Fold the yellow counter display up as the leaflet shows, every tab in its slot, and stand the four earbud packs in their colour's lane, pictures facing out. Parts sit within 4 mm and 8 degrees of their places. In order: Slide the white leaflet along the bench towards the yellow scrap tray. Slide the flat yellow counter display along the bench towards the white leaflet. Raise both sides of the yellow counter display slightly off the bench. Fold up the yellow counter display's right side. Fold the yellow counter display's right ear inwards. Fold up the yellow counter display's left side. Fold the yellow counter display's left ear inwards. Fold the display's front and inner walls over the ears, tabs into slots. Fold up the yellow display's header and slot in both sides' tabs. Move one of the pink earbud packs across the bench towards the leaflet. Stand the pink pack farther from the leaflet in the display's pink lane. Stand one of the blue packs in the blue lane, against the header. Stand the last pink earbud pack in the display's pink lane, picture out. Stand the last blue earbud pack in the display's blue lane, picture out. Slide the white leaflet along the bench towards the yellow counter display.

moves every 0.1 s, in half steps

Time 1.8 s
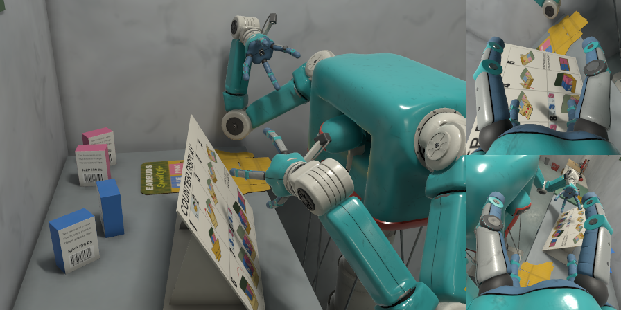C524 R525570551531529409409537481126t500427623i572500623m500572623r428500623e505626593 L517596456468531590595505532126t500573623i573500623m500427623r427500623e580630383

R502498500t500501500i499500500m500499500r501500500 L502498500t500499500i499500500m500501500r501500500
R507486496494494493500t500509500i491500500m500491500r509500500e504502509 L501484504508500498500t500491500i491500500m500509500r509500500
R516468488488486482500t500512500i488500500m500488500r512500500e509504521 L498464511518500496500t500488500i488500500m500512500r512500500
R521444485479476470500t500511499i489500499m500489499r511500499e509502521 L494438518533500493500t500489500i489500500m500511500r511500500
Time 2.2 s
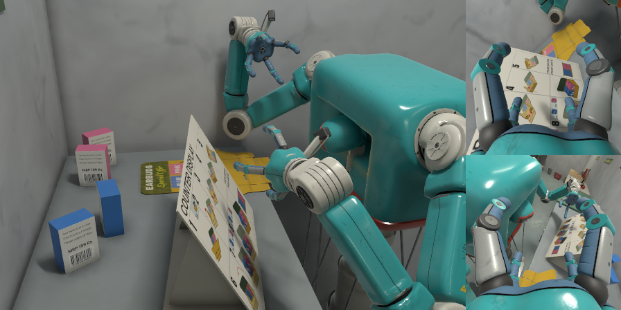C524 R527565549540521411415544472111t500438624i562500624m500562624r438500624e506626595 L517591457469524592595500532111t500563623i563500624m500437624r437500624e579631384

R527422482471466455500t500508499i490500499m500490499r510500499e499504486 L493416522546500488500t500492500i489500500m500511500r511500500
R523408485469462445500t500506500i489500500m500489500r511500500e491506451 L494402520554502484500t500494500i489500500m500511500r511500500
R516402490470460441500t500505500i495500500m500495500r505500500 L495396513555506481500t500495500i491500500m500509500r509500500
R503406497474460440500t500505500i495500500m500495500r505500500 L495396505557508479500t500495500i496500500m500504500r504500500
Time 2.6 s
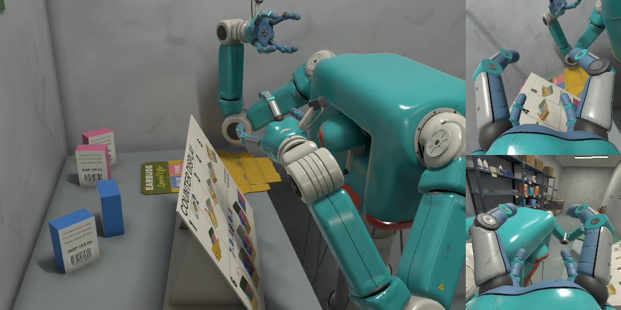C524 R531545547564481425449562441093t500446623i552500623m500552623r448500623e504626588 L516570461473490596594476524092t500555624i551500623m500449623r449500623e571633390

R492408502478458439500t500504500i499500500m500499500r501500500 L496396499556508477500t500496500i501500500m500499500r499500500
R480412502480458439500t500506501i482500499m500482499r518500499 L496396491558510475500t500493500i483500498m500517498r517500498
R467416501484460438500t500501500i498500500m500498500r502500500 L494398483557514473500t500500499i498500500m500502500r502500500
R463430500488464445500t500506500i490500500m500490500r510500500 L494410481552516476500t500495499i492500499m500508499r508500499
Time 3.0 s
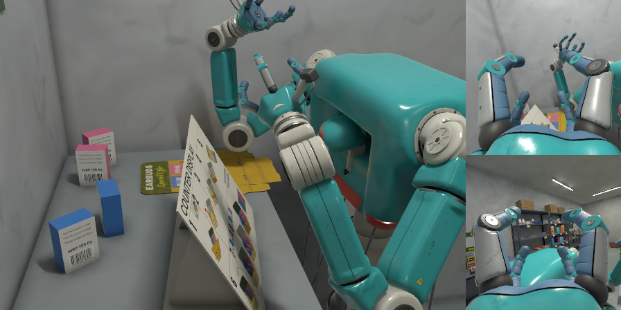C524 R526526548566443451500566424080t500450623i544500623m500544623r456500623e504627575 L514548458476456587588453501080t500550623i544500623m500456623r456500623e562633397

R467450497491474459500t500501500i506500500m500506500r494500500 L492434483541512481500t500500499i506500500m500494500r494500500
R479468497494484473500 L497458488526508488500t500499500
R494486499t500498500 L501482496
L502494500502500500500
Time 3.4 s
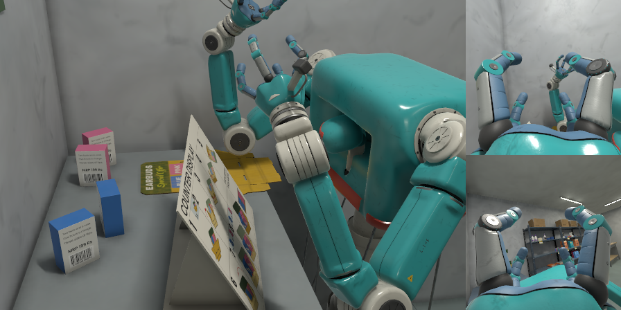C524 R522521548560431460519561423083t500451623i548500623m500548623r452500623e504628570 L514540456477445580584447488083t500549623i548500623m500452623r452500623e559633400

Lt500501500
hold
R502498500
hold
R504496501 L503496503
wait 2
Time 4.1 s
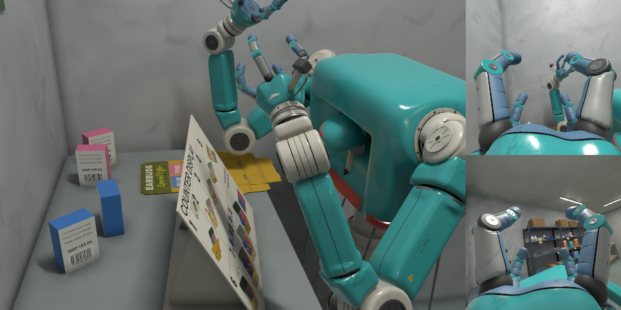C524 R522520548560431459518561423084t500451623i549500623m500549623r451500623e504627570 L514540456476445580584447489084t500549623i549500623m500451623r451500623e559633400

hold
R502496500
R502488500e501492504 L504490499e502492500
R502476502e502478508 L504476501e504478499
R504462501e502466510 L504462501e504464499
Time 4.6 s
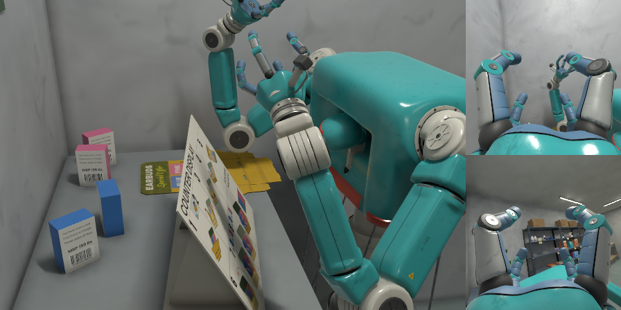C524 R522518548560431459518561423084t500451623i549500623m500549623r451500623e504625571 L514538456476445580584447488084t500549623i549500623m500451623r451500623e559631399

R504452501e500456510 L502450502e502454498
R502444500e496448509 L502442500e497446495
R500448500e497452507 L502448500e499452496
R502456502e501458504 L500456500e502458500
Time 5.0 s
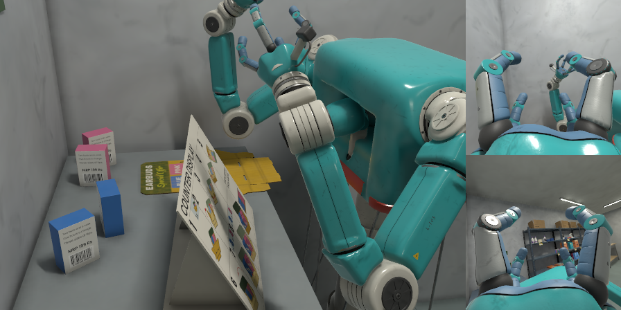C524 R522507548560431459518561423084t500451623i549500623m500549623r451500623e503614573 L514527456477445580584447488084t500549623i549500623m500451623r451500623e558620398

R502458502e503460503 L500458502e502460502
R502458502e503460503 L502458502e502460502
R500456500e501458506 L502456500e502458500
R502456500e503460505 L502456500e502460500
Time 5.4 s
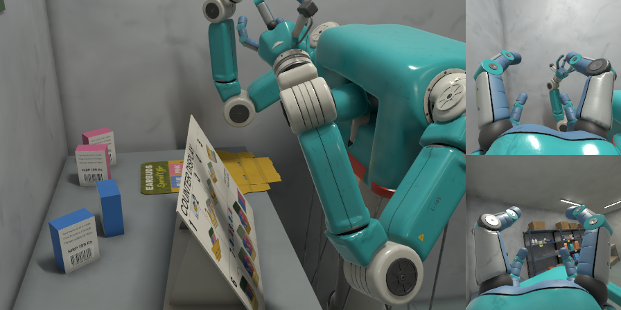C524 R522499548560431459518561423084t500451623i549500623m500549623r451500623e504606574 L514518456476445580584447488084t500549623i549500623m500451623r451500623e559611398

R502458500e503460503 L502458500e502460502
R502458500e503462503 L502458502e502462502
R502458500e501460506 L502456500e502460500
R502464502e505466505 L502464500e507464503
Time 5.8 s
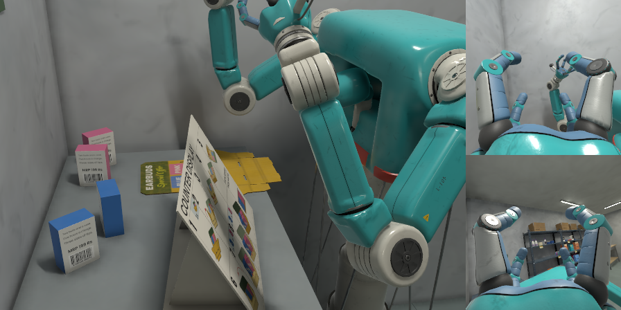C524 R522490548560431459518561423084t500451623i549500623m500549623r451500623e504597575 L514509456476445580584447488084t500549623i549500623m500451623r451500623e559602398

R502474502e511476504 L502476500e510476506
L502488502
hold
hold
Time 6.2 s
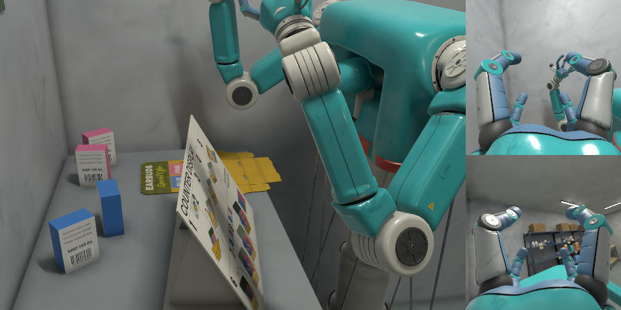C524 R522487548560431459518561423084t500451623i549500623m500549623r451500623e505594575 L514507456476445580584447488084t500549623i549500623m500451623r451500623e560599399

hold
hold
R486486503497494486500 L505480495511508493500
R464474506495488468500 L506460488526516486500
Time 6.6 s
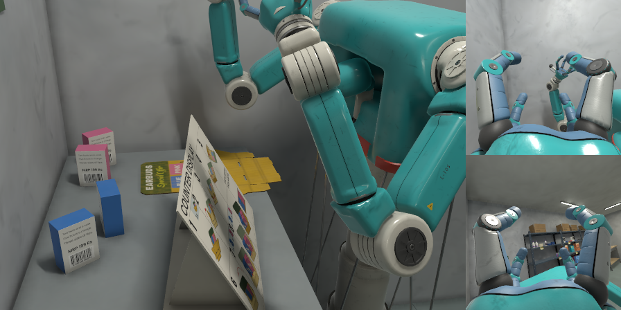C524 R521486548558429461522560423084t500451623i549500623m500549623r451500623e505594575 L514505455477443579583446485084t500549623i549500623m500451623r451500623e560599399

R438466508493482450500 L501444477540524477500
R418464508490478439500 L495434470548530467500
R405472505489476433500 L486436464553534461500
R400484500489476433500 L479444462552534460500
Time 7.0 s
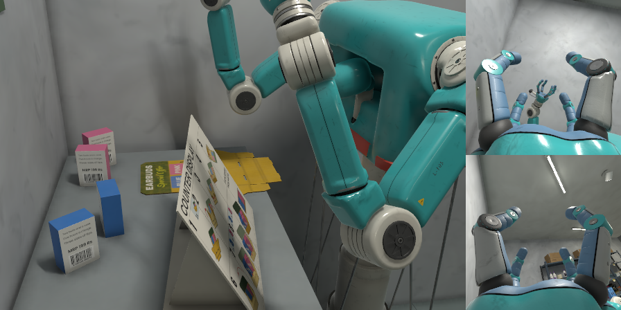C524 R503479550529408473555539426084t500451623i549500623m500549623r451500623e508597572 L513492449477425562563440450084t500549623i549500623m500451623r451500623e556596401

R400500494491476434500 L467456462550532458500
R399510490492478436500 L459464462549530454500
R403520487492480438500 L451476464547530453500
R408530484493482440500 L445488465546528451500
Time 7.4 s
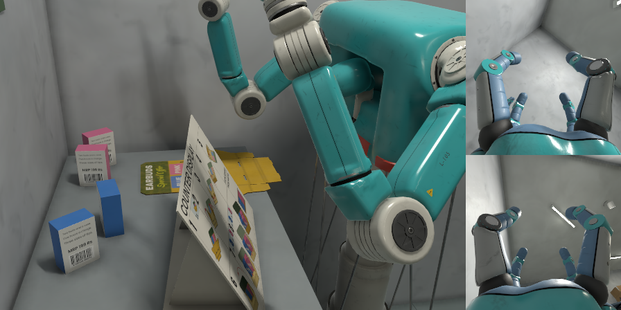C524 R480481548487403480577503436084t500451623i549500623m500549623r451500623e510600572 L504485441463416540528449419084t500549623i549500623m500451623r451500623e556588391

R412542481495482442500 L436502469545526447500
R415550478496484444500 L435512474543522445500
R422556474496486444500 L434524478543520443500
R428564471496486444500 L432538482542518441500
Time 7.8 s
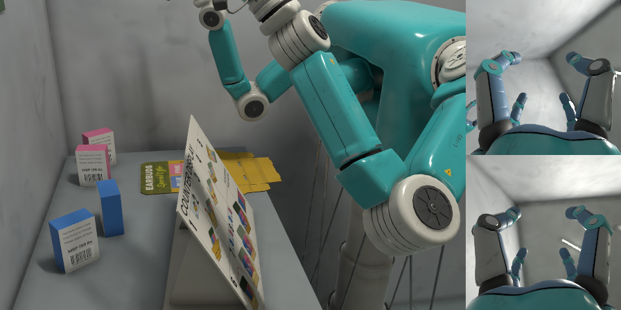C524 R461492543450416480578467447084t500451623i549500623m500549623r451500623e512602574 L489488434436427523495474403084t500549623i549500623m500451623r451500623e558576382

R436570471496486446500 L436550488540514440500
R440576470496488448500 L441560491537512438500
R450580468499488449500 L447570493535510439500
R458584466499488449500 L456580496535506435500
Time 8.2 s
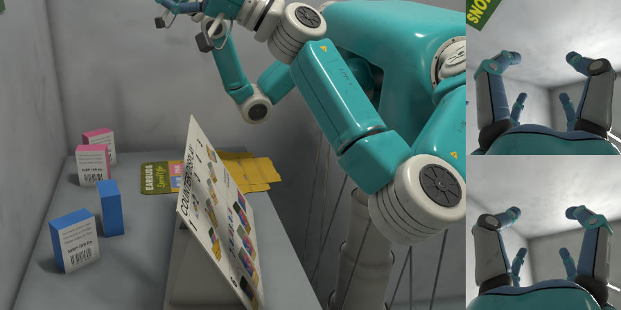C524 R447510536424440475564438455084t500451623i549500623m500549623r451500623e515604574 L474501432411456513481508402084t500549623i549500623m500451623r451500623e557568378

R464588467499490449500 L467590497532502433500
R471590470501492449500 L477594499528500434500
R481592469501492451500 L489596498524496435500
R487596470501492451500 L501598496522492434500
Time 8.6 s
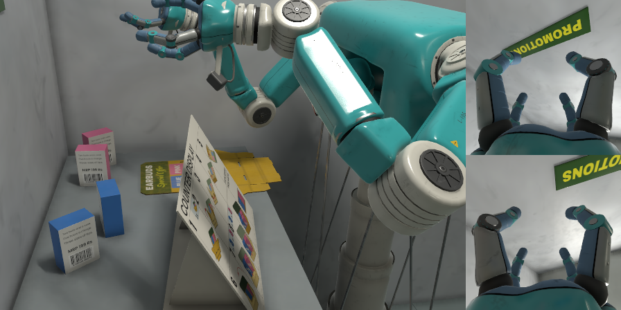C524 R440531529409472469539418459084t500451623i549500623m500549623r451500623e517606572 L468523431400501508492536407084t500549623i549500623m500451623r451500623e556563378

R495598470503494450500 L517596494518490434500
R502596471506494452500 L527590492515488439500
R510596473506494452500 L529572491509488449500
R518596478506496452500 L525548492504490464500
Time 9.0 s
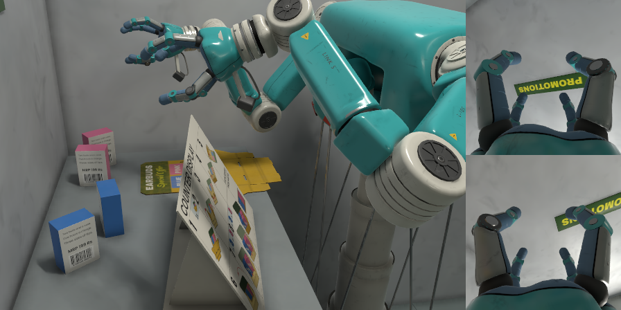C524 R439553522407507464510410457084t500451623i549500623m500549623r451500623e521608569 L472543429410543503518544412084t500549623i549500623m500451623r451500623e555560378

R526596478506496452500 L516524496502494481500
R531592481508496453500
R529572485508498463500
R523552493506500472500
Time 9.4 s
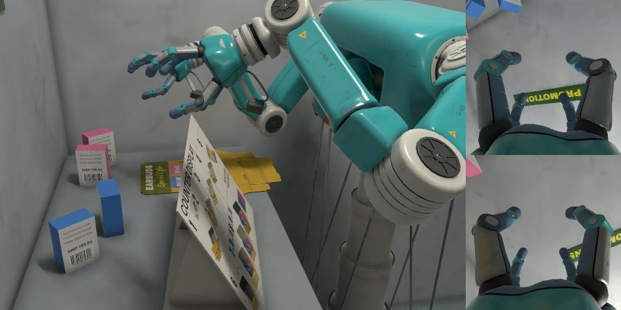C524 R445573518415538463482414453084t500451623i549500623m500549623r451500623e524610565 L474547429413550501524543413084t500549623i549500623m500451623r451500623e555560378

R514526497503500485500
hold
hold
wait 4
R500496502
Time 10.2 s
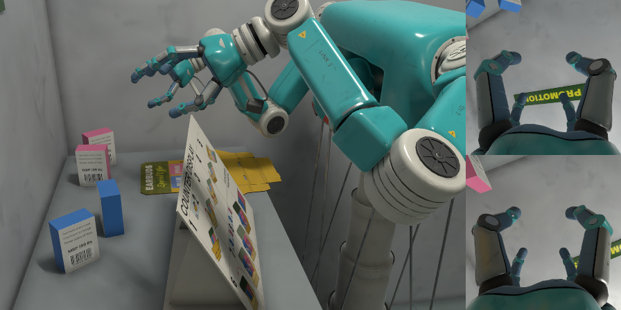C524 R447577518418544464476416452084t500451623i549500623m500549623r451500623e525611565 L474547429413550501524543413084t500549623i549500623m500451623r451500623e555560378

hold
hold
hold
L505510521510498481500t500491500i491500500m500509500r509500500
L505524542520496463500t500487500i488500500m500512500r512500500
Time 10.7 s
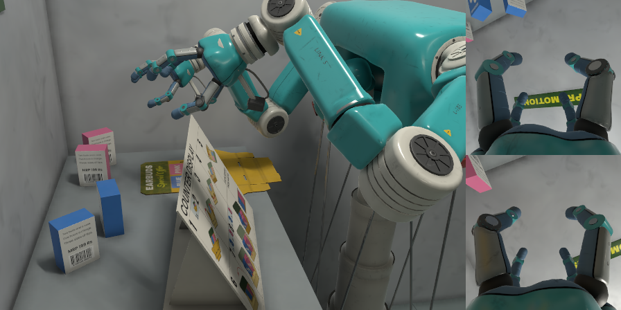C524 R447577517418544464476416452084t500451623i549500623m500549623r451500623e525611565 L475549431418557503529545416076t500545623i545500623m500455623r455500623e553559379

L504530552525494455500t500488500i488500500m500512500r512500500
L504532552525492455500t500488500i488500500m500512500r512500500
L505532550527492455500t500497499i494500499m500506499r506500499
L507532550527494455500t500484496i477500493m500523493r523500493e464494539
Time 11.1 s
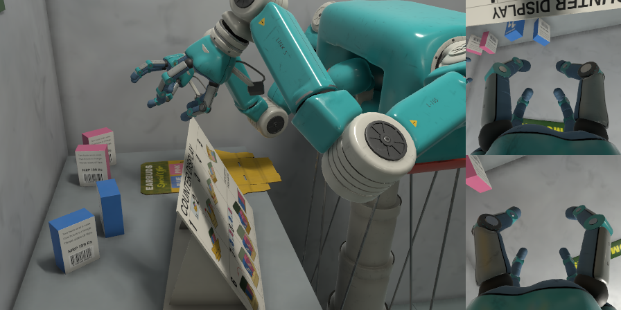C524 R446577518418544464476416452084t500451623i549500623m500549623r451500623e525611565 L475557443441580513548548427051t500533622i532500622m500468622r468500622e543558388

L505532550526494453500t500496500i495500500m500505500r505500500e469486534
L505530550525494455500e474482528
L505532550525494455500t500493498i490500497m500510497r510500497e478488528
L505534550525492455500t500501501i503500501m500497501r497500501e477502534
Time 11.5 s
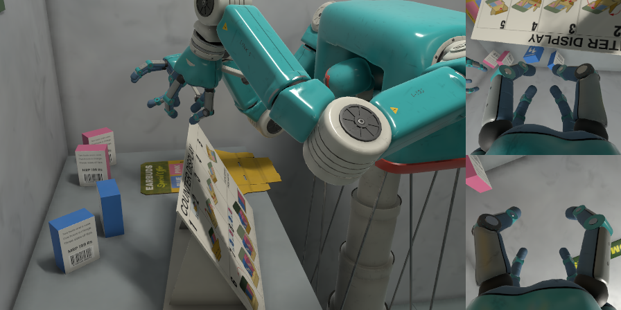C524 R446577518418544464476416452084t500451623i549500623m500549623r451500623e525610565 L477565454470591528567541438031t500524621i521500621m500479621r479500621e537555395

L503534551527492455500
L503536551527494455500e480514537
L505534548527494455500e483506533
L505532548525492457500e483510535
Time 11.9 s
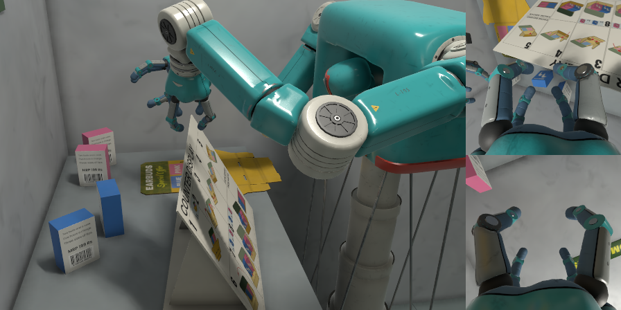C524 R446577518418544464476416452084t500451623i549500623m500549623r451500623e525610565 L478573465499589545581527448042t500528623i528500623m500472623r472500623e532557403

L504530546524494460500
L505528540521494465500
L503516524512496479500
hold
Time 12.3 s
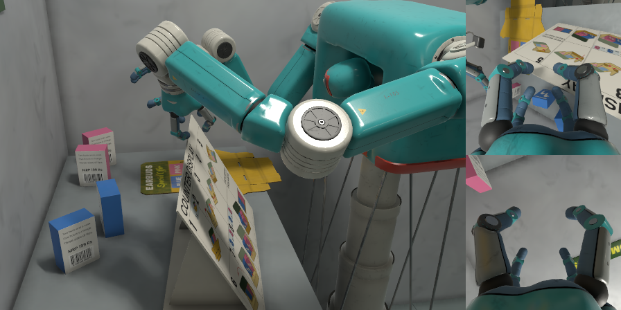C524 R446577518418544464476416452084t500451623i549500623m500549623r451500623e525611565 L478578472516582556587515453043t500528623i528500623m500472623r472500623e529561410

hold
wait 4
L502496500
hold
hold
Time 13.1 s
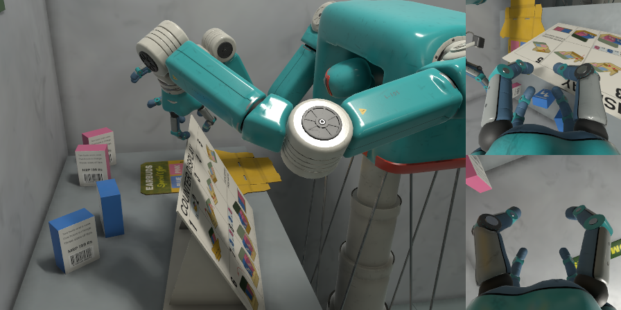C524 R446577518418544464476416452084t500451623i549500623m500549623r451500623e525610565 L478578472516582555587515453043t500528623i528500623m500472623r472500623e529561410

hold
L487510515501502494500t500498500i498500500m500502500r502500500
L474524532502504489500t500492498i489500497m500511497r511500497
L483532541502504489500t500497499i497500499m500503499r503500499
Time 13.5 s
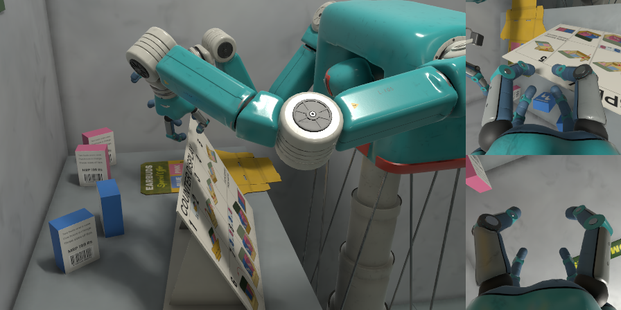C524 R446577518418544464476416452084t500451623i549500623m500549623r451500623e525610565 L475581476521580556587511452033t500524622i523500622m500477622r477500622e527560415

L498534537t500491497i488500496m500512496r512500496
L511532530t500503501i504500502m500496502r496500502
L518528525500500500500
L512516518t500505502
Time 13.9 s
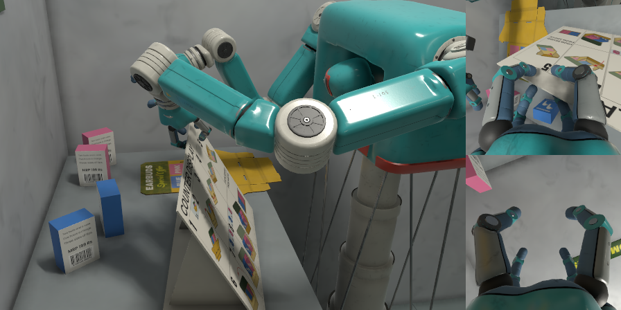C524 R446577518418544464476416452084t500451623i549500623m500549623r451500623e525611565 L477588482523580556587509451035t500525623i524500623m500476623r476500623e527564420

Li503500501m500497501r497500501
L502498500
Lt500496500i496500500m500504500r504500500
Lt500495500i495500500m500505500r505500500
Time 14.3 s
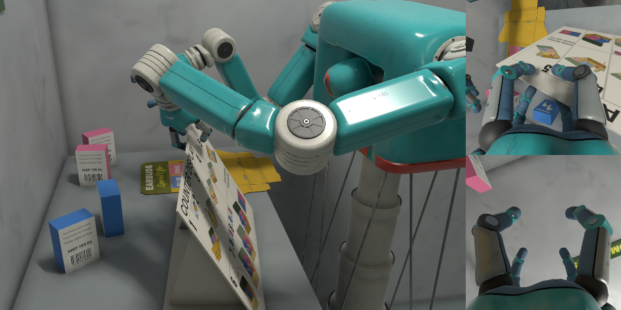C524 R446577518418544464476416452084t500451623i549500623m500549623r451500623e525610565 L477589482522580556587509452034t500524623i524500623m500476623r476500623e527565420

Lt500495500i495500500m500505500r505500500
Lt500495500i495500500m500505500r505500500
Lt500495500i495500500m500505500r505500500
Lt500495500i494500500m500506500r505500500
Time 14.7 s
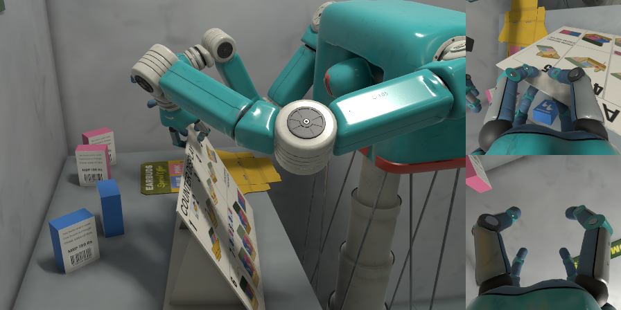C524 R446577518418544464476416452084t500451623i549500623m500549623r451500623e525610565 L477589482522580556587509452022t500517623i518500623m500482623r482500623e527565420

Lt500495500i494500500m500506500r506500500
Lt500495500i494500500m500506500r506500500
Lt500495500i494500500m500506500r506500500
Lt500495500i494500500m500506500r506500500
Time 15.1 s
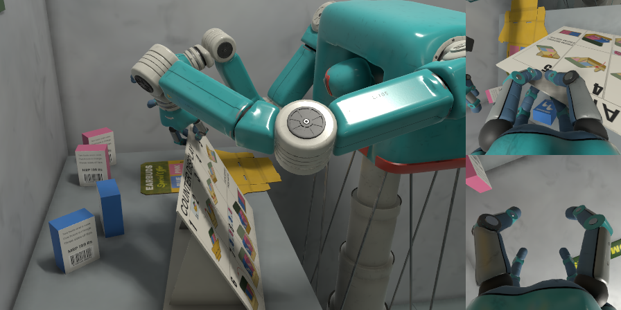C524 R446577518418544464476416452084t500451623i549500623m500549623r451500623e525611565 L477589482522580556587509452009t500511623i512500624m500488624r488500624e527565420

Lt500495500i494500499m500506499r506500499
Li493500499m500507499r507500499
Lt500496497i492500496m500508496r507500496
Lt500489493i483500489m500517489r517500489
Lt500483488i475500481m500525481r524500481
Li474500481m500525481r525500482
hold
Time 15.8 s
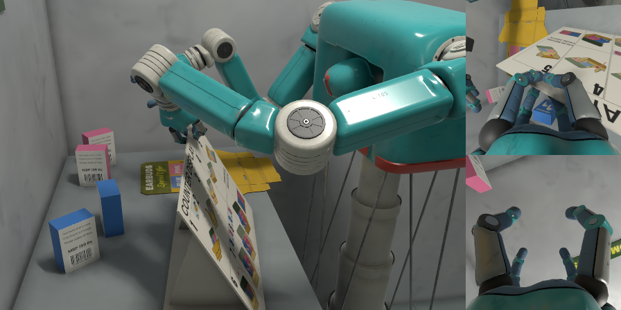C524 R446577518418544464476416452084t500451623i549500623m500549623r451500623e525611565 L477589482523580556587509451001t500507622i509500623m500492623r492500623e527565420

hold
L503496497
L503498493
L502498489
L503498487
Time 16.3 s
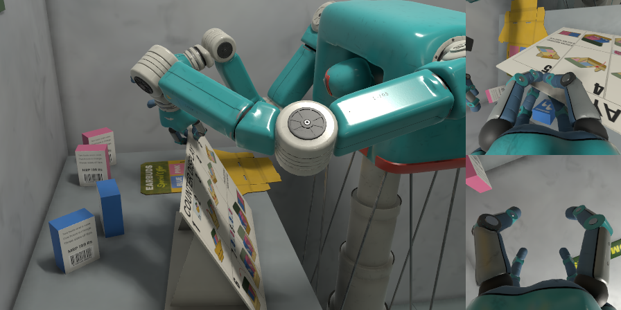C524 R446577518418544464476416452084t500451623i549500623m500549623r451500623e525610565 L477589481523580556587509452001t500507622i508500623m500492623r492500623e527565419

L503496487
L504496489500500500500
L502498491
L503498495
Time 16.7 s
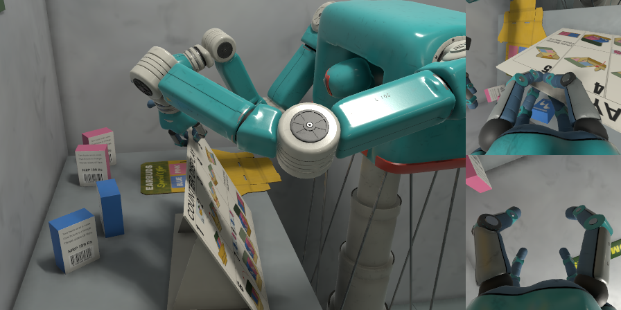C524 R446577518418544464476416452084t500451623i549500623m500549623r451500623e525611565 L477589479523579556587509452001t500507622i508500623m500492623r492500623e528565417

L502496498
L502496500
hold
hold
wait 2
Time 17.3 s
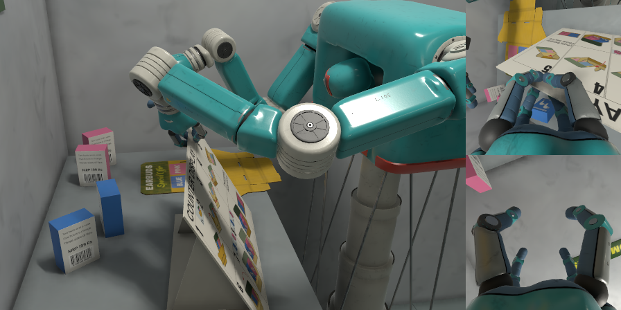C524 R446577518418544464476416452084t500451623i549500623m500549623r451500623e525610565 L477589478523579556587509452001t500507622i508500623m500492623r492500623e528565417

L502496502t500486491i475500481m501524482r523500483
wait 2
L503498477
L504498452500498500500
L502498436500496500500
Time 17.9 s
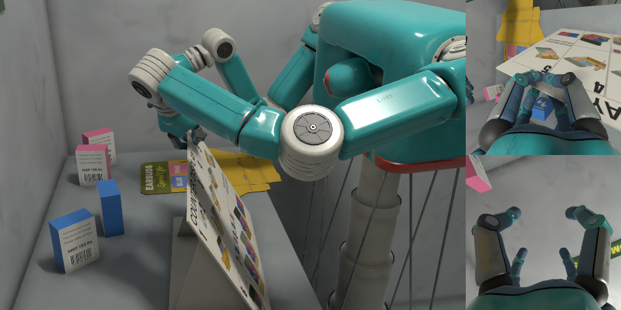C524 R446577518418544464476416452084t500451623i549500623m500549623r451500623e525611565 L477589474523579556587509452001t500507622i508500623m500492623r492500623e529565414

L502496436
L500496438498498500500
L500496438
L500496436500498500500
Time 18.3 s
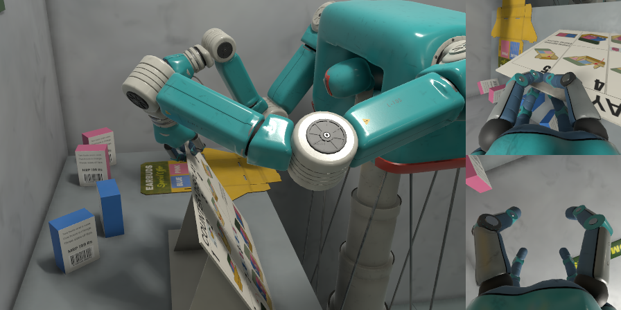C524 R446577518418544464476416452084t500451623i549500623m500549623r451500623e525610565 L477589460522580556588509454001t500507622i508500623m500492623r492500622e532565407

L500496436
L500498436500498502500
L502498438
L502496438498498500500e513476466
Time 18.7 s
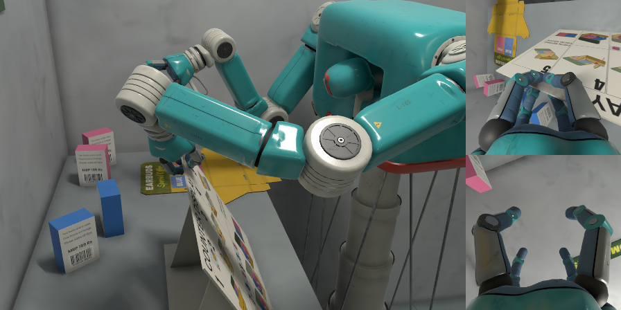C524 R446577518418544464476416452084t500451623i549500623m500549623r451500623e525611565 L476589446520579557589510455002t500507622i507500622m500492623r492500622e535564401

L500496438498498500500e515470466
L500496436500496500500
L502496436
L500496436
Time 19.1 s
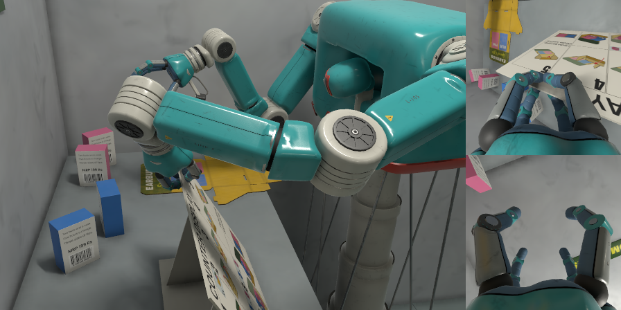C524 R446577518418544464476416452084t500451623i549500623m500549623r451500623e525611565 L476589433519579558590509458002t500507622i507500622m500492623r492500622e537560396

L500496438498498502500
L500496438m501525481
L502496436500498500500
L502496438
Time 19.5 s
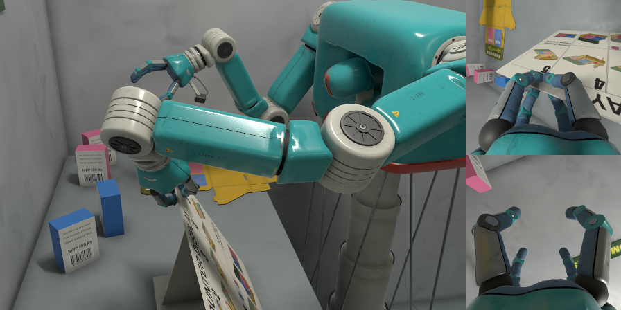C524 R446577518418544464476416452084t500451623i549500623m500549623r451500623e525610565 L476589419518579558591509459002t500507622i507500622m500492623r493500622e538557394

L501496440498498500500
L501496449
L503496458
L503496477
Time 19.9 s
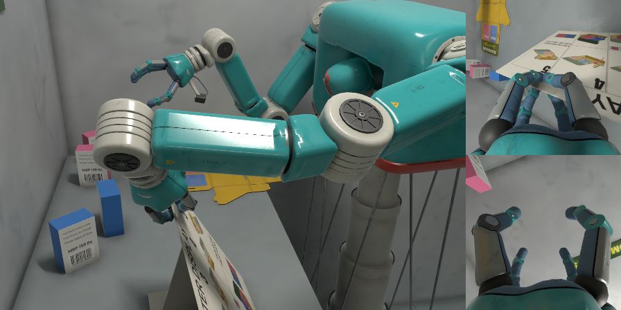C524 R446577518418544464476416452084t500451623i549500623m500549623r451500623e525610565 L476589408518580558591509460002t500507622i507500622m500492623r493500622e537553394

hold
hold
Lt500489494i482500488m501520487r517500489
Lt500496498i493500496m500507496r506500497
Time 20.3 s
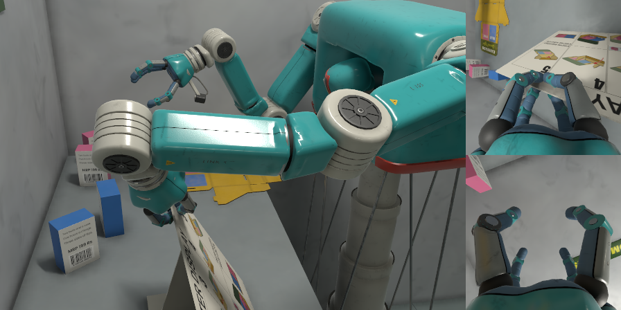C524 R446577518418544464476416452084t500451623i549500623m500549623r451500623e525610565 L476589407518580558591509460002t500508622i507500622m500492623r492500623e537553394

L502498500t500501500i501500500m500499500r499500500
Lt500502500i502500500m500498500r498500500
Lt500503500i503500500m500497500r497500500
Lt500504499i504500499m500497499r497500499
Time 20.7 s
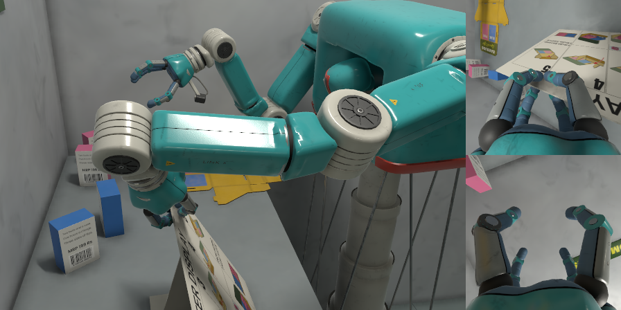C524 R446577518418544464476416452084t500451623i549500623m500549623r451500623e525610565 L476589407518580558591509460009t500511623i510500623m500488623r489500623e536553394

Lt500513500i514500500m500487499r487500499
Lt500519500i518500501m500479499r482500500
Lt500514501i515500501m500484500r485500501
Lm500492501
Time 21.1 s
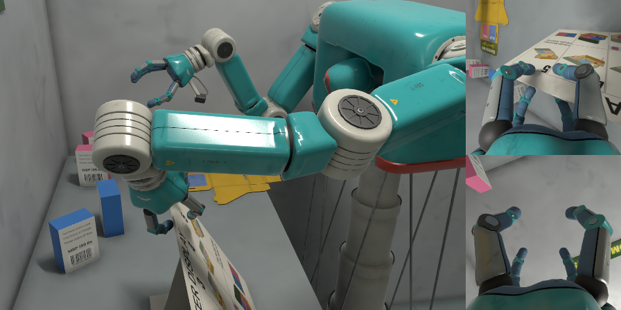C524 R446577518418544464476416452084t500451623i549500623m500549623r451500623e525610565 L476589407518580558591509460043t500528623i526500623m500471623r474500623e537553394

hold
hold
L502494500
L495482489
L493470479500498502500
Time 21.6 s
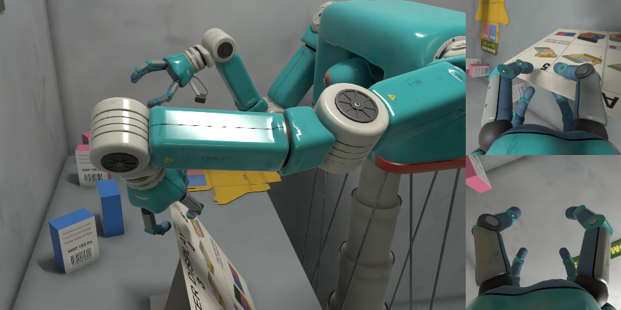C524 R446577518418544464476416452084t500451623i549500623m500549623r451500623e525611565 L475587405517580558591509460044t500529623i529500623m500471623r472500623e535551396

L502462481497498507500
L513462487492500512500
L521462493489500515500e552504439
L522470518490498519500e557504436
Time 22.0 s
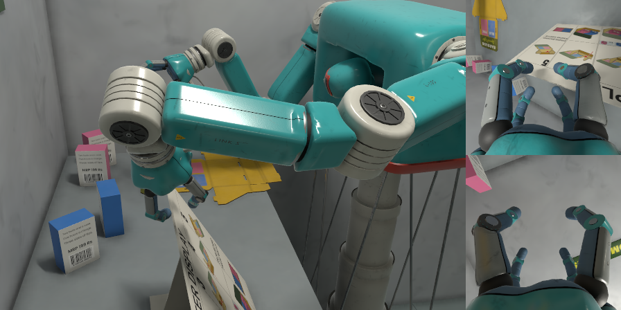C524 R446577517418544464476416452084t500451623i549500623m500549623r451500623e525610565 L477579403509584553590515460044t500529623i529500623m500471623r472500623e541549389

L524478542488498521500
L526484552486500522500
L527482564483500526500
L531480583481498533500i501500500r499500500
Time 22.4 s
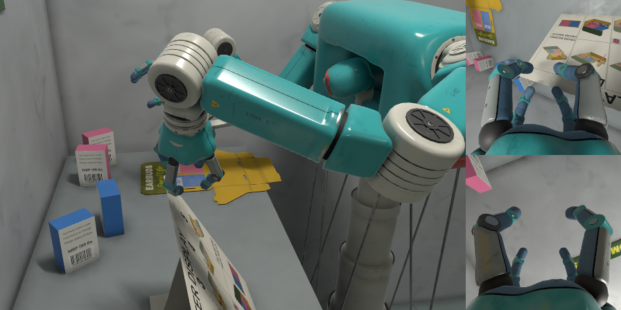C524 R446577518418544464476416452084t500451623i549500623m500549623r451500623e525610565 L482576415492590543587527459044t500529623i529500623m500471623r472500623e552551378

L528484590479498535500t500508500i508500500m500492500r492500500
L524490589478500538500r492500500
L512498573478500540500
L504506554476500540500
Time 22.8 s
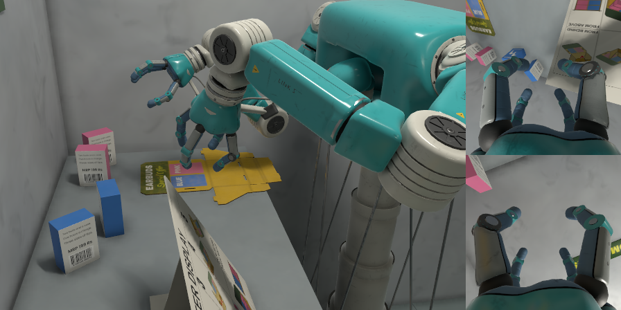C524 R446577518418544464476416452084t500451623i549500623m500549623r451500623e525610565 L485575431466590527578543454059t500536623i536500623m500464624r464500623e557553375

L497510540476498538500
L494512536476498540500
L492514537478498540500
L489516535478500538500
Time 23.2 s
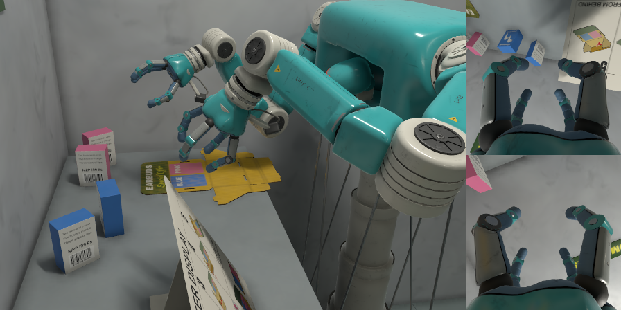C524 R446577518418544464476416452084t500451623i549500623m500549623r451500623e525610565 L483578439441580512564555447060t500537623i536500623m500463624r464500623e556555376

L491510525482500529500
L496502511
hold
L502498500
hold
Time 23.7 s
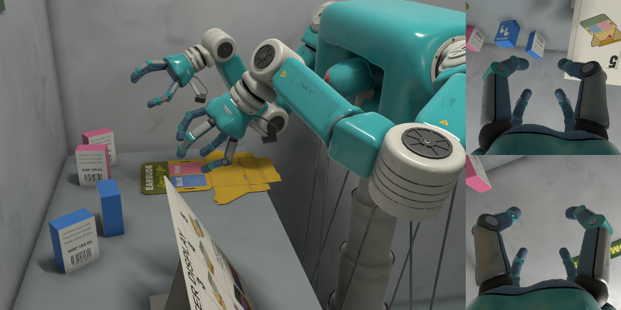C524 R446577518418544464476416452084t500451623i549500623m500549623r451500623e525610565 L481579441434575507559558443060t500537623i536500623m500463624r464500623e554558378

B498500496
B493500484
B487500468
R507494504 L507494504 B482500453
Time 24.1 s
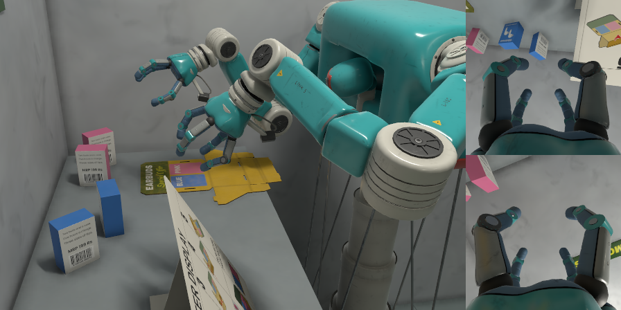C524 R449577523416544467474416453084t500451623i549500623m500549623r451500623e530610567 L481580445434575510557558441060t500537623i536500623m500463624r464500623e552558379

B477499440
L501498502 B473498430
R501498502 L498498501 B472497420
B472496413
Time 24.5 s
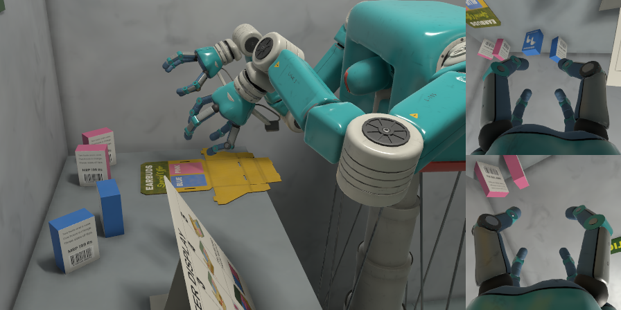C524 R465577545412544479468416457084t500451623i549500623m500549623r451500623e550611576 L485579463436575519548558434060t500537623i536500623m500463624r464500623e544558387

L499498503 B473495410
B476493413
B481491424
B486490437
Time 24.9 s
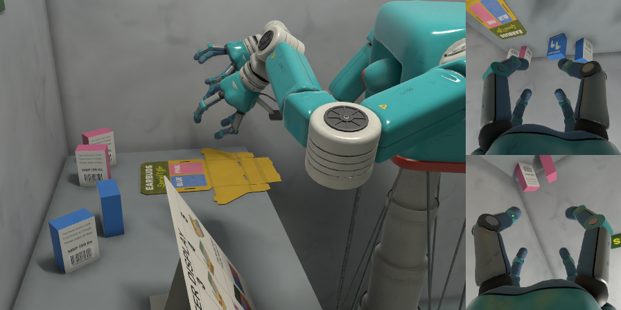C524 R482577566410544494461416463084t500451623i549500623m500549623r451500623e572611583 L488579482440575529536558427060t500537623i536500623m500463624r464500623e534558397

L499498498 B493488454
R497498499 L499498498
R496500498 L498500497
R498498494 L501500494
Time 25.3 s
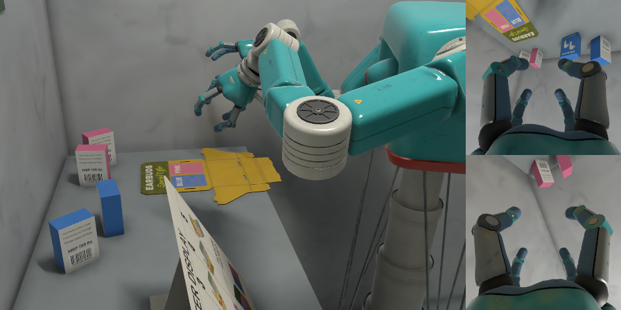C524 R488577575410544501458416466084t500451623i549500623m500549623r451500623e579610585 L488580491443575534530557424060t500537623i536500623m500463624r464500623e528558403

hold
hold
hold
L497498500
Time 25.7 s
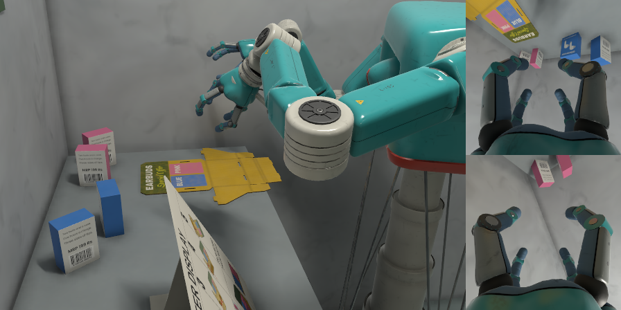C524 R489577575410544501458416466084t500451623i549500623m500549623r451500623e580610585 L489580491443575534530558424060t500537623i536500623m500463624r464500623e528558403

hold
hold
B500500500
E510505
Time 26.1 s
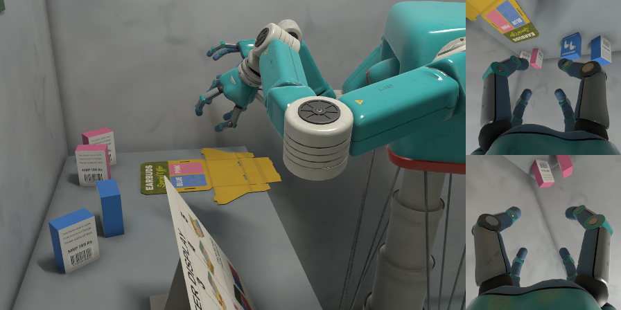C524 R489577575410544501458416466084t500451623i549500623m500549623r451500623e581610585 L489580491443575534530558424060t500537623i536500623m500463624r464500623e529558403

E536516
E569531
R496500498 L499500498 E598543
L501498497 E611549
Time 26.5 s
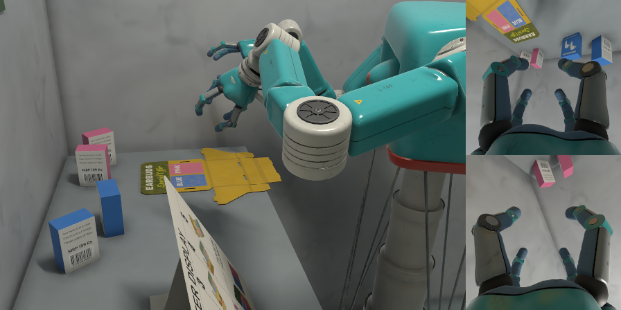C524 R489577575410544502458416466084t500451623i549500623m500549623r451500623e580610585 L489580491443575534530558424060t500537623i536500623m500463624r464500623e528558403

E606547
E580535
hold
hold
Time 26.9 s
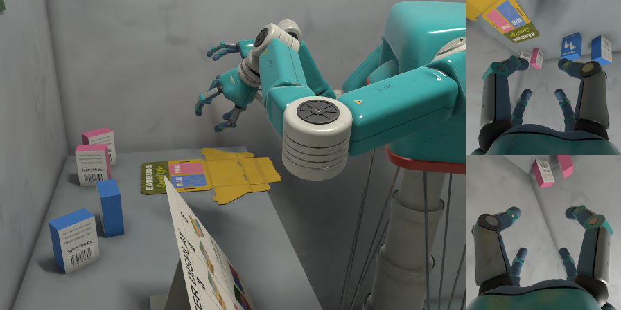C524 R489577575410544502458416466084t500451623i549500623m500549623r451500623e580610585 L488580491443575534530558424060t500537623i536500623m500463624r464500623e528558403

hold
hold
R504496500
R504496502 L502498502
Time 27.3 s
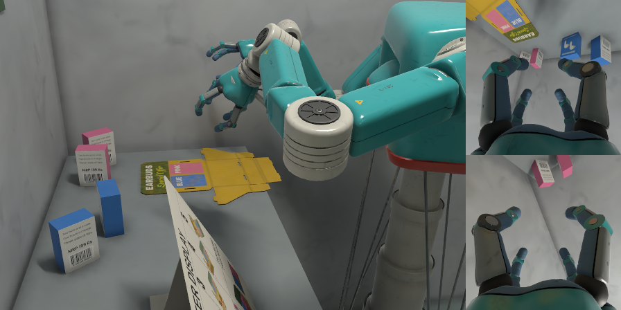C524 R489577575410544501458416466084t500451623i549500623m500549623r451500623e580610585 L489579490443575534530558424060t500537623i536500623m500463624r464500623e528558403

hold
R500512496502496496500t500508500i492500500m500492500r508500500 L502510498500498498500
R496540488508490490500t500504500i496500500m500496500r504500500 L502536492500492496500
R494568478514484482500t500515498i478500497m500478497r522500497 L504564486500488494500
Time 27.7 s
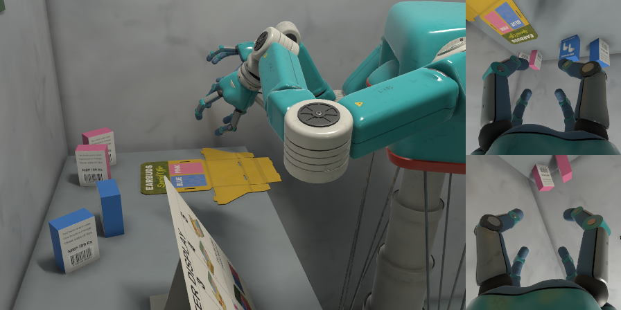C524 R489581574412547500457418463076t500456623i544500623m500545623r455500623e581611586 L489583490443576533533557425060t500537623i536500623m500463624r464500623e529559403

R492588472518478476500t500505500i495500500m500495500r505500500 L504584482500484492500
R489596470520476474500t500505500i496500500m500496500r504500500 L504592480500484492500
R489600468520476472500i502500501m500502501r498500501 L504596480500482490500
R489600468518476472500 L504596480502482490500
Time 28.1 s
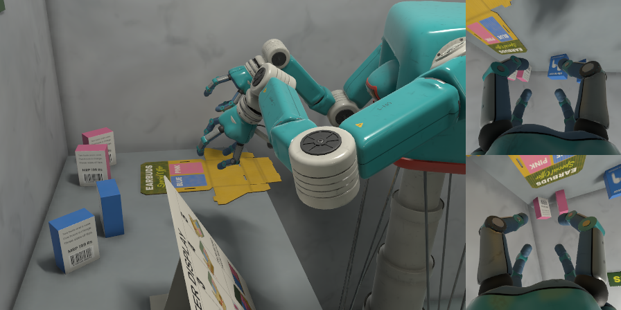C524 R486602567423563493450433445061t500463623i537500623m500537623r463500623e582612588 L489603486445579526545554429060t500537623i536500623m500463624r464500623e533570402

R487602468520474472500 L504598480502482490500
R489600468520474474500 L504596478500482492500
R489596468518476474500 L504592480500482492500
R490586472516478476500 L504582482500486492500
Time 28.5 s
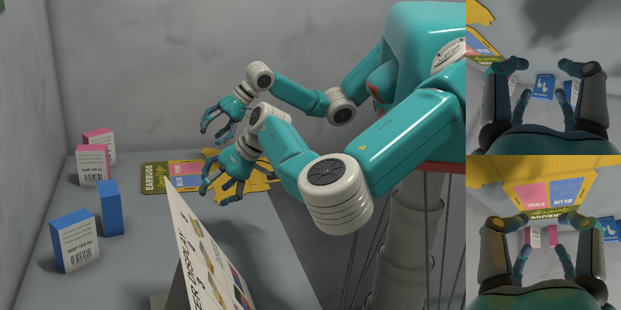C524 R484624560439578490451452427060t500463623i537500623m500537623r463500623e579610589 L489624481447583519558551437060t500537623i536500623m500463624r464500623e538581402

R494568478514482482500 L504562486500488494500e512524504
R498542484508490488500 L504538492500492496500
R500516492504496494500 L502516496
hold
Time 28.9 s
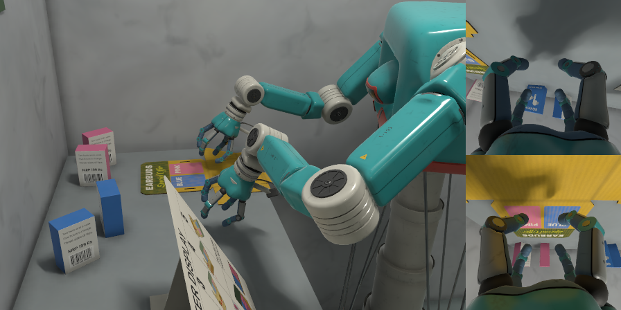C524 R483635557448585491453462420060t500463623i537500623m500537623r463500623e576608587 L489634479449585516563549440060t500537623i536500623m500463624r464500623e540584402

hold
hold
hold
R502498500
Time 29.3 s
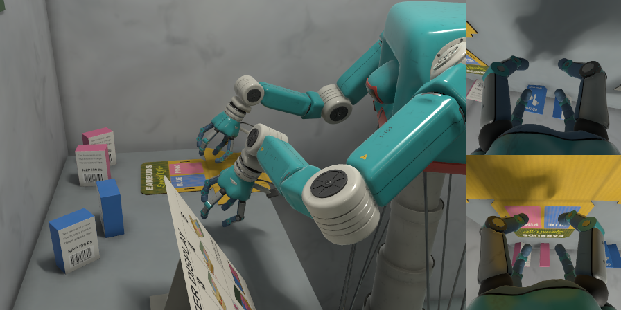C524 R483635557448585491453463420060t500463623i537500623m500537623r463500623e576608587 L489634479449585516563549440060t500537623i536500623m500463624r464500623e540584402

hold
hold
R504518502
R506538502
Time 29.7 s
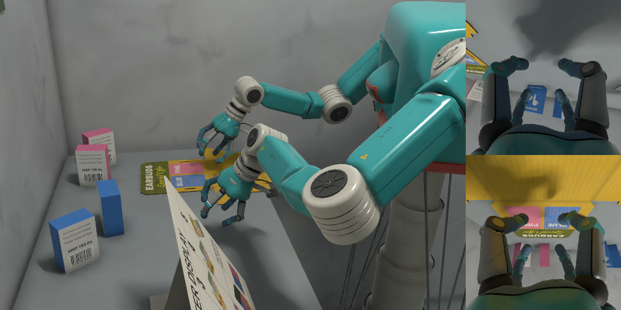C524 R483637557448585491453463420060t500463623i537500623m500537623r463500623e577608587 L489634479449585516563549440060t500537623i536500623m500463624r464500623e540584402

R506544502
R504538502
R504532500500502500500
R504522500
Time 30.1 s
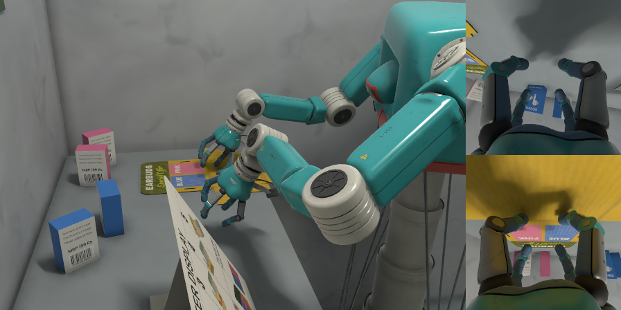C524 R484646557448585491453463420060t500463623i537500623m500537623r463500623e579610587 L489634479449585516563549440060t500537623i536500623m500463624r464500623e540584402

R502510500
L500498500
hold
hold
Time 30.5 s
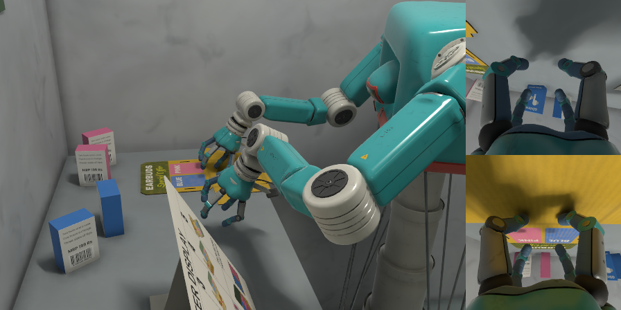C524 R484646557448585491453463420060t500464623i536500623m500537623r463500623e579610587 L489634479449585516563549440060t500537623i536500623m500463624r464500623e540584402

R502504492
R502504480i501500501
R501502462500502500500i502500501
R501502446498504500500t500498501
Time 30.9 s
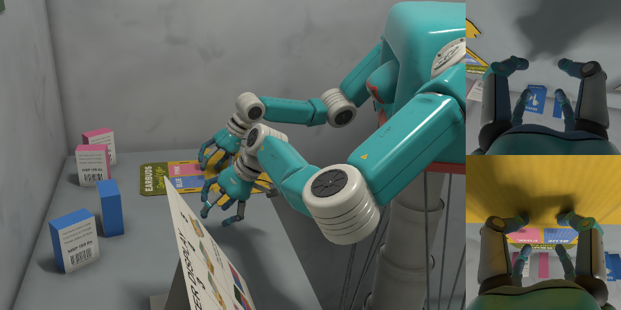C524 R484646554448585492452463420059t500464623i535500623m500537623r463500623e579610584 L489634479449585516563549440060t500537623i536500623m500463624r464500623e540584402

R501502432498504500500i504500501
R503502424498506500500
R503504420500506500500
R503504418500506500500i504500500
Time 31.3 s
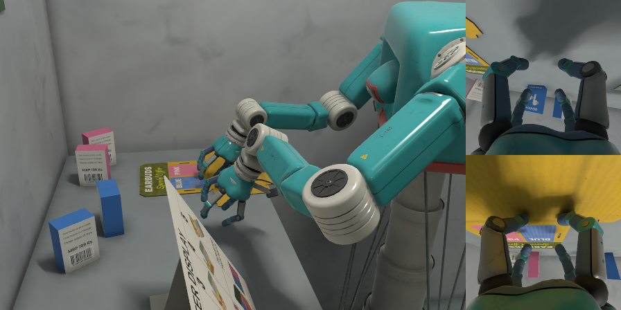C524 R484646539447585494449463422060t500463623i535500623m500537623r463500623e576608574 L489634479449585516563549440060t500537623i536500623m500463624r464500623e540584402

R501504426
R501504438498504500500e485482470
R501504456i505500501e486484486
R502504472498502500500e490490494
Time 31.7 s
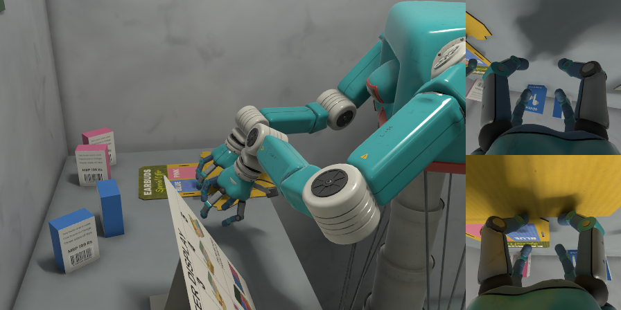C524 R483646526447585496447463424060t500464623i536500623m500537623r463500623e573605568 L489634479449585516563549440060t500537623i536500623m500463624r464500623e540584402

R504504484e496496496
Rt500498501
hold
R502504498i505500501
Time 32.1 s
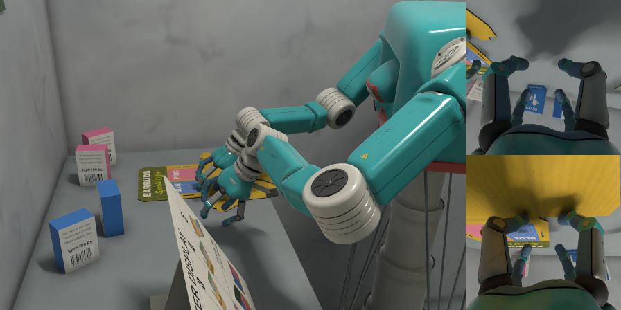C524 R484646525447585496447463424059t500464623i536500623m500537623r463500623e572604567 L489634479449585516563549440060t500537623i536500623m500463624r464500623e540584402

R502500500t500504500i498500501m500496500r504500500
R500480508t500512500i489500500m500488500r512500500
R500460522498502500500t500513500i488500500m500488500r512500500
R505460552494506500500t500506500i488500500m500489500r511500500
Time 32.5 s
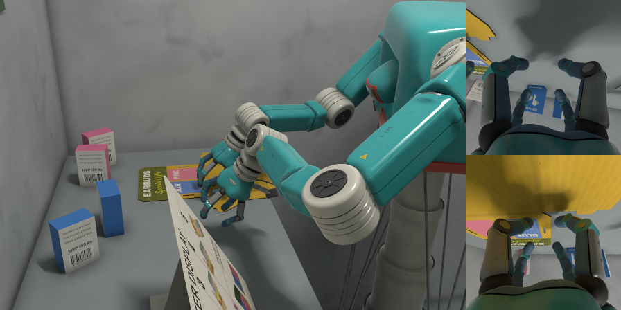C524 R483643527447585495447462424041t500474624i529500623m500528623r472500623e572604569 L489634479449585516563549440060t500537623i536500623m500463624r464500623e540584402

R509480584492510498500t500505500i494500500m500495500r505500500
R512494604490512498500t500508497i491500497m500491497r509500497
R512496610490514500500t500521490i475500486m500475486r525500486
R512498614490514498500t500499500i500500501m500500501r500500501
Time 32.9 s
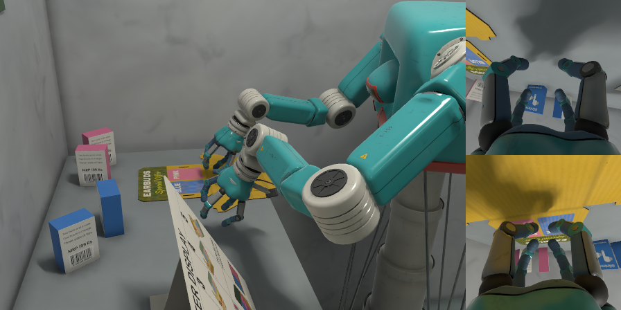C524 R485640547447585494440458432016t500485620i515500620m500515619r485500619e578609581 L489634479449585516563549440060t500537623i536500623m500463624r464500623e540584402

R512498612488514498500t500493503i507500504m500507504r493500504
R512498614488514498500i512500506
R514498612490514498500
R512498610490514500500
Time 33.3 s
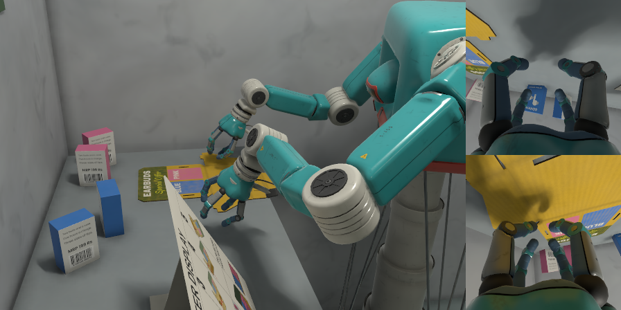C524 R488640571448585492433454442029t500479623i520500623m500521623r479500623e584611594 L489634479449585516563549440060t500537623i536500623m500463624r464500623e540584402

R512502600490512500500
R509512576492510498500
R507524544
R502532518
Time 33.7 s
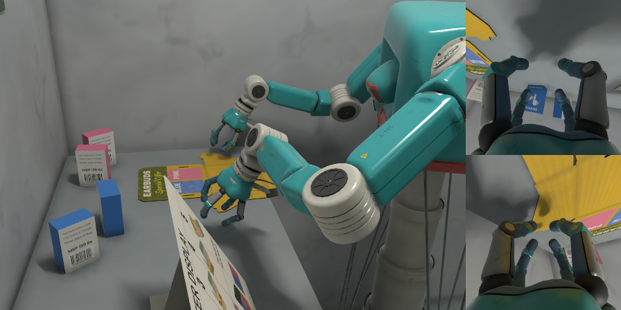C524 R489643588448585491429451450030t500478623i521500623m500522623r479500623e588611601 L489634479449585516563549440060t500537623i536500623m500463624r464500623e540584402

R502532506
R502518500
hold
hold
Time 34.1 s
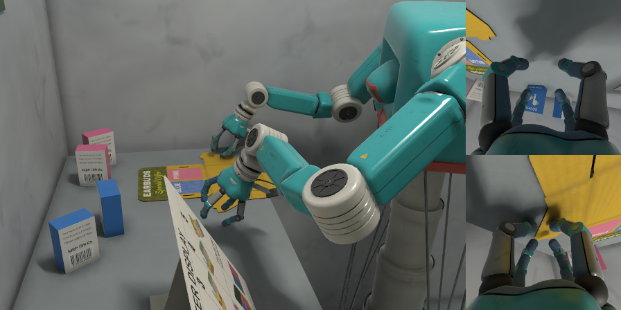C524 R490648588448585491429451449029t500479623i521500623m500522623r479500623e589612601 L489634479449585516563549440060t500537623i536500623m500463624r464500623e540584402

hold
hold
R502498484500498500500
R501498470500494500500
R503498466500492500500t500499501
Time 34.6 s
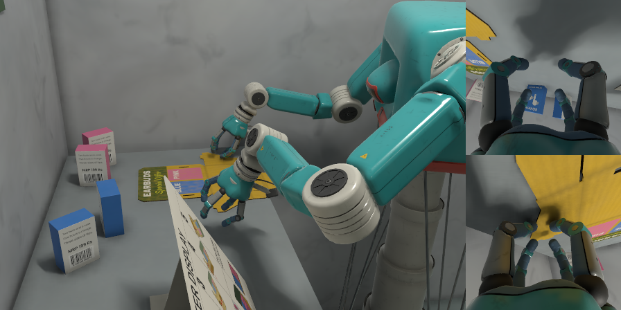C524 R490648585448585490430451448029t500479623i521500623m500522623r478500623e588612600 L489634479449585516563549440060t500537623i536500623m500463624r464500623e540584402

R503498466500492500500
R503498466500492500500
R503498466500492500500
R503500466498492500500t500498500
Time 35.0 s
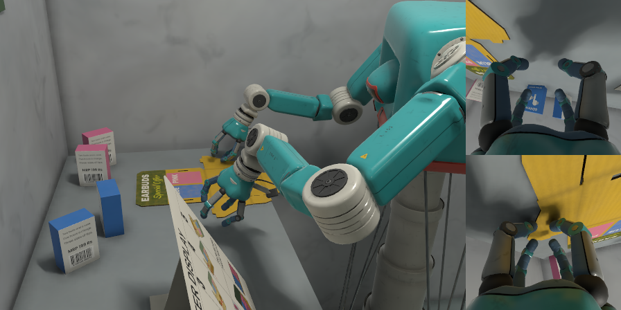C524 R490648578449585487433451444029t500479623i521500623m500522623r478500623e588612598 L489634479449585516563549440060t500537623i536500623m500463624r464500623e540584402

R503500466498492500500
R501498466500492500500
R501498466500492500500
R501500466500492500500t500498501
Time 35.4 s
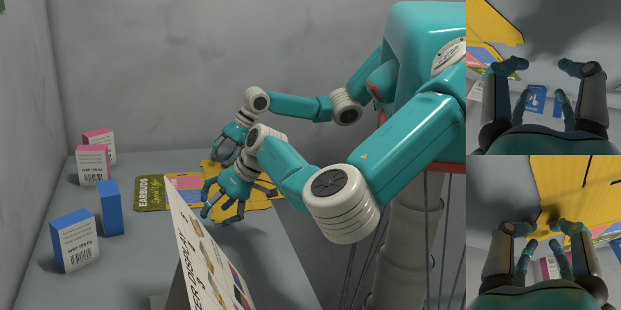C524 R490648571450585484436451440030t500479623i521500623m500522623r478500623e587613596 L489634479449585516563549440060t500537623i536500623m500463624r464500623e540584402

R503500466500492500500
R503498466500492500500
R503498468500494500500
R502498478
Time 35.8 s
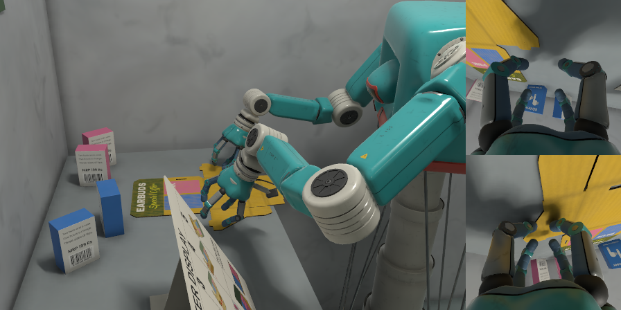C524 R491648564451585481440451437029t500479623i521500623m500522623r478500623e586613593 L489634479449585516563549440060t500537623i536500623m500463624r464500623e540584402

hold
hold
hold
R500490512 L500508502t500491500i491500500m500509500r509500500
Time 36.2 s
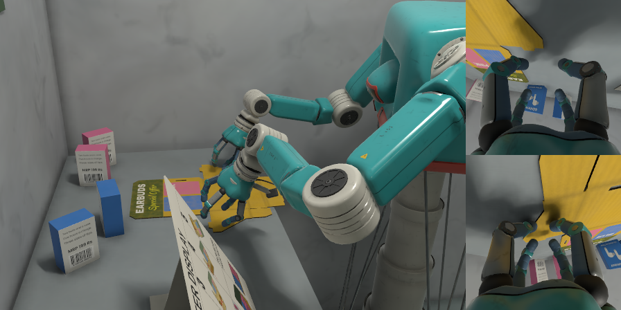C524 R491648563451585481440451437030t500479623i521500623m500522623r478500623e586613593 L489634479449585516563549440060t500537623i536500623m500463624r464500623e540584402

R498482522500498502500 L498518504t500488500i488500500m500513500r512500500
R486482524500494502500 L498522506t500488500i488500500m500513500r512500500
R474488520500490500500t500501500 L498522506t500495499i493500498m500508498r507500498
R468494519500486500500 L498524504t500483493i476500489m500524489r524500489
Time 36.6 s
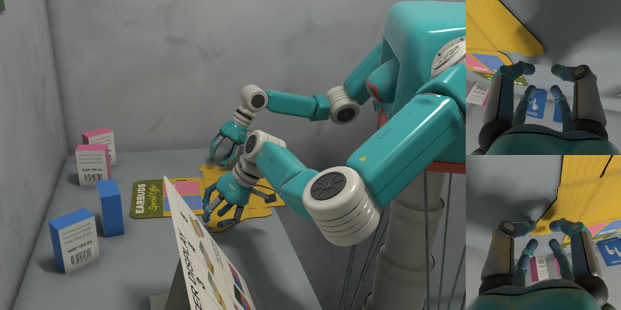C524 R488646567451585479443451434031t500477624i521500623m500522623r478500623e583610596 L488639480449585516563549440035t500524623i525500623m500476623r475500623e540586404

R466496517498486500500 L498522504t500496499i494500498m500506498r506500498
R466496517500486500500 L498518504t500488495i484500493m500517492r516500493
R464496515500486500500 L498514504500498500500t500506503i509500505m500491505r491500505
R468498513500488500500 L500510502t500506503
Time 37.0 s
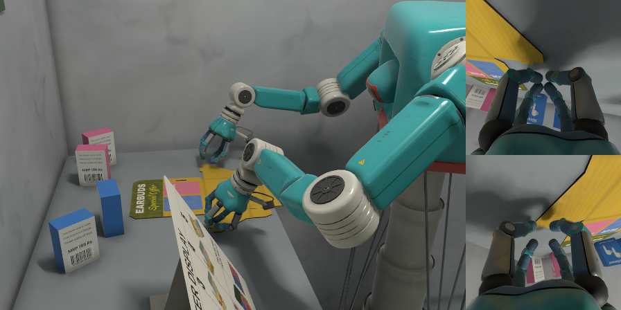C524 R480645570454585474450451429030t500478624i521500623m500522623r478500623e576605598 L487643481449585516564549441010t500514619i511500618m500490618r489500618e541589406

R474500512500490500500 L502508504
R486504506500494500500 L502506502
R496508500 L502506502
R502510496 L500506502
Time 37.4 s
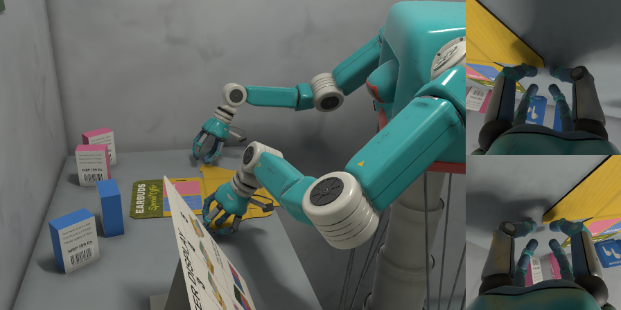C524 R477647572455585471454451426030t500478624i521500623m500522623r478500623e572602597 L487646482449585516564549441029t500521623i521500623m500479623r479500623e541590407

R502510496 L500504502
L502502500
R502502498t500499500 L502500500
hold
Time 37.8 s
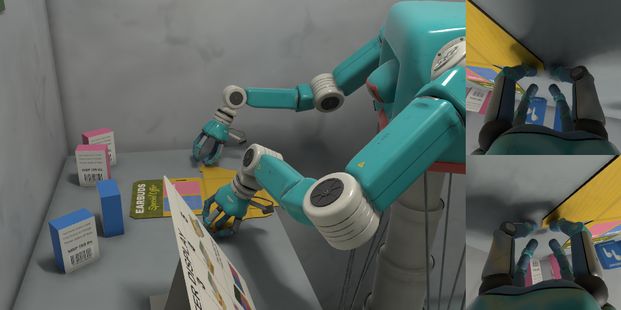C524 R477648571455585472454451426028t500480623i521500623m500522623r478500623e572602597 L487647482449585516564549441029t500521623i521500623m500479623r479500623e542590407

hold
R504496492t500497501 L500496508
R504494484 L498494514
R504494482t500497501 L498496516
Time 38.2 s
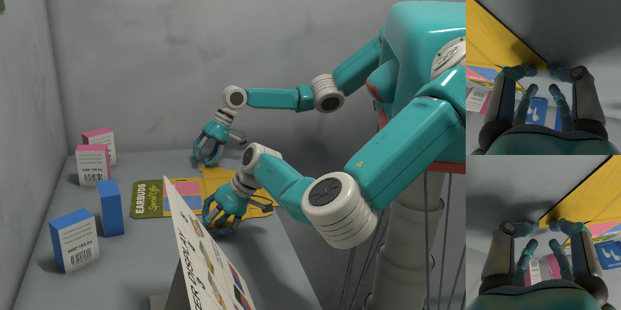C524 R477648570455585472454451426030t500479623i521500623m500522623r478500623e572602596 L487647484449585516564549441029t500521623i521500623m500479623r479500623e541591409

R504496484 L500496514
R504494490 L500494510
R502490496 L500490504
R502488498t500501500 L502486504
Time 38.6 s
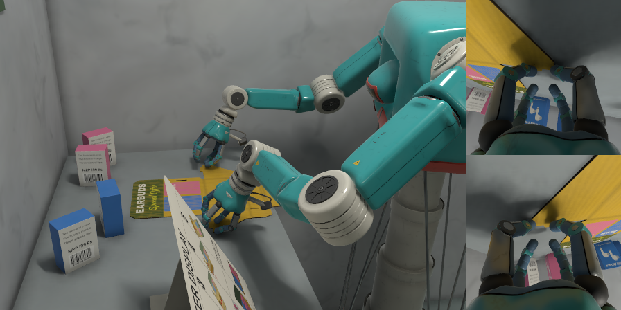C524 R477647568455585472454451426033t500475624i521500623m500522623r478500623e572602596 L487646485449585515564549441031t500523624i521500623m500479623r479500623e540591410

R502486498t500502500 L502486502
R502484496t500503499 L502484502
R502480496t500504499 L502480504t500497499
R502476494t500505499 L500476504
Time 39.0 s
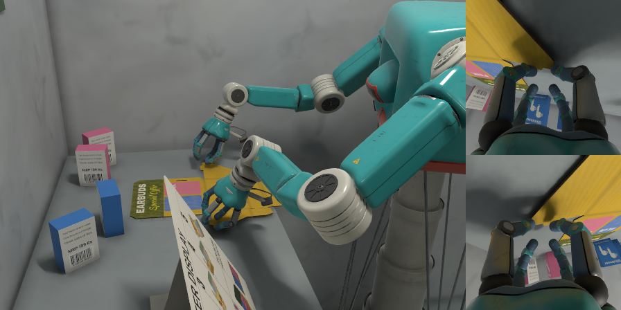C524 R477644568455585472454451426033t500475624i521500623m500522623r478500623e572602596 L487643486449585515564549441031t500524624i521500623m500479623r479500623e540590410

R502472494t500506498 L500474506t500496499
R502470490 L500470510
R502470488t500506498e498502492 L500468512t500495498
R502470484t500506498 L498468516
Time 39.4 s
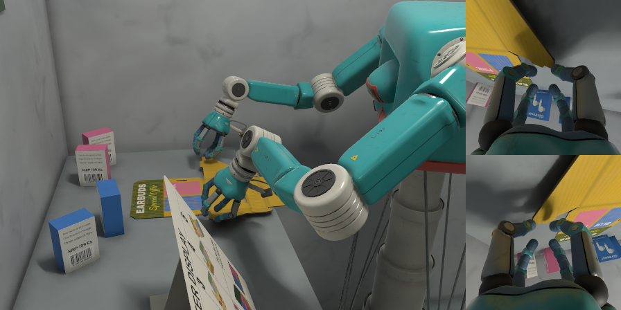C524 R477639566455585472454451426032t500476624i521500623m500522623r478500623e572602596 L487638487449585515564549441031t500524624i521500623m500479623r479500623e538588410

R504470480t500506498 L498470518t500494498
R504468474 L498470524
R504472472t500506498 L498472526
R504484478 L498482520t500494498
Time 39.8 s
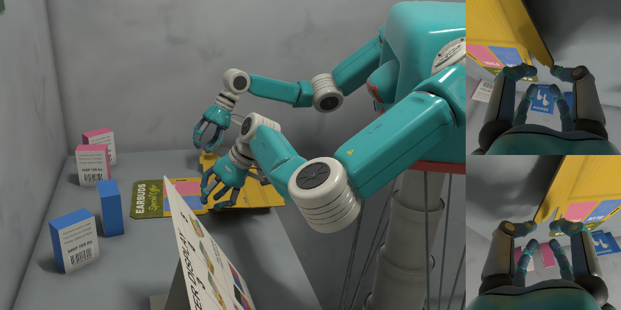C524 R478633563455585472454451426030t500478623i521500623m500522623r478500623e571601595 L486632490449585515564549441030t500522623i521500623m500479623r479500623e535586413

Rt500505498
Lt500496499
Rt500502500 Lt500498500
R500504494t500501500
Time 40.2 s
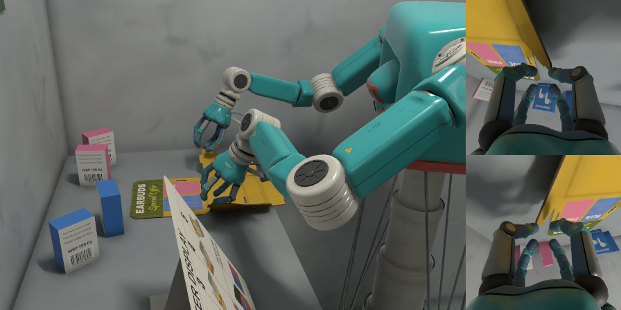C524 R478632562455585472454451426026t500482622i521500623m500522623r478500623e571601595 L486631491449585515564549441026t500519622i521500623m500479623r479500623e535586414

R500506496t500502501i496500500m500495500r505500500 L500504502t500497501i496500500m500504500r504500500
R498516508i495500500 L502514492m500505500e506500490
R496526520i495500500m500494500r506500500 L504526478t500497501i495500500m500505500r505500500
R496530526t500504501i494500500m500494500r505500500 L504530474t500496500i495500500m500505500r505500500
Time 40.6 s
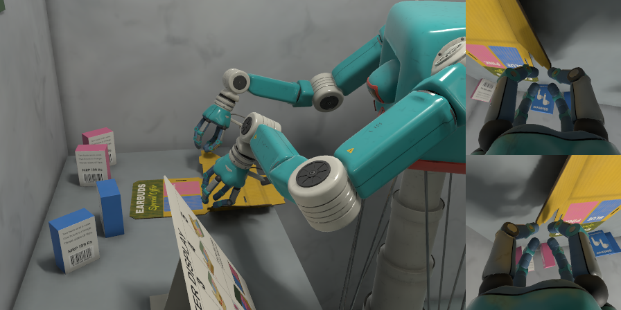C524 R478634565455585472454451426022t500482623i517500623m500517623r483500623e571601595 L486633489449585515564549441021t500518623i518500623m500483623r482500623e536586412

R498526526i496500500m500496500r504500500 L504526472t500495500i495500500m500504500r505500500
R499514530t500503499i495500498m500495498r505500498 L505514468t500492496i490500495m500511495r510500495
R497502534t500509495i485500492m500485492r515500492 L507504466t500484491i478500487m500523486r522500487
R498496524t500501500i499500500m500500499r501500500 L506498476t500501501i501500501m500499501r499500501
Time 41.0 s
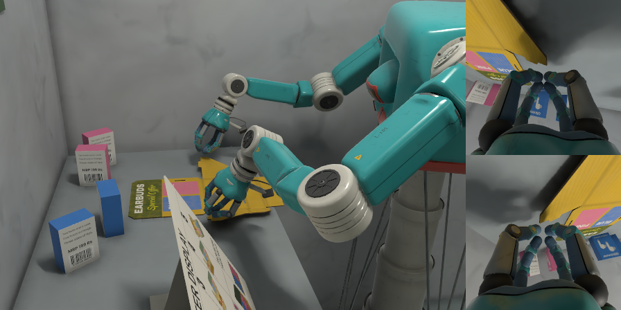C524 R477638571455585471454451426008t500488622i510500621m500509621r490500621e572601598 L487637482449585516564549441001t500508620i507500619m500493619r493500619e539586406

Ri504500502m500504502r496500502 Li506500504r494500504
R502498500 Lt500505503
Rr497500501
hold
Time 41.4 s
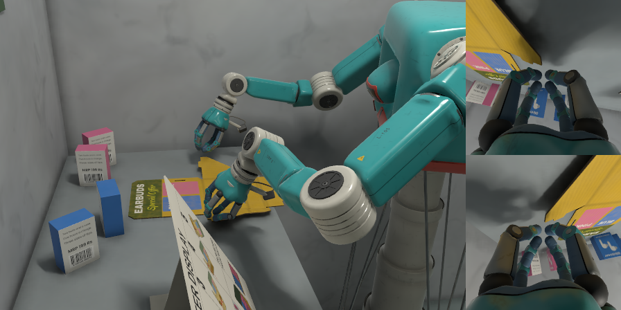C524 R477638572455585471454451426012t500487623i513500623m500513623r487500623e572601598 L487637481449585516564549441012t500513623i513500623m500487623r487500623e540586405

hold
R502514512496500498500 L500472518512488494500
R504530524490500496500 L499450540524476488500
R506534528490500496500 L497458568530468483500
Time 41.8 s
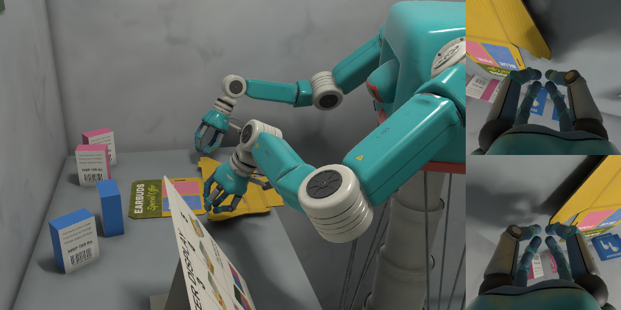C524 R477642574457584469453449428013t500487623i513500623m500513623r487500623e572601599 L487632485452585519571551451012t500513623i513500623m500487623r487500623e539586407

R504528524492500496500 L498478588532464483500
R502516514494500498500 L498490600534462481500e489530582
L498498602536462481500e493530582
L498516592536464483500
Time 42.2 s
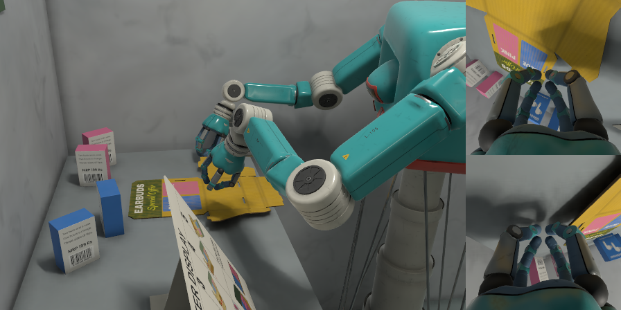C524 R477646577458584465452447430013t500487623i513500623m500513623r487500623e572601600 L486630506458586528587548485012t500513623i513500623m500487623r487500623e536592424

L499534576532466483500
L501550550524474488500
L502558528516482494500
L502556510510492498500
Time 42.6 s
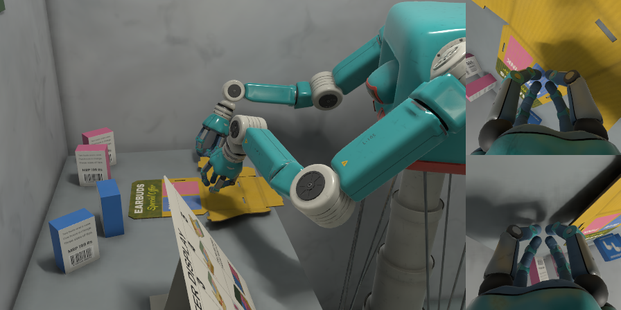C524 R477646577458584465452447430013t500487623i513500623m500513623r487500623e572601600 L486640518460584536591539511012t500513623i513500623m500487623r487500623e541600434

L502548502
L502538498
L502526498
L502514498
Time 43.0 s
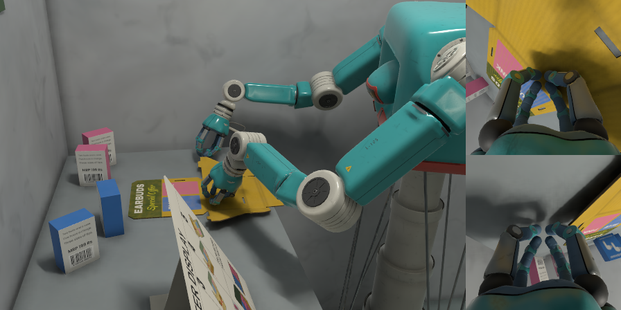C524 R477646577458584465452447430013t500487623i513500623m500513623r487500623e572601600 L486648518459583537591539513010t500511622i513500623m500487623r488500622e544603435

hold
R500498500 Lt500504502
Lt500505503r497500502
R502498498 Lt500506503
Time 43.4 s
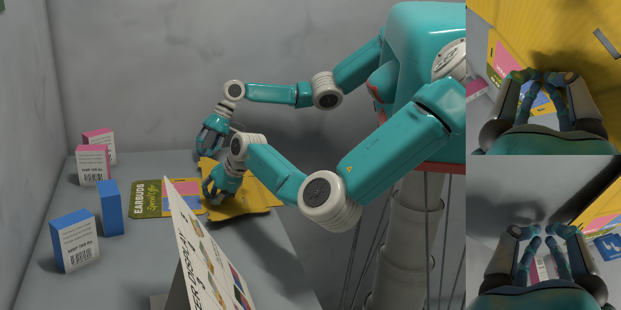C524 R477646577458584465452447430013t500487623i513500623m500513623r487500623e572601600 L486648518459583538591539513009t500510621i513500623m500487623r489500622e544603435

R502500486 L500512496t500507503r496500502
R504500476 Lr495500503
R502490476500498500500 L500514496t500508504
R502478482498496498500 Lt500509504r494500503
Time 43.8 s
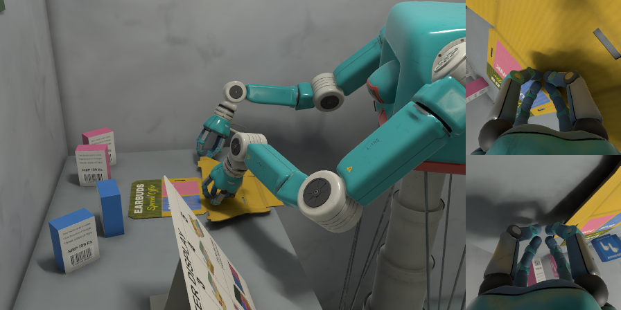C524 R478645574458584465452447430013t500487623i513500623m500513623r487500623e573602599 L486648518459583538591539513009t500510621i513500623m500487623r489500622e544603435

R500472482496494500500
R502474480496492500500 Lt500510505r493500504
R502472474494490500500i501500501 Lt500511505
R501470466492490498500 Lr492500504
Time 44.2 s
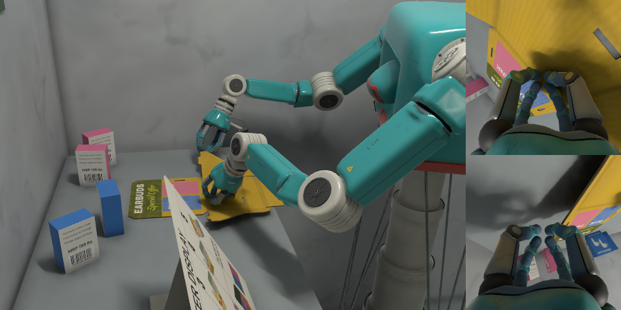C524 R479639570459582460456444429012t500487623i512500623m500512622r487500623e572601599 L486648518459583538591539513009t500510622i513500623m500487623r489500622e544603435

R503472460492490498500m500502501 Lt500512505r491500504
R503476454492488498500 Lt500513506
R503486452492486498500i502500501 Lr490500504
R505492450492486498500m500503502 Lt500514506
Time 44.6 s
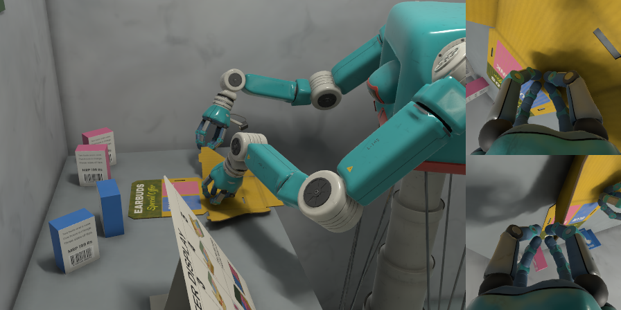C524 R479634562464580452462441429012t500487623i513500623m500512622r487500623e570600597 L486648518459583538591539513009t500510622i513500623m500487623r489500622e544603435

R505494452492488498500 L500516498t500515506r489500504
R505498450492488498500i500500499
R505502452494488498500m500502501 Lt500516506r488500504
R505504454492488498500 Lt500517506
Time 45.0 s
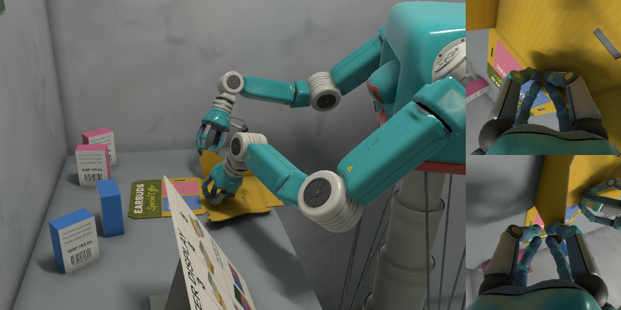C524 R481633551469578445467437429014t500487623i513500623m500514624r487500623e568600593 L486648518459583538591539513010t500510622i513500623m500487623r489500622e544603435

R505508458492488498500m500501500
R507512460492488498500 Lt500518506r487500504
R509516462494492498500i500500501 Lt500518506
R509520466496496500500 Lt500518506
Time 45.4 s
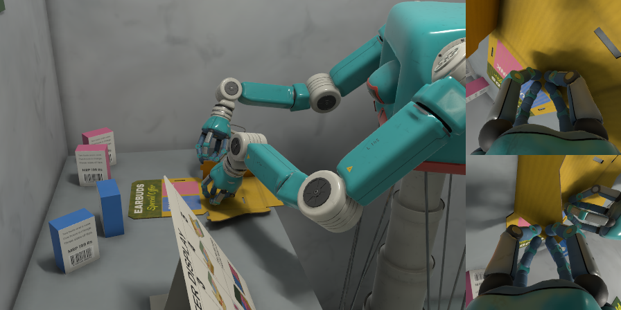C524 R483636542475575439472434431014t500487623i513500622m500514624r487500623e567600588 L486648518459583538591539513011t500511622i513500623m500487623r488500622e544603435

R509524470m500500499 Lt500518506r487500505
R508526472m500499499 Lt500518506
R506524480
R504520484i504500502
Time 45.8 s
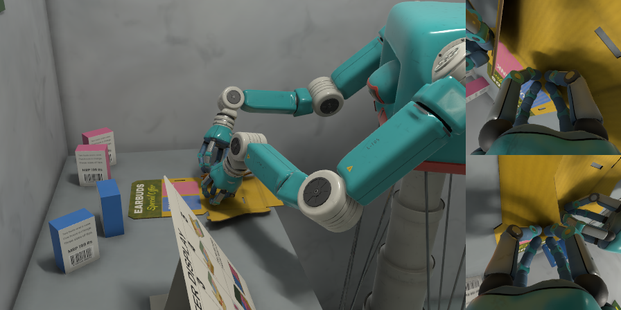C524 R484640537474574438473433431013t500488623i511500622m500514623r487500623e568601586 L486648518459583537591540513011t500512622i513500623m500487623r487500623e544603435

R504520482 Lt500518506
R504520482i505500502
Lr487500505
R502514486t500496502i507500503
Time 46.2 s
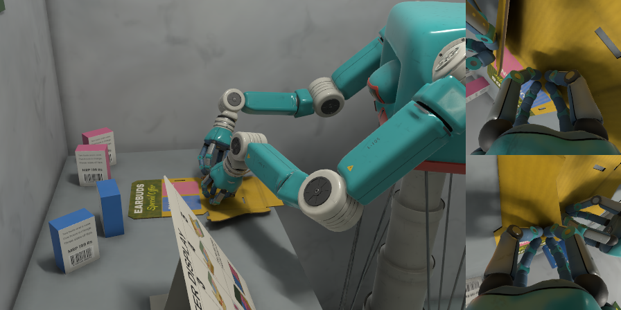C524 R484641537474574438473433431011t500490621i510500621m500514623r487500623e569602585 L486648518458583537591540513011t500512622i513500623m500487623r487500623e544603435

R496496502t500495503i508500504
R492476526500500498500t500498501i501500501m500496498r504500498
R491464558504506500500t500503499i495500498m500491496r509500496
R496462586508512500500t500500501i502500501m500500501r499500501
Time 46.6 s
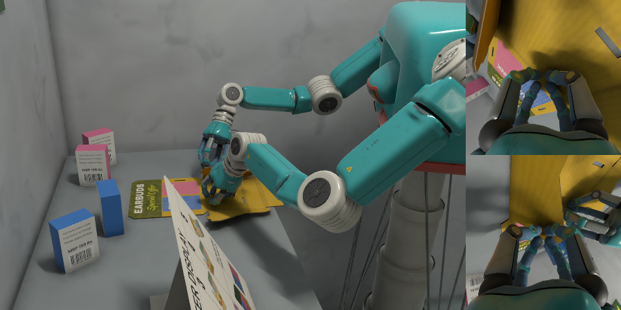C524 R483637543474575440472434430009t500488622i510500622m500510621r490500621e568601589 L486648518459583538591540513012t500512622i513500623m500487623r487500623e544603435

R504472598510516502500t500499501m500503502
R514484592512520504500i504500502 Lt500517506
R531500569508532502500 Lr487500505
R549512543502542498500r499500500e576552511
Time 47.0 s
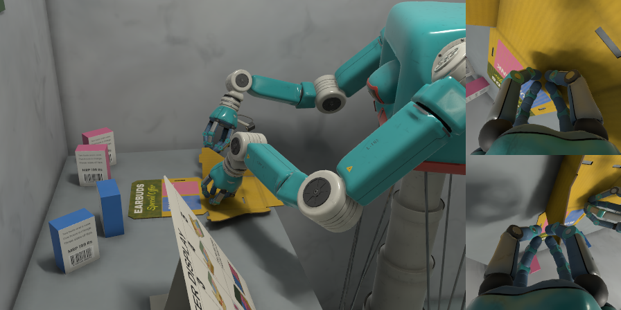C524 R487634562464579451461439431012t500487623i513500623m500513623r487500623e576605599 L486648518459583538591540513012t500512622i513500623m500487623r487500623e544603435

R562518521498546498500
R566520511498548498500
R568524509498550498500
R568524509496550498500
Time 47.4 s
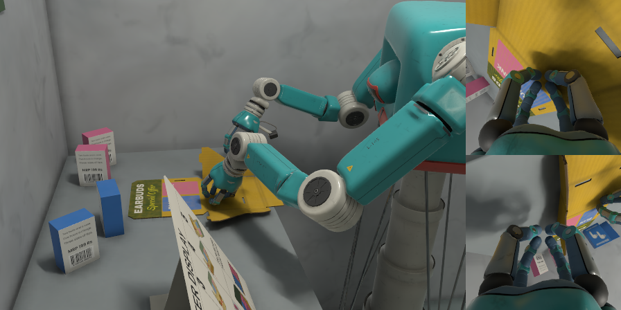C524 R500639566450579465438439450012t500487623i513500623m500513623r487500623e595616596 L486647518459583538591540513012t500512622i513500623m500487623r487500623e544603435

R568524507496550496500 Lt500516506r486500506
R564522505498546496500
R550526497498534498500
R528528492498520500500 Lr486500505
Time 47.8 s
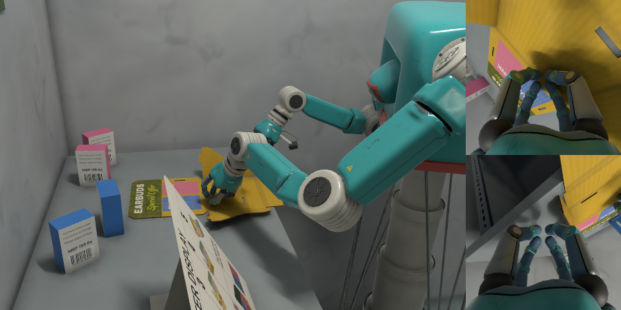C524 R514644567443580481425439475012t500487623i513500623m500513623r487500623e612623588 L486647518458583538591540513012t500513623i513500623m500487623r487500624e544603435

R512520494500510500500
R502508498
Lt500515505
hold
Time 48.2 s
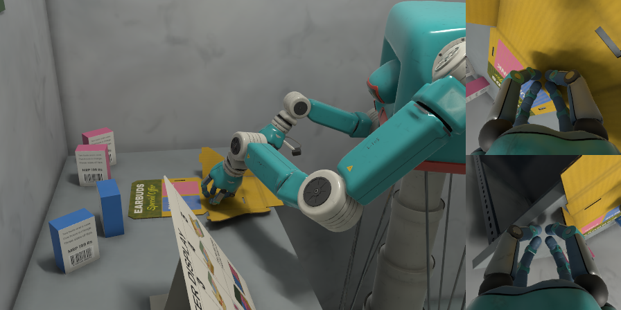C524 R515647566442580484424439478012t500487623i513500623m500513623r487500623e615624586 L486647518458583538591540513012t500513623i513500623m500487623r487500624e544603435

hold
Lr485500504
R498500500
R496502500
Lt500514505
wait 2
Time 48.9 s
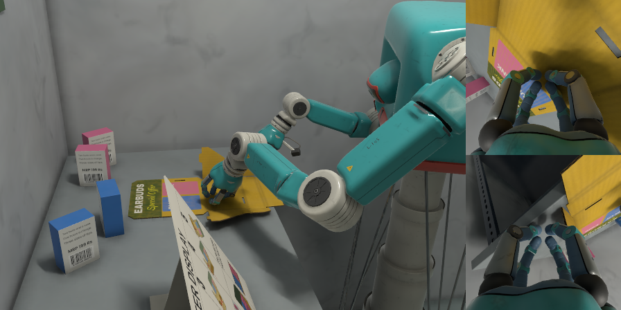C524 R515647566442580484424439478012t500487623i513500623m500513623r487500623e615624586 L486647518459583538591540513012t500512622i513500623m500487623r487500623e544603435

R498500494 Lr485500505
R500500486500498498500
R507498464
R513498448500500500500
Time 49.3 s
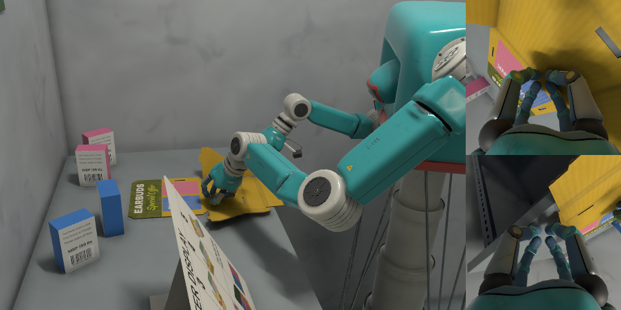C524 R516647561442580483423440477012t500487623i513500623m500513623r487500623e615624584 L486647518459583538591540513012t500512622i513500623m500487623r487500623e544603435

R511500444
R503500454i501500500
R497498462
R495498468
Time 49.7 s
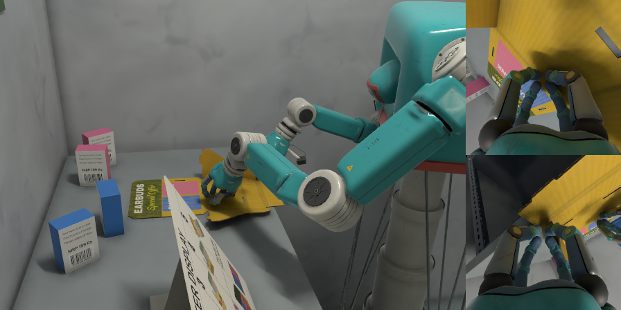C524 R517647551442580483423440478012t500487623i512500623m500513623r487500623e615624578 L486647518459583538591540513012t500512622i513500623m500487623r487500623e544603435

R493498470
R492500472i502500500 Lt500513505
R486500474
R484500476i502500501
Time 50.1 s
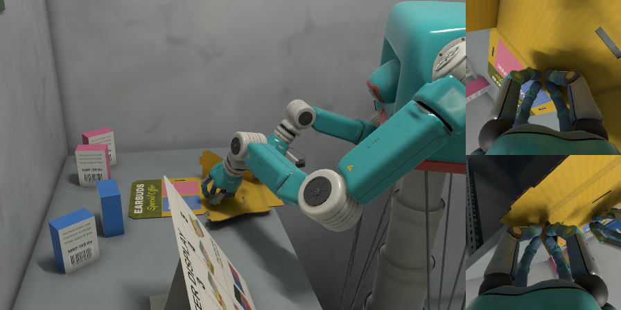C524 R515647547442580484424439478008t500487623i513500623m500509621r487500623e613624574 L486647518458583538591540513012t500512622i513500623m500487623r487500623e544603435

R484496482i502500501m500504502
R484490492i500500501m500506502
R484490500i499500500m500505502
R480494496m500505502
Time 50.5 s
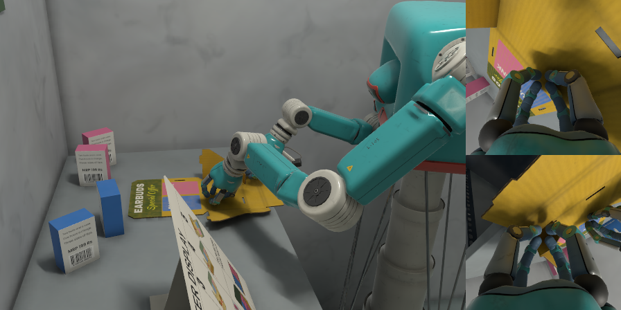C524 R512645545442580483423440478012t500487623i514500624m500512623r487500623e610623573 L486647518458583538591540513012t500512622i513500623m500487623r487500623e544603435

R474498492
R472500494
R472502496
R476504498
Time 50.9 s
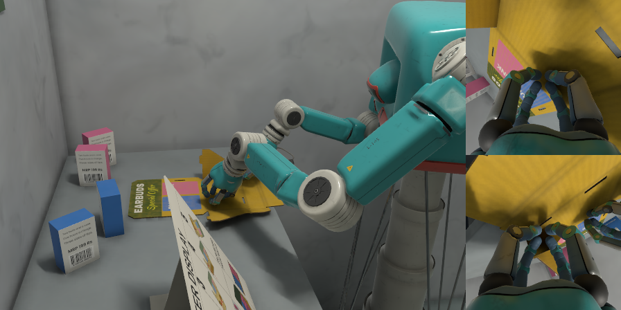C524 R507646543442580483423440478013t500487623i513500623m500514624r487500623e605622572 L486647518459583538591540513012t500512622i513500623m500487623r487500623e544603435

R484502500
R498500502
R518500504m500501500e522506496
R540502507 Lt500512505
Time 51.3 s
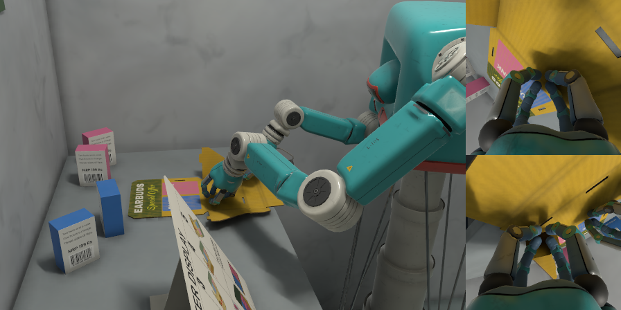C524 R508646544442580483423440478014t500487623i513500623m500515624r487500623e605622572 L486647518459583538591540513012t500512622i513500623m500487623r487500623e544603435

R558504517
R564504523m500499500 Lr484500505
R550494517
R528476508m500498499
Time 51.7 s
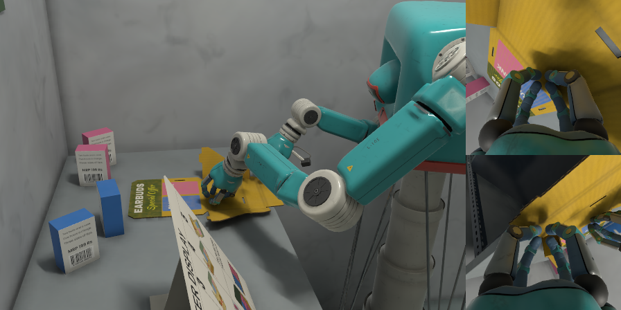C524 R520645547442580483423440478014t500487623i513500623m500514624r487500623e617624574 L486647518458583538591540513012t500512622i513500623m500487623r487500623e544603435

R510452502
R502438502
R498454500
hold
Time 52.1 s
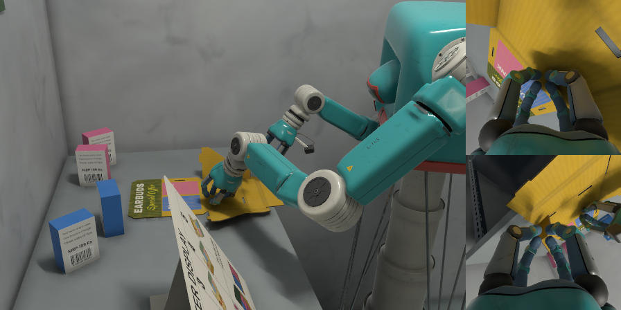C524 R521636547442580483423440477013t500487623i513500623m500513623r487500623e615624574 L486647518459583538591540513012t500512622i513500623m500487623r487500623e544603435

hold
hold
R478472496500494498500 L504492496
R454450489500486498500 L502464496
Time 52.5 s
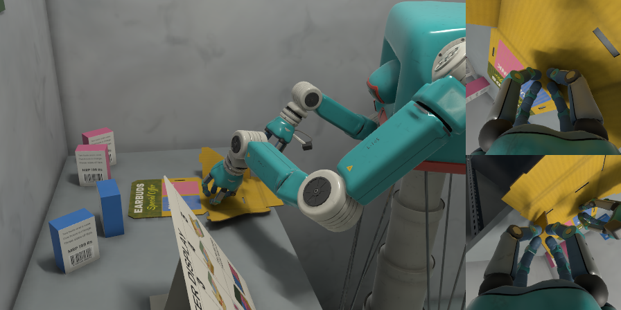C524 R518632547443580481424440475013t500487623i513500623m500513623r487500623e612624574 L486646518459584537591539512019t500520626i513500623m500487623r479500626e544603435

R428458479502484496500 L500442494496502500500
R410480474502482496500 L500428486496506502500t500495498r504500499e476472480
R399490470502482496500 L503424464490518508500t500491496r512500496
R395500470502480496500 L505430440484528512500t500491497r513500496
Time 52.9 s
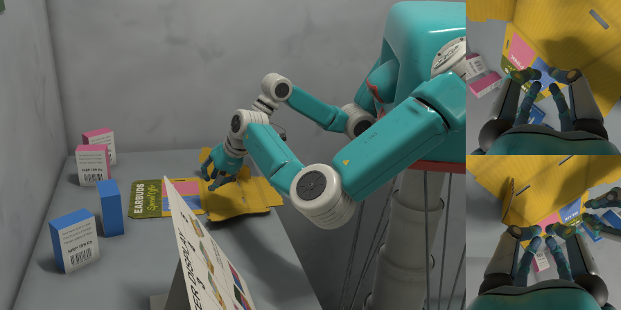C524 R498629541449582475426443464013t500487623i513500623m500513623r487500623e591617573 L486631513459584536590543502016t500517624i513500623m500487623r480500625e539598430

R408522474502482496500 L507458418480532514500t500495498r509500497
R426546479502482496500 L506484402480534516500
R454560489502488498500 L510496396482534514500
R478562494502492500500 L510500396482532514500
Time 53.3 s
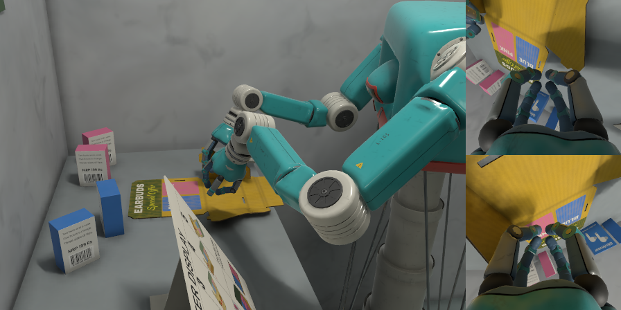C524 R484639537454584471429446455013t500487623i513500623m500513623r487500623e577608573 L488628492458584534582551474013t500513623i513500623m500487623r486500624e540591411

R494558498 L508516402480534516500
R500550500 L509534416480534516500
R502540500 L507550446486526510500
R502528500 L504560474492516506500
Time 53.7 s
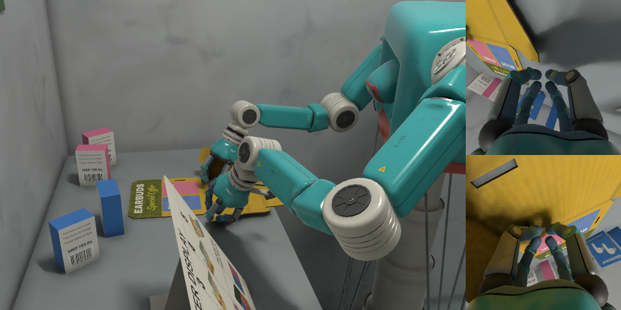C524 R484649536454584471430445454010t500489622i513500623m500513623r487500623e577609573 L489637477457584533568554451013t500513623i513500623m500487623r487500623e547587396

R502514502 L502560492e510516504
Rt500495502 L500550502498502502500
Rt500493503 L500528504
Rt500492504 L500508502
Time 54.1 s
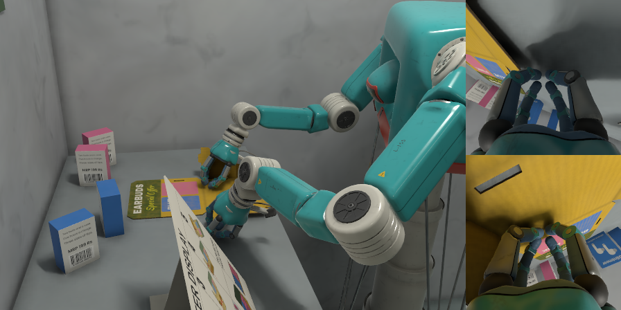C524 R484649536454584470430445454008t500492620i513500623m500513623r487500623e577609573 L489645477456584533567555449013t500513623i513500623m500487623r487500623e548590397

hold
Rt500491505
Rt500490505 L500498502
R502508502t500489505 L500500512500498500500
R502512502t500488506 L498498522
R502514502t500487506 L498488522500500500500
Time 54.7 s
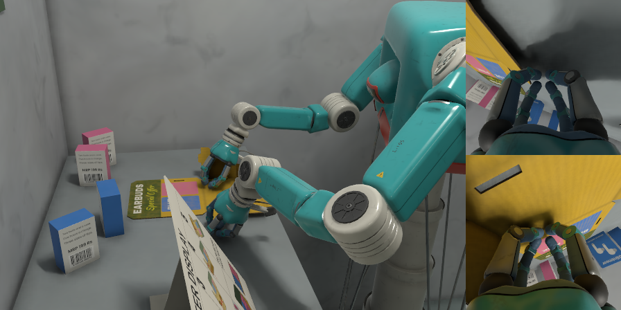C524 R484649536454584470430445454008t500492621i513500623m500513623r487500623e577609573 L489646479456584532567555450013t500513623i513500623m500487623r487500623e548591399

R502516502t500485506 L496478516502502502500
Rt500484507 L496474518502506502500
Rt500483507 L494472520502506502500
Rt500482507 L494470526502508502500i502500501
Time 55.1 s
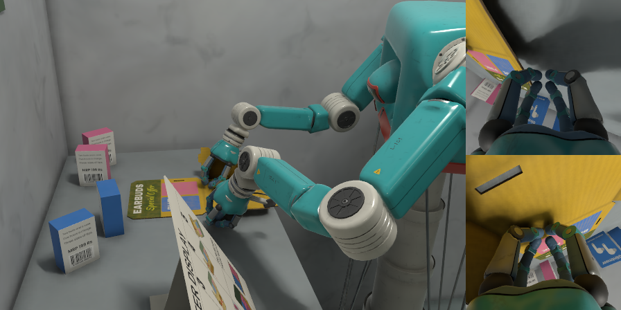C524 R484649536453583470430445454008t500492621i513500623m500513623r487500623e577609573 L488640482456583534565556449011t500513623i512500622m500488623r487500623e546590400

Rt500481507 L493470532504508502500
Rt500480507 L491472538504510504500m500497501
Rt500479508 L491474542504510504500i502500501
Rt500478508 L491482546504510504500
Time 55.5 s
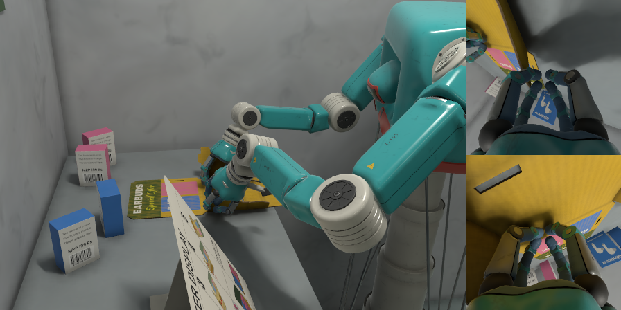C524 R484649536453583470430445454009t500491621i513500623m500513623r487500623e577609573 L487635489456581539560559446012t500513623i513500623m500488623r487500623e543589403

Rt500477508 L491488548504512504500m500497501
Rt500477508 L491494548504512504500i499500500
Rt500476508 L491498548504510504500i499500500
Rt500476508 L493502548504510504500
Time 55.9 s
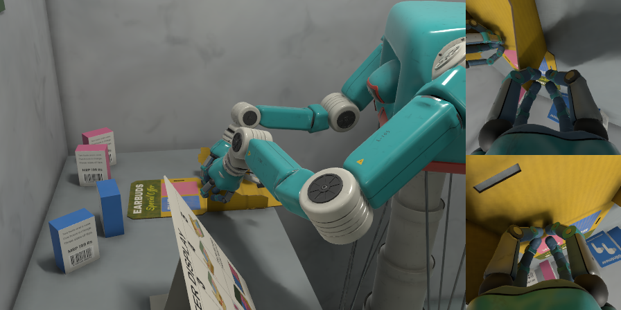C524 R483649536453583470430445454009t500490621i513500623m500513623r487500623e577609573 L485633499457578545554563444014t500513623i513500624m500486623r487500623e539589410

Rt500476508 L493504546504510504500
Rt500475508 L495506544504510504500
L497510542504510504500
L499516538i501500500m500501500
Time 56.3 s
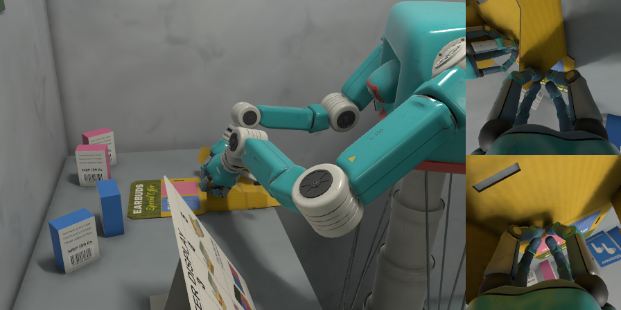C524 R483649536453583470430445454010t500490621i513500623m500513623r487500623e577609573 L485635509458575551548566442014t500513623i512500623m500485623r487500623e538591416

Rt500475508 L499520536502502502500
L499524534
Rt500475508 L499526530i503500501
L498522522
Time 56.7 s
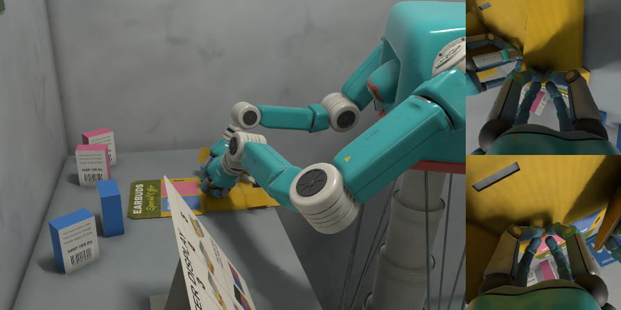C524 R483649536453583470431444454011t500489622i513500623m500513623r487500623e577609573 L484639516458575551547567442013t500513623i511500622m500486623r487500623e538594423

Rt500475507 L498518520502502500500i505500502
L498518518
Rt500475507 L498520518t500503502i506500503
L498520518t500504503
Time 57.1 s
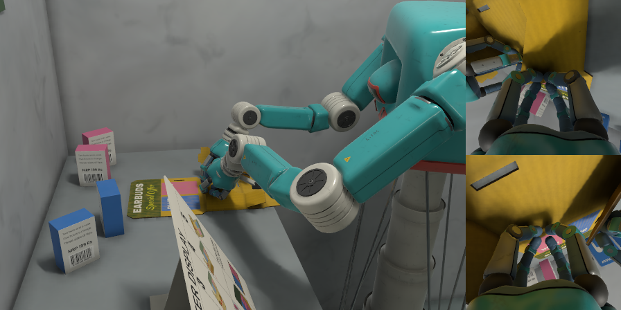C524 R483649536453583471431444454011t500488622i513500623m500513623r487500623e577609573 L484641517458574552546567442010t500510621i510500621m500486623r487500623e538595425

L498516512t500505504i507500504
L500498494500500498500t500506505i508500505
L501480470498498496500t500507505i509500505e495484464
L509468438496494496500t500507504i509500504
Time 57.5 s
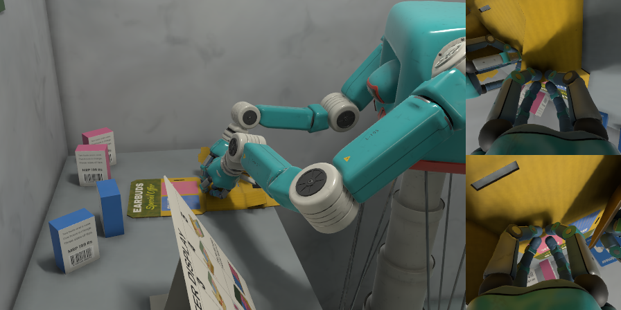C524 R483649536453583470431444454011t500489621i513500623m500513623r487500623e577609573 L485639515459575552547566441014t500514625i514500624m500486623r487500623e537593421

L519462416496490496500t500501500
L530472409496486494500t500498498
L541486415494482494500i498500499
Rt500476508 L551502443494470494500i495500498
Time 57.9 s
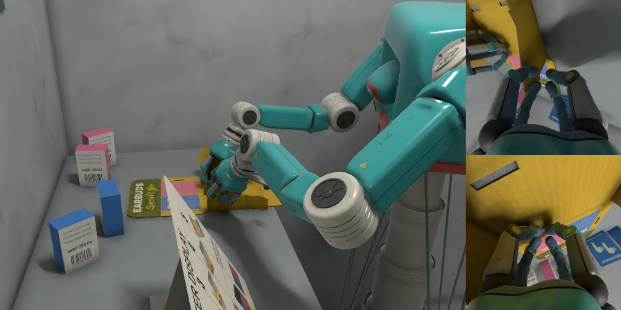C524 R483649536453583470431445454011t500488622i513500623m500513623r487500623e577609573 L491634496456578545555562444014t500514624i519500626m500486623r487500623e542591406

L560512477496458496500
L566518501498452500500
L566518509500450500500i498500499
L566520513500450500500
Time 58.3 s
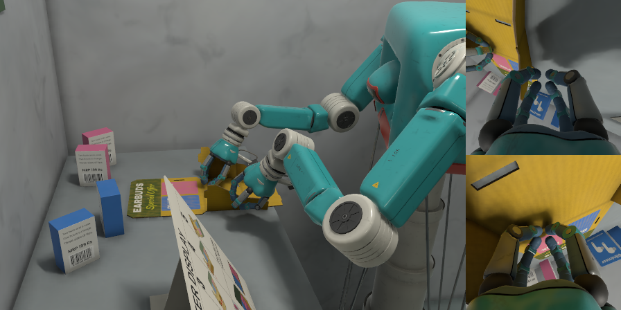C524 R483649536453583470431444454011t500488622i513500623m500513623r487500623e577609573 L504637493446580527571561464014t500514624i514500624m500486623r487500623e551602409

L568520513500448500500
L568520513498448500500e547552563
Rt500477507 L564522513498452500500e545544563
L546526515500464500500e537532551
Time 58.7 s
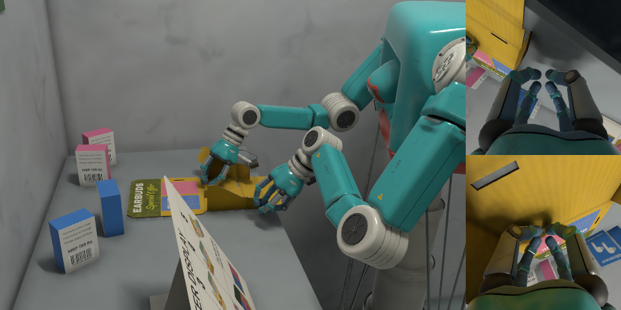C524 R483649536453583470431444454011t500488622i513500623m500513623r487500623e577609573 L519642496440580505579560493014t500514624i513500623m500486623r487500623e562613422

L526528516500478500500
L510518510
hold
L498500500
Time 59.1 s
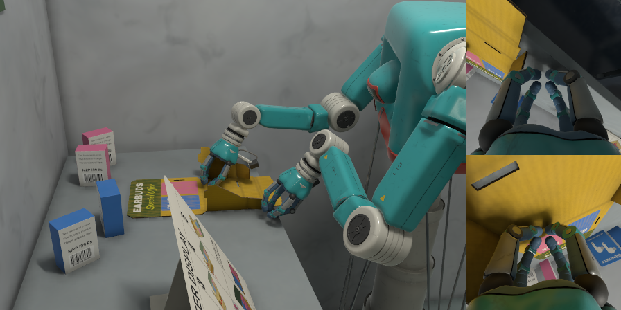C524 R483649536453583470431445454011t500489622i513500623m500513623r487500623e577609573 L523646498440580500580560501014t500514624i513500623m500486623r487500623e565616427

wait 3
L496500500
L494502500
Rt500477507
hold
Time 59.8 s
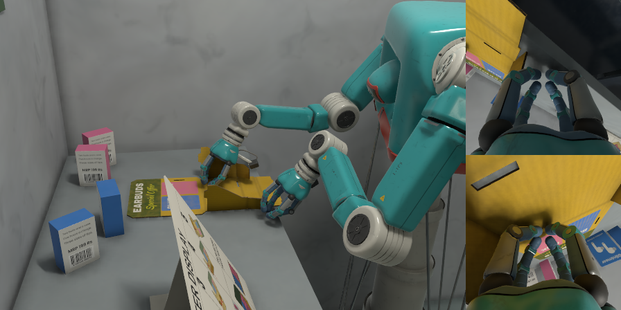C524 R483649536453583470431445454011t500489622i513500623m500513623r487500623e577609573 L522647498440580500580560501014t500514624i513500623m500486623r487500623e565616427

hold
L498498506
L496498516
L497498536
L497500556
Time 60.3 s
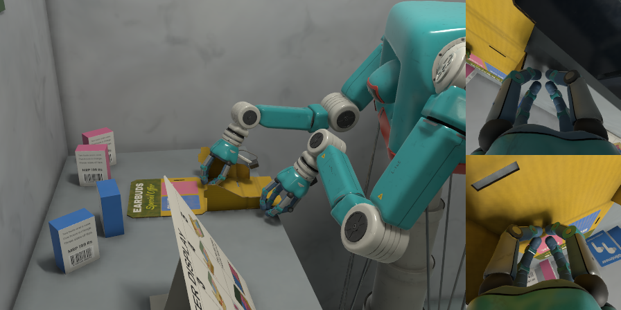C524 R483649536453583471431445454011t500489622i513500623m500513623r487500623e577609573 L522647501440580500580560501014t500514624i513500623m500486623r487500623e564616431

L493500556
L487498546
L487498536
L489498530
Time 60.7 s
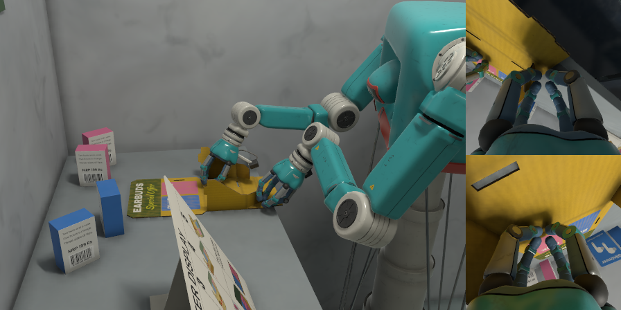C524 R483649536453583471431445454011t500489622i513500623m500513623r487500623e577609573 L520647512440580500580560501014t500514624i512500623m500486623r487500623e563616441

L486498526i502500501
L482498524e484490522
L478500520500502500500
L474500520
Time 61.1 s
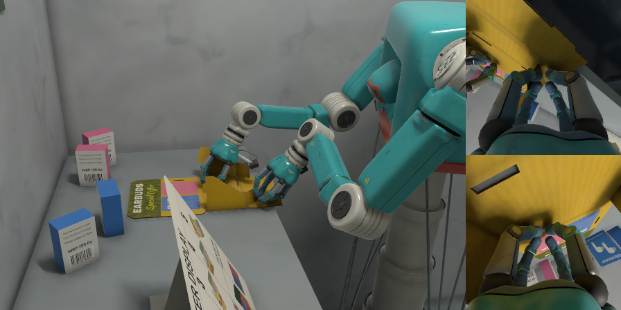C524 R483649536453583471431444454011t500489622i513500623m500513623r487500623e577609573 L517646516439580500580561501011t500514623i511500622m500489622r487500623e560614446

L478498512i504500502
L482494502
L478492500i504500502m500494503
L474494498i501500500m500494503
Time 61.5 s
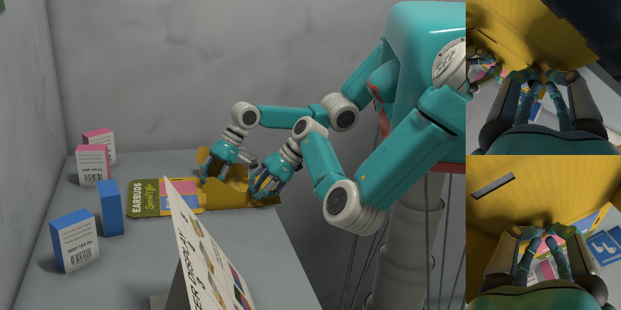C524 R483649536453583470431444454011t500489621i513500623m500513623r487500623e577609573 L514645518440580500580560500010t500513623i515500624m500490622r487500623e559613447

L472498498i499500499m500494502
L472502496m500494502
L472502496m500494502
L476502496
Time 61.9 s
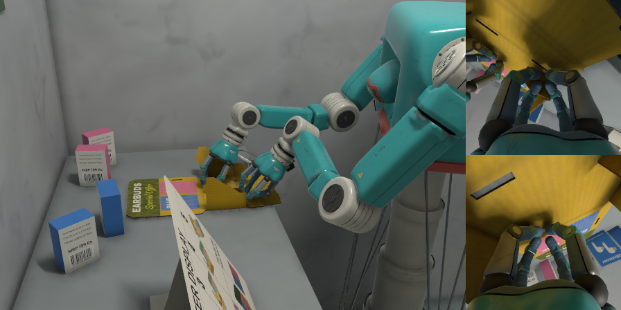C524 R483649536453583471431444454011t500489621i513500623m500513623r487500623e577609573 L508645517440580500580560500013t500513623i514500623m500486624r487500623e556612447

L486502496m500496501
Rt500476508 L496502498
L518500502m500498500
L540502503m500499500
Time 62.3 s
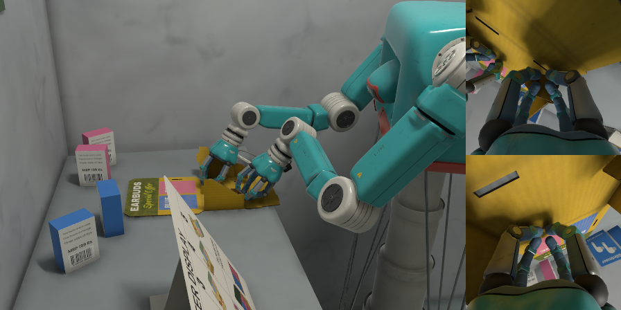C524 R483649536453583470431444454010t500489621i513500623m500513623r487500623e577609573 L508646517440580500580560500016t500514623i514500623m500484624r487500623e557612447

L562504501m500501500
L570502497e526516492
L556492499m500503499
Rt500475508 L530476499
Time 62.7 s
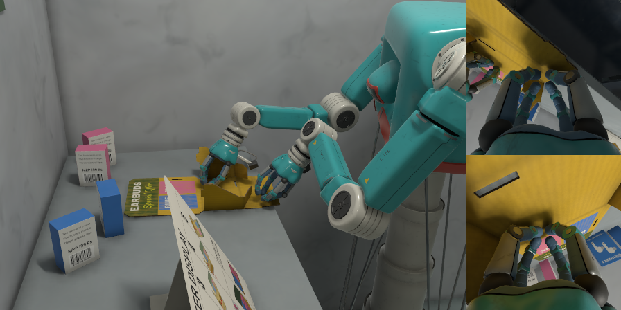C524 R483649536453583470431444454010t500490622i513500623m500513623r487500623e577609573 L521646517440580500580560500015t500514624i514500623m500485624r487500623e562615446

L510452502
L502436502
L500454502m500501500
Rt500475507 L500482500
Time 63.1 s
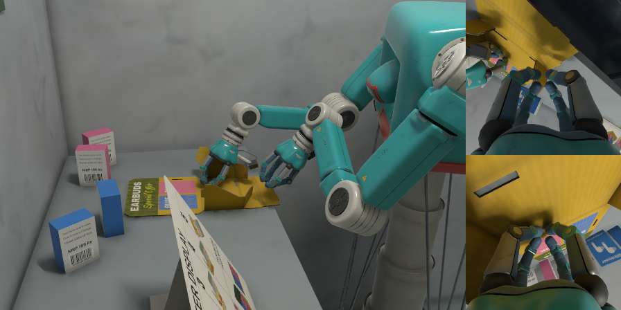C524 R483649536453583470431444454010t500489622i513500623m500513623r487500623e577609573 L522636517440580500580560500014t500514624i514500623m500486623r487500623e560614448

hold
Rt500474507
L496498498502496500500t500504500i503500500m500496500r496500500
L480492488512480494500t500512500i512500500m500488500r487500500
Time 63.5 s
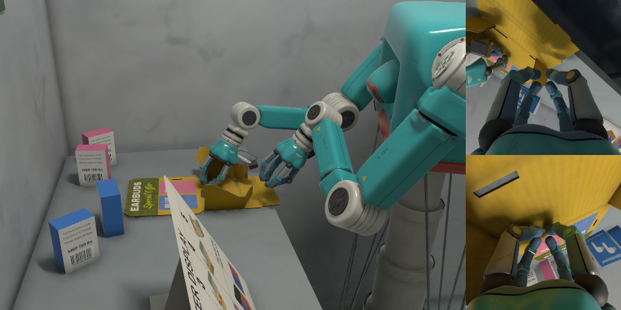C524 R483649536453583470431444454010t500489621i513500623m500513623r487500623e577609573 L521635517440580500580560503017t500516624i515500623m500485623r485500623e560614448

R508514502t500474508 L464488479522464488500t500512500i513500500m500487500r487500500
R508492502 L456486475528458484500i510500500
R510464502 L454486473528456484500e504502502
R510444502 L454484473528456486500e500500506
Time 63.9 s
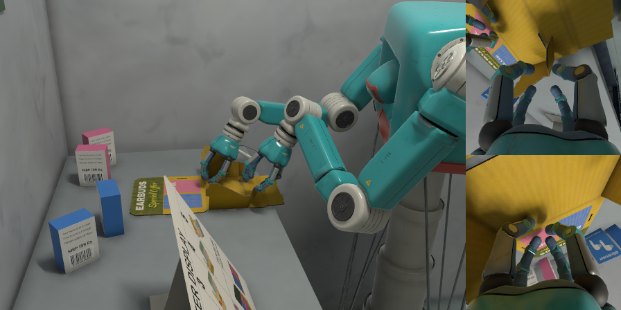C524 R484644536454584471430446454031t500469629i513500623m500513623r487500623e577609573 L512633511450587499580546539039t500526624i526500623m500474623r474500623e562615449

R512432502t500487501i504500500m500504500r496500500 L456482473528456486500e502500508
R530424499508494506500t500501496i513500500m500512500r488500500 L455484471528456484500
R556430499518488512500t500500494i520500500m500520500r480500500 L455484471528454484500
R584458501520486514500t500499495i520500500m500520500r480500500e558538511 L460486475526458486500
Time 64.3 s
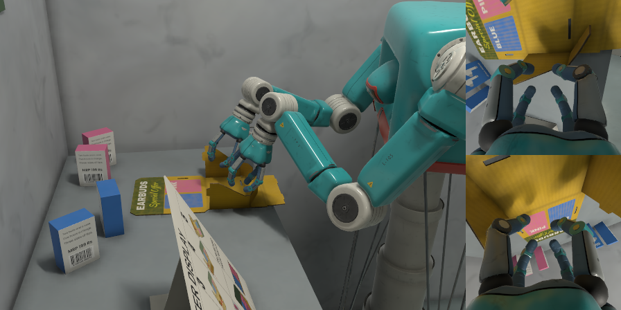C524 R492630536451583475436446446048t500465624i527500623m500526623r474500623e579611575 L502630505461592504566525571039t500526624i527500623m500473623r474500623e562615452

R602482500520488514500 L464486477524462488500
R610496500520488514500m500507500 L478490484514476494500
R610500500518488512500
R606510500518488512500
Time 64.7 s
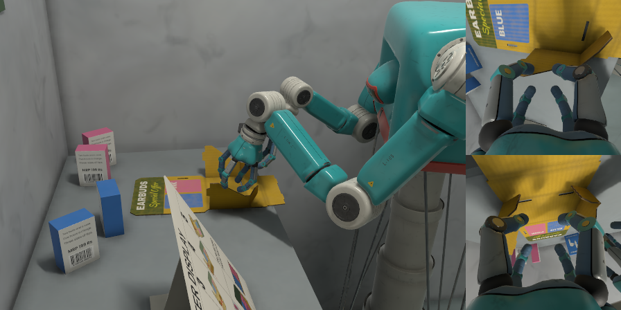C524 R515630537445581482446449433059t500463623i536500623m500536623r463500623e597620579 L498629503465593506555515582039t500526624i527500623m500473623r474500623e562614454

R596520498520486514500
R572532499518488512500 L500498500
R544538499512492508500
R522526500506496504500
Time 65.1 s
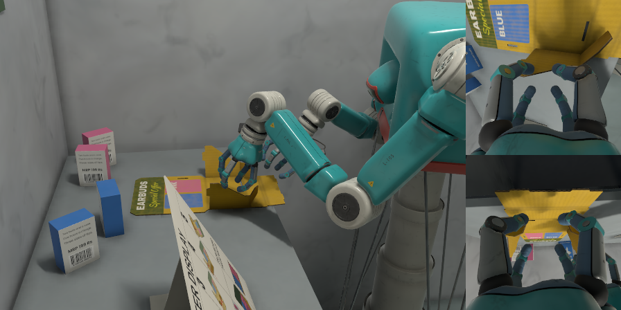C524 R528637537440579487455453424060t500463623i537500623m500536623r463500623e612623585 L498629503464593506556516582039t500526624i527500623m500473623r474500623e562614454

hold
hold
R500498500
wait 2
L504496500
hold
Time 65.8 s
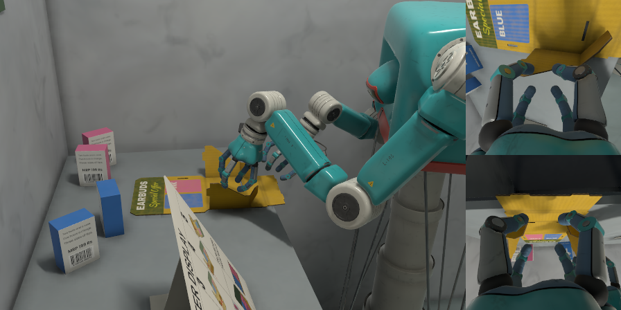C524 R529637537440579487455453424060t500463623i537500623m500536623r463500623e613624585 L499629503464593506556516582039t500526624i527500623m500473623r473500623e562614454

R502496500
hold
hold
hold
Re494498508
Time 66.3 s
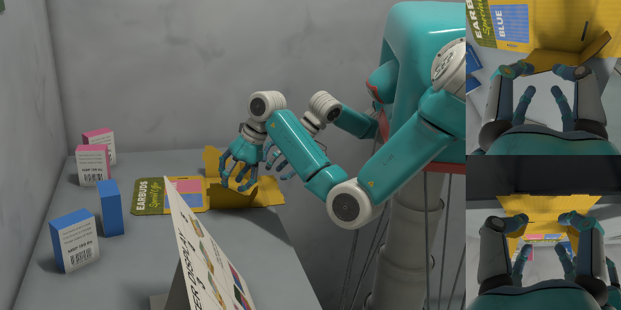C524 R529637537440579487455453424060t500463623i537500623m500536623r463500623e613624585 L499629503464593506556516582039t500526624i527500623m500473623r473500623e562614454

Re480492526
R500498500e471488541
Re479490530
hold
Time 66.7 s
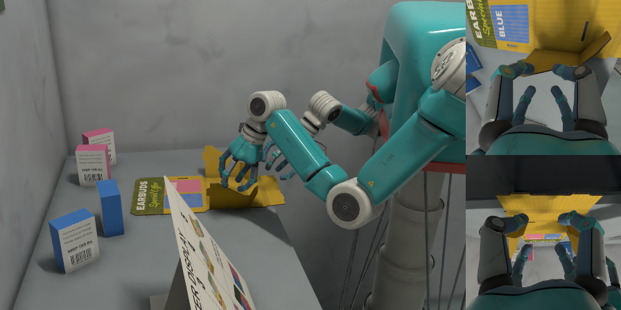C524 R529637537440579487455453424060t500463623i537500623m500536623r463500623e608622591 L499629503464593506556516582039t500526624i527500623m500473623r473500623e562614454

hold
hold
hold
R508520500 L498478514506502494500t500495500i496500500m500505500r504500500
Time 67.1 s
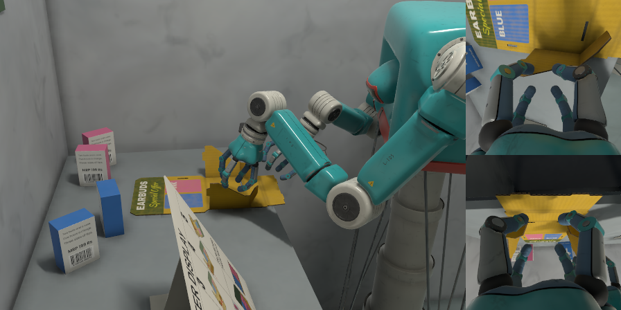C524 R529637537440579487455453424060t500463623i537500623m500536623r463500623e608622591 L499628503465593507556515582039t500526624i527500623m500473623r474500623e562614454

R516540500502502500500 L493464532512502488500t500487500i488500500m500512500r512500500
R518550500 L483472562520504480500i488500500m500512500r512500500
R516548500500502500500 L473492582525508470500t500495498i493500498m500507498r507500498
R506542500500502500500 L465520585527508470500t500484491i477500487m500523487r523500487
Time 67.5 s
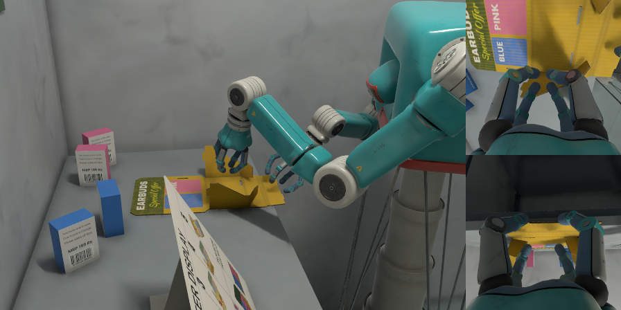C524 R532648537440579489454454424060t500463623i537500623m500536623r463500623e614623592 L494625517483596523560492579015t500514622i515500622m500485622r485500622e556608463

R496532498500502500500 L461544575524506474500t500496498i495500498m500505498r505500498e458458527
R484514496 L461562555520504480500t500489496i486500493m500514493r514500493e456464505
R474502496 L463570535516504486500t500490495i486500492m500514492r514500492
R474492498 L476568518508502492500t500496498i494500497m500506497r506500497
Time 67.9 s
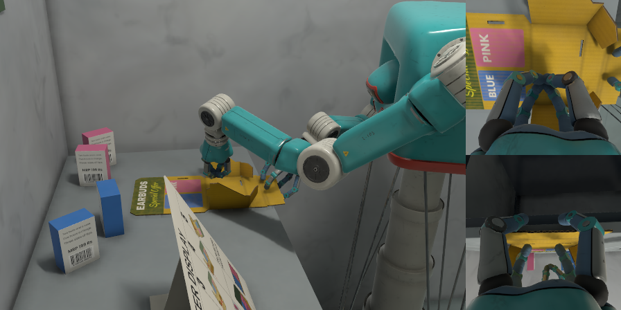C524 R528651536440579489453454425060t500463623i537500623m500536623r463500623e613623591 L487638529497594535560473575000t500507620i506500619m500493619r494500619e548599468

R482486496 L490558508t500506503i507500504m500493504r493500504
R492488498 L498548500t500506503i507500504r493500504
L500542498m500495503
R502496500 L502534498t500502501
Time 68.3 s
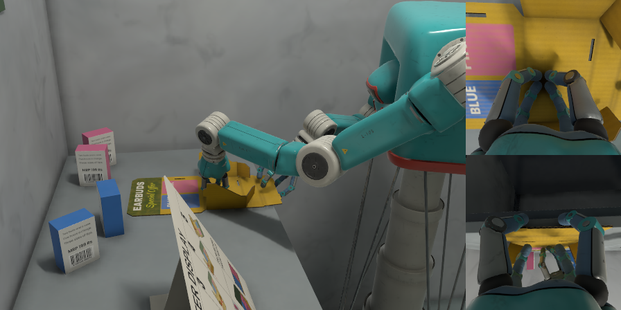C524 R526650536440579489453454425060t500463623i537500623m500536623r463500623e610622590 L486649529498593536560473575010t500512623i513500622m500489622r488500622e547598469

L502524500i501500501r499500501
L504522498500500500500
Lm500496503r496500503
L502518498m500494504
Lm500493505r493500505
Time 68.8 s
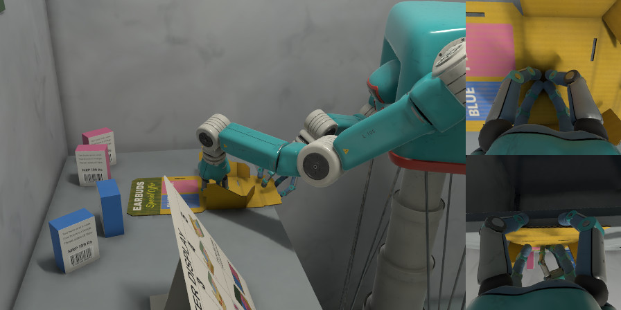C524 R526649536439579489453454425060t500463623i537500623m500536623r463500623e610622590 L486649529497593536561473575008t500513623i513500623m500491620r491500620e547598469

Lm500492505r492500505
Lm500491505r491500505
R496500502 Lm500490505r490500505
Lm500489506r489500506
Lm500488506r488500506
Lm500487506
Lm500485507r486500507
hold
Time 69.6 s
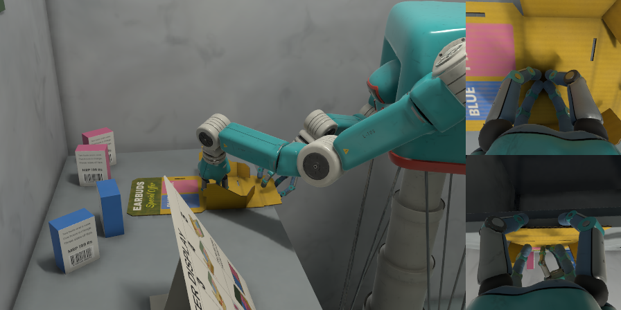C524 R526650536439579489453454425060t500463623i537500623m500536623r463500623e610622590 L486649529497593536561473575008t500513623i513500623m500491621r491500621e547598469

R498502502 L502520498m500483507r484500507
R502508504 L502524498m500482507
R500510506500498500500 L502526498m500481507r482500507
R490506502 L502528498m500480507
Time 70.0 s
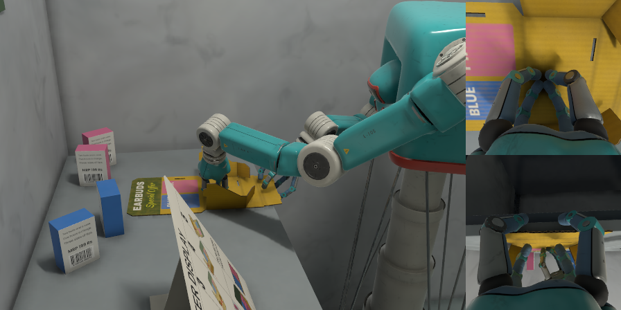C524 R527651537439579489454454424060t500463623i537500623m500536623r463500623e611622591 L486649529496593536561473575008t500513623i513500623m500491621r491500621e547598469

R482498500 Lm500479508r480500508
R482492498 L502530498m500478508r479500508
R484486498 Lm500477508r478500508
R486478500 Lm500476508r477500508
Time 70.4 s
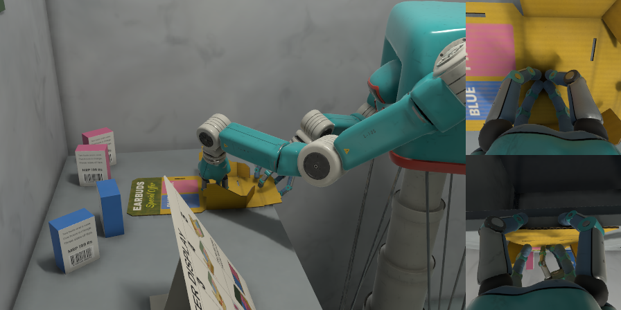C524 R524649536439579489454454424061t500462623i537500623m500536623r463500623e608622591 L486649529496593536561473575008t500513623i513500623m500491621r491500621e547598469

R488470500 Lm500475508r476500508
R488468498t500502500 Lm500474508r475500508
R490476498 Lm500473508
R492488500t500503500 Lm500472509r474500509
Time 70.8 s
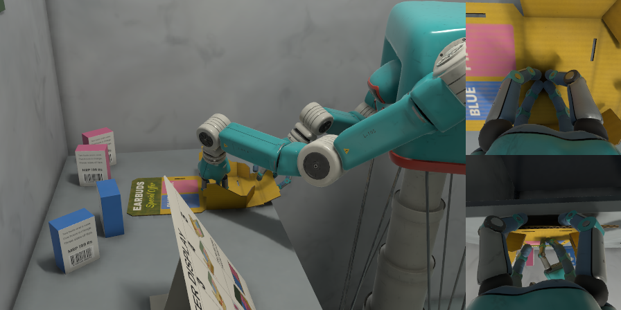C524 R523644536439579489454454424061t500461623i537500623m500536623r463500623e606621590 L486649529496593536561473575008t500513623i513500623m500491621r491500621e547598469

Lm500471509r473500509
Lm500470509r472500509
Rt500503500 Lm500469509r471500509
R492488500t500501500i492500500m500492500r508500500 Lm500469508
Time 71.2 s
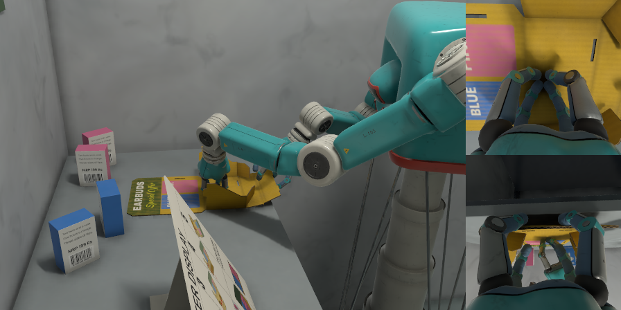C524 R523644536439579489454454424060t500462623i537500623m500536623r463500623e606621590 L486649530496593536561473575009t500513623i513500623m500490622r490500622e547598469

R488472500t500502500i497500500m500498500r503500500 Lm500468508r470500508
R482462498t500509498i488500497m500489497r511500497 L504532498m500467508r470500508
R478460498t500517495i478500492m500480493r520500493 Lr469500508
R478466498t500520493i470500487m500474489r526500489 Lm500466508r469500508
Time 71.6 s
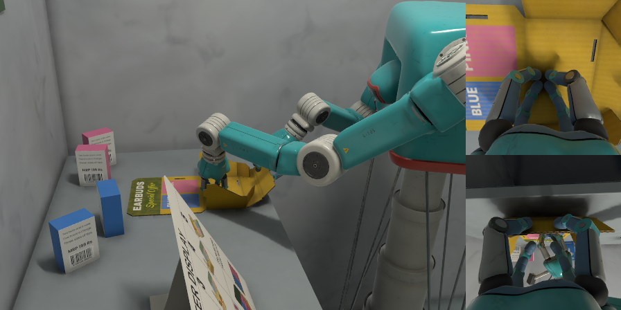C524 R520637536439579488454454424033t500474620i525500621m500520619r479500619e602620589 L485648530496593536561473575010t500513623i513500623m500489622r489500622e547598469

R482476500t500514495i476500489m500482492r518500492 Lr469500508
R496492502t500514496i479500491m500485494r515500494 Lm500466507r468500508
R516512504t500509498i487500495m500492498r508500498 Lm500465507
R530526505t500501501i494500498m500499501r501500501 Lm500465507r468500508
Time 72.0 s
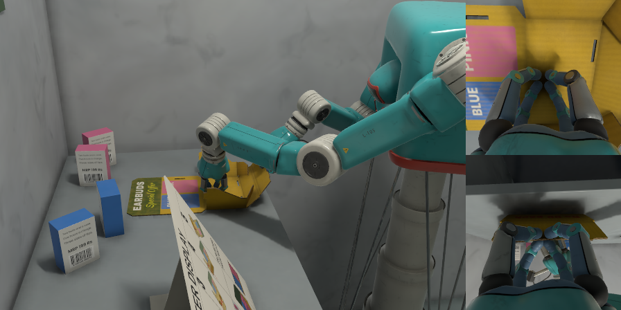C524 R522637536439579488454454424006t500488616i511500617m500508615r492500615e601620589 L485648530496593536561473575011t500513623i513500623m500488622r488500622e547598469

R530532505t500502500i489500494m500494497r506500497 Lm500465507
R524532506 Lm500465507r468500507
R516530504t500509497i484500492m500489495r511500495 Lr467500507
R512524504i484500491 Lm500464507
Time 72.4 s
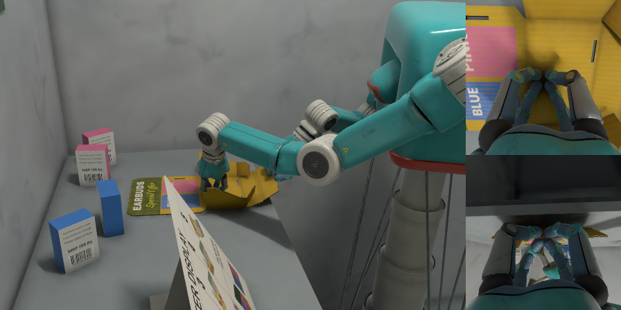C524 R526643536439578488455453424007t500488618i512500619m500508616r492500616e608622591 L485648530496593536561474575012t500513623i513500623m500488623r488500623e547598469

R506514504i483500490
R500508502t500509495i482500488m500489494
Rt500509494 Lr467500507
Ri481500487
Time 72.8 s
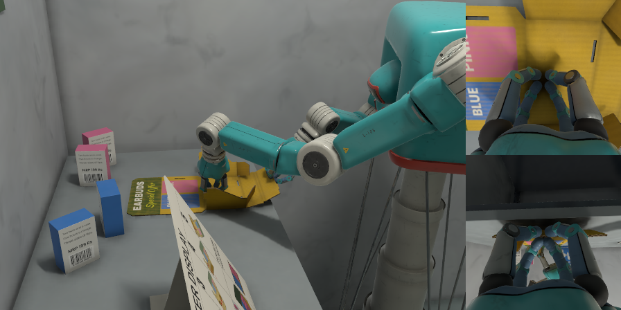C524 R527644536439578489455453424007t500487619i512500619m500508616r492500616e609622591 L485648530496593536561474575012t500513623i513500623m500488623r488500623e547598469

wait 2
R498502502
Lr466500507
R498502502
hold
R498502502
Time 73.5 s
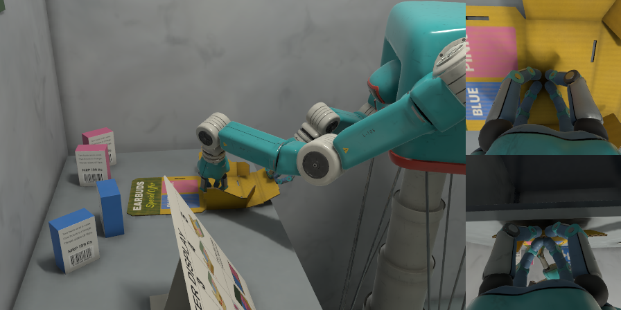C524 R527644536439578489455453424007t500488619i512500619m500508616r492500616e610622591 L485648530496593536561474575012t500513623i513500623m500487623r488500623e547598469

Rt500510493i481500486m500490495r510500495
hold
hold
hold
R496500502 Lr465500507
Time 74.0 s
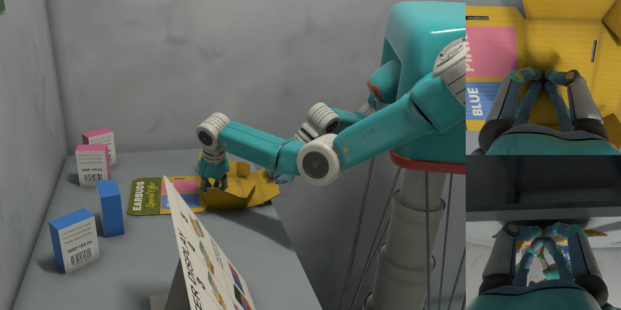C524 R527644536439578488455453424007t500488619i512500619m500508616r492500616e610622591 L485648530496593536561474575012t500513623i513500623m500487623r488500623e547598469

hold
hold
Ri480500485
hold
Lm500464507
Rr509499496
hold
R498502502t500511493m501491496r509499496 Lr464500507
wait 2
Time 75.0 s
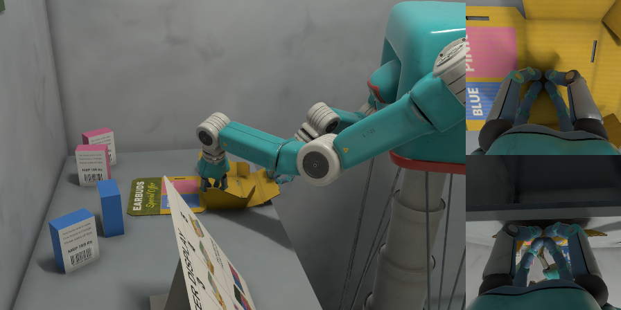C524 R527644536439578489455453424007t500488619i512500619m500508617r492500617e610622591 L485648530496593536561474575012t500513623i513500623m500487623r487500623e547598469

R498502502
hold
Rt500511492i479499484m501491496r508499496
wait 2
R500504502 Lr464500506
hold
R500504502t500508495i483500489m500488493r512500493
hold
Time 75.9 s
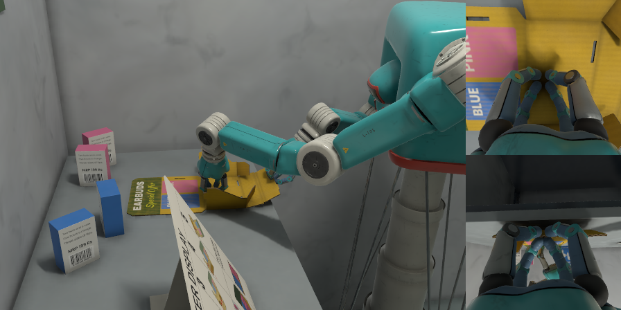C524 R527645536438578488455453424007t500487619i512500620m500508617r492500617e610622591 L485648530496593537561474575012t500513623i513500623m500487623r487500623e547598469

hold
R500502502
hold
hold
R488492502502500480500
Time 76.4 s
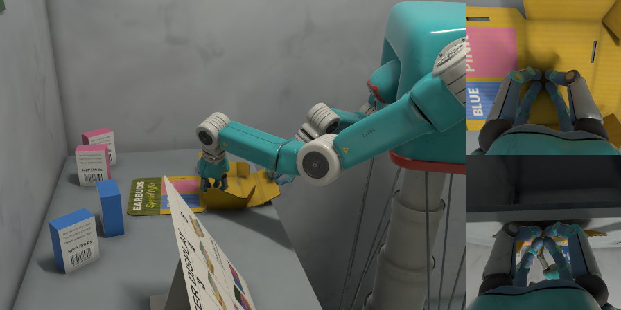C524 R527645536440579489454454424007t500487619i512500620m500507617r492500617e610622591 L485648530496593537561474575013t500513623i513500623m500487623r486500623e547598469

R476484500503500464500 Lr466500507
R472480500505502460500
R472486498507502462500 Lm500466506r467500506
R468492499507500464500 Lr468500506
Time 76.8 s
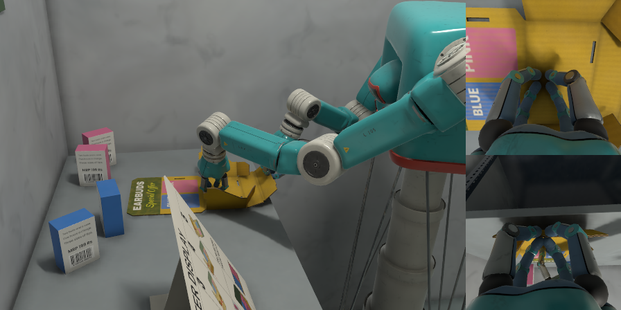C524 R525641536464593492444472422006t500487619i512500620m500507616r493500616e596619585 L485648530495593537561474575013t500513623i513500623m500486623r485500623e547598469

R466494499507500462500
R462498499509502460500 Lm500467506
R458502499509502458500i484500490m500490494r510500494 Lr470500506
R458504499509500456500t500506497i486500492m500491495r509500495 Lm500468506
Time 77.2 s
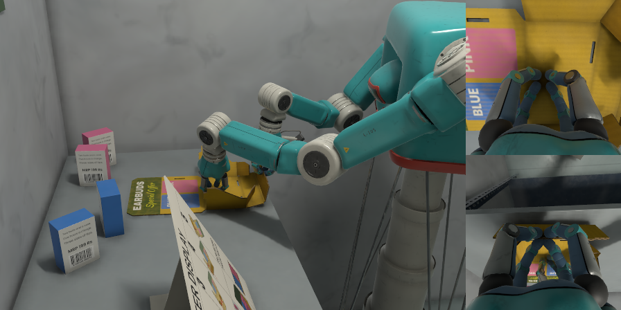C524 R520640535492600498439494421004t500489618i511500618m500507616r493500616e580611578 L485648530495593537561474575014t500513623i513500623m500485623r485500623e547598469

R458504499507500454500i487500493r508500495
R460508499507502458500m500492495 Lr471500506
R464514499505502464500t500503498i488500493m500492495r507500495 Lm500469506r472500507
R472516500502502480500t500502499i488500494m500493496r506500496
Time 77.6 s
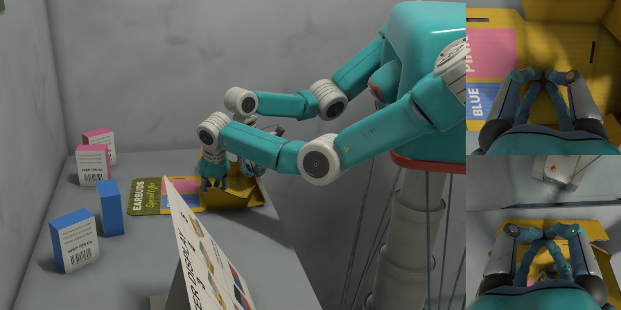C524 R515641535522597503441516421005t500490618i512500619m500508617r493500617e566599569 L485648530495593537561474575014t500513623i513500623m500485623r485500623e547598469

R478514500i489500494m500493496 Lr473500507
R484510500500500502500m500493496r506500496 Lm500470507
R486504500t500501499m500493496
R488492500500502510500i489500495r506500496 Lr474500506
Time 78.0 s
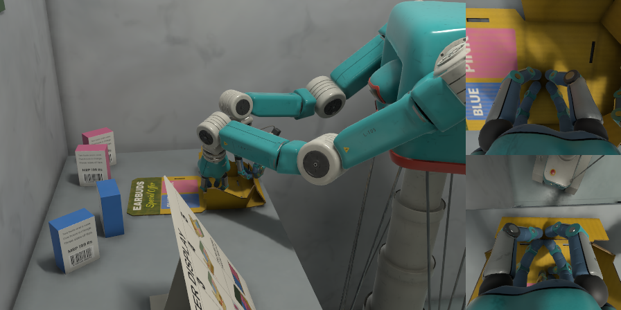C524 R514642535523597503441516421006t500489618i513500619m500508618r492500618e564596568 L485648530496593537561474575014t500513623i513500623m500486624r485500624e547597469

R488480500498502520500m500494496 Lm500471506r474500506
R488474500496502526500
R486474498496502528500 Lr475500506
R486478498497502530500m500493495
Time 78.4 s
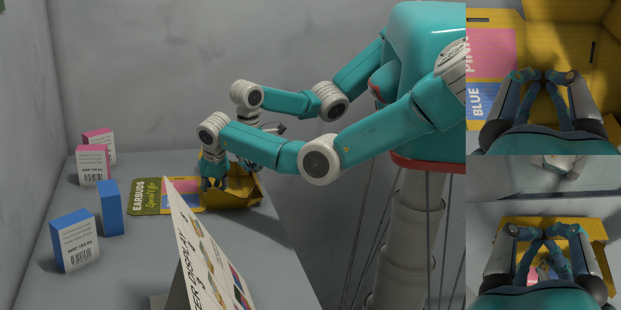C524 R513636535506600500439504421006t500489618i513500619m500509618r492500618e567600571 L485648530496593537561474575014t500513623i513500623m500486624r485500624e547598469

R486482498497502530500i488500494m500492495 Lm500472506
R488490498496502524500t500502499r507500495 Lr476500506
R488496498496502516500r508500495
R490500498498502510500 Lm500473506
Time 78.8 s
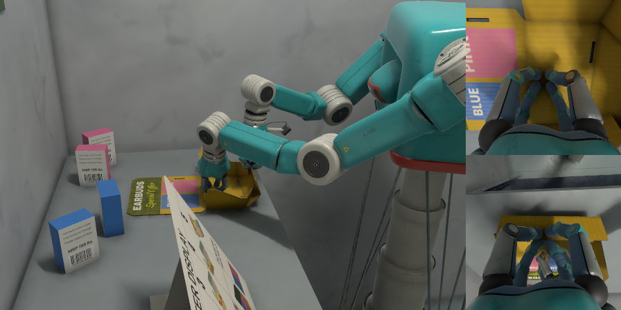C524 R512634535493600498439495421006t500489617i513500619m500509618r491500618e571604574 L485648530496593536561474575014t500513623i513500623m500486624r485500624e547598469

Rm500491494 Lr477500506
hold
hold
Re496498508 Lm500474506r478500506
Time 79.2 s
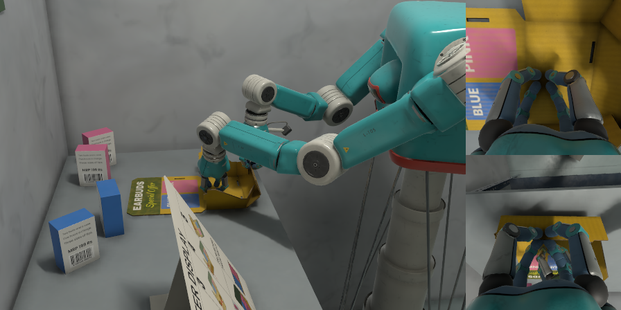C524 R512634535493600499439494421006t500489617i513500618m500509618r491500618e572605575 L485648530496593536561474575014t500513623i513500623m500486624r485500624e547598469

R488502498e486490526
Re481482536
Re479478538 Lr479500506
R488500500e483480530 Lm500475506
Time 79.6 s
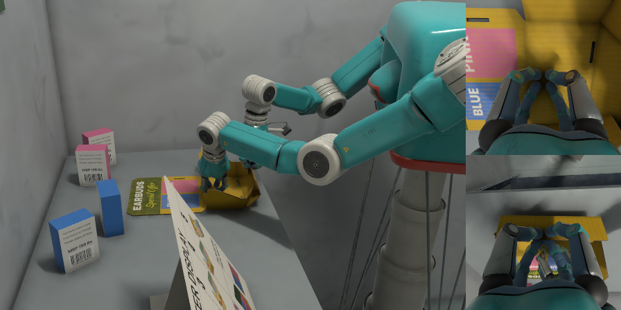C524 R512634535493600499439495421006t500489617i513500618m500509618r491500618e568601581 L485648530496593536561474575014t500513623i513500623m500486624r485500624e547598469

Re492490516
Lr480500506
R490502500 Lm500476505
hold
Lr481500505
R490502500496502498500t500501500i490500496m500493496r506500496
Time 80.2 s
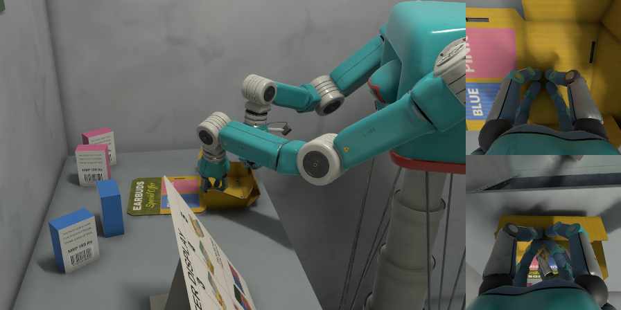C524 R512634535493600499439494421006t500489617i513500618m500509618r491500618e567600583 L485648530496593537561474575014t500513623i513500623m500485623r485500624e547598469

R492500500494502488500t500494503i499500500m500503500r497500500 Lm500477506
R496496500494502488500t500487505i510500504m500513504r486500504 Lr482500506
R502490500494500500500t500485505i514500504m500517505r482500505 Lm500478506
R510482500496500514500i514500504m500515504r485500504
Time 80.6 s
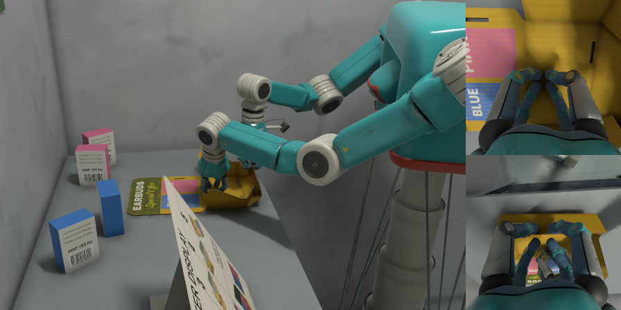C524 R513633535498600494439495421027t500478622i521500622m500519621r481500621e566599583 L485648530496593537561473575014t500513623i513500623m500485623r485500623e547598469

R516474502498502520500t500495501i510500502m500508502r492500502 Lr483500506
R524472508498502522500t500497501i504500501e525518538 Lm500479506
R536476517496500524500t500499500i500500499m500501500r499500500e525510562
R548488521496500522500e529506573 Lr484500506
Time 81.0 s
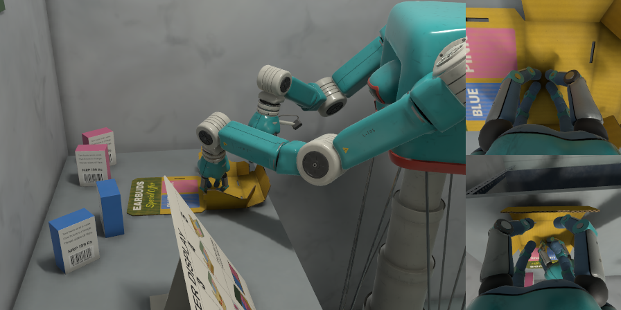C524 R518628536481598493440483422040t500473623i528500624m500527623r473500623e571603591 L485648530496593537561473575014t500513623i513500623m500485623r485500623e547598469

R556502517496500518500i498500500e537512561 Lm500479507
R552520509498500516500 Lm500480507
R542534505498500514500 Lr485500506
R526544504498500510500 Lr485500506
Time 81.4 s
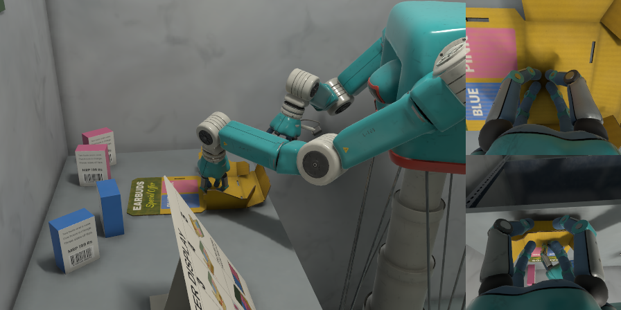C524 R530631539469595491443474422040t500473623i527500623m500527623r473500623e581607601 L485648530496593536561473575014t500513623i513500623m500485623r485500624e547598469

R510548504 Lm500480506
R500538502 Lm500481506
R498518502 Lr486500506
R496504500
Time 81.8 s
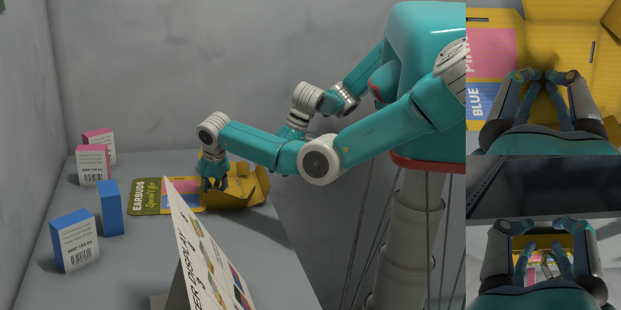C524 R532639539467594491443472423040t500473623i527500623m500527623r473500623e585609603 L485648530496593536561473575014t500513623i513500623m500485624r485500624e547598469

hold
Lm500482506r486500505
Lr487500505
hold
R494500500
Lm500483505
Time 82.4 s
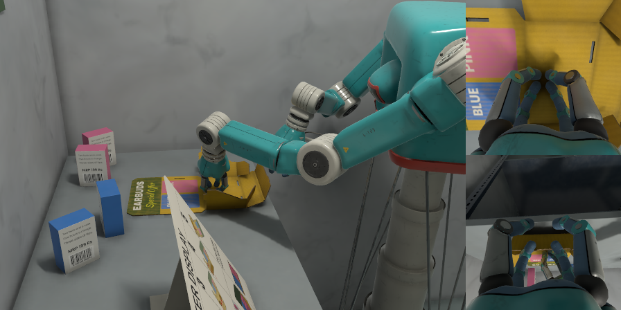C524 R531639539467594491443472423040t500473623i527500623m500527623r473500623e585609603 L485648530496593536561473575014t500513623i513500623m500486624r486500624e547597469

Lr488500504
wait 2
Re510508492 Lm500484505
Re526524476 Lr489500504
Re537534461
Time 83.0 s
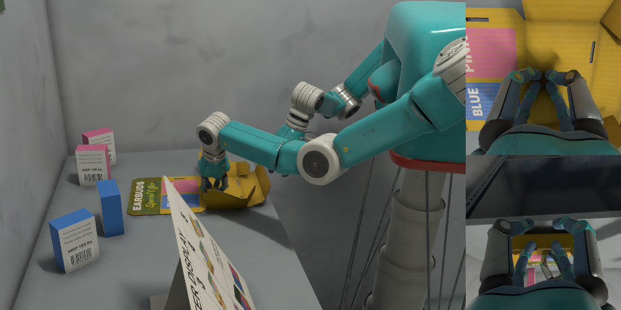C524 R531638539467594491443472423040t500473623i527500623m500527623r473500623e587611600 L485648530496593536561473575014t500513623i513500623m500485623r485500624e547597469

Re539534453
Re531524463 Lm500485506r490500505
R498502500
hold
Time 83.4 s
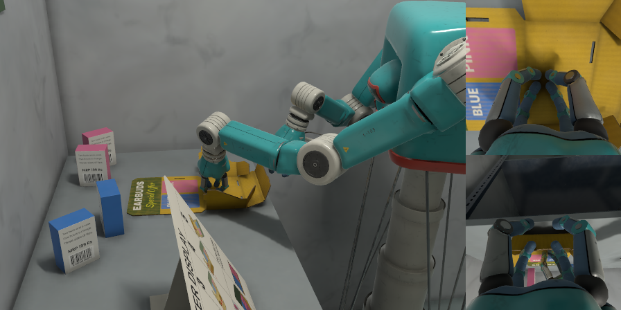C524 R531639539467594491443472423040t500473623i527500623m500527623r473500623e593616593 L485648530496593537561473575014t500513623i513500623m500486624r485500624e547597469

Lm500486505r491500504
hold
hold
R492512502502500492500 L506536492
R488532500504500478500 Lr492500504
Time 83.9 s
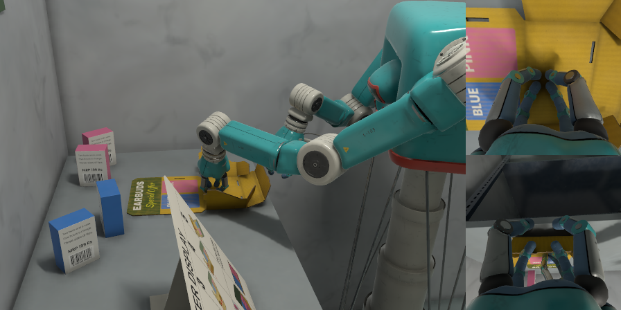C524 R531641539471595492442475422040t500473623i527500623m500527623r473500623e593616593 L485648530496593536561474575014t500513623i513500623m500486624r486500624e547597469

R482540498504498472500 L506534492m500487505
R478536498502498474500 L506532492
R474526498502500484500 Lr492500503
R472514498500500498500
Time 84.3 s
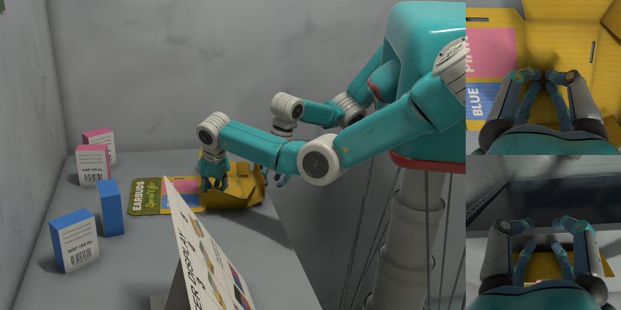C524 R527648538485599493439486422040t500473623i527500623m500527623r474500623e587614589 L485648530496593536561473575014t500513623i513500623m500486624r486500624e547598469

R476502498498500510500 Lm500488505r493500503
R480494498498500518500
R480492498496500524500
R480488498496500526500r497500501
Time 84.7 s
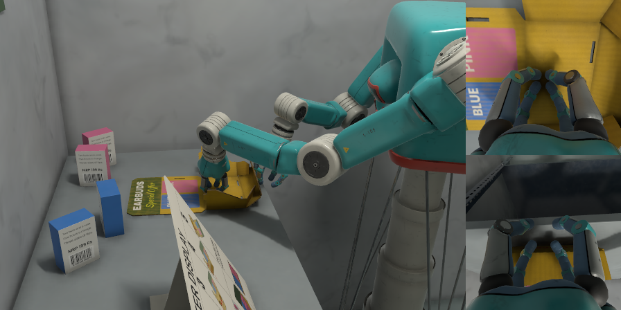C524 R523646538471595492442476422040t500473623i527500623m500526623r476500622e588614590 L485648530496593537561474575013t500513623i513500623m500486624r486500624e547598469

R482486498496500528500r496500501 Lm500488505r494500503
R482482496497500532500i501500499m500502500r495500501 Lm500489504
R480480498497500532500t500498500i502500499m500504500r492500501
R478476498497500530500t500499500i501500500m500504501r493500501 Lr494500503
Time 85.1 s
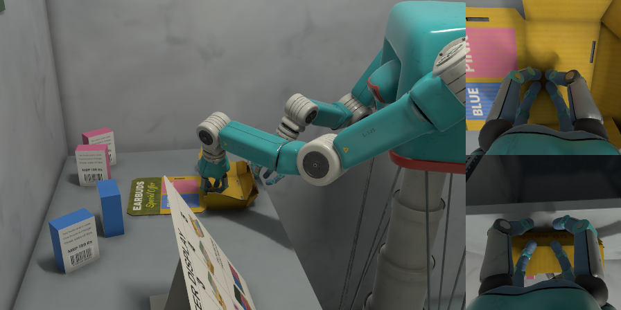C524 R520643538452587490448462423041t500472623i527500623m500526622r475500622e593616593 L485648530496593536561474575013t500513623i513500623m500486623r486500623e547598469

R476472496496500528500t500496500i504500500m500508501r489500501
R476472496496500524500t500499500i501500501m500505501r490500502 Lr494500503
R474476498498500516500t500496500i504500500m500509501r487500501
R470480499m500508500r487500501 Lm500489505r495500503
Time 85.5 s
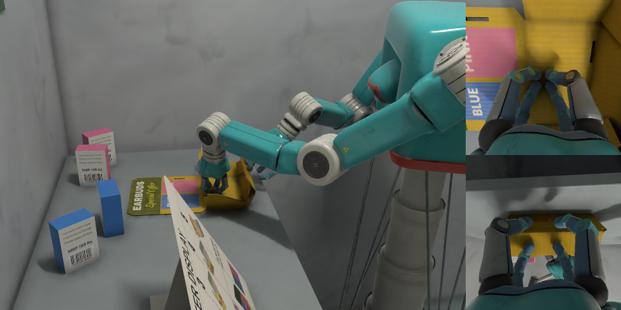C524 R515637537440579489454454424050t500469623i530500623m500532623r469500622e594616595 L485648530496593536561474575013t500513623i513500623m500486623r486500623e547598469

R468488497i503500500m500507500r488500501
R468498497m500502500 Lm500490505
R472508498m500497500
R480516500r495500502 L506530494
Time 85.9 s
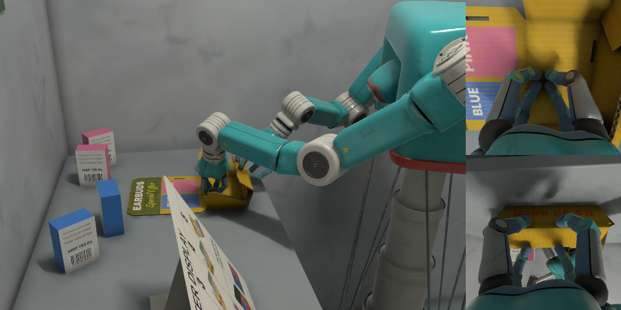C524 R510637536439579489454454424054t500467623i532500623m500535623r463500622e590615593 L485648530496593536561474575012t500513623i513500623m500487623r487500623e547598469

R486522500r496500502
R486524502r497500502
R484522502m500499500r499500501 Lm500488505r493500503
R480522504r501500501
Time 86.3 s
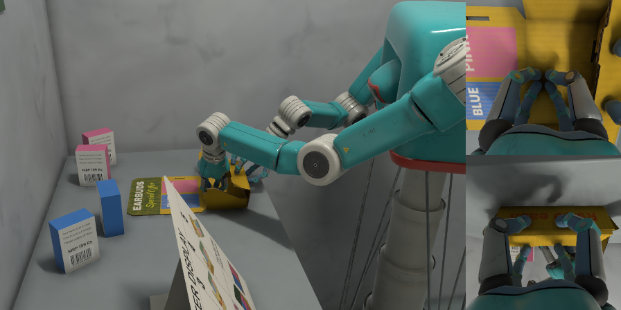C524 R507640535438577488455453424053t500467623i532500623m500534623r462500623e589615592 L485648530495593536561474575012t500513623i513500623m500487623r487500623e547598469

R486522504r502500501
R498522506r503500501
R510520506m500498500r504500501
R516522508r506500500
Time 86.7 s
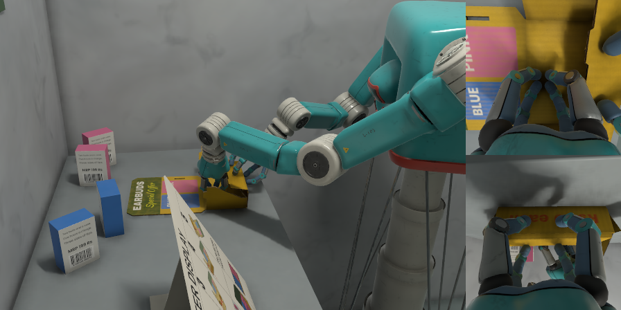C524 R507640535437577488456452424055t500467623i532500623m500535623r459500624e589615592 L485648530496593536561474575012t500513623i513500623m500487623r487500623e547598469

R520522508m500496500r508500500
R522522508r511500499 Lm500487505r492500503
R522522508m500494500r513500499
R522524508m500493499r515500498
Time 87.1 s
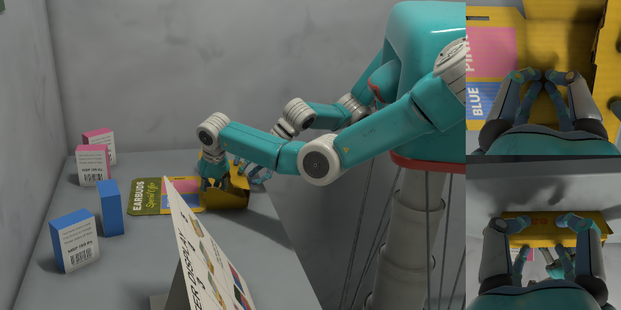C524 R511641536437576488456452424056t500467623i532500623m500537624r459500624e592616593 L485648530495593537561474575012t500513623i513500623m500487623r487500623e547598469

R520524508m500492499r516500498
R518528508m500491498r517500497 Lm500487505
Rm500491498r519500497
Rm500491498r521500496
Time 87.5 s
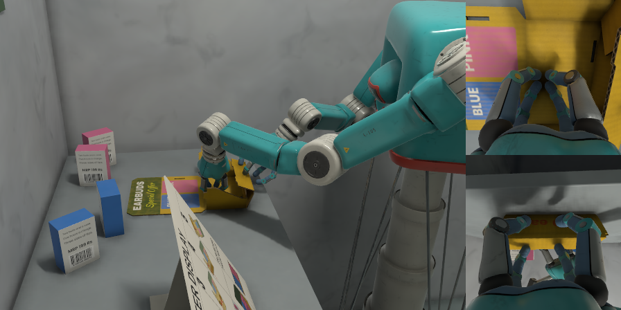C524 R513641536436576489456452424054t500467623i532500623m500535623r459500624e595617594 L485648530495593537561474575012t500513623i513500623m500487623r487500623e547598469

R496524506m500491498r522500496
R488522504r523500496 Lm500486505r491500503
R482520502m500492499r524500495
R480520500r524500495
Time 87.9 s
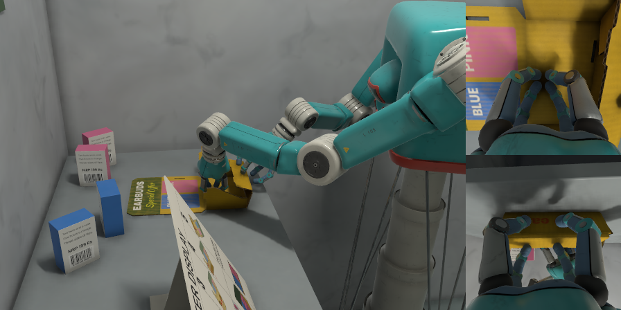C524 R511640537436576489456452424050t500467623i532500623m500531622r463500623e593616594 L485648530495593536561474575012t500513623i513500623m500487622r487500622e547598469

R478520498m500494500r524500495
R480520498 Lr491500504
R482520496m500497501r521500495
R482520496
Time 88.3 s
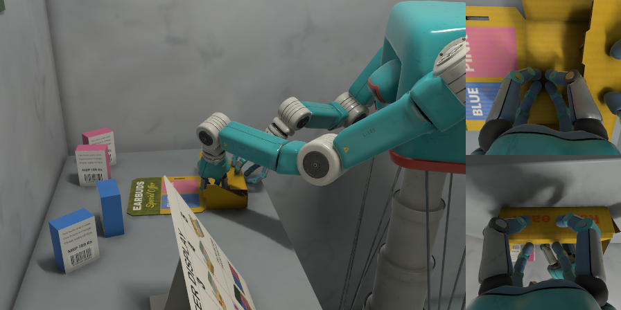C524 R507640536437577489455453424048t500467623i532500623m500528622r470500623e590615593 L485648530495593536561474575012t500513623i513500623m500487622r487500622e547598469

R486520496m500499501 Lm500486506
R494520498m500501500r515500496
Rm500502500r512500497
Rm500504500r509500499 Lm500485506r491500505
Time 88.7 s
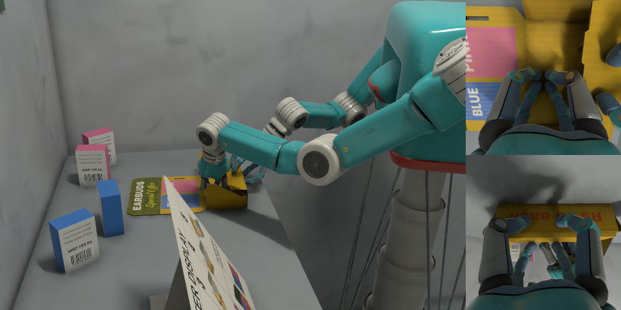C524 R505640536437577489455453424048t500467623i532500623m500529623r475500620e588614592 L485648530496593537561473575012t500513623i513500623m500487622r487500622e547598469

Rm500504500r508500500
Rr506500501 Lr490500505
R504522498r505500501 Lm500485506
R506522496r503500501
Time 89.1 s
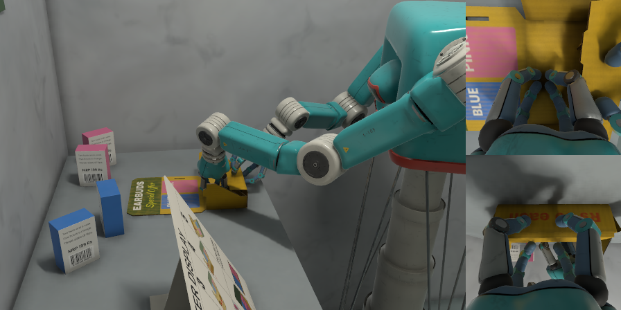C524 R506640535437577489455453424052t500467623i532500623m500532623r473500621e588614592 L485648530496593537561473574012t500513623i513500623m500487623r487500623e547597469

R510524496r503500501
R516524500r503500501
R520524504r505500501
R520524508r507500500 Lr489500504
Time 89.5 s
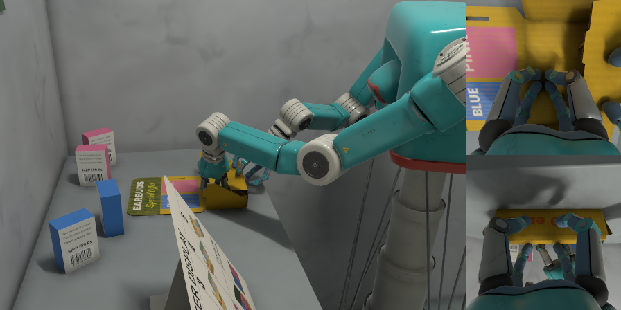C524 R508641534437577489456453424052t500467623i532500623m500532623r465500624e590615592 L485648530496593537561473575012t500513623i513500623m500487623r487500623e547597469

R520524510
R520524510 Lm500484506
R518524510r511500498
R516526510r512500498
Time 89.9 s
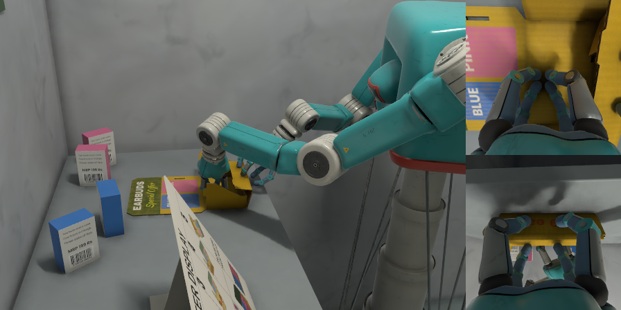C524 R512641535437576489457452424052t500467623i532500623m500533623r464500624e593616593 L485648530496593537561474575012t500513623i513500623m500487623r487500623e547598469

Rr513500498
R502526508r514500498
R494524506m500500501
R486522504r514500498 Lr488500505
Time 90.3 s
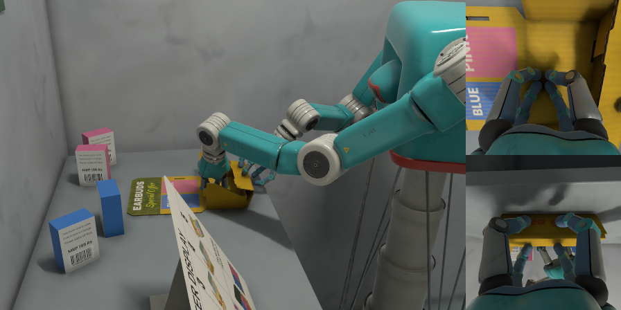C524 R512641535436576489456453424052t500467623i532500623m500533623r465500623e594616593 L485648530495593537561474575012t500513623i513500623m500487623r487500623e547598469

R480520502
R478518502r514500498
R478518502
R480516500m500499500 Lm500483507
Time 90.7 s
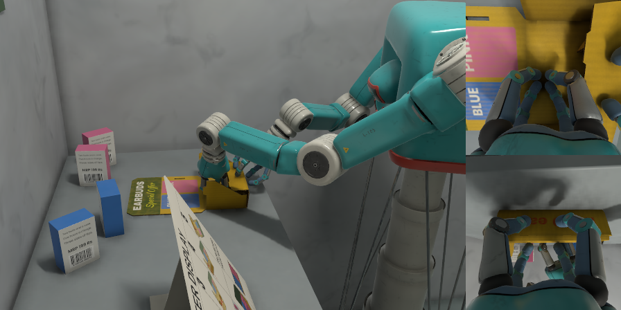C524 R508641535437577489455453424052t500467623i532500623m500533624r469500622e590615592 L485648530496593536561474575012t500513623i513500623m500487623r487500623e547598469

R482516498
R482514498r511500499
R488514498r509500500
Rm500500499r507500500 Lr487500504
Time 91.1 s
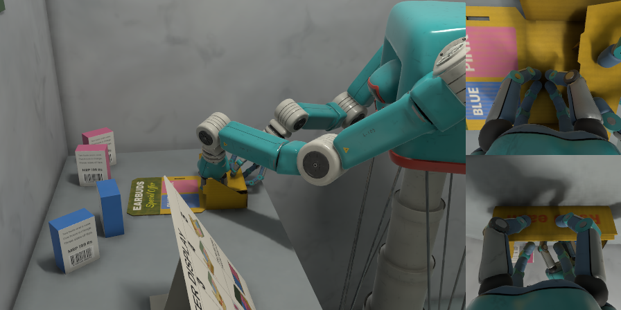C524 R505641535438578489455453424052t500467623i533500623m500532623r472500622e588614591 L485648530496593536561474575012t500513623i513500623m500488623r487500623e547598469

R498514500r505500500 Lm500482506
hold
Rr504500501
R496508500r503500501
R496502500r502500501
R496494500r501500501 Lm500481506
R496488500r499500500 Lr487500504
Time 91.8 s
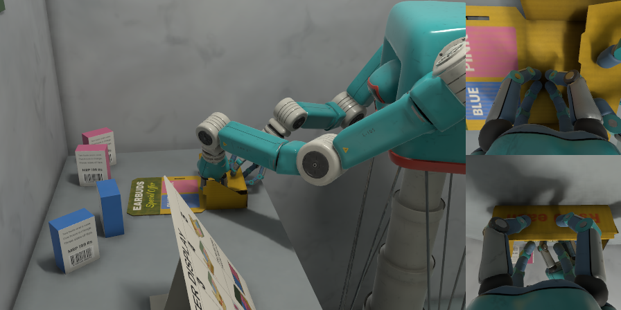C524 R505641535439578489454454424052t500467623i533500623m500533623r472500623e587614591 L485648530496593536561474575012t500513623i513500623m500488623r487500623e547598469

R498486500
R498488500r497500500 Lm500481506
Rt500501500
Rr496500501 Lm500480506
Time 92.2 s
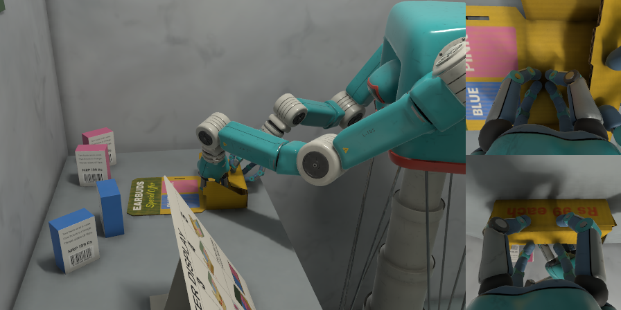C524 R505638535439579489454454424052t500467623i533500623m500533623r471500623e586613591 L485648530496593536561474575012t500513623i513500623m500488623r487500623e547598469

Rr496500501 Lr486500505
Rr495500501
hold
R498506502r496500501
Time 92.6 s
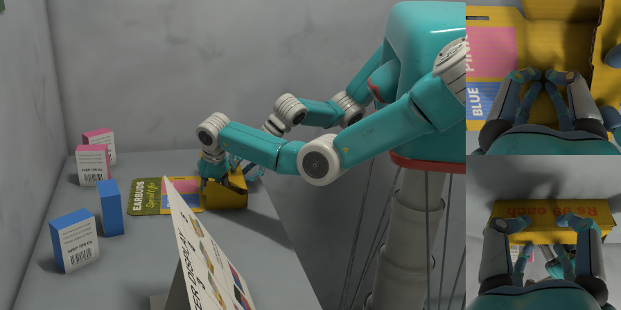C524 R505638534439579489454454424052t500467623i533500623m500533623r468500623e586613591 L485648530496593536561474575012t500513623i513500623m500487623r487500623e547598469

R498512502 Lm500480506
R498518502
R496522502r498500500 Lm500479506
R496522502500500494500
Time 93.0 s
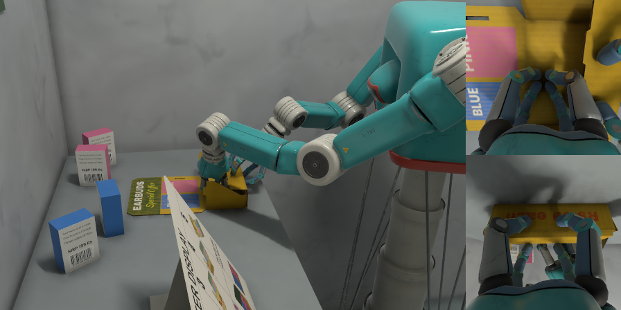C524 R505641534439578489454454424052t500467623i533500623m500533623r466500624e587614591 L485648530496593536561474575012t500513623i513500623m500487623r487500623e547598469

R494520502500500488500
R492518502502500480500 Lm500479507
R492518502504500476500r501500500
R492522504503500470500r502500500 Lr485500506
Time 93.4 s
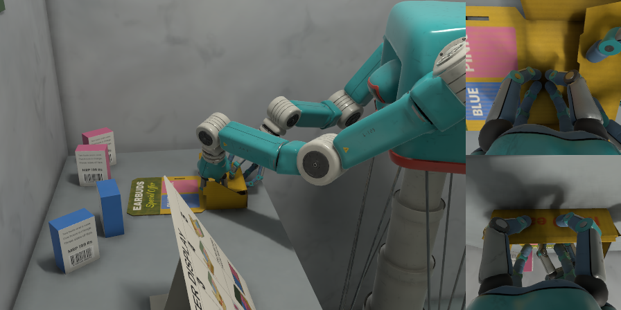C524 R504643534447584489450459423053t500467623i533500623m500534622r464500623e583612589 L485648530496593537561474575012t500513623i513500623m500487623r487500623e547597469

R492524504503502466500m500499501r504500500
R494528504503500464500t500501500i498500500m500500501r501500501
R494530504503500464500t500505499i493500499m500494500r507500500 Lm500478507
R498532506504500472500t500507498i490500497m500491499r510500499
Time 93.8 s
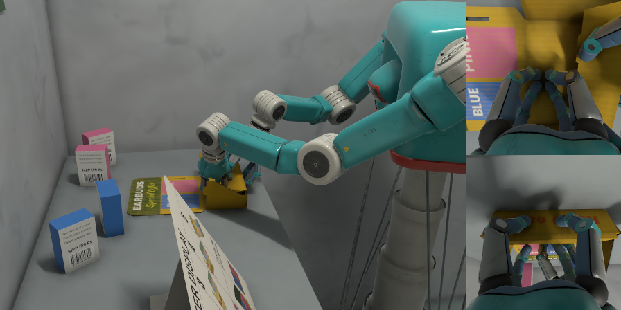C524 R503642534464593491444471423054t500467623i532500623m500534622r463500622e576607585 L485648530496593537561474574012t500513623i513500623m500487623r487500623e547597469

R500532506m500492499
Rt500507498i490500497m500491499r511500499
Rt500508498i489500497m500489499r513500499
Ri487500496m500488498r514500498 Lr484500506
R504530506502502492500t500509497i486500496m500486498r516500498
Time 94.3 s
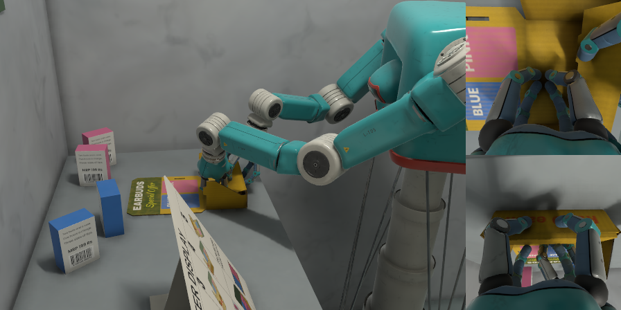C524 R503642534467594491443473422052t500469623i532500623m500534622r462500622e575607584 L485648530496593537561474574012t500513623i513500623m500487623r487500623e547597469

R508526506500502494500 Lm500477507
R514524508500500494500
R518520508502500494500i487500496m500487498r515500498
R520518508502502494500i489500497m500488498r514500498
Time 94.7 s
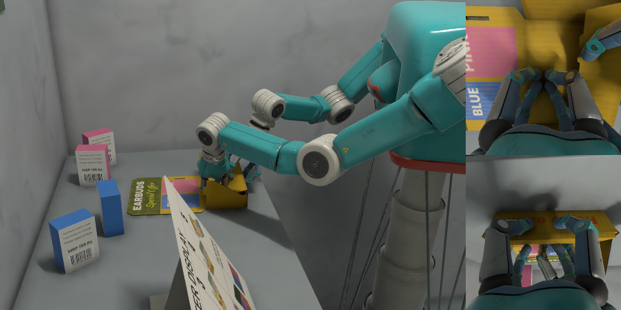C524 R504642534465593490444471422048t500473622i527500622m500534622r462500622e576608585 L485648530496593537561473575012t500513623i513500623m500487623r487500623e547598469

R524516508502502496500t500503499i494500498m500490498r512500498 Lm500477506
R526516508t500499501i499500500m500492499r510500499 Lr483500505
R526516508t500491503i510500503m500498501r505500501 Lm500476506
R520514506i511500502r507500500
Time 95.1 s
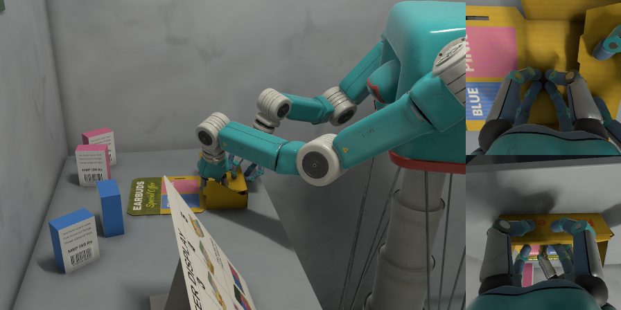C524 R507641535463592491444470423049t500473622i525500622m500536623r461500623e579609587 L485648530496593536561473575012t500513623i513500623m500487623r487500623e547598469

R516516506m500496500r509500500
Ri504500500m500494499r511500499 Lm500476507
Rm500493499r513500499 Lr483500506
R498500502500500500500m500491499r515500499 L498500502500500500500
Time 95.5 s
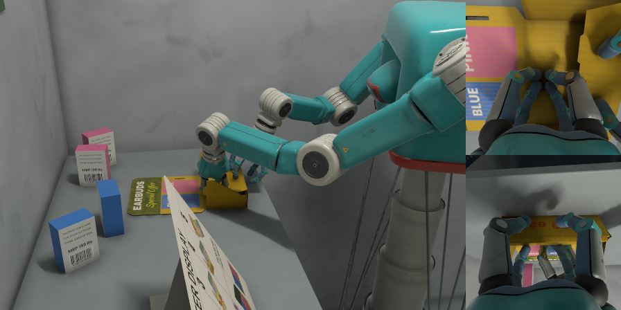C524 R508641535464593491444471423057t500468623i533500623m500538624r460500624e579609587 L485648530496593536561473575012t500513623i513500623m500487623r487500623e547598469

Rm500490498r516500498
Rm500491498r516500497
R504504498r513500497 Lm500483504r491500503
Rr513500497 Lm500485503r493500502
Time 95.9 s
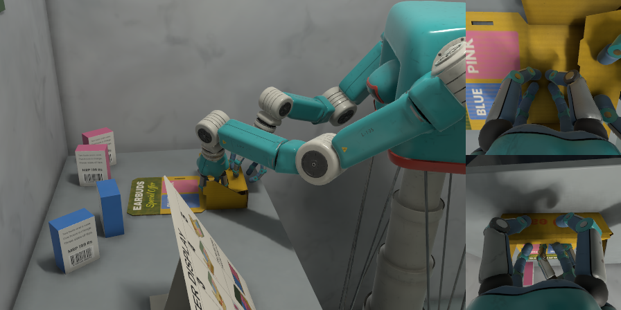C524 R507640535462592491444470423049t500467623i533500623m500530623r466500624e579609587 L485647531496593537561473574019t500513623i513500623m500480626r480500626e547597469

Rm500498499 Lm500487503r494500502
R508512500500500494500r512500497 L506522490498498496500m500488503r496500501
R516520500500500488500m500499500 L512540484498498494500m500490503r497500501
R520522500500500488500m500500501 L514546482496498494500m500491502r498500500
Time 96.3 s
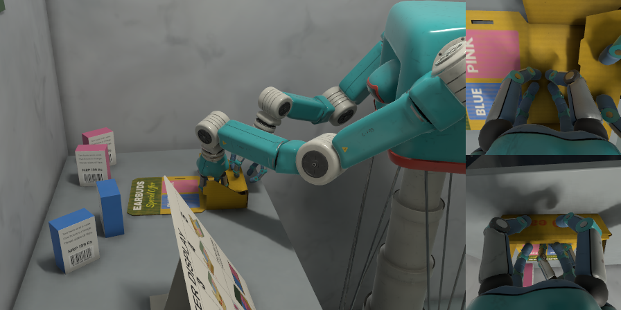C524 R508641535464593491444471423050t500467623i533500623m500530622r465500624e579609587 L485647530496593537561473575017t500513623i513500623m500483625r482500625e547597469

R518522502500500490500m500500501 L514546482m500491502r499500500
R514522502m500500501 Lm500490504r497500502
Rr514500496
Rt500501500r513500497 Lr495500504
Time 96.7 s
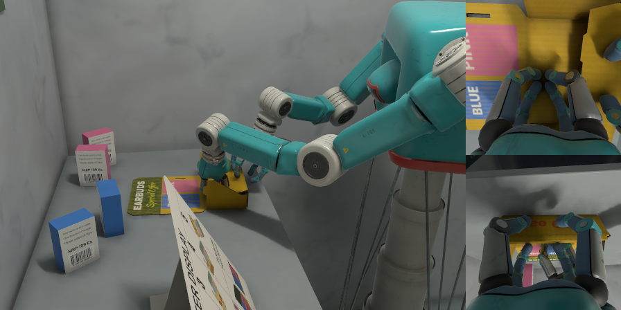C524 R508641535464593491444471423051t500467623i533500623m500531623r465500623e579609587 L485649529496593536561473575012t500513623i513500623m500488622r488500622e547598469

Rt500510500i491500501m500500501r513500499
Rt500513499i489500500m500501500r514500499 Lr493500504
Rt500513500i488500500 Lm500485507r492500505
Rt500505500i494500500r515500499 Lr491500505
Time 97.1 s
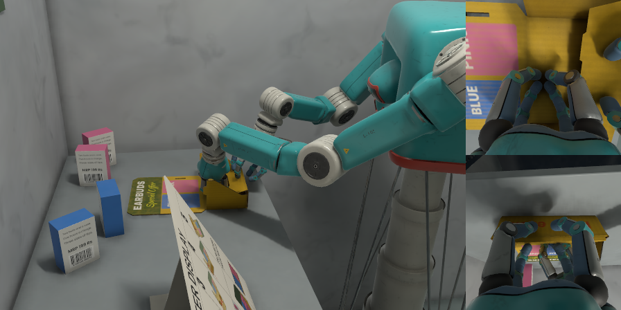C524 R509641534464593491444471422039t500481623i522500623m500533623r463500625e579610587 L485649529496593536561473575011t500513623i513500623m500488622r489500622e547598469

Rt500504500i495500500 Lm500484507r490500505
Ri495500500m500500501r517500498
R508522504 Lm500483507r489500505
Rr518500498
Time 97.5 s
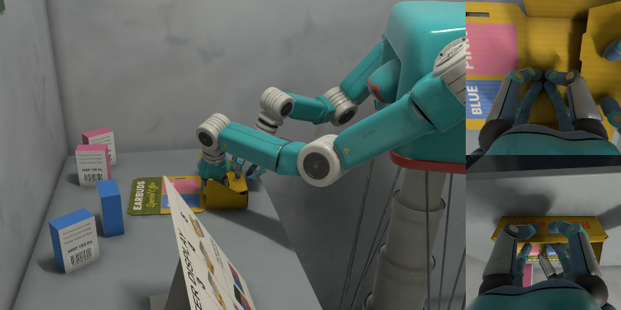C524 R509641534464593491444471422037t500483623i517500623m500534623r463500625e579609587 L485649529496593536561473575011t500513623i513500623m500488622r489500622e547598469

R510522504r519500498 Lm500482507r488500505
Lm500482508
R512518504t500502499i496500498m500495499r512500496 Lm500481508r487500506
Rt500504498i493500497m500491498r516500495
R514520506t500504498i493500497r516500494 Lm500480508r486500506
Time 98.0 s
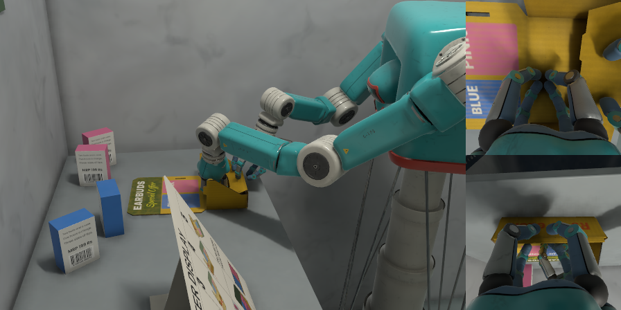C524 R509641534464593491444471422036t500485622i514500622m500534624r462500626e579610587 L485648529496593536561473575010t500513623i513500623m500489622r489500622e547598469

Rm500491498
Lm500479508r485500506
Lm500478508
Lr484500505
Lm500477507
Lr483500505
Lm500476508r483500506
Lm500475508r482500506
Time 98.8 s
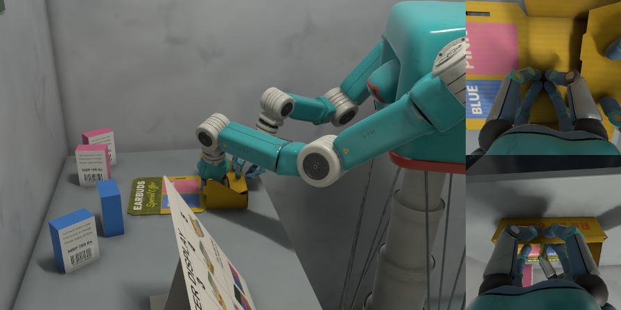C524 R509641534464593490444470423034t500488621i509500620m500535624r462500624e580610587 L485649529496593536560473575010t500513623i513500623m500489622r489500622e547598469

hold
R514518504e514510488 Lm500474508r481500507
Re524518474
Re525520468 Lm500473508r480500507
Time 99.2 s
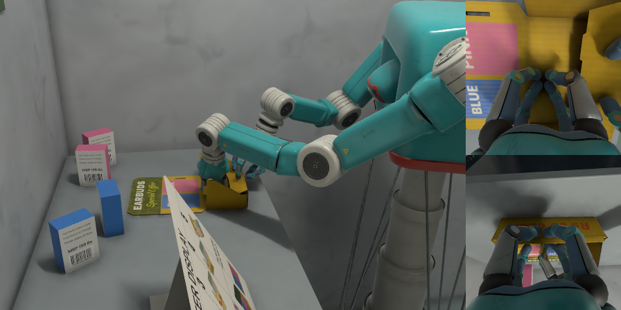C524 R509641534464593490444470423034t500488621i509500620m500535624r462500624e581611585 L485648529496593536560473575010t500513623i513500623m500489622r489500622e547598469

Lm500472508
Lr479500507
Lm500471508
hold
Lm500470508r478500507
hold
Lm500469508r477500507
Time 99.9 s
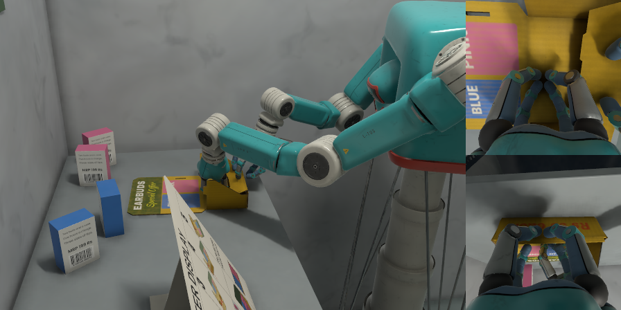C524 R509641535464593490444470423034t500488621i509500620m500535624r462500624e583612582 L485648529496593536560473575010t500513623i513500623m500489622r489500622e547598469

R508508504500502494500t500497501i504500501m500491498r515500497
R500498502500502498500t500490502i512500502m500493499r512500498 Lm500468508r476500507
R494492502500502508500t500484502i518500503m500495500r509500499 Lm500467508
R490492500498500518500t500486501i517500502r507500499 Lr475500507
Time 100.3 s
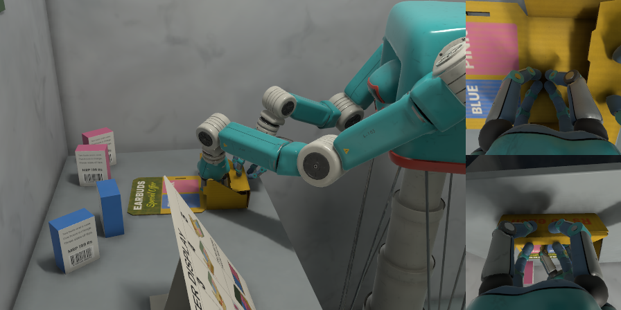C524 R509639535460591491445468423041t500475623i522500623m500530623r469500623e583613583 L485648529496593536560473575010t500513623i513500623m500489622r489500622e547598469

R488496500496500524500i511500501 Lm500466507
R490498502496500524500t500497500r502500500 Lr474500507
R492500506496500520500 Lm500465507
R492500512498500516500 Lm500465508r473500508
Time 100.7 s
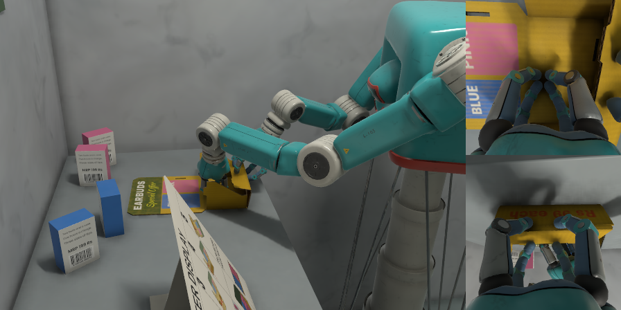C524 R507638535445583489451457424046t500470623i530500623m500530623r472500623e588615586 L485649529496593536561473575010t500513623i513500623m500489622r489500622e547598469

R490500524r499500500
R487500534r498500500 Lr472500508
R485502546
R485502556r498500501 Lm500465507
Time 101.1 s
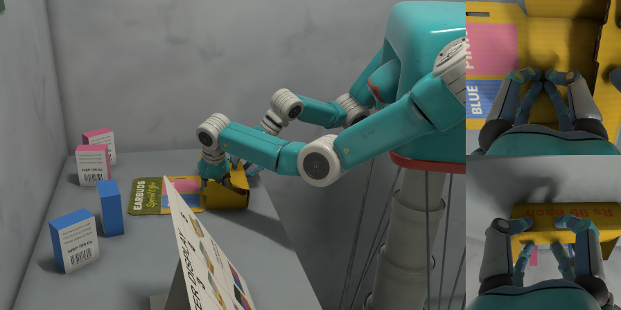C524 R505638543444582489452456424046t500470623i530500623m500530623r472500623e590615590 L485648529496593536561473575011t500513623i513500623m500489622r489500622e547598469

R485500558498500496500r498500501 Lm500464507r471500507
R485502552494498492500i499500500r498500501 Lr471500508
R487506536492496482500r499500500 Lr470500507
R486510520489496470500
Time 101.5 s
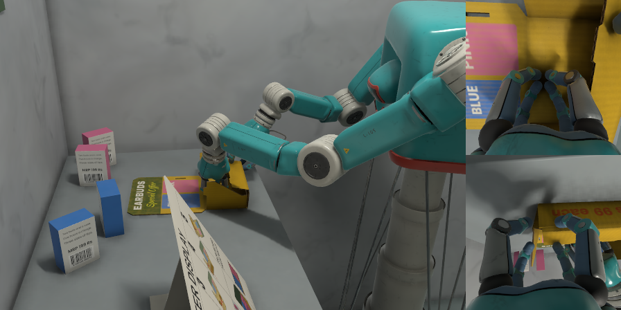C524 R504639552451586484449457425047t500470623i531500623m500531624r470500623e589613597 L485648529496593536561473575011t500513623i513500623m500488622r488500622e547598469

R488512506487494464500m500499499
R488512502489494462500m500498499r501500500 Lr469500507
R492510498493496466500i498500500 Lr469500508
R494504496500498476500
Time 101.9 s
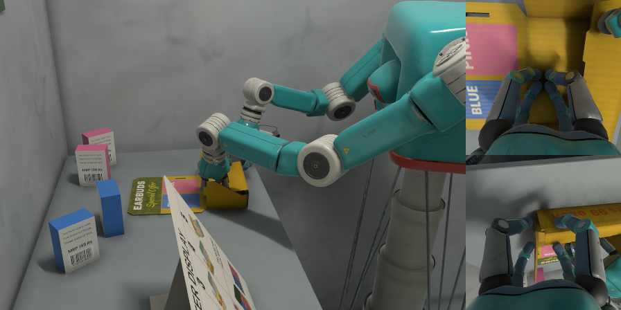C524 R502641552474594476443465426047t500470623i530500623m500530623r470500623e580608595 L486648529496593536561473575011t500513623i513500623m500488622r488500622e547598469

R498502492502500486500m500498500
R500504486i498500499
R500504482 Lr468500507
R500504484500498498500m500499501
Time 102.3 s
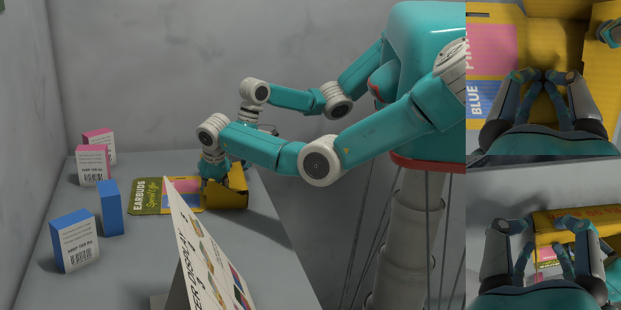C524 R503641550478595477441468426045t500470623i529500623m500529622r470500623e577607594 L486648529496593536561473575011t500513623i513500623m500488622r488500622e547598469

R500504488
hold
R498504494
Rm500500501
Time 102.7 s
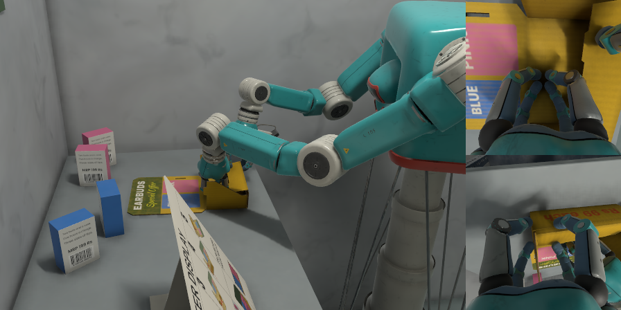C524 R503641549478595476441468426045t500470623i529500623m500528623r470500623e577607593 L486648529496593536561473575011t500513623i513500623m500488622r488500622e547598469

Ri500500501
Rm500501501
R498510496i501500500 Lr467500507
R498516496m500502501r500500499 L508534492
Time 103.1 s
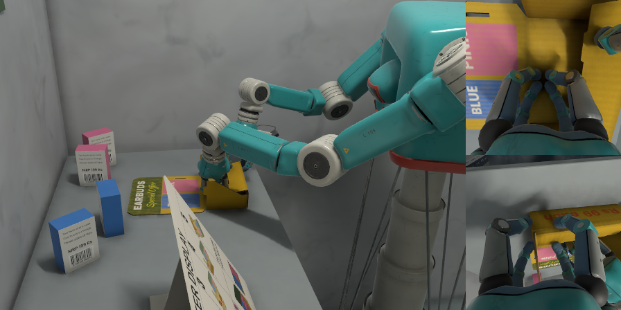C524 R503641549478595476442468426045t500470623i530500623m500528623r470500623e577607593 L486648529496593536561473575011t500513623i513500623m500488622r488500622e547598469

R500522496 L508526492
R500520496 L508516492
R500514498m500502501 L506502490r469500507
L504488488m500470506
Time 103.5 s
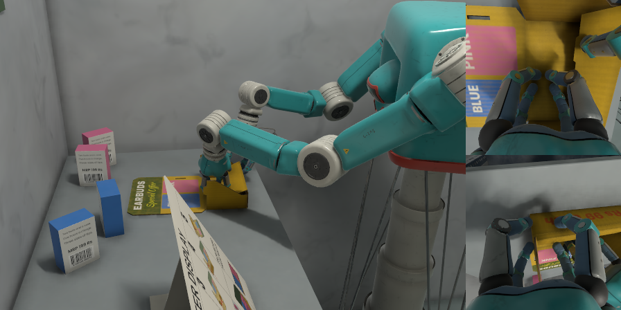C524 R502643549478594476442467426047t500470623i530500623m500531623r470500622e577607593 L486646529497593536560473575025t500513623i513500623m500474627r474500628e547598469

Rm500500501 L500470490m500477504r480500504
Rr500500501 L504454492498500500500t500506500i505500500m500482500r485500499
Rt500501500i498500500m500496500 L518446486496500508500t500514500i514500500m500493496r487500495
Rt500505499i493500499m500491498r506500499 L535458469490498516500t500515500i516500500m500508495r498500495
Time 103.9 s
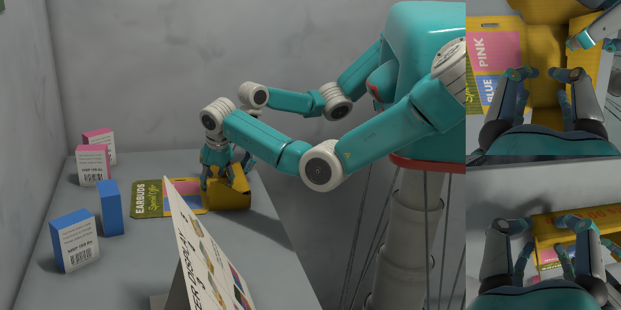C524 R502643549478595476442467426050t500471623i530500623m500534624r470500623e578607593 L489638526494594533561477576052t500522623i521500623m500456627r456500627e549600467

Rt500506498i491500497m500488496r508500497 L553478453484498522500i512500500m500513495r503500495
Rt500499500i499500500m500495499r499500500 L561492447482498528500t500505500m500512497r512500497
Rt500497501m500494499r498500501 L565500445482498528500r512500498
Rm500493499r496500502 L559500449484498526500r509500499e557546449
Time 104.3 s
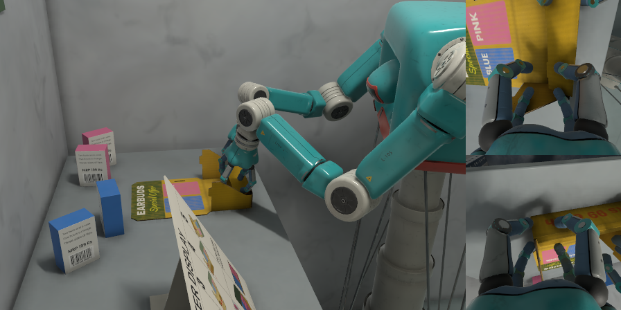C524 R502644548479595476442468426051t500471623i530500623m500535624r471500623e577607593 L501636515474594521562499579045t500530623i529500623m500470624r468500623e562613459

Rm500492499r499500501 L547500459486498520500r504500500e543532455
Ri499500500m500491498 L533500467490498516500m500499500
Ri498500500m500489498 L518500480
Rm500488498 L506502492
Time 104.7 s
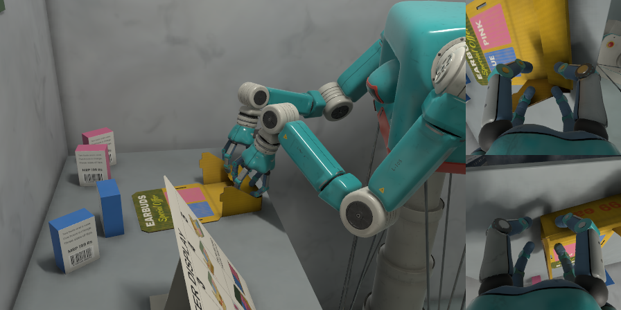C524 R502644548479595476442468425051t500470624i532500624m500535624r470500624e577607592 L507636509465592516561510579044t500530623i530500623m500472623r473500623e569618452

R502504502i497500500 Lm500498500r497500501
Ri496500500m500487497 Lm500497500
Rm500486497 L500498498r496500501
Ri495500499m500485496 L508490502500496500500m500497500
L518482506500492500500r496500501
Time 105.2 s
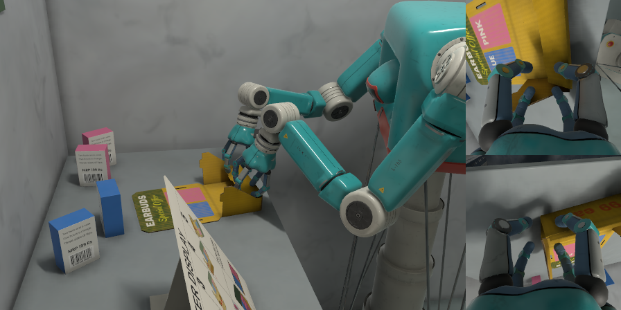C524 R502644548479595476442468425051t500470624i532500624m500534624r470500624e577607592 L507635509465592515560510579045t500530623i530500623m500471623r471500623e569618452

Rm500484496 L532484501500482500500m500497500
Ri494500498m500484495 L536494491500474500500m500499500r501500500
Rm500483495 L530510477500474500500m500501500
L520518474500480500500
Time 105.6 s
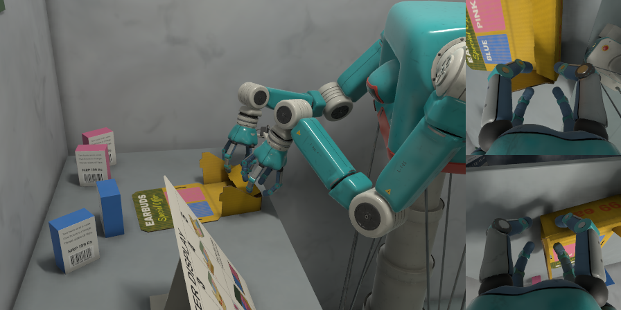C524 R502644548479595476442468425049t500470624i532500624m500533624r470500624e577607592 L514635507463592509547510588047t500530623i530500623m500469623r470500624e575620454

Ri493500498m500483495 L510512482500488500500
L502502494
Ri492500498m500482495
Rm500482494
Rm500481494 L500500500
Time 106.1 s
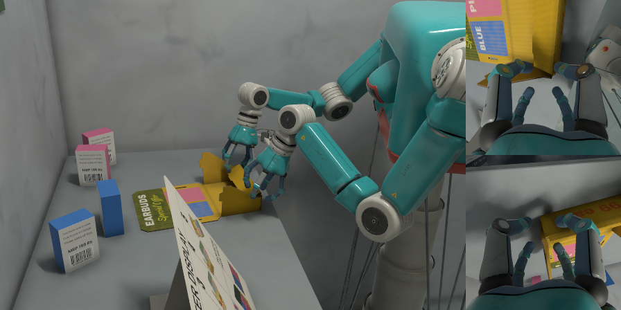C524 R502644548479595476442468425049t500470624i532500624m500532624r470500624e577607592 L515637505463592507542510590046t500530623i530500623m500470623r470500624e578620452

R504502504i491500498 L502510500502502496500
R506500506m500480494 L502520500502502492500
L500522502502502492500
Ri490500497m500482494 L496520504504502492500
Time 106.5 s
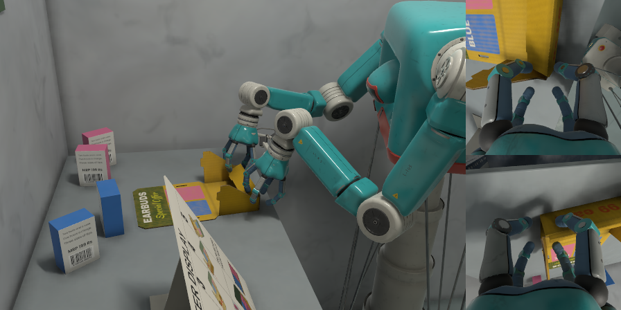C524 R503643549479595476442468425046t500470624i532500624m500530623r470500624e578608593 L515640505467594509544507590046t500530623i530500623m500470623r470500624e578621452

R502500502i489500497 L494514508504502494500
R502498502 L492506512502502496500
R502494502i488500497 L490502514
R502492500 L488500514500504498500
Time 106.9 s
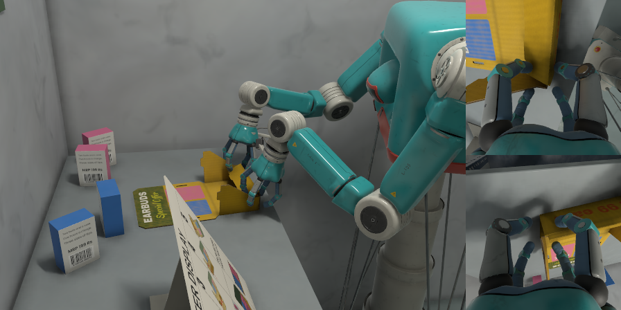C524 R503643549479595476442468425044t500470624i531500624m500528623r470500624e578607593 L513643507470595511545504589046t500530623i530500623m500470623r470500624e577620454

R500492498i489500496 L486498512500508500500
R500494498m500487495 L482498510500512500500e476492496
R500496500m500490496 L480500508500514500500
Rm500493497 L480498510500516500500
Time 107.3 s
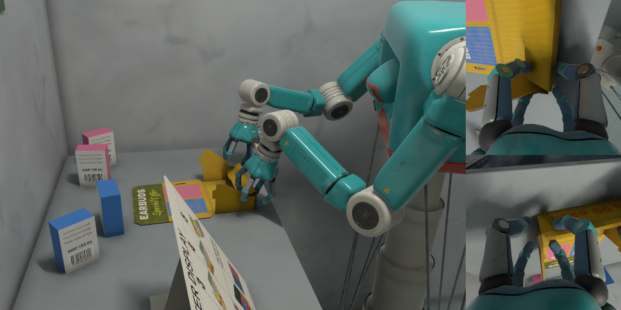C524 R503642549479595477442468425038t500470624i527500622m500521620r470500624e578607593 L510643510471595513552504585047t500530623i530500623m500469623r470500624e572618454

Rm500496499 L482498510500516500500
Ri494500498m500498500 L482498510500514500500i499500500m500502500
Rt500501500m500501502 L484500508500510500500m500503500
Ri496500499m500503502 L490498506500508500500m500503500
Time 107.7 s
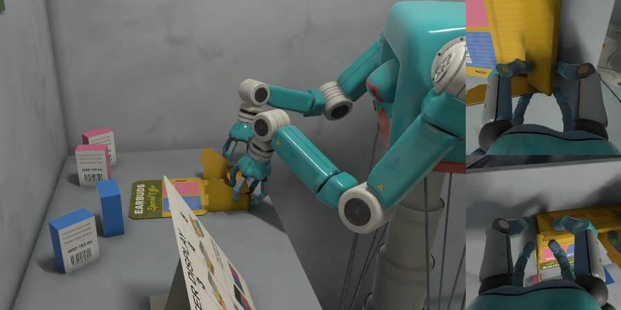C524 R503642549479595477441468425036t500470624i526500622m500520620r470500624e577607593 L506643512473595516560504580047t500530623i530500623m500469623r470500624e568617454

Rm500505502 L496498504
Ri498500500m500506503
Ri499500500m500506502 Lr501500499
Ri501500501m500506502 Lm500504499
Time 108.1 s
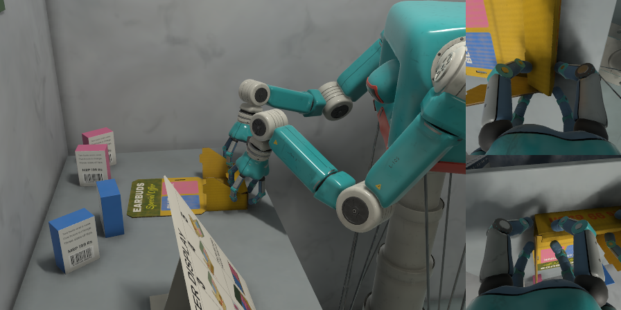C524 R503642549479595476441468425041t500471624i524500622m500526622r470500624e578607593 L505643512473595516561504579047t500530623i530500623m500469624r470500624e567616454

Ri503500501m500505501
Ri503500501r500500499 Li498500500
Ri504500501m500501500
Lm500504499
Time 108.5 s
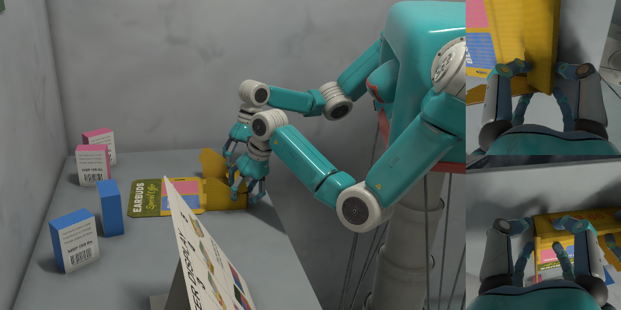C524 R503642549479595477441468425046t500471624i527500623m500530623r470500623e577607593 L505642512473595516561504579047t500530623i531500623m500470623r470500623e567616454

R500498496 L502502498i497500500
R496500492i502500500r501500500 L500502494
R496500490 L500504492
R498500490 Li496500500m500503499
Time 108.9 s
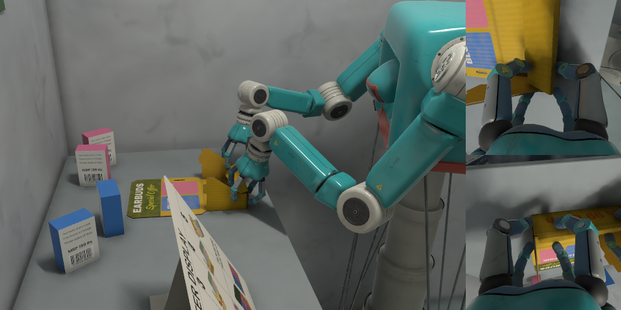C524 R502642548479595477441468425046t500471624i530500623m500530623r470500623e577607592 L505643512473595517561504579045t500530623i531500624m500472623r470500623e568617454

R502500492502500498500r501500500 L502504494500500496500i496500499
R502504496504500496500 L500508496498500492500i495500499
R500508498504500492500 L500512496496500490500
R498510500506500492500r502500500 L500514498494500490500i495500499
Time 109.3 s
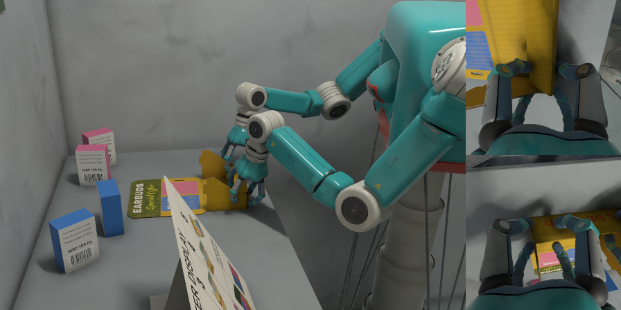C524 R502644547482596479440472425046t500471624i530500623m500530623r470500623e575606591 L505644511476596516562502579044t500530623i531500623m500472622r471500623e567616455

R500510500506498492500 L500516498494500490500i495500499m500500499
R502510500506498492500 L500514498496500490500t500499499m500499500
R500508498504500492500 L500512498498500490500
R500506498502500494500 L500510498498500492500m500499501
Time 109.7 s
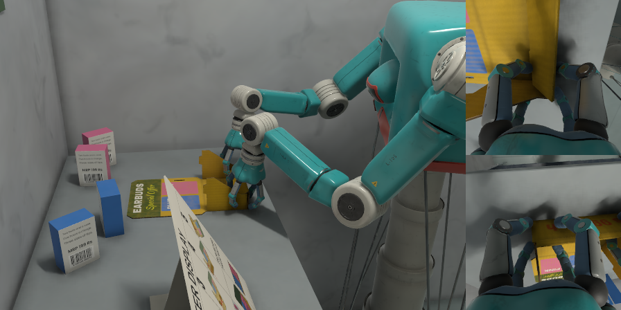C524 R502646547488598483439479423046t500471624i530500623m500530623r471500623e573604589 L505647511483598514562499579044t500530623i529500623m500472622r471500623e565615456

Lm500499501
R502502500500500498500 L502504498i497500500m500499501
Lt500499500
Li498500500
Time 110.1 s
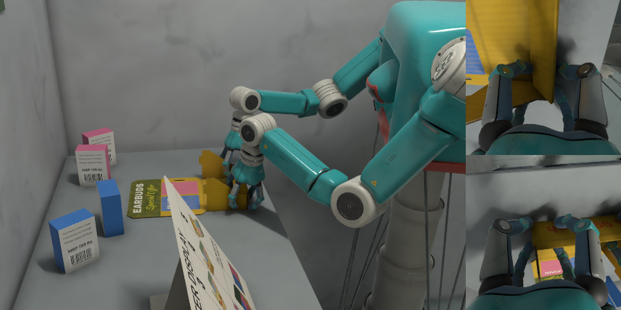C524 R502647547490598483439480423046t500471624i530500623m500530623r471500623e572604588 L505647511484598514562499578045t500530623i528500623m500471623r471500623e565615456

Lt500499501
R500498500500498498500t500506500i495500500r501500500 L502502496500498498500t500501501i500500501m500506500r504500501
R502500502r501500500 L506504492500498496500i501500500
R502500502502498496500t500506500i495500500r500500501 L508504492498498492500t500501500m500506500r505500500
R504500504504498492500t500500499i495500500r499500500 L508502494496498490500m500506500r506500500
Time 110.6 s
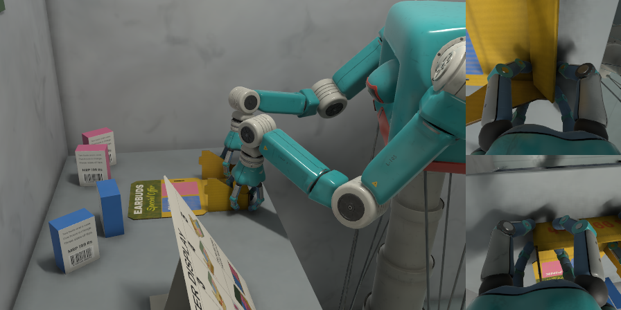C524 R502647547491598483440481423041t500476624i526500623m500531623r471500623e571603588 L506648510487598513561497579042t500531624i531500623m500476624r474500624e565615456

R504500506506498490500t500501500i499500500r501500500 L506500496498500490500i499500500m500506500r506500500
R504502506504500492500t500509497i489500496m500487496r513500496 L504500494500500492500i500500501m500506500r506500500
R504502506504500492500t500514494i484500492m500481493r518500493 L504500494500500492500m500506499r506500499
R506502504504500494500t500509496i488500495m500485495r512500495 L504500498498500494500m500506500r506500500
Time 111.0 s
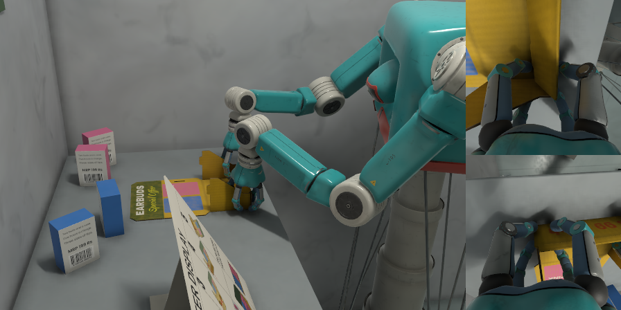C524 R503648548498599486439487422035t500481622i521500622m500529623r477500622e569601587 L507649509494599513561494579036t500532624i531500624m500482623r481500623e564614457

R504500502504498496500i490500496m500485495 L504500500496500494500i500500499m500506500r505500500
R504498500502498496500t500505498m500484495r509500497 L506498498498500496500i500500499m500505500r505500500
R504498500502500496500t500506497i491500496m500483494r510500496 L504498498500500496500m500506500r506500500
Rt500507497i489500496r511500496 Lm500506500r506500500
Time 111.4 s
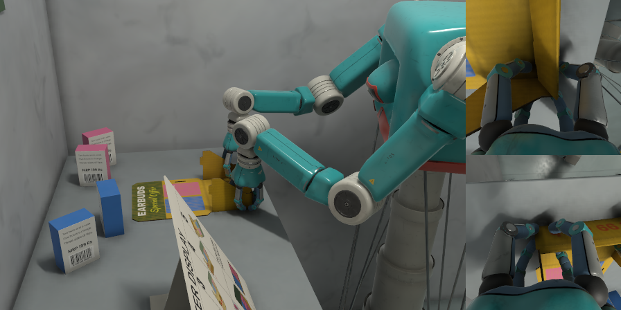C524 R504648549501599488439491421030t500483621i519500621m500526622r479500621e568601587 L508649509497599511561493579030t500532624i531500623m500488624r487500623e563614458

Rt500508496i488500495m500482493r512500495 Lm500506499r506500499
Rt500509496i487500494m500482492r513500494 Lm500501499r506500499
Ri486500494m500480491r515500494 Lr506500500
Rt500509495i485500493m500479490r516500493 Lt500495499i494500499m500508496r505500497
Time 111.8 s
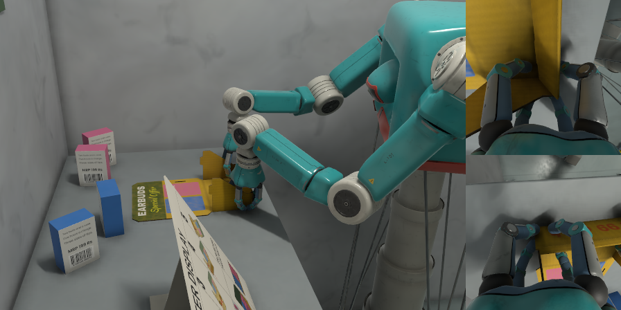C524 R504648549501599488439491421029t500484621i518500621m500526622r479500621e568601587 L508649509498599511561493579029t500532624i531500623m500490624r492500624e563613458

Rt500510495i484500492m500477489r517500492 Lt500486496i483500495m500520489r515500490
Rt500510494i483501491m500476488r518501491 L502494502t500477490i470500486m500531477r527500477
Rt500511494i483501491m500475487r519501490 L502490502t500470483i464500475m500538462r535500463
Rt500511494i483501491m500474486r520501490 L502490502t500472483i471500479m500537461r535500463
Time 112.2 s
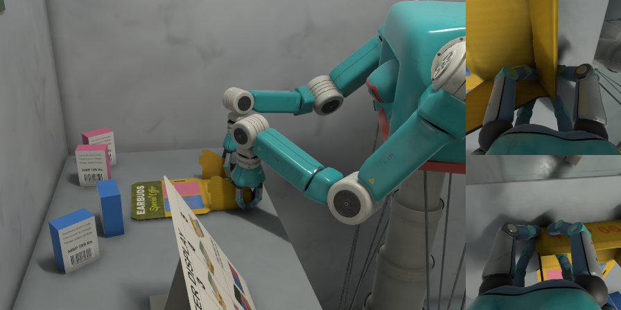C524 R504648549501599488439491422026t500486620i516500620m500525622r480500620e568601587 L508649509498599511561493579016t500525622i516500619m500495622r495500621e563614458

Ri483501491m500473485r521501489 L502492502
Rt500510494i483501490m500472484r522501488 L504494504i475500481m500536462
Rt500511494i482501490m500471484r523501488 Lr534500465
Ri481501489m500470483r524501487
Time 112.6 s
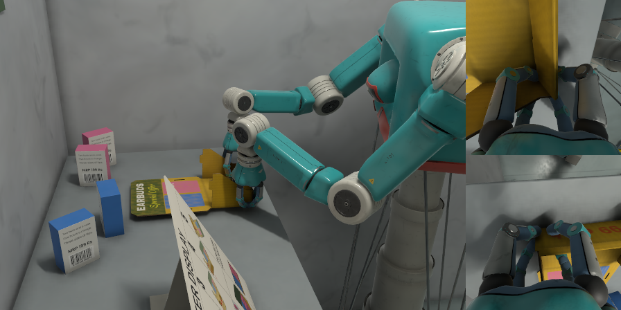C524 R504648549501599488439491422024t500487619i516500620m500525621r480500620e568601587 L508648509498599510560493579015t500524621i515500619m500495621r496500620e563614458

Rt500512493i480501488m499469482r524501486
Ri479501487m499468480r525501485
Rt500512492i479502486m499467479r525502484
Ri479502486m499466478r526502483
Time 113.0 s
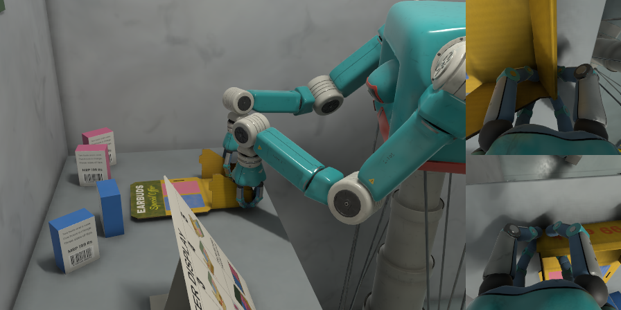C524 R504648549501599488438491422022t500489619i514500619m500525621r482500620e568601587 L508648509498599510560493579015t500524621i514500618m500495621r496500620e563614458

Rt500512492i479502486m499465477r526502483 Li476501481
Ri479502486m499464476r527502482 Li476501481
Ri478502486m499463474r527502481 Li476502481
Rt500511492i478503485m499462472r527503480 Li476502481
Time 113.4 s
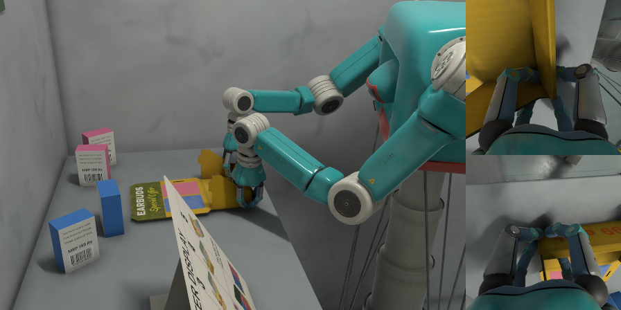C524 R503648549501599488438491422020t500491618i511500618m500525621r484500619e568601587 L508648509498599510560493579015t500523621i513500618m500495621r496500620e563614458

Ri478503484m499461470r528503479 Li477502482
Rt500511493i478503484m499460469r528503479 Li478502482
Rt500510493i478503483m499460468r528503478 Li479502484
Ri478503483m499459467r528503477 Li480503484
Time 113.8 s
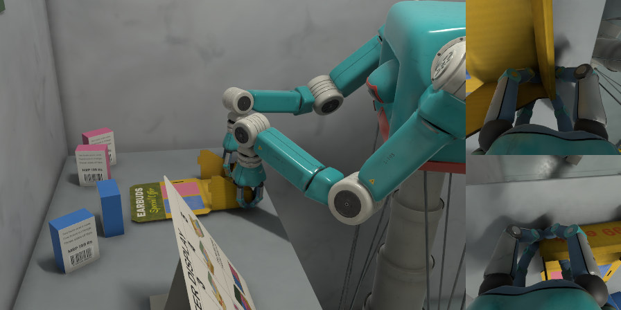C524 R503649550501599489438492422017t500493617i509500618m500524621r486500618e568600587 L508648508498599510560493579014t500523620i511500617m500495621r496500620e563614458

Ri479504483m499459466r528503477 Li480503485
Ri479504484m499459466r528504478 Li480503485
Rt500508494i479504484m499459465r528504478 Li480503485
Ri479504484m499459465r527504478 Li480504485
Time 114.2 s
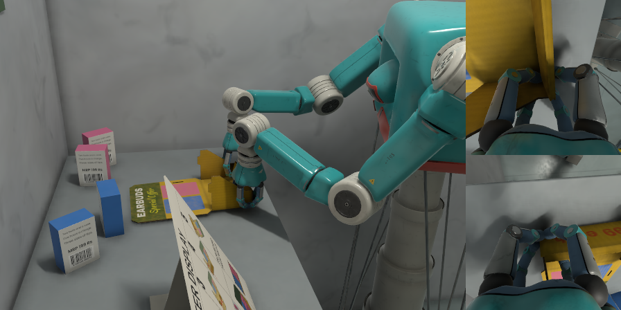C524 R503649550501599489438492422016t500494616i509500617m500523621r487500618e568600587 L508648508498599510561493579014t500523620i511500617m500495621r496500620e563614458

Rt500507495i480505484m499460465r527504478 Li481504485
Ri480505484m499460464r527504478 Li481504485
Ri480505484m499460464r527504478 Lt499475485i481504485
Rt500506496i480505485m499460464r527505478 Lt499475485i481505485
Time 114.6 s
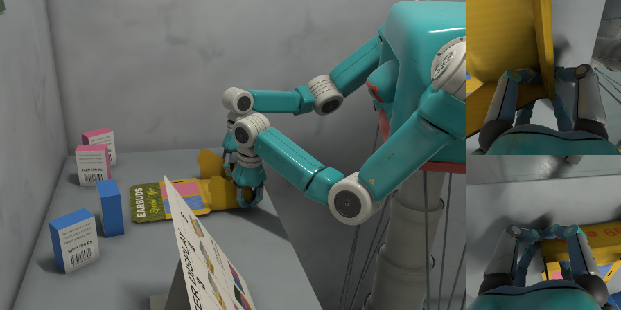C524 R503649550501599489438492422015t500494616i509500617m500522620r487500618e568600587 L509648508498599510561493579014t500522620i511500617m500495621r496500620e563614458

Ri480505485m499461465r527505478 Lt499475485i481505485
R504496490496496500500i480505485m499461465r527505478 Lt499475485i481505485
Ri480506485m499461464r527505478 Lt499475485i481505486
Rt500505497i480506486m499461464r527505478 Lt499475485i481505486
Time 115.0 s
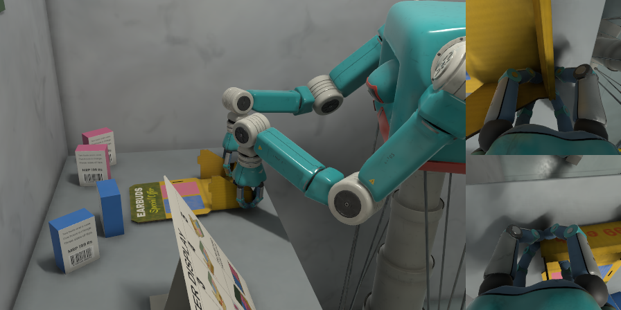C524 R503649550501599489438492422014t500494616i509500617m500521620r487500618e568600587 L509648508498599510561493579014t500522620i511500617m500495621r496500620e563614458

Ri481506485m499461463r527505478 Li481505486
Ri481506485m499461464r527505478 Lt499475484i482506486
Ri481506485m499462464r527505478 Lt499475484i482506486
Ri481506486m499462464r527505478 Lt499475484i482506486
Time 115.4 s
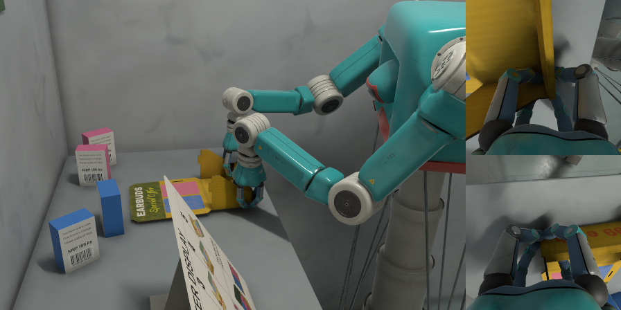C524 R503649550501599489438492422013t500494616i509500617m500520619r487500617e568600587 L509648508498599510561493579014t500522620i511500617m500495621r496500620e563614458

Ri481506486m499462464r527506478 Lt499475484i482506486
Rt499504498i481506486m499462463r527506478 Lt499474484i482506486
Ri481507486m499462462r527506477 Lt499474484i482506487
R504496494i481507486m499462462r527506477 L498496510t499474484i482506487
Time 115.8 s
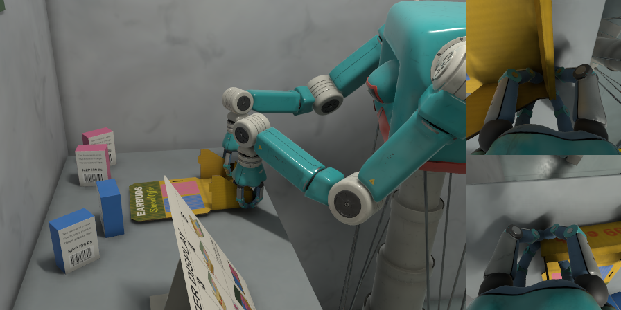C524 R503649550501599489438492422012t500494616i509500617m500519619r487500617e568600587 L509648508498599510561493579014t500522620i511500617m500495621r496500620e563614458

R502496500498498500500i481507486m499463463r527506478 L496496516502502502500t499474483i483507487
R500496508496500500500i481507486m499463463r527506478 L490496524502504502500t499474483i483507487
R498496514496502500500t499503498i481507486m499463462r527506478 L487496530502504502500t499474483i483507487
R498498518496502500500i481507486m499463462r527506478 L487498534504504500500t499474483i483507487
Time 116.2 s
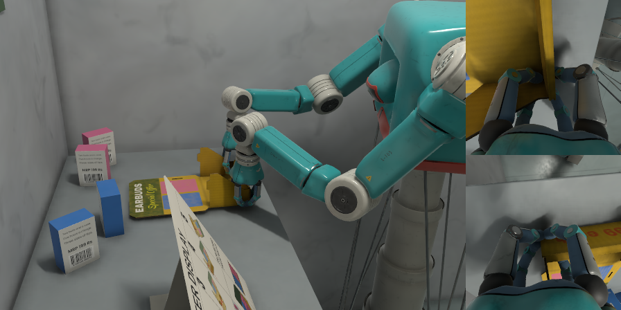C524 R503649553501599489436492423012t500494616i509500617m500519619r488500617e568600588 L507649511498599510563494578014t500522620i511500617m500495621r496500620e561612460

R498500518498502500500i481507486m498464465r527506478 L487500534504506500500t499474483i483507487
R498500512498502502500t499503499i481507486m499463463r527506478 L488502528t499474483i483507487
R500500504i482507486m498463463r527506478 L492504520502502502500t499474483i483507488
R502500498496498500500t499502499i482507486m498464463r527506478 Lt499474483i484508488
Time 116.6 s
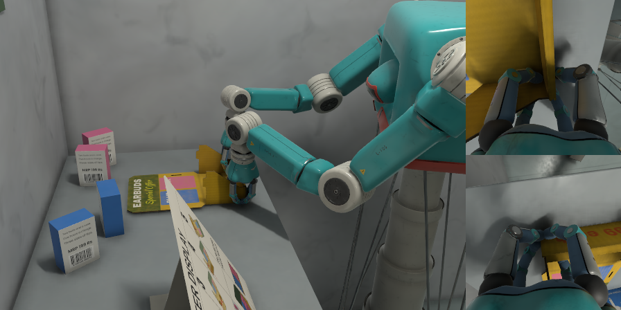C524 R502650558500599489434492425012t500494617i509500617m500519619r488500617e569600590 L504650516498599510565493576014t500522620i511500617m500495621r496500620e559610463

Ri482508487m498464463r527506478 L500498510t499474483i484508488
Ri482508486m498464464r526507478 Lt499473483i484508488
Ri482508486m498464464r526507478 Lt499473482i484508488
Ri482508487m499463462r526507479 Lt499473482i484508488
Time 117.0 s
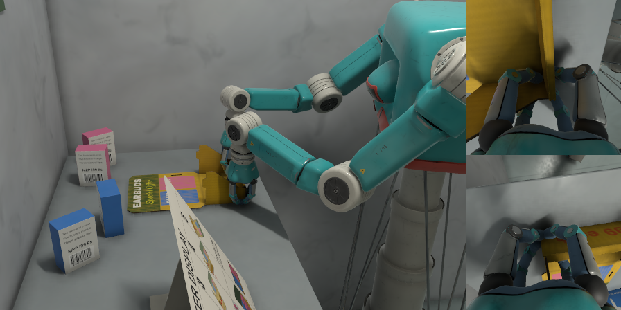C524 R502650558501599489434492426012t500494616i509500617m500519619r488500617e568600591 L504650516498599510565493576013t500522620i511500617m500495621r496500620e559610463

Rt499502500i482508487m498464464r526507479 Lt499485493i491502495m500522484r520500485
Ri482508487m499463461r526507479 Lt500501500i499500500m500501500r501500500
Ri482508486m498464463r526507479 Lt500501500i501500500m500499500r499500500
Rt499502499i482508487m499464462r525507480 Lt500502500i503500500m500498500r498500500
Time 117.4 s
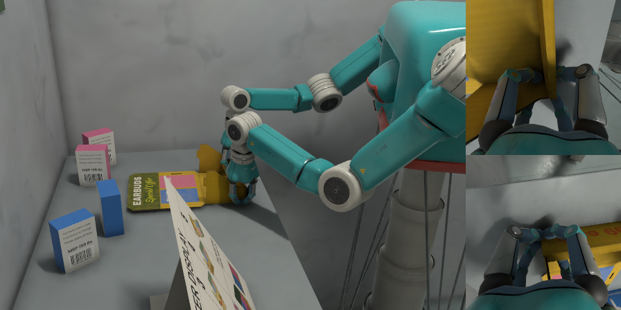C524 R502650558501599489434492425011t500493617i509500617m500518619r489500616e568600591 L504650516498599510565493576018t500524621i512500618m500493622r494500622e559609463

Ri482508486m498466465r525507479 Lt500502500i504500500m500498500r498500499
Ri482508486m499464462r525507480 Lt500506501i508500502m500491500r490500500
Ri481508487m499464462r524507481 Lt500509502i509500504m500479500r479500501
Ri481508486m499464461r522507483 Lt500506501i510500504m500477500r477500500
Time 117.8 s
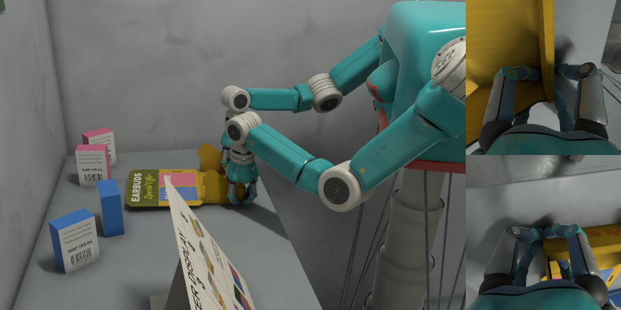C524 R502650558501599489434492425010t500493618i510500618m500516618r491500615e569600590 L504650517498599511565493576032t500530622i518500619m500484622r484500622e559609463

Rt500514487i475500478m500472480r520500485 Lt500501501i508500504m500479500r479500500
Rm500472481 Lt500497501i509500504m500486500r485500500
Rt500513489 Lt500495501i510500504m500491500r490500501
Rt500510492m500470478r519500486 Li509500503m500495501r494500501
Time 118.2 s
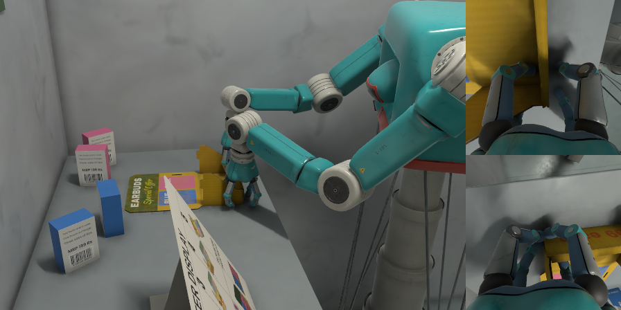C524 R502650557501599488435491425009t500495615i510500617m500517618r493500614e569600590 L504650517498599511565493576051t500530623i525500622m500465622r466500621e559609463

Li508500502m500499501r497500502
Li508500502m500502501r500500502
Rm500470477 Lm500504502r501500502
Rt500510493 Lm500505501r503500502
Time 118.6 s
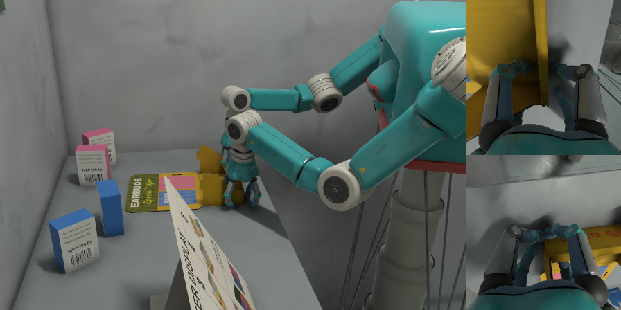C524 R502650557501599488435491425009t500495615i510500617m500517618r493500615e569600590 L504649517498599511565493576049t500528623i530500624m500464623r465500623e559609463

Li503500501m500506501r504500502
Li501500500m500506500r505500501
Ri475501478r519501485 Li499500500m500505500r506500501
Ri475501478r519501485 Li498500499r507500500
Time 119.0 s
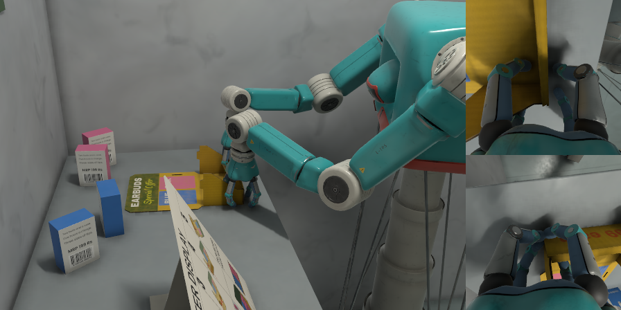C524 R502650557501599488435491425009t500495616i510500618m500517618r493500615e569600590 L504649517498599511565493576043t500528623i532500624m500471624r467500624e558609463

Rt500509493i475501478m500469476r519501485 L500492500i497500499r507500500
R500500500i475501478r519501485 L500468498i497500499r506500500
R502500500t500504497i481501485m500475483r513501491 L500444498i497500500r502500500
Rt500501500i485502489m501479487r509502495 L502434498i498500500r499500500e484490500
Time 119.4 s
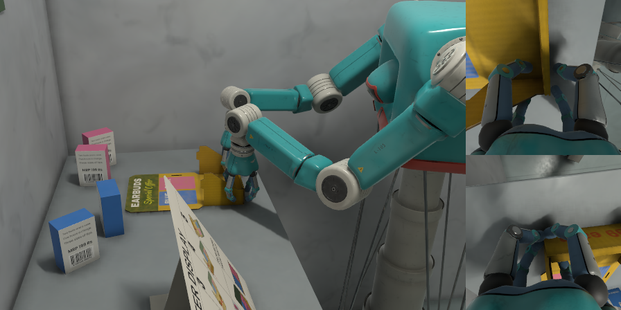C524 R502650557501599488435491425009t500494616i510500618m500517618r493500615e569600590 L504643517498599511565493576041t500528623i529500624m500472624r474500624e558608464

Rt500504497i485502489r509502495 L502442504502500504500t500491500i491500500m500509500r509500500
Rt500505496i485502490r509502495 L500458512506500512500t500488500i487500500m500513500r513500500
Ri485502489r509502494 L500472522512498520500t500488499i487500499m500513499r512500499
Rt500506495i484502488m501477485r511500492 L501482530514498526500t500494500i493500499m500500499
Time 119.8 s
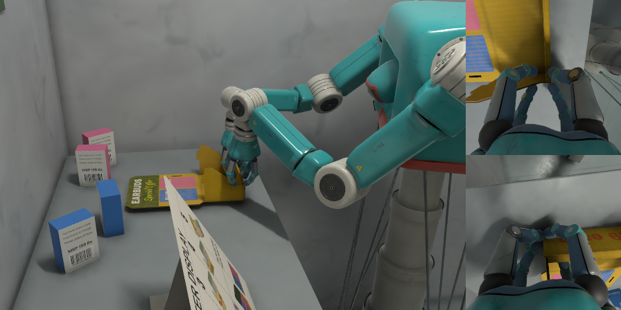C524 R502650558501599488434492425010t500494616i510500618m500517618r493500615e569600591 L504634519490598515565495576026t500517623i519500624m500477625r481500625e557609463

Rt500509493i480502484m501474481r515500489 L499488536516498528500t500499500m500507497e520516492
R502496488t500511491i478502481m500471477r518500485 L499490542519498530500t500495497i491500495m500518492r515500493e512514482
Rt500512491i476502480m500470476r519500484 L501496536516500526500t500488492i481500489m500536484r522500487e510512480
Ri476502480 L503504534514502520500t500481487i473500480m500549473r528500479
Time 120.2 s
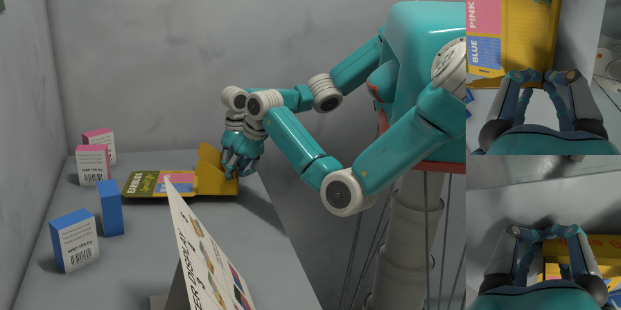C524 R502650559501599489434492426008t500494616i509500617m500516618r493500615e569600591 L502632523470592523562501578030t500510620i508500619m500466627r494500619e560611460

Rm500472480 L507506532512504510500t500489493i484500489m500545478r516500489
L509506530508506504500t500497499i495500498m500536486r505500498
Rt500512490 Lt500504502i505500503m500525493r496500503
Lt500506503i508500504m500522495r493500504
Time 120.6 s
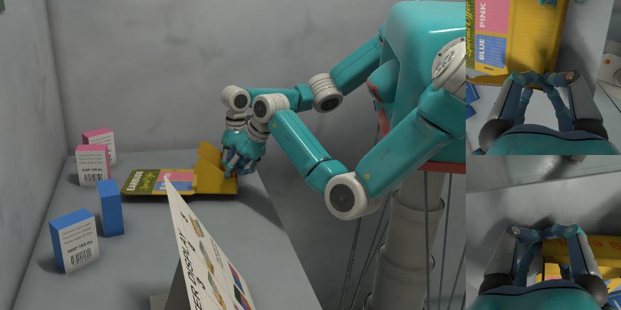C524 R502650560501599489433493426009t500494616i509500617m500516618r493500615e569600592 L502632525464590525561503579031t500509620i506500618m500464627r495500619e562613459

Lm500524494
Lt500500499i501500500m500531491r499500500
Lt500498499i498500499r502500498
hold
Lr502500499
Lr501500500
hold
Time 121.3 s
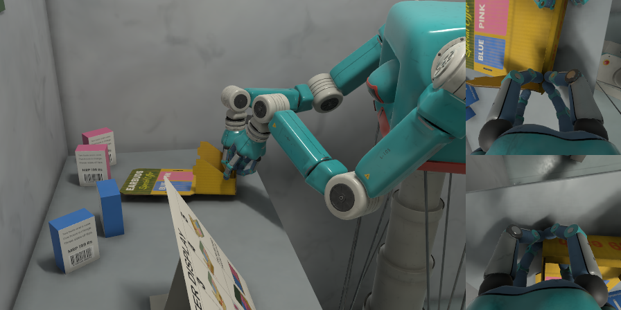C524 R502650560501599489433493426008t500495615i509500617m500516618r493500615e569600592 L502632525464590525561502579037t500511621i510500620m500460627r493500619e562613459

hold
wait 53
L510502510
L512500502
L514500496
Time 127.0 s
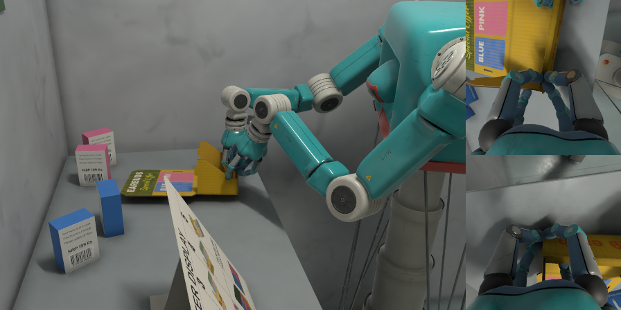C524 R502650559501599489433492426008t500494615i509500617m500516618r493500615e569600591 L503632524464590526562502579034t500511621i510500620m500463627r493500619e563613458

L516500492m500530492
L518496492
L516492494
L512490498
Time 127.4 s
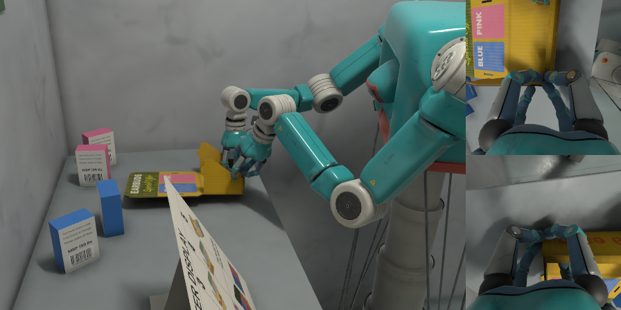C524 R502650558501599488434492425008t500495615i509500617m500516618r493500615e569600591 L505631521464589527562501578025t500511621i510500620m500473626r494500619e565615455

Rt500511491 L508488502
L506488506
L504492510
L502496510
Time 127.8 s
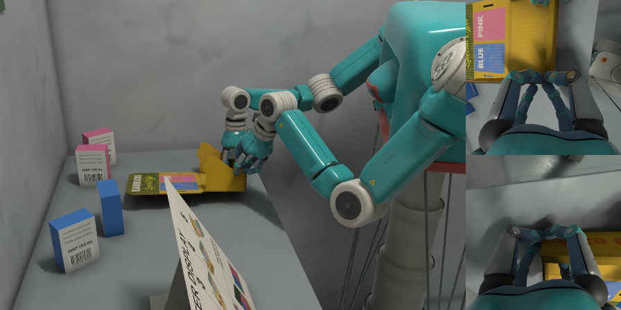C524 R502650558501599488434492425008t500495615i509500617m500516618r493500615e569600591 L506629521465590527563501578020t500511621i510500620m500478624r494500619e564615455

hold
hold
hold
hold
hold
hold
hold
hold
Rm500472481
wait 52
Ri478499481
hold
hold
hold
hold
hold
hold
Rm499472481r519499484
Rm499472481r519499484
Rm499472481r519499484
Rt500512490m499472481r519499484
Rm499472481r519499484
Rm499472481r519499484
Rm499472481r519499484
Ri478499481m499472481r519499484
Ri478499481m499472481r519499484
Ri478499481m499472481r519499484
Ri478499481m499472481r519499484
Ri478499481m499473481r519499484
Ri478499481m499473481r519499484
Ri478499481m499472481r519499484
Ri478499481m499472481r519499484
Ri478499481m499473481r519499484
Ri478499481m499473481r519499484
Ri478499481m499473481
Ri478499481m499473481
Rt500511491i479499483m499474483r518499485
Rt500508494i483499487m499478487r514499489 L504502504
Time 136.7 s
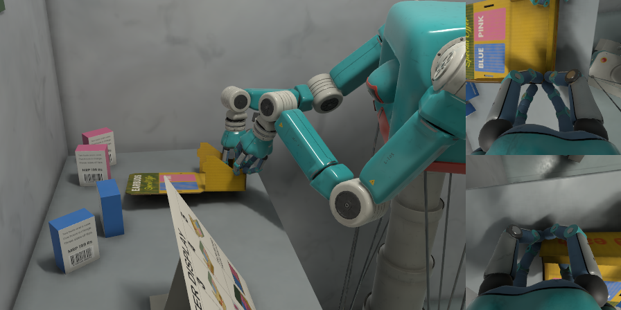C524 R502650558501599488434492425008t500495615i509500617m500516618r493500615e569600591 L506629521465590527563501578020t500511621i510500620m500478624r494500619e564615456

Rt500505496i486499490m499481490r511499492 L504504500
Rt500504497i488499492m499483492r509499494 L504506494
Rt500503498i490499493m499485493r507499495 L504504492
Rt500503498i491499494m499486493r506499496 L504500492
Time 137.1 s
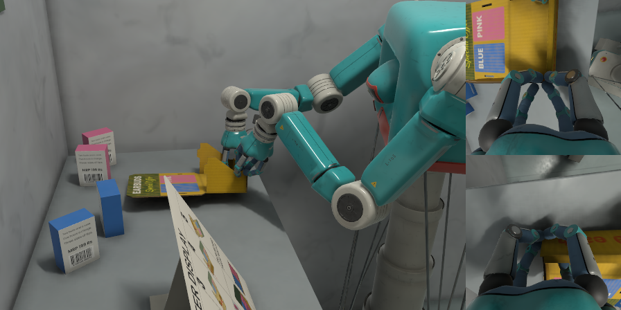C524 R502650558501599488434491425009t500494616i509500617m500517618r493500615e569600591 L506630519465590528563501578015t500511621i510500620m500482623r494500619e565615454

Rt500502498i492499494m499486493r505499496 L504496494
Ri492499495m499486494r505499497 L504496496m500507497
Rt500502499i493499495m499487494r504499497
Ri493499495m499487494r504499498
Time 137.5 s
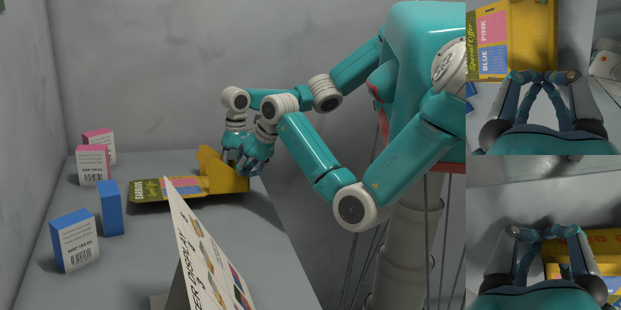C524 R502650557501599488435491425010t500493616i509500617m500517619r493500615e569600590 L507629518465589528563500577010t500511621i510500620m500488621r494500619e566616453

Rt500502499i493499496m499487494r504499498
Ri493499496m499487494r503499498
Ri493499496m499487494r504499498 L502492500
Ri493499496m499487494r503499498 L502484500
Ri493499496m499487494r503499498 L498480508t500499500i498500500m500504499r501500500
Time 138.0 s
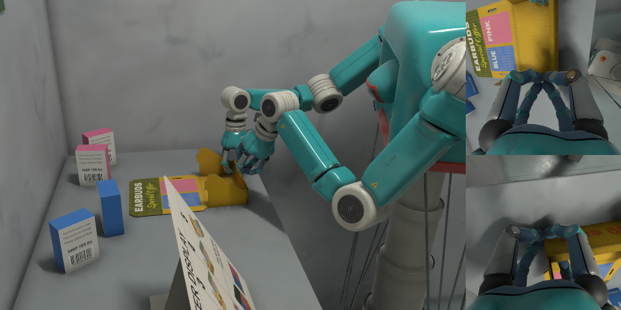C524 R502650557501599487435491425010t500494616i510500618m500517619r493500615e569600590 L507628518465589528564500577008t500511621i509500620m500490620r493500619e565616454

Rt500497501i498499498m499491496r498499501 L496482520t500498499i497500499m500504499r502500499
Rt500496502i500499499m499493497r496499502 L494490526t500503502i505500503m500495503r495500503
Ri499499499m499493497r496499502 L496498516t500497499i496500498m500505498r504500498
Ri496500498r498500501 Lt500502502i504500503m500497502r494500503
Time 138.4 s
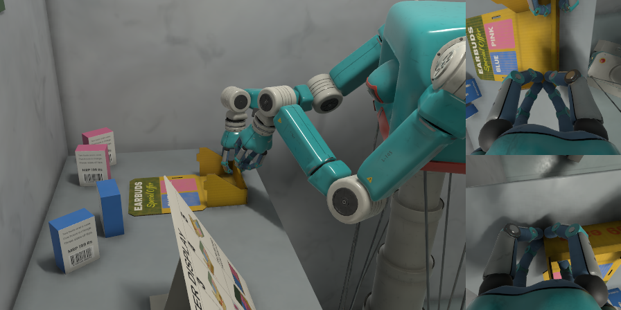C524 R502650557501599487435491425014t500490618i511500618m500517619r490500617e569600590 L505626522465590528564500577006t500511621i509500620m500491621r493500620e563614457

Rt500502499i494500496m500490495r502500498 Lt500497499i496500498m500505498r503500499
Rt500504498i490500494m500487493r506500496 Lt500502501i503500502m500499501r497500502
Rt500504498 Lt500502501i504500502m500497502r495500502
Ri491500495 Lt500503502
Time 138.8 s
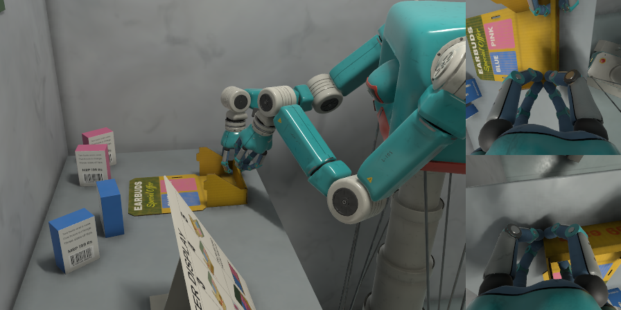C524 R502650557501599487435491425011t500492617i510500617m500517619r492500615e569600590 L505626522465589528564500577010t500512622i512500622m500489622r489500622e563614457

Rr503500499
L498510504
L494530512
Rt500501499r503500498 L490540518
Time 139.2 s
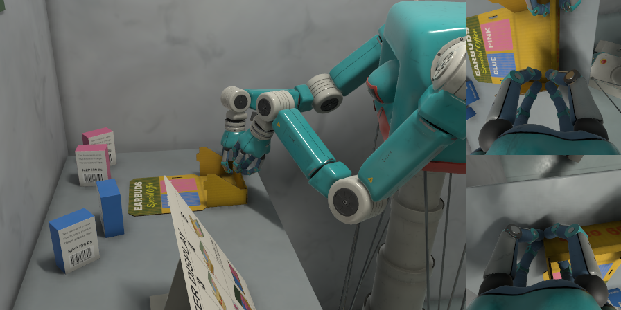C524 R502650557501599488435491425011t500493616i510500618m500517619r492500615e569600590 L504631524465590528564500577012t500514623i513500623m500487623r487500623e564614457

L490538518502498502500
L494526512
hold
hold
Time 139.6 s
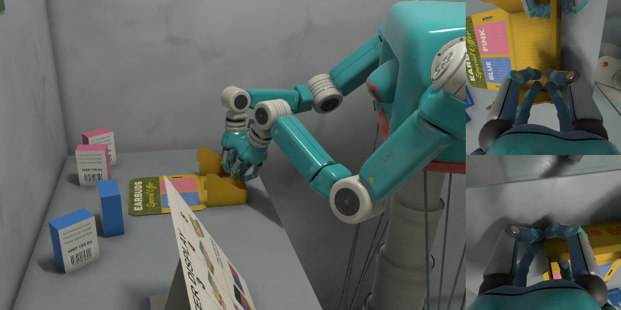C524 R502650557501599488435491425011t500493616i510500618m500517619r492500615e569600590 L503635526464589529563500578012t500514623i513500623m500487623r487500623e565614458

Ri491500494
Ri492500495m500488494r502500499
Rt500500501i493500496m500489495r501500500 L502504498
Rt500499501i494500497m500490496 L502514498
Ri495500497m500491496r499500500 L502520500
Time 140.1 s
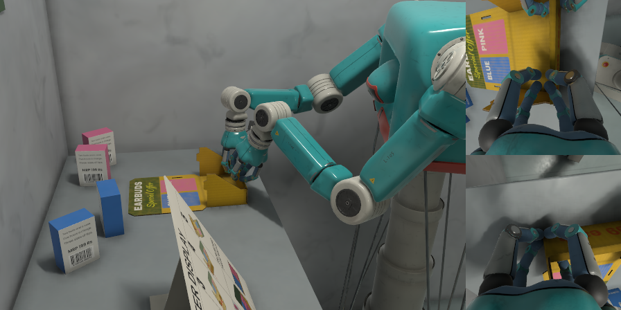C524 R502650557501599488435491425012t500492617i510500618m500517619r492500616e569600590 L503637526464589529563500578012t500514623i513500623m500487623r491500620e565615458

Rt500499500m500492496r499500500 L502522500r497500502
Ri496500497 L500526500r494500504
L500534498r492500505
Ri497500498 L498534496r489500506
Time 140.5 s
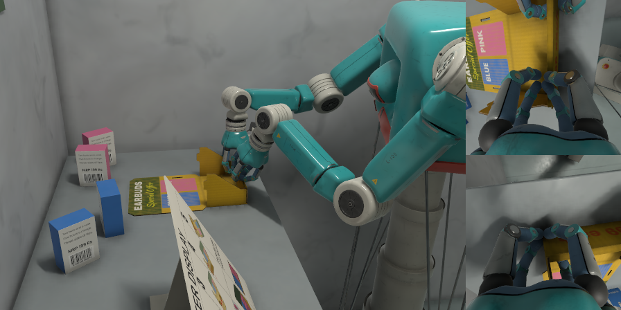C524 R502650557501599488435491425012t500491617i510500617m500517619r491500616e569600590 L504638527464588531563499577009t500510621i513500623m500487623r495500618e566615458

L498534494r487500507
Rt500499500m500493496r499500500 Lt500504503r485500508
Lt500505504r483500509
R498500500 L498500500500500500500r481500509
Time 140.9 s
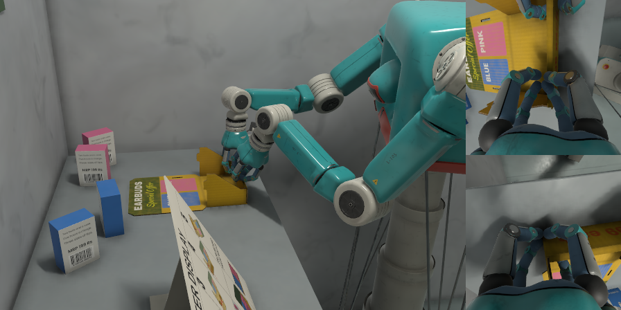C524 R502650557501599488435491425013t500490617i510500617m500517619r490500616e569600590 L504638527464588531563499577010t500511622i513500623m500487623r495500619e566615458

Rt500504500i494500498m500489496r504500500 Lt500506504r479500509
Lr478500508
Lt500499499r479500507
Ri493500497 Lr478500507
Rt500501500i495500498m500491496r501500500 L502510498r477500507
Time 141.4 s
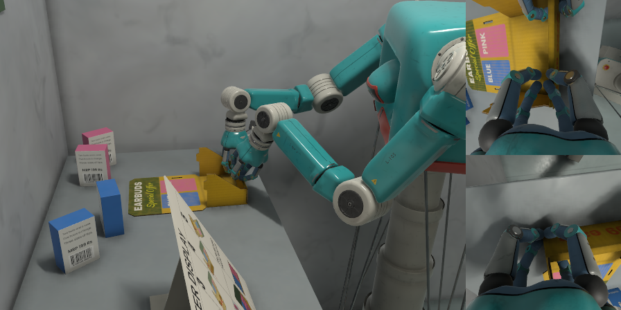C524 R502650557501599487435491425010t500493618i510500618m500516620r492500617e569600590 L503637527463588531563499577013t500514624i513500623m500487623r491500622e566615458

Rt500502499i493500496m500489495r502500498 L500524496496500496500t500499499r477500507
L500542492492500494500r476500507
Rt500500499i496500498m500492497r500500499 L500542492r473500509
Rt500501499i495500497m500490495r502500499 L498538492r470500510
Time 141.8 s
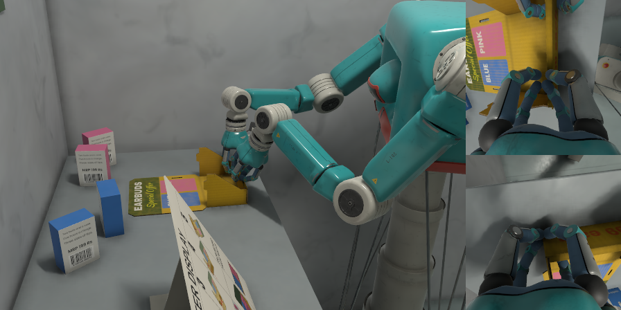C524 R502650557500599488435491425010t500493618i509500618m500516620r491500617e569600590 L504638527464588530564500577013t500514623i513500623m500487623r495500618e566615458

Ri494500497m500489494r503500499 Lr467500511
Lr465500511
Rt500501500i495500498m500491496r501500500 Lt500499501r463500511
Rt500499501i497500499m500493497r499500501 L496538494r461500511
Rt500498501i499500500m500495498r498500501 L496540494t500498501r459500511
Rt500498501i500500499m500496498r497500501 L496542494r458500511
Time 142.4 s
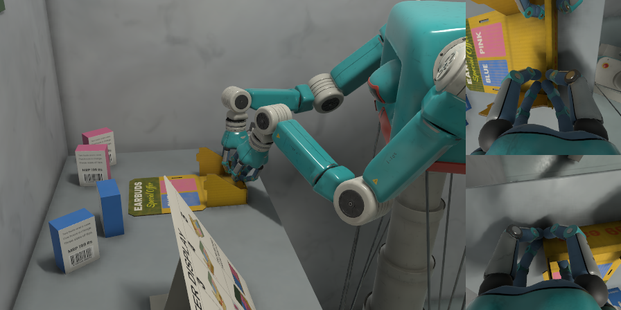C524 R502650557500599488435491425012t500491619i509500618m500517621r490500618e569600590 L504638527464588531564499577012t500514623i513500623m500487623r495500619e566615458

Rt500498501i501500500m500497498r497500501 L496544494r457500511
Rt500498501r497500501 Lr456500510
Ri501500501m500497499 Lr455500510
Ri502500501m500497499r498500501 Lr454500510
Lr453500510
R496500502t500502500i499500500m500495498r501500500 L496500502500500500500r452500510
Rm500495499 Lr451500509
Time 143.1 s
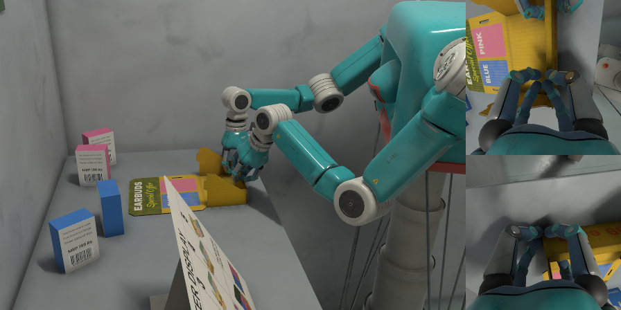C524 R502650557501599487435491425014t500490620i512500619m500517620r487500619e568600590 L503637527465588532565499576012t500513624i513500623m500487623r491500621e566615458

Lr453500507
Rr501500500 Lt500501499
R500500500 Lr460500505
Rt500499501m500497499r499500501 Lr461500505
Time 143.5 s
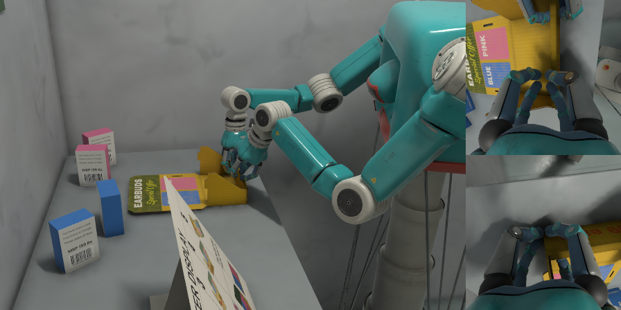C524 R502650557501599487435491425012t500491620i513500620m500517621r488500619e568600590 L503636528464587532565499576012t500513623i513500623m500487623r485500623e566615458

Rt500498501i499500500m500499499r498500501 L504534488494498496500
Ri498500500m500498499r499500501 L506558482492496494500r462500505
Rt500500499i497500499m500496498r501500500 L506564482492494494500r461500506
R498500498t500501499 L502554486
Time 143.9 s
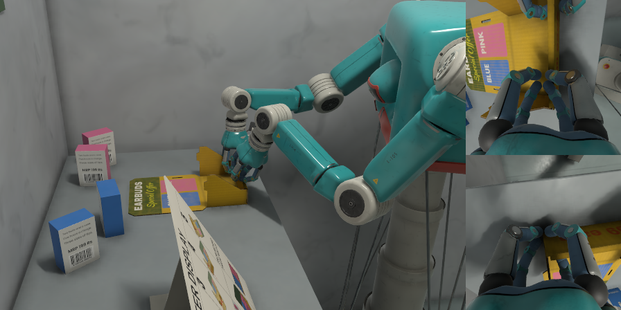C524 R502650557501599488435491425014t500490620i512500620m500517621r487500620e568600590 L503638527463588531563500577012t500513622i513500623m500487623r492500620e567615458

R496500500t500503499i496500499m500495498r502500499 L496500500500502498500t500500501
Rt500502500i497500499 L496500500500500500500r455500509
R498498502
Rm500496499r501500500
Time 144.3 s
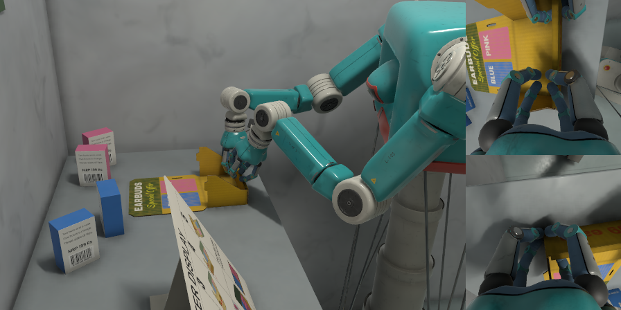C524 R502650557501599487435491425010t500492620i512500620m500516620r489500619e568600590 L502636527463587532563499577012t500513623i513500623m500487623r483500624e566615459

Lr465500505
L504526494496500496500r466500505
L506548488494500494500r467500505
R500498502 L508564486492498492500r467500505
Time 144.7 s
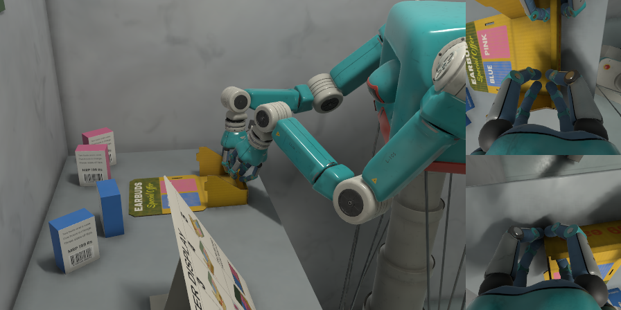C524 R502650557501599487435491425011t500492620i511500620m500516621r489500619e568600590 L503637527463588531564500577012t500514623i513500623m500487623r488500622e567615459

L506558490r463500508
hold
hold
hold
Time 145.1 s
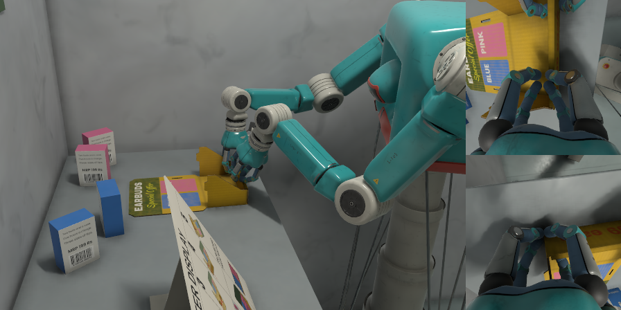C524 R502650557501599488435491425011t500492620i511500620m500517622r489500619e568600590 L503638527464588530563500577012t500513623i513500623m500487623r491500620e567615459

Lr460500509
L496500502500500500500
hold
hold
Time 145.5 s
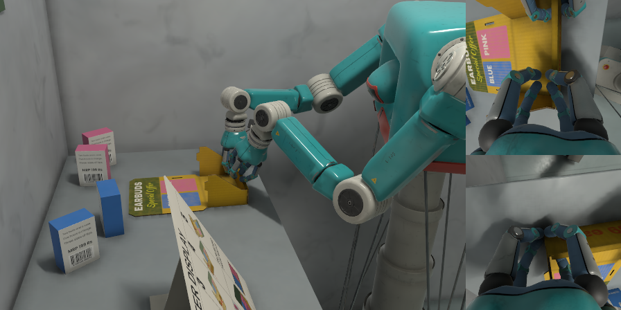C524 R502650557501599487435491425011t500492620i511500620m500516621r489500619e569600590 L502636527463588531563499577012t500513623i513500623m500487623r483500624e566615459

hold
Lr469500505
R498500500 Lr470500505
L504524494r471500505
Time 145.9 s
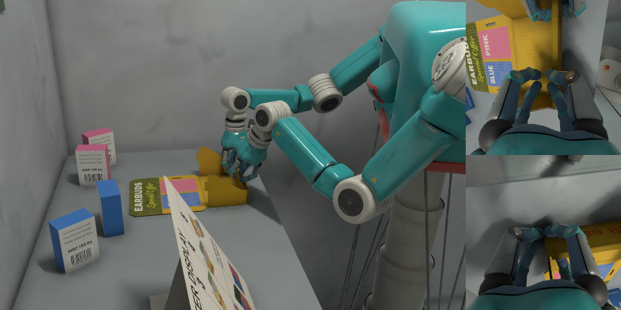C524 R502650557501599487435491425010t500492620i511500620m500516621r489500619e568600590 L502636527463588531563499577012t500514623i513500623m500487623r483500624e567615459

L508548488494500496500r472500505
L508562486492500494500
L504554490494498494500
R498500500 L502552492
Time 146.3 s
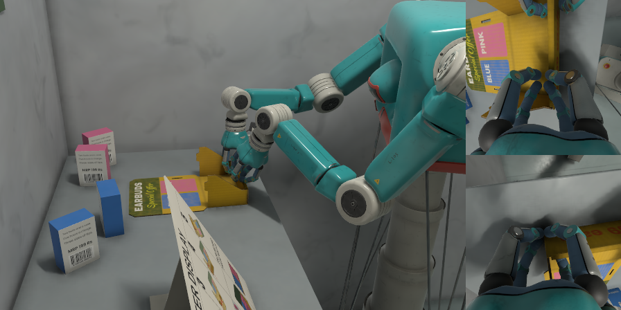C524 R502650557501599488435491425011t500492620i511500620m500516622r489500619e568600590 L503638526463588530563500577012t500513623i513500623m500487623r491500620e567615459

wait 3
Lr463500509
Lt500500501
hold
Rt500498501i500500499m500497498r498500501 L502538492
R498498500t500489502i508500502m500504500r491500502 L502514492
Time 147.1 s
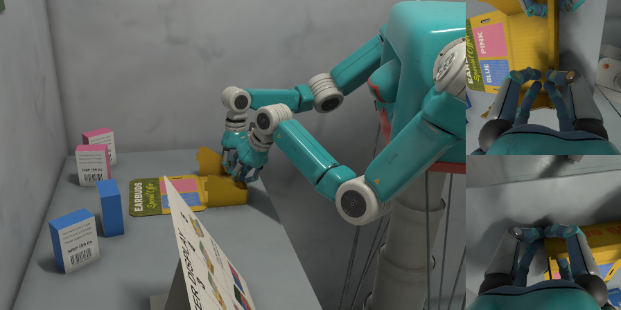C524 R502650557501599488435491425011t500492620i511500620m500516621r489500619e568600590 L503638526464588530563499577012t500513623i513500623m500487623r491500620e567615459

R498496500t500480503i518500503m500512501r482500503 L500490492t500500501
R500494500t500480502i519500503m500515502r481500503 L500470490
R500492500t500486501i514500502m500514502 L502464490r469500506e486492498
R500494502t500492501m500510501 L504468492t500500499r480500502
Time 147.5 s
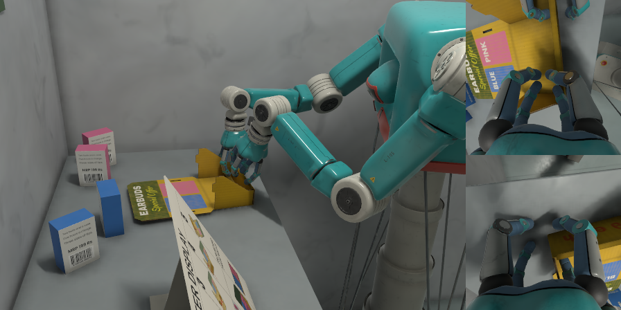C524 R502650557501599488435491425046t500470623i528500623m500530623r471500623e568600590 L503633525466590528563500578012t500513624i513500623m500487623r462500629e565614460

R500484500t500497500m500504500 L498472494500496498500r511500498e486492496
R502466500m500499500 L492480494502490492500r526500495e476488496
R502446500t500501500 L482488498504480484500r526500494e470482507
R500436500 L474502504506468474500r517500495e470478523
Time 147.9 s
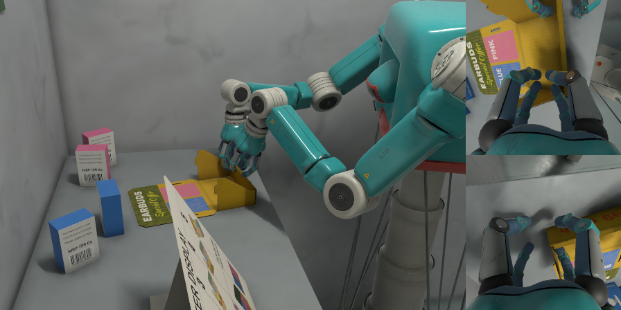C524 R502643557501599488435491425052t500468623i531500623m500533623r468500623e568599591 L501629524469591526556495583012t500513623i513500623m500487623r478500626e561611460

R498430498500506498500 L468508511507462470500e464470525
R496424498500514496500 L464512511507458470500e464466527
R490416496498526496500e472466502 L464512509507458470500e471466531
R480408498498538494500e460448511 L466512511507458468500e464464525
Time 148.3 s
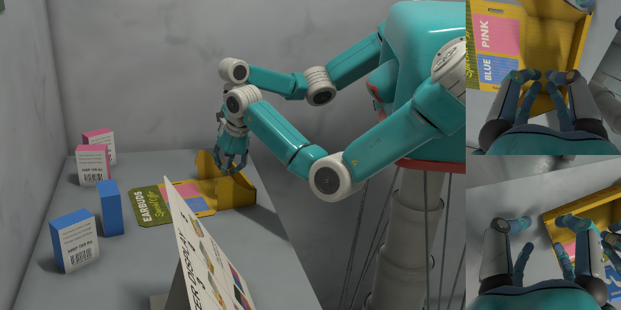C524 R500627557502599487427492432050t500469623i531500623m500532623r468500623e563594592 L494632526483595525526480594012t500513623i513500623m500487623r486500623e553604466

R474424500498546492500e458440513 L466512511507460468500e460460517
R472456500498550490500e468448511 L464512509507458470500e462458519
R474480498498552490500e476458504 L468516507508462472500
R472490500498554490500e480468494 L474524506508468476500
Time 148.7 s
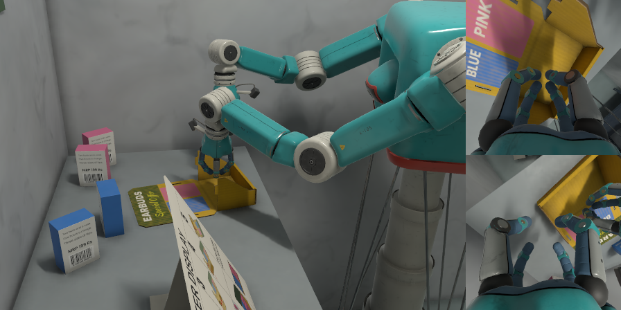C524 R494617557504599485408498462050t500469623i531500623m500532623r468500623e556583594 L487635528498596528492472596012t500513623i513500623m500487623r486500623e545595470

R468494501498554490500 L484534504506478484500
R466498497498552490500 L494546502502490492500
R468500497498552492500 L500550500
R472506500498554492500 L504552498
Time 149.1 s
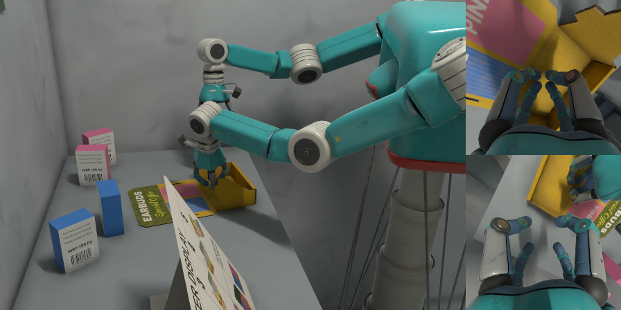C524 R487616556505598482400505501050t500469623i531500623m500532623r468500623e552577589 L485645529504595530480471594012t500513623i513500623m500487623r486500623e543592472

R476518500498552490500 L504546498500500502500
R478534498498552490500 L502536498
R484544500498542494500 L504530498m500496502
R490546502500522498500 Lm500494503
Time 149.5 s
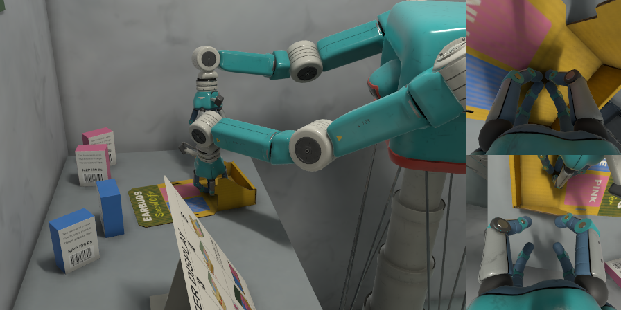C524 R483623556504598478408512536050t500469623i531500623m500532623r468500623e550575584 L484649529502595531481470593008t500513623i511500621m500491621r486500623e543591473

R492546504500508498500 Li503500503m500493504
R494544502 Li504500504
R496532500 Lm500491505r502500501
R498516500i501500500 Li505500504m500490505
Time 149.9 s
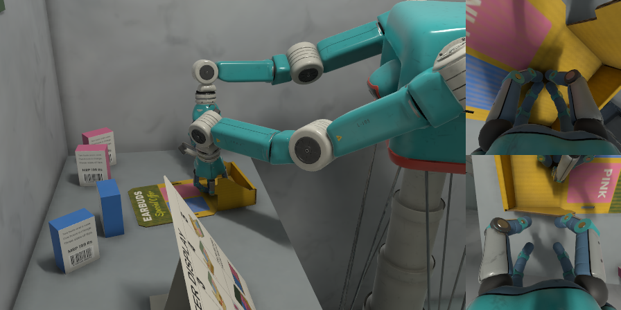C524 R482632556504597478409513540050t500469623i530500623m500532623r468500623e550575582 L484649529502595531481470593008t500513623i510500621m500492621r485500623e543591473

Li506500505m500489506
Ri502500500 Li507500505m500488506
Lm500487506r503500501
R498490500 L508530498502500498500i508500505m500486506
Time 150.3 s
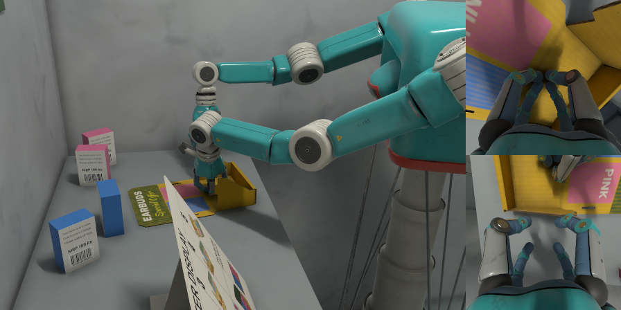C524 R482632556504597478409513540050t500469623i531500623m500532623r468500623e550575581 L484649529502595531481470593008t500513623i510500622m500491621r486500624e543591473

R498470498500498502500i502500500 L506530500506500500500i509500505m500485506r503500500
R498468486498492506500 L506530500510500502500i510500505m500484506
R500492472496486510500 L508530500512500504500i511500505m500483506
R499518470496486510500i499500500 L506530500512500502500
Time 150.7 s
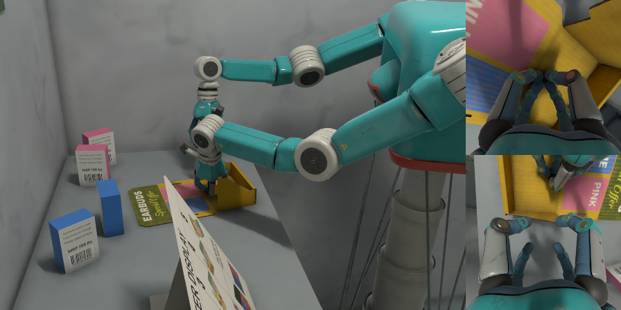C524 R482628552500597477406508533050t500469623i532500623m500532623r468500623e551578583 L484649529499592539482462591009t500513623i510500622m500491621r487500623e545595470

R498532484i499500500 L506530502512500502500i512500505m500482507
R498530498 L506530502510500502500i513500505m500481507
Lm500480507
R496504502 Li514500505
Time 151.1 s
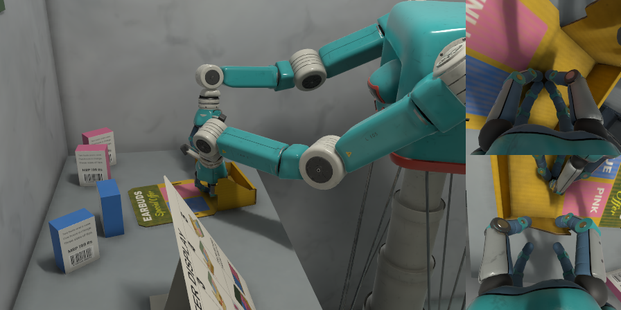C524 R482633551499597476405507532050t500469623i532500623m500532623r468500623e552580582 L484649529497590544483456588009t500513623i510500622m500491621r488500623e548599468

Li514500505m500478508r501500500
Li515500505
R496500504 Lm500477508r500500499
R494500510 Li516500505m500476508
R490500516 Lm500475509r499500500
R490500516 Lm500474509
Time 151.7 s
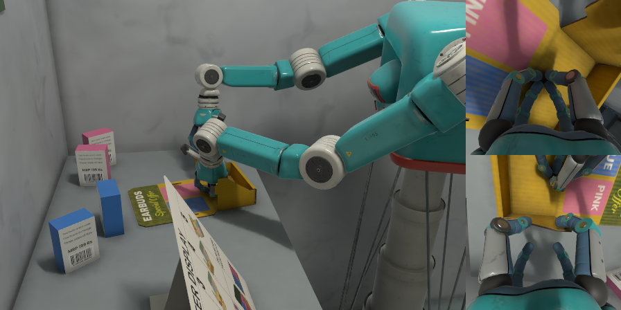C524 R482633552499597476405507531050t500469623i532500623m500532623r468500623e552579582 L484649529496590544483456588009t500513623i512500622m500490621r488500623e548599469

R492500514 Li516500505
Lm500473509
Li516500505m500472509
Lm500471509
Ri497500500 Li515500505
R496502500 Lm500471509
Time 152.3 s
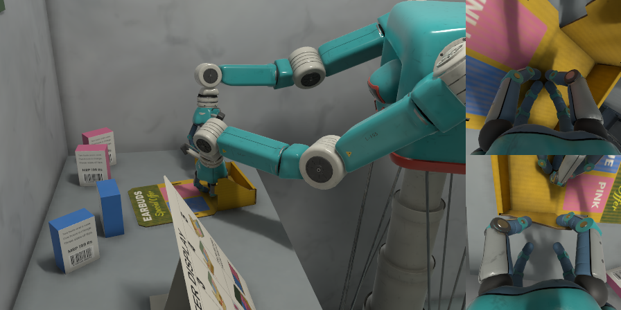C524 R482633553499597476405507531050t500469623i534500623m500532623r468500623e552579582 L484649529496590544483456588009t500513623i514500623m500490621r488500623e548599469

R500502490 Li514500505
R504502482i497500499 Lm500470509
R506502478 Li513500505
R506500478i501500500
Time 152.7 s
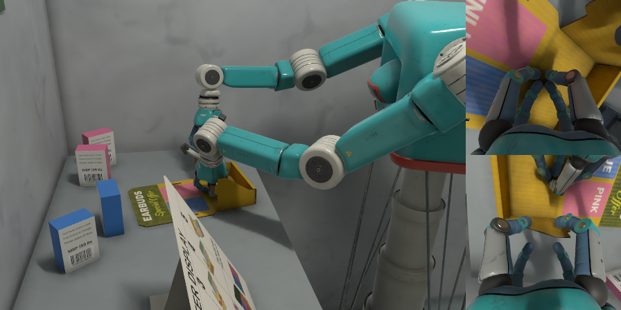C524 R483633550499597476405507532050t500469623i531500623m500532623r468500623e552580581 L484649529496590544483456588010t500513623i515500623m500490622r488500623e548599469

R506500478i501500500 Li512500505
R504502484 Lm500469508
R500502492
Li511500504
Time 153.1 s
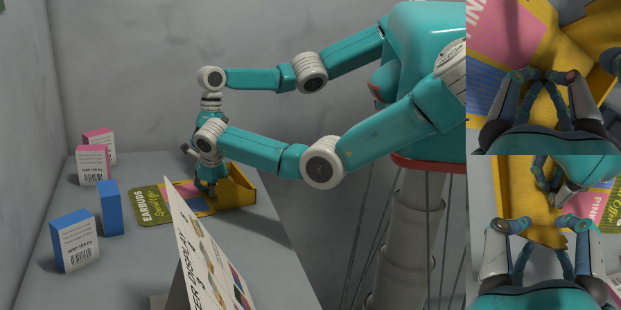C524 R484633546499597476405507532050t500469623i531500623m500532623r468500623e553582580 L484648529496590544483456588010t500513623i515500624m500489622r488500623e548599469

Lm500469508
L506534500i510500504m500469508
Li509500503
Li508500503m500469508
R496502504 Li507500503
hold
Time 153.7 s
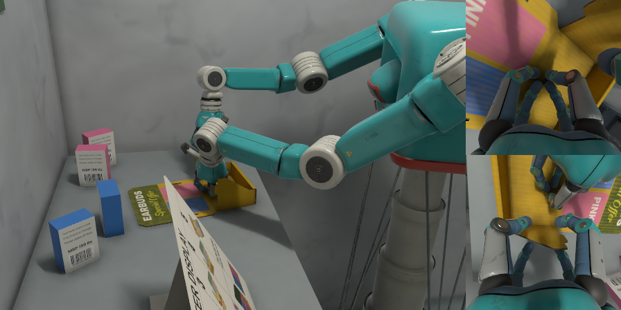C524 R484633546499597476405507532050t500469623i531500623m500532623r468500623e553582580 L484648529496590544483456588011t500513623i516500624m500488622r488500623e548599469

Li506500503m500468508
hold
Li505500502
hold
R496502500 Li504500502
Li503500502
hold
Li502500501m500467507
Lm500467508
Li501500501
R498500500
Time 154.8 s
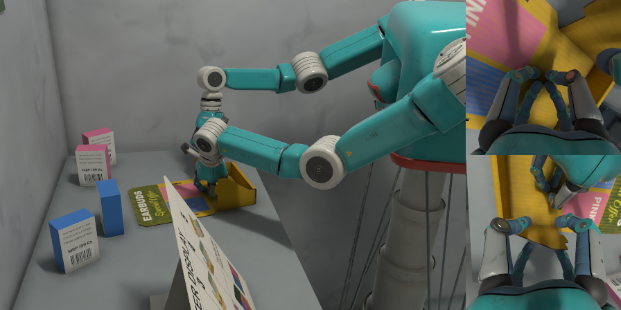C524 R484633546499597476405507532050t500469623i531500623m500532623r468500623e553582580 L484648529496590544483456588011t500513623i516500624m500488622r488500623e548599469

Li500500501
Li499500500
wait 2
R496502500 Li498500499m500466507
Li497500499
Lm500466508
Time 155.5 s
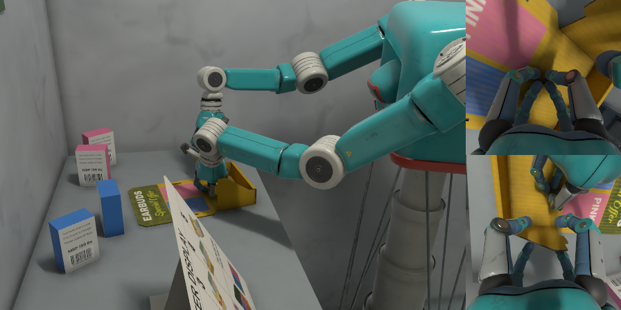C524 R484633546499597476405507532050t500469623i531500623m500532623r468500623e553582580 L484648529496590544483456588011t500513623i515500624m500489622r488500623e548599469

R498500500
Li497500499
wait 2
R496500500 Li499500500
R498500498
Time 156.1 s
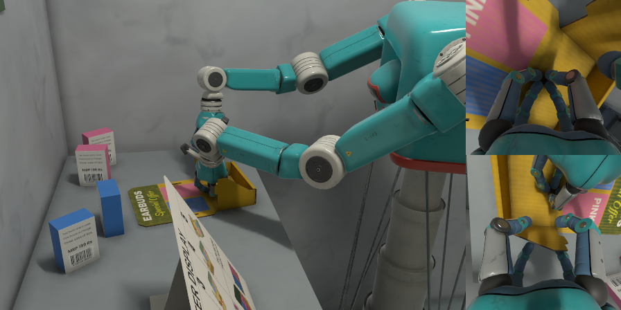C524 R484633546499597476405507532050t500469623i531500623m500532623r468500623e553582580 L484649529496590543483457588010t500513623i512500623m500490621r488500623e548599469

Rm500499499
Li501500500
hold
Lm500464508
Rm500498500
hold
R498500498 Li501500501
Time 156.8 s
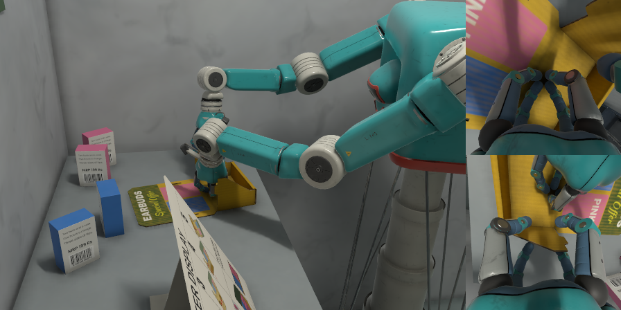C524 R485633545499597476405507532051t500469623i531500623m500533623r468500623e553582580 L484649529496590543483457588010t500513623i512500622m500490621r488500623e548599469

Rm500497500
Li502500501
hold
Rm500497499
hold
Rm500497499 Li503500501m500464509
Li503500502
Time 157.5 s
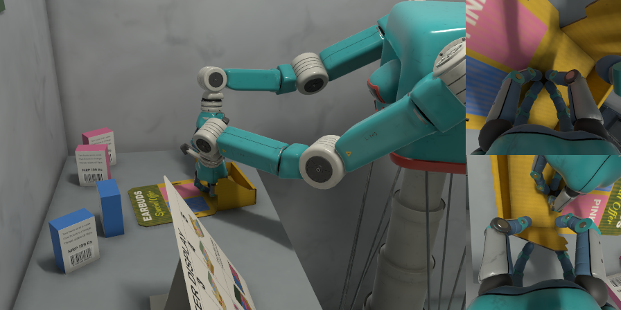C524 R485633545499597476405507532050t500469623i531500623m500532623r468500623e554582580 L484649529496590543483457588010t500513623i512500623m500490621r488500623e548599469

hold
Rm500497499
Li504500502
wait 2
Rm500496499
R498500498 Li505500502
hold
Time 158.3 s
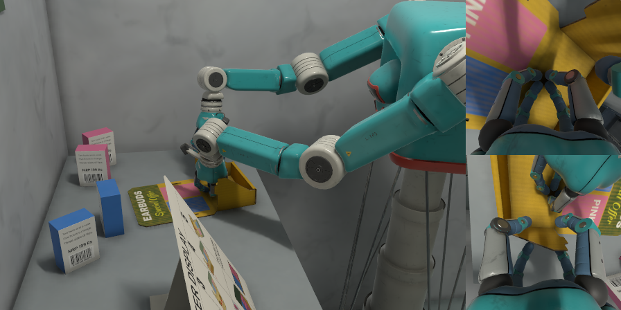C524 R485633545499597476405507532050t500469623i531500623m500532623r468500623e554582580 L484649529496590543483457588010t500513623i512500623m500490621r488500623e548599469

hold
Rm500496500
Li506500502
R496500502
R492494512
R490484520t500505500i496500500m500497499r504500500 L506526500
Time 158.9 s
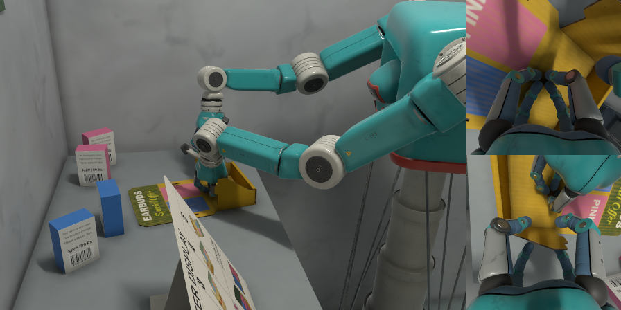C524 R484632545499597476405507532048t500469623i531500623m500530623r468500623e553582580 L484649529496590544483457588010t500513623i513500623m500490621r488500623e548599469

R492466518m500500499 L506502502
R498450506502494500500t500501500i499500500m500499500r501500500 L506474502
R508446496504476506500t500506497i491500497m500489497r509500497 L506444498i499500500
R516448490508458510500t500501500i498500500m500498501r502500500 L504424494i496500499
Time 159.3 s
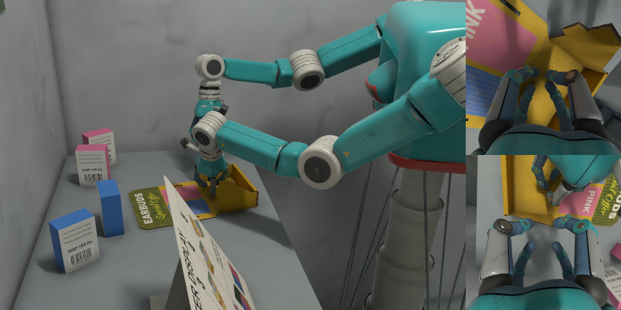C524 R484624547500597477403505524040t500473623i527500622m500527622r472500622e552580582 L484643530498590543482457589035t500513623i517500625m500464630r488500623e548599469

R524462488510450512500t500505499i494500499m500496499r506500499 L500412498m500507498
R526474488510450512500t500509497i488500496m500490496r512500496 L498414498500500502500t500510500i510500499m500513494r487500500
R532486483508450512500t500498501i502500501m500502501r498500501e508512518 L496420488500500516500t500523500i521500499m500504493r477500500
R536492481508448512500e508512520 L494430474501500532500t500529500i529500499m500489495r471500500
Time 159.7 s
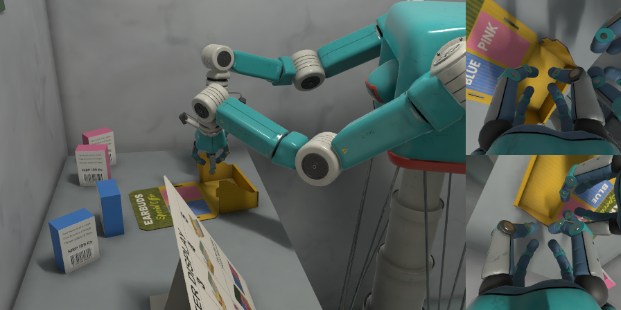C524 R489618545498599484401495488026t500480621i519500620m500520620r481500620e553581585 L483625528494590544484456588041t500523623i523500623m500469625r478500623e547598469

R540496479510448512500 L489450454501498544500t500527500i528500500m500480498r471500500
R538498479510448512500 L483468438503498548500t500517500e531550441
R536500481510450510500 L479486424503500550500m500491500
R534502481510450510500 L477496420501500550500
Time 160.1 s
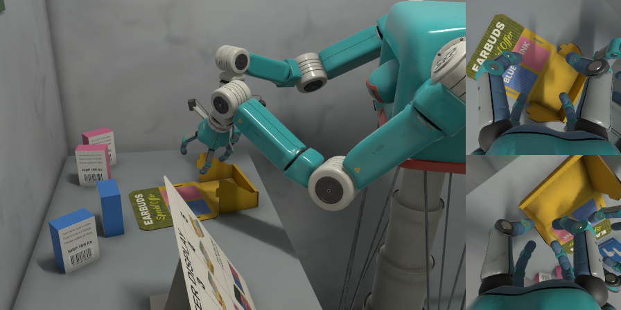C524 R497618541494599490414489451039t500474623i526500623m500526623r474500623e556584589 L479618516463582544499452588086t500550623i549500623m500450623r451500623e553608458

R532506483508448512500 L477500418501498550500
R530516485508450512500 L475504418501498550500
R530540485510450512500 L477520424503498550500
R530562485510450512500 L479538434503500550500
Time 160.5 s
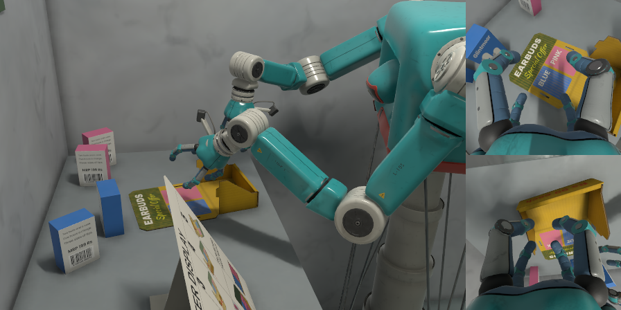C524 R503623537488599493439487422039t500474623i526500623m500526623r473500623e558587592 L473619499435562544516454588087t500550623i550500623m500450623r449500623e565617443

R524566490508460510500 L487556452501500544500e565526447
R516552494504470506500 L493568470501498534500e553518465
R508530498502482504500 L498568482500498520500
R502510500 L500558494500500508500
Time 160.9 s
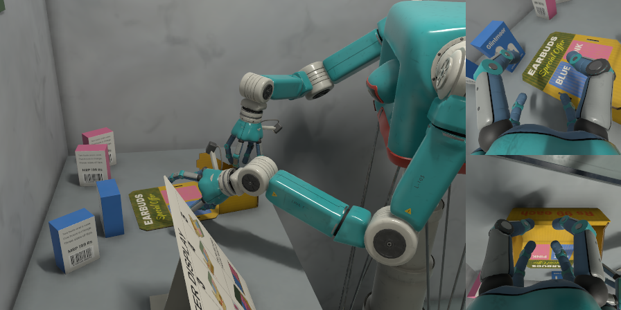C524 R506634536484599494460488409039t500474623i526500623m500526623r473500623e562591594 L470633491422544543526459588087t500550623i550500623m500450623r449500623e576621435

L502552498
L504546498
L502526500
hold
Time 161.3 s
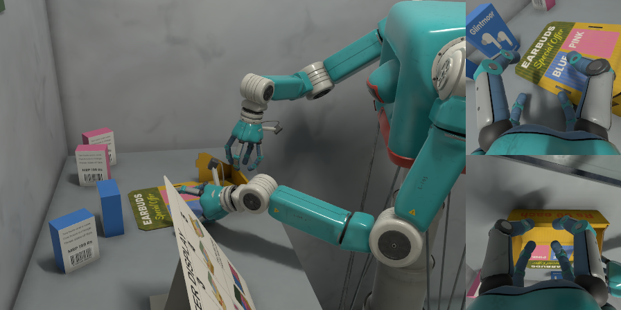C524 R506634536483598494460488409039t500474623i526500623m500526623r473500623e562592594 L471641491421543544527459587087t500550623i550500623m500450623r457500623e578622435

Lr490500501
Lr487500501
Lr485500501
Lr483500500
R500496498 Lr482500500
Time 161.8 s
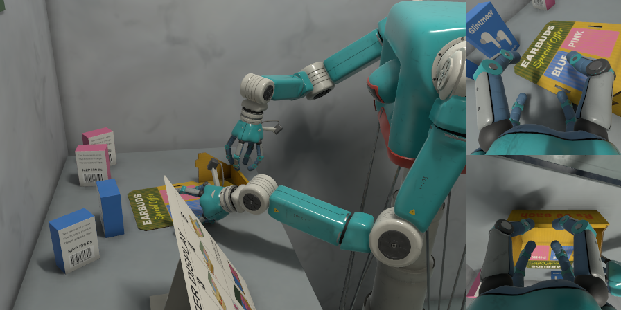C524 R506634536484598494460488409039t500474623i526500623m500526623r473500623e562592594 L471641491421543544526459587087t500550623i550500623m500450623r458500623e578622435

R502496498 Lr481500499
R502496498 Lr479500499
Lr478500499
Lr476500498
Lr475500498
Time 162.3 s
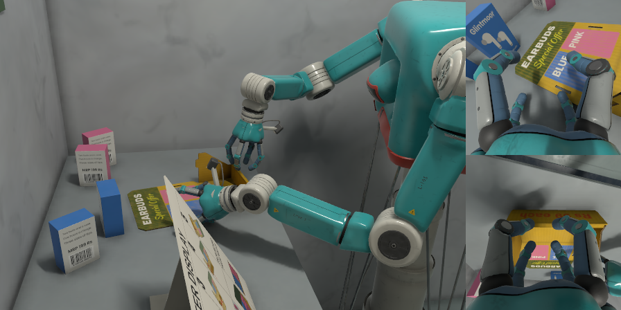C524 R507634536484598494460488409039t500474623i526500623m500526623r473500623e562592594 L471640491421543544527459587087t500550623i550500623m500450623r456500623e578622435

R500504498 Lr474500497
R500522494502500496500 Lr473500497
R500540490504500492500 Lr473500496
R500546486504500492500 Lr472500495
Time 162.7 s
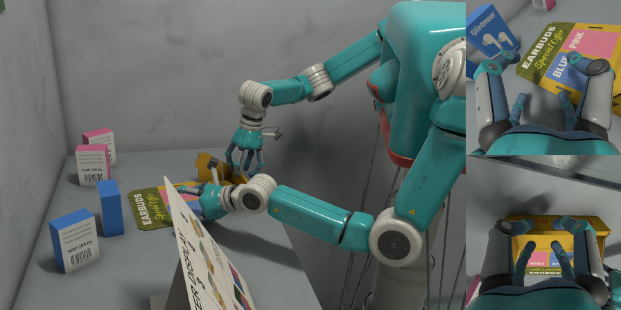C524 R507640534487599495460491409039t500474623i526500623m500526623r473500623e562592591 L470640491421543544527459587087t500550623i550500623m500450623r455500624e578622435

R500546486502500492500 Lr471500495
R500544488502500494500 Lr470500495
R500534492502500494500 Lr470500494
R500518496 Lr469500494
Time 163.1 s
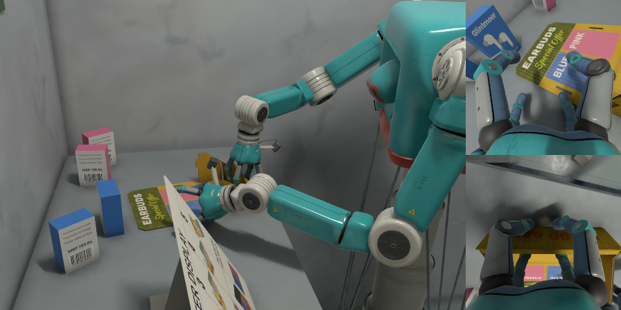C524 R507648532492600497459494409039t500474623i526500623m500526623r473500623e562594586 L470640491421543544527459587087t500550623i550500623m500450623r453500623e578622435

Lr469500493
Lr468500493
Rt500505500i495500500m500495500r505500500
Lr467500493
Rt500506500i495500500m500495500r505500500 Lr467500492
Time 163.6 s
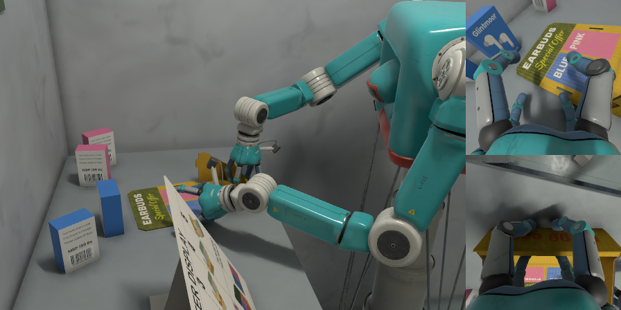C524 R507649532492600497459494409033t500477623i523500623m500523623r476500623e562594586 L470640491421542544527459587087t500550623i550500623m500450623r453500623e577621435

Rt500506500i495500500m500495500r505500500 Lr466500492
Rt500505500i495500500m500495500r505500500
Rt500506500i495500500m500494500r505500500 Lr466500492
Rt500506500i495500500m500494500r505500500 Lr465500491
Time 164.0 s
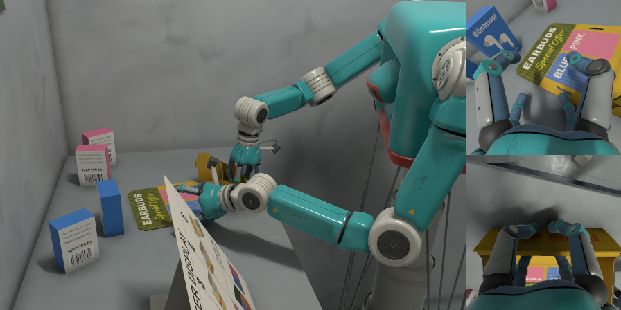C524 R507649532492600497459494409021t500484624i518500623m500518623r482500623e562594586 L470640491421542544527459587087t500550623i550500623m500450623r452500623e577621435

Rt500504500i495500500m500494500r505500500
Rt500500499i495500500m500494499r505500500 Lr464500491
Ri499500500m500499499
Rt500513493i485500492m500484491r515500492 Lr464500490
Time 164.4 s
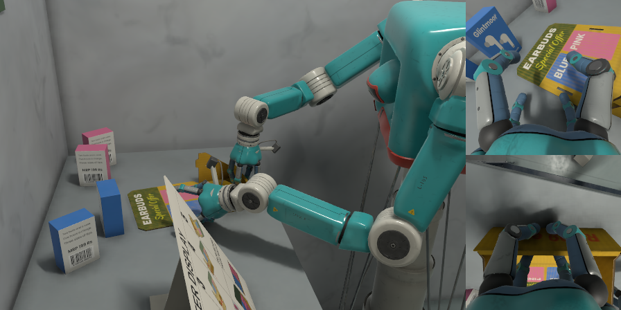C524 R507649532492600497459494409017t500484623i515500624m500515624r486500624e562594586 L470639491421542544527459587087t500550623i550500623m500450623r451500623e577621435

Rt500527483i468500475m500467475r531500476 Lr464500490
Rt500534473i459500458m500459459r540500459 Lr463500490
Rt500533473i459500457m500460458r539500459
Rt500529477i462500463m500462464r536500466
Rt500524483i467500472m500468473r531500474 Lr463500489
Rt500523484i467500473m500468475r530500476
Rt500524484 Lr462500489
hold
L506516500
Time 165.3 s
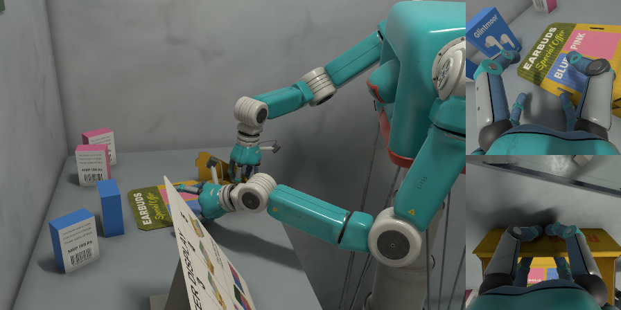C524 R507649532492600497459494409009t500488622i513500622m500511622r489500622e562594585 L470639490421542544527459587087t500550623i550500623m500450623r450500623e577621435

L506508500
R498498502t500526480i464500468m501466470r533500471 L504502498r463500488
R496498506500502502500t500529477i462500463m501463465r536500466 L496500488
R492498512t500531474i459500457m501460459r538500461 L488504484500502498500r469500489
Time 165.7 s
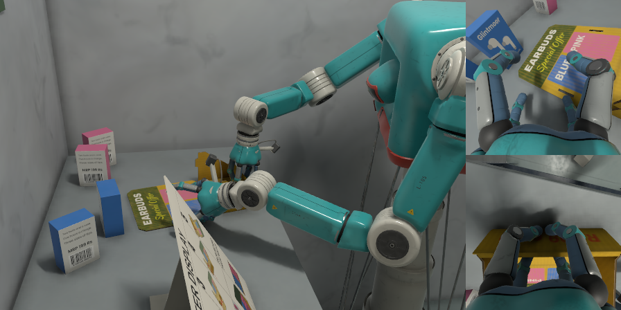C524 R507649532492600497459494409009t500489622i513500622m500511622r489500622e562594586 L470638490421542544527459587087t500550623i550500623m500450623r443500623e577621435

R486498524500504500500i459500456r539500460 L484512496498504498500r474500491
R483498536502508500500 L478520512496506498500r480500493
R481500542502510500500r539500459 L472524528494506498500r483500495
R481500540500510500500 L473528530r486500496
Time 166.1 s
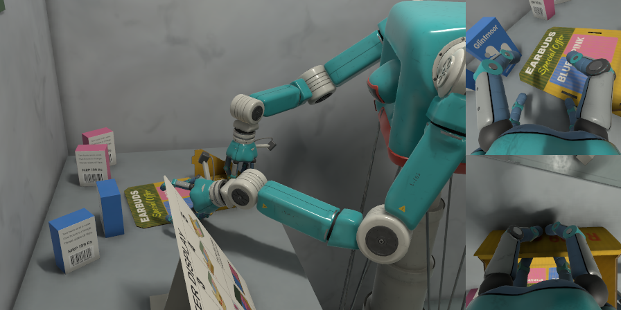C524 R504648537492600497458494410008t500489622i513500622m500511622r488500622e561593588 L465637494423542548530457585087t500550623i550500623m500450623r436500621e570619435

R487500532500510500500 L478528524494504500500r488500497
R492500524 L484526514r488500498
Lr487500498
L496522498492500502500r488500499
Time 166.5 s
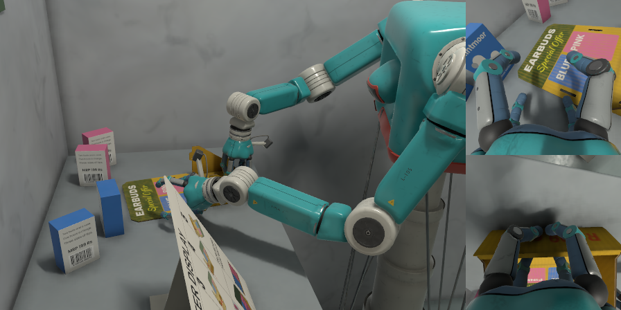C524 R502648540491600497456493411008t500489622i513500622m500511622r488500622e561592589 L462638499425543550531456584087t500551623i550500623m500450623r443500622e566618438

Lr488500499
Lr488500499
L496514492r488500499e498500492
R500502508 L498504490
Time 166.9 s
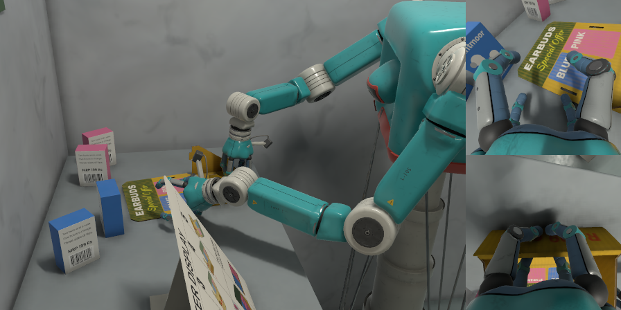C524 R502648540491600497455493411008t500489622i513500622m500511622r488500622e561592589 L462639498425543549531458585087t500551623i550500623m500450623r448500623e566618437

L502496488496498502500r486500499
R500502502t501528479i461500461m501463465r536499465 L512494484498494502500r489500499
R502500500500502504500t501523484i465499470m502468474r531499474 L518498478498492502500r492500499
R504498500496502514500t501522485i466499471m502469475r531499475 L512506484r495500499
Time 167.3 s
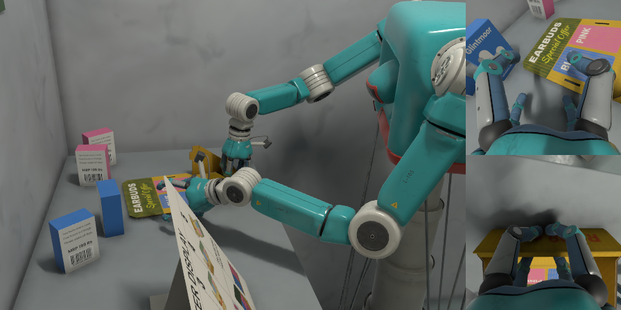C524 R501649541491600497454493411009t500489622i513500622m500511622r489500622e562593590 L463638495422543546529459587087t500551623i550500623m500449623r442500624e569619437

R506500502494500522500t501523485i466499471m502469475r531499475 L506510494r496500499
R506500502492500526500t501523485i466499471m502469475r531499475 L502510498r497500499
R504498500492500524500t501524484i465499470m502468474r531499474 Lr497500499
R502498500496500514500t501523484i466499471m502469475r530499475
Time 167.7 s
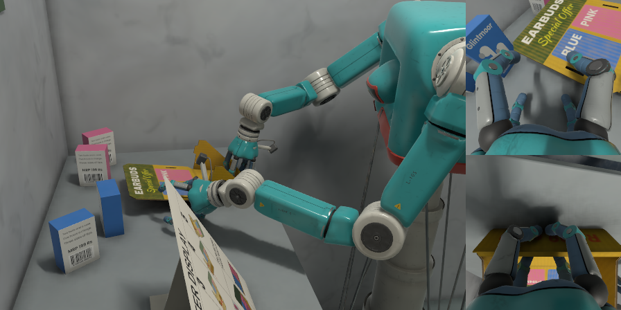C524 R502649542474596492456481412009t500488623i513500622m500511622r489500622e568597597 L464639495422543546528459587087t500551623i550500623m500449623r446500623e570619437

Rt501523484i466499471m502469475r530499475 Lr496500499
Rt501523484i466499470m502469475r530499475 Lr496500499
Rt501523484i466499470m502469475r530499475 Lr496500499
Rt501523484i466499470m502469475r530499475 L496502502r496500499
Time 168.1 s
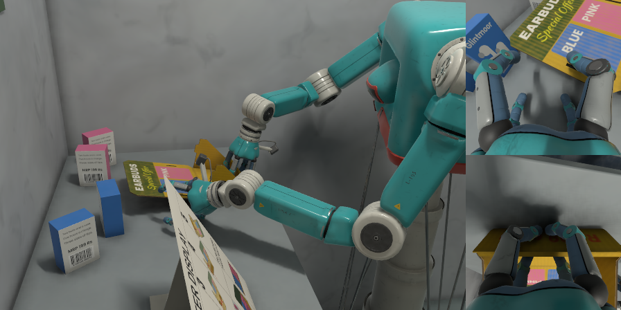C524 R502649542473596491456480412009t500488623i513500622m500511622r489500622e568598597 L464640495422543546528459587087t500551623i550500623m500449623r448500623e570619437

Rt501523484i466499470m502469475r530499475 L480500512500502500500
Rt501523484i466499470m502469475r530499475 L466498525
Rt501523484i466499470m503469475r530499475 L459498531500502500500r496500500
Rt501523484i466499470m503469475r530499475 L459500535500504502500
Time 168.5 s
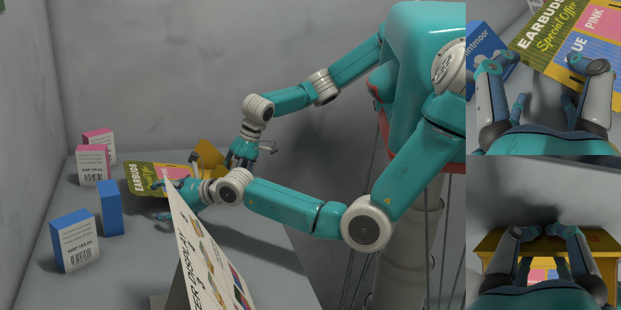C524 R502649542473596492456480412009t500488623i513500622m500511622r489500622e568598597 L458640499423543547529459586087t500551623i550500623m500449623r448500622e564616440

Rt501523484i466499470m503469476r530499475 L461500531r497500500
Rt501523484i466499470m503469476r530499475 L468500525
R500498498502500494500t501523484i466499470m503469476r530499475 L482500514500502500500
R500498498504498488500t501516491i475499483m502478486r522499486 Lr496500501
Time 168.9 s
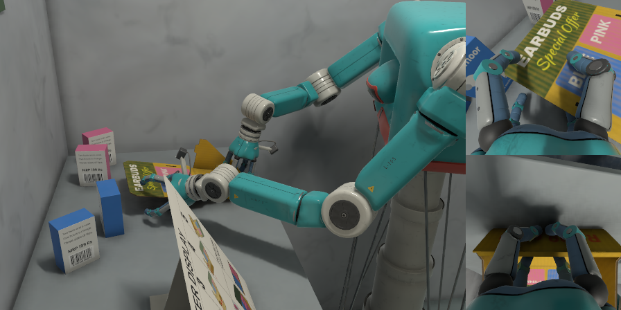C524 R502649542474596492456481412009t500488623i513500622m500511622r489500622e568597597 L451640504424543548531459586087t500551623i550500623m500449623r449500623e556612444

Rt500504498i493500497m501494497r506500497
Rt500499500i501500500m500501500r499500500
Rt500498500i503500500m500502500r498500500
Rt500497500i504500500m500503500r497500500
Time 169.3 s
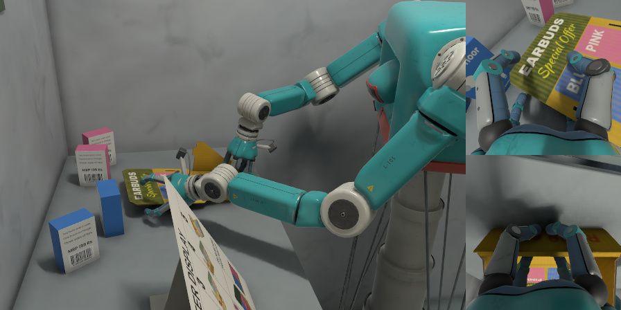C524 R502649541478597493456484412014t500486623i515500623m500513623r486500623e566596595 L451640504424543549532459585087t500551623i550500623m500449623r450500624e556612444

Rt500495500i505500500m500505500r495500500
Rt500488500i512500500m500513500r488500500
Rt500487499m500513500r487500500
Rt500493500i506500500m500508500r492500500
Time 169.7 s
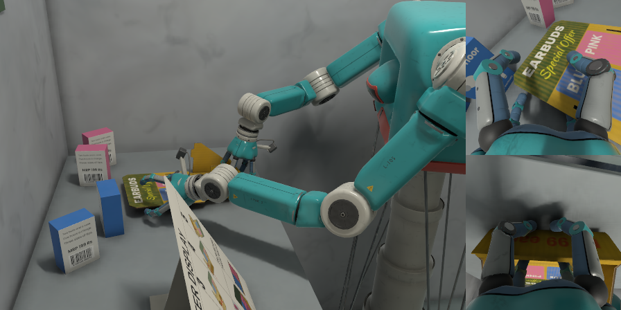C524 R502649541478597493456484412035t500475623i524500623m500523623r477500623e566596595 L451640504424543549532459585087t500551623i550500623m500449623r450500624e556612444

R500498500t500499500r497500500
Lr495500499
Rm500499500
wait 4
Lr494500500
R502496500
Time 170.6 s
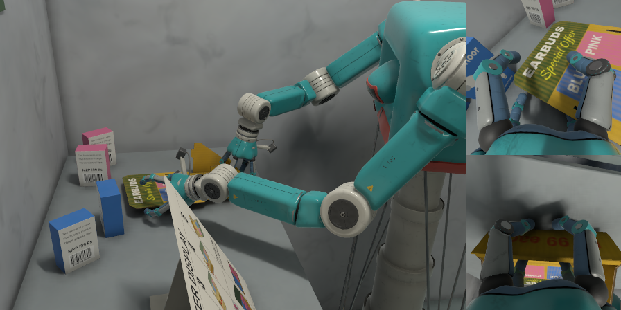C524 R502649541478597493456484412038t500474623i526500623m500525623r474500623e566596595 L451640504424543549532459585087t500551623i550500623m500449623r450500623e556612444

hold
R502498500
hold
hold
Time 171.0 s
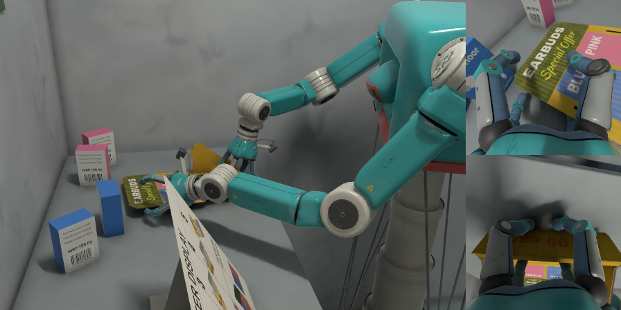C524 R502649541478597493456484412038t500474623i526500623m500525623r474500623e566596596 L451640504424543549532459585087t500551623i550500623m500449623r449500623e556612444

Re504506492
Re514520482
Re520528474
Re520526474
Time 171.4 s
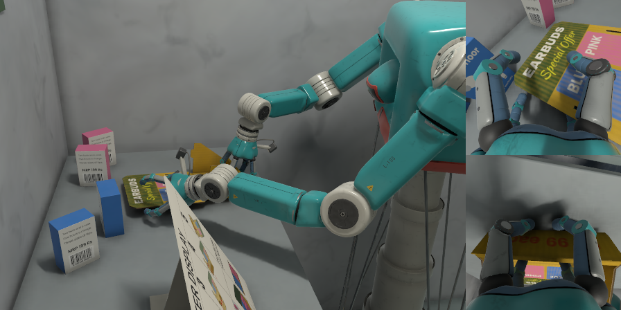C524 R502649541478597493456483412038t500474623i526500623m500525623r474500623e569600592 L451640504424543549532459585087t500551623i550500623m500449623r449500623e556612444

hold
hold
hold
R506472500
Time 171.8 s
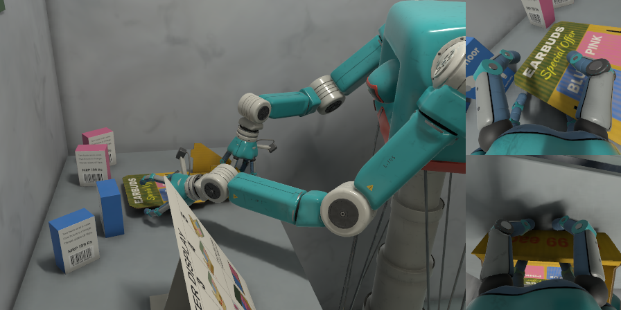C524 R502649541478597493456484412038t500474623i526500623m500525623r474500623e570601591 L451640504424542549532459585087t500551623i550500623m500449623r449500623e556612444

R510444502t500504500i497500500m500497500r503500500
R504430500t500512500i489500500m500489500r511500500
R494434496498500502500i489500500
R470450485492500508500t500505500i493500500m500495500r510500500
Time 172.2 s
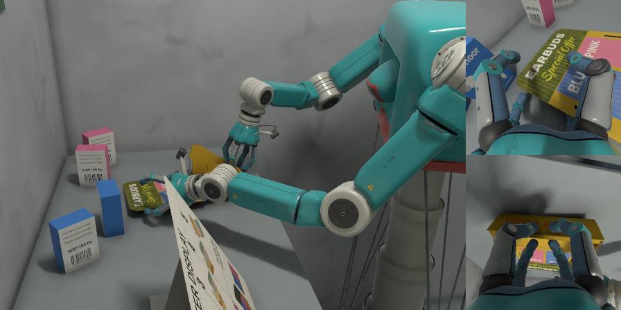C524 R503637541477597492456483412021t500483623i519500623m500518623r481500623e568599593 L451640504424542549532459585087t500551623i550500623m500449623r449500623e556612444

R446470477488500514500t500504500i495500500m500495500r505500500 Lr494500500
R438490473486498514500t500503499i496500499m500496499r503500499
R444504477488498514500t500511495i486500493m500485493r513500493
R460524483t500502499i496500498m500496498r504500498
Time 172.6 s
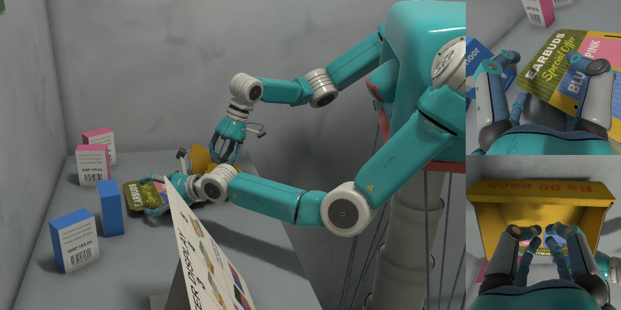C524 R490634536468593483459471414008t500489622i511500621m500511621r488500621e564596589 L451640504424543549532459585087t500551623i550500623m500449623r449500623e556612444

R476542490t500506497i490500495m500490495r511500495
R486552494t500497502i504500502m500504502r496500502
R490550498t500502499i496500499m500496499r503500499
R494540498t500496502i505500503m500505503r495500503
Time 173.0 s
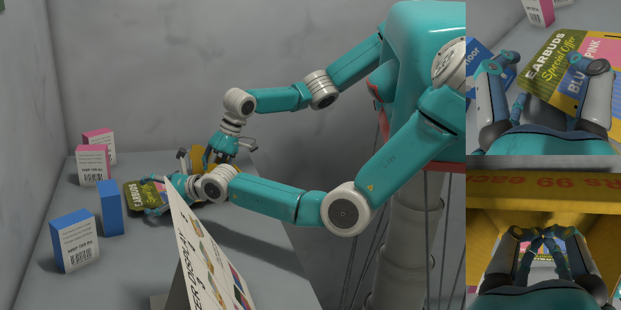C524 R486644535467593483459470414005t500491621i509500621m500509621r491500620e564596584 L451640504424543549532459585087t500551623i550500623m500449623r449500623e556612444

R498534498
R500530500
R502528502t500497502
R502520502t500496502
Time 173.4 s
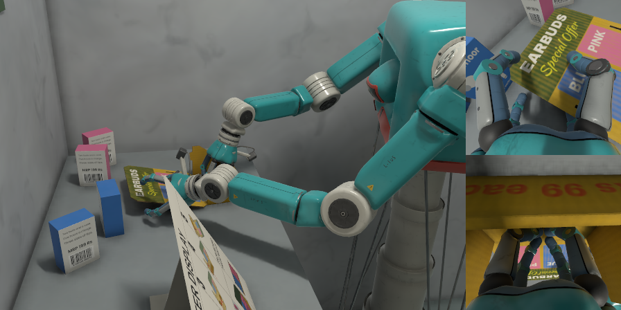C524 R485649534466592483460469414008t500491621i511500622m500512623r488500623e564597583 L451640504424542549532459585087t500551623i550500623m500449623r450500623e556612444

Rt500494503i503500502
Ri504500502 Lr493500499
Rt500492504i505500503
L500498502498502502500
R504516500t500491505i506500503 L502490512488514510500
R504520500t500490505i507500503 L504482524480528518500
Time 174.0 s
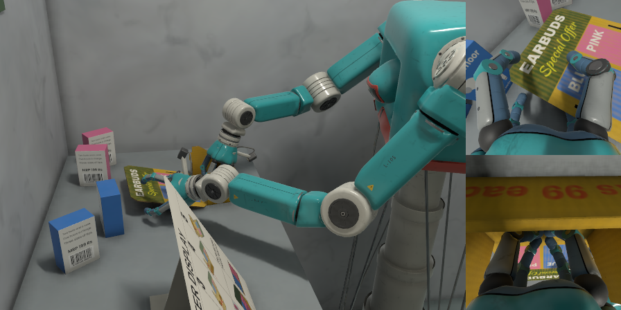C524 R485650534466592483460469414008t500491621i510500621m500513623r487500623e564597583 L452639505424541550536463585087t500551623i550500623m500449623r449500623e555611443

R502522502t500489505i507500504 L507476530476536522500
R502526502t500488506i508500504 L508474528478538522500
Rt500487506i509500504 L508472524480536522500r501500500e449458449
Rt500486506 L508474522480536524500r503500501
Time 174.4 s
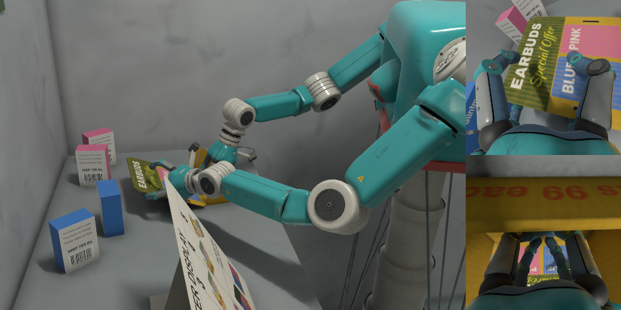C524 R485650534465592483460469414008t500491621i510500621m500513623r487500623e564597582 L454634511432538563563486577090t500551623i550500623m500447623r443500622e546604433

Rt500485507i510500505 L510472518480538524500m500503500r504500501
Rt500484507i511500505 L516470516480540524500r505500501
Rt500483507 L520468510478540524500m500505500r504500500
Ri512500505 L524468504478538526500
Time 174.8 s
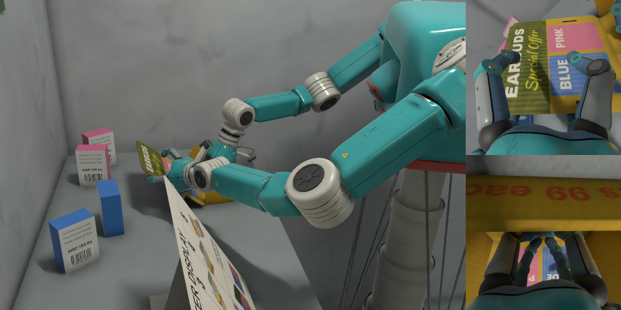C524 R485650534465592483460469414008t500491621i510500622m500513623r487500623e564597582 L458629514444537574582510556089t500551623i550500623m500448623r448500623e535590423

Rt500482507i513500505 L532464495478536526500m500504500
Rt500481508i513500506 L544464487478536526500
Rt500480508i514500506 L550468483478538526500
Rt500479508i515500506 L548476481480538526500
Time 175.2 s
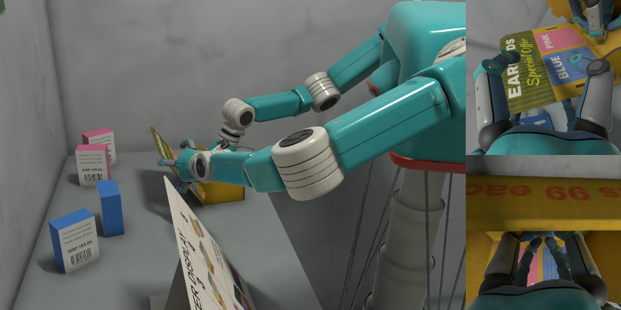C524 R485649534465592483460469414009t500490621i510500622m500513623r487500623e564597582 L468622513457539581589534530086t500551623i550500623m500451623r449500623e527571415

L546484481482538526500m500500501
Rt500479507i516500506 L544494481482538524500
Rt500478507 L542510487484532522500
Ri517500506 L538524493486524520500m500501500
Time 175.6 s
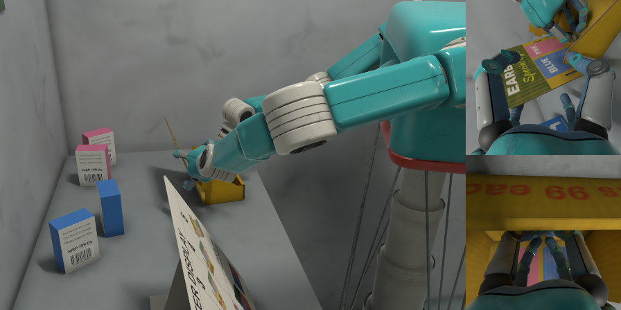C524 R485649534465592483460469414009t500490621i511500622m500513623r487500623e564597582 L477620510471543586585553502087t500550623i550500623m500449624r449500623e523555414

Ri518500506 L534540501490512516500m500501500
L524542508494504512500
Rt500478507i519500506 L514528508
Rt500478507
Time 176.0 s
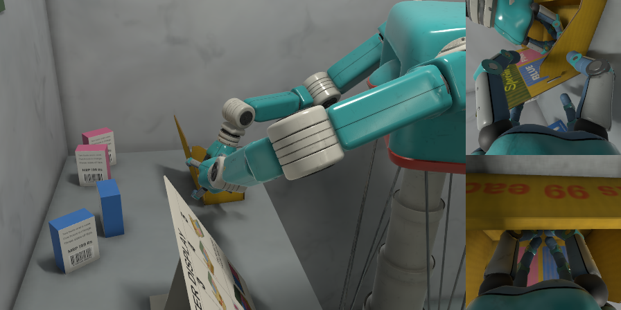C524 R485649534465592483460469414010t500489621i511500622m500513623r487500623e564597582 L483628510472544585580560495089t500551623i550500623m500448623r449500623e526564412

R508528504t500478507i519500506
Rt500478508i520500506 Lm500503500
R508528504
L498498506500502504500
Ri520500506 L496496512498502506500
L496496516496502508500
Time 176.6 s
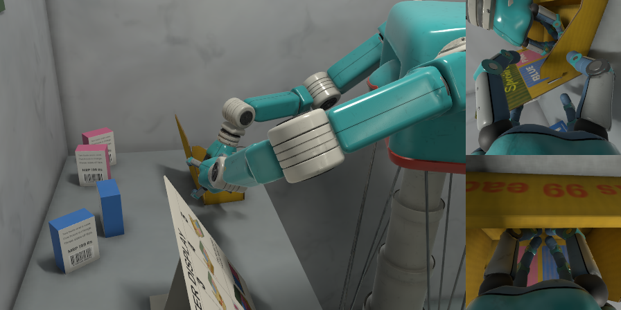C524 R485649534465592483460469414011t500488622i513500623m500513623r487500623e564597582 L483628511471544585578562494087t500550623i550500623m500449623r449500623e526565412

L496494516496500508500
hold
Rt500479507
Lm500501499
hold
Rt500480507
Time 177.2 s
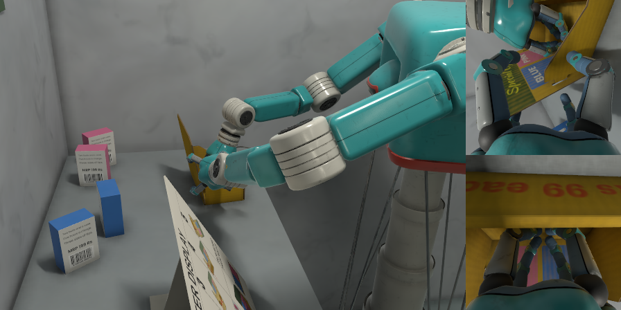C524 R485649534465592482460468414011t500488622i513500623m500513623r487500623e564597582 L482627513470544584576565493086t500551623i550500623m500451622r449500623e527568412

hold
Ri520500506 L498500502m500499500
L496500502
Lm500499501
L498500502
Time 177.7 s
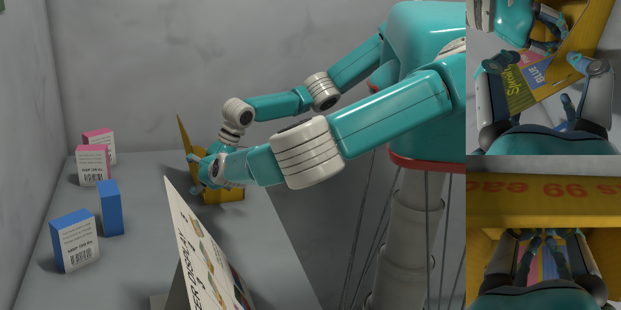C524 R485649534465592483460468414011t500488622i513500623m500513623r487500623e564597582 L482627513470544584576565493088t500551623i550500623m500449623r449500623e527568412

L498500502500502500500
L498500500
Ri520500507 L500500500
Rt500481507 L502500502
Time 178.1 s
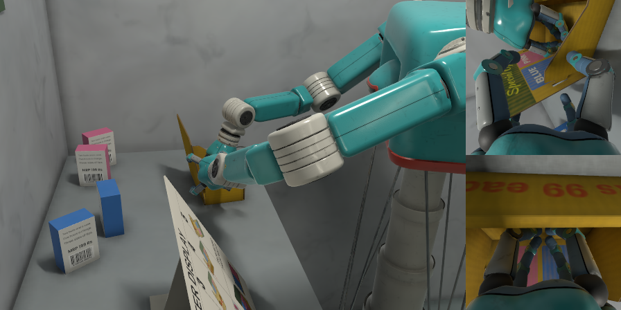C524 R485649534465592482460468414011t500488622i513500623m500513623r487500623e564597582 L482627513470544585576565493088t500551623i550500623m500449623r449500623e526567413

L502500502
hold
hold
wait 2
Ri521500506 L502500502m500502500
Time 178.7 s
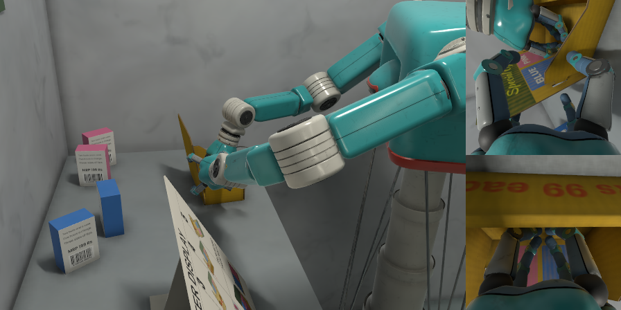C524 R485649534465592482460468414011t500488623i513500623m500513623r487500623e564597582 L483627514470544585576565493088t500551623i550500623m500449623r449500623e526567413

L504500502
Rt500482506
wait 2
L500498502
L502498502
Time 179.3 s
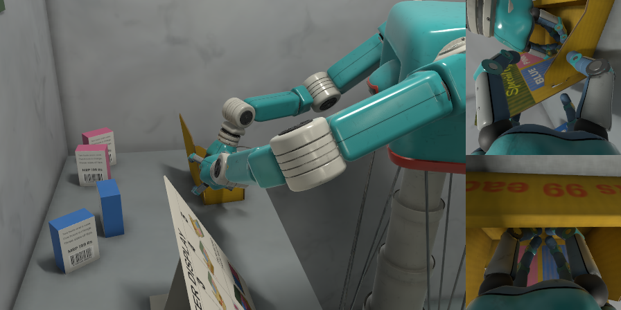C524 R485649534465592482460468414011t500488623i513500623m500513623r487500623e564597582 L483627514470544585576565493088t500551623i550500623m500449623r449500623e527568412

L502500502
hold
Rt500482505i521500505 Lm500502500
hold
Rt500483505
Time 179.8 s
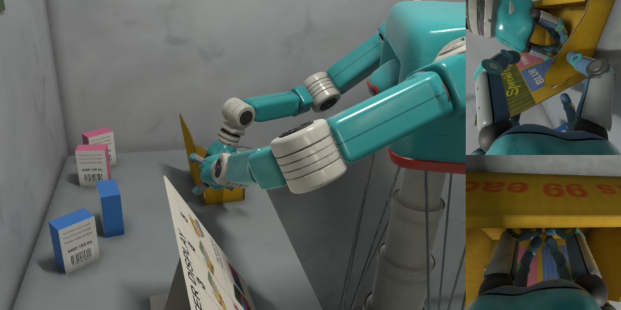C524 R485649534465592482460468414011t500488622i513500623m500513623r487500623e564597582 L484627514470544585576565493088t500551623i550500623m500449623r449500623e527569412

Rt500483506i521500506 L506498504m500503500
L510498504
Rt500495503i504500502m500496499r503500499
Rt500502500i494500498m500491496r508500496
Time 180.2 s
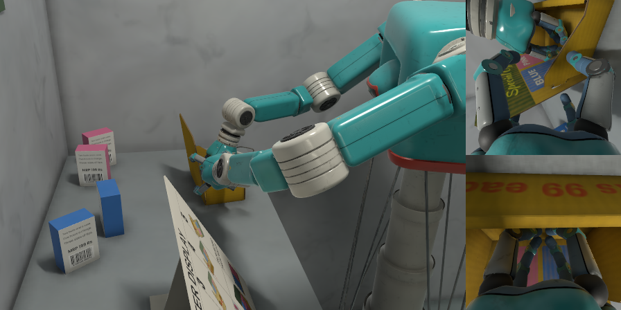C524 R485649534465592482460469414010t500488621i513500622m500512623r488500623e564597582 L485627514470544584576564493089t500551623i550500623m500447623r449500623e528570411

Rt500506497i488500494m500487493r513500493 Lm500505501
hold
Rt500500501i496500499m500495497r506500497 L504498504
Ri495500498m500494496r507500496 L508498506m500505500
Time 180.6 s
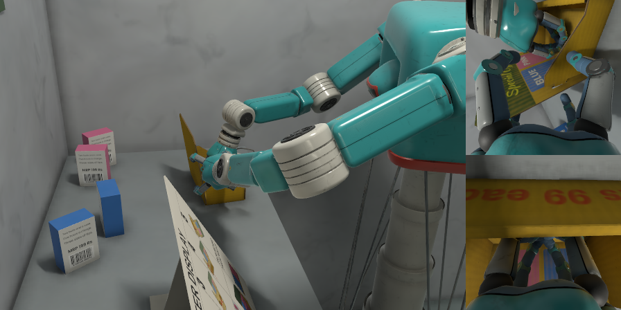C524 R485651534466592483460469414000t500494618i507500618m500507620r493500620e564597582 L485627514470544585576564493089t500550623i550500623m500448623r449500623e528570411

Rt500501501i493500498m500492495r509500495 L512498508
Lm500506500
Ri494500498 L508498508
Rt500500501m500493496r508500496 Lm500507501
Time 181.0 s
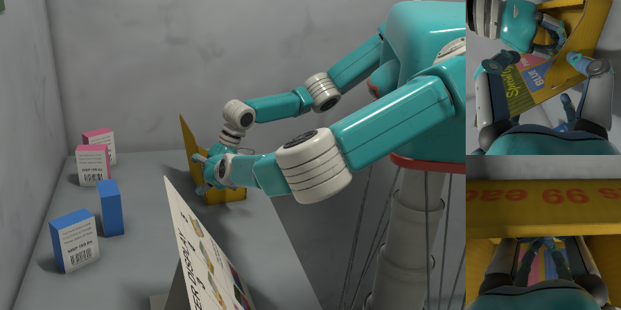C524 R486651534466592483460469414000t500494618i507500619m500507620r493500620e565597582 L485627514470544584576564494089t500550623i550500623m500447623r449500623e529572410

Ri495500498m500494496r507500496
Rt500499502i496500499m500495497r506500497 Lm500508501
Ri497500499 L510498510
Rm500495498 L514498512
Rt500498502r505500497 Lm500508501
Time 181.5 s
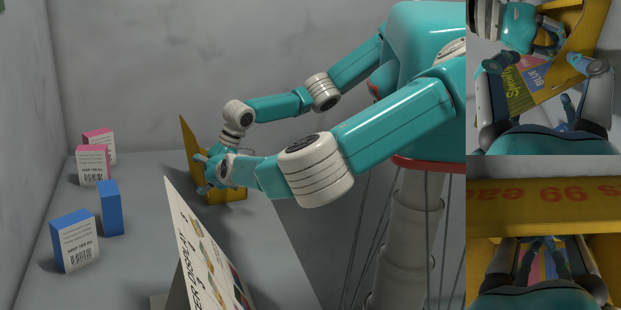C524 R486651534466592483460469414000t500495618i507500618m500507620r493500621e565597582 L486627514470544584576564494089t500550623i550500623m500448623r449500623e530573409

Ri497500500 Lm500509501
Ri498500500m500496498
Rr504500498 Lm500508500
Lm500508500
L510498510
L516498512
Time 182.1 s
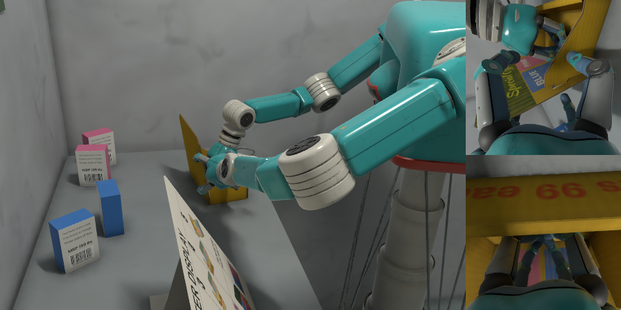C524 R485651534466592483460469414000t500495618i507500618m500507621r492500621e565597582 L487627514469544584576565494088t500551623i550500623m500449623r449500623e531574409

hold
hold
hold
hold
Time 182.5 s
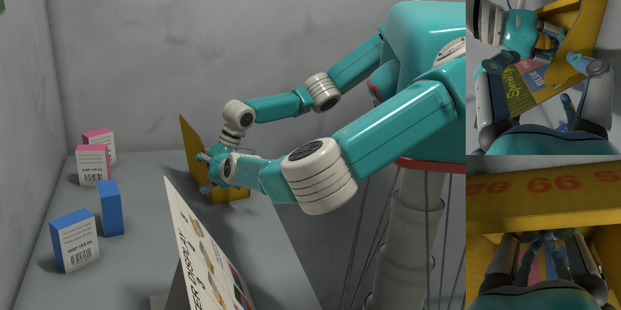C524 R485651534466592483460469414000t500494618i507500618m500507621r492500621e564597582 L488627515469544584576565494087t500551623i550500623m500450623r449500623e531576409

L510500508
L514500510
hold
hold
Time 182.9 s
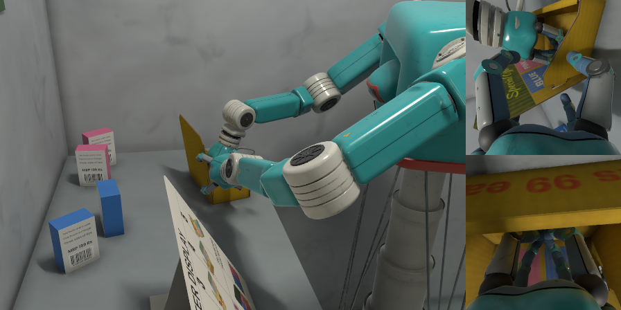C524 R486651534466592483460469414000t500494618i507500618m500507621r492500621e565597582 L489627515469544584576564494089t500551623i550500623m500448623r449500623e532577408

Lm500510500
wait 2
R502520502 L506496510m500511500
R502522502 L504498512
R502524504 L502498512m500511500
R502526504 L502498510
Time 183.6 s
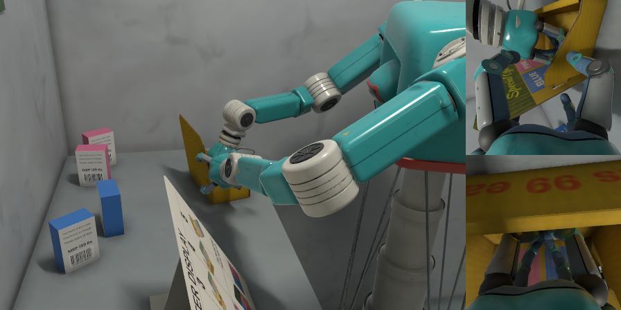C524 R486651534466592483460469414000t500495618i507500618m500507621r492500621e565597582 L488627515469544584576564494088t500551623i550500623m500449623r449500623e532577409

Lm500511501
Ri497500500m500495497r506500497 Lm500510501
Rt500499502
Ri496500500m500494497
hold
L504498512
L502500514
hold
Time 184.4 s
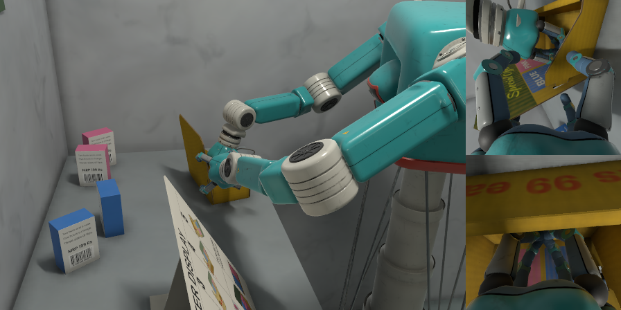C524 R486651534466592483460469414000t500495618i507500618m500507621r492500620e565597582 L488627515469544584576565494087t500551623i550500623m500450623r449500623e532576409

hold
Rt500498502i497500500m500495497r505500497 Lm500508501
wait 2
L504498512m500507500
Rt500499501i496500499m500494496r507500496 L504498514
Rt500500502i495500499m500493496r508500496
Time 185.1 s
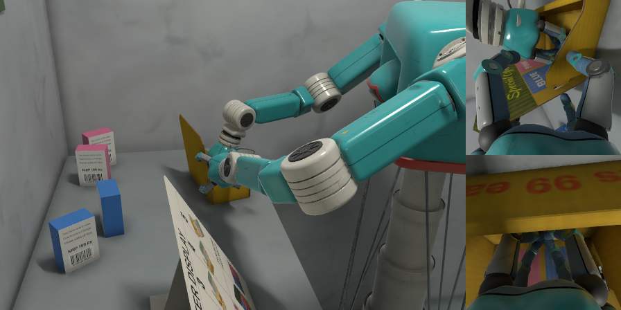C524 R485651534466592483460469414000t500494617i507500618m500507620r492500620e565597582 L488627516469544584576565494086t500551623i550500623m500451623r449500623e531576410

Rt500500501i494500498m500492495 Lm500506500
Rt500502500i492500497m500490494r511500494
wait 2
L504498514m500505501
L502498516
hold
L504498512
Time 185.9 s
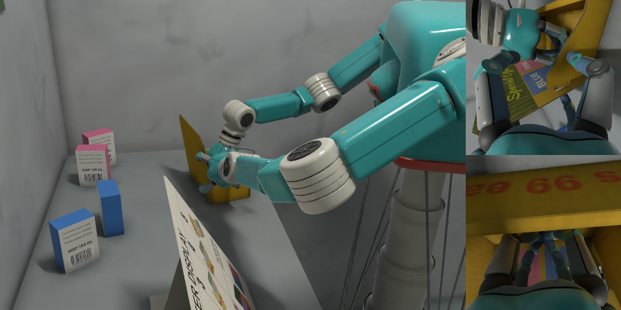C524 R485651534466592483460469414000t500495617i507500618m500506620r493500620e565597582 L487627516469544584576565494087t500551623i550500623m500450623r449500623e531576410

Lm500505500
hold
hold
L504498512
L502498514
hold
hold
Lm500504501
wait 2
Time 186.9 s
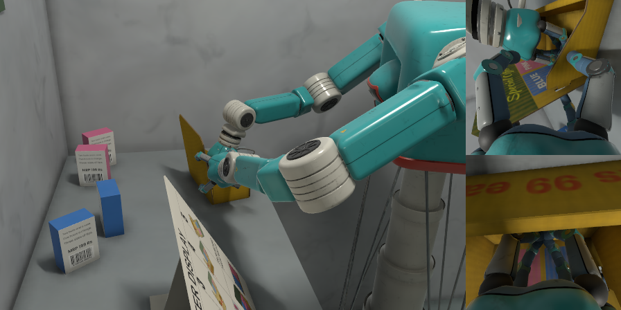C524 R485651534466592483460469414000t500495617i507500618m500506620r493500620e565597582 L487627517469544584576564494088t500551623i550500623m500449623r449500623e531576411

L498498510
L494496508
L494498510
L494498510
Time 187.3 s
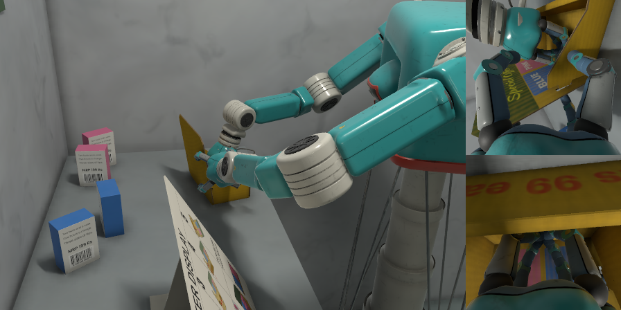C524 R485651534465592483460469414000t500495617i507500618m500506620r493500620e565597582 L487627517470544585576565493087t500552623i550500623m500451624r449500623e530575411

L496498510
L496498512t500498500m500502500
hold
Lt500497500m500501500
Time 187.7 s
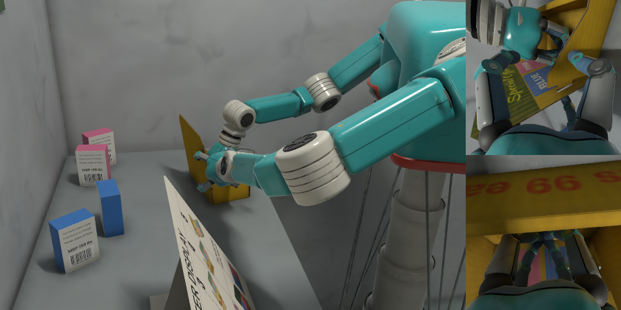C524 R485651534465592483460469414000t500495617i507500618m500506620r493500620e565597582 L486627517470544585576564493087t500552623i550500623m500451623r449500623e529574412

hold
Lt500496500m500501500
Lm500500499
L500498508
L502498506t500496500
L502498506m500500501
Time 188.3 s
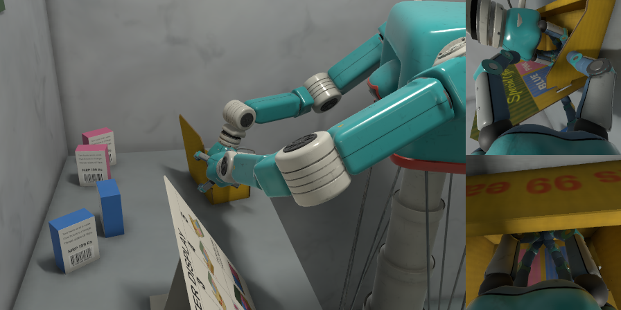C524 R485651534466592483460469414000t500495617i507500618m500506620r493500620e565597582 L487627517470544585576564493088t500550623i550500623m500449622r449500623e529574412

L504496506m500501501
L504496504
hold
hold
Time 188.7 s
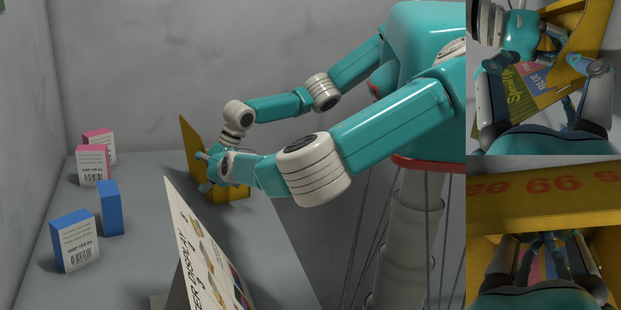C524 R485651534466592482460469414000t500495617i507500618m500506620r493500620e565597582 L487627517471545585577564493087t500549623i550500623m500448623r449500623e529574412

L500498502t500499500
L498498498m500503500
L496498496t500500501
L496498494t500502500m500503500
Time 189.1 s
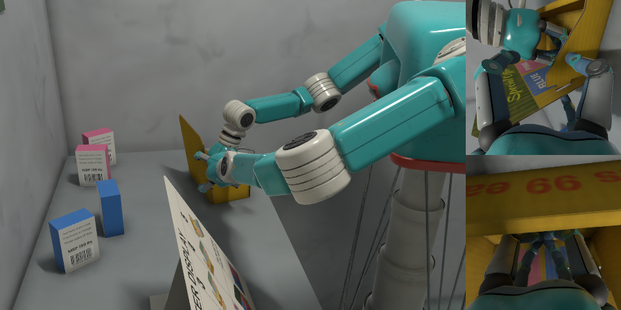C524 R485651534465592482460469414000t500495617i507500618m500506620r493500620e565597582 L487627517471544585576564493086t500549623i550500623m500449623r449500623e529573411

hold
hold
hold
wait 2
L496500500
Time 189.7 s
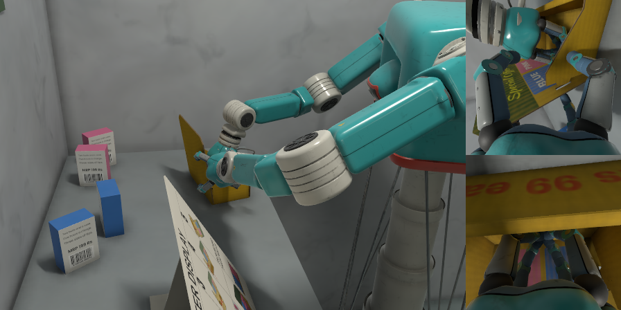C524 R485651534465592482460469414000t500495617i507500618m500506620r493500620e565597582 L487627516470544585576565493087t500551623i550500623m500450623r449500623e529573411

hold
hold
hold
L488508486
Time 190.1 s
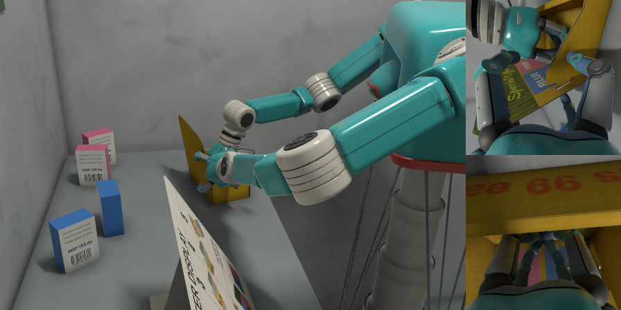C524 R485651534465592482460469414000t500495617i507500618m500506620r493500620e565597582 L487627516470544585576565493087t500551623i550500623m500450623r449500623e529573411

L476514472
L471516468
L474516472
L480518478m500500501
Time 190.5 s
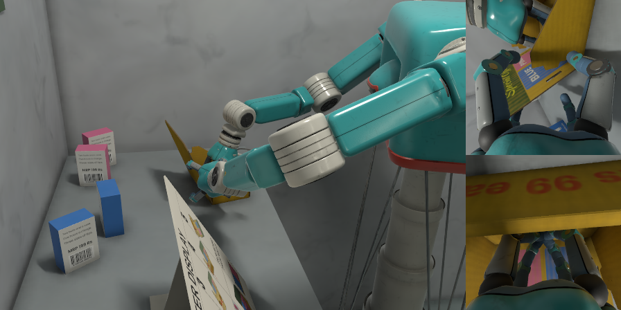C524 R485651534465592482460469414000t500495617i507500618m500506620r493500620e565597582 L481631510470544585576565493086t500551623i550500623m500451623r449500623e526567412

L486518484
L492512492
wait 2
Lm500500499
hold
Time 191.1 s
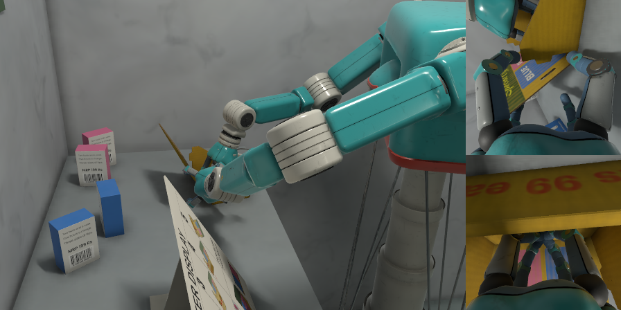C524 R485651534465592482460469414000t500495617i507500618m500506620r493500620e565597582 L480633508470544585576565493087t500551623i550500623m500450624r449500623e525566414

L498504502
L498508502
L498510500
L498510500
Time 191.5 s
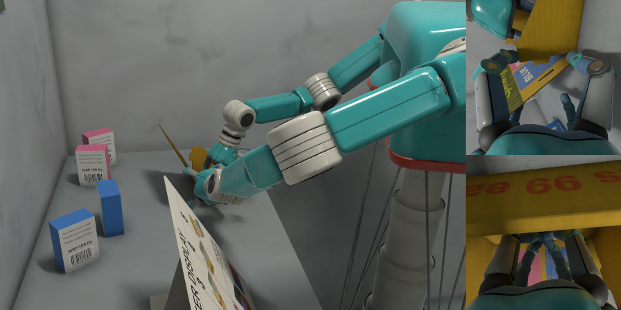C524 R485651534465592482460469414000t500495617i507500618m500506620r493500620e565597582 L480634509470544585576565493087t500551623i552500623m500449623r449500623e526567414

L498512500
L500512500
hold
R498500500500500500500 L498498500i495500500
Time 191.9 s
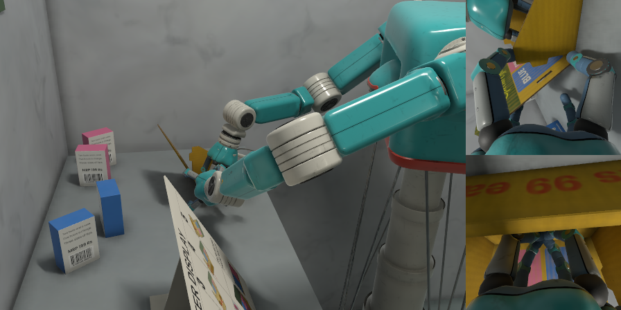C524 R485651534465592482460469414000t500495617i507500618m500507620r493500620e565597582 L480635509470544585576565493088t500551623i554500623m500449623r449500623e526568415

hold
Rt500502500 L498496498i494500500
Rr510500494
Li495500500
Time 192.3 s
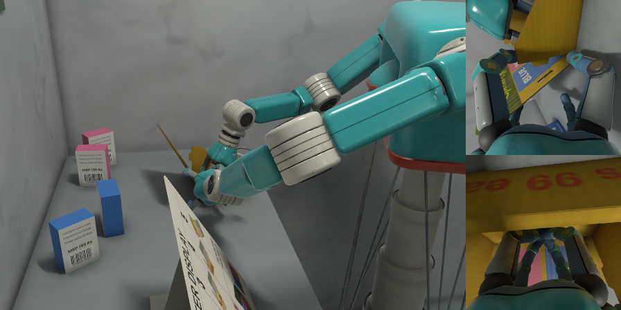C524 R485650534465592482460468414000t500494618i507500619m500507620r493500620e565597582 L480635509471544585576565493087t500550623i552500623m500449623r449500623e526567414

Li495500500
R504496506496510496500t500500501i496500498m500495497r506500497 Lm500499500
R506486518488528490500t500498501i498500499m500497498r504500498
R505480530484540488500t500498502i498500500m500498499r503500499 Li495500501
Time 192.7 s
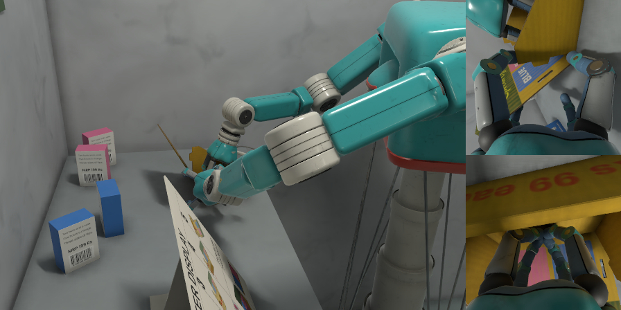C524 R485649536467593482448466422001t500492620i508500620m500507620r492500621e565598583 L480635509470544585576565493088t500551623i550500623m500449623r449500623e526567414

R497480536482544488500t500494504i506500504m500506503r494500503
R495492534486536490500i505500503r495500502
R498498518492518494500t500496502
Li497500500
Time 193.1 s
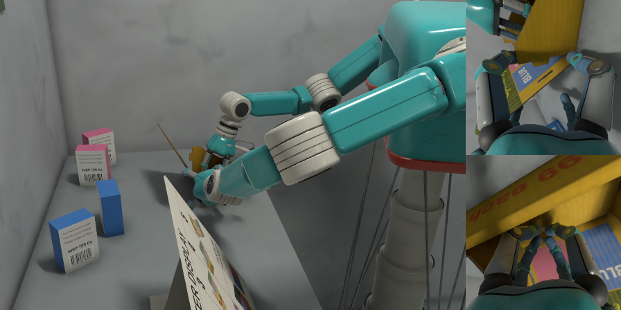C524 R485648542469593480431464437012t500487623i512500623m500512623r488500623e566599585 L480635509471544585576565493088t500551623i550500623m500449623r449500623e526567414

hold
R502498500500500500500 Li498500500
R500504502498504500500 L502496500
R498512504498506500500 L504496500m500500501
R500520502
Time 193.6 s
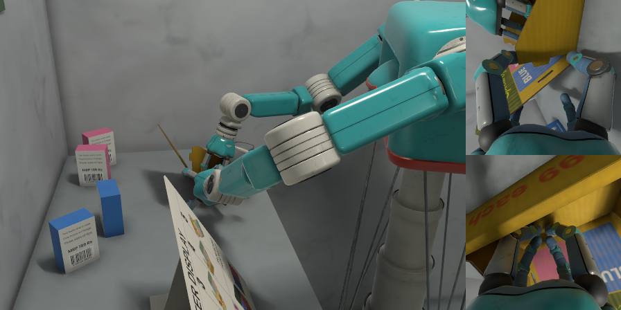C524 R484649542469593480430463439011t500488622i513500623m500513623r487500623e566599585 L480635509470544585576565493088t500551623i550500623m500449623r449500623e526567414

R502524502 Li499500500
R502522500t500495502 Lm500501500
Rt500494503i501500501
Rt500492504i502500502
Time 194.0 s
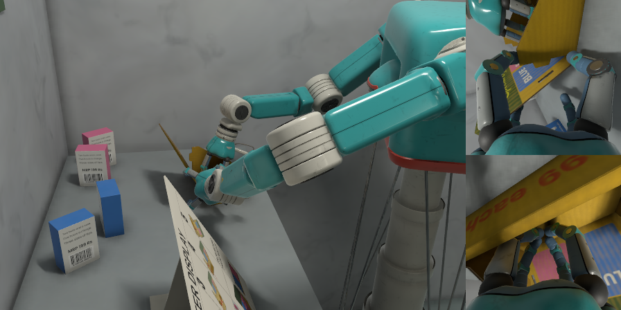C524 R484650542468592479430462440008t500492620i512500622m500513623r487500623e566599584 L480634509470544585576565493088t500551623i549500623m500449624r449500623e526567414

Rt500491505 Li501500499
Rt500490505i503500502r499500500 Lm500500499
Rt500489506i503500503
R502522502t500488506 L500488502502500498500i501500500
R502524502t500487506i504500503 L504470506502496494500
R502528502t500486506 L510460512506490486500
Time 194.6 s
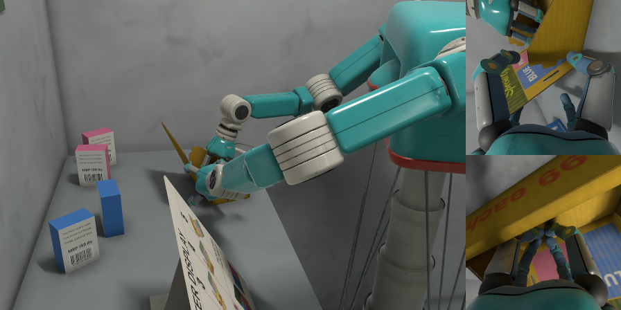C524 R484650542468592479430462440008t500492621i511500622m500513623r487500623e566599584 L481630510470544585578562495087t500551623i550500623m500450623r449500623e526566413

R502532504t500485507i505500503 L522464516510486476500
Rt500484507 L530476519506490488500
Rt500483507i506500503 L528490520496496510500
Rt500482508 L516498510492498518500
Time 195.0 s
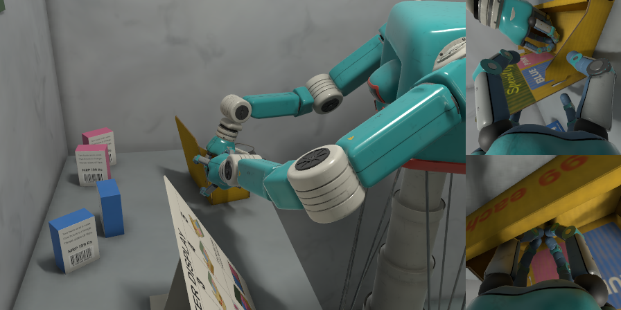C524 R484650542468592479430462440008t500491620i511500622m500513623r486500623e566599584 L488627513466544583580560501088t500551623i550500623m500449623r449500623e534578407

Rt500481508i507500504
Rt500480508
Rt500479508i508500504
Rt500478508 Lm500501501
Rt500477508 L496500504500500502500
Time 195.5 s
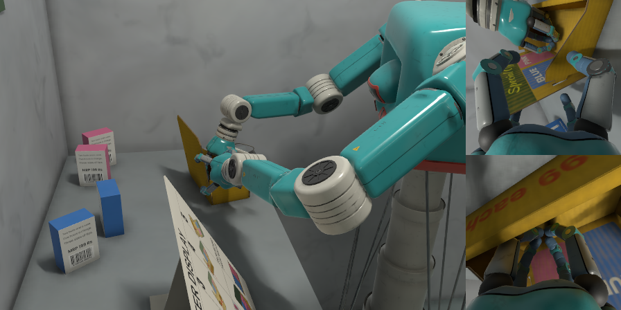C524 R484650542468592479430462440008t500491621i511500622m500513623r486500623e566599584 L488626513464544583578563500088t500551623i550500623m500449623r449500623e537583406

Ri509500504 L498500510498500506500
Rt500476508 L498500510496500506500
Ri510500504
hold
Rt500476509i510500505 Lm500501500
Rt500475509
Ri511500505 L498500502
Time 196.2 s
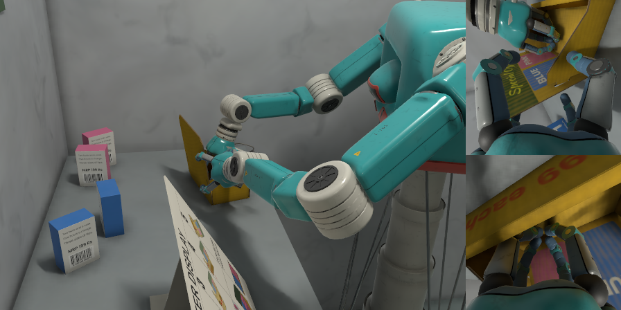C524 R484649542467592479430462440009t500490621i512500623m500513623r486500623e566599584 L488626514463544582576565500088t500551623i550500623m500449623r449500623e538585407

L500500502
hold
Rt500475508
Rt500474508i512500504
L498500502m500503499
R504534504
R504534504500502496500i513500504
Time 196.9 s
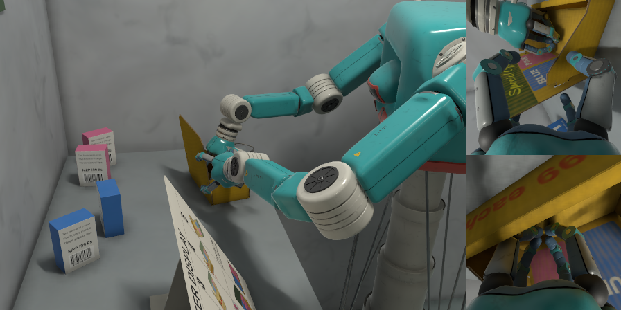C524 R484649542467592479430462440009t500490621i512500623m500513623r486500623e566599584 L488626514463544582576565500088t500551623i550500623m500449623r449500623e538586407

R504534506496500496500t500474509 Lm500503500
R504534506492500494500t500473509
R504534506492500492500
R504536506492502492500 L496500500
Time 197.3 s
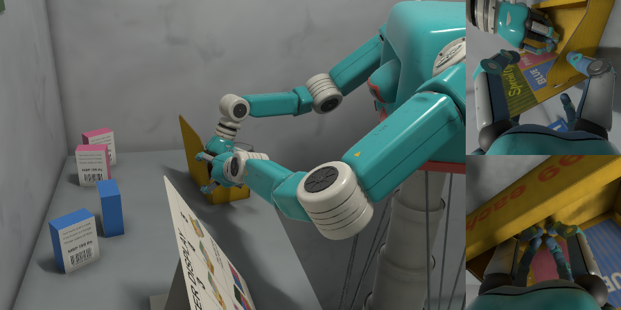C524 R484649542469592474429460442010t500490621i515500624m500513623r486500623e566599585 L488626514463544582576565500088t500551623i550500623m500448623r449500623e538586407

R504536504492502494500i509500504 Lm500504501
R504536504494500494500
Ri507500503 L496500500
R504536502500500496500i506500503
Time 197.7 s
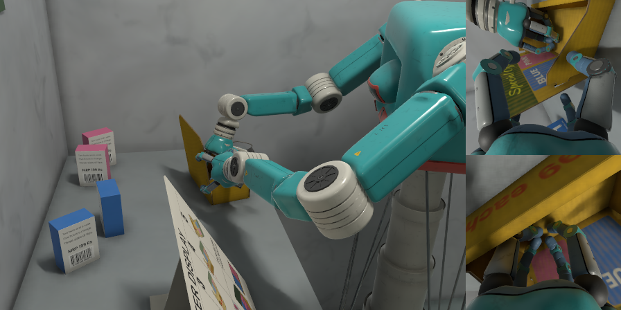C524 R484649542471591470429458444009t500490621i516500624m500513623r486500623e566598585 L488626514463544582576565500088t500551623i550500623m500449623r449500623e538585407

Rt500472509i505500502
hold
R504536502498500496500i504500502
R504536504496500494500
R504536504494502492500i503500501
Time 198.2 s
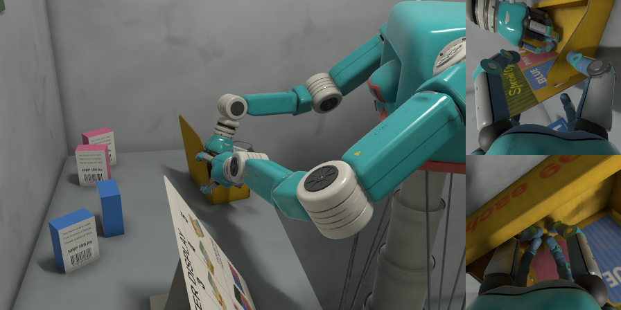C524 R484649542472590468428458444009t500490621i516500625m500513623r486500623e566598585 L488626514463544582576565500087t500551623i550500623m500450623r449500623e538585407

R504538504492502492500i502500501
R504538502494500494500t500471509
Ri498500499r500500501 Lm500502500
Ri496500498
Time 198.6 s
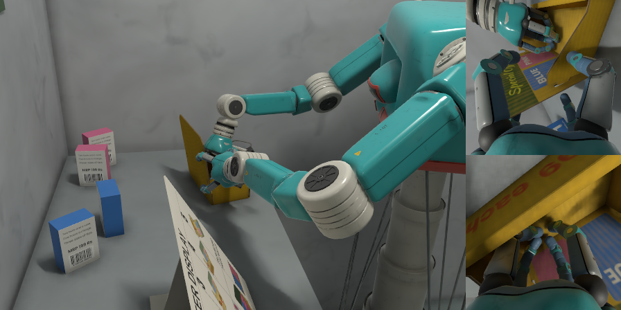C524 R484649542473590465428457446009t500490621i517500625m500513623r487500623e566598585 L488626514463544582576565500087t500551623i550500623m500450623r449500623e538585407

Ri496500498
hold
L496500502
Rt500470509 L496500506
L496500508
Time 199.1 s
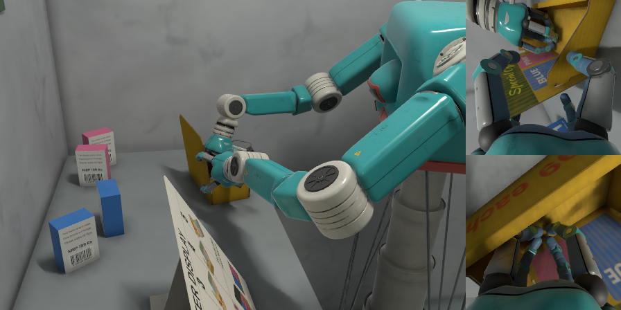C524 R484649542473590465428457446009t500490621i514500624m500513623r487500623e566598585 L488626514463544582576565500087t500551623i550500623m500450623r449500623e538586407

L496502508
Rr499500501 L496502508m500501499
hold
L496500502m500501500
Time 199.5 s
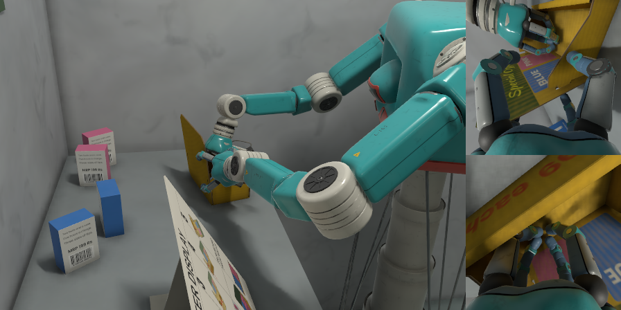C524 R484649542473590465428457446009t500490621i514500624m500513623r487500623e566598586 L488626515463544582576565500087t500551623i550500623m500450623r449500623e538586408

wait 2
Rt500469509r499500502 L498500504
L502500504
Rr498500502 L502500504
L500500504
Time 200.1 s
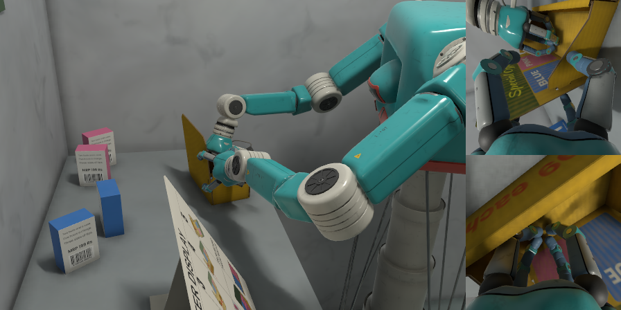C524 R484649542473590465428457446010t500490621i514500624m500513623r488500623e566598586 L489626516463544582576565500087t500551623i550500623m500449623r449500623e538587408

hold
hold
Rr497500502
Rr496500501 L500502502m500501501
L504500500
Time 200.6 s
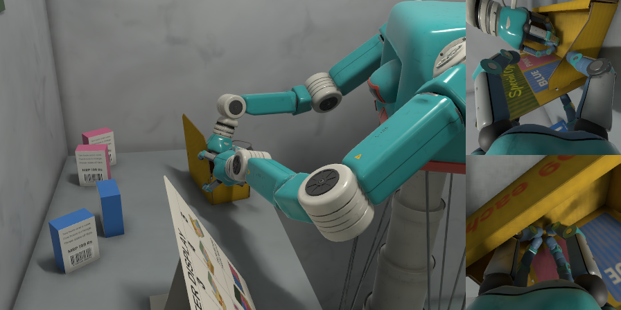C524 R484649542473590465428457446010t500490621i514500624m500513623r488500623e566598586 L489626516463544582576565500088t500551623i550500623m500449623r449500623e539587408

L504500500
hold
Rr496500502
Rt500468509 Lm500503500
hold
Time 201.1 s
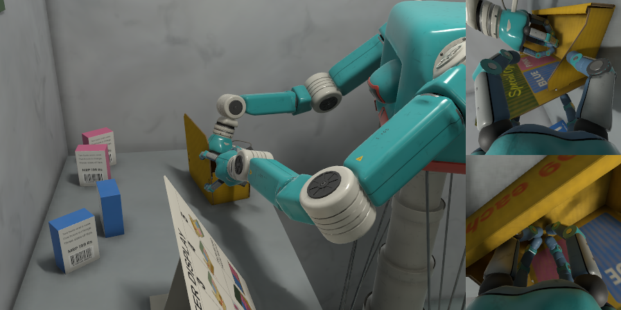C524 R484649542473590465428457446009t500490621i514500624m500513623r488500623e566598585 L490626516463544582576565500089t500551623i550500623m500448624r449500623e539588408

Rr495500502 L500500502
L504500504m500504499
hold
L500502502
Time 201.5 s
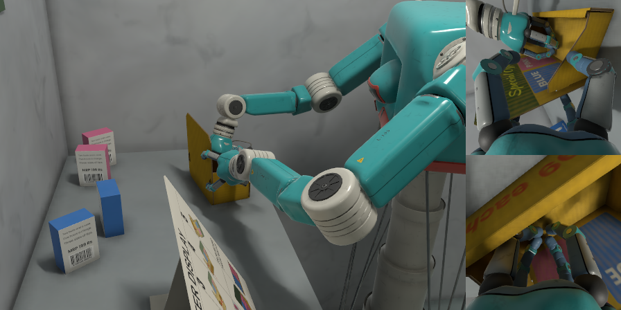C524 R484649542473590465428457446009t500490621i514500624m500513623r488500623e566598585 L491626516463544582576565500088t500551623i550500623m500449623r449500623e540589408

hold
hold
Rr494500502 L500502502m500504500
L504502502
L504502502
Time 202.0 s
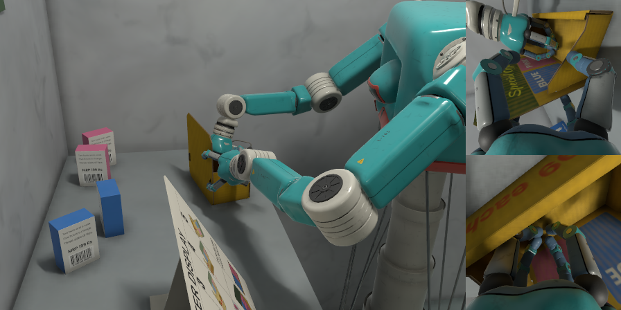C524 R484649542473590465428457446009t500490621i514500624m500513623r487500623e566598585 L492626516463544582576565500089t500551623i550500623m500448623r449500623e540590408

hold
L500500502m500506500
Lr501500500
Rt500467509r494500503 Lm500507500
L496500496
R504536502 L494500488
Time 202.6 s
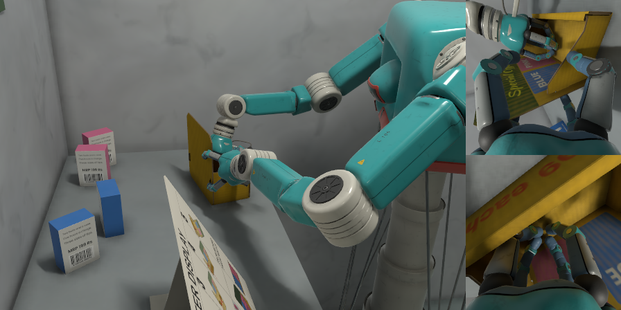C524 R484649542473590465428457446009t500490621i514500624m500513623r487500623e566598585 L492626516463544582576565500089t500551623i550500623m500448623r449500623e540589408

R504530502 L498498474m500507500
R504520500r493500503 L505494460
R504512500 L513488448
R504508500 L515478440t500502500i502500500m500498500r498500500
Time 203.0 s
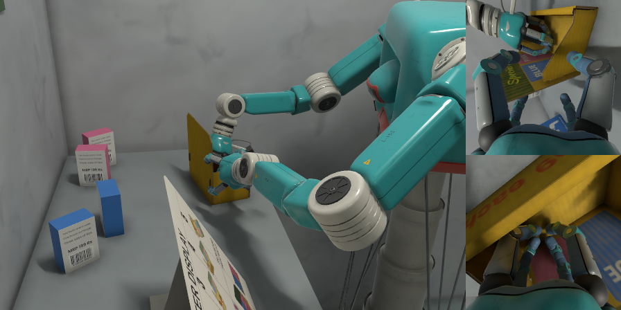C524 R483648542473590465427457446013t500486623i514500624m500513623r482500625e566598586 L493625508463544582576565499083t500550623i550500623m500454623r449500623e543586400

R506502500t500471506r499500500 L505458442498492502500m500494500
R510496500t500474505r504500498 L489436446494482502500m500494500e523480458
R512486500t500479504r505500498 L475420450490476504500m500495500
R510474498t500486503r505500498 L465410453488476504500
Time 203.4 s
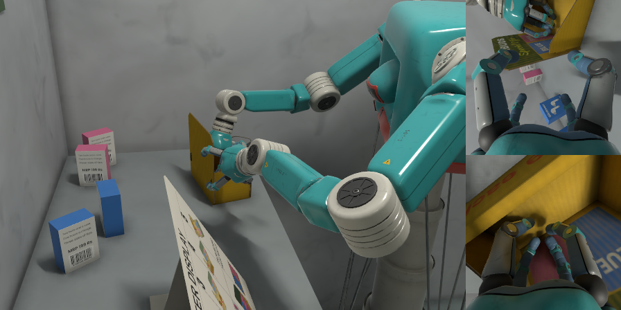C524 R484645541474590465427458446029t500470628i514500624m500513623r484500624e565598586 L491613496454547575574567505090t500552623i552500623m500449623r448500623e547581391

R512460496t500495501 L463410455488474504500
R516442494t500513498 L465408455488474504500
R524424492t500521495 L465406453488474504500
R526410490500500502500t500515495i503500500m500504500r496500500 L465406453488474504500
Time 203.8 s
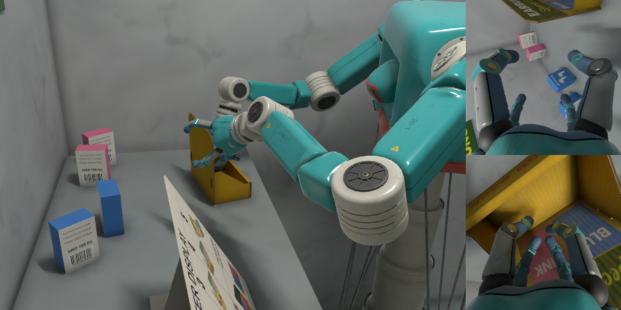C524 R487634540475590465427458446024t500475627i514500624m500513623r487500623e566598589 L483593486439551561571569513091t500552623i552500623m500447623r448500623e545572387

R522402484502504508500t500499496i512500500m500513500r488500500 L465408453488472504500
R516398478504506516500t500485498i520500500m500521500r480500500 L465408453488474504500e480440496
R507396470506508526500t500483499i520500500m500520500r480500500 L465410455488474504500e478436500
R499400466509510532500 L467416457488476504500
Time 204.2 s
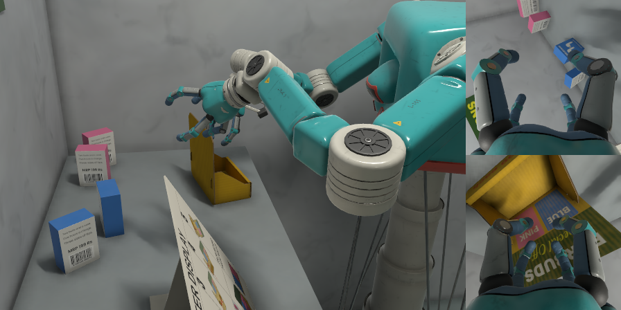C524 R490613536463587469430452448048t500468624i530500624m500530623r470500623e565596590 L475574475428554543566573520091t500552623i552500623m500447623r448500623e541560386

R497400464511510534500r493500500 L473432464490480504500
R497400464511512534500 L482450474494486502500
R497400464509512534500 L492472488
R497408466509510532500 L500490496498498500500
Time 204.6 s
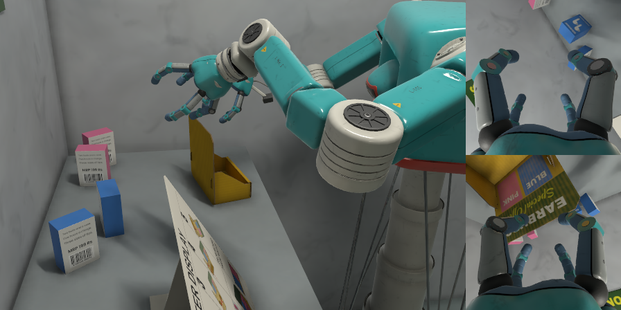C524 R489592529440577479439439449059t500464623i537500623m500536623r464500623e560591586 L471564470423554533562575523091t500552623i552500623m500447623r448500623e539553387

R498424474508508526500
R500444480506506520500 L502498500
R500468488
hold
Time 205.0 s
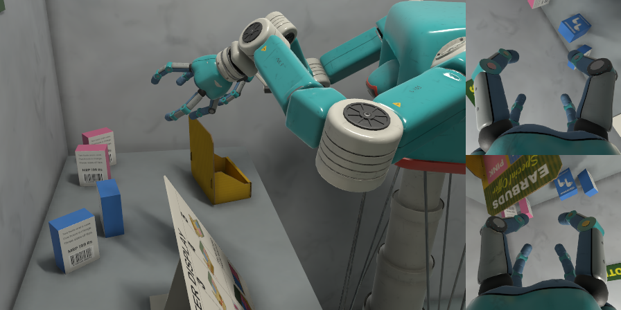C524 R488580525428568485446433449060t500463623i537500623m500537623r464500623e556586582 L471564469423555532562575523091t500552623i552500623m500447623r448500623e539553387

hold
R502498502500500500500
hold
R502498500
L504496500
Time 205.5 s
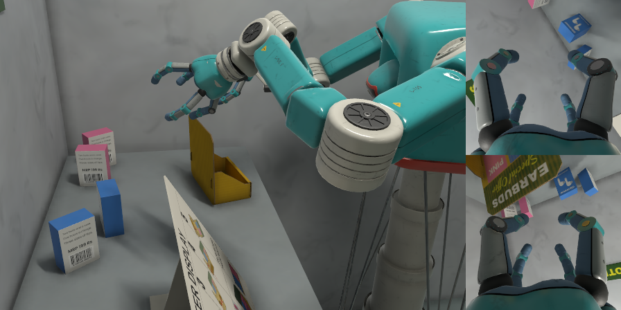C524 R488580525428568485446433449060t500463623i537500623m500537623r464500623e556586582 L471564469423555532562575523091t500552623i552500623m500447623r448500623e539553387

L506496500
hold
hold
hold
B499500502
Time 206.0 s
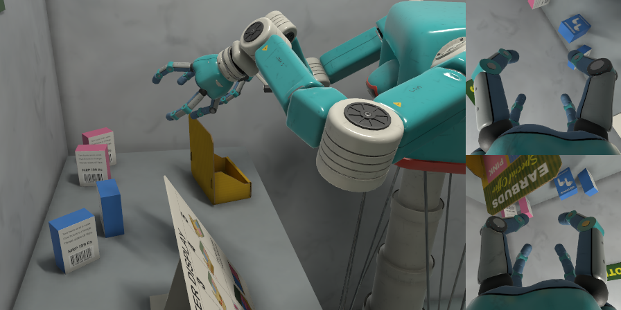C524 R488580525429568485446433449060t500463623i537500623m500537623r464500623e556586582 L471563469423555532562575523091t500552623i552500623m500447623r448500623e539553387

B496500511
B490500525
L506494496 B484500540
R508494496 B479501552
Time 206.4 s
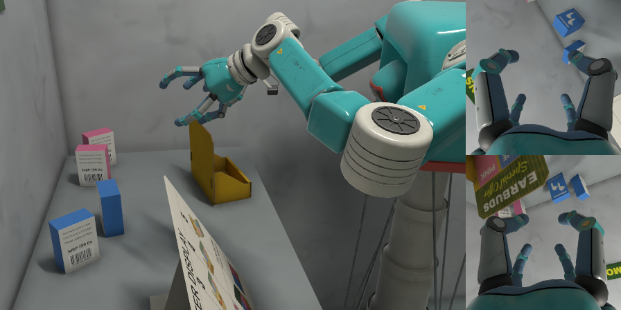C524 R491580517430568481449433446060t500463623i537500623m500537623r464500623e556586579 L478564461421555528561575527091t500552623i552500623m500447623r448500623e550553383

L506496496 B476502564
L500500498500498500500 B473503576
R500498498 L500498498 B471503587
R500498498 B470504595
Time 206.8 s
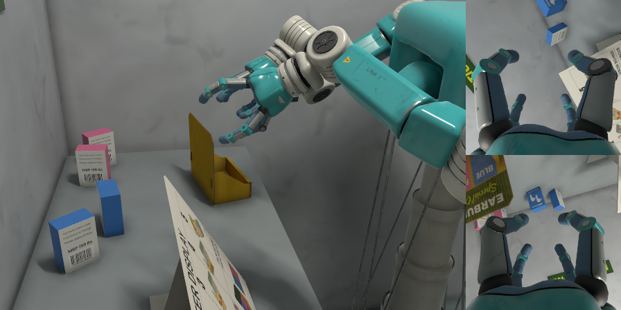C524 R502580498433568471458433439060t500463623i537500623m500537623r464500623e557586569 L498563440418555515556575536091t500552623i552500623m500447623r448500623e581553374

L504496499 B471506597
R500498498 B473508593
B476509588
B480511578
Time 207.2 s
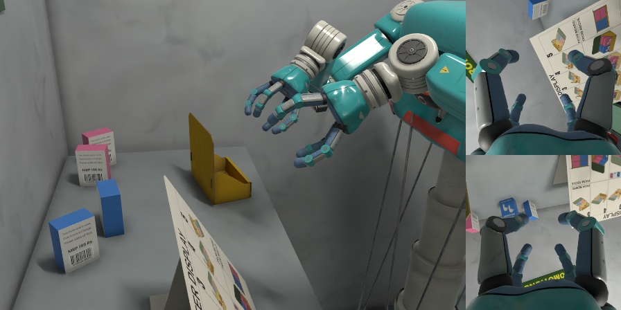C524 R517580476440568459470433432060t500463623i537500623m500537623r464500623e557586556 L524563419416555499548575546091t500552623i552500623m500447623r448500623e618553370

R499498502 B485513563
L497500503 B491514547
R497500501
R496500503
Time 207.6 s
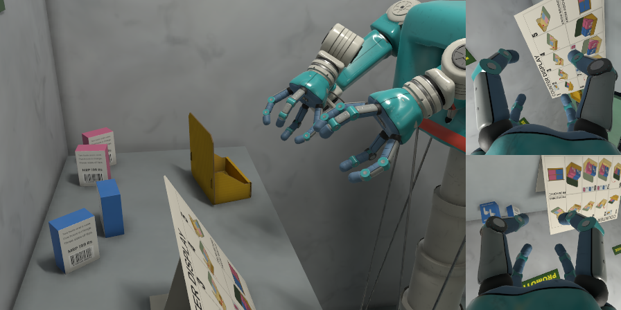C524 R525580465445568452478433429060t500463623i537500623m500537623r464500623e556586548 L538563408417554490543575551091t500552623i552500623m500447623r448500623e636553370

R497498505 L495498504500502500500
L501494503
hold
L503498499
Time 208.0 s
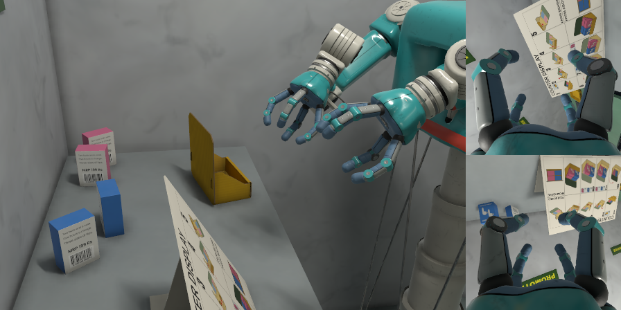C524 R526579465445568452478433429060t500463623i537500623m500537623r464500623e556586548 L539563408417554490543575551091t500552623i552500623m500447623r448500623e637553370

hold
R500498500
hold
hold
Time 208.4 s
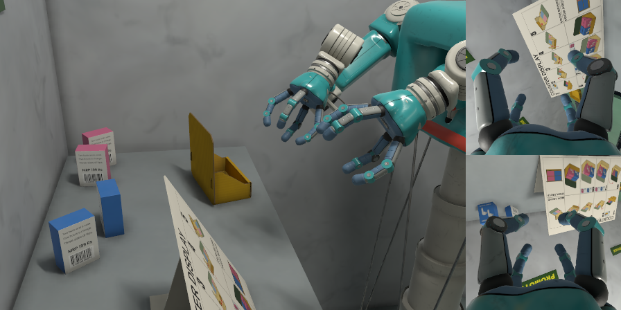C524 R525580464445568452478433429060t500463623i537500623m500537623r464500623e556586548 L539564408417555490543575551091t500552623i552500623m500447623r448500623e638553370

B503500501
B513500507
B528500515
B542500518
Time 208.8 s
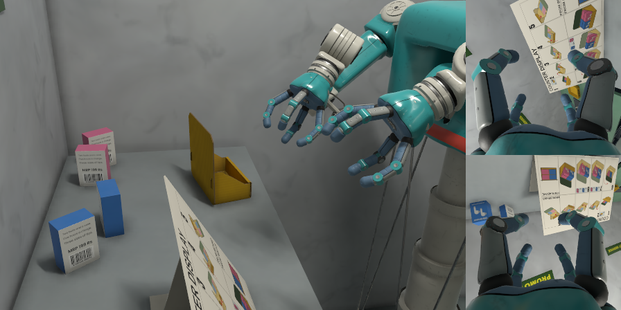C524 R524579458447568449482432429060t500463623i537500623m500537623r464500623e550586542 L540563402417554486540575552091t500552623i552500623m500447623r448500623e639553368

B551499515
B558499524
B559500529
B557501528
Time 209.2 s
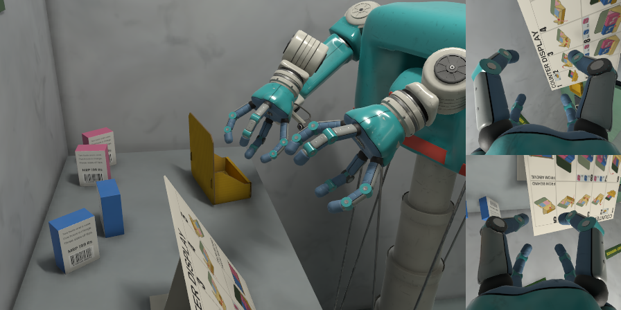C524 R505580441451568446486433427060t500463623i537500623m500537623r464500623e526586527 L524564386419555481537575555091t500552623i552500623m500447623r448500623e627553359

L506496499 B551502523
B540503514
B526503503
L511492506
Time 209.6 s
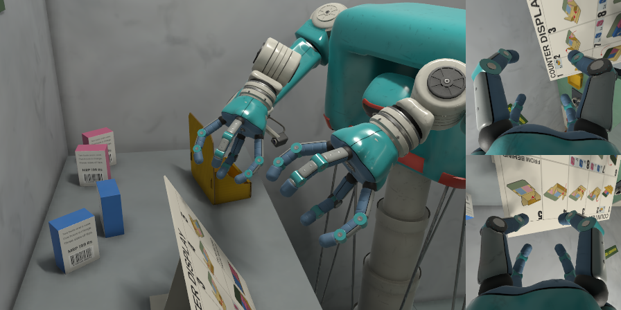C524 R494580423456569442492433426060t500463623i537500623m500537623r464500623e509586512 L518564371420555474532575558091t500552623i552500623m500447623r448500623e623553353

R508494506
hold
hold
hold
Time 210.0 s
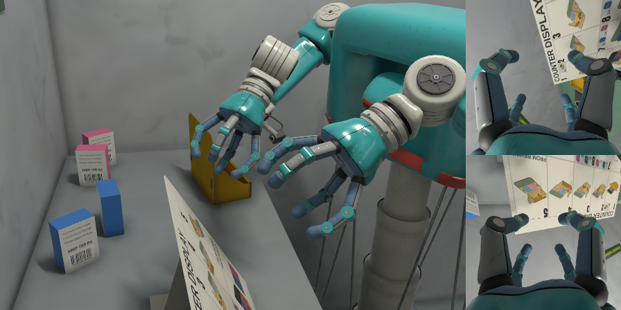C524 R493580427454568443491433427060t500463623i537500623m500537623r464500623e509586514 L515563373420554476534575557091t500552623i552500623m500447623r448500623e619553352

hold
hold
hold
hold
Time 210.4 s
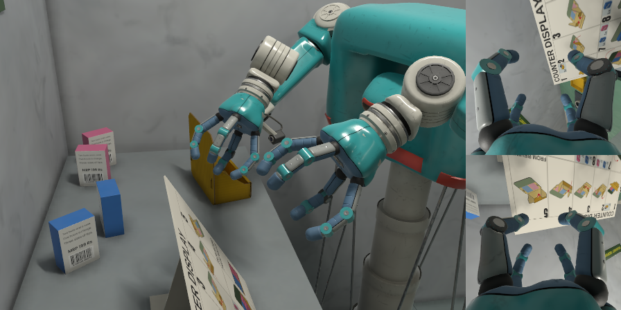C524 R493580427454568443491433427060t500463623i537500623m500537623r464500623e509586514 L515563373420554476534575557091t500552623i552500623m500447623r448500623e619553352

hold
B500500500 E498500
E481495
E452487
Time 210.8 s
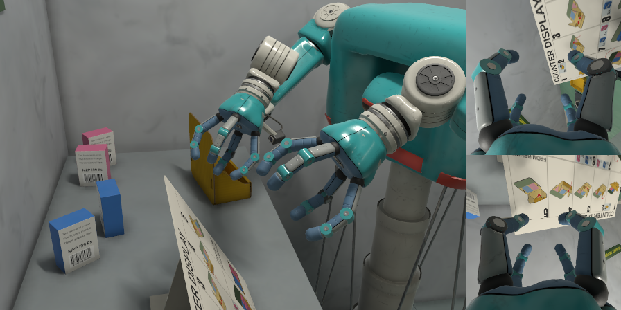C524 R493580427454568443491433427060t500463623i537500623m500537623r464500623e509586514 L515563373420555476534575557091t500552623i552500623m500447623r448500623e620553352

E419477
E394470
E387468
E398471
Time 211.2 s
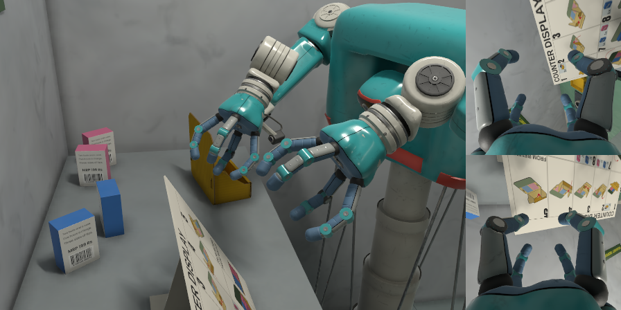C524 R493580427454568443491433427060t500463623i537500623m500537623r464500623e509586514 L515564373420555476534575557091t500552623i552500623m500447623r448500623e620553352

E428479
hold
hold
hold
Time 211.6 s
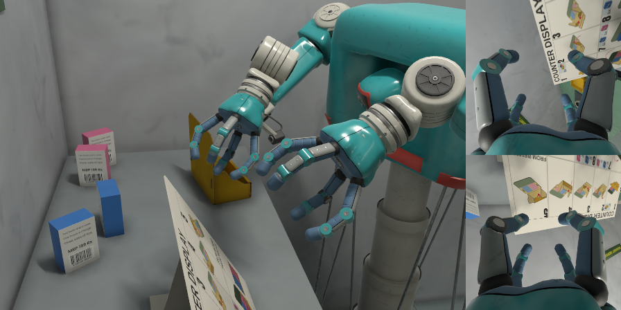C524 R493580427454568443491433427060t500463623i537500623m500537623r464500623e509586514 L515563373420555476534575557091t500552623i552500623m500447623r448500623e620553352

hold
hold
hold
R500498504t500499500m500501500r499500500
R490502522500504498500t500491500i509500500m500509500r491500500
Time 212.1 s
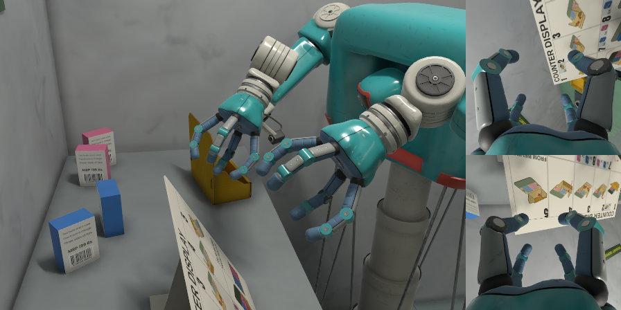C524 R492580427454568443490433427061t500463623i537500623m500537623r463500623e509586514 L515563373420555476534575557091t500552623i552500623m500447623r448500623e620553352

R475508546498510496500t500484500i516500500m500516500r484500500
R461512568498516494500
R453516583498520492500
R449518589496520490500
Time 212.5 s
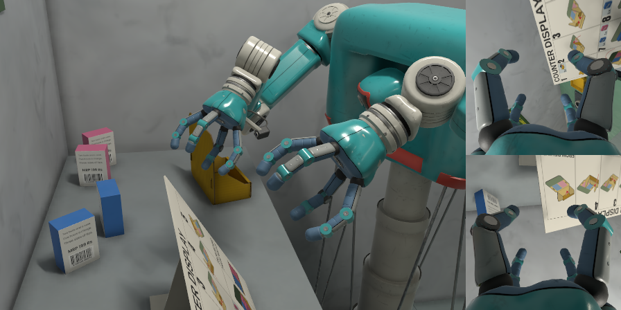C524 R483583442451570448478433430090t500448623i552500624m500552623r449500623e507591524 L515563373420555476534575557091t500552623i552500623m500447623r448500623e620553352

R447520591496520492500
R447520591498522492500
R447518593498522492500
R447518593496522490500
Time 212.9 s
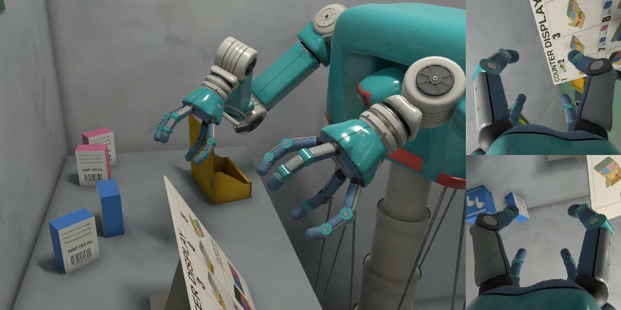C524 R471588462448572454463433436091t500447623i553500624m500552623r448500623e507597538 L515563373420555476534575557091t500552623i552500623m500447623r448500623e620553352

R447518591496520490500
R447520591498520492500
R447520591498522492500
R447518593498522492500
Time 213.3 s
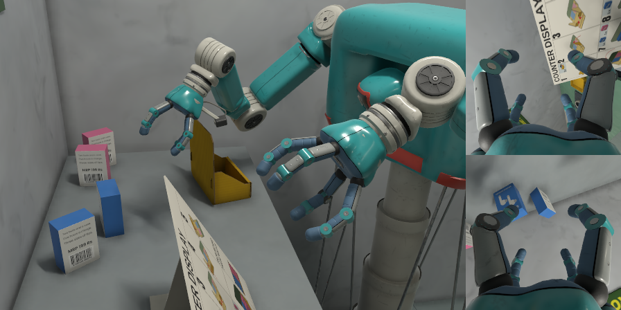C524 R460593482447575461449435444091t500447623i553500623m500552623r448500623e508600552 L515563373420555476534575557091t500552623i552500623m500447623r448500623e620553352

R445518591498522492500
R445518591496520492500
R447518591496520490500
R447520593498522490500
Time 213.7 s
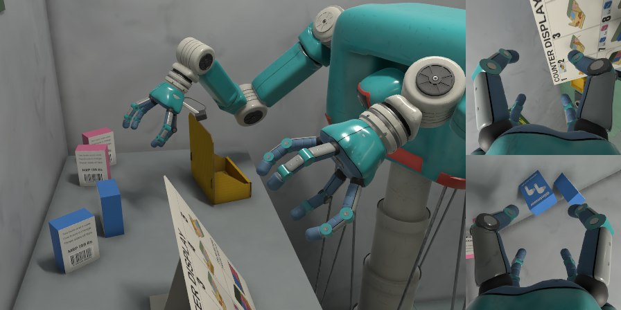C524 R447598502446578468437438454091t500447623i553500623m500552623r448500623e510601563 L515563373420555476534575557091t500552623i552500623m500447623r448500623e620553352

R447518591498522492500
R447518591498522492500
R447518593496522492500
R447520591496520492500
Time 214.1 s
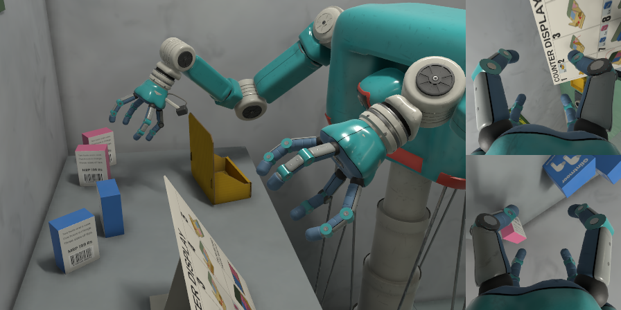C524 R436603521447581474426441467091t500447623i553500623m500552623r448500623e511600572 L515563373420555476534575557091t500552623i552500623m500447623r448500623e620553352

R447518591498520492500
R447518591498520492500
R447518591498522492500
R447520593498522492500
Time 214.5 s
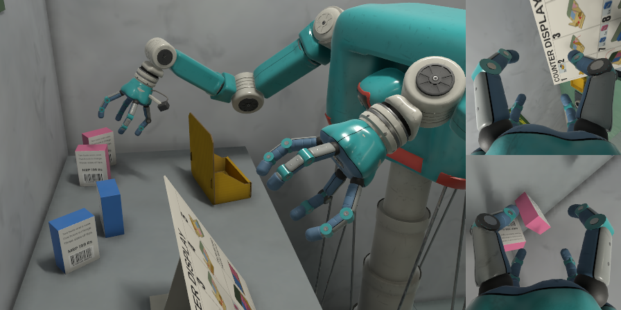C524 R424607541449584481418446480091t500447623i553500623m500552623r448500623e510596577 L515563373420555476534575557091t500552623i552500623m500447623r448500623e620553352

R447518591498522492500
R445518593496522492500
R447516591496520492500
R453516583498518492500
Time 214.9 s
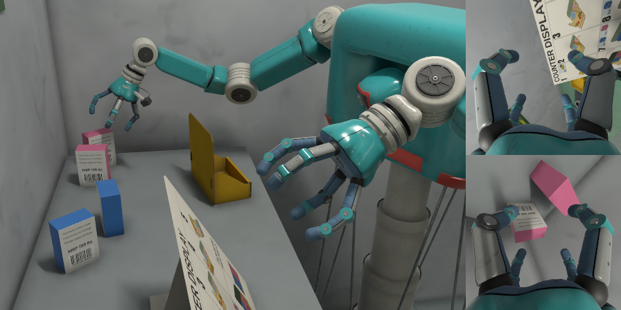C524 R412612561452587486413451494091t500447623i553500623m500552623r448500623e505590580 L515563373420555476534575557091t500552623i552500623m500447623r448500623e620553352

R459512572498516494500
R469508554500512496500
R480506536500510496500
R492502520
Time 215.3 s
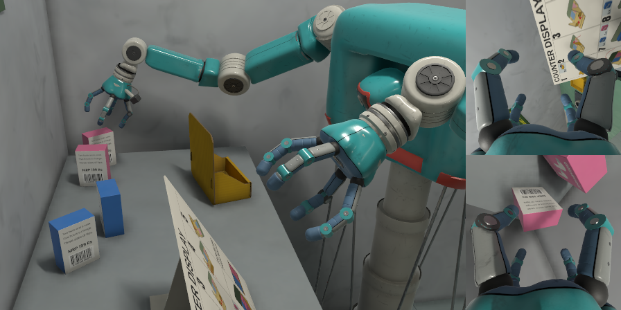C524 R406614571455588489411454502091t500447623i553500623m500552623r448500623e501583579 L515563373420555476534575557091t500552623i552500623m500447623r448500623e620553352

hold
hold
hold
R492526504500508500500
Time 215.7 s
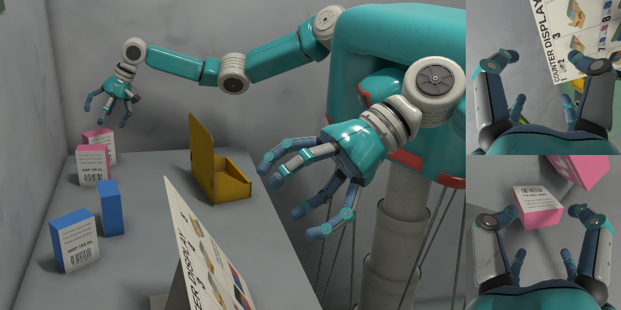C524 R405615571454588490411454502091t500447623i553500623m500552623r448500623e501583579 L515563373420555476534575557091t500552623i552500623m500447623r448500623e620553352

R482552506500514500500
R478562500500510500500
R480554494500506502500t500503500i497500500m500497500r502500500
R484550488t500505500i496500500m500495500r505500500
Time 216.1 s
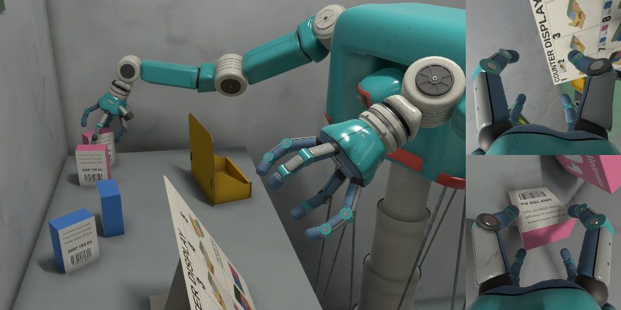C524 R401628571454588493412454509089t500449623i552500623m500551623r449500623e498582574 L515563373420555476534575557091t500552623i552500623m500447623r448500623e620553352

R486542488t500502500i498500500m500498500r502500500
R492524494t500503500i497500500m500496500r504500500
Rt500506500i491500500m500491500r509500500
R502498500t500499500i498500500m500498500r502500500
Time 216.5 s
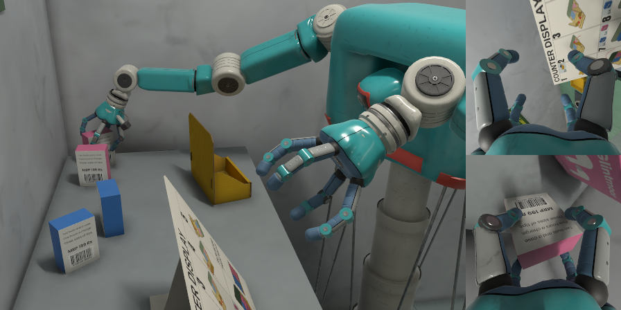C524 R399633569453588493412454509077t500454623i546500624m500545623r455500623e496581571 L515563373420555476534575557091t500552623i552500623m500447623r448500623e620553352

Rt500501500i498500500m500497500r503500500
Rt500508500i492500500m500495500r505500500
Rt500511500i489500500m500495500r510500500
Rt500510500i494500500m500495500r505500500
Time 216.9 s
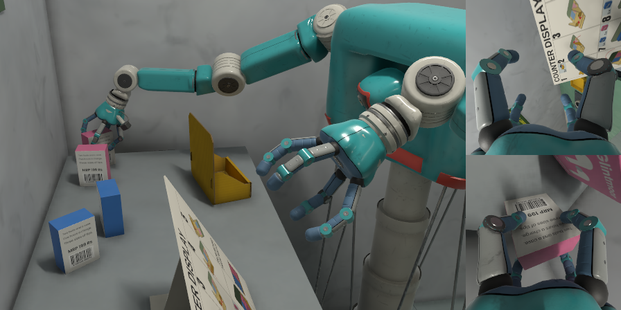C524 R399633569453588493412454509068t500460624i539500624m500542623r460500624e496581570 L515563373420555476534575557091t500552623i552500623m500447623r448500623e620553352

Rt500501500i499500500m500499500r501500500
Rt500503499i494500499m500492499r506500499
Rt500507498i489500497m500487497r512500497
Rt500510498i485500497m500484497r515500497
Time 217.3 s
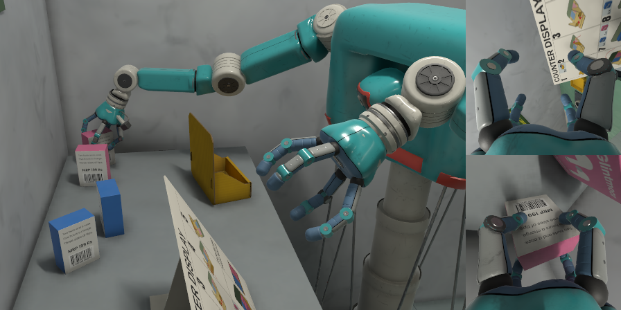C524 R399633569453588493412454509065t500461623i538500623m500539623r462500623e496581571 L515563373420555476534575557091t500552623i552500623m500447623r448500623e620553352

Rm500486497
Ri487500497m500487498
Rt500509498
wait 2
R514474504
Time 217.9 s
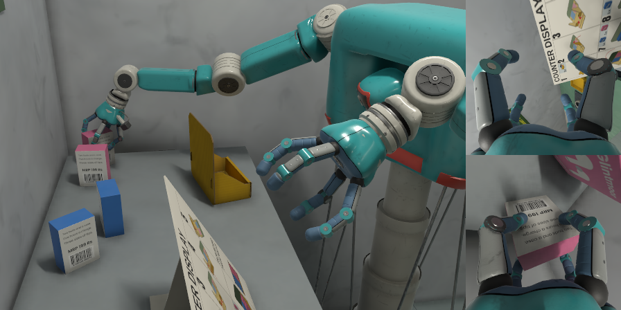C524 R400633569454588493412454509064t500462623i537500623m500539623r462500623e496581571 L515563373420555476534575557091t500552623i552500623m500447623r448500623e620553352

R530454506
R550452499500500502500
R570460485498502504500
R584466471498502506500
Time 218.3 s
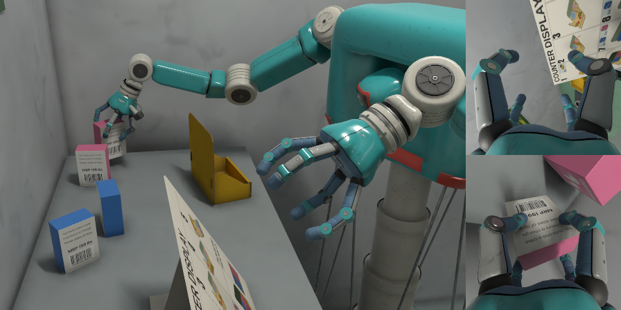C524 R412624568452587493413453510064t500462623i537500623m500539623r462500623e505590579 L515563373420555476534575557091t500552623i552500623m500447623r448500623e619553352

R592468461498504506500
R585474445496504506500
R571480427496502506500
R555488411496502506500
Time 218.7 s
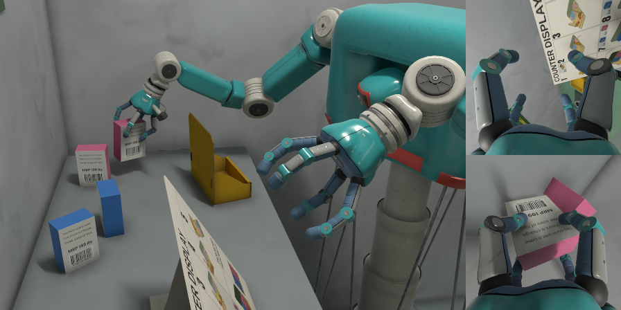C524 R428619555448585493415449513064t500462623i537500623m500539623r462500623e518602582 L515563373420555476534575557091t500552623i552500623m500447623r448500623e619553352

R543494401496502504500
R537496398496502504500
R535496398498502504500
R535496398496502504500
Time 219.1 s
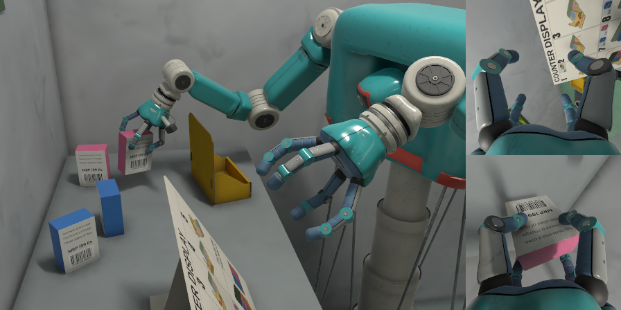C524 R436619533445583492417447516064t500462623i537500623m500539623r462500623e520607572 L515563373420555476534575557091t500552623i552500623m500447623r448500623e619553352

R539498398496502504500
R541498399498504502500
R541500401
R541500403500504496500
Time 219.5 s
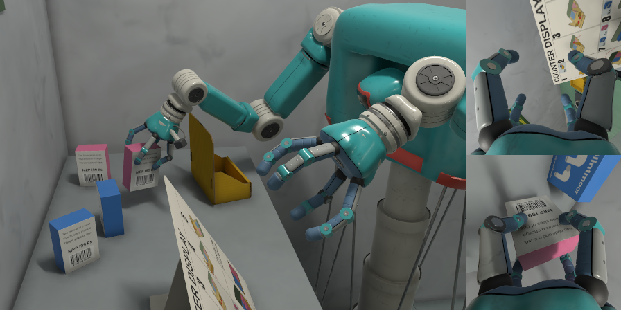C524 R445619512444583492418446519064t500462623i537500623m500539623r462500623e521611560 L515563373420555476534575557091t500552623i552500623m500447623r448500623e619553352

R545502403500504492500
R547502405502504492500
R549504405502504492500
R551506405502506492500
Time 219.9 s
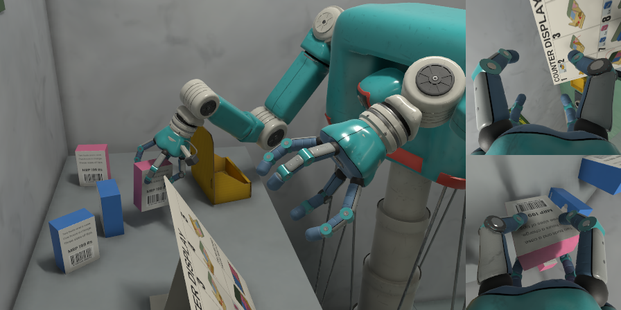C524 R455621491449586495415451521064t500462623i537500623m500539623r462500623e522611544 L515563373420555476534575557091t500552623i552500623m500447623r448500623e619553352

R549504407502506492500
R547504409502504492500
R543508417502504492500
R529522444
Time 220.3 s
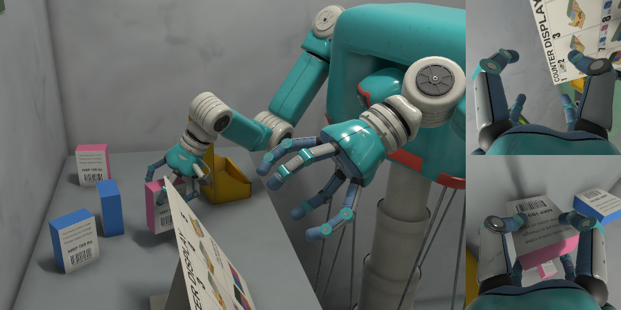C524 R464623472454589498413456523064t500462623i537500623m500539623r462500623e524608528 L515563373420555476534575557091t500552623i552500623m500447623r448500623e619553352

R514538476
R504544498
R502538502
R502522502
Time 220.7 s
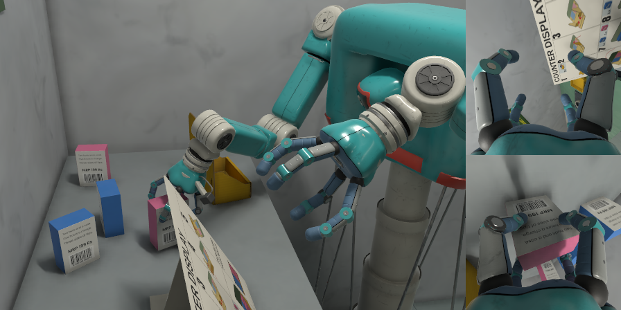C524 R465632471455589499413456523064t500462623i537500623m500539623r462500623e527610528 L515563373420555476534575557091t500552623i552500623m500447623r448500623e620553352

R502506500
hold
hold
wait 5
R502500502t500507499i490499498m500491499r509499499
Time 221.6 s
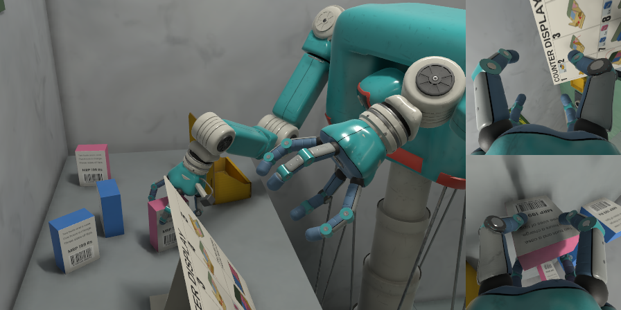C524 R465633471455589498413456523064t500462623i537500623m500539623r462500623e527610528 L515563373420555476534575557091t500552623i552500623m500447623r448500623e620553352

Rt500502500i497500500m500497500r503500500
Rt500499500i501500500m500501500r499500500
Rt500498500i502500500m500502500r498500500
Rt500497500i503500500m500503500r497500500
Rt500496500i504500500m500504500r496500500
Rt500492500i509500500m500508500r492500500
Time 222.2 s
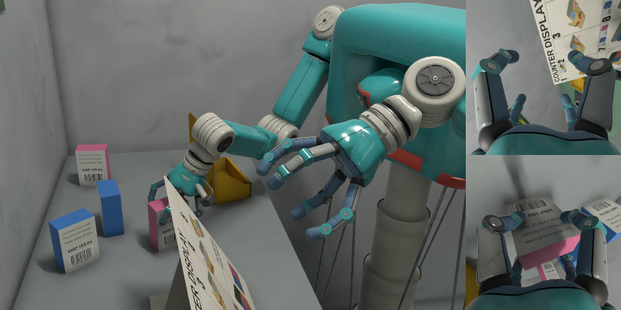C524 R465633471455589498413456523072t500458623i541500623m500543623r459500623e528610528 L515563373420555476534575557091t500552623i552500623m500447623r448500623e620553352

Rt500494500i507500500m500506500
Rm500503500r496500500
hold
R500494500
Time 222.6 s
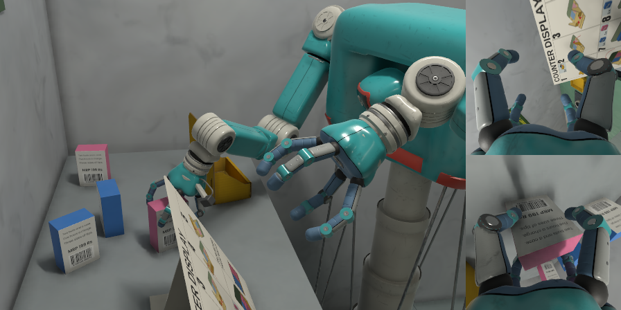C524 R465633471455589498413456523082t500452623i548500623m500548623r453500623e528610528 L515563373420555476534575557091t500552623i552500623m500447623r448500623e620553352

R500482500
R502464500
R502442500
R500430504t500496500i504500500m500504500r495500500
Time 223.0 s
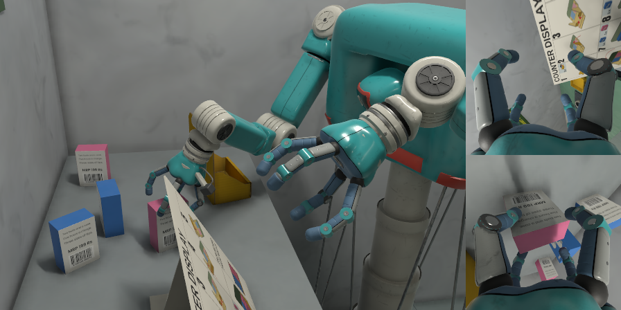C524 R465624471454589498413456523083t500452623i548500623m500548623r453500623e526609527 L515563373420555476534575557091t500552623i552500623m500447623r448500623e620553352

R486434520502494500500t500495500i505500500m500505500e468482508
R471446542504484502500
R455466565506474502500
R445488581506468502500
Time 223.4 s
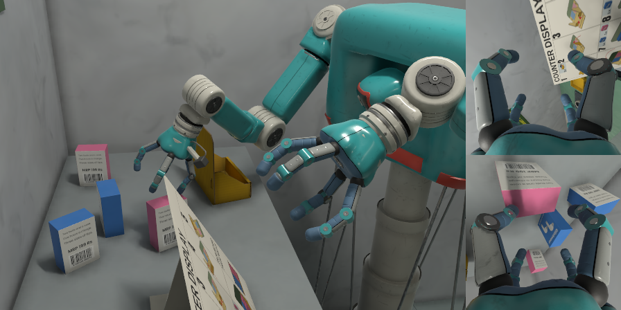C524 R458615481454589495411455509092t500447623i552500623m500552623r448500623e519606532 L515563373420555476534575557091t500552623i552500623m500447623r448500623e620553352

R437496587508464502500r499500500
R437498589508464502500
R437498589508464502500
R439498589508464502500
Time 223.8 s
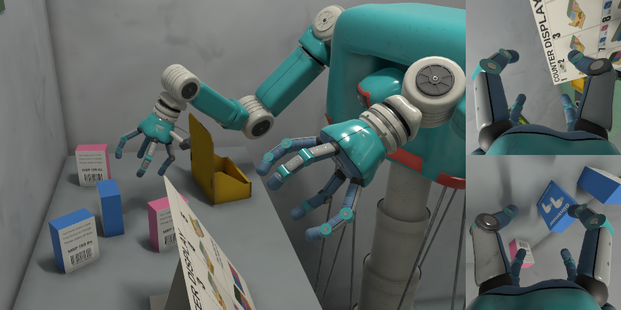C524 R444615499455588487413453483092t500447623i552500623m500552623r448500623e513605549 L515563373420555476534575557091t500552623i552500623m500447623r448500623e620553352

R439496587508464502500
R437496589508464504500
R437496589508464504500
R439496589508464502500
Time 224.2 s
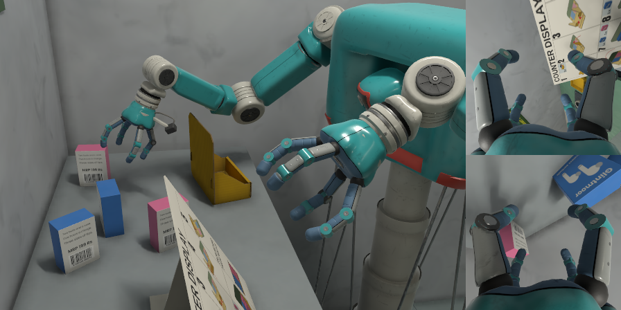C524 R430615518457588480422453458092t500447623i552500623m500552623r448500623e508599564 L515563373420555476534575557091t500552623i552500623m500447623r448500623e620553352

R439496587508464502500
R439496585508464504500
R441496585508464504500
R445496579508466502500
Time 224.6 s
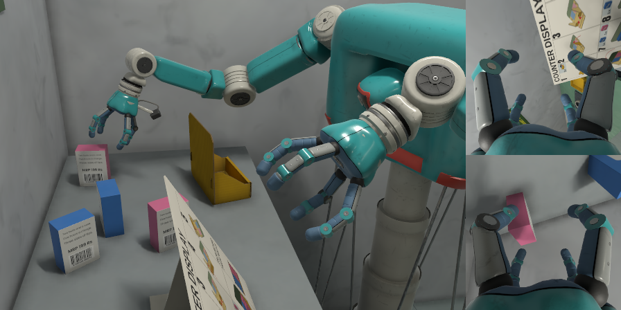C524 R417615536461588474438454437092t500447623i552500623m500552623r448500623e503590573 L515563373420555476534575557091t500552623i552500623m500447623r448500623e620553352

R457496561506474502500
R471496544504482502500
R486498524
hold
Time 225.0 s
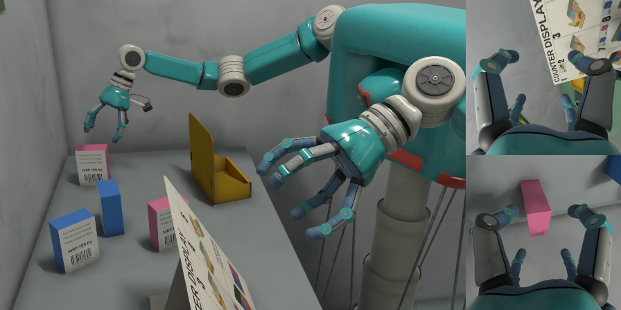C524 R411615544463589472445455429092t500447623i552500623m500552623r448500623e500584575 L515563373420555476534575557091t500552623i552500623m500447623r448500623e620553352

hold
hold
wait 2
R502500500
hold
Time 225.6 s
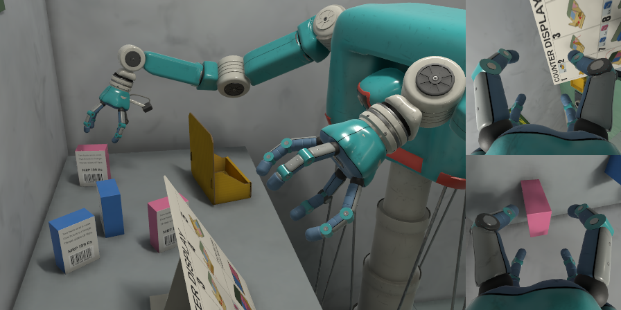C524 R412615543463589472445455429092t500447623i552500623m500552623r448500623e500584575 L515563373420555476534575557091t500552623i552500623m500447623r448500623e620553352

R502498500
hold
hold
R492516498
R480534496
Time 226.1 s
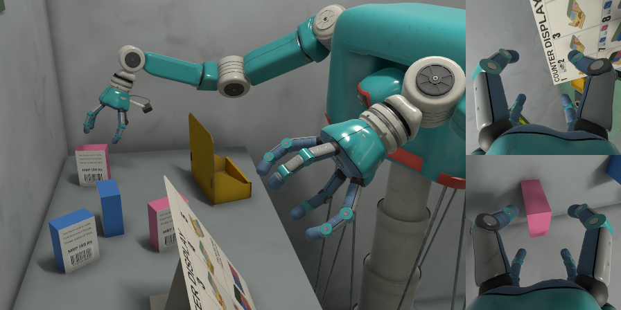C524 R411617543463589472445455429092t500447623i552500623m500552623r448500623e499584575 L515563373420554476534575557091t500552623i552500623m500447623r448500623e619553352

R474542494
R474540496
R480540498
R484538500t500503500i497500500m500497500r503500500
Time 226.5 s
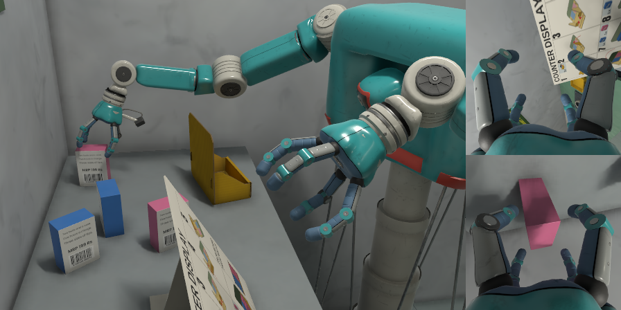C524 R405626542463589472445455429092t500447623i552500623m500552623r448500623e497582568 L515563373420555476534575557091t500552623i552500623m500447623r448500623e620553352

R484534500t500505500i495500500m500494500r506500500
R486530500t500503500i498500500m500498500r502500500
R494516500t500503500i496500500m500496500r504500500
Rt500499500i501500500m500501500r499500500
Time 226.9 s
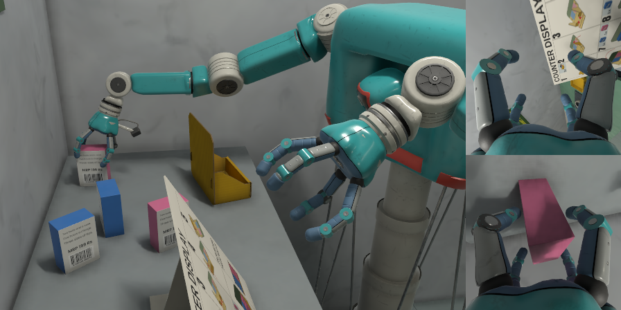C524 R402633542463589472445455429084t500451623i549500623m500549623r451500623e494579564 L515564373420555476534575557091t500552623i552500623m500447623r448500623e620553352

Rt500499500
Rt500502500i496500500m500496500r504500500
Rt500511500i489500500m500488500r512500500
Rt500511500i489500500
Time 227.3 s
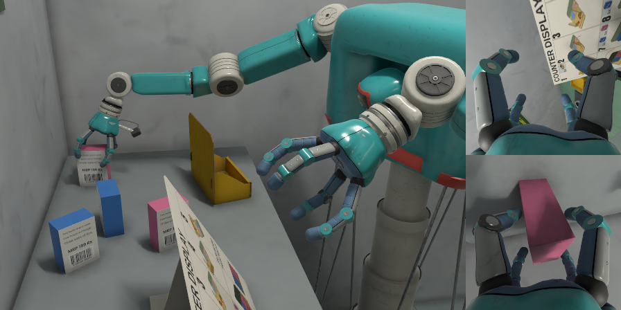C524 R403633542463589472445455429077t500454623i545500624m500545623r455500623e494579564 L515563373420555476534575557091t500552623i552500623m500447623r448500623e620553352

Rt500511500i490500500m500490500r506500500
Rt500501499i497500499m500496499r503500499
Rt500503499i493500498m500491498r509500498
Rt500506498i489500497m500488497r513500497
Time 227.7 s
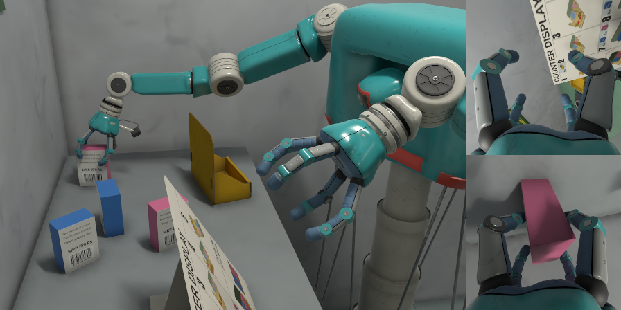C524 R403633542463589472445455429066t500460623i539500623m500539623r461500623e494579564 L515563373420555476534575557091t500552623i552500623m500447623r448500623e620553352

hold
Ri491500499m500490498
Rt500506499
hold
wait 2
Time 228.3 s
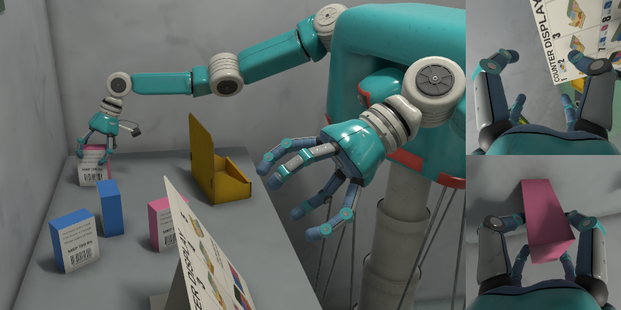C524 R403633542463589472445455429064t500461623i537500623m500538623r462500623e494579564 L515563373420555476534575557091t500552623i552500623m500447623r448500623e620553352

R500496500
R498494502
hold
hold
hold
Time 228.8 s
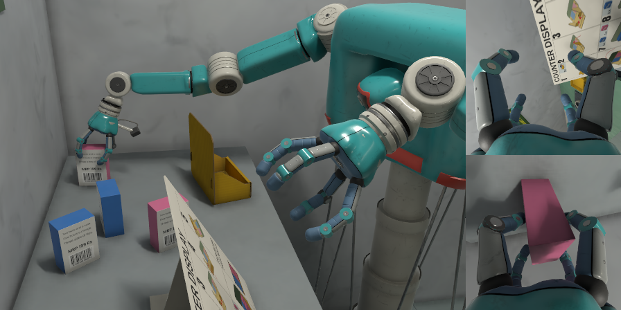C524 R402633542463589472445455429063t500461623i537500623m500538623r462500623e494579563 L515563373420555476534575557091t500552623i552500623m500447623r448500623e620553352

R510472490
R520448478
R528432462496504502500m499490498
R533428448490508504500m499490498
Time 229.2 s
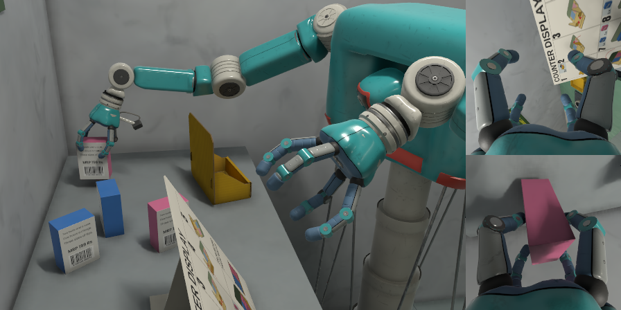C524 R405624538462588472445454430063t500461623i537500623m500538623r462500623e496582567 L515563373420555476534575557091t500552623i552500623m500447623r448500623e620553352

R537422436486510506500m498490498
R539420430486510506500i492499498m498490498
R539418430486508506500i492499498m498490498r511499498
R539418430486508506500i492499498m498490498r511499498
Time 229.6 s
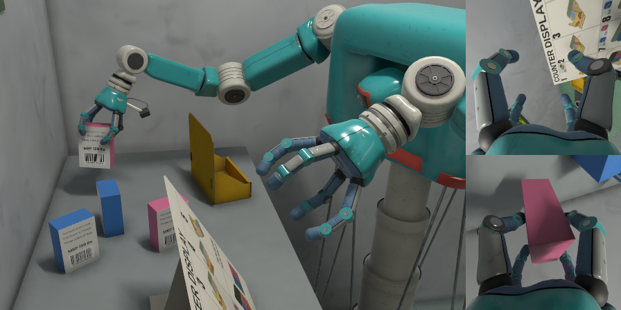C524 R413608523457584466442446439063t500461623i537500623m500538622r462500623e499587568 L515563373420555476534575557091t500552623i552500623m500447623r448500623e619553352

R539422430486510506500i492499498m498490498r511499498
R541422428486510506500i492499498m498490498r511499498
R547426429484510506500i492499499m498490499r511499498
R551430427484510508500i492499499m498490498r511499498
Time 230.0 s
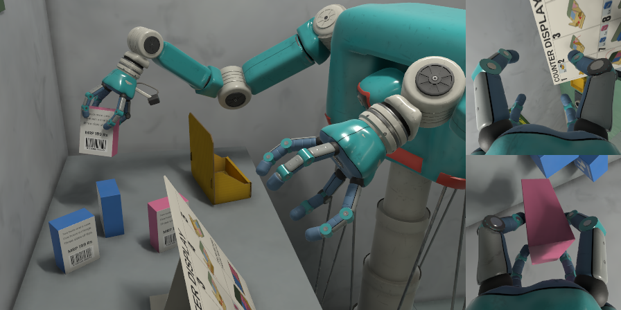C524 R422592508450578462440437450063t500461623i537500622m500538623r462500623e499589562 L515563373420555476534575557091t500552623i552500623m500447623r448500623e619553352

R557440425486510508500i492499499m498490498r511499498
R563446423486510506500i492499498m498490498r511499498
R567454425484510506500i492499498m498491498r511499498
R573460423484510506500i492499498m498491498r511499498
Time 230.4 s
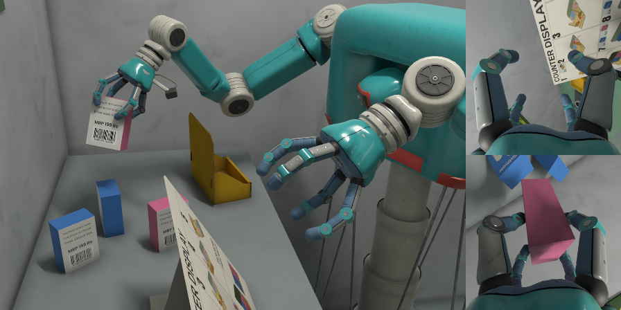C524 R435580492444571458440430462063t500461623i537500622m500538623r462500623e501591554 L515564373420555476534575557091t500552623i552500623m500447623r448500623e619553352

R577470425484510506500i492499499m498491498r511499498
R579478427486510506500i492499499m497491498r511499498
R583486427486510508500i492499499m497491498r512499498
R585490429486510508500i492499498m497491498r512499497
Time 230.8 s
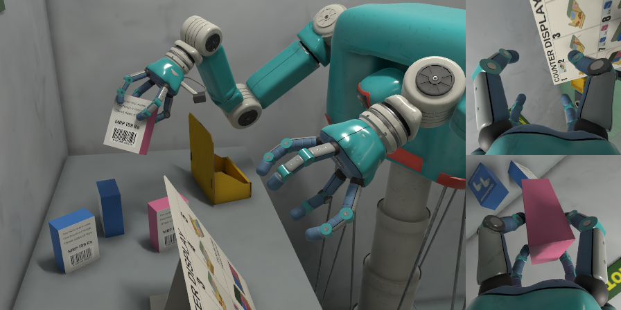C524 R451576476437563455441423475063t500461623i537500623m500538623r462500623e505596543 L515563373420555476534575557091t500552623i552500623m500447623r448500623e619553352

R589496429486510506500i492499498m497491498r512499497
R587498429486510506500i492499499m497491499r512499498
R587498429486510506500i492499499m497491499r511499498
R587498431486508506500i492499499m497491499r511499498
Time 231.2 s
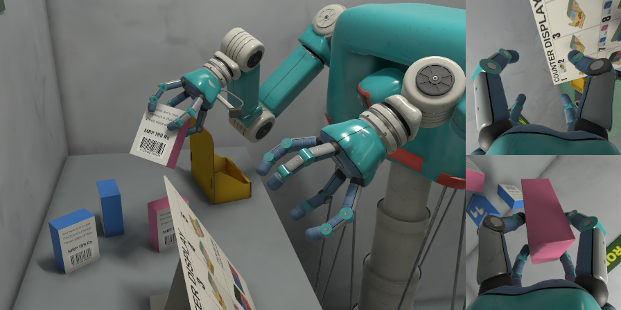C524 R469575460431556454443419488064t500461623i538500623m500538623r462500623e513601531 L515563373420555476534575557091t500552623i552500623m500447623r448500623e619553352

R579496437488508506500i492499499m497490498r512499498
R565498449490506504500i492499499m497490498r512499498
R536498472494504502500i492499499m497490498r512499498
R512498492i492499498m497491498r512499497
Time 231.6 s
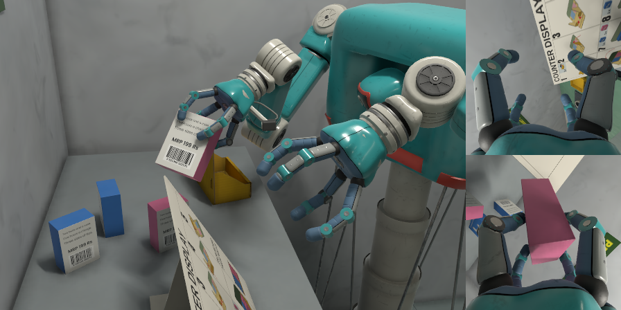C524 R482575450427550454445417497063t500461623i538500623m500538623r462500623e520602522 L515563373420555476534575557091t500552623i552500623m500447623r448500623e619553352

Ri492499498m497491498r512499497
Ri493499498m497491498r512499497
Ri493499499m497491498r512499497 B499500499
Ri493499499m497491498r512499497 B493500491
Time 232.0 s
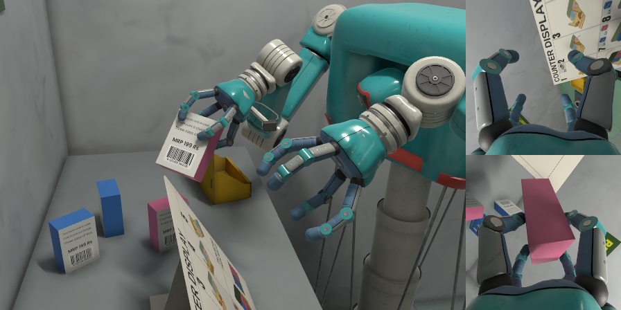C524 R482575450427551454445417497063t500461623i538500623m500538623r462500623e520602522 L515564373420555476534575557091t500552623i552500623m500447623r448500623e620553352

Ri493499499m497491498r512499497 B482500476
R506494506i493499499m497491498r512499497 L506494506 B469501459
Ri493499499m497491498r512499497 L508492508 B459501445
R506494506i493499499m497491498r512499497 B452500435
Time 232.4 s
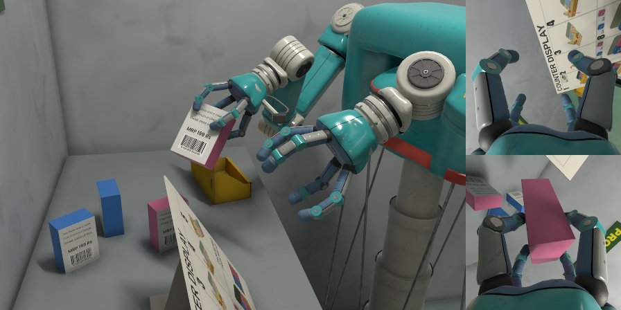C524 R490575466423550461444417502063t500461623i538500623m500538623r462500623e534602534 L516563387418555484539575554091t500552623i552500623m500447623r448500623e618553356

Ri493499499m497491498r512499497 L500498500 B449499426
Ri493499499m497491498r512499497 B449498421
R500498502i493499499m497491498r512499497 L498498500 B454497420
Ri493498499m497491499r512499498 B461496425
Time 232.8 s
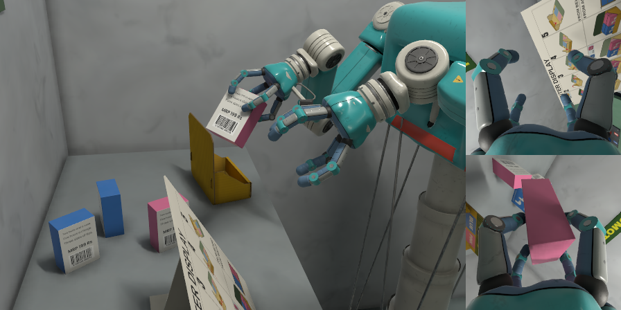C524 R505575488419550471445417509063t500461623i538500623m500538622r462500623e560602552 L520563406416554494546575548091t500552623i552500623m500447623r448500623e616553363

R498498499t500506499i493498499m497491499r512499498 B473495436
Ri493498499m497491498r512498497 B485494450
Ri493498499m497491498r512498497
R497500497i493498499m497491498r512498497 L497500497
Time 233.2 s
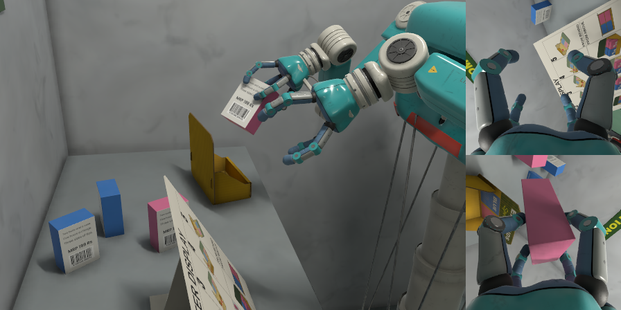C524 R513575507416550482447417516063t500461623i538500623m500538623r462500623e573602562 L517563424416554505551575542091t500552623i552500623m500447623r448500623e607553368

R502498493i493498499m497491498r512498497 L504498492
Ri493498499m497491498r512498497
Ri493498499m497491498r512498497
Ri493498499m497491498r512498497 L501498502
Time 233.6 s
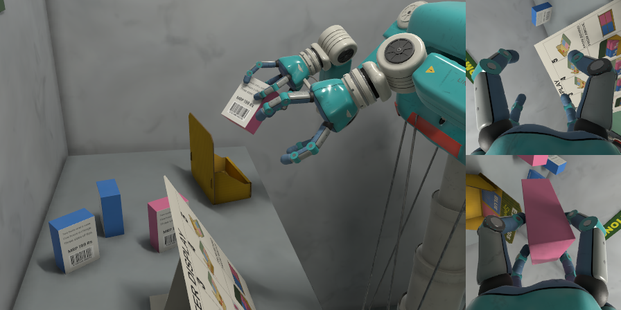C524 R513575507415550482447417516063t500461623i538500623m500538622r462500623e573602562 L517563424416554506552575542091t500552623i552500623m500447623r448500623e607553367

Ri493498499m497491498r512498497
R502496499i493498499m497491498r512498497
Ri493498499m497491499r512498497
Ri493498499m497491499r513498497 B500500500
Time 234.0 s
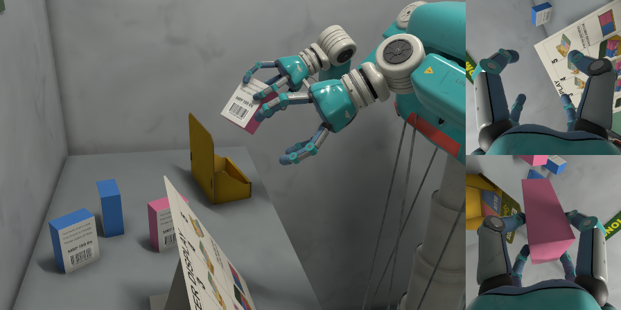C524 R513575507416550482447417516063t500461623i538500623m500538622r462500623e573602562 L517563424416555506552575542091t500552623i552500623m500447623r448500623e607553368

Ri493498499m497491498r513498497 B503500495
Ri493498499m497491498r513498497 B510500483
Ri493498499m497491498r513498497 B519499469
R495500504i493498499m496491498r513498497 L494500502 B528498458
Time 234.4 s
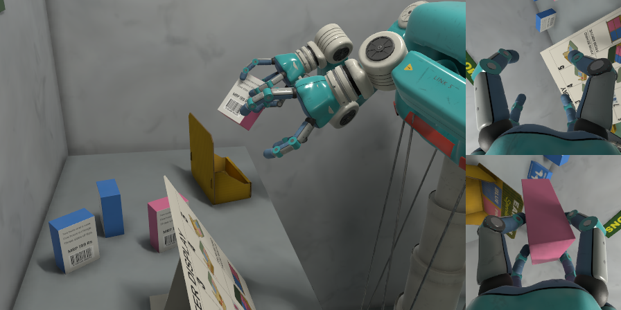C524 R510575514414550488448417520063t500461623i538500623m500538622r462500623e573602565 L509563431417554511554575539091t500552623i552500623m500447623r448500623e594553369

Ri493498499m496491498r513498497 L493500503 B534498450
Ri493498499m496491498r513498497 B538498444
R502498499i493498499m496491499r513498497 L500498500 B540496441
Ri493498499m496491499r513498497 B541494443
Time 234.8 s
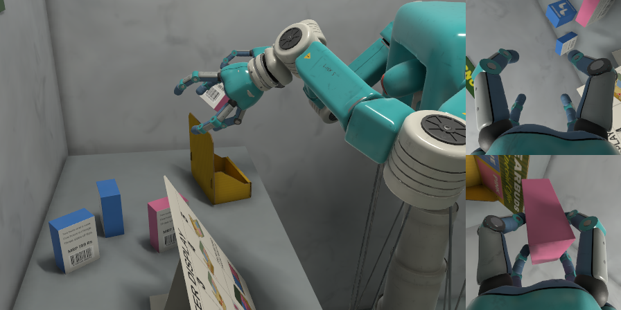C524 R497575538414550504453417529063t500461623i538500623m500538622r462500623e570602576 L480563457421554527560575527091t500552623i552500623m500447623r448500623e552553380

Ri493498499m496491499r513498497 B538492449
Ri493498499m496491498r513498497 B534491461
Ri493498499m496491498r513498497 B527489477
Ri493498499m496491498r513498497 L507496496 B520488492
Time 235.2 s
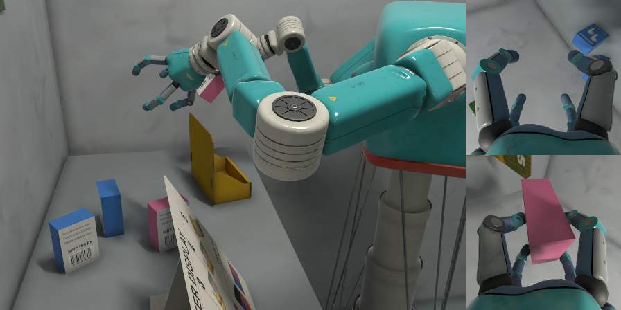C524 R490576562416551520459417538063t500461623i538500623m500538623r462500623e569602585 L458564486427555541565575515091t500552623i552500623m500447623r448500623e516553396

R507494496i493498499m496491498r513498497 L508494494 B512486507
Ri493498499m496491498r513498497
Ri493498499m496491498r513498497
Ri493498499m496491498r513498497
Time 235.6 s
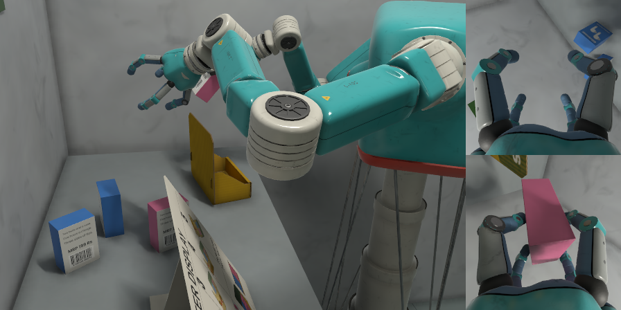C524 R488575560416550519459417537063t500461623i538500623m500538622r462500623e566602585 L457563483426554540564575517091t500552623i552500623m500447623r448500623e516553395

Ri493498499m496491498r513498497
Ri493498499m496491499r513498497
Ri493498499m496491499r513498497
Ri493498499m496491499r513498497
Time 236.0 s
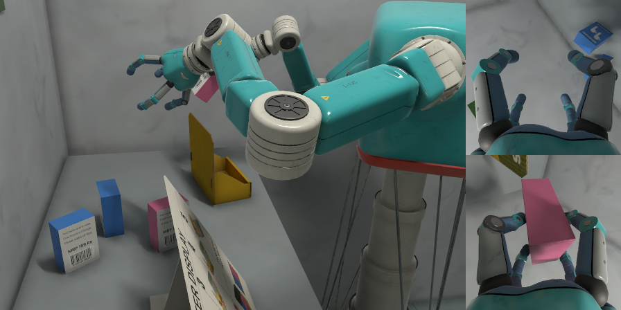C524 R488575561416551519458417537063t500461623i538500623m500538623r462500623e566602586 L457564484426555540564575516091t500552623i552500623m500447623r448500623e515553395

Ri493498499m496491498r513498497
Ri493498499m496491498r513498497
Ri493498499m496491498r513498497 B500500500
Ri493498499m496491498r513498497 E512501
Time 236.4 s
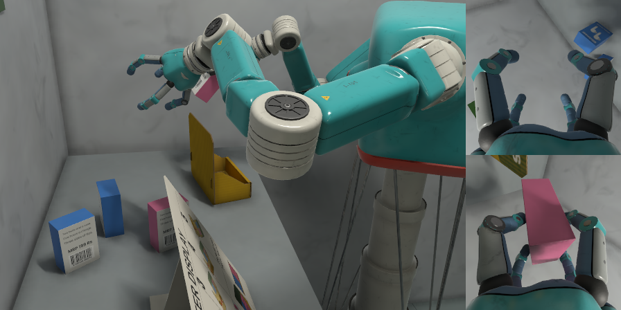C524 R488576561416551519458417537063t500461623i538500623m500538623r462500623e566602585 L457564484426555540564575516091t500552623i552500623m500447623r448500623e516553395

Ri493498499m496491498r513498497 E538503
Ri493498499m496491498r513498497 E572506
Ri493498499m496491498r513498497 E601508
Ri493498499m496491498r513498497 E614509
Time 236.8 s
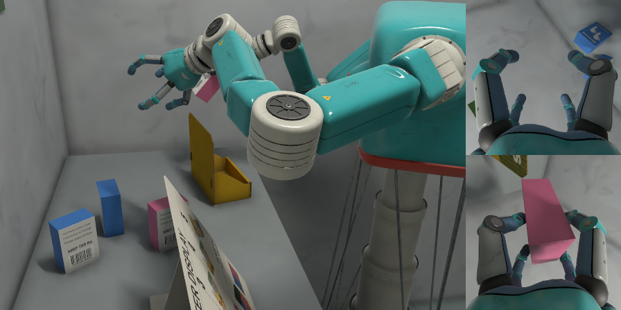C524 R488576561416551519458417537063t500461623i538500623m500538622r462500623e566602585 L457564484426555540564575516091t500552623i552500623m500447623r448500623e516553395

Ri493498499m496491499r513498497 E608509
Ri493498499m496491499r513498497 E583507
Ri493498499m496491499r513498497
Ri493498499m496491498r513498497
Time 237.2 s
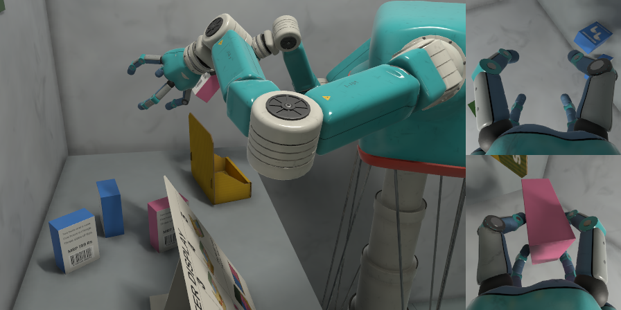C524 R488575561416551519458417537063t500461623i538500623m500538623r462500623e566602586 L457563484426555540564575516091t500552623i552500623m500447623r448500623e516553395

Ri493498499m496491498r513498497
Ri493498499m496491498r513498497
Ri493498499m496491498r513498497
Ri493498499m496491498r513498497
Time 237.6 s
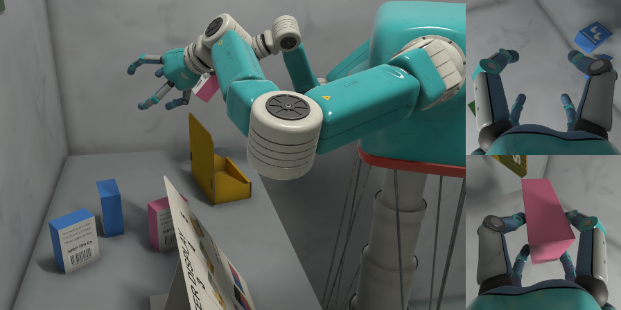C524 R488575561416550519458417537063t500461623i538500623m500538623r462500623e566602586 L457563484426555540564575516091t500552623i552500623m500447623r448500623e516553395

Ri494498499m496491498r513498497
R503504494500500498500i494498499m496491498r513498497
R508526481501498490500i494498499m496491498r513498497
R510548467502498480500i494498499m496491499r513498497
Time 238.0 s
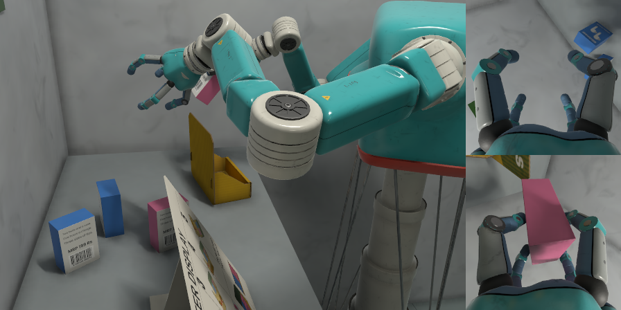C524 R488578559417553519456418537063t500461623i538500623m500538622r462500623e566603584 L457563484426555540564575516091t500552623i552500623m500447623r448500623e516553395

R513564454501498474500i494498499m496491499r513498497
R514572450501498472500i494498499m496491499r513498497
R516576450503498471500i494498499m496491498r513498497
R513572452503498471500i494498499m496491498r513498497
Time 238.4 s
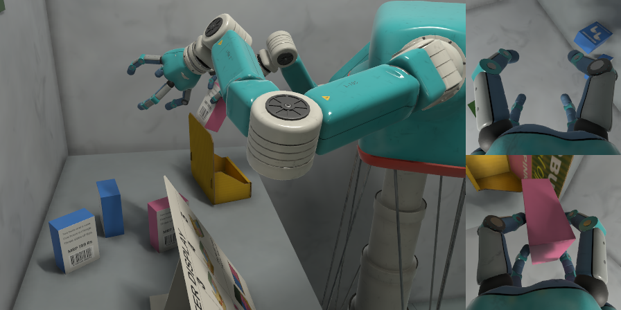C524 R491594549430569518439428535063t500461623i538500623m500538623r462500623e568605577 L457563484426555540564575516091t500552623i552500623m500447623r448500623e516553395

R506566463503498473500i494498499m496491498r513498497
R497560476501498478500i494498499m496491498r513498497
R491556489502498482500i494498499m496491498r513498497e497496492
R487552493504500483500i494498499m496491498r513498497e494494497
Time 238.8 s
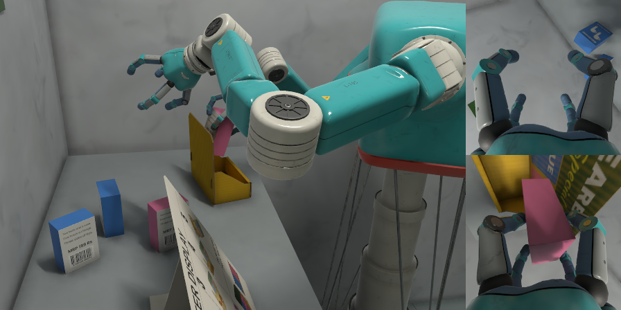C524 R491608543442579519427439532063t500461623i538500623m500538623r462500623e568605573 L457563484426555540564575516091t500552623i552500623m500447623r448500623e516553395

R488546497504500483500i494498499m496491498r513498497
R490534497503500488500i494498499m496491498r513498497
R494516499i494498499m496491499r513498497
Ri494498499m496491499r513498497
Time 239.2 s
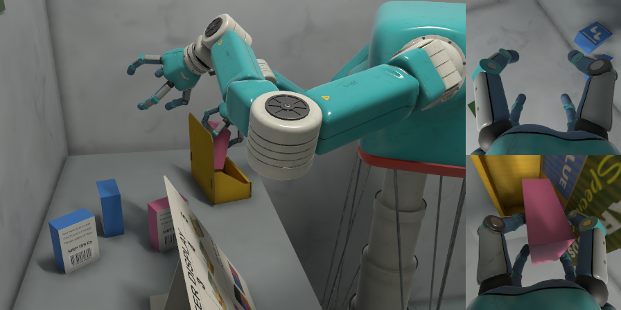C524 R489616543450584521422445531063t500461623i538500623m500538622r462500623e567604571 L457564484426555540564575516091t500552623i552500623m500447623r448500623e515553395

Ri494498499m496491499r513498497
Ri494498499m496491498r514498497
R502500502i494498499m496491498r514498497
R499510508i494498499m496491498r513498497
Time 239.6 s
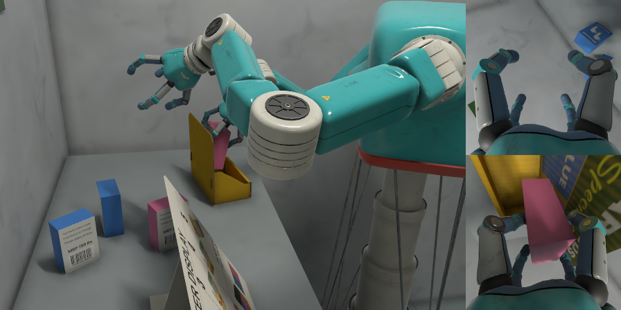C524 R489617543449584521422445531063t500461623i538500623m500538623r462500623e567604571 L457563484426555540564575516091t500552623i552500623m500447623r448500623e515553395

R495520513i494498499m496491498r512498497
R495526513498502500500i494498499m496491498r513498497
R495530513i494498499m496491498r513498497
R495534509i494498499m496491498r513498497
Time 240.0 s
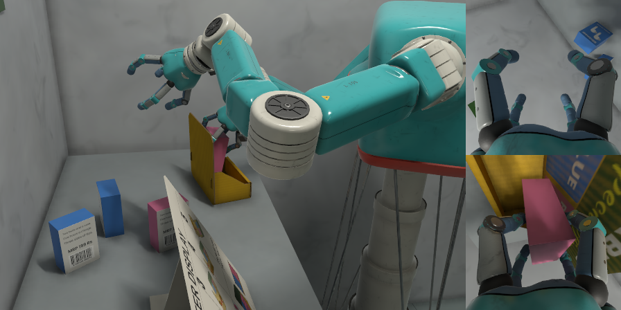C524 R487622546450584521423445533063t500461623i538500623m500538622r462500623e569606573 L457563484426555540564575516091t500552623i552500623m500447623r448500623e515553395

R493536507i494498499m496491498r513498497
R493530505i494498499m496491499r513498497
R495522505i494498499m496491499r513498497
R498510502i494498499m496491499r513498497
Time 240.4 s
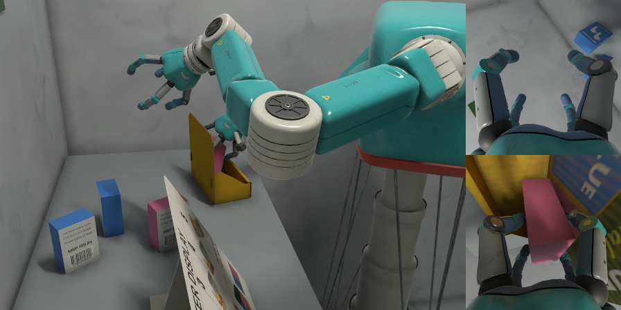C524 R486630547450584521423445533063t500462623i538500623m500538623r462500623e570607574 L457563484426555540564575516091t500552623i552500623m500447623r448500623e515553395

Ri494498499m496491498r513498497
R502496500i494498499m496491498r513498497
Ri494498499m496491498r513498497
Ri494498499m496491498r513498497
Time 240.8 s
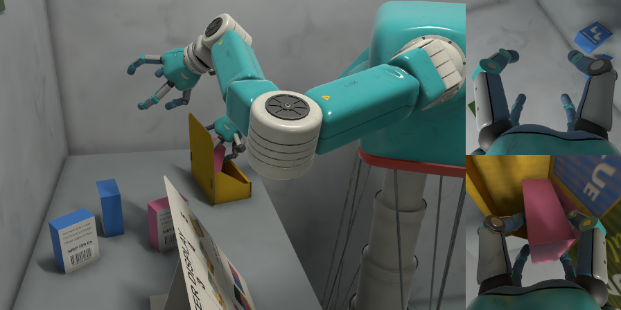C524 R485630547450584521423445533063t500462623i538500623m500538623r462500623e570607574 L457563484426555540564575516091t500552623i552500623m500447623r448500623e515553395

R502500500500504498500i494498499m496491498r513498497
R504502500i494498499m496491498r513498497
R504502498i494498499m496491498r513498497
R502504498500502500500t500504499i496499499m497495499r508499498
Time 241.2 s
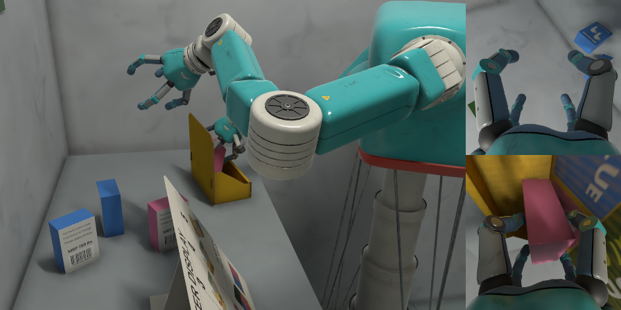C524 R486631547451584522423446534063t500462623i538500623m500538622r462500623e570607573 L457563484426555540564575516091t500552623i552500623m500447623r448500623e515553395

Rt500501500i499500500m500499500r501500500
Rt500499500i501500500m500501500r499500500
Rt500497500i503500500m500502500r498500500
Rt500496500i504500500m500503500r497500500
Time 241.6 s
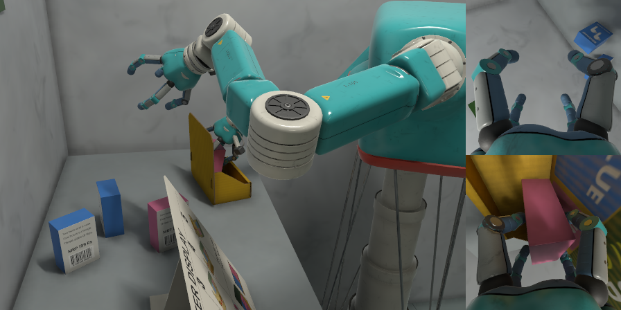C524 R486632547451584522423446535066t500460623i540500623m500540623r460500623e570607573 L457563484426555540564575516091t500552623i552500623m500447623r448500623e515553395

Rt500496500i504500500m500504500r496500500
Rt500497500i503500500
hold
hold
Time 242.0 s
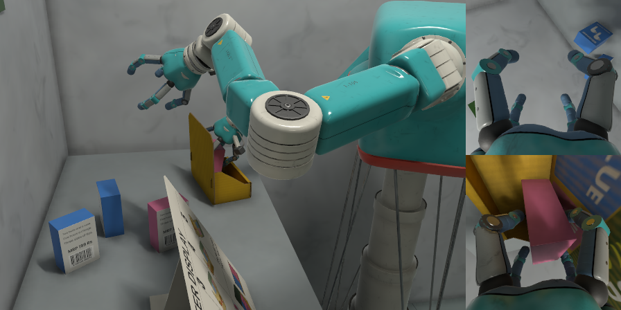C524 R486632547451584522423446535074t500456623i543500623m500543623r457500623e570607573 L457563484426555540564575516091t500552623i552500623m500447623r448500623e515553395

hold
R504490502 L496506500498502498500
R506476501 L482528500489506491500
R508458503 L466552500480508484500
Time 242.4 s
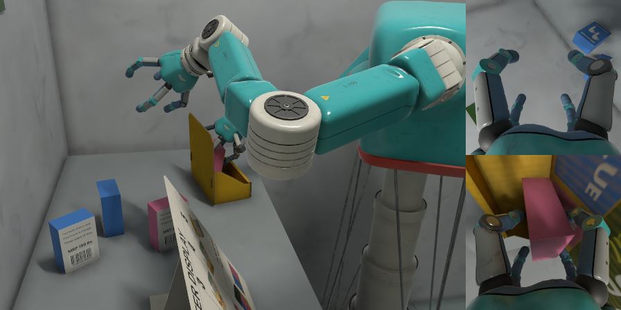C524 R486630547451584522423446535074t500456623i544500623m500543623r457500623e570607573 L455566484429558540567574513091t500552623i552500623m500447623r448500623e515554396

R511434505 L454572499473512479500
R522432514498498500500r499500500 L450580500471514477500
R542452531495496505500i501500500 L448584500469514477500
R562482551491494509500m500501500e553538554 L448582500469514477500
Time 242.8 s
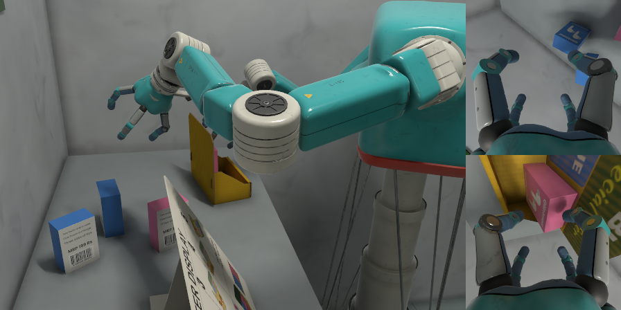C524 R491618550449584519423446534074t500456623i544500623m500544623r456500623e571607576 L444584484443576531578562492091t500552623i552500623m500447623r448500623e510556405

R574508566487490512500 L448582502469514475500
R579524573485488512500 L448582500469514475500
R581530575485488512500 L450578500471512477500
R581530575487488512500 L451570498474512481500
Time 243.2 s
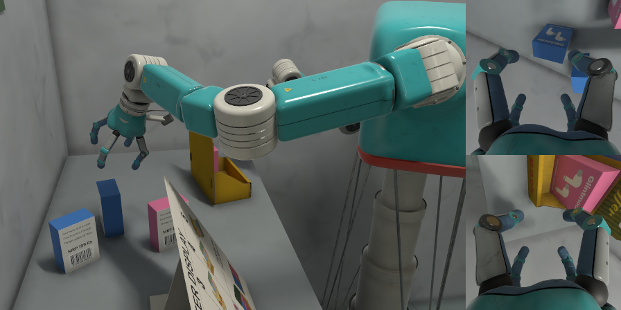C524 R507622565441581507426443534075t500456623i544500623m500544623r456500623e592618590 L433602484461590518586543472091t500552623i552500623m500447623r448500623e503558421

R583528575487488512500 L462556498478510484500
R581528573486488514500 L476536499485506490500
R579528571486488514500 L490516497
R574526566487490512500
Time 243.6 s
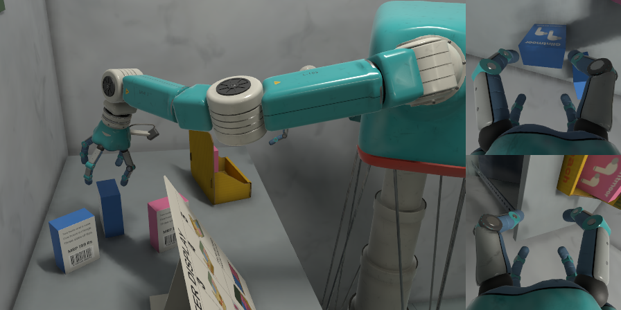C524 R524628581434574493428439534075t500456623i544500623m500544623r456500623e622620603 L427612484469595509587532462091t500552623i552500623m500447623r448500623e501559435

R558518552491492509500
R538512536493494507500
R518504516
hold
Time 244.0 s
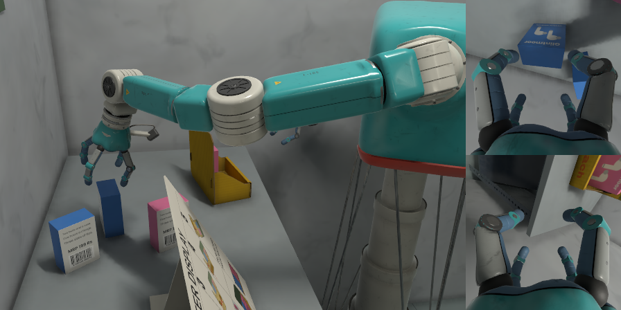C524 R533631589430570486430437534075t500456623i544500623m500544623r456500623e638615609 L427612484469595509587532463091t500552623i552500623m500447623r448500623e501559435

hold
hold
L502496500
R502500500
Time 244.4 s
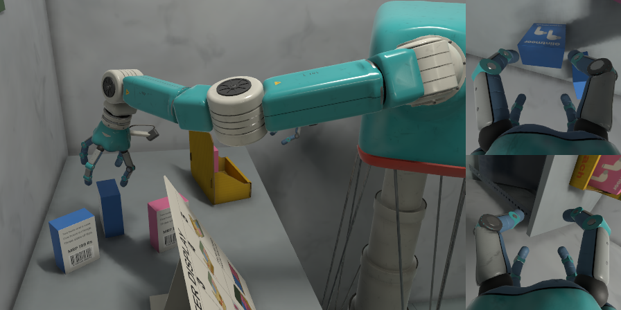C524 R533631589430570486430437534075t500456623i544500623m500544623r456500623e637616609 L427612484469595509587532463091t500552623i552500623m500447623r448500623e501559434

hold
L502496500
hold
R500498500
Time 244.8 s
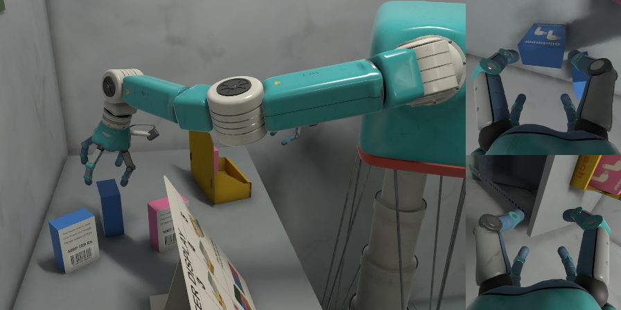C524 R533631589430570486430437534075t500456623i544500623m500544623r456500623e638616609 L427612484469595509587532463091t500552623i552500623m500447623r448500623e501559434

hold
L500506502
L501530506
L501552512
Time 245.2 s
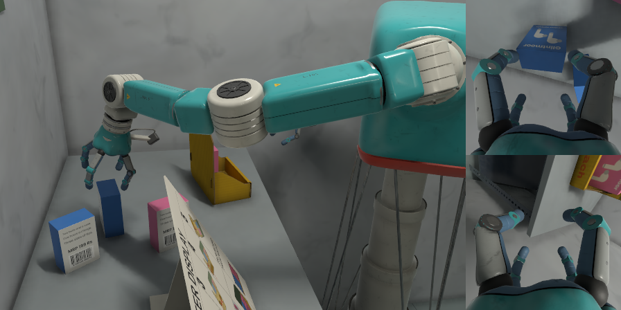C524 R533631589430570486430437534075t500456623i544500623m500544623r456500623e637616609 L427616485469595509587532463091t500552623i552500623m500447623r448500623e501560436

L502558514
L499552512t500498500i498500500m500502500r502500500
L499548508t500494500i492500500m500508500r508500500
L499540508t500499500i498500500m500501500r502500500
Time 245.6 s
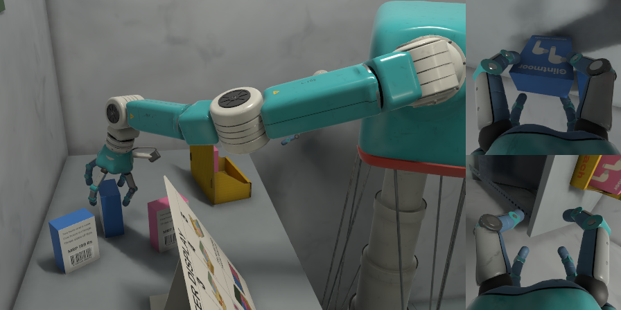C524 R533631589430570486430437534075t500456623i544500623m500544623r456500623e637616609 L426628487469595509587532463084t500549623i548500623m500451623r451500623e502566441

L498520504t500496500i494500500m500506500r506500500
Lt500501500i502500500m500499500r498500500
hold
Lt500496500i493500500m500506500r507500500
Lt500488500i488500500m500512500r512500500
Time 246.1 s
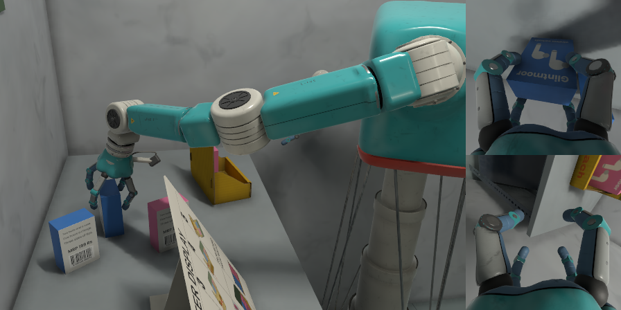C524 R533631589430570486430437534075t500456623i544500623m500544623r456500623e637616609 L426630487469595509587532463082t500548623i547500623m500452623r452500623e503567444

Lt500488500i488500500m500512500r512500500
Lt500499500i498500500m500502500r502500500
Lt500498499i494500499m500506499r506500499
Lt500494499i488500498m500512498r512500498
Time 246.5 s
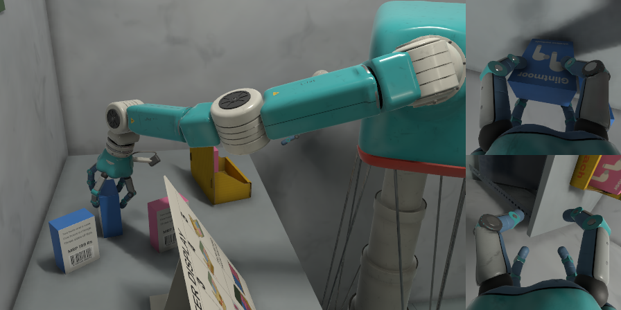C524 R532631589430570486430437534075t500456623i544500623m500544623r456500623e637616609 L426630487469595509587532463068t500541623i540500623m500460623r460500623e503567444

Lt500491498i486500497m500513497r513500497
hold
Lr510500498
Lt500493499
hold
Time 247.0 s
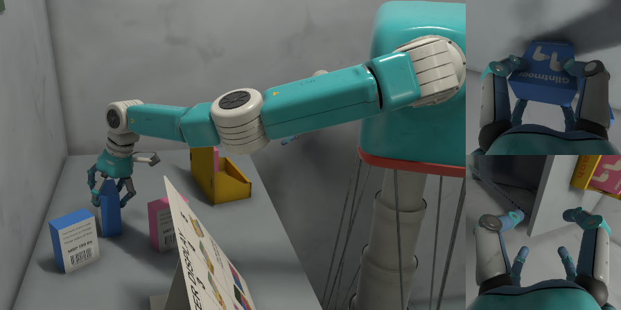C524 R532631589430571486430437534075t500456623i544500623m500544623r456500623e637616609 L426630487469595509587532463064t500539623i538500623m500462623r463500623e503567444

L506488503
L517466510
L534450516e495476458
L560450517498500502500e499480440
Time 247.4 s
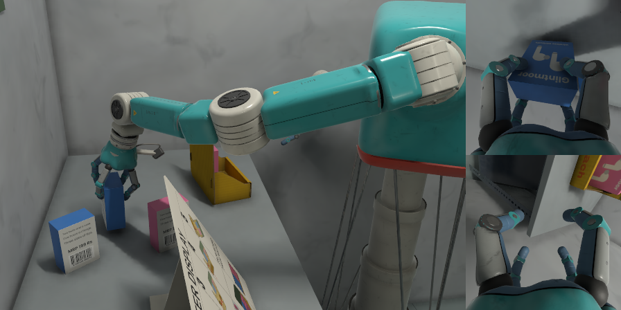C524 R532631589430571486430437534075t500456623i544500623m500544623r456500623e637616609 L430624490469595509587532463064t500539623i538500623m500462623r463500623e502565439

L586458514e504488431
L600462514498500504500
L605460516498502504500
L607460518498502502500
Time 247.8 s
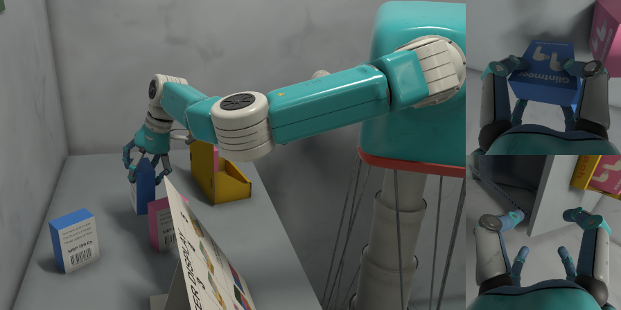C524 R533631589430570486430437534075t500456623i544500623m500544623r456500623e637616609 L449616493466594508586534462064t500539623i538500623m500462623r463500623e503563425

L607458518498500502500
L607460518498500504500
L607460518496500504500
L607458518
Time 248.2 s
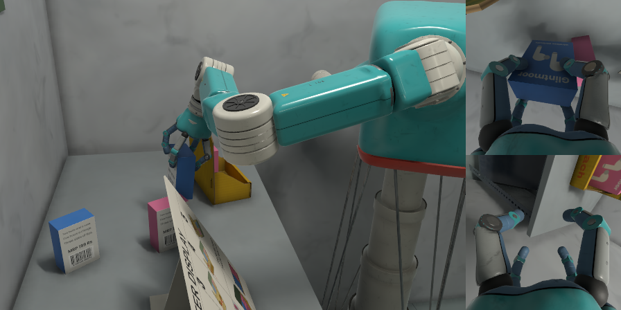C524 R533631589430571486430437534075t500456623i544500623m500544623r456500623e637616609 L472608496463593506585537462064t500539623i538500623m500462623r463500623e504562421

L605458518498502502500
L607458520498502502500i488501497m501510498r510501498e491490525
L602460528496500504500i488501497m501510498r510501498e485482546
L584462550496500504500i488501497m501510498r510501498e479456575
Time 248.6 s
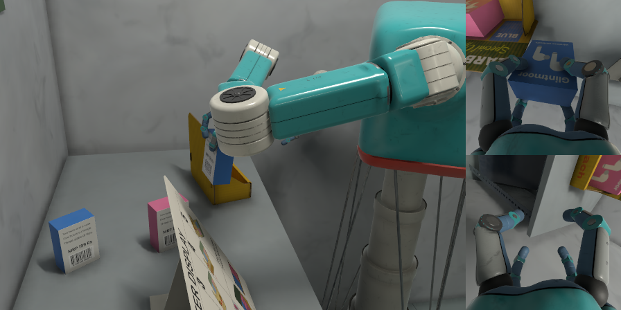C524 R533631589430570486430437534075t500456623i544500623m500544623r456500623e637616609 L494600500460592505584538460064t500539623i538500623m500462623r463500623e502559427

L557470574496500504500i488501497m501510498r510501498e477432595
L519482592496500504500i488501497m502510498r510501498e486432606
L488492602496500504500i488501497m502511498r510501498e498460603
L473502596498500504500i488501497m502511498r510501498e506488588
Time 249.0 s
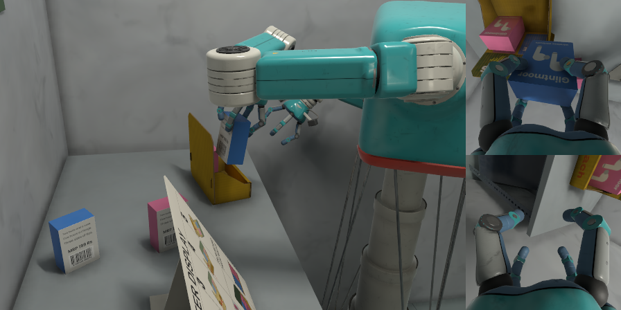C524 R533631589430570486430437534075t500456623i544500623m500544623r456500623e637615609 L500596519457590502582540459064t500539623i538500623m500462623r463500623e499547449

L475516577500502504500i488501497m502510498r510501498
L483532544i488501497m502510498r510501498
L494538515i488501497m502510498r510501498
L500524500500500500500i488501497m502510498r510501498
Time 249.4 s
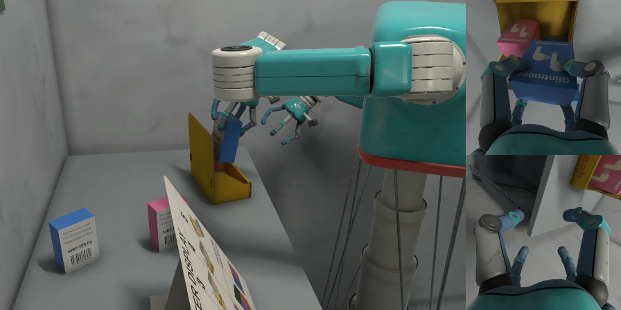C524 R533631589430570486430437534075t500456623i544500623m500544623r456500623e637616609 L496602530456590502581541459064t500539623i538500623m500462623r463500623e501550458

L502506500i488501497m502510498r510501498
Li488501497m502510498r510501498
R502498500 Li488501497m502510498r510501498
L500500498i488501497m502510498r510501498
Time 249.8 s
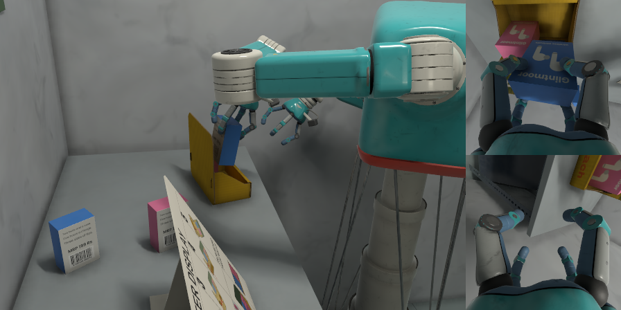C524 R533631589430570486430437534075t500456623i544500623m500544623r456500623e637616609 L496603530456590502581541459064t500539623i538500623m500462623r463500623e501551459

L498514502502498502500i488501497m502510498r509502498
L496530504502498504500i488502497m502510498r509502498
L498542502i488502497m502510498r509502498
L498546498i488502497m502510498r509502498
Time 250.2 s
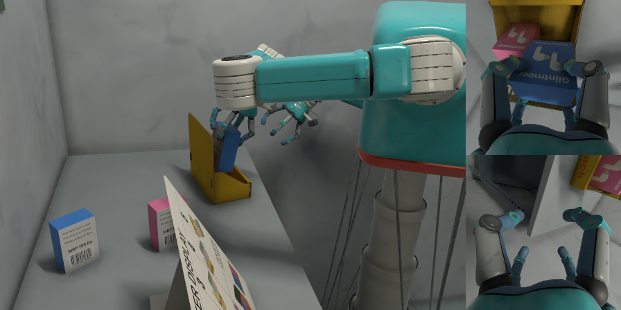C524 R533631589430570486430437534075t500456623i544500623m500544623r456500623e637616609 L495609530455589503581543460064t500539623i538500623m500462623r463500623e502555459

L500550496i488502497m502510498r509502498
L500548496i488502497m502510498r509502498
L500546498i488502497m502510498r509502498
L498542498i488502497m502510498r509502498e504516500
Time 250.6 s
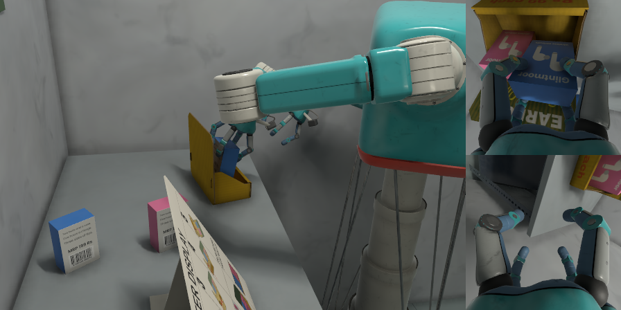C524 R533631589430571486430437534075t500456623i544500623m500544623r456500623e637616609 L494621530455589503581543460064t500539623i538500623m500462623r463500623e503561459

L498536496i487502497m502510498r509502498
L498526496i487502497m502510498r509502498
L502514498i487502497m502510498r509502498
L502502500i487502497m502510498r509502498
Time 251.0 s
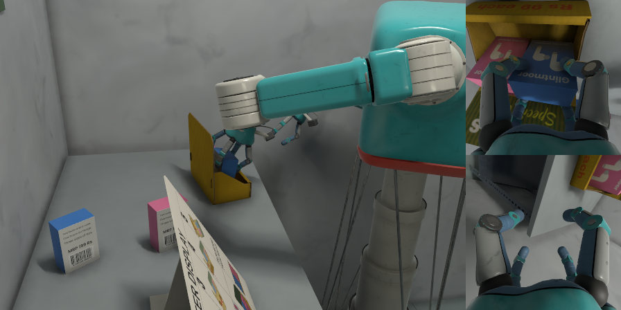C524 R533631589430571486430437534075t500456623i544500623m500544623r456500623e637616609 L494627529455589503581543460064t500539623i538500623m500462623r463500623e504564459

Li487502497m502510498r509502498
Li487502497m502510498r509502498
Li487502497m503510498r509502498
L502500502502498500500i487502497m503510498r509502498
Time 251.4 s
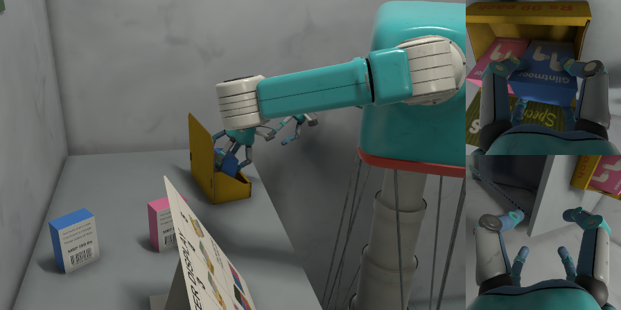C524 R533631589430570486430437534075t500456623i544500623m500544623r456500623e638616609 L494627529455589503581543460064t500539623i538500623m500462623r463500623e504564459

L502502502i487502497m503510498r509502498
L502504502502498500500i487502497m503510499r509502499
L500502500t500495499i491501498m502506499r506501499
L500500500t500499500i498500500m500502500r501500500
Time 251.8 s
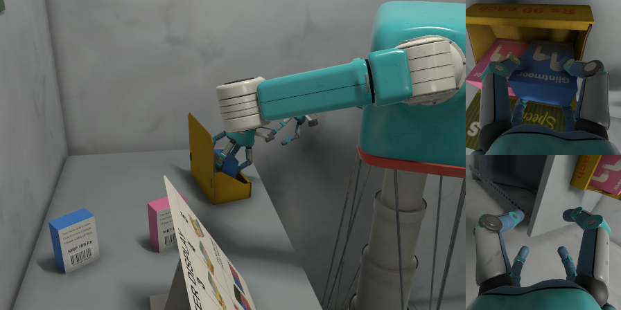C524 R533631589430570486430437534075t500456623i544500623m500544623r456500623e638616609 L494628530455589504582543462064t500539623i538500623m500462623r463500623e504565459

Lt500501500i501500500m500499500r499500500
Lt500502500i502500500m500498500r498500500
Lt500503500i503500500m500497500r497500500
Lt500504500i504500500m500496500r496500500
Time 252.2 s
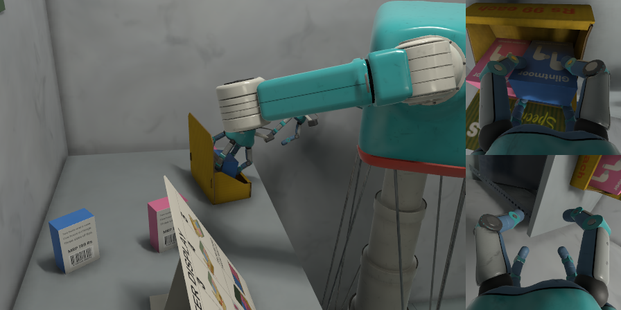C524 R533631589430570486430437534075t500456623i544500623m500544623r456500623e638616609 L494628530455589503582543462069t500542623i541500623m500459623r460500623e504565459

hold
Lt500501500r497500500
L502492500
L504478502
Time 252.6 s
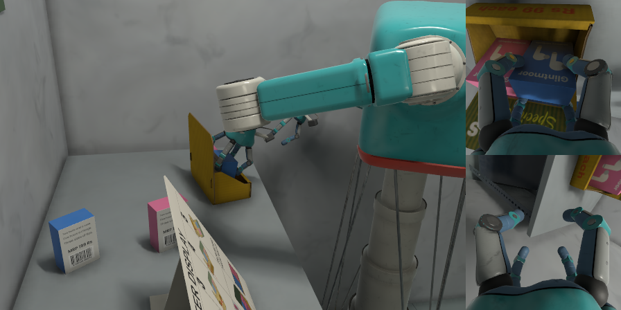C524 R533631589430570486430437534075t500456623i544500623m500544623r456500623e638616609 L494628530455589503582543462074t500544623i543500623m500456623r457500623e504565459

L508460503
L512438503
L517424492500498498500t500505500i506500500m500494500r494500500
L524426461497496492500t500508500i509500500m500491500r491500500
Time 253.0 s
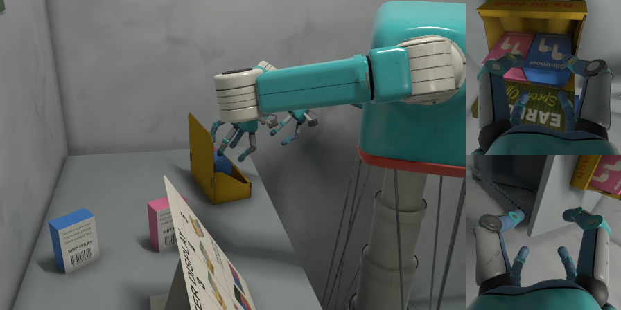C524 R533631589430570486430437534075t500456623i544500623m500544623r456500623e638616609 L496616530455589503582542462076t500545623i545500623m500455623r455500623e502559458

L528434430496494486500e483462442
L530438414498492484500
L527440408498490482500
L517448405496490480500
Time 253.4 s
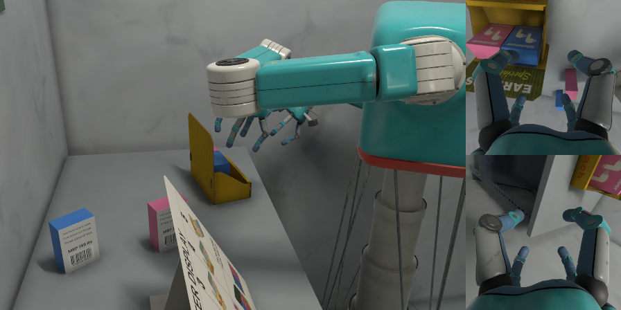C524 R533631589430570486430437534075t500456623i544500623m500544623r456500623e637616609 L503603513465594500588533466090t500552623i552500623m500448623r448500623e500552444

L497460404495490478500
L465480405495488476500
L438500415495488476500
L419514427495488478500
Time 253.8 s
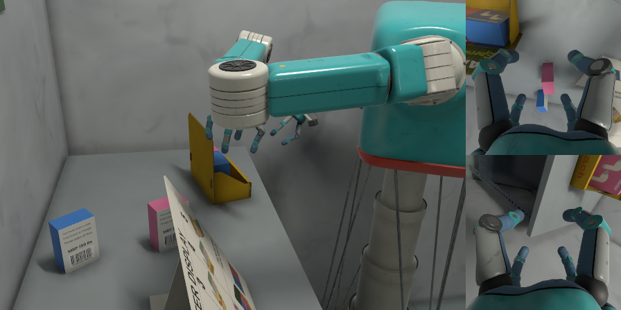C524 R533631589430570486430437534075t500456623i544500623m500544623r456500623e637616609 L498598495479598495594519472091t500552623i552500623m500448623r448500623e501549424

L412524438496490480500
L409528442496490482500
L409528442498490482500
L409528442498492482500
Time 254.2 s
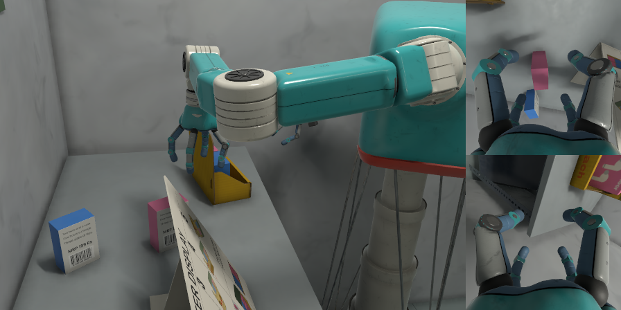C524 R533631589430570486430437534075t500456623i544500623m500544623r456500623e637616609 L477604480496600492598502480091t500552623i552500623m500448623r448500623e504550416

L418524449498492484500
L437518459497494488500
L454512469497496492500
L478504486
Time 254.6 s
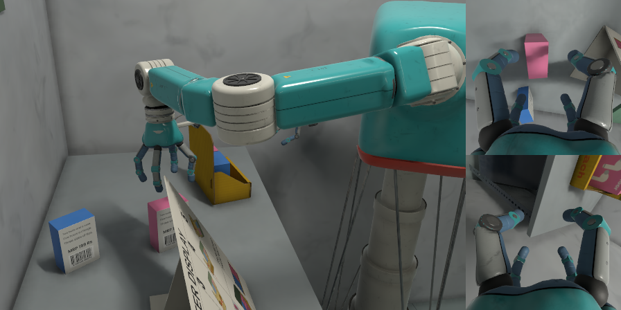C524 R533631589430571486430437534075t500456623i544500623m500544623r456500623e638616609 L463609471507599490598492484091t500552623i552500623m500448623r448500623e503552419

L496500496
hold
hold
L505522505500498500500
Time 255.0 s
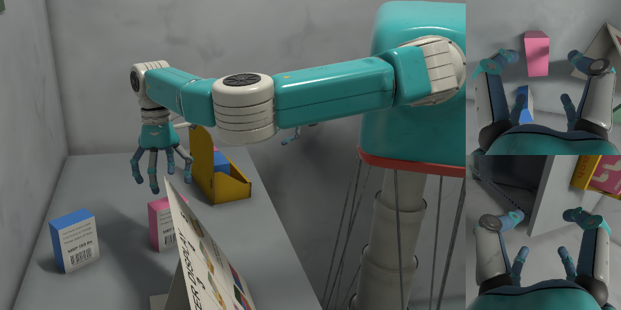C524 R533631589430570486430437534075t500456623i544500623m500544623r456500623e638616609 L462610471507599490598492484091t500552623i552500623m500448623r448500623e503552419

L507548511e499522512
L507558509e501524510
L505554505t500498500i499500500m500501500r501500500
L504550502t500494500i493500500m500507500r507500500
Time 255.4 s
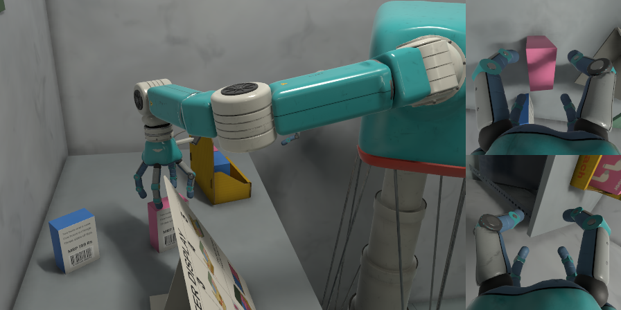C524 R533632589430571486430437534075t500456623i544500623m500544623r456500623e638616609 L463621472507599490598491485090t500552623i552500623m500448623r448500623e503557421

L502542500t500498500i498500500m500502500r502500500
L500524500t500496500i495500500m500505500r505500500
L502508500t500501500i501500500m500499500r499500500
hold
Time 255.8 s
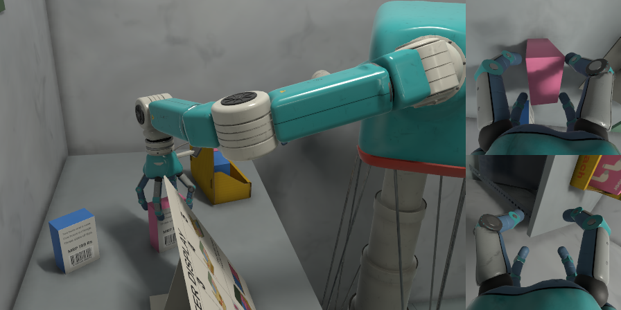C524 R533631589430570486430437534075t500456623i544500623m500544623r456500623e637616609 L463627473507599490598491485082t500548623i548500623m500452623r452500623e504561422

Lt500498500i496500500m500505500r505500500
Lt500489500i488500500m500512500r512500500
Lt500488500i488500500m500512500r512500500
Lt500498500i498500500m500502500r502500500
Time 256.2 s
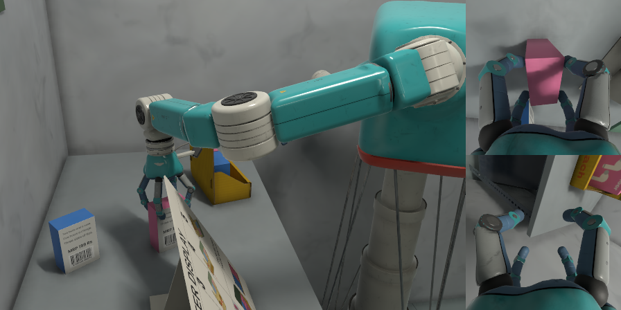C524 R533631589430570486430437534075t500456623i544500623m500544623r456500623e637616609 L463627473507599490598491485066t500540623i540500623m500460623r460500623e504561422

Lt500497499i494500499m500507499r507500499
Lt500493499i488500498m500512498r512500498
Lt500491498i486500497m500515497r514500497
Lm500513497
hold
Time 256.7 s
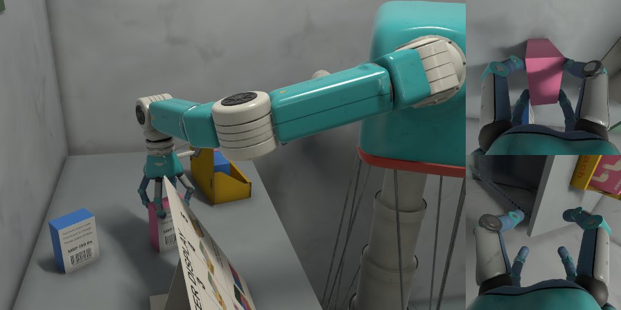C524 R533631589430570486430437534075t500456623i544500623m500544623r456500623e638616609 L463627473507599490598491485062t500538622i537500623m500463623r463500623e504561422

Lt500493499i489500498
hold
L502492502
L505474511
L513452523500504500500
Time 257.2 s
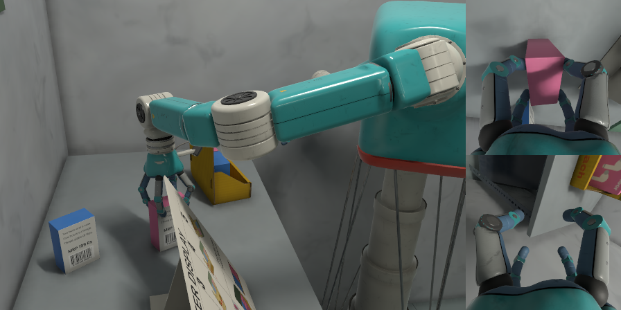C524 R533631589430571486430437534075t500456623i544500623m500544623r456500623e638616609 L463626473507599490598491485062t500538623i537500623m500463623r463500623e503560422

L534440532498518500500
L557438538498532500500
L571438542498540500500
L576436545498544500500
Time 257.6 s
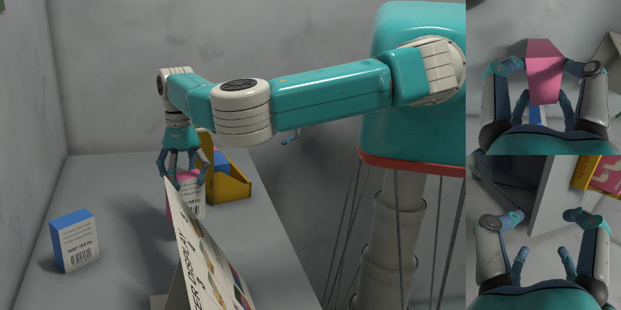C524 R533631589430571486430437534075t500456623i544500623m500544623r456500623e638616609 L474613481504599488593492465062t500538623i537500623m500463623r463500623e502555422

L578438545498546500500e492468517
L578436547498546498500
L578436545496546498500
L578436547498546500500e490458537
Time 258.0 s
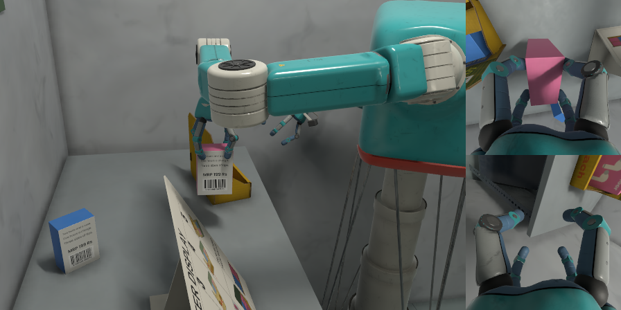C524 R533631589430571486430437534075t500456623i544500623m500544623r456500623e638615609 L490600491499599485576491436062t500538623i537500623m500463623r463500623e501548427

L571442554498548500500e490446552
L562450563496550498500e492458569
L547464573496552498500e495468581
Re498502504 L527478579498552500500e502462582
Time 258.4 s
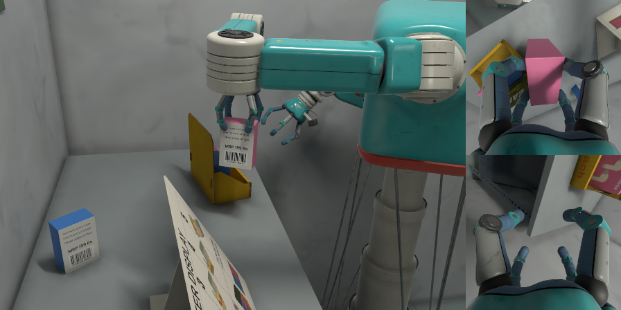C524 R533631589430571486430437534075t500456623i544500623m500544623r456500623e638615608 L503590504493598483548489413062t500538623i537500623m500463623r463500623e499539441

L510492587498552500500e506472586
L499502593498552500500e511492589
L490506600498552500500
L485512598496552500500
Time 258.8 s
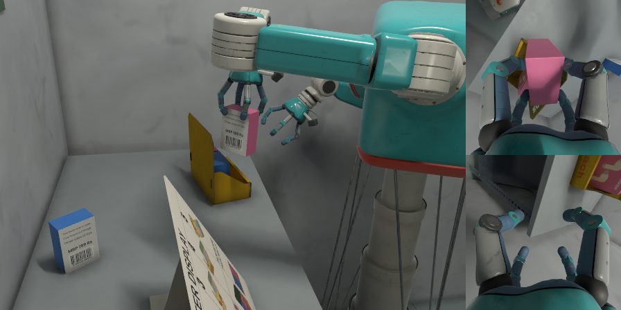C524 R533631589430570486430437534075t500456623i544500623m500544623r456500623e637615609 L504590524487598485511487401062t500538623i537500623m500463623r463500623e501535460

L485514598498554500500
L485514598498554502500
L486518588498548502500
L486526572498538500500
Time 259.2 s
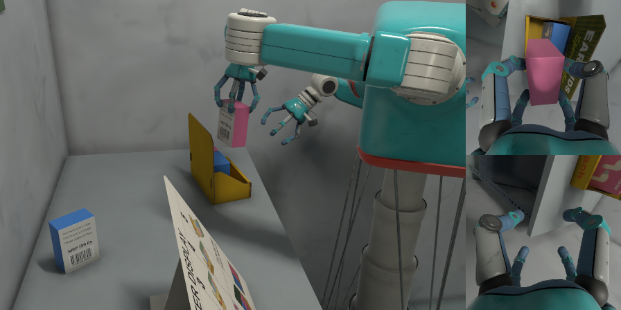C524 R533631589430570486430437534075t500456623i544500623m500544623r456500623e637615609 L500594545481598489474484405062t500538623i537500623m500463623r463500623e508538478

L489542544500524500500
L492554515
L494558501
L496548498
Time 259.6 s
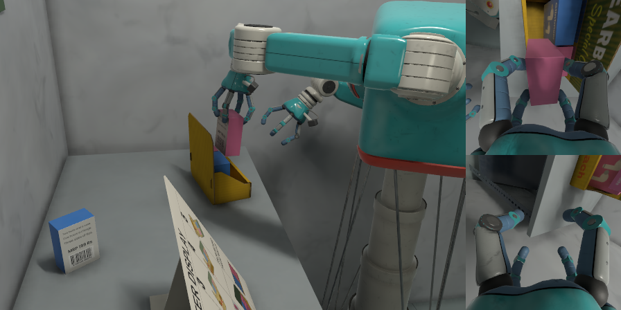C524 R533631589430571486430437534075t500456623i544500623m500544623r456500623e637615609 L498605550480598491464484408062t500538623i537500623m500463623r463500623e511545483

L498528498m499512498
Lm499512498
Lm499512498
Lm499512498
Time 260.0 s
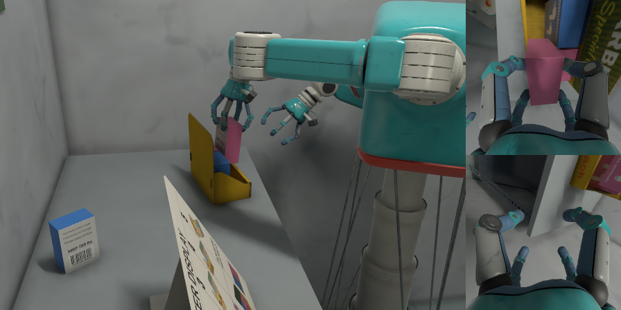C524 R533631589430570486430437534075t500456623i544500623m500544623r456500623e637615609 L497609550480598491464484408062t500538623i537500623m500463623r463500623e511547483

L500498500m499512497
L494508503m498512497
L491520505m498512497
L491530505502500500500m498512498
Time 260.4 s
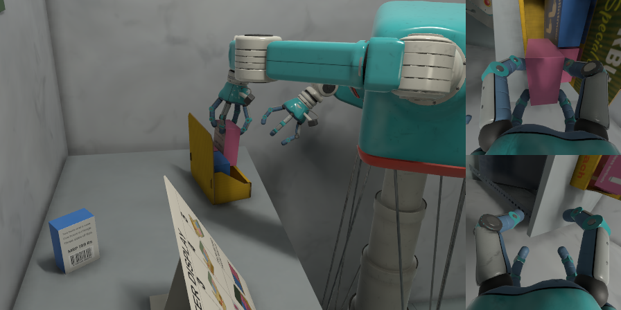C524 R533631589430570486430437534075t500456623i544500623m500544623r456500623e637615609 L496612551480598491464484408062t500538623i537500623m500463623r463500623e511549484

L493536505m498512498
L496538504m498512498
L499536506m498512497
L501534506m498512497r512501498
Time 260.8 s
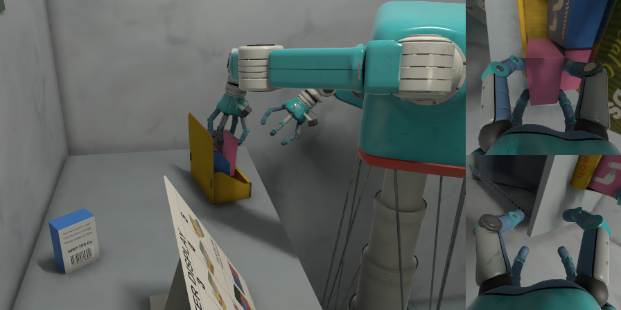C524 R533631589430571486430437534075t500456623i544500623m500544623r456500623e637615609 L495621552480598492465485408062t500538623i537500623m500463623r463500623e513554486

L502528504m498512497r512501498
L500516502i489501498m498512497r512501498
Lm498512497
L502498500i490501498m498512497
Lm498512497r512501497
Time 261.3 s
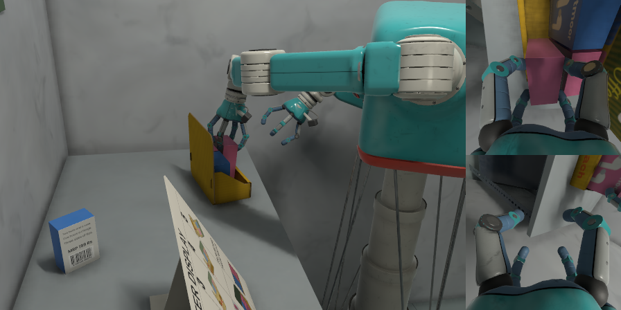C524 R533631589430570486430437534075t500456623i544500623m500544623r456500623e637615609 L495625553480598492464485408062t500538623i537500623m500463623r463500623e515557487

Lm498512497r512501497
L504500498502500502500i490501498m498512497
L504504498i490501498m498512497r512501498
L504506498i490501498m498512497r512501498
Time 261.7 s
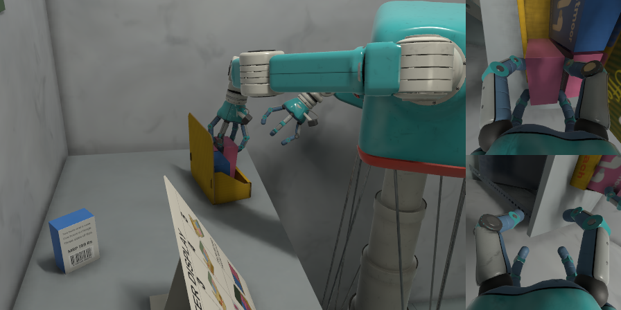C524 R533631589430571486430437534075t500456623i544500623m500544623r456500623e637615609 L495626553479598493465486408062t500538623i537500623m500463623r463500623e514557486

L502504500t500494499i492501498m498509498r509501498
L502502502t500498500i497500500m499503500r503500500
Lt500501500i501500500m500499500r499500500
Lt500502500i502500500m500498500r498500500
L502498500t500503500i503500500m500497500r497500500
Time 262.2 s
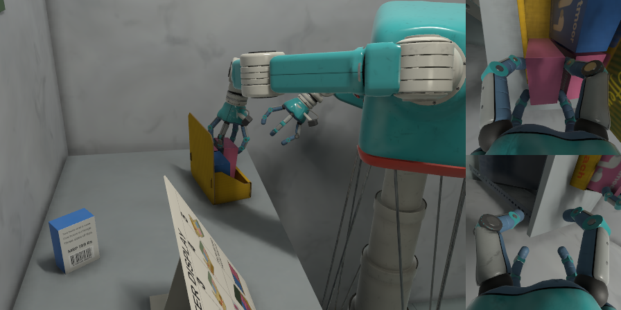C524 R533631589430570486430437534075t500456623i544500623m500544623r456500623e637615609 L495626553479598493464486408066t500541623i538500623m500461623r461500623e515558487

Lt500504500i504500500m500496500r496500500
hold
Lt500502500r497500500
L502494500
L502480500t500499500r499500500
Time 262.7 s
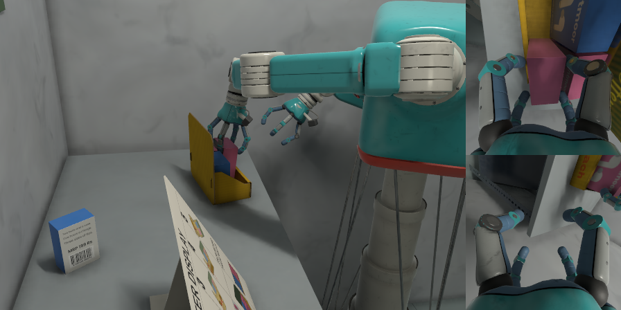C524 R533631589430570486430437534075t500456623i544500623m500544623r456500623e637615609 L495626553480598493465486408073t500544623i542500623m500458623r457500623e514558487

L502462500t500503500i505500500m500495500r496500500
L499440494502496502500t500508500i511500500m500490500r490500500
L495420489504490504500t500508500r491500500
L486404480506480503500
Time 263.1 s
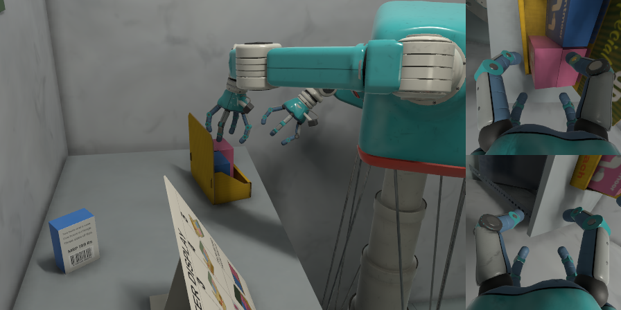C524 R533631589430570486430437534075t500456623i544500623m500544623r456500623e637615609 L495615552479597494468487406087t500550623i550500623m500450623r450500623e511551484

L481398472509474505500e473442461
L476396469511472505500t500501500e475438457
L474396465511470505500
L467404456511468507500
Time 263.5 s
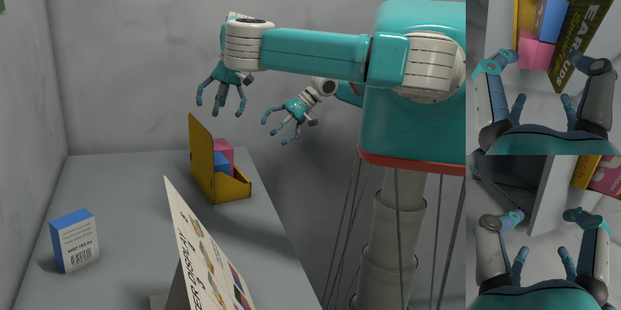C524 R533631589430571486430437534075t500456623i544500623m500544623r456500623e638615609 L489593545476597496488493401091t500552623i552500623m500448623r448500623e506539475

L457418445511466507500
L446438432513460507500
L438460421515458508500
L436480415515460508500
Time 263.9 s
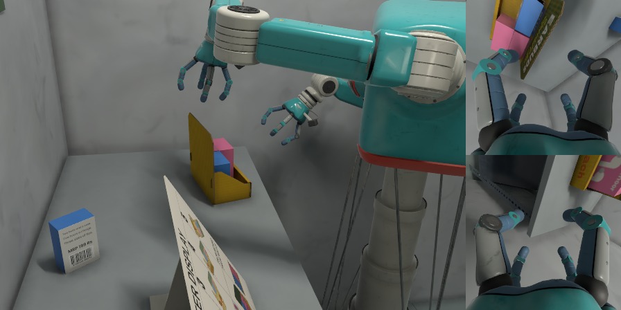C524 R533631589430570486430437534075t500456623i544500623m500544623r456500623e638615609 L478580531472596499516503401091t500552623i552500623m500448623r448500623e501533460

L435492413513460507500
L435498413513462507500e493500420
L433498411513462509500
L433498413513462509500
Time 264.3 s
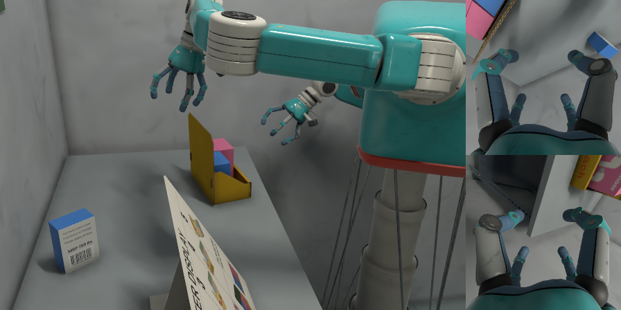C524 R533632589430570486430437534075t500456623i544500623m500544623r456500623e638615609 L464579513467594500543515411091t500552623i552500623m500448623r448500623e499533443

L433498413513462507500
L433498413513462507500
L433498413513462509500
L433498413513462509500
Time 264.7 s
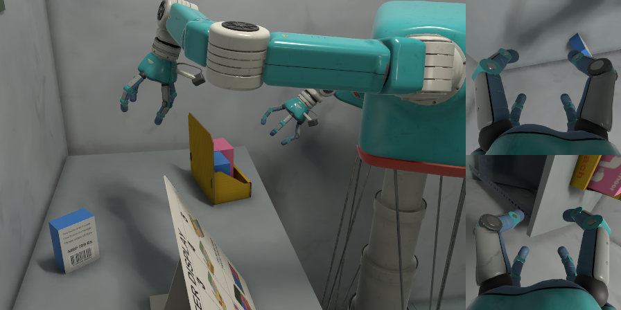C524 R533631589430570486430437534075t500456623i544500623m500544623r456500623e638615609 L449579494462593499565526429091t500552623i552500623m500448623r448500623e500535429

L433498413513462509500
L433502413513462509500e508506463
L436514415513460509500e510506465
L443532422513460509500
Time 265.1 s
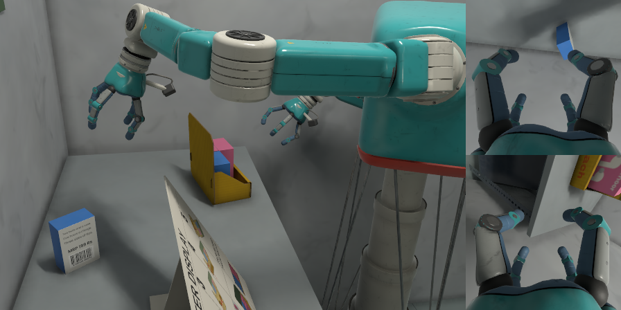C524 R533631589430570486430437534075t500456623i544500623m500544623r456500623e638615609 L434580476458591497581536453091t500552623i552500623m500448623r448500623e502537421

L447552428513460509500
L457574441513462507500
L464586454513466507500
L471594463511468509500
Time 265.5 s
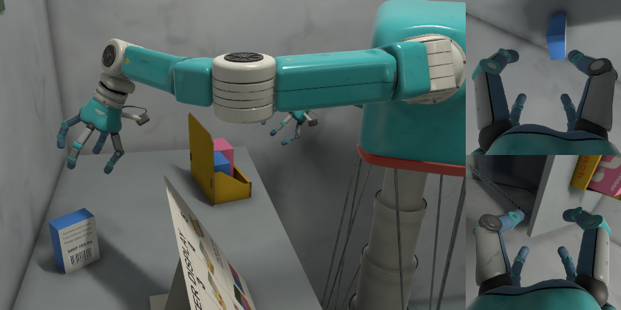C524 R533631589430571486430437534075t500456623i544500623m500544623r456500623e638615609 L424595462455589493588543482091t500552623i552500623m500448623r448500623e503546419

L478592468509470507500
L483576474509476505500
L488556479507482505500
L495528489
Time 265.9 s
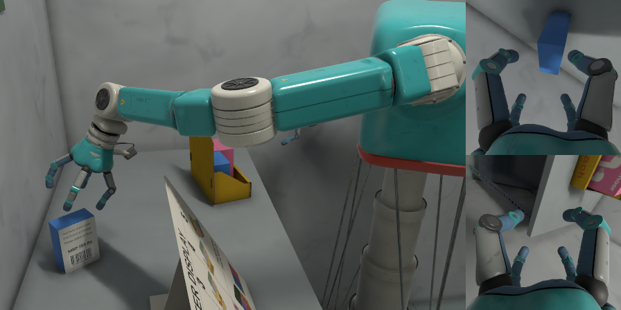C524 R533631589430571486430437534075t500456623i544500623m500544623r456500623e638615609 L419613456453588491588547501091t500552623i552500623m500448623r448500623e503555420

hold
L500496500500500500500
hold
hold
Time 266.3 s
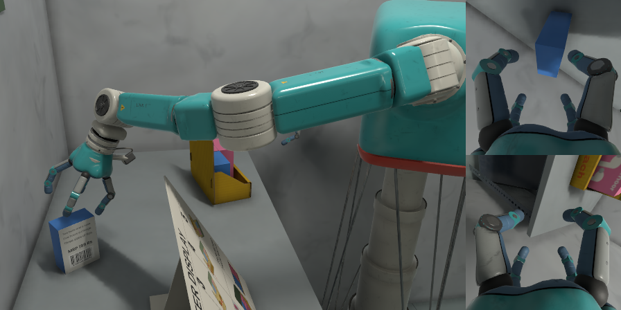C524 R533631589430570486430437534075t500456623i544500623m500544623r456500623e638615609 L419614456453588490588548502091t500552623i552500623m500448623r448500623e503556421

L502524504500506500500
L502550504500512500500e502518504
L498560498500510500500e499526512
L489550491t500497500i497500500m500502500r503500500
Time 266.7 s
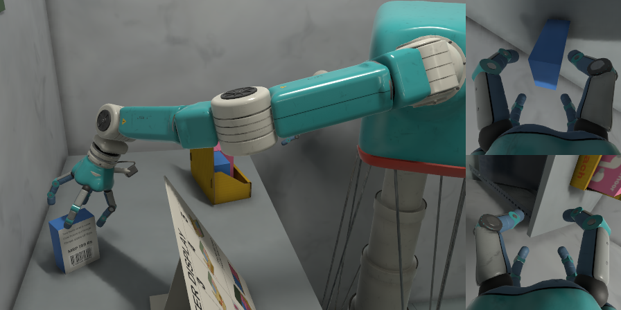C524 R533631589430570486430437534075t500456623i544500623m500544623r456500623e638615609 L418622456452588493588548497091t500552623i552500623m500448623r448500623e503559422

L488548487t500495500i494500500m500506500r506500500
L490540487t500498500i498500500m500502500r502500500
L495522491t500497500i495500500m500504500r505500500
Lt500501500i501500500m500499500r499500500
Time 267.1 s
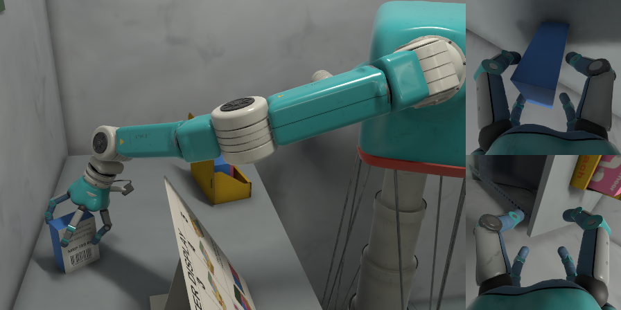C524 R533631589430570486430437534075t500456623i544500623m500544623r456500623e637615609 L416631454452588493588548497084t500549623i548500623m500451623r452500623e504564426

L500498500
Lt500498500i496500500m500504500r504500500
Lt500488500i488500500m500512500r512500500
L502496500i488500500r512500500
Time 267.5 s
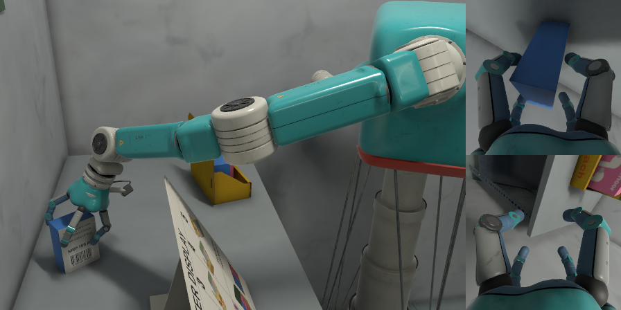C524 R533631589430571486430437534075t500456623i544500623m500544623r456500623e637615609 L416631454452588493588548497076t500545623i544500623m500455623r456500623e504565426

Li493500500m500507500r506500500
Lt500500499m500503499r503500499
Lt500497499i492500498m500508498r508500498
Lt500493499i488500498m500512498r512500498
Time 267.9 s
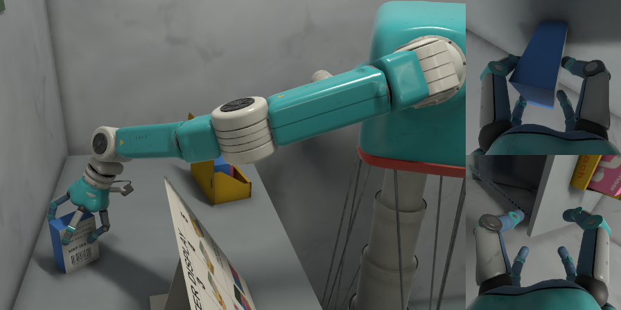C524 R533631589430571486430437534075t500456623i544500623m500544623r456500623e637615609 L416631454452588493588548497067t500541623i539500623m500460623r461500623e504565426

Lt500493499m500511498r511500498
Li491500498m500510498
hold
hold
L513476505
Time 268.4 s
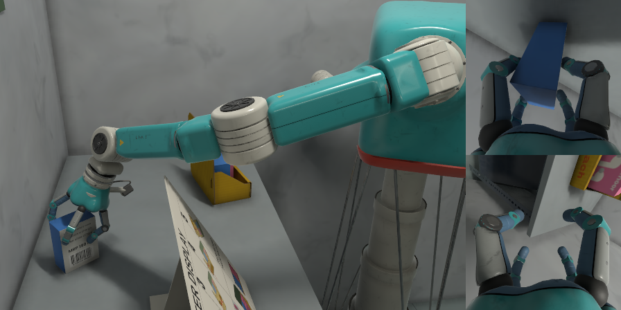C524 R533631589430571486430437534075t500456623i544500623m500544623r456500623e637615609 L416631454452588493588548497064t500540623i537500622m500462623r462500623e504565426

L527458507500504500500
L537460510500520500500
L544476515498538498500
L546488519498548498500
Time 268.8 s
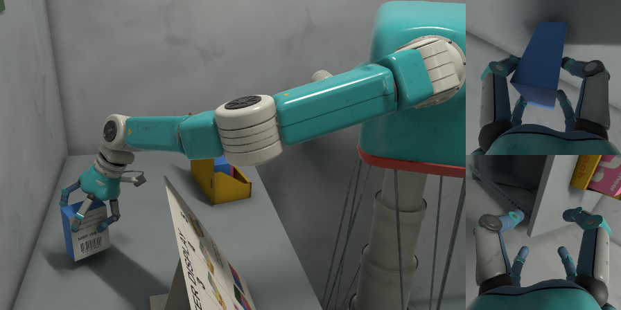C524 R533631589430570486430437534075t500456623i544500623m500544623r456500623e637615609 L423625457452588499586548484064t500540623i537500622m500462623r462500623e506560416

L548492518498550498500
L550494518498550500500e519484454
L548492518498550500500
L549492520498550498500
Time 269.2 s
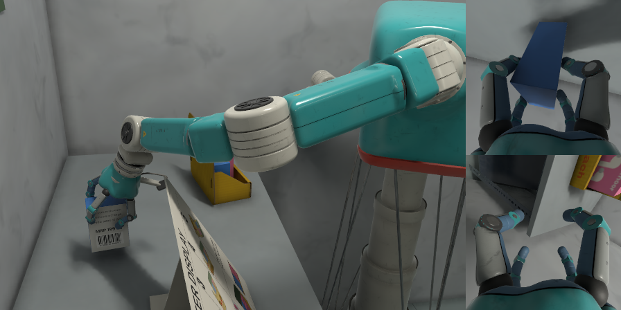C524 R533631589430570486430437534075t500456623i544500623m500544623r456500623e638615609 L433624461454587515574547453064t500540623i537500622m500462623r462500623e509557406

L549492520498550498500
L549492520500550498500i492501499m499509499r510501498
L548492518500550498500i492501499m499509499r510501498
L549492520498550498500i492501499m499509499r510501498
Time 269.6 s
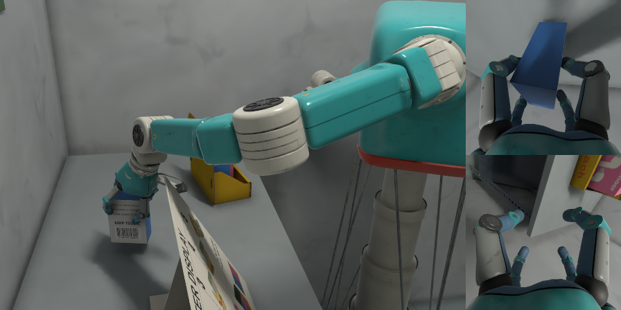C524 R533631589430571486430437534075t500456623i544500623m500544623r456500623e638615609 L444623466463588529552546428064t500540623i538500623m500462623r462500623e512556400

L547492521498550500500i491502498m499509498r510502498
L547494521498550500500i491502498m499509498r510502498
L545496519498548498500i491502498m499509498r510502498
L529508511498532498500i492502499m499509499r510502498
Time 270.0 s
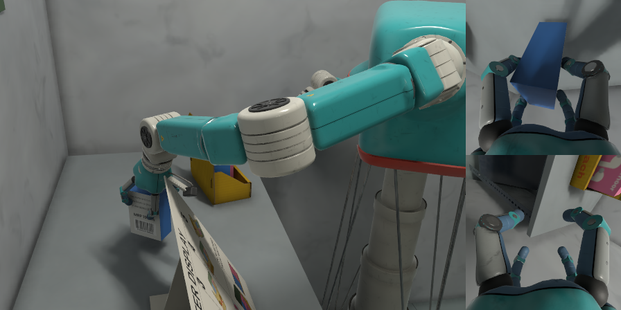C524 R533631589430570486430437534075t500456623i544500623m500544623r456500623e638615609 L454622471476589539523544413064t500540623i537500623m500462623r462500623e514555398

L513522505i492502499m499509499r510502498
L506528501500504500500i492502499m499509499r510502498
L504528502500504500500i491502498m499509498r510502498
L504528502i491502498m499509498r510502498e499512506
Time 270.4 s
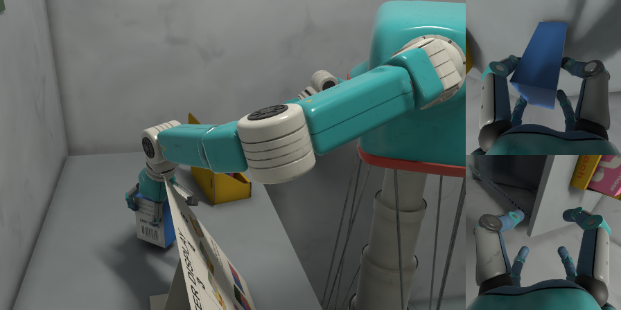C524 R533631589430570486430437534075t500456623i544500623m500544623r456500623e638615609 L456628471479589540517544412064t500540623i538500623m500462623r462500623e514558399

L504526500500502500500i491502498m499509498r510502498e497508506
L502514500i492502499m498508499r510502498
Li492502499m498508499r510502498
Li492502498m498508499r510502498
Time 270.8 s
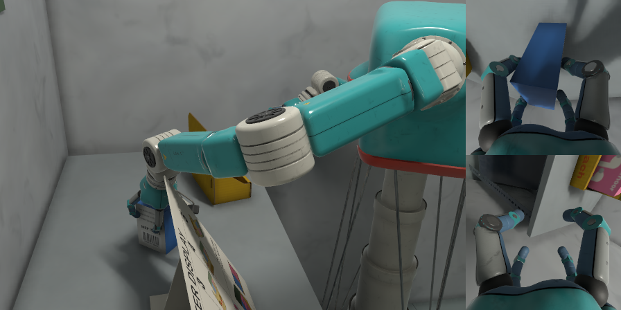C524 R533631589430570486430437534075t500456623i544500623m500544623r456500623e637616609 L456631471479589540516544411064t500540623i537500622m500462623r462500623e513559400

Lt500494499i492502498m498508499r510502498
Lt500495499i494502499m499506499r508502499
Lt500498500i498501500m500502500r503501500
Lt500501500i501500500m500499500r499500500
Lt500502500i502500500m500498500r498500500
Lt500503500i503500500m500497500r497500500
Lt500504500i504500500m500496500r496500500
Lt500508500i509500500m500492500r492500500
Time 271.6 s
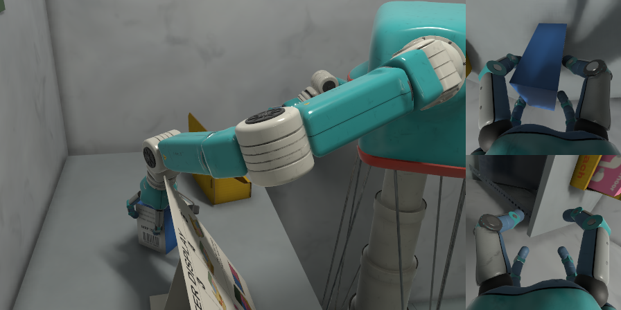C524 R533631589430571486430437534075t500456623i544500623m500544623r456500623e637616609 L456632471479589540516544411073t500544623i542500623m500458623r457500623e513559400

Lt500505500i507500500m500494500
Lr496500500
hold
L502494500
L502480500
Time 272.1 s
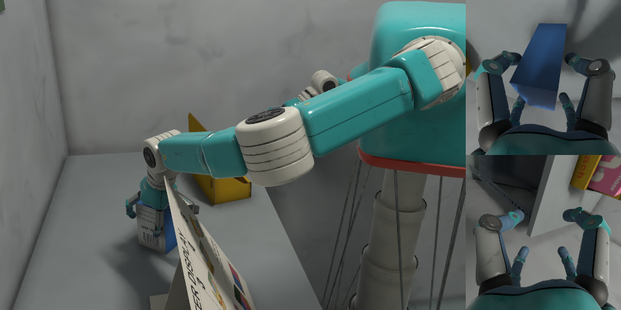C524 R533631589430570486430437534075t500456623i544500623m500544623r456500623e637616609 L456632471479589540516544411081t500548623i547500623m500453623r452500623e513559400

L500460500
L500438500
L500424500500498500500t500503500i504500500m500496500r496500500
L502434500500486500500t500505500i505500500m500494500r495500500
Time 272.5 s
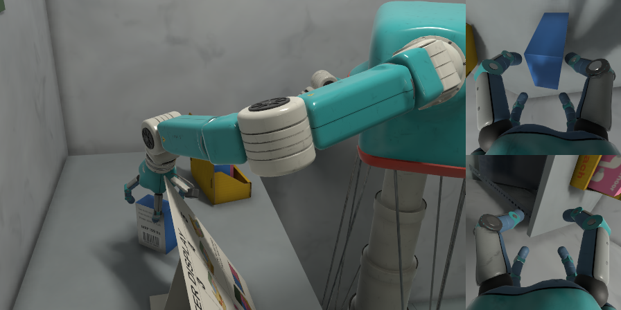C524 R533631589430570486430437534075t500456623i544500623m500544623r456500623e637616609 L456620471479589540516544412083t500549623i548500623m500452623r452500623e514554398

L506454499500470498500
L506476497500458496500
L504488500499448494500m500499500
L504494502499444494500
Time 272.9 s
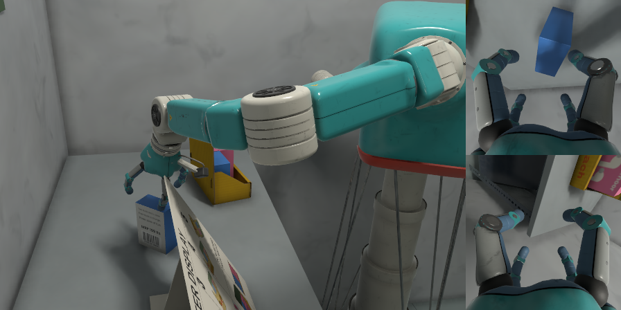C524 R533631589430570486430437534075t500456623i544500623m500544623r456500623e637616609 L457614471471590532542543420092t500553623i552500623m500447623r448500623e514550397

L506494501502444496500
L506494501502444496500
L506494501501442494500e488496518
L504494502499442494500
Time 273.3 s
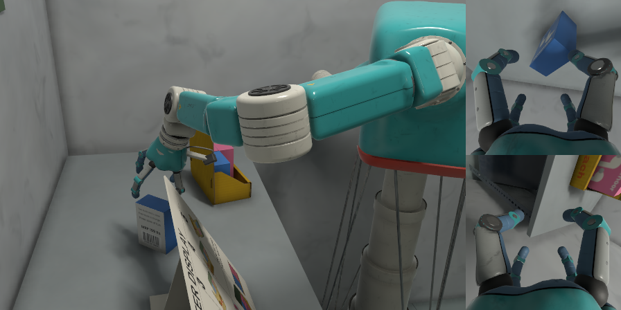C524 R533631589430570486430437534075t500456623i544500623m500544623r456500623e637615609 L458613471464591520573541445092t500553623i552500623m500447623r448500623e512550399

L504494500499444494500
L506494499499444494500
L504494500500444496500
L504494502500444496500
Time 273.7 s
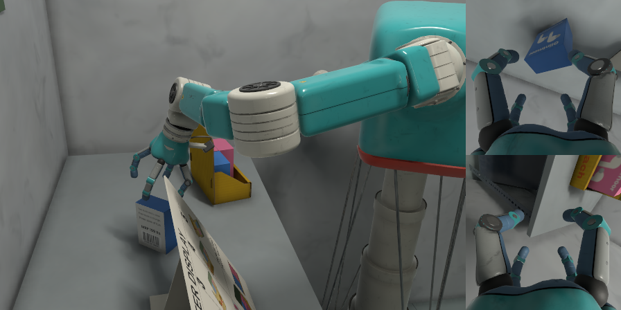C524 R533631589430571486430437534075t500456623i544500623m500544623r456500623e637615609 L458613471463593506589537475092t500553623i552500623m500447623r448500623e509551404

L504494502501444494500
L504494500501442494500
L506494499500446496500
L504496500500468498500
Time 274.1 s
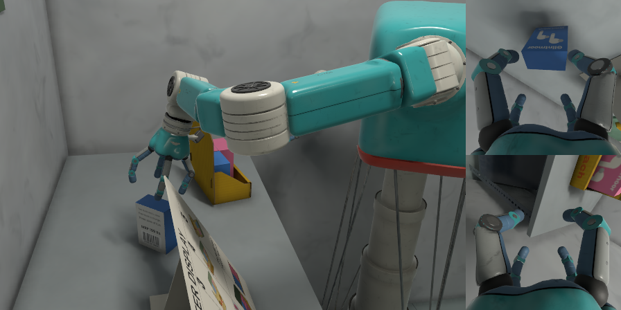C524 R533631589430571486430437534075t500456623i544500623m500544623r456500623e637615609 L459612470469594490593533518092t500553623i552500623m500447623r448500623e506553410

L502496500
L502496500500498500500
hold
L500498500
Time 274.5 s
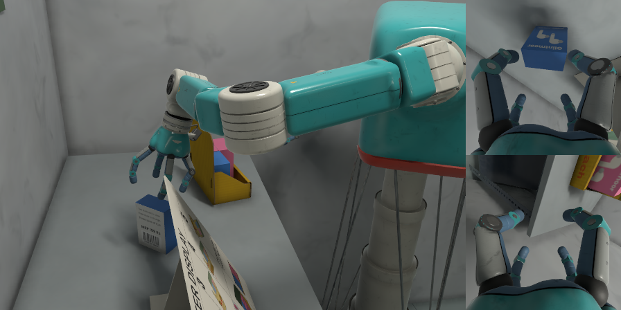C524 R533631589430570486430437534075t500456623i544500623m500544623r456500623e637615609 L459612470469595489592532523092t500553623i552500623m500447623r448500623e506553411

L500502498
L498524496
L497548494
L496558496e501524508
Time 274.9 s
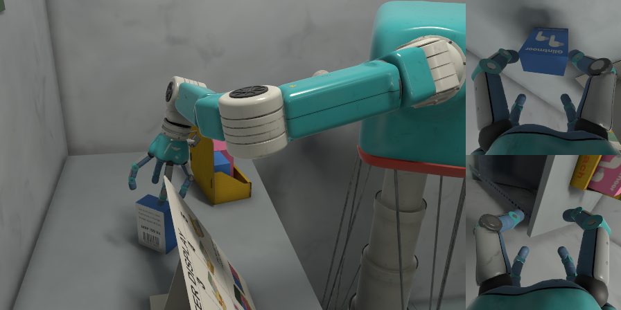C524 R533631589430570486430437534075t500456623i544500623m500544623r456500623e637615609 L459617470469595489592532523092t500553623i552500623m500447623r448500623e506556411

L494556501t500499500i498500500m500501500r501500500
L493550505t500495500i493500500m500507500r507500500
L494544503t500497500i498500500m500503500r503500500
L496524502t500496500i494500500m500506500r506500500
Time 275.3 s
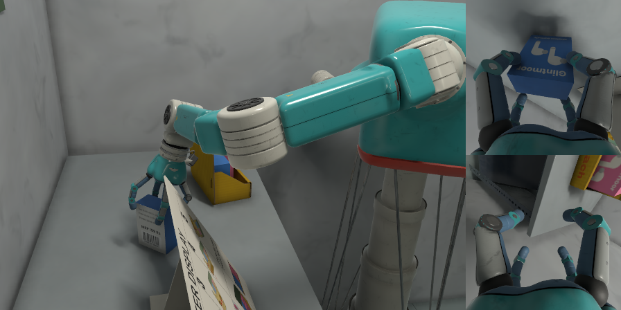C524 R533631589430571486430437534075t500456623i544500623m500544623r456500623e638615609 L457628470470595489592532523086t500550623i549500623m500451623r451500623e506561414

Lt500500501i502500500m500499500r499500500
Lt500501500
Lt500498500i495500500m500505500r505500500
Lt500489499i488500500m500512500r512500500
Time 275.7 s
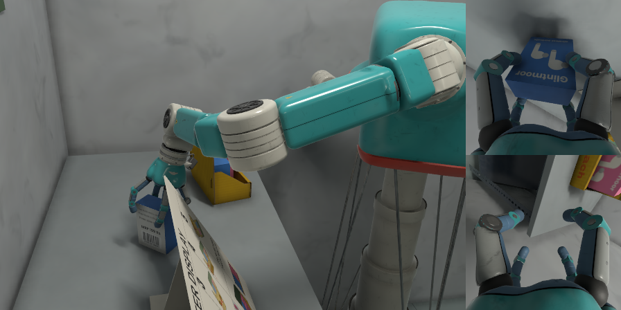C524 R533631589430570486430437534075t500456623i544500623m500544623r456500623e638615609 L457630471469595489592532523080t500548623i546500623m500454623r454500623e506562415

Lt500488500i488500500m500512500r512500500
Lt500489500i495500500m500505500r505500500
Lt500500501i499500500m500501500
Lt500498499i494500499m500507499r507500499
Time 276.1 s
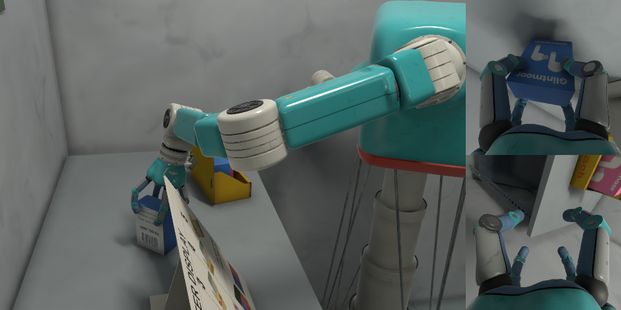C524 R533631589430570486430437534075t500456623i544500623m500544623r456500623e638615609 L457630471469595489592532523068t500541624i540500623m500459623r460500623e506562415

Lt500494498i488500498m500513498r512500498
Lt500490498i485500497m500515497r515500497
Lr513500497
Li487500497
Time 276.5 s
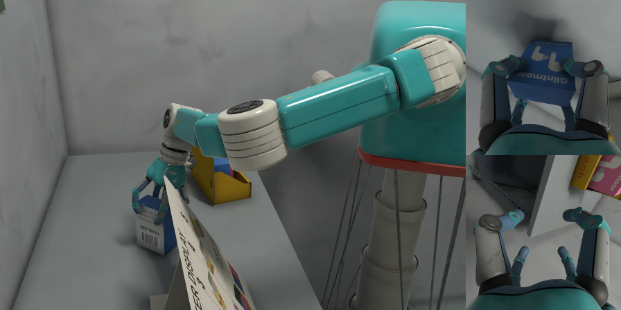C524 R533631589430570486430437534075t500456623i544500623m500544623r456500623e638615609 L457630471469595489592532523063t500539623i538500623m500462623r463500623e506562415

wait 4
L500498500
hold
hold
L511476509
L522454518
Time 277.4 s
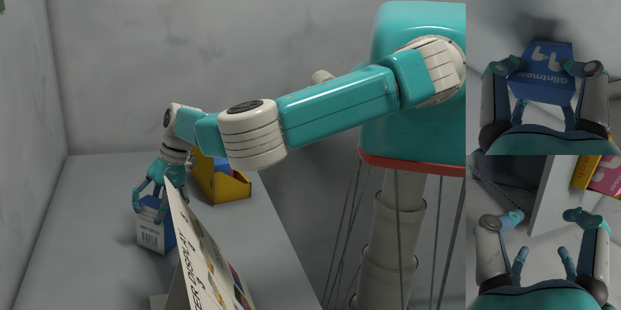C524 R533631589430571486430437534075t500456623i544500623m500544623r456500623e638615609 L457629471470595489592532523063t500539623i538500623m500462623r463500623e506561415

L542440529500506500500
L561440537498514500500
L573442542498518500500
L580442545498518502500e491470509
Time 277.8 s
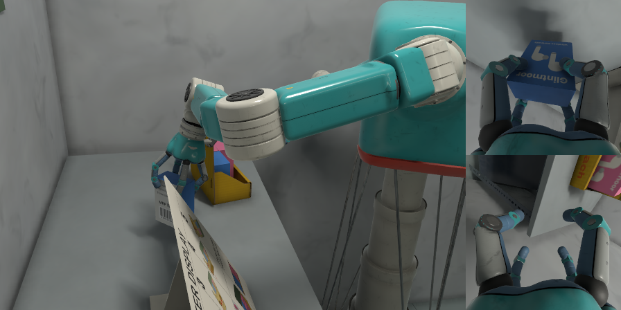C524 R533631589430570486430437534075t500456623i544500623m500544623r456500623e638615609 L469617479468594491593533514063t500539623i538500623m500462623r463500623e505556414

L582442547498520502500e490472515
L582440547498520500500
L582440547498518500500
L580444547498518500500
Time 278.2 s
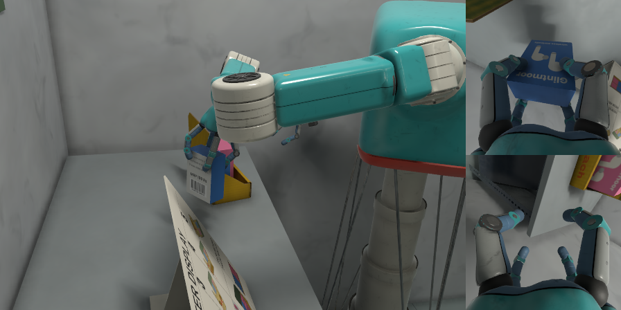C524 R533631589430570486430437534075t500456623i544500623m500544623r456500623e638615609 L486605488466594494594534501063t500539623i538500623m500462623r463500623e503551419

L579444551498520500500
L577446555498520500500
L568458568498522500500e485468580
L554474582498524500500e489458592
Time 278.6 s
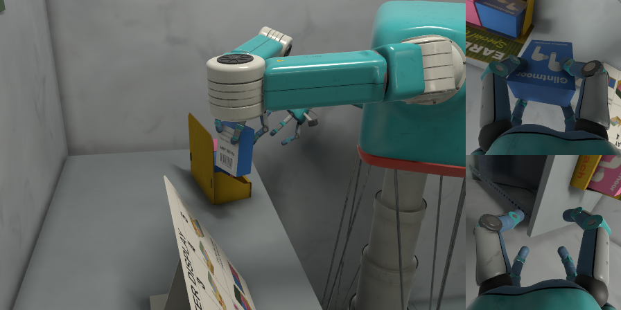C524 R533631589430571486430437534075t500456623i544500623m500544623r456500623e638615609 L503595501465594498593535485063t500539623i538500623m500462623r463500623e500546433

L533492595498524500500e495474597
L520506602498524502500
L510516604498522502500
L503522594500520502500
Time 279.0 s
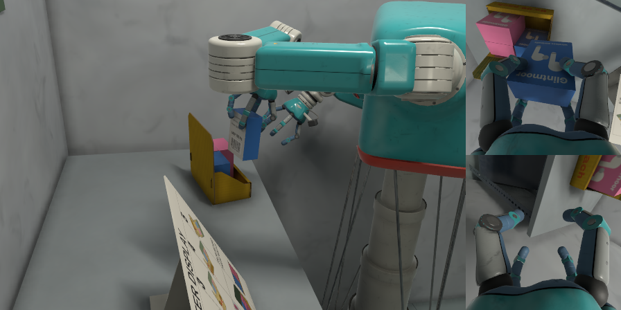C524 R533631589430571486430437534075t500456623i544500623m500544623r456500623e637616609 L508595522464593502588535469063t500539623i538500623m500462623r463500623e500544454

L498536569500514500500
L494548537500508500500
L493552513
L494548501
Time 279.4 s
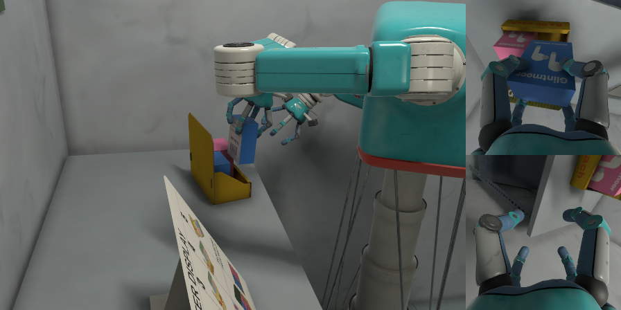C524 R533631589430571486430437534075t500456623i544500623m500544623r456500623e637616609 L507605532464593504586535463063t500539623i538500623m500462623r463500623e502550462

L496528498
L500508498m501512498
Lm501512498
Lm501512498r511500498
L500498500m501512498
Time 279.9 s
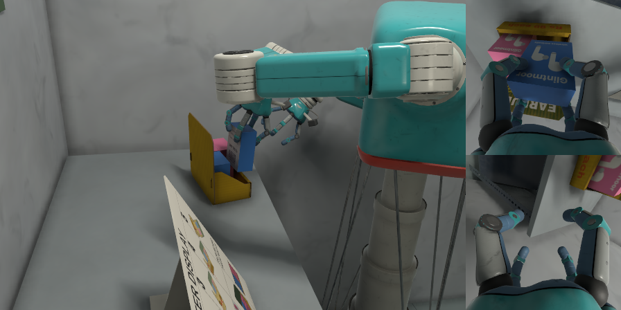C524 R533631589430570486430437534075t500456623i544500623m500544623r456500623e637616609 L506609532464593505586535463063t500539623i538500623m500462623r463500623e502552462

L494508501502502502500m501512497
L488518499m501512497
L486524498502502502500m501512497
L490528499m502512498e502512498
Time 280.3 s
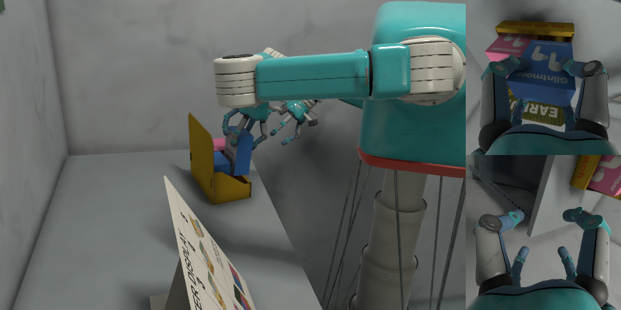C524 R533631589430571486430437534075t500456623i544500623m500544623r456500623e637616609 L503613532463593506585536462063t500539623i538500623m500462623r463500623e502554460

L494536499m502512498e502512498
L498540498m502512498
L500540498t500492498m502512498
L500534498m502512498
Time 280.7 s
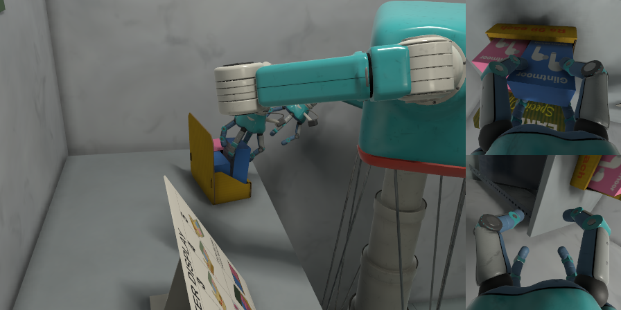C524 R533631589430571486430437534075t500456623i544500623m500544623r456500623e638615609 L502622532463593507585537462063t500539623i538500623m500462623r463500623e503558460

L504532500500502500500m502512497
L504526500m502512497
L502514500m502512498
Lm502512498
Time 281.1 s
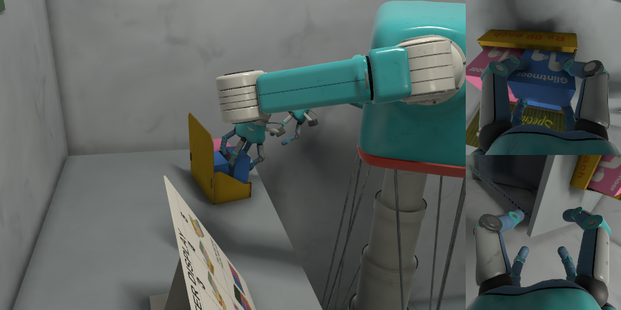C524 R533631589430571486430437534075t500456623i544500623m500544623r456500623e638615609 L502628532463593507585537462063t500539623i538500623m500462623r463500623e504562461

Lm502512498
Lm502512498
L502498500m502512498
L502500500m502512498
L502504500m502512498
L502506502m502512498
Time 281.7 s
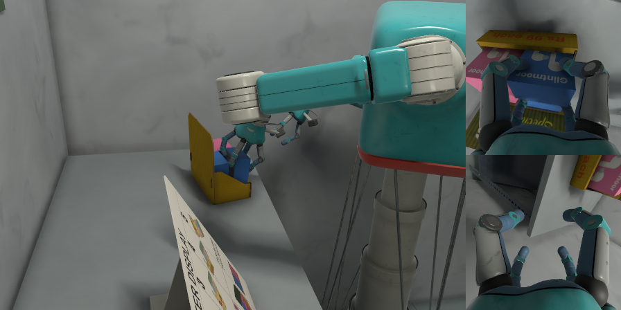C524 R533631589430570486430437534075t500456623i544500623m500544623r456500623e638615609 L502628532463593507585537462063t500539623i538500623m500462623r463500623e504562461

L504504502t500494499i490500498m501509498r509500498
L504502500t500498500i497500500m501503500r503500500
Lt500501500i501500500m500499500r499500500
Lt500502500i502500500m500498500r498500500
Lt500503500i503500500m500497500r497500500
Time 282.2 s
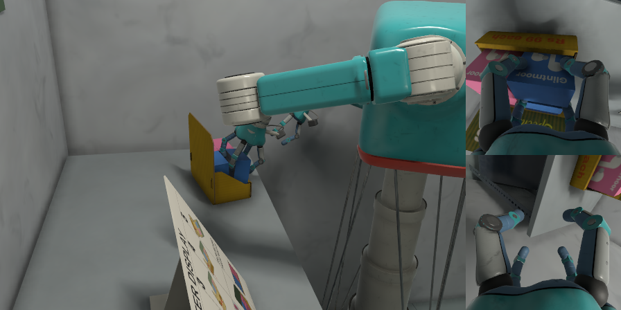C524 R533631589430570486430437534075t500456623i544500623m500544623r456500623e638615609 L503629532463593507585537462067t500540623i539500623m500460623r461500623e504563461

Lt500504500i504500500m500497500r497500500
Lr497500500
L500496500t500501500
L500494500r498500500
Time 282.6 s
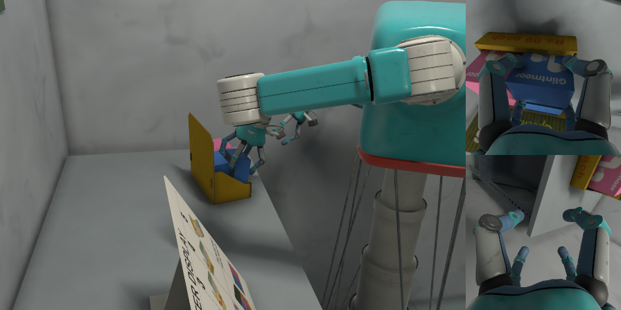C524 R533631589430570486430437534075t500456623i544500623m500544623r456500623e638615609 L503629532463593507585537462073t500544623i543500623m500457623r458500623e504563461

L500484500r499500500
L502472502
L504458502
L506448501
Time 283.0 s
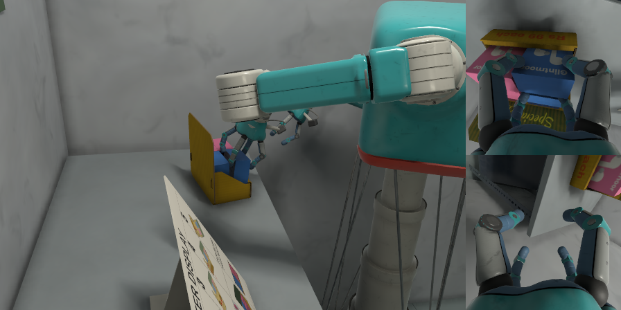C524 R533631589430570486430437534075t500456623i544500623m500544623r456500623e638615609 L503624532463593507585537462073t500544623i543500623m500457623r457500623e503560461

L506438499
L508434497r499500500e492460497
L507442493i501500500
L505456489500498500500m500499500
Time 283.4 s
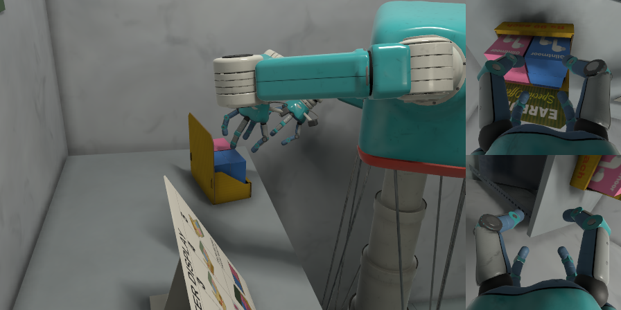C524 R533631589430570486430437534075t500456623i544500623m500544623r456500623e637616609 L504612532463593507585537462073t500543623i543500623m500457623r457500623e502553460

L503474494
hold
hold
L502498500
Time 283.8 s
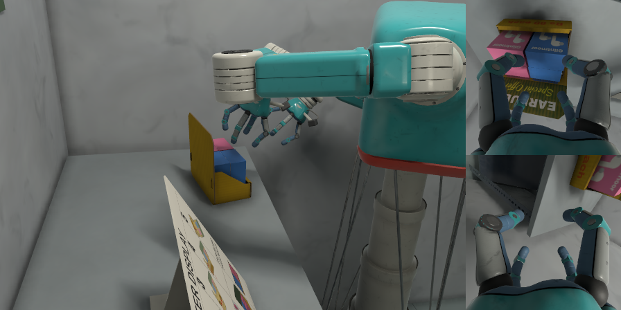C524 R533631589430570486430437534075t500456623i544500623m500544623r456500623e637616609 L505609531463593507585537462073t500543623i544500623m500456623r457500623e501551459

L501494494t500496500i496500500m500504500r504500500
L497474472504502496500t500488500i488500500m500512500r512500500
L492450449505502493500t500488500i488500500m500512500r512500500
L486436429507502489500t500490500i489500500m500511500r511500500
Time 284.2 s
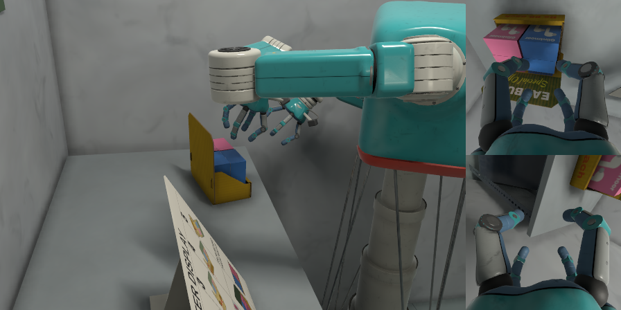C524 R533631589430570486430437534075t500456623i544500623m500544623r456500623e637616609 L503602524466594510586535462053t500533623i534500623m500466623r467500623e500549452

L481428424509502487500t500497499i495500499m500505499r505500499
L479426422509502487500t500498500i498500500m500502500r502500500
L479428422509502487500t500498500i497500500m500503500r503500500
L479428420509502487500t500494499i492500498m500508498r508500498e519458391
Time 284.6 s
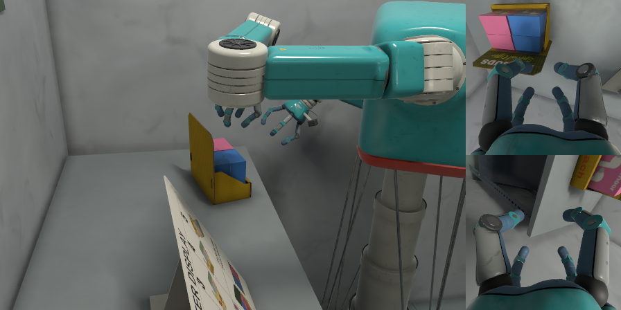C524 R533631589430570486430437534075t500456623i544500623m500544623r456500623e637615609 L499587507475595517588529463044t500529623i529500623m500471623r471500623e500541430

L478432418509502487500t500499500i499500500m500501500r501500500
L476436416508502485500
L476444412510502485500t500502501
L473452407510502485500m500499501r498500501
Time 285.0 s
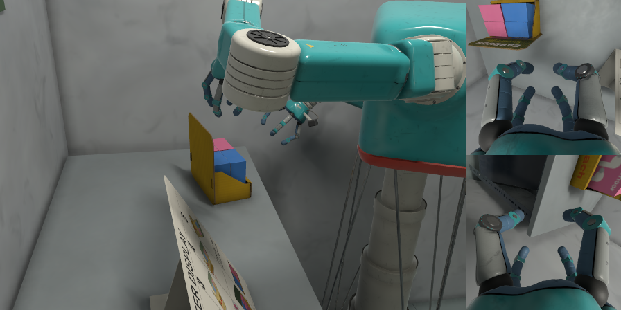C524 R533631589430571486430437534075t500456623i544500623m500544623r456500623e638615609 L494574489486596524590523463043t500528623i528500623m500472623r472500623e508534407

L474462402508502485500
L474470400509502487500
L472478401511502487500
L472488397511502487500
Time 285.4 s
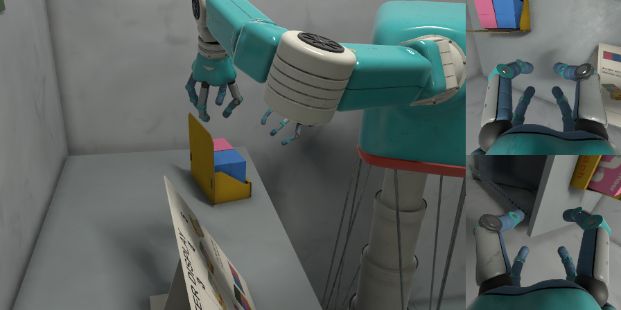C524 R533631589430570486430437534075t500456623i544500623m500544623r456500623e638615609 L488569467496595531592516463043t500529623i529500623m500471623r471500623e521532389

L472496397509502487500
L472504397509502487500
L472510399509504487500
L474512396509504487500
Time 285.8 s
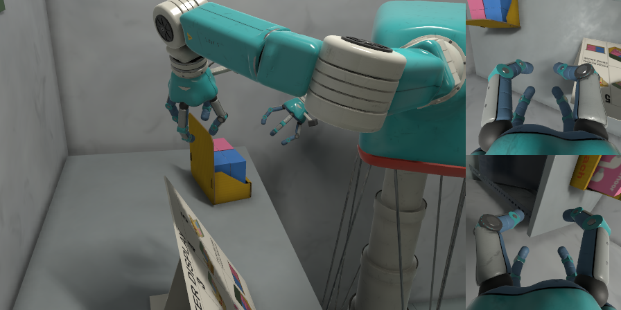C524 R533631589430570486430437534075t500456623i544500623m500544623r456500623e638615609 L482570445506592538592509462043t500529623i529500623m500471623r471500623e532531379

L473512394509502487500
L472512397509502487500
L472512399507502487500
L474512402507502487500e492508503
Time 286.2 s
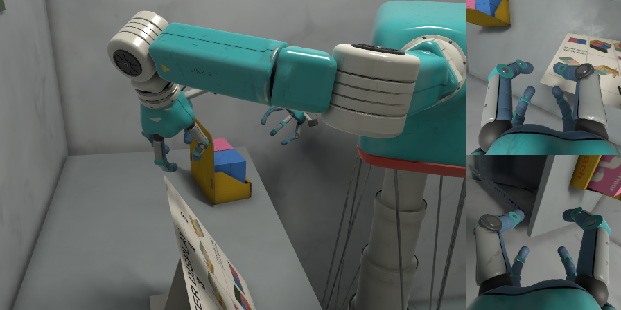C524 R533631589430570486430437534075t500456623i544500623m500544623r456500623e638615609 L476573423516589543592503461043t500529623i529500623m500471623r471500623e536532376

L475512406507502489500e485508508
L481508426507502491500e485516508
L488506449503502494500e487516508
L493502473e493510505
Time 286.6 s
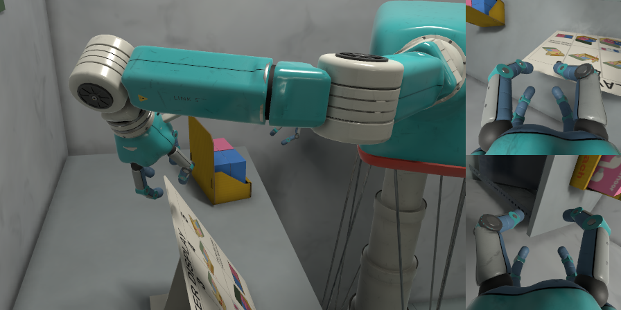C524 R533631589430570486430437534075t500456623i544500623m500544623r456500623e638615609 L472575409522586547592499460043t500529623i529500623m500471623r471500623e533534378

L497498490500500500500e498502502
hold
hold
L492514503
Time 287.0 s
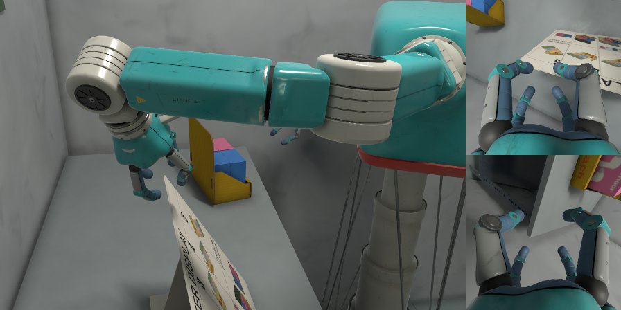C524 R533631589430570486430437534075t500456623i544500623m500544623r456500623e637615609 L472575409521586547592499460043t500529623i529500623m500471623r471500623e533534378

L487534508500502500500
L498544516
L511544523
L519542526
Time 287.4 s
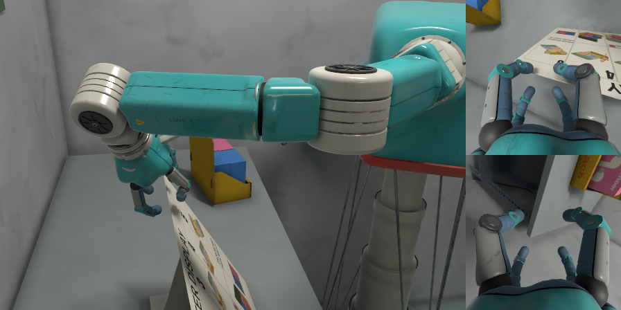C524 R533631589430570486430437534075t500456623i544500623m500544623r456500623e637615609 L472585412522586547591499459043t500529623i529500623m500471623r471500623e532538379

L519536524
L512522515
hold
hold
Lt500496500i497500501m500505500r505500500
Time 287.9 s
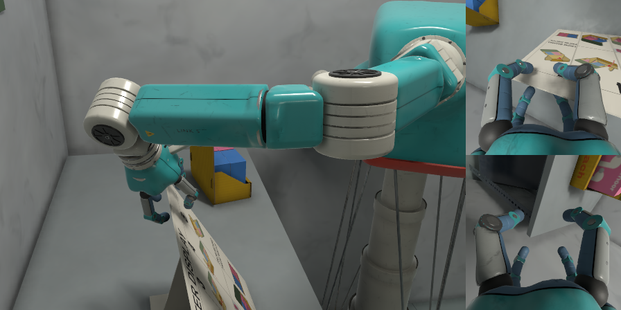C524 R533631589430570486430437534075t500456623i544500623m500544623r456500623e637615609 L474589415522586547591499459043t500529623i529500623m500471623r471500623e533539377

Lt500495500i496500501
Lt500495500i495500500m500505500r505500500
Lt500495500i494500500m500506500r506500500
Lt500495500i494500500m500505500r505500500
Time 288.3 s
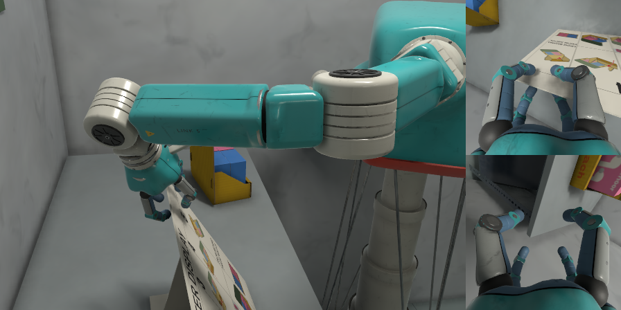C524 R533631589430570486430437534075t500456623i544500623m500544623r456500623e637615609 L473589415522586547591499459032t500523623i524500623m500477623r477500623e533539377

Lt500495500i494500500m500506500r506500500
Lt500495500i494500500m500506500r506500500
Lt500495500i494500500m500506500r506500500
Lt500495500i494500500m500506500r506500500
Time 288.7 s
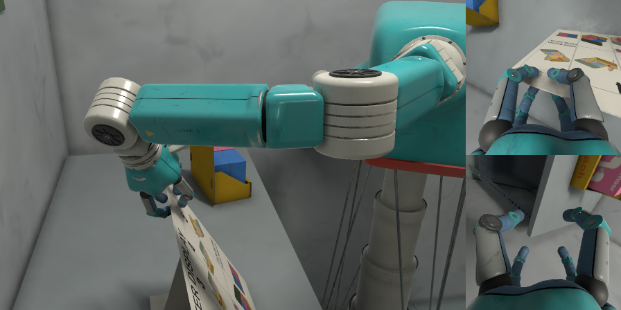C524 R533631589430570486430437534075t500456623i544500623m500544623r456500623e637615609 L474589415522586547591499459019t500516623i517500624m500484624r483500624e533539377

Lt500495500i494500500m500506500r506500500
Lt500495500i494500500m500506500r506500500
Li493500499m500506499r506500499
Lt500501499i493500499m500507499r507500499
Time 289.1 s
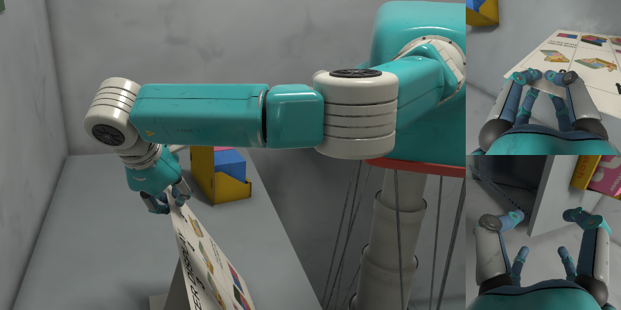C524 R533631589430570486430437534075t500456623i544500623m500544623r456500623e637615609 L474589415522586547591499459007t500511624i511500624m500490624r490500624e533539377

Li498500499m500502499r504500499
Lt500492496i489500493m500510494r510500494
Lt500485493i479500487m500519487r519500487
hold
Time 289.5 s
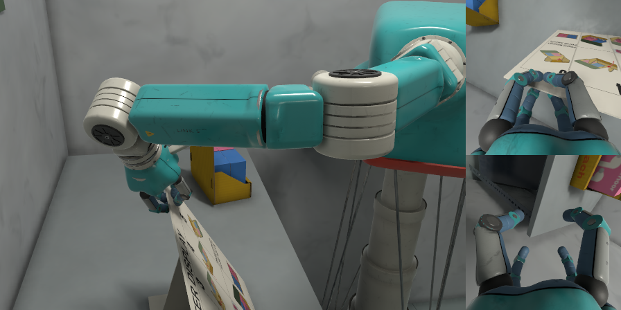C524 R533631589430570486430437534075t500456623i544500623m500544623r456500623e637615609 L473589415522586547591499459002t500508622i509500623m500492623r492500623e533539377

Li481500488
Lm500518488
Lt500490494
hold
L502496504
L504494520
L506490538500502500500
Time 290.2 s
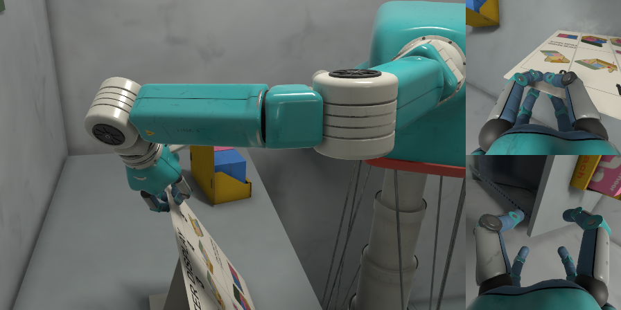C524 R533631589430570486430437534075t500456623i544500623m500544623r456500623e637615609 L474589417522586547591499459002t500508622i509500623m500492623r492500623e533539378

L506492554500504500500t500489494i480499487m500519487r519499487
L503494564500506500500t500487492i478499484m500522485r521499485
L502496566t500486491i475499482m500524483r523499483
L504496566500504502500t500485490i474499481m500525482r524499482e482500514
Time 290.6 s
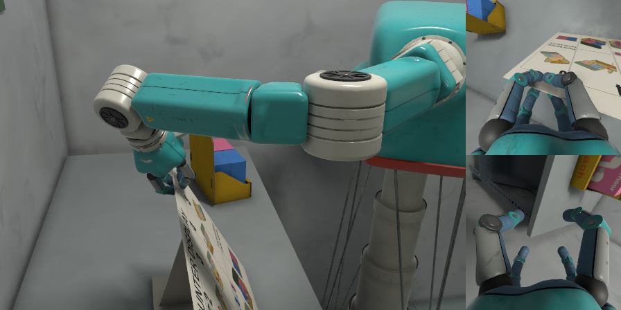C524 R533631589430571486430437534075t500456623i544500623m500544623r456500623e637615609 L475588429524585546590499456001t500508622i509500623m500493623r493500623e530540380

L503496564498504502500i475499482r523499483
L504496566500504500500t500486491i475498482m500524483r523498483
L504498566500504500500i475498482r523498483
L504498566500504500500i475498482r523498483
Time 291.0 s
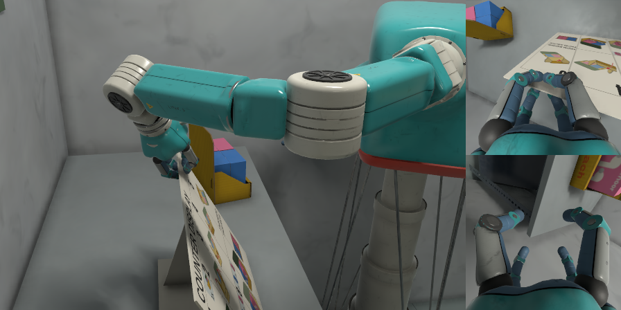C524 R533631589430570486430437534075t500456623i544500623m500544623r456500623e637616609 L475588443525586545588499453001t500507622i509500623m500493623r493500623e525541384

L503496564i475498482r523498483
L504496566500504500500i475498482r523498483
L504498566500504502500i475498482r523498483
L503498564500504502500i475498481r523498483
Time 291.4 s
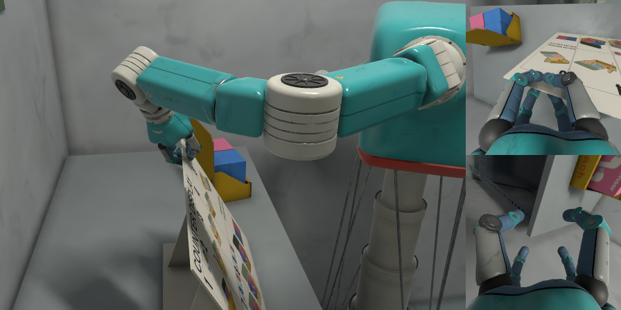C524 R533631589430570486430437534075t500456623i544500623m500544623r456500623e637616609 L476588457527586544587499450001t500507621i509500623m500493623r493500623e519544389

L503496564500504500500i475498482r523498483
L504498566500504500500i475497482r523497483
L504498566500504500500i475497482r523497483
L505498564500504502500i475497482r523497483e472502539
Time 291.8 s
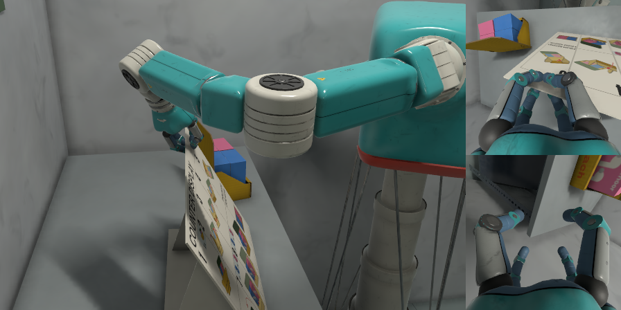C524 R533631589430571486430437534075t500456623i544500623m500544623r456500623e637616609 L477588471528586543585499447001t500507621i509500623m500493623r493500623e513547397

L505496562498504502500i475497482r523497483
L505496558i475497482r523497483
L502498550500502500500i475497482r523497483
L501498540i475497482m499524483r523497483
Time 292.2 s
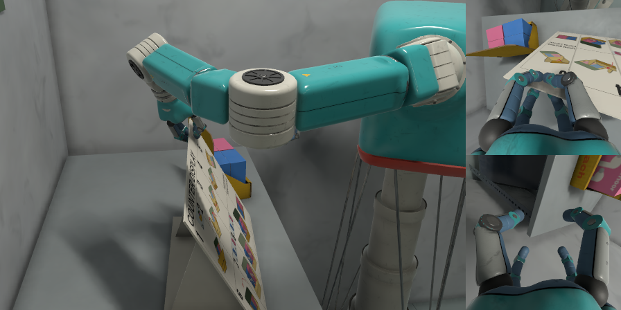C524 R533631589430571486430437534075t500456623i544500623m500544623r456500623e638615609 L477588482529586542583499445001t500507621i509500623m500493623r493500623e508547406

L503498524i475496482m499524483r523496483
Li475496482m499524483r523496483
Li475496482m499524483r523496483
Li475496482m499524483r523496483
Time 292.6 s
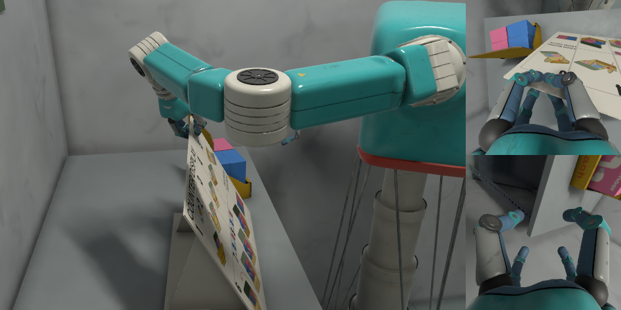C524 R533631589430570486430437534075t500456623i544500623m500544623r456500623e638615609 L477588487529586542583499444001t500507621i509500623m500493623r493500623e507548408

L502498498500502500500t500489493i480498487m499518488r518498488
L504494496t500496498i493499497m500507497r507499497
L505488489t500501500i501500500m500499500r499500500
L494472483t500502500i502500500m500498500r498500500
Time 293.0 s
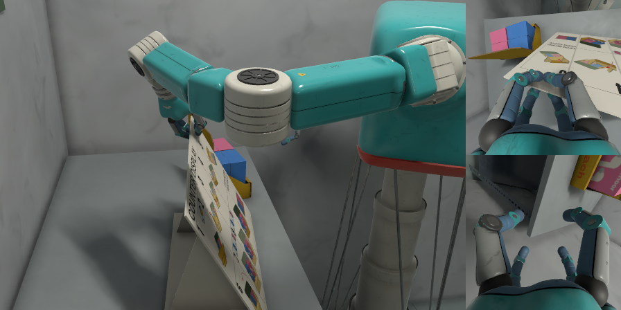C524 R533631589430571486430437534075t500456623i544500623m500544623r456500623e638615609 L478587486530586542583499444004t500509622i510500624m500492623r491500623e507548407

L484458480t500503499i503500499m500497499r497500499
L478450480t500503499i504500499m500496499r497500499
L482448480t500504500i505500499m500495499r496500499
L502446480t500512501i512500500m500487500r487500500
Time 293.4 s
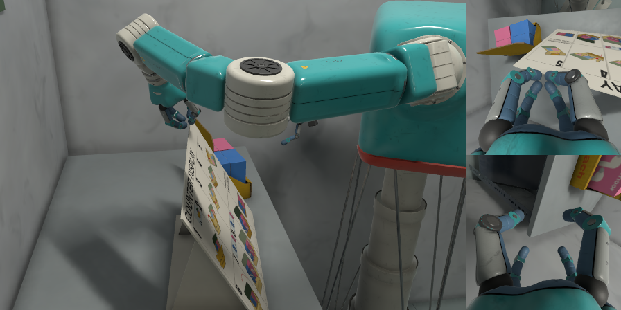C524 R533631589430570486430437534075t500456623i544500623m500544623r456500623e638615609 L474578482530586542583499444011t500513621i513500622m500488622r488500622e507543407

L530446480t500520502i519500501m500481501r480500501
L558456481t500525501i524500501m500475501r475500501e525474457
Re500502500 L576468479t500521500i522500500m500477500r477500500e534474448
L584482476t500513500m500485500
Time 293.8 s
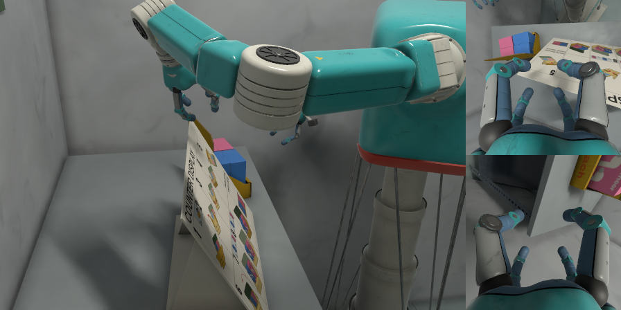C524 R533631589430571486430437534075t500456623i544500623m500544623r456500623e638615609 L484569477529586542583499444061t500538623i536500623m500464623r464500624e512538399

L590492475
L590494475r497500500
L588496476
L572494479m500499500
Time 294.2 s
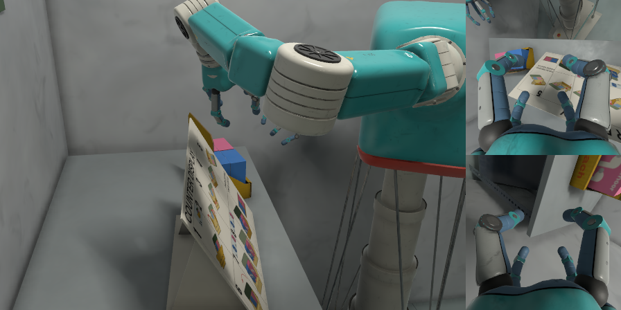C524 R533631589430570486430437534075t500456623i544500623m500544623r456500623e637615609 L503569472529586542583499444074t500544623i544500623m500457623r456500623e522535387

L555496486
L529498493
hold
hold
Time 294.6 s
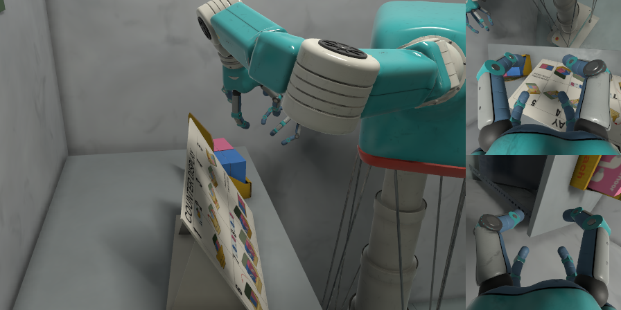C524 R533631589430570486430437534075t500456623i544500623m500544623r456500623e637615609 L510569470530586542583499444074t500544623i544500623m500456623r456500623e527533383

hold
hold
L502496500
hold
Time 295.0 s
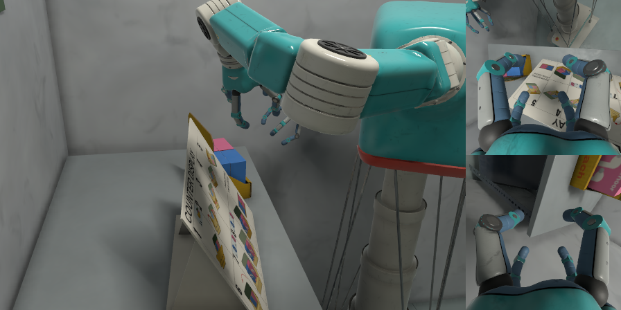C524 R533631589430570486430437534075t500456623i544500623m500544623r456500623e637615609 L510569470530586542582499443074t500544623i544500623m500456623r456500623e526533384

hold
hold
hold
hold
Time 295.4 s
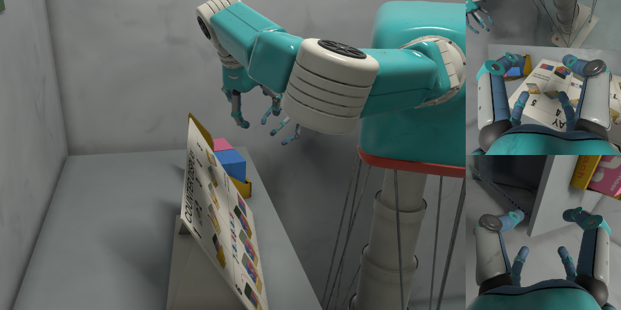C524 R533631589430570486430437534075t500456623i544500623m500544623r456500623e637615609 L510568470530586542582499443074t500544623i544500623m500456623r456500623e526533384

done
